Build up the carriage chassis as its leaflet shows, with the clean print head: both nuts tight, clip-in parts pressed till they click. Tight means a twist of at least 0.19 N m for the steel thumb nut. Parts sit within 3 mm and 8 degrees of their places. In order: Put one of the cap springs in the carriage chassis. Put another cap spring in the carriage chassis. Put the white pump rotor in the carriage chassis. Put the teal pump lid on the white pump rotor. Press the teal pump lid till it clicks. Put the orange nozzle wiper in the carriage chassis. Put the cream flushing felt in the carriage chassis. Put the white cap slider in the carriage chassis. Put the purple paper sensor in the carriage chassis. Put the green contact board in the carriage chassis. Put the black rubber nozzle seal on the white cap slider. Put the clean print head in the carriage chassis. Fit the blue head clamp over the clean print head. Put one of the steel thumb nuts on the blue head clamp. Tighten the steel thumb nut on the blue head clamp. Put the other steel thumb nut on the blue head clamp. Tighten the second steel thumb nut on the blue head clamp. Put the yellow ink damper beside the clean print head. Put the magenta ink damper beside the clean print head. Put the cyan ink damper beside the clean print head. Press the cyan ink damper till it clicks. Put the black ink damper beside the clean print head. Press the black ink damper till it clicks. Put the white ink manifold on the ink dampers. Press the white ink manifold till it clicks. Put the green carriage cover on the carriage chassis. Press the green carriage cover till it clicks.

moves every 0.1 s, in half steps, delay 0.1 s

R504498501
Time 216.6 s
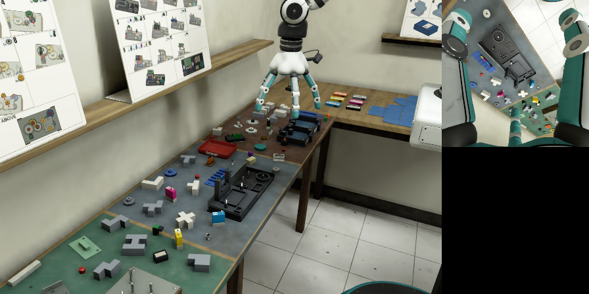C526 R549591506500600500453500412158t500410647i585472647m553573647r447573647l415472647e631470492

Ri502499499l498499499
Ri510497495l490497495
R502498500i519494489l481494489
Ri518494489l482494489
Ri516495489l484495489
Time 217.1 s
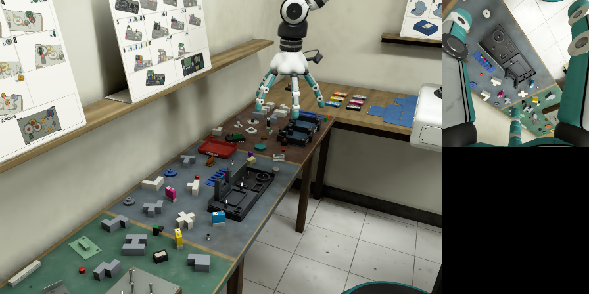C526 R549591506500600500453500412158t500410647i598468640m553573647r447573647l402468640e631470492

Ri512496491l488496491
hold
hold
R501498496500502500500
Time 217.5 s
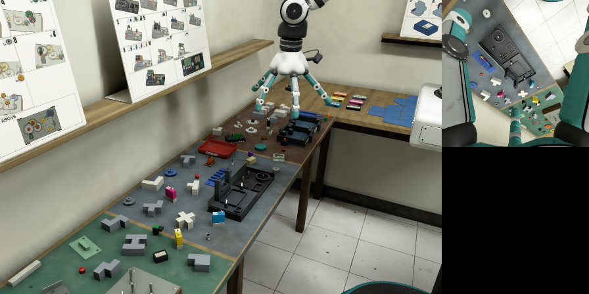C526 R549591506500600500453500412158t500410647i612463629m553573647r447573647l388463629e631470492

R495500466500510500500t500504500m498497500r502497500
R486504430500520500500t500507500m496494500r504494500
R477506401500522500500t500510500m494492500r506492500
R474506387500520502500t500510500m494492500r506492500
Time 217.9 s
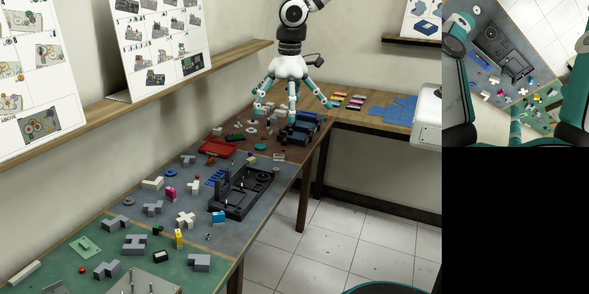C526 R546592495501600500444501417153t500416647i613463629m550568647r450568647l387463629e629470490

R473506382500520502500t500509500m494492500r506492500
R474508385498518500500t500507500m494491500r506491500
R472508384498518502500t500505500m494491500r506491500
R473508382498518502500t500505500m494491500r506491500
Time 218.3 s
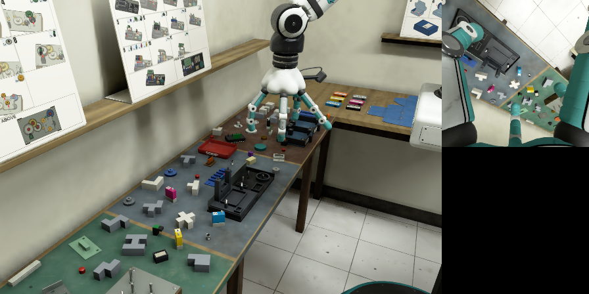C526 R539594469501600501432501426128t500427647i613463629m542558647r458558647l387463629e623473482

R473506382498518500500t500506500m494491500r507491500
R472508384498518500500t500507500m493491500r507491500
R472508384498518502500t500508500m493491500r507491500
R474506385500520502500t500508500m493491500r507491500
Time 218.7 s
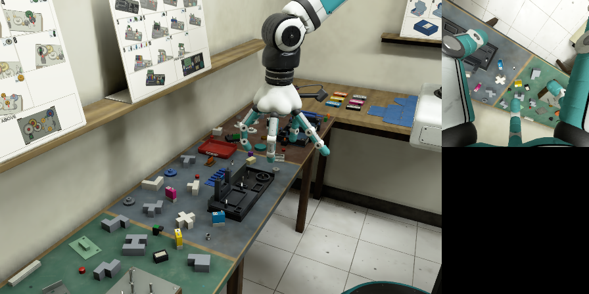C526 R532596443501600501423501437105t500434647i613463629m534547647r466547647l387463629e615479472

R478504398500522502500t500508500m493491500r507491500
R482504417498520502500t500508500m493491500r507491500
R491500455498512502500t500509500m493490500r507490500
Rt500510500m493490500r507490500
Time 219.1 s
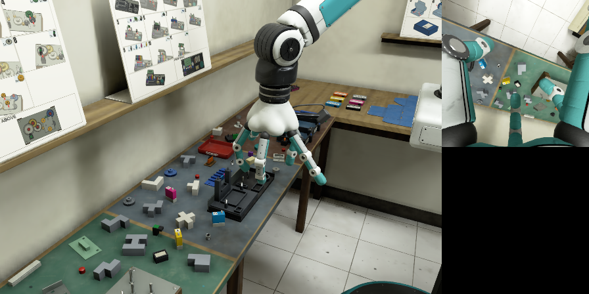C526 R527598422500600501414501449081t500445647i613463629m526537647r474536647l387463629e609486461

Rt500510500m493490500r507490500
Rt500511499m493490499r507490499
R502498500t500511499m493490499r507490499
Rt500511500m493490500r507490500
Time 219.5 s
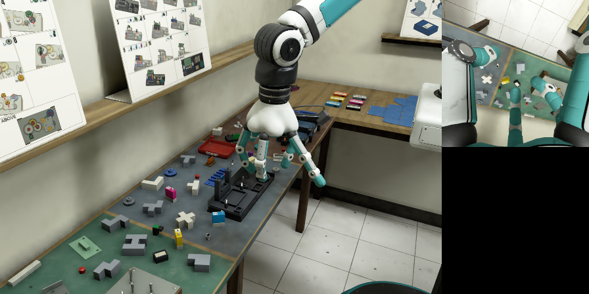C526 R527598422500600500414500450053t500458647i613463629m518525647r482525647l387463629e609487461

R504496501t500511500m493491500r506491500
Rt500511500m497496500r503496500
Rt500511500m497497500r503497500
Rt500511500m499498500
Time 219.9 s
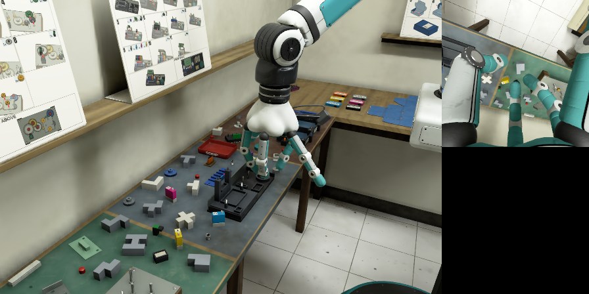C526 R527597422500600500414500450030t500472647i613463629m512516647r488516647l387463629e609486461

Rt500503498m497496498r503496498
Rt500512493i497501502m492489493r508489493l503501502
Rt500502500i500501500m500500499r500499500l500501500 B503499500
Rt500500503i501500499m502503502r498503502l499500499 B511496500
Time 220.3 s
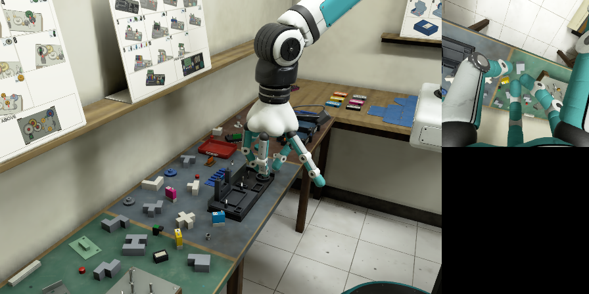C526 R527597422500600500414500450011t500483643i611464631m507510644r493510644l389464631e609486461

R502498502t500497504 B522492500
Rt500503498i499500501m498498499r502498498l501500500 B532488500
Rt500502500i500499500m501501500r499501500l500499500 B540486501
B544485501
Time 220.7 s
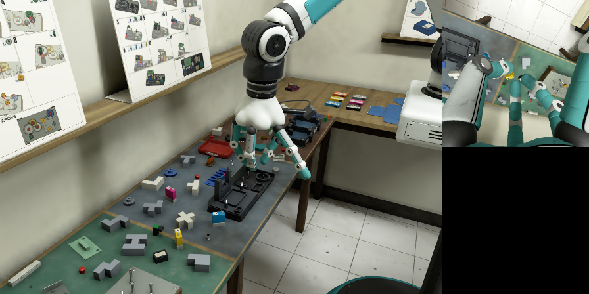C526 R520597430499600500414500450016t500483645i612464630m509513646r491512645l388464630e603486468

Ri500500499l499500499 B543484500
B539485500
B533488500
Ri501500499 B524492500
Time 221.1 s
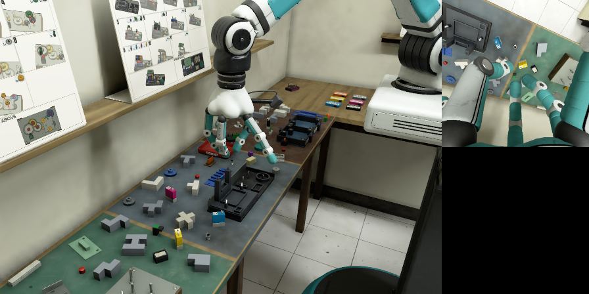C526 R506597445500600500414500449020t500482647i612464629m511514646r490514646l390464632e589486482

Rl498499498 B512496500
Rl498499498
Ri500500501
Rl496499496
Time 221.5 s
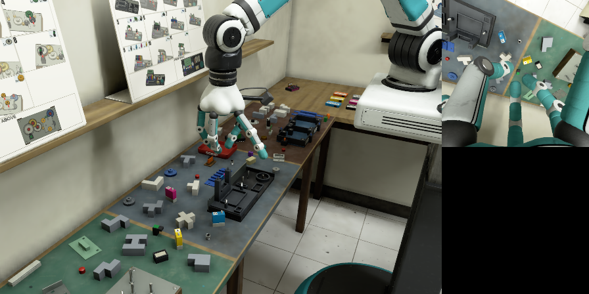C526 R503597448500600500414500449020t500482647i613463629m511515646r490514646l391465633e585486487

hold
hold
hold
hold
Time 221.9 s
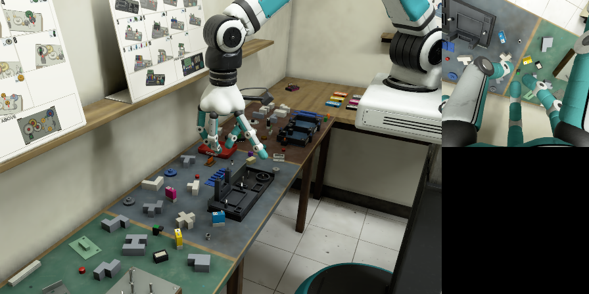C526 R503597448500600500414500450020t500482647i613463629m511515646r490514646l391465633e585486487

hold
R504502501
R502514502e498520498
R502530502e498538498
R504542501e498546498
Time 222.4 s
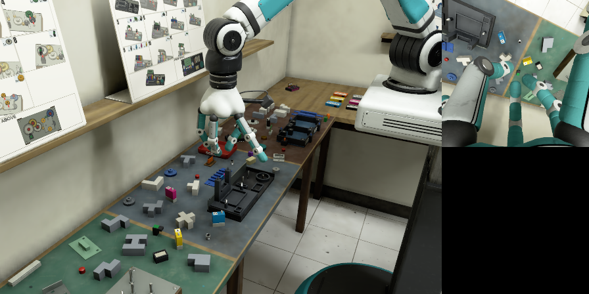C526 R503600448500600500414500449020t500482647i613463629m511515646r490514646l391465633e584488487

R504550501e495548497
R504548501e495548497
R502542500e496546497
R502538500e498544498
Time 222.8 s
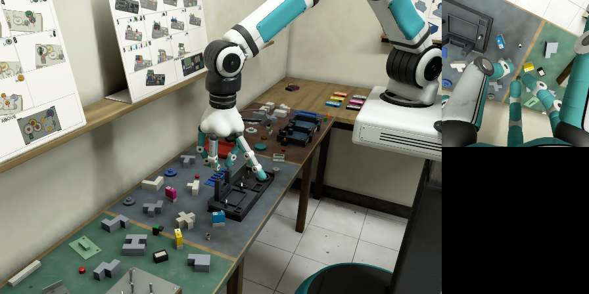C526 R503611448500600500414500449020t500482647i613463629m511515646r490514646l391465633e584498487

R504538501e498544498
R504538501e498544498
R504534501e500542500
R502520500e502534500
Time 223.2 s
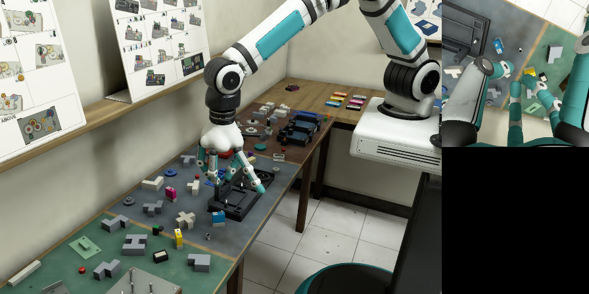C526 R503620448500600500414500449020t500482647i613463629m511515646r490514646l391465633e584507487

hold
hold
R504498503
hold
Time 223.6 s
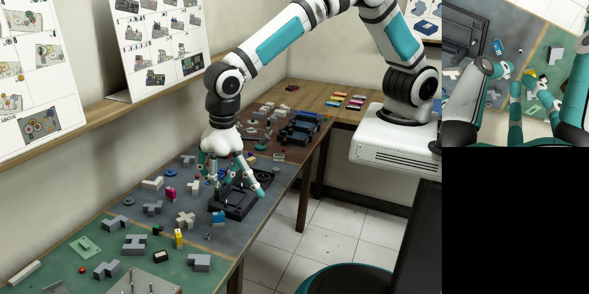C526 R503622448500600500414500449020t500482647i613463629m511515646r490514646l391465633e585511487

hold
R495514497
R485534493
R481564492
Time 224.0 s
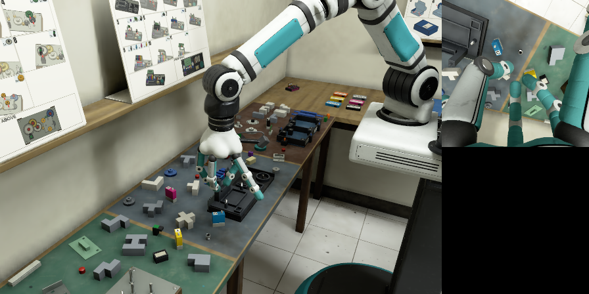C526 R502624448500600500414500449020t500482647i613463629m511515646r490514646l391465633e584512487

R483586492
R485598493
R487596493
R489580496
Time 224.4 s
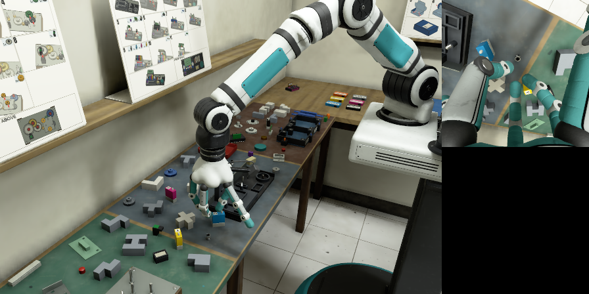C526 R497644446500600500414501449020t500482647i613463629m511515646r490514646l391465633e575523483

R489558496
R495530497
R502508500500502500500
hold
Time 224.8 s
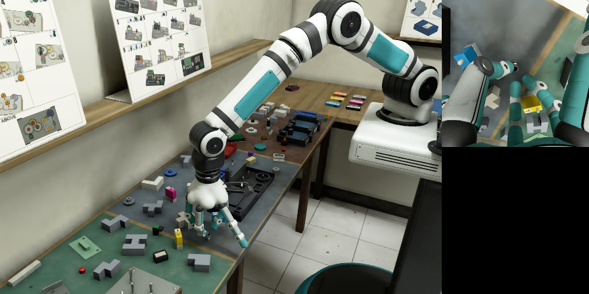C526 R495655445500600500414500450020t500482647i613463629m511515646r490514646l391465633e570531480

hold
R502516500
R502532500498498502500
R502526500
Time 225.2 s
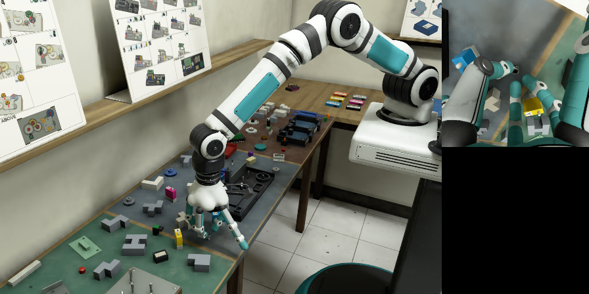C526 R495658445500600500413500450020t500482647i613463629m511515646r490514646l391465633e569532480

hold
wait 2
Rt500502500m499499500r500499500
Rt500505500m497497500r502497500
Rt500505500
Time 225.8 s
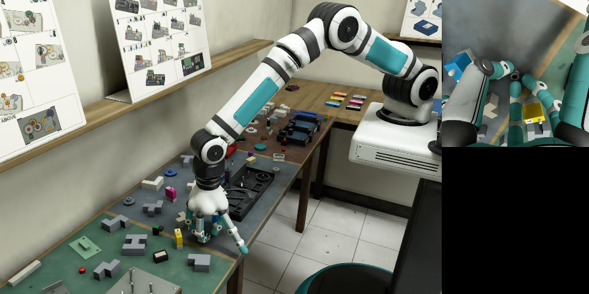C526 R495660445500600499414499449019t500483647i613463629m511514646r490514646l391465633e568534480

Rt500505500m497496500r503497500
Rt500505500m498496500r503496500
Rt500505500m498496500
Rt500503498m499498499r501498499
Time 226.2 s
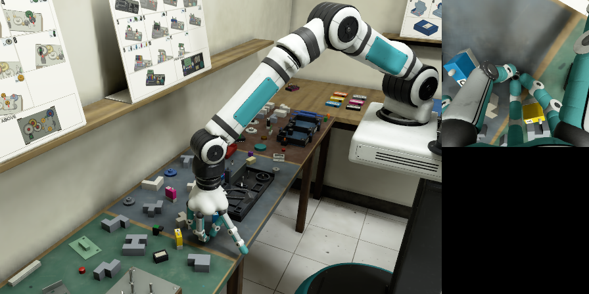C526 R495660445500600499414499449010t500488647i613463629m508511647r492511647l391465633e568534480

Rt500507495i498501502m496495496r504495496l498499498
Rt500512492i495502504m493492493r506492493l502500501
Rt500513492i493502506m493491493r507491493l505501504
R504496501i494502505l505502504
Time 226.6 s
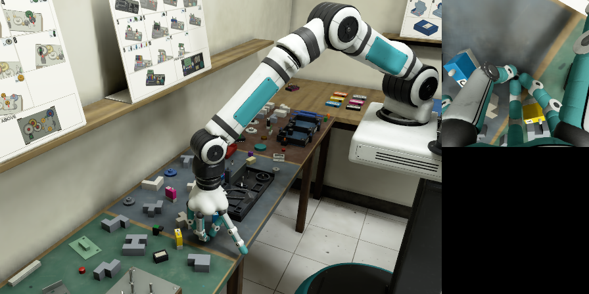C526 R495660445500600499414500449008t500490646i610464631m507510646r492510646l392465634e568534480

R504486501i494502505l504501503
R502474500i494502505
R502466500i494502504l501500500
R502466502
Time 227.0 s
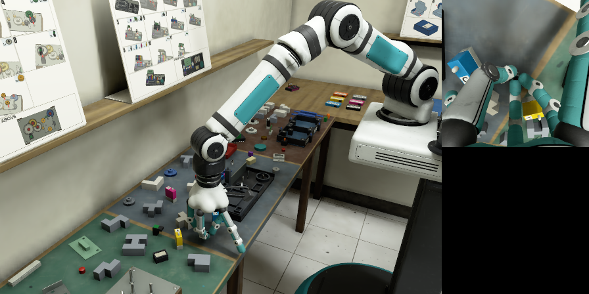C526 R495658445500600499414499449007t500490646i603467638m507510646r493510646l400467640e569532480

R502478502
R502490500i496501503m493492494
Ri494502503
Ri496501502l496499497
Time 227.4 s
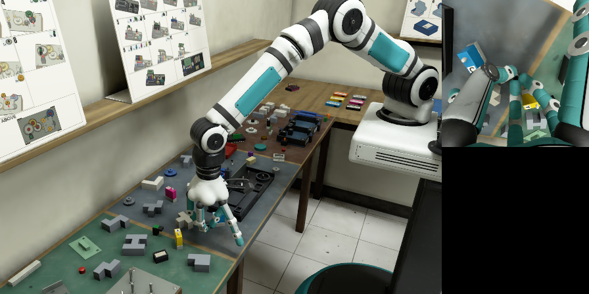C526 R495653445500600499414499449007t500490646i599468641m507510646r493510646l405469643e570530481

R504492501500502500500i499500500
R511464498500508500500i498501501r507492494
R519434498500516500500
R527426509500528502500
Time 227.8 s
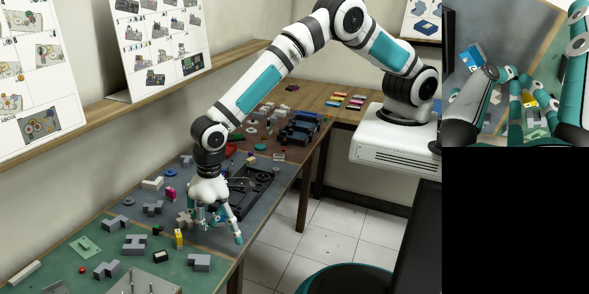C526 R496650445500600499412500452007t500490646i594469643m507510646r493510646l405469643e572528481

R531436527500544502500i497501501
R533456548500562500500
R534474566500576500500
R535488581498584502500
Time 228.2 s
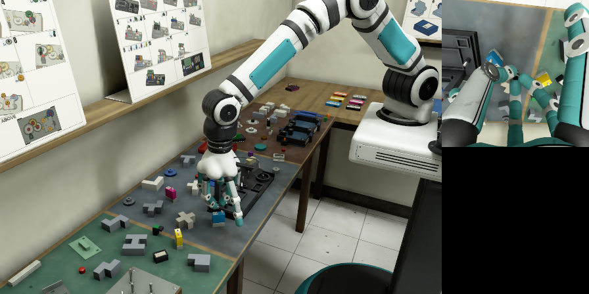C526 R502637450498600499401498483007t500490646i590471645m507510646r493510646l405469643e580516486

R538494585498588502500
R539498588498590502500
R537498587498592502500
R537498587496592501500
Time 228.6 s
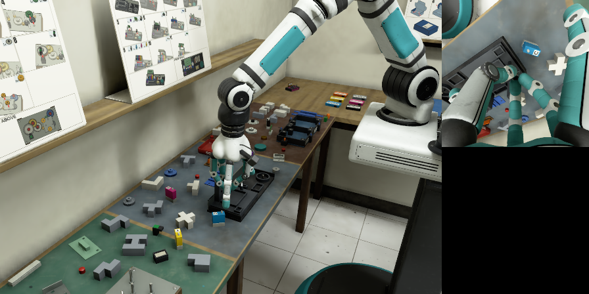C526 R510636468496600499412497548007t500490646i590471645m507510646r493510646l405469643e586507495

R537498587496590501500
R537498587496590501500
R536498585496590501500
R534504584496588501500
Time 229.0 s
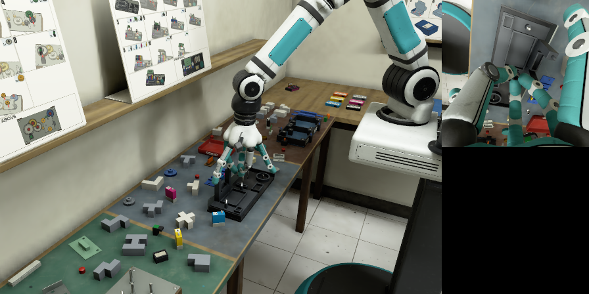C526 R517636488495600498465500594007t500490646i590471645m507510646r493510646l405469643e593502504

R531512580496584501500
R519528567496572501500
R506546552498556502500
R497554534498538500500
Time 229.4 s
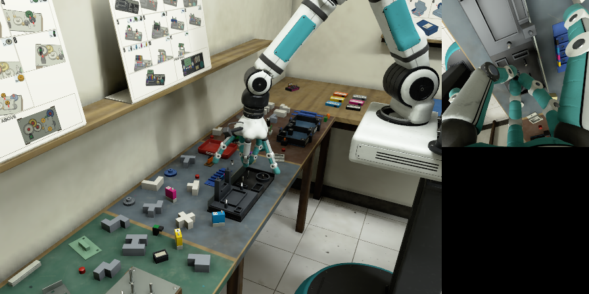C526 R523639505492600498527504596007t500490646i590471645m507510646r493510646l405469643e595500510

R492550519498522500500i499500500m492493494
R494530509500510502500
hold
hold
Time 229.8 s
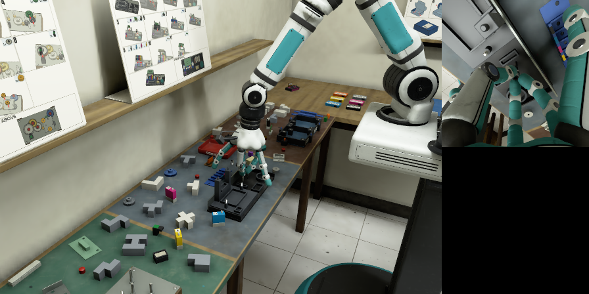C526 R522650510492600498546505589007t500490646i589471645m507510646r493510646l405469643e587505512

hold
hold
R502502502496500501500
R502506502492500500500
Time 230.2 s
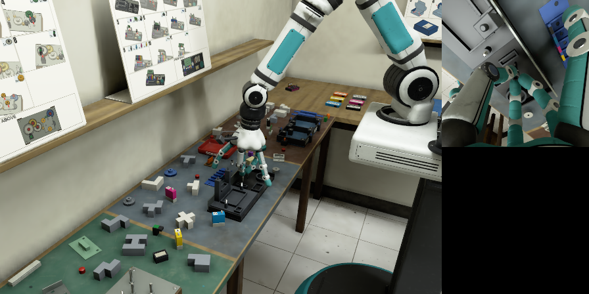C526 R522649510492600498546505589007t500490646i589471645m507510646r493510646l405469643e587505512

R502508502492500500500
R502506502
R502504500
R502504500
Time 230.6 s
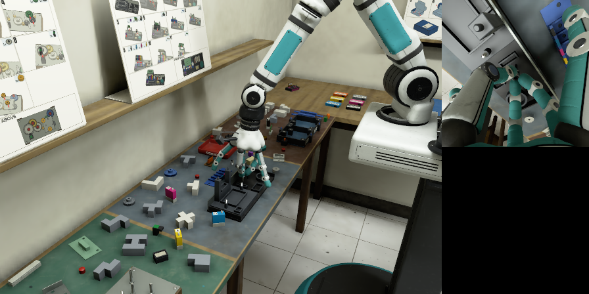C526 R521651510491599494546510588007t500490646i589471645m507510646r493510646l405469643e586505514

hold
hold
hold
R502508500
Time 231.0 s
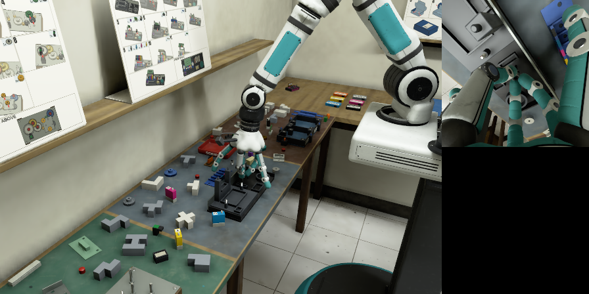C526 R521652510491599494546510588007t500490646i589471645m507510646r493510646l405469643e585506514

R502520500
R502524500
R502520500
R502510500
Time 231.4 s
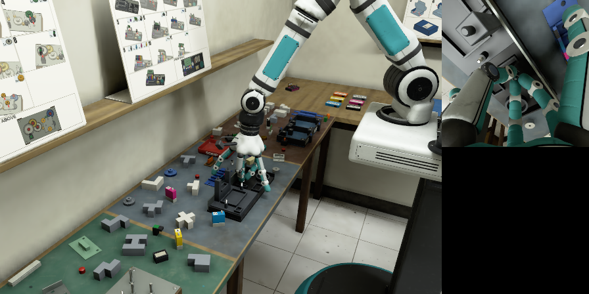C526 R521656510492599494546510588007t500490646i589471645m507510646r493510646l405469643e583508514

hold
R504500501
hold
Rt500508495m494494495r506494496l496499497
Rt500503499m498498499r502498499l499500499
Rt500499500m500501500r500501500l499500500
hold
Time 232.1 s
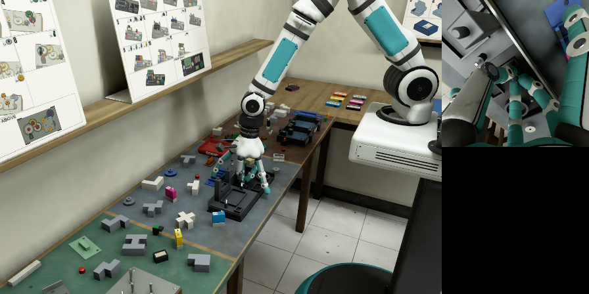C526 R521657510491599494546510588008t500490646i589471645m507511646r492511646l406470644e582509514

Rm500501500r499501500
Rt500499499m500501499
Rt500496500i504499498m502502500r498502500l496499498
Rt500496500l497499498
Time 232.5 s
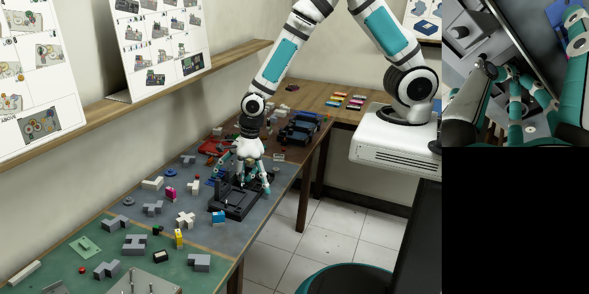C526 R521658510491599494546510588012t500488646i589471645m508512646r491512646l405469643e582509514

R502496500i507498496m501501500r499501500l495498497
R502490500i513496492l494498496
R504480503i513496492l489496491
R505470503i510496493l493497494
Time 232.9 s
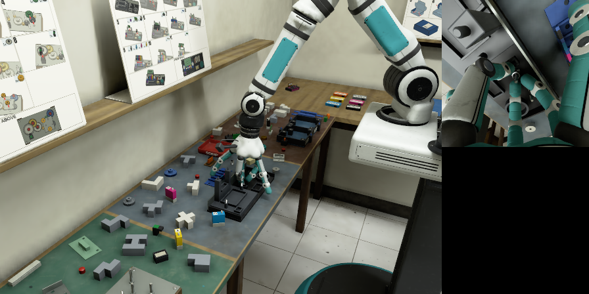C526 R521657510491599494546510588016t500484646i596469641m509513646r490513646l400468640e582508514

R505466503i510497493
R504478503t500499500i508497494l490497491
R502490500
R502498500i502499498
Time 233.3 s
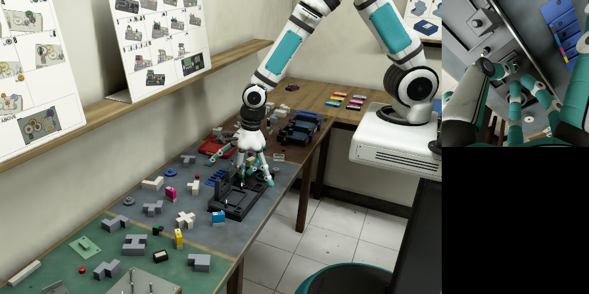C526 R522651511491599494546510588017t500484646i610464631m509513646r490513646l397466637e586505514

hold
Rl494498494
Rl496499496
R499488514502486500500t500499500m501501500r499501500
R494468540506464499500l496499496
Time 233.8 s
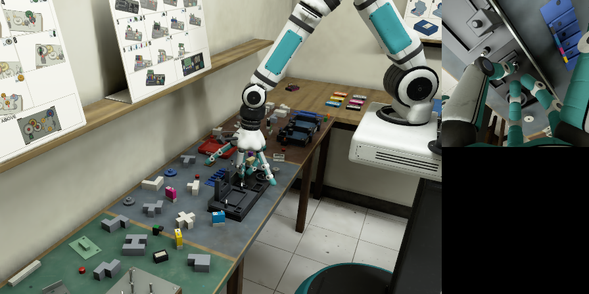C526 R522651511491599494546510588017t500483646i612463629m509513646r490513646l390464632e586505514

R486462571509444498500l496499496
R480474598509426498500
R477496612509418496500
R477514612509418496500
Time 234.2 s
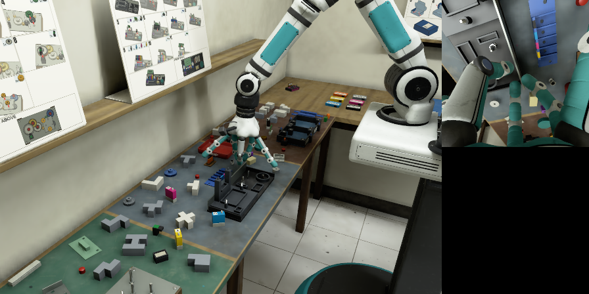C526 R519645525495600496507504600019t500482646i612463629m510514646r489514646l390465632e588505520

R481532594507428495500
R487546565505446495500
R494544538505466497500
R499522516
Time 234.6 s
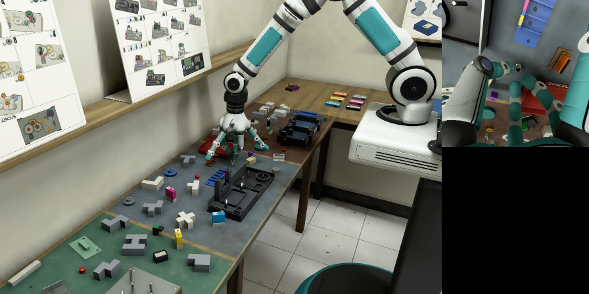C526 R514652545500600499455501589019t500482646i612463629m510514646r489514646l390465632e580512529

hold
hold
hold
R502520500
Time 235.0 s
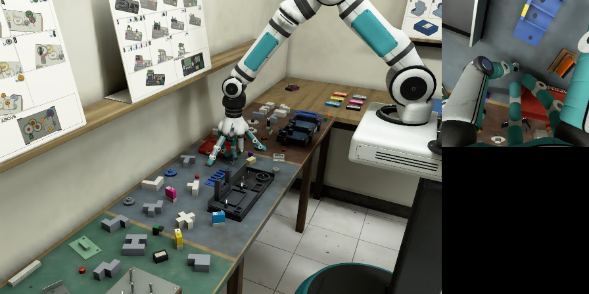C526 R514655547500600500450500586019t500482646i612463629m510514646r489514646l390465632e578514530

R502538500
R502528500
hold
hold
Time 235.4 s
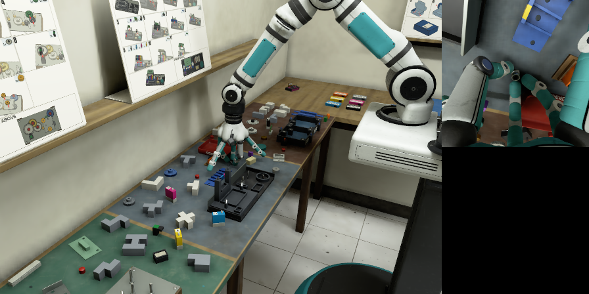C526 R514661547501600500450500587019t500482646i612463629m510514646r489514646l390465632e575518531

hold
hold
Rt500503500m499498500r502498500l497498497
Rt500505500m498497500r503497500
Rr503496500l497499497
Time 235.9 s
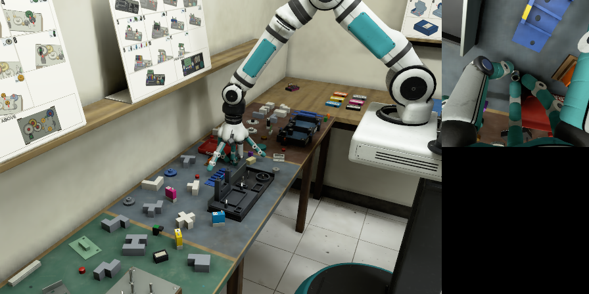C526 R514660547500600500450500587019t500483646i612463629m510514646r489514646l390465632e575517531

Rt500505500m498497500r503496500
Rt500505500m498497500r503496500
Rt500501500m498497500r502497500
Rt500502498m499499499r502498498
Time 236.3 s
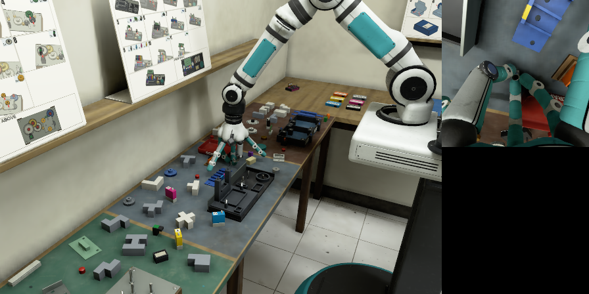C526 R514660547500600500450500587010t500488647i612463629m508511647r492511647l390464631e575517531

Rt500507495i497501503m496495496r504494495l500500499
Rt500513492i494502505m494492494r506491493l503501502
Rt500513492i494502505m494491494r507490493l505502504
R502492500t500512493i494502505r507491494l505501504
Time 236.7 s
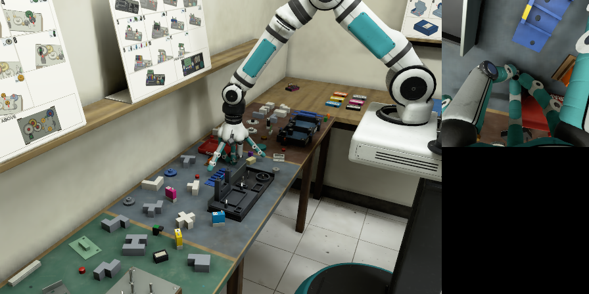C526 R514660547500600500450500587008t500489646i610464632m507510646r493509646l393465634e575517531

R502480500i494502505l503501502
R502470500i494502505l501500501
R504466501t500510495i494502504m494494496r506492495l501500501
R504472501t500508496i494502504m495495496r505494496
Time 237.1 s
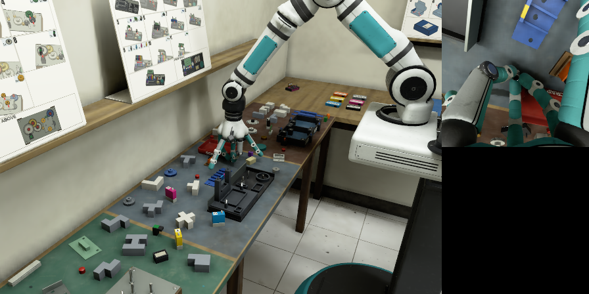C526 R514657547500600500450500587007t500490646i603466637m508510646r493509646l401468640e577515530

Ri494502504
R502496500i494502504
hold
Ri498501501
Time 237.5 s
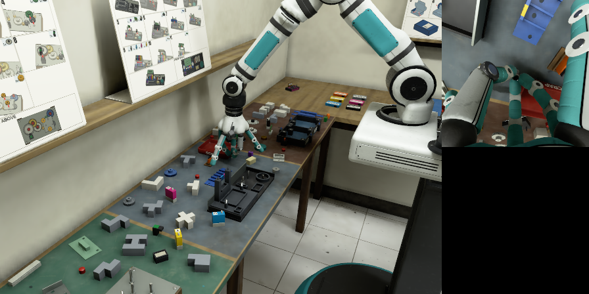C526 R514653547500600500450500587008t500489646i596469642m507510646r493510647l400467640e579514530

R508488489500516500500
R517474469500544500500
R524466452502564500500i499500500r506493495
R528472444502574500500t500510494m495493495r507492494
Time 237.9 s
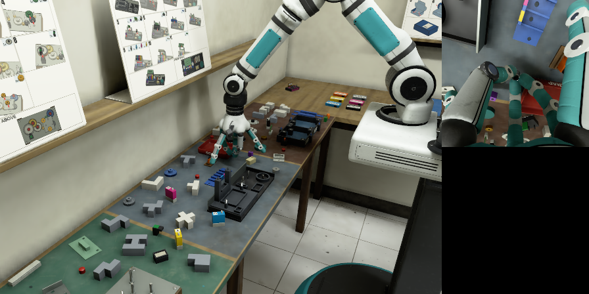C526 R515651544500600500464500593008t500489646i594470643m507510646r493510647l400467640e581511528

R527482448502570500500t500511493i498501501m494492494r508491493
R523488458500558500500i497501501
R521494455500558500500t500511493
R526498444502572500500
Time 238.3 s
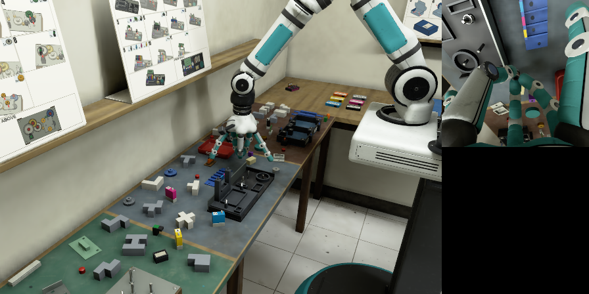C526 R521647533501600502514498599007t500490646i592470644m507510645r493510646l400467640e586506521

R528506442502574500500
R526516452502562502500
R516516471500540502500
R508508489498518500500
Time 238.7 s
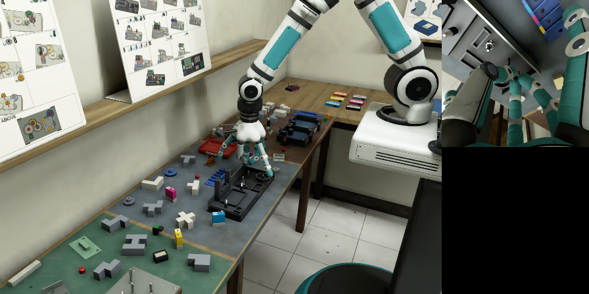C526 R526648521501600503561497579007t500490646i589471645m507510645r493510646l400467640e587505516

Rt500509495i499500500m494494496r507492495
R502498500500500500500t500507496m495495496r506494495l501500500
hold
Rl501501501
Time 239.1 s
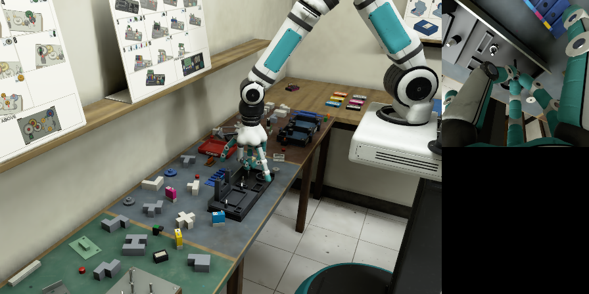C526 R526650520502600502568497574008t500490646i589471645m507510646r493510647l401467640e587505515

R502500502498500498500m495495497l504502503
R500504502495500495500
R500506502493500494500r506494496l501500500
R502506500
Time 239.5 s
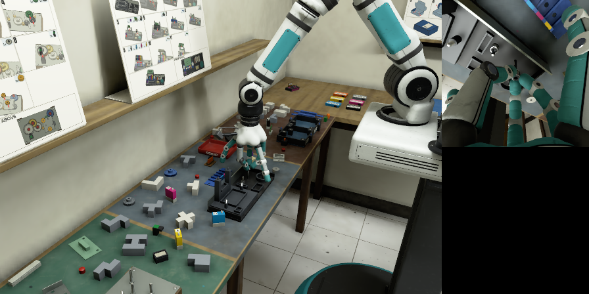C526 R526650519504600501567497574008t500489646i588471645m507511646r493510646l404469642e585506516

R504504501m495494496l499500499
R504504501r506493495l503501501
R502504500
Rl504501502
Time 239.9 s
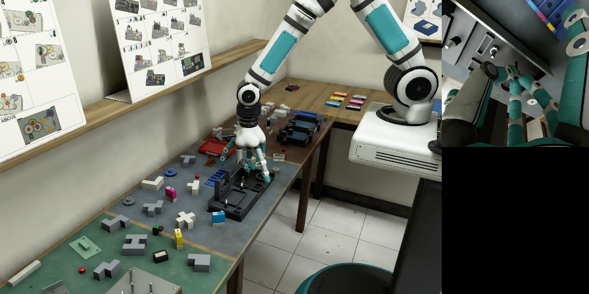C526 R526652519505600499567497574008t500489646i588471645m507511646r493510646l404469642e584507516

Rl504501502
hold
hold
R502510500
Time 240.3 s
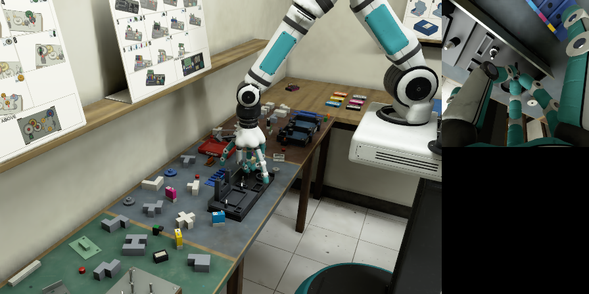C526 R526652519505600499567497574008t500489646i588471645m507511646r493510646l409470645e584507516

R502524500
R502528500
R504526501
R502514500
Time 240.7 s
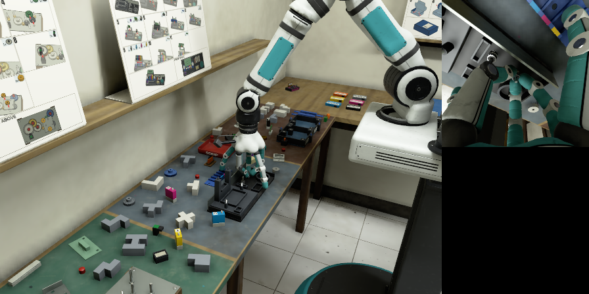C526 R526657519505600499567497574008t500489646i588471645m507511646r493510646l410471645e581510517

R502504500
Rm494494495l501500500
hold
Rt500506496m496495496r505494496
Rt500502499m499498499r502498499l499500500
Rt500499500m500500501r500501500
Rm500501500
Rt500499500m500501500r499501500
Rt500499500m501501500r499501500
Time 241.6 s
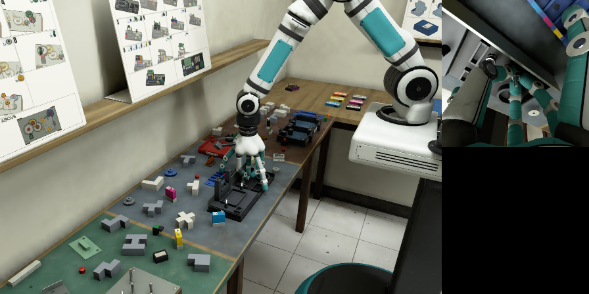C526 R526659519505600499567497574010t500488646i588471645m508511646r492511647l410471645e579511517

Rt500497500i503499499m501502500r498502500l497499499
Rm501502500r499502500
Rm501501500
Ri507498496l494498496
R502496502i512496493l491497494
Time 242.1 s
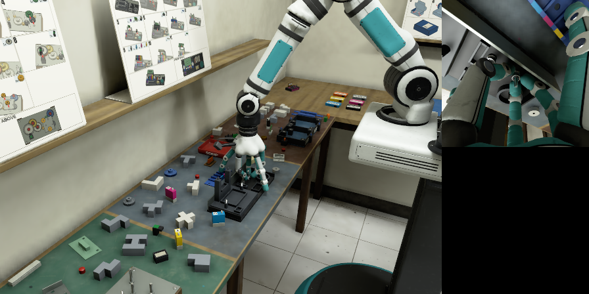C526 R526659519505600499567497574015t500485646i591470644m509513646r491513647l407470644e579511517

R502488502l491497494
R502480500t500499500i510497493l490497493
R502470500i509497493l491497493
R500466500i508498494l492497493
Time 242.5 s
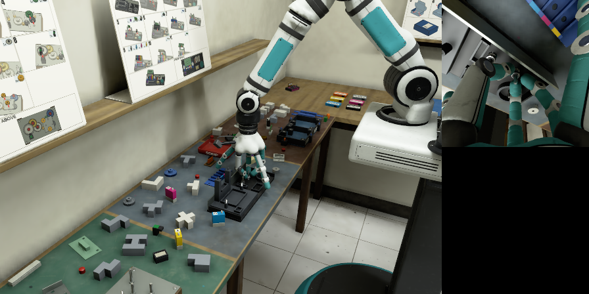C526 R526657519505600499567497574016t500485646i603466637m510513646r491513647l397466637e581510517

R502478500i506498495l494498495
R502492500i504499497l496499496
hold
hold
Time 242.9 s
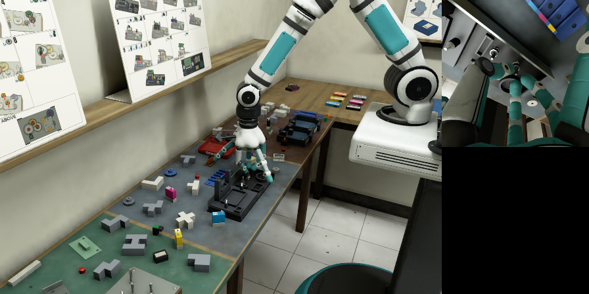C526 R526652519505600499567498574016t500484646i611464630m510513646r491513647l388463630e583507516

R503478527502484502500l496499496
R503462558501468504500l496499496
R502468590501458506500
R502482613503452507500l496499496
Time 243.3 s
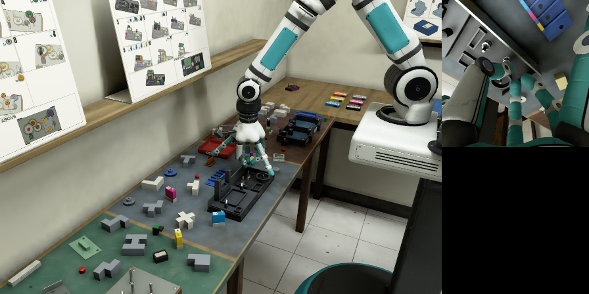C526 R526648525503600500558498581016t500484646i613463629m510513646r491513647l390465632e587505519

R500490622505452507500l496498496
R501496625505452507500
R501500625507450506500
R502502623507450506500
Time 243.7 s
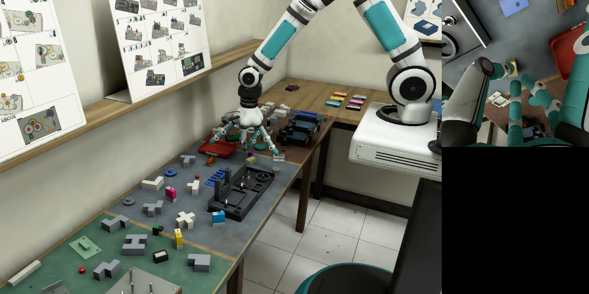C526 R526646552497600502525499597016t500484646i613463630m510513646r491513647l389464631e589505530

R503512607507452506500l498500498
R501518584507458506500
R501512547505474503500
R503502515504492501500
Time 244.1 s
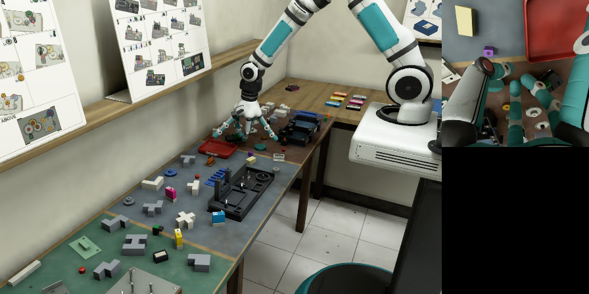C526 R525649575492600505489495599016t500484646i613463630m510513646r491513647l389464631e589509540

R502498500l497499497
hold
hold
Rt500505500i489504509m501501502r499501502l508503507
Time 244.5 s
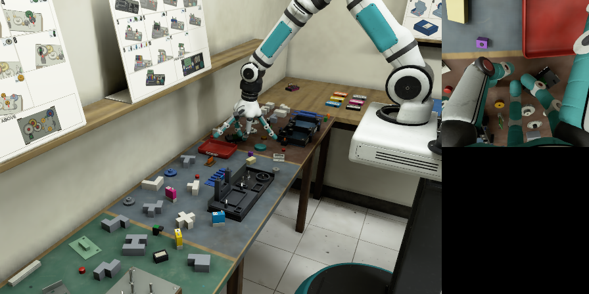C526 R525649577492599506486493599016t500484646i613463630m510513646r491513647l389464631e589509541

Rt500522495i462515523m501502505r499503504l536515522
Rt500534489i436524526m503506508r497508508l561525526
Rt500531487i429527517m503506507r496509507l567527518
Rt500522488i449519506m502503503r499504504l550520506
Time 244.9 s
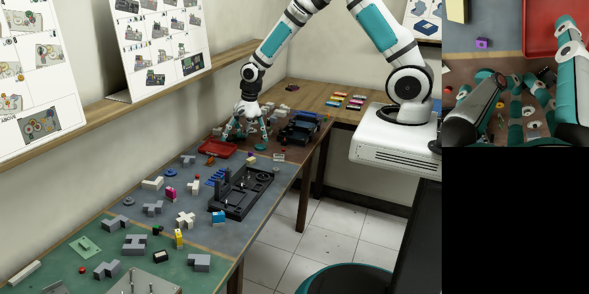C526 R525649577492599506486493599021t500510640i569480654m513518653r488520653l429481654e589509541

Rm501501501
Rt500504497l512505499
Rt500497502i490503496m499498497r503495496l511503496
Rt500488509i489501485m497496485r502495486l513501485
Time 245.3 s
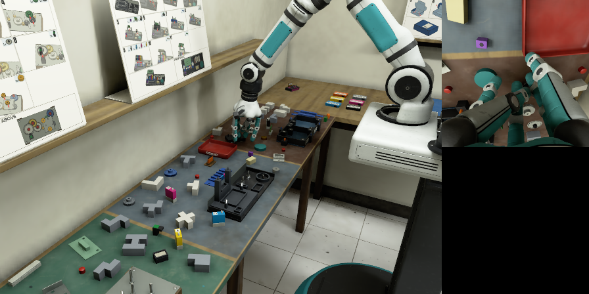C526 R525649577492599506486493599034t500524631i531494656m514521655r488522656l467496656e589509541

Rt500484511i492499467m500499467r498498466l511498466
Rt500481512i502496459m503503459r495503459l499494459
Rt500485509i508495468m503507470r496507469l492494468
Rt500490506
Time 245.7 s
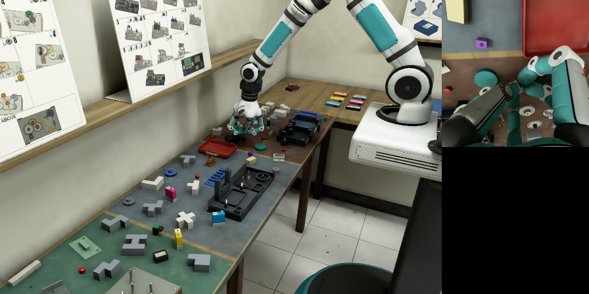C526 R525649577492599506486493599017t500509642i519494619m513516619r487516619l481495618e589509541

Rt500494503m503504497r498504497
Rt500496502i502499498m502502497r498503497l498499498
Rt500493502m496494502r505494502
Rt500484505r505494502
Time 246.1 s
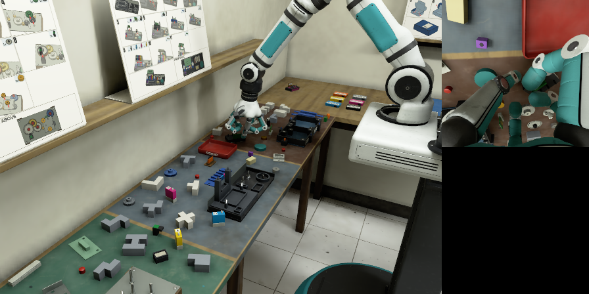C526 R525649577492599506486493599019t500500646i525492608m516521610r485521610l475492608e589509541

Rt500484505m495494502r505494502
Rt500484504m495494502r505493502
Rt500483503m495493501r505493501
Rt500483502m495493501r505493501
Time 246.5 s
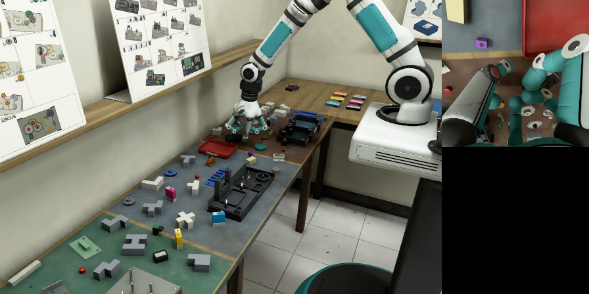C526 R525649577492599506486493599018t500482652i526491608m509513614r491513614l474492608e589509541

Rt500489500m495493501r505493501
Rt500497499m495493501r505493500
Rt500503497m494494500r506494500
Rt500505497m493494500r507494500
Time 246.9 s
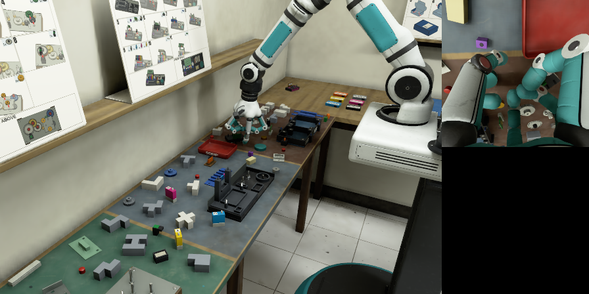C526 R525649577492599506486493599016t500469652i526491608m507505618r493505617l474492608e589509541

Rt500506496m494496501r506496501
Rt500506496m494497502r506498502
Rt500506496m495499503r505500504
R503496505500496500500m495500503r504501504
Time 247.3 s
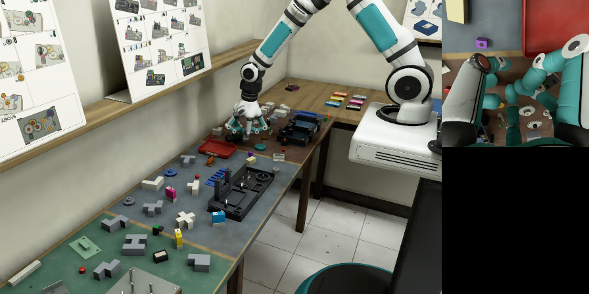C526 R525649577492599506486493599007t500477647i526491608m506502623r494501622l474492608e589509541

R502490531504482503500m496501504r504502505
R503484564507464504500m497501504r503502505
R505490597507454504500t500499500m498502504r502503505
R505500617509450504500m498502504r502503505
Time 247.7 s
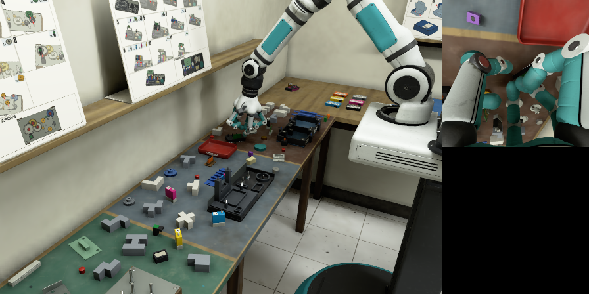C526 R525647587489599508468489594007t500480645i526491608m506504631r494503630l474492608e590509544

R505506626511450504500m498502504r501503505
R506508624512452502500m499502504r501503505
R504510623514452503500m500502504r500503505
R502514619514450503500m500503504r499504505
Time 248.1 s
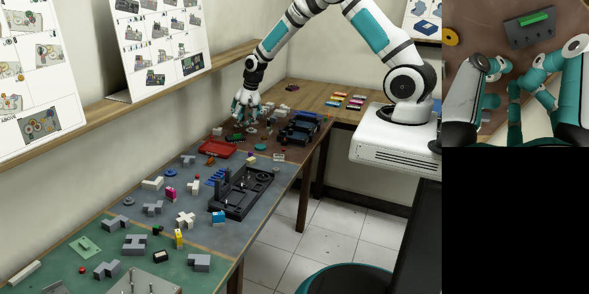C526 R526649615483598510436482574011t500479645i526491608m507508638r493507637l474492608e591516556

R499520598514456503500m501503504r498504505
R494522570512466502500m501503504r498504505
R495512536508480500500m502503504r498504505
R498502510m502503504r498504504
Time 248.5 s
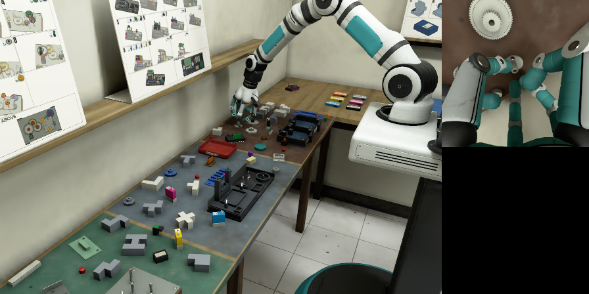C526 R525653634479597512417476550018t500479645i526491608m509512643r491512644l474492608e590526567

hold
Rt500500501
Rt500499501
Rt500499501
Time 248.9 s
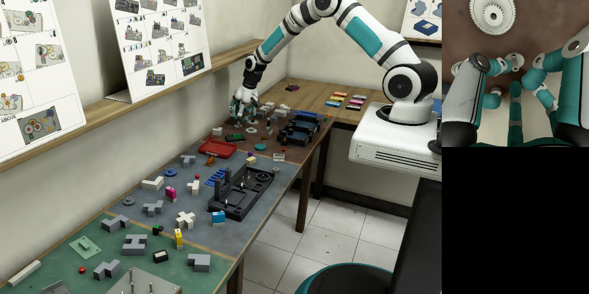C526 R525653635479597513417475549022t500479646i526491608m510514646r490515647l474492608e590527568

R498510500498500498500
R493528503495498493500
R493532503495498493500
hold
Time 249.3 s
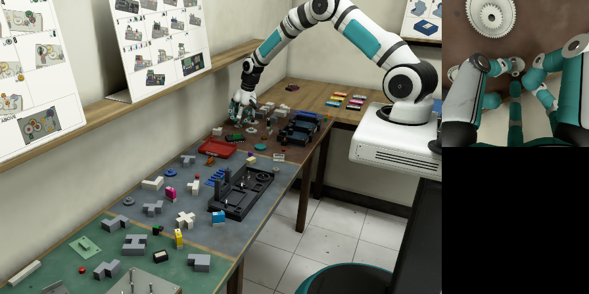C526 R524658635482598510415479549023t500478647i526491608m510514646r490515647l474492608e588530569

hold
R502496498
hold
Rt500505501m498497500r502497500
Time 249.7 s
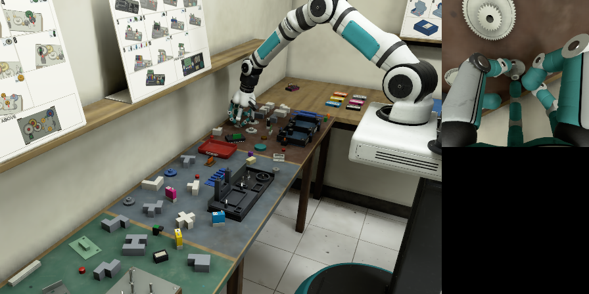C526 R524659635483598510415480549023t500478647i526491608m510514646r490515647l474492608e587532570

hold
Rt500505501m498497500r502497500
Rt500507499m498497500r502497500
Rt500507499m498497500r502497500
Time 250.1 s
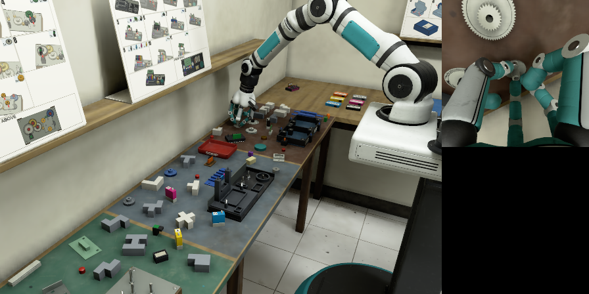C526 R524659635483598510415480549016t500483648i526491608m509512647r491512647l474492608e587532570

Rt500508498r502497500
Rt500509497m497497500r502497500
Rr502497500
Rt500506496r503497499
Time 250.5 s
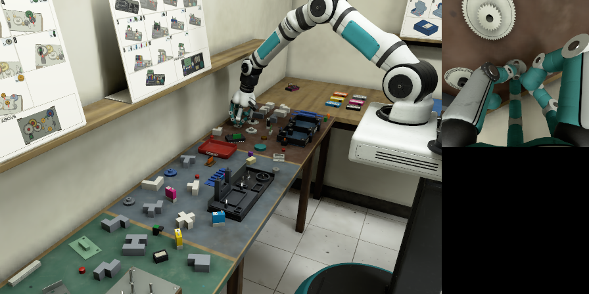C526 R524659635483598510415480549010t500490647i526491608m508512648r492511648l474492608e587532570

Rt500503496m497496499r503495498
Rt500500497m497495498
hold
hold
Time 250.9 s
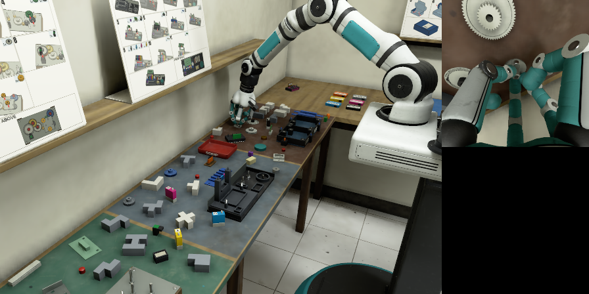C526 R524659635483598510415480549009t500488645i526491608m508510649r492509648l474492608e587532570

Rt500506499m494493496r506494496
hold
hold
Rt500507498
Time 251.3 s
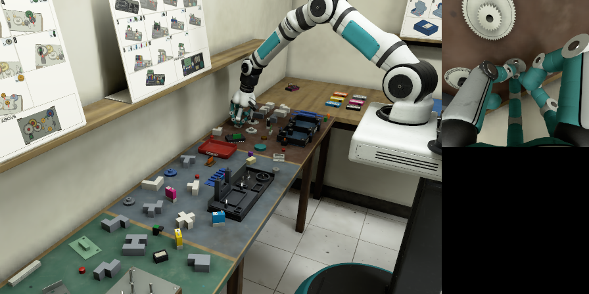C526 R524659635483598510415480549007t500488647i526491608m507510649r493509648l474492608e587532570

Rt500507498
Rt500507498
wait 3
R504490499502500502500
R507478497503500507500
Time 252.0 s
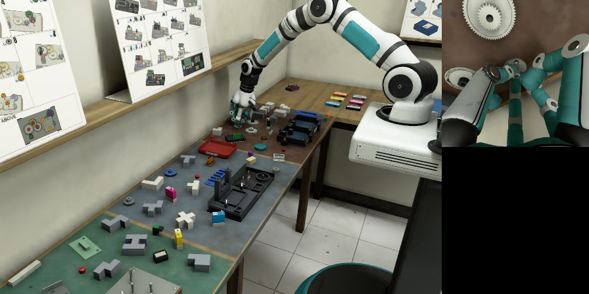C526 R524658635483598510415480549007t500489648i526491608m508510649r493509648l474492608e587532570

R507466497504500509500
R507464495504500509500
R505478497
hold
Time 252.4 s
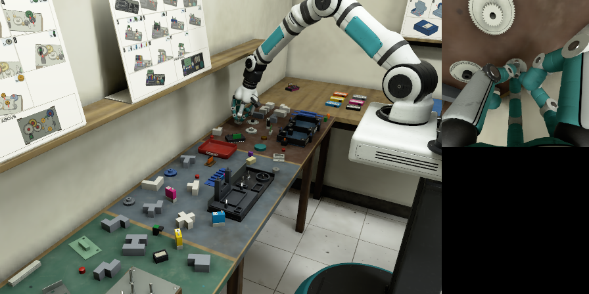C526 R525653634477597513416474548007t500489648i526491608m508510649r493509648l474492608e590526568

R502498500
hold
R505494495
R517482475498506500500
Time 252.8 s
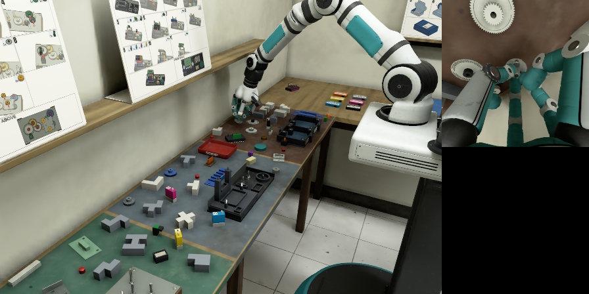C526 R525652634477596513416474548007t500489648i526491608m508510649r493509648l474492608e591526568

R528472451496514499500
R529474416494518499500
R523484388493522496500
R517492377493524496500
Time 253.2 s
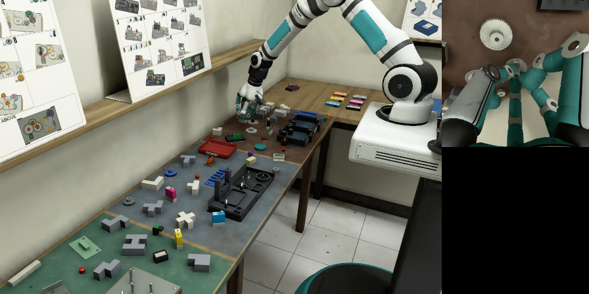C526 R530648624478597512421475556007t500489648i526491608m508510649r493509648l474492608e594517561

R515496375493524496500
R517498375493524496500
R517496375493524494500
R517496375493524494500
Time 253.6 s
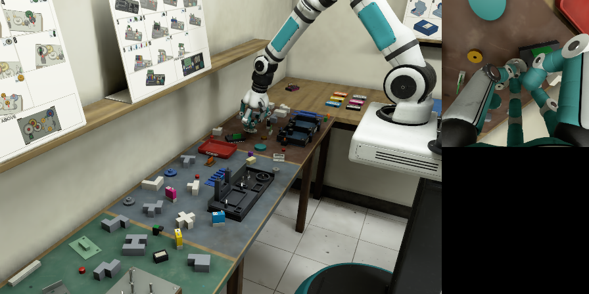C526 R533647596483598511432480571007t500489648i526491608m508510649r493509648l474492608e595508548

R517496375493524496500
R517496375495524497500
R517496375495524497500
R517498375493524496500
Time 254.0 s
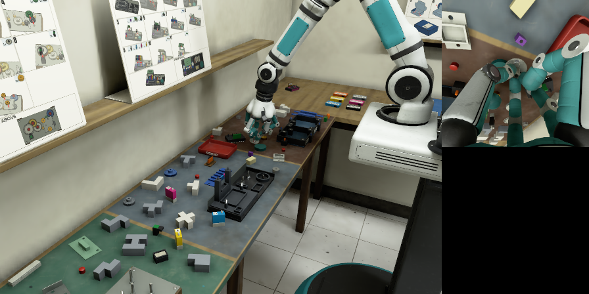C526 R537646568488599510446485583007t500489648i526491608m508510649r493509648l474492608e597501534

R517498377493524496500
R517496377495524495500
R517498377495524495500
R512502388495524497500
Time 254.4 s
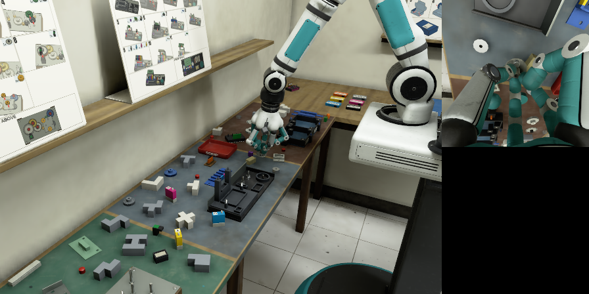C526 R540646540493599509462489592007t500489648i526491608m508510649r493509648l474492608e599498522

R505506407495522497500
R493518443495518497500
R483526474495514497500
R485518493
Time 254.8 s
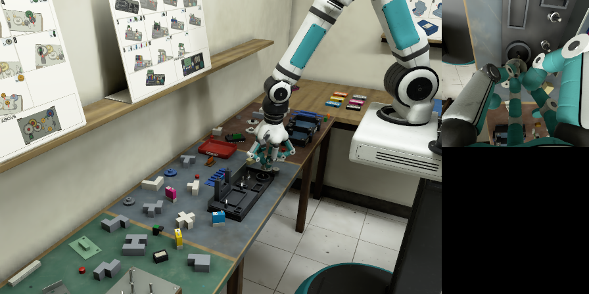C526 R541648520497600507477492597007t500489648i526491608m508510649r493509648l474492608e597499514

hold
hold
hold
R502502502500500502500
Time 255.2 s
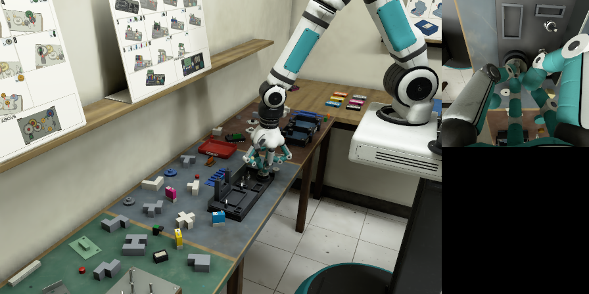C526 R539650519498600506480494598007t500489648i526491608m508510649r493509648l474492608e593501514

R502506502
R504506503
R504506501
R502504500
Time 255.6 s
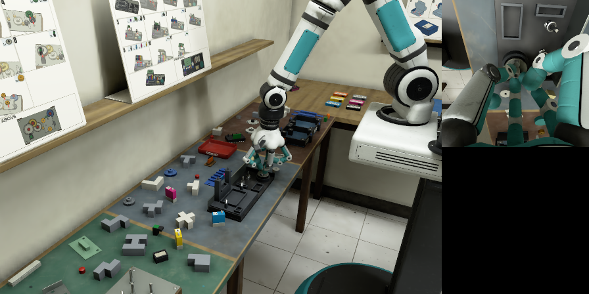C526 R539652519497600506480494598007t500489648i526491608m508510649r493509648l474492608e592501514

R502504500
hold
hold
hold
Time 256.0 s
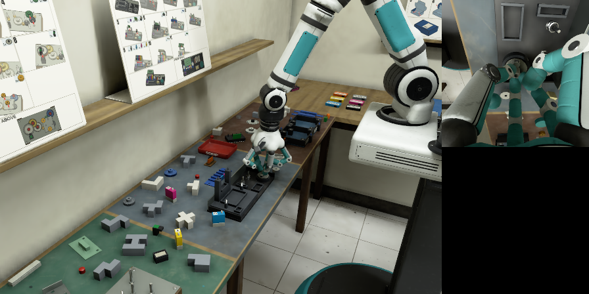C526 R539653519497600506480494598007t500489648i526491608m508510649r493509648l474492608e591502514

R502510500
R502520500
R502516500
hold
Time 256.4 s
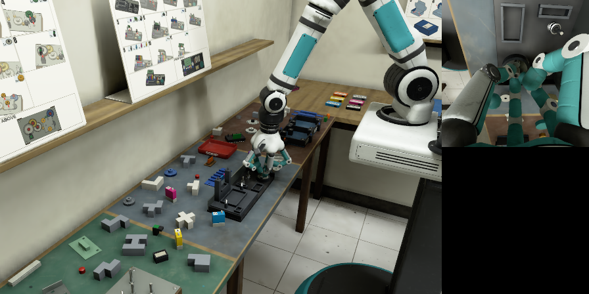C526 R539655519497600506480494598007t500489648i526491608m508510649r493509648l474492608e589503514

hold
hold
Rt500495500m502503500r498502500
Rr498503500
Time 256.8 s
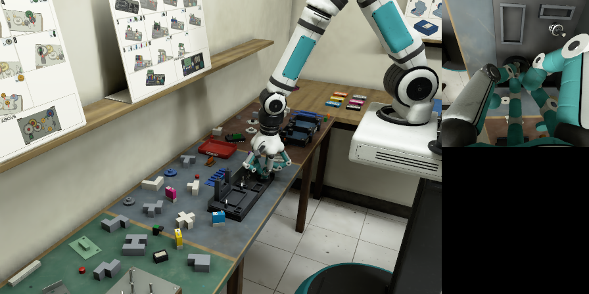C526 R539656519497600506480494598008t500489648i526491608m508510649r493509648l474492608e589503514

Rt500495500m502504500
Rt500495500m502504500r499502501
Rt500495499m502503500r500500501
Rt500495499r501499500
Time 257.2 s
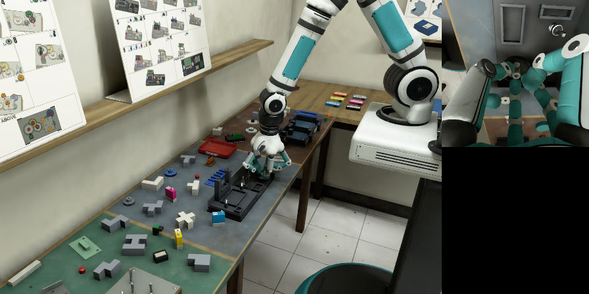C526 R539656519497600506480494598016t500484647i526491608m510514649r491512649l474492608e589503514

Rt500495499m500500499
Rt500494500m499499499
Rt500494501m499498498
Rt500498501r499501500
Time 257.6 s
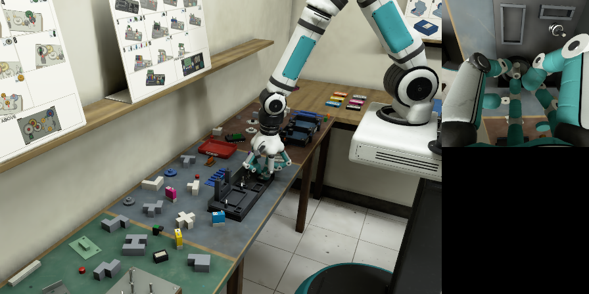C526 R539656519497600506480494598020t500477646i526491608m510514648r492511648l474492608e589503514

Rt500502501r498502500
Rr498503500
Rt500503500r499501499
R502496500t500502499
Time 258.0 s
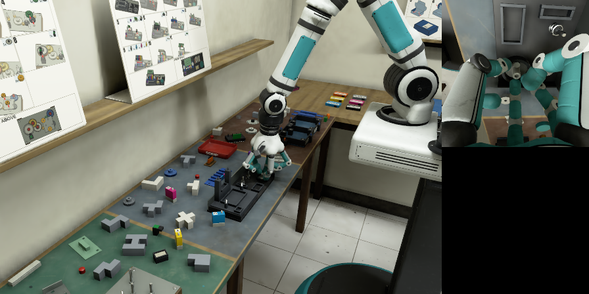C526 R539656519497600506480494598020t500478648i526491608m510513647r491513648l474492608e589503514

R502492500r500500499
R504488501
R504484501
R502474500
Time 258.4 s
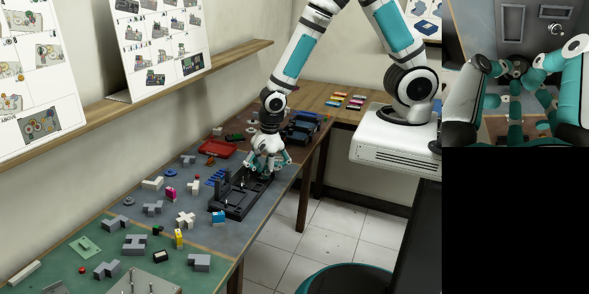C526 R539654519497600506480494598019t500480647i526491608m510513647r491512647l474492608e590503514

R502468498
R502476498
hold
R502498502
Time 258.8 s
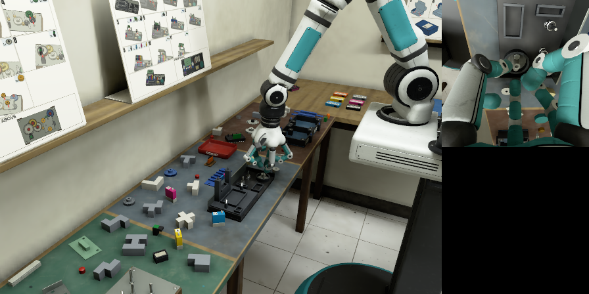C526 R539650519497600506480494598019t500480647i526491608m510513647r491513647l474492608e594500514

hold
hold
hold
R502484500
R502472500
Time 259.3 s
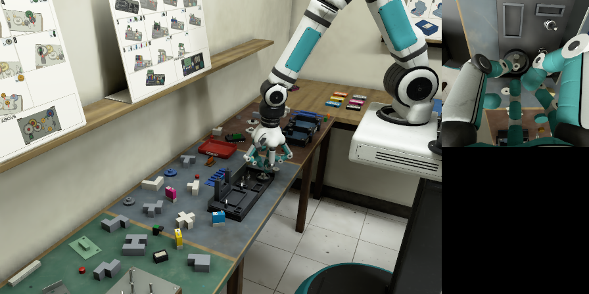C526 R539650519497600506480494598019t500480647i526491608m510513647r491513647l474492608e594500514

R504478501
hold
hold
hold
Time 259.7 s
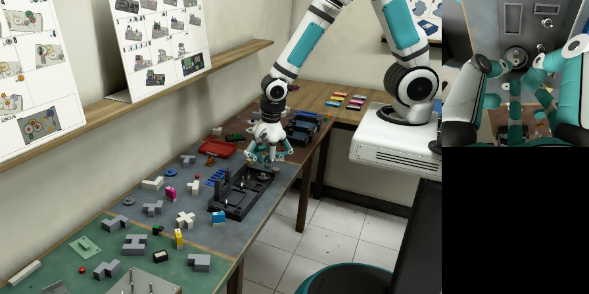C526 R539646519497600506480494598019t500480647i526491608m510513647r491513647l474492608e598498514

R502498500i500500501r500501500l500500501
Rt500490504i506498513m506509504r494509504l494498513
Rt500468507i531490533m520528507r480528507l469490533
Rt500446504i565479531m531543505r467545504l438480532
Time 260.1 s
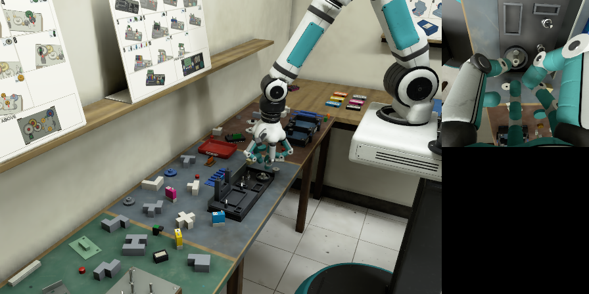C526 R539646519497600506480494598030t500474649i528490616m512517649r488517649l472491616e598498514

Rt500445497i575476509m536550497r466546498l428477512
Rt500461493i558482489m527536493r474536493l443482491
Rt500480494i529491485r485520493l469490484
hold
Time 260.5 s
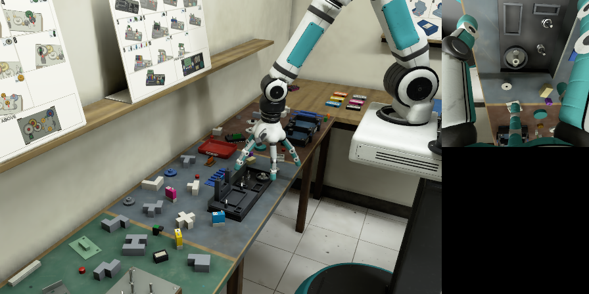C526 R539646519497600506480494598153t500413648i606466634m549568649r451567650l396466636e598498514

Ri504499497
R503498505t500506500m500500499r500500499
R503490527498498500500t500511500m497497500r503497500
R503484554498496500500t500513500m495494500r505494500
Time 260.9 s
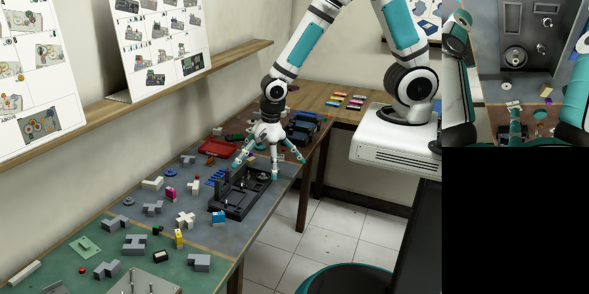C526 R539646520497600505480494598158t500413647i613464629m552571647r448571647l388464629e598498514

R506490583498496500500t500510500m494492500r506492500
R508498602498496500500t500507499m494492499r506492499
R506504609498496498500t500505499m494492499r506492499
R506508609498496498500t500504500m494492500r506492500
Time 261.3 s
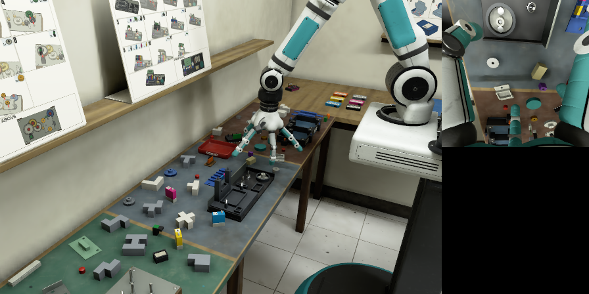C526 R540644539497600503477496597135t500426647i613464629m545562647r455562647l388464629e599498522

R506508609498496498500t500505500m494491500r506491500
R508508610498496498500t500506500m493491500r507491500
R508512610500496500500t500507500m493491500r507490500
R508516604500496500500t500507500m493491500r507491500
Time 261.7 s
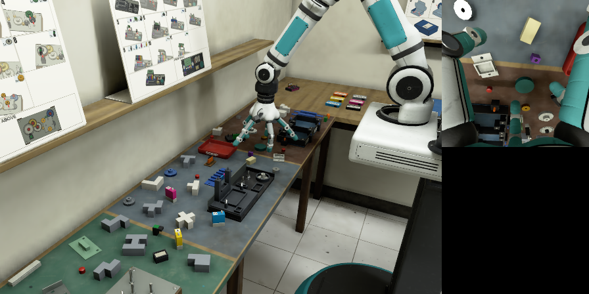C526 R541647563499600501473499596114t500432646i613464629m537551647r463551647l388464629e596502533

R506520583498496498500t500507500m493490500r507490500
R505522558t500508500m493490500r507490500
R504514529t500508500m493490500r507490500
R502502509t500508500m493490500r507490500
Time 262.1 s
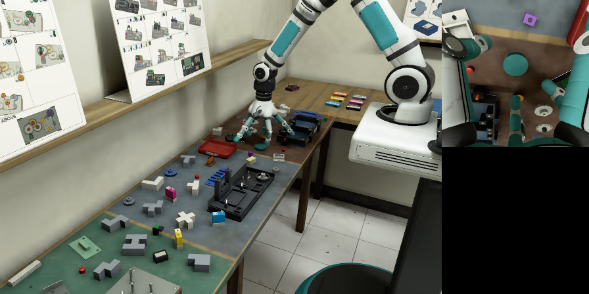C526 R542651579500600499471501596089t500442646i613464629m529540647r471540647l388464629e593507544

Rt500509500m493490500r507491500
Rt500510500m497496500r503496500
Rt500511500m497496500r503496500
Rt500511500m498497500
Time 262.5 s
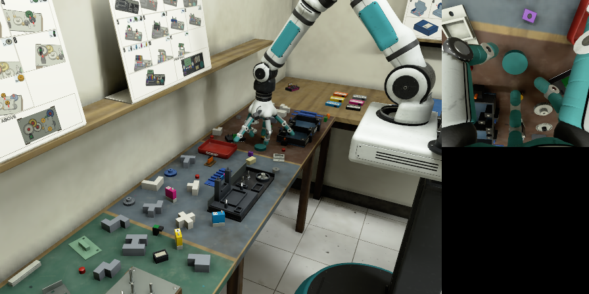C526 R542651580500600500471500596066t500453647i613464629m522531647r478531647l388464629e593508545

Rt500503500
Rt500511496i498500501m493490496r507490496l502501502
Rt500502500i500499500m500499500r500499500l499500500
Rt500503501
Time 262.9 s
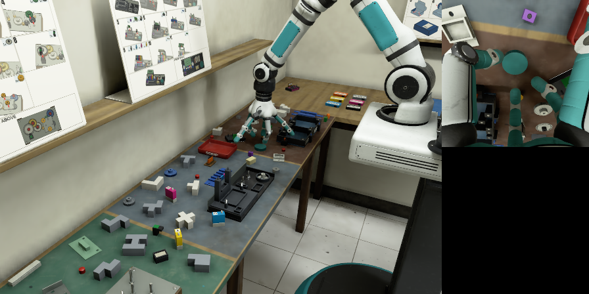C526 R542651580500600500471500596049t500464645i611464631m518525645r482525645l388464630e593507544

Rt500502500i501500500m499499500r501499500l500499500
Rt500500501i501500500m502503501r498503501l500499500
Rt500500501m501502500r499502500
hold
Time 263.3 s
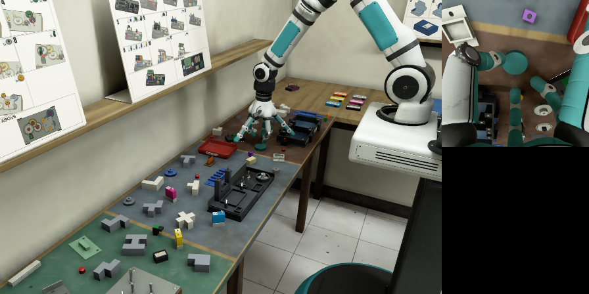C526 R542651580500600500471500596051t500465646i612463630m519526646r480527646l387463629e593507544

Rl500501500
R502500500
R502514500
R502532500
R502540500
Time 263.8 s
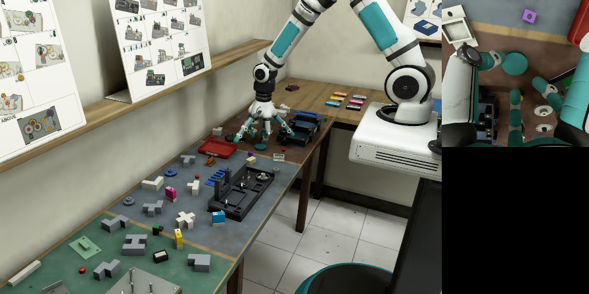C526 R542653580500600500471500596054t500465647i613463629m521528646r479528646l387464629e592508545

R504540501
R504526501
R502508500
hold
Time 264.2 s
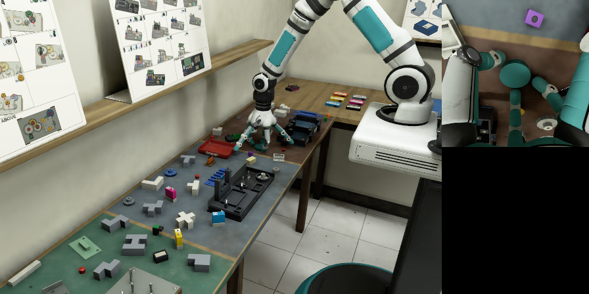C526 R542661580500600500472500596055t500465647i613463629m521528646r479529646l387464629e588513548

hold
Rt500504499m499499500r501499500
Rt500506499m497497500r502497500
hold
Rt500505500m498497500r502497500
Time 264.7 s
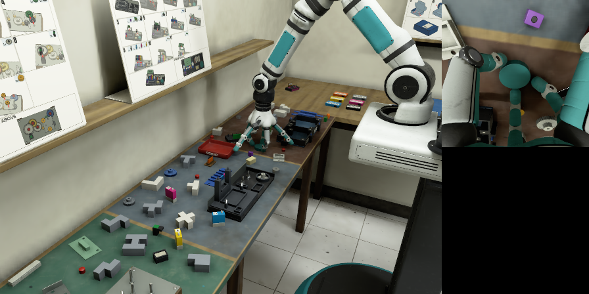C526 R542661580500600500471500596049t500469646i613463629m519527646r480527646l387464629e588513548

Rt500504500m498496500r502497500
Rt500504500m498496500r502497500
Rt500501500m501500500r500500501
Rt500505497i498501502m498497498r503497498l502500502
Rt500510495i495502504m495493496r505493496l506501505
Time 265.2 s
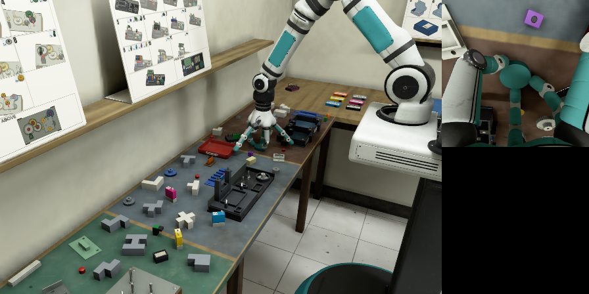C526 R542661580500600500471500596044t500472647i613463629m518525647r481526647l387464629e588513548

Rt500513494i494502505m492490495r507490495
R502496500i494502505l506502505
R502486500i494502505m493492496l506502505
R502474498i494502505l506502505
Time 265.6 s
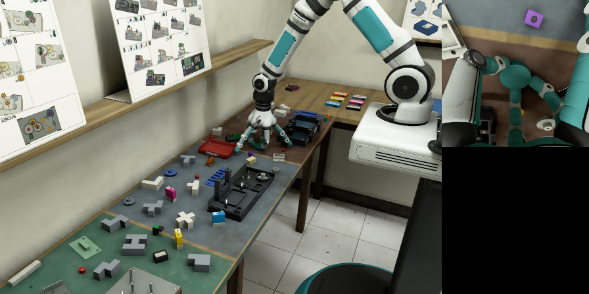C526 R542660580500600500471500596041t500473646i607465634m517523646r482524646l393465634e588513548

R502466498t500511495i494502504l506502504
R502468500500498500500i494502504l506502504
R502482500i493502504l506502504
Ri493502504l506502504
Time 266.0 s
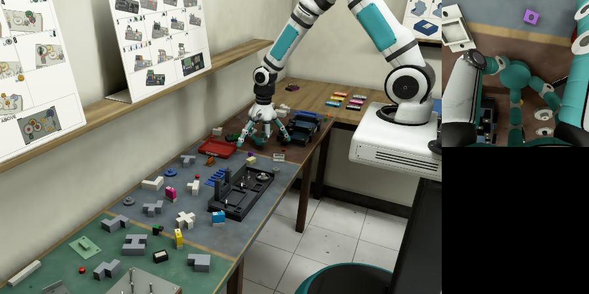C526 R542654580500600500471500596041t500473646i599468639m517524646r482524646l401467640e591509546

R502498500i493502504l506502503
hold
R502494492500498500500i495502503l503501501
R500482469500490500500l504502502
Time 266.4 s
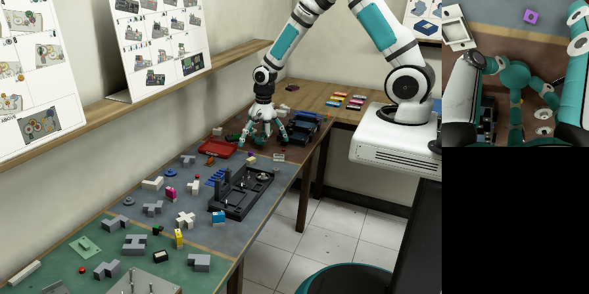C526 R542654580500600500470500596041t500473646i592470643m517524646r482524646l408470643e592509546

R500472441500482500500
R497474414500476500500
R497484395500474500500
R496490389500476500500
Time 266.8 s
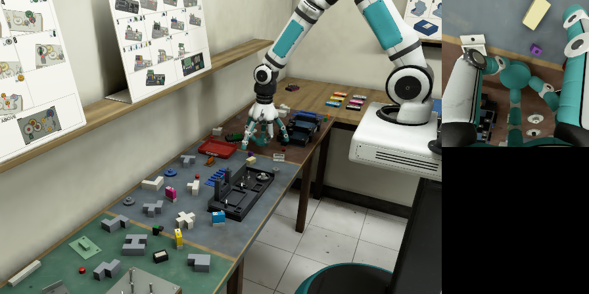C526 R541649564500600500457500590041t500473646i589471645m517524646r482524646l411471645e594504538

R494494389500476500500
R494494389500476500500
R496496389498476500500
R498502391498474500500
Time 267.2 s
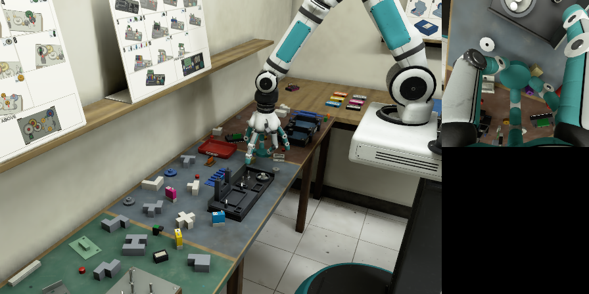C526 R540648539500600502441499580041t500473646i589471645m517524646r482524646l411471645e595501526

R498510402498476500500
R499520426498480500500
R499522455498484500500
R500512480
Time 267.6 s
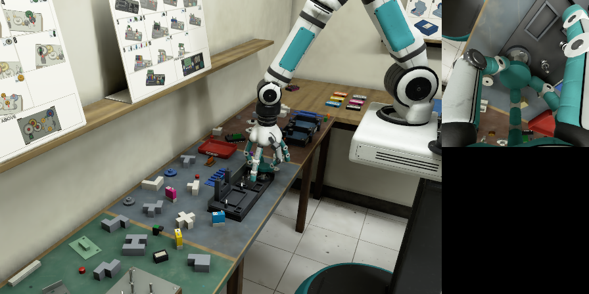C526 R539651520501600502428500569041t500473646i589471645m517524646r482524646l411471645e592501517

hold
hold
hold
R502504500
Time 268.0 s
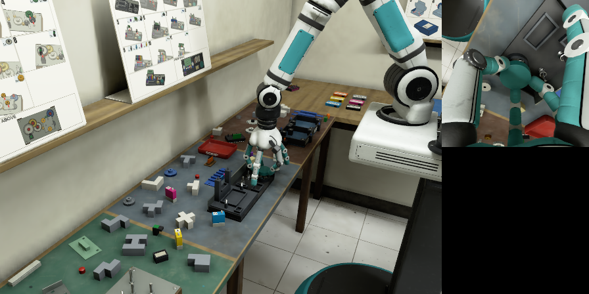C526 R539652519501600501426500568041t500473646i589471645m517524646r482524646l411471645e591502516

R502508502
R502506502
R502504500
R502504500
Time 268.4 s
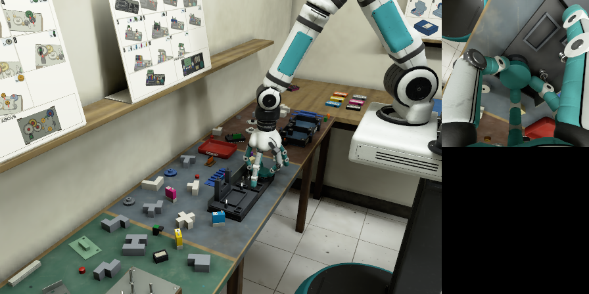C526 R538654519501600501427500568041t500473646i589471645m517524646r482524646l411471645e589503516

R502504500
hold
hold
hold
R502504500t500519490i502499499m489485492r511484491l497499499
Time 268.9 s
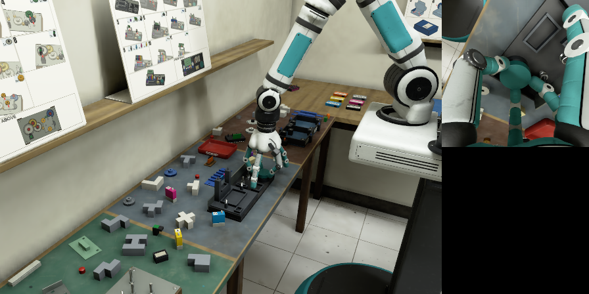C526 R538655519501600501426500568041t500473646i589471645m517524646r482524646l411471645e589504516

R502508500t500530481i503499499m484477485r517476484
R502508500t500531480i501499499m483476484r518475483l499499499
R504510501500500498500t500532479i499500500l501500500
R502514500t500529481
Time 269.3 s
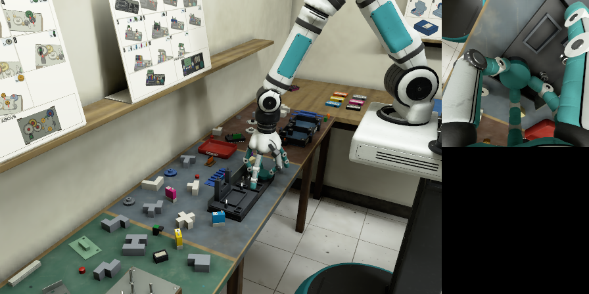C526 R538656519501600501427500568038t500475644i591470644m516522645r482523645l409470644e588504516

R504518501t500530480r518477484l501500501
R504522503
R504524503
Rt500526484m485479486r516479486l501500500
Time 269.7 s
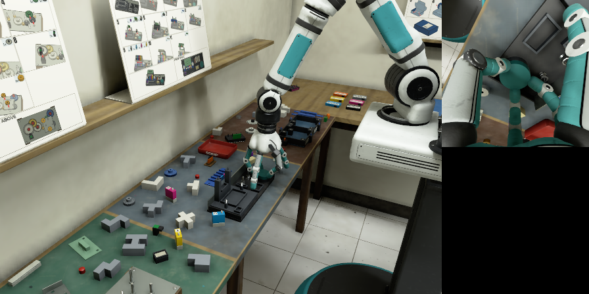C526 R538656519500600501427499568038t500476644i590471645m516523645r482523645l410470645e588504516

Rt500523487i501500500m487481489r514482489l499500499
Rt500519490i503499499m489484491r512484491l497499498
Rt500515493i504499498m492487493r510487493l495499497
Rt500512495i506498497m494490495r508490495l494498497
R504516503t500509497i507498496m496493497r506493497l493498496
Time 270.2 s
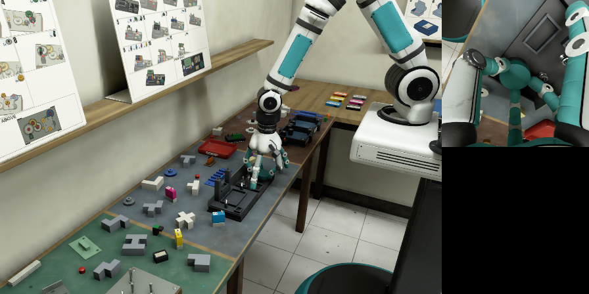C526 R538656519499600501427499568039t500475644i593470643m516523645r482524645l407470643e588504516

R504508503i506498496l494498496
R502506502i505498497l495498497
Rm495492497l496499498
Ri503499498
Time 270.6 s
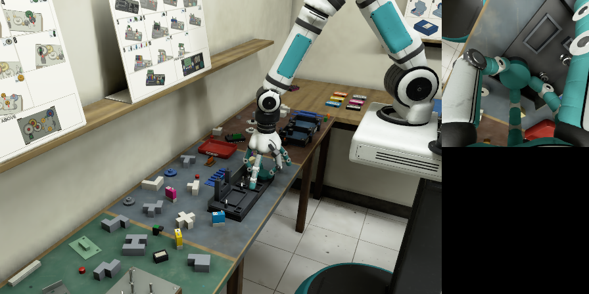C526 R538656519501600501427500568040t500474645i600467639m516523645r482524646l400467639e588504516

Rt500507498m497495498r505495498l499500499
R502498500500500500500t500503499i502499498m499498499r502498499l498499498
Ri503499497l497499497
R502502502t500504499i504499497m498497499r503497499l496499497
Rl497499498
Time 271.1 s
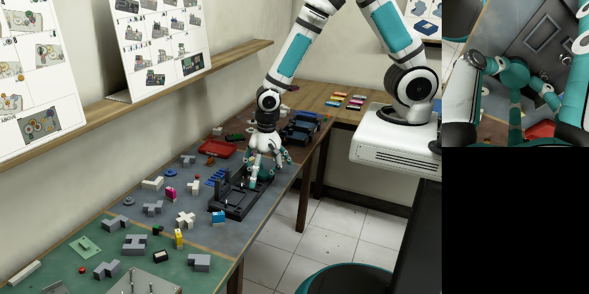C526 R538655519501600501427500568041t500474645i603466637m517524646r482524646l397467637e588504516

hold
R502498500
hold
hold
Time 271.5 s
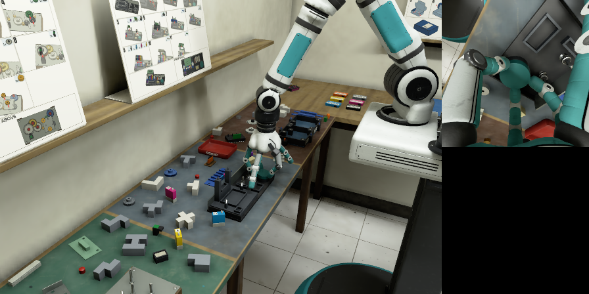C526 R538655519501600501427500568041t500474646i606465635m517523646r482524646l394466635e588504516

hold
R502498500
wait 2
Rt500506498m497496499r503496499
Rt500505498m498497499
Rt500502499m499499499r501498499
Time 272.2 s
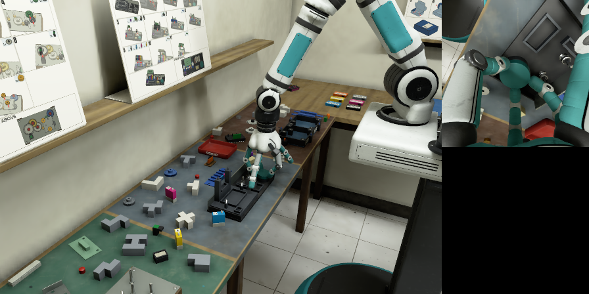C526 R538655519501600501427500568040t500474646i606465635m517523646r482524647l394466635e588504516

Rt500499500m500500499r500500499
Rm500501500r500501500
Rt500499500m501501500r500501500
Rt500499500m501501500r499501500
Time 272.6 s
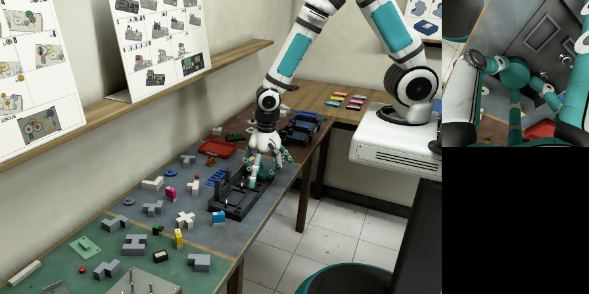C526 R538655519501600501427500568043t500473646i606465635m517524646r481525646l394466635e588504516

Rt500497500m502502500r499502500
Rt500496500r498503500
Rm501501500r499502500
Rt500499500r500500499
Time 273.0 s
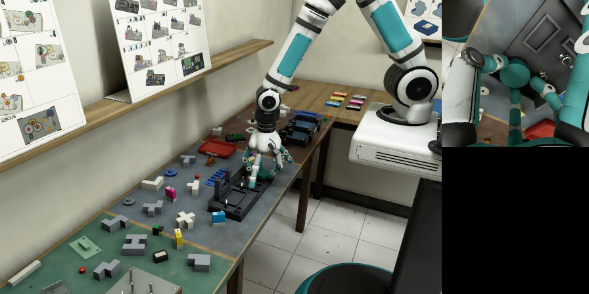C526 R538655519501600501427500568048t500470646i606465635m518525645r480527647l394466635e588504516

Rr501499500
hold
Rm501501501
Rm501502501
R502494502
R502482502
R504470501t500499500i501500499l499500499
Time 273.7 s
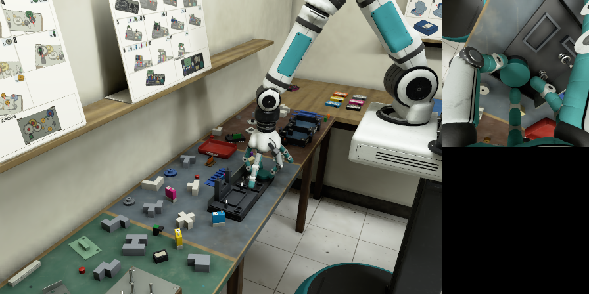C526 R538654519501600501427500568048t500469646i606465635m519526646r480527646l394466635e589504516

R504474501t500498500i504499497l496499497
Ri505498496m501500500r500501500l495498496
Rt500498500i505498496l495498496
hold
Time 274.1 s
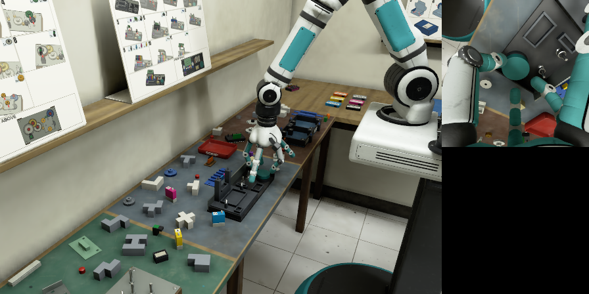C526 R538650519501600501427500568050t500467646i610464631m519527646r480527646l389464631e592501516

R502498500i502500498r501499500l498499498
R504500501t500504500i501500499m497497500r503496500l499500499
R504502501498500502500
R504502501m497497500r503496500
Rt500504501m497496500r503496500
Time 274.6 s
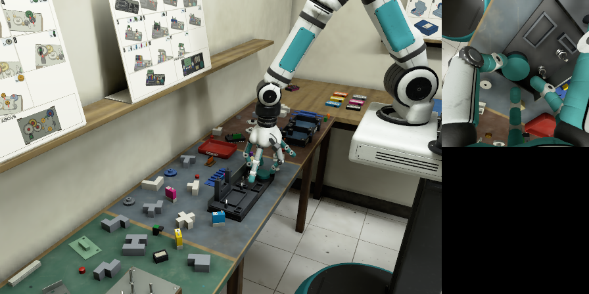C526 R539651519501600500427500568045t500470646i613464629m518525646r482525647l387463629e592501516

Rm498496500r503496500
Rt500504500m498496500r503496500
Rt500505500m497496500r503496500
Rt500505500m497496500r503496500
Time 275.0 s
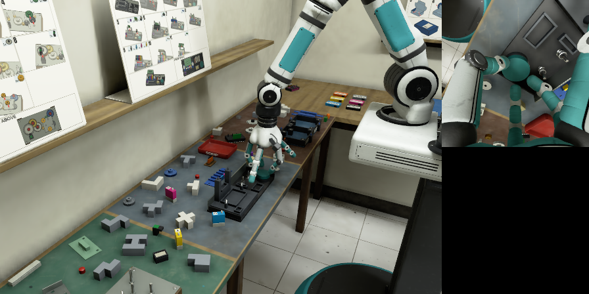C526 R539651519501600500427501568036t500474647i613463629m515521646r485520647l387463629e592501516

Rt500505500m497496500r503496500
Rt500505500m497496500r503496500
Rt500505500m497496500r503496500
Rt500505500m497496500r503495500
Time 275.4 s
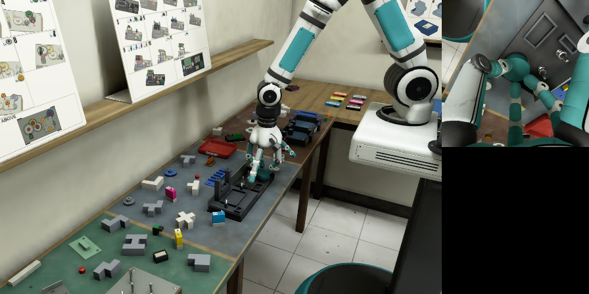C526 R539651519501600500427501568024t500480647i613463629m512516647r489516647l387463629e592501516

Rt500505500m497496500r503495500
Rt500505500m497496500r504495500
Rt500505500m497496500r504495500
Rt500505500m497495500r504495500
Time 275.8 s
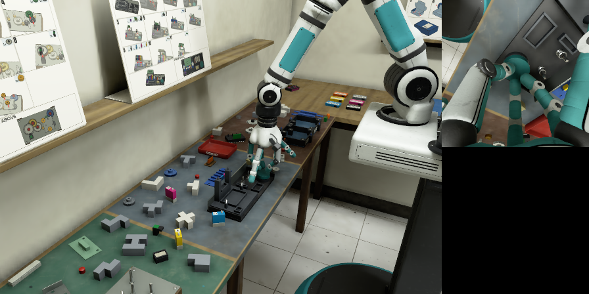C526 R539651519501600500427501568012t500486647i613463629m509512647r492511647l387463629e592501516

Rt500506500m496495500r505494502
Rt500506500m496495500r505494501
Rt500505499m494494501
Rt500511493i497501502m491490492r511487492l503501502
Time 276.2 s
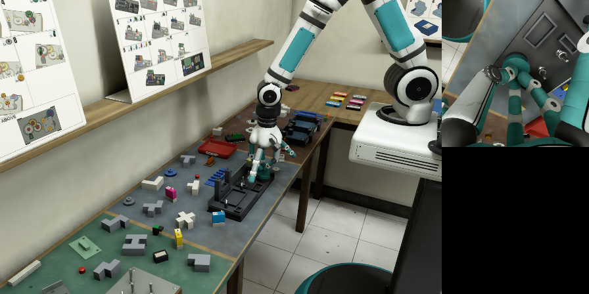C526 R539651519501600500427501568002t500493647i613463629m507508648r494507651l387463629e592501516

R502504500t500521485i494502505m485482484r517479485l506502505
R504512501500500502500t500514491i494502505m489488488r513486490l506502505
R504516503t500506497i494502505m493495495r508493495l506502505
R502512502t500501498i494502505m495498497r505497497l506502505
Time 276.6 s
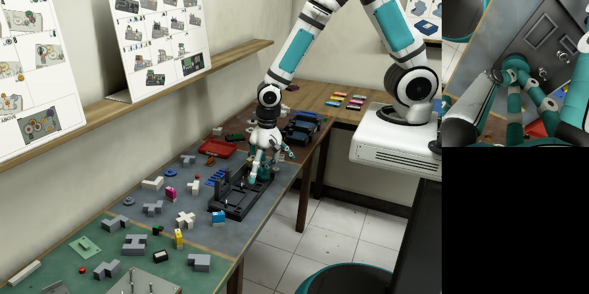C526 R539652519500600500427500568000t500495646i608465633m506504648r495503650l392465633e591502516

R502514500t500502498i494502505m495498497l506502505
R502516500t500503498i494502504m495498497r505499498l506502504
R504520499t500503498l504501502
R504524499i498500501r504501499l501500501
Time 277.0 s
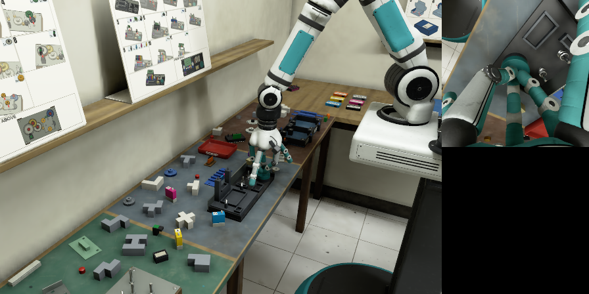C526 R538653519499600500427499568000t500492647i601467638m507504648r495501649l399467639e590503516

Rt500503497i501499499l499499499
Ri502499499m496499498
Rr504503500l499500499
Rt500503498m496499498
Rr503504499
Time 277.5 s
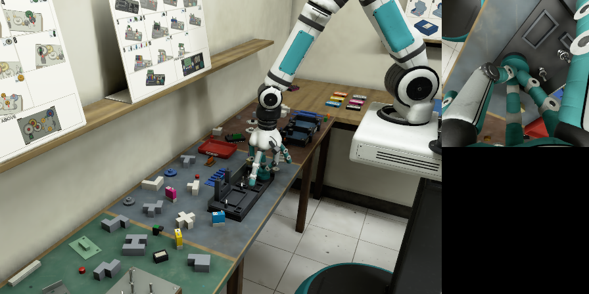C526 R538653519499600501427499568000t500490646i601467639m507504647r495500648l399467639e590503516

R507516497t500503498
R507504497r503505499
R507486497t500501499
R504466499t500501499
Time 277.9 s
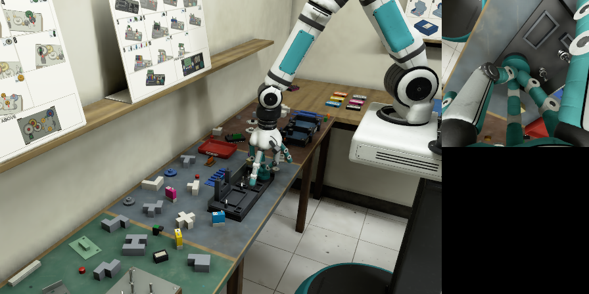C526 R539653519500600500427499568000t500492645i601467639m507505647r494504649l399467638e591502516

R504464501t500502499i501500499m496497498r505499498
Rt500515490m489487490r513488490
Rt500524481i497501502m484480481r519480481l503501502
Rt500517487i494502504m487485486r515485487l507502504
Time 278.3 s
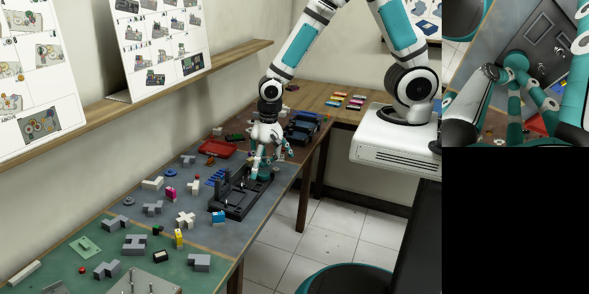C526 R539648519500600500427500568000t500494643i602467638m506503647r495504648l399467638e595500516

R500498500t500511492i494502504m490489490r511490491
R485482511t500506495i499501501m492493493r509494494l501500501
R466462528502502502500t500495499i508497494m499502497r501504498l491497495
R439462549t500485502i513496491m505510500r493515500l487496491
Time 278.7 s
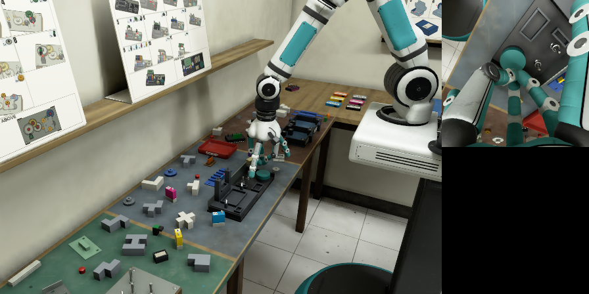C526 R536645521500600500427500568000t500494643i597469641m507503646r495504648l403468641e595500516

R415476566502504500500t500483503i512496491m506512501r491518501l488496491
R401490576502504500500t500488503i509497492r493513500l495498495
R397498577502504502500t500496502m502505502r497505500l495499496
R401508574501504504500t500501501i504499496r500500499l495499496
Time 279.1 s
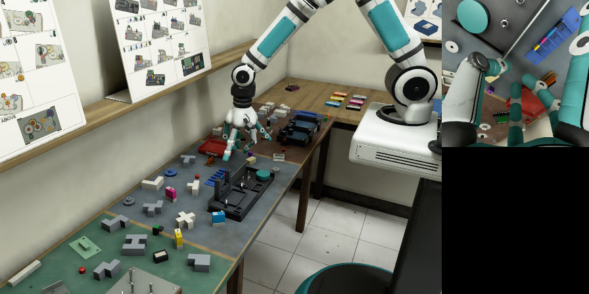C526 R516641535499600501429499570026t500478645i609464632m512514646r487519648l392465633e589504521

R410522570501504504500t500502501i502499498m499500500r501498500
R430538555t500502500
R454550538502502502500t500502500i502499498r501498499l499499498
R476538518t500502500i504499496r501498499
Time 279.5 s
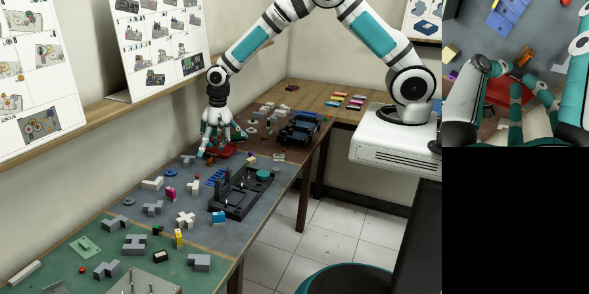C526 R498647549498600501430498572024t500480646i609464633m512515647r488518647l389464631e576516529

R494514507m499499500r501498500l498499497
Rr501498500l498499498
hold
R502500498
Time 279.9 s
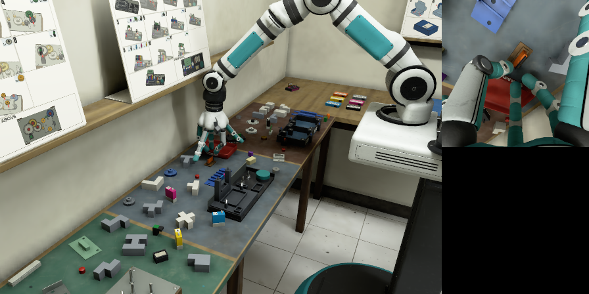C526 R496651551497600502431497572021t500482646i609465632m511514647r489515647l391464632e572520530

R500510500t500501500l496499496
R498522500498500498500r500499500
R498528500497500495500
R500528500l497499497
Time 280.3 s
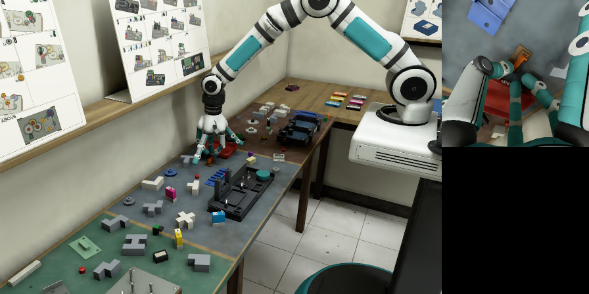C526 R496654550498600501431498572019t500482646i609465632m511514647r490515647l390464632e571522531

R502518500498498500500
hold
R504498501500500500500l496499496
hold
Rm499499500r501499500l498499498
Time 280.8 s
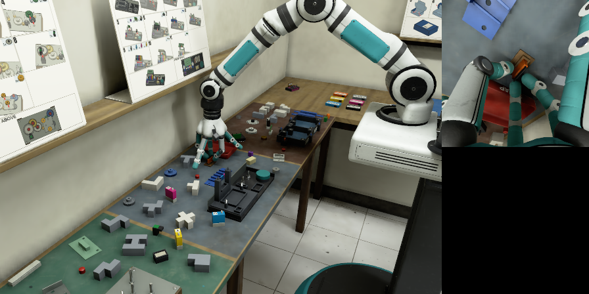C526 R496658550500600500430500572019t500483646i609465632m511514647r490514647l389464631e568526531

Rt500503501m497496500r503496500
Rt500504501m496496500
Rt500505500m496495500r503495500
Rt500506500m496495500r503495500
Rt500506499m496495499r504495499
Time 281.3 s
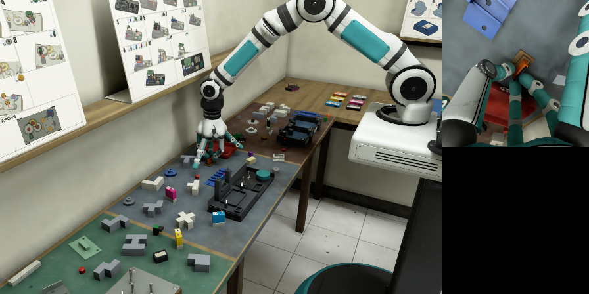C526 R496658550500600500430500572011t500486647i609465632m507510647r492511647l389464631e568526531

Rt500506500m495494502r505495501
Rt500503498i503499497m496495499r504497497
Rt500507495i501500499m495493493r506493494l501500500
Rt500511492i498501502m492490489r509490490l504501503
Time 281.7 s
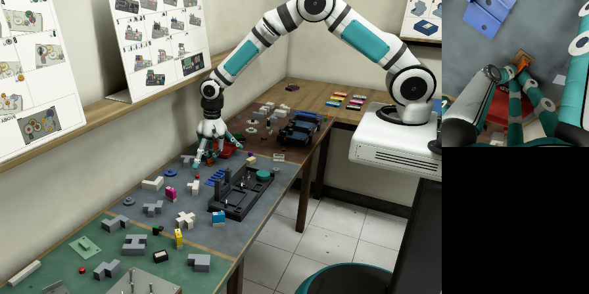C526 R496657550500600500430500572005t500490648i609465633m506508651r493509650l389464631e569525531

R502498500i495502504r508491492l506502505
R502488500t500509495i495502504m493492493r507492494l505502504
R502478500i495501504m492492493l503501503
R502470500502500502500t500509495i494502504r508492494l502501501
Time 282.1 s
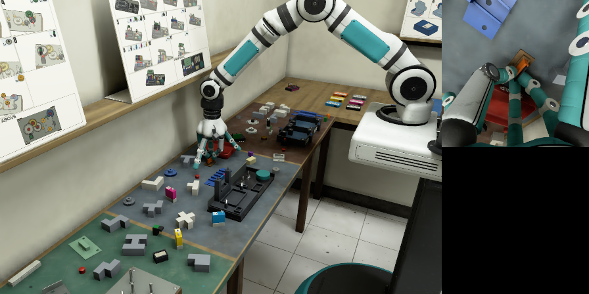C526 R496657550500600500430500572003t500491646i604466637m506507648r493508647l398466638e569525531

R504464501503500507500t500509494
R502472500i497501502r508491493l502501501
Rt500510494i496501502l505502503
R502498500i496501502l506502504
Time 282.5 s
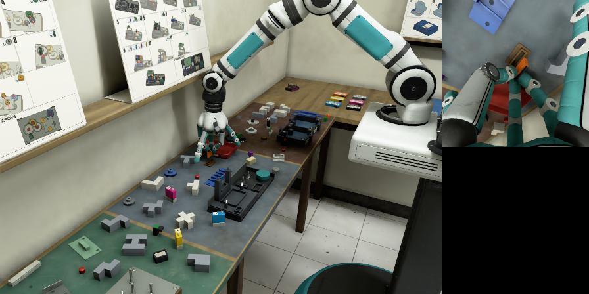C526 R496651550497600501430497572003t500491646i599468641m506507648r493508647l401468640e572521530

Rm491491493r509491493l505502503
Ri496501502l504501502
Ri496501502r509490492l502501501
R509490496500504502500t500511494i496501502m491491492l502501501
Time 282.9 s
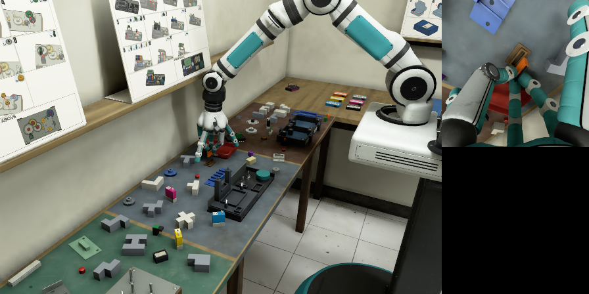C526 R496651550497600501430497572003t500491646i594470643m506507648r494508647l407470644e572521530

R526470481499520504500i497501501
R545454458495542505500r510490492
R559462428490566508500
R568480408486586507500
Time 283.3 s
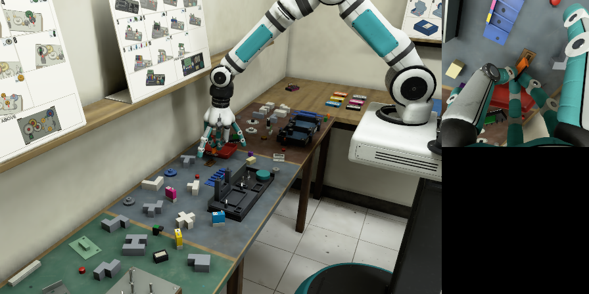C526 R502644543494600500449497586003t500492646i590471645m507508647r494508647l408471644e578514528

R570492398482594507500
R570498398480598508500
R570500398476598505500i499500501m489491493l501500500
R564506405475592503500
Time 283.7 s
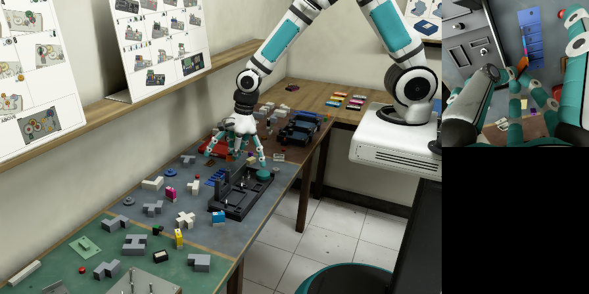C526 R517643520485599494519508598002t500492646i590471645m507508648r494507646l408471644e590503519

R548518426479578502500
R526532450483560503500m489491492l502500501
R505546476487540502500
R495546495492522500500r509494494
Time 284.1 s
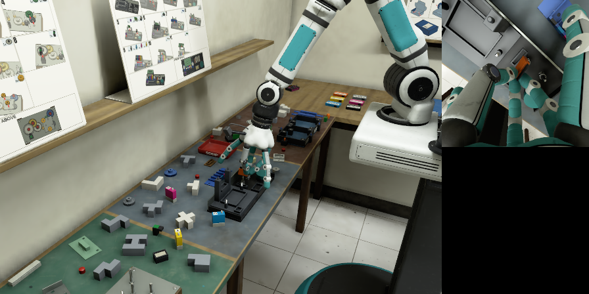C526 R525649505479597490566522572000t500493645i589471645m506509648r495505646l410471645e593501513

R494526501
R500506502498502500500
hold
hold
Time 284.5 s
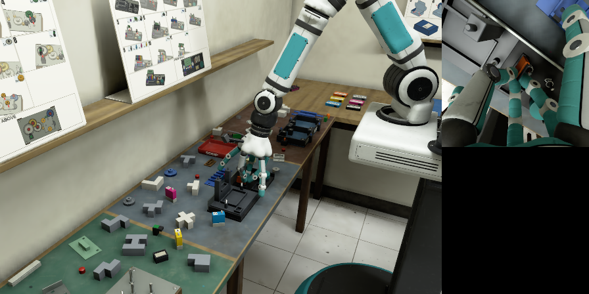C526 R524654505478597489571523567000t500493645i589471646m506509648r496506646l411471646e588504513

R504500501506504501500
R505500497510510502500t501509494m491489492
R505500495510512502500
R505502497509510504500
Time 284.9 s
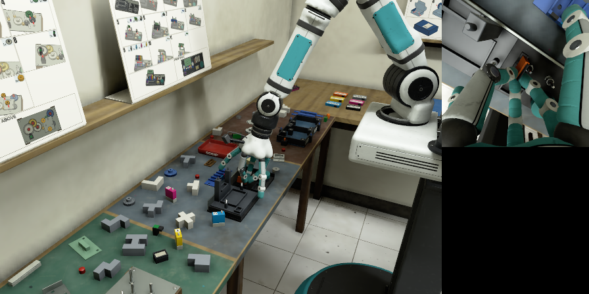C526 R524654505477597495574521564000t500493645i589471646m506508648r496506646l411471646e588504511

R502504498505506503500
hold
R504500501
R508500502
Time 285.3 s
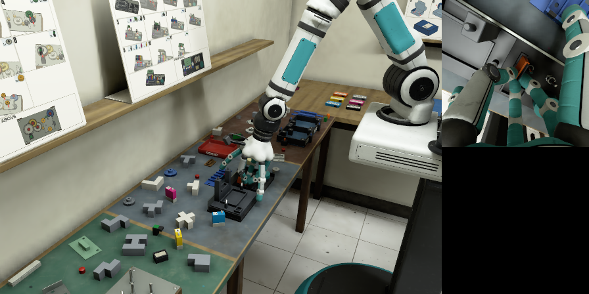C526 R524655505476597499576520562000t500493645i589471646m506508648r496506646l411471646e588504509

R506500499506500493500
R500498498511500484500
R496500497515500478500
R495500497515502478500t501509494m491488491r509495494
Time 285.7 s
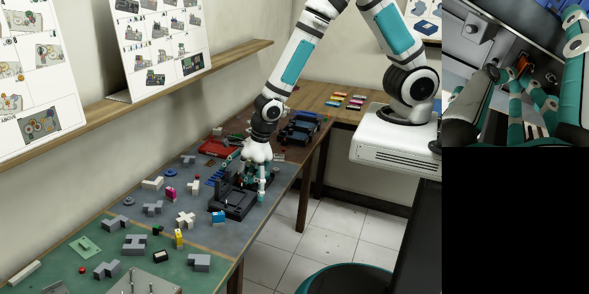C526 R524655504484599504577510563000t500493645i589471646m506508648r496506645l411471646e587505508

R495500497514502480500
R496502497511500484500
R498500498506500491500
R500498500503500496500t501509495
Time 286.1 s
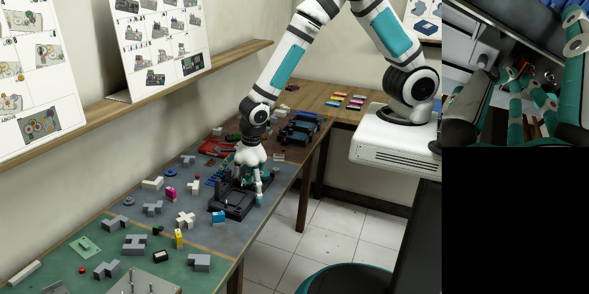C526 R523656504497599514578494563000t500493645i589471646m506508648r496506645l411471646e582509505

Rt501509495r508495495
Rt501509495
Rt501509494
R502502500t501509494
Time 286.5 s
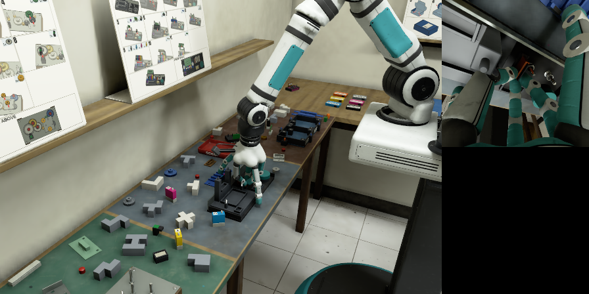C526 R523656504498599514578492562000t500493645i589471646m506508648r496506645l411471646e581510504

R502508500t501509494
Rt502509494m491487490
R502502500t502509494
Rt502509494
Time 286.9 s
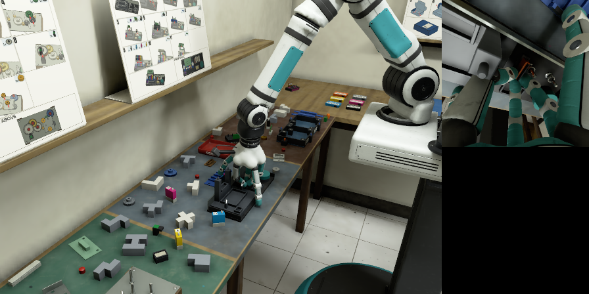C526 R523657504498599514578492562000t500493645i589471646m506508648r496506646l411471646e581510504

Rt502509495
Rt501508496m492489492r507496496
Rt501503498m497495497r503498498
Rt500500499m501500500r500501500
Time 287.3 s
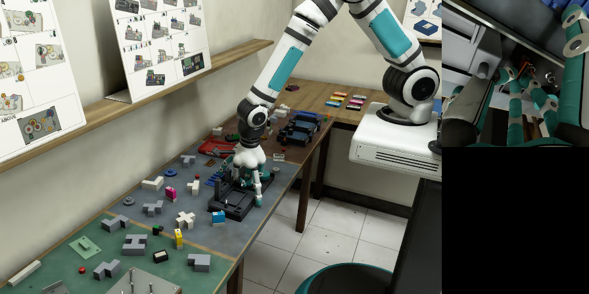C526 R523657504498599514578493562001t500493645i589471646m506508648r496506646l411471646e581510504

Rt500499500
Rt500499500m500500499r500501500
Rt500499500m500500499r499501500
Rt500497500m501502500r499502500
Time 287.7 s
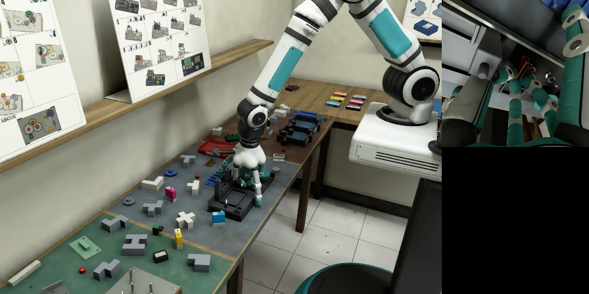C526 R523657504498599514578493562004t500491645i589471646m507510648r495507646l411471646e581510504

Rt500495500m503503500r497505500
Rt500495500
Rt500495500
Rm500501500r499501501
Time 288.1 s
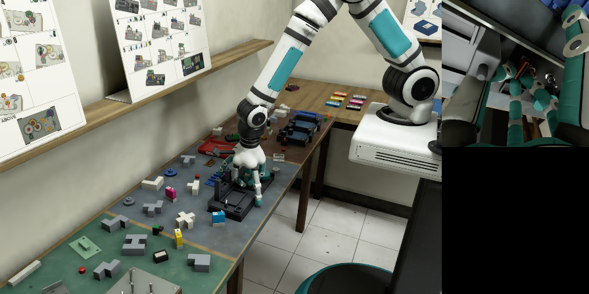C526 R523657504498599514578493562011t500488644i589471646m510512648r493511645l411471646e581510504

R502492498t500496501
R502482498t500497501r500499500
R503472496
R505464497t500500501
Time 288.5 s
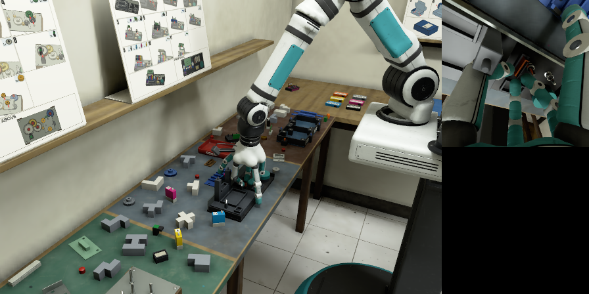C526 R523655504498599514578493562015t500484645i589471646m510513648r492511646l411471646e582509504

R505474497t500502501i509497495m500501499r500501500l491497495
Ri513496492m500500499r499501500l487496492
Rt500501501i518495489r499502501l484495490
Rt500499501i514496490l487496491
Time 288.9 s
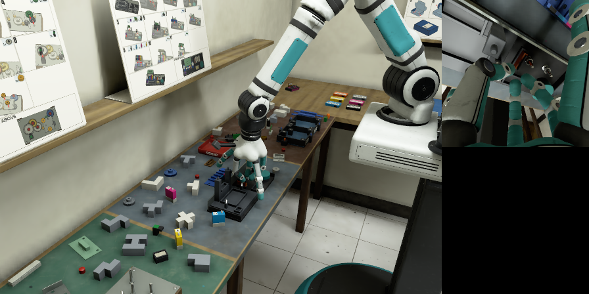C526 R523651503498599514578493562014t500486646i598468640m509513647r492511646l402468641e585507504

R502496502498498500500t500498501i511497492m501501500r499502501l490497492
R503470507498476498500t500495500i504499496m503503500r497504500l492498494
R504440511499450494500t500492500i502499498m504506500r495507500
R507432518500430490500t500492500i504498496m504506500l497499497
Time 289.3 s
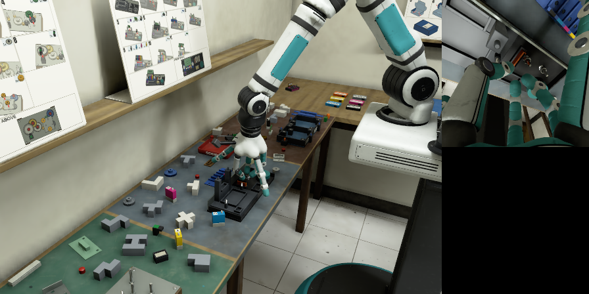C526 R523647504498599513569492572020t500482647i608465634m511515647r490514646l389464631e586506505

R505442524500420490500t500495500i504498497
R505454526498416489500
R507466528498414487500i504499496r499501500l499500499
R508474530500412490500
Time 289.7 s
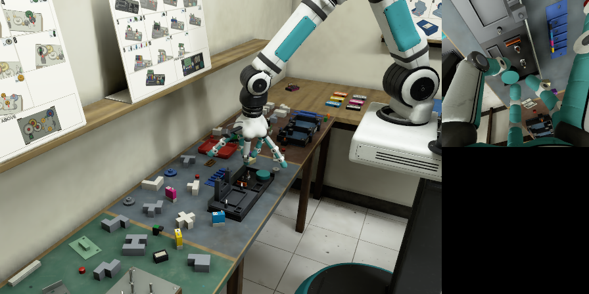C526 R524635509498599511514489598032t500476647i610464632m514520647r486519647l388464629e595500508

R506480532500412490500
R506484532500414490500
R508490532500414492500
R508492532498414491500
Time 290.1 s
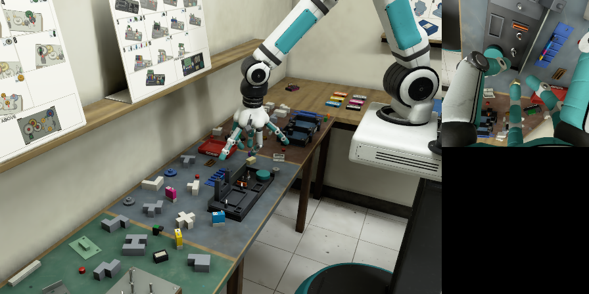C526 R525631515499600510449491585033t500476647i613463629m514520647r486520646l387464629e599498512

R507494534500412492500
R507498534500412492500
R509498535500414492500
R509498535499414494500
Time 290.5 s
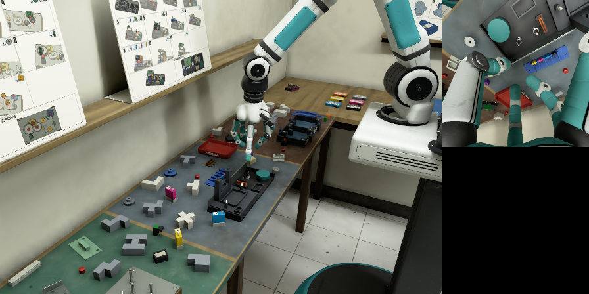C526 R527631523499600508406496535033t500476647i613463629m514520647r486520646l387464629e600497514

R507498534497412493500
R507498534499412494500
R508500532499414496500
R510500533499414496500
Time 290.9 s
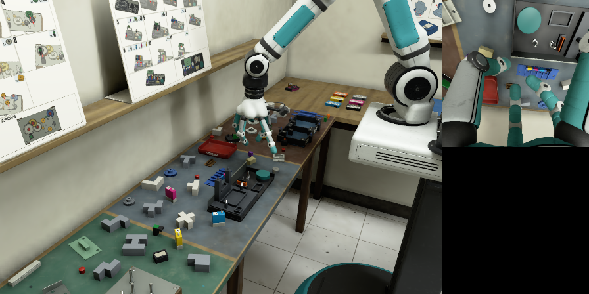C526 R528631530499600506405501469033t500476647i613463629m514520647r486520646l387464629e601497517

R509500535499412496500
R507502534499412496500
R505506534499412496500
R508510532499412496500
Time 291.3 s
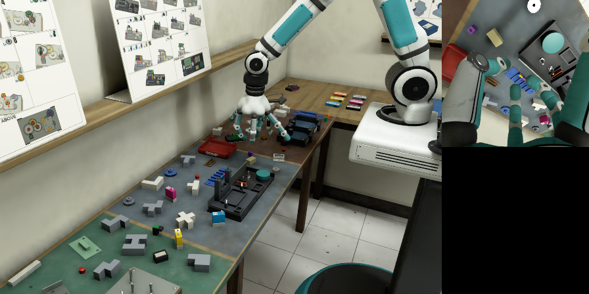C526 R529632537499600504445503416033t500476647i613463629m514520647r486520646l387464629e601497520

R508514532498414498500
R508520532498412500500
R508528530498410498500
R507544528498412498500
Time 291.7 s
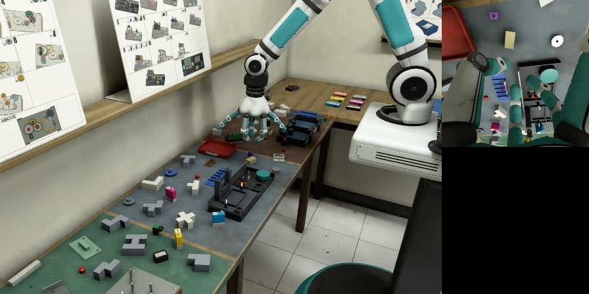C526 R530636544500600502510502400033t500476647i613463629m514520647r486520646l387464629e599499524

R505560526498414500500
R506568522498426502500
R507568516500440502500
R506546509500462500500
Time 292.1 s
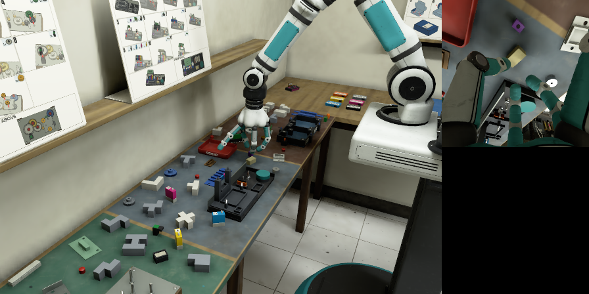C526 R531650549500600500565500424033t500476647i613463629m514520647r486520646l387464629e590504529

R504516503500486500500
R502500500
hold
hold
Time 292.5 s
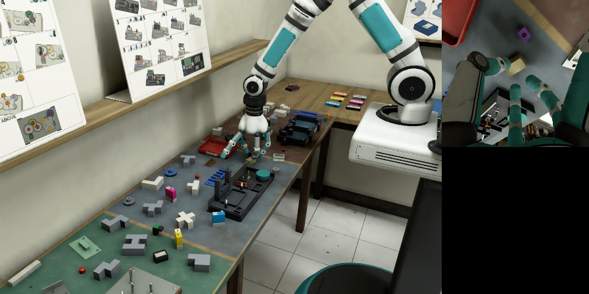C526 R531654550500600500573500432033t500476647i613463629m514520647r486520646l387464629e586508531

R502514500
R502534500
R502530500
hold
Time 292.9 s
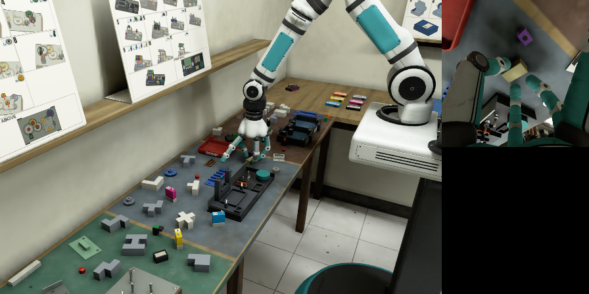C526 R531659550501600500573499432033t500476647i613463629m514520647r486520646l387464629e584510532

R502498500
R502498500
Rt500501500m499499500
Rt500504500m497496500r502497500
Rt500505500r503496500
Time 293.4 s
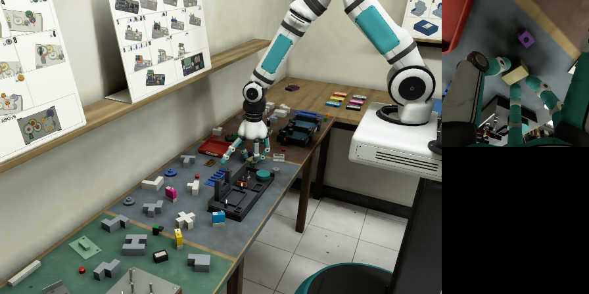C526 R531659550500600500573500431033t500476647i613463629m514520647r486520646l387464629e583511532

Rt500505500m497495500
Rt500505500m497495500r503496500
Rt500505500m497495500r503496500
Rt500500499m499499499r503496500
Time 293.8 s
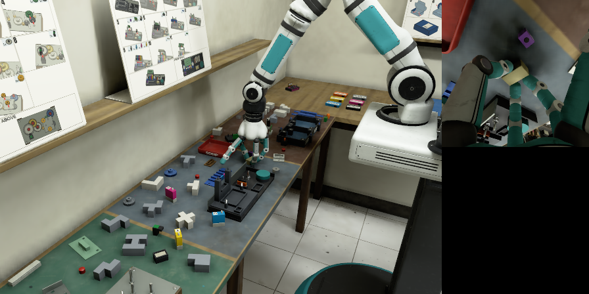C526 R531659550500600500573500431022t500481647i613463629m511515647r488516647l387464629e583511532

Rt500504497i499500501m497496497r502497498l500500501
Rt500509495i496501504m495493495r504494496l503501503
Rt500515493i494502505m493490494r506492494l506502505
Rt500514493i494502505r506491494l506502505
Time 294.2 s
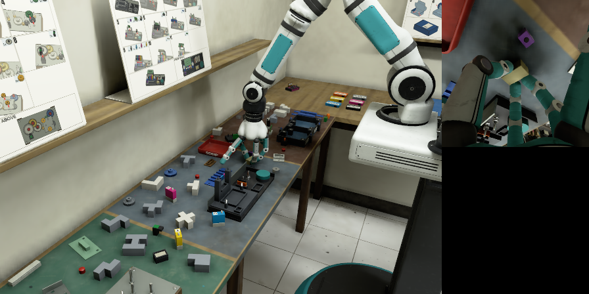C526 R531659550500600500573500431019t500482646i612464630m510514647r490514647l388464630e583511532

R502490500i494502505m494490494l506502505
R502478500i494502505l506502505
R504468501i494502505m495489494l506502505
R502464500i494502504r505491494l506502504
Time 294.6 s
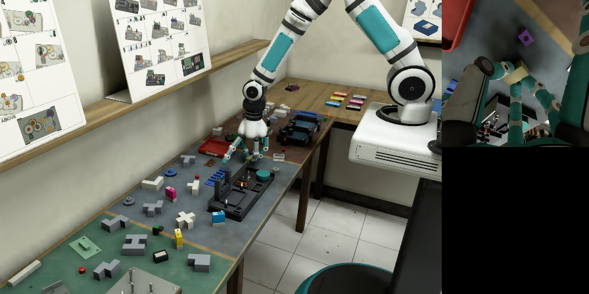C526 R531657550500600500573500431018t500483646i605466636m509514646r491514646l395466636e584509532

R502474500i495502503l507502504
Ri496501502r504491495l507502504
Ri495502503l507502504
Ri495502503l507502504
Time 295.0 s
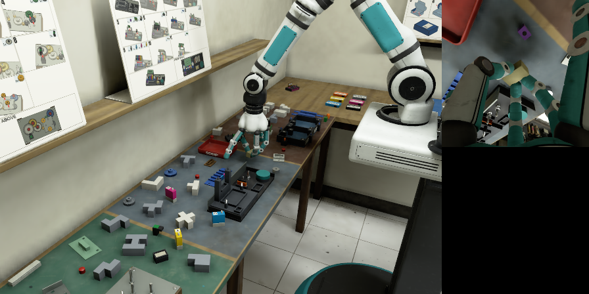C526 R531652550500600500573500431018t500483646i598468641m509514646r491514646l403469641e587507531

R504498501
R512482490500498502500
R522462472501496504500i497501501m495489494r504490495l502501501
R525458446503492507500
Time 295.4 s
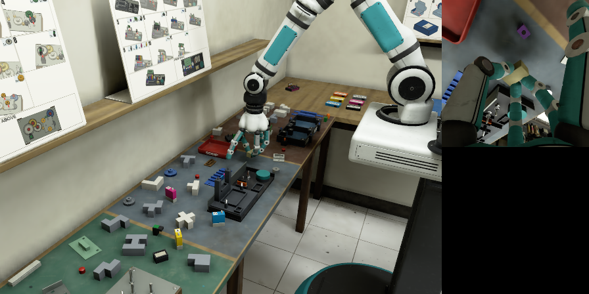C526 R532651549500600500573500432018t500483646i593470644m509514646r491514646l409471645e589506530

R522470421502488509500
R516484401502486511500i498500501m496489494
R512494390502486513500
R511500388503484513500
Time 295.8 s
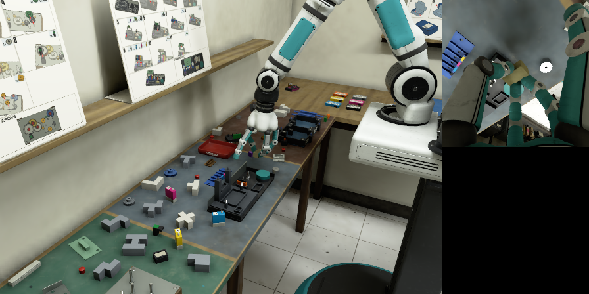C526 R536645533493600502578507438018t500483646i590471645m509514646r490514646l410471645e598499521

R510502390504484511500
R505510407502486511500
R498524430502490509500
R490536459501492506500
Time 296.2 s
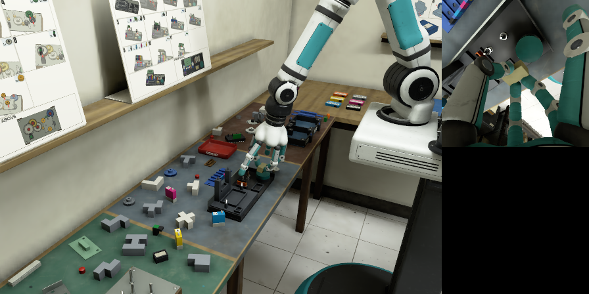C526 R537646509484599504584516448018t500483646i589471645m509514646r490514646l410471645e600497510

R485542485499494504500
R488530500
hold
R502500500500500502500
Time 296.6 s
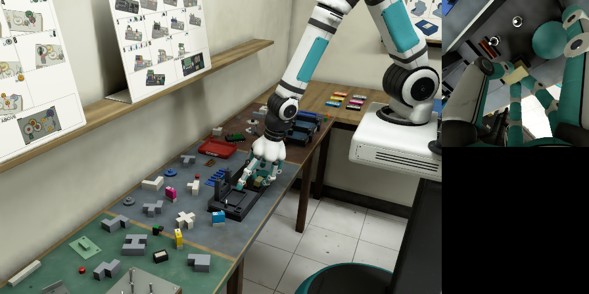C526 R534654504481598504586518452018t500483646i589471645m509513646r490514646l410471645e592501507

Rm497489495r503490495
hold
hold
R502500502498498498500
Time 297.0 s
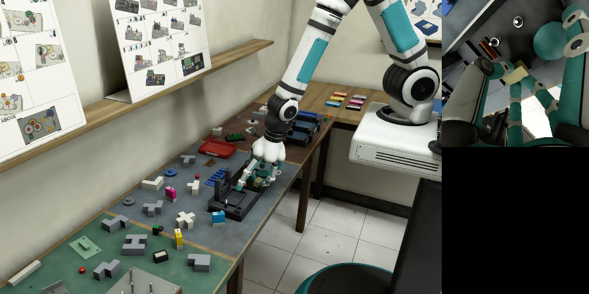C526 R534654503480598504585519452018t500483646i589471645m510513647r490514646l410471645e592502507

R500502502495498493500
R500504502495498495500
R502504502496498497500
R506502501
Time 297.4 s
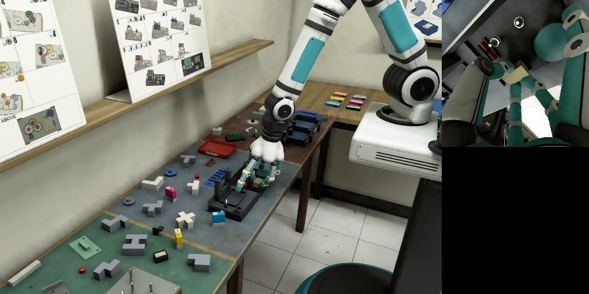C526 R533655504484599501587515452018t500483646i589471645m510513647r490514646l410471645e591502508

R508500502
R504502503500500490500
R498504502500500478500
R496504501501500476500
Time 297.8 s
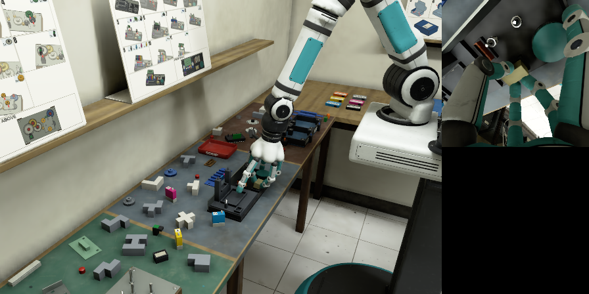C526 R534656504487599501587512453018t500483646i589471645m509513647r490514646l410471645e589503508

R496502501502500482500
R498500500
R500498500500500498500m498488495r503490495
R502498500
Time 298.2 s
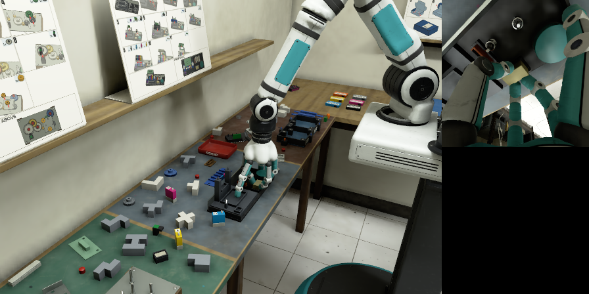C526 R533657504501600502588500453018t500483646i589471645m509513647r490514646l410471645e585506508

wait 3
R502500500
hold
hold
Rt500512493m497490495r503491496
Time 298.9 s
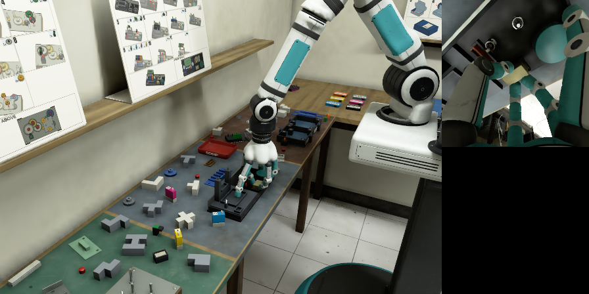C526 R533657504501600501588500453018t500483647i589471645m510513647r490514646l410471645e585506508

Rt500506497m499495498r501496498
Rt500499500m501500500r500501500
hold
Rm501501500r499501500
Rt500500499
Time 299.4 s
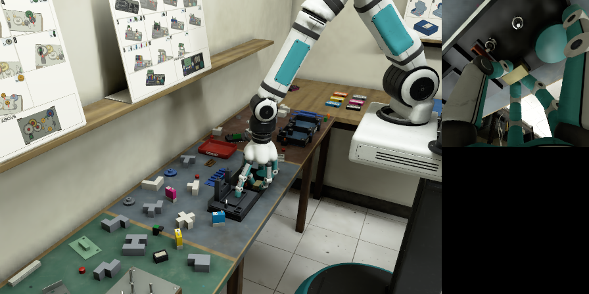C526 R533657504501600501588500453021t500481647i589471645m510514647r490515646l410471645e585506508

Rt500499500m501501500r498501500
Rt500496500m503503500r497503500
Rt500496500m503504500
Rt500498500m502502500r499502500
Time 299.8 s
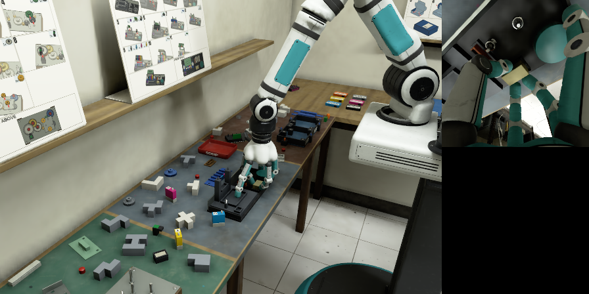C526 R533657504501600501588500453024t500479647i589471645m511516647r488516646l410471645e585506508

Rr500500499
R502494500t500501500r500499500
R502484500
R502472500i504499498m500501500l496499498
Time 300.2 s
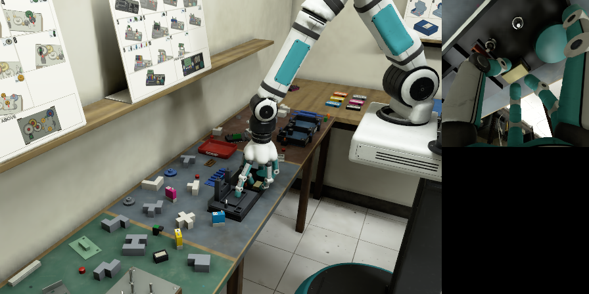C526 R533656504501600501588500453028t500477647i589471645m513518647r487517646l410471645e585506508

R502466500i513496492r500501500l487496492
R502474500i516495490l487495492
R502488500l487495492
Ri511497492l489496492
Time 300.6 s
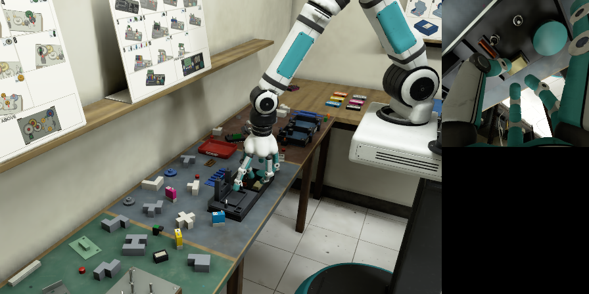C526 R533651504500600502588500453029t500478647i599468639m513518647r487518646l401468640e589503508

Ri508497493l491497493
Ri507498494
R502488502
R502474502l497499497
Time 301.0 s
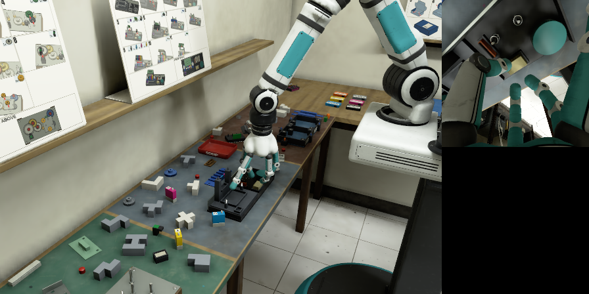C526 R533650504501600502588500453029t500478647i610464631m513518647r487518646l390464632e589503508

R504476501
R504488501
R502496500
hold
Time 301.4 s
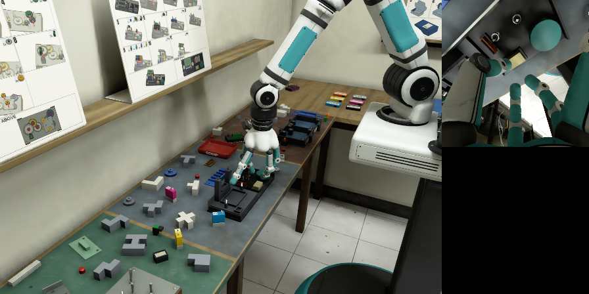C526 R533647504501600502588500453029t500478647i612464629m513518647r487518646l389464631e592501509

hold
Rt500494502m504504502r497505503
Rt500476506m514519505r486520506
Rt500452505m528538504r472538505
Rt500442498m533546499r467545499
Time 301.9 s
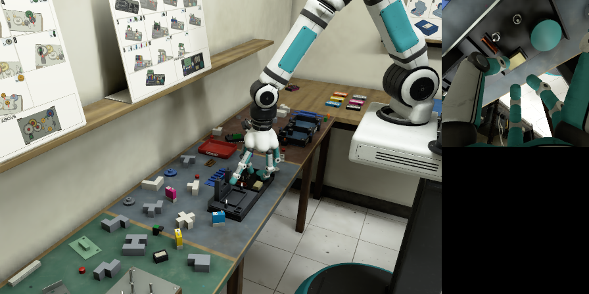C526 R533647504501600502588500453044t500470650i612464629m517524649r483524649l389464631e592501509

Rt500458494m527537494r473537494
Rt500477494
Rt500492497
hold
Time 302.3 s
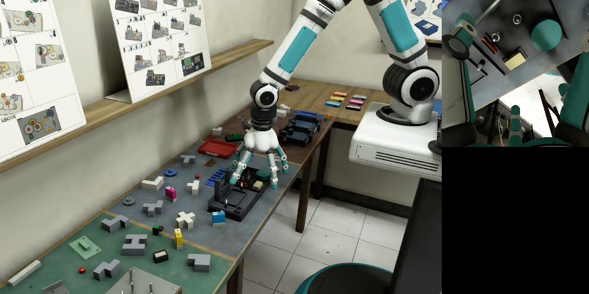C526 R533647504501600502588500453156t500413648i612464629m550569648r450569648l389464631e592501509

hold
hold
R519474506500512500500t500502500m499499500r500499500
R536452515500524500500t500506500m497496500r503496500
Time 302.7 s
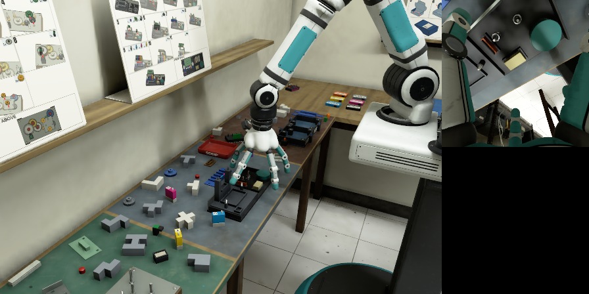C526 R533647504501600502588500453158t500410646i612464629m552572646r448572646l389464631e592501509

R546454544500540502500t500509500m495494500r505494500
R550472573500554500500t500510500m494492500r506492500
R553488599498564500500t500510500m494492500r506492500
R555496613500570500500t500508500m494492500r506491500
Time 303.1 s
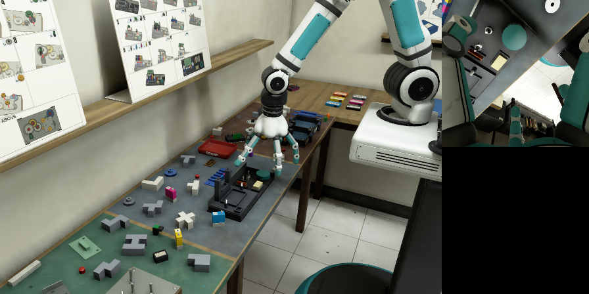C526 R542638513500600501570500429146t500419647i612464629m547566647r452566647l389464631e604495513

R555500619500574500500t500506500m494491500r506491500
R556500617500574500500t500505500m494491500r506491500
R553504613502570500500t500506500m493491500r507491500
R546512603502564498500t500507500m493491500r507491500
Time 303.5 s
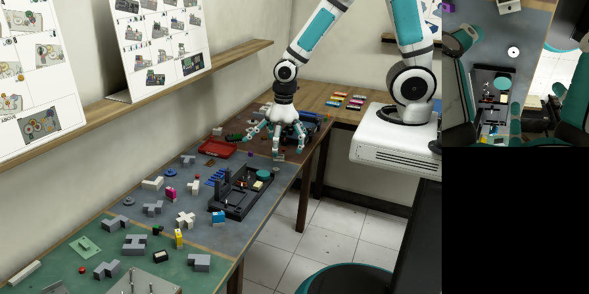C526 R554638538500600499522499402123t500428647i612464629m540555647r460555647l389464631e611493521

R528534583502550498500t500508500m493490500r507491500
R510556561502536500500t500508500m493490500r507491500
R497570536502524500500t500508500m493490500r507490500
R490568518502512498500t500508500m493491499r507490499
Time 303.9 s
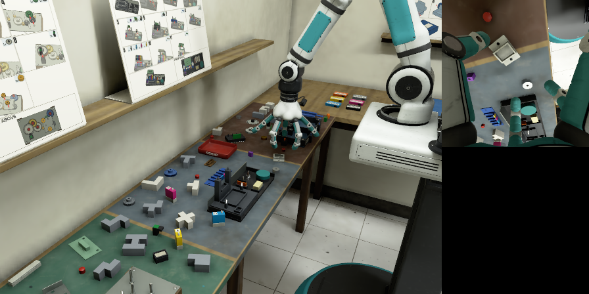C526 R560645556500600499482499402098t500438647i612464629m532544647r468545647l389464631e607496531

R493542507t500508500m493491494r507490495
Rt500509500m493490490r507490491
R502498500500500502500t500510500m494491488r506491488
Rt500511496m494492491r506492490
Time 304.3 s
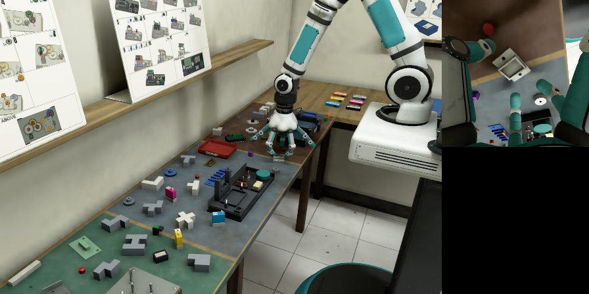C526 R559655559501600500477500403071t500448647i612464629m523532641r477532642l389464631e598501536

Rt500511492m498497495r502497494
Rt500511489m498497498r502497498
Rt500510490r502498500
Rt500509494m500499500r500499500
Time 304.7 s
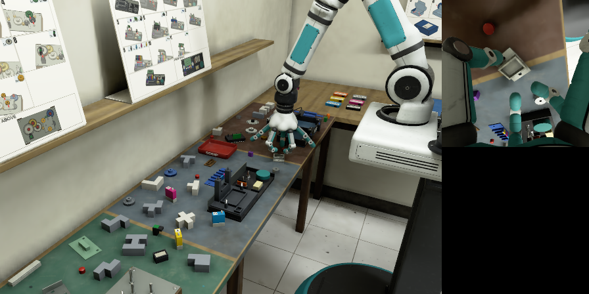C526 R559655559500600499477499403050t500462639i612464629m518525632r482525632l389464631e599501536

Rt500506500i498501502m497495498r503495498l500500499
Rt500497502i501500500m499499500r501499500l498500498
Rt500499498
Rt500501498m500501501
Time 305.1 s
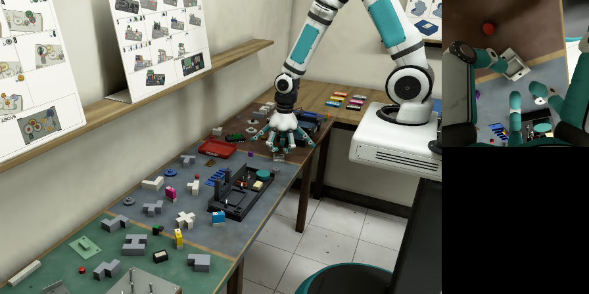C526 R559655559500600499477499403040t500470635i612464630m516522631r484522632l391464632e599501536

R502508500t500508495i497501503m496495497r504495497l499499499
R502524500t500500499i499500500m500501500r499501500l497499497
R502534500502502500500t500501500m501501501r499501501
R502534502t500499501i502499498l497499497
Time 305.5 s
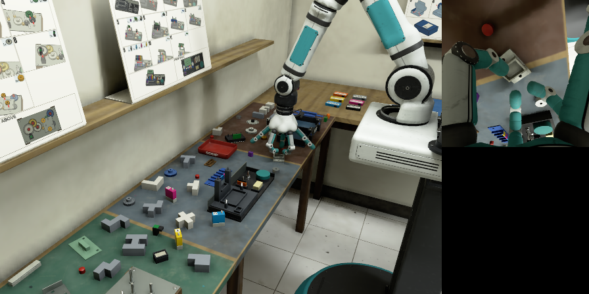C526 R559657559500600499477499403035t500473631i611464631m514520631r486520631l390464632e596503538

R502524500l496499496
R502510500
hold
hold
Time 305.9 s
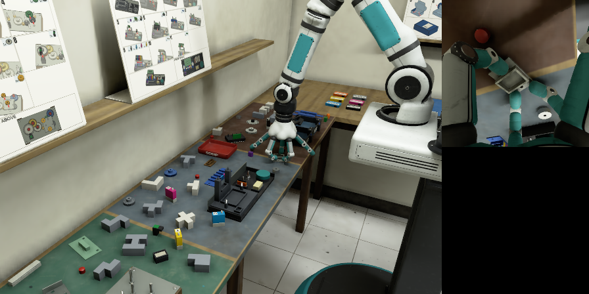C526 R559663559500600500476500403040t500472632i614463628m516522633r484522633l389464631e592506540

Rt500502500m499499500r501498500l498499498
Rt500505500m497496500r503496500
Rt500505500r503496500
Rt500504500m497496500r503496500
Rt500504500m497496500r503495500
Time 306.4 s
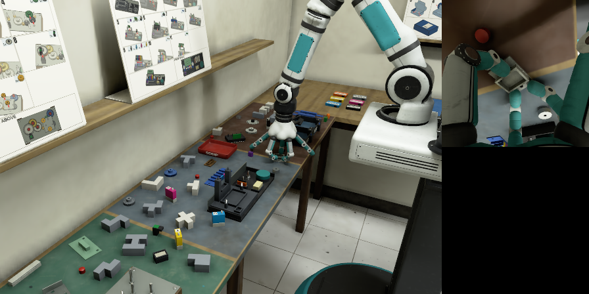C526 R559663559500600500476500403033t500476632i613463629m514520633r486520633l388464630e592506540

Rt500499500m497496500r500500499
Rt500500499i499500501m499499499r501498498
Rt500503497i497501502m499497497r502497497l501500500
Rt500506496i494502505m498496496r503495497l504501503
Rt500507497i494502505r503495497l507502506
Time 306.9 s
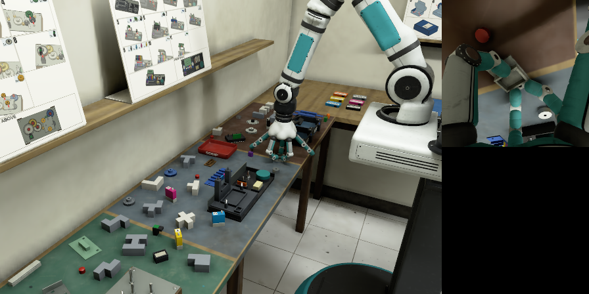C526 R559663559500600500476500403029t500476632i612463630m512518633r487518632l389464631e592506540

Rt500506497i494502505l506502505
R502488500i494502505l504501503
R502476500i494502505m499495497r502494497l503501502
R502468500i494502504r501494497
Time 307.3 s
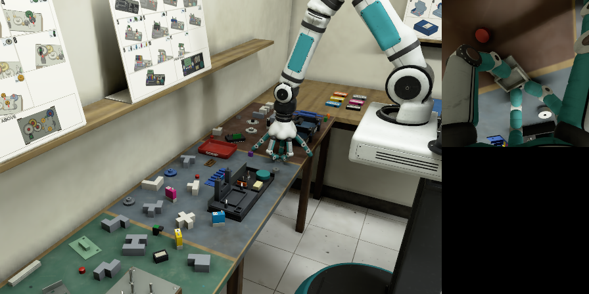C526 R558662559500600500476500403028t500477632i605466636m512518632r489518632l398467638e593505539

R502466498i494502504
R502478498i494502504l499500499
Ri493502504
hold
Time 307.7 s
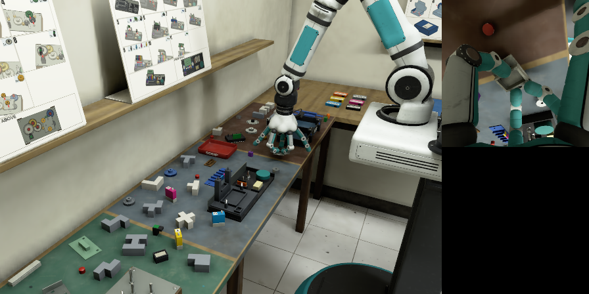C526 R559656559500600500476500403028t500477633i598468641m511518632r488518632l403468642e598502537

hold
R481490472500504500500t500506496i496501502m500495498
R457480438502510498500
R439478416504514499500
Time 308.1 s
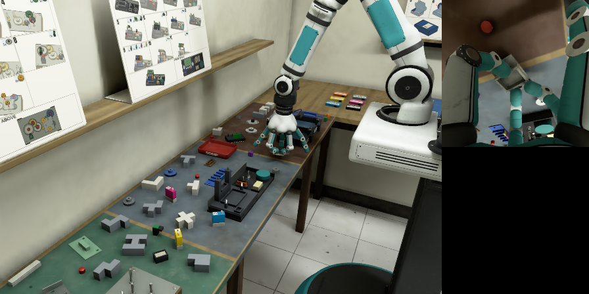C526 R557655557500600500475500403028t500477633i592470644m511518632r488518632l405469643e597502535

R431478406502514500500
R428478402502514500500
R428480402502514500500i499501500m501494498r500494497
R430486402500512500500
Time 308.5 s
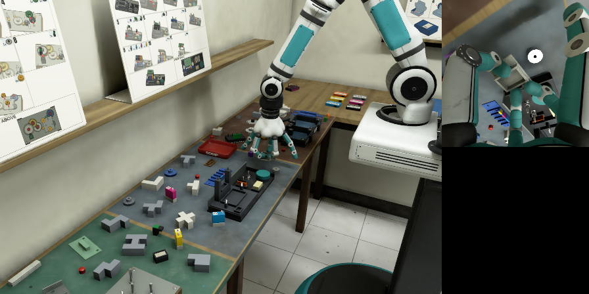C526 R542651537501600504465504406028t500477633i590470645m512518632r489518632l405469643e593501523

R433492407500512500500
R448506426500512500500
R463518450500510500500
R482514476
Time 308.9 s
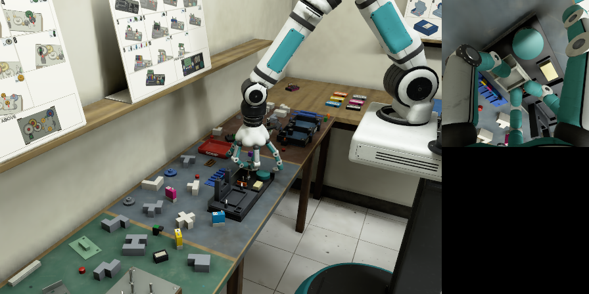C526 R527650517502600505456506410027t500477633i589471645m512517632r489517632l405469643e586505513

R497504493r499494498
hold
hold
hold
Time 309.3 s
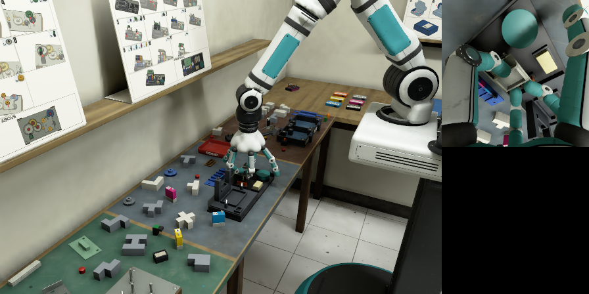C526 R525652514503600505454506411027t500476633i589471645m512517632r488517632l405469643e584507512

hold
R500502500500500502500m502495498r498494497
R500506500
R502506500
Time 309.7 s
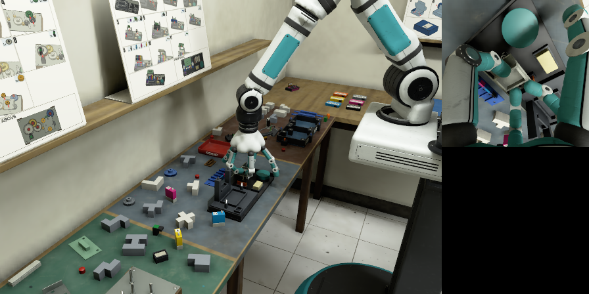C526 R524653513502600505454505411028t500476633i589471645m512517632r488517632l405469643e584507512

R502504502
R502504502
R502504500
hold
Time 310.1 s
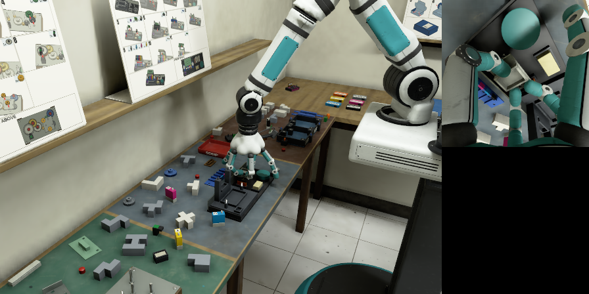C526 R524654514502600505454505411028t500476633i589471645m512517632r488517632l405469643e582508512

hold
hold
R502504500
R502508500t500507495m503495498r498494498
R502506500
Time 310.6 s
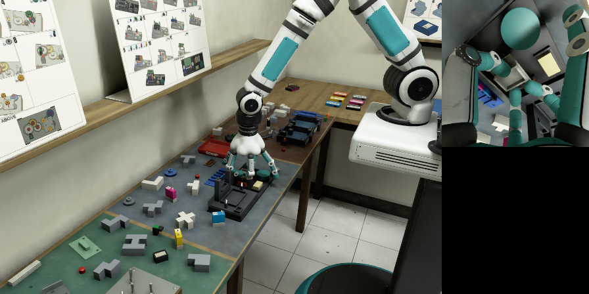C526 R524655513502600505454505411028t500476633i589471645m512517632r488517632l405469643e582509512

hold
hold
Rt500506496m499497498r500496498l496499497
Rt500502499m498500500r500499500l499500499
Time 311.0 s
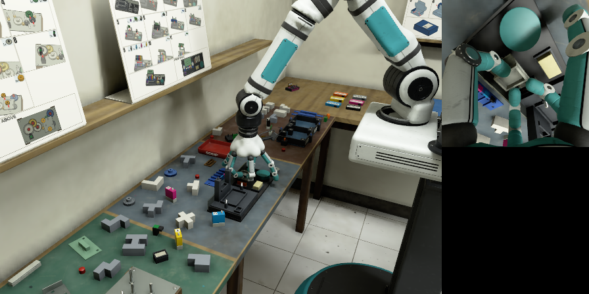C526 R524656513502600505454505411029t500476633i589471645m516516632r487517633l405469643e581509512

Rt500499500m498501500r500501500l499500500
Rm499502500
Rt500498500m500502500r499501500
Rt500497500i504499498m502503500r498503500l496498497
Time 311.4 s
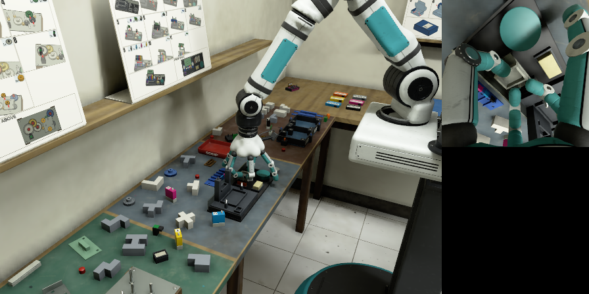C526 R524656513502600505454505411029t500476633i589471645m514517632r487517633l406470644e581509512

Rt500496500m502504500r497504500
Ri504499498
hold
R502490500
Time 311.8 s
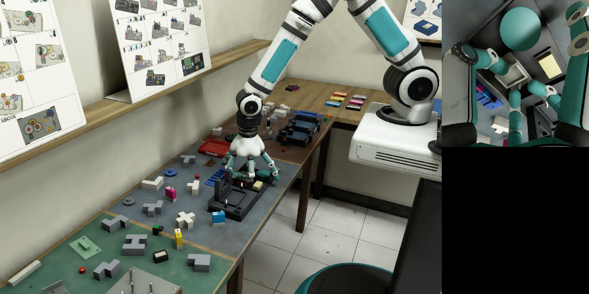C526 R524656513502600505454505411037t500472633i593470643m516520632r484520633l403468641e581509512

R502480500
R502470500t500501500i509497495l494498496
R502466498t500502500i511496493l489497492
R502476498i512496492m499500500r501500500
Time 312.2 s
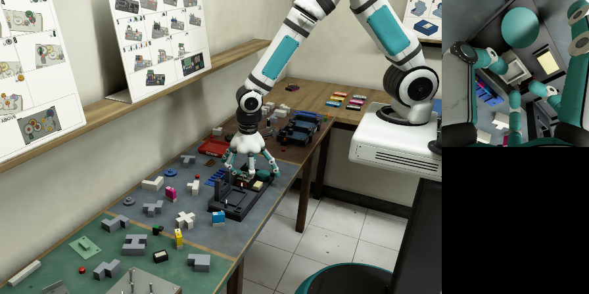C526 R524652513502600505454505411039t500471633i595469642m516521633r484521633l401468640e584507512

Ri511496492l491497493
R502498502i508497493l495498496
R502498502i506498495l496499496
Rl497499497
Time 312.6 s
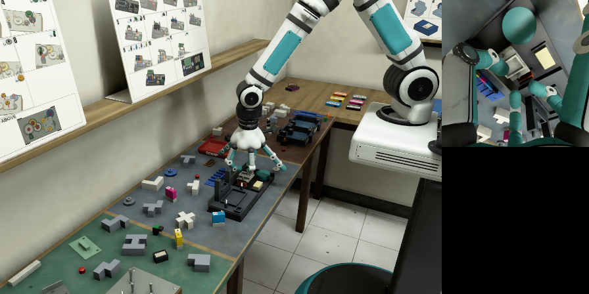C526 R524649513502600505454505411037t500473633i610464631m516521632r484521633l390464632e585506512

Ri504499496
R504492509500502502500i502499498
R507484526500504502500
R509482538500504500500
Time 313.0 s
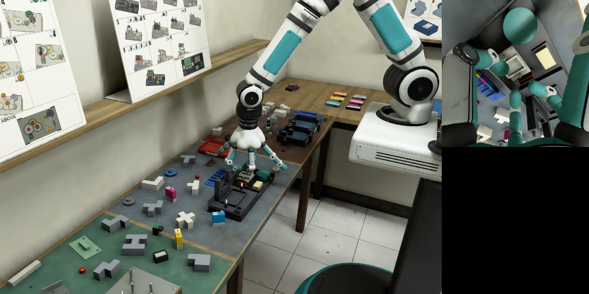C526 R524649514501600505454505412037t500473633i612464630m516521632r484521633l387464629e586505512

R508490542500504500500
R509496547500506502500
R510500551498506502500
R508500540
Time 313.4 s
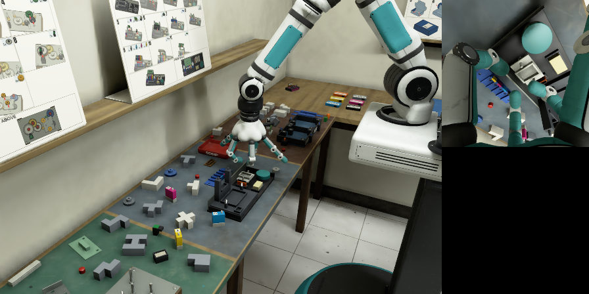C526 R526647523501600504450504413037t500473633i613463629m516521632r484521633l387463629e588504516

R505500517500502500500
R504498503
hold
hold
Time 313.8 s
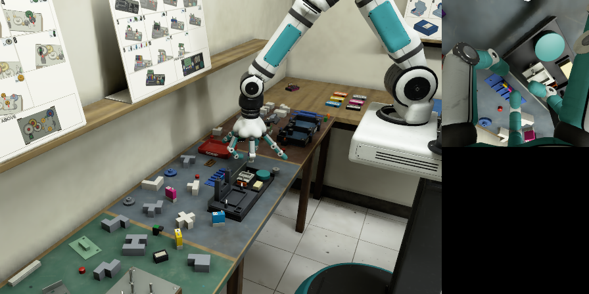C526 R526647528501600503449503414037t500473633i613463629m516521632r484521633l387463629e588504519

Rt500497502m502503502r498502502
Rt500484511m509513511r491513511
Rt500463517m523532517r477532517
Rt500447512m532544512r468544512
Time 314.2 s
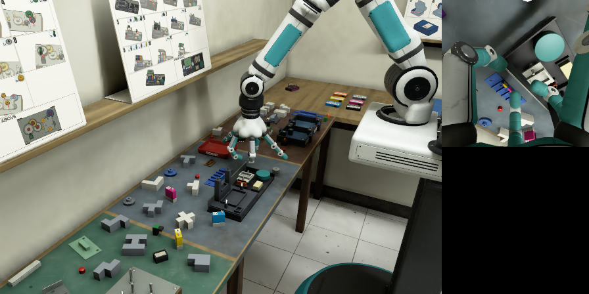C526 R526647528501600503449503414055t500464640i613463629m521528640r479528640l387463629e589504519

R502498500t500455503m528539503r472539503
Rt500472497r483523497
Rt500489497
hold
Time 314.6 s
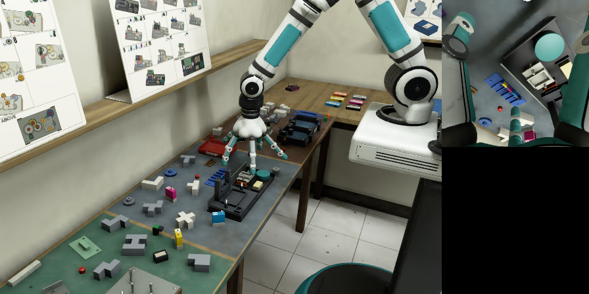C526 R526647528501600503449503414158t500412648i613463629m552571648r448571648l387463629e589504519

hold
R505492526500502500500t500506500m498497500r502498500
R510488551498506500500t500510500m496494500r504495500
R513494568498508502500t500512500m494492500r506492500
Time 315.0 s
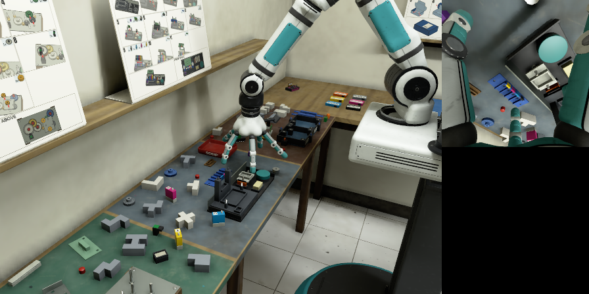C526 R527646532501600503448503415158t500414647i613463629m551571647r448571647l387463629e589504520

R514504574498508502500t500509499m494492499r506492499
R513508566t500507500m494492499r506492499
R511510557500504500500t500505500m494492499r505492499
R512516564500508502500t500505500m494492500r506492500
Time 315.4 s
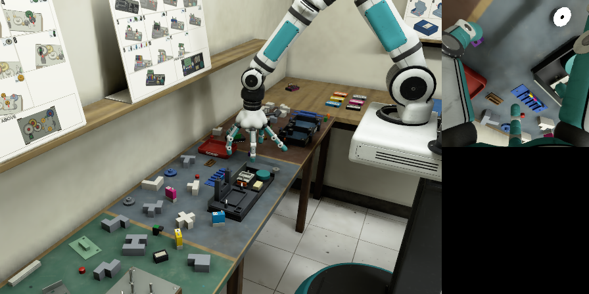C526 R529647547501600501444501417133t500426647i613463629m544560647r456560647l387463629e590504527

R512520574500508502500t500505500m494492500r506492500
R512524570500506500500t500506500m494491500r507491500
R510524553500506500500t500507500m493491500r507491500
R507516528t500508500m493490500r507491500
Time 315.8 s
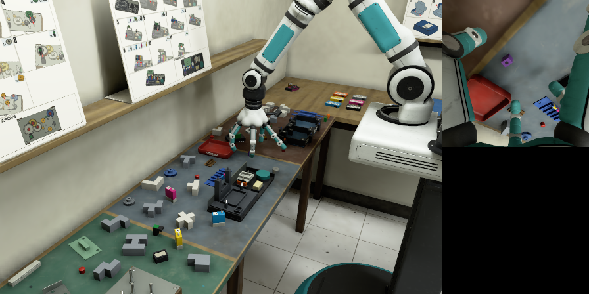C526 R531652561500600500439500421112t500433647i613463629m536550647r464550647l387463629e588508535

Rt500508500m493490500r507491500
Rt500508500m493490500r507490500
Rt500508500m493490500r507490500
Rt500508500m493490500r507490500
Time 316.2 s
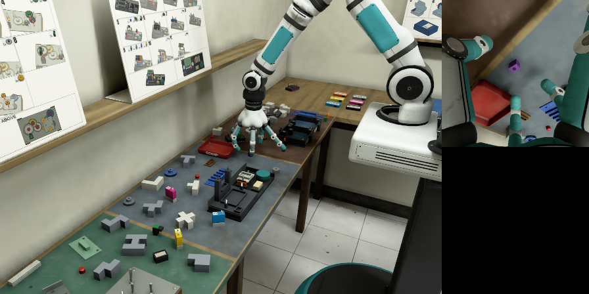C526 R532654563500600501438500421087t500443647i613463629m528539647r472539647l387463629e587509537

Rt500509500m493490500r507490500
Rt500510500m493491500r507490500
Rt500511500m493491500r507490500
Rt500511500m493491500r507490500
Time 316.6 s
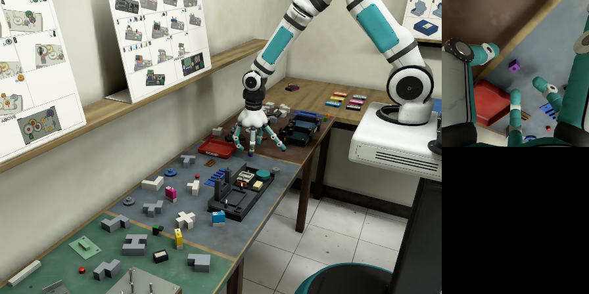C526 R532654563500600501438501421060t500454647i613463629m520527647r480528647l387463629e587509537

Rt500511500m493490500r507490500
Rt500511500m497495500r503495500
Rt500511500m497495500r503495500
Rt500511500
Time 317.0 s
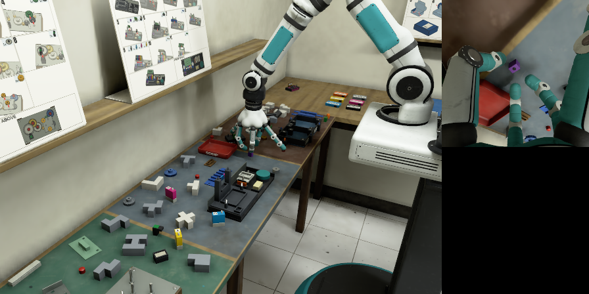C526 R532654563500600501438501421036t500468647i613463629m514518647r486519647l387463629e587509537

Rt500507499m498498499r502498499
Rt500511495i498501502m493491495r507491495l503501503
Rt500502500i500501500m499500500r501500500l500500499
Rt500501500m500499500r501499500l500500499
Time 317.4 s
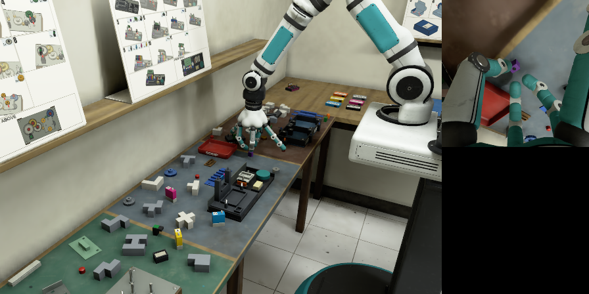C526 R532654563500600501438501421019t500480644i612463630m509513645r491513645l388464630e587509537

Rt500506497i499500501m497496497r503496497l502501502
Rt500500501i501499499m502502501r498502501l498499499
Rt500500501m500501500r499500500l499500500
Rt500503499i498501502m498497499r502497499l503501503
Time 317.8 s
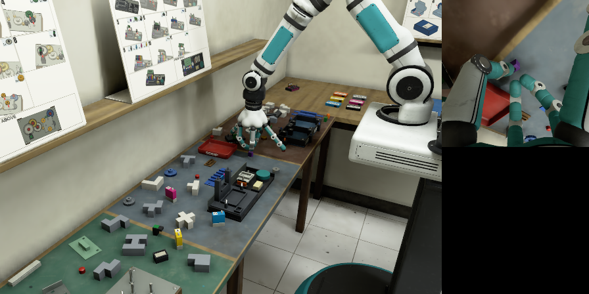C526 R532654563500600501438501421017t500482645i612463630m509513645r491513645l387463629e587509537

Rt500499501i500500499m502503501r498503501l500500499
Rl499500499
Rm503504502
Ri502499498l496499496
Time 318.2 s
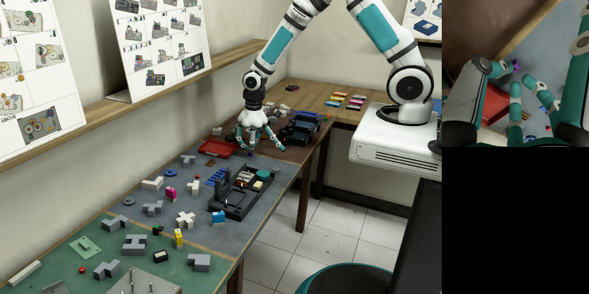C526 R532654563500600501438501421022t500481646i610464632m511515646r489515646l390464632e587509537

Ri502499498l497499497
hold
R502502500i504499496
R502520502498498500500
R500532502
R500522502
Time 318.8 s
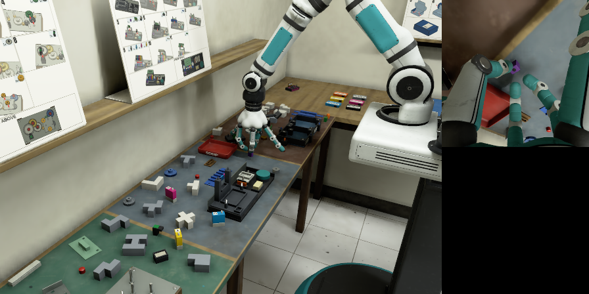C526 R532656563500600500439500421024t500480646i609464632m512516647r488516646l389464631e585510538

hold
hold
hold
Rt500502500m499498500r501499500l498499498
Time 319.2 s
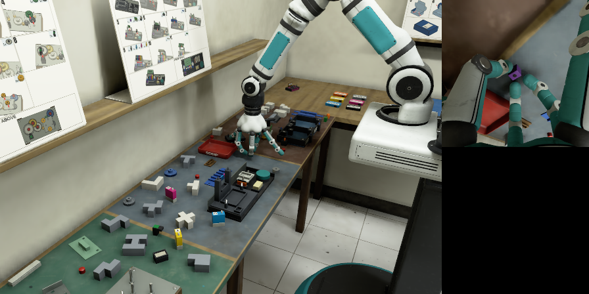C526 R531659563500600500439500421024t500480646i609464632m512516647r488516646l389464631e584512539

Rt500505500m497496500r503496500
hold
Rt500505500m497496500r503496500
Rt500505500m497496500r503496500
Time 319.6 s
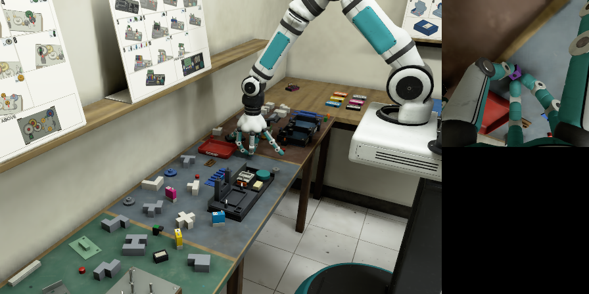C526 R531659563500600500439500421016t500485647i609464632m509513647r490513647l388464630e584512539

Rt500505500m497496500r503496500
Rt500501499m499499499r501499499
Rt500506496i502499498m497495496r503496496l501500501
Rt500511493i499500501m494492494r505492494l504501504
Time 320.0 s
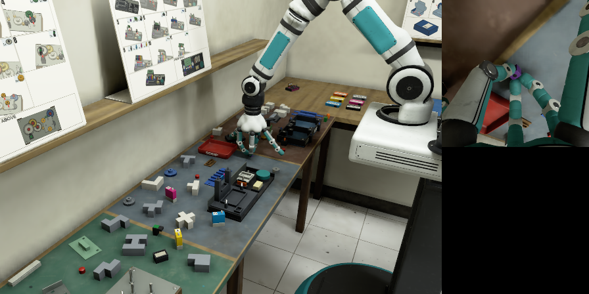C526 R531659563500600500439500421012t500486647i609464632m508511647r492512647l387463629e584512539

Rt500513492i496501503m493490493r506491494l507502506
R502496500i494502505l507502506
R504486501i494502505l506502505
R504474501i494502505m495490494l506502505
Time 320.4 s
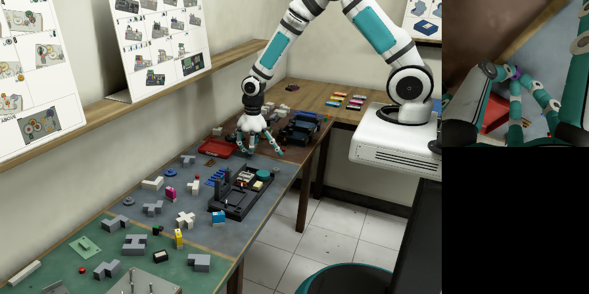C526 R531658563501600500439500421009t500488646i605466636m507511646r493511646l394465635e584512539

R502466500i496501503l506502504
R502468500
R502480500
Ri499501501r505491495l504502503
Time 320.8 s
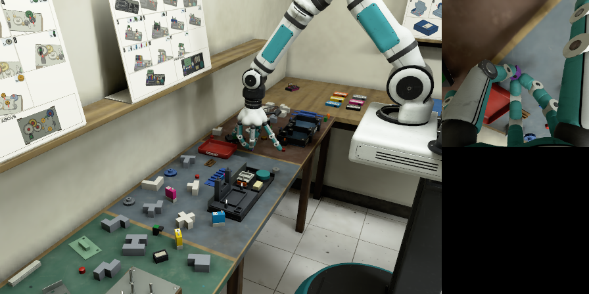C526 R531652564500600500439500421009t500488646i601467640m507510646r493511646l401468640e587509537

Rl506502503
hold
R505492497
R514474480502510502500l504501502
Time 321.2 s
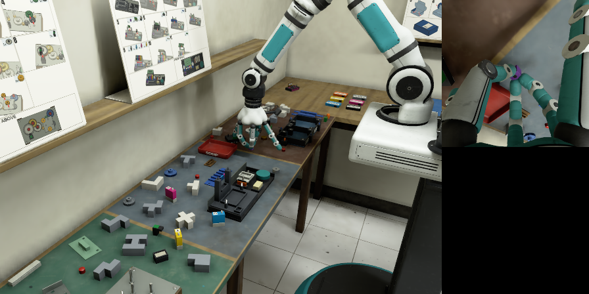C526 R532652563500600500439500421009t500488646i600468640m507510646r493511646l407470643e588508537

R519458459504520503500
R510462429505532503500
R499476404505540503500
R490490388505544503500
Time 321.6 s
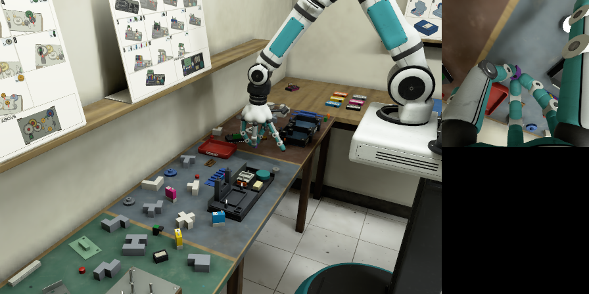C526 R534645551499600503425501434009t500488646i600468640m507510646r493511646l410471645e594502530

R485496381505548503500
R484498376505550505500
R484498376505550507500
R484500378504550509500
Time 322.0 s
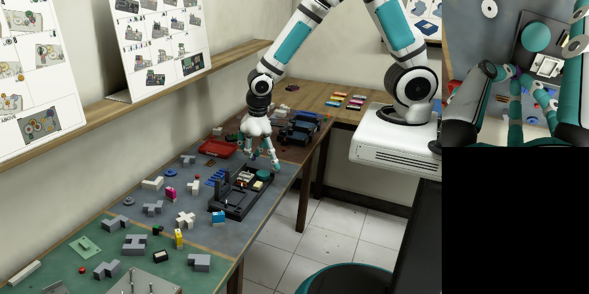C526 R530644525497600509406501465009t500488646i600468640m507510646r493511646l410471645e594501517

R482500378504550509500
R482498376504550509500
R484498376504548509500
R484498376504548511500m495490494r504490494l501500500
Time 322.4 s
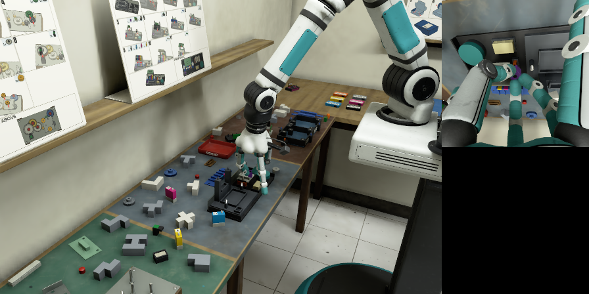C526 R525644497496599516400495502009t500488646i600468640m507510646r493511646l410471645e591502504

R483500382502548511500
R480508398502544511500
R477516422502538511500
R477528454500530508500
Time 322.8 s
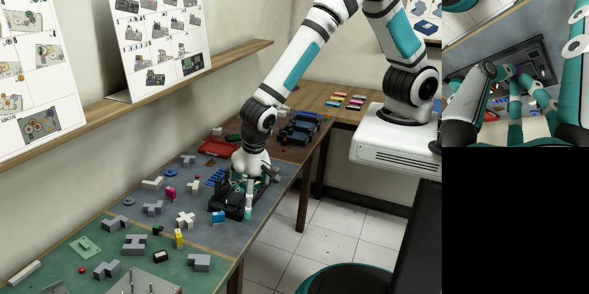C526 R521645473494598521407487535009t500487646i600468640m507510646r492510646l411471645e588508490

R479532483501520506500
R488518498
R498504502
R502498502
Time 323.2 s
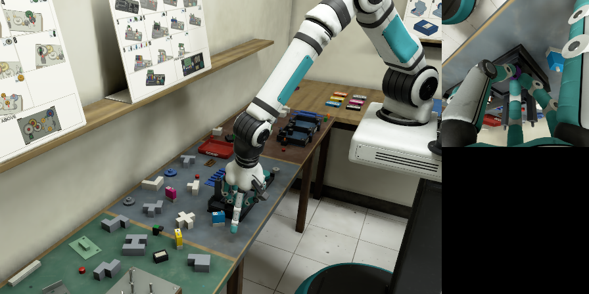C526 R516651469494597523413483546009t500487646i600468640m507510646r492510646l411471645e582514485

hold
Rm496490494r504491495
R502502502
R499504504
R499504504
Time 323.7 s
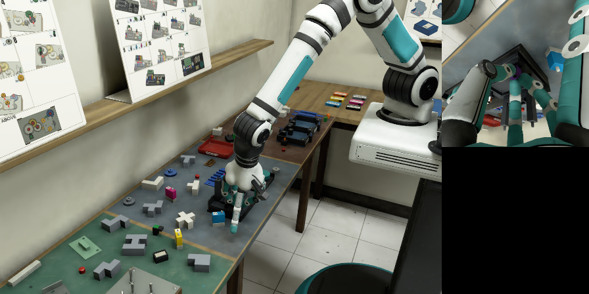C526 R516651469493597523413483546009t500487646i600468640m507510646r492510646l411471645e582514485

R502504500
R505502497
R505500495496500497500
R502498500487500495500
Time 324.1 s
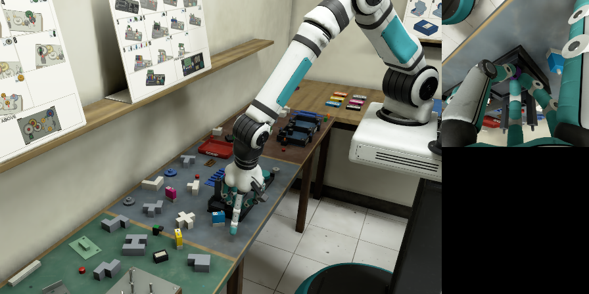C526 R516652469493597523413483546009t500487646i600468640m507510646r492510646l411471645e581515485

R501500506479500494500
R500502508475500493500
R500502508475500493500
R500502508479500494500m497490495
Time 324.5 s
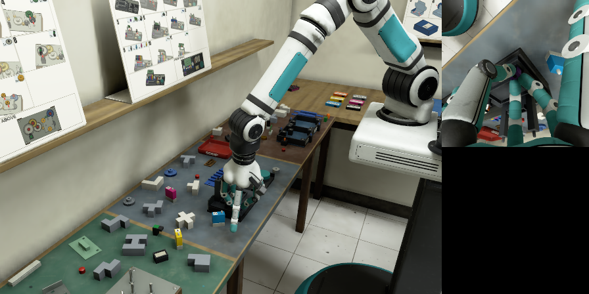C526 R516653469498600509412494547009t500487646i600468640m507510646r492510646l411471645e581514489

R498500508483500494500
hold
R502498502496500499500
hold
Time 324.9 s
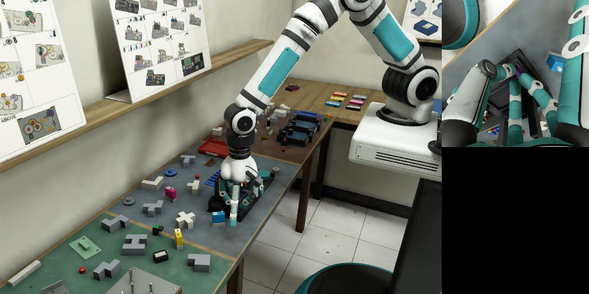C526 R516653470502600497412503548009t500487646i600468640m507510646r493510646l411471645e579514494

hold
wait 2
R502500500t500521486i501499499m492484489r507485490l497499499
R502504500t500530475m486476480r513477481
R502506500t500532474m486475479r514476480l499500499
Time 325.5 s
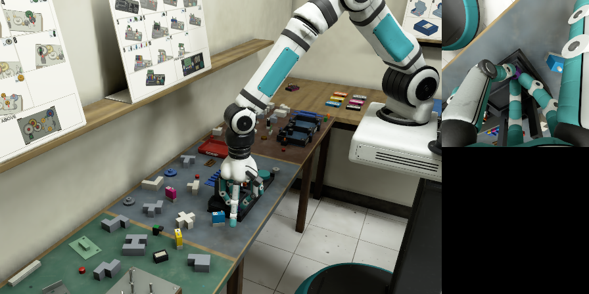C526 R516654470502600496412504548009t500487646i600468640m507510646r493510646l411471645e579514494

R504506503i501500499l501501500
R504508503l502501501
R504512501
R502514500i503499498
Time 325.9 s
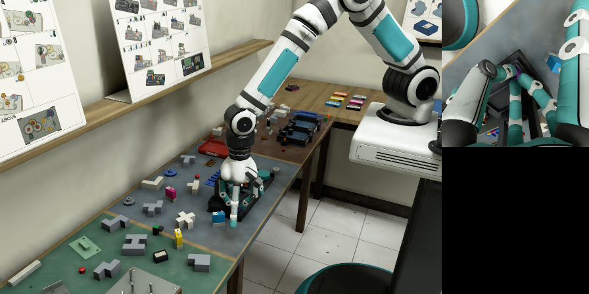C526 R516654470502600496412503547007t500488645i597469642m506509645r494509645l410471644e578515494

R502516502
Rt500531475m484477479r516478480
hold
hold
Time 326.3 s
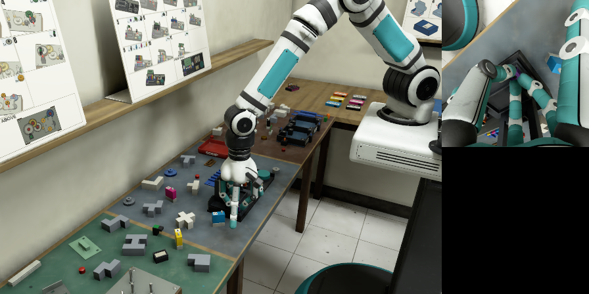C526 R516655470502600496412503547007t500488645i598468642m506509645r494509645l411471645e578515494

R502506502
R502500502
R502500500
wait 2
R502498500
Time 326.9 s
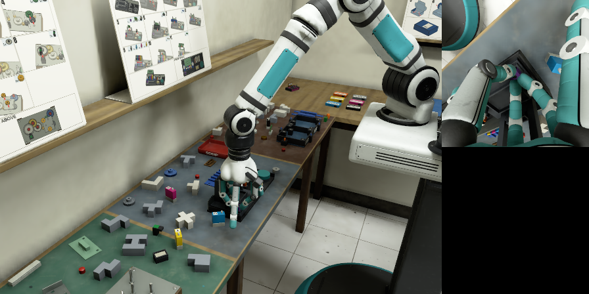C526 R516654470502600496412504547007t500488645i598468642m506509645r494509645l411471645e578515494

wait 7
Rt500523484i501499499m488483486r512483487
Rt500507496i501500500m497495497r503495497
Rt500499500m501500500r499500500
Rm501500500r499500500
Rt500500499m501500499r499500499
Rt500500499i499500501m500500499r500500499
Rt500499499i500500501m501502499r499502499
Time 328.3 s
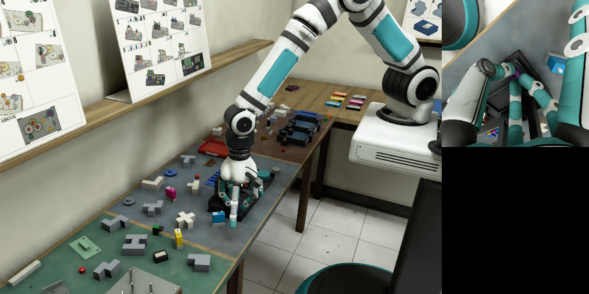C526 R516654470502600496412503547012t500485646i598468641m507511646r492511646l411471645e578515494

R504498501t500498500i499500501
R504496501t500499500i499500500
R502490502i499500500
R502480502i504499498m501501501r500500501l496499498
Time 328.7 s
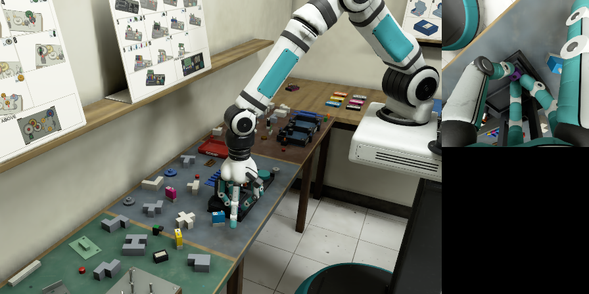C526 R516654470502600496412503547015t500484646i597469642m508513645r492513645l411471645e579514494

R502470502t500499500i510497493m502501501r499501501l487496493
R502466502t500498501i512496491l487496492
R502478502i510497492m502501501r498501501l487496491
Ri508497493m501501501l489496491
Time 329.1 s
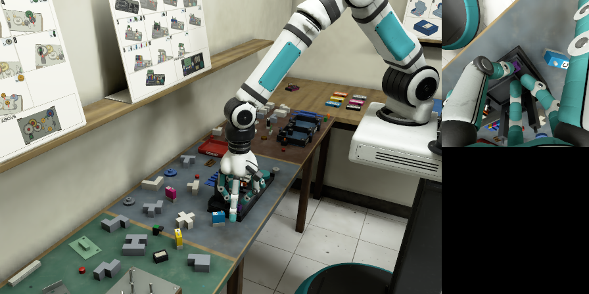C526 R516649470502600496412503547017t500483646i604466637m509513646r491513645l401468640e581512495

Rm501501501r499501501l490497492
hold
R507496504t500502500m499499500r501499500l496499497
R522486513500498500500t500501500i501500499r501500500
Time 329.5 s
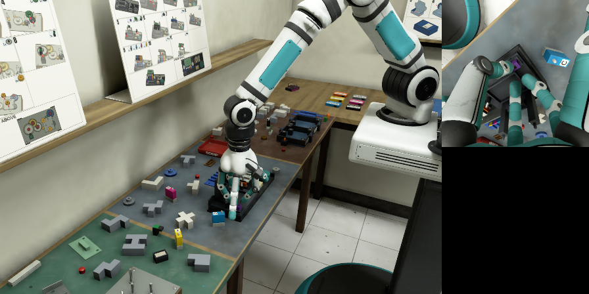C526 R516648470502600496412504547020t500482646i612464630m511514646r490514646l389464631e581511495

R537480530502496500500t500508496i499500501m496494497r504494497l502500502
R542484566502496500500t500501500i501500499m499499500r501499500l500499500
R541492598500496500500t500503499i500501500m498498499r501498499l500500499
R537498618500496500500t500509495i498501502m495493495r505493495l502501501
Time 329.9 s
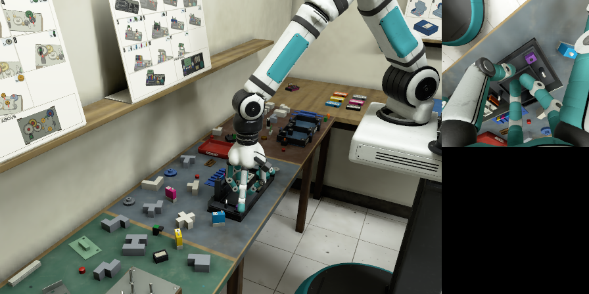C526 R522645478502600497411503545011t500487645i612463630m508511645r492511645l388463630e586507499

R536500626502496500500t500499501i501499499m501501501r499501501l499500499
R538500626502496500500t500503498i501499499m498497498r502497498l499500499
R538498626502496500500t500507496i498500501m494494496r505494496l500500499
R536498626502496500500t500497502i502500498m501502502r499503502l496499496
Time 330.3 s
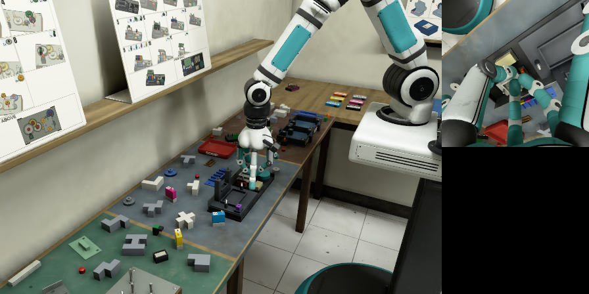C526 R530645505501600497410503543008t500489644i611464631m508509645r492510645l391465633e591502511

R536500626502496500500t500500501i501500499m499500500r501500500l497499497
R538500626504494501500t500493505i504499497m502505503r499505503l494498494
R538498626l496499497
R537498628502496500500t500496502
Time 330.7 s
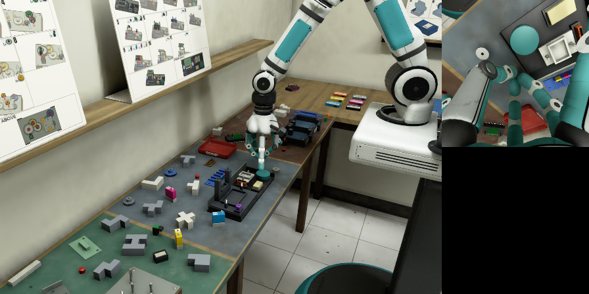C526 R538646533501600497408502539006t500490645i612464630m507509645r493509645l393465634e595500522

R535500628502496500500l496499496
R535500628504494501500l497499497
R535500628
R535500628502496498500
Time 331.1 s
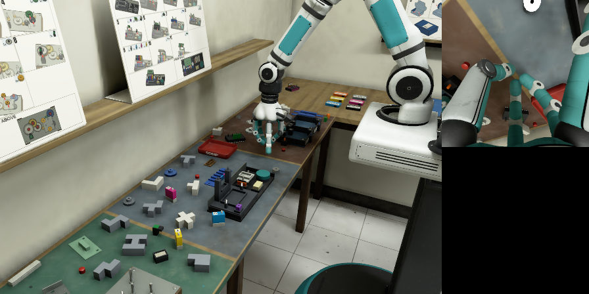C526 R546646561500600498407501536012t500486646i612464630m508511646r492512646l389464631e599501534

R535500628502496498500
R535500628504496501500
R535500628504494501500
R532502623
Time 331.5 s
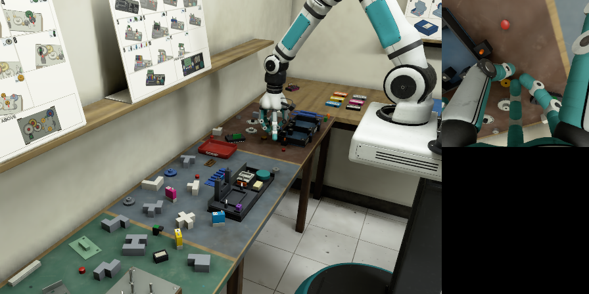C526 R553646589500600499406500533012t500486646i612464630m508511646r492512646l388464630e601504547

R522506615502496500500
R505516587502496500500
R490520557
R489512526502498498500
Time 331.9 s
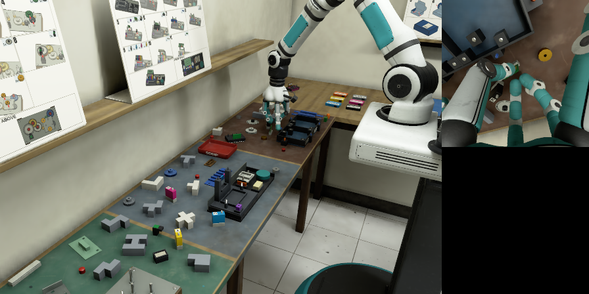C526 R558648613499600499405500530012t500486646i612464630m508511646r492512646l388464629e602511559

hold
R500498498
hold
R500504500
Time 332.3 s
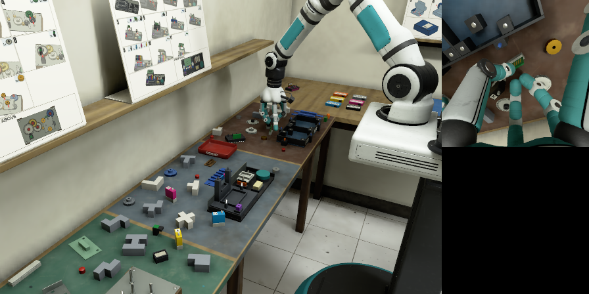C526 R557650616500600500404500529012t500486646i612464630m508511646r492512646l388464629e600513561

R500524500
R500540498502502500500
R502528498
hold
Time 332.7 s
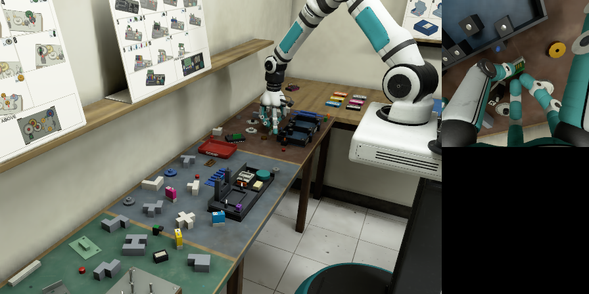C526 R556655616500600500404500530012t500486646i612464630m508511646r492512646l388464629e598516563

R502498498
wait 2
Rr499500500
Rt500504500m498497500r501497500
Rt500505500m497496500r502496500
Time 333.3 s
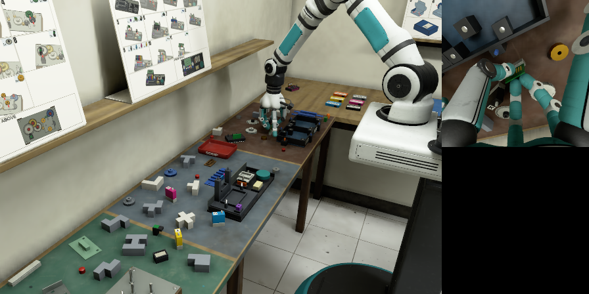C526 R556656616500600501405500530012t500486646i612464630m508511646r492512646l388464629e598516564

Rt500505500
Rt500505500m497496500r503496500
Rt500505500m496495501r504496500
Rt500502500m495494502r505495501
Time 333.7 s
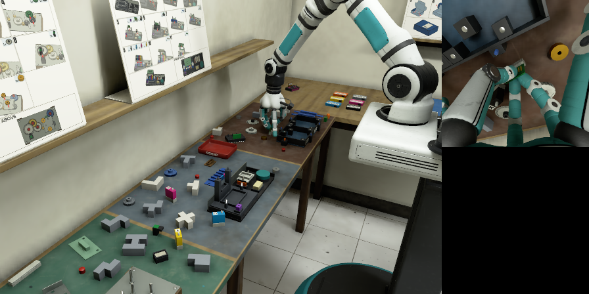C526 R556656616500600501405500530004t500491647i612464630m507508647r493508647l388464629e598516564

Rt500503498m496496498r503498498
Rt500508494i499500501m494493492r506494494l504501503
Rt500514491i496501504m492490489r508491490l506502505
Ri493502506m491490490l506502505
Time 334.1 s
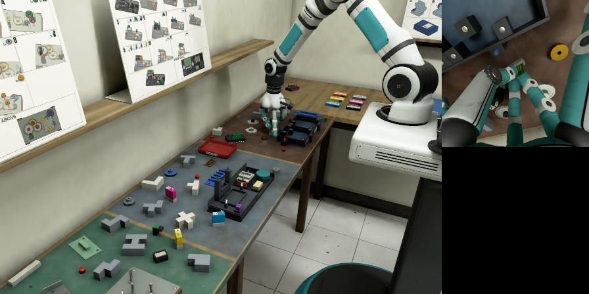C526 R556656616500600501405500530001t500493647i611464631m506506649r493507648l388464630e598516564

R502492500i493502506m491489491r508490492l506502505
R502480500i494502505l506502505
R502470498i495502504r509489492l506502504
R502464498i496501503l506502504
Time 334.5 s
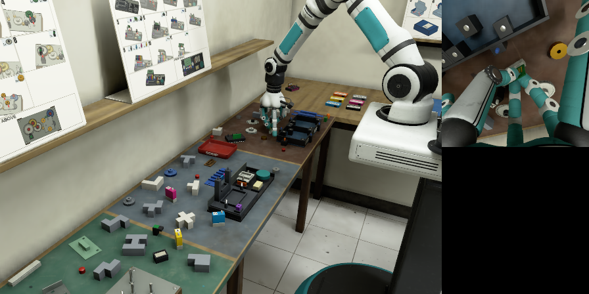C526 R556654617500600501405500530000t500494646i604466637m506507648r494507647l396466636e599515563

R500472498i497501502l507502504
Rl507502504
Rl507502504
R502498500i498501501l507502503
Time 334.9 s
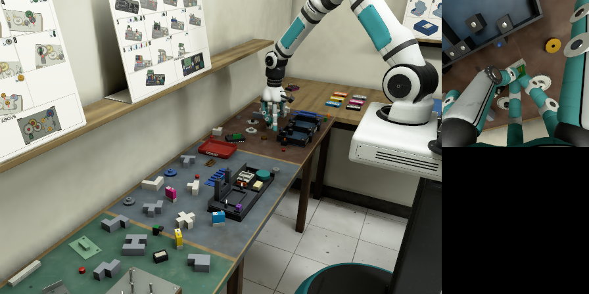C526 R556649616500600501405500530000t500494646i600468640m506507648r494507647l404469641e600513561

hold
R507474497i497501502l503501502
R511436494i496501502
R515408489
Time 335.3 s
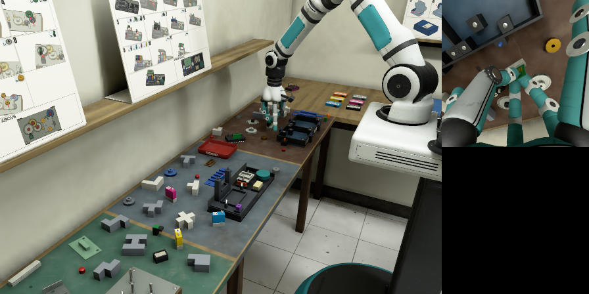C526 R557647616500600501405500530000t500494646i598468641m506507648r494507647l410471644e601511560

R514398482498502500500
R503412466i497501501m491490492
R488436447496502497500
R473464421496504497500i497501502r510490492
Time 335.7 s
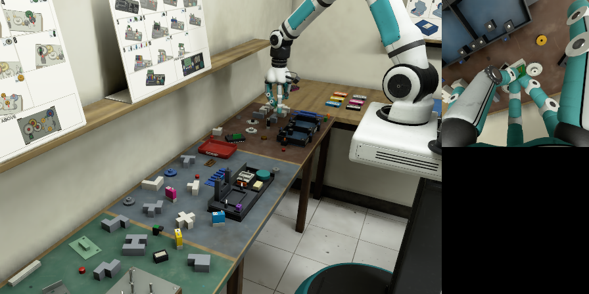C526 R559627612500600500405500531000t500494646i593470643m506507648r494507647l410471645e609501549

R461484400496504497500i497501501
R456494387495504497500
R454498383494504499500
R452498382496504499500
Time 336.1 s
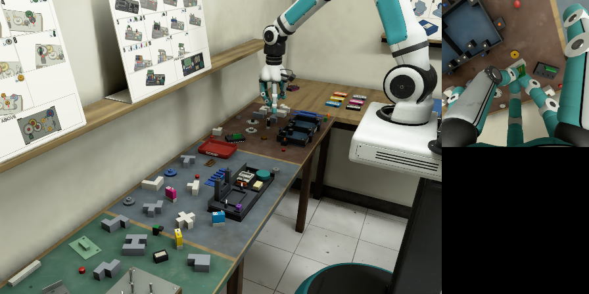C526 R551622591502600498406503533000t500494646i589471645m506507648r494507647l411471645e610497539

R452498382496504497500
R452498382495504497500
R452500382494506499500
R452500382494506499500
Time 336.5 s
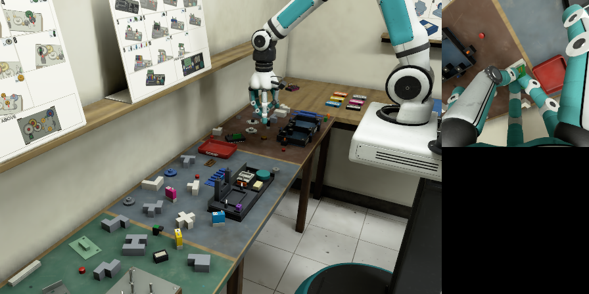C526 R540622565505600495407506536000t500494646i589471645m506507648r494507647l411471645e607496530

R454498383494504499500
R452498384494504499500
R452498384494504499500
R452498384495504497500
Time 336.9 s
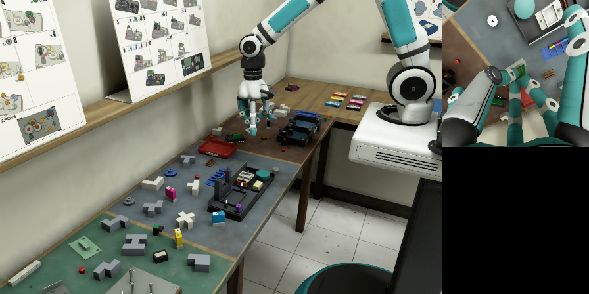C526 R529622538506600492409509540000t500494646i589471645m506507648r494507647l411471645e603496523

R452498382496504497500
R451498382496504499500r510489491
R450498384494506499500
R454506395494506499500
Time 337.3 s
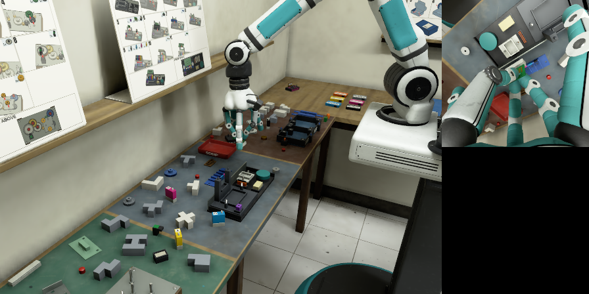C526 R518622512508599490410511542000t500494646i589471645m506507648r494507647l411471645e595499515

R459516410494504499500
R464538438496502499500m492490493
R468564465496502499500
R476576487
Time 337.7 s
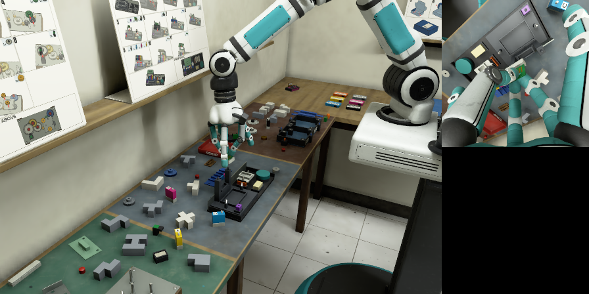C526 R508626492510599488412514545000t500494646i589471645m506507648r494507647l411471645e586506508

R483570503
R491546506
R499518504
hold
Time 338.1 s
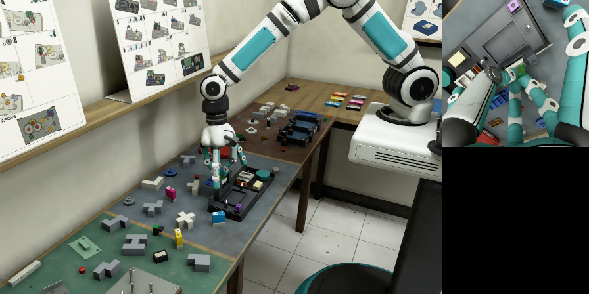C526 R504641491511598486412516545000t500494646i589471645m506507648r494507647l411471645e576514507

hold
hold
R502504502500502502500
R502508502
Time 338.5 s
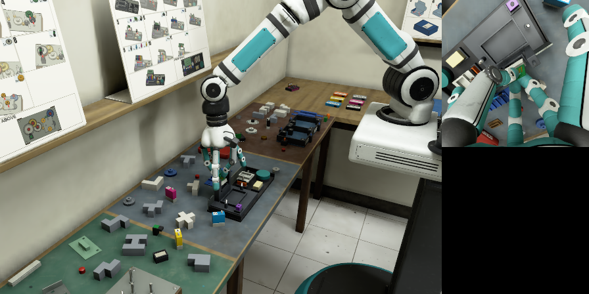C526 R504641491510599486412515545000t500494646i589471645m506507648r494507647l411471645e576514507

R504508501t501511493m491491492r511489490
R504504501
R501502504
R501500506
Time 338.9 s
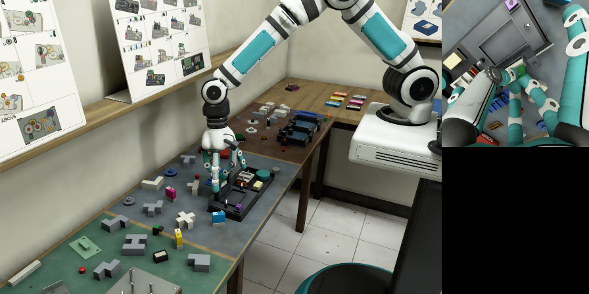C526 R504643491509599486412515546000t500494646i589471645m506507648r494507647l411471645e576515507

R504498503509500508500
R507498497518500514500
R510500492521500517500
R510502492519500516500
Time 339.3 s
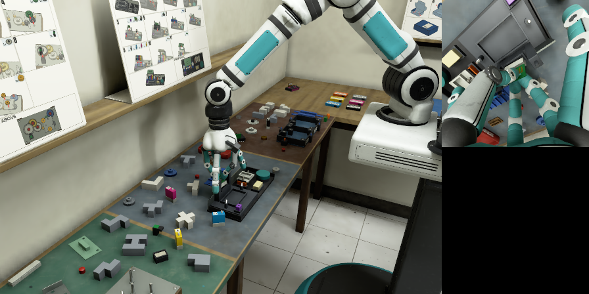C526 R504644491504600492412507546000t500495645i589471645m506507648r494507647l411471645e577513506

R510502492518500514500
R507500493514500511500t501511493m491491493
R505498495509500506500t501511493
Rt501511493
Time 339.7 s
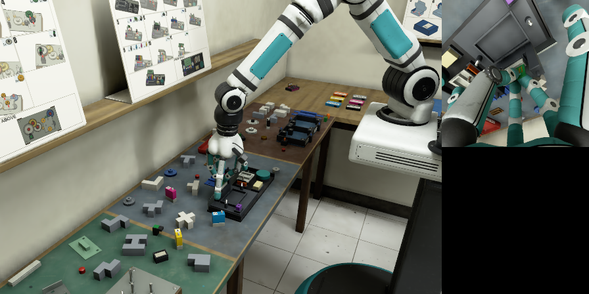C526 R505644490494600505412492546000t500495645i589471645m506507648r494508647l411471645e581510501

Rt501511493
Rt501511493
Rt501514491i502500500m489488491r513486488l499500499
R502502500t502524482i503499499m484481483r518479480l497499498
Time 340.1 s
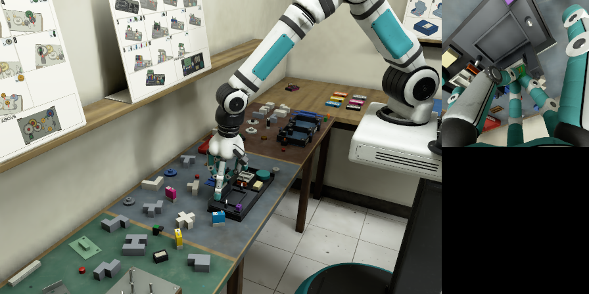C526 R505644490493600507412491546000t500495645i589471645m506508648r494508647l411471645e581510501

R502506500t502530475i502499499m480476477r521474473l498499499
R502506500t502529474i499500500m480475476r521473472l499500500
R504506501t502528475l501500501
R504508501t502528475l502501501
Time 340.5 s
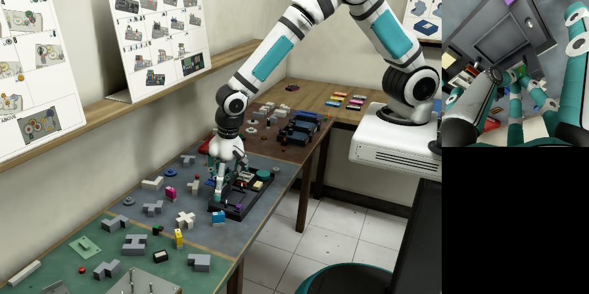C526 R505645490493600507412491546000t500496645i591470644m506507648r495508646l408470644e580511501

R502510502t502528476i499500501
R502514502t502528476
R502516500t502528476l501500500
Rt500529475m480473474r518474476
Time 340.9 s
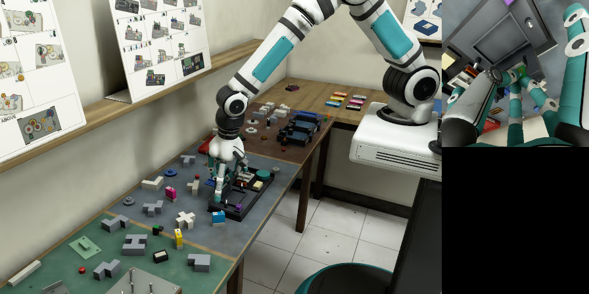C526 R505646490493599507412490546000t500497644i590471645m506507647r495508646l410471645e580511501

R502514500498500500500
hold
hold
R502506500
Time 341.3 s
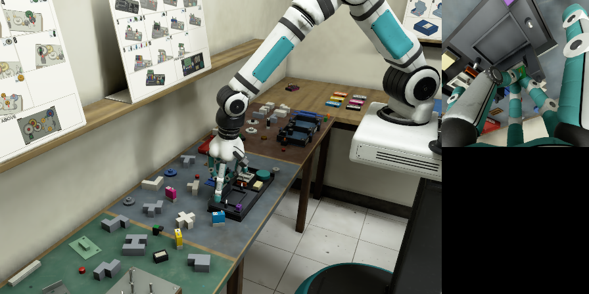C526 R505646490492600506412490546000t500497644i589471645m505507647r495508646l411471645e580511501

R502498500
hold
hold
R502498500
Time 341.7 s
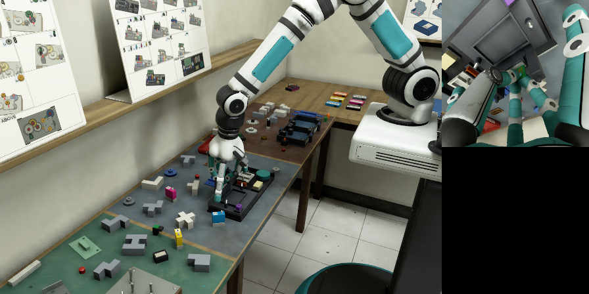C526 R505646490493600507412491546000t500496645i589471645m505507647r495507647l411471645e580511501

hold
R502498500
hold
Rt500526479m483477479r516478480
Rt500512492m492490492r507490493
Rt500499500m500501500r500500501
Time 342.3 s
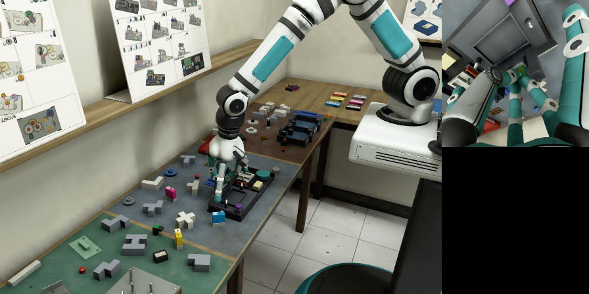C526 R505646490493600506412491546000t500496645i589471645m505507647r495507647l411471645e580511501

Rm501500500r499500500
Rm501500499r499501499
Rt500500499m501500499r499501499
Rt500499499m501502499r498502499
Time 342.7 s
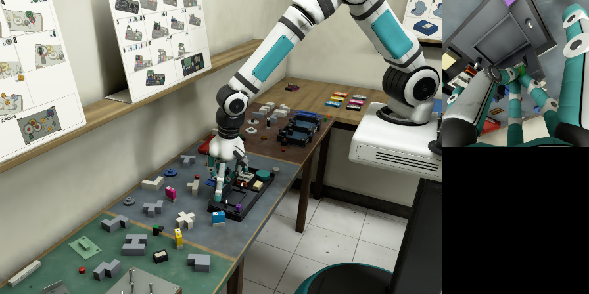C526 R505646490493600506412491546003t500493646i589471645m507509648r493509647l411471645e580511501

Rt500498499m501502500
Rt500498499r500501500
Rt500498499
Rt500499500
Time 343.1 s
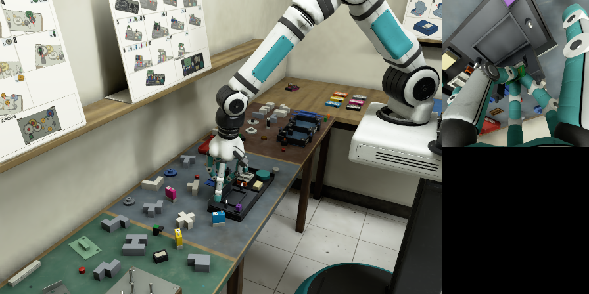C526 R505646490493600506412491546007t500492645i589471645m508510647r492510646l411471645e580511501

R504492501t500498501i511497494l489497494
R504482501t500498502i513496492m500500499l487496492
R504472499t500498502i513496492m499500499l487496492
R504466499t500498501i512496491l488496492
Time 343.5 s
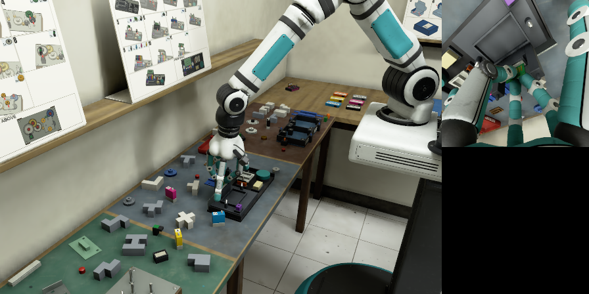C526 R505644490493600506412491546009t500489645i597468641m508511647r492511647l404469641e581510501

R504474499i511496491
Ri508497493l492497494
Ri505498496l494498495
hold
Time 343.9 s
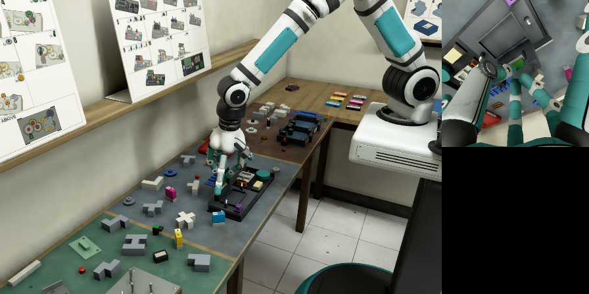C526 R506639489493600506412491546010t500487646i610464631m508510647r492511647l391465633e584508501

R502494500t500498500i501500499m501501500r499501500
R499474496500494500500t500495500m503504500r497504500
R494452489500486500500t500492500m505507500r495506500
R484454470500470498500t500490500i503499497m506509500r494508500
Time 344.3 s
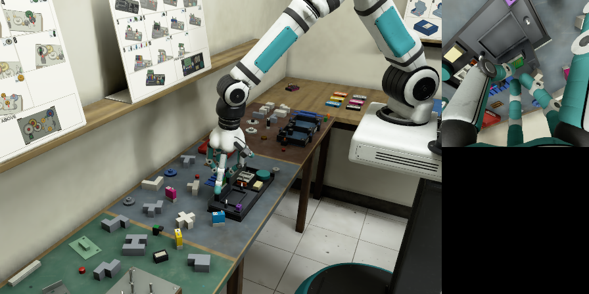C526 R505637489493600506411491545013t500485646i611464631m508511646r491512646l388464630e585507501

R473470452502450498500t500489500m507509500r493509500
R461484431502430498500t500491500i504499496m506508500r494509500
R455494419502416498500
R450498412502410498500
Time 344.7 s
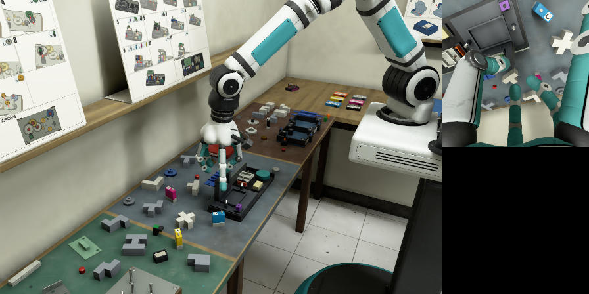C526 R499630478492600505401492509037t500473646i611464631m515521646r484521646l388464630e584509498

R449498410502410500500i502499498
R448498412502410500500
R450498412502408502500
R450498412502408502500i503499497
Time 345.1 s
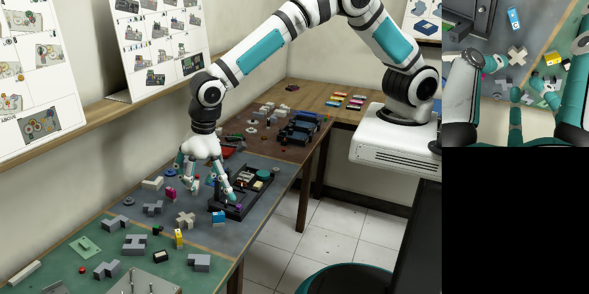C526 R487630458492600501418494444044t500471646i610464631m517524646r482524646l388464630e576518490

R450496412503408505500
R452498415503412505500
R453502419503416505500
R463514433503430507500
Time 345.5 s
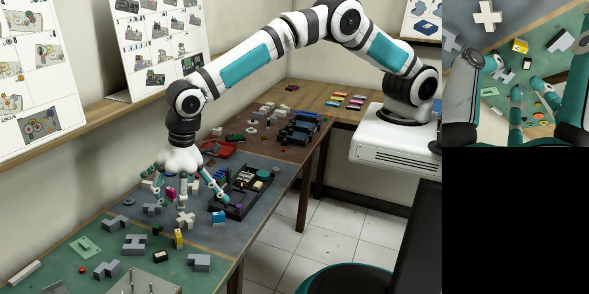C526 R475630439490600497474495404044t500471646i611464631m518524646r482525646l388464630e569533481

R473530452501450506500
R485556472499470504500
R496580491500488502500
R500582498
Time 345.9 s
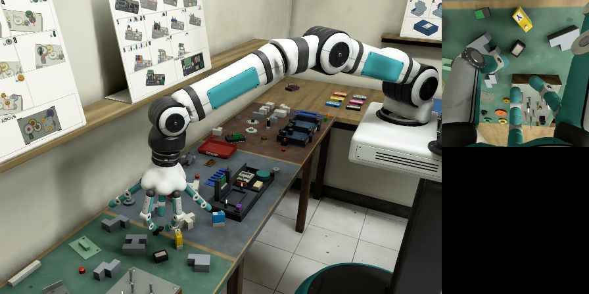C526 R468638427489599495514496401044t500471646i611464631m518524646r482525646l388464630e563549475

R502570500500500502500
R504542501
R504514501
hold
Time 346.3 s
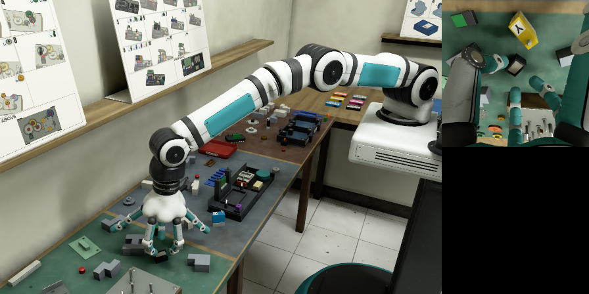C526 R468654427489599495516497401044t500471646i611464631m518524646r482525646l388464630e561557474

hold
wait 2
R504496503
hold
hold
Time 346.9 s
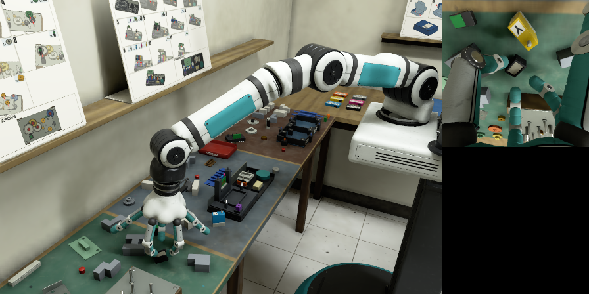C526 R468654427489599495516497401044t500471646i611464631m518524646r482525646l388464630e561557474

hold
R502516500
R500534498500502500500
R502528498
hold
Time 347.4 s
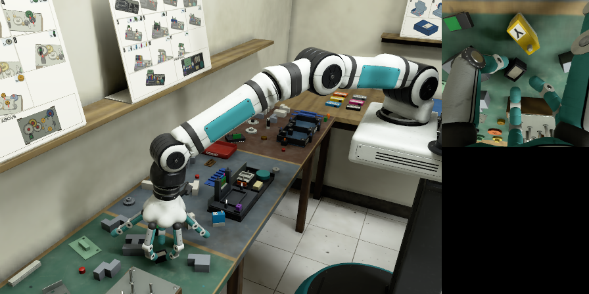C526 R468658426489599495515497401044t500471646i611464631m518524646r482525646l388464630e561561474

hold
hold
Rt500501500i502500498m499499500r501499500
Rt500504500m497497500r503496500
hold
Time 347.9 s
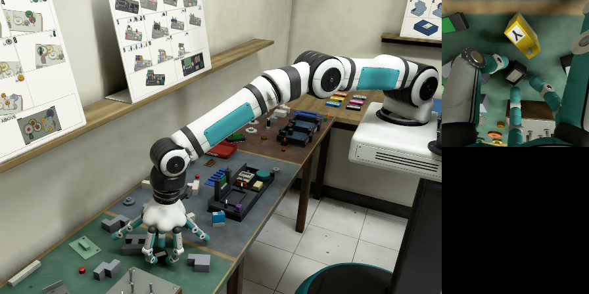C526 R468659426489599495515497401043t500471646i611464631m517524646r482524646l388464630e561561473

Rt500504500i502499498m498496500r503496500
Rt500504500m498496500r503496500
Rt500504500m498496500r503496500
Rt500504500m497496500r503496500
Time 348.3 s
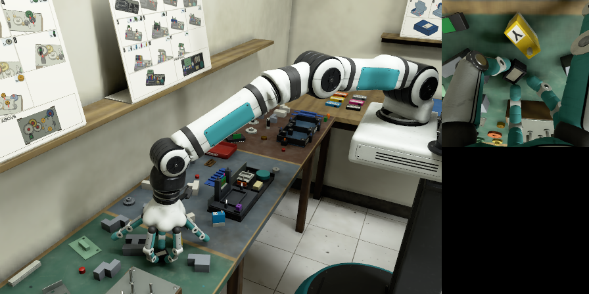C526 R468659426489599495515497401033t500476646i611464631m515520646r485520647l388464630e561561473

Rt500504500m497496500r503496500
Rt500499500m497496500r500500499
Rm497496500
Rm497496500r499500499
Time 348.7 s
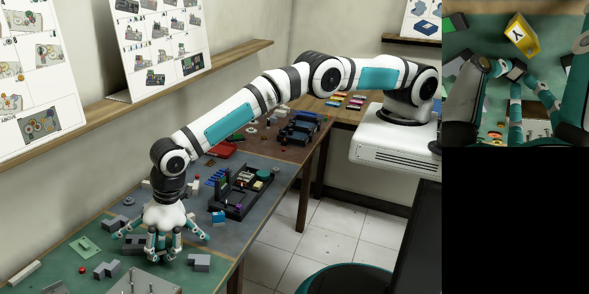C526 R468659426489599495515497401026t500478647i611464630m512515647r487518647l388464630e561561473

Rm497496500
Rm497496500
Rm499499499
Rt500505497i500500499m497497497r503497498l501500500
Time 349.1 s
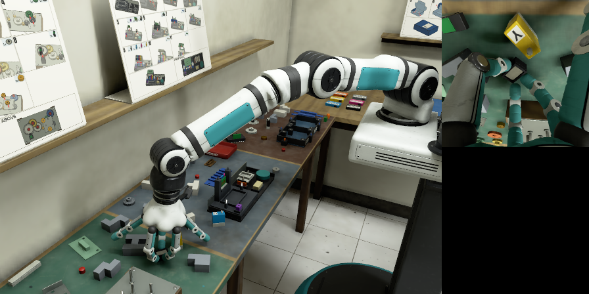C526 R468659426489599495515497401025t500477647i611464630m509512647r486518646l388464630e561561473

Rt500511495i497501502m495493495r505493496l503501503
R504494503t500513494i494502505m494491494r507491495l507502506
R504486503i494502505m495490494l507502506
R505474503i496501503m496488494r503496498l507502505
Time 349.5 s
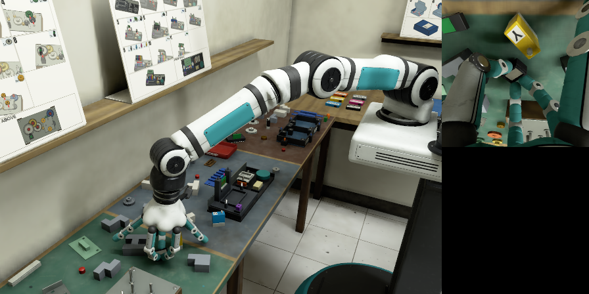C526 R468659426489599495515497401018t500480645i606466636m506512646r490514644l392465633e561561473

R506466501i498501502m497487493l505502504
R506464501l504502503
R505478503r501496498l505502503
Ri499500500l503501502
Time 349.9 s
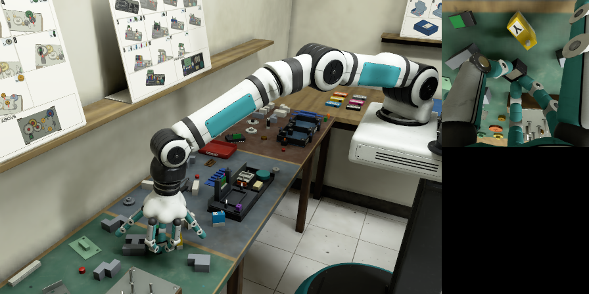C526 R468653427489599495515497401017t500480645i600467640m506512646r491514644l398467639e561556474

R504498501m497487493l503501502
Ri498501501m498487493l504501502
Ri495502503l503501502
hold
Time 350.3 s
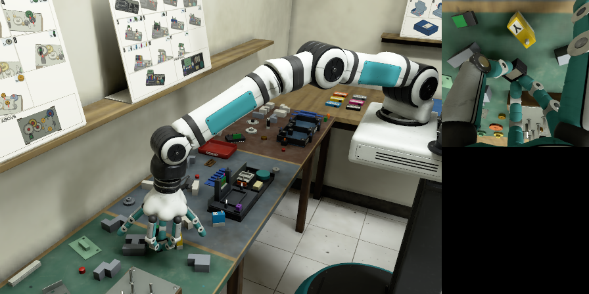C526 R469652427489599495515497401017t500480645i599468640m507512646r491513644l403469642e562555474

R506476499i495501503l502501501
R515438497500502500500i496501502m498487494l501500500
R524414501500506500500
R532414513502508500500m499486494l502500501
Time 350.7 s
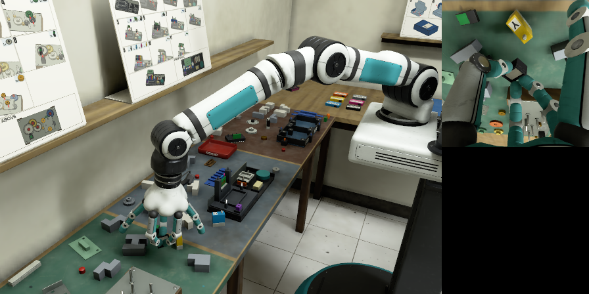C526 R470646426489599495514497401017t500480645i593470643m507511646r491513643l406470643e563551474

R542434535506512501500i498501501m498486493l503501501
R553458562505518503500
R561478584505522503500
R567490601507524504500i499500500r499497499l502501501
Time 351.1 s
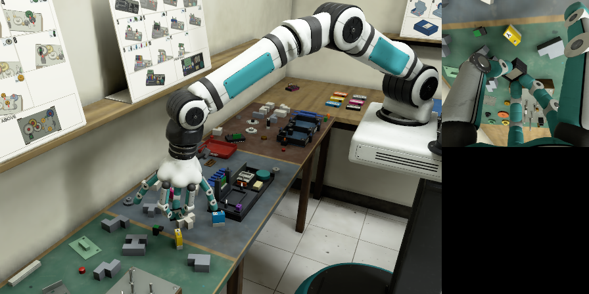C526 R478632434487599499504499400017t500480645i591471645m508511646r492514643l409470644e571531478

R572498608509524504500
R574498609509524504500
R572498608509526506500
R572498608509526506500
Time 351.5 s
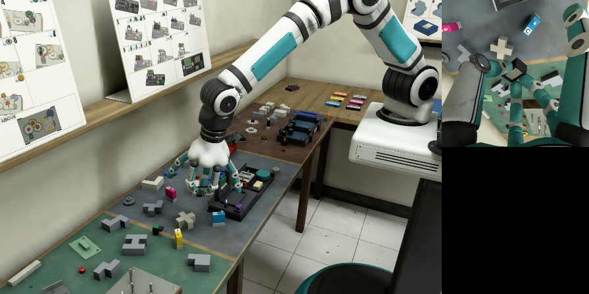C526 R493631457484598507486504401017t500480645i590471645m508511646r492514643l411471645e582513488

R572498608507526506500
R570498608507526506500t500511494i499500500m498485492r498497499
R570500608509524508500
R572500608509524508500
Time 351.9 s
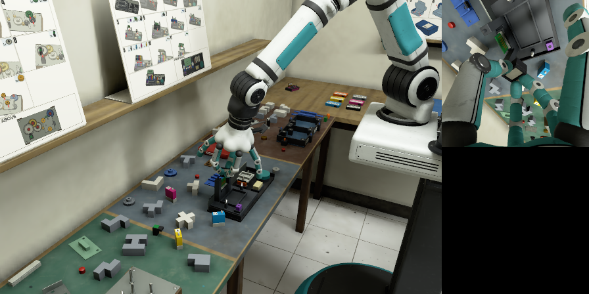C526 R509631481481597515466508406017t500480645i590471645m508511646r492514643l411471645e593502497

R567502603507524507500
R559510594507522507500
R544528576507518507500r497498500
R521552555505514507500
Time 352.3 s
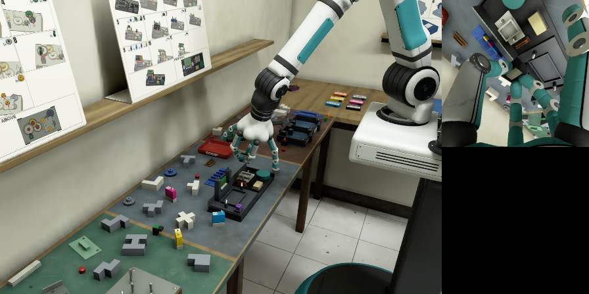C526 R523632504478595523450509414017t500480645i589471645m508511646r491513643l411471645e602496505

R503568537503510505500
R494568521502506502500
R492548509
R498520502500502500500
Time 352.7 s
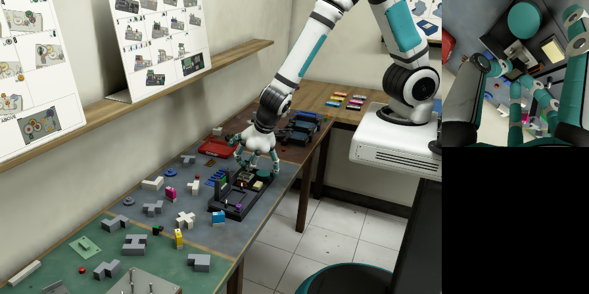C526 R525646513477593527443509419018t500480645i589471645m508511646r491514644l411471645e593501505

hold
hold
hold
R500500502498504502500
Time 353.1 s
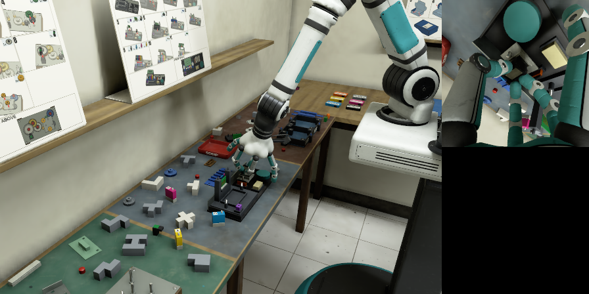C526 R524649513477593527442509419018t500480645i589471645m508511646r491514644l411471645e590503505

R498502502498508502500
R500504500498506500500
R502504498
R504502499
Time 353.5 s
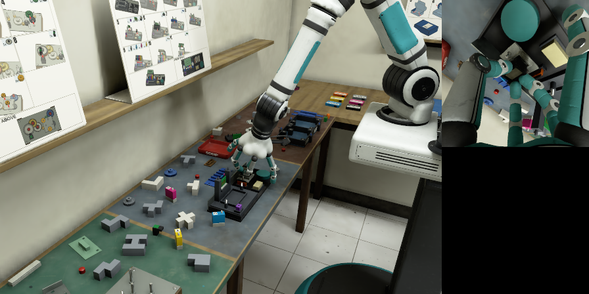C526 R524650513478594527439508421018t500480645i589471645m508511646r491514644l411471645e589503505

R505500497498500500500
R504500499490500498500
R501500504482500498500
R502500509480500498500
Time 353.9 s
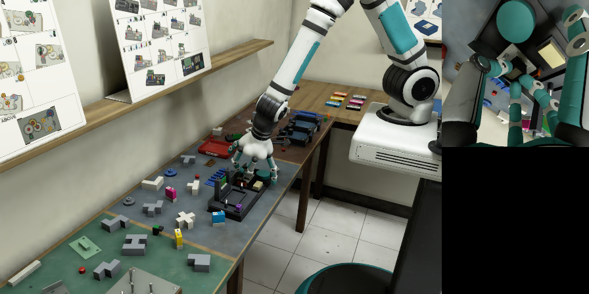C526 R524650512479595524439506421018t500480645i589471645m508511646r490514644l411471645e589503506

R502500509478500498500t501511494m497485491r498499500
R501500506480500498500
R500500508486498499500
R501500506492498500500
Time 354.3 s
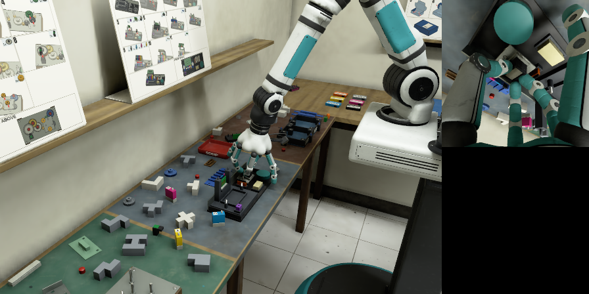C526 R524651514480598509438495421018t500480645i589471645m508511646r490514644l411471645e590503511

hold
hold
hold
hold
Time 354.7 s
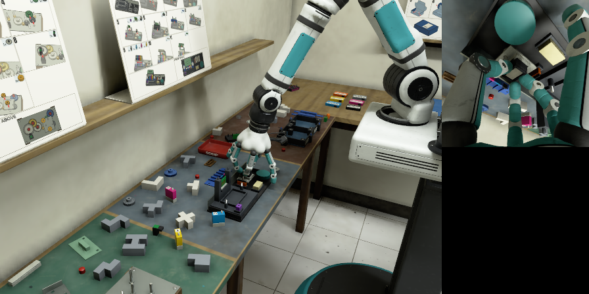C526 R524651514480598505439492421018t500480645i589471645m508511646r489514644l411471645e589503512

hold
R502500500
hold
hold
hold
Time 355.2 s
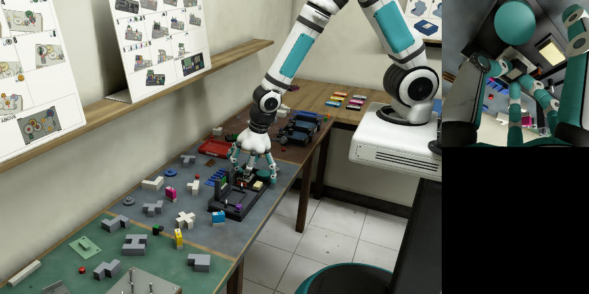C526 R524652514480598505439492421018t500480645i589471645m508511646r489514644l411471645e589503512

hold
Rt500507497m497491495r500499500
Rt500501499m500498499r500499500
Rt500499500m501500500r500501500
Rm501500500r499501500
Rt500499500m501500500
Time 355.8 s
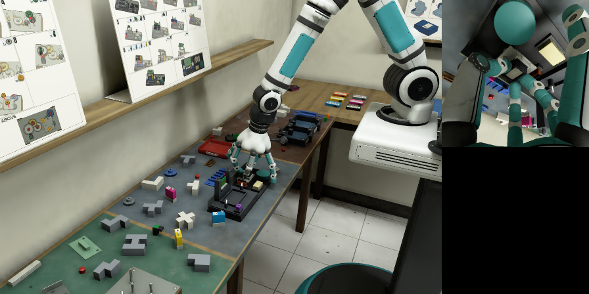C526 R524652514480598505439492421021t500478646i589471645m509512647r489514644l411471645e589503512

Rm501500499r498502500
Rt500496500i502500499m503503499r497504500l498499499
Rt500492500i511497494m507509499r495507501l489496494
Rt500490501i516495491m508511500r495507502l487496492
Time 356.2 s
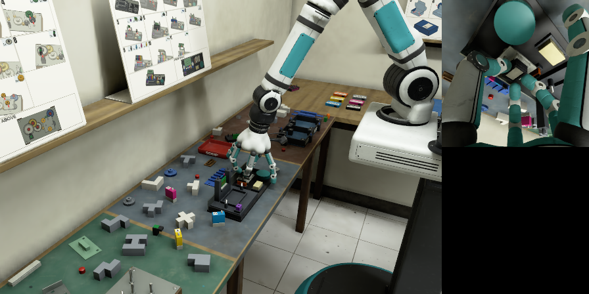C526 R524652514480598505439492421026t500477645i590471644m510514646r487517644l410471645e589503512

Rt500491501i514495492m505508501r497505502l485495490
R504496501t500498501i513496491l488496491
R504488501t500503500i509497493r500501501l491497493
R506478499t500504500i506498495l493498495
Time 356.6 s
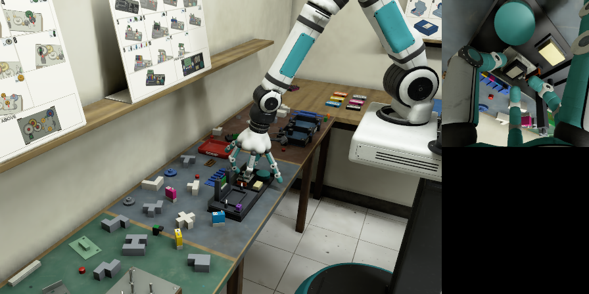C526 R524651514480598505439492421043t500468646i608465634m516523646r483523646l393465634e589503512

R508468500t500503500i503499497l495498496
R508468500
R506482499
hold
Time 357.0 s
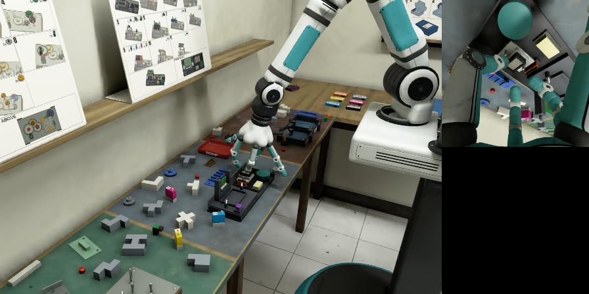C526 R525645514480598505439492421041t500472646i612464630m516523646r483523646l387463629e595500512

hold
hold
R514488511498510498500t500497500m502502500r498503500
R523480527496518497500t500493500m504505500r496506500
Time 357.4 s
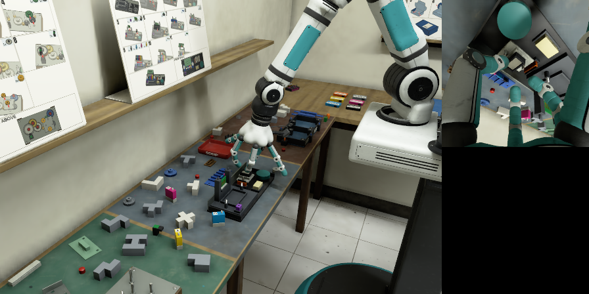C526 R525645514481598505438492422041t500472646i612463630m517523646r483523646l387463629e595500512

R517484558494524499500t500490500m506508500r494508500
R504494589495528497500t500489500m507509500r494509500
R497502607495532495500t500489500m507510500r493509500
R493504615495534497500t500489500m507510500r493509500
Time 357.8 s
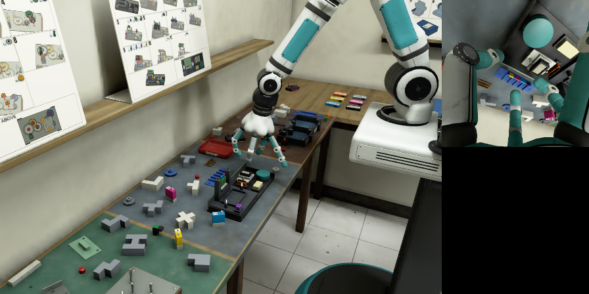C526 R528643529484599505424491436063t500460647i612463629m523531646r477532646l387463629e598498517

R494502619495534497500t500490500m506509500r494509500
R494502619495534495500r496506500
R492502619497534495500
R492504619496534497500
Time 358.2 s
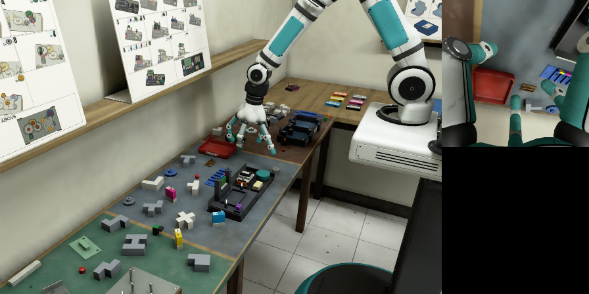C526 R526644555489599503410491458085t500449647i612463629m529541646r471541646l387463629e594502529

R494504619496534497500
R492504619497534495500
R489506616499534496500
R486510607499532496500
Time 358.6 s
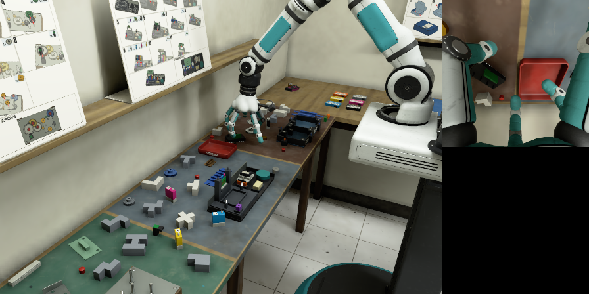C526 R524645582492600502402493484086t500449646i612463629m530542646r470541646l387463629e590508542

R481516582499526496500
R477520554500518498500
R485512525502510500500
R497502505
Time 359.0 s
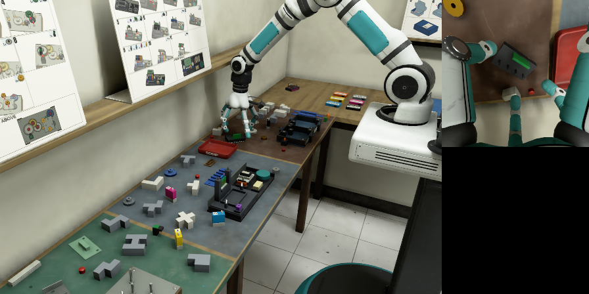C526 R519649598496600502400496501086t500449646i612463630m530542646r470541646l387463629e585518552

hold
hold
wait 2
R500500500
R500500498
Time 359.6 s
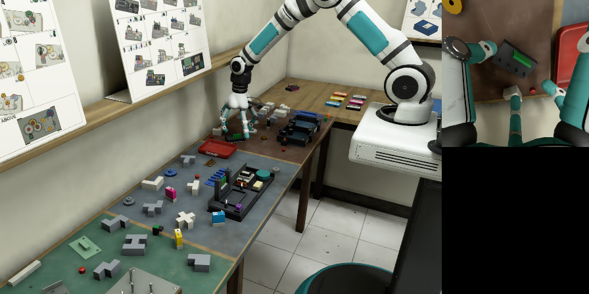C526 R519649598495600503400495502086t500449646i612463629m530542646r470541646l387463629e584519552

hold
hold
hold
R500520502498500498500
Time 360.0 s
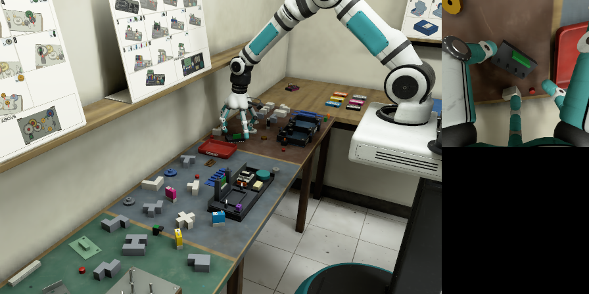C526 R519650598495600503400495502086t500449646i612463629m530542646r470541646l387463629e584519552

R500540502497500493500
R500546502495498493500
R500538500497498495500
R502522500498500498500
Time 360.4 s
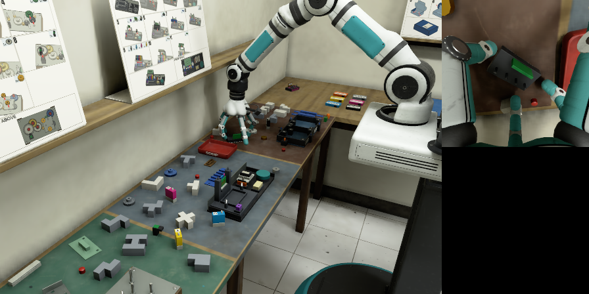C526 R519658598500600500400500501086t500449646i612463629m530542646r470541646l387463629e580524554

hold
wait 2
Rt500502500m499499500r501499500
Rt500505500m497496500r503496500
Rt500508500m495493500r505493500
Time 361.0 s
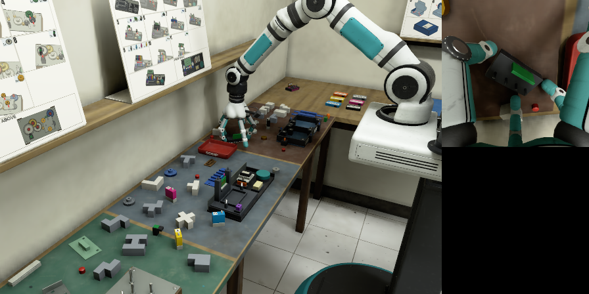C526 R519660598500600500400500501085t500449647i612463629m529541646r470541646l387463629e579527555

Rt500510500m494491500r506491500
Rt500511500m493490500r507491500
Rt500503499m499498499r500500499
Rt500507497i496501504m497493497r501498498l503501503
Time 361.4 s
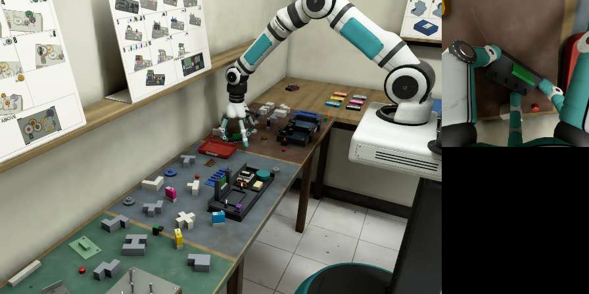C526 R519660598500600500400500501070t500456648i612463629m526537648r477532647l387463629e579527555

Rt500512495i494502505m494489496r503495497l506502506
R502498498i494502505r504494498l507503506
R502486498502500502500t500513496i494502505m492486496r505494498l507502506
R502474500503500507500i494502505r505495499l506502505
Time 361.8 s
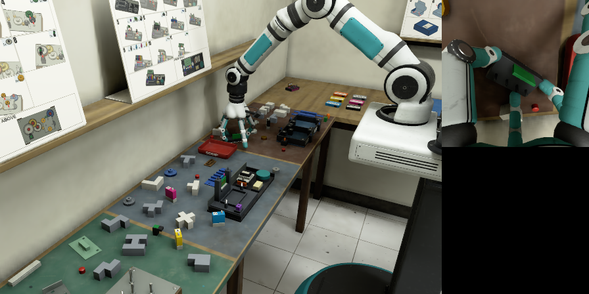C526 R519660598500600500400500501069t500457646i606465635m526538646r477531645l393465635e579527555

R504466501504500509500i494502505l506502505
R504466499504500509500i494502504m492485496r504496499
R502476500
hold
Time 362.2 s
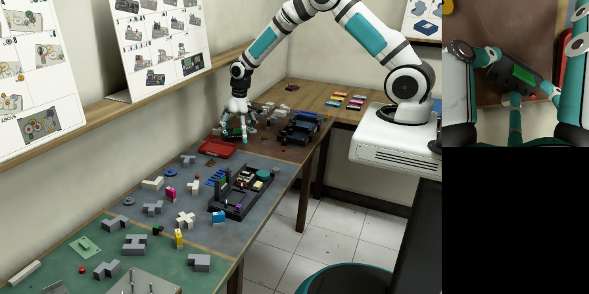C526 R519653598494600503400494501068t500457646i599468640m526538646r478530645l399467639e583521553

Ri496501502r505496498
Ri495502503
R504492499
R509460496500506500500i496502502r505497499
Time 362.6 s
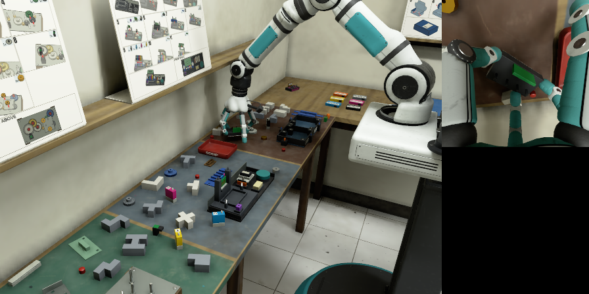C526 R519653598494600503400494501068t500457646i595469642m527538646r478530645l400467640e583520553

R515426489500512502500
R517414475500520502500
R517422458498528502500i497501501
R510446433496540501500
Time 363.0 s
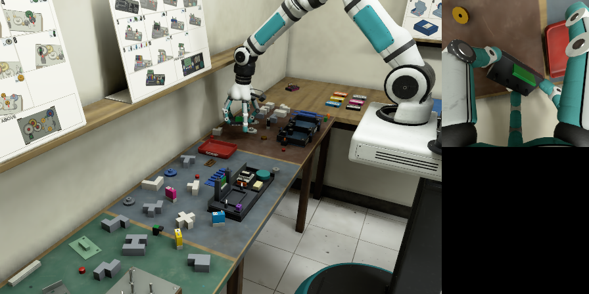C526 R521638594493600503401493513068t500457646i592471644m527538647r478531645l400467640e589512548

R502470409496552501500
R498486389494562501500
R496494377493568503500
R497498375493570503500
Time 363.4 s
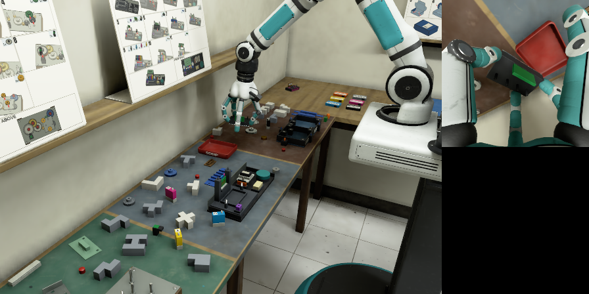C526 R521632572493600503415493553068t500457646i589471645m527538647r478531645l400468640e594504537

R497498373493570503500
R495500374493570505500
R497500375491570504500
R497498375491570502500
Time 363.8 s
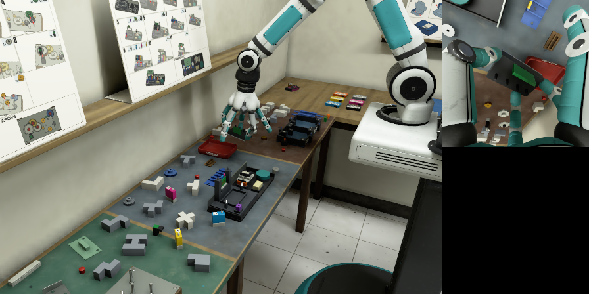C526 R520632544492600503455494589068t500457646i589471645m527538647r478531645l400468640e596500525

R497498375491570502500
R496498377491568502500
R496498379491568502500
R496498377491568502500
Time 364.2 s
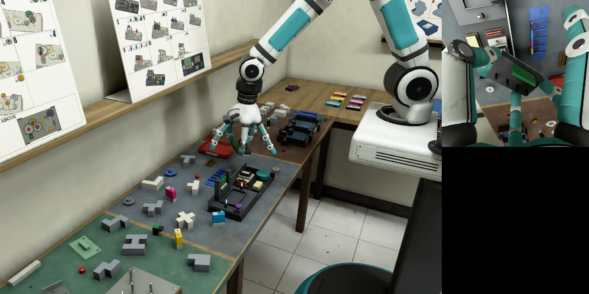C526 R519632516492600502506499600068t500457646i589471645m527538647r478531645l400468640e597498515

R494500376491568502500
R494508391491562502500
R494520411491554502500
R489544443493544503500
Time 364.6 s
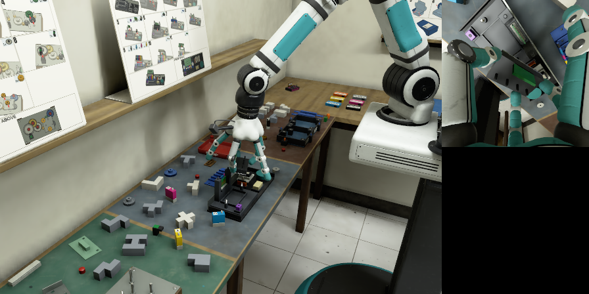C526 R517634491491600501553504585068t500457646i589471645m527538647r478531645l400468640e595500505

R486566469496532501500
R486572491496522501500
R487562503496512501500
R493536507498506502500
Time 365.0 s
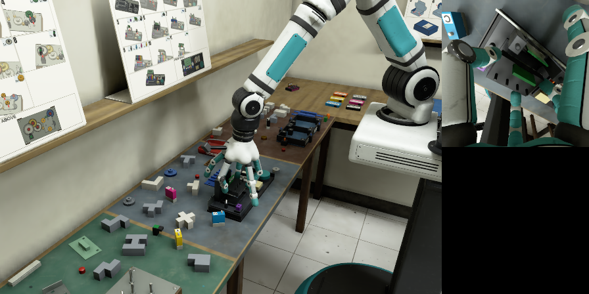C526 R514648484491600500570506571068t500457646i589471645m527538647r478531645l400468640e585507500

hold
R504498501
hold
Rt500512497m491484495r505497498
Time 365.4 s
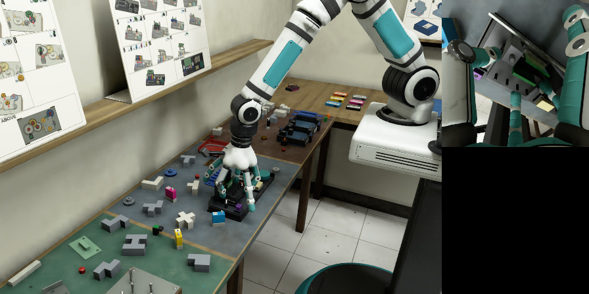C526 R513651485490600500572507569068t500457646i589471645m527538647r478531645l400468640e582510500

hold
hold
R502496502
hold
hold
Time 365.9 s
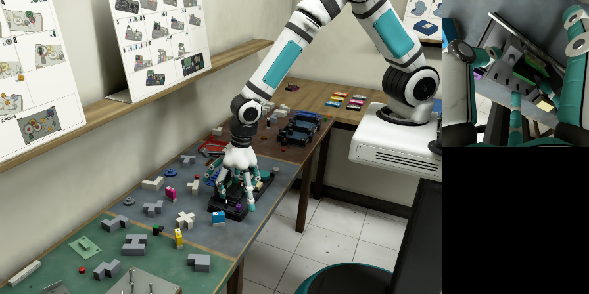C526 R513651485490600500571507570068t500457646i589471645m528537647r479531645l400468640e582510500

hold
R504500501500502502500m489485495r503498499
R506504501499504504500
R504504501
R504504501502502502500
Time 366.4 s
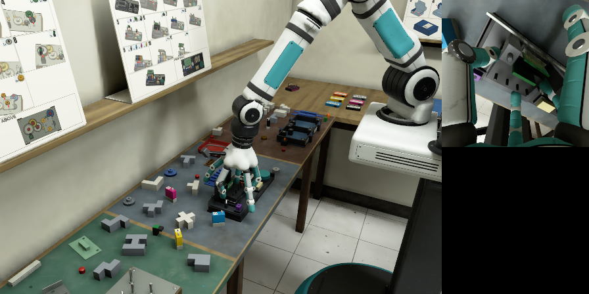C526 R513652485489599500572508568068t500457646i589471645m527537647r479531645l400468640e582510500

R506502501
R508500502500500500500
R504502503500500492500
R500504502499500484500
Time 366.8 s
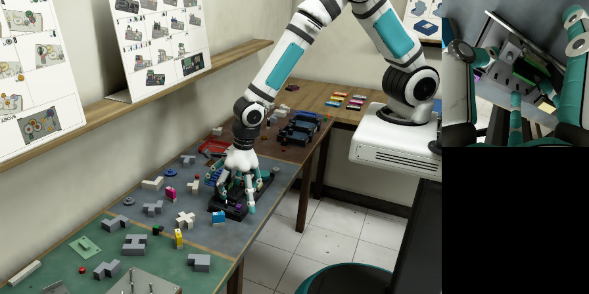C526 R514653485489599500573508568068t500457646i589471645m527537646r479531645l400468640e582510500

R500504500501500484500
R500502500502500490500
R500500500
hold
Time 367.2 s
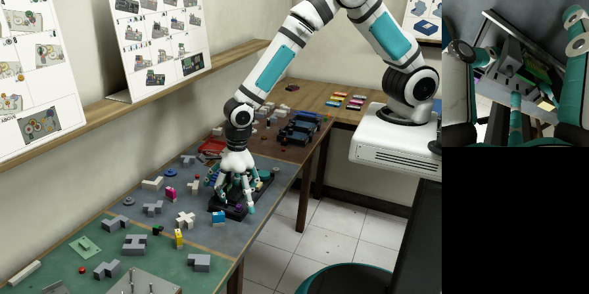C526 R513654485498600501573500568068t500457646i589471645m527537646r479531645l400468640e579513499

R502498500
hold
hold
R502498500
R502500500
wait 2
Rt500506498m494492498r502499499
Rt500499500m500499500r500500501
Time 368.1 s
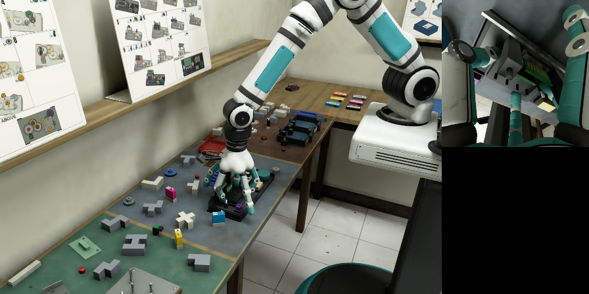C526 R513654485499600501573500568068t500457646i589471645m527537646r479531645l400468640e578513499

Rm500501500r500501500
Rm500501500r499501500
Rt500499500m500501500r499502500
hold
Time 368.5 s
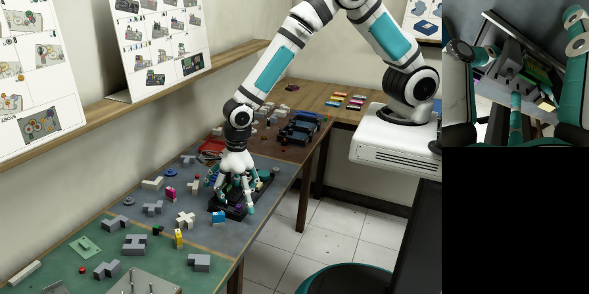C526 R513655485499600501573500568071t500455646i589471645m528539647r479531645l400468640e578513499

Rt500495500i502499499m503504500r496506501l499500499
Ri511496494r492510502l494498495
Ri516495491m502503500l493498495
Ri515495490m501500500r495505501l491497493
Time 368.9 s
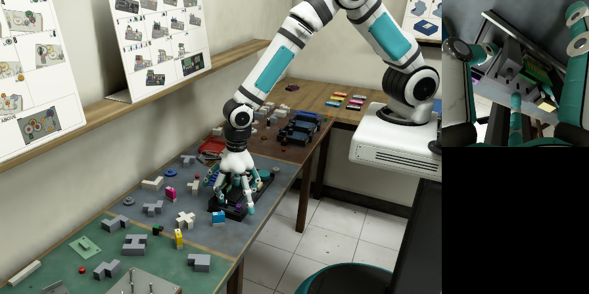C526 R513655485498600501573500568082t500451646i595469642m530542647r474538646l397467638e578513499

Ri512496491m499499500r498501500l492497493
Ri509497493m499498500
Ri506498495
Ri503499497l497499497
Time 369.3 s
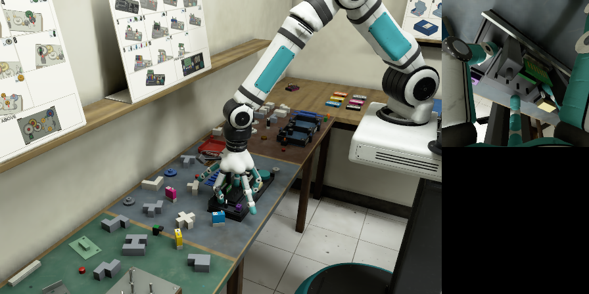C526 R513655485498600501573500568085t500450646i611464631m530541647r471540646l390464632e578513499

hold
hold
Rl497499497
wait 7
R502494500
R502486500
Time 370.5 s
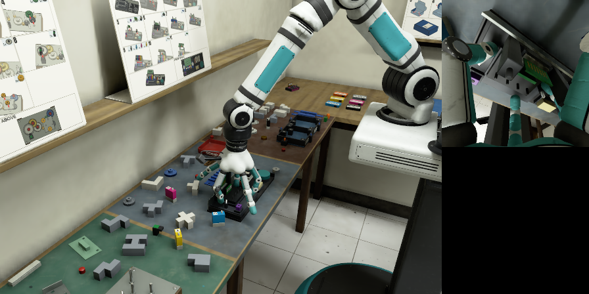C526 R513655485498600501573500568084t500450646i612464629m530541647r471540646l389464631e578513499

R504476501
R504470501
R504468501
R502468500
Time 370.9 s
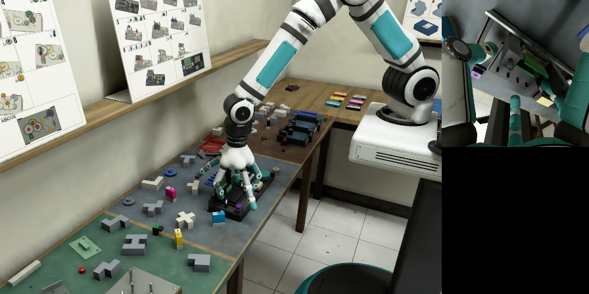C526 R513650485498600501573501568084t500450646i612464629m530541647r470540646l389464631e580511500

R502476500
R502488500
hold
hold
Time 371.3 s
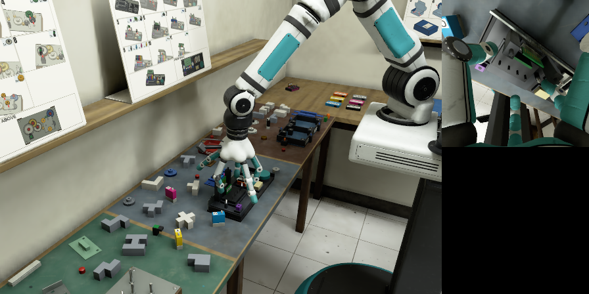C526 R513646485498600501573501568084t500450646i612464629m530541647r470540646l389464631e583509500

R511468504500486500500t500503500m498497500r502498500
R518440510500468500500t500507500m496494500r504495500
R515440526500446498500t500510500m494492500r506492500
R506458542500428498500t500511500m493491500r507491500
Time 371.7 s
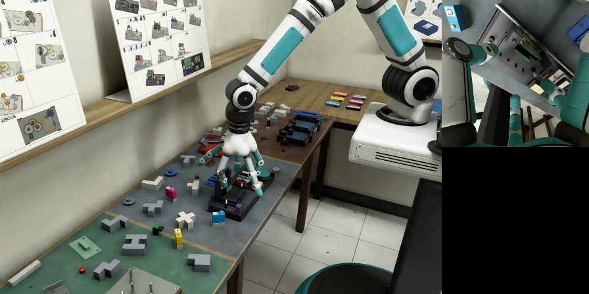C526 R515639486498600501565501576079t500453646i612464629m528538647r472539646l389464631e588505502

R495478556500418498500t500511500m493491500r507491500
R492490562500414498500t500511500m493490500r507491500
R489496563500414498500t500511500m493490500r507490500
R489496563500414500500t500511500m493490500r507490500
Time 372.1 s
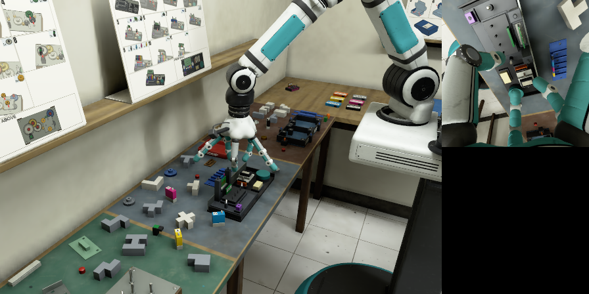C526 R514634497499600500510500600052t500467647i612464629m520528647r480528647l389464631e590503507

R489500563500414500500t500511500m493490500r507490500
R489506563500416500500t500511500m493490499r507490500
R487516563500418498500t500505498m496495498r503496498l499500499
R483536556502426500500t500516491i497501503m490487492r509488492l501500501
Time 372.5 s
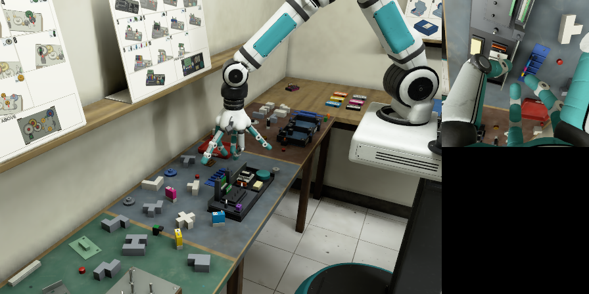C526 R511634511500600499447500585025t500480647i612464629m512516647r488517647l389464631e588504513

R480554547502438500500t500502500i501500500m498498500r501498500l498499498
R481564531500460500500t500503499i499500501m498497499r502497499l498500498
R487562516500480500500t500510494i496501504m494492494r507491494l501501501
R494536507t500497503i501499499m501502502r499501502l498500498
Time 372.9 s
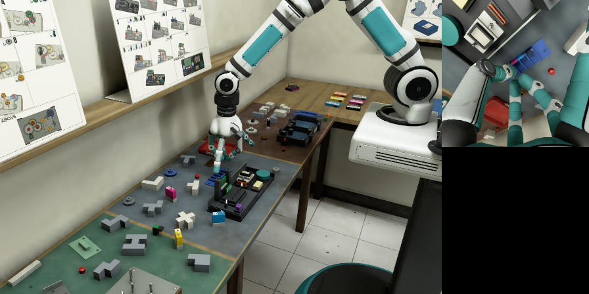C526 R507645521501600499415501552010t500488644i612464630m507510645r492511645l389464631e579511517

Rt500500501i500499500m498499500r501499500l498499498
R504496501500500502500t500500501i496501503m497499500r502499500l503501502
Rt500499501i501500499m500501501r500501501l497499497
Rt500494503m503505502r499504502
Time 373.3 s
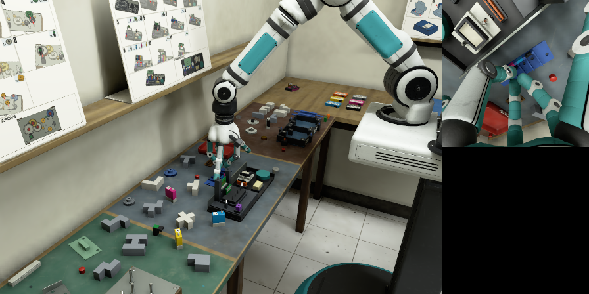C526 R506650522500600500413501550005t500491643i610464632m506508644r493509644l391465633e576514517

Ri504499496l492497493
hold
R502498500r499501501l497499497
hold
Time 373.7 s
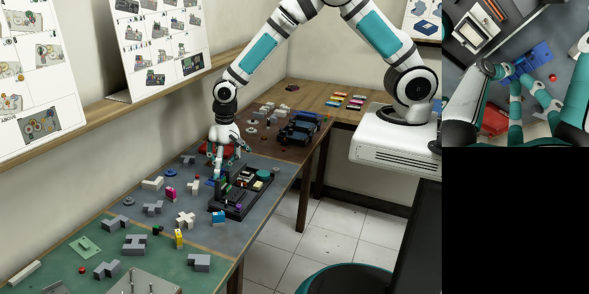C526 R506650522500600500413500550014t500485646i612464630m509512646r492512646l388464630e576514518

hold
R502516500
R500536502
R500542502
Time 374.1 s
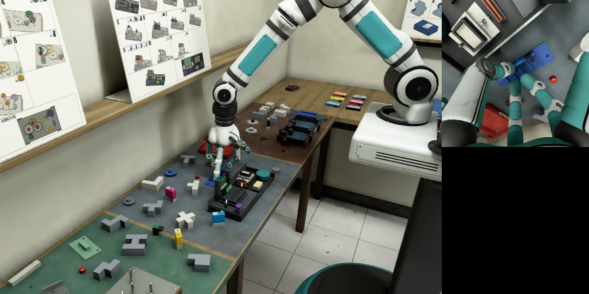C526 R506653522500600500413500550015t500485646i612463629m509512646r491512647l387463629e575515518

R502534500
R504518501
R504504501
hold
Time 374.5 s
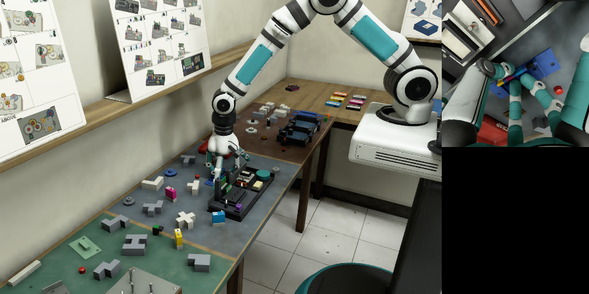C526 R506660522500600500413500550015t500485646i612463629m509512646r491512647l387463629e572519518

R502498500
Rt500501500m499499500r501498500
Rt500505500m497497500r503496500
Rr503496500
Rt500505500m497496500r503495500
Rt500505500m497496500r504495499
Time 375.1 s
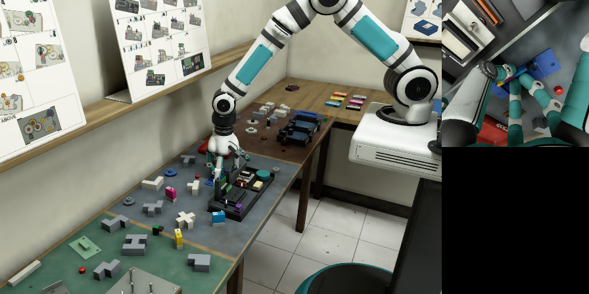C526 R506660522500600500413500550009t500488647i612463629m508511646r493510647l387463629e571519518

Rt500505500m497496500r505494502
Rt500500499m496495501r501499499
Rt500504498m496496499r504496496
Rt500509495i498501502m495494495r507492492l503501503
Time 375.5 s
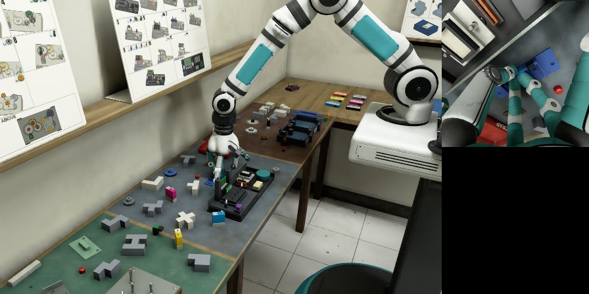C526 R506659522500600500413500550004t500490648i612463629m507508649r494507651l387463629e572519518

Rt500515492i496502504m494492492r508490492l506502505
R502496500t500516490i494502505m493491491r509489491l506502505
R502486500t500515491i494502505r508488491l506502505
R502476500i494502505l506502505
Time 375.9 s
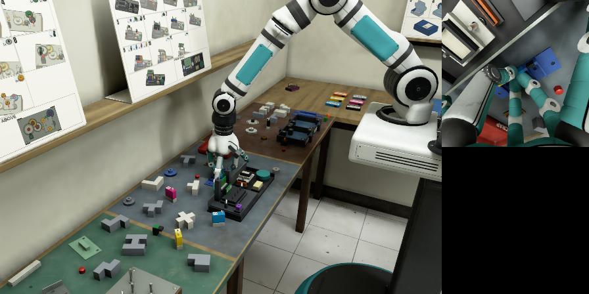C526 R506659522500600500413500550002t500492647i609465632m506507647r495507648l392465634e572519518

R504468501t500513492i494502505l506502505
R504466501i494502504m493490493l506502504
R502476500t500509494i494502504m495493495r506490493l506502504
Ri493502504l505501503
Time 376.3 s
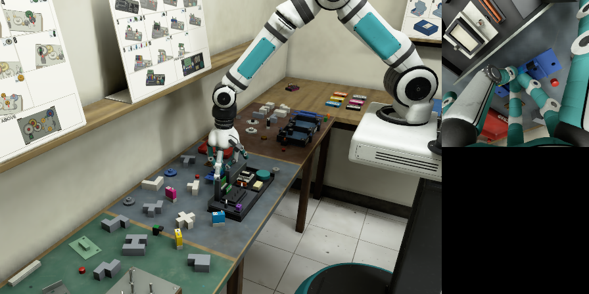C526 R506653522500600500413500550002t500492647i602467638m506507647r495507648l399467639e575515518

Ri493502504r506490494l506502503
Ri493502504
R502492500i494502503m496494496l504501502
R505462497t500510495i495502503l505502502
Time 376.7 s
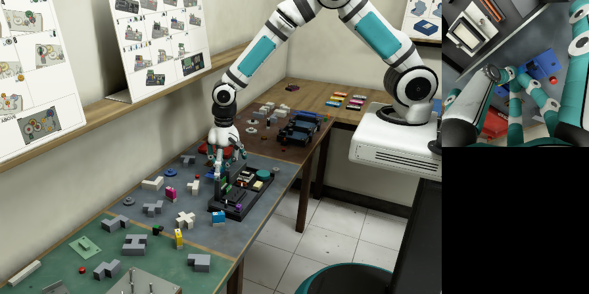C526 R505653522500600500413500550002t500492646i594469642m506507647r495507648l406469643e575515518

R506428493
R508406483502498500500
R511404474t500511494m496493496r506489493
R517420455502500500500t500512493m495492495r507488492
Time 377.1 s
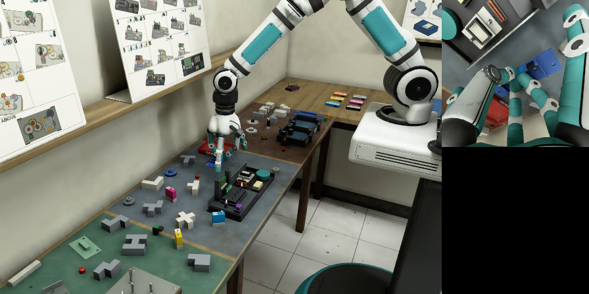C526 R506639520500600500413500549002t500492647i590471645m506507647r495507648l411471645e582508516

R525444436502500500500t500514492m494491494r507487491
R530468412502498500500t500514491r508486490
R535490399502498500500
R534512403502498500500
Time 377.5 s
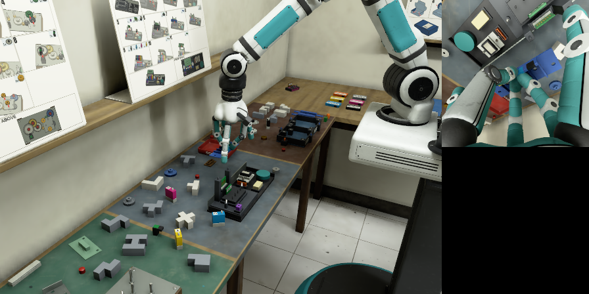C526 R511626506499600502412498548002t500492647i589471645m506507647r495507648l411471645e592501510

R531534417502498502500
R525560438
R517576455500500500500
R511574474500500500500
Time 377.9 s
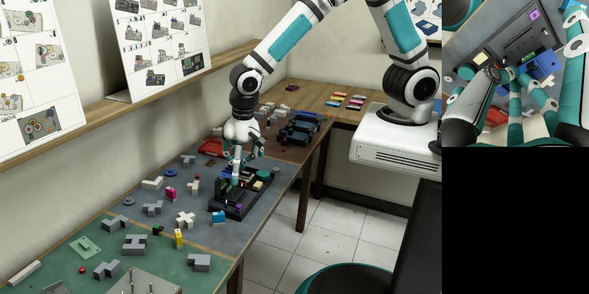C526 R517634487498600504412496547002t500492647i589471645m506507647r495507648l411471645e592502502

R507558487
R505530495
hold
hold
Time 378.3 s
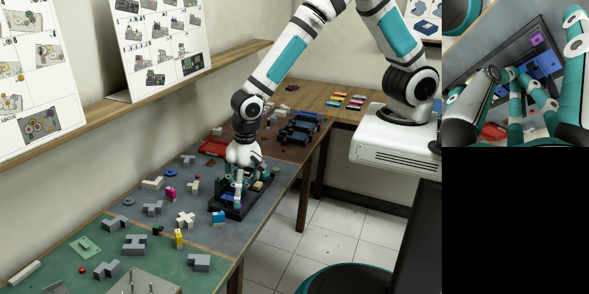C526 R518647483498600504412497547002t500492647i589471645m506507647r495507648l411471645e585508498

R502498502
Rt501514491m495491494
R502502500502498502500
R504504501504498503500
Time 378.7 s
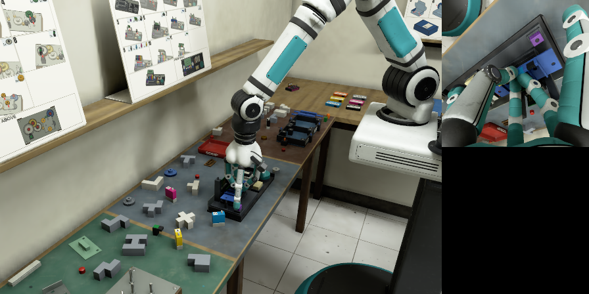C526 R518647483498600504412497547002t500492647i589471645m506507647r495507648l411471645e585508498

R504506501504500503500
R502504500
R502504500
R502504500
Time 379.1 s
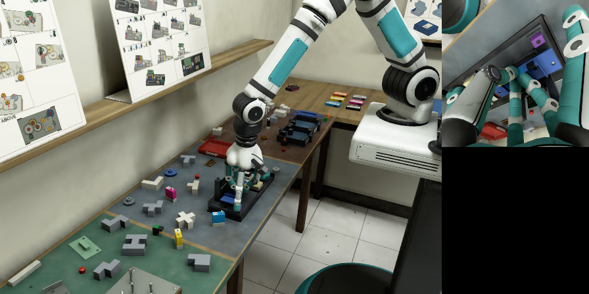C526 R518649483497600506412494547002t500492647i589471645m506507647r495507648l411471645e584508498

Rt501514492m496491495r508485490
hold
R504498503
hold
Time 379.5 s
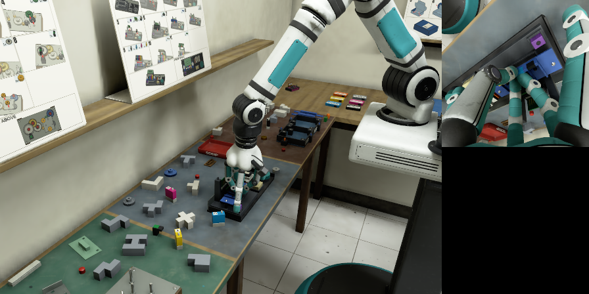C526 R518649483497600506412494547002t500492647i589471645m506507647r495507648l411471645e584509497

Rt501514491
hold
R502500500
R502504500
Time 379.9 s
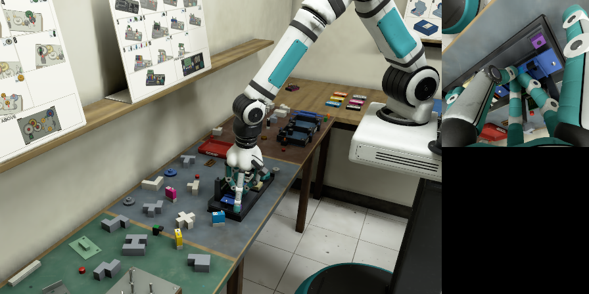C526 R518649483497600506412494547002t500492647i589471645m506507647r495507648l411471645e584509498

R502506500
hold
Rt501515490m497492495r507485489
Rt501515490
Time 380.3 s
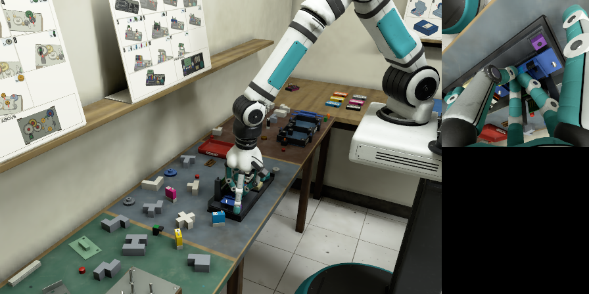C526 R518650483497600506412494547001t500492647i589471645m506507647r495507648l411471645e583509497

Rt501515491
Rt501508496m499496498r504492495
Rt500500501m500500501r500500501
Rt500499500m500501500
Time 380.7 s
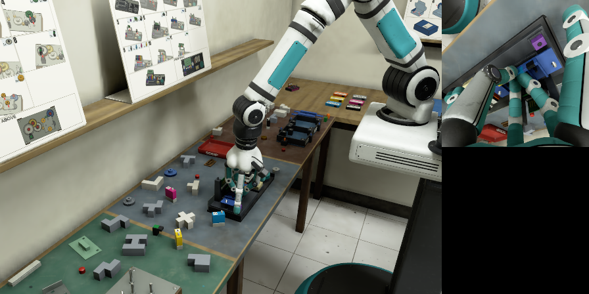C526 R518650483497600506412494547002t500491647i589471645m506507647r495507647l411471645e583509497

Rm501501500r499501500
Rt500500499
Rt500500499i502499499m502502500r498502500l498499499
Rt500497499m503504500r496506500
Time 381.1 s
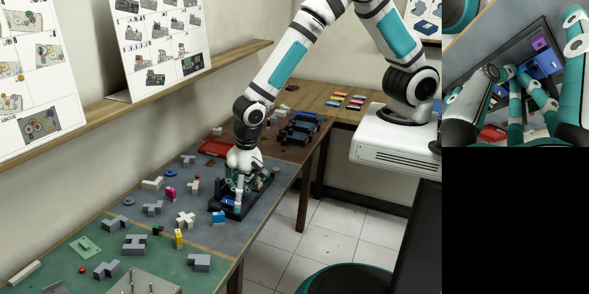C526 R518650483497600506412494547004t500489648i589471645m506507647r495507647l411471645e583509497

Rt500496498
Rt500497499r496507501
Rt500499500r496507502
R502494502m502504502r496507502
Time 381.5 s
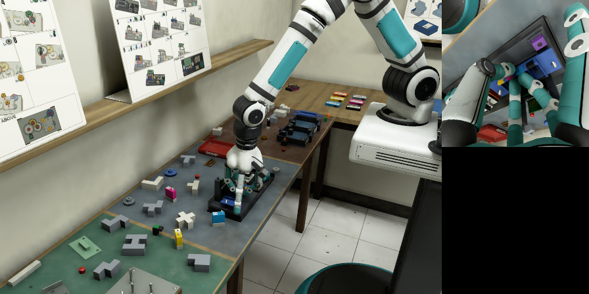C526 R519650483497600506412494547010t500485646i591471645m508508645r493509645l409471644e583509497

R502486500r496507503
R502476500t500501500m502503502
R504468499i504499498m500500501r500501501l496499498
R504470499i513496492m499499499r502497499l489496494
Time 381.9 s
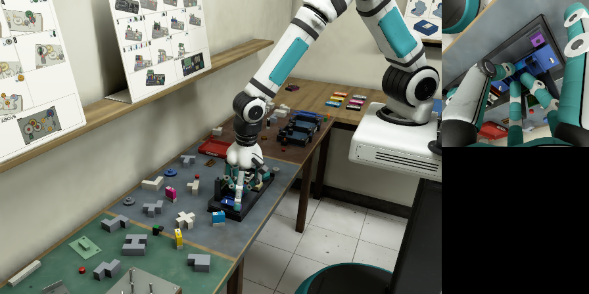C526 R518647483497600506412494547017t500486647i591471645m510512647r489516648l409471644e585508498

Ri515495490m498499499r503496499l487496492
Ri513496491r502496499l487496492
Ri511496492l489497492
R502496500i507497494l491497493
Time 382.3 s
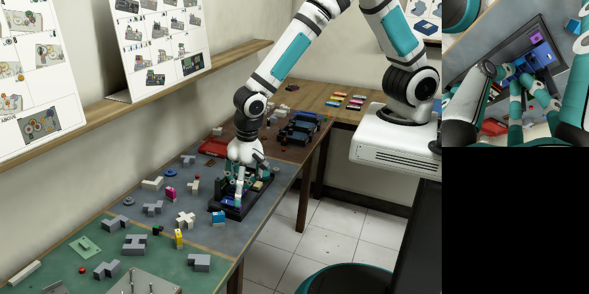C526 R519644483497600506412494547012t500486647i606466635m508511647r491512647l394466635e587506498

R510492512500494500500t500496500i504498496m502503500r498502500
R523486535498486498500t500493500i502499498m504506500r496506500
R539488561498478498500t500490500i504499496m506508500r494508500l498499498
R553498582498474498500i504499496
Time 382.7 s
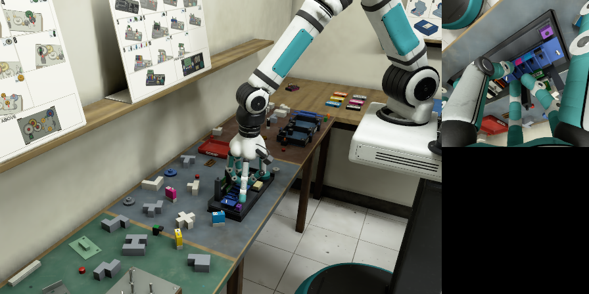C526 R522643488497600505409495540020t500481646i610464632m511515646r489514647l388464630e589504500

R561508594498474498500i502500498
R562512596498476498500i503499498r499502500
R562514596498476498500i503499497
R562514598498476498500i502499498
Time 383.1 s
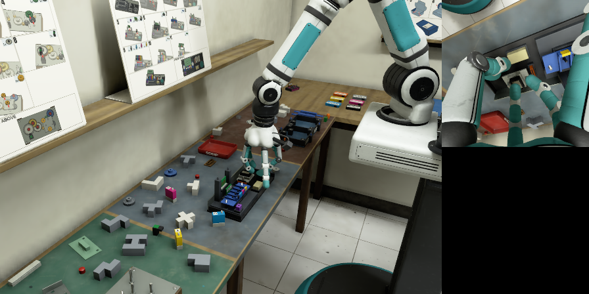C526 R535645508498600503402497521032t500476647i612464630m514519647r486519647l388463630e595500509

R562518596498476498500
R561524592498474498500
R552534578498476498500
R537540557500480498500
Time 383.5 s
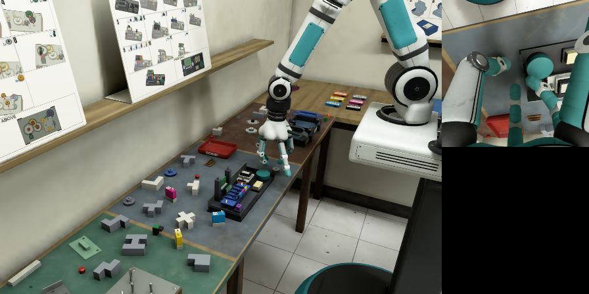C526 R548650529499600500400499502033t500476647i613463629m514520647r486520647l388463630e598498519

R522532533500486498500
R509514514
hold
hold
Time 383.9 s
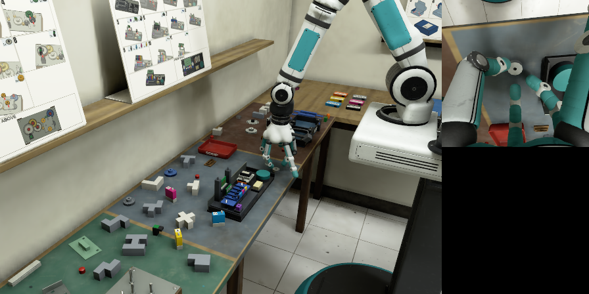C526 R551655535500600500400500494033t500476647i613463629m514520647r486520647l388463630e594501524

R502520500
R502536500
R504526501
hold
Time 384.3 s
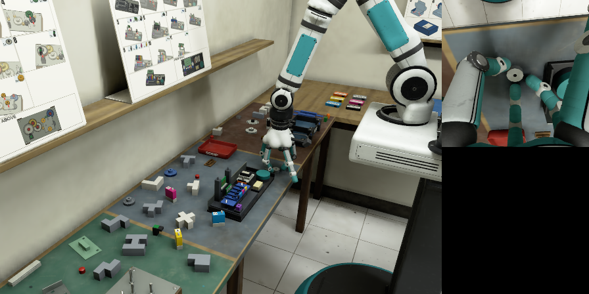C526 R551660535500600500400500494033t500476647i613463629m514520647r486520647l388463630e591503525

hold
R502498500
Rt500502500m499499500r501498500
Rt500505500m497496500r503496500
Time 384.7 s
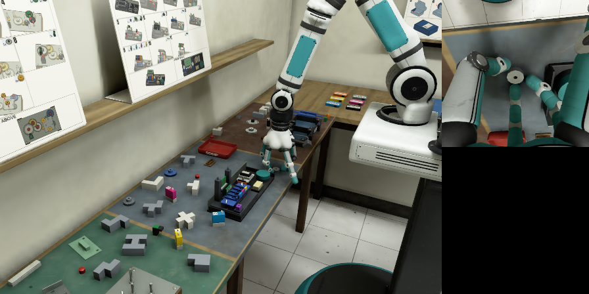C526 R552661535500600500400500494033t500476647i613463629m514520647r486520647l388463630e590504525

Rr503496500
Rt500505500m497496500r503496500
Rt500505500m497496500r503496500
Rt500501500m497496500r501499500
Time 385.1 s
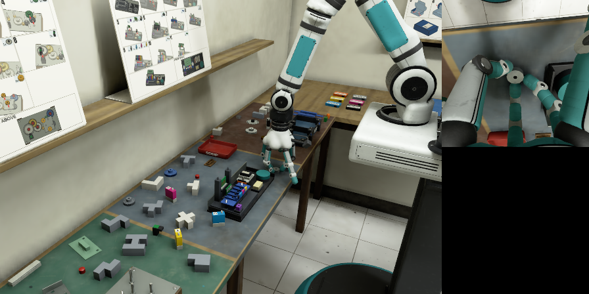C526 R552661535500600500400500494023t500481647i613463629m512516647r488516647l388463630e590504525

Rt500503499m498498499r502497499
Rt500508496i498501502m496495496r505494496l501501501
Rt500511494i494502505m495493495r506492495l505502505
Ri493503506l507502506
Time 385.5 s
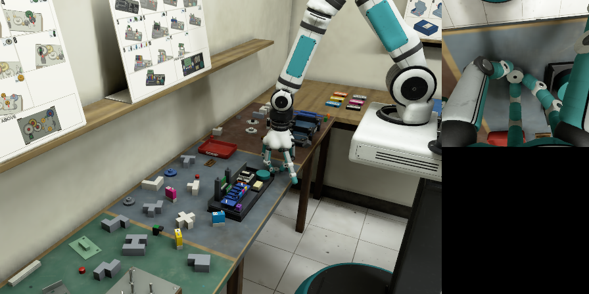C526 R552661535500600500400500494021t500482647i612463630m510515647r489515647l388464630e590504525

R502496500i494502505m495493496r506492495
R502486500i494502505l506502505
R502476500i494502505l506502505
R502468500i494502504l506502505
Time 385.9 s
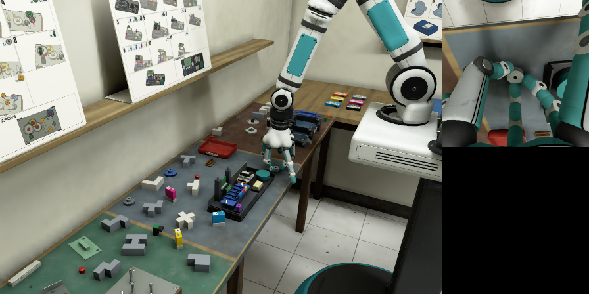C526 R551659535500600500400500494020t500482646i604466636m510515647r489515647l395466636e591503525

R502466500i494502504l504501503
R502478500i495502503
R502492500i494502503
hold
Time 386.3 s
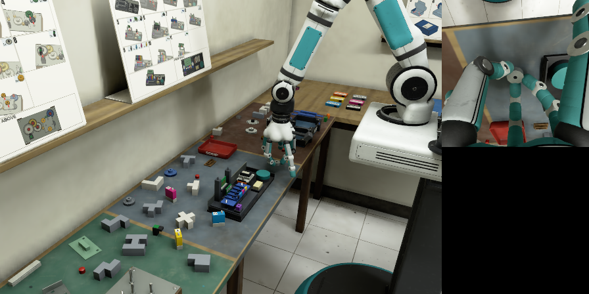C526 R552654535500600500400500494020t500482646i598469641m510515647r489515647l401468640e596500524

Ri495501503
R504492501i495502502
R510464492500498500500
R512438480500492500500
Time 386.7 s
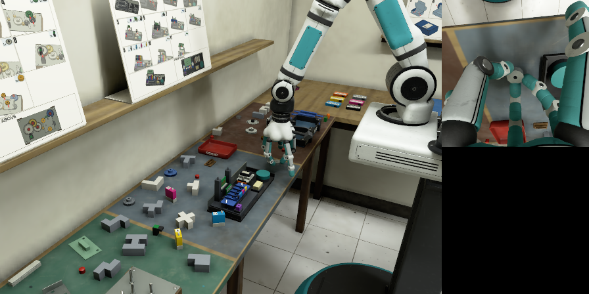C526 R552652534500600500400500494020t500482646i591471644m510515647r489515647l401467640e596500524

R501436464500484500500
R482450447500480500500t500511495m494491495r506491495
R456470428500472500500t500512494m494490494r507490494
R441488410500466500500t500513493m493489494r508489493
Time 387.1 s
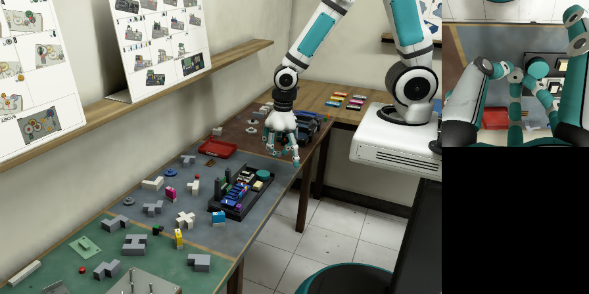C526 R549640525500600501402500481020t500482647i589471645m510514647r489515647l401467640e608494518

R430498402500464500500
R429500400498462500500m493490494
R427500397498460500500t500514493
R427498397498462502500
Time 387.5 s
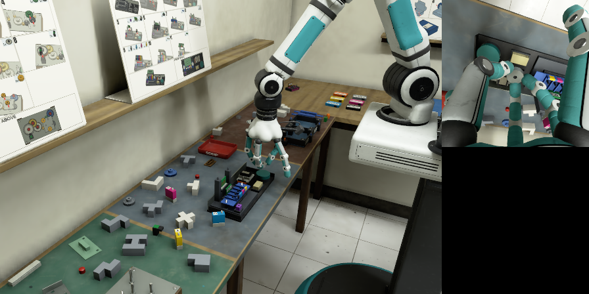C526 R534639503500600501411501454019t500482647i589471645m510514647r489514647l401467640e600497510

R427498397498462502500
R428502402500462502500
R433512417500466502500
R439522437498470500500t500512494m495491495r506491495
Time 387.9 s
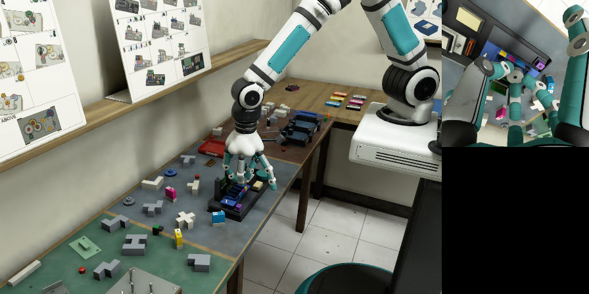C526 R517640480500600502428501431019t500483647i589472645m510514647r489514647l401467640e589505500

R452534466498478502500t500513493m494490494r507490494
R467540489500488502500t500514492r507489494
R485526501500494502500
Rt500512494m495491495r506491495
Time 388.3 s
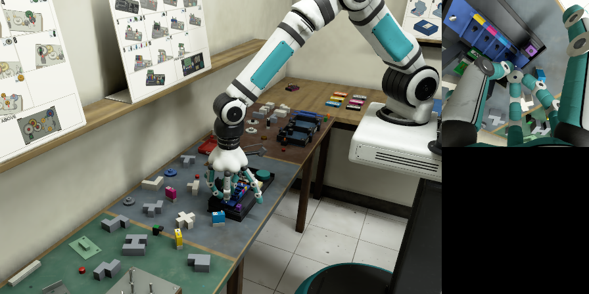C526 R507648474500600501439501421019t500483647i589472645m510514647r489514647l401467640e579514495

Rt500510494i500500501m495492495r506492495
Rt500510495m496492496
hold
R502500500i499500500
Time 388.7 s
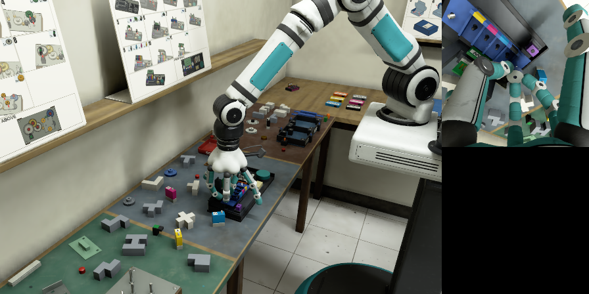C526 R507648474499600501439500421020t500482647i590471645m511514647r489514647l401467640e578514495

R502504500498500500500
R502504500
R502504500
hold
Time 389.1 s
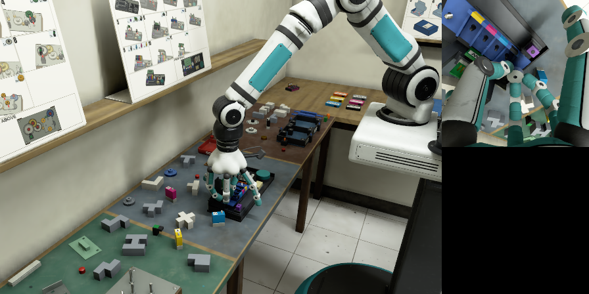C526 R507649474500600500439500421020t500482647i589471645m511514647r490514647l401467640e578515495

R502502500
Rm494493496r504492496
Rt500511494m494493495r505492496
Rr504492496
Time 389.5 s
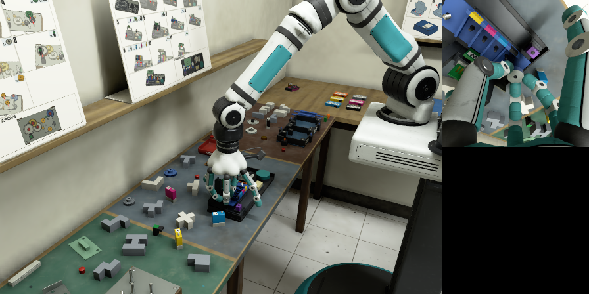C526 R507650474500600500439500421020t500482647i589471645m511514647r489514647l401467640e577515495

Rt500512494m494492495r505492495
Rt500509495m495493496r504493496
Rt500503499m498498499r502498499
Rt500499500m501500500r500501500
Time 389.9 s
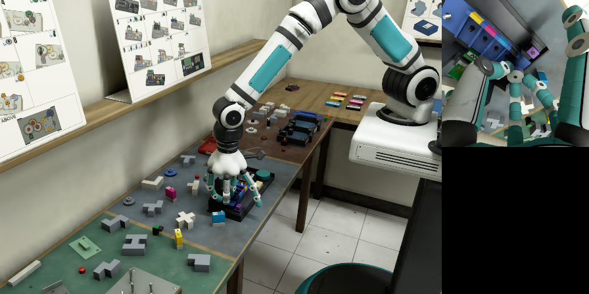C526 R507650474500600500439500421020t500482647i589471645m511514647r489514647l401467640e577515495

Rm500501500
Rt500499500m500501500r499501500
Rt500499500m500501500
Rt500497500m502502500r498502500
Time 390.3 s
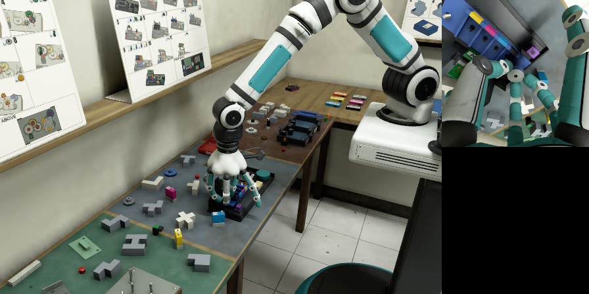C526 R507650474500600500439500421024t500480647i589471645m512516647r489516647l401467640e577516495

Rt500495499i508497496m502504499r497504499l496499497
Rt500496499i513496492m502503499r498503499l494498496
R504498501t500498500i513496492l490497491
Ri513496491m500501500l491497493
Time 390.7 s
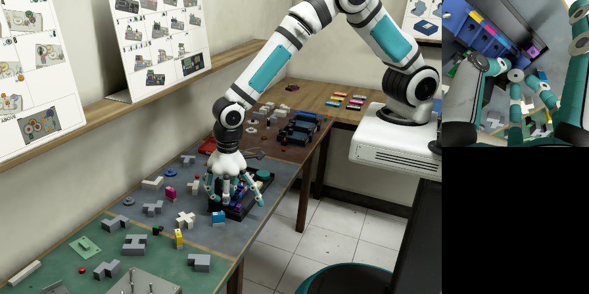C526 R507650474499600500439500421031t500477646i597469641m514519646r486519646l397466638e577515495

R504490501t500499501l492498493
R504484501t500498501i507497495
R502488500t500499500i505498496l497499497
Rt500501500i505498496
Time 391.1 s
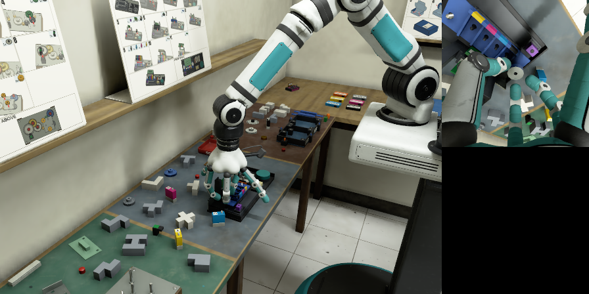C526 R507648474499600500439500421032t500476647i609465633m514519646r486519646l389464631e578515495

Rt500501500
hold
R504496499498500502500
R509490486491500506500
R514486472483502511500
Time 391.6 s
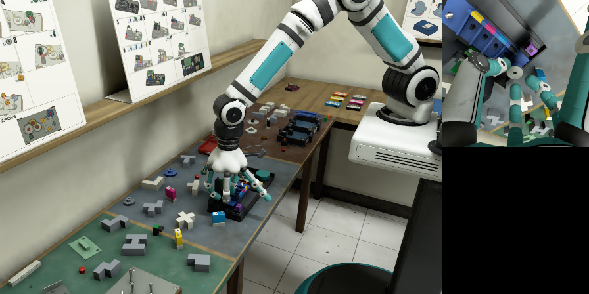C526 R507648473498600498439498421031t500477647i613463629m514519646r486519646l388463629e578514495

R509494473486502509500
R502508480
R489512483
R480506486
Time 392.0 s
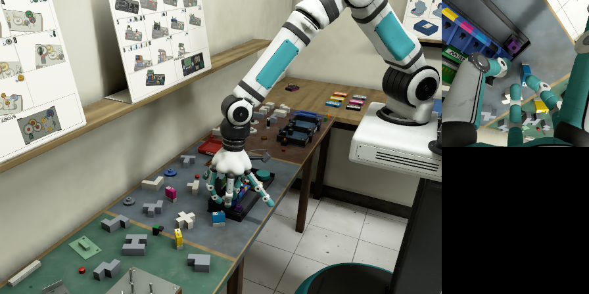C526 R508648467494599491439489422031t500477647i613463629m514519646r486519646l388463629e580512495

R475500493
R471502502
R469502514
R475500523
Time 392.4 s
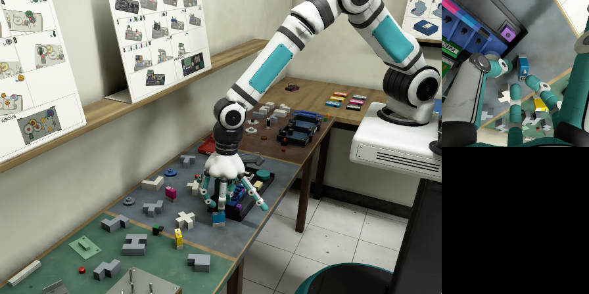C526 R503649465494599491438489422029t500479646i613463629m514519646r486519646l388463629e577516493

R490498529t500496501
R502496529t500495502
R513494527t500493503
R524494523t500491503
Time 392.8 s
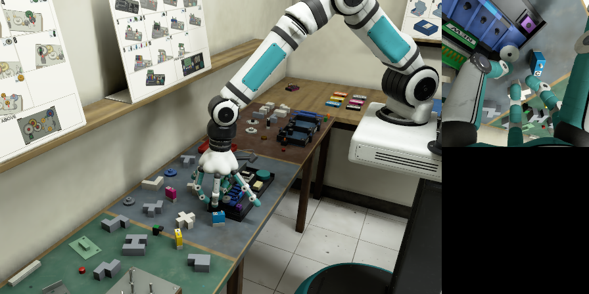C526 R500649470493599491439488422028t500481645i613463629m514519646r486519646l388463629e576516496

R532494515
R534496503t500492503
R528498491t500495502
R522498484
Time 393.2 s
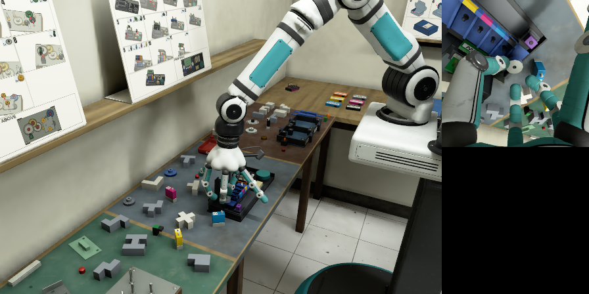C526 R506648472493599491439489422034t500473648i613463629m514519646r486519646l388463629e579513497

R512498480t500502499
R505500476t500504499
R494502478t500505498
R486502481t500505498
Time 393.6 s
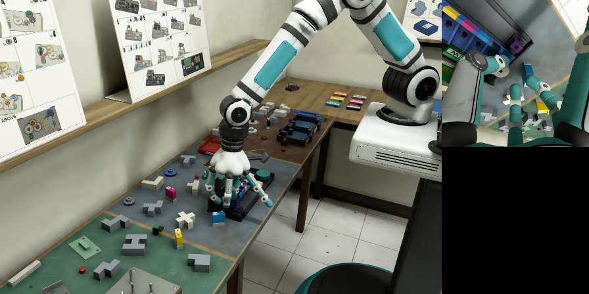C526 R508648468494599491439489422034t500472648i613463629m514519646r486519646l388463629e580513495

R476500489t500506498
R469502500500498502500t500506498
R469500514
R474498525t500501500
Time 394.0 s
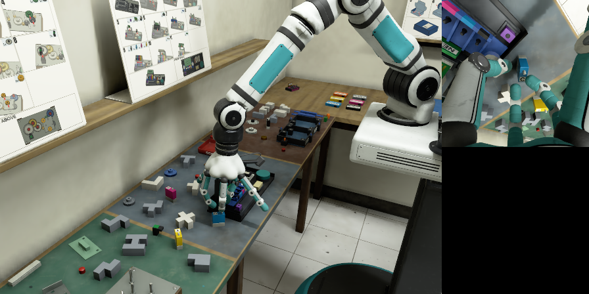C526 R503649465494599491439489422029t500479645i613463629m514519646r486519646l388463629e577516493

R490498529t500499501
R501498527t500497502
R512496523t500495503
R521496518t500494503
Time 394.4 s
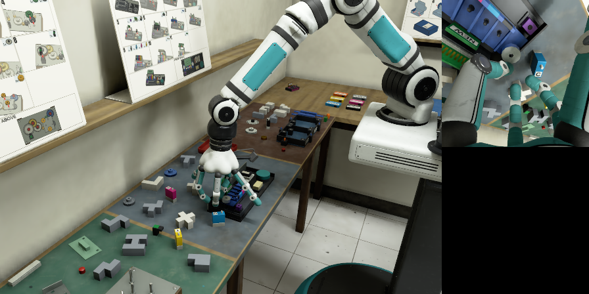C526 R500649471494599491439489421027t500482644i613463629m514519646r486519646l388463629e576516496

R528496512t500492503
R534498503t500491504
R535498491t500492503
R524498482
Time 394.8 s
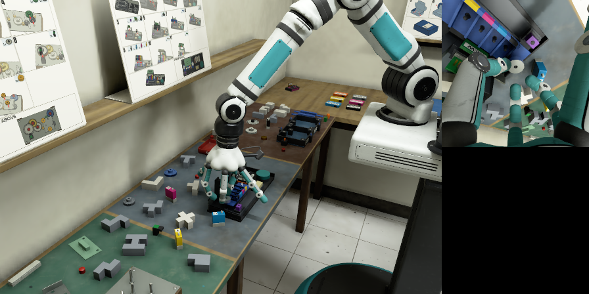C526 R505648473493599491439489421032t500475647i613463629m514519646r486519646l388463629e579513497

R513500478
R503500476t500501499
R493500476t500503498
R486500481t500506498
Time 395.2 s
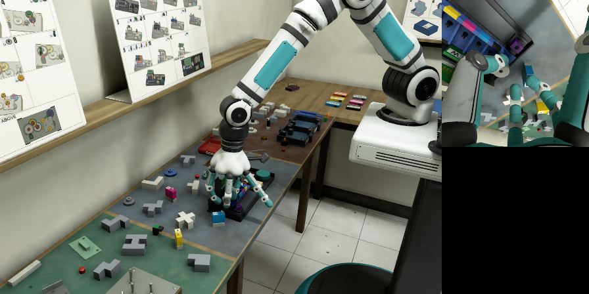C526 R507649468494599491439489421035t500471649i613463629m514519646r486519646l388463629e580513495

R476500489t500507497
R470500498t500509497
R467500512t500508497
R466498526
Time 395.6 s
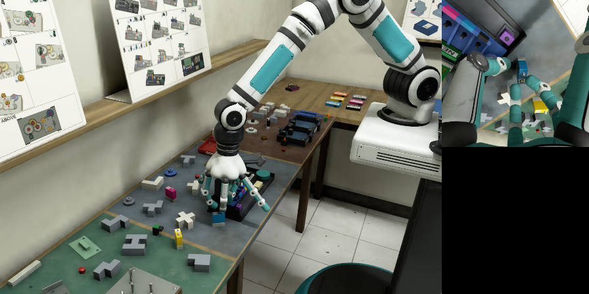C526 R504649464494599491438490422030t500478646i613463629m514519646r486519646l388463629e577516493

R485498532t500500501
R501496527t500497502
R512496523t500495502
R521496518t500494502
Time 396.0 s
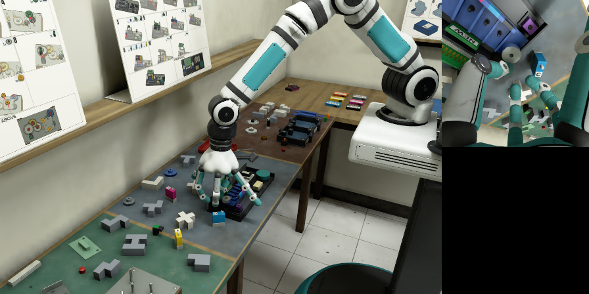C526 R500649471494599491439489422027t500482644i613463629m514519646r486519646l388463629e576516496

R528496512t500492503
R534496503t500491504
R533498490t500493503
R522498482
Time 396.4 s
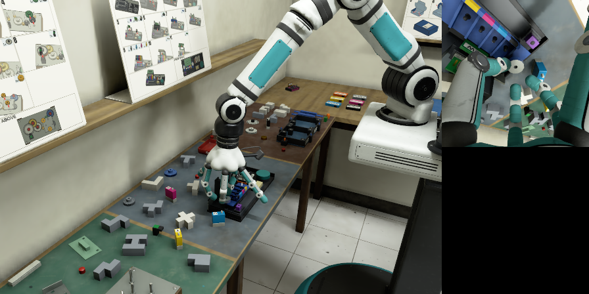C526 R505648473493599491439489421032t500475647i613463629m514519646r486519646l388463629e579513497

R513500478
R505500476t500501500
R495500476
R484500480t500504499
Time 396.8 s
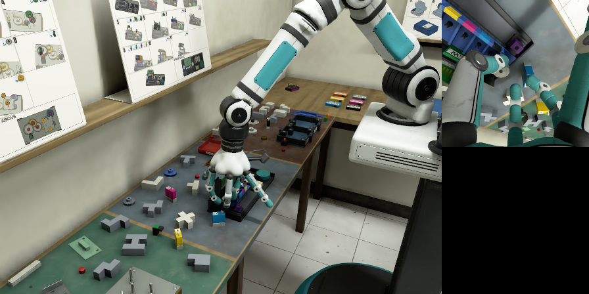C526 R508649468494599491439489421035t500471649i613463629m514519646r486519646l388463629e580513495

R476500489t500506498
R469500500t500508497
R467500512t500507497
R463500523t500509496
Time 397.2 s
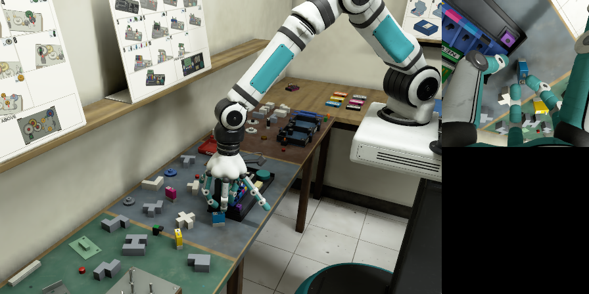C526 R506649465496600492438491422035t500471649i613463629m514519646r486519646l388463629e578516493

R463498533t500510496
R465496542t500510496
R470494545t500509496
R476492546t500507497
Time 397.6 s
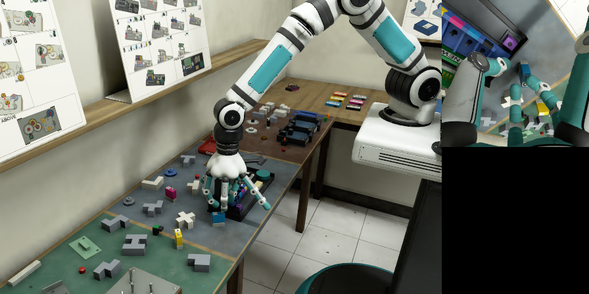C526 R506650466498600491435492424031t500477646i613463629m514519646r486519646l388463629e576516494

R483488543
R487484536t500500499
R491488514t500502499
R517502487t500499501
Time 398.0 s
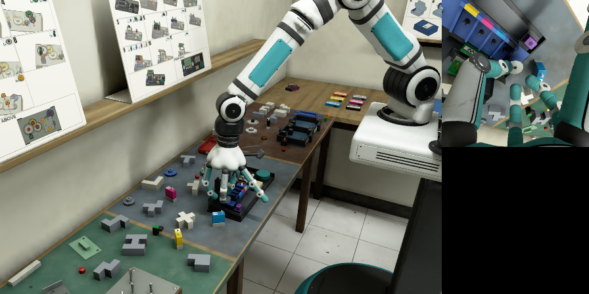C526 R505648474495599490437489423028t500481644i613463629m514519646r486519646l388463629e578514498

R516496483t500496502
Rt500495502
hold
Rt500497501
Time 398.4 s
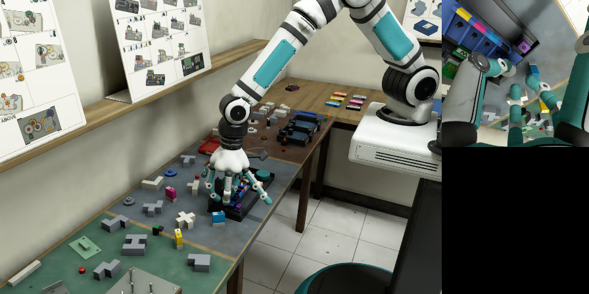C526 R507648471494599491439489421031t500478646i613463629m514519646r486519646l388463629e580513496

Rt500497502
R504502491
R502502480
R495504476
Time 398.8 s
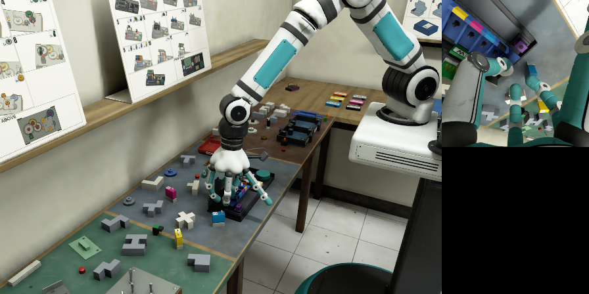C526 R507648469494599492439489421032t500475647i613463629m514519646r486519646l388463629e580513496

R486506479
R476506489t500503499
R469506500t500504499
R469506514t500503499
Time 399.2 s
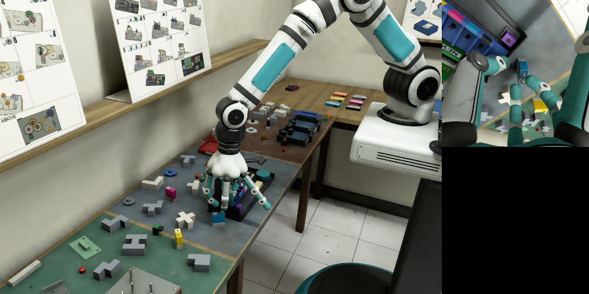C526 R505649465495600492439491422032t500475647i613463629m514519646r486519646l388463629e578515493

R472504525
R488500528
R500498529t500496502
R513498527t500494503
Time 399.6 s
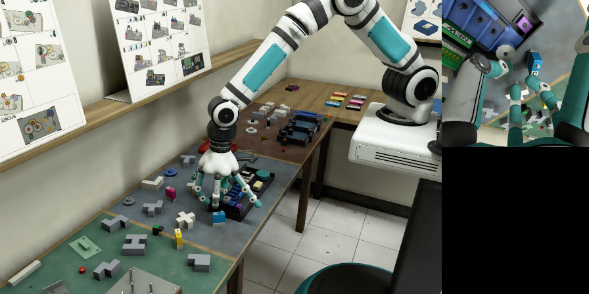C526 R500649469494599491439489421028t500481645i613463629m514519646r486519646l388463629e576517495

R522496521
R530496512t500492504
R534498503t500492503
R530498492t500494502
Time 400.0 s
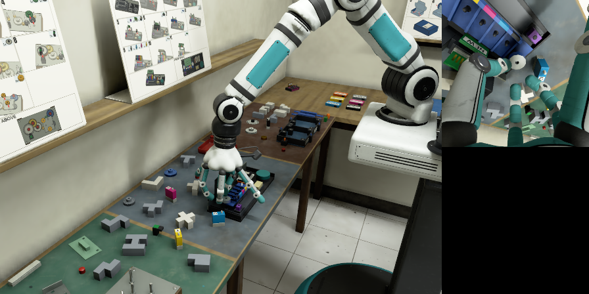C526 R504648473493599491439489421031t500477647i613463629m514519646r486519646l388463629e578514497

R524500484
R513500478t500499500
R505500476
R494500478t500503499
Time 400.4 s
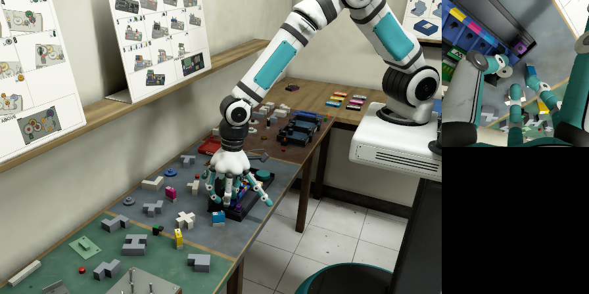C526 R508649469494599491439489421035t500471649i613463629m514519646r486519646l388463629e580513496

R486500481t500504498
R476500489t500507498
R470500498t500508497
R467500512t500508497
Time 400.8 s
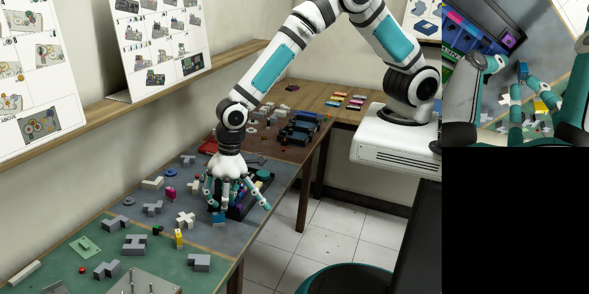C526 R506649465495600492438490422035t500471648i613463629m514519646r486519646l388463629e578515493

R465498523t500510497
R465498534t500511496
R465496542t500511496
R470494545t500510496
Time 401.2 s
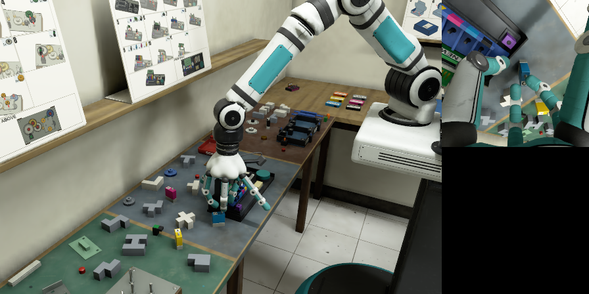C526 R506650466497600491436492424033t500475647i613463629m514519646r486519646l388463629e577517494

R476492546
R481488541
R487484536t500500499
R491486516t500501499
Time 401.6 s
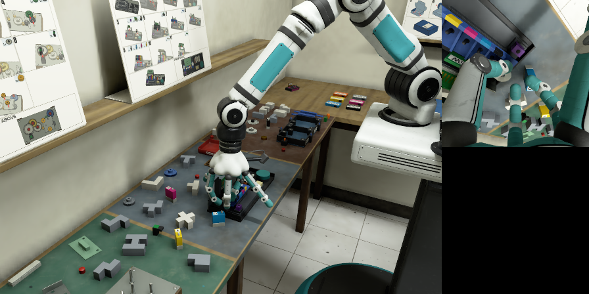C526 R507649471496599491436490423030t500478646i613463629m514519646r486519646l388463629e577515496

R515504487t500499500
R516498473t500496502
R508500471t500496502
R495504473
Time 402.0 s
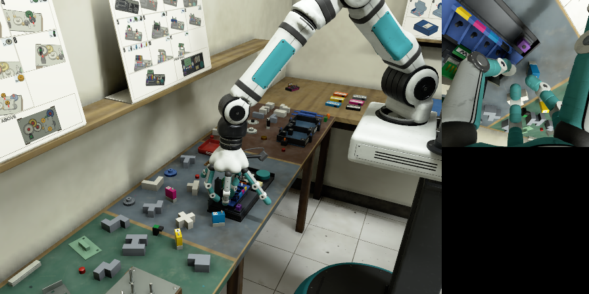C526 R507648470494599491439489422032t500476646i613463629m514519646r486519646l388463629e579513496

R484506478
R476506489
R471506500t500504499
R469504514
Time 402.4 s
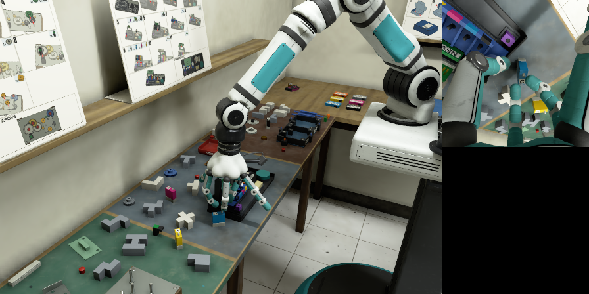C526 R505649465495600492439490422031t500476646i613463629m514519646r486519646l388463629e578515493

R477504524
R491500527
R501498527t500495502
R513496527t500494503
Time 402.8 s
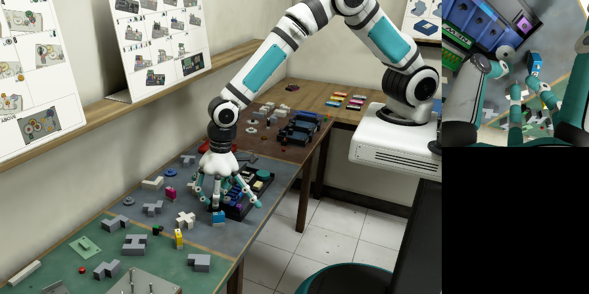C526 R500649469494599491439489421028t500482644i613463629m514519646r486519646l388463629e576517495

R522496523t500492504
R530498514t500491504
R534498503t500491504
R531498490t500493502
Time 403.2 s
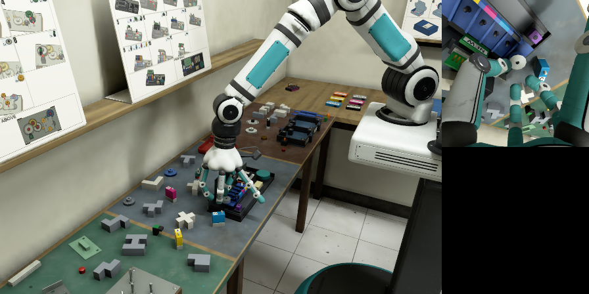C526 R504649473493599491439489421031t500477647i613463629m514519646r486519646l388463629e578514497

R524498482
R513498478t500499500
R505500476t500503499
R494502478t500505498
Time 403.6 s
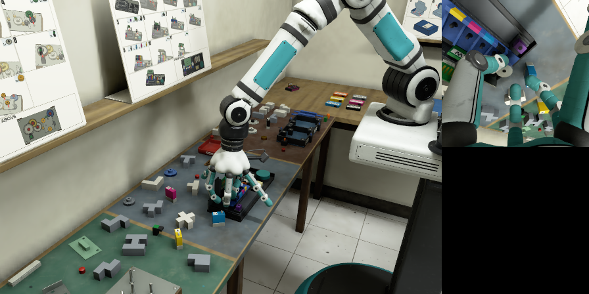C526 R507649469494599491439489421035t500471649i613463629m514519646r486519646l388463629e580513496

R486500481t500506498
R476500489t500508497
R469502500t500509497
R467500514
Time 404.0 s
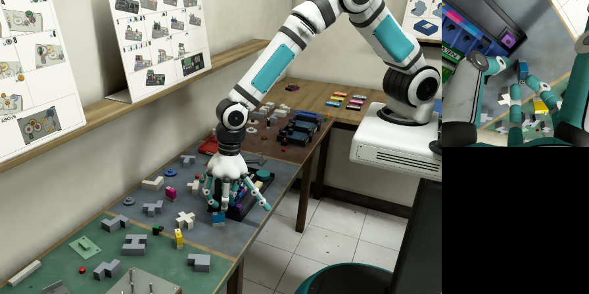C526 R505649465495599491438490422032t500475647i613463629m514519646r486519646l388463629e578515493

R471498525t500503499
R490498529t500499501
R501496527t500496502
R512496523t500494502
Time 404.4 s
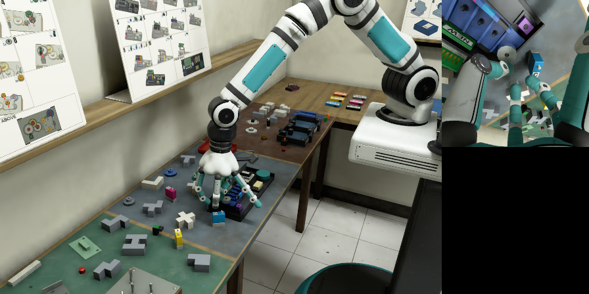C526 R500649470494599491439489422027t500482644i613463629m514519646r486519646l388463629e576517495

R521496518t500493502
R528498512t500492503
R534498503t500490504
R537498491t500491504
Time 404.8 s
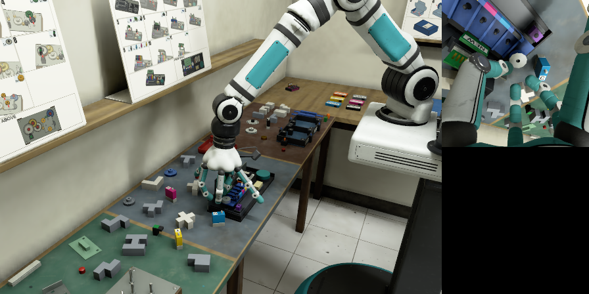C526 R503649473493599491439489421030t500479645i613463629m514519646r486519646l388463629e577514497

R524496484
R511498488t500500501
Rt500503499
Rt500504499
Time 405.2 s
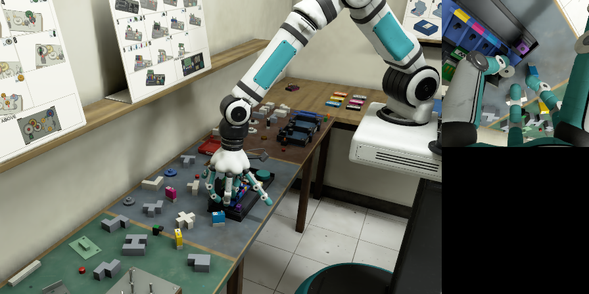C526 R507649470493599491439489421034t500473648i613463629m514519646r486519646l388463629e580513496

R504498503t500504498
R502498498
R502498488t500503498
R500500480
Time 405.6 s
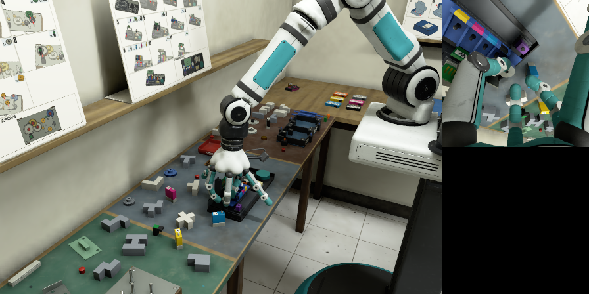C526 R507649470494599491439489421032t500476647i613463629m514519646r486519646l388463629e580513496

R495502476
R484504478
R476504489t500504499
R471504500t500504500
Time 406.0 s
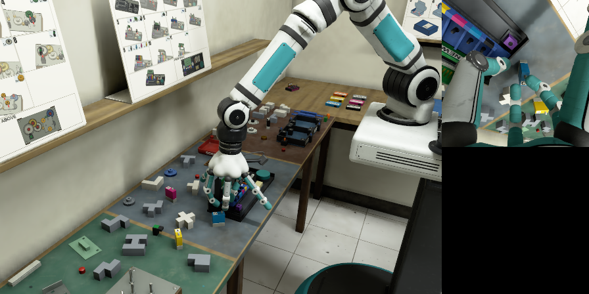C526 R506649465495600492439490422032t500476646i613463629m514519646r486519646l388463629e579514494

R469502514
R480502520t500499501
R491498525
R501496525t500495502
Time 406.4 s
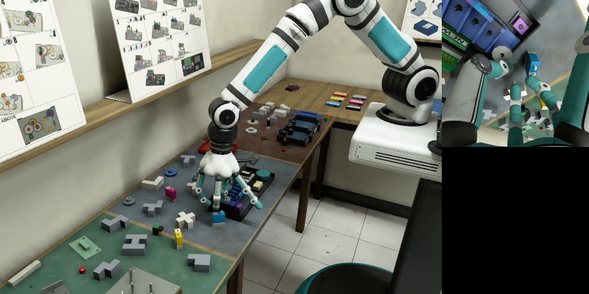C526 R500650468494599491439489422028t500482645i613463629m514519646r486519646l388463629e576517494

R511496525t500494503
R520496520t500493503
R530498512t500492503
R534498503t500492503
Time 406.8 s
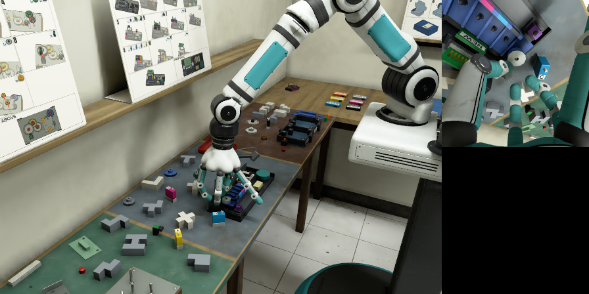C526 R502649473493599491439489421029t500480645i613463629m514519646r486519646l388463629e577515497

R531498490t500494502
R522498482
R513498478
R503500476t500501499
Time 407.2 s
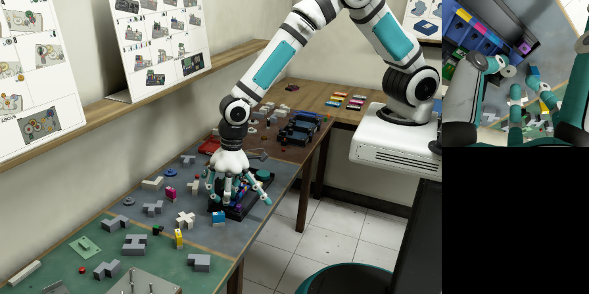C526 R507649470493599491439489421035t500471649i613463629m514519646r486519646l388463629e579513496

R495502476t500504499
R486500481t500505498
R476500489t500508498
R468500498t500509497
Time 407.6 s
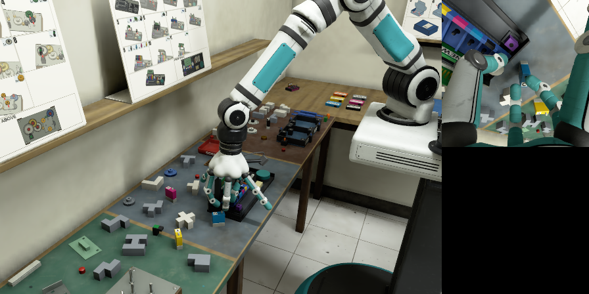C526 R507649466495600492439490422036t500469649i613463629m514519646r486519646l388463629e579514494

R465500511t500509497
R463500523t500510496
R463498533t500512496
R465496540t500512496
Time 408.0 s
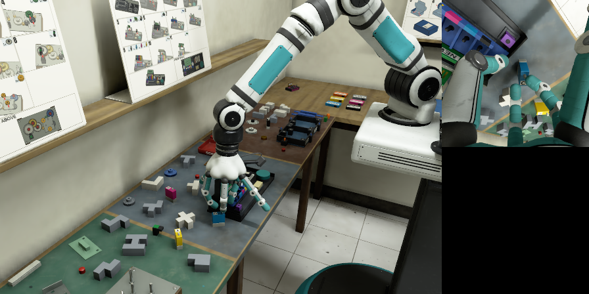C526 R506650465497600492436492423034t500472648i613463629m514519646r486519646l388463629e576517493

R470494545t500511496
R476490546
R481488541t500504497
R487484536t500500499
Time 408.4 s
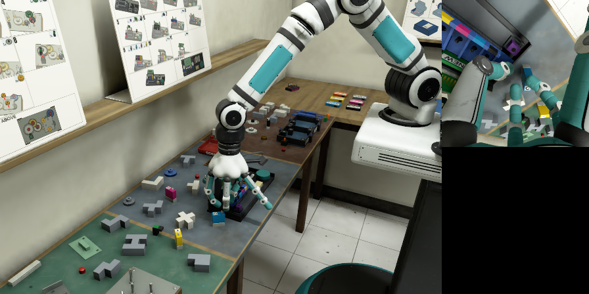C526 R508651468498600490436491424026t500484645i613463629m514519646r486519646l388463629e577516495

R489482524t500496500
R498494500t500499499
R511502476t500496501
R506498471t500496502
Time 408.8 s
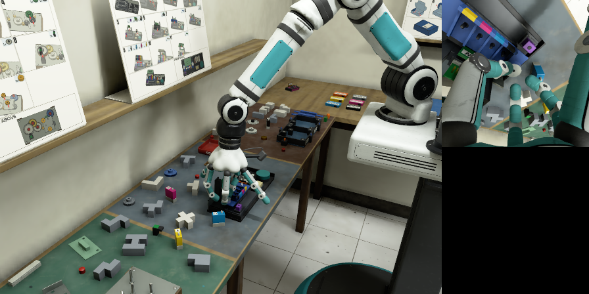C526 R507649472494599491438489422029t500480644i613463629m514519646r486519646l388463629e579513497

R497502473t500499502
R486504477
R485496483
R489490494t500506498
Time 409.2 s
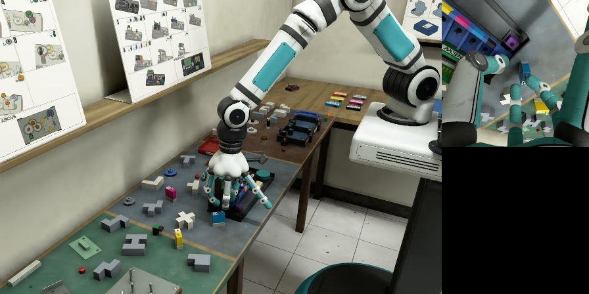C526 R506649466495600492439490422035t500471649i613463629m514519646r486519646l388463629e579514494

R500494529t500508497
R514500562t500506498
R514502550t500501499
R509500518
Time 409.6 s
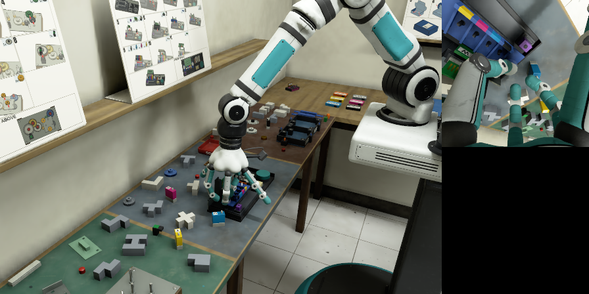C526 R507648473494599491439489422029t500479646i613463629m514519646r486519646l388463629e580513497

Rt500498501
Rt500498501
R502498500502496500500
R502498500515474499500
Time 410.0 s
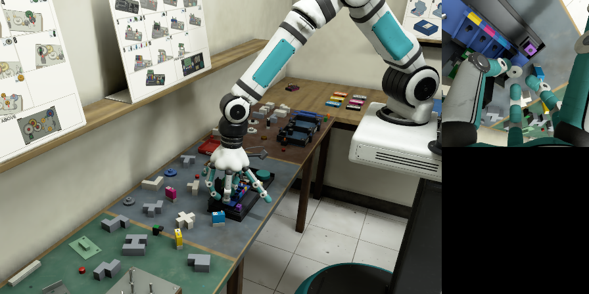C526 R507648474494599491439489421031t500477647i613463629m514519646r486519646l388463629e580512498

R500500498527448495500
R501500494530438492500
R501502496531440490500
R502508498527450489500
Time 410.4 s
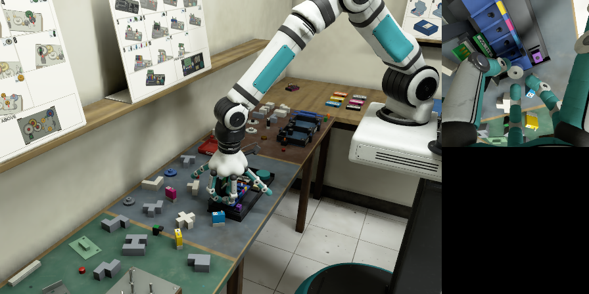C526 R507649473498600509473508404031t500477647i613463629m514519646r486519646l388463629e578515493

R502512498518462489500
R502508498509480494500
hold
hold
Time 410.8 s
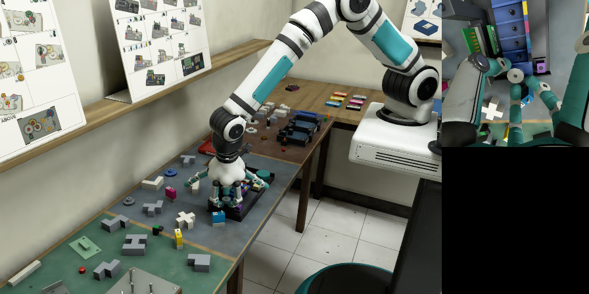C526 R507651473501598520497520402031t500477647i613463629m514519646r486519646l388463629e576519488

Rt500502500m500499500r501499500
Rt500505500m498497500r502496500
Rt500505500
Rt500505500m498497501r503496500
Rt500501500m498497501r503496500
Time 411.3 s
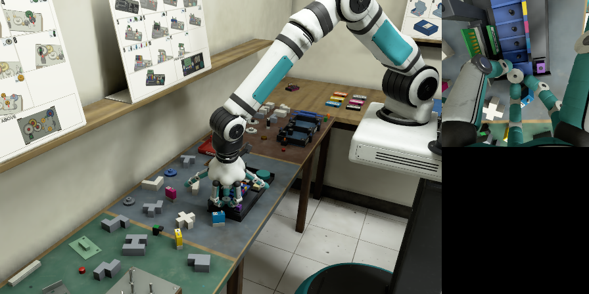C526 R507651473501598520497520402025t500480647i613463629m512517646r488517647l388463629e576519488

Rt500500499m498497500r503496500
Rt500508496m497496497r503496497
Rt500521488i497501502m490487490r510487490l504501503
Rt500531478i495502505m484479482r516479481l506502505
Rt500532475i494502505m483476479r518476479l506502505
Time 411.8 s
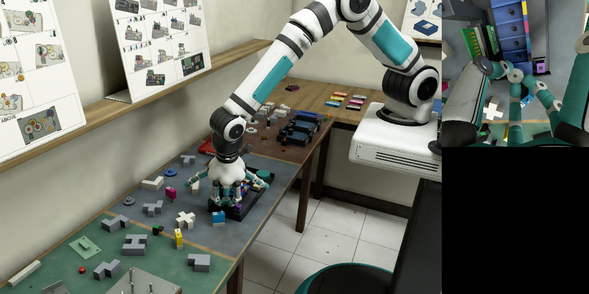C526 R507651473501598520497520402019t500483646i612464630m511514646r490514646l388464630e576519488

R504500501500504500500t500525480i494502505m483477480r517477480l506502505
R502500500500526500500i494502505l506502505
R502500502500548502500i494502505l506502504
R502500502498558502500i494502504l506502504
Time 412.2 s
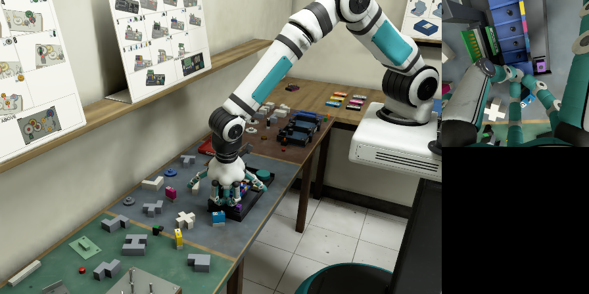C526 R507651473503598521489521403014t500489643i605466636m511513645r490513645l396466636e575520488

R502500502498562500500i495502503l506502504
R502500502498562500500i497501502l506502504
R502500500498558500500i495502503m481478481r516478481l507502504
R504500501498536500500i495502503l507502504
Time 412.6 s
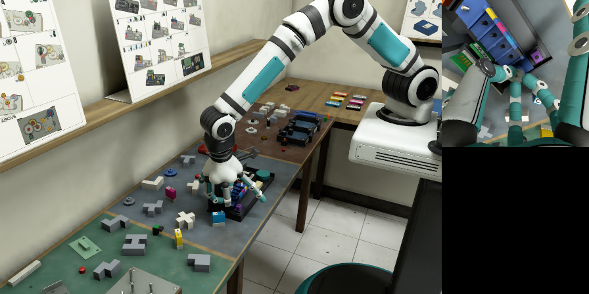C526 R507651473511598518447521418014t500489643i599468640m512513645r491513645l403468641e573522489

Ri496501502m480479480l506502503
Ri497501501
Ri497501501
R502498500500500500500i497501502
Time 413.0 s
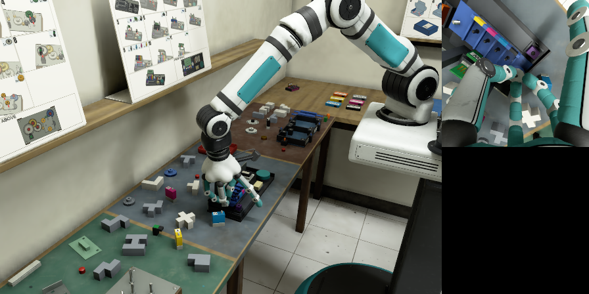C526 R507651474514598516436521426014t500489643i593470643m512513646r492513645l410470645e572523490

Ri497501502r514477482
hold
hold
R502498500500500500500
hold
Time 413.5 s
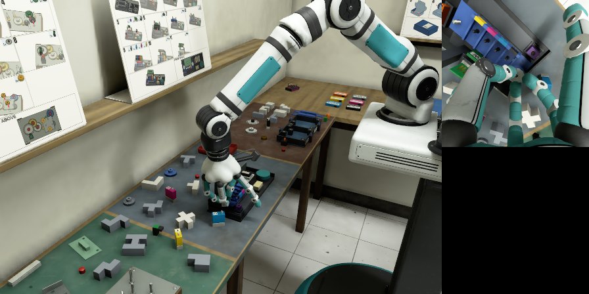C526 R507651474514598516436522426014t500489643i590471645m512513646r491513645l410471645e572524490

hold
Rt501526479i500500499m479479480
Rt501525480m481479481r514479483
R504498501t500513492i501500500m490490492r507489493
R504498501498500502500t500499500i501500500m500499500r500499500
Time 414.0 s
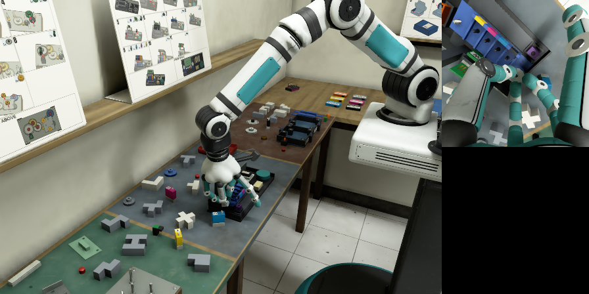C526 R507651473515598517436522426014t500488643i589471645m512513646r491513645l410471645e571524489

R506498499497498504500m500501500r499500500
R506496501498494502500t500499500r500500499
R504496501498490500500t500499500m500500499r500500499
R504496501500488500500t500498500m501501499r500500499
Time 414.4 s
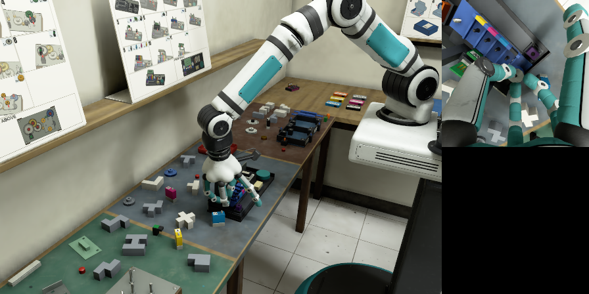C526 R507651473513598516439521424018t500487643i590471645m513515646r489515646l410471645e572523490

R504492501500488500500t500496500m502502499r499502499
R504490501500490500500m502502500
R502490500500492502500m501501500
R502492500500494502500t500499501i503499499l497499499
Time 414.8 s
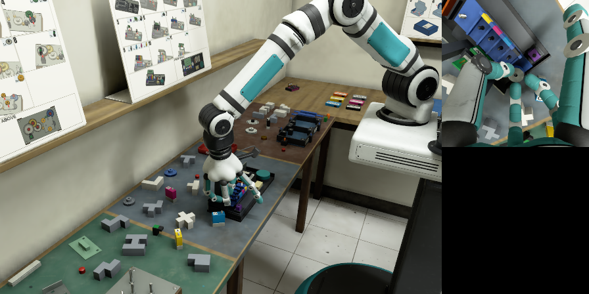C526 R507649473512598517445521419023t500484643i590471645m514516645r488517645l410471645e573522490

R502492500t500496502i512496493m500501501r499501501l488496493
Rt500495502i513495492m499502501r498502501l484495491
Rt500495502i512496492l485495490
Ri510496492l489497491
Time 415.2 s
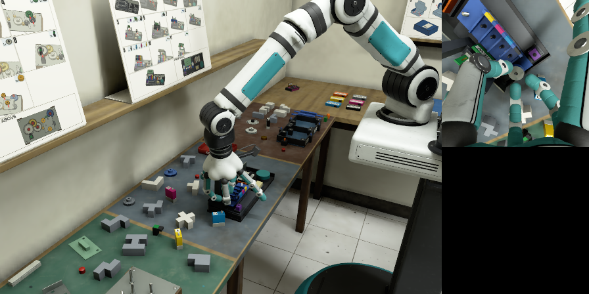C526 R507649473511598517447520418027t500480645i601467639m514518646r487518646l397466638e574521490

R502498500500498500500t500498501i509497493m500501500l496499496
R504498501500482500500i507498494l494498495
R504500501498458500500i505499496
R504500501498442502500
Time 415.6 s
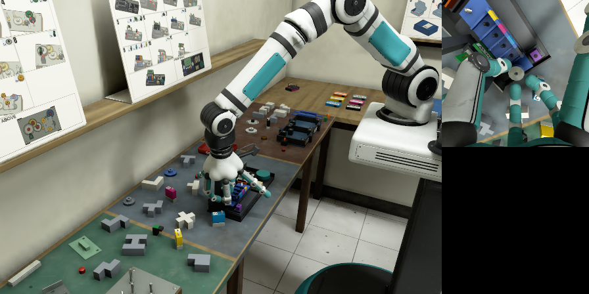C526 R507649473510598518456520413030t500477646i611464631m514519646r486519646l392465634e574521489

R506502501500436502500
R504504499502444500500l497499497
R502510498502458500500
R504510501500474500500
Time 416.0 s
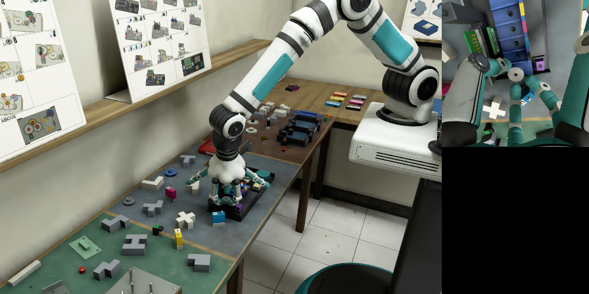C526 R507650473501598520497520402030t500477646i613464629m514519646r486519646l389464631e576519489

hold
hold
Rm501501501
R502500500t500503501m499498501r502498501
Rt500504501m498497501r502497501
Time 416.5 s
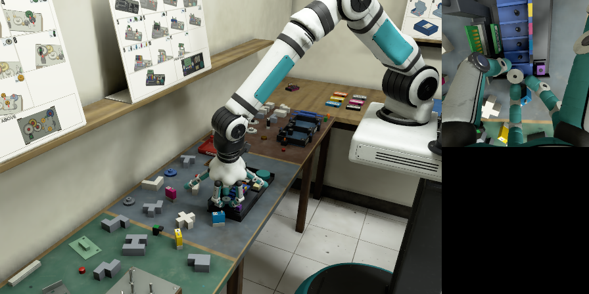C526 R507651473500598520504520402030t500477646i613464629m513519646r486519646l389464631e576519488

Rt500505500r503496500
Rt500506499m497496500r503495499
Rt500501499m497496500r503495499
Rt500502499m500499500r501499500
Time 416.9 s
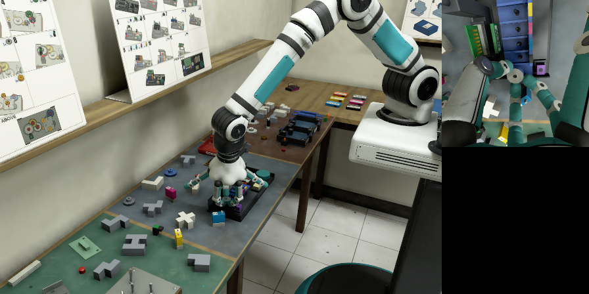C526 R507651473500598520504520402021t500481647i613464629m511515647r489515647l389464631e576519488

Rt500516491i498500501m493490493r508489493l500500499
Rt500528481i496501504m487482485r514481484l503501502
Rt500534474i493502506m483476479r518475478l505502505
Rt500529478i494502505l505502504
R502500502500518500500i494502505m483477480r516476480l504502503
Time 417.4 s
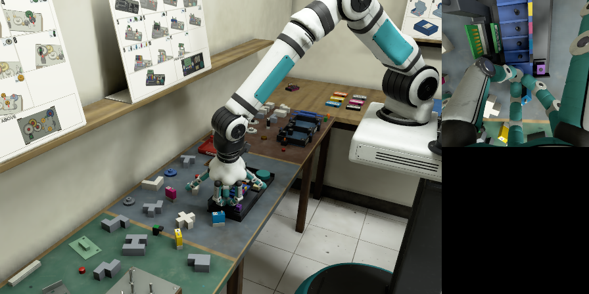C526 R507651473500598520504520402014t500489643i608465634m510513645r491514646l394465636e576519488

R502500502500546500500i494502504l504501503
R502500502500562500500t500526479l506502504
R502500502498566500500i497501502m482478480r513476481
R504500503498568500500i495502503l503501502
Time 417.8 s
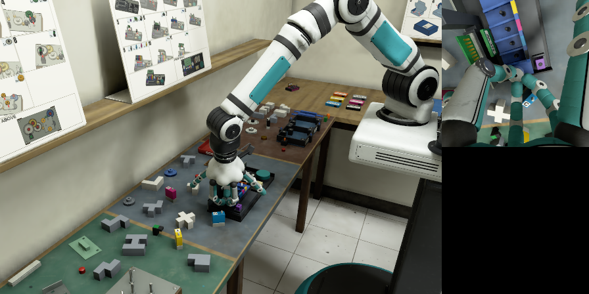C526 R507651473505598520477521405013t500488643i600468639m511512645r493514645l399467639e574521488

R504500503498568500500i494502504m480479480l503501502
R504500503498568500500
R505500503498568500500i497501502r510475482
R506500501498550500500
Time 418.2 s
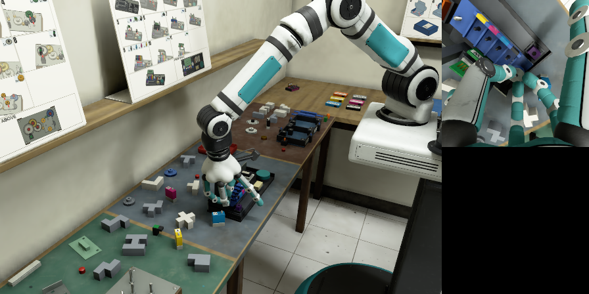C526 R507651474514598515434521428014t500488643i595469643m514512646r495515645l404469642e572523490

R506500499498524500500t501526479m475481479r508474482
hold
Rt501526479m472482478
R502498500500500500500
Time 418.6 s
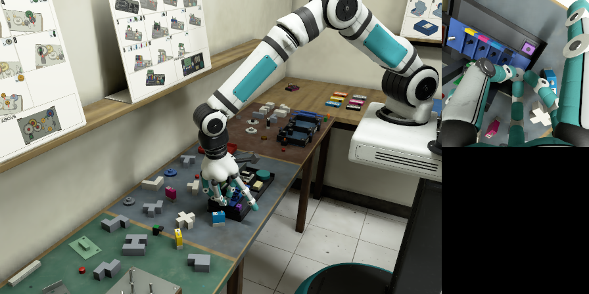C526 R507651474517598512420521444014t500488643i594470644m516510646r495514645l404469643e571524491

Rt501526479m472483478r508475483
Rt502526479m471483478
Rt502526479
Rt502526479r508475483
R504498499t501516490m482489490r506486492
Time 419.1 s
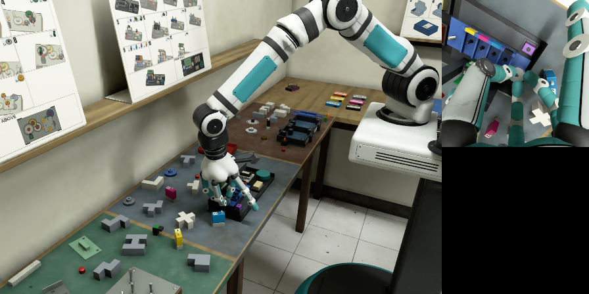C526 R507651474518598512420522443014t500488643i594470644m515510646r495514645l404469643e571524491

R507498497498500502500t500502499m498499499r501498499
R507498497498498502500t500499500m500501500r499500500
R507498497500496500500r499500500
R506498499500492500500t500498500m500501499
R504496501500488500500t500498500m501501500r500500499
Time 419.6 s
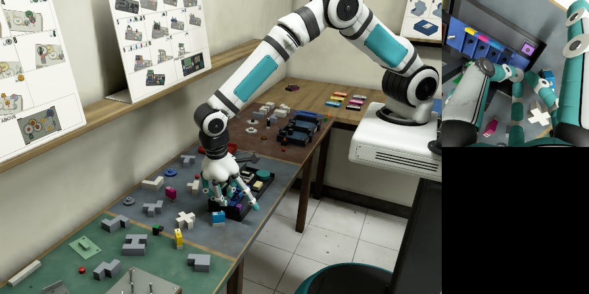C526 R507651473517598512422521442017t500488643i594470644m516512646r493516646l404469643e571524491

R504494501500488500500t500495501m503503500r499502499
R504492501498490502500m502502500r499502498
R504490501498492502500t500498500
R502490500500494500500r500500499
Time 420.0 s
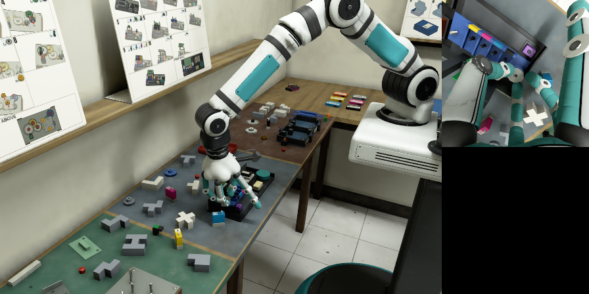C526 R507650473516598513427520435023t500483644i594470644m518514646r491518645l404469643e572523491

R502492500500496500500t500498501i509497494m498503500r498501501l492497495
R502496500500498500500t500495502i514495490m497504501r497501502l491497493
Ri514495490m497504501r496501502l491497494
Rt500496502i509497492l491497493
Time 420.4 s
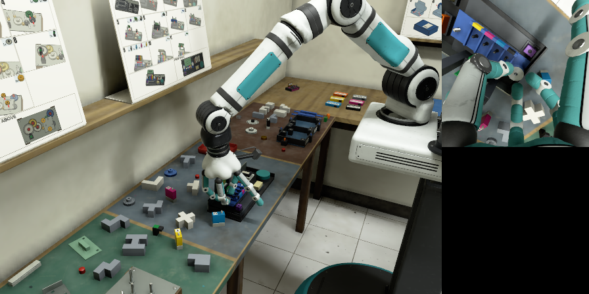C526 R507649473515598513429520433026t500481645i601467639m516516646r490519645l399467639e572522491

Ri507498494m499501500r498500501l491497492
R502498500500484502500t500498501m499501500
R504498499498454502500
R506498499498430502500l496499496
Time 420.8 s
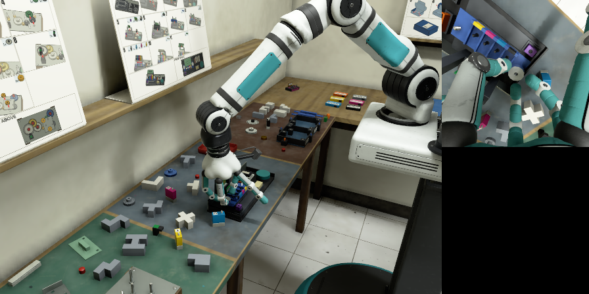C526 R507649473514598514432520429030t500477646i612464630m514518647r487519647l391465633e573522490

R504500501500422502500l496499496
R504504501502428502500
R504508499502440500500
R504510499502460500500
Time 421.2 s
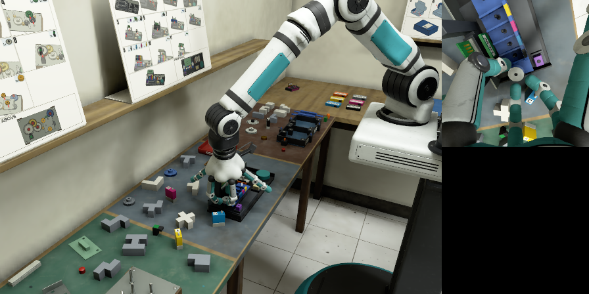C526 R507650473504598519479519404031t500477647i612464630m514519647r487519647l392465633e575519489

R502506500502482500500i500500499
hold
hold
Rt500501500m500500501r501498500
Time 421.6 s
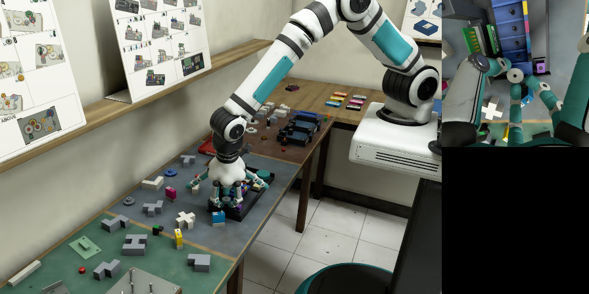C526 R507651473501598520498520402030t500477647i612464630m514518646r487519647l392465633e576519488

Rt500505500m498497501r503495500
Rm497497500
Rt500505500m497496500r503495500
Rt500500499m497496500r503495500
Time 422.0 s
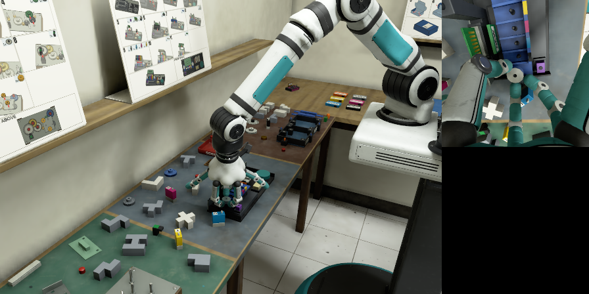C526 R507651473501598520498520402024t500480647i612464629m512516647r489516647l392465633e576519488

Rt500501499m500499500r501498499
Rt500513493i499500501m494492494r507490493l497499497
Rt500526484i497501503m488484487r513482485l499500499
R504498503500504500500t500533475i495501504m483477479r518475477l502501502
R504500503500524500500t500528478i494502505m483477480r517475478l504501503
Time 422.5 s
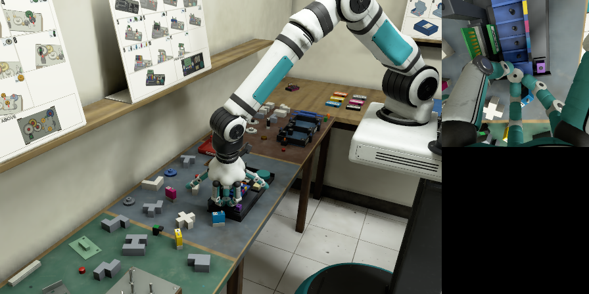C526 R507651473501598520498520402016t500485644i612464630m510514646r491514646l392465634e576519488

R502500502500548500500t500525480i494502505l505501503
R504500503500560500500i494502504r514475480l504501503
R505500503498562500500i494502504m479479480r512475481l506502504
R508500502498564500500i494502504m476480479l506502504
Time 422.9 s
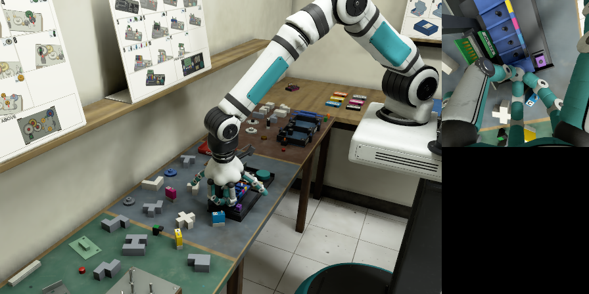C526 R506651473506598520470521407014t500488643i605466635m515511646r495514645l398467638e574521488

R508500502498560500500m474482479r510476482l504501503
R506500499498540500500t501525480i496501503m473482479r509475482l504501502
Rt501525480i496501503m472483479l502501501
Rt501526480i496501503r507475483l500500499
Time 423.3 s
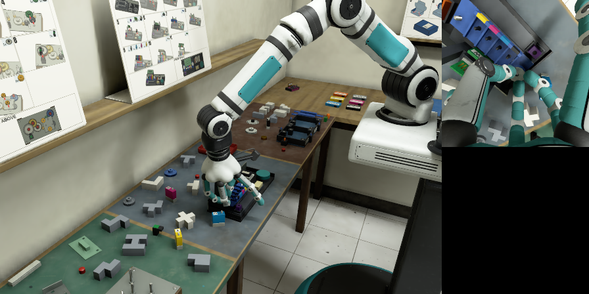C526 R506651474513598516437521425014t500488643i599468639m515511646r496514645l403468642e572523490

Rt501526479i495502503m476480478l502501501
R502498500500500500500t501526479i494502503l503501502
Rt501526479i494502503m479479479l505502503
Rt502526479r507476484l503501501
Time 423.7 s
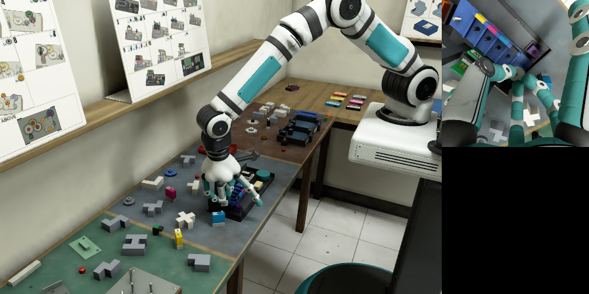C526 R506651473513598516437521425013t500487643i593470643m511513645r495513644l406469643e572523490

R504498501t502527478l501500500
R502498500500500500500t502527478r507476484l501500500
Rt502527478l502501501
Rt502527478r507476484
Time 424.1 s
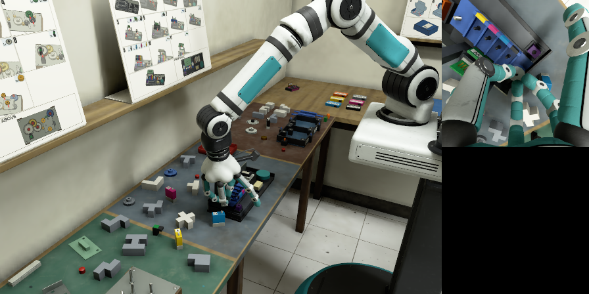C526 R506651473513598517438521424013t500487644i590471644m511513645r495512644l409470644e572523489

Rt502527478m480479480r507476485
Rt502527478r506476485
R504498501t501515490m489489491r505488493
R508500502498504500500t500501500m499500500r501500500l499500500
R510500502496504499500t500499500m500501500r500501500
R510498502498498500500
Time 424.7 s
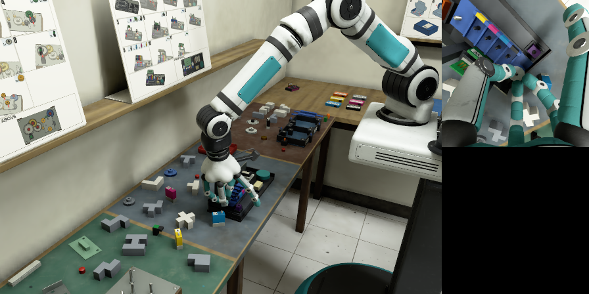C526 R506651473513598516438521425015t500487644i590471645m512514646r495514645l410471645e572523489

R508498502500492500500t500498500m500500499r499499499
R506496501500490500500t500497500m500500499l501500500
R506494501500488500500t500496500m502502499r499500498
R504492501500488500500r499500498
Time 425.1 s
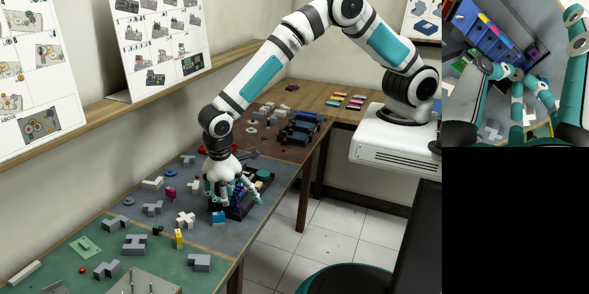C526 R507650473512598516442520421019t500485644i590471645m512515645r492516646l410471645e573522490

R504492501500492500500
R502490500500494500500m500500501
R502492500
Rt500498502i510497495m500500501r497502502l490497495
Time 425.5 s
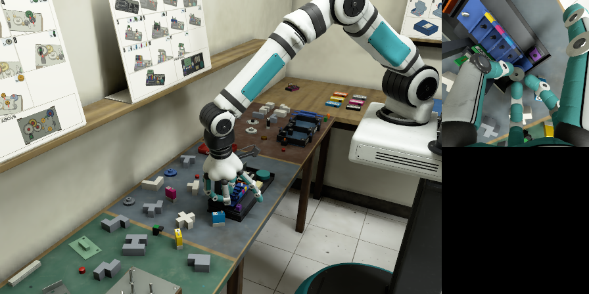C526 R507649473511598517447521418022t500482644i590471645m513517645r492516644l411471645e573521490

Rt500496502i516495491m500501500r496503502l487496492
Rt500496502i515495490m500502500r496503502l484495489
Rt500497501i512496491l488496491
R502498500498480500500t500498501i509497493m501502501r498501501l490497493
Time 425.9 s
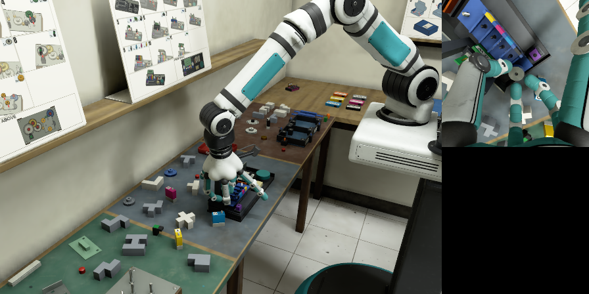C526 R507649473511598517447521418028t500479646i604466636m513518646r488518646l397467637e574521490

R504498501498444502500i507498495l494498495
R506504499500428502500l496498496
R506512499500434500500t500499500i501500499
R502512500500456500500l498499498
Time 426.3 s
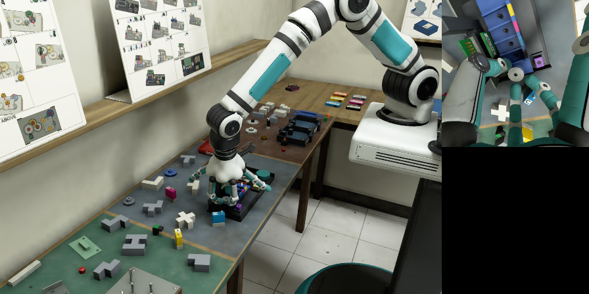C526 R507650473504598519484520403030t500477646i611464631m514519646r487519646l389464630e575519489

R502504500500482502500i502499498
hold
R504498503502500500500
hold
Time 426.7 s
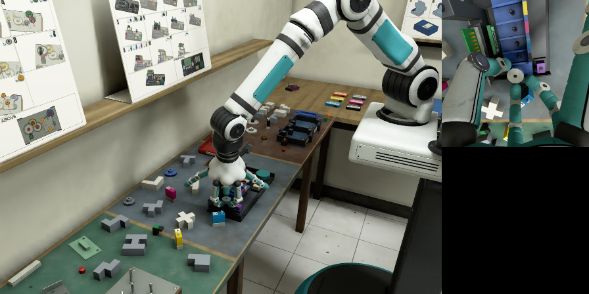C526 R507651473500598520497520402030t500476646i612464630m513519646r487519646l387463629e576519488

hold
Rt500503500m499498500r502498500
Rt500504500m498497500r503496500
Rt500504500
Rt500504500m498497500r503496500
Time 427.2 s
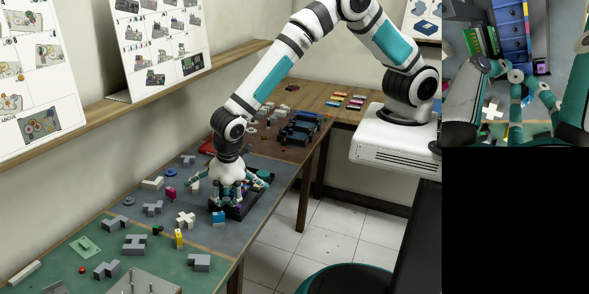C526 R507651473501598520498520402025t500479646i613463629m512517646r488517647l387463629e576519488

Rt500504500m498497500r503496500
Rt500504500m500501500r500500499
Rt500506496i499500501m497496497r504494496l501500501
R502500500t500518488i497501503m490486490r511484489l504501503
Rt500528478i494502505m483477482r517476481l506502505
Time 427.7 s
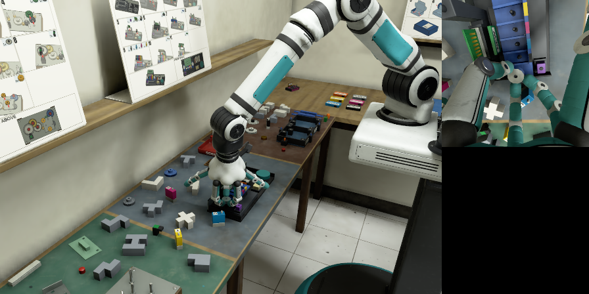C526 R507651473501598520497520402021t500483647i613463629m512516646r489515647l387463629e576519488

Rt500529477i492503507m483476480r518475478l506502505
R504498503498514500500t500524481r517477480l506502505
R502498502498538500500i494502505m484478482l506502505
R504498503500556500500i494502505l506502504
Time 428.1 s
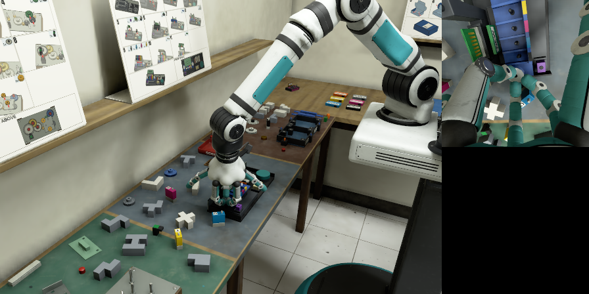C526 R507651473501598520493520402013t500488643i606466636m510513645r492513645l394465634e576519488

R504500503500562500500r513476481l506502504
R506500501498562500500t500525480m479480480r510476482l506502504
R508500502498562500500m476481480r507475483l506502504
R508500500498550498500m474482479r505474483l507502504
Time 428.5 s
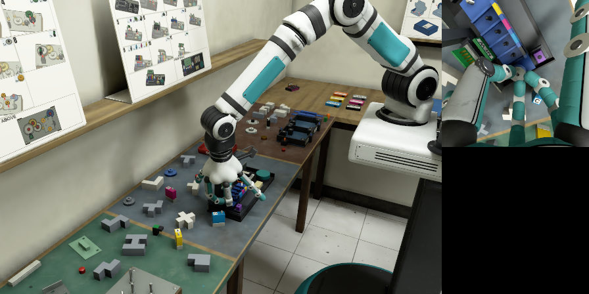C526 R506651474509598518453520414015t500488643i600468640m516511646r498515644l401468639e573522489

R509500498498526498500t501525480m473482479r504474483l507503504
R511500498498510500500
hold
R511500496t501525480m471483478r511483487l502501501
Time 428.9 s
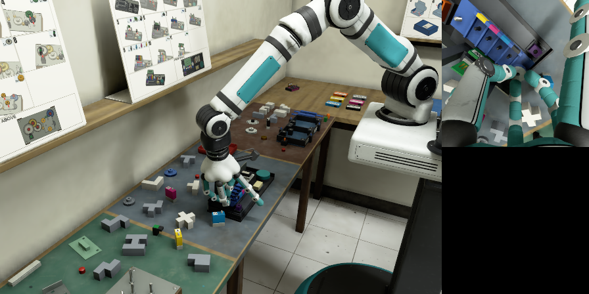C526 R506651474513598516436520426013t500488643i600468640m517511646r492509643l409470644e572523490

R504498501500500500500t502525480
Rm477480480r515482483
hold
hold
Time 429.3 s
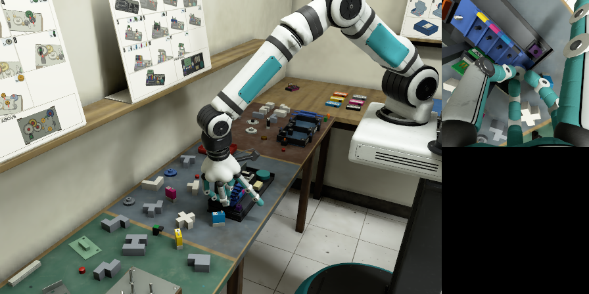C526 R506651474512598516437520425013t500488643i600468640m517511646r492508643l410471645e572523490

R502498500500500500500
hold
hold
hold
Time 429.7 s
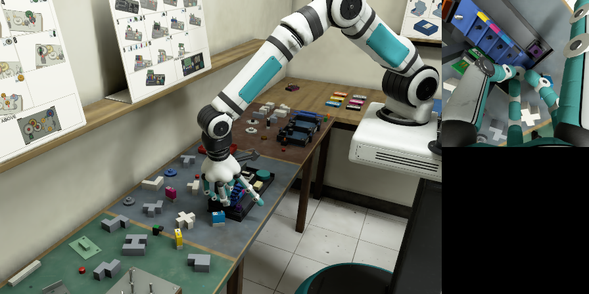C526 R506651474512598517438520425013t500488643i600468640m518510646r492509643l410471645e572523490

R506498499498502500500t500525481m480479481r514482485
R511498496496504497500t500516488i504499497m485486487r509489491l494498497
R511498496496500497500t500501498i506498495m493497496r500502499l485495491
R511496496498494498500t500490503i511496490m499506501r494510504l485495490
R511494498500490498500t500488504i511496491m499507501r493511504l487496491
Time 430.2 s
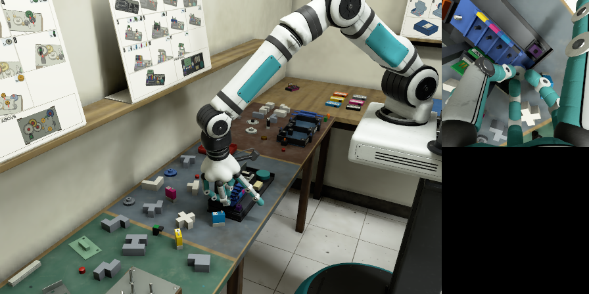C526 R506651474512598515438520424014t500487643i602467638m518510645r493509643l405469642e572523490

R511492498500490498500t500487504m499507501r493511504l488496491
R504492501498490500500t500494502m497506501r497504502
R502492502498490500500t500499500i501500499r500501500
R502492502500492500500t500502500m498502500r501499500
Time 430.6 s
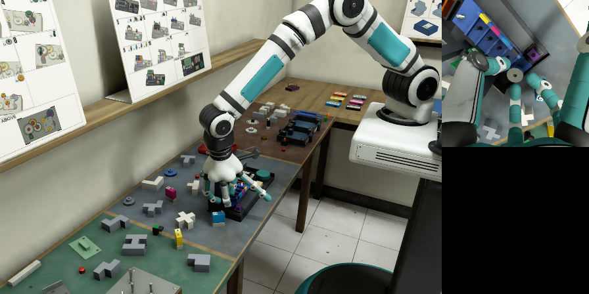C526 R507650473512598516444520420034t500475647i613463629m516518646r485520647l389464631e573522490

R502492500m499500500
R502492498500498500500
hold
R502498500
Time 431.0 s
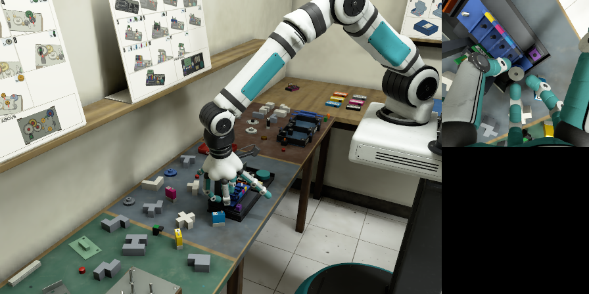C526 R507649473511598517447520417031t500476647i613463629m514519647r486519647l387464629e574521490

hold
R502498500500496502500
R504498501500474502500
R506500501498448502500
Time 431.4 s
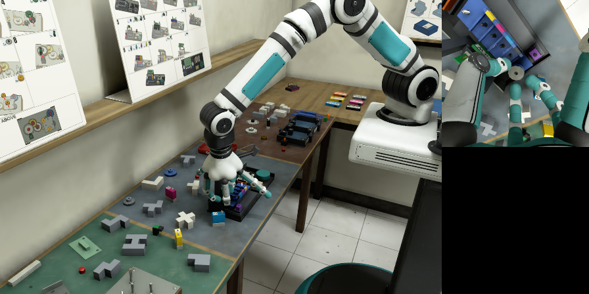C526 R507649473510598517451520415031t500477647i613463629m514519647r486519647l387464629e574521490

R506500501500438502500
R504500501502440500500
R504506499502450500500
R504514501500464500500
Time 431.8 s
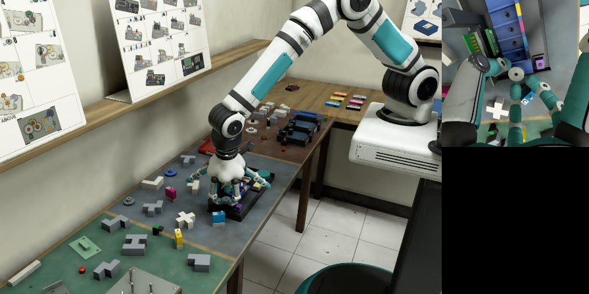C526 R507649473502598520492520402031t500477647i613463629m514519647r486519647l387464629e576519489

R502510500500482500500
hold
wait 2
Rt500504500m498498501r502497500
Rt500506500m498497501r503496500
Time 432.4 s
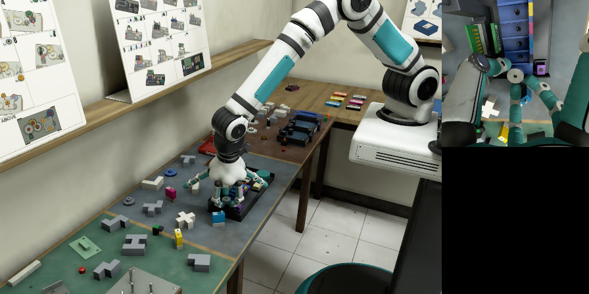C526 R507651473499598520505520402030t500477647i613463629m513518646r486519647l387464629e576519488

Rt500506500m497497501r503495500
R504500503t500506499m497496500r503495499
Rt500500499m500501500r503495499
Rt500508496i499500501m497495497r504495497l501500500
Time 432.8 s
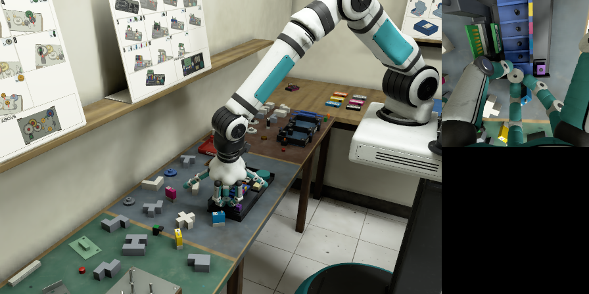C526 R507651473499598520505520402021t500482648i613463629m511515647r489515647l387464629e576519488

Rt500521487i496501504m490485490r511485489l503501503
Rt500531478i494502505m484477482r517477481l506502505
R502500502500516500500t500533475i494502505m482475479r518475478l506502505
R502500502500542500500t500526479i494502505l506502505
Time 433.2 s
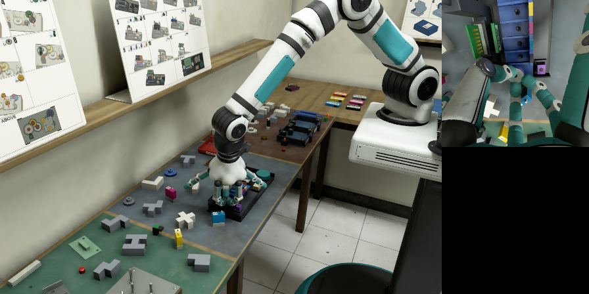C526 R507651473499598520503520402014t500489643i608465633m511513646r491514646l391465633e576519488

R502500502500562500500i494502505m481477479l506502505
R504500503498568500500i494502505m478478479r515477481l506502504
R505500503498568500500i494502504m475479478r512477482l506502504
R508502502498570500500i495502503m472481478r510476483l506502504
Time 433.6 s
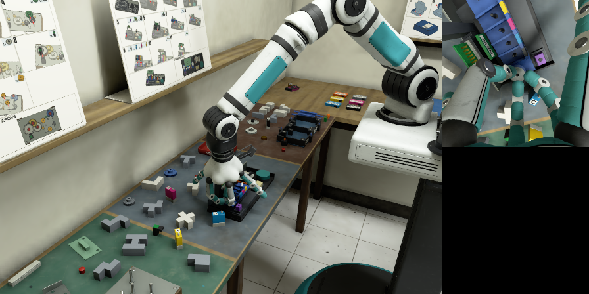C526 R506651474508598519461520410015t500489643i602467638m517510646r496514645l399467639e574521489

R508502500498570498500t501526479i496501502m470482477r507475483l507502504
R508502500498570498500t501527478i495502503r504475484l507502504
R511502498498556498500i494502503m474480479r508476483
R511502496498530500500l505502502
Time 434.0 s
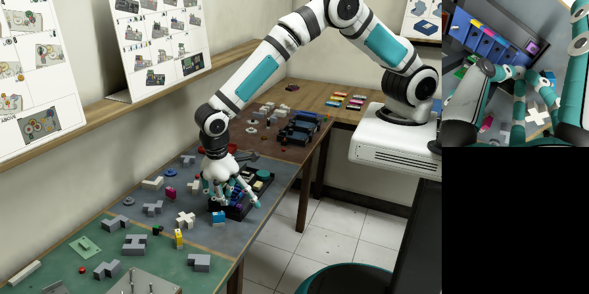C526 R506651474515598513424520438015t500488644i596469642m518510646r500513643l406469643e571523491

hold
Rt500527478i496501502l503501501
hold
R502498500500500500500
hold
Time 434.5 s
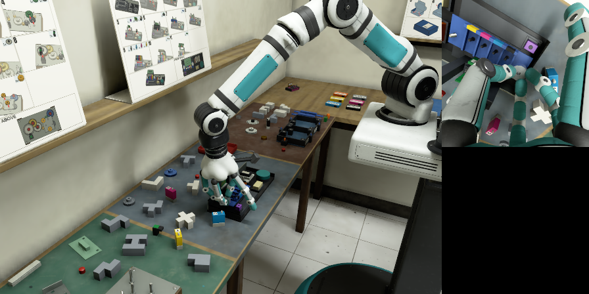C526 R506651475516598512420520443016t500488644i590471645m520508646r501514642l411471645e571523491

hold
R504498499
R502498502500500500500
hold
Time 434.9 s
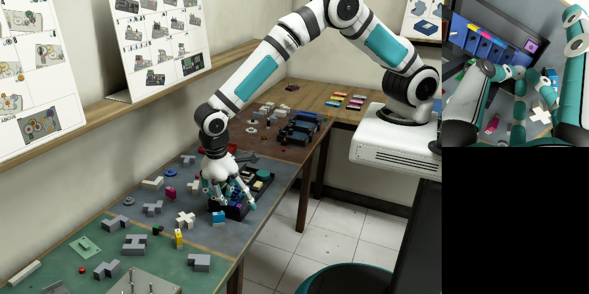C526 R506651474515598513421520442016t500488644i589471645m520508646r501514642l411471645e571524491

hold
R502498502
R502498502500500500500
hold
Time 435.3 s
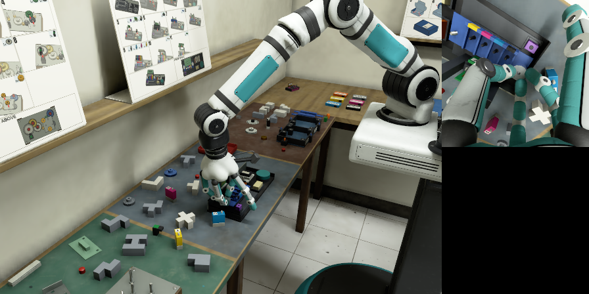C526 R506651474515598514422521441016t500488644i589471645m520508646r501514642l411471645e571524491

R502498502
hold
Rm476479479r510479484
R506500499496504499500t500521484i505498497m479483483r506485489l495498498
R511500496494508499500t500505496i513496492m488495493r498497498l485495492
R511500494496504497500t500491502i518494489m496506499r491506503l482494489
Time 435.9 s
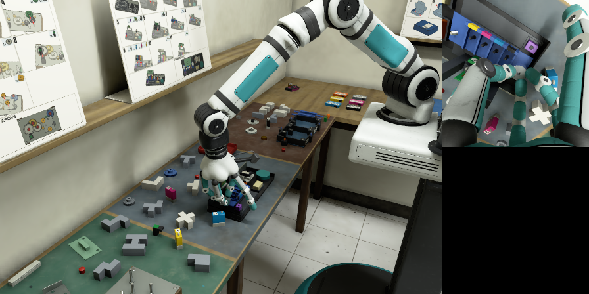C526 R506651474515598513422520441016t500488644i590471645m521508646r501514642l410471644e571524491

R511498494498496498500t500488503i516495489m497508501r488508505l486495490
R506498499500490500500t500486504i512496491m499509501r489508504l492497493
R504496501500488500500t500492502m497508502r488503503l493498494
R502492500500488500500t500499501m497504501r494499501
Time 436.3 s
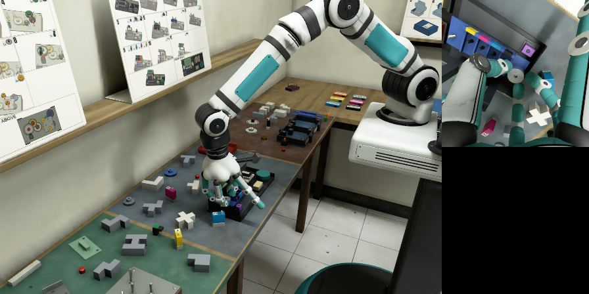C526 R507651474516598512423520439030t500477646i608465634m517515646r491521646l392465633e571523491

R502490500500490500500t500501500i504499496r498497500
R502490500500494500500i502499498
R502492500500496500500i502499498
R502494500
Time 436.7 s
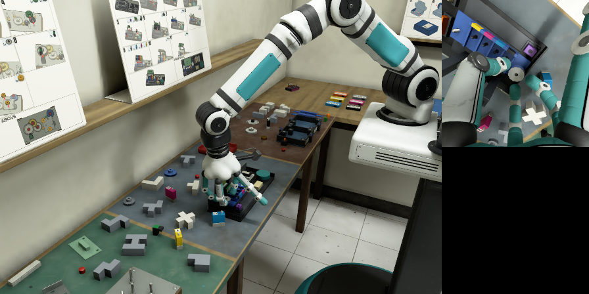C526 R507649474515598514428521434032t500476647i611464631m514519647r485520647l387463629e572522491

Ri501500499
hold
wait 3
R504498499
hold
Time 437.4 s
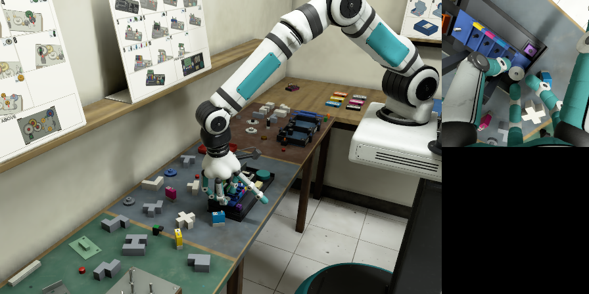C526 R507649474515598514429521433032t500476647i612463629m514519647r486519647l387463629e572522491

hold
hold
R504498501498466502500
R504498501497432504500
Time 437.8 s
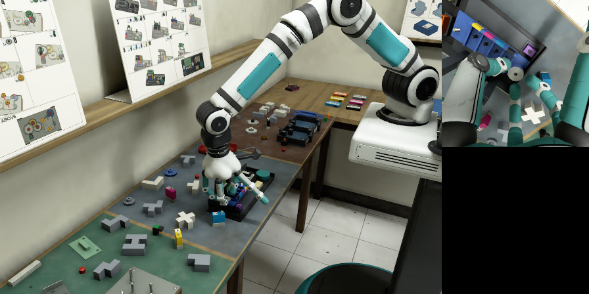C526 R507649473515598514431520430032t500476647i612463629m514519647r486519647l387463629e572522491

R504498501497422504500
R504502501500424502500
R504508499502434500500
R504510499504450501500
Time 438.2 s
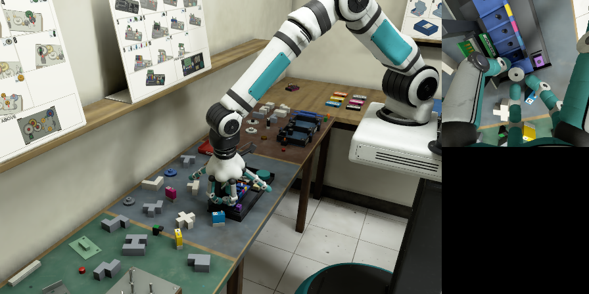C526 R507650473504598518480519404032t500476647i613463629m514519647r486519647l387463629e575519489

R504508501502474500500
R504502501500492500500
hold
hold
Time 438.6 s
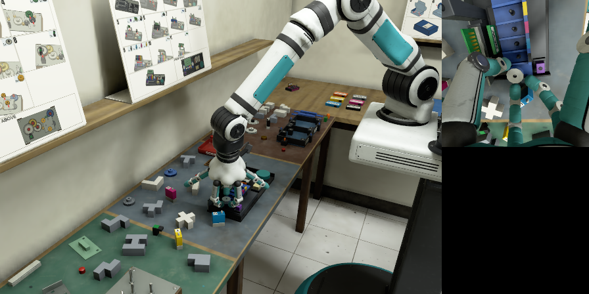C526 R507651473500598520498520402031t500476647i612463629m513519646r486519647l387463629e576519488

Rt500504500m499497500r503497500
Rt500505500m498496500r503496500
Rt500505500m498496500r504496500
Rt500505500m498497501r503495500
Rt500501500m498497501r503495500
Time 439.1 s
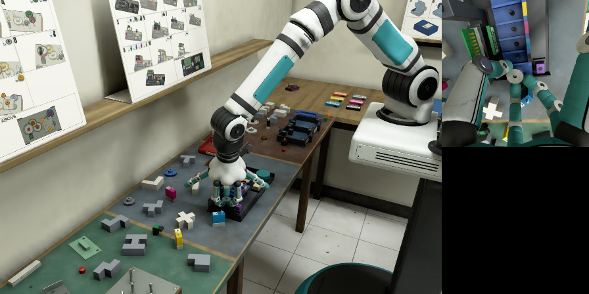C526 R507651473500598520498520402022t500481647i612463629m511515646r489516647l387463629e576519488

Rt500507497m497496498r504495497l501500501
R502500502t500520488i496501503m490487490r511485489l503501503
Rt500531477i494502505m484479481r517477480l506502505
R502498502500514500500t500532475i494502505m483476479r518475478l507502506
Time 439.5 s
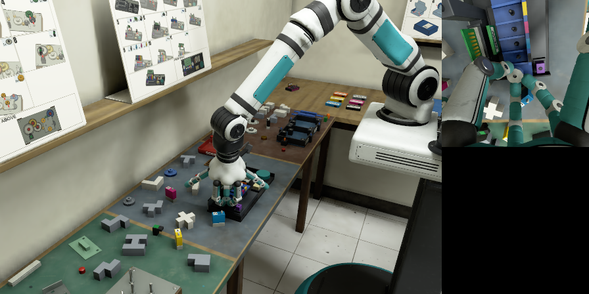C526 R507651473500598520498520402018t500484646i610464631m510514646r490514647l389464631e576519488

R502500502500540500500t500526479i494502505r517475478l506502505
R502500502500556500500i494502505m482477480r516475479l506502505
R504500503500560500500i494502504m480478479r513475480l506502505
R506500501498562500500i494502504m476479478r510474481l506502504
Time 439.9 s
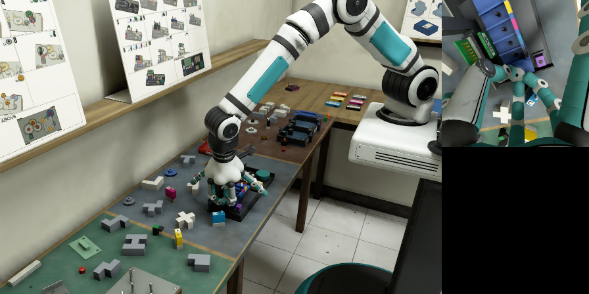C526 R507651473506598519469520407014t500488643i603466637m515511646r497515645l396466637e574521488

R506500501498564500500i494502504m474480478r507472482l503501502
R506500501498550500500t501526479i493502504m473481478r505471482
R504502499498524500500t501526479i493502504m472483478r503470481
R507502497498508500500t501526479i494502503m470484478r504470481
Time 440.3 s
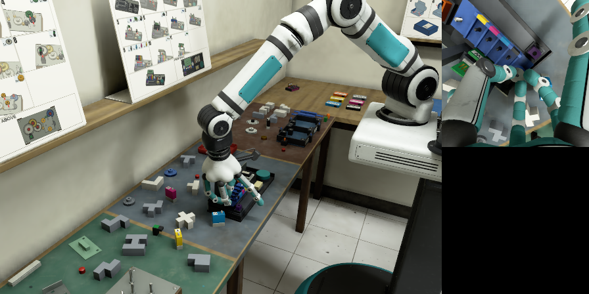C526 R507651474513598516437520425015t500489643i596469642m518508646r499516645l403469642e572523490

Rt502526479i495502503m469485478
Rt502526479m468485478r503470482
R502498500500500500500t502526479
Rt503526479
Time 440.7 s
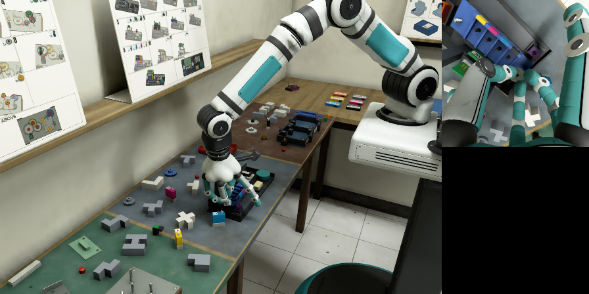C526 R507651474513598516437521425015t500489643i590471645m518508646r498516645l403469642e572523490

Rt503526479m467486477r503469481
Rt503526479
R502498500500500500500t503526478m466486477r503469481
Rt504526479m466487477
Rt504526479m465487477
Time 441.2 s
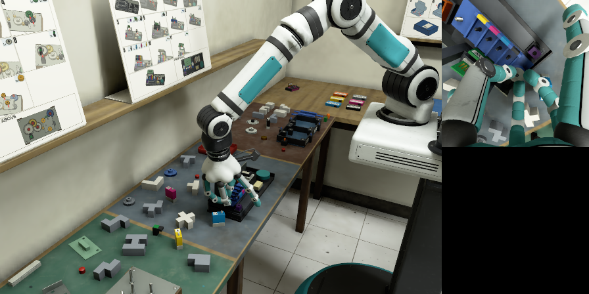C526 R507651474513598518439522424015t500488643i590471645m517509646r496515645l403469642e572523489

Rt504527478r503470481
Rt503520485m479484483r507480487l498499499
R508500502496506499500t500507496m511493501r504499499l499500500
R502498490493504503500t500495502m524506511r506520508
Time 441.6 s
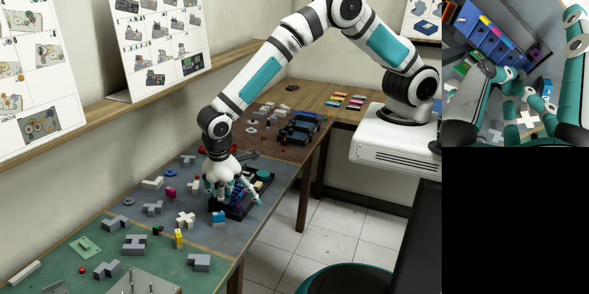C526 R507651475514597518438523424004t500493641i590471645m492504635r488493637l403469642e572523490

R502496490496498501500t500494502m522507510r504520507
R506498493498494500500
R505500497500490500500t500498499m511507505r499512504
R504500499500488500500t500495501i503499499m510510505r495512505l497499498
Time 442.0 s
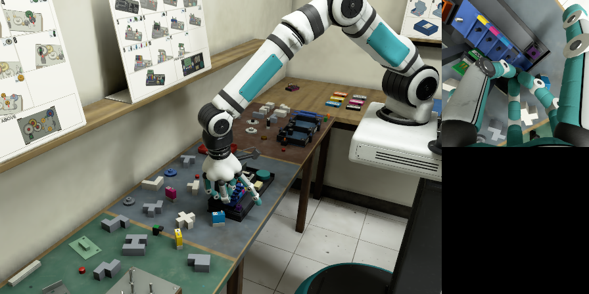C526 R507650473513598515439520423007t500487643i590471645m511505641r494507641l404469643e573522490

R504498499500488500500m511512506r495514505
R504496501500490500500i502499499m510513506r495515505
R504496501500492500500r496515505
R502494500m500501500r497516505
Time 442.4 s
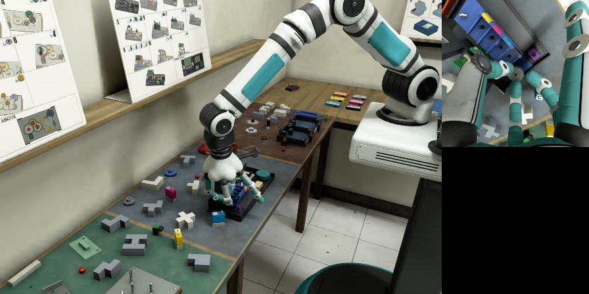C526 R507649473511598517445520419023t500482644i592470644m520515647r492513642l403469642e573521490

R502494500500498500500t500498501i509497494m495499499r499502501l493498495
Rt500496502i511496493m493500499r498496500l491497493
Rt500496502i512496492m494501500r498494500l488496490
Rt500497501i512496491m496501500r498496500l491497493
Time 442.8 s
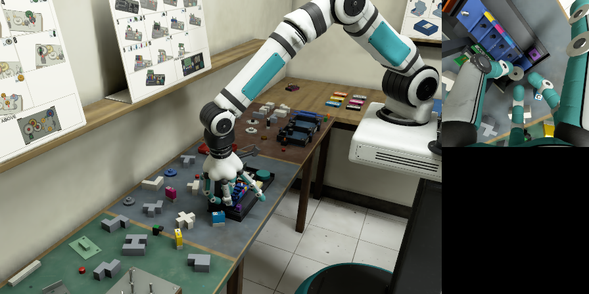C526 R507649473511598517447520417031t500481645i598468640m518517647r488524647l398467639e574521490

R504498501500494500500t500498501i510497492m498501500
R504498501498470502500i507498494l496499497
R504500501498448502500l496498496
R506500499500438502500
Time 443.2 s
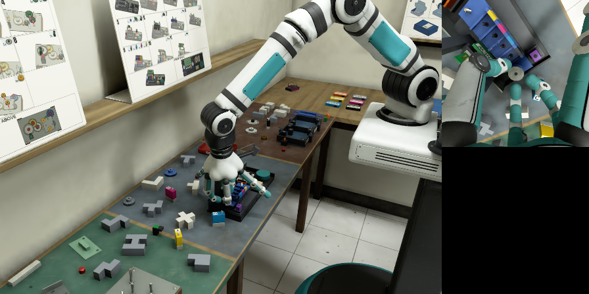C526 R507649473509598517456519412031t500477647i611464631m514519647r486520647l390465632e574520490

R504502499502438502500i501500499l497499497
R504508501502452500500
R504512501502468500500
R502508500500484500500i502499498l497499497
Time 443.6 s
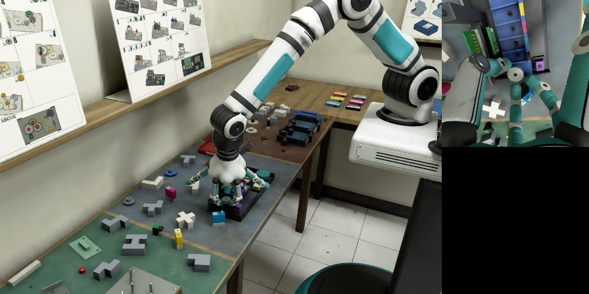C526 R507650473500598520497520402031t500477647i611464631m514519647r486520647l389464631e576518489

R502502500500494500500
hold
R504500503m500502501
Rt500503500m499500501r501497500l499499499
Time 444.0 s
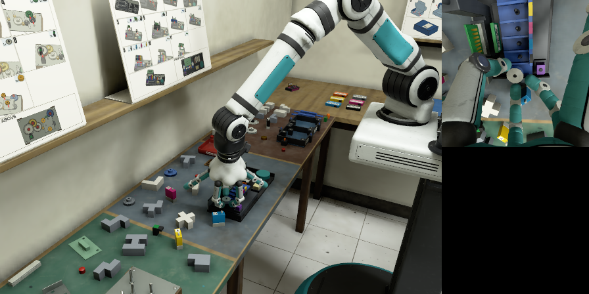C526 R507651473499598520505520402030t500477647i613463629m514518646r486520647l389464630e576519488

Rt500506500m497497501r503495500
hold
Rt500506499m497496500r504495499l499500499
Rt500500499m497496500r504495499
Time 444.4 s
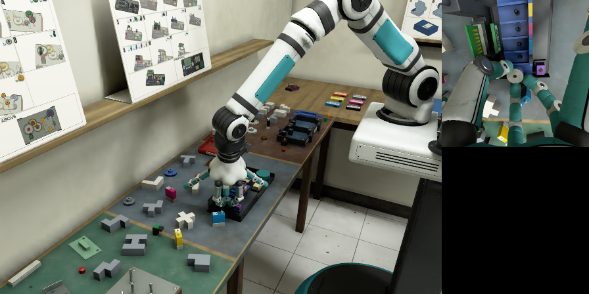C526 R507651473499598520505520402022t500481647i613463629m511515647r489516647l388463630e576518488

Rt500503498m499499499r501498499
Rt500517491i498501502m492489493r508489492l501500501
Rt500529481i495502504m486481485r514480484l503501503
R502500502500508500500t500534474i493502506m483476478r518475478l506502505
R502502502500532500500t500527478i494502505m483476479l507503506
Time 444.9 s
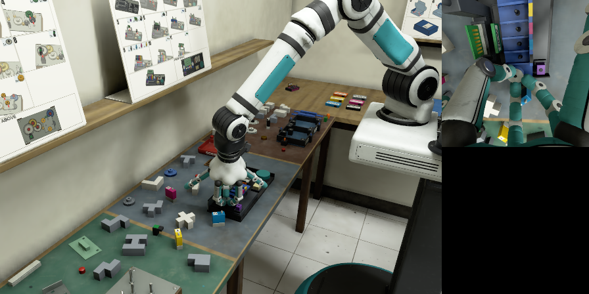C526 R507651473499598520504520402014t500489643i609465632m510514646r491514646l391464632e577518488

R502502502500556500500t500526479i494502505l507502505
R504502503498566500500i494502505m481477479r514476480l506502505
R505502503498568500500i494502504m478478479r511475482l506502504
R506502501498570500500i494502504m475480478r507474482l506502504
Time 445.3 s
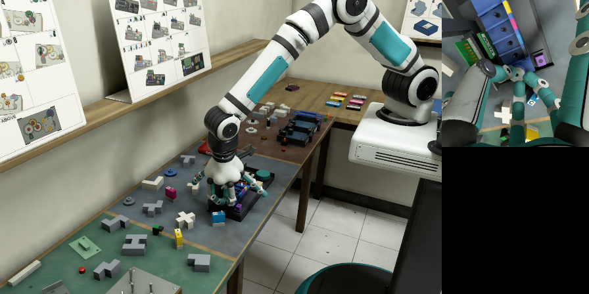C526 R506651473507598519466520408015t500489643i603467638m516511646r497515645l399467639e574521489

R506502499498570500500m473481478r505472483l503501502
R504502501498570500500t501526479i495502503m472482478r503471482l503501502
R504504499496564499500t501526479m471484479l503501501
R504504501498540500500i496501502m477483481r508472481l502501501
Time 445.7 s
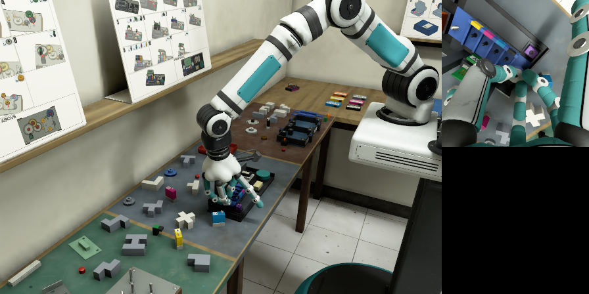C526 R507651473515598514426520436014t500489643i596469642m516506644r499517645l403468642e572523490

Ri497501502l502501501
Ri497501502l504501502
hold
R502498500500500500500
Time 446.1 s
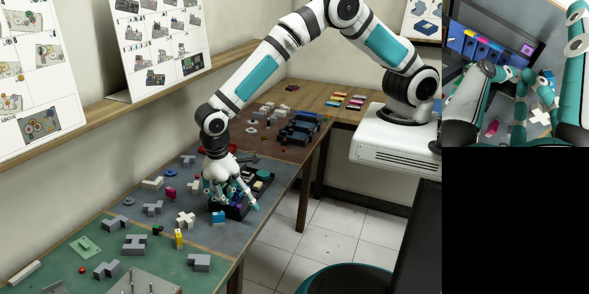C526 R507651474517598512420520444014t500489643i593470644m516504644r501518644l407470644e571524491

Ri500500499r507472481l502501501
hold
hold
R502498500500500500500i497501501l502500500
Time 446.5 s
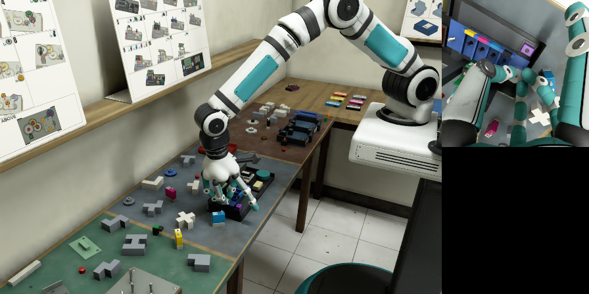C526 R507651474517598512420521444014t500489643i592470644m516504644r501517644l410471645e571524491

hold
hold
hold
R504500501m480484482r510475481
R504502499498500502500t500521483i504499498m482487485r508478484l496499498
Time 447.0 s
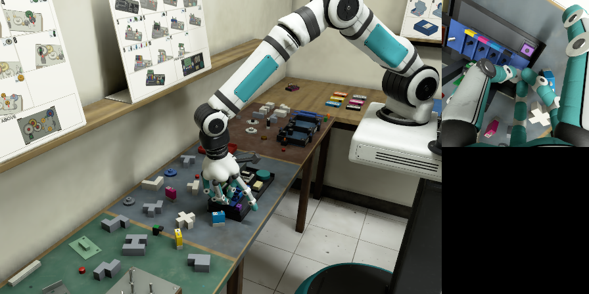C526 R507651473517598512420521443014t500489643i589471645m516504644r501517644l412471645e571524491

R504500499498496502500t500507495i512496494m490497495r501489494l489497494
R502500498498492500500t500491502i518494489m499509502r492500501l483495490
R502498498500488500500t500487504i516495489m502513504r489504503l485495490
R504496501500488500500t500486504i512496491m502516504r488505503l489496492
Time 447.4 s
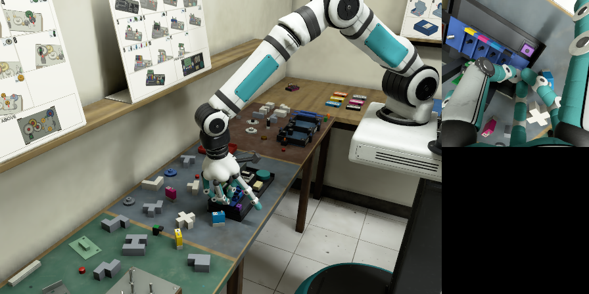C526 R507651473516598512423520440016t500486643i602467638m516505643r498518644l399467638e571523491

R505494503500490500500t500490503i508497493m498516503r488502502l493498494
R504490503500490502500t500498501m497507501r494499501l495499496
R502490500500492502500t500501500m497502500
R502492498500496500500m499498500
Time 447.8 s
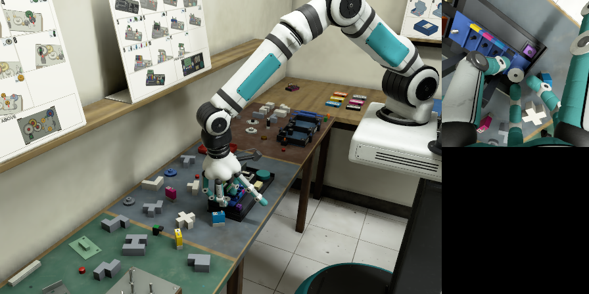C526 R507649473515598513428520434034t500475647i610464632m514521647r485520647l390464631e572522491

R502494500500498500500i502499498l499499499
Rm500499500l499499499
Rt500501500
Ri504499496l499500499
R502498500500494500500l499500499
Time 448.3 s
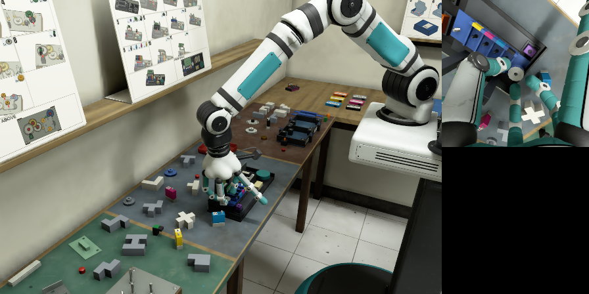C526 R507649473515598513429520433032t500476647i609464633m514519647r486519647l389464630e573522491

R504498499498466500500
R504498499498438502500
R504498501499424504500l500500501
R504500501502424502500
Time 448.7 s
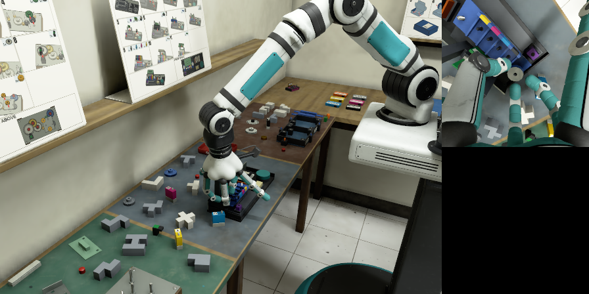C526 R507649473511598516448519417031t500477647i609464633m514519647r486519647l388464629e574521490

R504506499502436500500l499500500
R504510499502450500500
R504508501502472500500
hold
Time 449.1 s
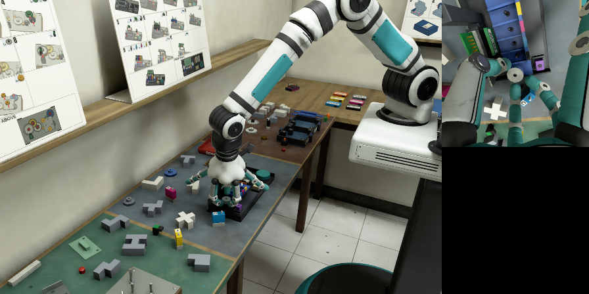C526 R507650473501598520494520402031t500477647i609464633m514519647r486519647l387463629e576519488

hold
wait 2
Rt500504500m499497501r503497500l500500499
Rt500506500m498496501r504495500
Rm498496500
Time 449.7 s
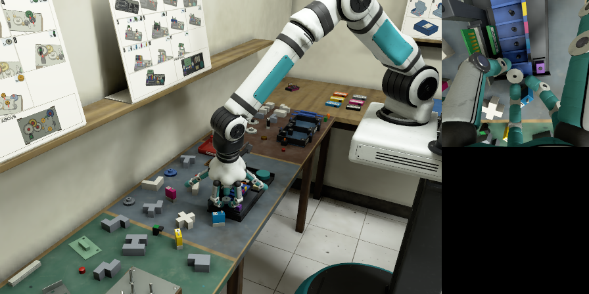C526 R507651473501598520497520402030t500477647i609464633m513519646r486519647l388464630e576519488

Rt500506500m497496500r504495500
Rt500501499m497496499r501499499
Rt500507496m497496497r504494496
Rt500520487i501500499m490486490r511484489l498499499
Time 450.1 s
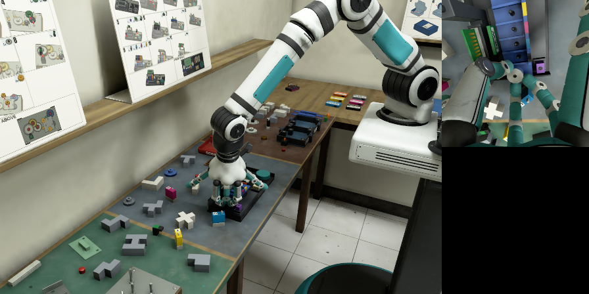C526 R507651473501598520497520402021t500481647i609464633m511515647r489515648l391465633e576519488

Rt500531478i498501502m484478482r517476481l501500501
R502498500500514500500t500533475i495502504m482476479r518474478l504501504
R502500502500538500500t500526479i495502504l506502505
R502500502498556500500i495502504l506502505
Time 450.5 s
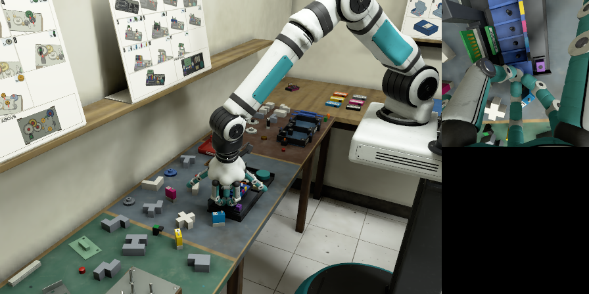C526 R507651473502598520489521403013t500489643i605466636m511513646r492514646l393465635e576519488

R504500503498562500500i494502504r514475480l506502505
R506500501498562500500m477479479r510474481l504501503
R506500501498562500500
R506500501498550500500t501527479i496501502m473482479r505471482
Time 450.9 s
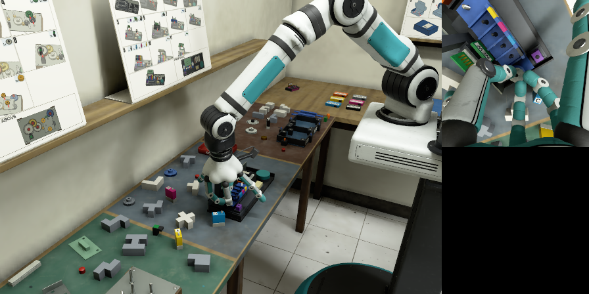C526 R507651473511598517448520417015t500489643i599468641m516509646r499516645l399467639e573522489

Rt501526479i496501502r503470481
R507500497498508500500t501526479i496501502m470485479
Rt502526479i495501502r503470481
Rt502527479i496501502m469486479
R502498500500500500500t502527478i496501502m468486478r503470481
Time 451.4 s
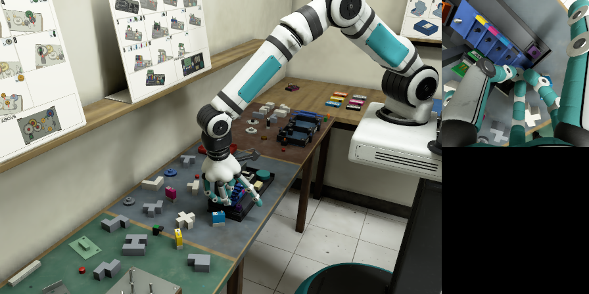C526 R507651474513598516436520426015t500489643i594470643m518508646r498516645l400467640e572523490

Rt503527478
Rt503527478i498501501m467487479r503470482
R504498501t503527478
R502498500500500500500t503527478m467488479r503470482
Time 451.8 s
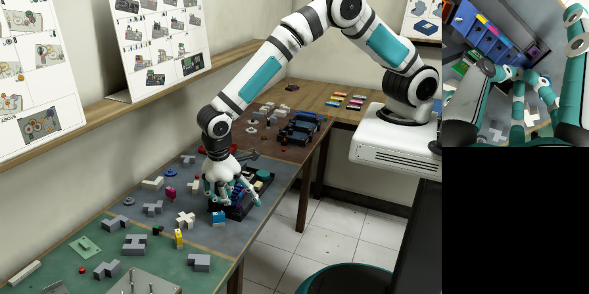C526 R506651474513598517437521425014t500488644i590471645m517508645r496514645l400467640e572523490

Rt504528477m466488478
Rt504528477
R502498502t504528477m466488478r503470482
R504498503t503521485m475488484r507480487
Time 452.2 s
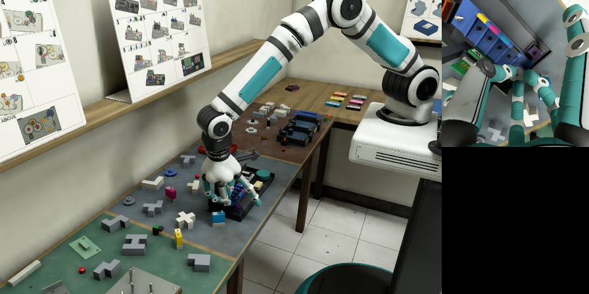C526 R506651474513598517439521424014t500488644i589471645m516509645r495514645l400467640e572523489

R506500501498506500500t501507496m493496497r501494497
R510502502496506497500t500501499m510496501r501504501
R512500502498500498500t500501499
R512500500500494498500t500500499m508497500r500504501
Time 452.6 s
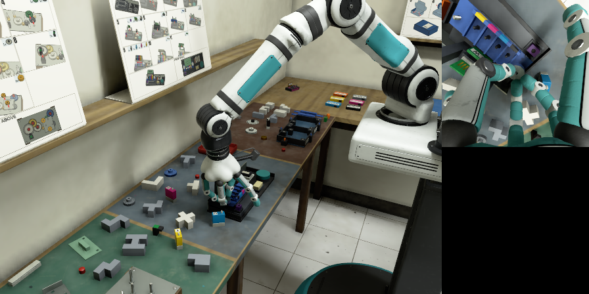C526 R506650473513598515437520425014t500486645i589471645m510514646r494512644l400467640e572523490

R508498500500490500500t500499499
R506496501500488500500t500496500m504501500r500503500
R505494503500488500500t500494501i509497495m502505501r496505500l495499496
R504492501500490500500t500493502i513496492m499506501r494504500l492497493
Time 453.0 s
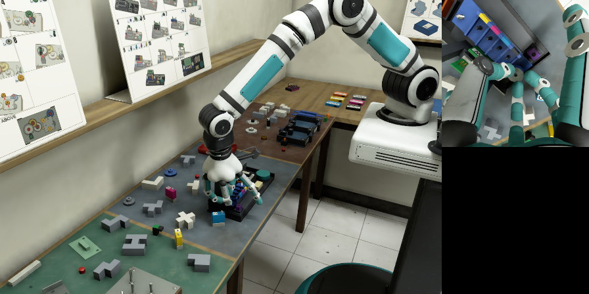C526 R507650473512598516443520420021t500484644i590471645m518511646r492517646l400467640e573522490

R502490500500494500500t500494502i515495490m497506501r493503501
R502490500500496500500i513496491m497504500r496501501
Rt500498501r499499501l495499496
Ri506498495m499502500l495499496
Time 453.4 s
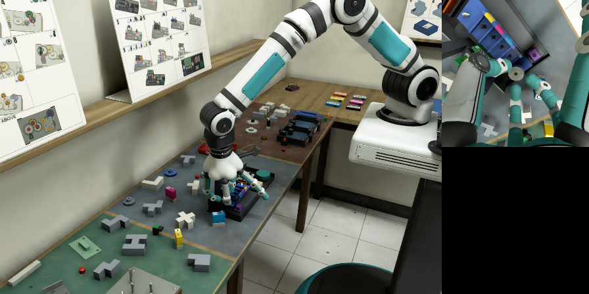C526 R507648473511598517447520418031t500478646i606466634m515518646r486520646l397466637e574521490

Rt500499500i505498496l495499496
Rl491497492
R502498500500494500500
R502500500498470502500
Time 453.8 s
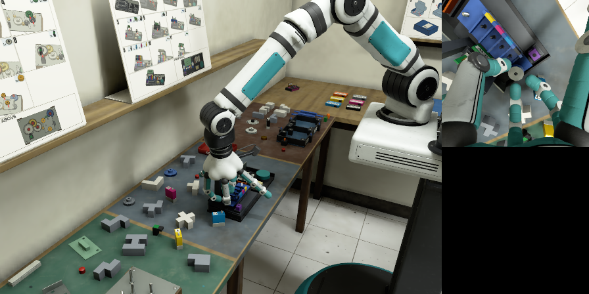C526 R507648473511598517448520417031t500477646i613463629m514519646r486519647l391465633e574521490

R504502501498446502500l497499497
R506502499500438502500
R504502499502440502500
R504508501502452500500
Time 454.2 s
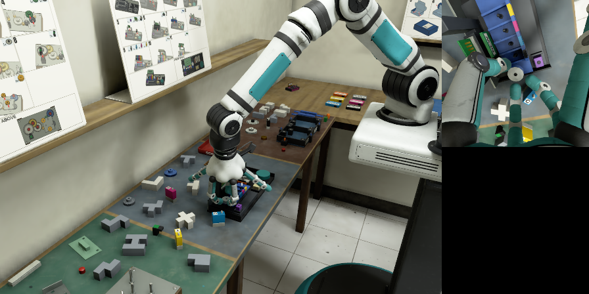C526 R507649473503598519483519403031t500477646i612463630m514519646r486519647l388464630e576519489

R504512501502466500500
R502508500500484500500
R502502500500496500500
Rm500501501
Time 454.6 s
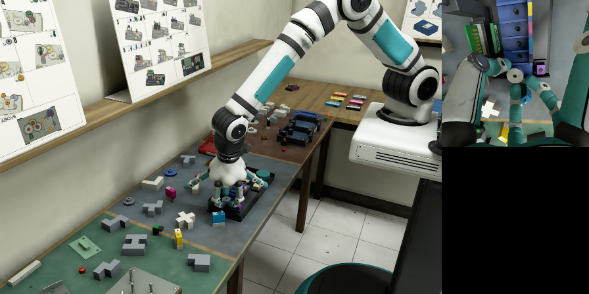C526 R507651473499598520504520402030t500477646i612463630m514518646r486519647l389464631e576519488

hold
Rt500501500m500501501r501498500
Rt500504500m498498501r503496500
Rr503496500
Rt500504500m498498501r503496500
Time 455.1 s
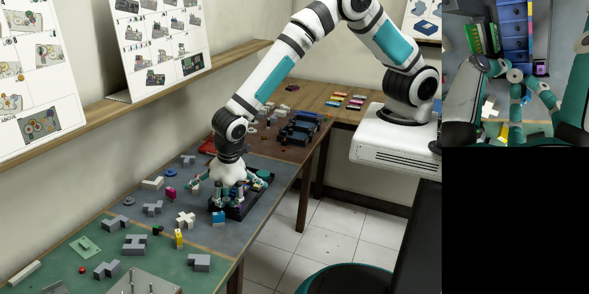C526 R507651473499598520505520402026t500479646i612463630m512517646r488517647l389464631e576519488

Rt500499500m498498501r503495500
Rt500499500m498497501r503495500
Rt500508497m497496498r504494497l499500499
Rt500521488i497501502m491488490r511485488l501501501
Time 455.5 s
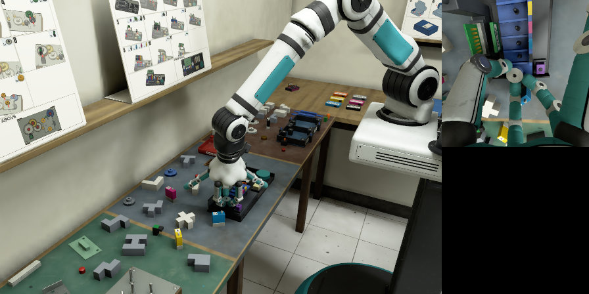C526 R507651473499598520505520402021t500479647i612463630m511514647r490513648l389464631e576519488

Rt500531479i494502505m484480482r517477479l504501504
Rt500531476i494502505m483477480r518475477l506502505
R503502505500508500500t500525480i494502505m484478481l507502505
R501502504500532500500i494502505l506502504
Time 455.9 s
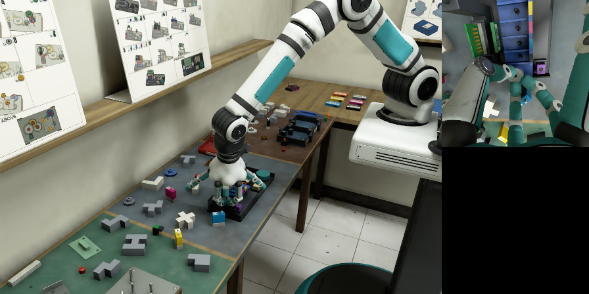C526 R507651473499598520504520402013t500488643i607465634m509513645r491513646l394466635e576519488

R501500504498556500500t500525481i494502505r516476479l506502504
R503500505498566500500i494502504l506502504
R505502503498568500500t500525480i494502504m479480480r511475481l507502504
R507502504498570498500i497501502m475481479r507474482l506502504
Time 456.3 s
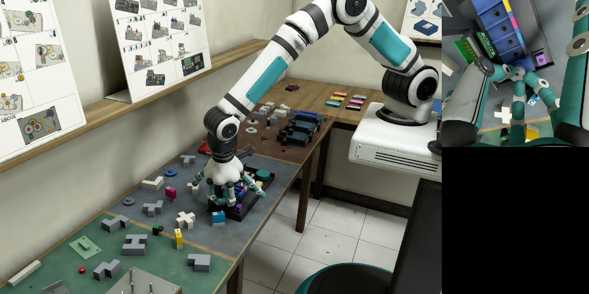C526 R506651473506598519466520408015t500487643i599468640m516510645r499514644l402468640e574521489

R510502502498570498500i496501502m472482478r503474484l505502503
R513502498498572498500t501525480m468483478l504501502
R515502497498566498500t501526480m465485477r504479488l502501501
R515502495498542498500t500525480i497501502m471483480r509479484l502500501
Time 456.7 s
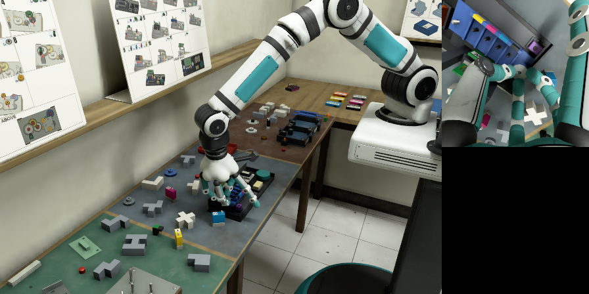C526 R505651475514598513427520435014t500487643i595469643m520510646r499509642l408470644e571523491

Rt500526479i496502502r509482485l502501501
hold
hold
R504498501500500500500i498501501m486477481r510484486l501500500
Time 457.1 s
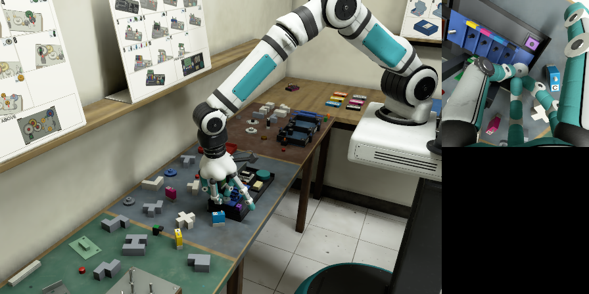C526 R505651475515598512420519443008t500487644i591471645m508514645r497506641l410471645e571524492

hold
R504498499
hold
R502498502500500500500
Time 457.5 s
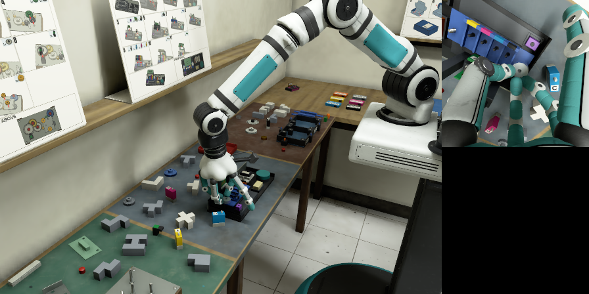C526 R505651475514598512421519442008t500486644i589471645m508514645r497506641l411471645e571524491

hold
hold
hold
R502498502500500500500
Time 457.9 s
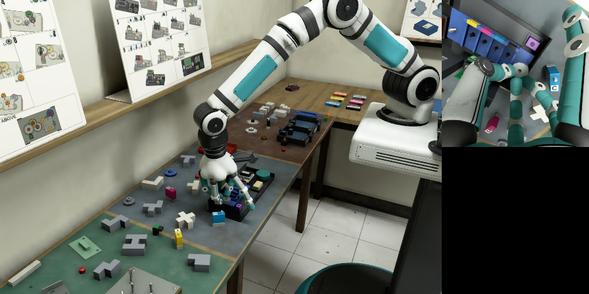C526 R505651475514598512421519441008t500486644i589471645m508514645r498506641l411471645e571524491

hold
R502498502
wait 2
R511500496500504498500t500524482i502499499m487479484r508486488l498499499
R518502491499504496500t500512492i511496493m494489493r501496497l489496494
R520500490499500496500t500496501i513495492m502501500r492509504l482494489
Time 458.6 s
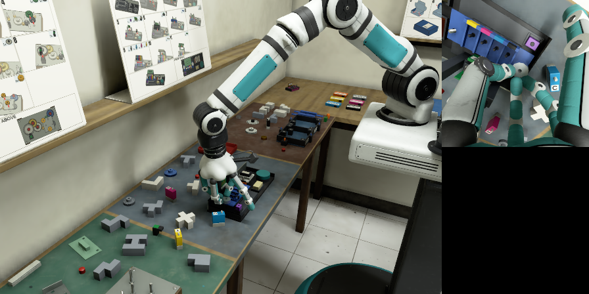C526 R505651475515598512421519442008t500486644i590471645m508514645r498506641l410470645e571524492

R518500491501496496500t500490503i520493486m506505502r489513506l483495488
R518498491500492498500t500488503i515495489m507505502r488515506l488496491
R516494491500490498500t500486504i510497492m507505502r493509503l492498493
R504492499500490500500t500494502m503502501r497503501
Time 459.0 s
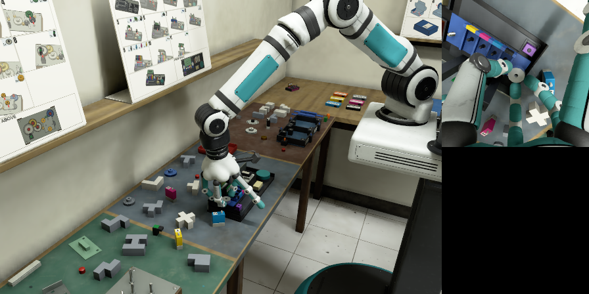C526 R507651473516598513424520438029t500477646i610464632m513518646r487518646l390464632e571523491

R500492502500490500500t500500501m500501500
R502492502500492500500t500503500m499499500r500499500l498499498
R504492501l498499498
R504494501500498500500
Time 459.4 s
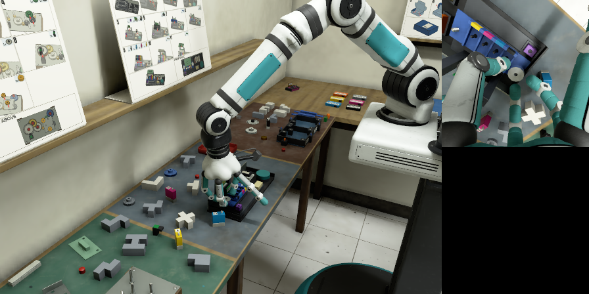C526 R507649473515598514429520433033t500476647i612463630m514520647r486519647l391465633e572522490

R502496500l496499496
hold
hold
R504498501498464502500l497499498
R506498501496428501500
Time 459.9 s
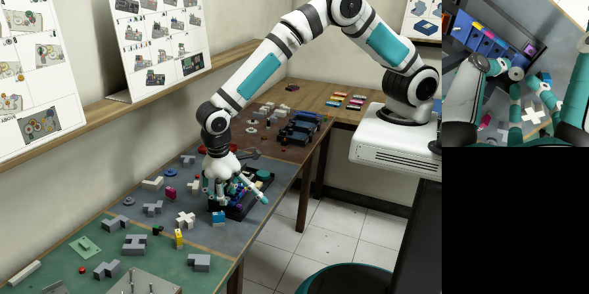C526 R507649473515598514429520433031t500477647i612463630m514519647r486519647l390465632e572522491

R506498499498416502500l497499497
R504500499500418502500l498499498
R504506499502430502500
R504510499504446501500
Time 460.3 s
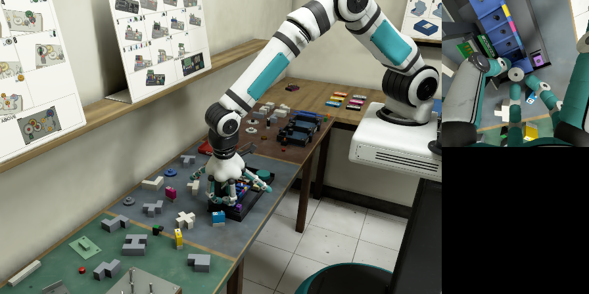C526 R507649473505598518479518404031t500477647i612463630m514519647r486519647l387464629e575519489

R504508501502470500500
R502502500500490500500
hold
hold
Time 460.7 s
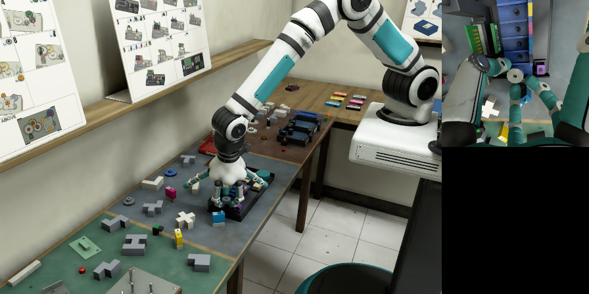C526 R507651473499598520505520402031t500477647i612463630m513519646r486519647l387463629e576519488

Rt500504500m498498500r502498500
Rt500506500m497496500r503496500
Rt500506500r503496500
Rm498497501r503496500
Rt500500499m501501500r503496500
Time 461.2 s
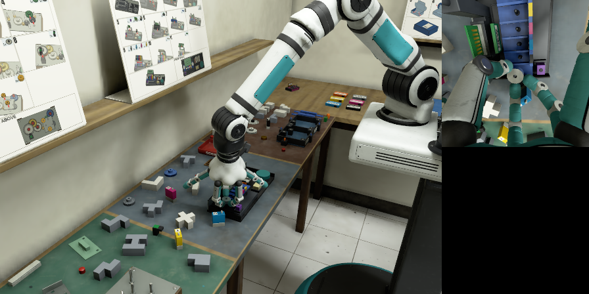C526 R507651473500598520505520402023t500481647i612463630m511516646r488516647l387463629e576519488

Rt500503499m500499500r501499500
Rt500516491i498501502m493490493r507491493l503501503
Rt500528482i495502505m486481486r514482485l506502505
Rt500534473i494502505m482475479r518476478l506502505
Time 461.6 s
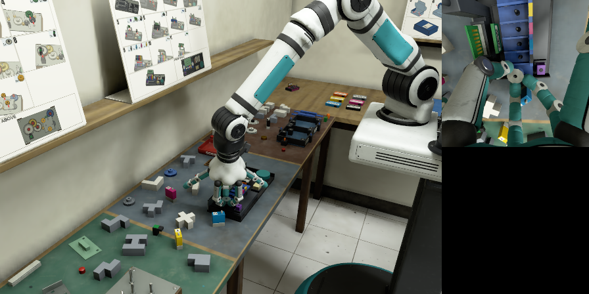C526 R507651473500598520504520402019t500483646i612464630m511515646r489514646l388464630e576519488

Rt500531476i494502505r518476479l506502505
R502500502500516500500i494502505l506502505
R502500502500542500500i494502505m482477480l506502505
R502500502500560500500i494502504l506502504
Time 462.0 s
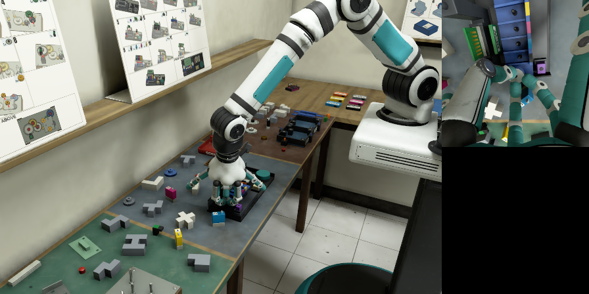C526 R507651473501598520495520402014t500489643i605466636m512513646r492513645l396466636e576519488

R504500503498566500500t500526479i496501503r513477481l506502504
R505500503498568500500m478479479r510476482l505502503
R508500502498570500500i497501502m474480478r506476484l506502504
R510500500498570498500t501526479i499500500m471481478r503476486
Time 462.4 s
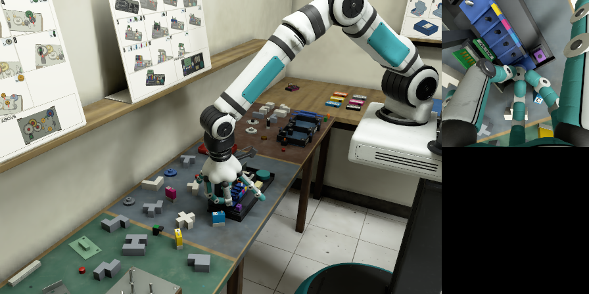C526 R506651474510598518450520416015t500489643i600467640m519510646r500514643l402468641e573522489

R511502498498570498500m473481479r507478485l504501502
R513502497498556498500i499500501l502500501
R514502493498530498500i495502503l501500500
Ri496502503l501501500
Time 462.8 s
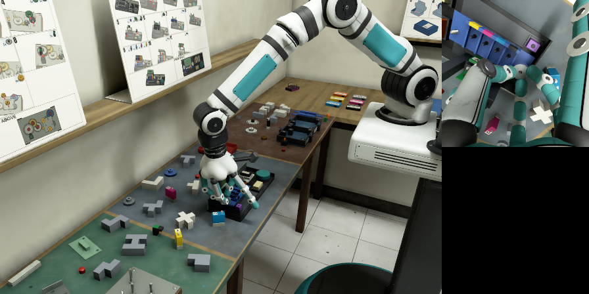C526 R505651475516598512421520442017t500489643i599468641m525504644r502513641l407470644e571523491

Ri501500499m468486481
Rl503501501
R502498498500500500500
hold
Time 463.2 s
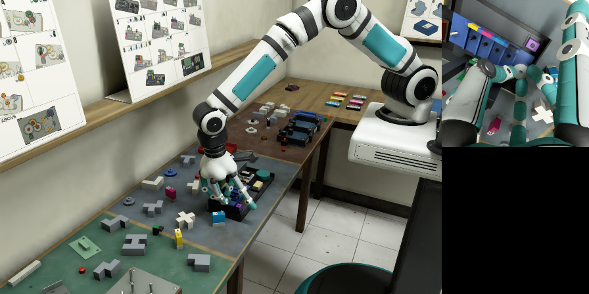C526 R505651475516598512420520443017t500489644i594470644m525504644r503513641l409471644e571524492

R504498499
hold
R502498502500500500500
hold
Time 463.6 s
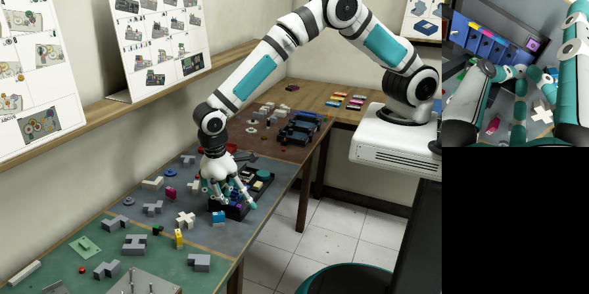C526 R505651475516598512421520442017t500489644i595469643m525504644r503512641l410471645e571524491

hold
hold
R509500494498504500500t500526479m472484481r507482487
R515500487498504498500t500517487i507498495m476489487r503488493l494498497
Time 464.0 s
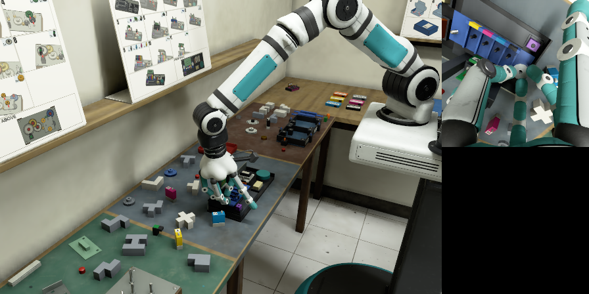C526 R505651475516598512421520442017t500489644i595469643m525504644r503512641l410471645e571524492

R517500487498500498500t500500498i514495490m485501496r494500501l487496492
R517498489500496498500t500489503i519494485m492510502r488509506l482494489
R517496489500492498500t500487503i516495487m493513503r487511506
R516492491498490498500t500485504i508497492m492514503r484508506l489497492
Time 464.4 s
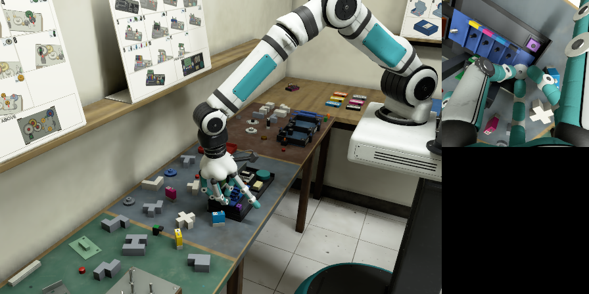C526 R505651475515598512423520439021t500487643i607465634m525507644r496516644l395466636e571523492

R518490491499492496500t500484505i503499497m493510502r491501502l494498495
R507488495500492500500t500492502m494506500r496498500
R500492502500494500500t500501500m497502500
R499494504500496500500m498499500
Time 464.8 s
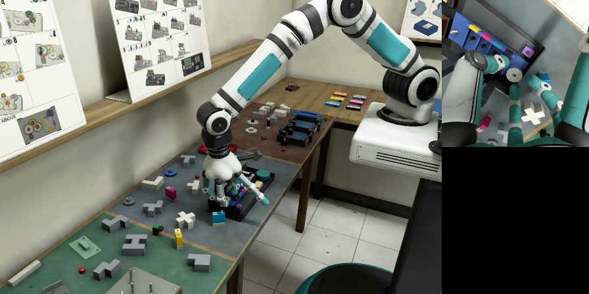C526 R508649473515598513428520434036t500472647i613463629m514520647r485520647l388464630e572522490

Rt500504500
Rt500502500m500499500
R504496499
hold
hold
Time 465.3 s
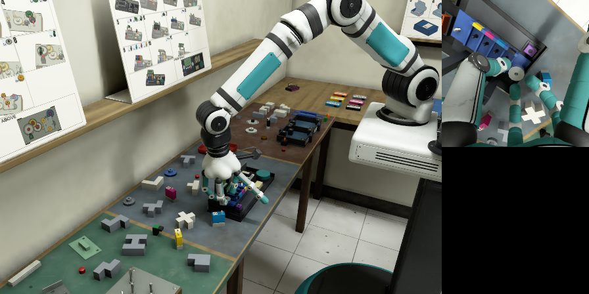C526 R507649473515598513429520433032t500476647i613463629m513519647r486519646l387463629e572522491

hold
R502498500498466502500
R504500501498432502500
R504500501500422502500
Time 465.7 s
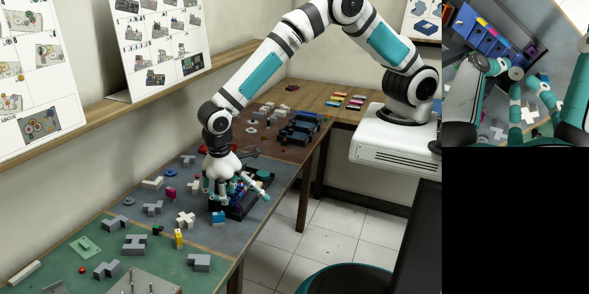C526 R507649473512598515442519421032t500476647i613463629m514519647r486519646l387463629e573521490

R504502501500424502500
R504506499502434500500
R504510499502450500500
R504508501502474500500
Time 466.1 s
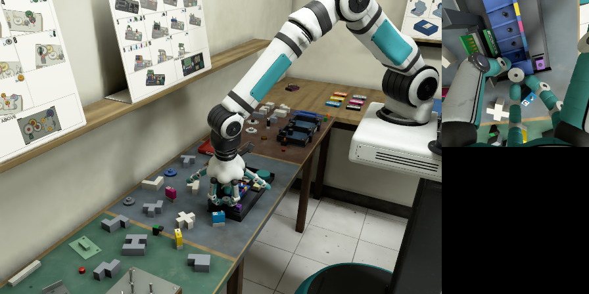C526 R507650473502598519490519402032t500476647i613463629m514519647r486519646l387463629e576519489

hold
hold
Rt500502499m500499500r501499500
R502500500500500500500t500506499m498496500r503497500
Rt500505500r503497500
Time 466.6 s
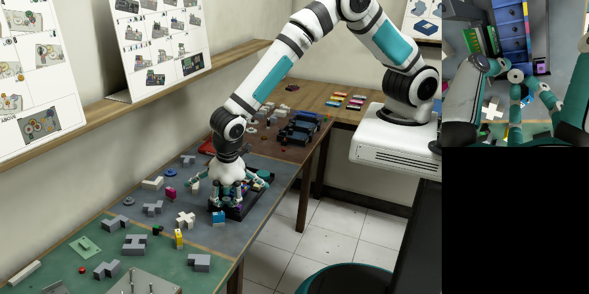C526 R507651473501598520498520402030t500477646i613463629m513519646r486519646l387463629e576519488

Rt500504500m498497500r503496500
Rt500499500r503496500
Rm501501500r503496500
Rt500501500m501500500r500499500
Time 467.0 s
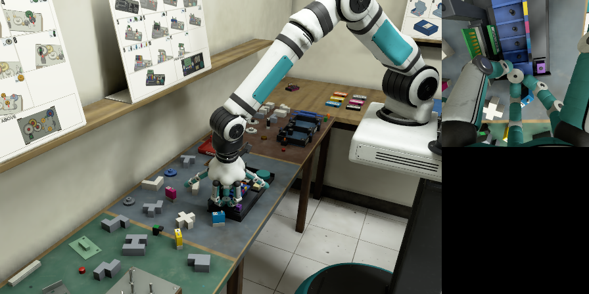C526 R507651473501598520498520402023t500480647i613463629m511516646r489515647l387463629e576519488

Rt500514493i497501503m493491494r507491493l502501502
R504498503t500526484i494502505m487482487r513482485l504501504
Rt500528480i494502505m484479483r515479482l506502505
R504498501500504500500t500526481i494502505m485478482r516478481l506502505
R502500502500526500500i494502505m486479483r515479482l507502506
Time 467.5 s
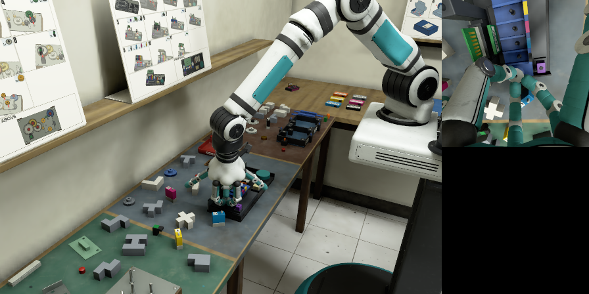C526 R507651473501598520498520402014t500489643i608465633m509514645r490513645l391464633e576519488

R502500502500550500500t500523482i494502505m486478483r515479482l504501503
R504500503500560500500i494502504m484479483
R505500503498562500500t500524481i494502504m481479481r511478483l501501501
R508500502498562500500t500525480i495502503m477480480r509477484l502501501
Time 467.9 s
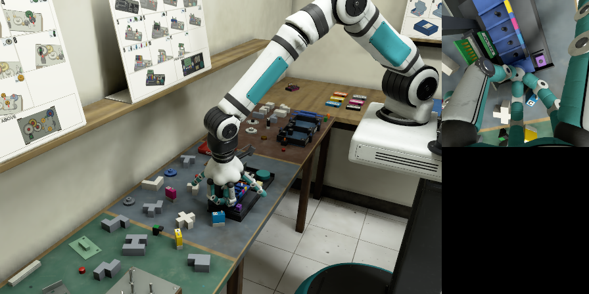C526 R506651473507598520468521407014t500488643i601467639m514512645r496514644l399467639e574521489

R510500502498558498500i494502503m474481479r505477486
R510500500498538498500t501525479i495501503m472482478r502476487
R513502497i495501503m474481479r508479485l504501502
R513502497500508498500t500525480i495501502l505501503
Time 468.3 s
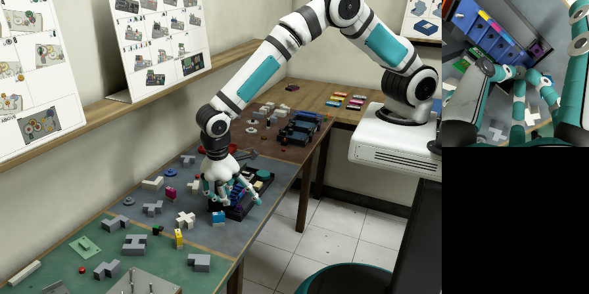C526 R506651474513598515437520425015t500488643i595470643m520509646r500512642l401468640e572523490

Ri497501501l505502503
Rl504501502
R502498500500500500500i499501501
Rl503501501
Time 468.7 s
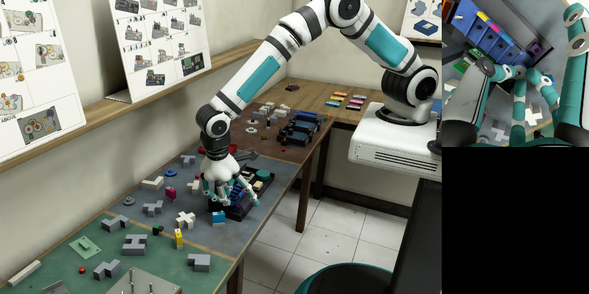C526 R506651474513598516436520426016t500488643i590470644m521508646r500513642l406470643e572523490

hold
Ri499500500l503501501
R502498500500500500500
hold
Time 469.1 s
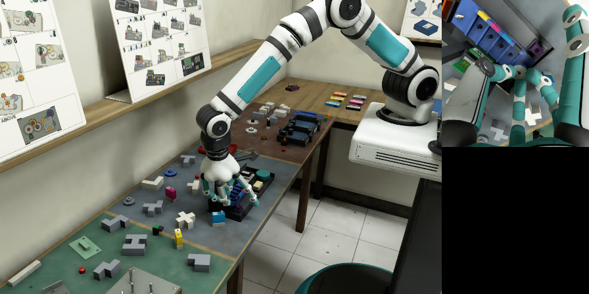C526 R505651474512598516437520425016t500488643i589471645m521508646r500512642l410471644e572523490

hold
hold
Rm474481480r508480486
R509500498498502498500t500522483i503499499m476483482r506482488l497499499
R513500495496504497500t500509493i512496494m483493491r499492496l489497494
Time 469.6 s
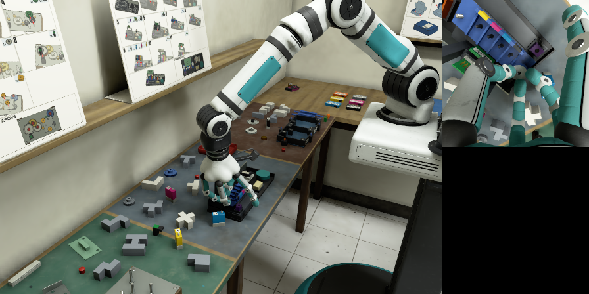C526 R505651474512598517437521425016t500488643i589471645m521508646r500512642l411471645e572523490

R515498495496500497500t500494501i515495491m491505498r490504503l483494489
R515498495498494498500t500489503i513496491m495509501r488508505
R515494495498492498500t500487504i511496491m494509501r486509506l488496491
R511492498500490498500t500487505i510497491m496508501r492506504l492498494
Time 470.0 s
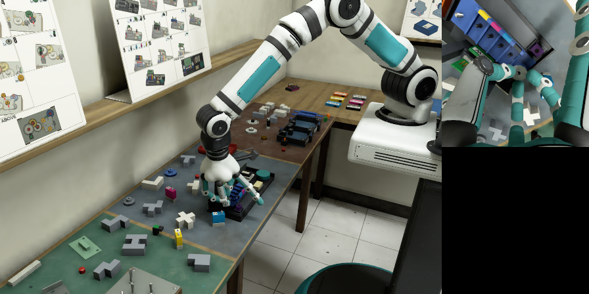C526 R506651474513598516439520423019t500485643i602467638m518513646r493515644l397466636e572523490

R502494502500490500500t500496501m498504500r497501501
R500494502500490500500t500501500i504499497m499501500l496499497
R502492502500492500500i501500500
R502490500t500502500i501500500
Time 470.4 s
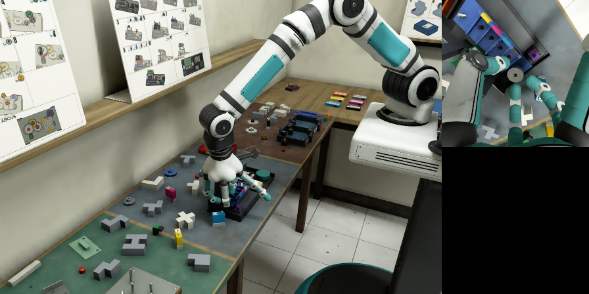C526 R507650473512598517446521419033t500474647i612464629m514520646r486520647l388464630e573522489

R502492500500498500500
hold
hold
R504500501498474502500
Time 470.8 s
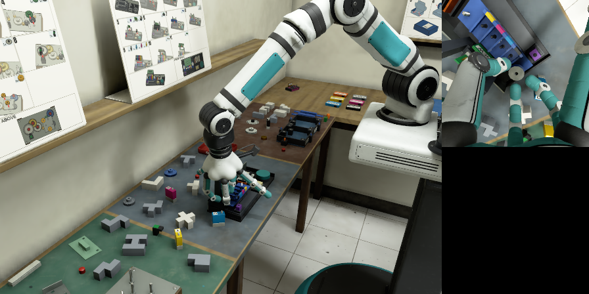C526 R507649473512598517448521417032t500476647i613464629m514519646r486519647l387463629e573521490

R504500499498446502500
R506500499500436502500
R506502499500438502500
R504508501500450500500
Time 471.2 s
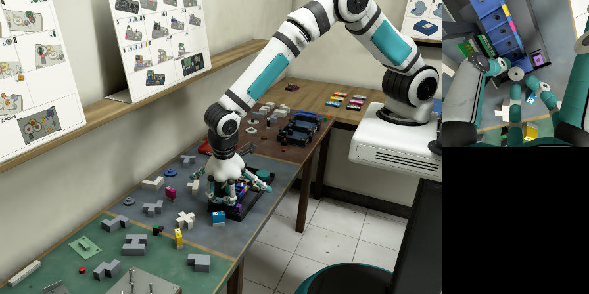C526 R507649473505598519477519405031t500476647i613464629m514519646r486519647l387463629e575519489

R504512501502466500500
R504508501502482500500
hold
R502500502
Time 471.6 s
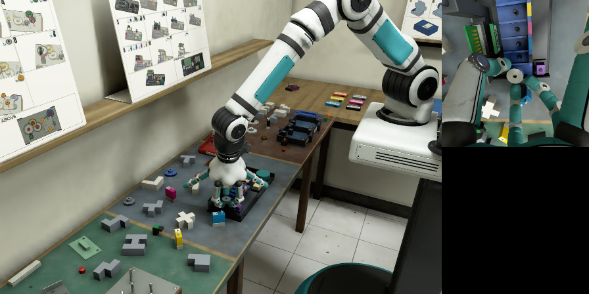C526 R507651473499598520504520402031t500476647i613464629m513518646r486519647l387463629e576519488

Rm501501501
Rt500502500m501500501r501498500
Rt500506500m499497501r503496500
Rr503496500
Rt500506500m498497501r503495500
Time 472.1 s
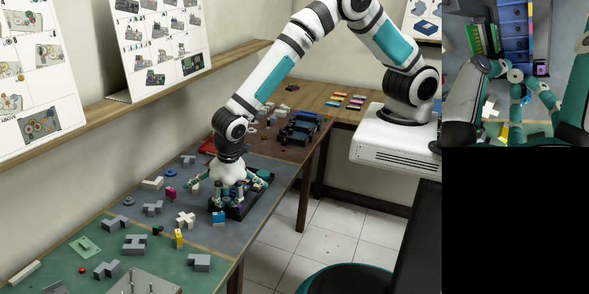C526 R507651473499598520505520402026t500480647i613464629m512517646r488517647l387463629e576519488

Rt500500499m498497501r503495500
Rt500502499m501500500r501499499
Rt500515492i498500501m494491494r507490493l502500501
Rt500528482i496501504m487483486r514482485l504501504
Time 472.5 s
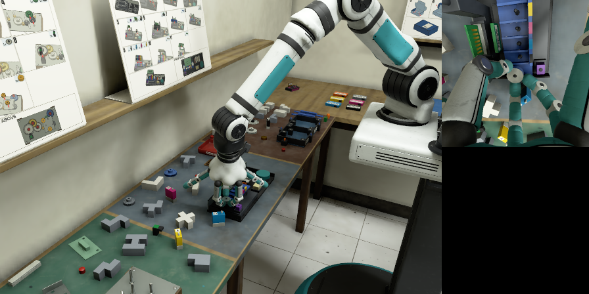C526 R507651473499598520505520402022t500481647i613464629m511515646r489515647l387463629e576519488

R502500500500506500500t500534474i494502505m482476480r518476479l506502505
R502500500500528500500t500532476i494502505m482476480r518476479l506502505
R502502502500554500500t500525479i494502505m483477480l506502505
R504502503498566500500i494502505m481478480r515476480l506502505
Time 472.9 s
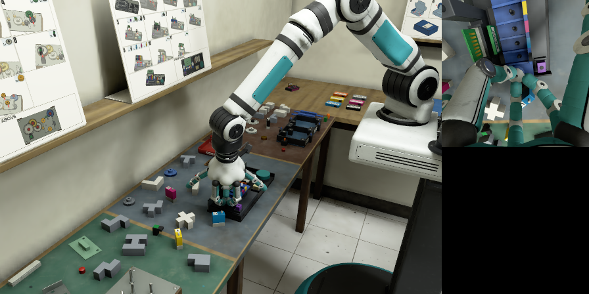C526 R507651473502598520491521403014t500489643i606466635m512513646r493514645l394465635e576519488

R505502503498568500500i494502504r512476482l506502504
R508502502498568500500t500526479i494502504m477480479r508476483l506502504
R508502500498570498500i495502504m474481479r505475484l506502504
R511502498498570498500i494502504m475481480r508475482l507502504
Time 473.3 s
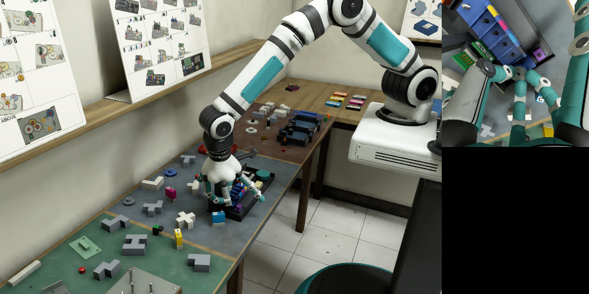C526 R506651474511598517446520419016t500489643i599468640m519510646r500515643l401468640e573522489

R513502497498566498500i496501503r508477484
R514504493498544498500i499500500r507479485
Rl503501502
Ri503499498l503501502
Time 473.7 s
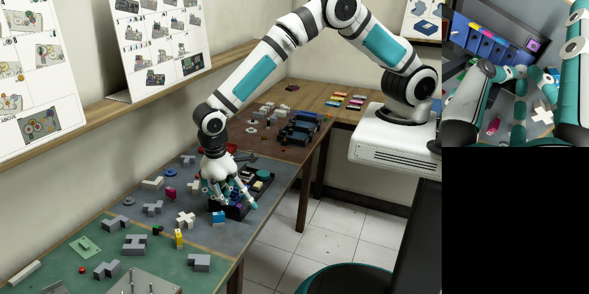C526 R505651475516598513421520443017t500490643i596469643m526505645r503513641l407469643e571524491

hold
R502498498500500500500l501500500
hold
hold
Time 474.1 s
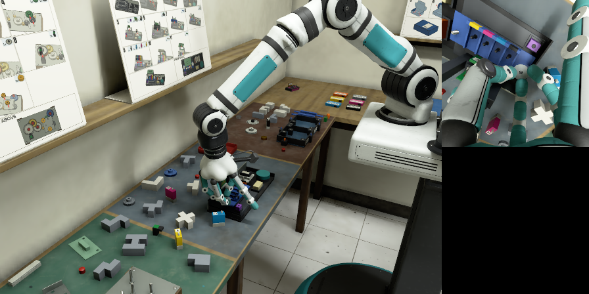C526 R505651475515598514422521441017t500489643i599468641m526505645r502513641l409470645e571524491

R505498497l501501500
R502498502500500500500
hold
hold
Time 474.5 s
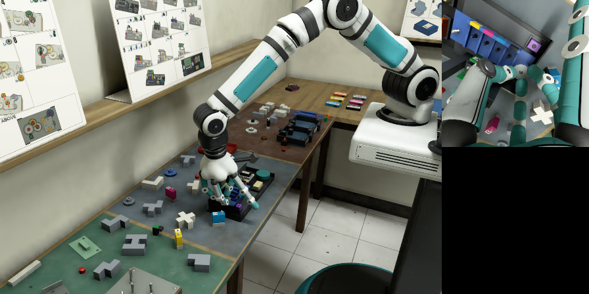C526 R505651475515598515422521440017t500489643i599468640m526505645r502513641l410471645e571524491

hold
R502498502500500500500
hold
R502498502
hold
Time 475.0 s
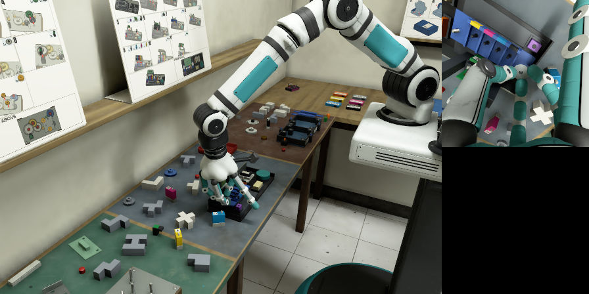C526 R505651475515598515423521440017t500489643i599468640m526505645r502513641l411471645e571524491

hold
R509500496496506499500t500523482i501499499m470486482r505481487l499499499
R515500489495508497500t500511492i504498497m476493490r499489495l490497495
R515500487496504497500t500495501i508497494m485505499r490501503l482494489
R515498489498496498500t500487504i514496489m490512502r486507506l483495489
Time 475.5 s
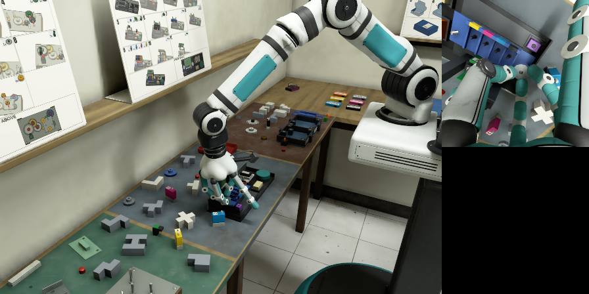C526 R505651475516598512421520442018t500489643i600467640m526505645r503513641l405469642e571524492

R516498491498492498500t500486504i511497491m489513502r484509506l488496491
R508498500500490498500m496511502r487509505l491497493
R502494502500490500500t500497500m498505500r491504502
R502492502498490500500m499502500r498500500
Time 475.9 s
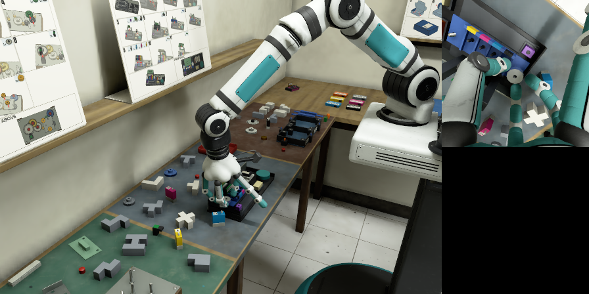C526 R507650473516598513426521436033t500476647i612464630m514519647r485521647l389464631e571523490

R502490500500492500500t500501500r502498499
R502490498500496500500
hold
hold
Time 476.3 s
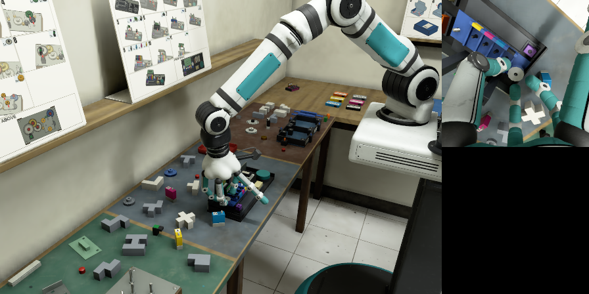C526 R507649473516598513429521433032t500476647i613464629m514520647r485520647l387463629e572522491

hold
R504498501500466502500
R504498501497432504500
R506498499497422504500
R506500501500424502500
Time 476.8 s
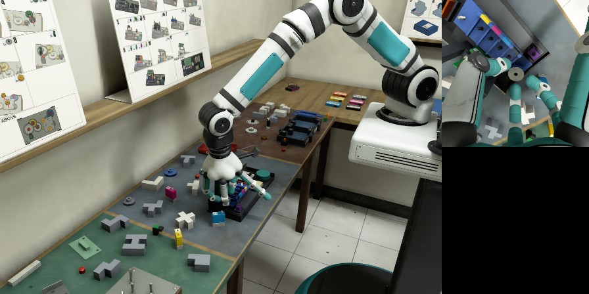C526 R507649473511598516448519417032t500476647i613464629m514520647r486519647l387463629e574521490

R504506501504436501500
R502510498504452501500
R504508501502472500500
hold
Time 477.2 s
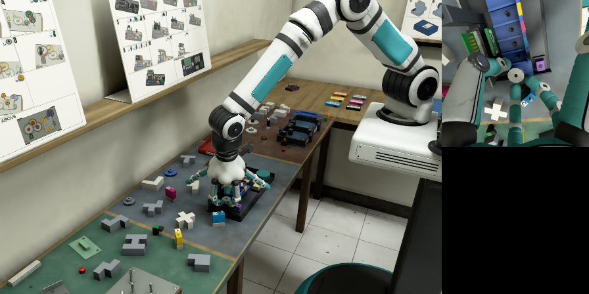C526 R507651473501598520493520402032t500476647i613464629m514520647r486519647l387463629e576519488

Rm501500500
hold
R502500500t500502500m501499501r501499500
Rt500505500m499497501r503496500
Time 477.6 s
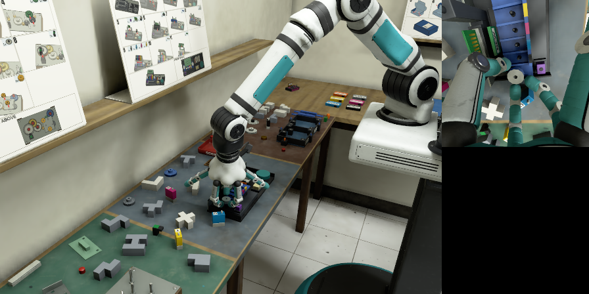C526 R507651473500598520497520402031t500476647i613464629m513519646r486519647l387463629e576519488

Rt500505500
Rt500505500m498496501r503496500
Rt500505500m497496500r503496500
Rt500501500m501500500r503496500
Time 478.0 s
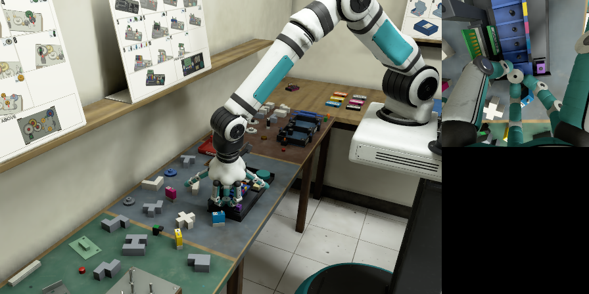C526 R507651473501598520497520402022t500481647i613464629m511516647r488516647l387463629e576519488

Rt500507496m497495497r504495497l501500500
Rt500520487i497501502m490485490r511486489l504501503
Rt500531478i494502505m483477482r516478481l506502505
Rt500532475i494502505m481475478r518475478l506502505
R504500503500504500500t500526479i494502505m482476479l506502505
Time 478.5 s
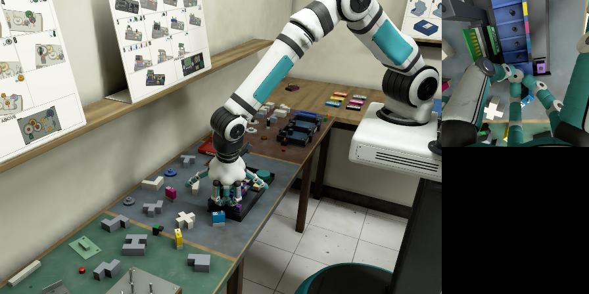C526 R507651473500598520497520402014t500489643i610465632m510514646r490513646l391464632e576519488

R502500502500526500500i494502505m483475479l506502505
R502500502498550500500i494502505m484475480r517477480l506502504
R504500503498560500500i494502504r515476480l506502504
R505500503498562500500i494502504m480477479r512476481l506502504
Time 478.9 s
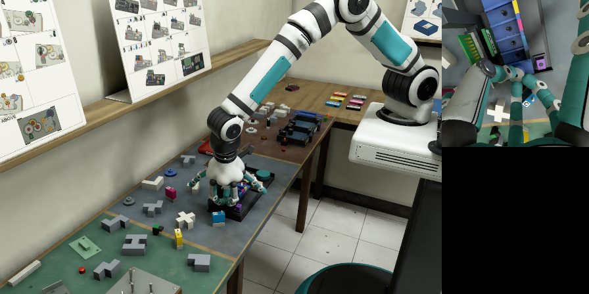C526 R507651473504598520479520404013t500489643i603467638m512513646r494514645l398467638e575520488

R508500502498562500500i495502503m476478478r509475482l507502504
R508500500498560498500i494502503r505475484l507502504
R511502498498538498500m470481477r502475486l507502504
R513502497498516498500i495501503m473481478r508478484l505502503
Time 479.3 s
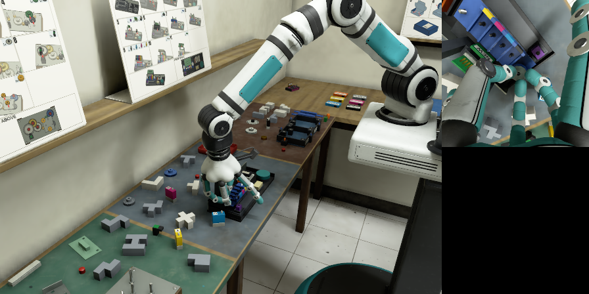C526 R506651474512598516440520423015t500488644i596469642m520509646r499512642l406469642e572523490

Ri495501502r508479485
hold
R502498500500500500500
hold
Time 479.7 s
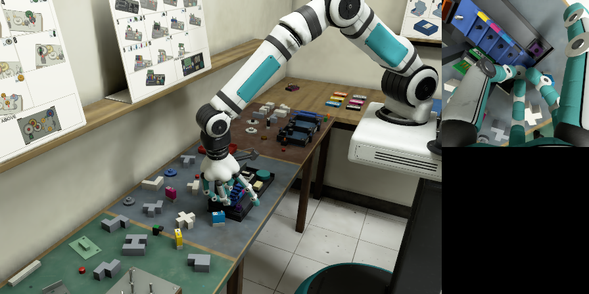C526 R506651474513598515436520426015t500488644i590471645m521508646r499512642l410471645e572523490

hold
R504498499
R502498500500500500500
hold
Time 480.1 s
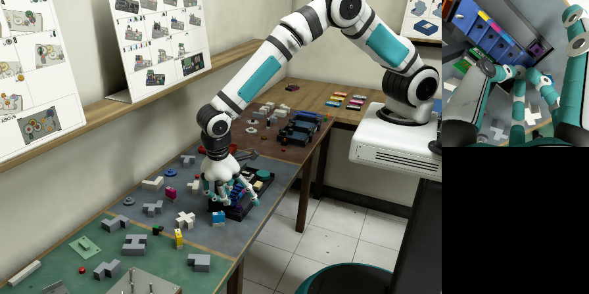C526 R506651474512598516437520425015t500488644i589471645m521508646r499512642l410471645e572523490

hold
hold
Rm473480479r509480485
R509500498498504500500t500523482i503499499m475483482r506482488l498499499
R513500495496504497500t500509493i513496493m482492491r499492497l488496493
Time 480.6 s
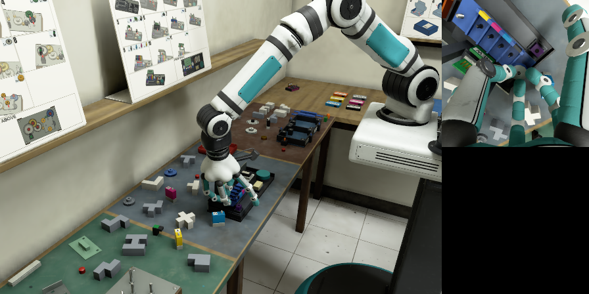C526 R506651474512598517438520424015t500488644i589471645m521508646r499512642l410471645e572523490

R515500495497500495500t500494501i515495491m491505498r490503503l484495491
R515498495498496498500t500489503i516495489m495509501r488507505l480494486
R515496497500492498500t500487503i514496489m494510500r488510505l488496491
R515494497500490498500t500486504i509497493m496508500r492507503l492497493
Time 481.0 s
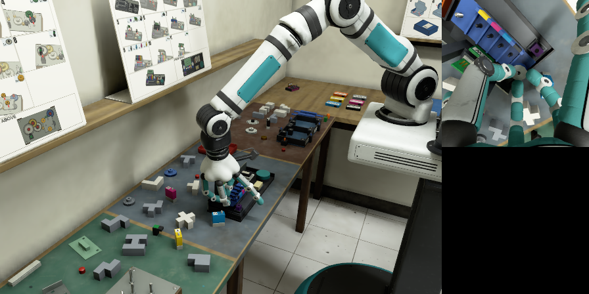C526 R505651474512598516439519423019t500486643i603466637m519513646r492514644l395466636e572522490

R504492499500490500500t500494502i506498495m497504500r497502501
R502492502500490500500t500500501i502499498m499501500
R500490502500492500500t500503500
R502490500
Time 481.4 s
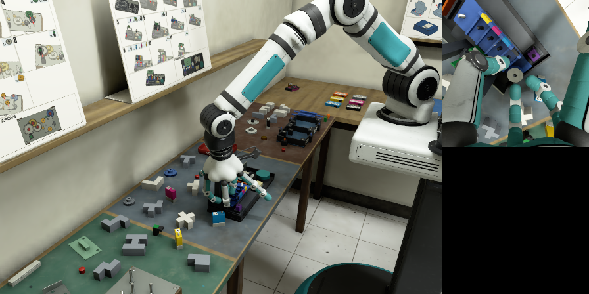C526 R507650473511598517445520419034t500474647i613463629m514520646r486520647l388463630e573521489

R502494500500498500500
hold
Rt500500499
hold
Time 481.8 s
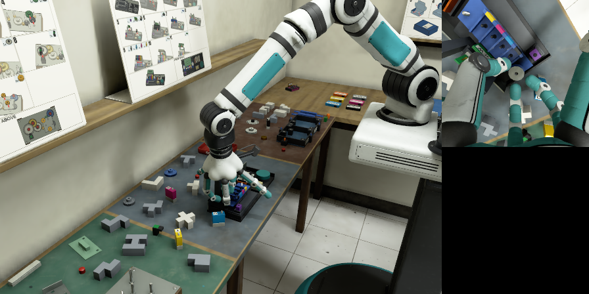C526 R507649473511598517447520417032t500476647i613463629m514519646r486519647l387463629e574521490

R504498501498496500500
R504498499498474500500
R504500499498450502500
R506502499500438502500
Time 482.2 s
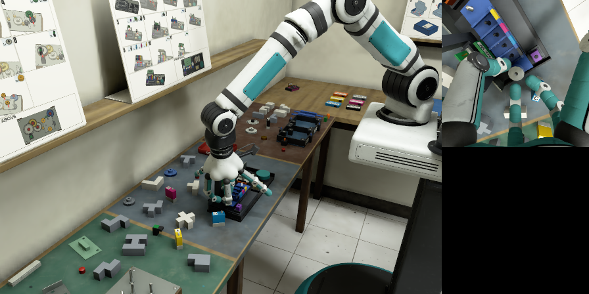C526 R507649473509598518460520411032t500476646i613463629m514519646r486519647l387463629e574521490

R506502501500438502500
R504506501500450500500
R504512501502466500500
R502510500502482500500
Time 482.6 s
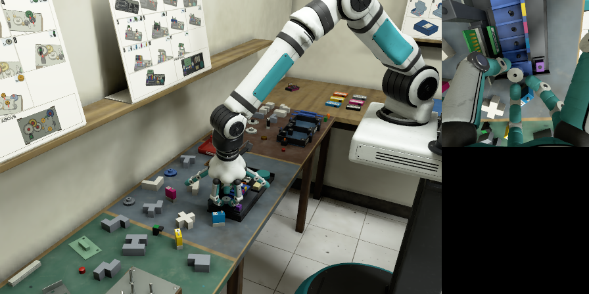C526 R507650473500598519499519402032t500476646i613463629m514519646r486519647l387463629e576518489

hold
Rm500501501
hold
Rt500501500r501498500
Rt500504500m498498501r503496500
Rr503496500
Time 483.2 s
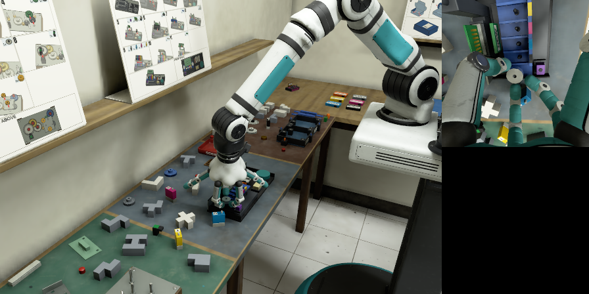C526 R507651473500598520504520402030t500476646i613463629m513518646r486519647l387463629e576519488

Rt500504500m498498501r503495500
Rm498497501r503495500
Rt500499500m498497501r504495500
Rt500506497i499500501m498497498r504495496
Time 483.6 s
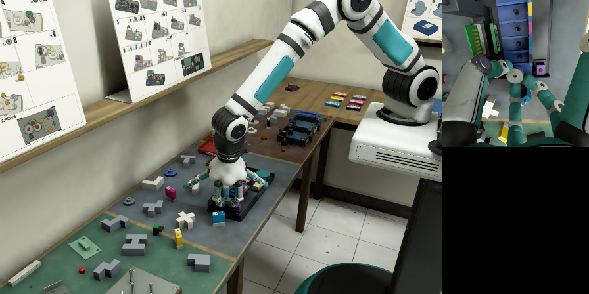C526 R507651473499598520504520402022t500480647i613463629m511515646r489515648l387463629e576519488

Rt500520488i496501504m491488490r511486488l502501502
Rt500531479i494502505m485480483r517478480l505502505
Rt500531476i494502505m483478480r518476478l507503506
R504500503500506500500t500524482i494502505l507502506
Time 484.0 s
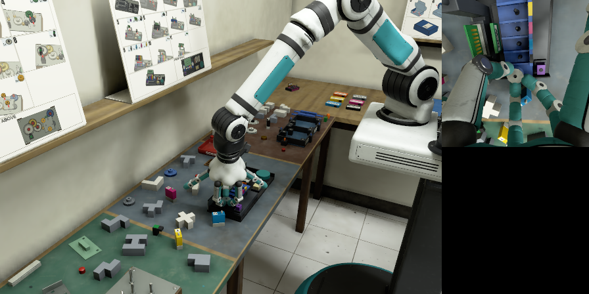C526 R507651473499598520504520402014t500488642i610464632m510513645r491513646l389464631e576519488

R504500503500528500500i494502505l506502505
R502500502500554500500i494502505l506502505
R504500503498566500500t500524481i494502504m484478481r515476480
R505502503498568500500i494502504r512477482
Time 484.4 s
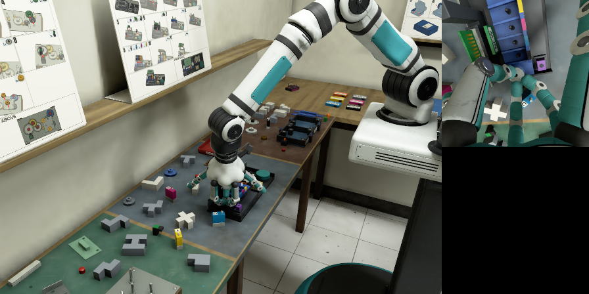C526 R507651473503598520484521403013t500488643i603466638m511513645r494513645l397467638e575520488

R507502504498570498500i495502503m480480481r509477484
R510502502498570498500i495502503m476481480r505476485
R512502500498570498500t501525480i496502503m473482479r502476486
R515502499498566498500i496501502m474482480r506477484
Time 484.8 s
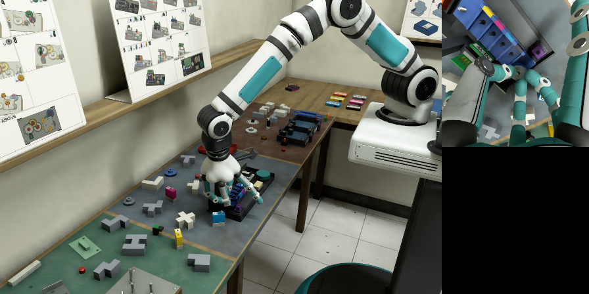C526 R505651474512598516440520422016t500487643i596469642m519509645r502513642l400467640e572523490

R515502495498544498500
R516502491498520498500i499500500r506479485
Rt500524481i498501500
hold
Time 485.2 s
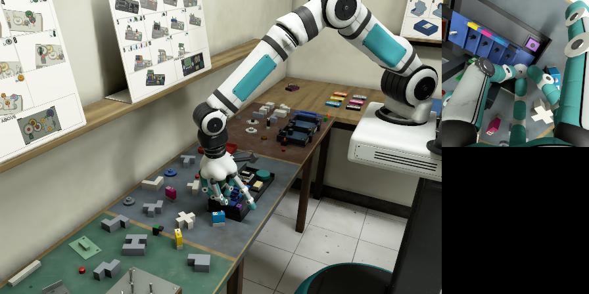C526 R505651475515598512420520443017t500488643i592470644m525505645r502512641l400467640e571524491

R502498500500500500500i497501501
hold
R504498499
hold
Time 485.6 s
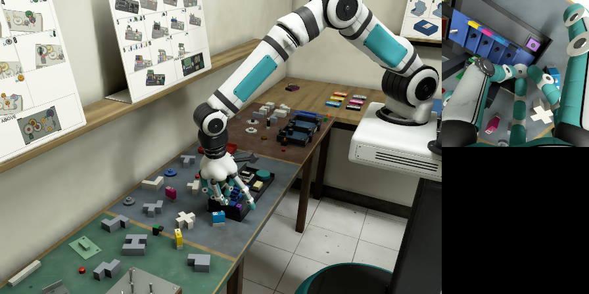C526 R505651475515598513421520441017t500488643i590471644m525505645r502511641l400467640e571524491

R502498502500500500500
hold
hold
hold
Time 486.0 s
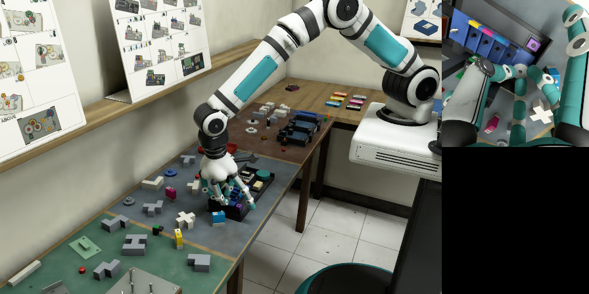C526 R505651475514598514422520441017t500488643i589471645m525505645r502511641l400467640e571524491

R502498500500500500500
hold
R502498502
hold
hold
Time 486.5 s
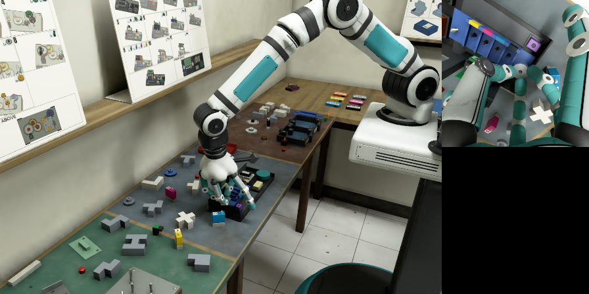C526 R505651475515598514422520440017t500488643i589471645m525505645r502511641l400467640e571524491

R509500496498506498500t500522482i502500500m471486482r506482487
R517500489496508497500t500511492i509497495m477493490r500491495l495498496
R518500489496504497500t500496501i514495492m486505499r491503503
R518498489498498498500t500489504i516494489m490512502r486509506l490497491
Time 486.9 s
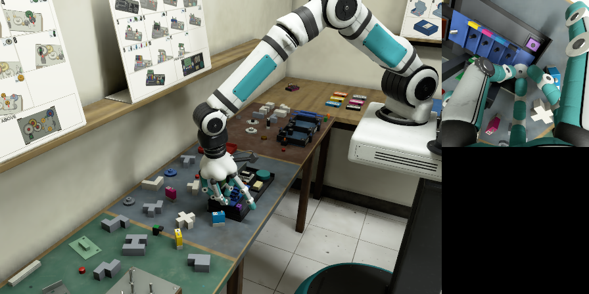C526 R505651475515598512421520442017t500488643i594470643m525506645r502512641l398467638e571524491

R514498493498492498500t500487505i515495489m491512502r485510506l491497492
R506498501498488498500t500491503i511497491m497510502r488508504
R502494502500488500500t500497501m499505501r493503502
R502490500500490500500t500499500m499502500r499499500
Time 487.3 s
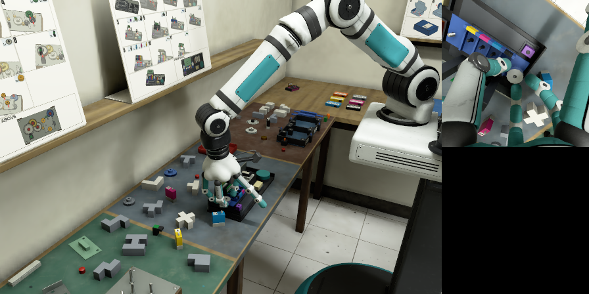C526 R507650473516598512426520436033t500476647i611464631m514519647r485521647l388464630e571523491

R504490501500494500500
R502492500500496500500t500501500r502498499l499500499
hold
hold
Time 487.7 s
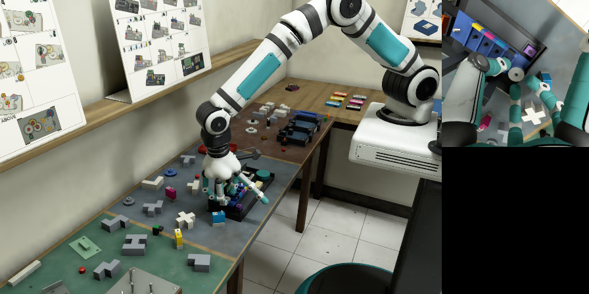C526 R507649473515598513429520433032t500476647i613464629m513519647r486520647l388464629e572522491

hold
R504496501500466502500
R506498499497434504500
R506498499497422504500
R504500501500424502500
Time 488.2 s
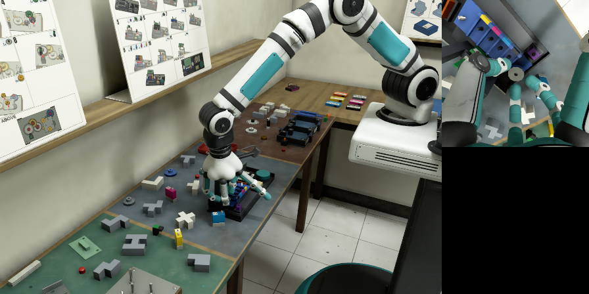C526 R507649473511598516448519417031t500477647i613464629m513519647r486519647l387464629e574521490

R504506499502436500500
R504510499504450501500
R502506500502472500500
hold
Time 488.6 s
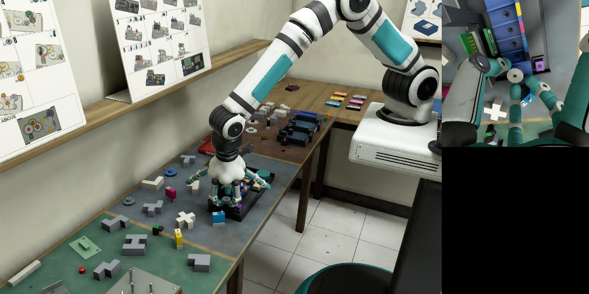C526 R507651473501598520494520402031t500477647i613464629m513519647r486519647l387464629e576519488

Rm501500500
hold
Rt500503500m500499501r501499500
Rt500506500m498496501r503496500
Rm498496500
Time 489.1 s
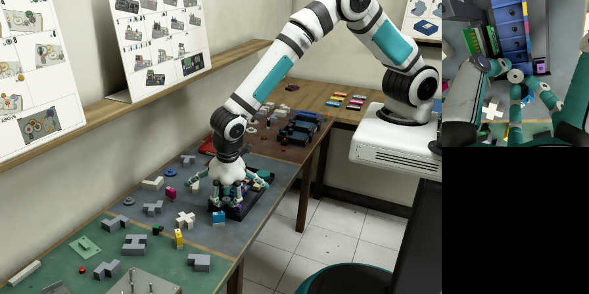C526 R507651473501598520497520402029t500478647i613464629m513519647r486519647l387464629e576519488

Rt500506500m497495500r503496500
Rt500501499m497495500r503496500
Rm499500500r503496500
Rt500510495i499500501m496494496r504495496l501500501
Rt500523487i495501504m489485489r511486489l504501504
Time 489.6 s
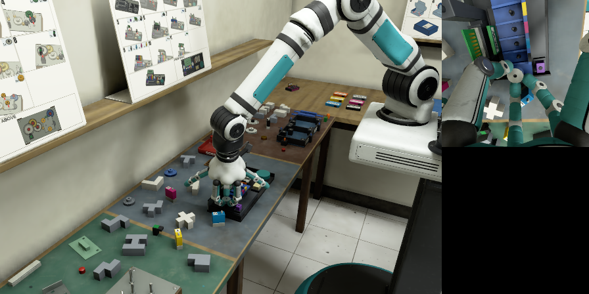C526 R507651473501598520497520402022t500481647i613464629m511515648r489515648l387464629e576519488

Rt500533477i494502505m483477481r516478481l506502505
Rt500533475i494502505m481475478r518475479l506502505
R504502501500504500500t500527478i494502505r517476479l506502505
R502500500500526500500i494502505l506502505
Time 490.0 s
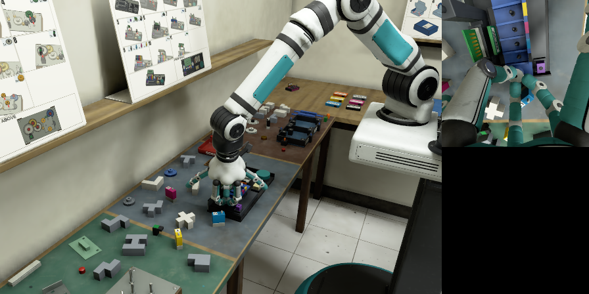C526 R507651473501598520497520402014t500490644i608465633m511514646r490514646l393465634e576519488

R502500500500548500500i494502504m482476479l506502505
R504500503498558500500i494502504r515477481l506502504
R505500503498562500500i494502504m479477479r512476482l506502504
R506502501498564500500i493502504m476478478r509476483
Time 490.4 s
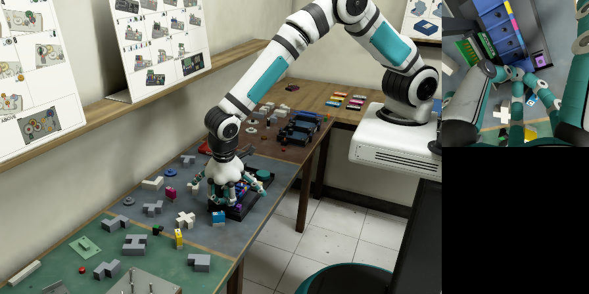C526 R507651473506598519468520407014t500489644i600467639m514512646r495514645l399467639e574521489

R508502500498560500500i493502504m474479477r506475483l505502503
R511502498498538500500t501528477i493502504m471481476r502475485
Ri494502503m473480478r507477484l503501502
R513502495498506498500r506477485l503501501
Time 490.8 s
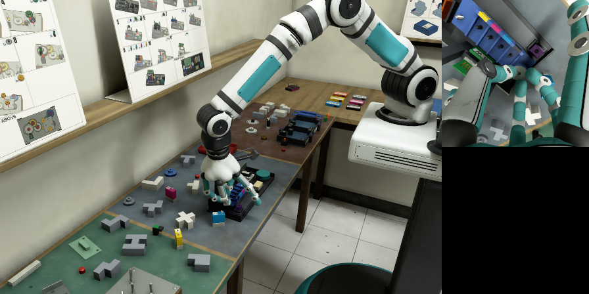C526 R506650474512598516436520425015t500489644i593470643m521509646r500514642l405469643e572523490

hold
R502498500500500500500
Rl503501501
hold
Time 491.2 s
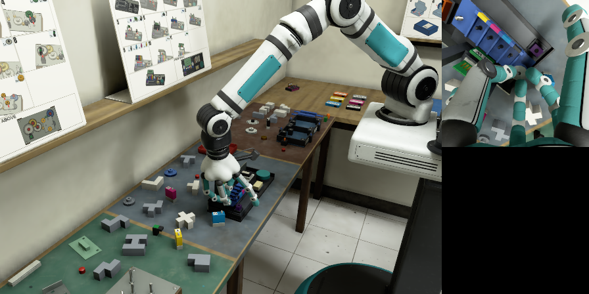C526 R506650474512598516437520425016t500489644i589471645m521508646r500514642l408470644e572523490

R504498499
R502498500500500500500
hold
hold
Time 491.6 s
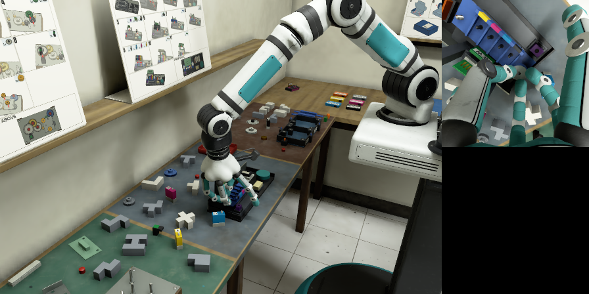C526 R506650474511598517437520425016t500489644i589471645m521508646r500513642l410471645e572523490

hold
Rt500528477m473480478r508479485
R509500498498504498500t500524481i503499499m475483481r506481488l498499499
R513500495496504497500t500510492i512496494m482492490r499491496l488496494
R514500493496500497500t500493500i521493486m491505498r491503503l484494490
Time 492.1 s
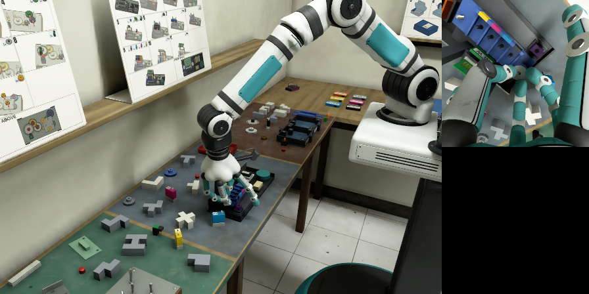C526 R506650474512598516437520425016t500489644i589471645m521508646r500514642l410471645e572523490

R514498493498494498500t500488503m494509501r488507505l484494489
R515496495500490498500t500487503i513496489m494510501r486509506l488496491
R515492497500490498500t500487504m496508500r491505503l491497493
R504492501498490500500t500495501m498504500r496501501
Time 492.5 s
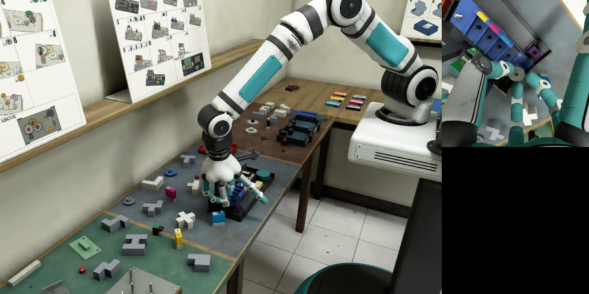C526 R507650473512598516441520422026t500479646i609464632m516516646r490518646l392465633e573522490

R500492502498492500500t500501500
R500492502500494500500
R502490500500494500500
Rm500499500
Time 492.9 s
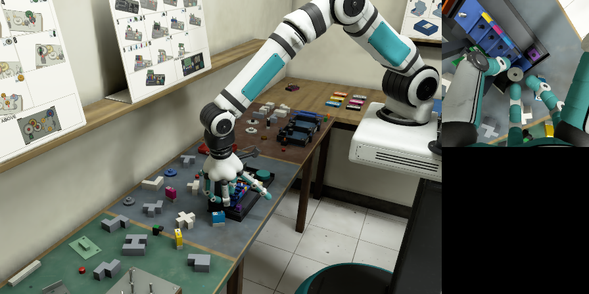C526 R507649473511598516446520418032t500476647i613463629m514520646r486519647l388463630e574521490

hold
hold
R502492502
R502484502502500500500
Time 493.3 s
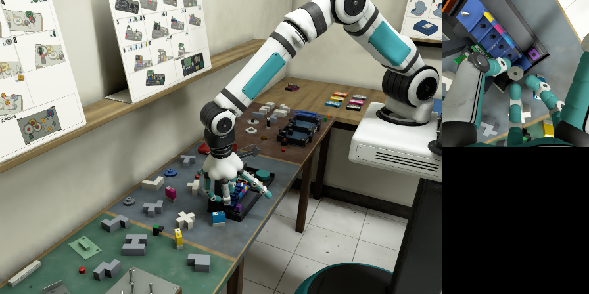C526 R507648473511598516447520417031t500476647i613463629m514519646r486519647l388463630e574521490

R504478503
R504478501
R502484500
hold
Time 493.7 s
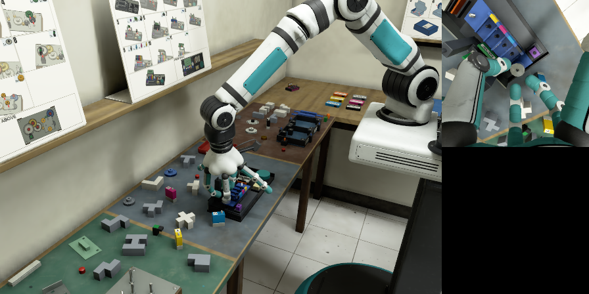C526 R507644473511598517447520418031t500476647i613463629m514519646r486519647l388463630e575519490

hold
hold
R514468501500504500500
R523440507500510502500
R525438526499516506500
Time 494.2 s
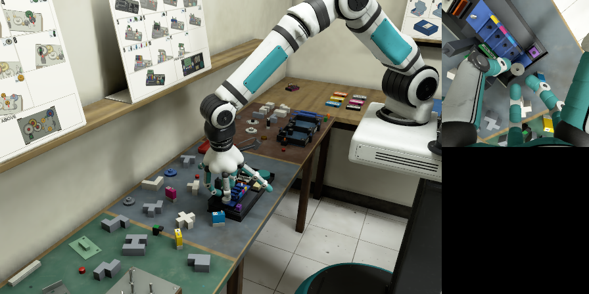C526 R508642473511598517446520418031t500476647i613463629m514519646r486519647l388463630e577517491

R525452550498522508500
R520472582496530511500
R518488604495536513500
R517496616496540511500
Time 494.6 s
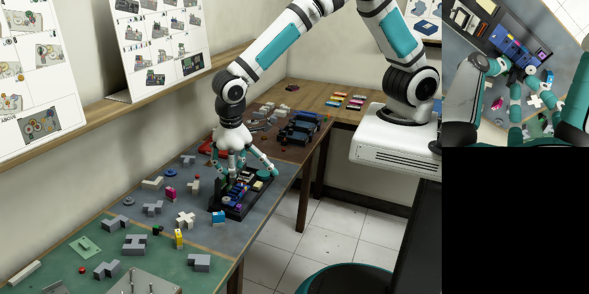C526 R513632484507599514432515428031t500476647i613463629m514519646r486519647l388463630e586507498

R517498620496542511500
R517498618495540513500
R516502613496538511500
R509518598496534509500
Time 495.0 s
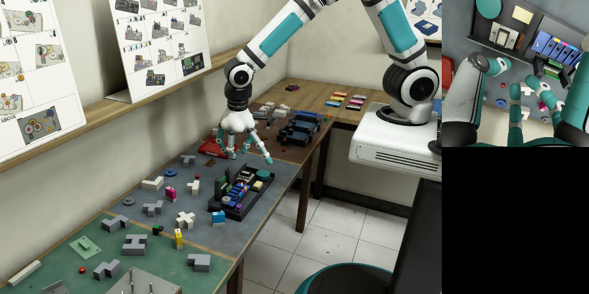C526 R516631510501600508412505452031t500476647i613463629m514519646r486519647l388463630e592502510

R501536578496528507500
R492552551497518504500
R485558532499512504500
R491538514
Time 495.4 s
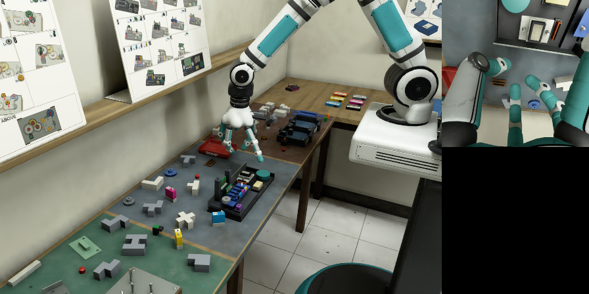C526 R516639527497600504404499472031t500476647i613463629m514519646r486519647l388463630e589504518

hold
hold
hold
hold
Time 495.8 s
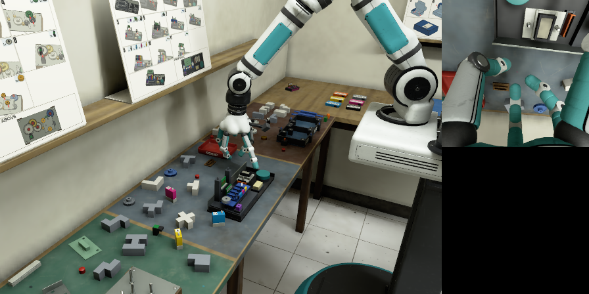C526 R514644529496600505403498475031t500476647i613463629m514519646r486519647l388463630e585506519

Rt500503500i496501504m500500501l503501503
Rt500514499i482507515m498497501r501500503l515507512
Rt500534492i446521527m500501506r498506508l550521526
Rt500542486i425528524m501503508r499506508l573530523
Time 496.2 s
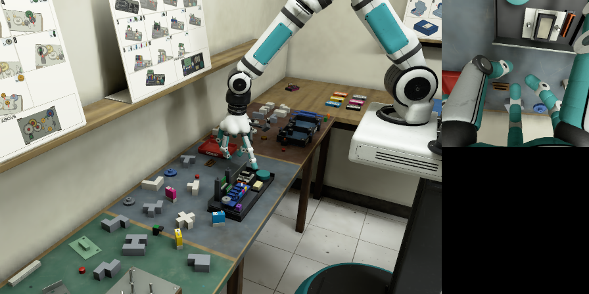C526 R514644529496600505403498475025t500485647i604467637m513518648r486520649l396467637e585506519

Rt500533486i431526512m501502506r503500504l569528513
Rt500516490m499499502
Rt500507495
Rt500501499i492503498m498498499r502497499l506501499
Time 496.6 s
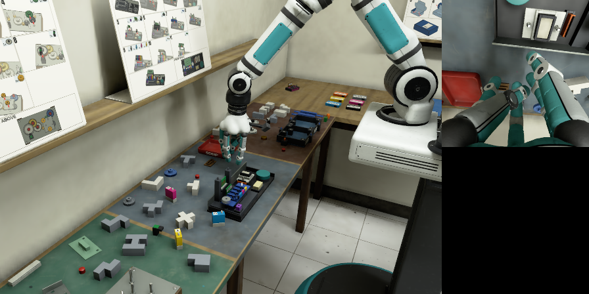C526 R514644529496600505403498475034t500523632i530495656m514521655r487523655l468497657e585506519

Rt500495504i487503490m494491490r502496492l509500492
Rt500489508i494499476m498497476r500496476l508497475
Rt500480513i501495460m503504461r496501461l505496459
Ri508494466m506509467r495505465l493494462
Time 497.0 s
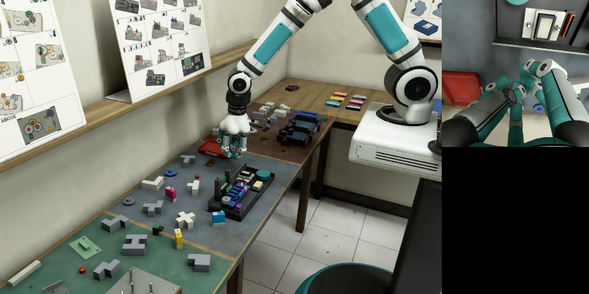C526 R514644529496600505403498475021t500520634i515497639m510512639r489515641l484498640e585506519

Rt500485510i509496480r497506478l490495477
Rt500493504
Rt500495502i504499497m502503497r498503497l496498497
Ri502499496m501502496r499502496
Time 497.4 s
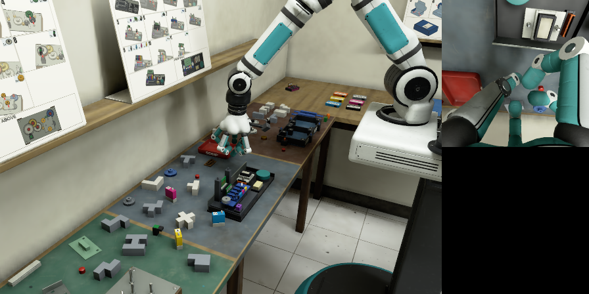C526 R514644529496600505403498475020t500504645i524492612m515520612r485520612l475492609e585506519

Rt500485505i501499497m495494502
Rt500484505m495494502
Rt500484504m496494502
Rt500483503m496493502
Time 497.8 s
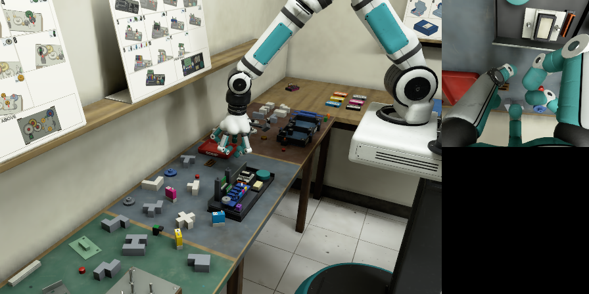C526 R514644529496600505403498475024t500488650i525492608m512517613r484522608l474491608e585506519

Rt500483502m496493502
Rt500483501m495493501
Rt500485500m495493501
Rt500493499m495494501
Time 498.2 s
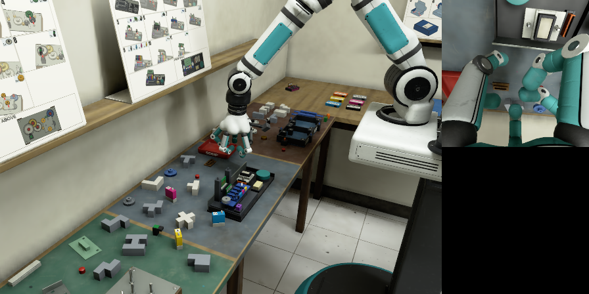C526 R514644529496600505403498475031t500468652i525491608m507509615r484522608l474491608e585506519

Rt500500498m497496503
Rt500505497m499499504
Rt500506497m500501506
Rt500506496m501501506
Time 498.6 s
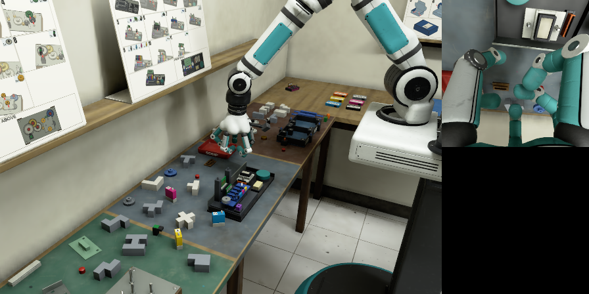C526 R514644529496600505403498475029t500467650i525491608m504505619r484522608l474491608e585506519

Rt500506496m501501506
Rt500484498m495493500l507503503
Rt500500499m501502506
Rt500505499m503504507l507503502
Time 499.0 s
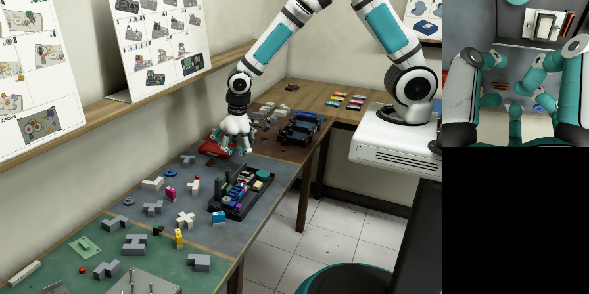C526 R514644529496600505403498475029t500464646i525491608m503503624r484522608l477492610e585506519

Rt500511499m505507508l508502502
Rt500504500m504505507l508502502
Rm503504506l508502501
Rm502503505l508503501
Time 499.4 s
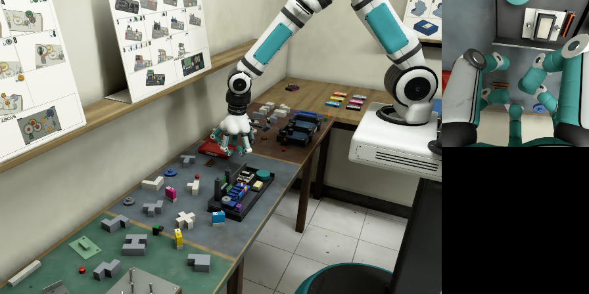C526 R514644529496600505403498475028t500473646i525491608m507510634r484522608l486495613e585506519

Rm502503505l508503501
Rm502503505l508503500
Rm503504505l508502500
Rm503504505l508502500
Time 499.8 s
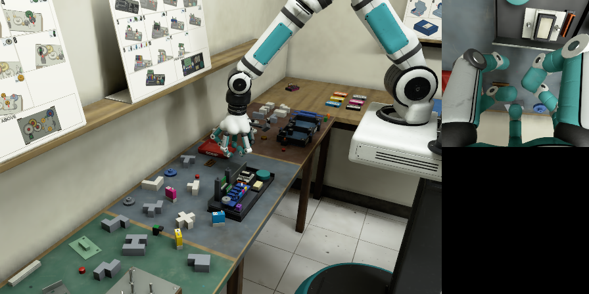C526 R514644529496600505403498475032t500473646i525491608m510514640r484522608l495499614e585506519

Rm503504505l508503498
Rm503504504l508503495
R503494513498504502500l508503493
R505486534497512504500l508502492
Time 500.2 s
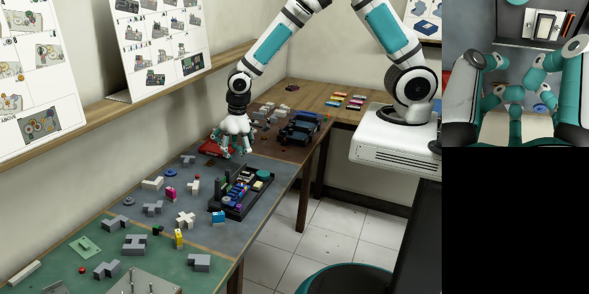C526 R514644529496600505403497475036t500473646i525491608m514519646r484522608l504502612e585506519

R510486563496524507500l508502492
R516496593496534511500l507502492
R518506612493542513500l507503491
R518510620491546513500l507502491
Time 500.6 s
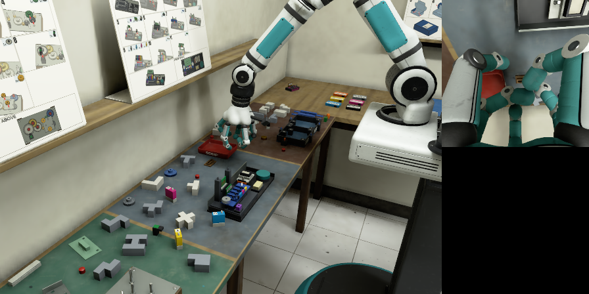C526 R516643545490600503401491496037t500473646i525491608m514520646r484522608l513504603e588505525

R518510622491546513500l506502492
R518510622489546514500
R518508622489546514500
R518508622487544512500
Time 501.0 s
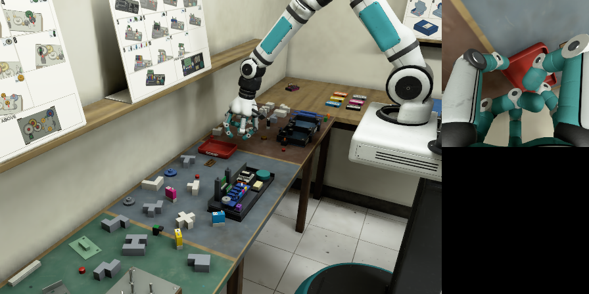C526 R519645572481598499407482532037t500473646i525491608m514520646r484522608l520506594e590507538

R518510622487544512500
R518510622485546513500
R518510622483544513500
R518510622483544511500
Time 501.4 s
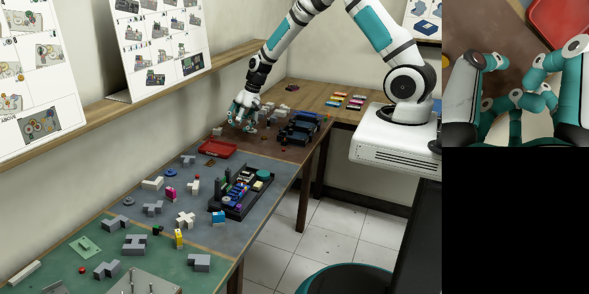C526 R523648600471596496426480564037t500473646i525491608m514520646r484522608l520506593e592513553

R516510622483544511500
R517510620482544511500
R518510620480542510500
R518510622480542510500
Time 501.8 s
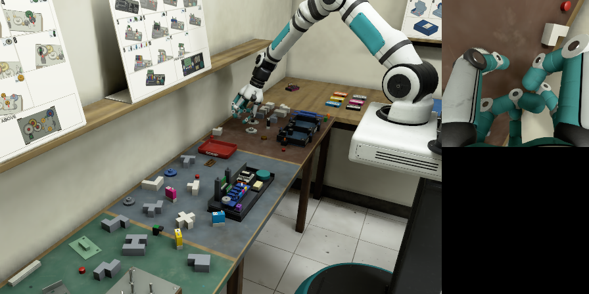C526 R526650627462592493453487587037t500473646i525491608m514520646r484522608l520506593e595523568

R517510620480542510500
R516510613480540510500
R514516593482532509500
R510526561487522505500
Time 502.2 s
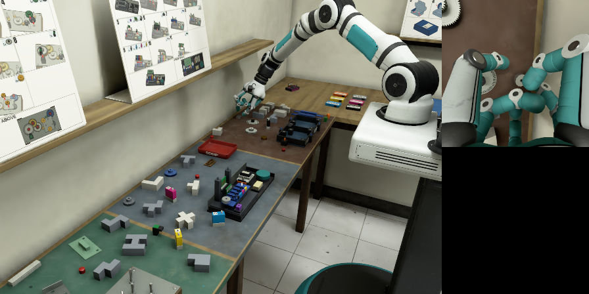C526 R529653653453588491482500598037t500473646i525491608m514520646r484522608l520506593e599539583

R504524531493512503500
R500510510
hold
hold
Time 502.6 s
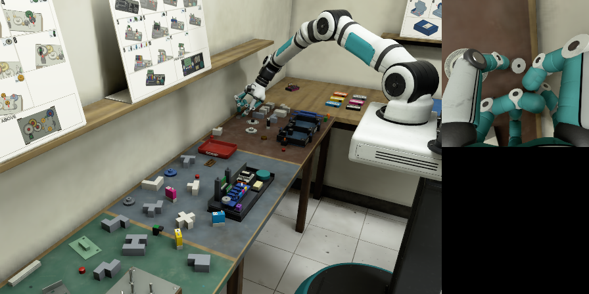C526 R530657659451587490489505599037t500473646i525491608m514520646r484522608l520506593e600549588

hold
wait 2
R499496496
hold
hold
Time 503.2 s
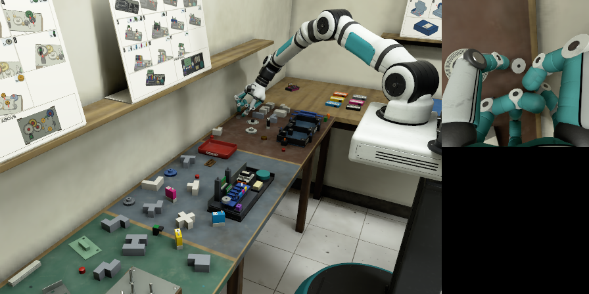C526 R530657659451587491489505599037t500473646i525491608m514520646r484522608l520506593e600549588

hold
R488518498t500503498
R480534496
R485526495
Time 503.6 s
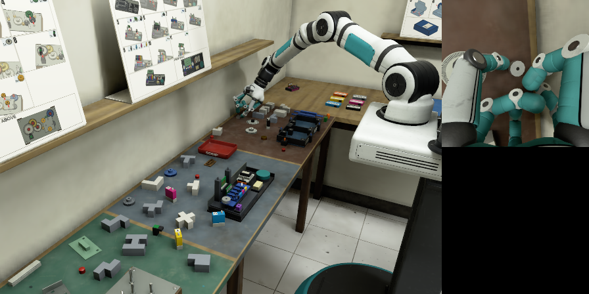C526 R528660659451587491489505599036t500474645i525491608m514520646r484522608l520506593e599550588

Rt500501499
Rt500501498
hold
Rt500501498
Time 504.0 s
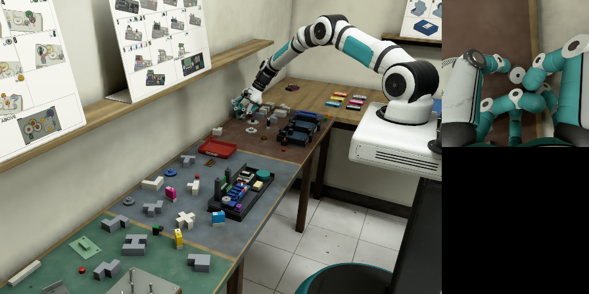C526 R527662659451587491489505599034t500476643i525491608m514520646r484522608l520506593e598553588

hold
Rt500509497m498497500
Rt500509497
Rm498497500
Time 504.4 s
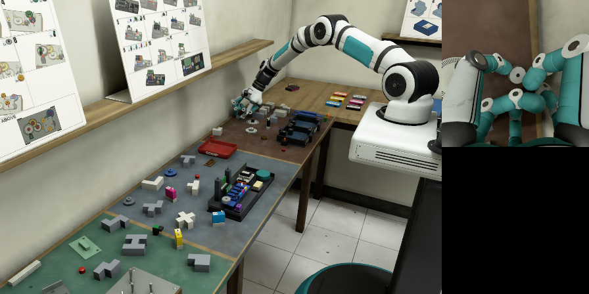C526 R527662659451587491489505599030t500481640i525491608m514519647r484522608l520506593e598553588

Rm498497500
Rt500504497m498497500
Rt500504497
Rm498497500
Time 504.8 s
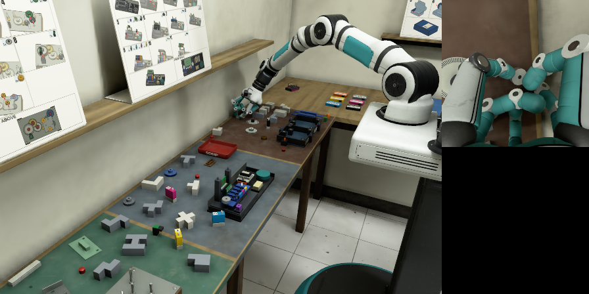C526 R527662659451587491489505599027t500486638i525491608m514519648r484522608l520506593e598553588

Rt500501501m498497500
Rt500500502
hold
hold
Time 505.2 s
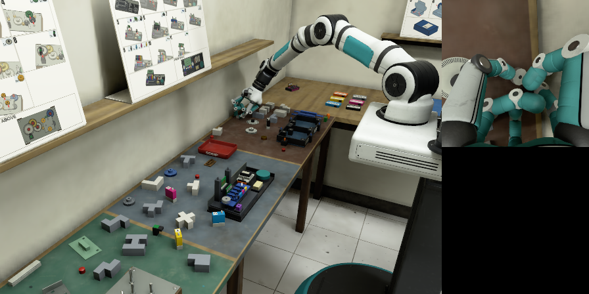C526 R527662659451587491489505599027t500486639i525491608m514519650r484522608l520506593e598553588

Rt500503498m497496499
hold
Rt500504497
Rm497496499
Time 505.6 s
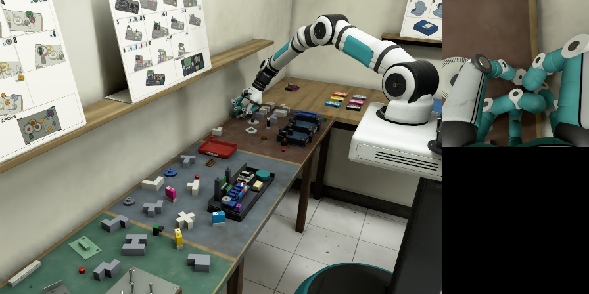C526 R527662659451587491489505599026t500487638i525491608m514519650r484522608l520506593e598553588

Rt500503499
Rt500501502
hold
hold
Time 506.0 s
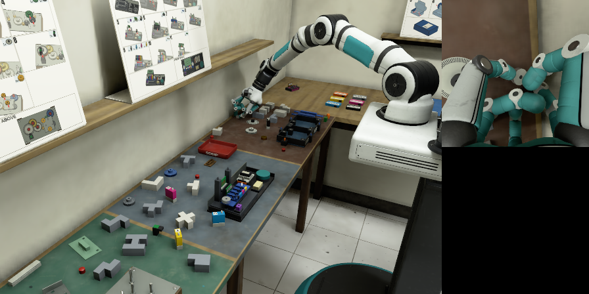C526 R527662659451587491489505599027t500487639i525491608m514519651r484522608l520506593e598553588

hold
R506490499
R512480500
R516472501
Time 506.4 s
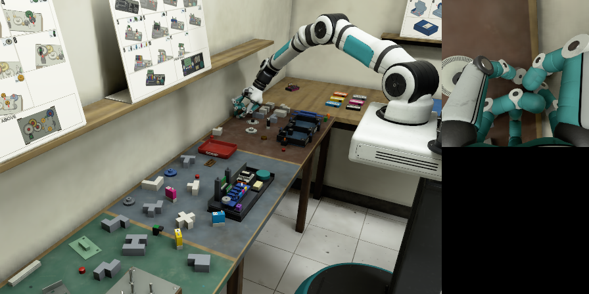C526 R527661659451587491489505599026t500488640i525491608m514520651r484522608l520506593e598552588

R516468501t500497500
R510478500t500496500
R504492499t500495500
Rt500496500
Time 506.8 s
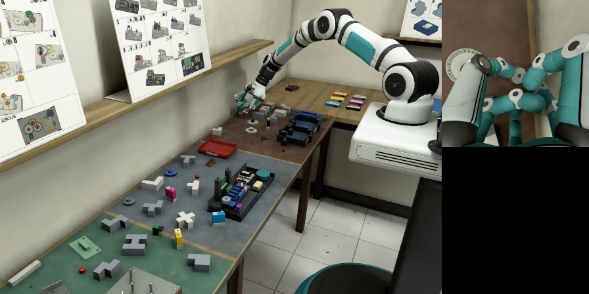C526 R530656659451587491489505599028t500484641i525491608m512518650r484522608l520506593e600548588

Rt500499499m498497499
R501494494t500504497
R500482467504502503500t500505498
R498472438507502504500t500504500
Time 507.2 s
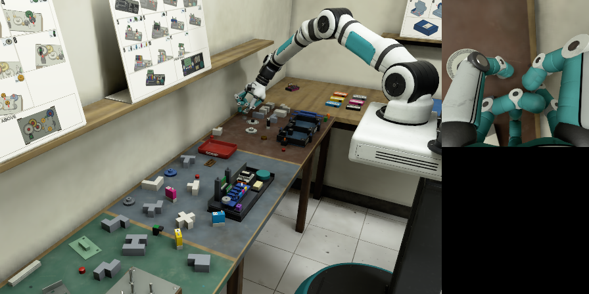C526 R530655658451587491490504599025t500484639i525491608m510515649r484522608l520506593e600548588

R500478449
Rt500500502
Rt500499502
R502498500500500500500t500495502m503503500
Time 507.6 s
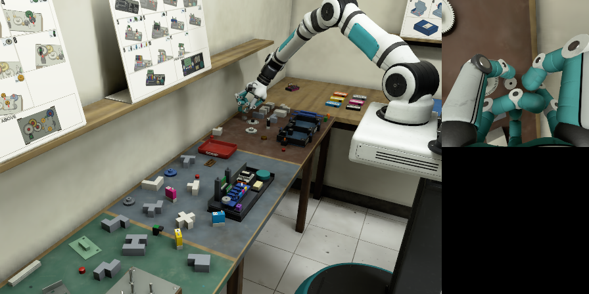C526 R530652651450586494490501600024t500486640i525491608m510515649r484522608l520506593e601537582

Rt500494501
Rt500494501
Rt500494500m502503500
Rt500497500m502503500
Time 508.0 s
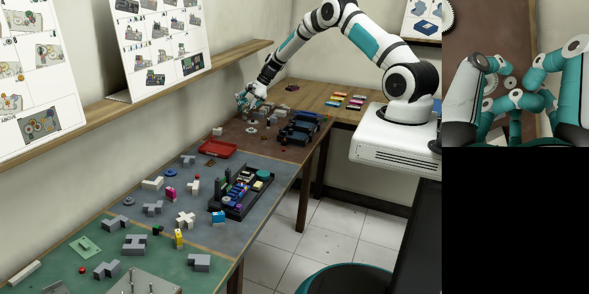C526 R530652651450586494490501600030t500480642i525491608m513518649r484522608l520506593e601537582

Rt500499499m502503500
R500498498t500501499m502503500
Rm501502499
Rt500500501
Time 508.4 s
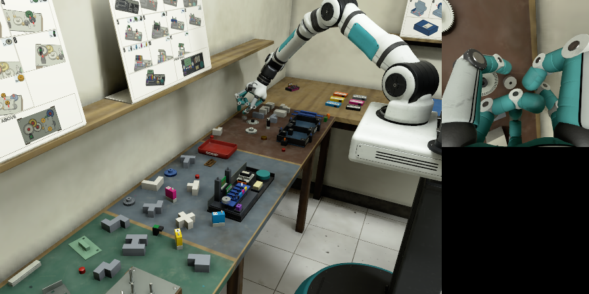C526 R530652651450586494490501600034t500478641i525491608m515521649r484522608l520506593e601537582

Rt500499500m500500499
Rt500501499m499498498
Rt500500499
Rt500501498
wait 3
R502498498t500500501
Rt500499502
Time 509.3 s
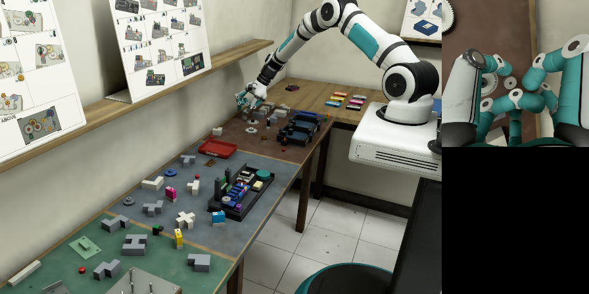C526 R530652651450586494490501600032t500479639i525491608m514519646r484522608l520506593e601537582

hold
Rt500501499
Rt500501499
Rt500500501
Rt500499502
Rt500498502
hold
Rt500498502
Rt500498502
Rt500498502
R502496498498508498500t500497502
R506488501496528489500
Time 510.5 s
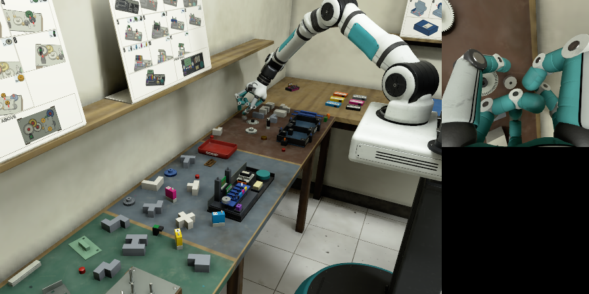C526 R530652651450586494490501600034t500476644i525491608m514519646r484522608l520506593e601537583

R507484504493548482500
R505490503496556481500
R506502501498558481500
R508506502499556485500
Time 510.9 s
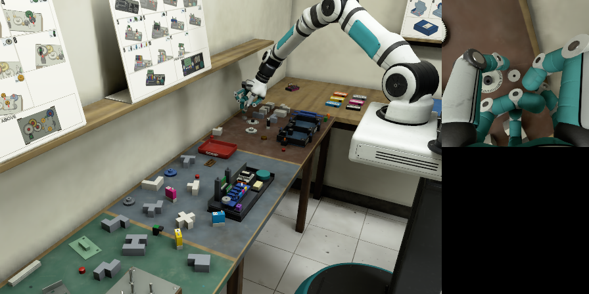C526 R531651652460591505522504597036t500473645i525491608m514519646r484522608l520506593e599532579

R508510502500554488500
R505512503502554490500
R505520503504552493500
R506522501505540495500
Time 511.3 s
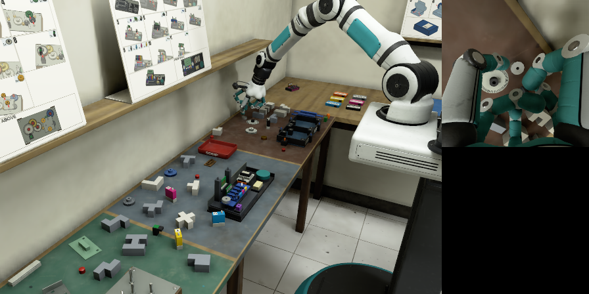C526 R533653653474595519560501580036t500473645i525491608m514519646r484522608l520506593e595531575

R504510501503520496500
hold
hold
hold
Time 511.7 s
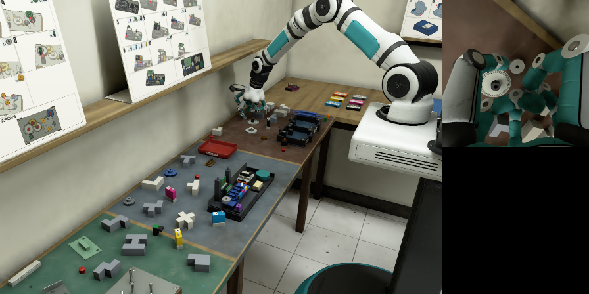C526 R534656654480595525574498568036t500473645i525491608m514519646r484522608l520506593e593532575

R498520502t500502499
R494538507
R495528505
Rt500501499
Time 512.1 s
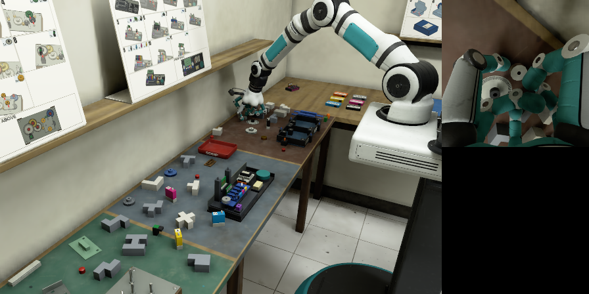C526 R533661655481595525574498568034t500476644i525491608m514519646r484522608l520506593e592536576

Rt500501498
Rt500499499
Rt500502499m498497500
Rt500505502
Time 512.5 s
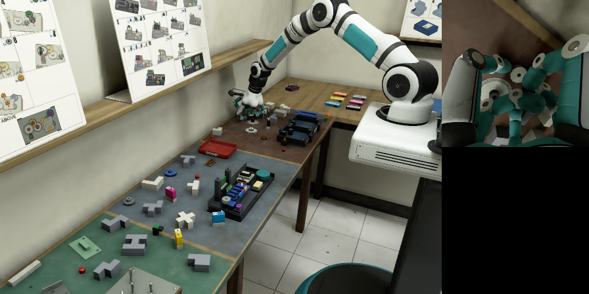C526 R533662655480595525574498568034t500476642i525491608m514519646r484522608l520506593e592536577

Rt500504503m498497500
Rt500510497m498497500
Rt500513494m498497500
hold
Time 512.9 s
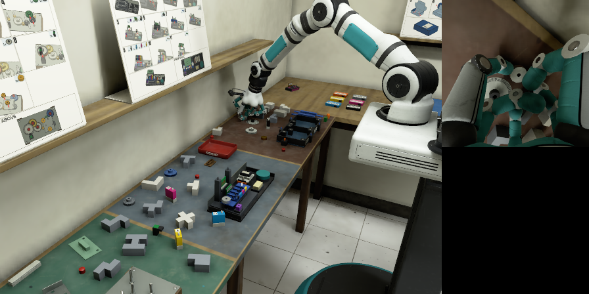C526 R533662655480595525574498568028t500483643i525491608m513518647r484522608l520506593e592536577

Rt500509495m498496500
Rt500504497m499496500
Rt500500499m499495500
Rt500496500m500495500
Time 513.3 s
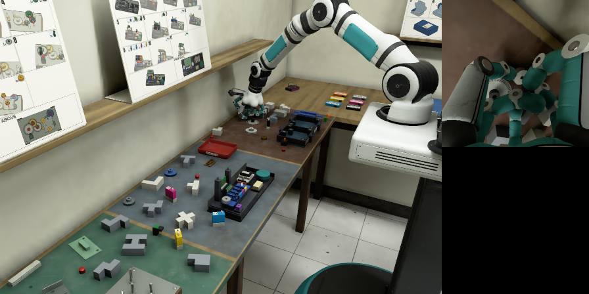C526 R533661655480595525574497568027t500489640i525491608m514521650r484522608l520506593e592536576

Rt500494501
Rt500494501m500494499
Rt500494501m500494499
Rt500501498
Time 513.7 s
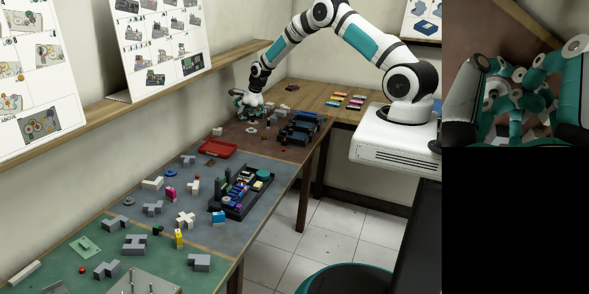C526 R533661655480595525574497568030t500482641i525491608m515517650r484522608l520506593e592536577

Rt500505498m501502499
Rm493495497
Rt500509498
Rt500509498
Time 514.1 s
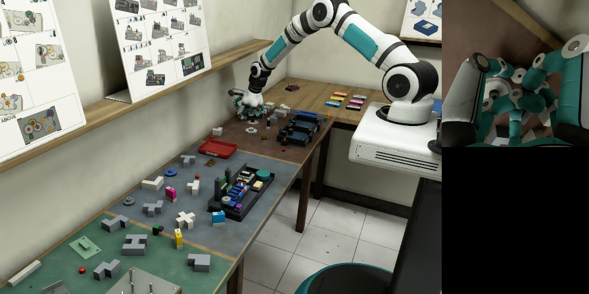C526 R533662655480595525574497568028t500484640i525491608m515517650r484522608l520506593e592536577

Rt500508498
Rt500507497m493494497
Rt500505497
Rt500500499
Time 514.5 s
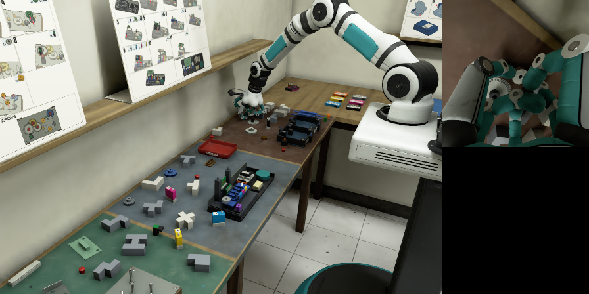C526 R533661655480595525574497568026t500488641i525491608m515518651r484522608l520506593e592536576

Rt500496500
Rt500493501
hold
Rt500505498
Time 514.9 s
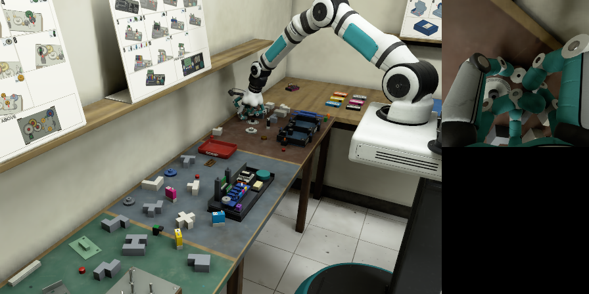C526 R533661655480595525574497568028t500482642i525491608m513516650r484522608l520506593e592536576

Rt500511496
Rt500512495
Rt500512494m497496498
Rt500512493m494492496
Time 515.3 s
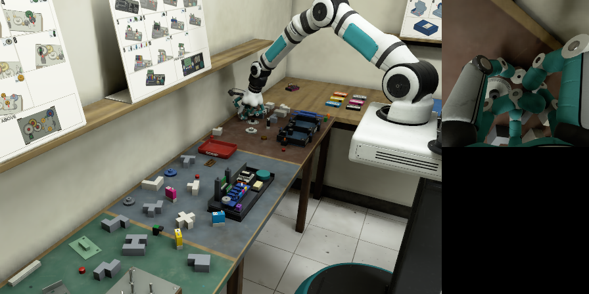C526 R533661655480595525574497568026t500486641i525491608m513518650r484522608l520506593e592536576

Rt500511494
hold
Rt500508495
Rt500506496
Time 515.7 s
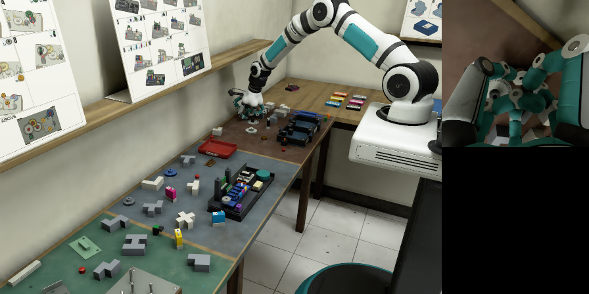C526 R533661655480595525574497568025t500490640i525491608m514520651r484522608l520506593e592536576

Rt500504497
hold
hold
hold
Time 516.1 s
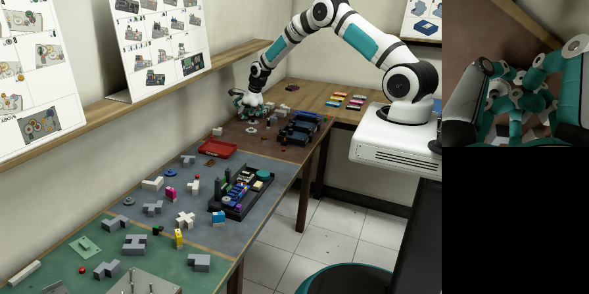C526 R533661655480595525574497568026t500489640i525491608m514520651r484522608l520506593e592536576

R505492497
R507480493
R508468491t500498501
R508464491t500497501m494490496
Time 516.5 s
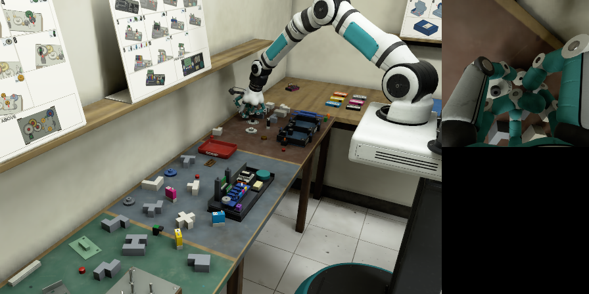C526 R534659654480595525574497568025t500490640i525491608m513521651r484522608l520506593e592534576

R506476493t500497501
Rt500501499m495493496
Rt500504497
Rt500506497m496493497
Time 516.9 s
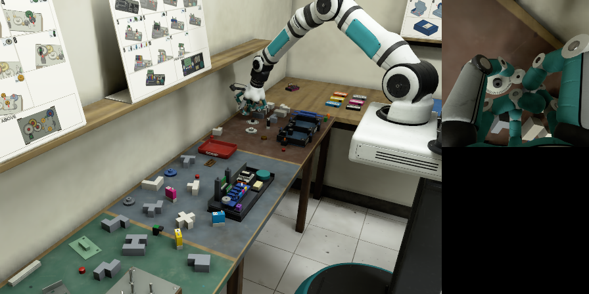C526 R534655653480595525574498568026t500484642i525491608m510518650r484522608l520506593e594531574

R501496494
R496484469502500500500
R488474438504502499500
R482478407506502499500
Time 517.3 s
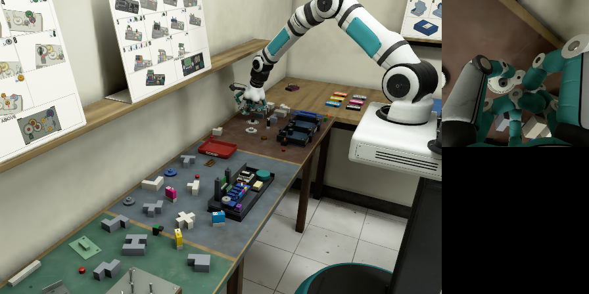C526 R533653649480595526574497567026t500486641i525491608m510519651r484522608l520506593e593529572

R478488385504500499500
R476494377504500499500
R476500377504500499500
R479512381504500499500
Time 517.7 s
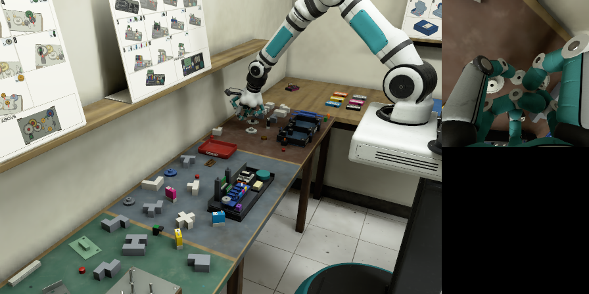C526 R528651624481594530574493567026t500486641i525491608m510519651r484522608l520506593e591518560

R481522394504502499500
R485534422
R492538449502500500500
R499526475
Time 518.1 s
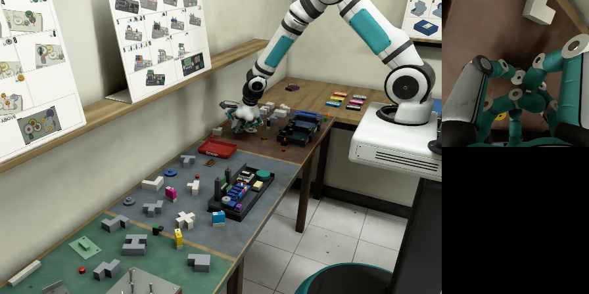C526 R524657603482593533574491566026t500486641i525491608m510520651r484522608l520506593e586516550

hold
hold
hold
hold
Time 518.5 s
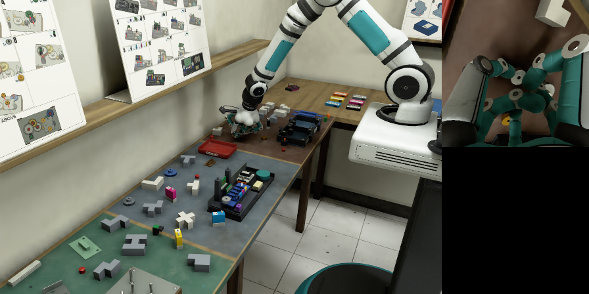C526 R524659602482593533574491566026t500486641i525491608m510519651r484522608l520506593e584517549

hold
R502500502
hold
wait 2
R500502498501500496500
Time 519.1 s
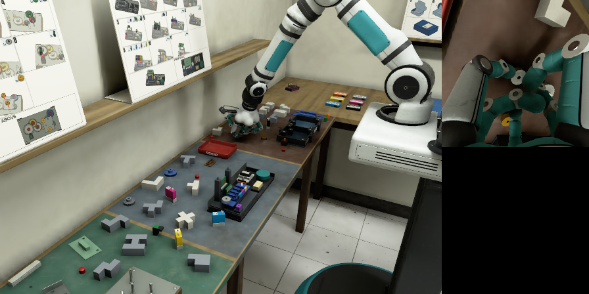C526 R524659602482593533574491566026t500486641i525491608m510520651r484522608l520506593e584517549

R500506498502500492500
R500508498501500494500
R502508498
hold
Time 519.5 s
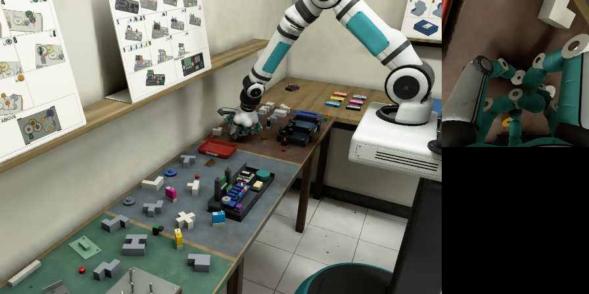C526 R523661602486593534574487566026t500486641i525491608m510520651r484522608l520506593e582519549

hold
Rt500494500m507500500
Rt500493501m508499500
Rt500493501m508499500
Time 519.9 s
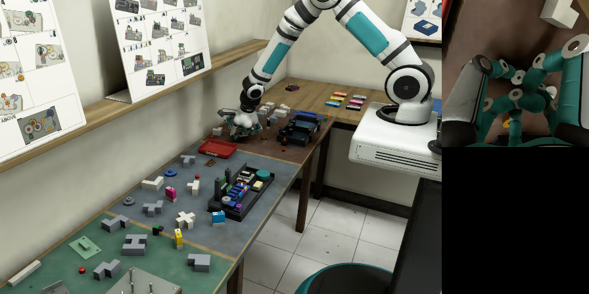C526 R523661601486593534574487566027t500485641i525491608m511519651r484522608l520506593e582519549

Rt500494501m504502500
Rt500497499m501504500
Rt500501499m500505500
Rt500503498
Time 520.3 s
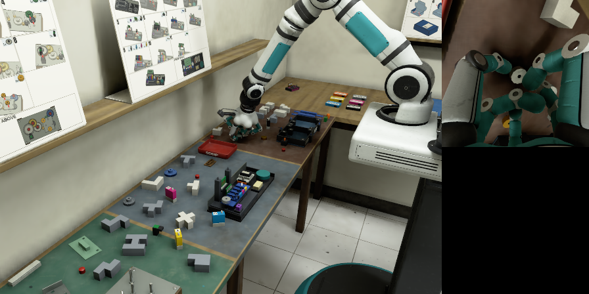C526 R523661601486593534574487566035t500477642i525491608m518520651r484522608l520506593e582519549

Rm499502499
hold
Rt500500501m499499499
Rm499498498
hold
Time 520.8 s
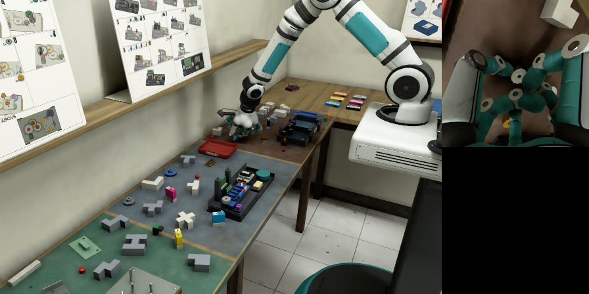C526 R523661601486593534574487566034t500480640i525491608m517523650r484522608l520506593e582519549

Rt500500501m498497497
R502496498
R502492498m499499499
R505490497t500499500
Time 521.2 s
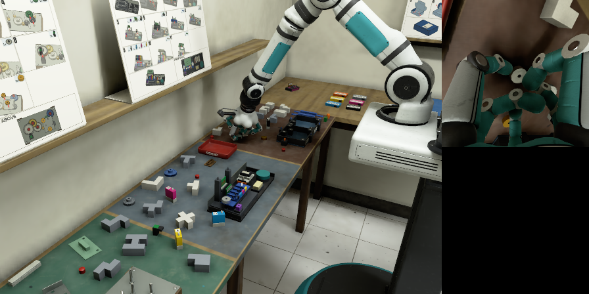C526 R523661601486593534574487566032t500480642i525491608m515520646r484522608l520506593e582519549

R505486495t500499501
R506476491
R506470489t500499502
R506478493t500498502
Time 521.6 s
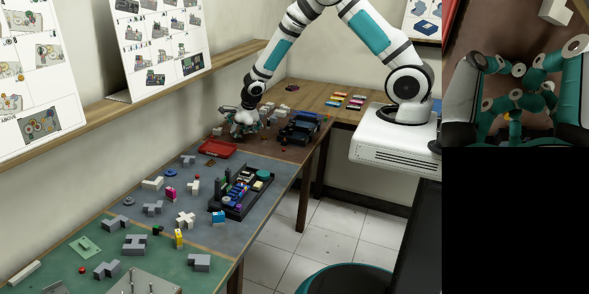C526 R524657600486593534574487566033t500479643i525491608m515520647r484522608l520506593e583517548

Rt500498502
Rt500497502
hold
R502496500
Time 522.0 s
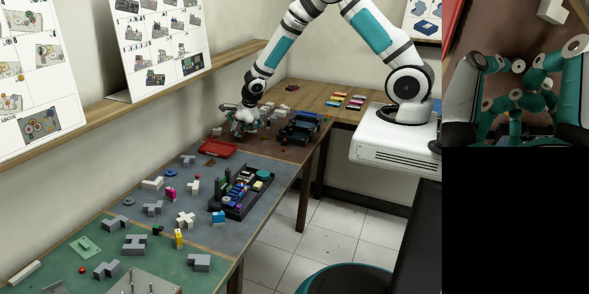C526 R524655599486593534574487566035t500476645i525491608m515520647r484522608l520506593e585515546

R501488504492506498500
R501480506482510496500
R501480506476512495500
R500486508471516492500
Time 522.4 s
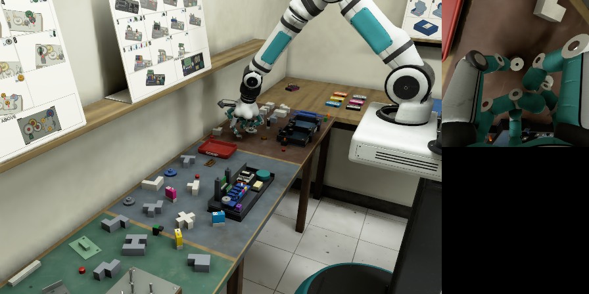C526 R524653600489596526577491563035t500475646i525491608m515520647r484522608l520506593e586514547

R499492506473514492500
R498496502484508497500
hold
hold
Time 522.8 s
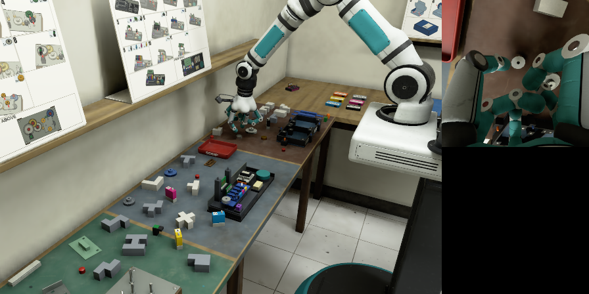C526 R524652600495599512582497558035t500475646i525491608m515520647r484522608l520506593e586517551

hold
Rt500498501i501500504m501502501r500500503l498500505
Rt500483505i513496522m510514505r495506519l481494535
Rt500460507i546485535m523532506r482525537l429477559
Rt500445501i571477524m531543501r468543534l386463539
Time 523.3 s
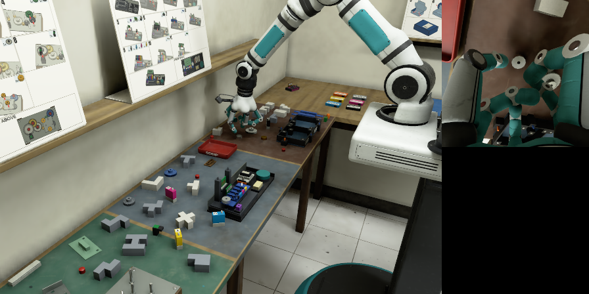C526 R524652600495599512582497558050t500465649i531490623m520527650r482525620l513504614e586517551

Rt500456496i566479504m529540495r471541519l391464506
Rt500473494i542487489l430477482
Ri519494489r491513498
Ri509497493l488496491
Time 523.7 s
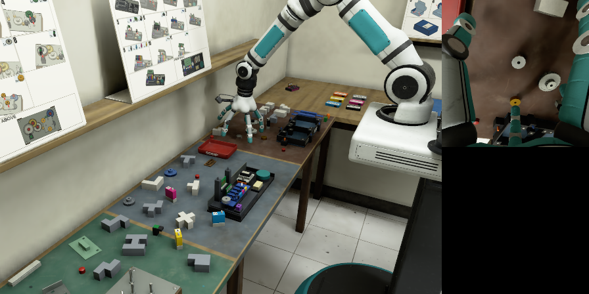C526 R524652600495599512582497558156t500413648i604466636m551570648r451568648l399467638e586517551

Rt500498499i507498494l491497492
Ri505498496
R502494502498504500500t500506500m498498500r502497500
R501486506494516501500t500510500m496495500r504494500
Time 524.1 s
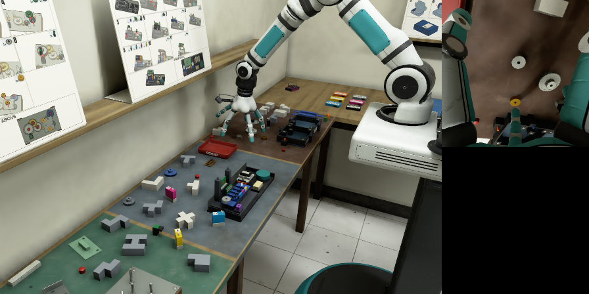C526 R524652600495599512582497557158t500410647i613463629m553572647r448573646l388464630e586517551

R500486508490526500500t500512500m495493500r506492500
R500496508488530500500t500509500m494492500r506492500
R500508510490528500500t500507500m494492500r506492500
R500520508492524500500t500505500m494491500r506491500
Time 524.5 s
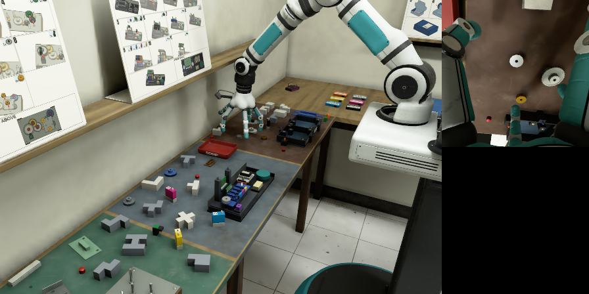C526 R524650602497600505591501540139t500424647i613463629m546563647r455563647l387463629e586518553

R501524506494518501500t500505500m494491500r506491500
R501512504496510499500t500505500m494491500r507491500
Rt500506500m494491500r507491500
Rt500507500m494491500r507491500
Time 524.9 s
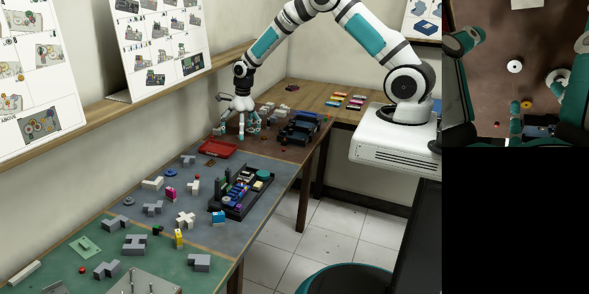C526 R523654603497600501596502529117t500431647i613463629m539553647r462552647l387463629e584522556

Rt500508500m493491500r507490500
Rt500508500m493491500r507490500
Rt500508500m493491500r507490500
Rt500508500m493491500r507490500
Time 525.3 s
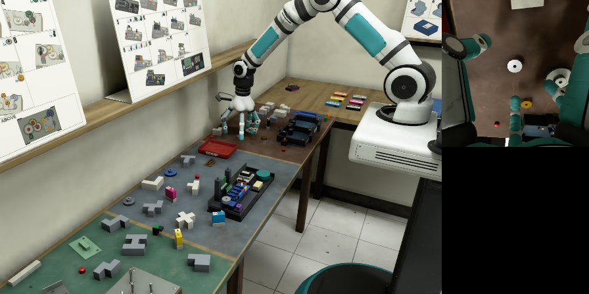C526 R523654603497600502595502530093t500440647i613463629m531542647r471541647l387463629e584522556

Rt500508500m493491500r507490500
Rt500509500m493490500r507490500
Rt500510500m493490500r507491500
Rt500511500m493490500r507491500
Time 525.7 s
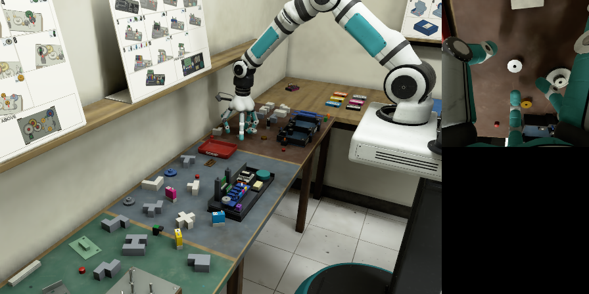C526 R523654603497600502595502530067t500451647i613463629m523531647r479530647l387463629e584522556

Rt500511499m493490499r503495499
Rt500511499m496495499r503495499
Rt500511500m497495500r503496500
Rt500511500m498498500
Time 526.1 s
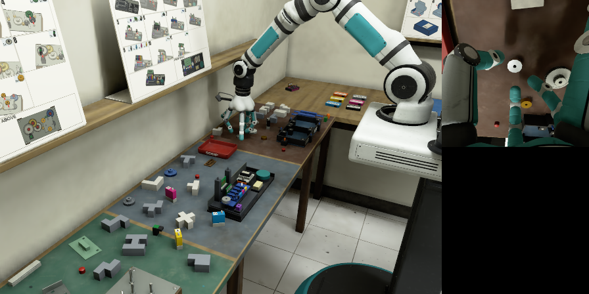C526 R523654603497600502595502530044t500464646i613463629m516522647r484522646l387463629e584522556

Rt500502499m498497499r502498499l500500501
Rt500512494i497501502m492489494r508489494l502501502
Rt500501500i499500500m500499500r500499500l500500501
Rt500501501i501500499m502502501
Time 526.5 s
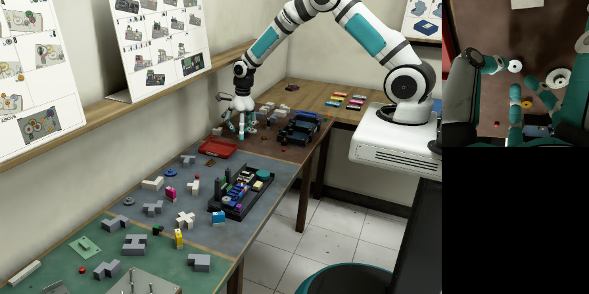C526 R523654603497600502595502530026t500476644i611464631m511515644r489516644l388464630e584522556

Rt500498503r496505503
Rt500503499i501500500m499499499r501498499l501500501
Rt500511495i495502505m493491495r507491495l505502505
Rt500501501i499500501m500501501r499501501l500500499
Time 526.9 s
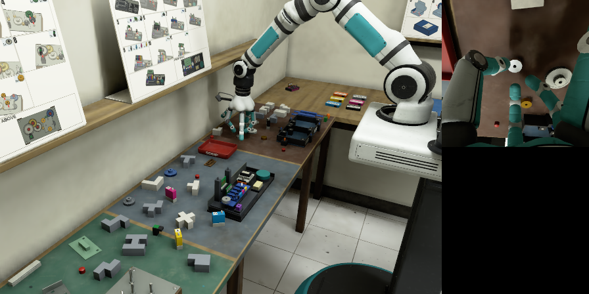C526 R523654603497600502595502530029t500476645i613463629m513518645r487517646l388464630e584522556

Rt500501500m499500500r500501500l500500499
Rt500495503m504506503r496506503l498499498
Rl496499496
Ri501500499l496499496
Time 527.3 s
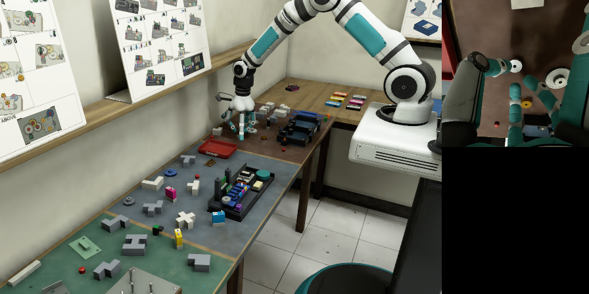C526 R523654603497600502595502530028t500477646i612464630m512518646r487518646l390464632e584522556

Rl497499497
Ri501500499l497499497
Ri502499498
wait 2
R500500498i501500499
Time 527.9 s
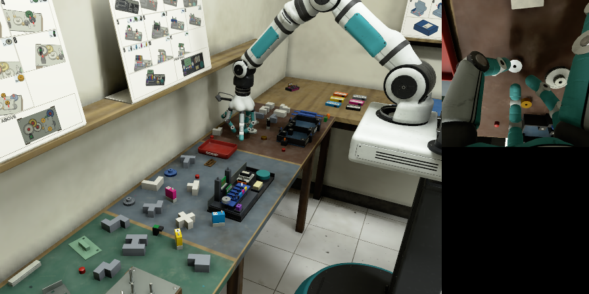C526 R523654603497600502595502530032t500476646i612463630m514520647r486519647l389464631e584522556

R498512500
R498524502498498498500
R500530500
R500526500498500498500
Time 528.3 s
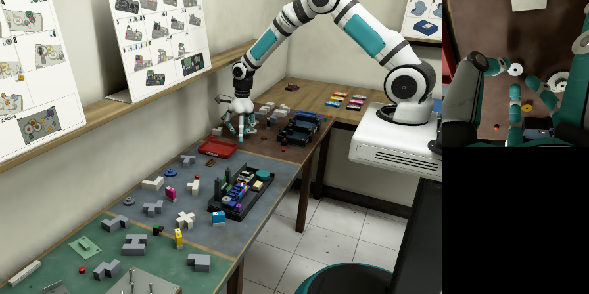C526 R523657603498600501595501530032t500476646i612464630m514520647r486519647l389464631e582524557

R502514498
hold
hold
hold
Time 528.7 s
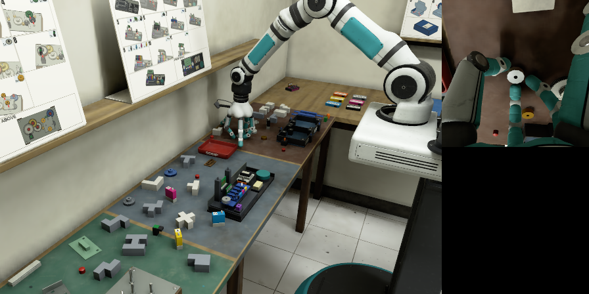C526 R523661603500600500595500530032t500476646i611464631m514520647r486519647l389464631e581527558

Rt500501500m499499500r501498500l498499498
Rt500505500m497496500r503496500
hold
Rt500505500m497496500r503495500
Rt500505500m497496500r503495500
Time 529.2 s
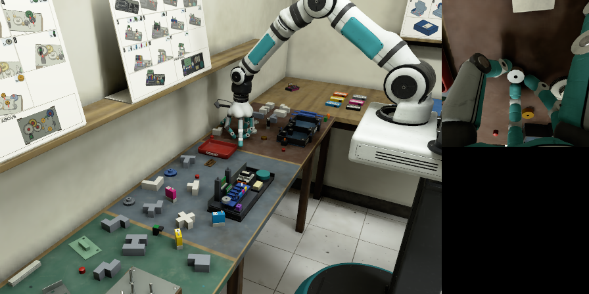C526 R523661603499600500595500530025t500479646i611464631m512517647r488517647l388464630e581526558

Rt500499500m500499500r503495500
Rt500503498m498497498r502497498
Rt500508495i499500501m496493495r505494495l502501502
Rt500513493i495501504m494492494r506493494l505502505
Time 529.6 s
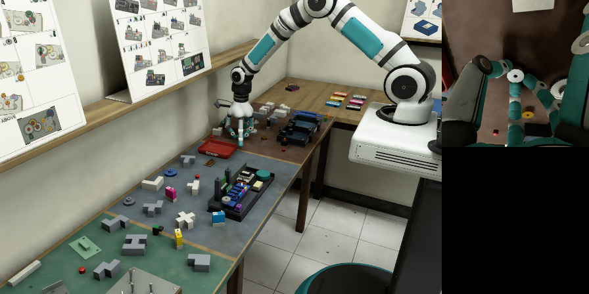C526 R523661603499600500595500530022t500480647i611464631m511515647r490514648l388464630e581526558

R500498500t500510495i493502506m496494497r504494496l508503507
R500496500i493502506l508502506
R502486500i494502505l507502505
R502474500502500502500i495502504m495493496r504493496l506502504
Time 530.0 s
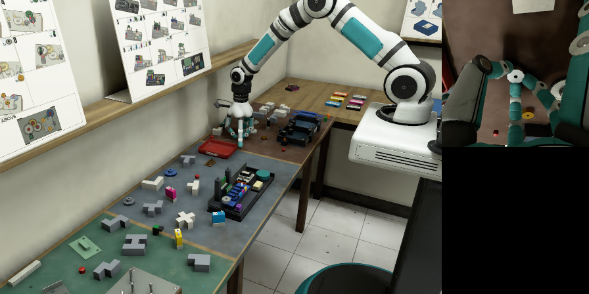C526 R523661603499600500595500530020t500481646i606465636m511515646r491514646l395466636e581527558

R502466500503500505500t500510495l506502504
R504466499503500505500l506502504
R504478499i499501501r504492496l506502504
Rm494493495r504492495
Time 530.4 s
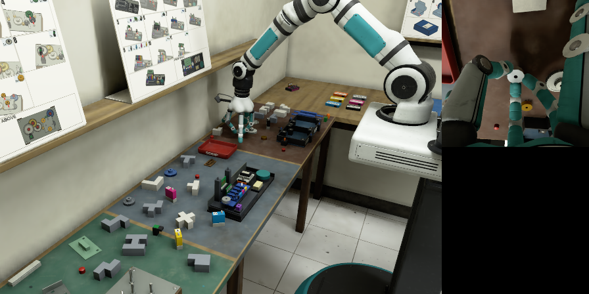C526 R523654603497600502595502530020t500482646i601467639m511515646r491514646l402468641e584522556

Rt500511495
Ri499500500m494492495
R501494496500498500500t500512494r505492495
R500474478500488500500
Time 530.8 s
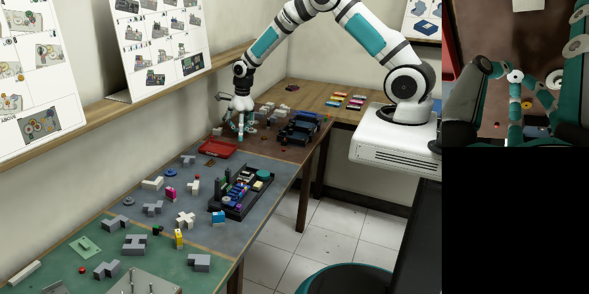C526 R523654603497600502595502530019t500482646i600468640m510515646r490513646l406469643e584521556

R501456453500476500500i496501502r505491495
R500460420500470498500t500512493i494502503
R499472394498470498500i494502503m495491495
R498484381498472498500t500513493i495502503
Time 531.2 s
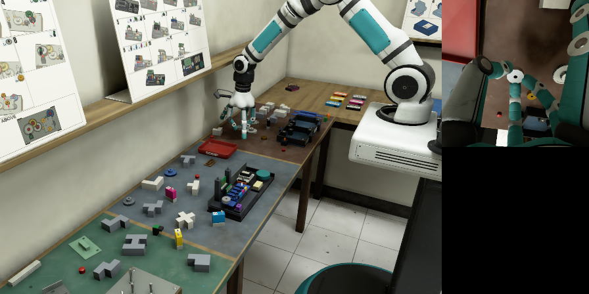C526 R522647593497600502589502545019t500482646i596469642m510515646r490513646l406470644e586515549

R500492380500474500500i495501502
R500496380500474500500
R500494380498474498500
R498494379498474498500
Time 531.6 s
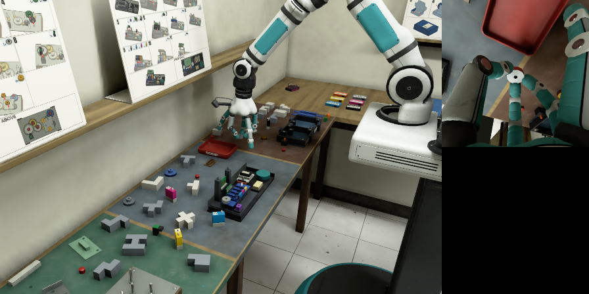C526 R522645566497600502578501562019t500482646i589471645m510515646r490513646l406470644e587508536

R498494379498474500500
R500496378498474500500
R500494380498474500500
R500494380498474500500
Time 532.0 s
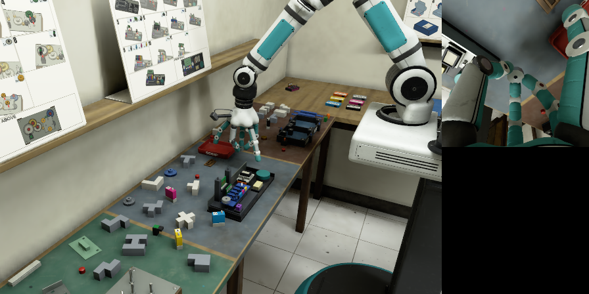C526 R521644538498600502564500577019t500482646i589471645m510515646r490513646l406470644e588505524

R500496380496474499500
R498500381496472499500
R498506389498470500500
R499516412498472500500
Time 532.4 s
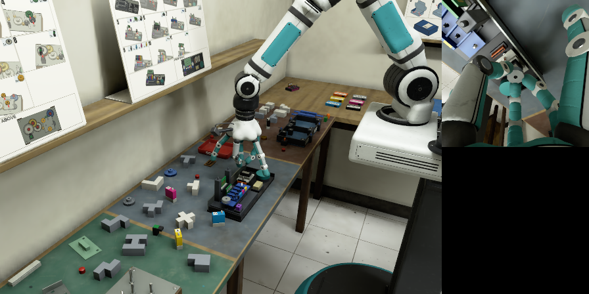C526 R520644511499600500547500589019t500482646i589471645m510515646r490513646l406470644e588504512

R500522441498476500500
R502516472498484500500
hold
hold
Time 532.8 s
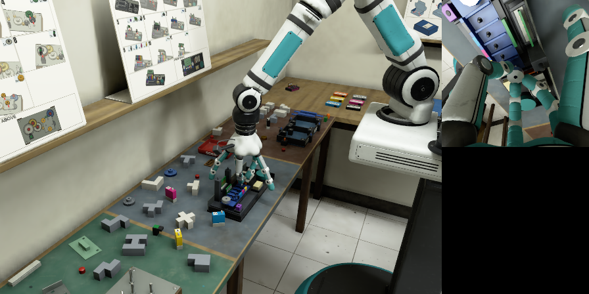C526 R520648497500600500530500595019t500482646i589471645m510515646r490513646l406470644e585507506

hold
R502502502498502500500
R502506502
R502508502
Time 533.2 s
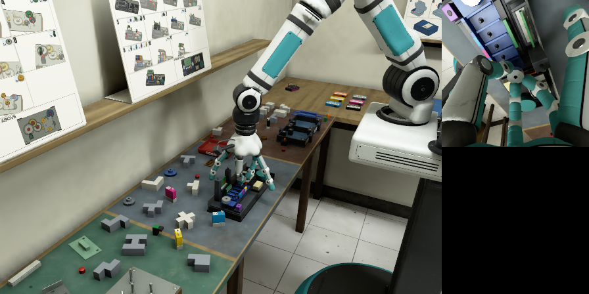C526 R520648497500600499530501595019t500482646i589471645m510515646r490513646l406470644e585507506

R502506500
R502502500
R502500500
hold
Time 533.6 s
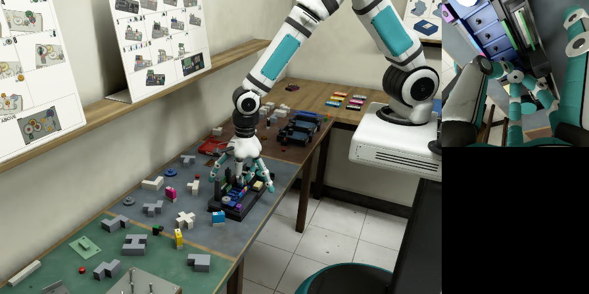C526 R520650497500600499530501595019t500482646i589471645m510515646r490513646l406470644e584508506

hold
Rt500509495m496493496r504493496
Rt500503499m499498499r501498499
Rt500499500m500501500r500501500
hold
R502500500t500499500m501500500r499500500
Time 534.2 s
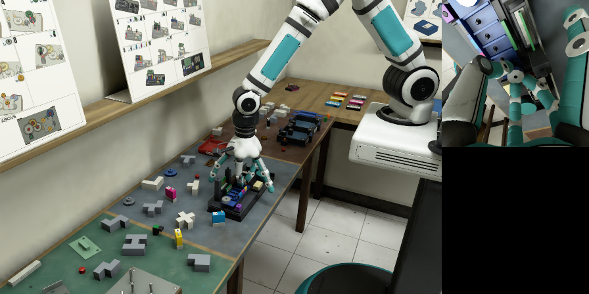C526 R520650497500600499530501595021t500481646i589471645m511516646r490515647l406470644e583508506

Rt500499500m501500500r499500500
Rt500497500i502500499m502502500r498502500l499500499
Rt500496500m502502499r498503499
Rt500496500
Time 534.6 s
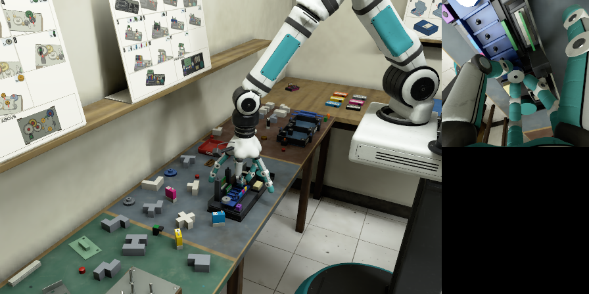C526 R520650497500600499530501595024t500480646i589471645m512517647r488516647l406470644e583508506

Ri502499499l498499499
R502496500
R502490500
R502484500t500498501
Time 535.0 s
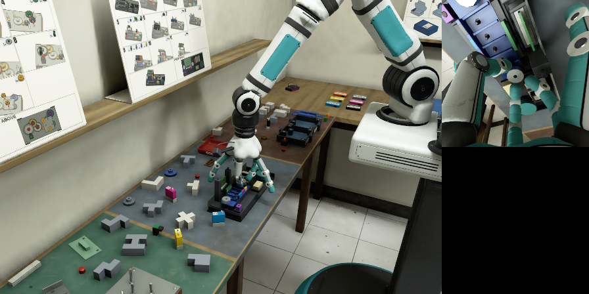C526 R520650497500600499530501595029t500478645i591470644m513518646r487518646l404469642e583508506

Rt500500501i507498496m500500501l495498496
Ri514496492r499501501l489497492
Ri515495490l488496492
Ri513496491l489497492
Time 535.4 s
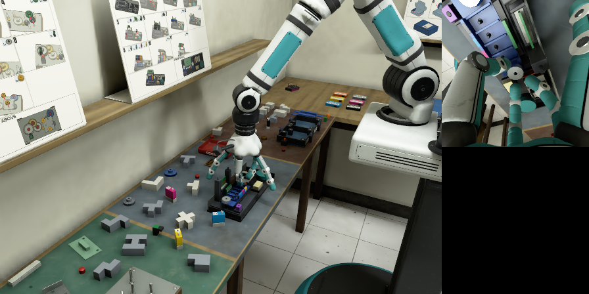C526 R520648497500600499530501595030t500476647i598468640m514519647r487518646l400467639e585507506

R502496502i509497493l493498494
R497490514504500499500
R493484523511500498500i502499498l497499497
R488488528515500497500m500501500l497499497
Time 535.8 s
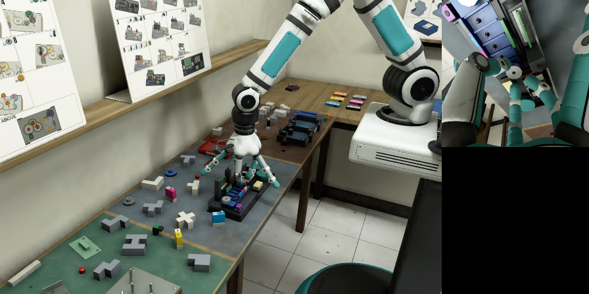C526 R519648498500600500530500595031t500477647i612464630m513518647r486519647l390464632e585507507

R490498529515500495500
R497510526i501500499
R506514520l497499497
R520510512
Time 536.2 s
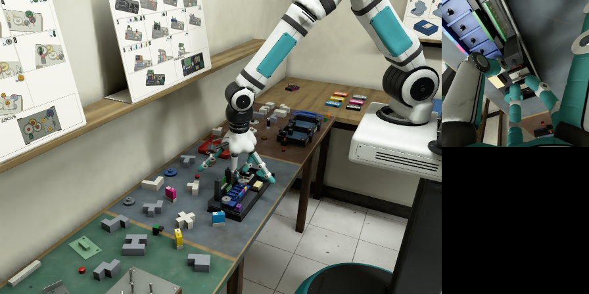C526 R517648505503600509530490595031t500477647i611464631m513519647r486519647l389464631e582508507

R531504506i502499498
R535502499
R535500489t500497501
R526496481t500495502i501500499
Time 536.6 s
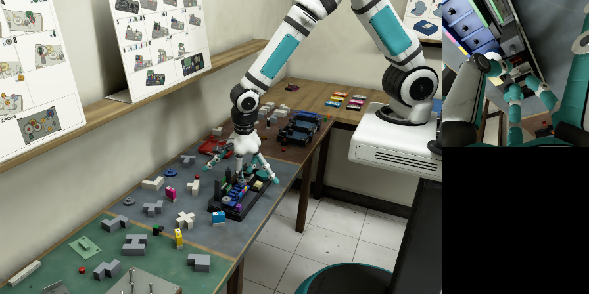C526 R522649507503600509531490595029t500480645i612463630m513519647r486519647l389464631e584507507

R517496477
R504496472500500500500t500492503
R491494472i502500498
R480492478t500491504
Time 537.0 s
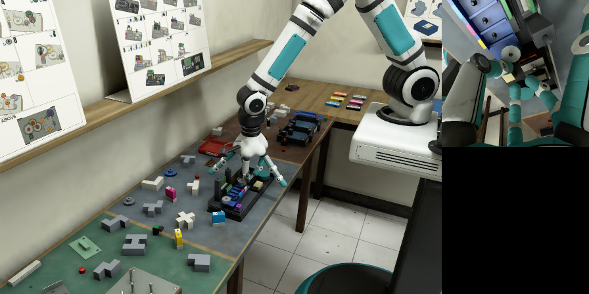C526 R526649502503599510530489595028t500481645i611464631m513519647r486519647l389464631e586506505

R475494485t500490504
R470498496i503499497
R476500507
R484498517t500503499
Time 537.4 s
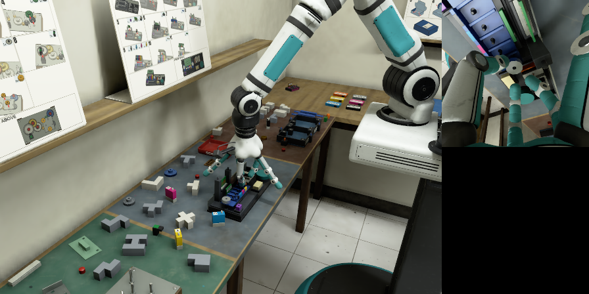C526 R521648499503599510530490595034t500472648i611464631m513519647r486519647l389464631e584508504

R491500523t500505498i502499498
R501502525t500505498
R509502526t500506498i501499499
R522502523t500506498
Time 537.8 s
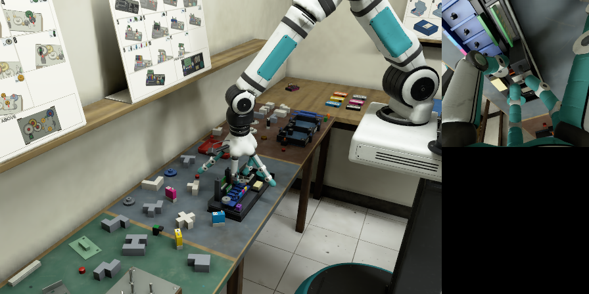C526 R517649503503600509530490595034t500472648i613464629m513519647r486519647l388464630e582509506

R532504515t500507498
R538504504t500506498
R542502492
R524496480t500499500
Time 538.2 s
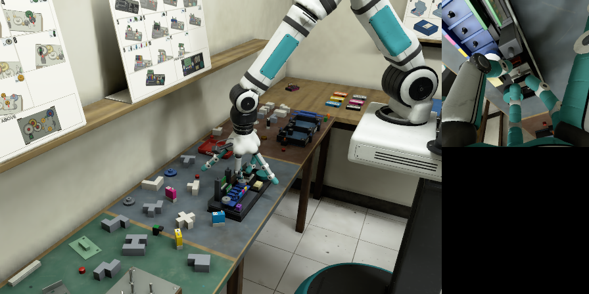C526 R522649507503600509531490594028t500481645i613463629m513519647r486519647l388464630e584507507

R515496478t500497501
R503496476t500495502
R495496476t500494503
R484496480t500492503
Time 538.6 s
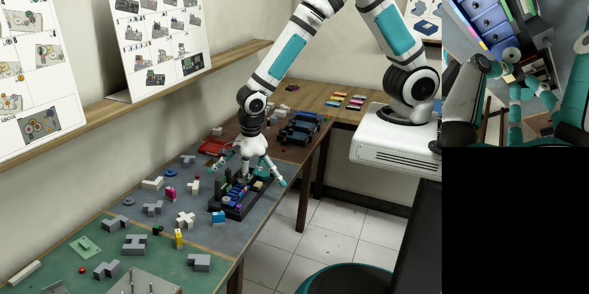C526 R525649502503599510530490595027t500483644i613463629m513519647r486519647l388464630e586506505

R474494487t500491504
R468496498t500491503
R476500509
R482500517t500501500
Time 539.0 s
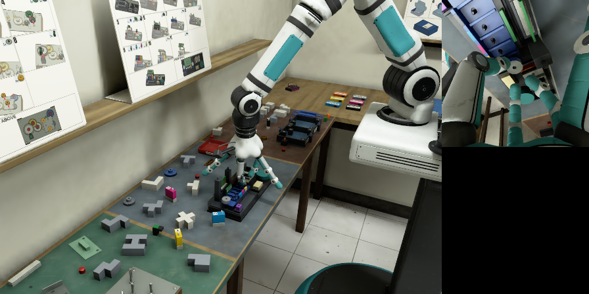C526 R521648499503599510530490595033t500474647i613463629m513519647r486519647l388464630e584508504

R489500522
R501502527t500503499
R511502527t500504498
R522502521t500505498
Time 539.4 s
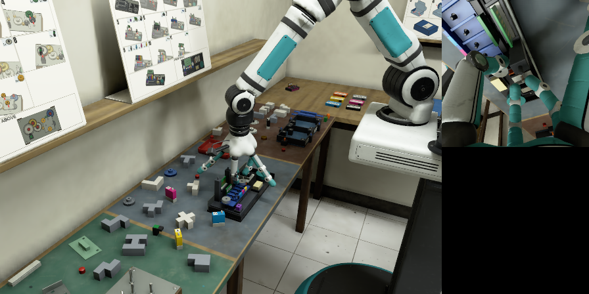C526 R517649503503600509530490595034t500472648i613463629m513519647r486519647l388464630e582509506

R532504515t500506498
R538504504t500506498
R544504493
R530498482t500499501
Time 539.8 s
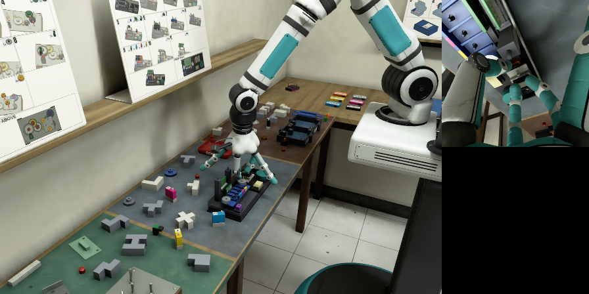C526 R521649507503600509531490594029t500480645i613463629m513519647r486519647l388464630e584507507

R515496478t500497502
R503496476t500496502
R495496476t500495502
R484496480t500493503
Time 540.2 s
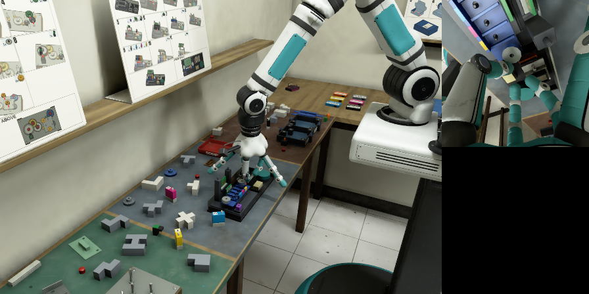C526 R525649502503599510530490595027t500482644i613463629m513519647r486519647l388464630e586506505

R474496487t500492503
R468496498t500492503
R474500509t500495502
R482500519
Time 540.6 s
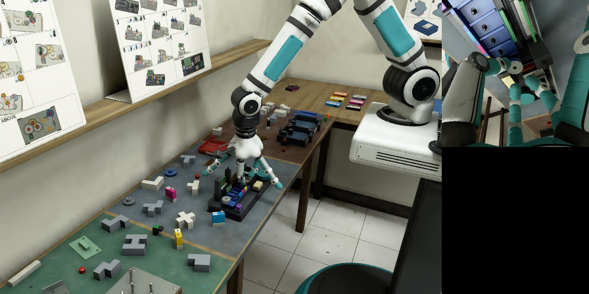C526 R521648499503599510530490595032t500475647i613463629m513519647r486519647l388464630e584508504

R491500523t500500501
R501500525t500502499
R509502524t500504498
R522504523t500506498
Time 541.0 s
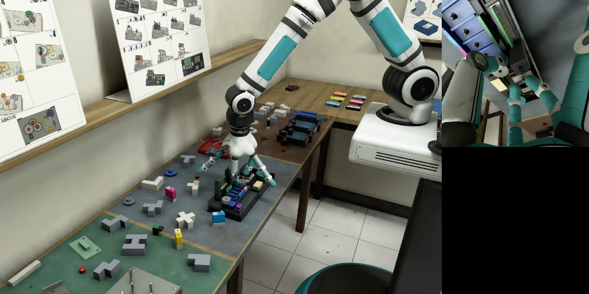C526 R517649503503600509530490595035t500470649i613463629m513519647r486519647l388464630e582509506

R531504517t500507497
R540504506t500508497
R544502493
R537496479t500501500
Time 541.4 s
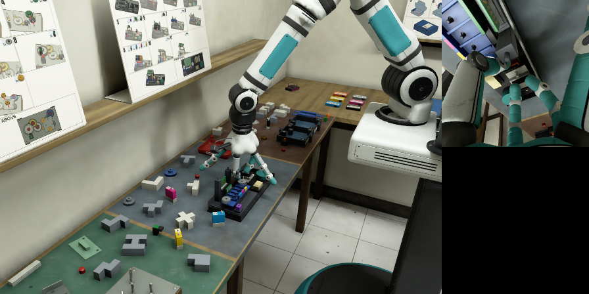C526 R520650507502600509532490594030t500478646i613463629m513519647r486519647l388464630e584507508

R517496475t500498501
R503498476
R493496476t500496502
R484494480t500494503
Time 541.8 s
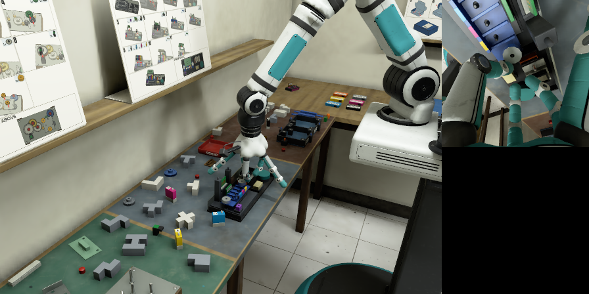C526 R525649502503599510530490595027t500482644i613463629m513519647r486519647l388464630e585506505

R478494485t500492503
R479496494t500492503
hold
Rt500500501
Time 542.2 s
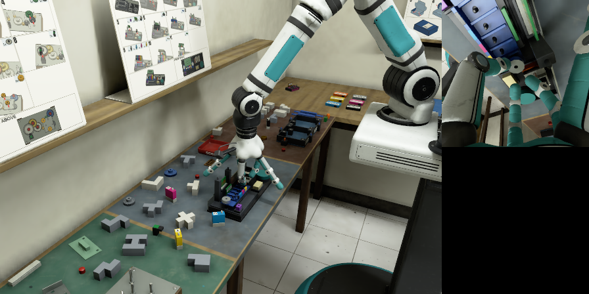C526 R522649498503599510530490595032t500475647i613463629m513519647r486519647l388464630e584508504

Rt500502500
hold
R502498500t500502499
R495498503t500502499
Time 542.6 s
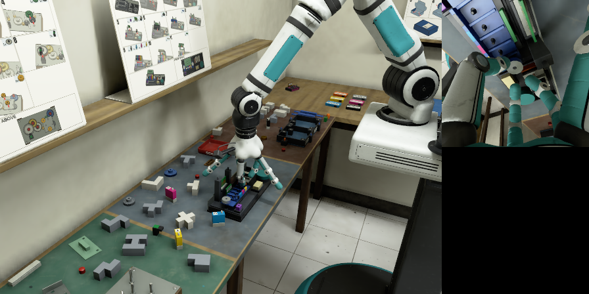C526 R522649499503599510530490595032t500475648i613463629m513519647r486519647l388464630e584508504

R486498507t500502499
R483500515t500502499
R485502522t500502499
R495502525
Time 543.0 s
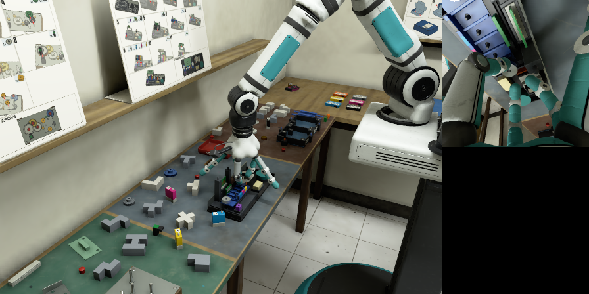C526 R519648500503600509530490595031t500476647i613463629m513519647r486519647l388464630e583509504

R505504526
R516504524
R527506520
R534506511
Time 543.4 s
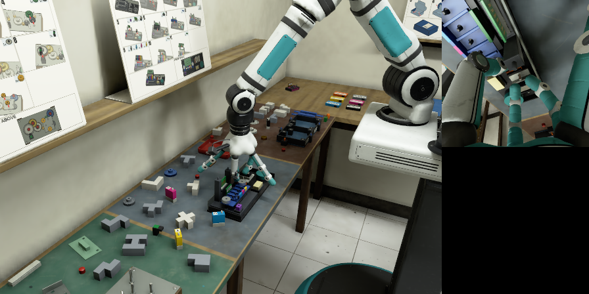C526 R518649505502600509531491595032t500476647i613463629m513519647r486519647l388464630e582508507

R541504498t500501500
R531500486
R520498480t500497502
R509498477t500495502
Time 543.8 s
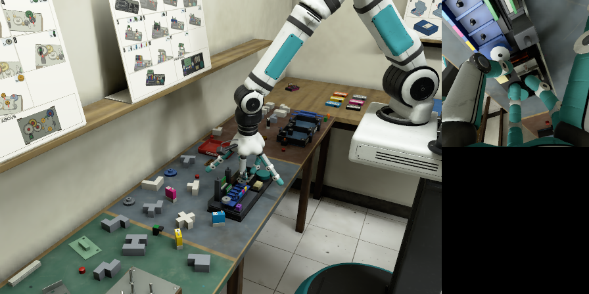C526 R524649505503600510531490595028t500481645i613463629m513519647r486519647l388464630e585507507

R499496475t500493503
R489496475t500492503
R479494482t500491504
R471496492t500491504
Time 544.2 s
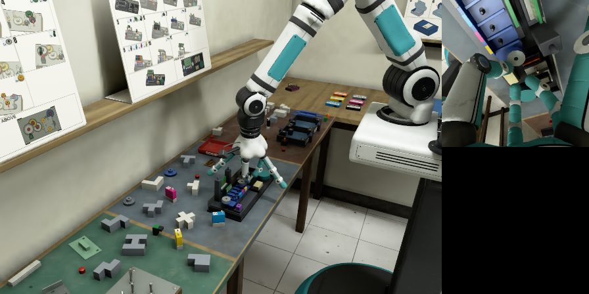C526 R525649500504599510530489595028t500481645i613463629m513519647r486519647l388464630e585507504

R473500505t500494502
R479500514
R486498520t500500499
R497500524t500503499
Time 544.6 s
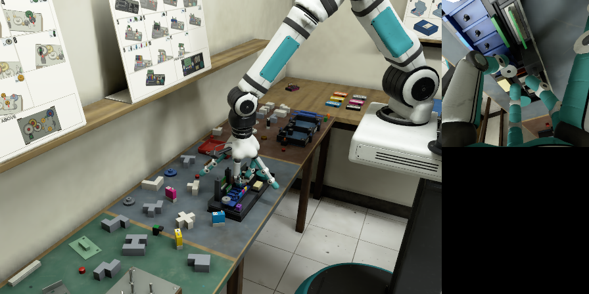C526 R519649500503599510530490595035t500471648i613463629m513519647r486519647l388464630e582509504

R505502527t500507498
R515504526t500511497
R523506525t500516495
R533508519t500521494
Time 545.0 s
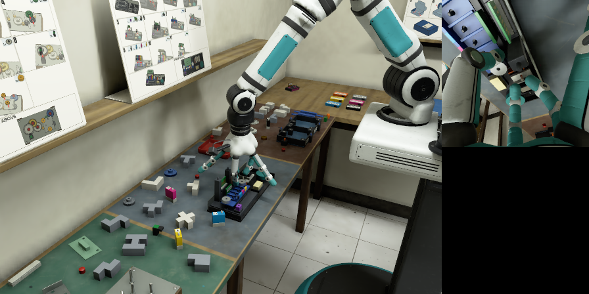C526 R518649503502600508530491595041t500462651i613463629m513519647r486519647l388464630e583508507

R541508510t500527492
R545508501t500532489
R542506492t500536487
R535504487t500539485
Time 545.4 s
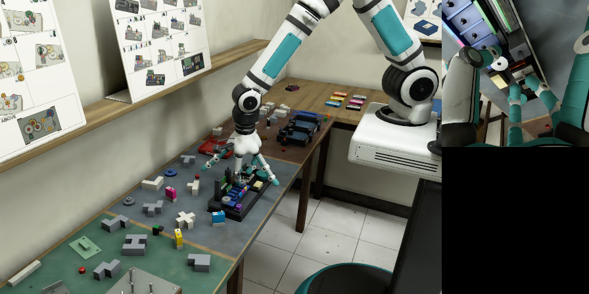C526 R521649504500600507532493594044t500457652i613463629m513519647r486519647l388464630e585506507

R519504486t500540483
R508502489t500539481
R499498494t500536481
R491496502t500533481
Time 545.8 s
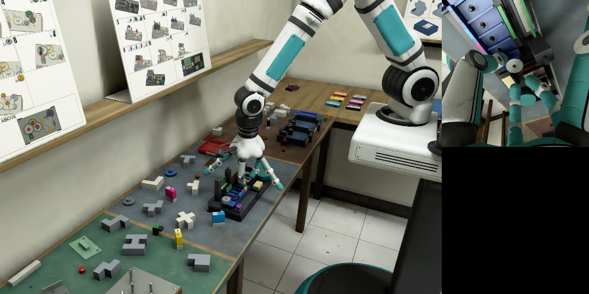C526 R522649499501600508532492594035t500470649i613463629m513519647r486519647l388464630e585507505

R485496511t500527483
R480498518t500520486
R484500527t500519487
R497502534t500518488
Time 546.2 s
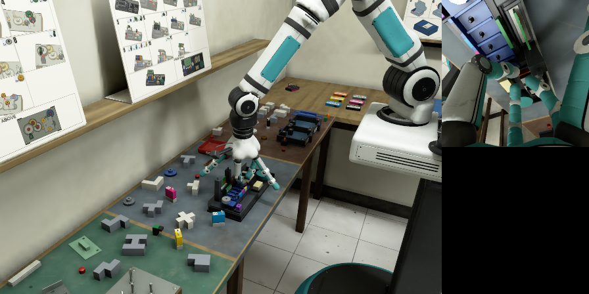C526 R519649499503600509530491595027t500483644i613463629m513519647r486519647l388464630e583509504

R513502535t500516489
R516498524t500489507
R520502514t500479513
R524502505t500480512
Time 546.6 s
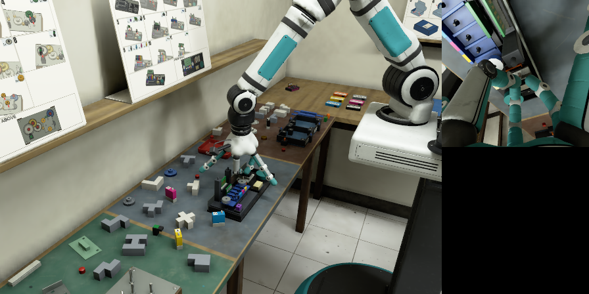C526 R519649506503600509531490595017t500497635i613463629m513519647r486519647l388464630e582509507

R527498497
R524496491t500494502
R520498482t500494502
R509496475t500493503
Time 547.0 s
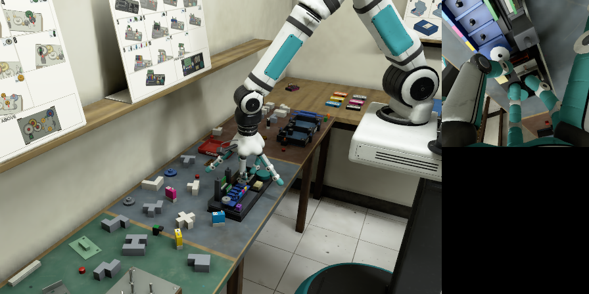C526 R524650505503599510530490595028t500481645i613463629m513519647r486519647l388464630e585507507

R498494471t500491503
R487494473t500490504
R477494481
R471496492t500491504
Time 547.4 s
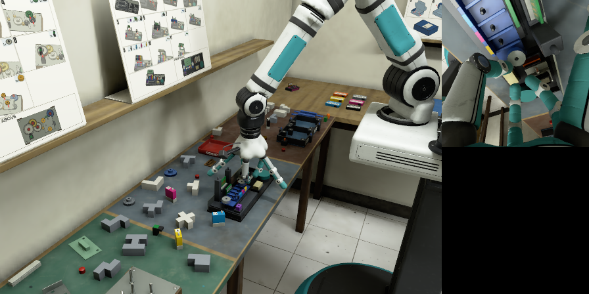C526 R525649500503599510530489595029t500479645i613463629m513519647r486519647l388464630e585507504

R473500503
R479500514t500499500
R487500522t500502499
R497500524t500505498
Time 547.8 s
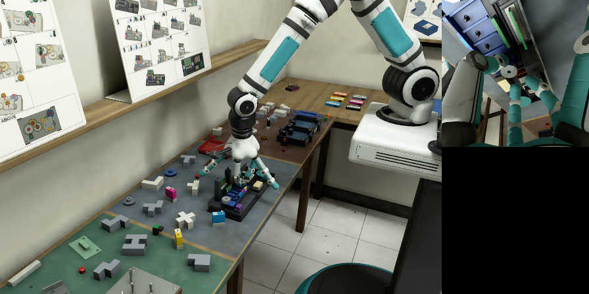C526 R518649500503599510530490595035t500471649i613463629m513519647r486519647l388464630e582509504

R505502527t500507498
R515504528t500511496
R523508525t500516495
R533508519t500522493
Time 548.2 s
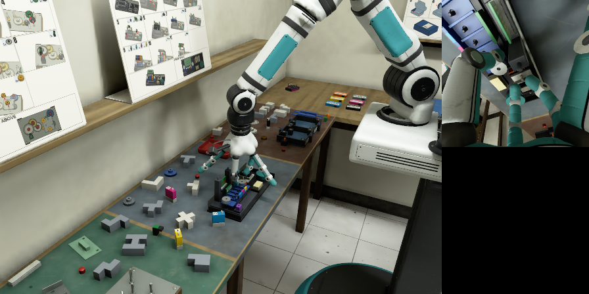C526 R518649503502600508530491595041t500461651i613463629m513519647r486519647l388464630e583508507

R541508510t500527492
R545508501t500532489
R542508492t500536487
R535506489t500539485
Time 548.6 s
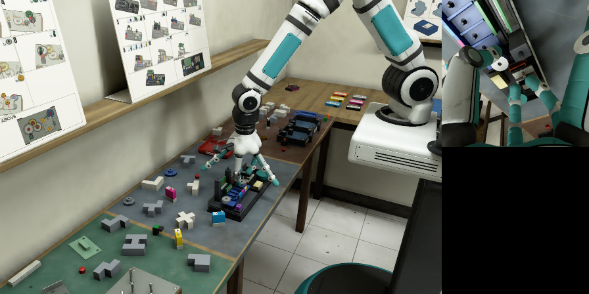C526 R521649504500600507532493594044t500457652i613463629m513519647r486519647l388464630e585506507

R521504488t500540483
R511502488t500539481
R499500494t500537481
R496492497t500533481
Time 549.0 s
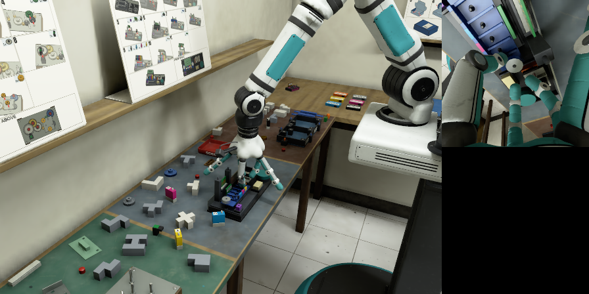C526 R522649499501600508532492594035t500471649i613463629m513519647r486519647l388464630e585507504

R496484501t500530481
R494488499t500507495
R493502493t500482512
R495508493t500477514
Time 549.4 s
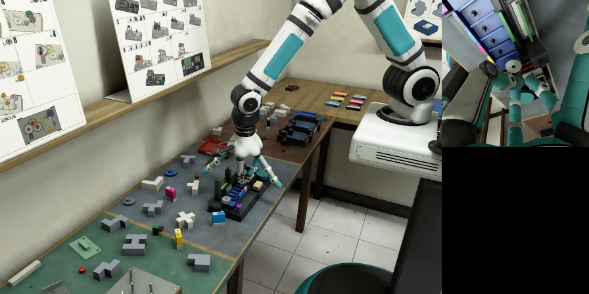C526 R521647498503600509531490595017t500502632i613463629m513519647r486519647l388464630e585507504

Rt500482510
Rt500491504
hold
hold
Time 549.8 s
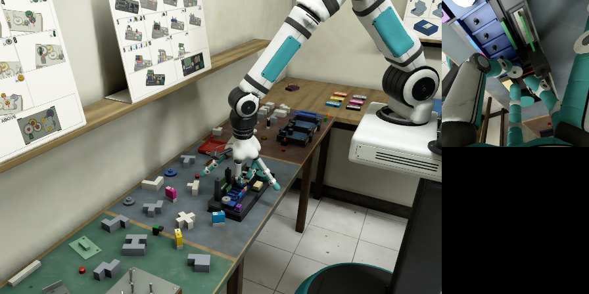C526 R520648497503599510530490595030t500478647i613463629m513519647r486519647l388464630e583508503

R497494514t500499500
R491490527
R489492533
R492498531
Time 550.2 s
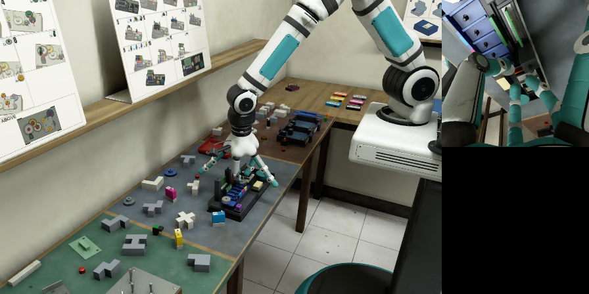C526 R518647501503599510530490595031t500477647i613463629m513519647r486519647l388464630e583508505

R497508526
R506514520
R520510512
R529504506
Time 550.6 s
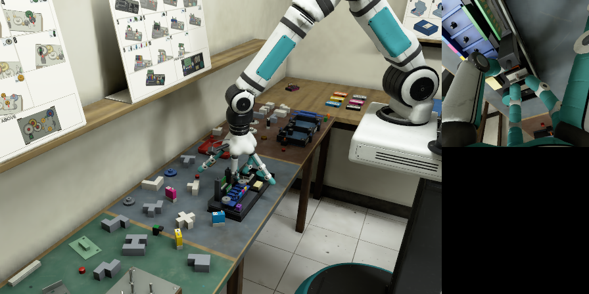C526 R518650506503600510530490595031t500477646i613463629m513519647r486519647l388464630e582509507

R535502499
R537500489
R526496481t500495502
R517498475
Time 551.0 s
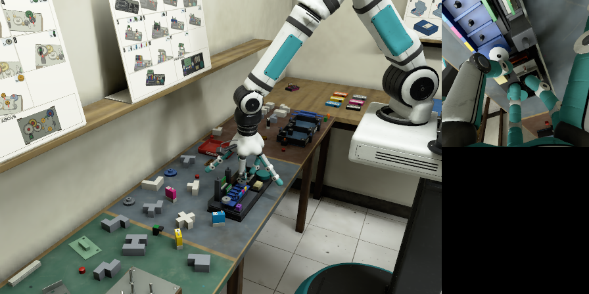C526 R524650505503599510531490595028t500481645i613463629m513519647r486519647l388464630e584507507

R504496472t500492503
R491494472t500491504
R482494478t500491504
R474496487t500490504
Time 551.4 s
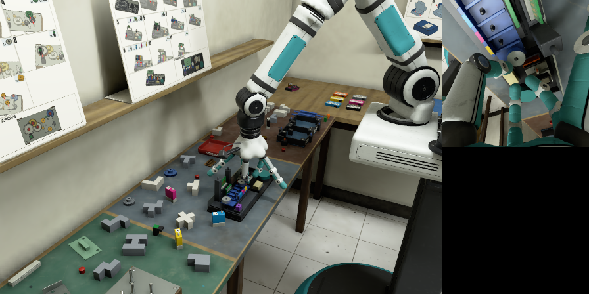C526 R525649500504599510530489595029t500480645i613463629m513519647r486519647l388464630e585507505

R472498498t500492503
R474500507
R482500517t500498501
R491500523t500503499
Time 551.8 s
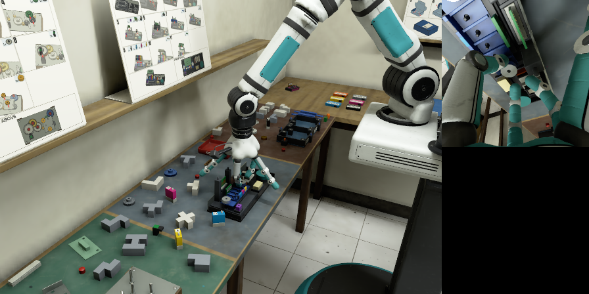C526 R519649500503599510530490595035t500471649i613463629m513519647r486519647l388464630e583509504

R501502525t500505498
R509504526502500500500t500509497
R519506526t500513496
R528508524t500518495
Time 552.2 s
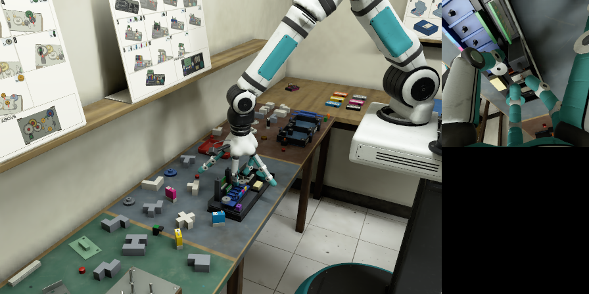C526 R518649503502600509530491595041t500462651i613463629m513519647r486519647l388464630e582509506

R536510515t500524493
R544510505t500529491
R544508495t500534488
R541508490t500537486
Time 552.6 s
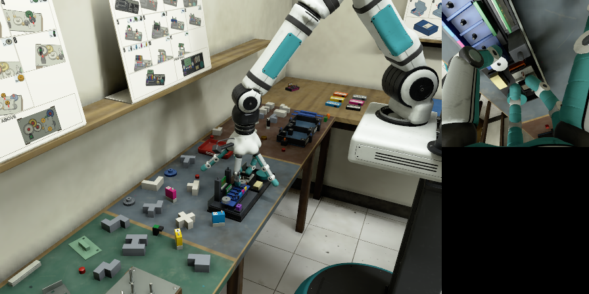C526 R520649504500600508532493594044t500458652i613463629m513519647r486519647l388464630e585507507

R529506488t500539484
R517504487t500539483
R506502491t500537481
R496498497t500534481
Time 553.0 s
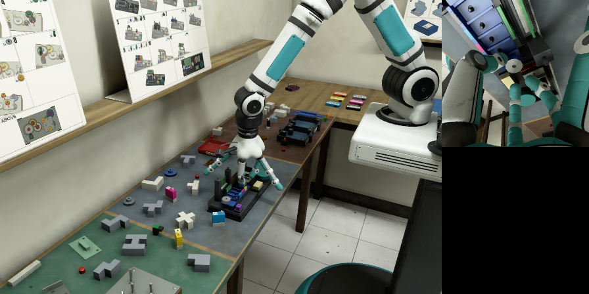C526 R522649499501600509532492594035t500471649i613463629m513519647r486519647l388464630e585506505

R489496506t500532481
R482496517t500529482
R482500517t500494504
R488502518t500478514
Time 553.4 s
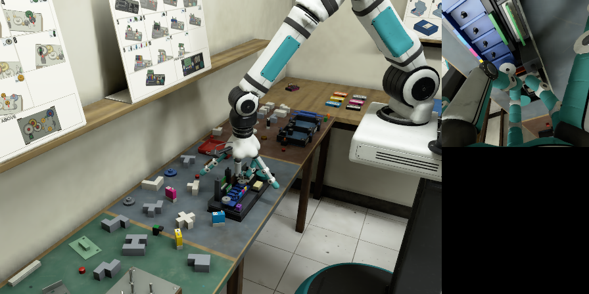C526 R519649501503599510531490595017t500503631i613463629m513519647r486519647l388464630e583508505

R500502522t500477514
R507500524t500485508
R510492520t500490505
R508488510t500492503
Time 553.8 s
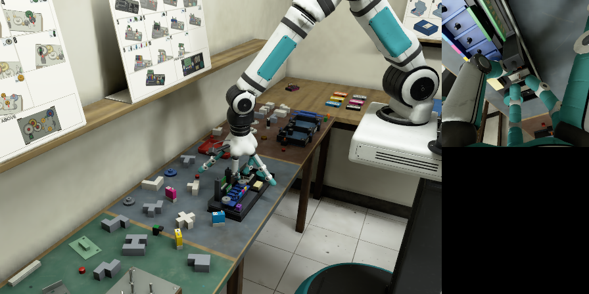C526 R518649505503599510530490595029t500480645i613463629m513519647r486519647l388464630e582509506

R508494471
R510500439t500498500
R510502451
hold
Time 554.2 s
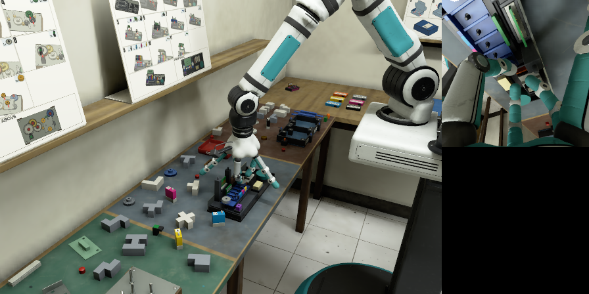C526 R520648498503599510530489595032t500476646i613463629m513519647r486519647l388464630e583508504

Rt500501500
hold
R502496502
R498492512
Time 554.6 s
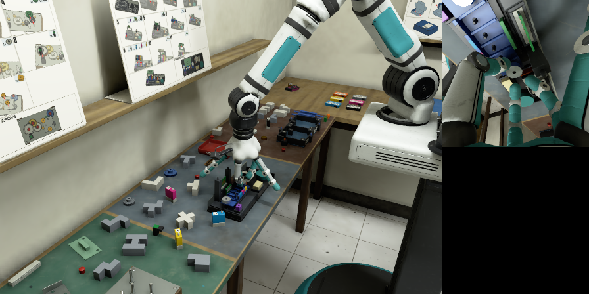C526 R520649497503599510530489595032t500476647i613463629m513519647r486519647l388464630e583508503

R491488523
R490492531
R492498531
R497508526
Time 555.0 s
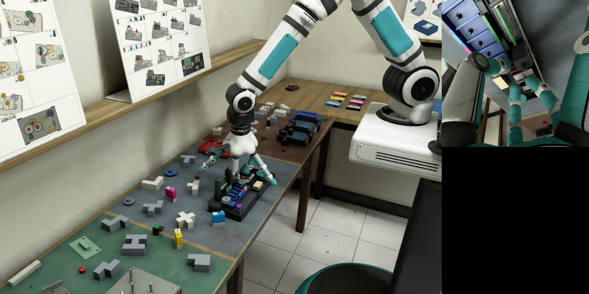C526 R518647503503599510530490595031t500476647i613463629m513519647r486519647l388464630e583508505

R506514520
R520512512500500500500
R529504506
R537502499
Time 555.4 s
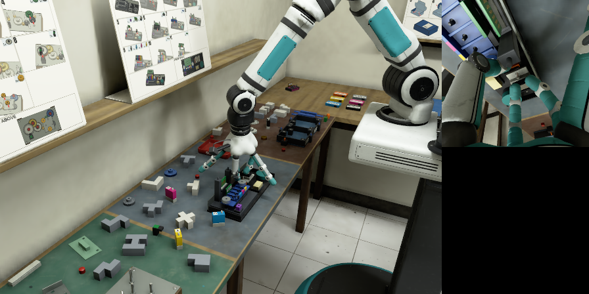C526 R519650506503599510531490595030t500478646i613463629m513519647r486519647l388464630e582509507

R539500490
R526496481t500495502
R515498477
R503496474t500492503
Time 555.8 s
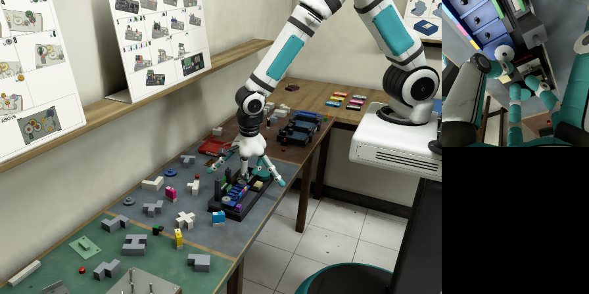C526 R525650504503599510531489595027t500482644i613463629m513519647r486519647l388464630e585507506

R493494472t500490504
R484496476t500489505
R475496483t500486506
R475500495t500486506
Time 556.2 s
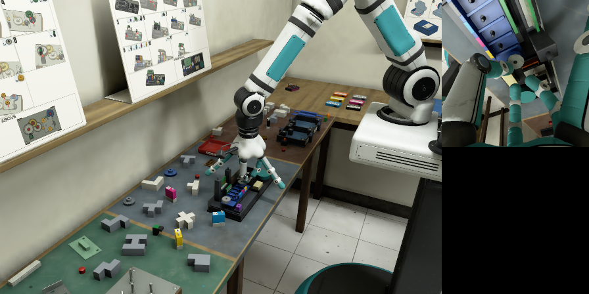C526 R523649499503599510530489595028t500481644i613463629m513519647r486519647l388464630e585507504

R476502505t500487505
R480504516t500487505
R489504524t500500499
R499500526t500506498
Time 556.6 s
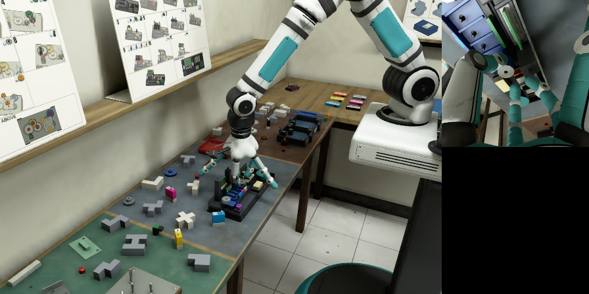C526 R518649501503599510530490595037t500468649i613463629m513519647r486519647l388464630e582509504

R509504526t500509497
R520506524t500514496
R528508522t500518495
R538510514t500524493
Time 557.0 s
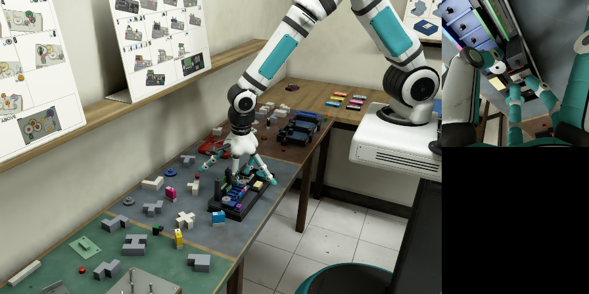C526 R518649504501600508531492595043t500459651i613463629m513519647r486519647l388464630e583508507

R544508507t500529491
R545500507t500533489
R540494504t500537487
R512498480t500541484
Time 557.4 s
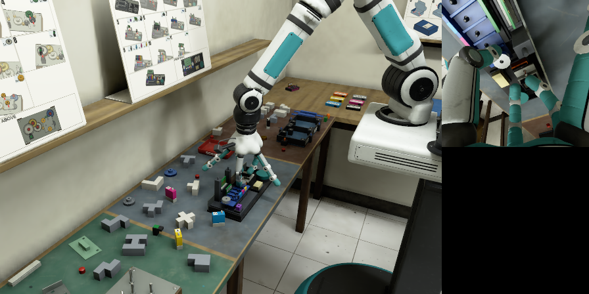C526 R522648504500600508532493594042t500461651i613463629m513519647r486519647l388464630e586506507

R480506457t500534485
R475504462t500504498
R491500484t500486507
Rt500483509
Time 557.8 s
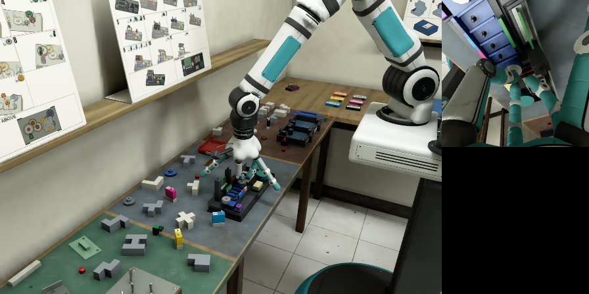C526 R520649498503599510531490595021t500492640i613463629m513519647r486519647l388464630e583508504

hold
R502498502t500495502
R498494512
R493488525t500499500
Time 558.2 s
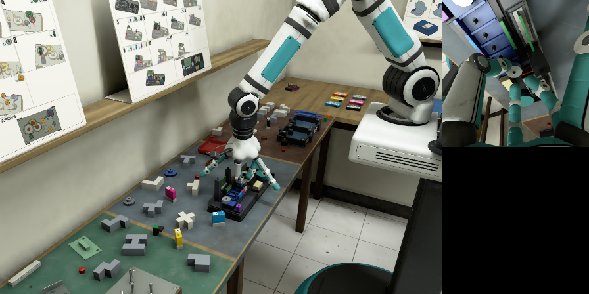C526 R519648498503599510530489595031t500477647i613463629m513519647r486519647l388464630e583508503

R490490531
R490498531
R497510526
R509516518
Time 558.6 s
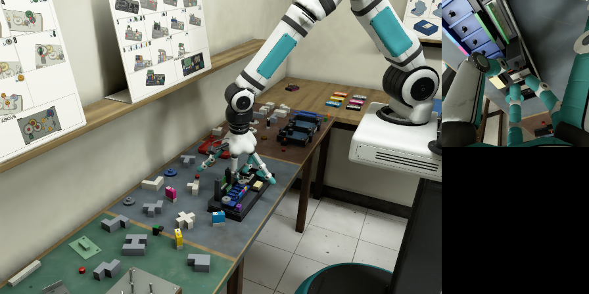C526 R517648504503599510530490595031t500477647i613463629m513519647r486519647l388464630e582509506

R520510512
R529502506
R539502500
R544504493
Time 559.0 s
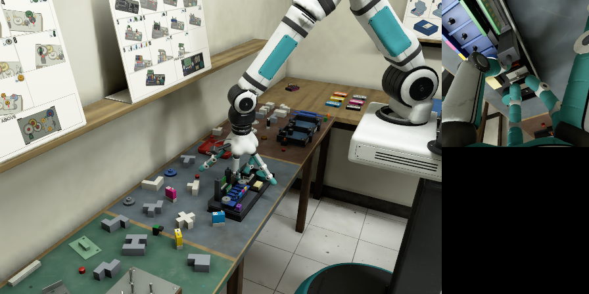C526 R519649506501600510531490594031t500477647i613463629m513519647r486519647l388464630e583508507

R545502481
R522494472t500494502
R504496472t500493503
R493498474t500492503
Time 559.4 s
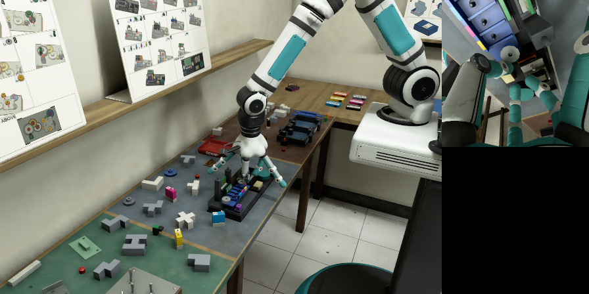C526 R525649502503599510531489595028t500481644i613463629m513519647r486519647l388464630e585506506

R484496480t500492503
R474496487t500490504
R470496496
R476500507
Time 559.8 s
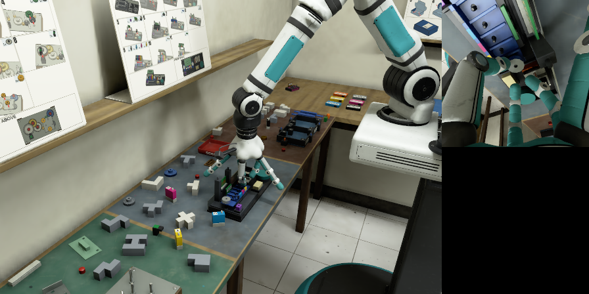C526 R521649499503599510530489595033t500473647i613463629m513519647r486519647l388464630e584508504

R484500517t500501500
R490498520t500504499
R492492519t500506498
R496488511t500508497
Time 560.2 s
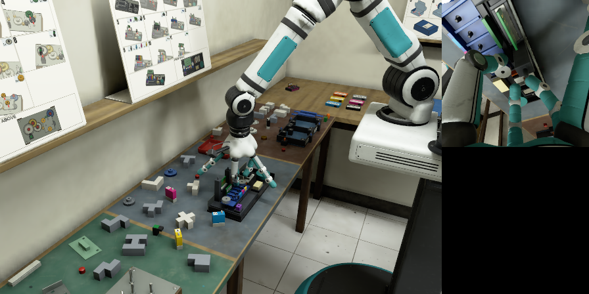C526 R517649502503599510530490595036t500469649i613463629m513519647r486519647l388464630e582509505

R511492486t500511496
R522500462t500503499
R519504469
R508500489t500499501
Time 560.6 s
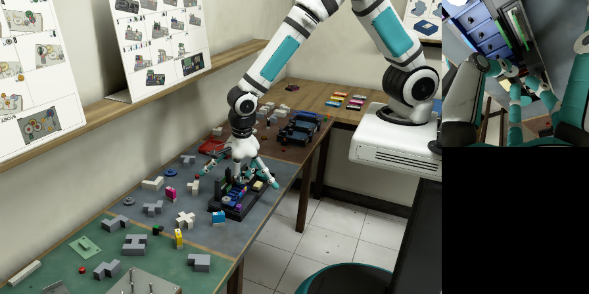C526 R519648497503599510530489595030t500478646i613463629m513519647r486519647l388464630e583508504

hold
Rt500499500
R504498501498498502500
R504500503485486503500
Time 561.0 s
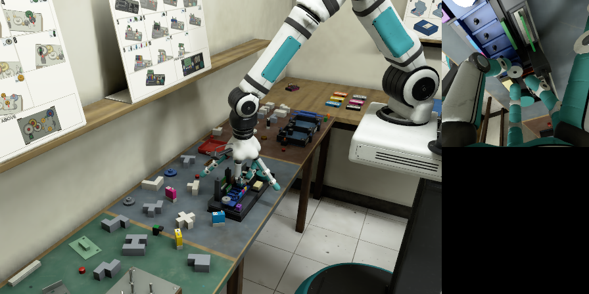C526 R520648497503599510530490595031t500477647i613463629m513519647r486519647l388464630e583508503

R503502505471476502500
R501502506464472505500
R501508506466474507500
R501512506472478507500
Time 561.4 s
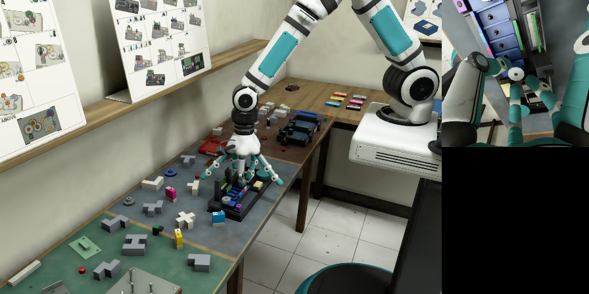C526 R520649497500599489513511599031t500476646i613463629m513519647r486519647l388464630e584507508

R502510502485486505500
hold
hold
hold
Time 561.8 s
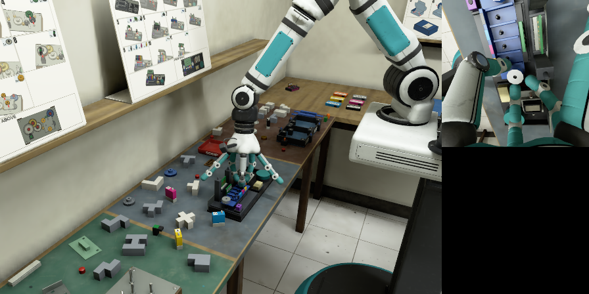C526 R519651497498598479504521598031t500477646i613463629m513519647r486519647l388464630e582508512

Rt500502501m498497500r502497500l499499499
Rt500503501m497495500r503496500
Rt500504501r503496500
Rt500505500m497495500r504495500
Rt500506499m500499499r501499499
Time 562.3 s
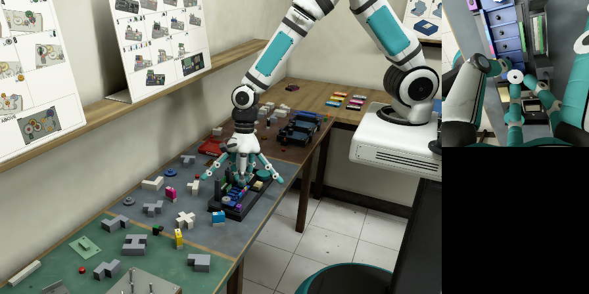C526 R519650497498598479504521598026t500478647i613463629m512516647r488517647l388463629e582508512

Rt500507499m500499499
Rt500508499
Rt500501499m499499500r502498499
Rt500514491i498501502m493490494r509488493l502501501
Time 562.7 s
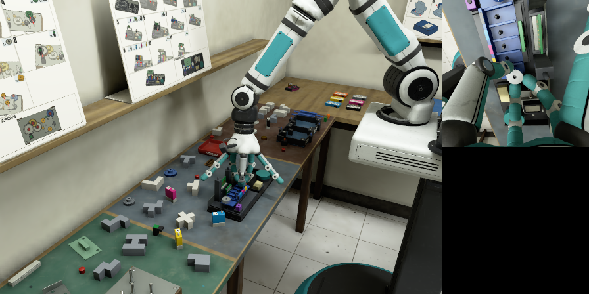C526 R519651497498598479505521598022t500483648i613463629m511515646r488516647l387463629e582508512

Rt500525482i495502504m486480486r515479485l504502504
Rt500532474i493503506m482475479r519474478l506502505
Rt500528478i494502505l506502505
R504502499500514500500i494502505l506502505
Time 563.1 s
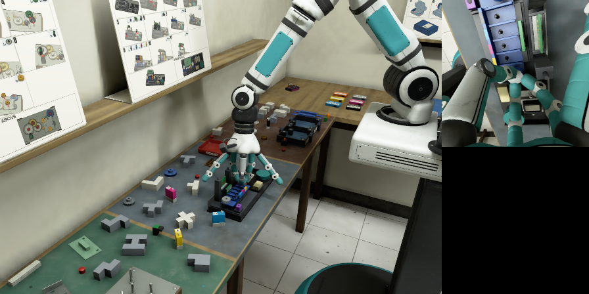C526 R519651498498598479505521598014t500489643i608465633m510513646r490514646l391464632e582508512

R506502499500538500500i494502505r518476479l506502505
R506502499500554498500i494502504r517475480l506502504
R504502499500560498500i494502504r515475480l506502504
R504502499502562500500i494502504m481478480
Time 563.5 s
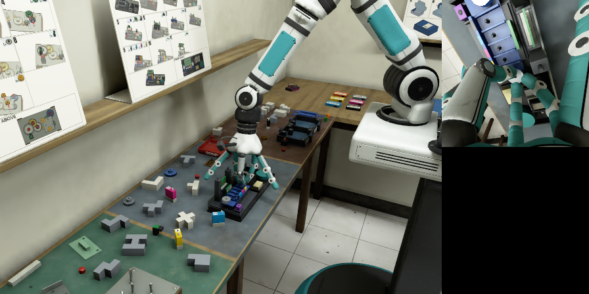C526 R520651498494598479528522594014t500489643i602467639m511512646r492515646l398467638e584507512

R504502499502562500500i494502504m480478480r513475481l506502503
R502502498502548500500
R502502498502524498500l505502503
Ri499500500r512474481l506502503
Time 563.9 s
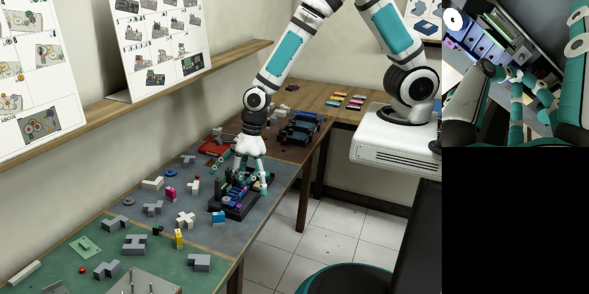C526 R520651497486598484564522574014t500489643i595469643m512512646r492515646l405469642e586505511

hold
hold
R502498500500500500500t501526479i498501501m478479479r511474481
hold
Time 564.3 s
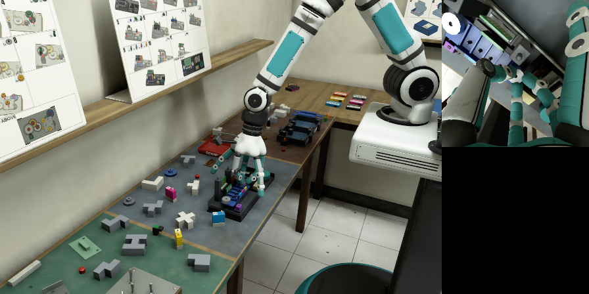C526 R520651497486598484566521572014t500489643i593470643m512512646r493515646l410471645e586505510

hold
Rt501526479i498501501r511474481
R502498500500500500500
Rt501526478i498500501
Rt501526478r510473481
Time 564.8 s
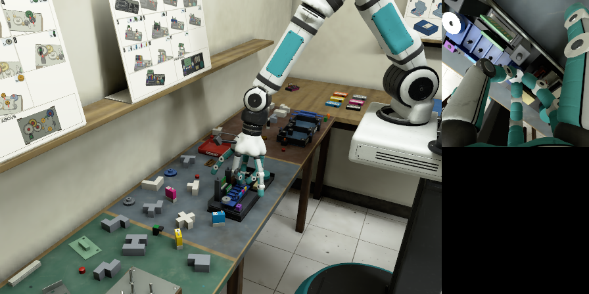C526 R520651497486598484565522573014t500489643i591471645m512512646r492515646l411471645e586505511

Rt501526478
Rt501519486m485484487r509482488
R502500500t500506496m495495497r503494497
R502500500502500500500t500499500i501500500m501500500r500501500
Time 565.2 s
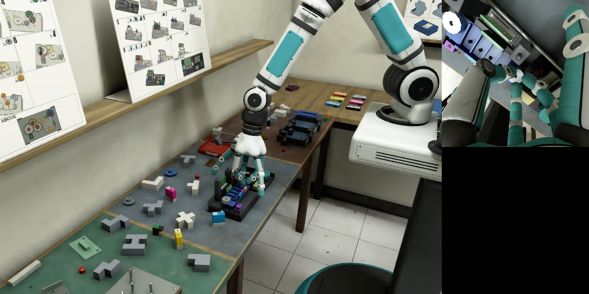C526 R520651497486598483565522573014t500489643i590471645m512512646r492514646l411471645e586505511

R502500500502496498500m500501500
R500498500500492498500t500499500
R502496500500488500500t500498500m500501499r500500499
R502494500500488500500t500495501m501502499r498501499
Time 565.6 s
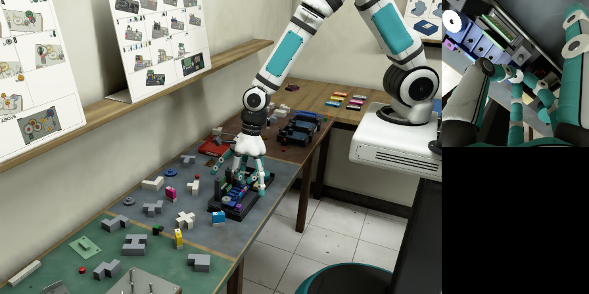C526 R520651497487598484562521575018t500488643i591470645m513514647r491517647l411471645e586505511

R502492500500490500500t500495501m502503499r498502499
R502492500500490500500t500497500r498502499
R504492501t500498500i504499498r499501500l496499498
R504492501500496500500t500496502i513496492m500501501r498501501l487496493
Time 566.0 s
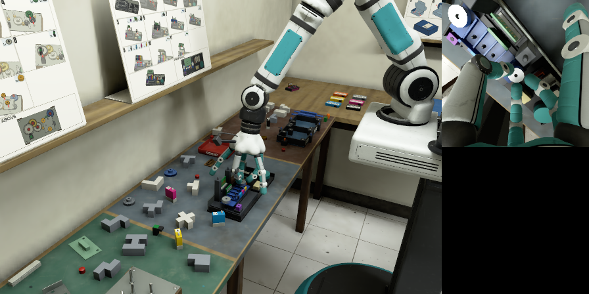C526 R520650497488598483556521580024t500483644i591471645m514517646r489518645l411471645e586505511

Rt500495502i514495491m499501501r498500501l484495490
Rt500496502m499501501l485495490
Rt500497501i507498495m499501500l488496491
Rt500498501i505499496l492497493
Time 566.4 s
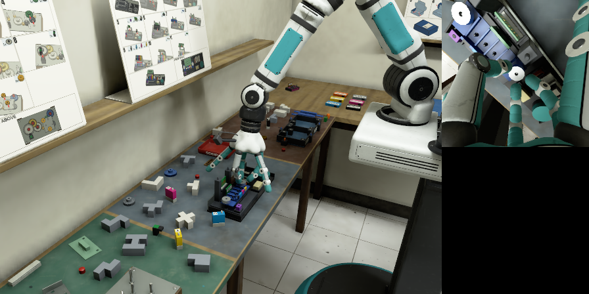C526 R520649497489598483554521581029t500479646i604466637m514518647r487519646l396466637e587505511

R502498500500494502500
R502498502502470500500i504499497r499500500l498499498
R500500502502446500500i504499497l498499498
R498502502500436500500i504498496
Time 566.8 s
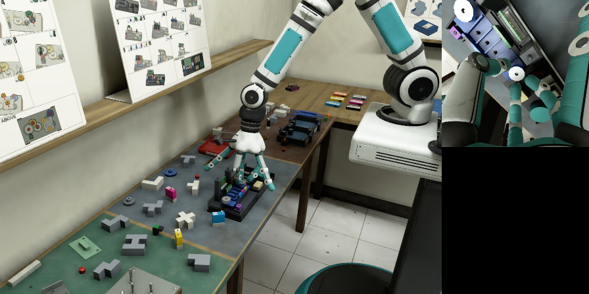C526 R520649497490598482546520587030t500477646i608465634m514519646r487519646l391464633e586505511

R500502502500438500500l498500498
R502506502500450500500i503499497l498500498
R502512500498466500500
R502508500498482502500
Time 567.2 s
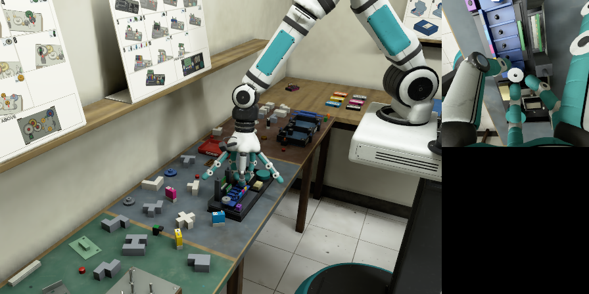C526 R520650497499598480503520598030t500477646i610464632m514519646r486519646l388464630e583508512

Ri503499497
hold
Rt500499501
Rt500501500i502499498m499499500r501499500
Rt500504500m497496500r503497500
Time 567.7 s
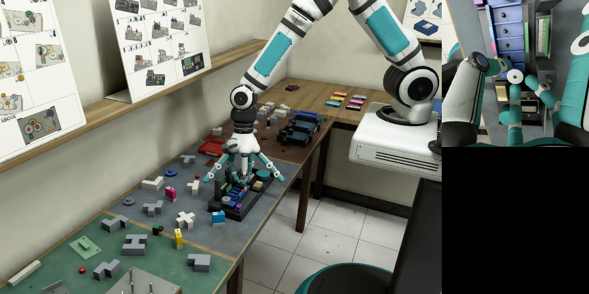C526 R519651497500598478495521598030t500477646i611464631m514519646r486519646l387464629e582509512

hold
Rt500504500m497496500r502497500
Rt500505500m498498500r499500500
Rm500500499
Rt500506499m500500499
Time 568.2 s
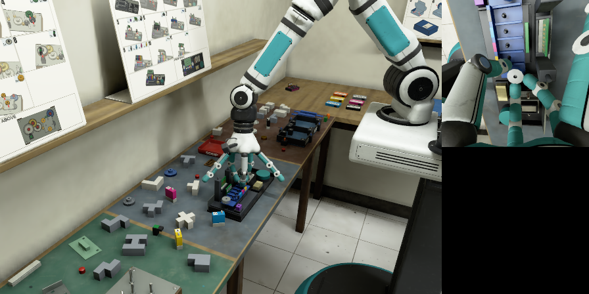C526 R519650497500598478495522597026t500479648i612463630m512516647r488517647l387464629e582509512

R504506503502502498500t500507499
Rt500508499
R502502500t500502499
Rt500515491i499500501m492490494r508490494l503501503
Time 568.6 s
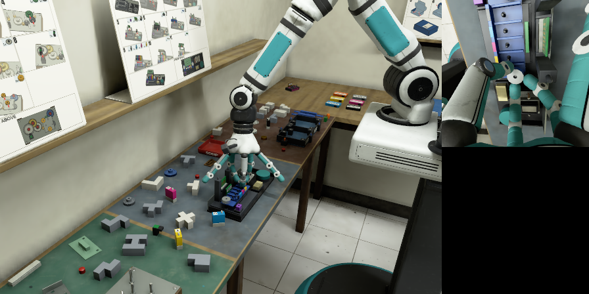C526 R519651497501598479496521598023t500483648i612463630m512516647r487517646l387464629e582509512

Rt500526481i496501503m486480486r514481486l506502505
R504500503502506500500t500533474i493502506m482474479r518476481
R506502501500532500500t500530477i494502505m482474478r517478482l506502505
R506502501500556500500i494502505m484478481l506502505
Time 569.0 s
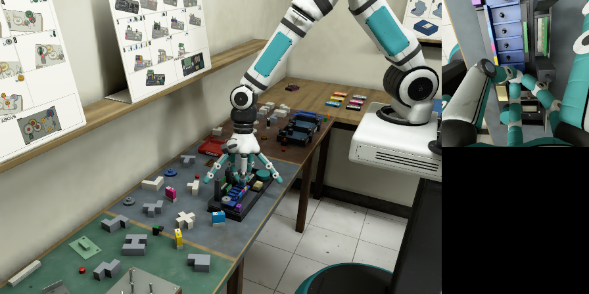C526 R519651497499598479500521598014t500490643i607465634m510514645r490514645l392465633e582509512

R504502501500566500500i494502505r514478482l506502505
R502502500502568500500i494502504m481479480r511477483l506502504
R502502500502568500500i495502503m480479480l506502504
R502502500500568500500m479479480r510477483l507502504
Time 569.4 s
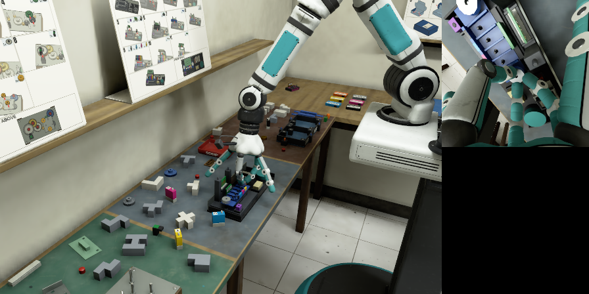C526 R520651497490598481545521587014t500490643i600467640m513512645r493515644l399468639e585506512

R502502500500570500500i495502503l507502504
R502502500502564500500t501526479i494502503m479480480r509476484l507502504
R502502502502538500500t501526479i494502503m478480480r508476484l506502503
hold
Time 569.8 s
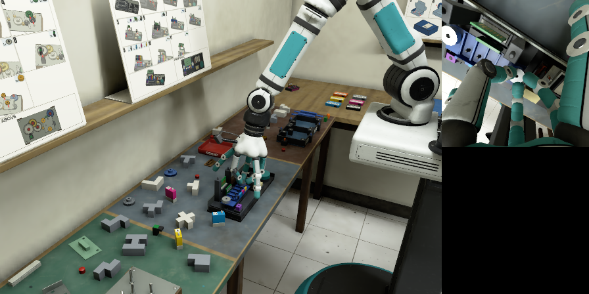C526 R520651497482598487578522558014t500490643i594469643m514512645r494515644l407470643e587505510

R499502504500506498500t501526478i496501502m476481479r506475484l503501501
Rt501526478
Rt502526478r505475484
R502498500500500500500t502526478
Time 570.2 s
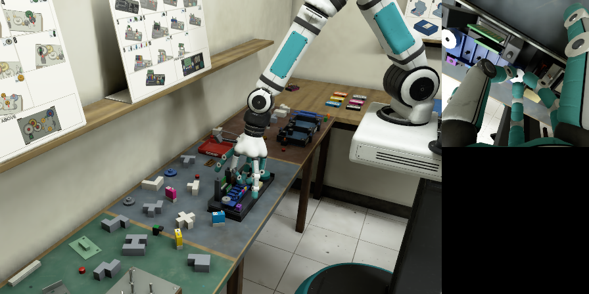C526 R520651497483598487579522557014t500490643i590471645m514512645r494515644l411471645e587505509

Rt502526478
Rt502526478m475482479r505474484
Rt502526478m475482480r504474485
Rt502522483m481483484r506479488
R502500502t501509494m492494495r502492496
R501500504502502500500t500499500m500499500r500500499
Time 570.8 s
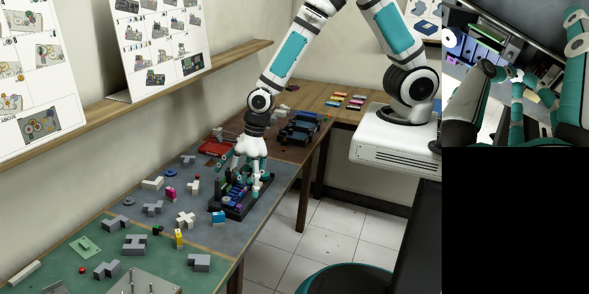C526 R520651497483598487579522558014t500489643i590471645m514512646r493515644l411471645e587505509

R499500504502500500500m500501500r499500500
R500498502502496500500t500499500m500501500r499500500
R502498502500490500500t500499500r499500499
R502496502500488500500t500497500m501502499r499501499
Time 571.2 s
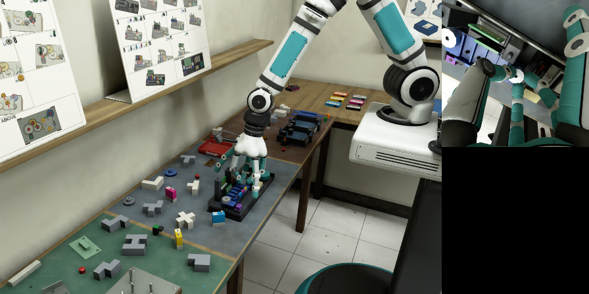C526 R520651497483598487578522559018t500488643i589471645m515513646r493517645l411471645e587505509

R502492500500490500500t500495500m502503499r498502499
R502492500500490500500m501502500
R504492501500492500500i502500499r499501500l498499499
R504492503500496500500t500496502i512496493m499502501r498500501l489496494
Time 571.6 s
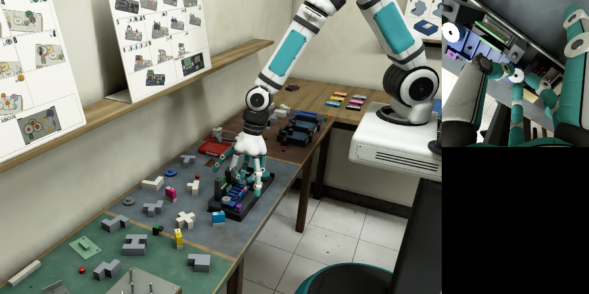C526 R520650497484598486572522566024t500484643i589471645m516515645r491519644l411471645e588504510

R502494502500498500500t500495503i515495491m498502501r497499502l487496492
R502496500t500495503i515495490m498502501l484495490
Rt500496501i512496491m499502500r498500501l486496490
Rt500498501i509497493m499501500l489497492
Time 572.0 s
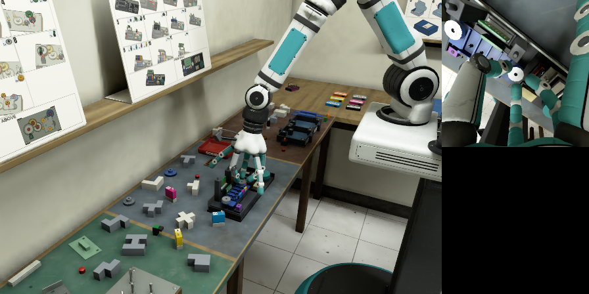C526 R520649497484598486571521567028t500479646i603466637m515518647r488519646l399467638e588504510

R504500501500496500500i506498495l494498495
R502500502502470498500t500499500
R500500502502440498500i501500499r499500500
R500500502502426498500
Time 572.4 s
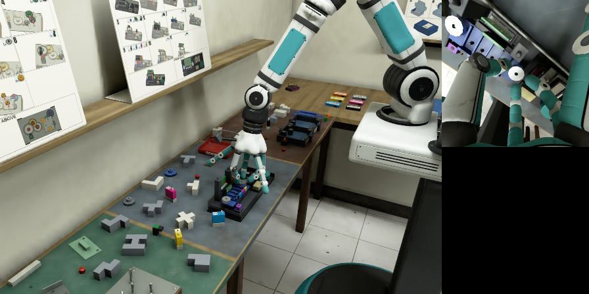C526 R520649497486598485564520574030t500477647i612464630m514519646r487519646l388464630e588504510

R502502502500426500500i502499498l499500499
R502506500498436500500
R500510500498450500500i502499498
R502510502498472500500i501500499
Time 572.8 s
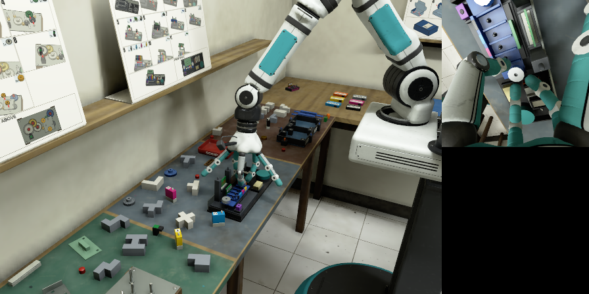C526 R520650497496598481517520597031t500476646i612463630m514519646r486519646l387464629e584507512

hold
R504504501500498500500t500500501
hold
hold
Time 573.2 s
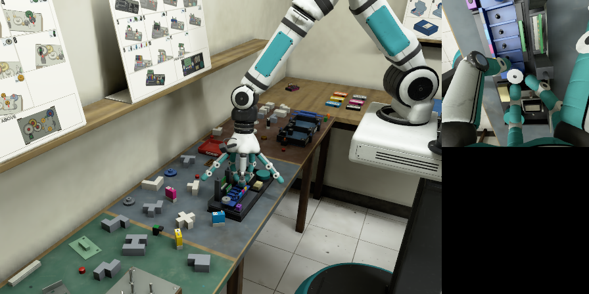C526 R519651497499598479504521598031t500476646i613463629m514519646r486519646l387464629e582508512

Rt500500501m499499500
R506504501t500504500m497496500r502497500
hold
Rt500505500m497496500r502497500
Rt500506500m497496500r502497501
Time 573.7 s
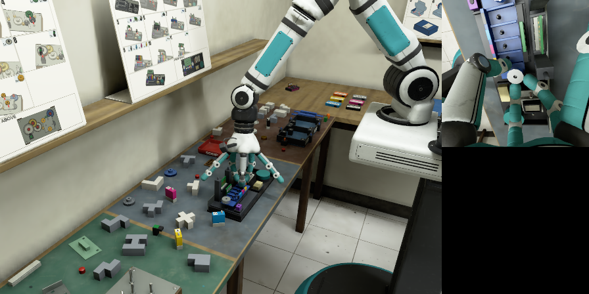C526 R519650497499598479504521598026t500478647i613463629m512516647r488517646l387464629e582508512

Rt500506499m500500499r499500500
Rt500508499m500500499r500501500
Rt500509498r500500499
Rt500502499m499499500r501499500
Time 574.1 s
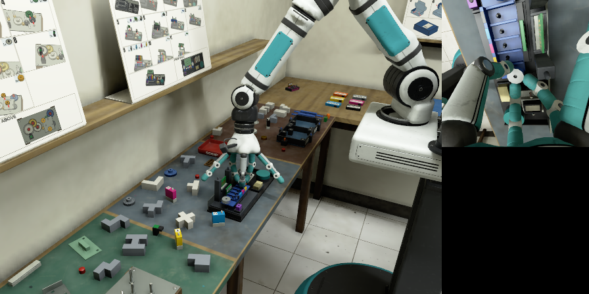C526 R520651497499598479504521598023t500482648i613463629m512515646r488517647l387464629e582508512

Rt500513492i497501502m493490495r507490495l503500502
Rt500525483i495502505m486481487r514481487l506502505
Rt500533473i494502505m481475478r518476479l506502505
R504502501500504500500t500531475i494502505m481476479l506502505
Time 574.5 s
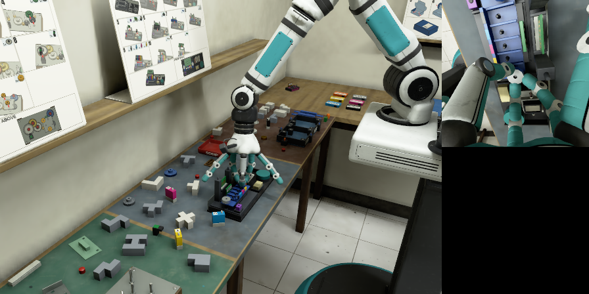C526 R519651497499598479504521598014t500490643i610464632m511513646r489514646l391465632e582508512

R506502501500524500500t500526479i494502505r517477480l506502505
R506502501502548500500i494502505l506502505
R504502501502560500500i494502504r515477481l506502504
R504502501502562500500i494502504m477480479r513476482l506502504
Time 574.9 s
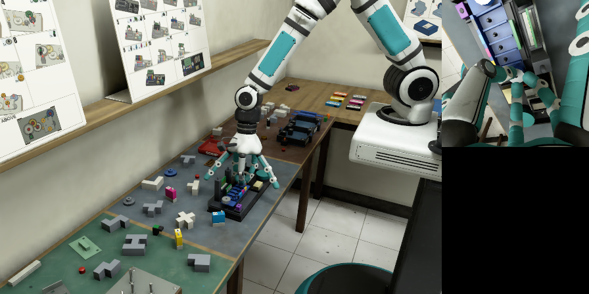C526 R520651497494598480526521594014t500490643i603467638m515511646r493515645l398467638e583507512

R502502502502564500500i495501503m474480478r509475483l507502504
R500502502500562500500i494502503r506475484l507502504
R498502502500542500500m473480478l507502504
R497502504502518500500t501526478i495502502r505475484l506502503
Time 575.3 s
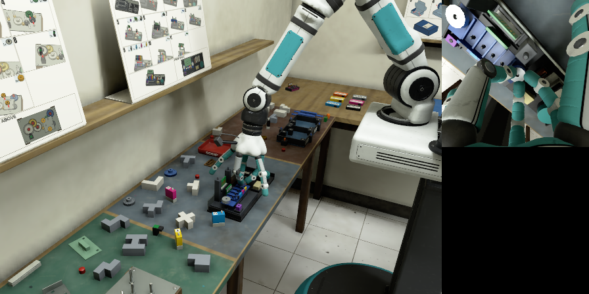C526 R521651497487598483563522575015t500489644i595469642m517511646r496515644l405469642e586505511

Rt501526478i495502502m472481477
Rt501527478i496501502m471481477r504475485l503501501
R502498502500500500500t502527478r503475485
Rt502527478r503474485
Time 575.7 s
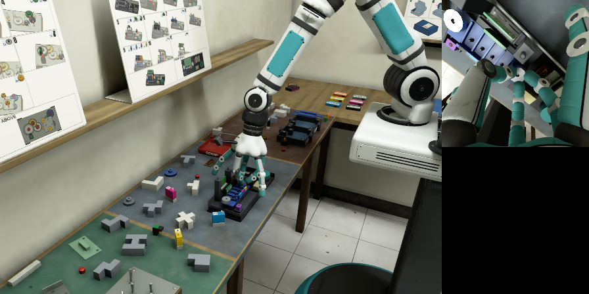C526 R521651497486598484564521574015t500489644i590471644m516511646r496515644l411471645e586505510

Rt502527478m471481477
Rt502527477r503475485
R502498500500500500500t503527477m471481477
Rt503527477r502475485
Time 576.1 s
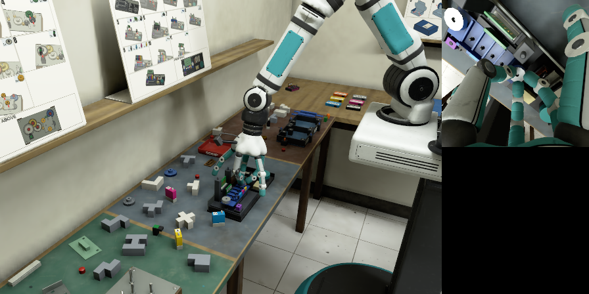C526 R521651497487598483563522575014t500489644i589471645m515511646r495514644l411471645e586505511

Rt503527477
Rt503527477
Rt503527477r504476486
R502498502502504500500t502515490m486487490r507493495
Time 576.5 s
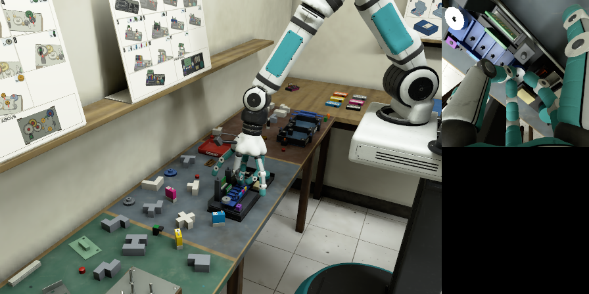C526 R521651497487598483562522575013t500489644i589471645m515512646r488506643l411471645e586505511

R500500502502506500500t500499500m500499500r504505501
R497500504502506502500m500501500r503506502
R497500504502500502500
R497498504502492502500t500498500m498501499r501504501
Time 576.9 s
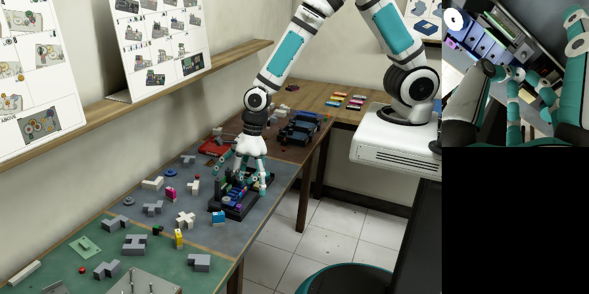C526 R521651497487598484564521574016t500488644i589471645m518512647r489510644l411471645e586505510

R497496504502490500500t500497500i502500499m499501499r501504500l498499499
R497494504500490500500t500493501m500504500r500506500
R502494502500490502500r501506500
R502492502500492502500t500497500m501502500r501505499
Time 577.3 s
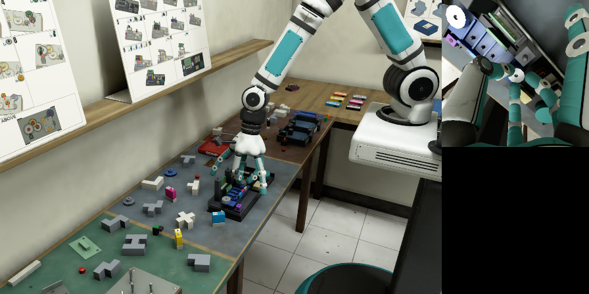C526 R520650497488598483558521579023t500484644i591471644m517515646r488516645l410471644e586505511

R504490501500494500500t500499500i501499499r500502500l498500499
R504492501500496500500t500497501i511496494m498501500r498500501l489497494
Rt500496502i516494490m497502500l484495490
R502498500t500496502i513496491r498500501
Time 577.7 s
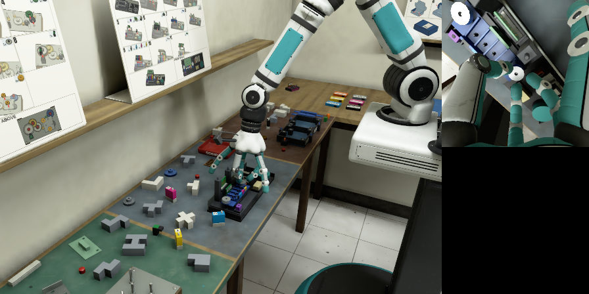C526 R520649497488598483554521581028t500480645i597469641m516517646r488519645l404469641e587505511

Ri511496491r499500501l490497493
Ri508498494m499501500l493498494
R502498500500480500500t500499500i505498496l494498495
R500500502500444498500i503499498
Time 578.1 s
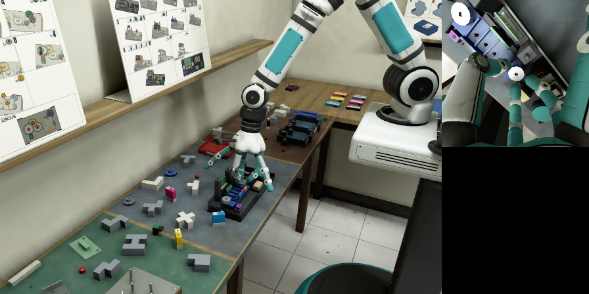C526 R520649497489598483553521583030t500477646i611464631m514518646r487519646l391465632e587505511

R500506502500428500500l497499498
R500512502500436500500
R502510502500456500500
R502506500500480500500
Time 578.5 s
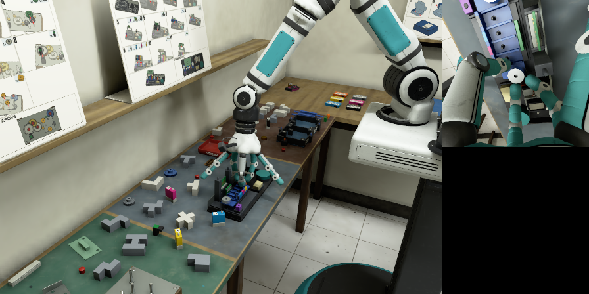C526 R520651497498598480509520597030t500477646i613463629m514519646r487519646l387463629e583508512

R504504501
Rt500499501
R506504501500502500500
hold
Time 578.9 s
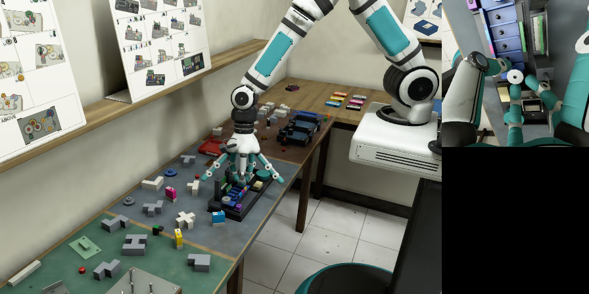C526 R519651497499598479504521598030t500477646i613463629m514519646r487519646l387464629e582508512

Rt500499502
Rt500502501m498498500r502498500
Rt500504500m497496500r502496500
Rt500505500r502496500
Rt500505500m497496500r501498500
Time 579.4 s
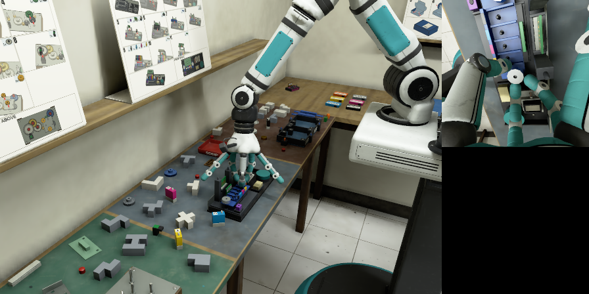C526 R519650497499598479504521598026t500478647i613463629m512517647r488517647l387464629e582508512

Rt500506500m498498500r500500499
Rt500507499m500500499r500500499
Rt500508498m500500499
Rt500509498
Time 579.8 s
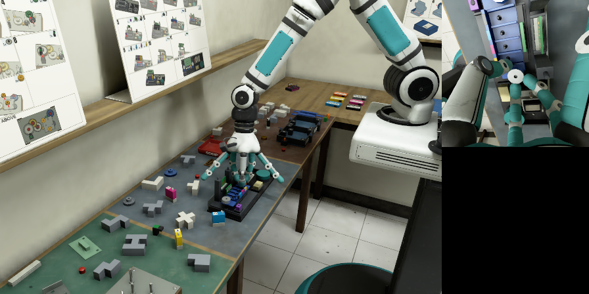C526 R519650497499598478504522598026t500480648i613463629m512516647r487518647l387464629e582508512

Rt500507499
R504502501t500514492i499501501m493491495r506491495l501500501
Rt500525482i496501504m486481486r513482487l504501504
Rt500533472i494502505m481474478r518475480l507502506
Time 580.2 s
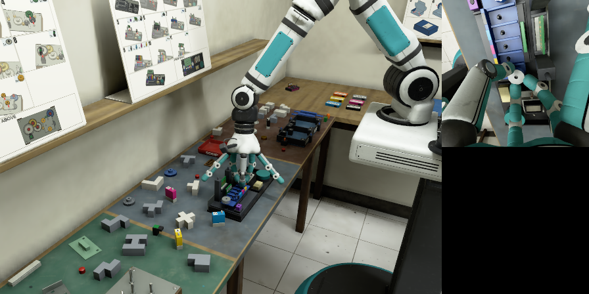C526 R520651497499598479504521598020t500485647i612464630m511516646r489516646l388464630e582508512

R504502503500514500500t500531475i494502505l507502506
R504502501500540500500t500525479i494502505m483476480r516478482l506502505
R504502501502558500500i494502505l506502505
R504502503502562500500i494502505m480478480r514478483l506502505
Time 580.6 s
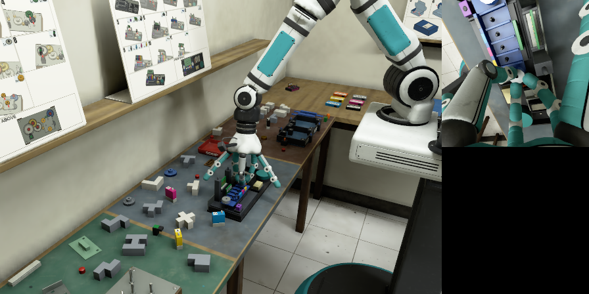C526 R520651497495598479522522595014t500491643i605466636m514513646r491514644l395466636e583508512

R502502502502562500500i494502504m476479479r512479484
R500504502502564500500t500526478i497501502m473481479r509479485
R499504504502550500500
R499504506502526500500t501526478i497501502m469484478r505477486
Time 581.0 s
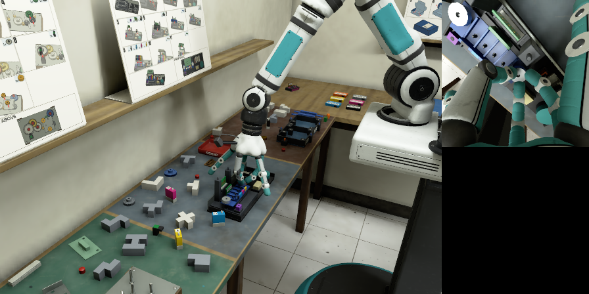C526 R520651497487598483561521577015t500491643i599468640m519510646r497516643l400468640e586506511

Rt501526478r504476486
Rt502526478m468484478
Rt502526478m467485478r503476487
R502498502500500500500t502526478
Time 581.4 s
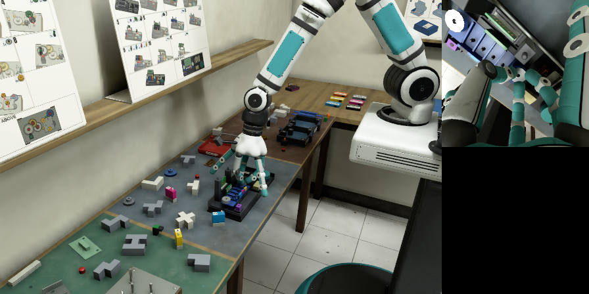C526 R520651496486598484564521574015t500491643i596469642m519510646r496515643l400468640e586505510

Rt503526478m466485477r503476487
Rt503526478
Rt503526478m466485477
R502498500500500500500t504526477m465485476r503476486
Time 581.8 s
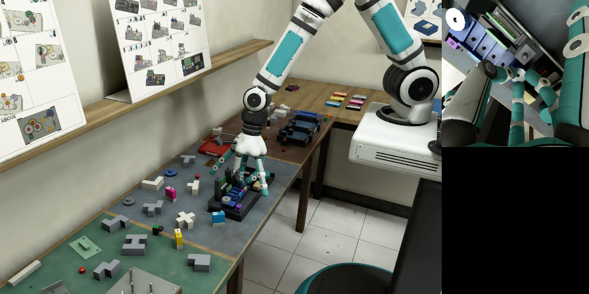C526 R520651497487598483563522575015t500490643i596469642m518510646r495515643l400468640e586505511

Rt504527477m465486476
Rt504526477m465486476r503476486
Rt504527477m464486476
Rt503520485m474486483r503482491
R502500502502508500500t501506496m493496497r501494498
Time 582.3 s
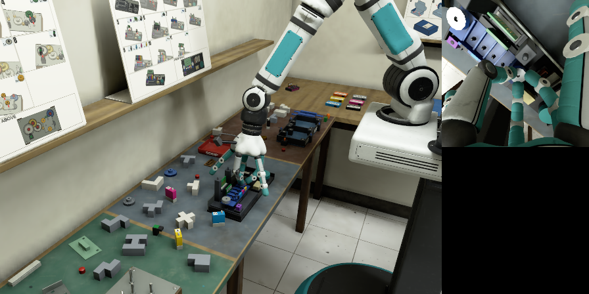C526 R520651497487598482562522576015t500491643i596469642m517511646r494515644l400468640e586505511

R499502506504510501500t500499500m501500500r501500500
R499500506504504503500m500501500r499500500
R499500504502496502500t500499500m499502500r499500500
R499498504500490500500t500499500m500502500
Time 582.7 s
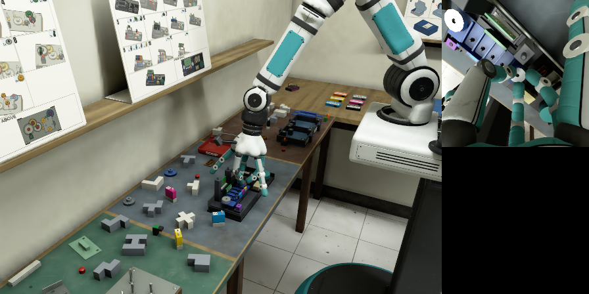C526 R520651497486598484563521575018t500489644i596469642m519511646r495517644l400468640e586505510

R499496504500488500500t500496500m501504500r498502499
R500494502500490500500t500495500m502503500r497503499
R502492500500492500500t500497500m501502500
R502492500500494500500t500497501i503499498m499501500l498499498
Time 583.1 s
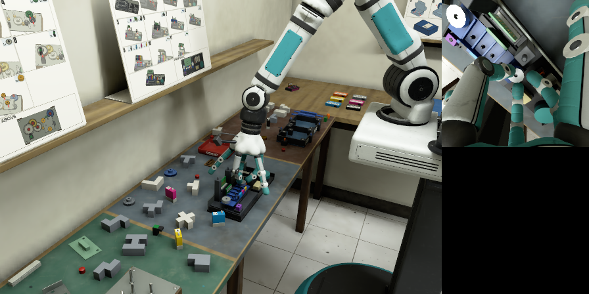C526 R520650497488598483557521579023t500486644i596469642m520514646r492518644l400468640e586505511

R504492501500496500500t500495502i509497494m496502500r497501502l493498494
Rt500494502i509497493m495503500r496500502l492497494
Rt500495502i508497494m496503500r497499502l490497492
R502498500t500497501i507498494m497502500r498499501l493498494
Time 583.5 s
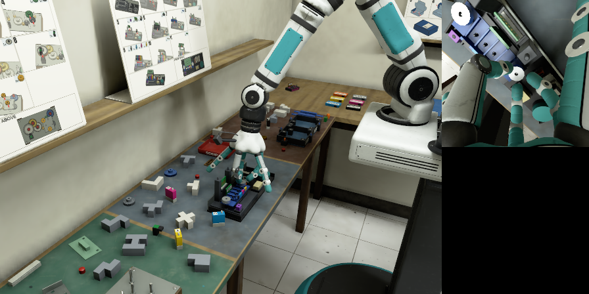C526 R520649497488598483554521581028t500480645i603467638m517517647r489520645l395466636e587505511

Rt500498501i508498493r499499501l496499496
R502498500500492500500i504499496r499500501l496499496
R502498500502468500500i503499498l496499496
R500500502502446500500
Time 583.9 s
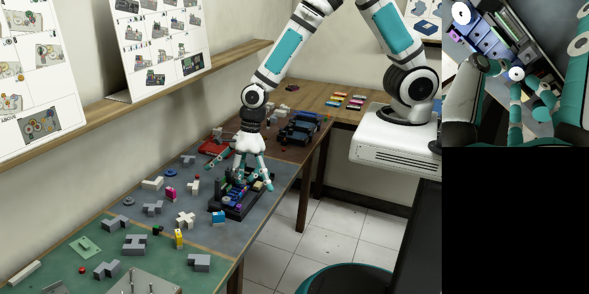C526 R520649497489598482552521583030t500477647i608465634m514519647r486519646l391465633e587505511

R500502502500438500500i504499496
R500504502500438500500i504499496
R500508502500450500500i503499497
R502512502498466500500
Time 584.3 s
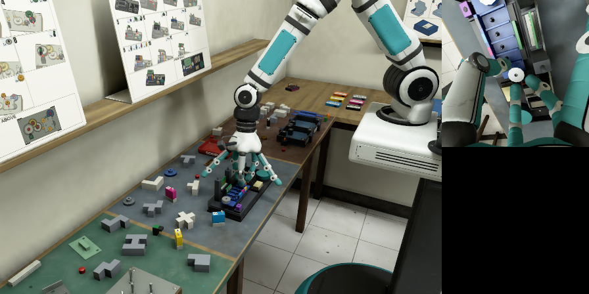C526 R520650497497598480512520597031t500477647i611464631m514519647r486519647l391465633e584507512

R502506500498482500500
R504506501t500499500
hold
hold
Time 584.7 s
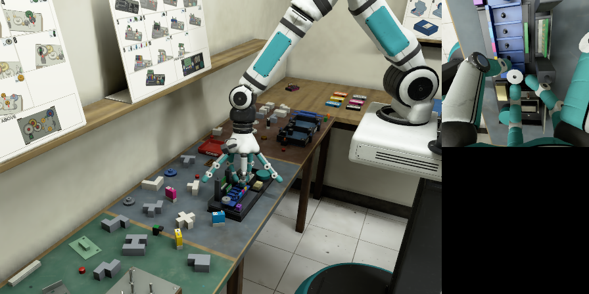C526 R519651497501598479495521598031t500477646i613464629m514519647r486519647l391465633e581509512

Rt500500501m499499500r501498500
Rt500503501m497496500r503496500
Rr503496500
Rt500504501m497496500r503495500
Rt500505500m497496500r501499499
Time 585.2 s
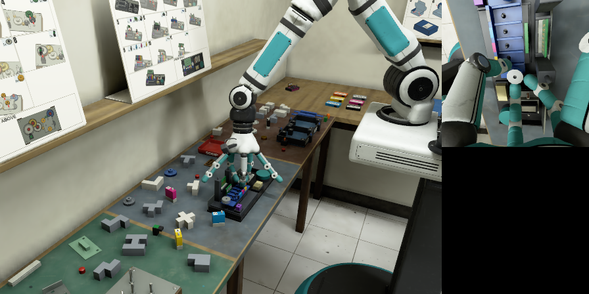C526 R519650497501598479495521598026t500478647i613464629m512516647r488517647l391465633e582509512

Rt500506500m499500500
Rt500507499
Rt500508499
Rt500509498
Rt500510498
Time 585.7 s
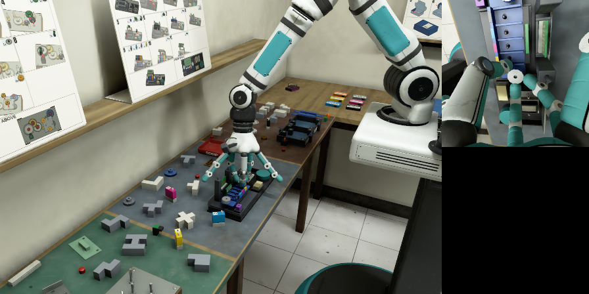C526 R519650497501598478495522597025t500480649i613464629m512517648r488518647l391465633e582509512

Rt500511497r501498499
Rt500509498
Rt500512493i499500501m494491495r505493496l497499497
Rt500524483i495501504m487482487r512483489l500499500
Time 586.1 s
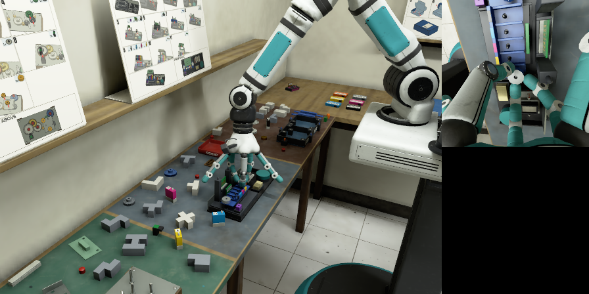C526 R519650497501598478495522598022t500485649i613464629m512517648r488517647l391465633e582509512

Rt500534472i494502505m481473478r517475480l503501502
Rt500535472i494502505m480472477r518475480l505501504
R506506501502508500500t500528477i494502505m482476479l506502505
R505506503502532500500t500528476i494502505m481477479l506502505
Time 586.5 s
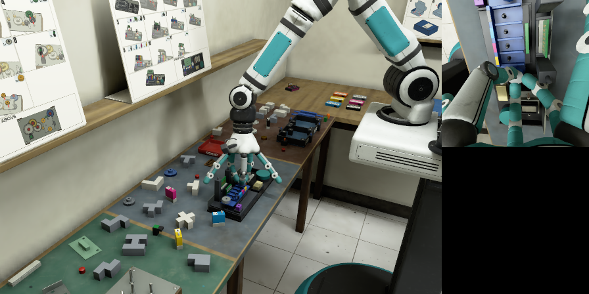C526 R519651497501598479496521598014t500492644i607465634m511513646r489515646l394466635e582509512

R506506501502554500500i494502504l506502504
R506506501502566500500i494502504m478478479r515476481l503501502
R504506503502570500500i494502504m475480478r511474481
R502506502502570500500i493502504m472481478r508473482l503501502
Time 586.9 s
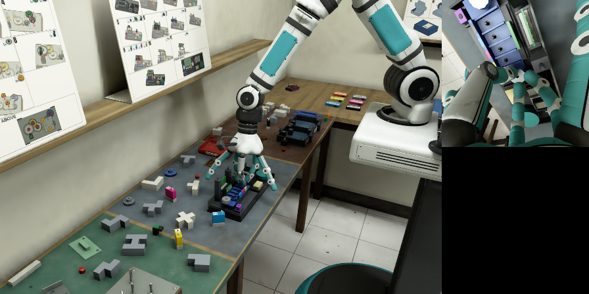C526 R520651497493598480534521592015t500491644i600468639m517510646r496517645l400468640e584507512

R502506502502570500500t501529476i493502504m471481478r505472483
R502506502502570498500t501528476i493502504m470482478r503471483
R503506505502564498500t502528476i495502503m469484478r502469482l502501501
R501506506502540500500t502528476m467486478
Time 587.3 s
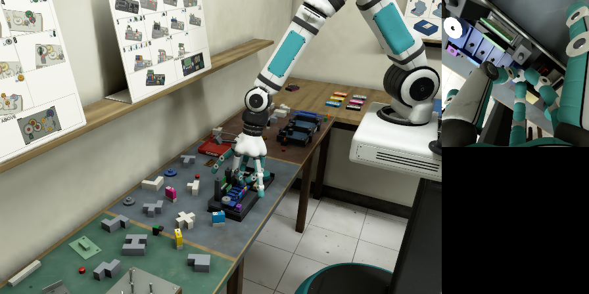C526 R520650496484598486573521565015t500491644i592470644m519507645r497518644l403468642e587505510

Rt503529476m466488480r502471483l501501501
Rm473483480r509475483l502501501
hold
R500500502500500500500l501500500
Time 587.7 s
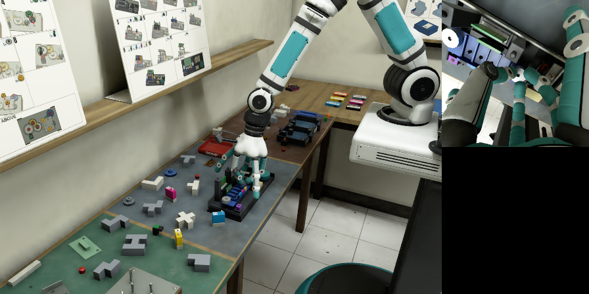C526 R520650496483598488579521557015t500491645i590471645m519506645r497517644l405470643e587504509

Rl501500500
Rl502500501
hold
R502498500500500500500l503501501
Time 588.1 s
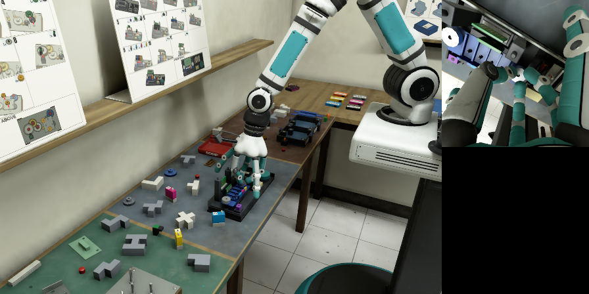C526 R520650496483598487578521559015t500491645i590471645m519505645r497517644l407470644e588504509

hold
hold
Rl501501501
Rm476482480r512477483
R502502502500504502500t500524481i503499498m479484484r509481487l497499499
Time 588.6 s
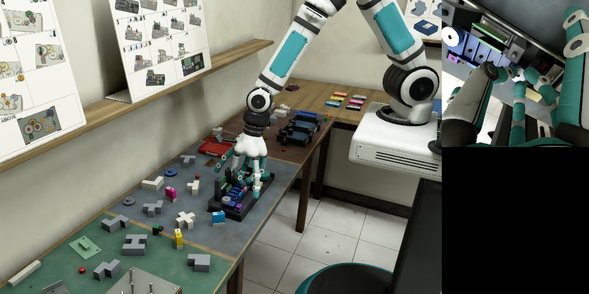C526 R520650496484598487578521559015t500491645i590471645m519505645r497517644l410471645e587504509

R501504506502506502500t500507493i512496493m486495493r502491496l488496493
R500504508502502500500t500490501i516495490m495507500r494502502l483494489
R499504506500496500500t500486502i519494487m498512502r492505503l485495490
R499500504500492500500t500485503m499514503r491506503l488496491
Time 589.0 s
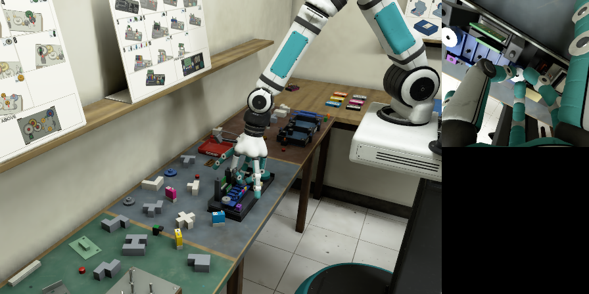C526 R520650497483598488578521559017t500487643i602467638m517506644r495517644l397467638e587504509

R502498500500488500500t500487503i508497493m501512503r491503502l492497493
R502494500500488500500t500497501m497507501r494499501
R504492501500490500500t500501500m496502500r497498500
R502490502500492502500t500503500m497500500r500498500
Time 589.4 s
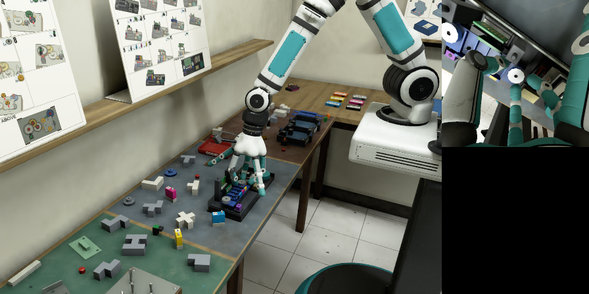C526 R520650497485598486573521565035t500474647i611464631m516520647r485520647l388463630e587505510

R502490502
R502494500500498500500t500501500
hold
hold
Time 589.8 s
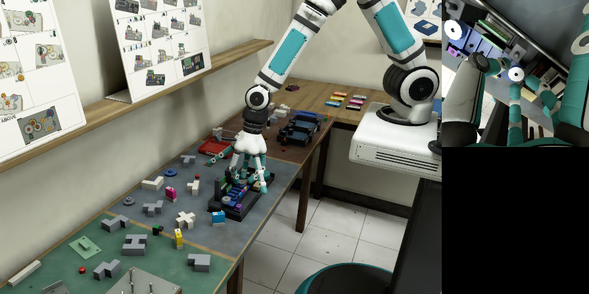C526 R520649497485598486571521567032t500476647i611464631m514519647r486519647l387463629e588504510

hold
R504490503
R504482503
R504476501
R504478501
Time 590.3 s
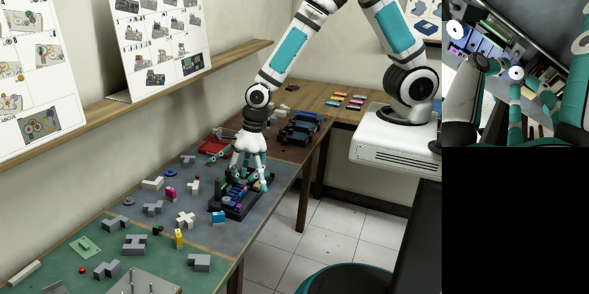C526 R520647497485598486571521567032t500476647i611464631m514519647r486519647l387463629e589503510

R502486500
hold
hold
hold
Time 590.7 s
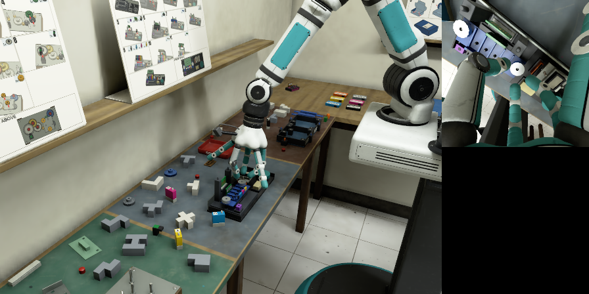C526 R520644497485598486571521567032t500476647i611464631m514519647r486519647l387463629e591502510

R508468489504484501500t500501500m500499500r501500500
R511442474507466504500t500506497i501500499m497496498r503496498l501500501
R497444456509448504500t500502500i502500498m499499500r501499500l500501500
R477462444513432505500t500503499i502500498m498498499r502498499
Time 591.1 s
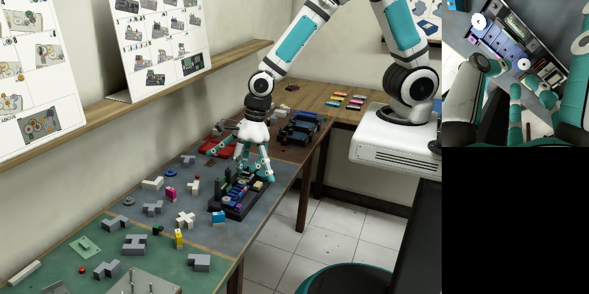C526 R521637493485598487557519580027t500479646i611464631m513518646r487517646l387463629e596499509

R457480430515418505500t500507497i499500500m496494497r504494497l502501502
R446492422516408503500t500501500i502499498m500499500r500499500l498499498
R443498421514406503500t500504499i502499498m498497499r502497499l499499499
R443498421513406505500t500496502i502499498m502502502r498503502l497499497
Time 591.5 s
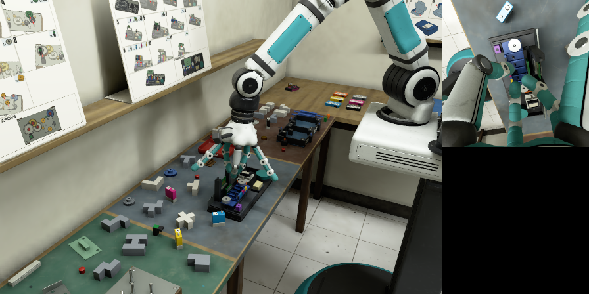C526 R511633477490599491496509600020t500483645i609465633m511515645r489514645l389464631e592502503

R443498421511404504500i504499496
R443498419510404502500
R443498419510404500500t500498501i504499496l498499498
R443498419510404500500m500501500
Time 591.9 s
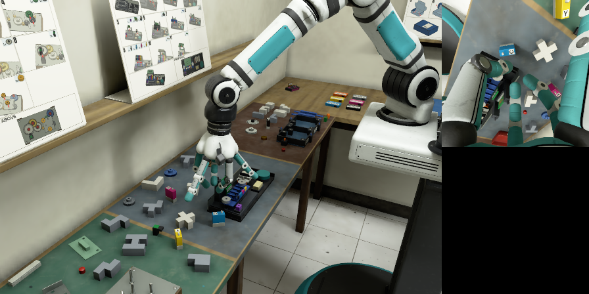C526 R497633459494600494430500571024t500480646i609465633m512516646r488516646l389464631e582512493

R443500421508404500500
R442506425506408499500l499500499
R447522440504418499500
R453540458504432499500
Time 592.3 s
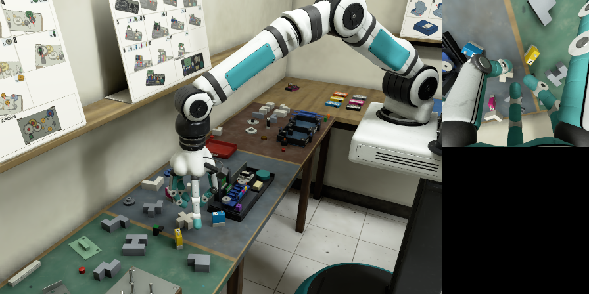C526 R484635442499600499400499507025t500479647i609465633m512517646r488517646l387464629e571527483

R463554480502452498500
R476556497500470500500l498499498
R489534504500486502500
R498508502
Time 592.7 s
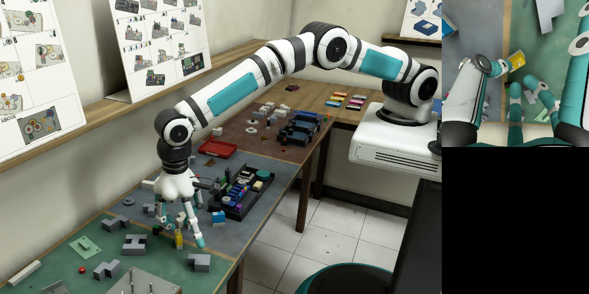C526 R477647439501600500403501474025t500479647i609465633m512517646r488517647l388464630e563545479

Rl500500499
hold
R504500501
R504514501
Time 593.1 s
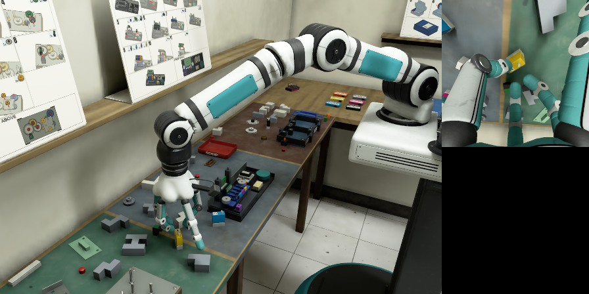C526 R476647439500600500403500474025t500479647i609465633m512517646r488517647l388464629e563546478

R504526501l500500501
R502530502
R502528502l500500501
R504516501
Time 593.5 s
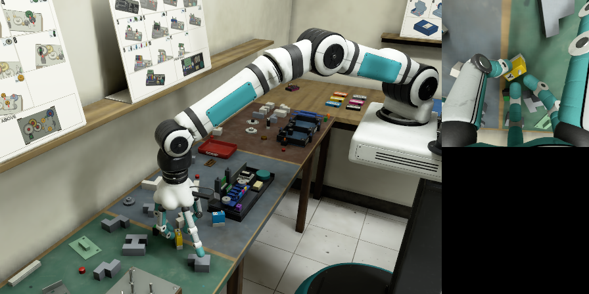C526 R476653439500600500403500474025t500479647i609465633m512517646r488517647l387463629e562549478

R504502501
Rl499500499
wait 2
Rl498499498
Rt500504500m498498500r502497500
Rt500505500m498496500r503496500
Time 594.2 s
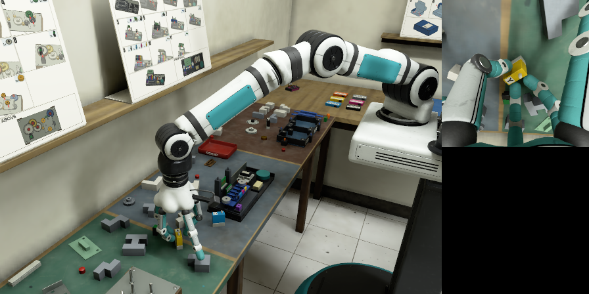C526 R476654439500600500403500474025t500479647i609465633m512517646r488517647l389464631e562550478

Rt500505500m498496500r503496500
Rt500505500m497496500r503496500
Rt500505500m497496500r503496500
Rt500500499m497496500r500499500
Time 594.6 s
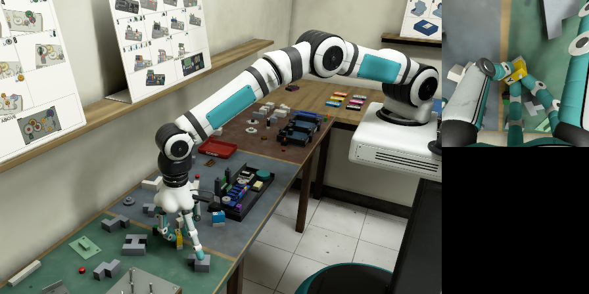C526 R476654439500600500403500474016t500484647i609465633m510513647r491513647l387463629e562550478

Rt500505497i503499497m498497498r503496497l501500501
Rt500510494i500499500m496494495r505493495l504501503
Rt500515492i497501502m494491493r507490493l507502506
Ri495502504l506502505
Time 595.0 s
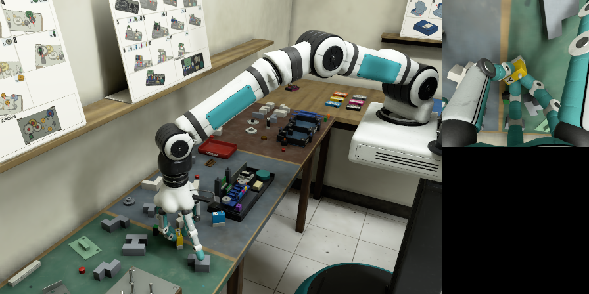C526 R476654439500600500403500474013t500485647i609465633m508512647r492512646l388464630e562550478

R502490500i494502505l506502505
R502480500i494502505r505490494l506502505
R504470501i494502504l506502505
R504464501i497501502l506502504
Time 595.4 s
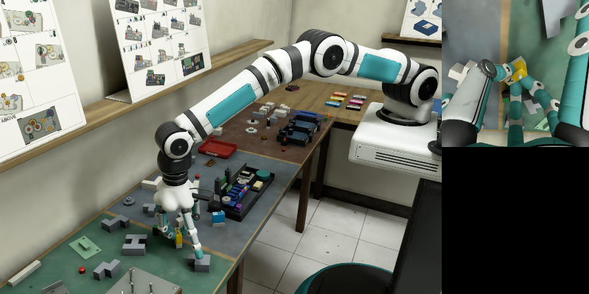C526 R476653439500600500403500474012t500486646i603467638m508512646r492512646l396466636e562549478

R502470500
R504486501i497501502m495490494
Rl504502502
R502496502m496490494l505502503
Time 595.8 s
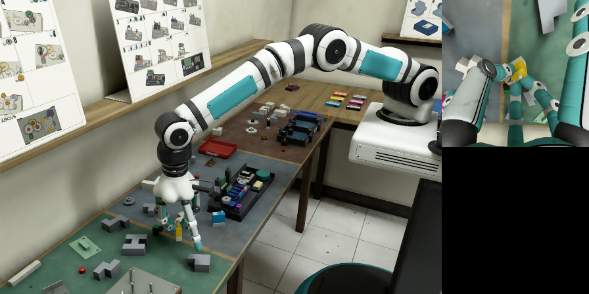C526 R476647439500600500403500474012t500486646i599468640m508512646r492512646l402468641e563546478

R502496502l506502503
hold
Rr504490494l504501502
R504496501
hold
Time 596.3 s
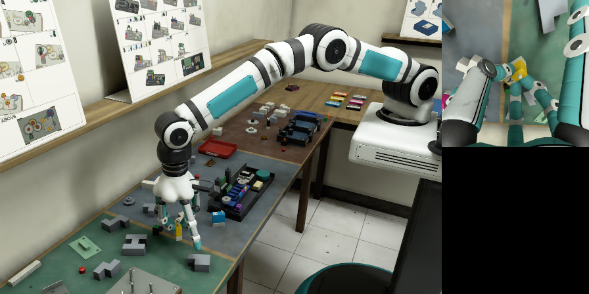C526 R476647439500600500403500474012t500486646i597469642m508511646r492512646l408470644e563546478

hold
hold
R522484504500518498500
R542470513500540498500
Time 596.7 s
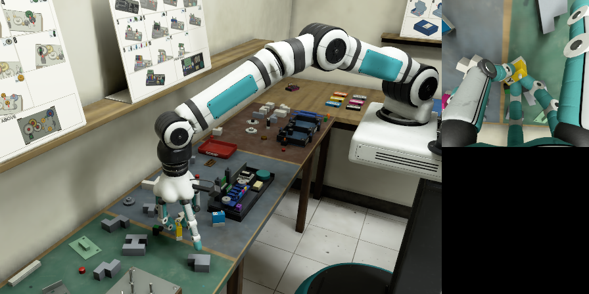C526 R477647439500600500403500476012t500486646i596469642m508511646r492511646l410471645e563546478

R555466532502562500500
R561474553504578499500
R561482570506586499500
R560488575506588499500m497490495r503489495l501500500
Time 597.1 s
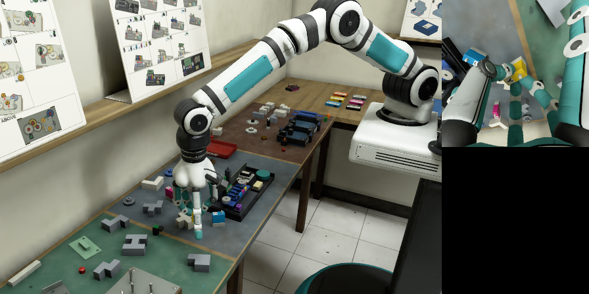C526 R489641447501600502404501527012t500486646i596469642m508511646r492511646l410471645e569531482

R560488575506590499500
R560486575506590499500
R560486575508590502500
R560488575508590502500
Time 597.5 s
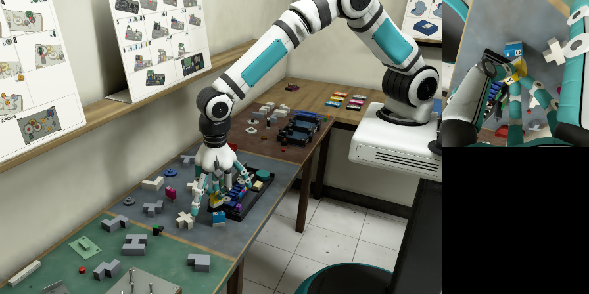C526 R502639464503600505443498582012t500486647i596469642m508511646r492511646l411471645e577518490

R560488575508590502500
R558488575510590502500
R549496571509584504500
R536504562509576504500
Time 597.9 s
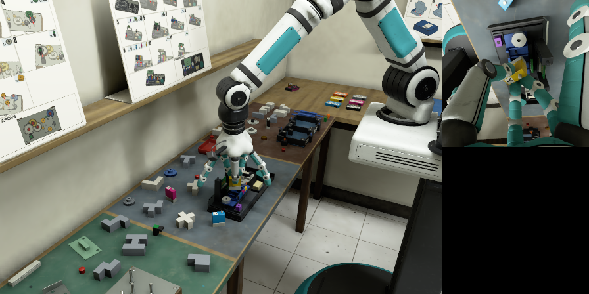C526 R514637481506600508508492599012t500486647i596469642m508511646r492511646l411471645e584508497

R515514548507558504500
R500520533506538501500
R497514516504520501500
R499502504
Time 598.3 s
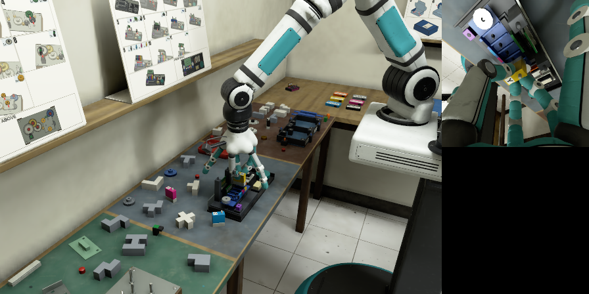C526 R517641490508599510546488588012t500486647i596469642m508511646r492511646l411471645e585507501

hold
hold
R502502500500498498500
R500504498500496498500
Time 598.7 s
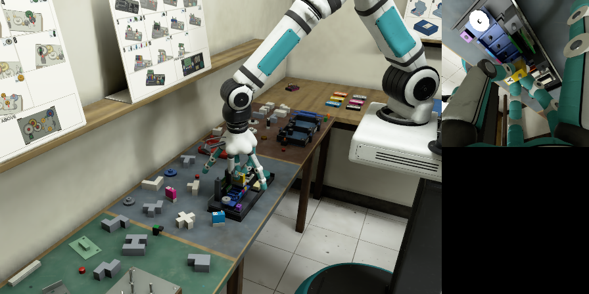C526 R517641490507599510546487588012t500486647i596469642m508511646r492511646l411471645e584508501

R502504498
R504502501
R504502501
R504504499
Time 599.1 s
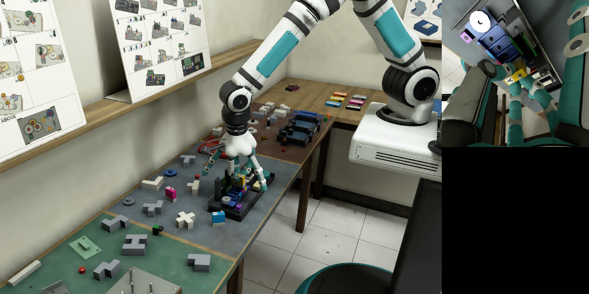C526 R517642490508599511545487588012t500486647i596469642m508511646r492511646l411471645e583509500

R504506499
R504506501m498489494r502489494
R502502500
R500500498
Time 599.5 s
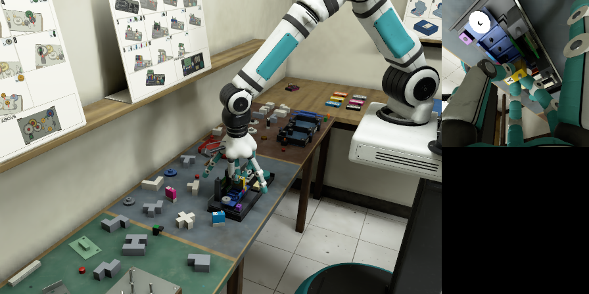C526 R517644490508599511545487588012t500486647i596469642m508511646r492511646l411471645e583509500

R502500502493500505500
R505500507484500507500
R508500510482500509500m498491495
R507502507486500507500
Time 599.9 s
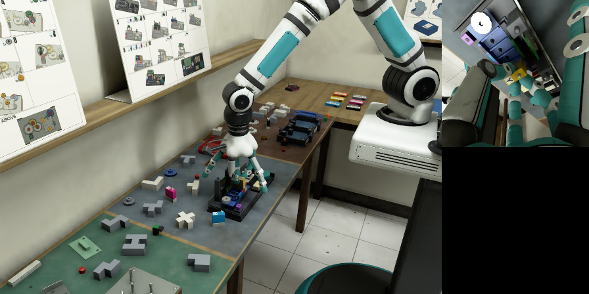C526 R517644490505600503545495589011t500485647i596469642m508510645r492510646l411471645e584508502

R505502505491500504500
R505502505t500515491m498491496r501491496
hold
hold
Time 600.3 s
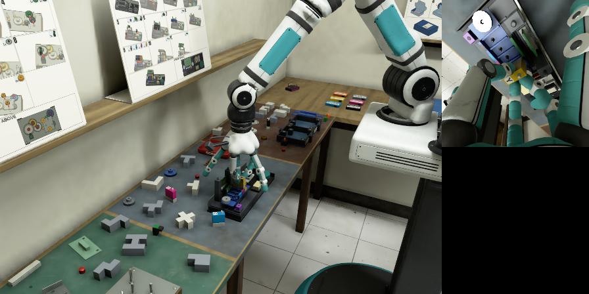C526 R517644491502600498545501589011t500485647i596469642m508510645r492510646l411471645e585507504

R500488498507502495500
R496476497512502492500
R496480497509502496500
hold
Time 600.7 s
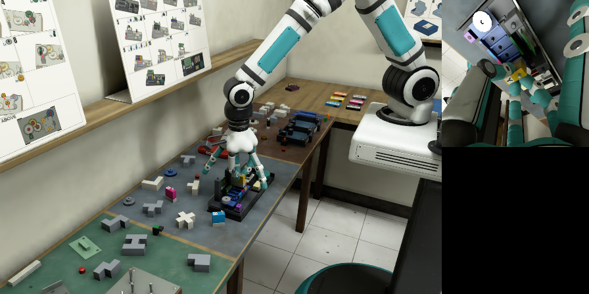C526 R516641491505600503546495589012t500485647i596469642m508510646r492511646l411471645e585507503

hold
hold
R504500499504498499500
R505504497506498499500
R504506499
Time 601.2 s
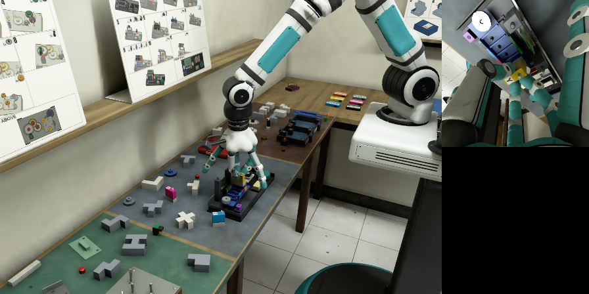C526 R517641491505600505546493589012t500485647i596469642m508510646r492511646l411471645e585507502

R504504501
R504502501
R504502501
R504506501
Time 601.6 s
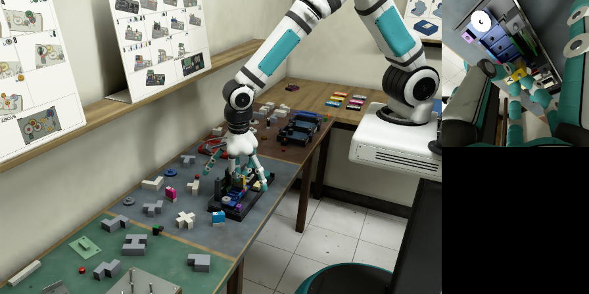C526 R517642490505600506546492589012t500485647i596469642m508510646r492511646l411471645e584508502

R502506500
R502502498
R502500498500500502500
R504500503493500505500
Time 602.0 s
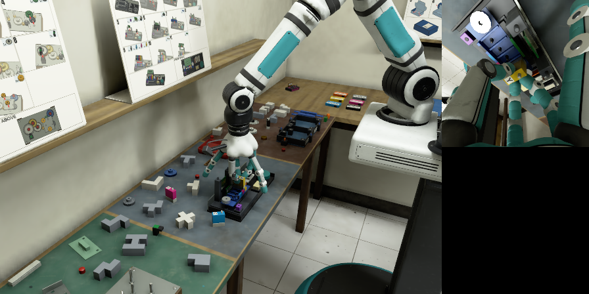C526 R517644490505600506546492589012t500485647i596469642m508510646r492511646l411471645e584508501

R507500507484500507500
R507502507482500509500m499491496r500490496
R507504507486500507500
R507504506491500504500
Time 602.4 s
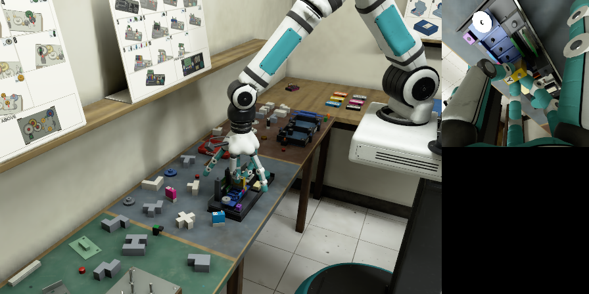C526 R517644491501600498546502589011t500485647i596469642m508510646r492510646l411471645e586506504

hold
hold
hold
R500490498511500494500
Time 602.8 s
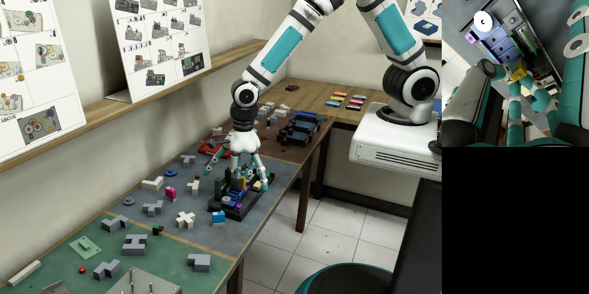C526 R518644491498600494546506589011t500485647i596469642m508510646r492510646l411471645e586506505

R495478493521502488500
R495480493516502491500t500516491
hold
R502496502
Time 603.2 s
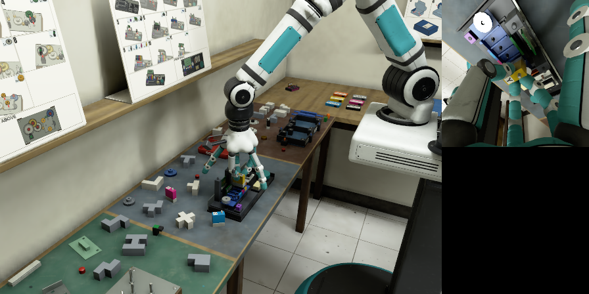C526 R517641490504600504547495588012t500485647i596469642m509511646r492511646l411471645e586507503

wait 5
R502498500
hold
hold
R502500498504498499500
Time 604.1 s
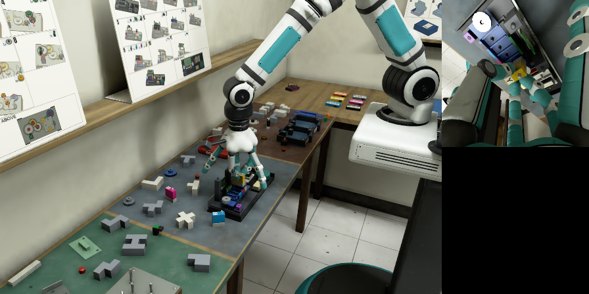C526 R517641491505600504547494588012t500486647i596469642m508511646r492511646l411471645e585507503

R501504496507498497500
R501504496
R502504500502500500500
R504502501
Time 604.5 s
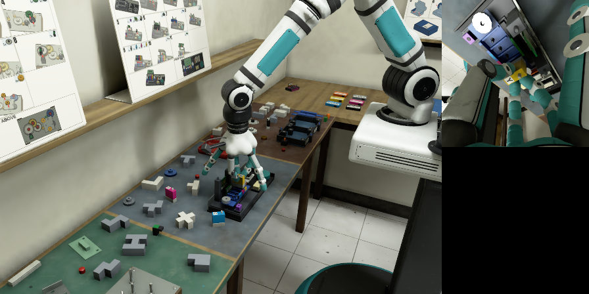C526 R516642490506600507546491588012t500486647i596469642m508511646r492511646l411471645e584508501

R504504499
R504504501
R502506500
hold
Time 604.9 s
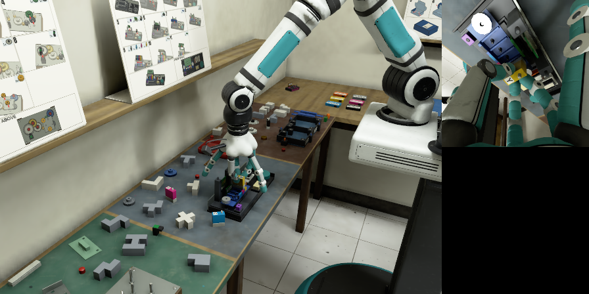C526 R517643490506600508546491588012t500486647i596469642m508511646r492511646l411471645e584508501

R504504501498500500500
R505506503491500504500t500516490m500491496
R507506507486500507500
R508508510484500509500
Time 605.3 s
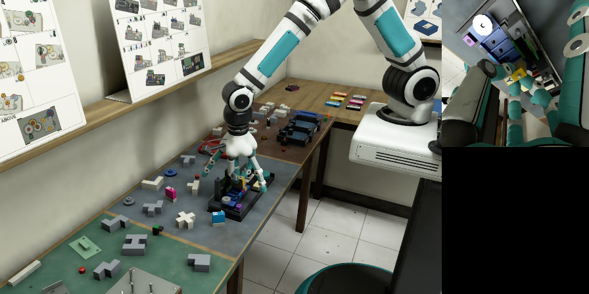C526 R516643490504600505546494589011t500485647i596469642m508510646r492510646l411471645e584508502

R509510508484500507500
R507510506491500504500m500492497r499491497
R507510504496500501500
hold
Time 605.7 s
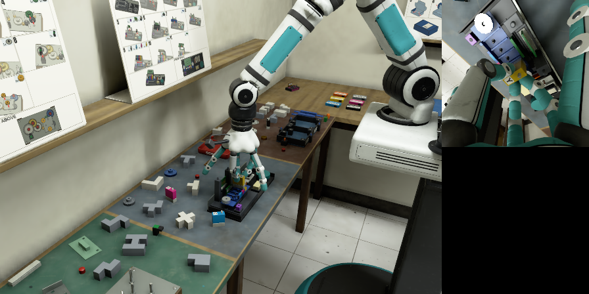C526 R517643491499600495546505589011t500485647i596469642m508510645r492510646l411471645e586506505

hold
hold
R502496498511500498500
R499484496521500496500
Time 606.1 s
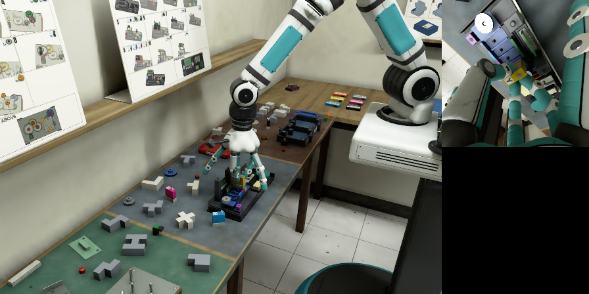C526 R517643491499600494546506589011t500485647i596469642m508510645r492510646l411471645e586506505

R499484496
hold
R504494501502500500500
hold
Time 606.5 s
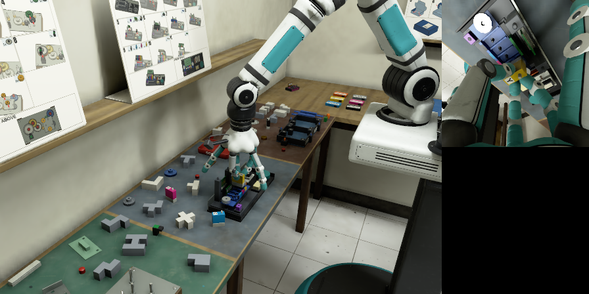C526 R517641491501600504546496589012t500486646i596469642m509511646r491511647l411471645e587506503

hold
R500502500507500493500
R500506500513500488500
R500508498510500492500
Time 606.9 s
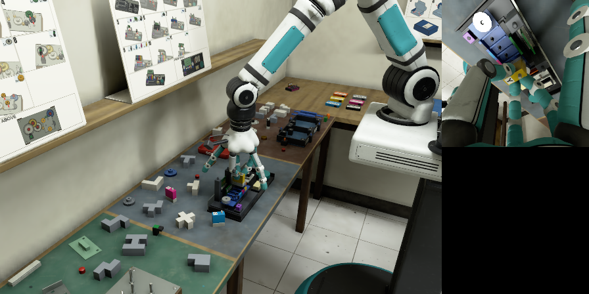C526 R517641490503600507546493589012t500486646i596469642m509511646r491511647l411471645e586506502

hold
R504502501
R506504501
R504506499
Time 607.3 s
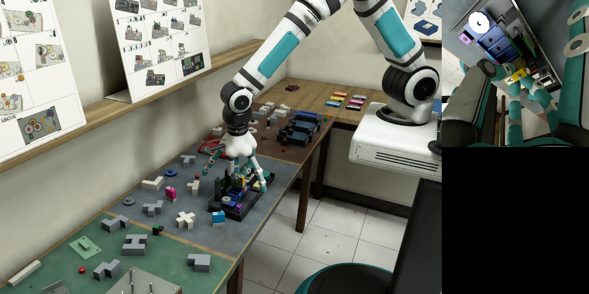C526 R516642490506599511545487588012t500486646i596469642m509511646r491511647l411471645e584508500

R502506498
hold
R502500500498500500500
R504500503491500504500
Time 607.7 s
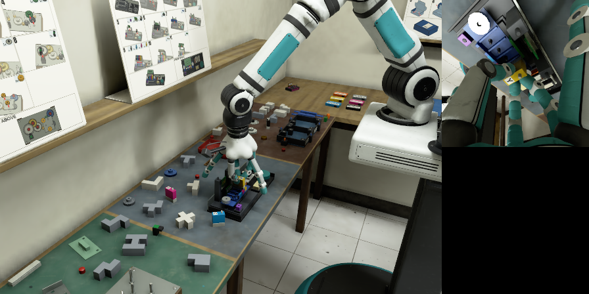C526 R517644490506599511545487588012t500486646i596469642m509511646r491511647l411471645e583509500

R505502507484500507500
R506502509484500509500
R507504507486500507500
R505506505491500504500
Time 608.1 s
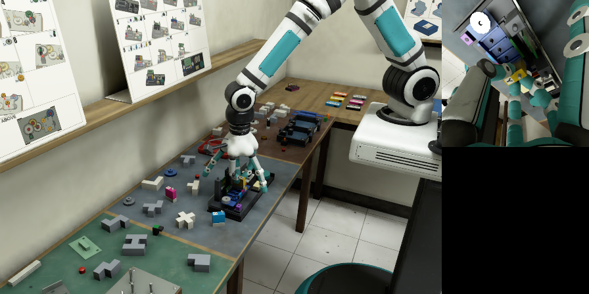C526 R517644491502600502545497589012t500486646i596469642m508511646r491511646l411471645e585507503

R505506505495500503500
hold
hold
hold
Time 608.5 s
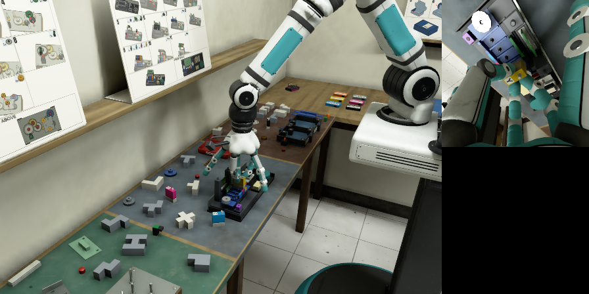C526 R517644491499600498545502589012t500486646i596469642m508511646r491510646l411471645e586506504

R500490498509500494500
R497478493518500491500
R495480493513500495500
hold
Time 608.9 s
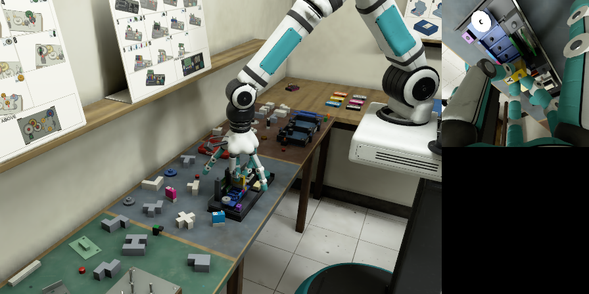C526 R517642491503600505545494589012t500486646i596469642m508511646r491511647l411471645e585507502

hold
R504498503t500516490r501490495
hold
hold
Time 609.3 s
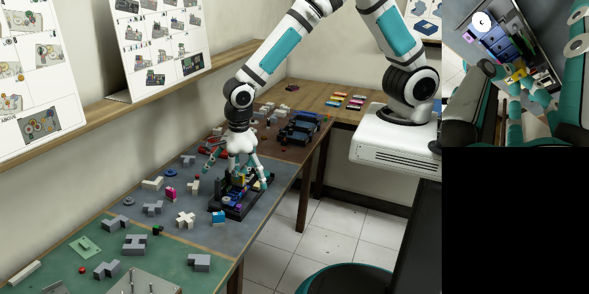C526 R516641490504600507545492589012t500486646i596469642m508511646r491511647l411471645e585507502

R502502498505498497500
R505506497509498494500
R505506497
R502502498
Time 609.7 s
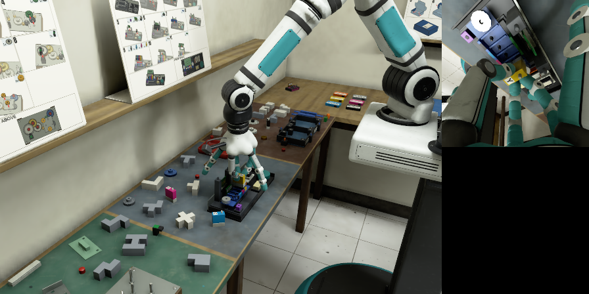C526 R517642490507599510544488589012t500486646i596469642m509511646r491511646l411471645e584508500

R504502501
R504504501
R504506501
R502506500
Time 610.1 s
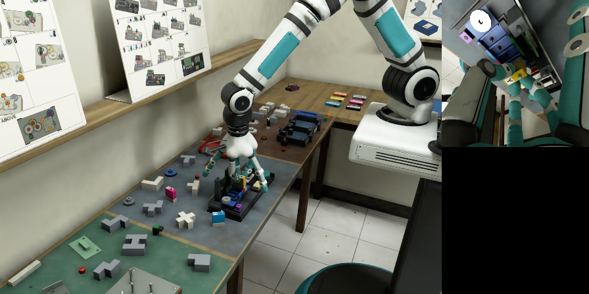C526 R517643490507599511544487589012t500486646i596469642m509511646r491511646l411471645e583509500

R502502498
hold
R504500503493500505500
R505502507486500509500
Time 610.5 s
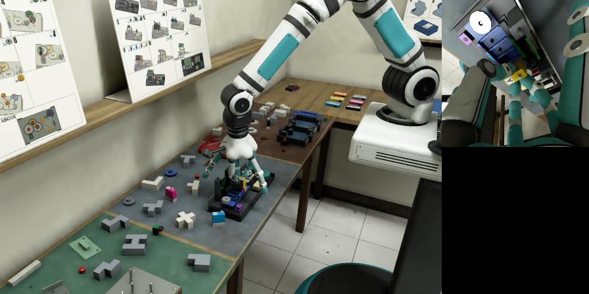C526 R517644490507599511544487589012t500486646i596469642m509511646r492511646l411471645e583509500

R507502507484500509500
R507504507484500507500
R507506506489500504500
hold
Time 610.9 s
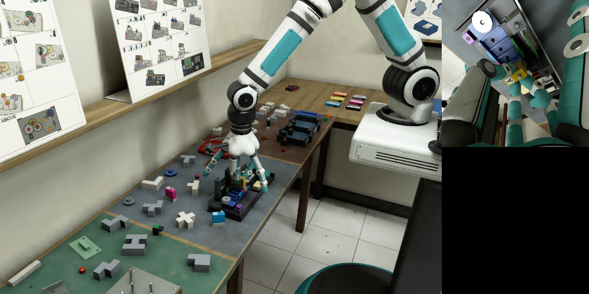C526 R517644491501600500544499590012t500486646i596469642m508511646r492511646l411471645e585507503

R505506503
hold
hold
R500490498509502496500
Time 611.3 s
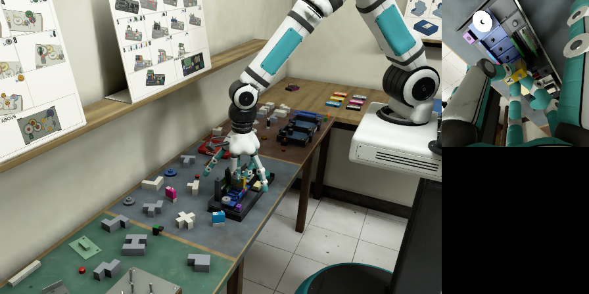C526 R517644491500600498544501590011t500486646i596469642m508511646r492511646l411471645e586506504

R495476495516504491500
R495480495512502492500
R500490500
hold
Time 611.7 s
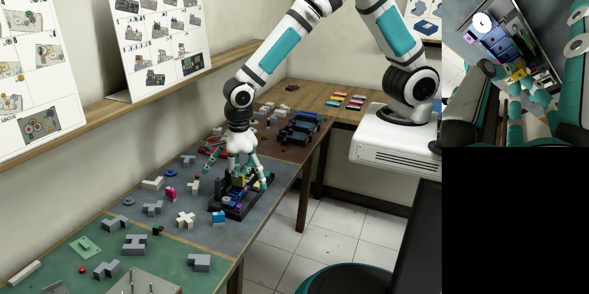C526 R516641490505600506546492589012t500486646i596469642m509511646r492511646l411471645e585507502

hold
R504502499506500499500
R506506499511500498500
R504506499
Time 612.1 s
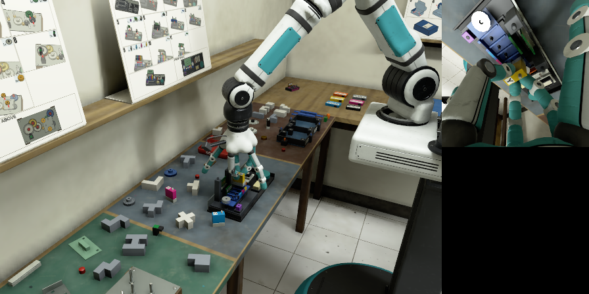C526 R517641490505600508546490588012t500486646i596469642m509511646r492511646l411471645e585507501

R504502501502500500500
R504502501
R504504499
R504506499
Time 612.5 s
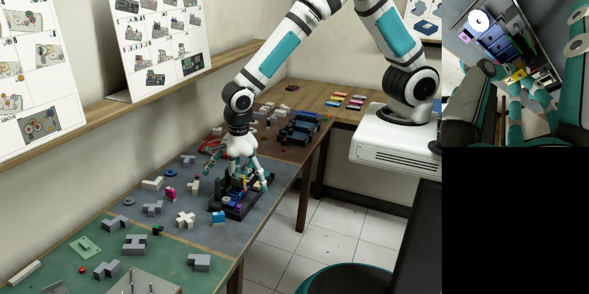C526 R517642490506599511546487588012t500486646i596469642m509511646r492511646l411471645e584508500

R504506501
R502504500
hold
R504500503493500505500
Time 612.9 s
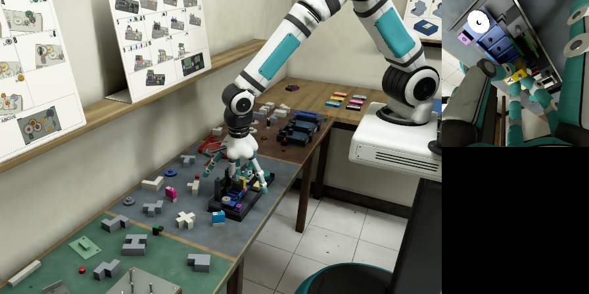C526 R517644490506599511546487588012t500486646i596469642m509511646r492511646l411471645e583509500

R507502507484500509500
R509502508482500509500
R507504507486500507500
R507506506491500504500
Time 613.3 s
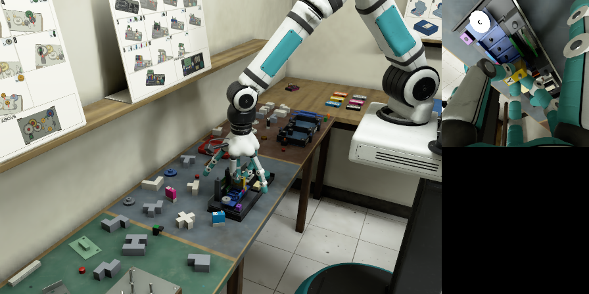C526 R517644491501600502546497589012t500486646i596469642m509511646r492511646l411471645e585507503

hold
hold
hold
R504496501502500498500m500491496r500491497
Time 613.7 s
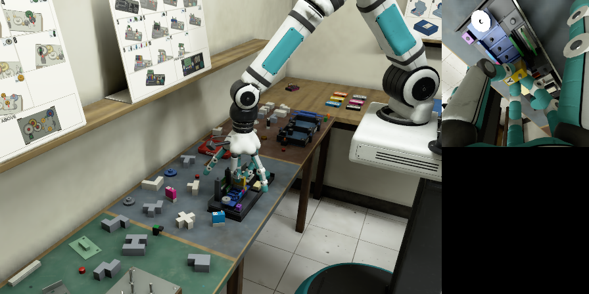C526 R518644491499600499546502589012t500486646i596469642m509511646r492511646l411471645e586506504

R502488498507500495500
R497484495514500493500
R493482493518502491500
R495488495513502495500
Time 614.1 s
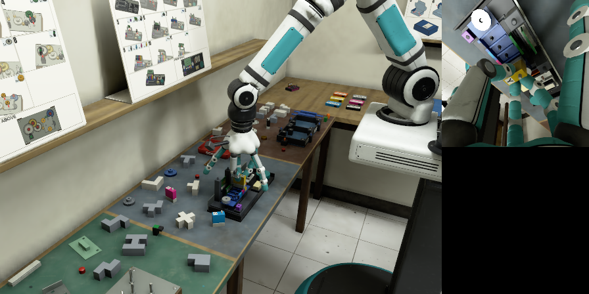C526 R517642491502600504546495589012t500486646i596469642m509511646r492511647l411471645e586506503

hold
hold
R504496501r501490495
R502498498500500498500
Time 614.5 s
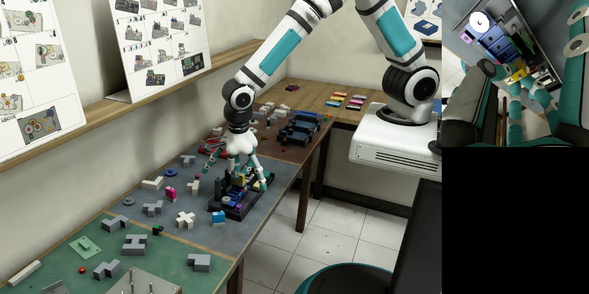C526 R517641490505599510547489588012t500486646i596469642m509511646r492511647l411471645e585507501

R500502498503500495500
R498504498506500493500
R500504498505500495500
R504504499
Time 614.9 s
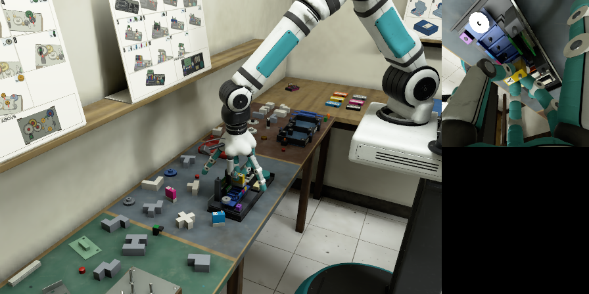C526 R516641490509599512546485587012t500486646i596469642m509511646r492511646l411471645e583509500

R504502501
R504504501
R504506501
R502506500
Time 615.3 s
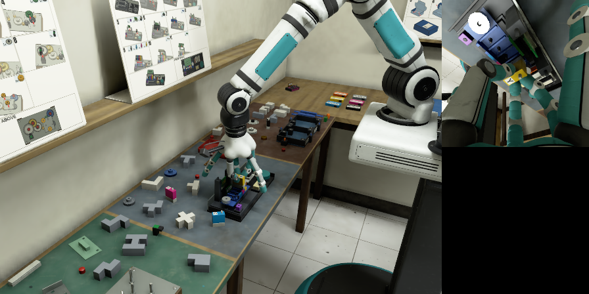C526 R517643490509599513546484587012t500486646i596469642m509511646r492511646l411471645e582510499

hold
R502500498498500502500
R504500501491500504500
R505500507484500509500
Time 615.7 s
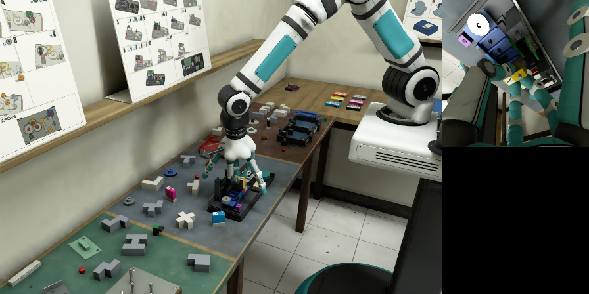C526 R517644490509599513546484587012t500486646i596469642m509511646r492511646l411471645e582510499

R505500507484500509500
R505502507486500507500
R505504505491500504500
R505504505495500503500
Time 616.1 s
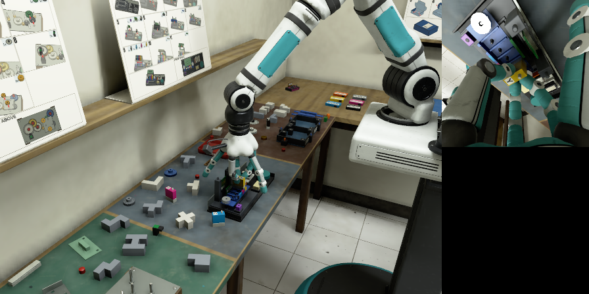C526 R517644491503600502546496588012t500486646i596469642m509511646r492511646l411471645e584508503

hold
hold
hold
R504500501498500502500t500522486m496486492r504485492l498500499
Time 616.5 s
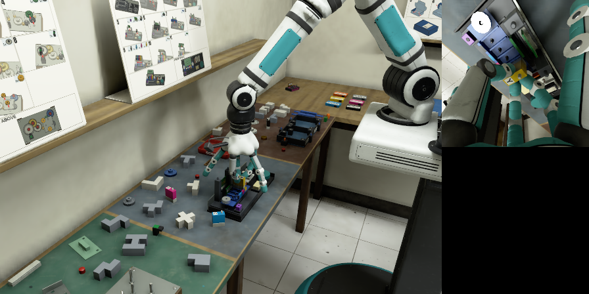C526 R517644491502600500546499589012t500486646i596469642m508511646r492511646l411471645e585507503

R504498503493502503500t500526481m493483489r507481488l499500500
R504498503491502504500m492482489
R505498503489500506500m493482489
R505500505488500508500l501500500
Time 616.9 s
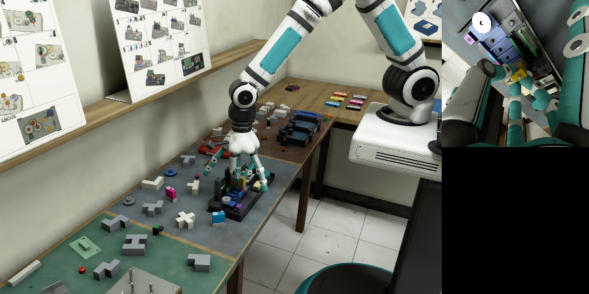C526 R517644491500600495547504588011t500487646i596469642m508511645r492511646l410471645e586506505

R505500505489500506500
R504500503491500504500
R502502500
R502504500500500500500
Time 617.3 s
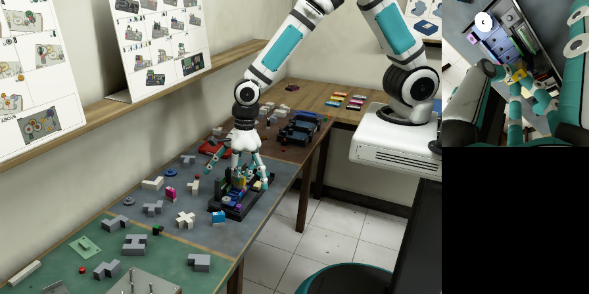C526 R518644492496599488547512588011t500487646i596469642m508511645r492511646l411471645e587505507

R502504498
R502504498502500498500
R502502498504500499500
hold
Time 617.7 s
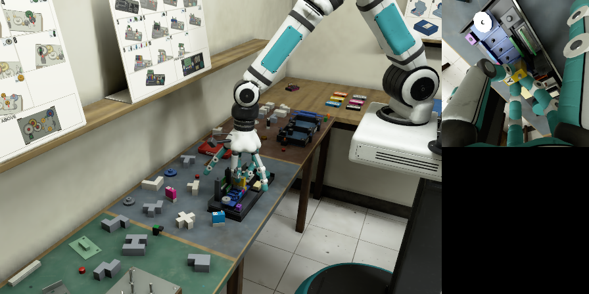C526 R518644492497599490547511588011t500486646i596469642m508511645r492511646l411471645e587505507

hold
Rt500530477m491479486r508478486
R502504498502500500500t500533473m489477483r510475482
R502506498t500533472m489476482r511475481
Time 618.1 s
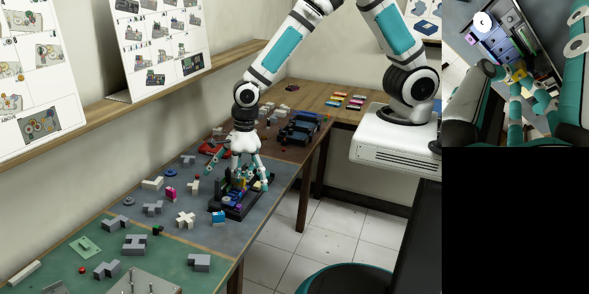C526 R518644492497600491547510588010t500487646i596469642m508510645r493511646l411471645e587505506

R502510498
R502510500
R502512500
R502516500
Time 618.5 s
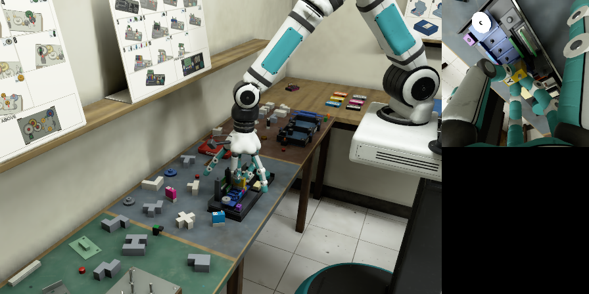C526 R518645492496600492547509588010t500487646i596469642m508510645r493511645l411471645e586506506

R502518498t500532475m484477480r517476479
R504518499
hold
R504518501
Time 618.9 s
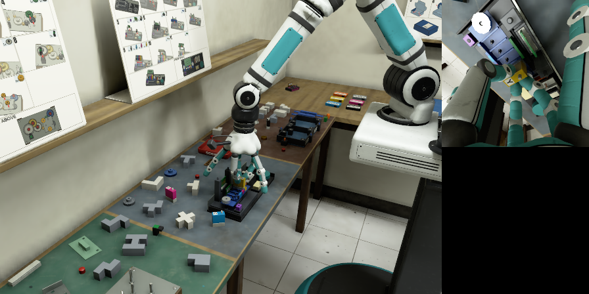C526 R517645491496600492547509588010t500487645i596469642m507511645r494511645l411471645e586506506

hold
R504516501
R504508501
R504502501
R504500501
hold
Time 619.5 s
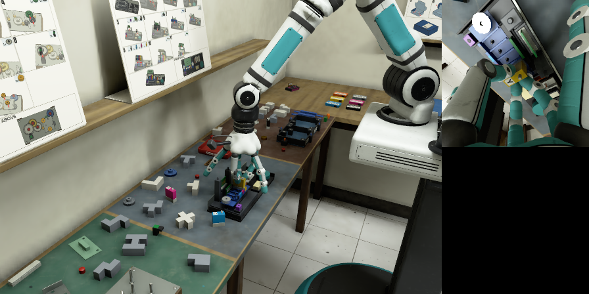C526 R517645491496600492547509588010t500487645i596469642m507511645r494511645l411471645e586506506

hold
Rt500517489m492487491r508487491
Rt500501500m500499500r500499500
Rt500499500m500501500r500501500
Rm500501500r500501500
Rt500500499r500501499
Rt500500499m501501499r499501499
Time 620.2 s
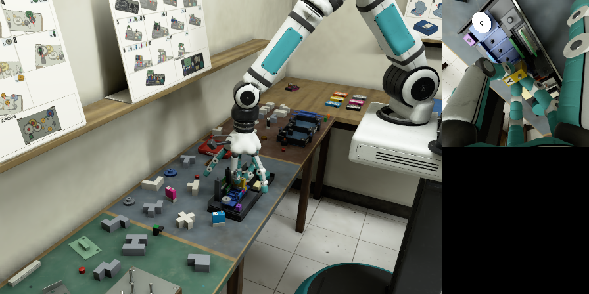C526 R518645491497600492547509588014t500485646i596469642m508512646r493513646l411471645e586506506

Rt500499499m501502499r499502499
Rt500499499r499501500
R502494500m501501500
R502486502
R504472503
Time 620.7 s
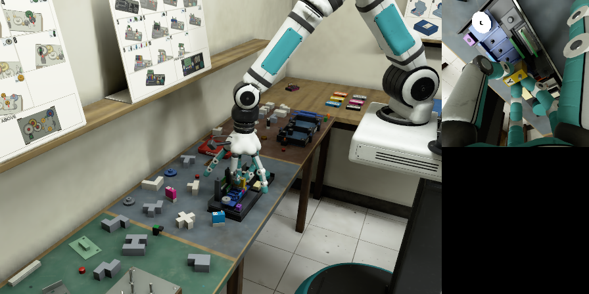C526 R518645491497600492547509588017t500483645i596469642m509514645r492514645l411471645e586506506

R505458505t500500501i505498497m501500501r499501501l493498497
R505460505t500499501i508497494m501501501r498501501l489496494
R504480503t500498501i508497494m501501501r498501501l485495491
Ri507498494m501501501r498501501l487496491
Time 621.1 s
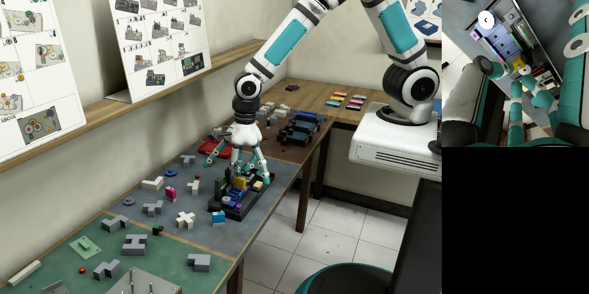C526 R518638492496600492547509588019t500483646i600467640m510514645r491515646l405469642e591502507

Ri509497493l488497491
Ri508498493l492498493
R503486496500496500500t500496500i506498495m503503500r497503500l494498495
R504466491502488500500t500493500m505506500r495506500
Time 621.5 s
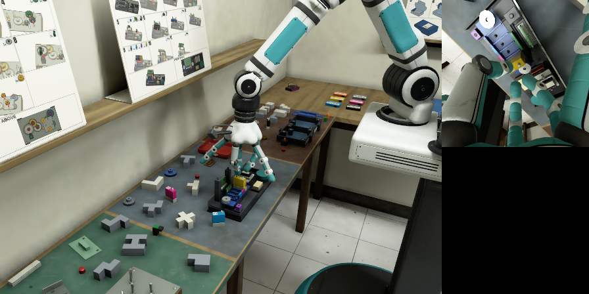C526 R518638492497600492547509588021t500481646i610464632m510515646r490516647l391465632e591502507

R490460490504478503500t500490500m507508500r493508500
R463468490504466503500t500492500m505507500
R432482494506454501500
R405492497506444501500
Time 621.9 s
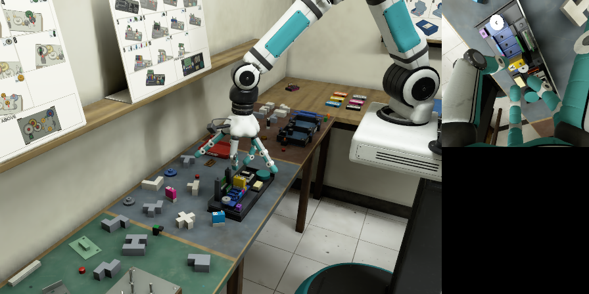C526 R514631490497600493531507595040t500472646i613463629m516522646r484522647l387463629e592501506

R390498498506440501500
R386498497506438501500r500501500
R392502499506440501500
R402510500505446503500
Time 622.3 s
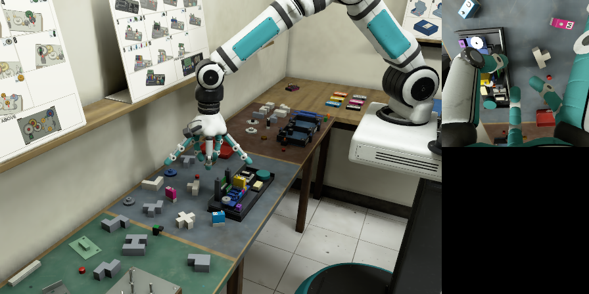C526 R491630489499600497486503599044t500470646i613463629m517524646r482524647l387463629e577513504

R416526501505454503500
R434548505504466503500
R456562507502478502500
R474562509502488502500
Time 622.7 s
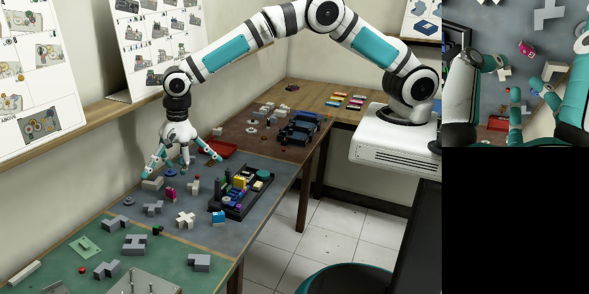C526 R471637490499600500453499588044t500470646i613463629m517524646r482525647l387463629e564530503

R489546506
R498520502500498502500
R502500500
hold
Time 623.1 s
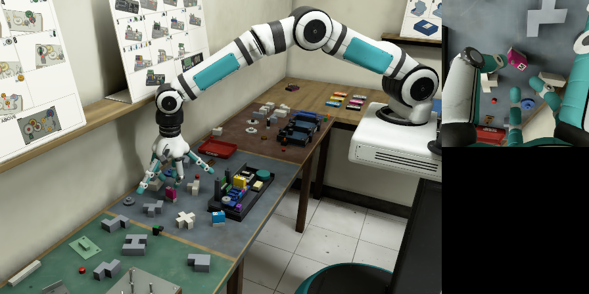C526 R467647491499600501447499585044t500470646i613463629m517524646r482525647l387463629e559539503

hold
hold
R504512501
R504528501498502498500
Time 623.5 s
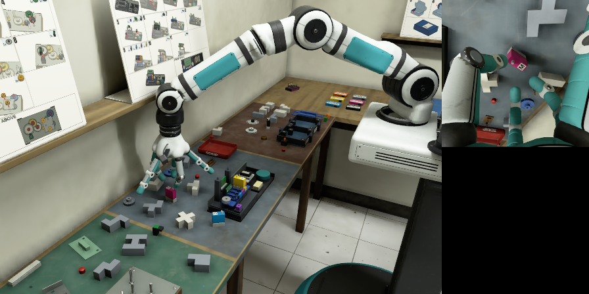C526 R467647491498600501447498585044t500470646i613463629m517524646r482525647l387463629e559538503

R502534500
R502528502498500498500
R504514501
hold
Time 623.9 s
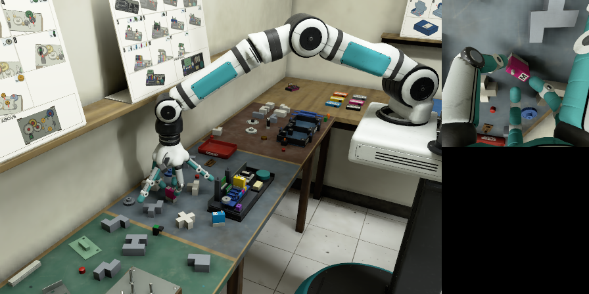C526 R467654491501600500448500585044t500470646i613463629m517524646r482525647l387463629e557543503

hold
hold
Rt500501501m500499501r501498500
Rt500504501m498497501r503496500
Rr503496500
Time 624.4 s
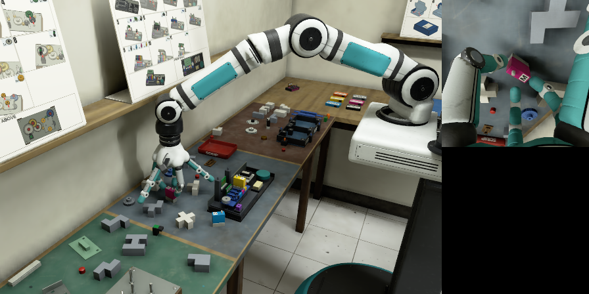C526 R467654491501600500448500585043t500470647i613463629m518524647r483524647l387463629e557543503

Rt500506500m497495500r503495500
Rt500506500m496495500r503495500
Rt500506500m496495500r503495500
Rt500501499m499499499r503495500
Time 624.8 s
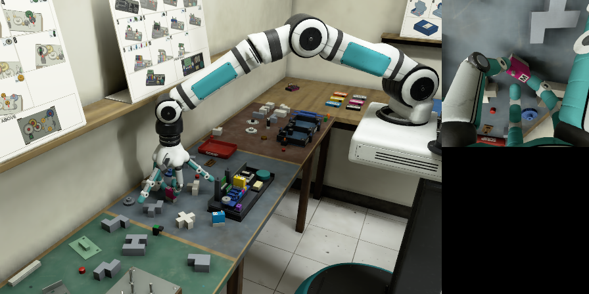C526 R467654491500600500448500585032t500476648i613463629m515521648r486518647l387463629e557543503

Rr504495500
Rr504495500
Rr504495499
Rr504495499
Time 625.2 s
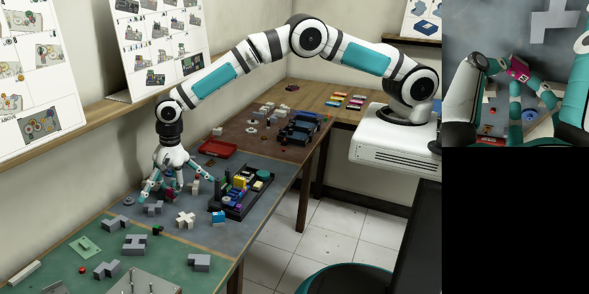C526 R467654491501600500448500585028t500475647i613463629m515521647r490513647l387463629e557543503

Rr504495500
Rr503496500
Rr503496500
Rr504494502
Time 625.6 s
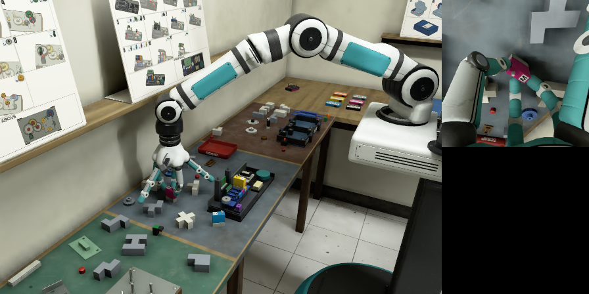C526 R467654491501600500448500585024t500476647i613463629m515521647r494508647l387463629e557543503

Rt500505498m497495498r503496498
Rt500510496i496501503m494492496r505493493l504501503
Rt500510495i493502506r505494491l507502506
R502496500t500510496m493492496r505495494
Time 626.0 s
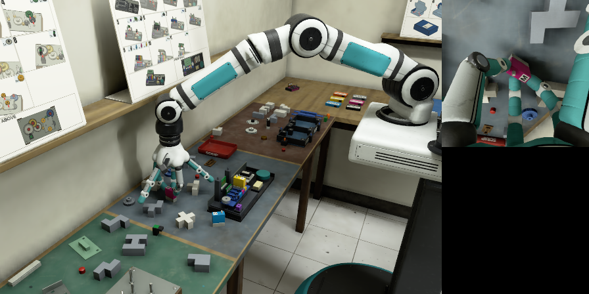C526 R467654491501600500448500585020t500477646i610464631m514520647r495505647l390464631e557543503

R502486500500500502500i494502505m494491496l506502505
R504474501502500502500i494502505r506496496l506502505
R504466501502500502500i494502505m494490495l506502505
R502466500i494502504l506502504
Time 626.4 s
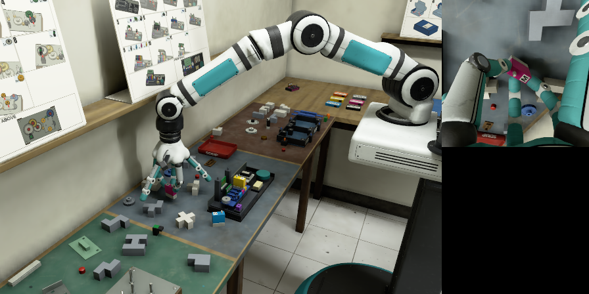C526 R467651491499600500448499585020t500478646i603466637m514521647r495505646l397466637e558541503

R502478500
hold
R504498501i496501502r506497496l504501502
Ri495502503l505502503
hold
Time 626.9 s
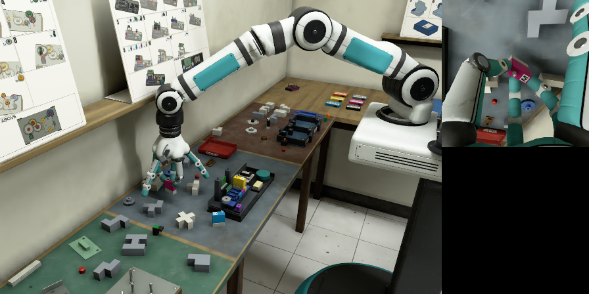C526 R467647491499600500448499585020t500478646i597468641m514521647r495505646l403468641e559539503

Ri496501502l504502502
R506476499500496502500
R513438495500488500500
R524414493502472500500i498501501m494489495r507497497l503501501
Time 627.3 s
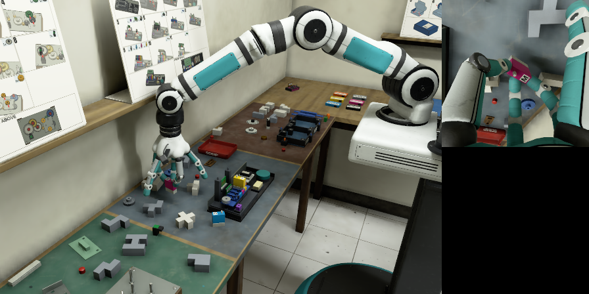C526 R468646491499600500447499585020t500478646i592470644m514521647r496505646l408470644e560537503

R537418491502454498500
R545436491503434496500i498501501m493489494
R551458492503414496500t500510495m492488494r508496496
R552476494501404496500t500512494m491487493r508495495
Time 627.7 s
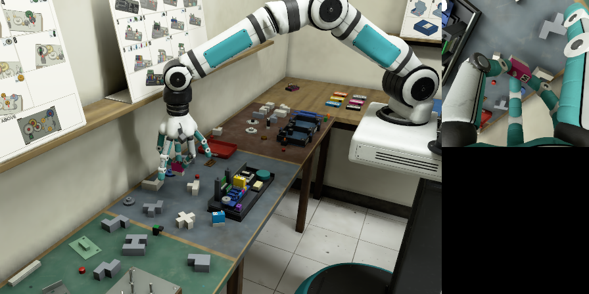C526 R475629489499600502421498561020t500478646i590471645m515520647r496505646l411471645e567525502

R554486495501402496500r508495494
R554494495501402494500m490487492
R554496495501402494500r507496495
R554498495501402494500
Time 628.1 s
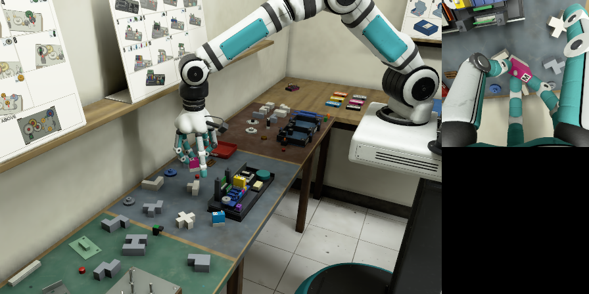C526 R486626487500600503400501491019t500478646i590471645m515521647r498504645l411471645e575516502

R554498495501400494500
R554498495499400494500m492486493r506497497
R552498494499402494500
R552498494499402494500
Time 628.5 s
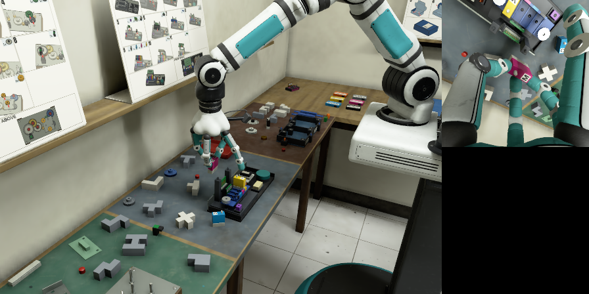C526 R498626486502600504434504425019t500478646i590471645m514521647r497505645l411471645e582510501

R554498497499400494500m491485492
R552504496499402494500
R547512497498402491500
R539522500498408491500
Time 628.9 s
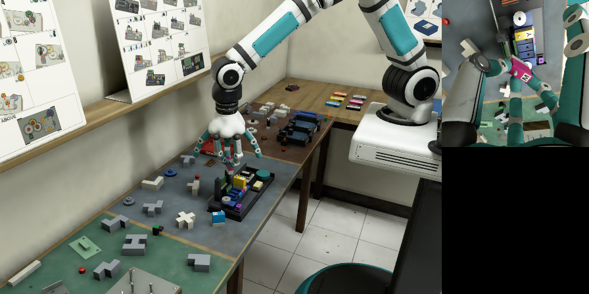C526 R509627485503600505504505400019t500478646i590471645m515520647r498505645l411471645e588505501

R528536502497420493500
R515548505499438496500
R500556508498458498500t501512494m490485491r505498497
R494544507498478498500
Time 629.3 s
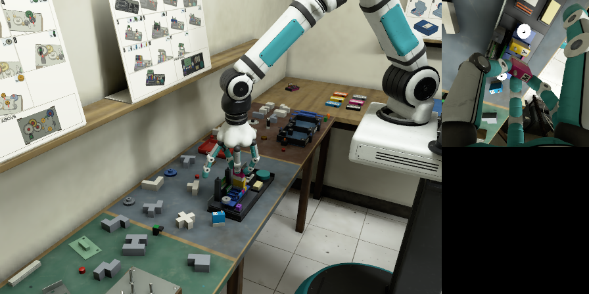C526 R515635485505600506561502421019t500478646i590471645m515520647r498505645l411471645e587506500

R497520504500492500500
hold
hold
hold
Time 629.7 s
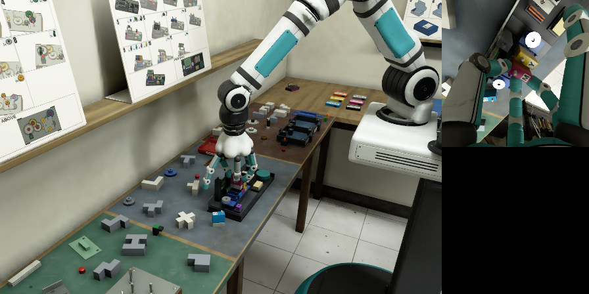C526 R514641486505600507569501428019t500478646i590471645m514521647r497505645l411471645e583509500

R500502500502500498500
R500504498504500499500t501512494m490484491r505499498
R502504498
R502502498
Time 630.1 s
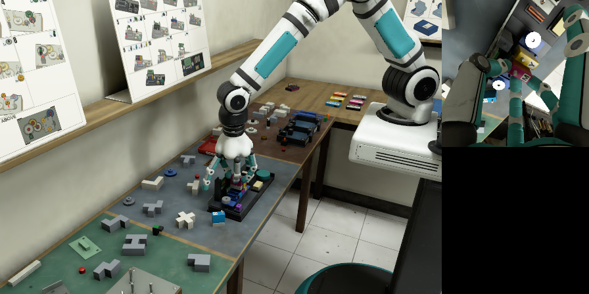C526 R513642485506600508569502428019t500478646i590471645m514521647r497505645l411471645e582510499

R504502501
R504502501
R504504501
R504504501498500502500t501512494r504499499
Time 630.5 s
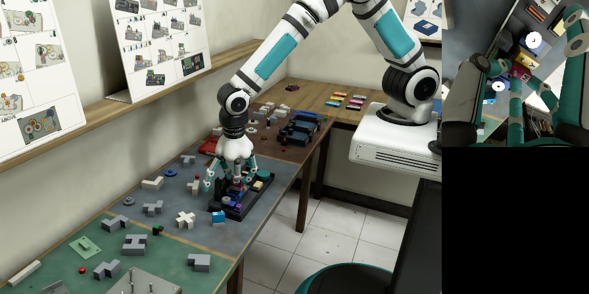C526 R514643485505600508569502428019t500478646i590471645m514521647r497505646l411471645e582510499

R504502503493500503500
R504498503493500503500
hold
R502500500498500502500
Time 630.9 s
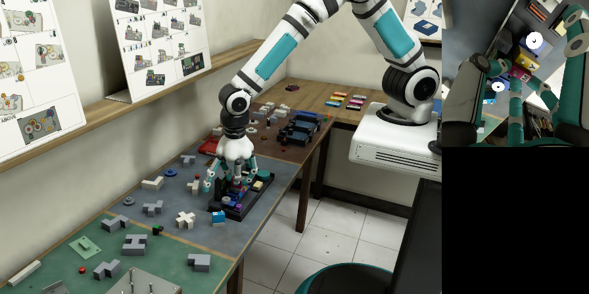C526 R514644485504600505569501428019t500478646i590471645m514521647r497505646l411471645e582510500

hold
R502502500500500500500
R502504500504500499500
R502504500507500497500
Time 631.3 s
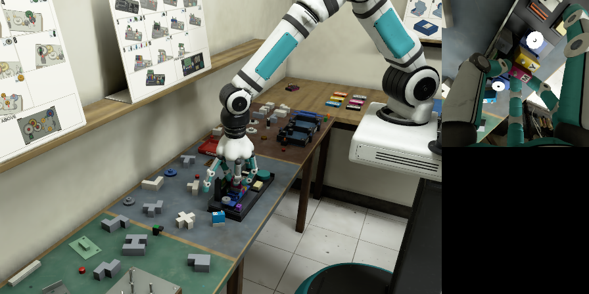C526 R514644485504600504569501428019t500479646i590471645m514521647r497505646l411471645e582510500

hold
hold
Rt501512494m491484491r503500498
hold
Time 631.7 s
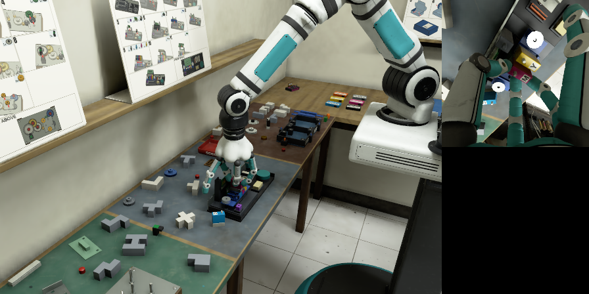C526 R513644485505600507569502428019t500479646i590471645m514521647r497505646l411471645e582510499

R504500503
R503488505493500503500
R503478505489500506500
R501480504
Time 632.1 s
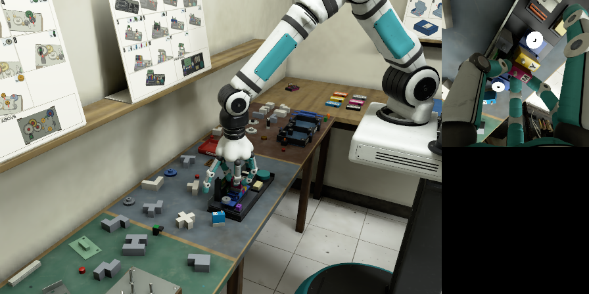C526 R514643485504600505569501428019t500479646i590471645m514521647r497505646l411471645e582510500

R502490500498500502500
Rt501512494r503500500
R502498500
hold
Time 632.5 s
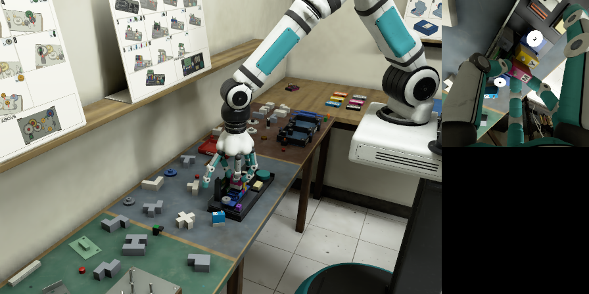C526 R513641485502600502569500428019t500479646i590471645m514521647r497506646l411471645e584508501

R502502498507498497500
R503506496511498494500
R503506496
R502504500502500498500
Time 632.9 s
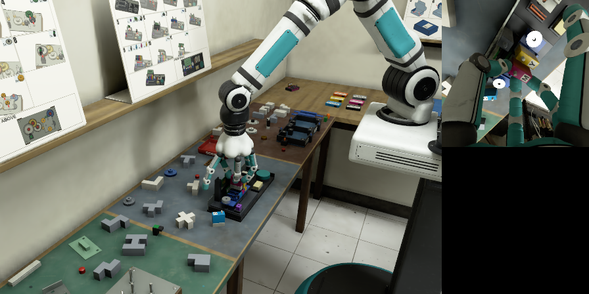C526 R513642485505600506570501428019t500479646i590471645m514521647r497505646l411471645e583509499

R504502503
R504502501
R504502501498500502500
R504504501
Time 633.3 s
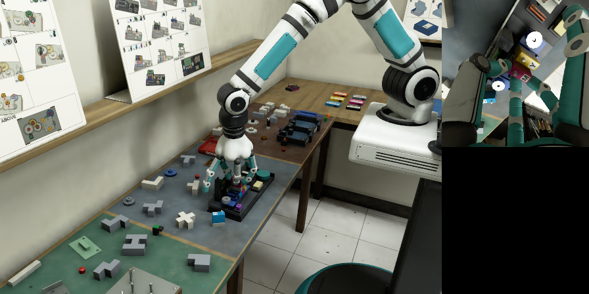C526 R514643485505600507570502428019t500479646i590471645m514521647r497505646l411471645e582510499

R504502503495500503500
R504500503493500503500t501512494m491483490r503501499
R504498503495500503500
hold
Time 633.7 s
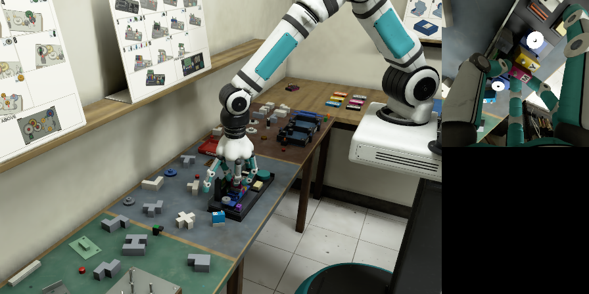C526 R514644485504600504570500428019t500479646i590471645m514521647r497505646l411471645e582509500

R502500498t501512494m492484491
R502502498
R502504500502500498500
R502504500505500497500
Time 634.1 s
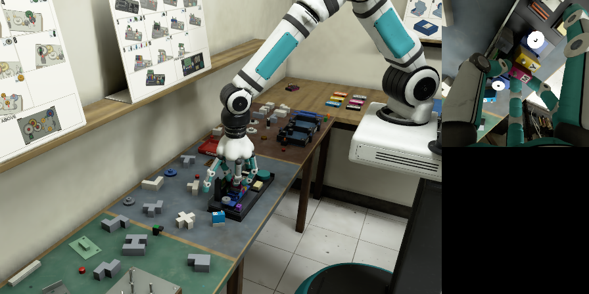C526 R514644485503600503570500429019t500479646i590471645m514521647r497506646l411471645e583509500

hold
hold
hold
R504500503498500502500t501518490i501500499m487476484r507495495l498499499
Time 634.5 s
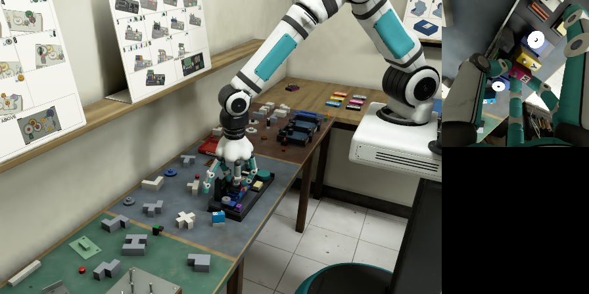C526 R513644485504600506570501429019t500479646i590471645m514521647r497506646l411471645e582510499

R503498505495502505500t501522486m484472480r510491492
R503498505493502507500t501523486i500500499l499500500
R503498505491500506500t501523486i499500500r509492493
R505498505489500504500t501523486l501500501
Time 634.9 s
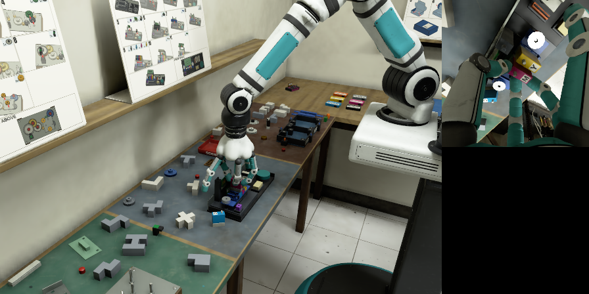C526 R513644485501600502569501428018t500479646i590471644m514520646r498504645l410471644e583509500

R505498505489500504500t501523486r508493493
R504500503t501523486
R504502501t501523486
R502504500t501523486r508493494
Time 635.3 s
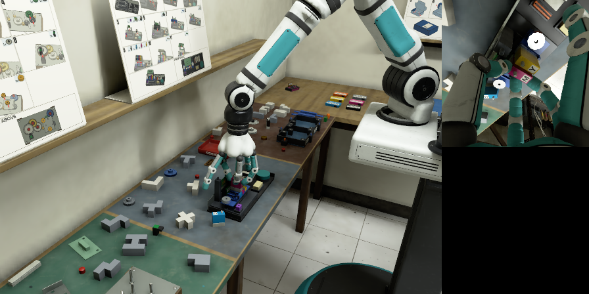C526 R514644486499600496569498428018t500479646i589471645m514520646r497504645l410471645e584508502

R502504500t501523486m484472480r508494494
R502506500502500500500t501522486
R502506500504500499500t501522486m484473481
Rt501522486m485474482
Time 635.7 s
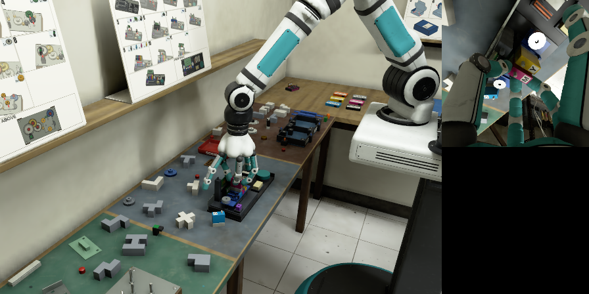C526 R514644486499600496569498428018t500480645i589471645m514521646r497505645l410471645e584508502

Rt501522486
Rt501522486m485473481
Rt501522486r508494494
R504504501t501522487
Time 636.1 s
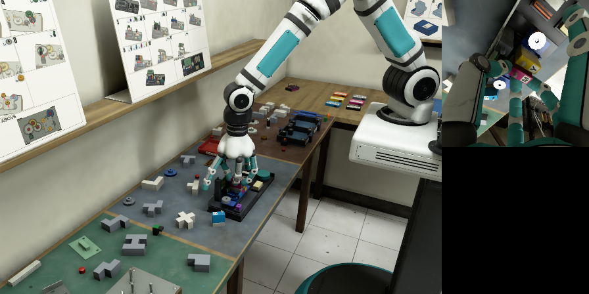C526 R514644486499600498569499428018t500480645i589471645m514521646r497505645l410471645e584508502

R504502501500498502500t501522487m485473482
R504498501498498502500t501522486m485473481
R502496502495496497500t501522487m485472481r508494495
R499498504493494494500t501522487m484472480
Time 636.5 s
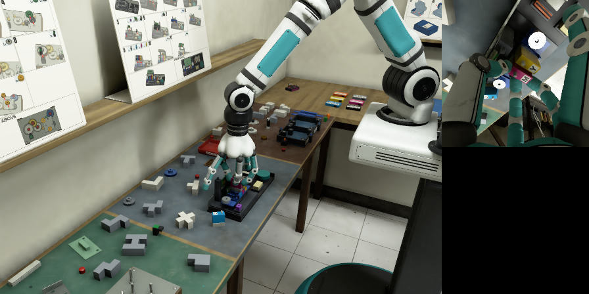C526 R514644486499600496570498429018t500480645i589471645m514521646r497505645l410471645e584508502

R498498502493496494500t501522487
R500500500t501522486
R502500500498502500500t501522486m484471479
R502500500500504500500t501522486
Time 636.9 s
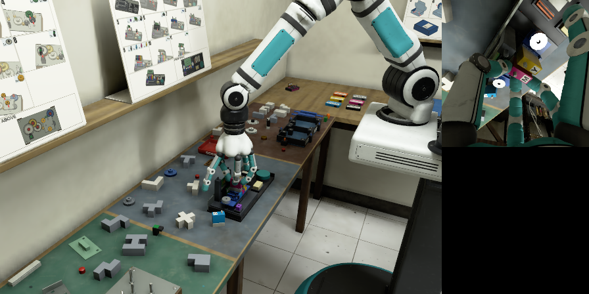C526 R513644486503600493572493431018t500479645i589471645m514521646r497505646l410471645e582509503

R502500502500506500500t501523486
R504500503498506502500t501522486m484472480
R504502501499504504500t501522486r507495494
R504502499501500506500t502522486r507495495
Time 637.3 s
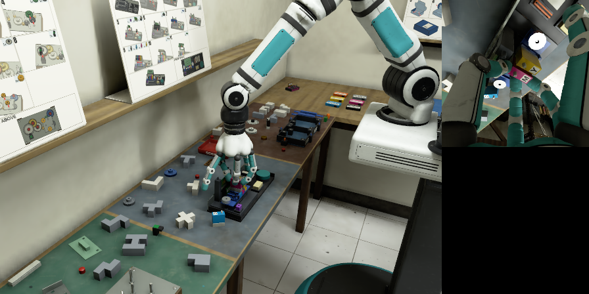C526 R513644486502600492569492428018t500479645i589471645m514520646r497504646l410471645e582509503

R504502499503498507500t502522486
R504502499505500505500t502522486
R504502499505500503500t502522486
R502502498505500503500t502522487m485473481r507495495
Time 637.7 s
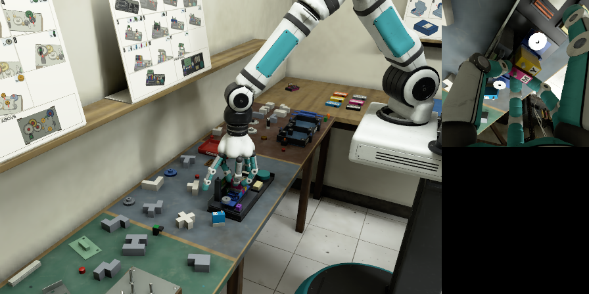C526 R514645486499600495569497428018t500480645i589471645m514521646r497505646l410471645e583508503

Rt502522486m485472480
Rt502522486m485473481
Rt502522487m485472481
Rt502522487r507496496
Rt502526483m481467474r509493493
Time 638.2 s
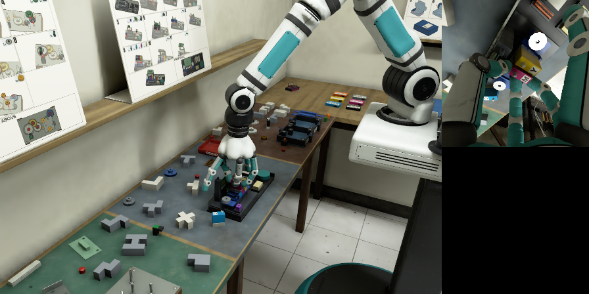C526 R514645485498600497569499428018t500480645i589471645m514521646r497505646l410471645e584508502

R502500500502500500500t502530479m479465469r512489489
R502502500502500498500t502530479r512488489
R502506500t502530478
R502508500t502530478m479465469r512489490
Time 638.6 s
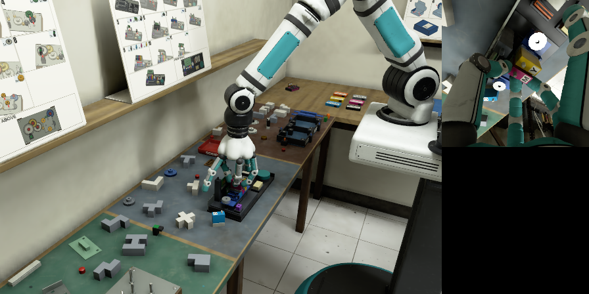C526 R514645485499600498569499428017t500480645i589471645m514520646r498504645l410471645e583508502

R504512501t502530478m480466471
R504514501t502530479m480466472r511490490
R504516501t502530479m481467473
R504520501t502530479
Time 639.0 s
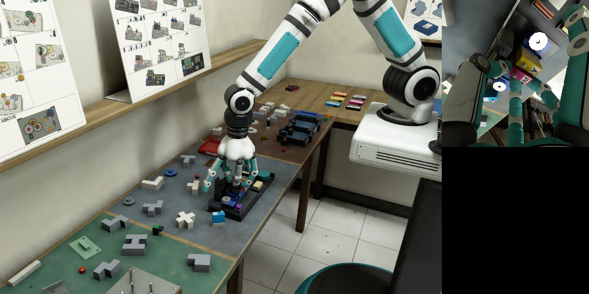C526 R514645485499600498569499428017t500480645i589471645m514521646r498504645l410471645e583509501

Rt500530478m481473481r515478477
hold
R504518503500500500500
hold
R504516503
R504508503
R504502503
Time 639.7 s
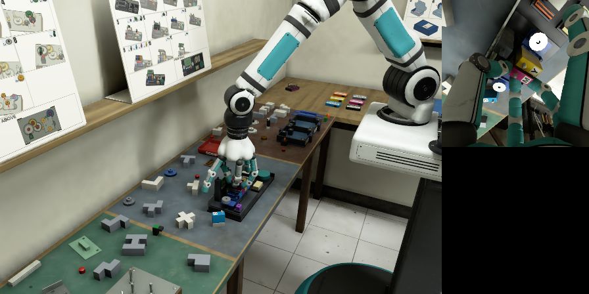C526 R514646485499600498569500428016t500481644i589471645m514521646r498503644l410471645e583509501

R504502501
R504502501
hold
hold
R502498500r516480479
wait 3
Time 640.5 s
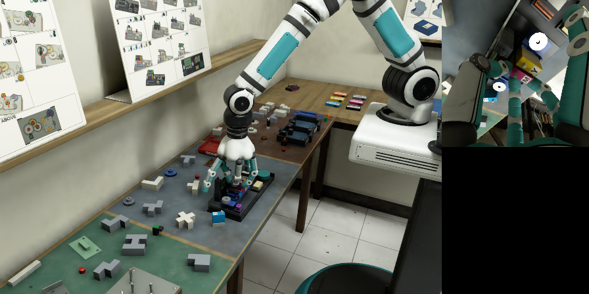C526 R514645485499600498569499428017t500480645i589471645m514522646r497502644l410471645e583509501

Rt500519489m488482490r510488489
Rt500503499m498497499r502498499
Rt500499500m500500501r500501500
Rm500501500
Rt500500499r500500499
Rt500500499m500500499r500501499
Rt500496500i503499499m502502499r497505500l497499499
Rt500491501i512496493m505505500r492512501l488496493
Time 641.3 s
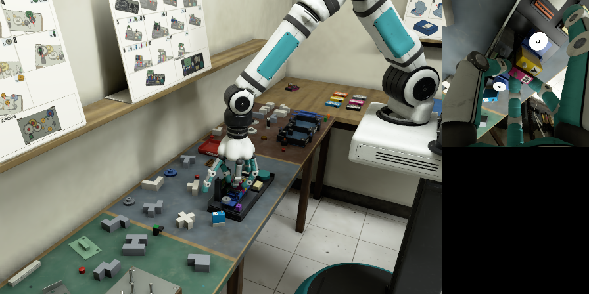C526 R513645485499600498569500428022t500478645i589471645m515524647r496504644l410471645e583509501

Rt500490502i516495491m506505500r490515502l487496492
Rt500494501i515495490m503502500r490514502l489496492
Rt500494502i512496491m500499500r493510502l489497492
Rt500494502i508497493r496506501l490497492
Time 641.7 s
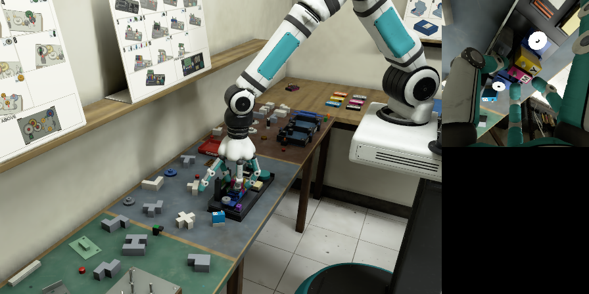C526 R514645485499600498569500428041t500472645i605466635m520528646r486519646l397466637e583509501

R502496502t500494502m498497500l492498493
R501490504t500493502i503499497l496499496
R499478504t500493502m498497500r500501500l496499496
R499462504l496498496
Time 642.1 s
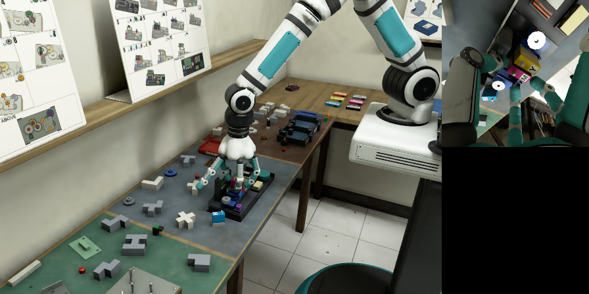C526 R514644485499600498569500428044t500469646i612463630m518525646r483523647l391465633e584508501

R502458502
R504474501t500502500
Rt500505499l497499497
Rt500506499
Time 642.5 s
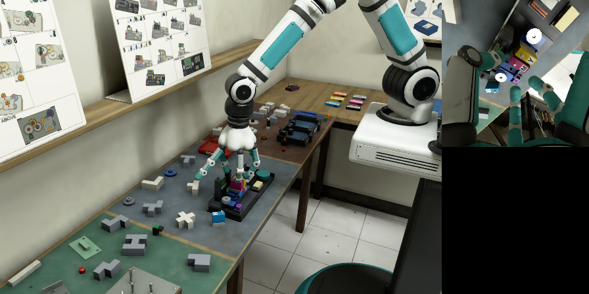C526 R514638486499600498569500428045t500466647i612463629m517523646r483523647l389464631e587505502

hold
R505496495502494500500t500501500m501501500r499501500
R511488478508476502500
R511486457514454501500
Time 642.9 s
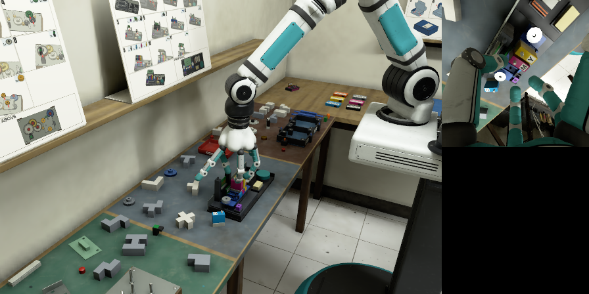C526 R514638484499600500572501431043t500470647i612463629m517524646r483524647l388463630e588505502

R500492439520432500500
R486500428525416497500
R477508424526410491500
R472512427527412487500
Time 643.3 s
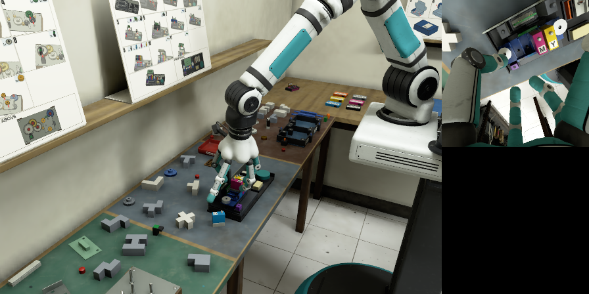C526 R512637471496599515598506480044t500470647i612463629m518524646r482524647l388463630e587507493

R468518434528416485500
R468526447523428486500
R469538469517448487500
R475536491512468492500
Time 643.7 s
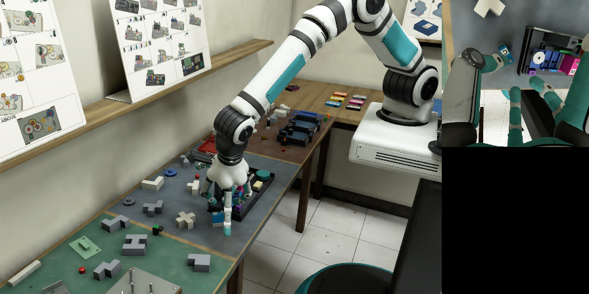C526 R505642458494595531592493538044t500470647i612463629m518524646r482524647l388463630e580519480

R490518500
hold
hold
R502498500
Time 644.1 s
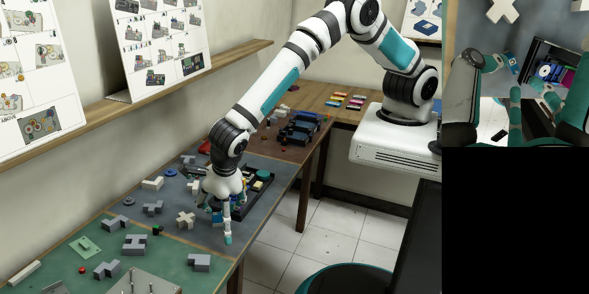C526 R502646457493594534588489547044t500470647i612463629m518524646r482524647l388463630e577525477

R502506502
R500520508
R499532514
R499536514498502500500
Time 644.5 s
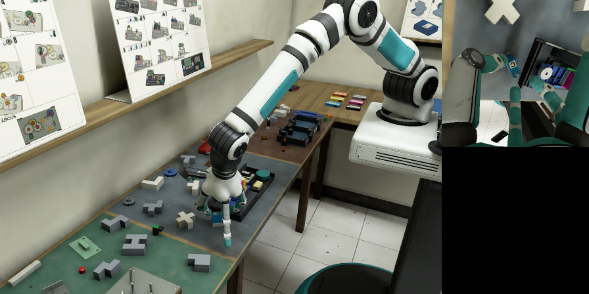C526 R502649458493594534588489546044t500470647i612463629m518524646r482524647l388463630e576526477

R502528511
R503512507
R502500502
hold
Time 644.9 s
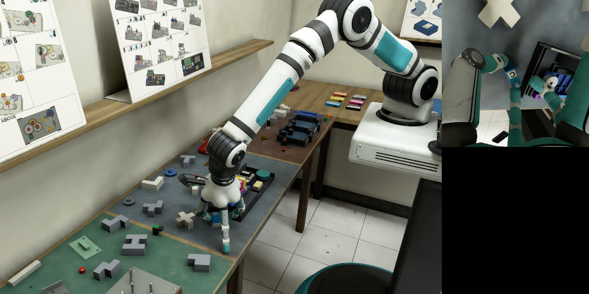C526 R502655460494594533588489546044t500470647i612463629m518524646r482524647l388463630e573529477

hold
Rt500503500m499498500r502498500l499500499
Rt500505500m497496500r503496500
Rt500506500r503496500
Rt500505500m497496500r503496500
Rt500503499m499498499r502498499
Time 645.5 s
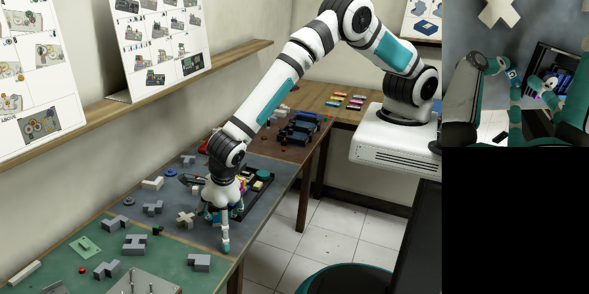C526 R502655460494594533588490546035t500475647i612463629m515521647r485521647l389464631e573529477

Rt500507496i499501502m496495497r504494497l500500499
Rt500511494i496501504m495493496r506490495l503501503
Rt500511494i494502505m495493496r506490494l506502505
R502494498i494502505r506489494l506502505
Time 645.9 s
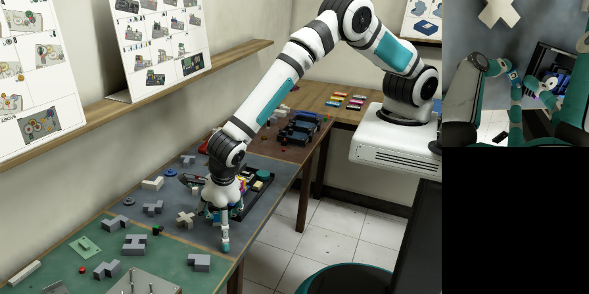C526 R502655460494594533588490546028t500478645i611464631m511515644r486521647l392465634e573528477

R503484495t500510496i494502505r506487494l506502504
R504474493i494502505m498498499l505502503
R506466491i494502504l504501503
R506470491i494502504l506502504
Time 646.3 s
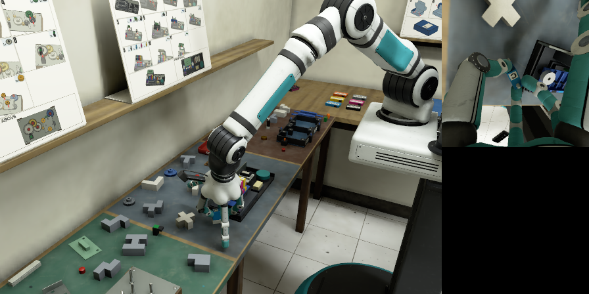C526 R502651459494594533588490546026t500478646i603466637m510514643r487521647l400468639e574527477

R503482495t500509495i494502504r505487494
Rt500508496i493502504m498499499l502501501
Ri493502504r504488494l501500500
Rm499500500l501500501
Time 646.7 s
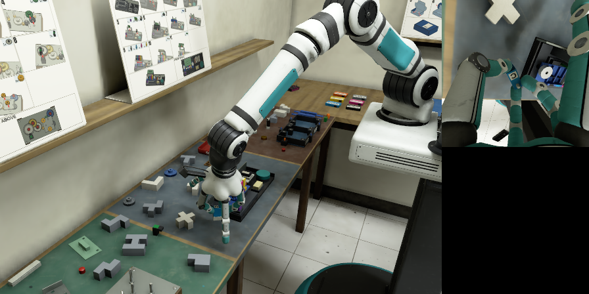C526 R502648458494594533588490546026t500478646i595469642m510514643r486521647l404469642e576525477

R506484501500502502500i495502502l503501501
R513450497499510504500
R517426495494524509500i497501501m498499499r505488494l499500499
R520428502489542514500m498498499l502501501
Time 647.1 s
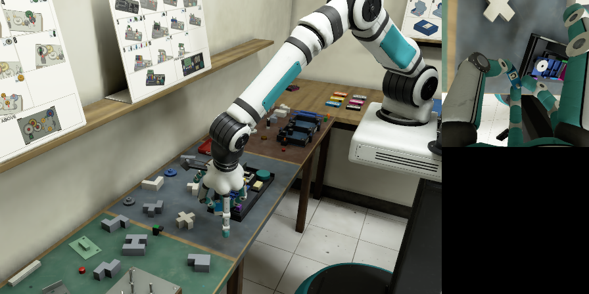C526 R503641457494594533591492541027t500478646i590471645m510514643r486521646l407470644e578522478

R518444512486560520500l504501502
R517460518483578523500r506487494l504501502
R516470520479590524500
R516478524477594524500m499499499l502501500
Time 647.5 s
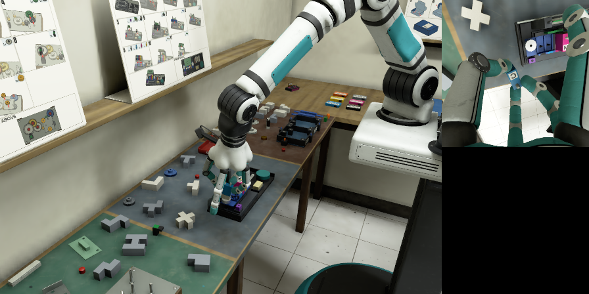C526 R507630459493597524599510491026t500478646i589471645m509514643r485521646l410470645e585512484

R515484526477594522500
R515490526476594518500t500508496m499500499r505488494
R513492525474596515500
R513494525475596513500
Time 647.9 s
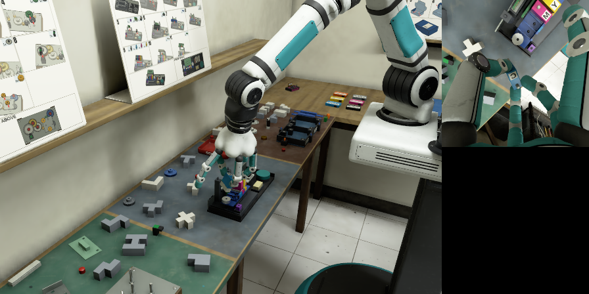C526 R510628464491599512565515425027t500478646i589471645m509514643r485521646l412471645e590506491

R513496527476596509500t500509496m498498499r506487494
R513498527474596505500
R513498527473596503500
R513500527473598501500
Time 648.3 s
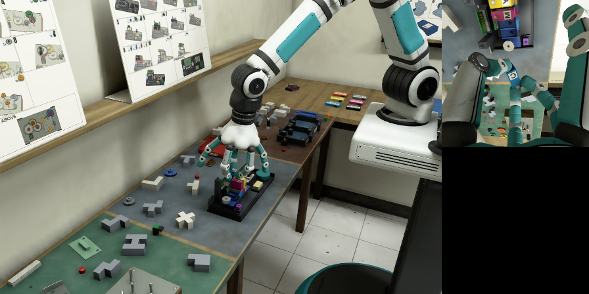C526 R512627470489599500495500400026t500478646i589471645m509513643r485520646l411471645e594502496

R511502527472598498500
R511504527473596494500t500508496m499500499
R511506529471594492500
R509512528471594490500
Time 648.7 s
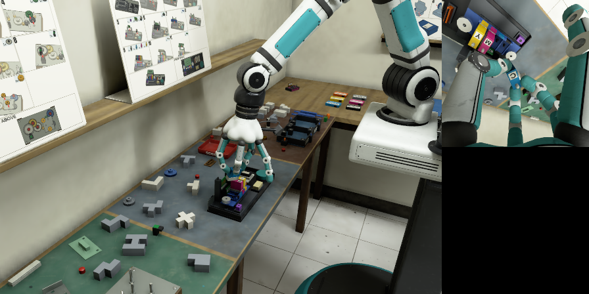C526 R514628475487598488428482432026t500478646i589471645m509514643r485520646l411471645e597500502

R507520528472592486500
R503528527473586484500
R497536524475574485500t499509496m499499500
R494546519482554488500
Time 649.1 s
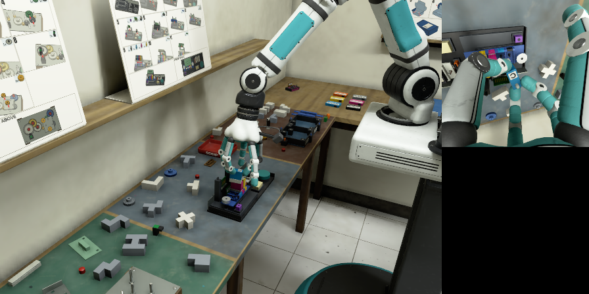C526 R514634481485596477401484498026t500478646i589471645m509514642r485520646l411471645e595500506

R493544515489534494500
R496522507
R502504502500502500500
hold
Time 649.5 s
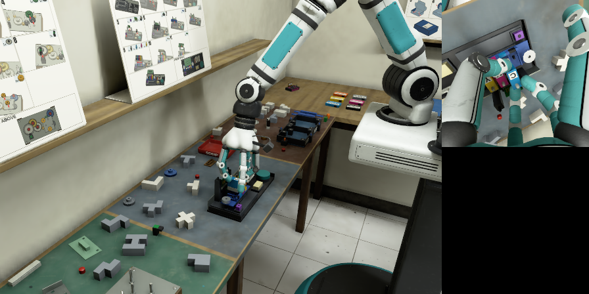C526 R513641483484595473403489520026t500478646i589471645m509514643r485520646l411471645e589504507

R502498500500500500500t499508496m500500499r506488494
R502498500498496500500
R502502502494488501500
R500504502492486500500
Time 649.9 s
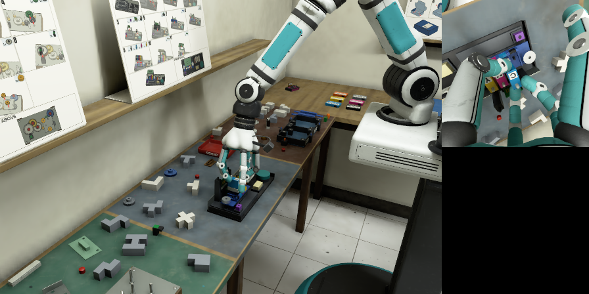C526 R513641483485595472402490518027t500478646i589471645m509514642r485520646l411471645e588504508

R500504502494490499500t499509495m499499500r507487493
R502504502496494497500t499510495
R504504503496496497500
R502502502496498499500
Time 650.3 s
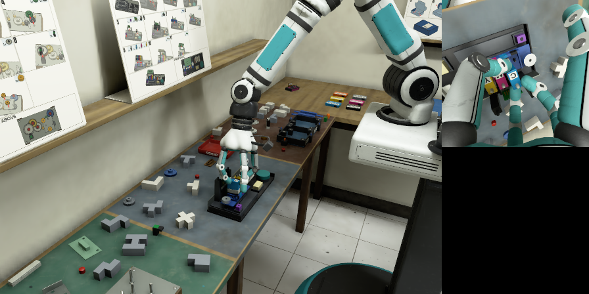C526 R513643483489594467401492511026t500478646i589471645m509514643r485520646l411471645e586506509

R502502500
hold
R504502501
R502502500498500500500
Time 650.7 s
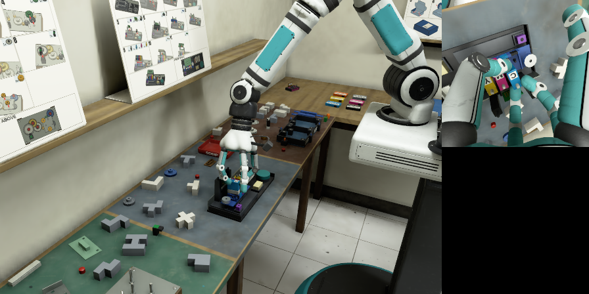C526 R513643483489593466401492511026t500478646i589471645m509513643r485520646l411471645e585506509

R502502500498502500500
R504504501500504500500
R504504501500506500500
R504504501498506502500
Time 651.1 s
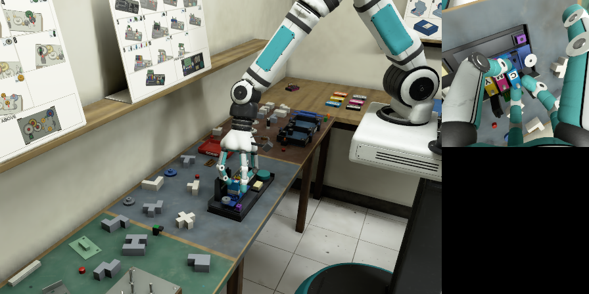C526 R513643483488593466401492513026t500478646i589471645m510513643r487520646l411471645e585506509

R504504501499502504500t499510495r504487494
R504504501503500505500
R504504499505500505500
R505504497505500503500
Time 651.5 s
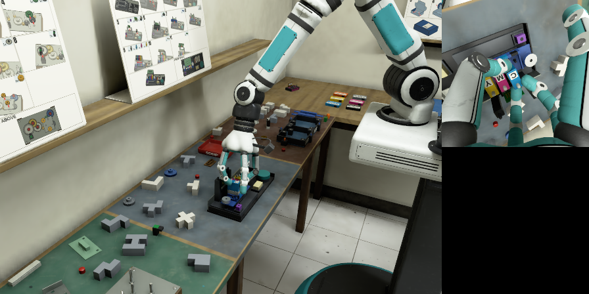C526 R513644483484593467402489514026t500478646i589471645m510513643r487520646l411471645e586506509

Rt499510496r506485493
R502502500502500500500
hold
hold
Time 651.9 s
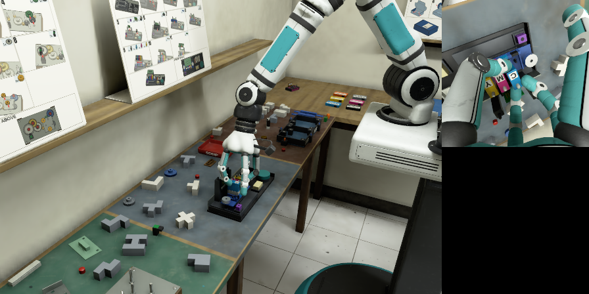C526 R513644483483594469402487514026t500478646i589471645m510513643r486520646l411471645e586505508

R502490500498506500500t499509496r505486494
R502478502498512498500
R502480502
Rt499508496m500501500r505488495
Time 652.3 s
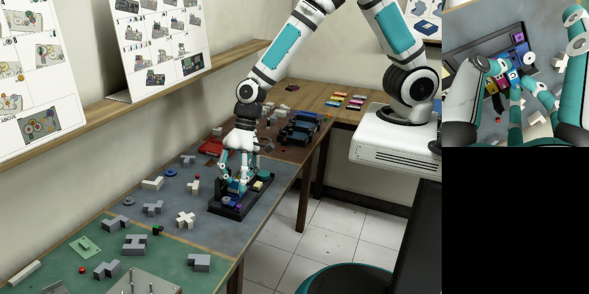C526 R513641483483594469403489519026t500478646i589471645m509513643r485520646l411471645e588504508

hold
hold
R499502504498496500500m500499500r506488494
R499506506498490498500
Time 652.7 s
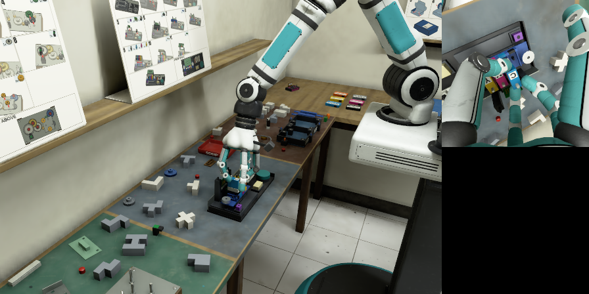C526 R513641483483594469402489519027t500478646i589471645m509514643r485520647l411471645e589504508

R499506504498492498500
R500504502496496497500
R502502502496496497500t499507497
R504504501496496499500
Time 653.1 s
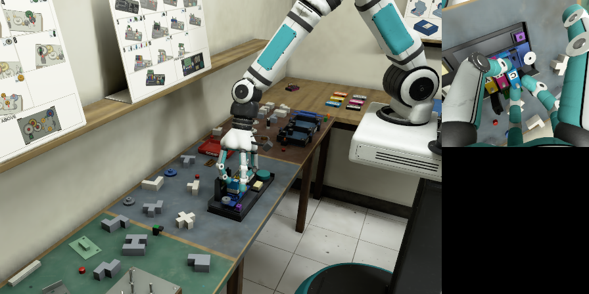C526 R512643483487593466401491514027t500478646i589471645m510513643r485520647l411471645e586506509

R504504501
R504504503r505490495
Rt499507497m502501501r504489495
R504506501
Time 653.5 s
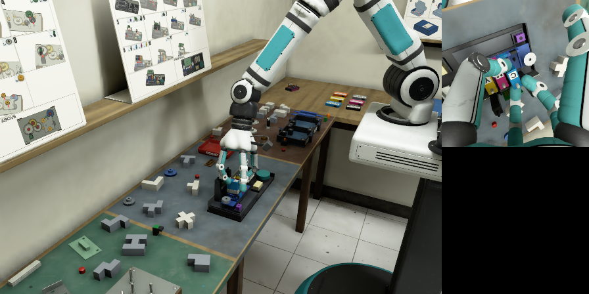C526 R512643483488593465401492513027t500478646i589471645m510513643r486520646l411471645e585506510

R504506501498502500500m499500500r505490495
R504506503498504500500
R504506503500504502500
R504506501500506502500t499507497m502500500r502488495
R504508501500504502500
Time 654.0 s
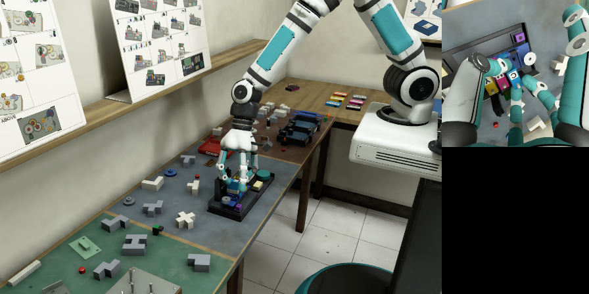C526 R512643483486593465402491515027t500478646i589471645m510514643r487521646l411471645e585506510

R506508501501500504500
R506508499505500505500t499508497m497498499r503488495
R504510499507500506500t499508496m496498498r505485493
R504510499t499509496m496498498
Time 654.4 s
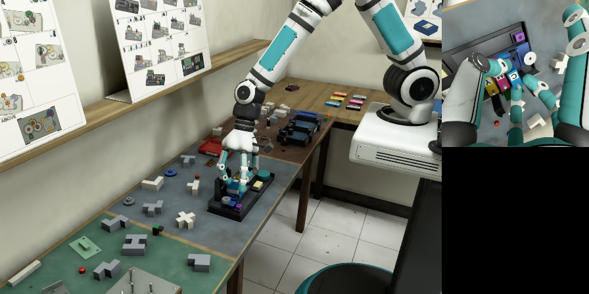C526 R513643483483593466402488517027t500479645i589471645m512513643r486521646l411471645e586505509

Rt499508497m500499500r504485494
R504508501502500500500t499507497m500499500
Rt499507497
Rt499507497m499499499r505483493
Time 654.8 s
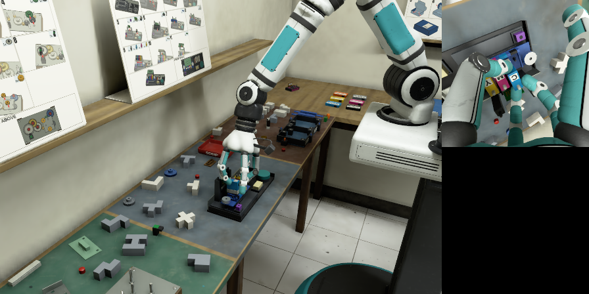C526 R513644483482593469402487517026t500480645i589471645m511513643r486522646l411471645e587505509

Rt499507497r504484493
R502502500
R502498500
R504498501t499507497r506483492
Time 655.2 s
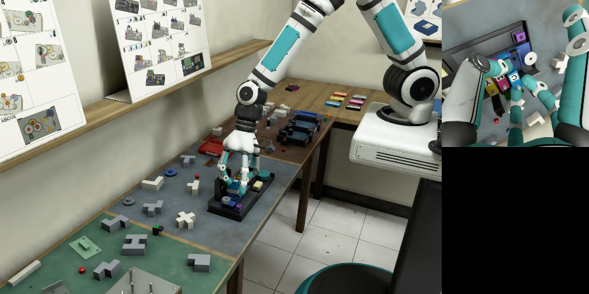C526 R513643483482593469402487516026t500479645i589471645m510513643r485521646l411471645e587505509

R504498499t499508497m498498499r508484492
R504498499
Rt499508496m501500500r507484492
Rr505486494
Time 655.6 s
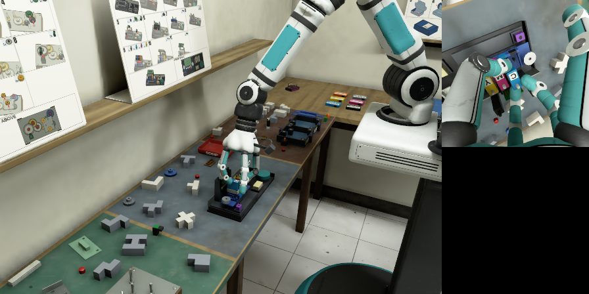C526 R513643483482593469402487516026t500478646i589471645m510512642r485520646l411471645e587505508

Rt499507497m501502501r504487494
Rm499501500r505488494
R502498500500498498500t499508496m498500500r506486493
R502498500499494494500
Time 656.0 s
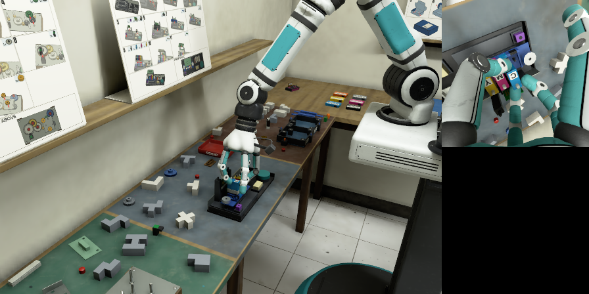C526 R513643483482593469402487516027t500478646i589471645m510513643r485520646l411471645e588504508

R500500500497494493500
hold
R500500502500500498500t499508497m502501501r505487494
R500500500502500498500
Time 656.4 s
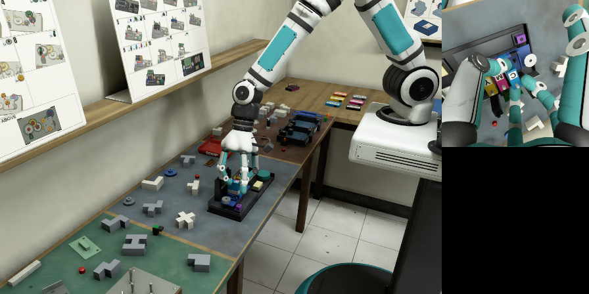C526 R513643483487594468401491513026t500477646i589471645m509513643r485520646l411471645e586506509

Rm499500500r507488494
R502500500t499508496m499500499r506490495
R502502500t499507497m499500500r505491496
Rm501501500
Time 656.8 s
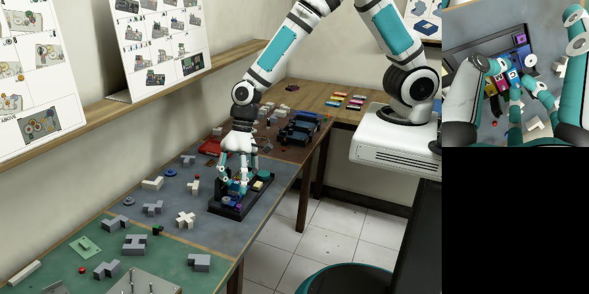C526 R513644483487594469401491513027t500477647i589471645m510513643r485519646l411471645e585506508

Rr504492496
R502502500500502500500
R502502500500506500500
R502502500500506500500
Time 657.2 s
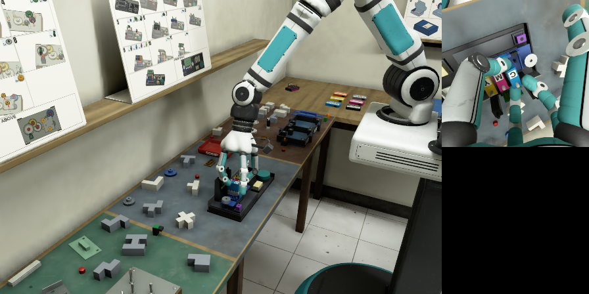C526 R513644483487594469401491515027t500476647i589471645m510514643r486519646l411471645e585506508

R502504500t500509496m499500500r503491496
R504504501502502502500
R504504499503500505500
R504506499501498506500m501500501r502489496
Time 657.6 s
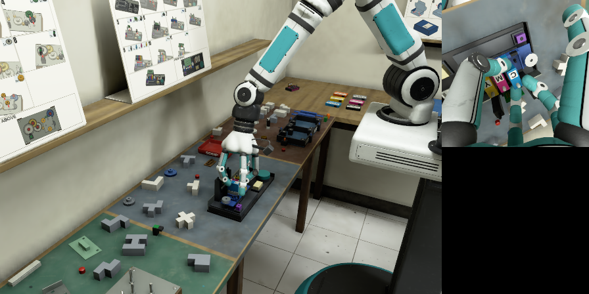C526 R513644483485594470402489517027t500477646i589471645m510514643r487520646l411471645e586506508

Rm501499500r503488495
R504504503
Rm498498498
hold
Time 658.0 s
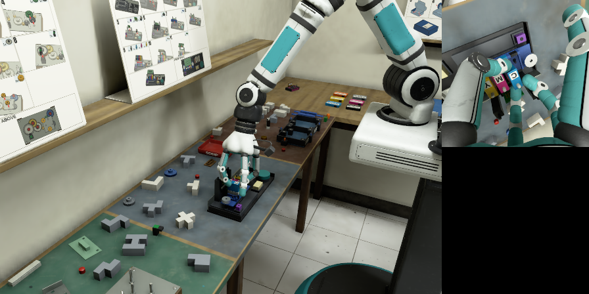C526 R513644482483594470402487516027t500478646i589471645m511514644r486520646l411471645e586505508

Rt500511494i501500500m497497498r505486493l498499500
R502500502t499518490i503499499m494493495r508480489l497499499
R502496502498498498500t499522487i501500500m493490493r510477486l499499500
R500496502495496495500t499522487m493491494
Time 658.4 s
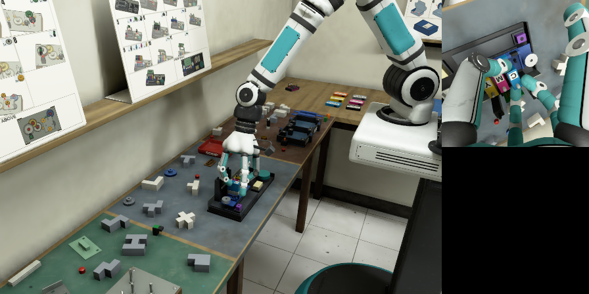C526 R513644483483594470402488516025t500478646i591470644m509512642r486520646l409471644e587505508

R500498502493494494500t499522487i498501501m494493495r512477486l501500501
R502498502t499522487m495495496
Rt499522487r511478487
R500500500498500500500t499522487r512477486l501501500
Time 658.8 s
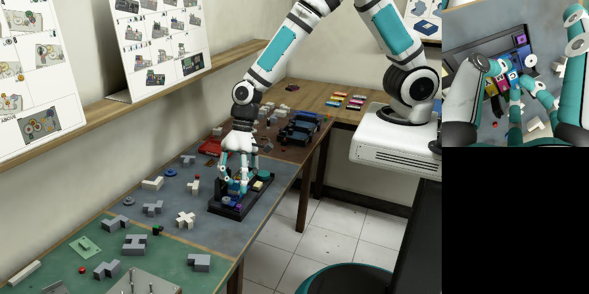C526 R513644483487593467401491513023t500478646i590471645m508510641r485519646l410470645e585506509

hold
Rt499522487m495495497r511478487
hold
R500498500502500500500
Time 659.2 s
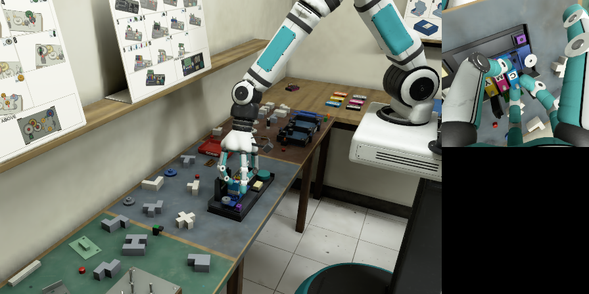C526 R513644483487593466401491514023t500478646i590471645m509510642r485519646l411471645e585506509

R500498502504500499500
R500500502t499522487m495496496r513477485
R500500502500500498500
R502500502500502498500t499522486r512478486
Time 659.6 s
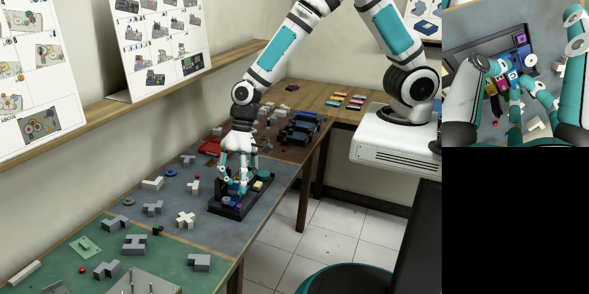C526 R513644483488594468401492514023t500478646i590471645m508510642r485519646l411471645e585506509

R502502500500504500500
R502502500500508500500
R502502502500508500500
R502502502500506502500t499522487m495496497
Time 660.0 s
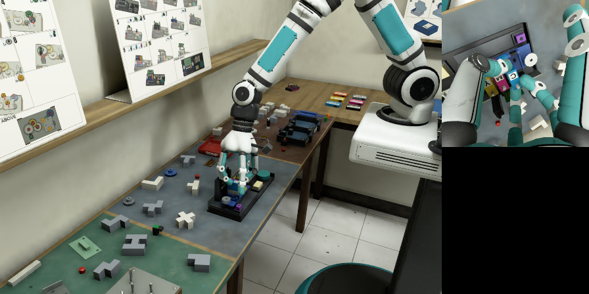C526 R513644483487594469402492518024t500479645i590471645m509510642r486520646l411471645e586506508

hold
R502502502502500502500
R504504501504498503500t499522487r511476485
R504504501504498503500t499522487r512474484
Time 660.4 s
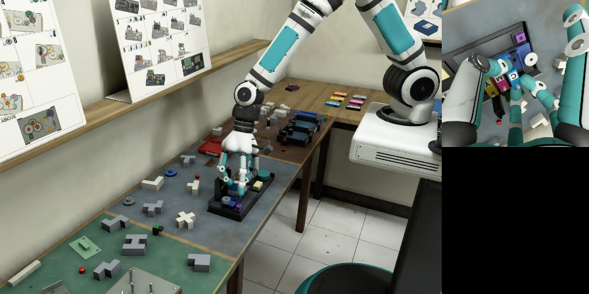C526 R513644483485594471402490519024t500479645i590471645m509510642r486520646l411471645e586505508

R502506500504496503500
hold
R502504500502500502500t499521488m495497497
R502504502
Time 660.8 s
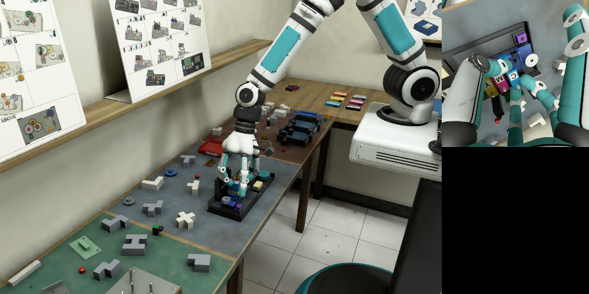C526 R513644483484595472402488516024t500479645i590471645m509510642r486520646l411471645e586505507

Rt499522487r512474483
hold
R500500502496498497500
R499496504495496495500t499521487
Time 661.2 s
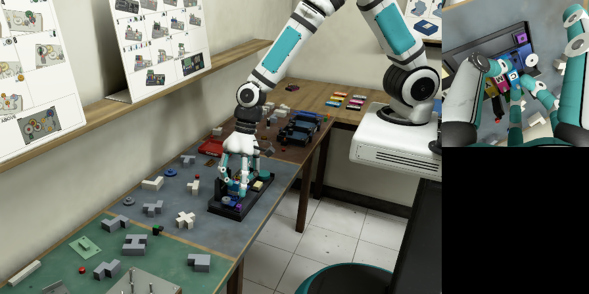C526 R513644483483595472402488516024t500479645i590471645m509510642r486520646l411471645e587505507

R497496504495494493500
R495496503494494491500
Rt499522487m495498498r511477486
R498502502
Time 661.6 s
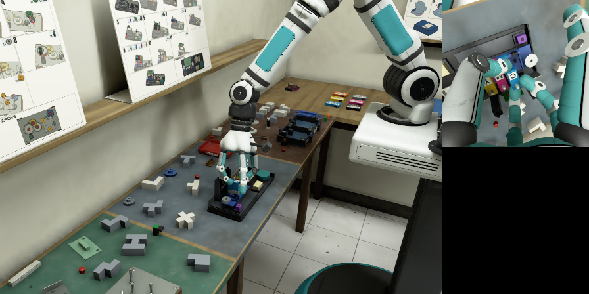C526 R513643483490594468401494513024t500478645i590471645m509510641r485519646l411471645e585506509

hold
R500504502
hold
R498504502
hold
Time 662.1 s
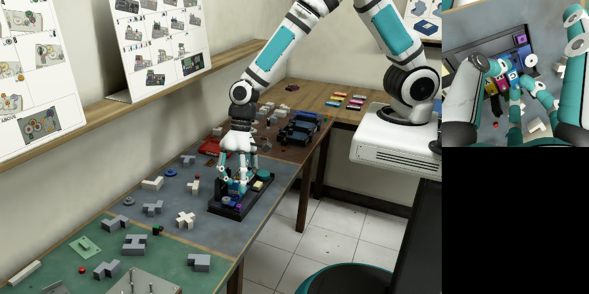C526 R513643483490594468401494513024t500478646i590471645m508510642r485519646l411471645e585507509

hold
R500502500502502502500
R504500499505506507500t499522487m496498498r512478486
R506498499506508511500t499522487
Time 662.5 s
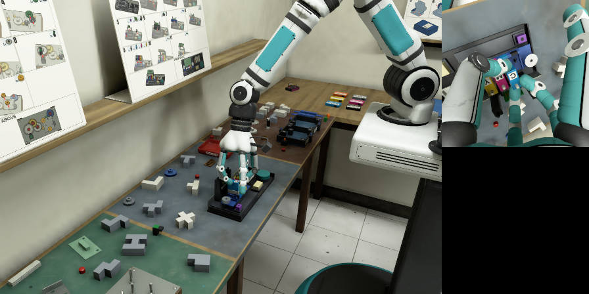C526 R513644483489594469401493514024t500478645i590471645m508510642r485519646l411471645e585506508

R507498497508510512500t499522487m496498498r515474482
R507498497508510512500t499516492i499500501m499502501r513477485l501500501
R507496497506508509500t499514493m500503502r512478486
R506498499505504505500t499514493i499500500m500503501l501500500
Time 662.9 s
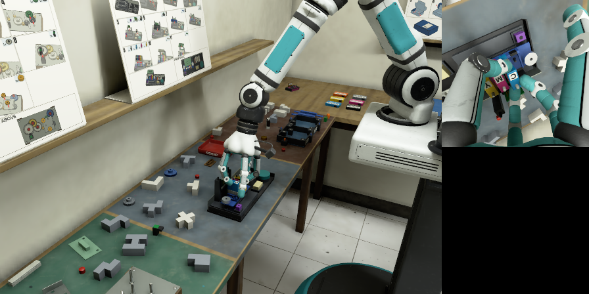C526 R513644482479595476403484520024t500479645i589471645m508511642r485519646l411471645e589504506

Rt499515492m499502500
R502500500500500502500t499516492m499500499
R502500500t498516491m499499499r512478486l499500500
Rt498517491i501500500m499498499
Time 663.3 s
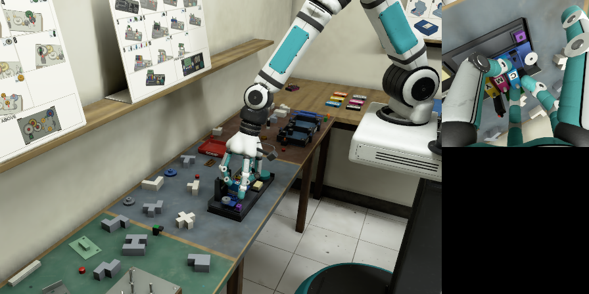C526 R513644482476594478404481522026t500478646i588471645m509513643r485519646l412471645e590503506

Rt498517491r513477485
Rt498518491
Rt498518490m498498498r513476484
Rt498518490m497497498
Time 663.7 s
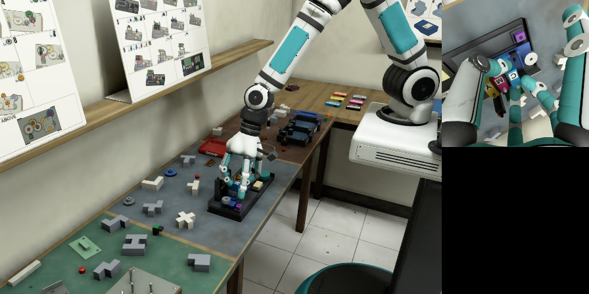C526 R513644482476594478404481522025t500478646i589471645m509513643r485520646l411471645e590503506

R504498503493500505500t498519489r514475483
R505498503488500508500t498519489m497497498
R505498505488498508500t498520489m497496498
R504498503493498507500t498520488m497496497r514474482
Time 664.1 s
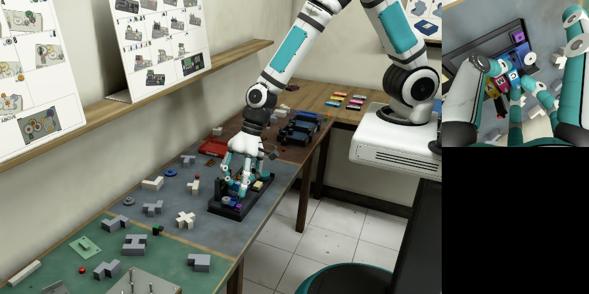C526 R514644482473592473405479523025t500479646i589471645m509513643r486520646l411471645e590503507

Rt498520488
R502500500498498502500t498520488r514474482
R502500500498494502500t498520488
R502500500500492502500t498521488m496495497r515473481
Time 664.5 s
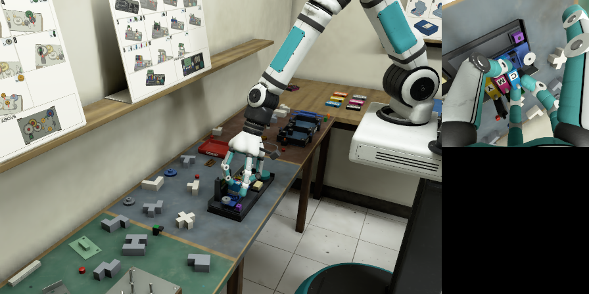C526 R514644483471591469405477521025t500479645i589471645m509512643r486520646l411471645e590503508

R502500500500490502500t498521488
R500500500500488502500t498521488
R500500502498492500500t498521488
Rt498521488
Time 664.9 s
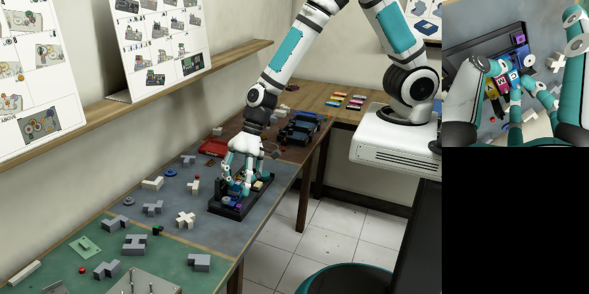C526 R514644482473590467404476514024t500479646i589471645m509512643r485520646l411471645e589504508

R500500500501502496500t498521488m497496497
R500502500501502496500t498521488
Rt498521488
Rt498521488
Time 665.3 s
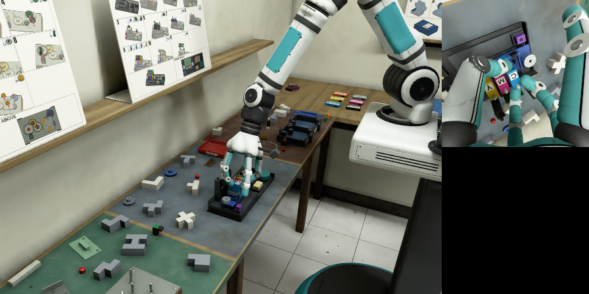C526 R514645482475591467403479515024t500479646i589471645m509512643r485520646l411471645e588504509

R502498502500500500500t498521488
Rt498521487
Rt498521487r516473480
Rt498516491m498497498r512479486
R502498500t499506497m499499499r504492496
Rt500499500m500501500r500500501
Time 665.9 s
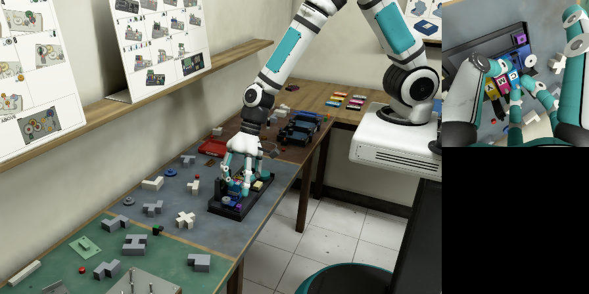C526 R514645483475591467403479515025t500478646i589471645m509512642r485520646l411471645e588504509

Rr500501500
R502498500m501501500
Rt500499500m501501500r500500499
Rt500498500m502502500r499501499
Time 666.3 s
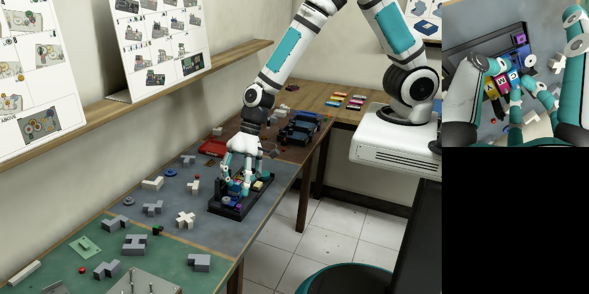C526 R514645483475591467403479515028t500477646i589471645m509513643r484521647l411471645e588504509

hold
Rm501501500
Rr499502500
hold
R504496501
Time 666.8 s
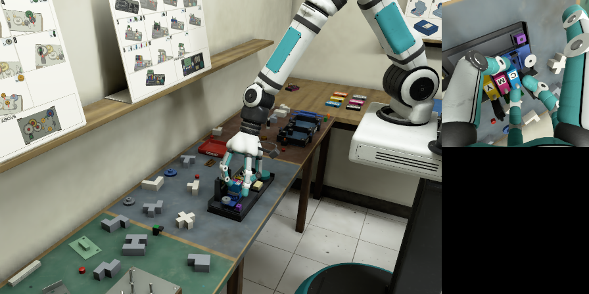C526 R514645483475591467403479515031t500475646i589471645m511514643r484521645l411471645e588504509

R504494501r498502501
R504490501i503499499m501502501r499501501l497499499
R505488503t500499500i513496493m503505502r500499501l487496493
R507484506t500498500i516495490m504506503r501499500l487496492
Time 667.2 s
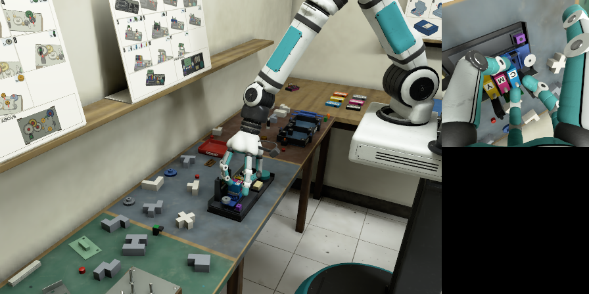C526 R514644483475591467403479515033t500475646i590471645m511515643r483523646l410471645e589504509

R507478506i515495489l487496492
R507474507i512496490m503504502l489496492
R509476508i508497493r501500500l490496492
R505484505i505498496l493498494
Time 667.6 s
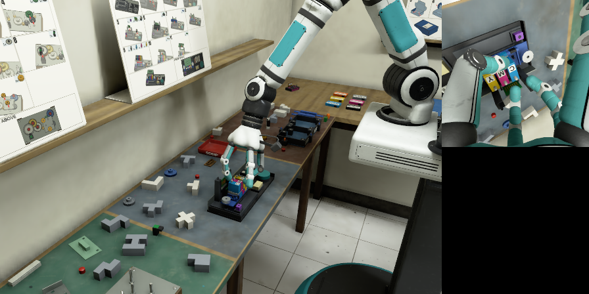C526 R515640484475591467403479515038t500473646i607465634m515520646r483522646l394466636e592501510

Ri503499498l496499496
hold
hold
R503494496508500491500m499499500r500499500
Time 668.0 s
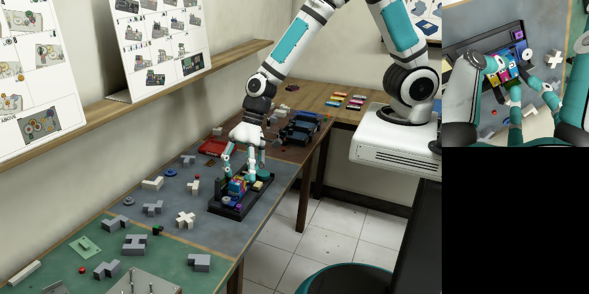C526 R515638484475591467403479515039t500473646i613463630m516522646r484523646l389464631e594500510

R502492492517500485500t500504500m497497500r502496500
R500492492524500484500
R499492494526500483500m498496500r503496500
R499494494526500481500t500504500m498496500r503496500
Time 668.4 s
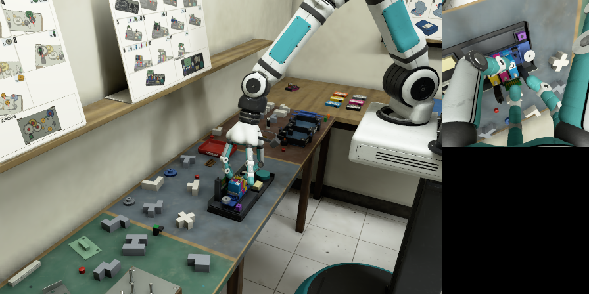C526 R515637483484596477402486513033t500476646i612464630m514520646r485520646l391465633e593501507

R499502494527502479500m498496500
R499508494526502481500t500504500m497496500r503496500
R501504496517500489500t500504500m497496500r503496500
Rt500504500m497496500r503496500
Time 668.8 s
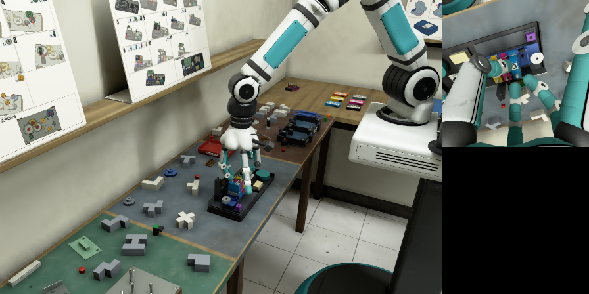C526 R515638482498600497401499512024t500480646i612464630m512516646r488516647l391465633e588505501

Rt500504501m497496500r503496500
Rt500504501m497496500r503496500
Rt500504500m497496500r503496500
Rt500506500m497496500r503496500
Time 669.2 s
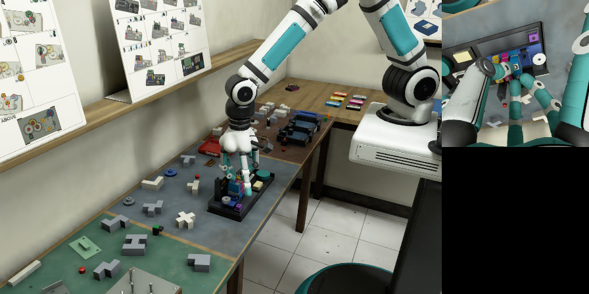C526 R515638482500600499401500511013t500485647i612464630m508511647r491512647l391465633e588505501

Rt500506500m496496500r504496500
Rt500505500m496495501r504495500
Rt500506499m495494501r505494501
Rt500506497m494493497r506493497
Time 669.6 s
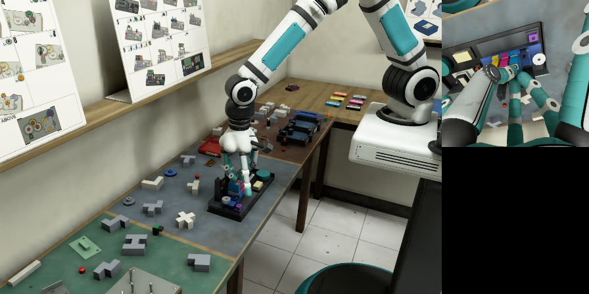C526 R515638482500600499401500511003t500491647i612464630m507507648r493508648l391465633e588505501

Rt500517489i498500501m488486487r512486487l499499499
R502506500t500526480i495501504m481478479r518478479l502500502
R502514500502500500500t500519487i491503507m485484486r514484486l508502506
R502516500t500511493i490503507m489489492r510490492l508503506
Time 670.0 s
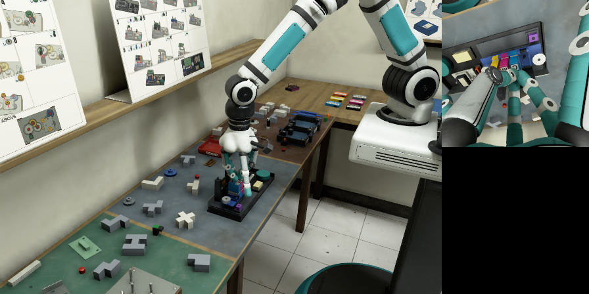C526 R515638482500600499401500511000t500496645i608465634m506504648r494504648l392465633e587506501

R502510500t500504497i491503507m493494496r507495495
R502508502t500500499i498501501m496498498r504498498l506502504
R504510503t500500499i505499496
R504514501i507498495m496499498l502501501
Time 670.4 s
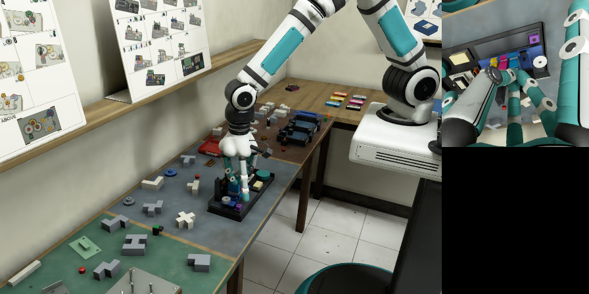C526 R515641482500600500401499511000t500494646i595469643m506504649r493505648l400468639e586507500

R506518501i503499498r505499498l499500499
Ri501500499m496500499
Rl497499498
R505516503i501500499
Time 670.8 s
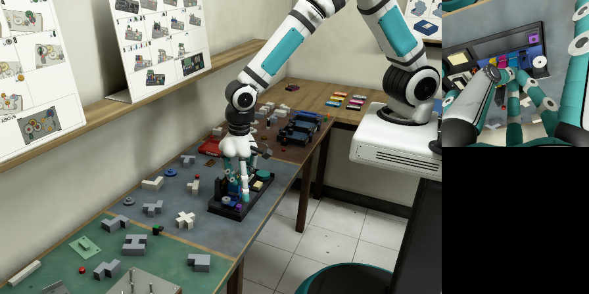C526 R514641482499600500401499511000t500493646i599468640m506503648r493504648l401468640e585507500

Rt500502498m496501499
hold
R506508501i501499499
R506496501t500502499l499499499
R505476503m496501499
R504456503r504499498
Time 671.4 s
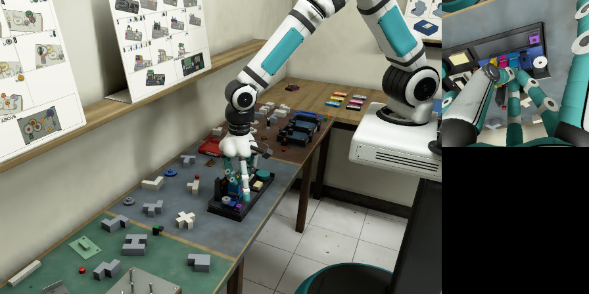C526 R515641482500600500401500511000t500493645i601467638m506505648r493505648l399467639e586507500

R504462501
R504482501
hold
hold
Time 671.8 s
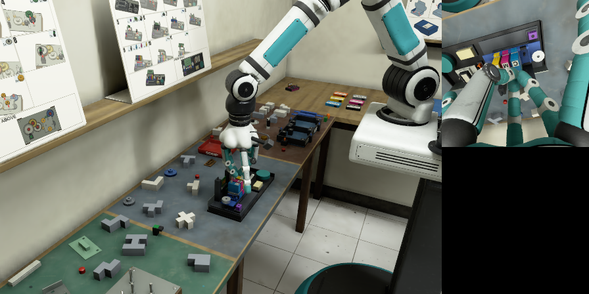C526 R515635482500600500401500511000t500493645i601467638m506505648r493505648l399467638e589504501

R509492524498476498500t500502500
R516484554496452497500t500498501i502500499m499503500r502501499l498500499
R523488586494446499500t500487502i507498495m505512501r495511500l494498495
R531496610496450499500t500476502i509497493m509517499r487522502l490497492
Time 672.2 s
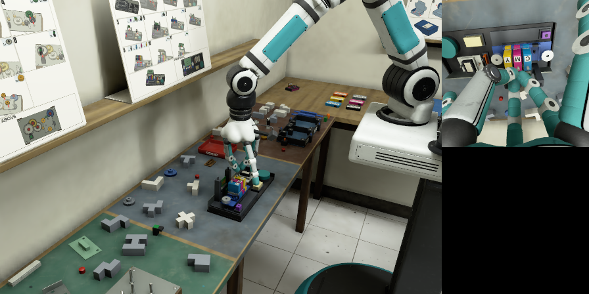C526 R517633490501600498401501488002t500492646i602467637m507507648r493506648l397467637e591503504

R534504623496456497500t500478501i509497493m512520501r488519500l491497492
R536506626498462498500i506498495m510514499r492512499
R536508626498464500500m506507499
R536506626498462500500t500499500m502502499
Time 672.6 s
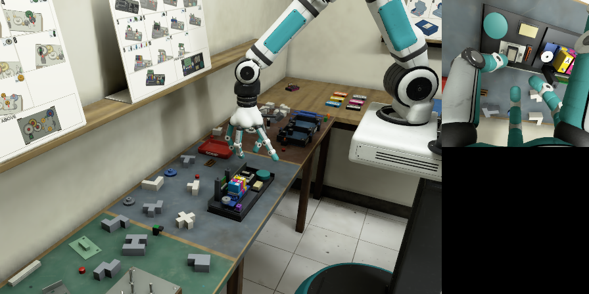C526 R524634517503600496410501457046t500469647i613463629m518526648r482525647l388464630e595500514

R535508628498462500500
R533508627498462500500
R533508627498464500500m500499500r500499500
R535506630498464500500
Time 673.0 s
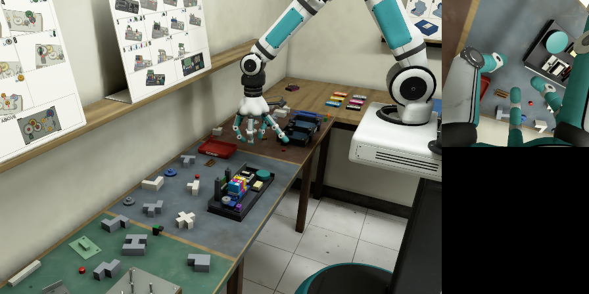C526 R532636545505600494426499433048t500468647i613463629m519526647r481526647l388463629e596500526

R535508630498462500500
R535508628498462500500t500501500m499499500
R533508627496464499500
R533508627496464499500
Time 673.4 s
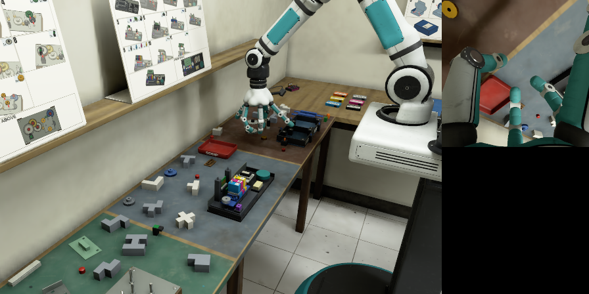C526 R539638573507599492448497415047t500469647i613463629m518525647r482525647l388463629e596503538

R535508630498462502500
R535508628498462502500
R535508628496464501500
R533508627496462501500
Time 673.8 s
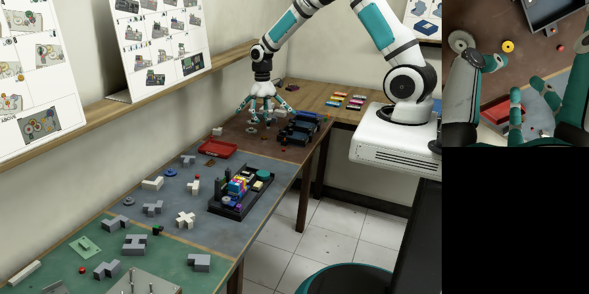C526 R547640602508599490474493404046t500469647i613463629m518525647r482525647l388463629e596509552

R534512625496458501500
R531516617496454501500
R524520591493450503500
R516520560493452503500
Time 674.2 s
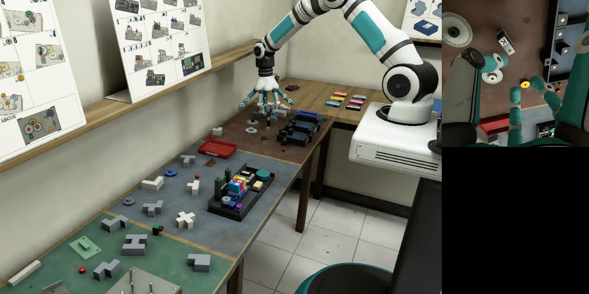C526 R554643628511599488507487401046t500469647i613463629m518525647r481525647l388463629e597521567

R509514528498470502500
hold
hold
R500496498500500500500
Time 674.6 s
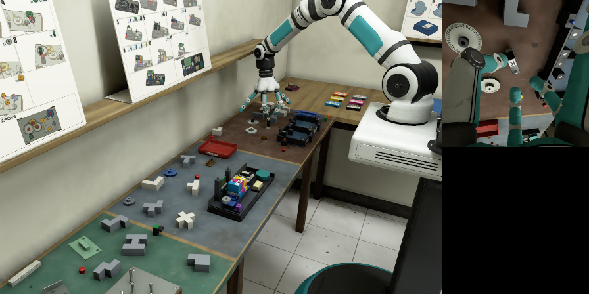C526 R555646634512598488525485404046t500469647i613463629m518525647r482525647l388463629e596527573

R500498498
hold
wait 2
R500498498
hold
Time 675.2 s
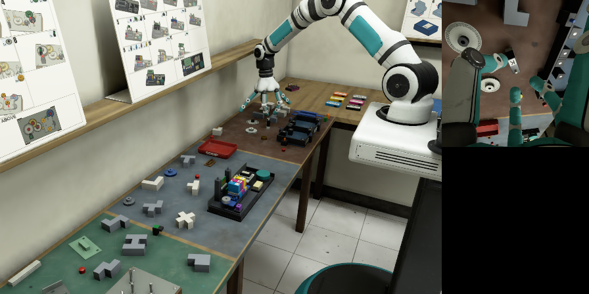C526 R555646634512598487525485405046t500469647i613463629m518525647r481525647l388463629e596527573

R500498498
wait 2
R503516495498500498500
R506534493497500495500
R507540493497500493500
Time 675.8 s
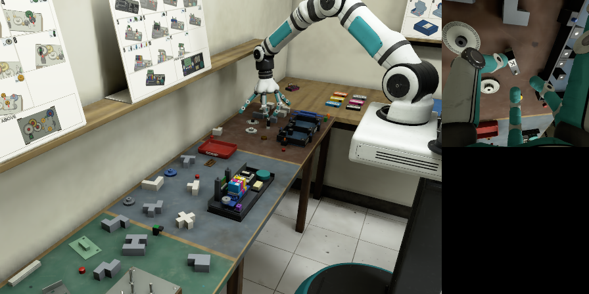C526 R555648633514598486525483405046t500469647i613463629m518525647r481525647l388463629e596527573

R507532495
R505518495500500498500
hold
R502500498
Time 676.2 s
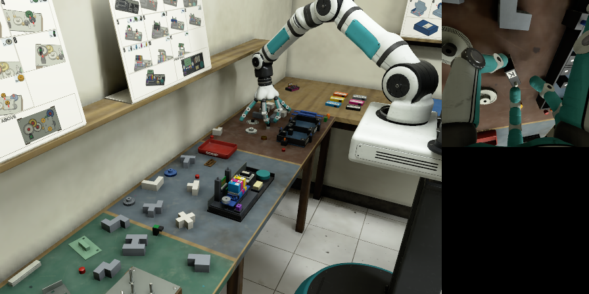C526 R556654632516598486525482405046t500469647i613463629m518525647r481525647l388463629e594532575

hold
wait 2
Rt500504500m497496500r503497500
Rt500506500m496495500r504496500
Rt500506500m496495500r504495500
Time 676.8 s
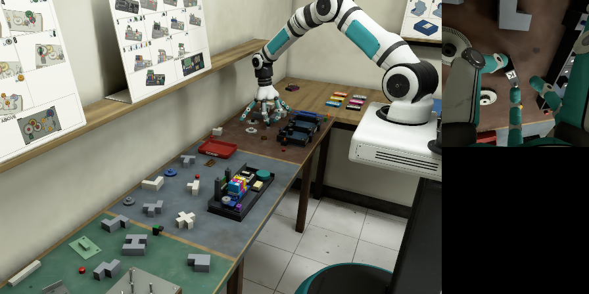C526 R556655632516598486525482405044t500470647i613463629m517524647r482524647l388463629e594532575

Rt500502499m499498499r501499499
Rt500505498i499500501m497495498r503496498l500500501
Rt500509495i497501503m495493496r505493496l502501502
Rt500513494i493502506m493490495r507490495l506502505
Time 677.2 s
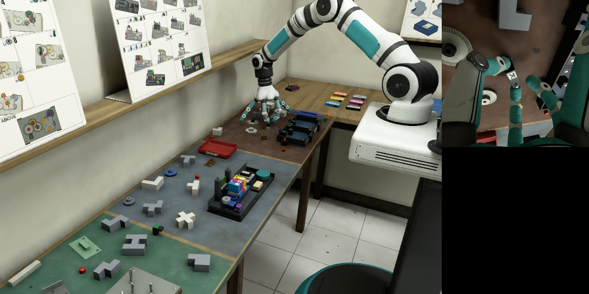C526 R556655632516598486525482405034t500475646i613463629m514519646r485521646l387463629e594532575

Ri492503507r506489495l506502505
R500492500i493502506r506488495l506502505
R498480502500500502500i494502505m498498499r506487494l506502505
R498470502501500504500i495502504l506502505
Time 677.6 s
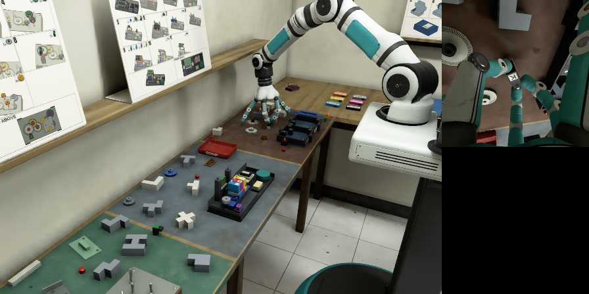C526 R556654633516598486525482405026t500478645i605466636m509512643r487522646l393465634e594532575

R497466504503500505500t500508497m499500500r504489495l506502504
R497472504t500507497l506502504
R498486500r504489495l506502504
R500494500t500507497r503490496l507502504
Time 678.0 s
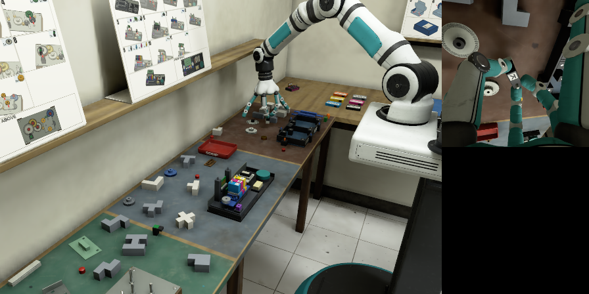C526 R555648633514598487525484405026t500478646i600467640m509513644r486521646l401468639e595528573

Rt500506497m499501500l507502504
R502498498
R509490494l504502502
R525476487l503501501
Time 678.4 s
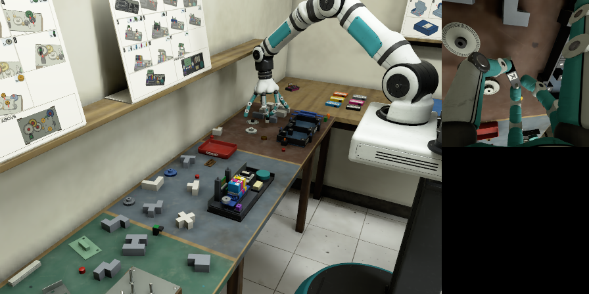C526 R555648633514598487525484405027t500477646i600468640m509513644r485521646l408470644e596528573

R532466482
R530464484m500500499
R521472488
hold
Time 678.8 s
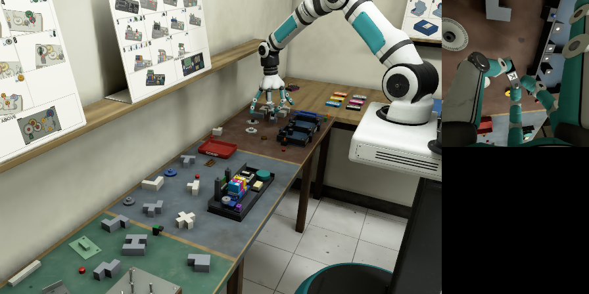C526 R561642630514598487525484405027t500477646i600468640m509513643r485521646l411471645e600521570

Rt500508497m500498500r504490496
Rt500509496m499498499r505489495
Rm499497499
B500502500
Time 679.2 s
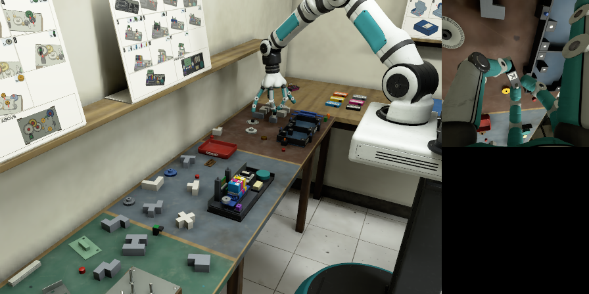C526 R562640630514598487525484405026t500478646i600468640m509513643r485521646l411471645e600520569

Rm499499500 B500509500
Rt500508496m499500500 B500519500
Rt500507497r504490496 B500529500
Rm499501500r504491496 B500537499
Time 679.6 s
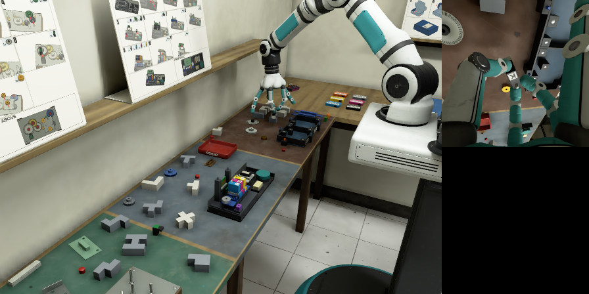C526 R560640627514598486525483405026t500478646i600468640m509512643r485521646l411471645e598520566

Rt500506497m500501500 B499545499
B499552500
B499558500
B500562499
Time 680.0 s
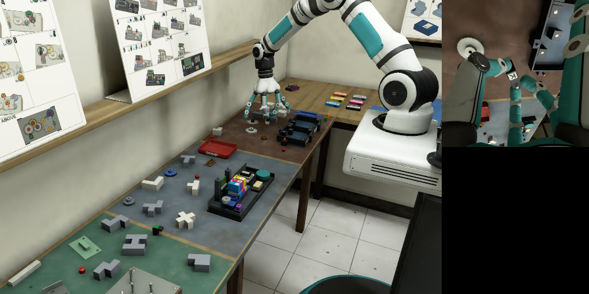C526 R551640609514598487525484405027t500477646i600468640m509513643r485521647l411471645e590520548

B500565499
B499567499
Rt500507497m500499500r505490496 B499567499
B500565499
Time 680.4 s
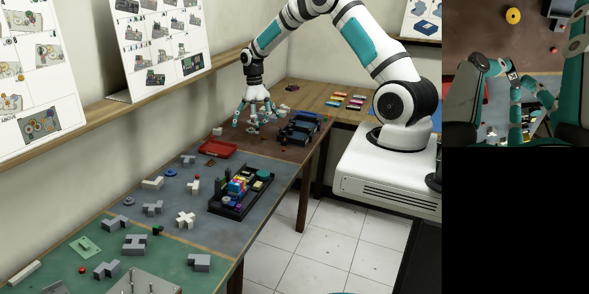C526 R538640584514598487525484404027t500477646i600468640m509513643r485521647l411471645e576520523

B500562500
Rr505491496 B499559500
Rt500506497r504492496 B499553499
Rm500501500 B500546499
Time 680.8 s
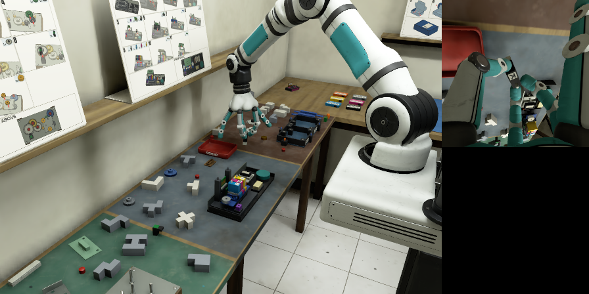C526 R525640559514598487525484404026t500477646i600468640m509512643r486521647l411471645e563520498

Rt500505498 B500538500
B500530500
B500521500
Rt500506497 B500511500
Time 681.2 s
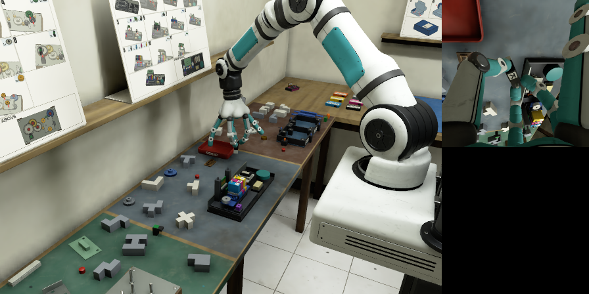C526 R517640544514598487524484404027t500477646i600468640m510513643r486520646l411471645e555520483

hold
hold
Rt500507497m500499500
Rm499499500r504491496
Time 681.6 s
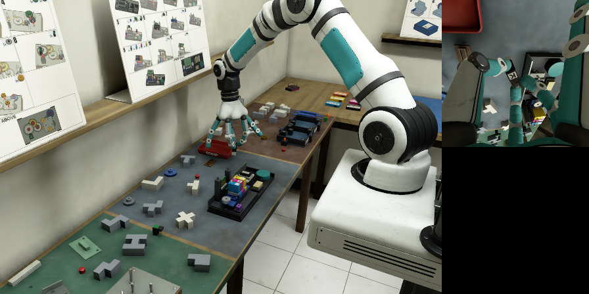C526 R516640542514598487524484404027t500477646i600468640m510513643r486520646l411471645e554520481

Rt500508497
hold
Rt500507497
Rt500506497m501500500r503492497
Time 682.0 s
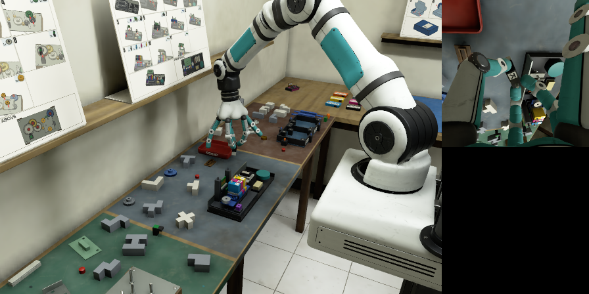C526 R516640542514598487524484404026t500477646i600468640m509513644r486520646l411471645e554520481

Rt500505498m501501500r503493497
Rt500504498
R500480498m501502501r503494497l499500499
R501446496500502500500i501500499r503493497l498499499
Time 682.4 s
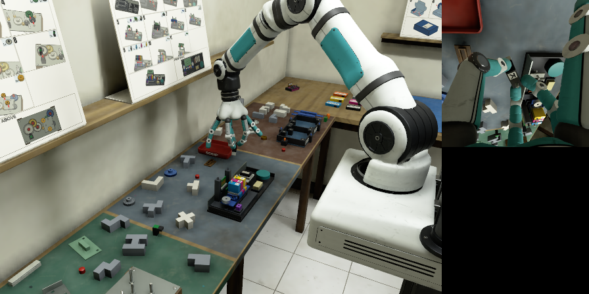C526 R516640542514598487524484404027t500477647i600468640m510513644r486521647l411471645e554520481

R501430484502514500500t500505498m500501501
R501440465504530501500t500506498m499499500l499500500
R499462443506550501500i501499499r503492497l501500501
R496482422507570504500
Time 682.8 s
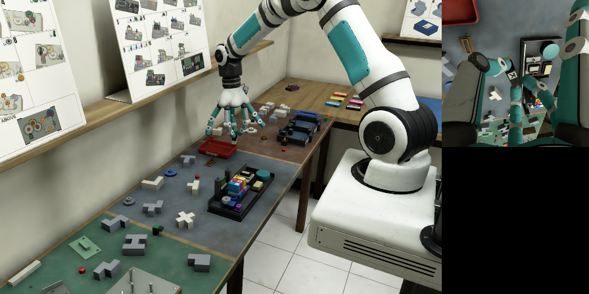C526 R516627537511599487508486401028t500477647i597469642m510514644r486520646l409470644e557512475

R496492407505584505500t500505498m500501500r503493498
R496496399503592505500t500504498i504499497m501502501r502494498l499500499
R496498397501596504500t500503498i506498496m502502501r502495498l495499497
R496498397497596504500t500502499i508498494m502502501r501496498l492498496
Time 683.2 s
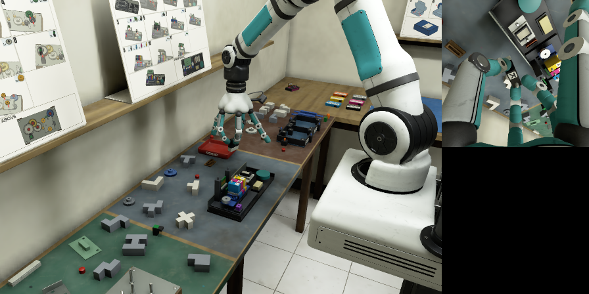C526 R514626516499599488446490416028t500476647i597469642m510515645r486521647l410470644e563502462

R496498397495594505500i509497494m502502501l491497495
R496500397493594505500t500504498i507498495m500501500r501495498l493498496
R498502402489590506500t500505498i504499497m499499500r502494498l497499498
R498504410487584505500t500506498i500500499m499498499l502500501
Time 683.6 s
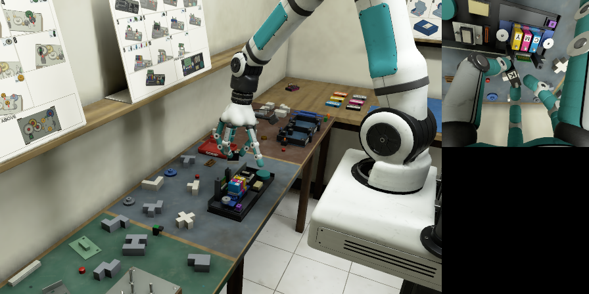C526 R512626493487599490405485474030t500476647i605466636m512516645r485520647l400468639e570494448

R498518428489568504500t500507497i497501502m499498499r503493497l505501503
R500542451491546504500t500506498i495501503l506502504
R499558473493526503500t500504498i494502504r503494497l505502503
R500562492496510501500i494502504m500501500l502501501
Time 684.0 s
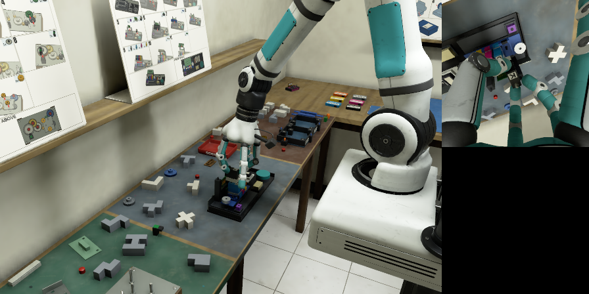C526 R511633479480597490404482519028t500477647i602467638m511514645r485520647l405469642e573492442

R502548498r503495498l499500499
R504522501t500504498r502495498l497499498
Rt500505498i499500500r503494498
Ri499500500m500499500r503493497l499500500
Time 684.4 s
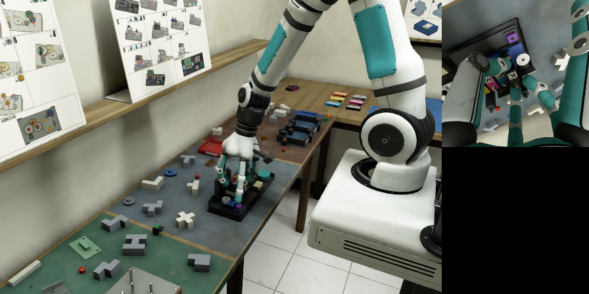C526 R511641478479597489404482522029t500477647i597469641m511515645r486521647l405469642e566495447

Rt500506498i498501501l502501501
Ri496501502l504501502
Rt500505498
R502498502t500504498i498501501r502494498l501500501
Rt500503498i502500499m501501500r502495498l498499499
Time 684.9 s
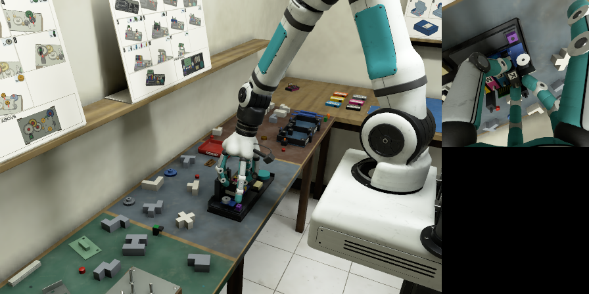C526 R511641478479597489404482521028t500477647i593470643m511514645r486521647l407470643e566495447

Rt500503499i505499497m501502501l495499497
Rt500503499i507498496r502496498l494498496
Rt500504498m500500501r502494497
Rt500507497i503499499m499498499r503493497
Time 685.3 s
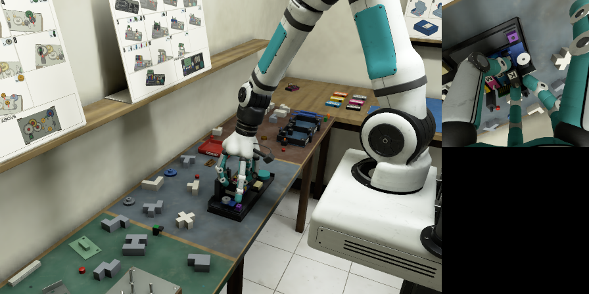C526 R511641479479597489404482521030t500476647i597469641m511516645r486521647l403469641e566495448

R502500500499502506500t500513493m495493495r506488494
R502500500500504510500t500520489i497501502m492488492r510483490l503501502
R504500501500502508500t500520489m492490493r511482490l505502503
R504500499501502504500i496501502m494493495r511481489l506502503
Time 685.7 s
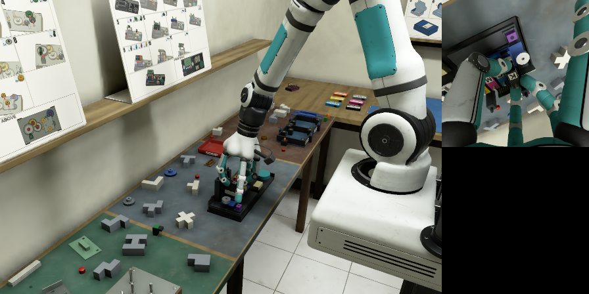C526 R511641479475596490405478523025t500478646i600468640m509511642r486521646l401468640e567495448

R504502499501502504500t500516491i495501502m496496497r510482490l506502503
R502502498t500512494i495501503m498499499r508485492l505502503
Ri495502503
Ri496502502l503501502
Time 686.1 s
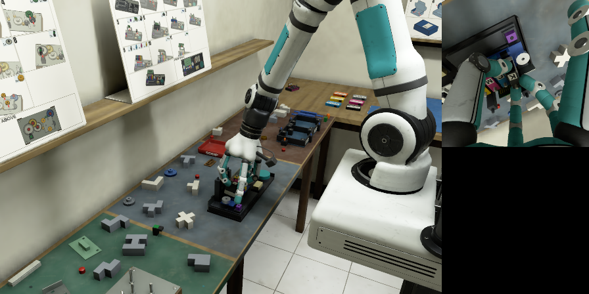C526 R512642478472596490406475523024t500479646i593470643m508511642r486521646l408470643e567495448

Ri498501501
hold
Ri499500500m497498498r507484492
R504500499505502497500
R504500499509502494500
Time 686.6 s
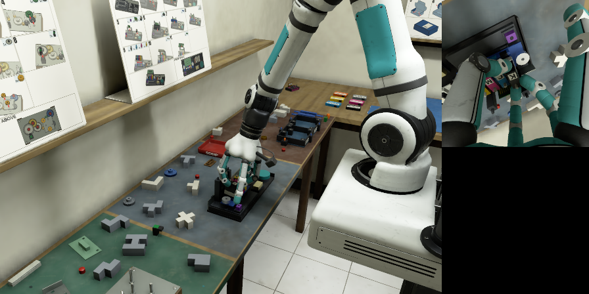C526 R511642478472596490406475523025t500478646i590471645m508511643r486521646l411471645e567495448

R502500498509502496500
R502502498
R504502499m497499499
R504502499
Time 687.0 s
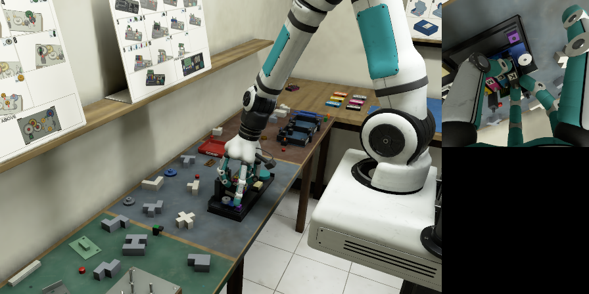C526 R512643478475597496406477524025t500478646i589471645m508511642r486520646l411471645e567495446

R502502500
R500502500498500502500
R502502500
R502502500498500502500t499514493m496498498r508483491
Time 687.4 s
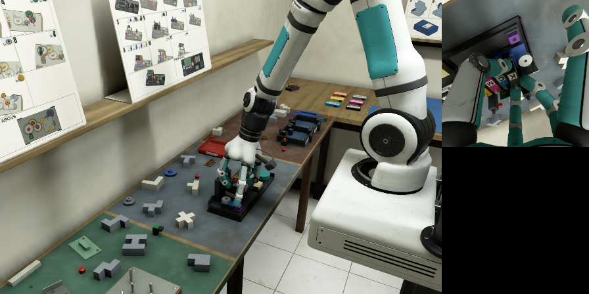C526 R512643478475597495406477524025t500478646i589471645m508512643r485520647l411471645e566495447

Rt499514493
R502502500t499514493
R502502500500496500500t499514493
R504502501500490502500
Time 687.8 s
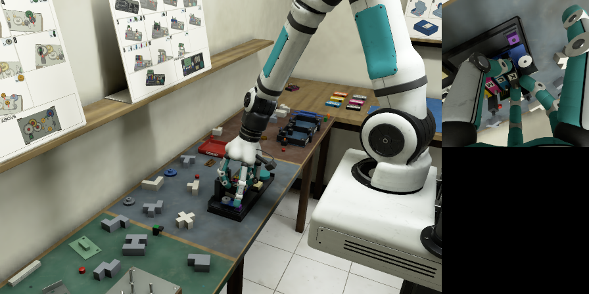C526 R512644478474596494406476524025t500479646i589471645m508512643r486521646l411471645e566495447

R502502500500488502500t499515492m495497498r510481490
R502502500498488500500t499517490m494495496r511480488
Rt499516491m495496497r510481489
Rt499512494m498499499r509483491
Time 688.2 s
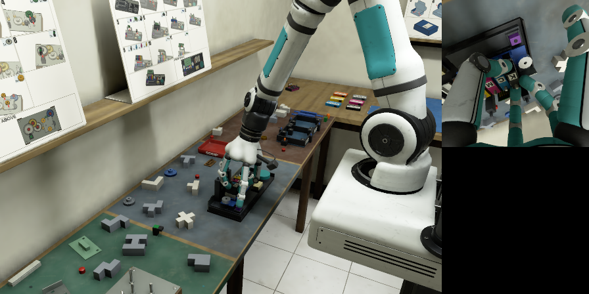C526 R512644478474596492404476516024t500479646i589471645m507511643r485521647l411471645e566496449

R500500500501500496500t499514493m496498498r510481490
R498502502499502494500t499516491m495497497r511480488
Rt499515492m496498498r510481490
R502500500t499512494m497500499r509483491
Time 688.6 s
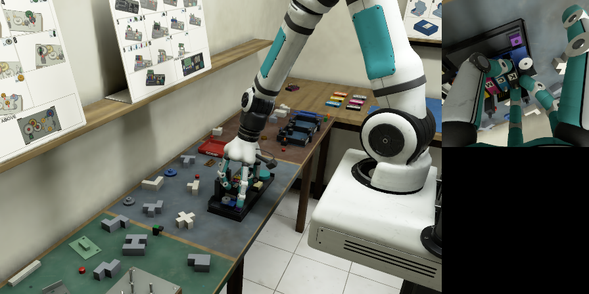C526 R512644478477597491404479516024t500479646i589471645m508511643r485521647l411471645e565496449

Rt499513493m497499498r509482490
Rt499515492m495497498r510480489
Rt499512494m496497498r508484492
R502498500t500504498m499499499r503494497
Rt500499500m500501500r500501500
Rm501501500
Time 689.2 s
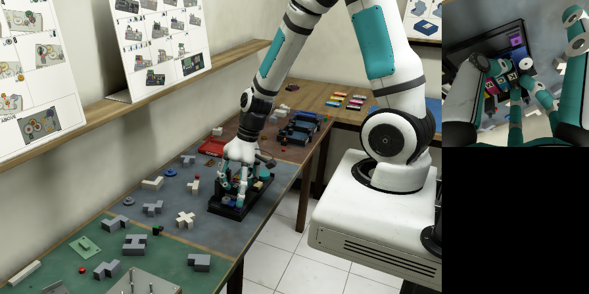C526 R512644478477597491404479516025t500478646i589471645m508511643r485521647l411471645e565496449

Rt500499500m501501500r500501500
Rm501502500r499500500
Rt500497499m501503500r498502499
hold
Rt500498500m501502500r499501500
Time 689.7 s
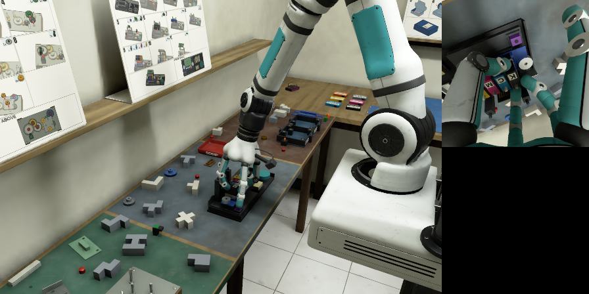C526 R512644478477597491404479517030t500476646i589471645m510514643r484523647l411471645e565496449

Ri511496494m504505502l489496494
Rt500499501i516495491m505506503r501498501l487496492
R502496500i516495490r501498500l487496492
R502494500i513496490m503504502l487496491
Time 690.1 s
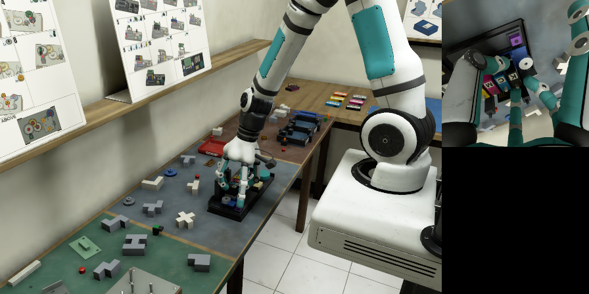C526 R512644478477597491404479517036t500474646i597468641m513518645r483524647l403469641e565496449

R502492500i509497492l489496491
R504488501i507498495l492497493
R506482499m501501500
R508478500l496499496
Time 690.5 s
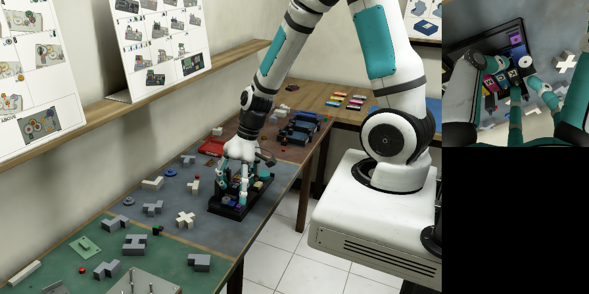C526 R512643479477597491404479517038t500473647i611464631m515522646r484523647l391464633e566496448

R508474502l496499496
R506474501
R504484501
hold
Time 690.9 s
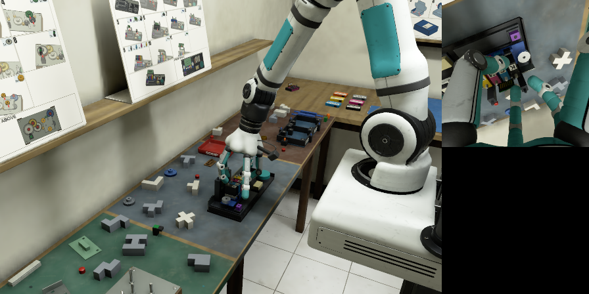C526 R513638479477597491404479517039t500473647i612464630m516522646r484523647l391465633e570493444

hold
R498494498505500487500t500502500m500499500r501498500
R496492497509500473500t500505500m498496500r503495500
R496500499512500470500
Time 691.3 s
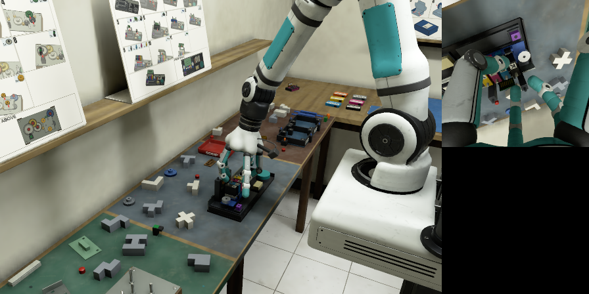C526 R513637479481598492403483516038t500473647i612464630m516522646r484522647l391465633e570493444

R498508500511500474500t500505500m497497500r503495500
R498506500508500483500t500505500m497496500r503495500
R500502500t500505500r503495500
Rt500505500m497496500r504495499
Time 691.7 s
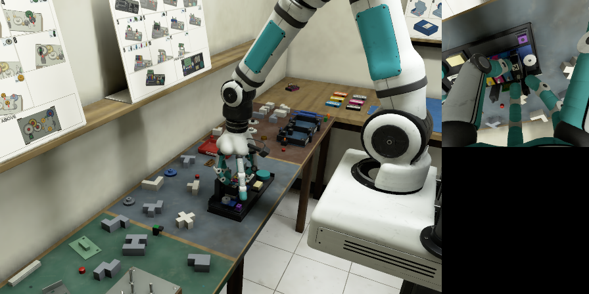C526 R512638478500600500401500516027t500480647i612464630m513518646r487517647l391465633e564495443

Rt500505500m497496500r504495499
Rt500505500m497496500r504496500
Rt500505500m497496500r503496500
Rt500505500m497496500r503496500
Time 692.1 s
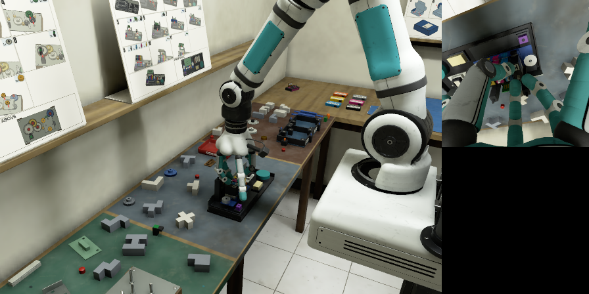C526 R513638478500600500401500516014t500486647i612464630m510514647r492511647l391465633e564495443

Rt500505500m497496500r503495500
Rt500505500m497496500r503495500
Rt500505500m496495500r504494502
Rt500504500m496495500
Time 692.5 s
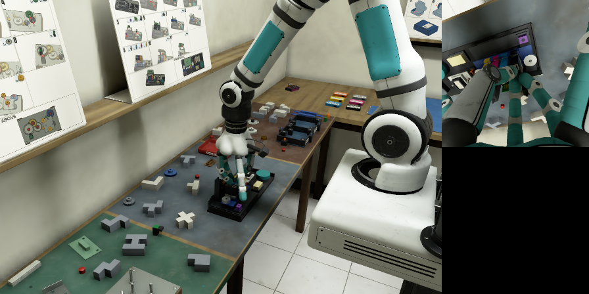C526 R513638478500600500401500516004t500492647i612464630m508510647r494507648l391465633e564495443

Rm494494501
R504500501t500508496i499500501m494494496r508491495l497499497
R504508501t500507496i494502505m495495495r507493496l501500501
R504514499t500504497m496498495r506496497
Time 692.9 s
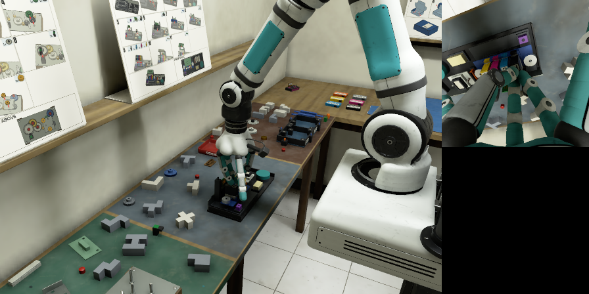C526 R513638478500600500401500516000t500494648i612464630m506506650r494504651l391465633e564495443

R502514500i496501503l500500499
R502512500t500505498i498500502m496497497
R502512498t500505497i497501502m495496497l500500499
R504514499t500505497i496501503l499500499
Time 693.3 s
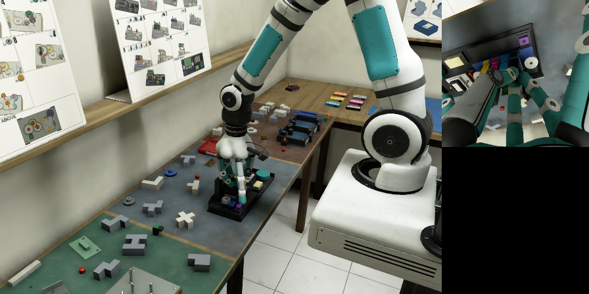C526 R513640479500600500401500516000t500494647i607465634m507506648r495504650l394465635e562496444

R504518499i498501501m495497497
R504520499t500505497i498501501r505498498
Rt500505497i498501501m495497497
Rt500505497l497499498
Rt500504497i499500501r504500499
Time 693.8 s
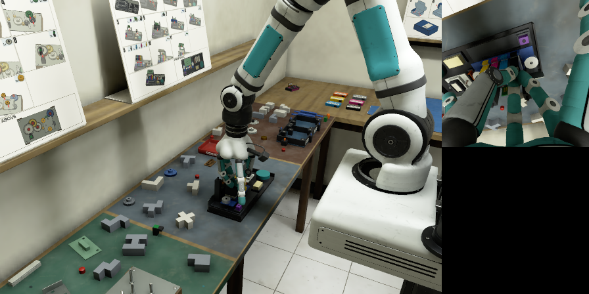C526 R512641479499600501401499516000t500492648i603467637m507505647r495502650l396466637e562496445

Rm496498498
R505516497
R505504497t500504497r504501499
R504490499r504501499
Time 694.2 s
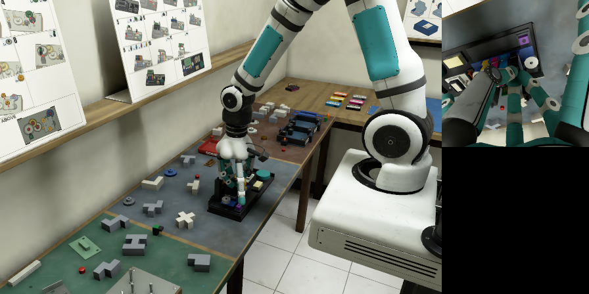C526 R512641479499600501401499516000t500492647i602467638m508505647r495502649l394466635e562496445

R504470499
R502458500
R502472500
R502490500
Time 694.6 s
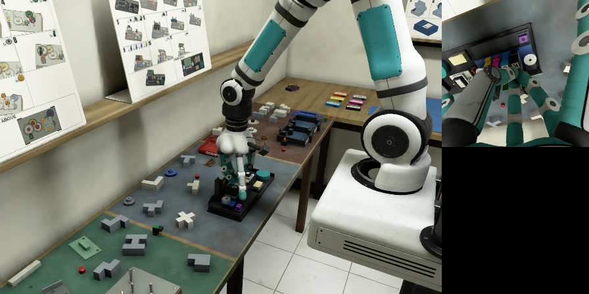C526 R513636478500600500401500516000t500493646i602467638m507505647r494504650l394466635e566494442

hold
hold
R480496488502490502500
R455494472503480505500
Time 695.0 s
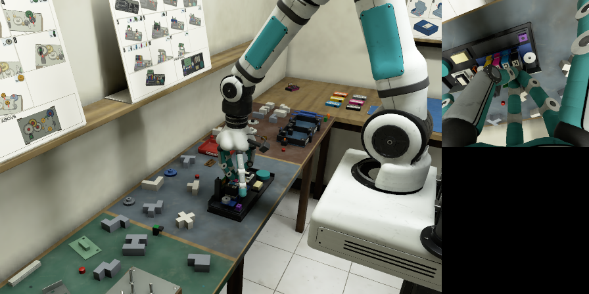C526 R513634478500600500401500516000t500493646i602467638m507505647r494504650l394466635e567494441

R431504457503472507500
R415516448503468507500
R407524444505466507500
R407528444505466507500
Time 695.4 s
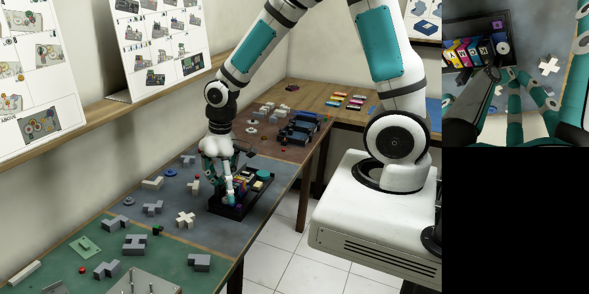C526 R498636470496600502400496496000t500493646i602467638m507505647r494504650l394466635e560496440

R419522449505468507500
R435514458505472507500t500504498
R464506478503484507500
hold
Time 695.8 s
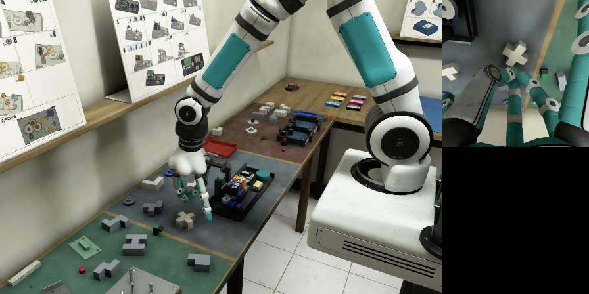C526 R479641459492600505404493472000t500493646i602467638m507505647r494504650l394466635e548501437

R502498500
hold
Rt500502499m497498498r503501498l501500500
Rt500506498i492503506m498500500r504500497l511504508
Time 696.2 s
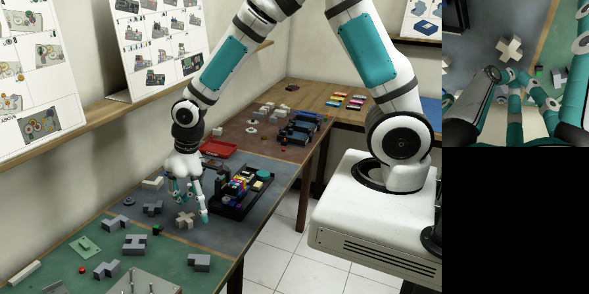C526 R478641458490599505405492470000t500493646i602467638m507505647r494505650l394466635e548501437

Rt500515494i471511515m501504503r500507501l530512517
Rt500523489i440523518m503508505r497512503l562526521
Rt500523488i440524513m506510505r495514504l562526514
Rt500517490i450519503r495510503l553522504
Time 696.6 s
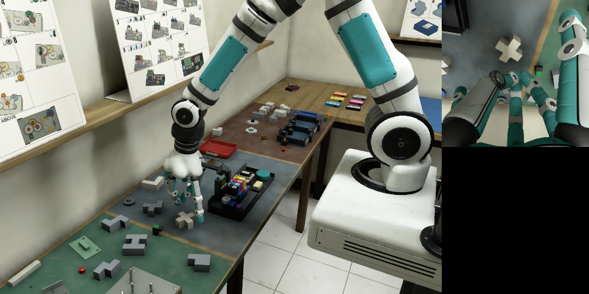C526 R478641458490599505405492470005t500504643i576477652m509511651r493513652l421477651e548501437

R504498501500498500500t500507496m503505502r496506502
Rt500505496i490504499m502504502l510504499
Rt500502498i495501497m500502499r499500498l505500497
Rt500492506i493500486m498498486r500496486l509499486
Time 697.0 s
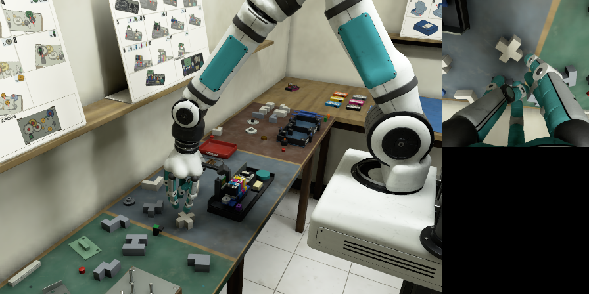C526 R478641458490599505405492469030t500520633i529495656m514518654r488522655l471498656e548501437

Rt500485511i494498467m500499468r498497468l506496466
Rt500481512i499497459m502503459r496502462l499494460
Rt500485509i507496468m503507470r496506470l492494468
Rt500491506m502507486
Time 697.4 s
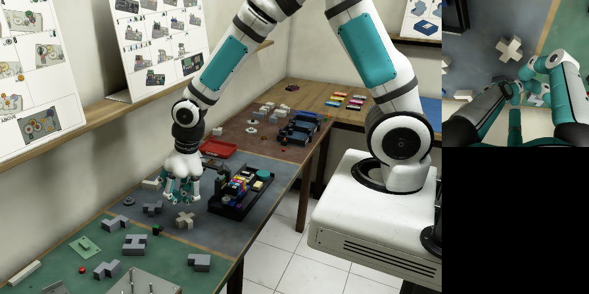C526 R478641458490599505405492469019t500511640i518495625m513515626r487517627l482495625e548501437

Rt500495503i505498495r497504493
Rt500498502i502499498m502503497r499501496l498499498
Rt500496500i501499499m501501496r504494503l499500499
Rt500484505r504494503
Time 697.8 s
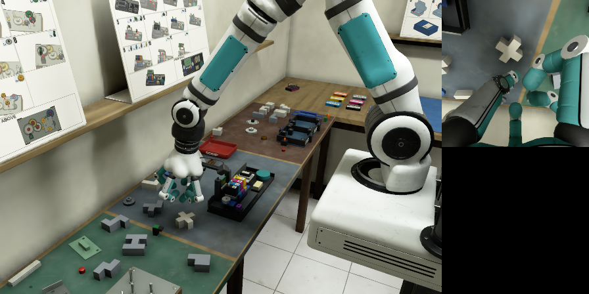C526 R478641458490599505405492469020t500500647i525492609m515521611r484522609l475492609e548501437

Rt500484505r501498505
Rt500484504r499502506
Rt500483503r498503507
Rt500483502r498502506
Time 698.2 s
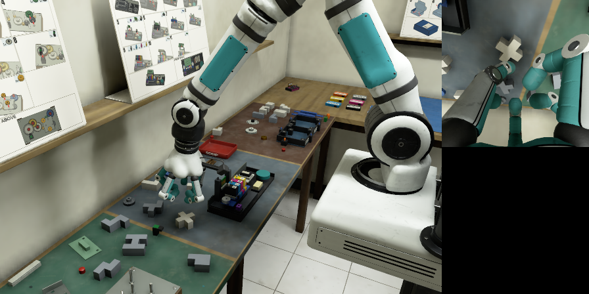C526 R478641458490599505405492469028t500484651i525492608m516522608r486519615l474492609e548501437

Rt500483501r498502506
Rt500484500r498502506
Rt500484499r498503506
Rt500484498r498503506
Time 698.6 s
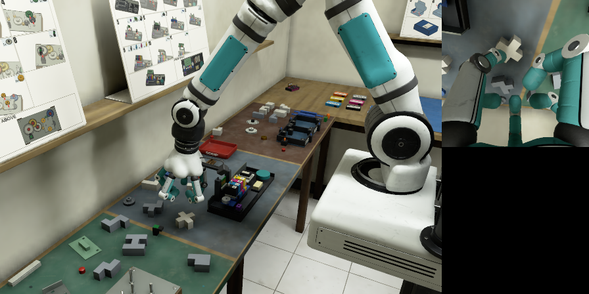C526 R478641458490599505405492469044t500463653i526492608m516522608r484521623l474492609e548501437

Rt500484497r498503505
Rt500488496r498503505
Rt500495497r498503505
Rt500488497r505493502l507502503
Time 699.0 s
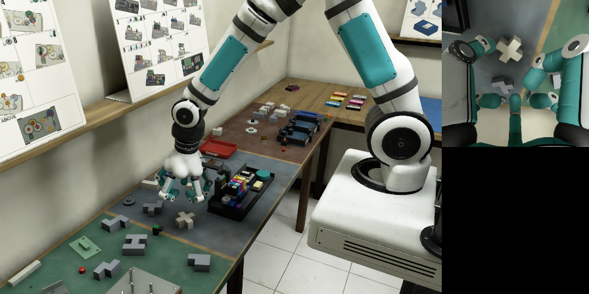C526 R478641458490599505405492469060t500444650i526492608m516522608r482525630l474492609e548501437

Rt500506497r498504505
Rr496506505l507502502
Rr494509506l508502502
Rt500504499r495506505l508503502
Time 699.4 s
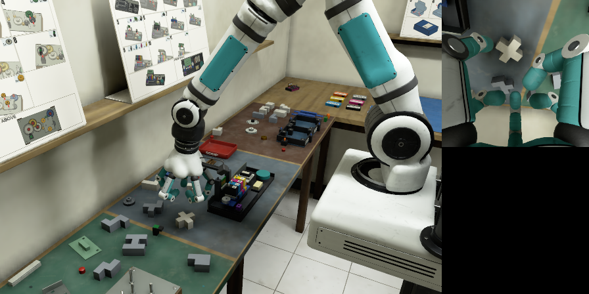C526 R478641458490599505405492469061t500445646i526492608m516522608r481527636l480494612e548501437

Rt500501500r496505504l508503501
Rr496505504l508503501
Rr496505504l508503501
Rr497505503l508502500
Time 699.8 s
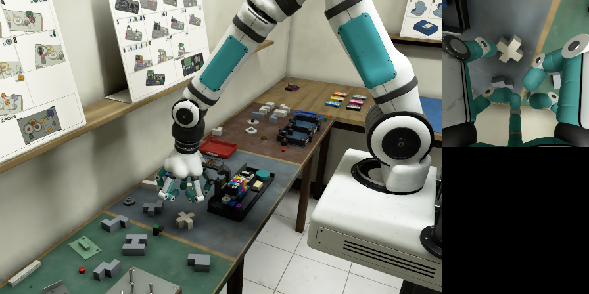C526 R478641458490599505405492469064t500449646i526492608m516522608r475534642l489497614e548501437

Rr497505503l508502500
Rr497504502l508502499
Rl508503497
Rr499501501l508503495
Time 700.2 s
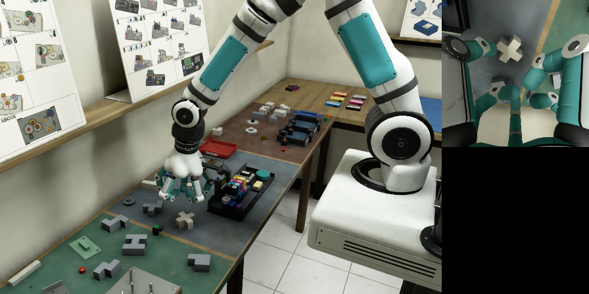C526 R478641458490599505405492469069t500449646i526492608m516522608r471540646l499499615e548501437

R498498498500498500500l508503493
R478492485504484503500l508503493
R453488468507468506500l508503492
R428496451509460506500l507502492
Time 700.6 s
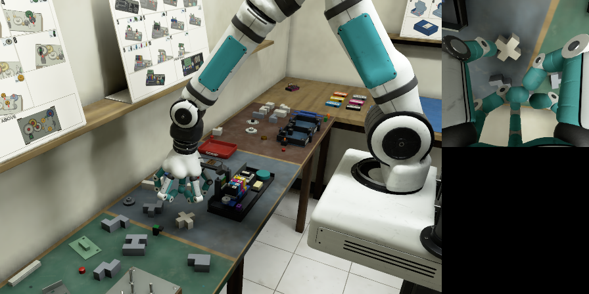C526 R476641456489599505407492464070t500449646i526492608m516522608r470541647l508503608e547501436

R410510439509460506500l507502491
R403518433509464506500l507502490
R404518431509466506500
R404518431509466506500l503501495
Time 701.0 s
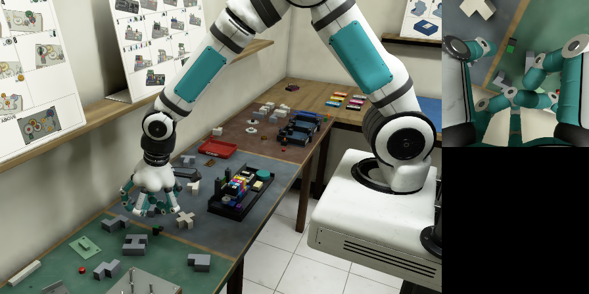C526 R456642444483598509422492438070t500449646i526492608m516522608r470541647l517505598e537507431

R404518431509466506500
R403518433511466504500
R403518433511468504500
R404520431511468506500
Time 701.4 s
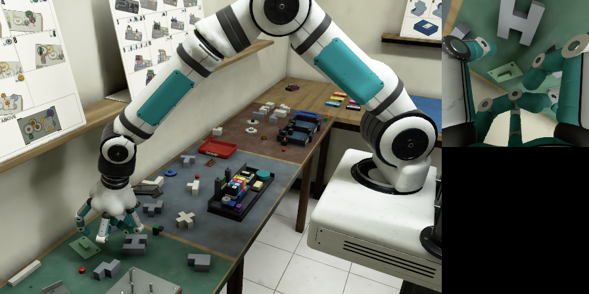C526 R434647429478597511441496419070t500449646i526492608m516522608r470541647l520506594e525519423

R403520433511466506500
R400522439513464505500
R400524449513464505500
R414524470511468504500
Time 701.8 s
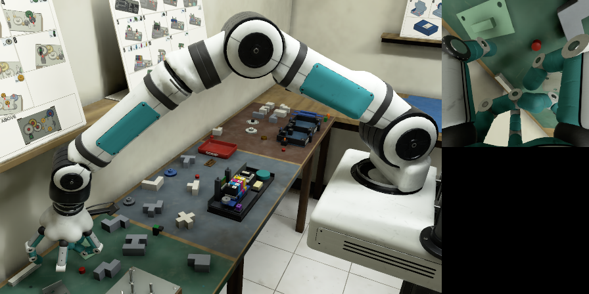C526 R411652414473595514464503407070t500449646i526492608m516522608r470541647l520506593e513536415

R435520489511474504500
R465510499507484504500
hold
R502496502
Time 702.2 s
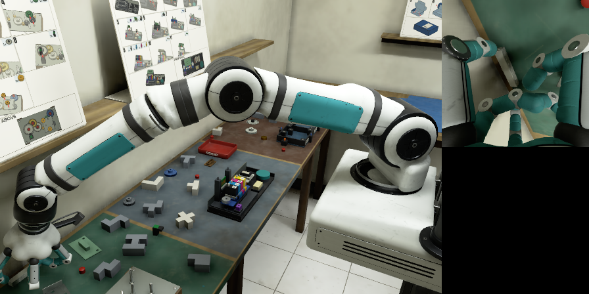C526 R397657409469594516483511402070t500449646i526492608m516522608r470541647l520506593e507552413

hold
R502502502498502500500
R495518505495502495500
R491532506494500489500
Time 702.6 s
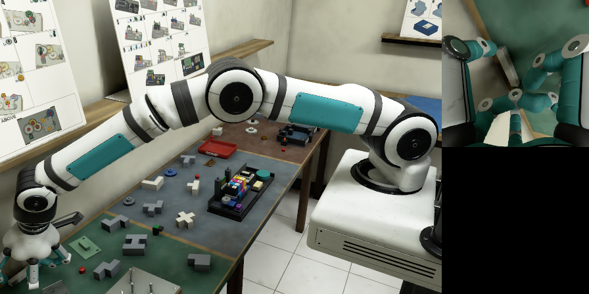C526 R396657410468594515482510402070t500449646i526492608m516522608r470541647l520506593e507553413

R495522505496500491500
hold
R504496501
hold
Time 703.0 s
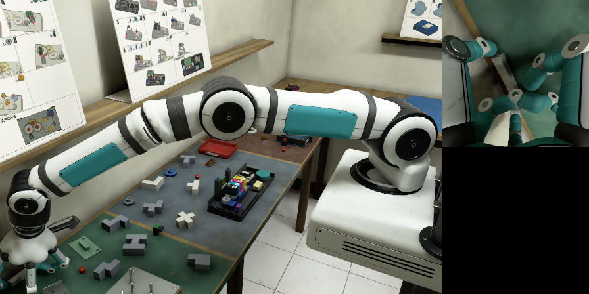C526 R395662410474596513483508402070t500449646i526492608m516522608r470541647l520506593e505561414

Rt500498500r505493500
Rt500506500
hold
Rr504495499
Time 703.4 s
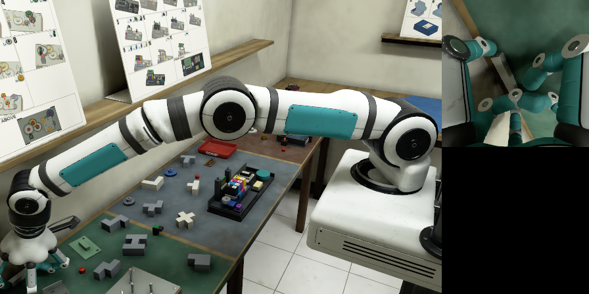C526 R395662410474596513483508402067t500449646i526492608m516522608r473537647l520506593e505561414

Rt500509498r505493499
Rt500514495r506492498
Rr507490498
Rr507487497
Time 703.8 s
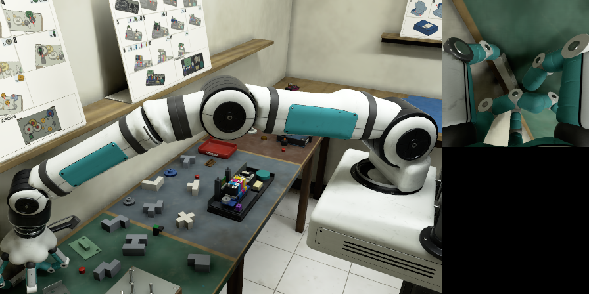C526 R395662410474596513483508402063t500455645i526492608m516522608r474538647l520506593e505561414

Rr507483496
Rr506481495
hold
hold
R506488499501500504500
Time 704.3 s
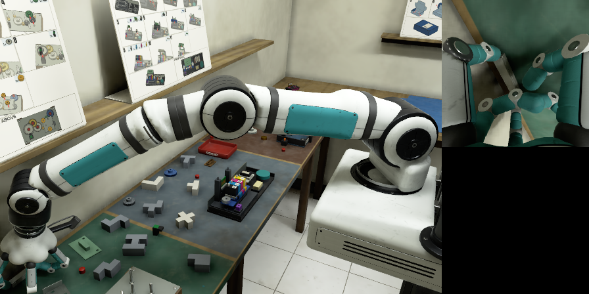C526 R395662410473596513483508402062t500455644i526492608m516522608r474538647l520506593e505561414

R511476498504500509500
R513464497506500509500
R513464495504500509500
R509478498503500507500
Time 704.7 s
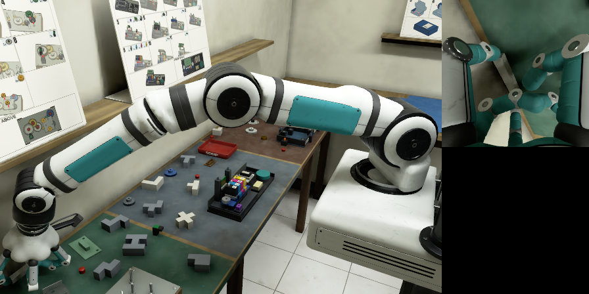C526 R396658410469594515482510402062t500455644i526492608m516522608r473537647l520506593e507553413

R504492501
hold
hold
hold
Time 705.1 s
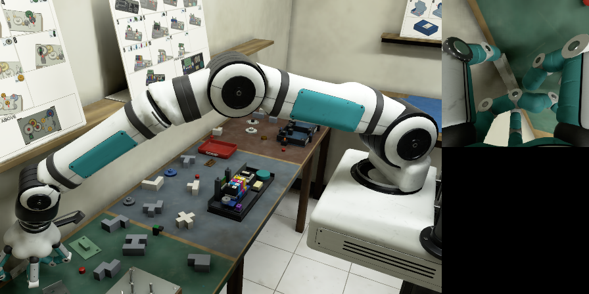C526 R397655409466593516482511402062t500455644i526492608m516522608r473537647l520506593e508550412

hold
R504496501
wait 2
R504496503
hold
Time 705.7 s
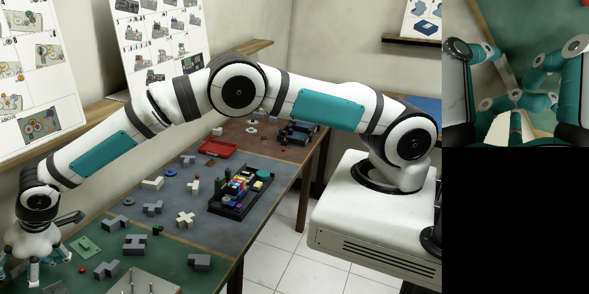C526 R397655409466593516482511402062t500455644i526492608m516522608r473537647l520506593e508550412

hold
R525466489
R546432477
R561406472
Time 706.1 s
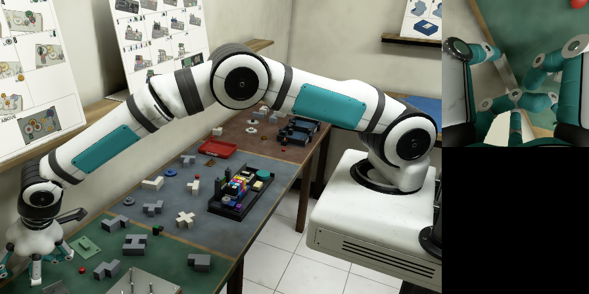C526 R400650408466593516482511402062t500455644i526492608m516522608r473537647l520506593e509546412

R569404473498504500500
R572416488492516498500
R576436509487530495500
R581460541479550494500
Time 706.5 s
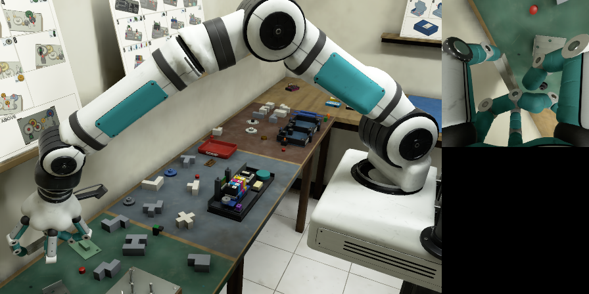C526 R415632404467593515474507404062t500455644i526492608m516522608r473537647l520506593e521525411

R588480567473568492500
R593492582471582490500
R594496589472588488500
R594498590474590487500
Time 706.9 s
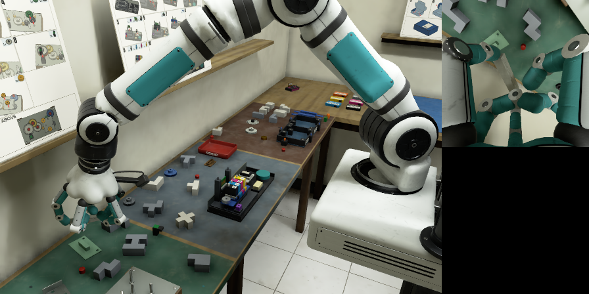C526 R434628418479597511428492431062t500455644i526491608m516522608r473537647l520506593e532512418

R596498591478590485500
R596498591483592484500
R596500591485592483500
R596500591488592481500
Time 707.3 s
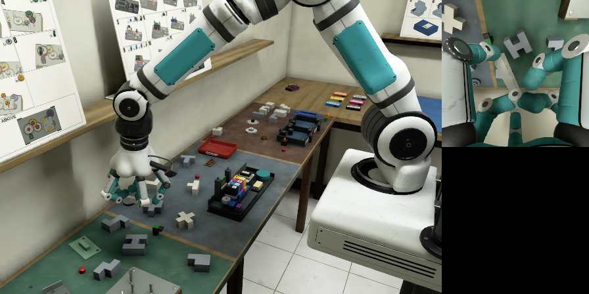C526 R455628438494600504400495494062t500455644i526492608m516522608r473537647l520506593e540505428

R594498590492592480500
R594498590497590477500
R594498589501590476500
R596500589503590474500
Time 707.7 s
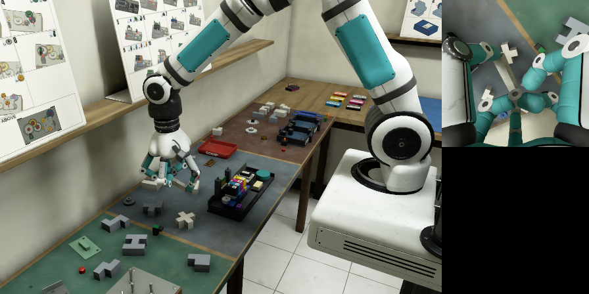C526 R476628457510599496420510560062t500455644i526491608m516522608r473537647l520506593e546502437

R596500591508590473500
R594500590512588472500
R591504586514584472500
R577516573513570474500
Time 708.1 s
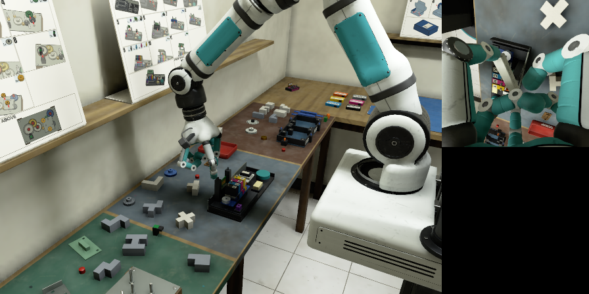C526 R497629477525596490479516596062t500455644i526491608m516522608r473537647l520506593e550502445

R560532557513554478500
R538548536509534486500
R519554518506516493500
R509534506
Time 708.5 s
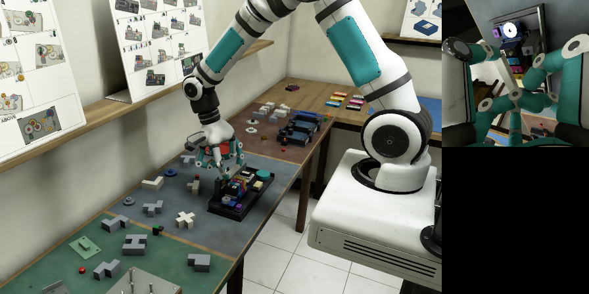C526 R509637487534593486516509598062t500455644i526491608m516522608r473537647l520506593e548506454

hold
hold
hold
hold
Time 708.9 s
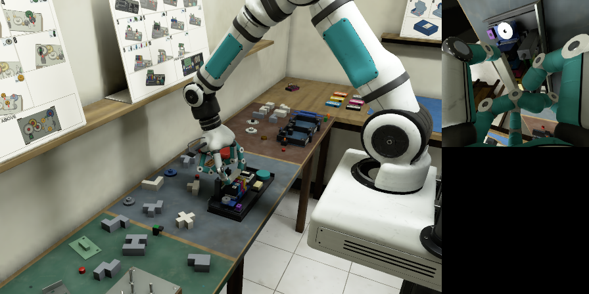C526 R509640488534593486517508598062t500455644i526491608m516522608r473537647l520506593e546508456

hold
R500500500
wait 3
R504498499506500511500
R506500499510502522500
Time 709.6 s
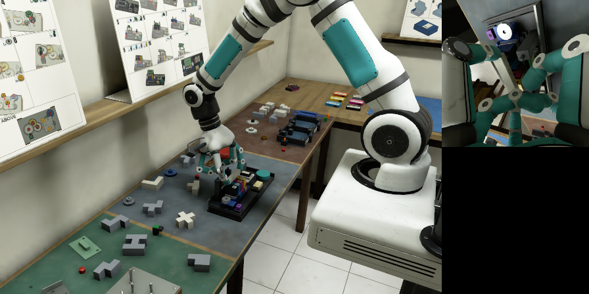C526 R509640487534593486517508598062t500455644i526491608m516522608r473537647l520506593e546508456

R506500499507502516500
R504504501
R500506500
R500504500
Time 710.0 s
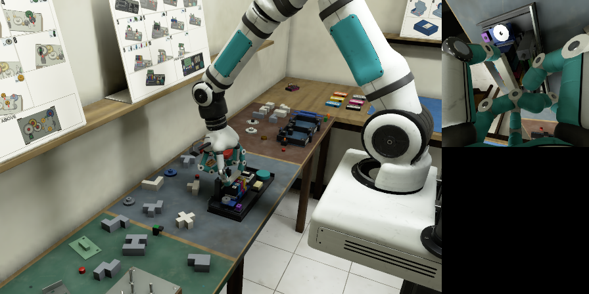C526 R509641487524597491517505598062t500455644i526491608m516522608r473537647l520506593e550505454

hold
R504500501
hold
hold
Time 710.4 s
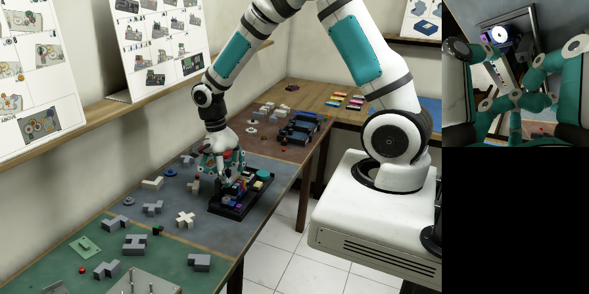C526 R509642487525597491517505598062t500455644i526491608m516522608r473537647l520506593e549505454

R502502500
R502504498
hold
hold
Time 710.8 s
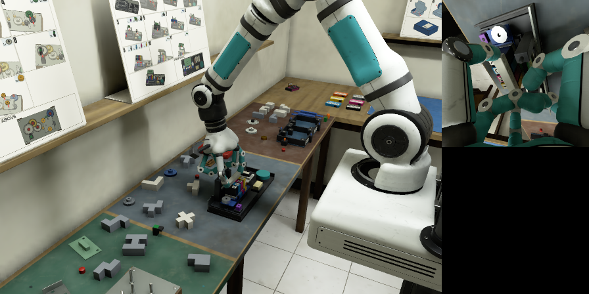C526 R509642487525597491517505598062t500455644i526491608m516522608r473537647l520506593e549505454

Rt500496501r498502500
Rt500494501r497504500
Rt500493501r496505500
R502500500t500496500
Rt500500501r500500499
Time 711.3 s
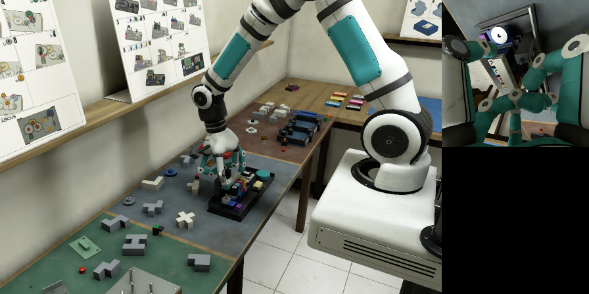C526 R509642487525596491517505598070t500449645i526491608m516522608r470541647l520506593e549505454

Rr501498500
hold
hold
Rr501499500
Rt500501500
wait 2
R502496500
R502492500
R500488502
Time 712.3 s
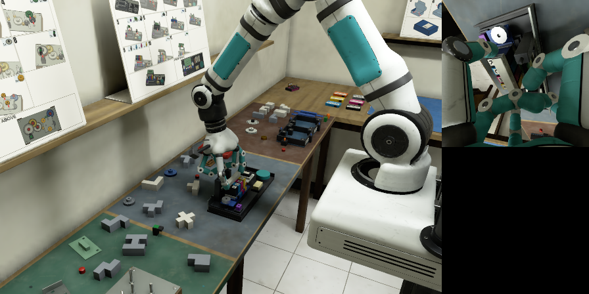C526 R509642487525596491517505598068t500451646i526491608m516522608r471540647l520506593e549505454

R498486502
R496476501
R495468503
R498478502
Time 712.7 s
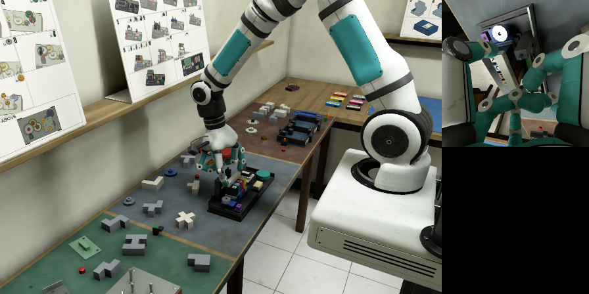C526 R508639488525597491517505598068t500451646i526491608m516522608r471540647l520506593e550504453

R502492500
R502498500
hold
R502496500499500504500
R504484501505500515500
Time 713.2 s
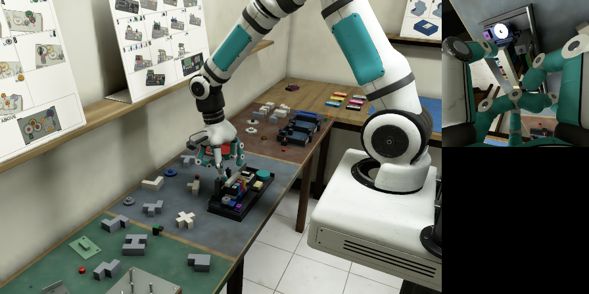C526 R508636488525597491517505598068t500451646i526491608m516522608r471540647l520506593e551503453

R506472499509500524500
R505478497507500518500
hold
R500500502
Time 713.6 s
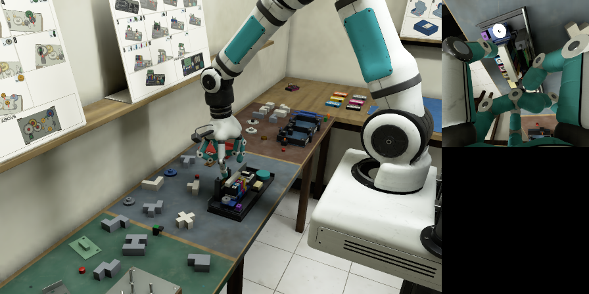C526 R508632488512599495517503599067t500451646i526491608m516522608r471540647l520506593e559498448

hold
Ri500500501l500500501
Rt500495501i506498513m502503511r496505501l495498516
Rt500485503i531490533m512516531r489515503l454485554
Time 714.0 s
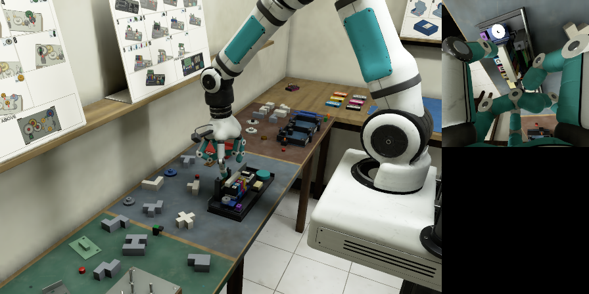C526 R507632488512599495517503599067t500451646i526491608m516522608r471540647l520506594e558498449

Rt500468502i565479530m527538538r481526501l397466550
Rt500468500i573476511m533545526r481526499l379461519
Ri554483492m524533509r488516497l411471490
Ri526492488r493510497
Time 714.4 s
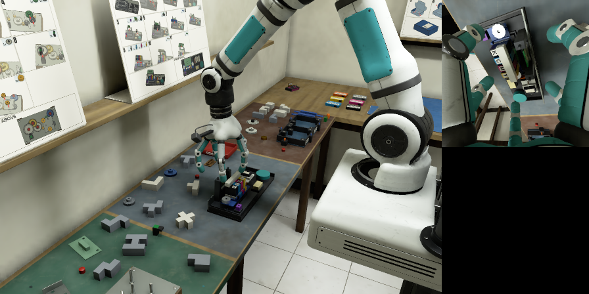C526 R508632488512599495517503599133t500422649i583473645m540555648r454563649l436479653e558498449

Rt500496499i510497493m505507498l486496490
Rt500497499i507498495l490497492
Rt500497499i505498496
R504500499502500502500t500503499m499499500r501499500l495498496
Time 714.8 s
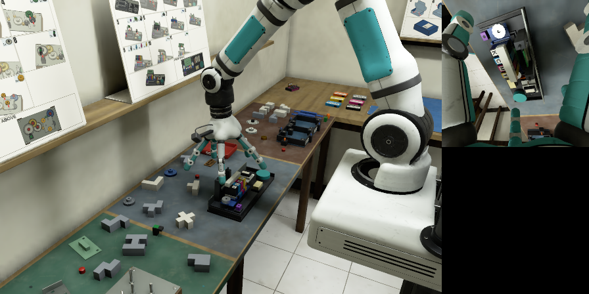C526 R508632488512599495517503599158t500412647i610464632m552572647r447572647l393465634e559498449

R513500495502500509500t500505500m497496500r503496500
R524502491505500515500
R525510489507500516500t500504500m498497500r502496500
R520516490505500513500m498497500r502496500
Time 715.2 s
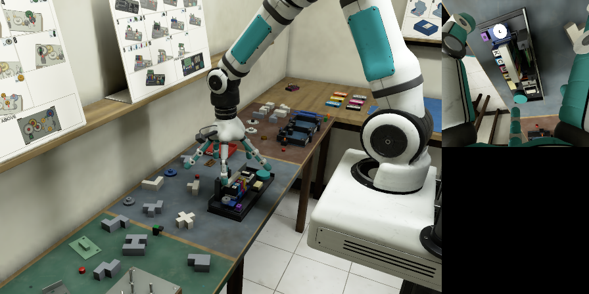C526 R510633487506600497516502599154t500415647i613463629m550569647r450569647l387463629e562496447

R511512496t500503500m498497500r503496500
Rt500502500m498497500r503497500
Rt500503500m498497500r503497500
Rm498497500r502497500
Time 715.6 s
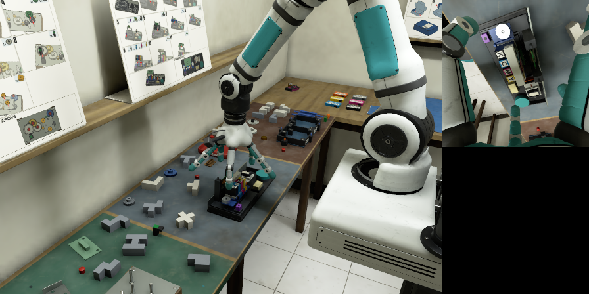C526 R512635486500600500516500599144t500419647i613463629m547565647r453564647l387463629e564495445

Rt500503500m498497500r502497500
Rt500503500m498497500r502497500
Rt500503500m498497500r502497500
Rt500503500m498497500r502497500
Rt500503500m498497500r502497500
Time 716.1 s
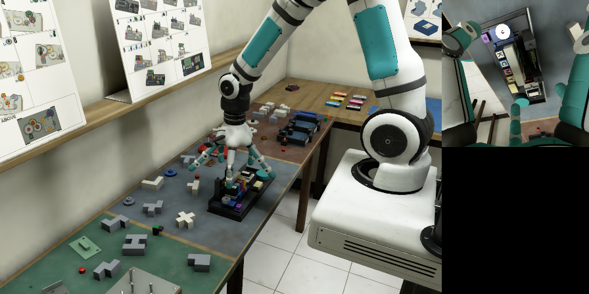C526 R512635486500600500516500599133t500424647i613463629m544560647r457560647l387463629e564495446

Rt500503500m498497500r502497500
Rt500503500m498497500r502497500
Rt500503500m498497500r502496500
Rt500503500m498497500r503496500
Rt500503500m498497500
Rt500503500m498497500r503497500
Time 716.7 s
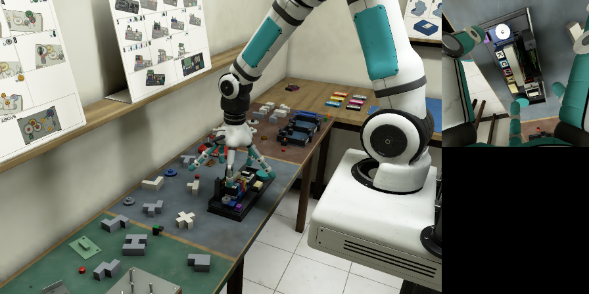C526 R512635486500600500516500599122t500429647i613463629m541556647r460554647l387463629e564495446

Rt500503500m498497500r503496500
Rt500503500m497497500
Rt500504500m497497500r503496500
Rt500504500m497496500r503496500
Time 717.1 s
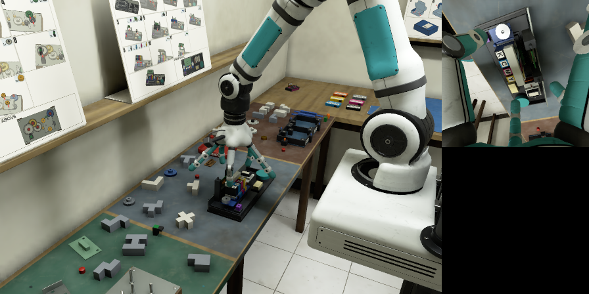C526 R512635486500600500516500599114t500433647i613463629m538552647r463551647l387463629e564495446

Rt500504500m498496500r503496500
Rt500503500m498496500r503496500
Rt500503500m497496500r503496500
Rt500503500m497496500r503496500
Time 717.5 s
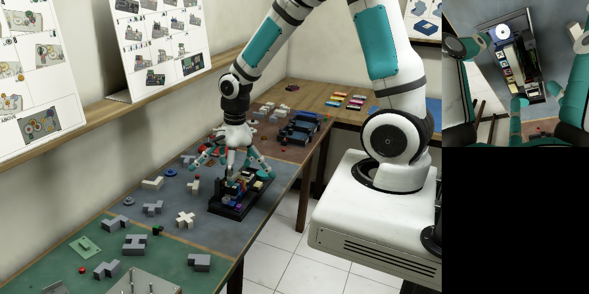C526 R512635486500600500516500599103t500438647i613463629m535548647r467546647l387463629e564495446

Rt500504500m497496500r503496500
Rt500504500m497496500r503496500
Rt500505500m497496500r503496500
Rt500505500m497496500r503496500
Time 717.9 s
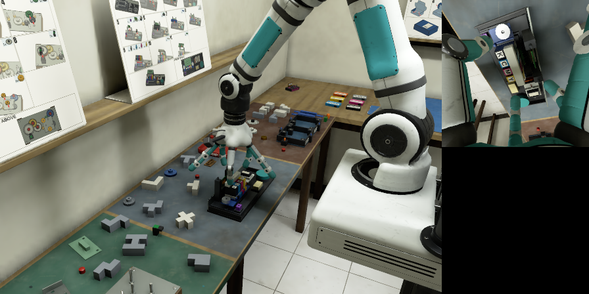C526 R512635486500600500516500599093t500442647i613463629m532544647r470542647l387463629e564495446

Rt500505500m497496500r503496500
Rt500505500m497496500r503496500
Rt500505500m497496500r503496500
Rt500506500m497495500r503495500
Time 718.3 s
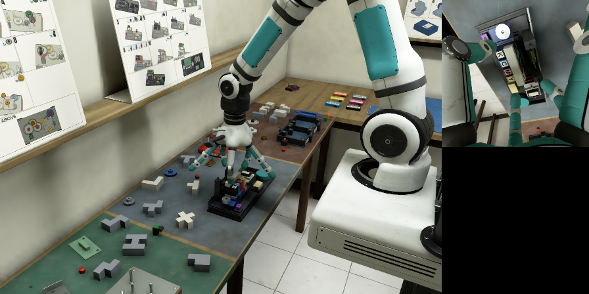C526 R512635486500600500516500599082t500448647i613463629m529539647r473537647l387463629e564495446

Rt500506500m497495500r503495500
Rt500506500m496495500r503495500
Rt500506500m496496500r503496500
Rt500506500m496495500r503496500
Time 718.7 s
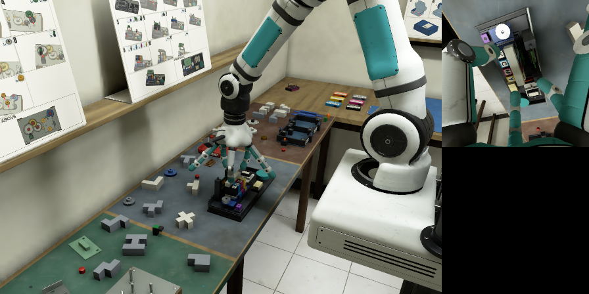C526 R512635486500600500516500599068t500455647i613463629m525534647r477532647l387463629e564495446

Rt500506500m497495500r503496500
Rt500506500m497495500r503496500
Rt500506500m496495500r503496500
Rt500506500m496495500r503496500
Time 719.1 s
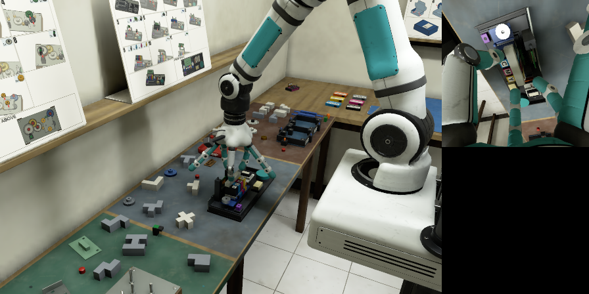C526 R512635486500600500516500599055t500463647i613463629m521528647r480527647l387463629e564495446

Rt500506500m496495500r504496500
Rt500506500m496495500r504496500
Rt500506500m496495500r503495500
Rt500506500m496495500r503495500
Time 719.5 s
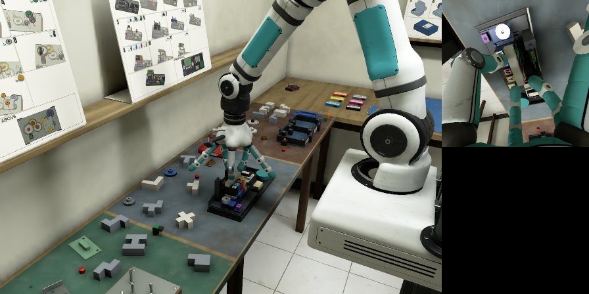C526 R512635486500600500516500599041t500470647i613463629m516523647r484523647l387463629e564495446

Rt500506500m496495500r503495500
Rt500506499m496495499r504495499
Rt500506499m496495499r504495499
Rt500506500m497495500r503495500
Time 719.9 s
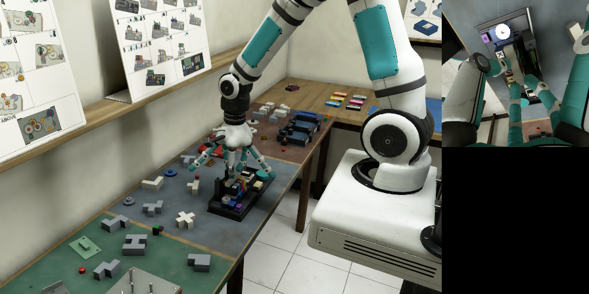C526 R512635486500600500516500599027t500478647i613463629m512517647r487517647l387463629e564495446

Rm497496500r503496500
Rt500505500m497496500r503496500
Rt500505500m497495500r503496500
Rt500505500m497495500r503496500
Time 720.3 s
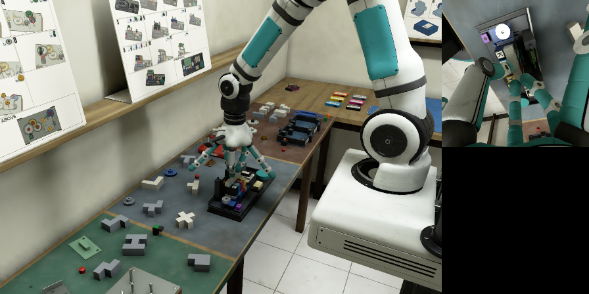C526 R512635486500600500516500599014t500484647i613463629m508512647r491512647l387463629e564495446

Rt500505500m497495500r503496500
Rt500505499m495494501r504495499
Rt500505500m495494501r505494501
Rt500505500
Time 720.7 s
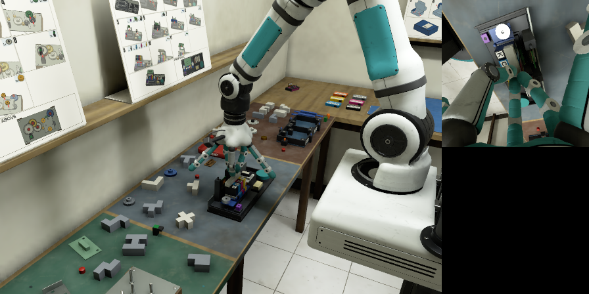C526 R512635486500600500516500599004t500491647i613463629m506507649r493508648l387463629e564495446

R502504498500500502500t500501500r505495500
R502514498t500510493i498501501m489488492r510489493l501501501
R504516501t500513491i493502506m487486491r512487491l507502506
R502512500t500506497i492503507m492493496r508494496l506502505
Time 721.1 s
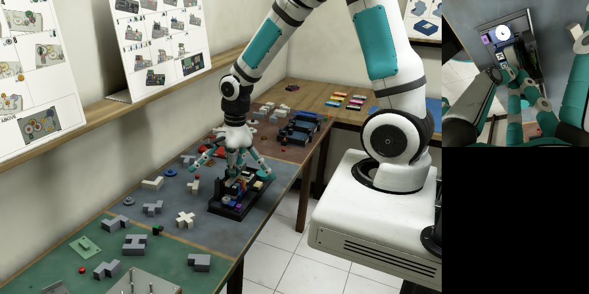C526 R512637486500600500516500599000t500493647i612463630m506504650r494504650l388463630e564496446

R502514498t500503499i494502505m494497498r506497498l506502505
R502518498i499501501l506502505
R502520498t500504497i502499498l506502504
R504522499i503499497m495497497r505498497l503501502
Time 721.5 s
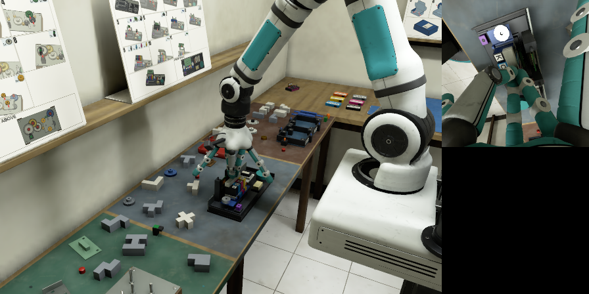C526 R512638486499600500516500599000t500492648i602467638m506503650r494502650l395466636e563496447

R505524497r505499498
Ri504499497m496498498l501500500
Rr505500498l501500500
Rt500505497l500501500
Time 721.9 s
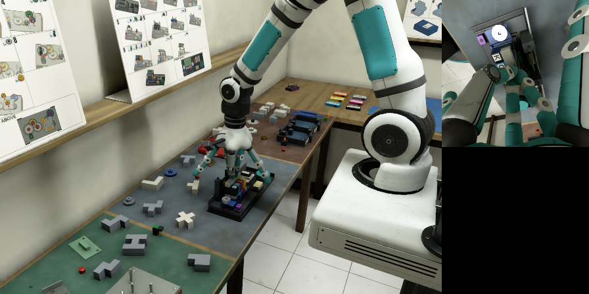C526 R512638487499600501516499599000t500490647i601467639m505501649r493500649l399467638e563496447

Rm497499499r504500498l499500500
R505516495r504500498
R506504493i502499498m498499499r504500498
R505486495t500505497
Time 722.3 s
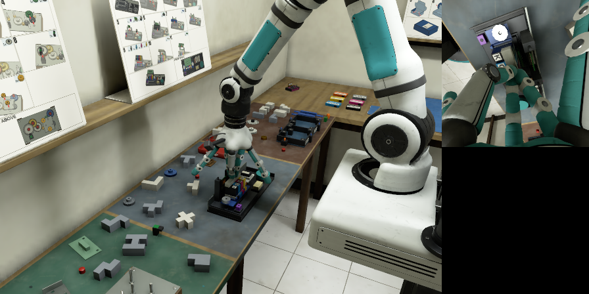C526 R512638486499600501516499599000t500490647i604466637m506502649r493500649l398467638e563496447

R505466497r503500498
R502464500t500504498r503500498
R502480500r503500498
Rr502500498
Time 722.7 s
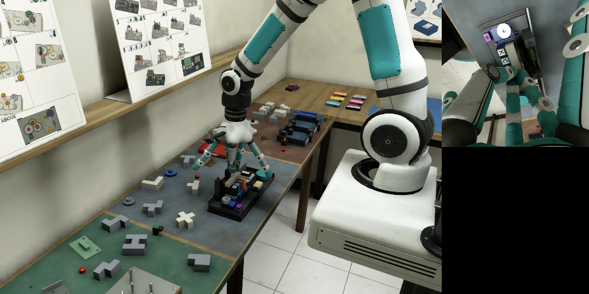C526 R512632486500600500516500599000t500490647i603466638m507502650r494501649l398467639e566494444

hold
Rr503500498
R502496490502500500500t500503498
R501490476504502503500
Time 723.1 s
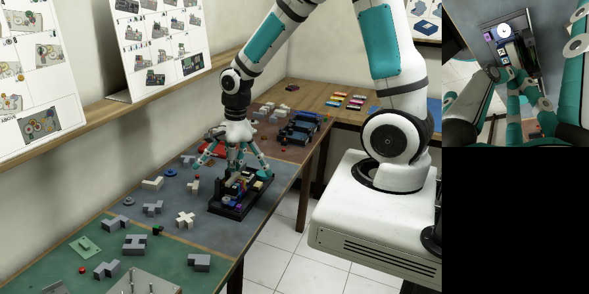C526 R512632485500600500516500599000t500492646i603466638m506503650r493503649l398467639e567494444

R479496463505504503500
R452510456505506503500
R426520452505506505500
R414526450507506506500
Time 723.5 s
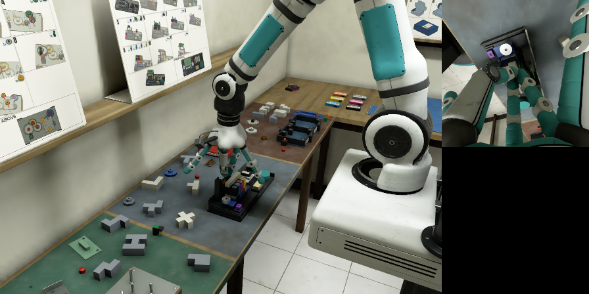C526 R504633477498600504520496598000t500492646i603466638m506503650r493503649l398467639e566494440

R408528449507508506500
R409528447507508507500
R408526449507506507500t500503499
R410524451507506507500m496497498
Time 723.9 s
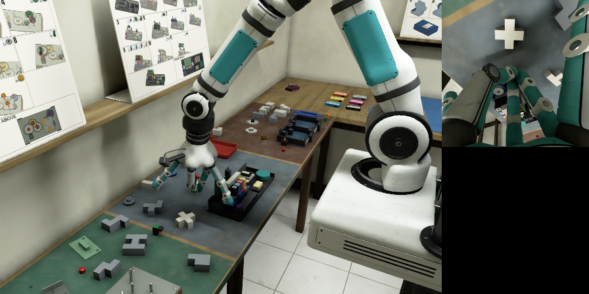C526 R483639466494599510526492596000t500492646i603466638m506503650r493503649l398467639e552499439

R419520465505506507500r504498498
R432514484503506505500
R456506497
R484500501502500502500t500503498
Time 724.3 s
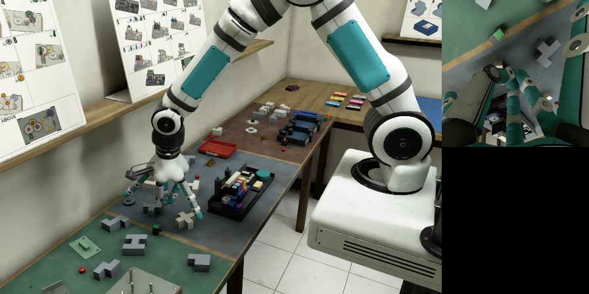C526 R466644459492599514530489595000t500492646i603466638m506503650r493503649l399467639e540506436

hold
R504498501
hold
hold
Rt500505498i503499498l501500500
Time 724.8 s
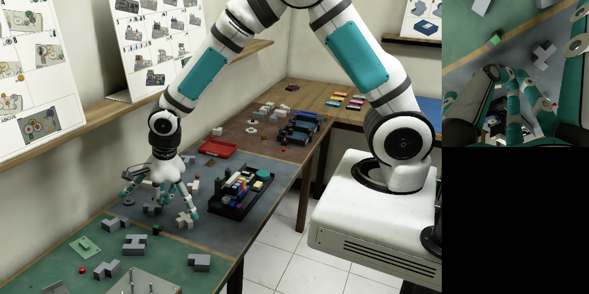C526 R465644460491599515530489595000t500492646i603466638m506503650r493503649l398467639e539507436

Rt500507498i491504506m500503501r498506502l510504507
Rt500516495i467513517m502507502r497508503l532513516
Rt500527487i443523519m507512504r493514505l554523518
Rt500527485i434525512m509513504r494513504l562526511
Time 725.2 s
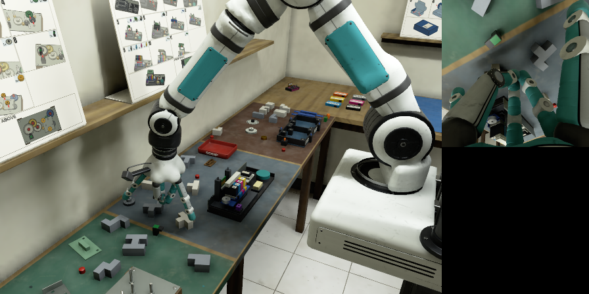C526 R465644460491599515530489595001t500501645i586473648m508509652r491510652l416474649e539507436

Rr496511503l543518503
Rm504506501l523510499
Rm501502500r500503501l509504499
Rt500498502i495501496m498498496r502498497l508501496
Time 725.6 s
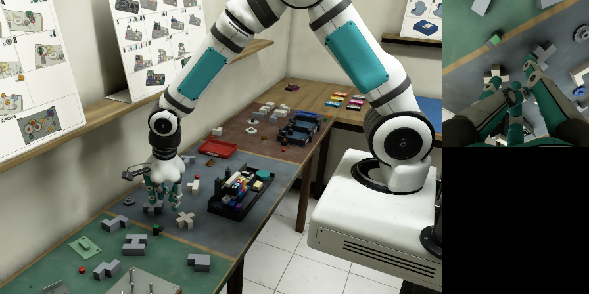C526 R465644460491599515530489595034t500524631i526496656m515520655r486522655l467496656e539507436

Rt500489508i496499484m497496485r502495483l511499483
Rt500482512i498497465m498498466r499498464l507496464
Rt500481512i504495458m504506459r495504459l499495458
Ri509495472m503507471r496507469l495495472
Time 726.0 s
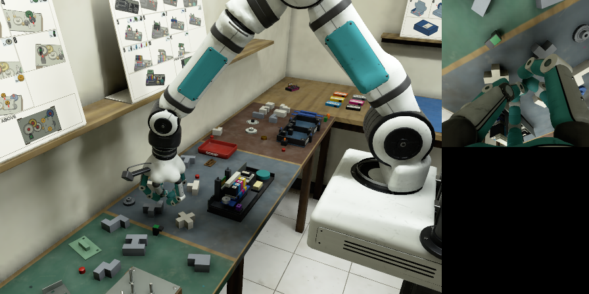C526 R465644460491599515530489595020t500516636i516496631m513513633r487515632l482496631e539507436

Rm502507487r498505488l494497489
Rt500496503m502504495r498503497l495498497
Ri503499497r499502498l497499497
Rt500493501r505494502
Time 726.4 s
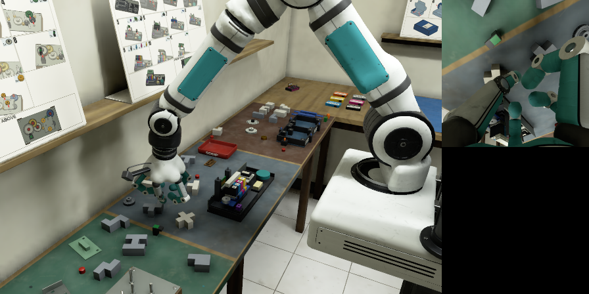C526 R465644460491599515530489595020t500501646i524492611m515521610r484521610l475492611e539507436

Rt500485505
Rt500484505l500500499
Rt500484504r505493502
Rt500483503r505493502
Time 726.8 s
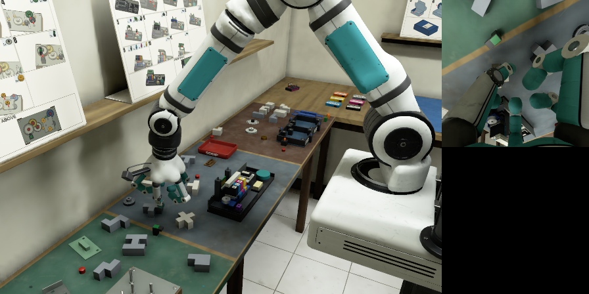C526 R465644460491599515530489595024t500486651i526492609m516522609r489515613l474492609e539507436

Rt500483502r505493501
Rt500491500r505493501
Rt500499498r505493501
Rt500504497r505493500
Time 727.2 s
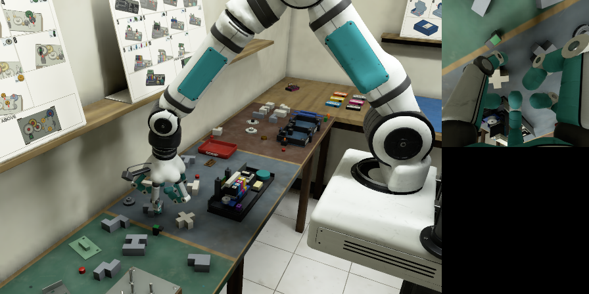C526 R465644460491599515530489595028t500470653i526492609m516522609r495507615l474492608e539507436

Rt500506497r504494500
Rt500507496r503496502
Rt500507496r501498504
Rt500506496r500500505
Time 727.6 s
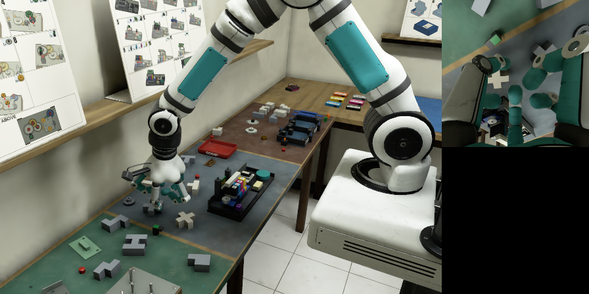C526 R465644460491599515530489595018t500477649i526492609m516522609r499501617l474492608e539507436

R496496497r499501506
R475492485504504503500r499501506
R449492469505506505500r499502506
R426502454507508507500t500499500r499502506
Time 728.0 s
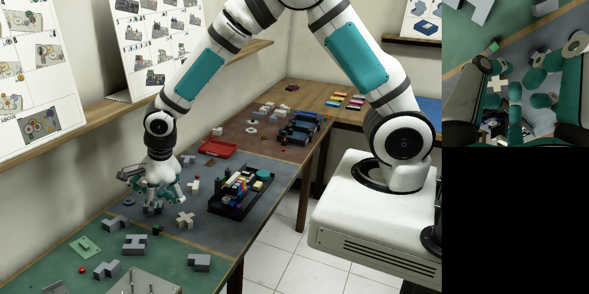C526 R461643457490598516532487594016t500482645i526492609m516522609r498502625l474492608e538507435

R409514445507508507500r499502506
R402522439507508507500r498502506
R400526439507508507500r498503506
R402528441507506507500r498503506
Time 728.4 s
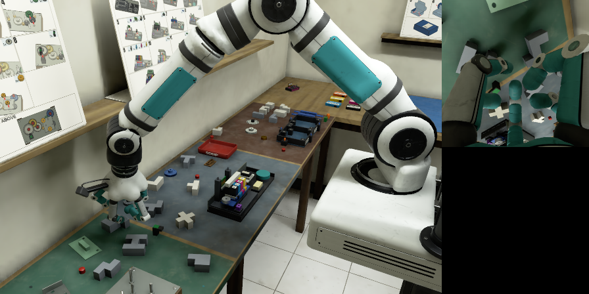C526 R440647445487597522538484591019t500481645i526492609m516522609r497505632l474492608e527517429

R406530448506506509500r498503506
R422528462506506509500r497504505
R444526476505504507500r497504505
R473514491r497504505
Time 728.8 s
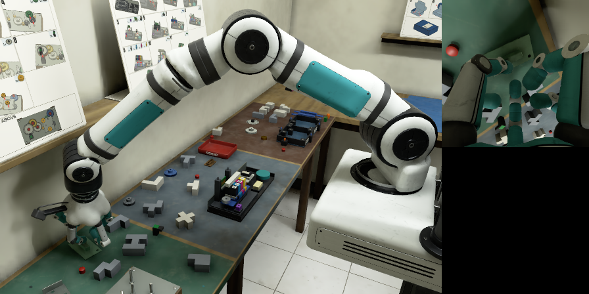C526 R420654435484595528544482588022t500481645i526492609m516522609r494509639l474492608e515533422

Rr497504505
R504496501500500502500r497504504
Rr498503503
R502502502498502498500t500502498
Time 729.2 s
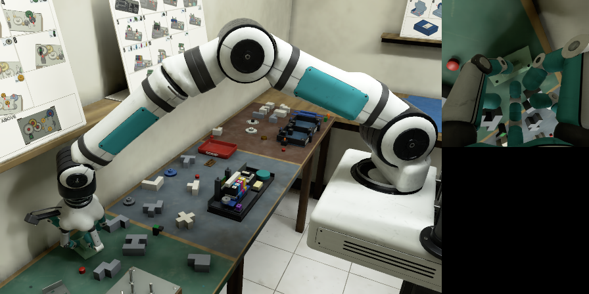C526 R418655434483594528544482588026t500481645i526492609m516522609r490514645l474492608e513537421

R498522510495502487500
R495536513490502480500
R498524508491502486500t500501500
hold
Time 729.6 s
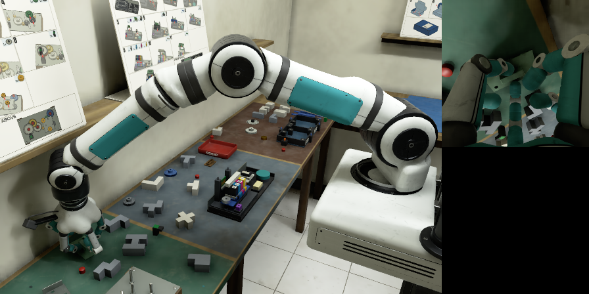C526 R417660436493597524544482588025t500484643i526492609m516522609r489515646l474492608e509544422

Rt500501500
Rt500501499
Rt500501498
Rt500499500
Rt500499500
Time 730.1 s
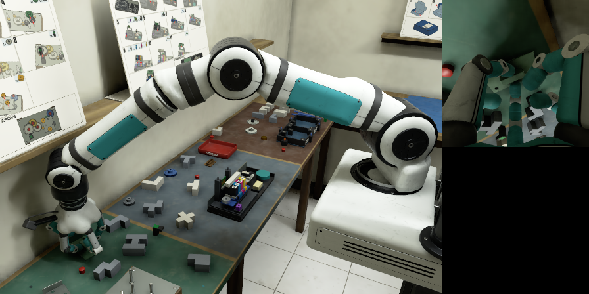C526 R418660435493597523544482588024t500485642i526492609m516522609r489515646l474492608e509545423

Rt500501498
Rt500501498
Rt500502498
hold
Rt500503500r501498500
Rt500506501r502497500
Rt500504502r502497500
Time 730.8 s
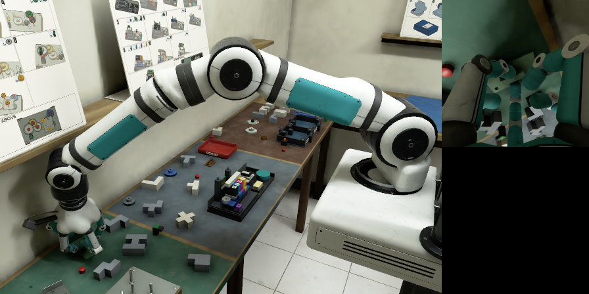C526 R418660435493597523544482588022t500488640i526492609m516522609r490514646l474492608e509545423

Rt500502502r502497500
Rt500501503
Rr502496500
hold
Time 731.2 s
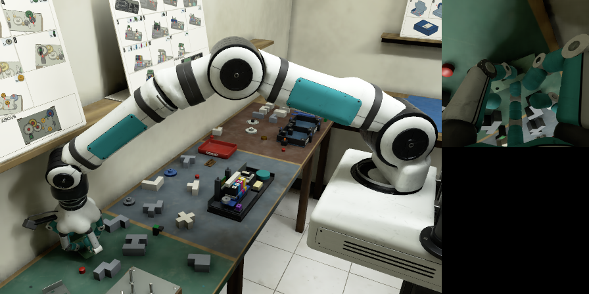C526 R418660435493597523544482588020t500490644i526492609m516522609r491513648l474492608e509545423

Rt500502499
Rt500499499r501496500
Rt500495501r501495499
hold
Rt500502498
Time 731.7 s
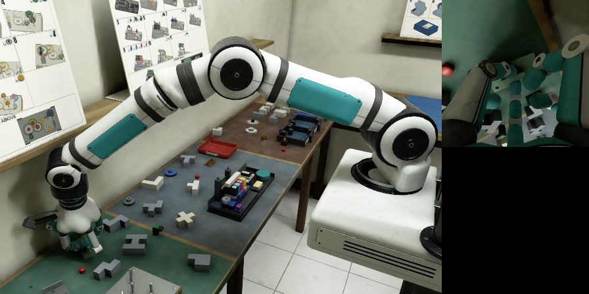C526 R418660435493597523544482588020t500488645i526492609m516522609r491512649l474492608e509545423

Rt500505497
Rt500510495r501500499
Rt500513493r506493496
hold
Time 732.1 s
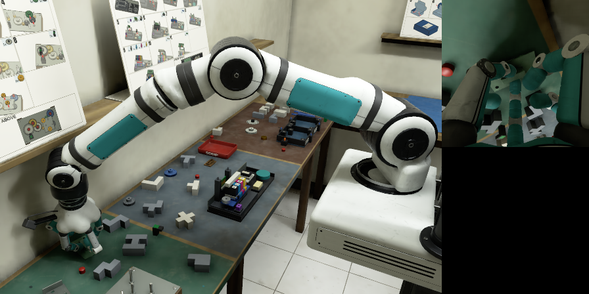C526 R418660435493597523544482588019t500489644i526492609m516522609r492511648l474492608e509545423

Rt500512493
Rt500512493
R504502503t500512493
Rr505491495
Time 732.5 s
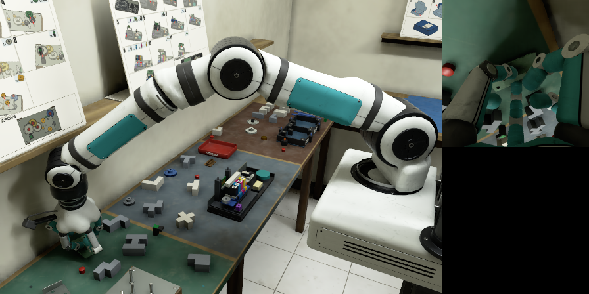C526 R418660435494597523544482588018t500491644i526492609m516522609r493513649l474492608e509545423

hold
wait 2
R504490501503500507500
R507480497506498511500
R508468491507498514500t500497501
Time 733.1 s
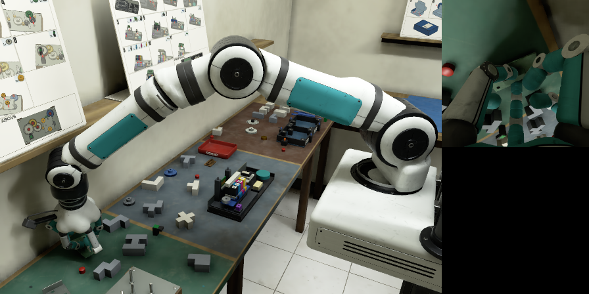C526 R418659435492597524544482588017t500493643i526492609m516522609r493514649l474492608e509544423

R506466491507498516500t500495501
R503478495t500495501
R502492498502500502500r504492496
Rt500505497r504494496
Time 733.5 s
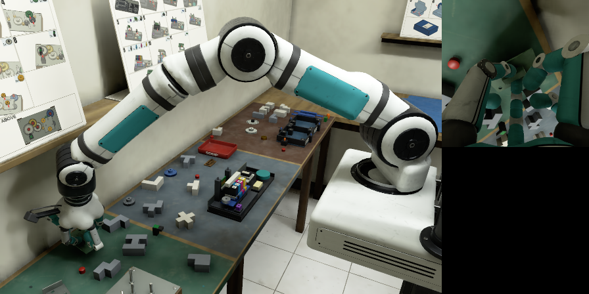C526 R418654434483594528545482588019t500487645i526492609m516522609r495511648l474492608e513536421

Rt500511494r504494496
R508492502500496500500
R531472508499480496500
R558452518496462489500t500503499
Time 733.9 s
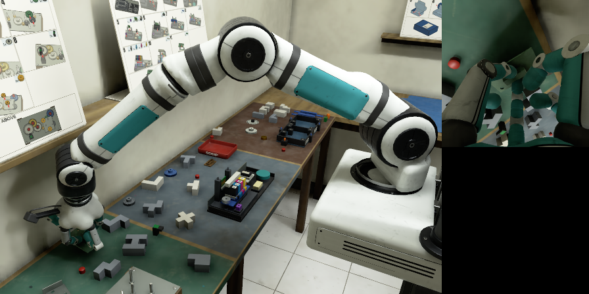C526 R419653434483594528544482588018t500490643i526492609m516522609r496513648l474492608e513535421

R583448535495452487500t500505499
R598456550495450487500t500507498
R602466561495450487500t500509496
R603474568496452489500t500510494r504492495
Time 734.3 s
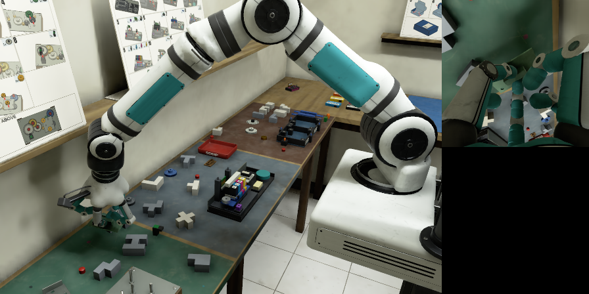C526 R435644441483597520511482598018t500490645i526492609m516522609r496513648l474492608e525518426

R604478570496454491500t500507496
R605478568496454491500
R603476568496454491500
R603476568495454493500
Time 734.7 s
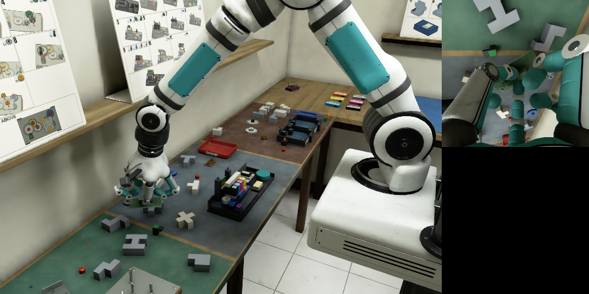C526 R458639455484598510474486595018t500493644i526492609m516522609r496515648l474492608e540506435

R602476570495454495500
R602478570495454495500
R603478568495454497500
R603478568495452497500
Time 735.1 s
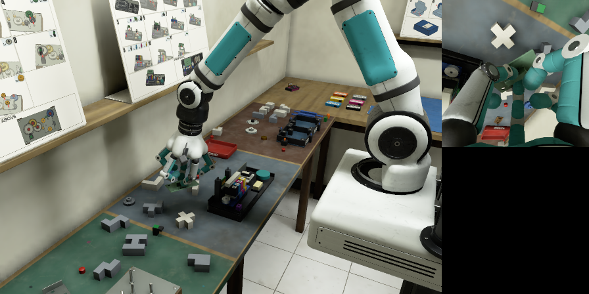C526 R480634470485599501442490581018t500493644i526492609m516522609r496515648l474492608e554498441

R597484565494450499500
R590492559494450501500
R572506547496450501500
R550518535496454501500
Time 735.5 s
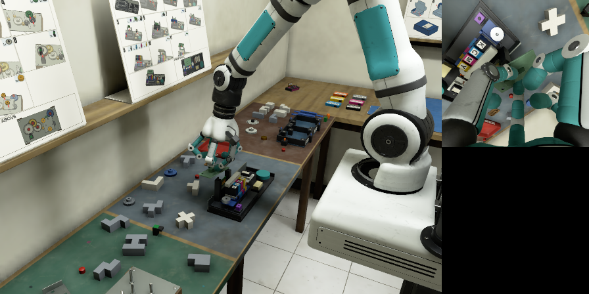C526 R501631484486599491416493555018t500493644i526492609m516522609r496515648l474492608e565495446

R527516518498470500500
R509506506500488500500
R502498500500498500500
hold
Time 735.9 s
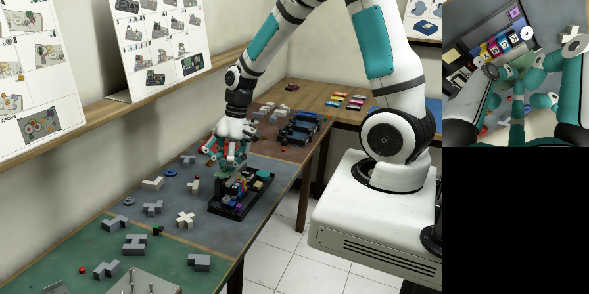C526 R508634488488598486406493534018t500493644i526492609m516522609r496515648l474492608e565496450

hold
R504502499505504503500
R507504497511506506500
R507504495513508509500
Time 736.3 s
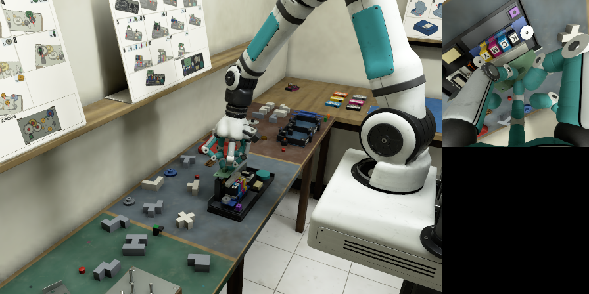C526 R508634488487598487407492535018t500493644i526492609m516522609r496515648l474492608e566496449

R507506497510508510500
R504506499507506506500
R504504499
R502504500
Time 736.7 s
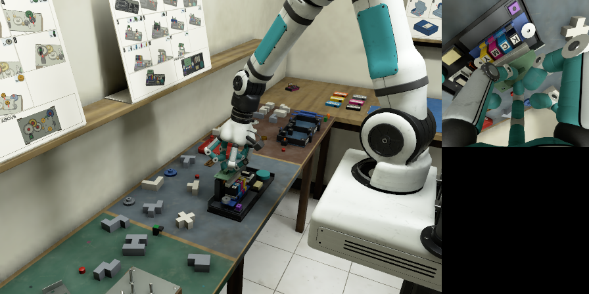C526 R509635488481598496409484539018t500493644i526492609m516522609r496515648l474492608e568495447

R502506500
R502506500
Rt500499499
R502506500500500500500t500496500
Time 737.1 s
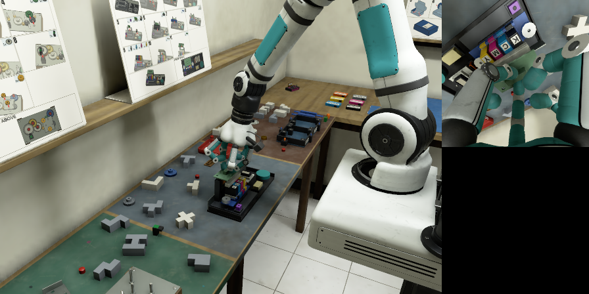C526 R509635488481598496410484539018t500492644i526492609m516522609r496515648l474492608e568495447

Rt500495501
R502502498t500499499
R498490500496498489500t500504497r503494496
R498480502491496476500t500510495r504494496
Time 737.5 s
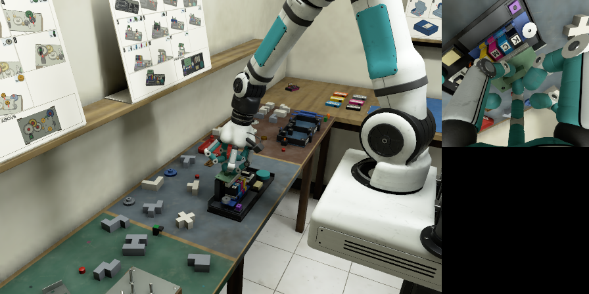C526 R509636488481598496410484540019t500486645i526492609m516522609r497511646l474492608e567495447

R499484504494496480500
R502494502498498491500
Rt500504499
Rt500506497
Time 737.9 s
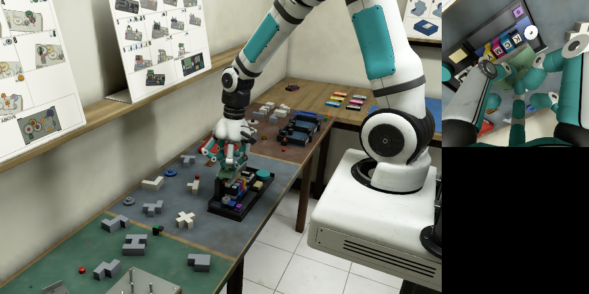C526 R509634488493599492407497538018t500490644i526492609m516522609r499513646l474492608e565496448

Rt500509495
Rt500511494r503492496
Rt500511494
R502498498t500510494
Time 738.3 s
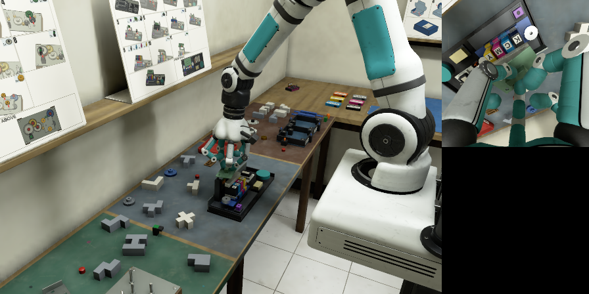C526 R509634488493599492407497538018t500491644i526492609m516522609r499514647l474492608e565496448

hold
hold
R504500499503508505500
R504502499506518509500
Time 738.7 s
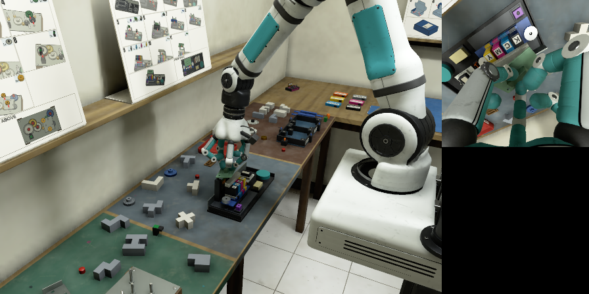C526 R509634488493599492407497538018t500493643i526492609m516522609r500516647l474492608e565496448

R506502499505520513500
R506502499505518513500
R504502499505518513500
R504504499505518513500
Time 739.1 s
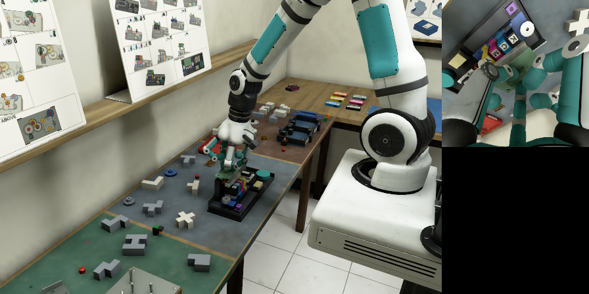C526 R509635488484599498414488550018t500493643i526492609m516522609r500516647l474492608e568494446

R504504501502512509500
R504504501
R502504500
R502504500
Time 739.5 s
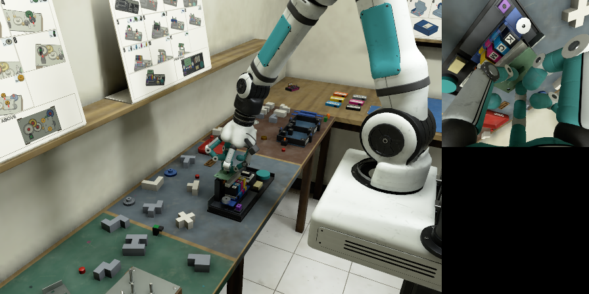C526 R509636488478598501420481557018t500493643i526492609m516522609r500516647l474492608e569494445

hold
hold
R502496498503496496500
R502490498505494497500
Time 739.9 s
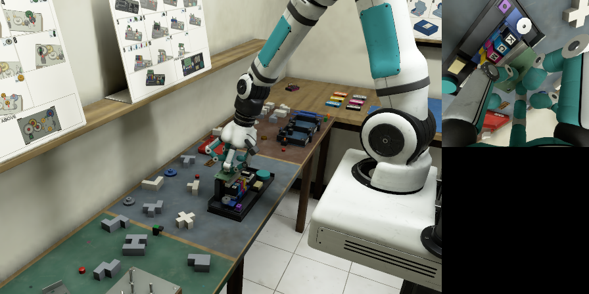C526 R510636488478598501420481557018t500493643i526492609m516522609r500516647l474492608e569494445

R502490498
R502494498500500498500
R502498500
hold
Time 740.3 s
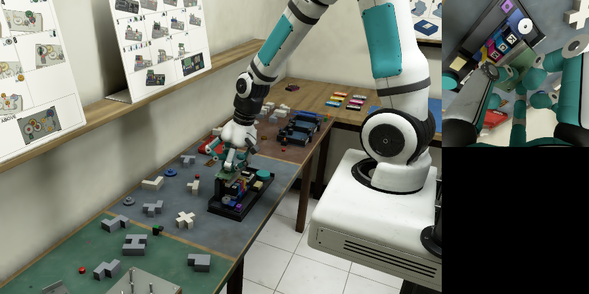C526 R510635488480598503418482555018t500493643i526492609m516522609r500516647l474492608e570493444

hold
R502502500504502503500
R502506498505504505500
R502506498
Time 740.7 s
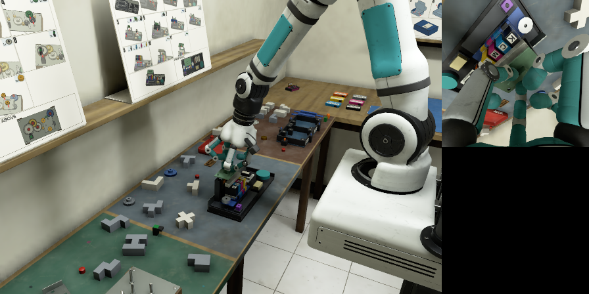C526 R510635488479598504419481555018t500493643i526492609m516522609r500516647l474492608e570493444

R502506498502500500500
R502506500
R502506500
hold
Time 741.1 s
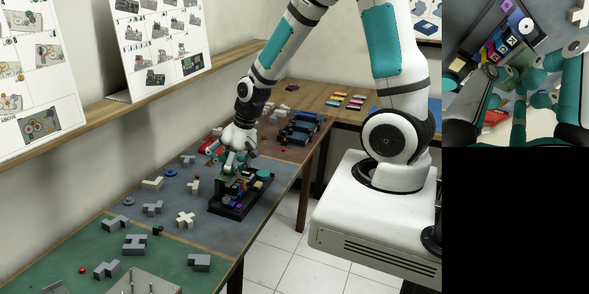C526 R510637488478597506419479555018t500493643i526492609m516522609r500516647l474492608e569494444

hold
hold
hold
R502504500
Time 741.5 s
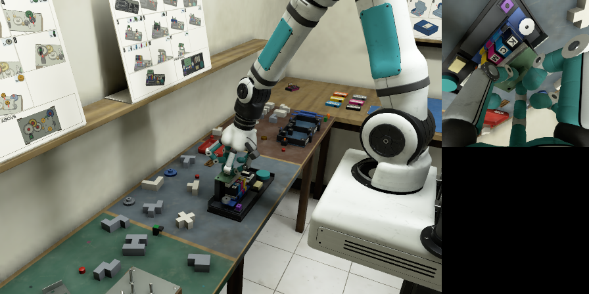C526 R510637488478597506419479555018t500493643i526492609m516522609r500516647l474492608e569494444

R502508500
R502506500
Rt500497501
Rt500496500
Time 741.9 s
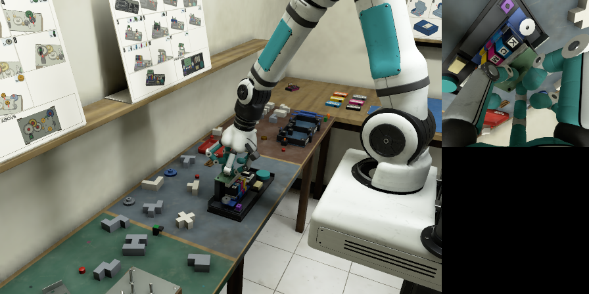C526 R510638488478597506420478555017t500494643i526492609m516522609r501516647l474492608e568494445

Rt500494501
Rt500493501r497503500
Rt500493501r495501501
Rt500493501r494501501
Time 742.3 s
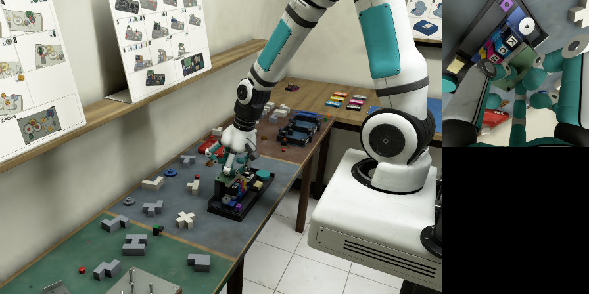C526 R510638488478597506420478555019t500490642i526492609m516522609r501514646l474492608e568494445

Rt500493501r493500501
Rt500493501r493499501
Rt500493501r492500501
hold
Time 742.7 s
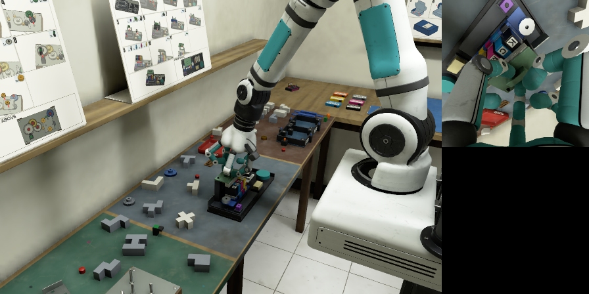C526 R510638488478597506419478555023t500485641i526492609m516522609r498516646l474492608e568494445

hold
hold
hold
R504500499t500503501r502504503
R506496499t500505500r504504502
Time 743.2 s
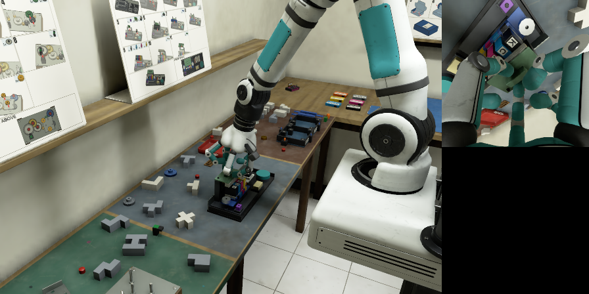C526 R510638488478597506419478555025t500483640i526492609m516522609r495516646l474492608e568494445

R506492499t500506499r506504502
R504486499t500499502r503502501
R506474499t500495503r496497500
R508472500t500496502r492495499
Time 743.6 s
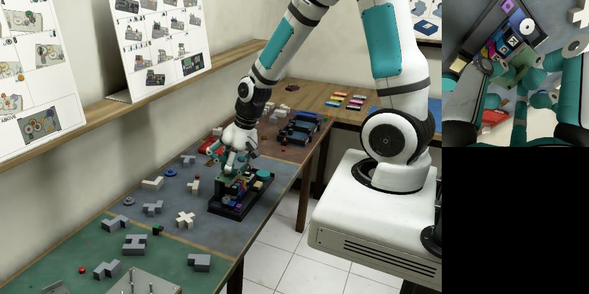C526 R510636488478597506419479555025t500486642i526492609m516522609r500521648l474492608e569493444

Rt500498500r492495499
Rr494498499
hold
R502494500t500499501r498500500
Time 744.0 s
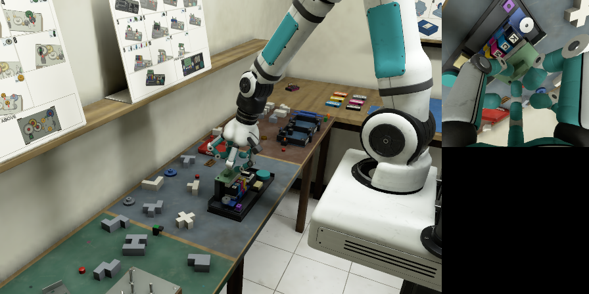C526 R511633488478597506419479555025t500483642i526492609m516522609r491515647l474492608e572492442

R502480500
R502474500t500498502
R502484498t500498502
R502494500t500498502
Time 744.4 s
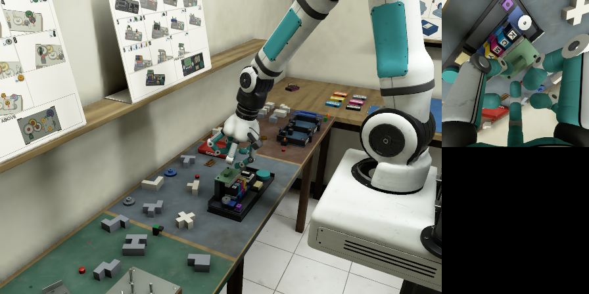C526 R511629487478597506419479555027t500481644i526492609m516522609r490515647l474492608e574491440

Rt500498501
hold
Ri501500502m500500501r499501500l499500502
Rt500487505i509497517m503504515r491511505l491497518
Rt500468508i538488535m515520534r481525507l463488535
Rt500448505i569478527m530541536r471540504l428476525
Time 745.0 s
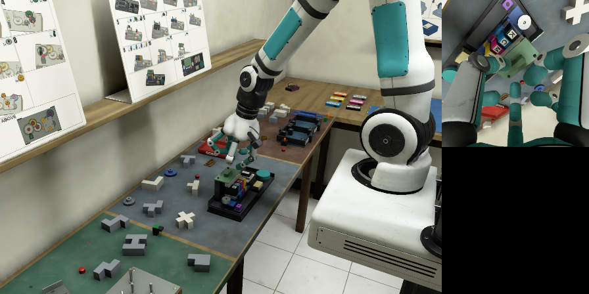C526 R511629488478597506419479555039t500472648i530490619m517524618r485521650l470490620e575491439

Rt500453499i568478509m531542522r469543497l429477506
Rt500464494i550483488r476533494l448483486
Rt500480494i525492486r485521493
Rt500489496i512496490m505507498
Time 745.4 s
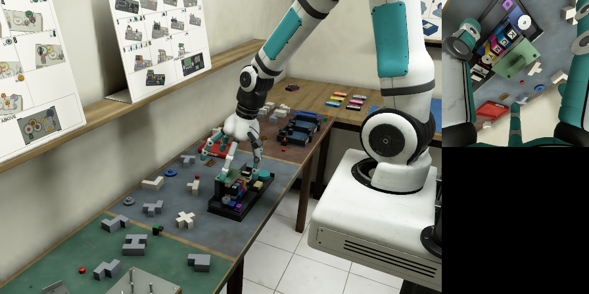C526 R511629488478597506419479555149t500417649i604466636m549567648r452566650l393465634e575491439

Rt500495498
Rm502503499l498500499
Rt500501500m499500500r500499500l499500499
R498498500497500493500t500507500m497497500r502497500
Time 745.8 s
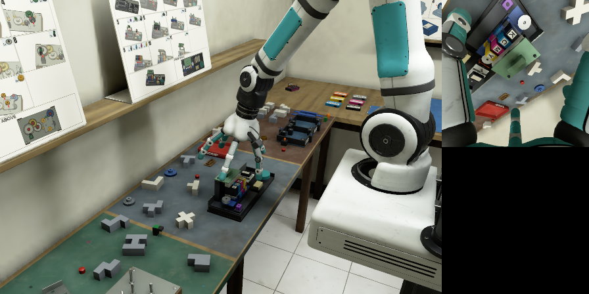C526 R511629488478597506419479555158t500409646i612464629m553572647r448572646l387463629e575491439

R492498500494500480500m497496500r503496500
R489506504493500472500t500505500m498496500r503496500
R489516504493500472500t500503500m498496500r503496500
R493514503494500480500t500503500m497496500r503496500
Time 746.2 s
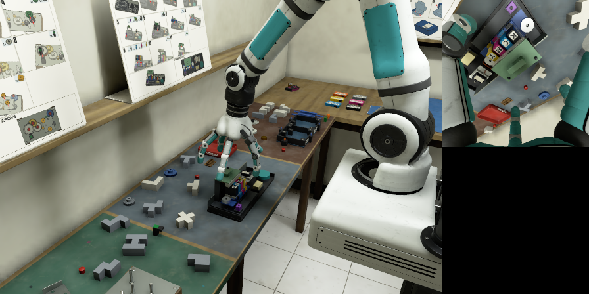C526 R510630488494600502417493556151t500417647i612463629m549568647r451567647l391465633e570493442

R498506502498500491500m497497500r503496500
Rt500503500m497497500r503497500
Rt500503500m498497500r503497500
Rt500503500m498497500r503497500
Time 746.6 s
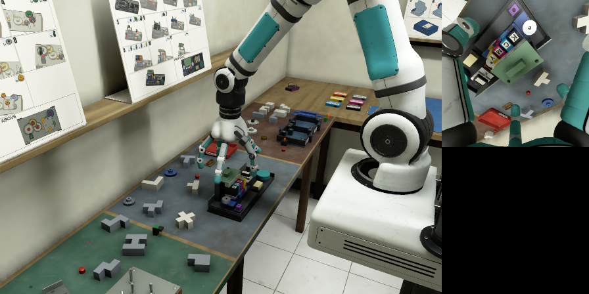C526 R509632488500600500417500556140t500421647i612463629m546563647r455563647l392465633e564495445

R502498500t500503500m498497500r502496500
Rt500503500m498497500r502496500
Rt500503500m498497500r502496500
Rt500503500m498496500r503496500
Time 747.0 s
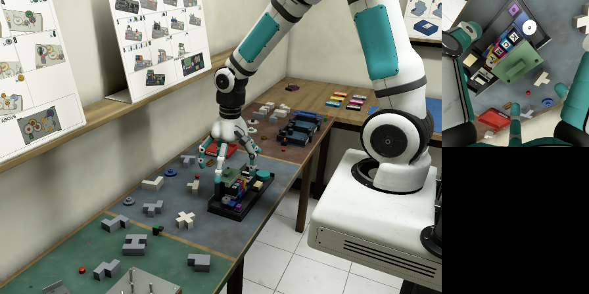C526 R509632488500600500417500556131t500425647i612463629m543559647r458558647l392465633e565495445

Rt500503500m498496500r503496500
Rt500504500m497496500r503496500
Rt500504500m497497500r503496500
Rt500504500m497497500r503496500
Rt500504500m497496500r503496500
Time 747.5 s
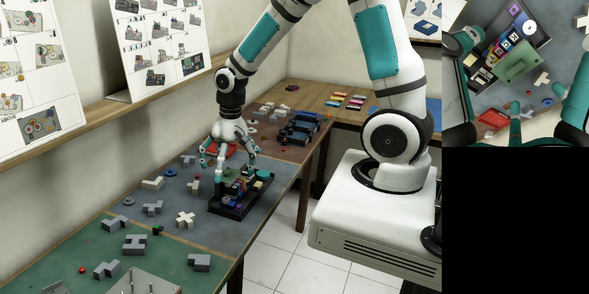C526 R509632488500600500417500556120t500430647i612463629m540555647r461553647l392465633e565495445

Rt500504500m497496500r503496500
Rt500504500m497496500r503496500
Rt500504500m497496500r503496500
Rt500504500m497496500r503496500
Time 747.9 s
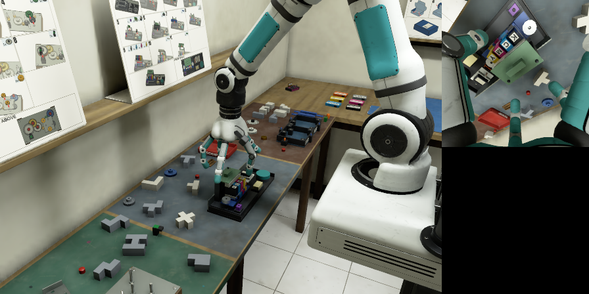C526 R509632488500600500417500556110t500434647i612463629m537551647r465549647l392465633e565495445

Rt500504500m497496500r503496500
Rt500503500m497496500r503496500
Rt500504500m497496500r503496500
Rt500505500m497496500r503496500
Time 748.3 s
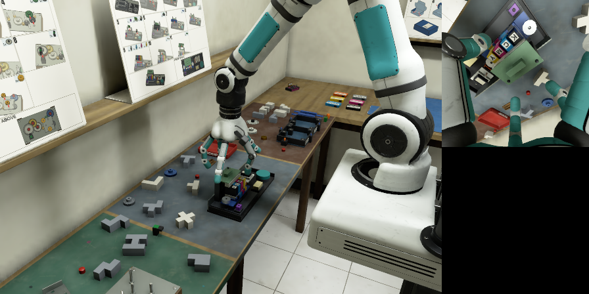C526 R509632488500600500417500556099t500439647i612463629m533546647r468544647l392465633e565495445

Rt500505500m497496500r503496500
Rt500505500m497496500r503496500
Rt500505500m497496500r503496500
Rt500505500m497496500r503496500
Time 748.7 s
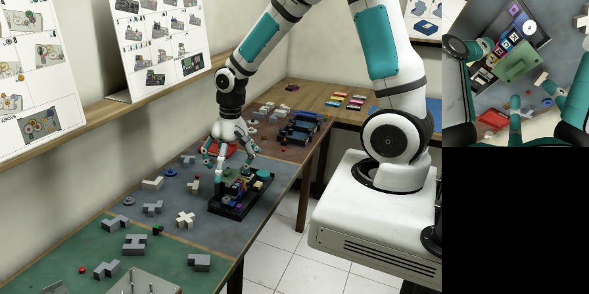C526 R509632488500600500417500556088t500445647i612463629m530542647r471540647l392465633e565495445

Rt500505500m497496500r503496500
Rt500505500m497496500r503496500
Rt500505500m497496500r503496500
Rt500505500m497496500r503496500
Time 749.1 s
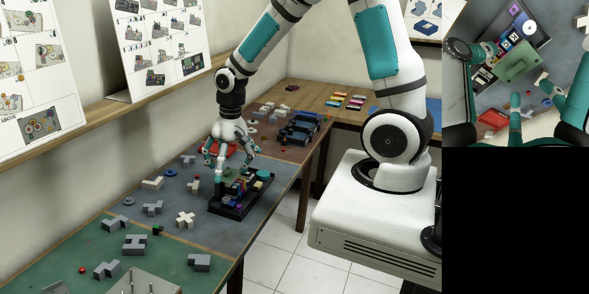C526 R509632488500600500417500556076t500451647i612463629m527537647r474535647l392465633e565495445

Rt500505500m497496500r503496500
Rt500505500m497496500r503496500
Rt500505500m497496500r503496500
Rt500505500m497496500r503496500
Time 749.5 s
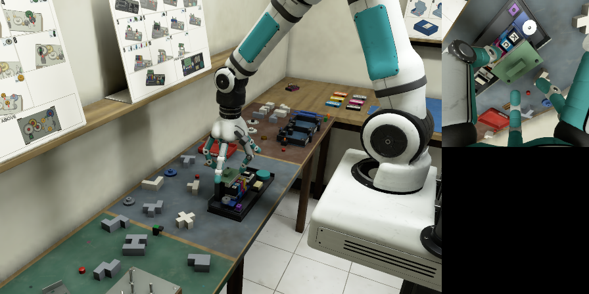C526 R509632488500600500417500556065t500457647i612463629m524533647r478530647l392465633e565495445

Rt500505500m497496500r503496500
Rt500505500m497496500r503496500
Rt500505500m497496500r503496500
Rt500505500m497495500r503496500
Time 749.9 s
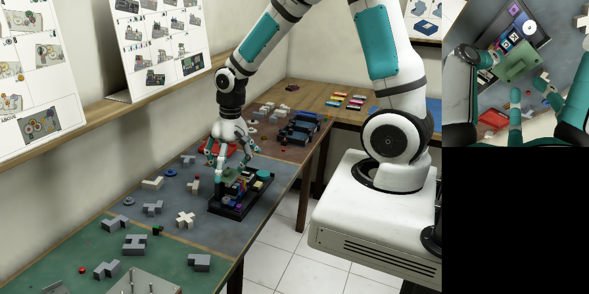C526 R509632488500600500417500556053t500463647i612463629m520528647r481526647l392465633e565495445

Rt500505500m497495500r503496500
Rt500505500m497495500r503496500
Rt500505500m497496500r503496500
Rt500505500m496496500r503496500
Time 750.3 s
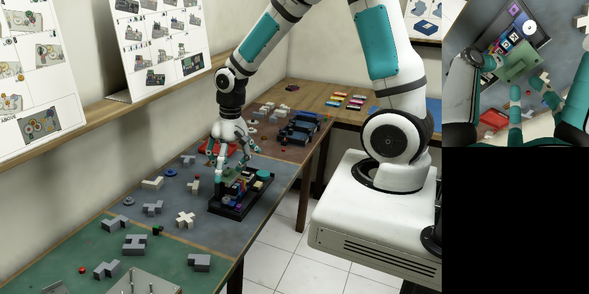C526 R509632488500600500417500556041t500470647i612463629m517523647r484521647l392465633e565495445

Rt500505500m496495500r503495500
Rt500505500m496495500r504495500
Rt500505500m497495500r504495500
Rt500505500m497495500r504495500
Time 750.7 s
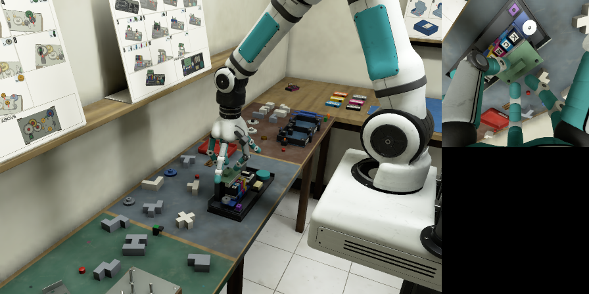C526 R509632488500600500417500556028t500476647i612463629m513518647r488516647l392465633e565495445

Rt500505500m496495499r504495499
Rt500505500m496495499r504495499
Rt500505500m496495500r504495500
Rt500505500m497496500r503496500
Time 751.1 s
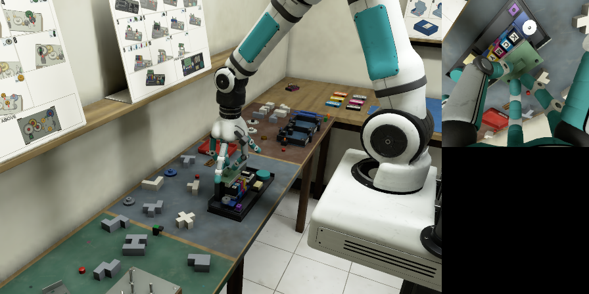C526 R509632488500600500417500556014t500482647i612463629m509512647r492511647l392465633e565495445

Rt500505500m497495500r503495500
Rt500505500m495494500r505494501
Rt500505499m495494501
Rt500505500
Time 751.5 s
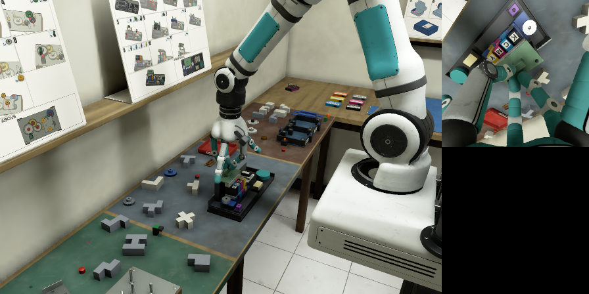C526 R509632488500600500417500556005t500488647i612463629m507508648r494506649l392465633e565495445

Rt500505500m495496499
R502500500t500505500
R502508498t500505497i500500501m492493496r507494496l496499496
R502514498t500504497i498501502m493494496r507495496l499499499
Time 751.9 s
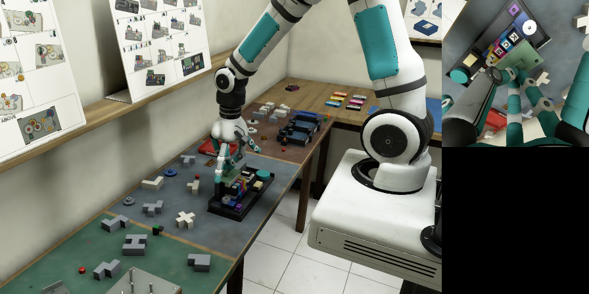C526 R509632488500600500417500556000t500493648i612463629m507505651r494505651l392465633e564495445

R502514498i496501504r506495497
R504514499i494502505l501500500
R504516499498500500500i494502505
R505520497i494502505m495498497l500501500
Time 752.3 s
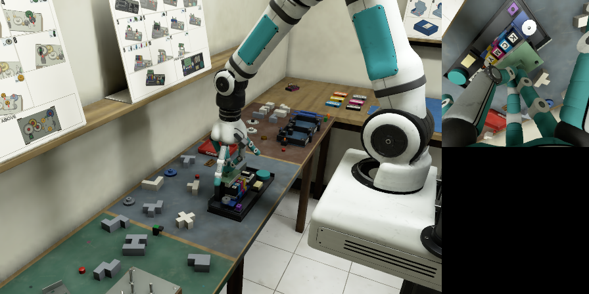C526 R508634488499600501417499556000t500491648i610464632m506502649r494502650l393465634e563496446

R507522497i495502504l498500499
R507524497t500505497i496501503r504498498
Rm495498498r504499498
hold
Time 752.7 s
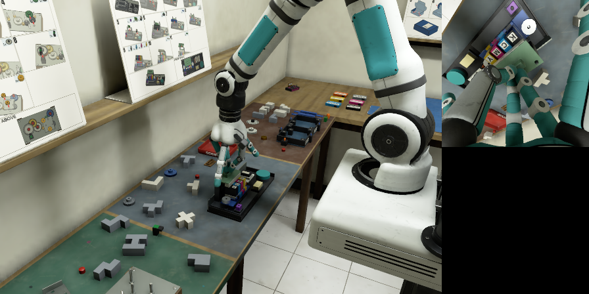C526 R508634488499600501417498556000t500490648i603467637m506501649r495500649l395466636e563496446

hold
Rt500506497m496499499
R509512496m497499499r503500499l501500500
R509498496t500505497
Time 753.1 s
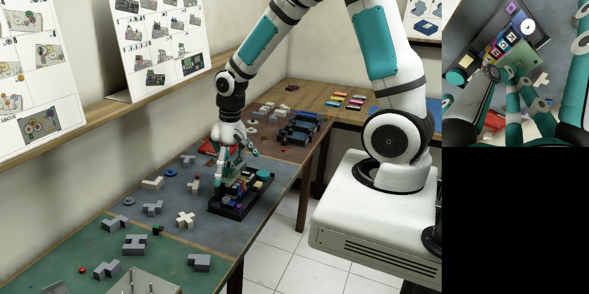C526 R508634488498600500417498556000t500489648i602467638m506501649r494500649l393466635e563496446

R509478498l502500501
R504460499r503500499l504501503
R504468499
hold
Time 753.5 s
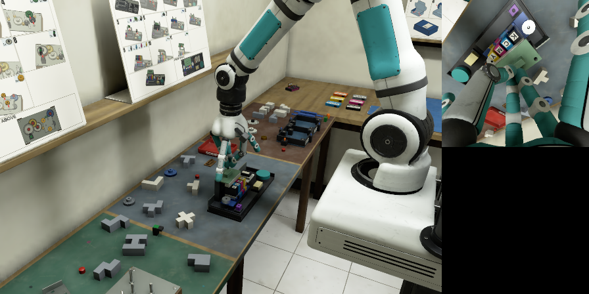C526 R509629488500600500417500556000t500490648i602467638m506501649r494500649l397466637e566495444

Rt500504497m497499498
hold
R502492500m499498498r502500499
R509460498t500497499i502499498m503505501r497506501l497499498
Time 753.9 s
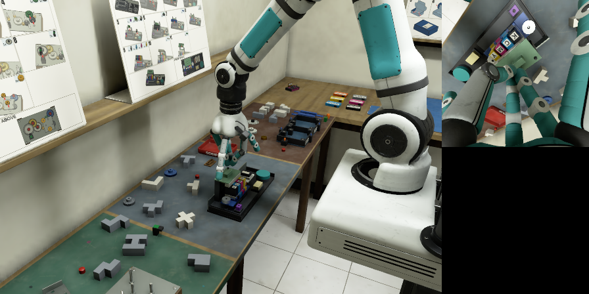C526 R509628488500600500417500556000t500489647i602467638m506500649r494500649l399467638e567494444

R518426491t500484500i507498494m512517502r488518502l492498494
R538406481t500478500i510497492m517524498r483526498l490497491
R555402472t500480500i508498494m514523499r486524498l492497493
R555418472i505498496m508516497r492516497
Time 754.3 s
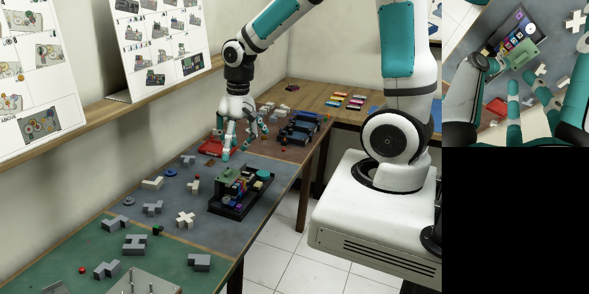C526 R515612485499600500417499556033t500472647i610464632m517515649r484516649l391465632e577490435

R545440479t500496500
R527468489m500504499
Rt500501500r500501500
Rm499501500r501500500
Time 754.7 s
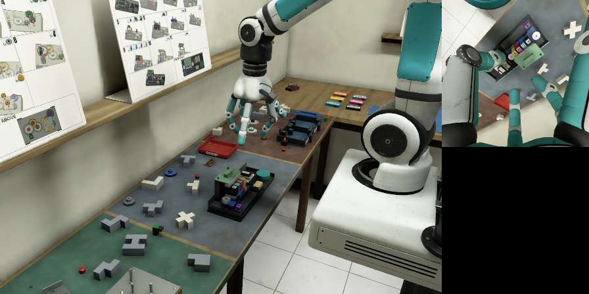C526 R523601481499600500417499556053t500465647i613463629m521526647r479527646l387463629e591488424

Rm499500500
Rt500501500
hold
Rt500501500m499500500r501499500
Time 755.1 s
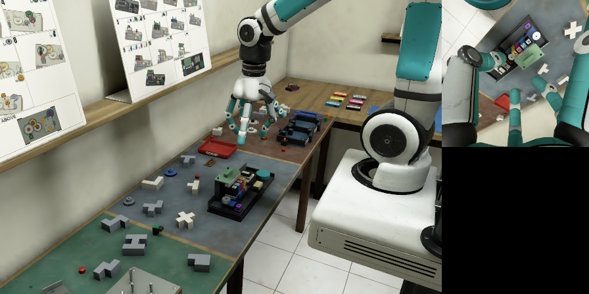C526 R522601481500600500417500556052t500466647i613463629m521527647r479527646l388463629e591488425

hold
hold
hold
hold
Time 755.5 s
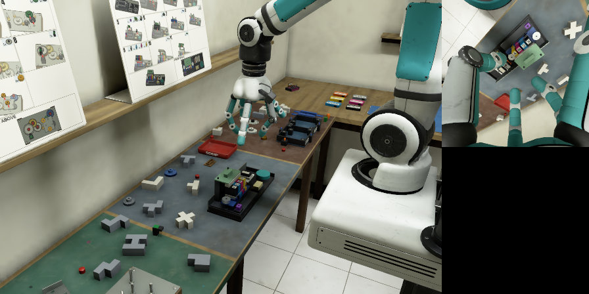C526 R522601481500600500417500556050t500467647i613463629m520527647r480526646l388463629e591488425

hold
hold
hold
hold
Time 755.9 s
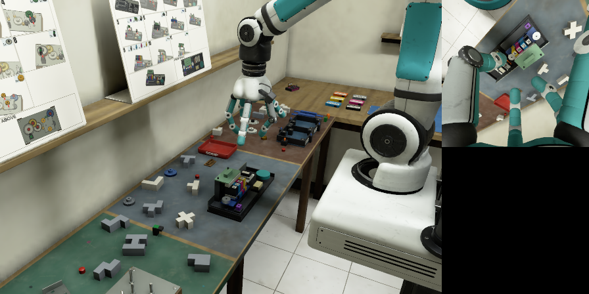C526 R522601481500600500417500556050t500467647i613463629m520527647r480526646l388463629e591488425

done
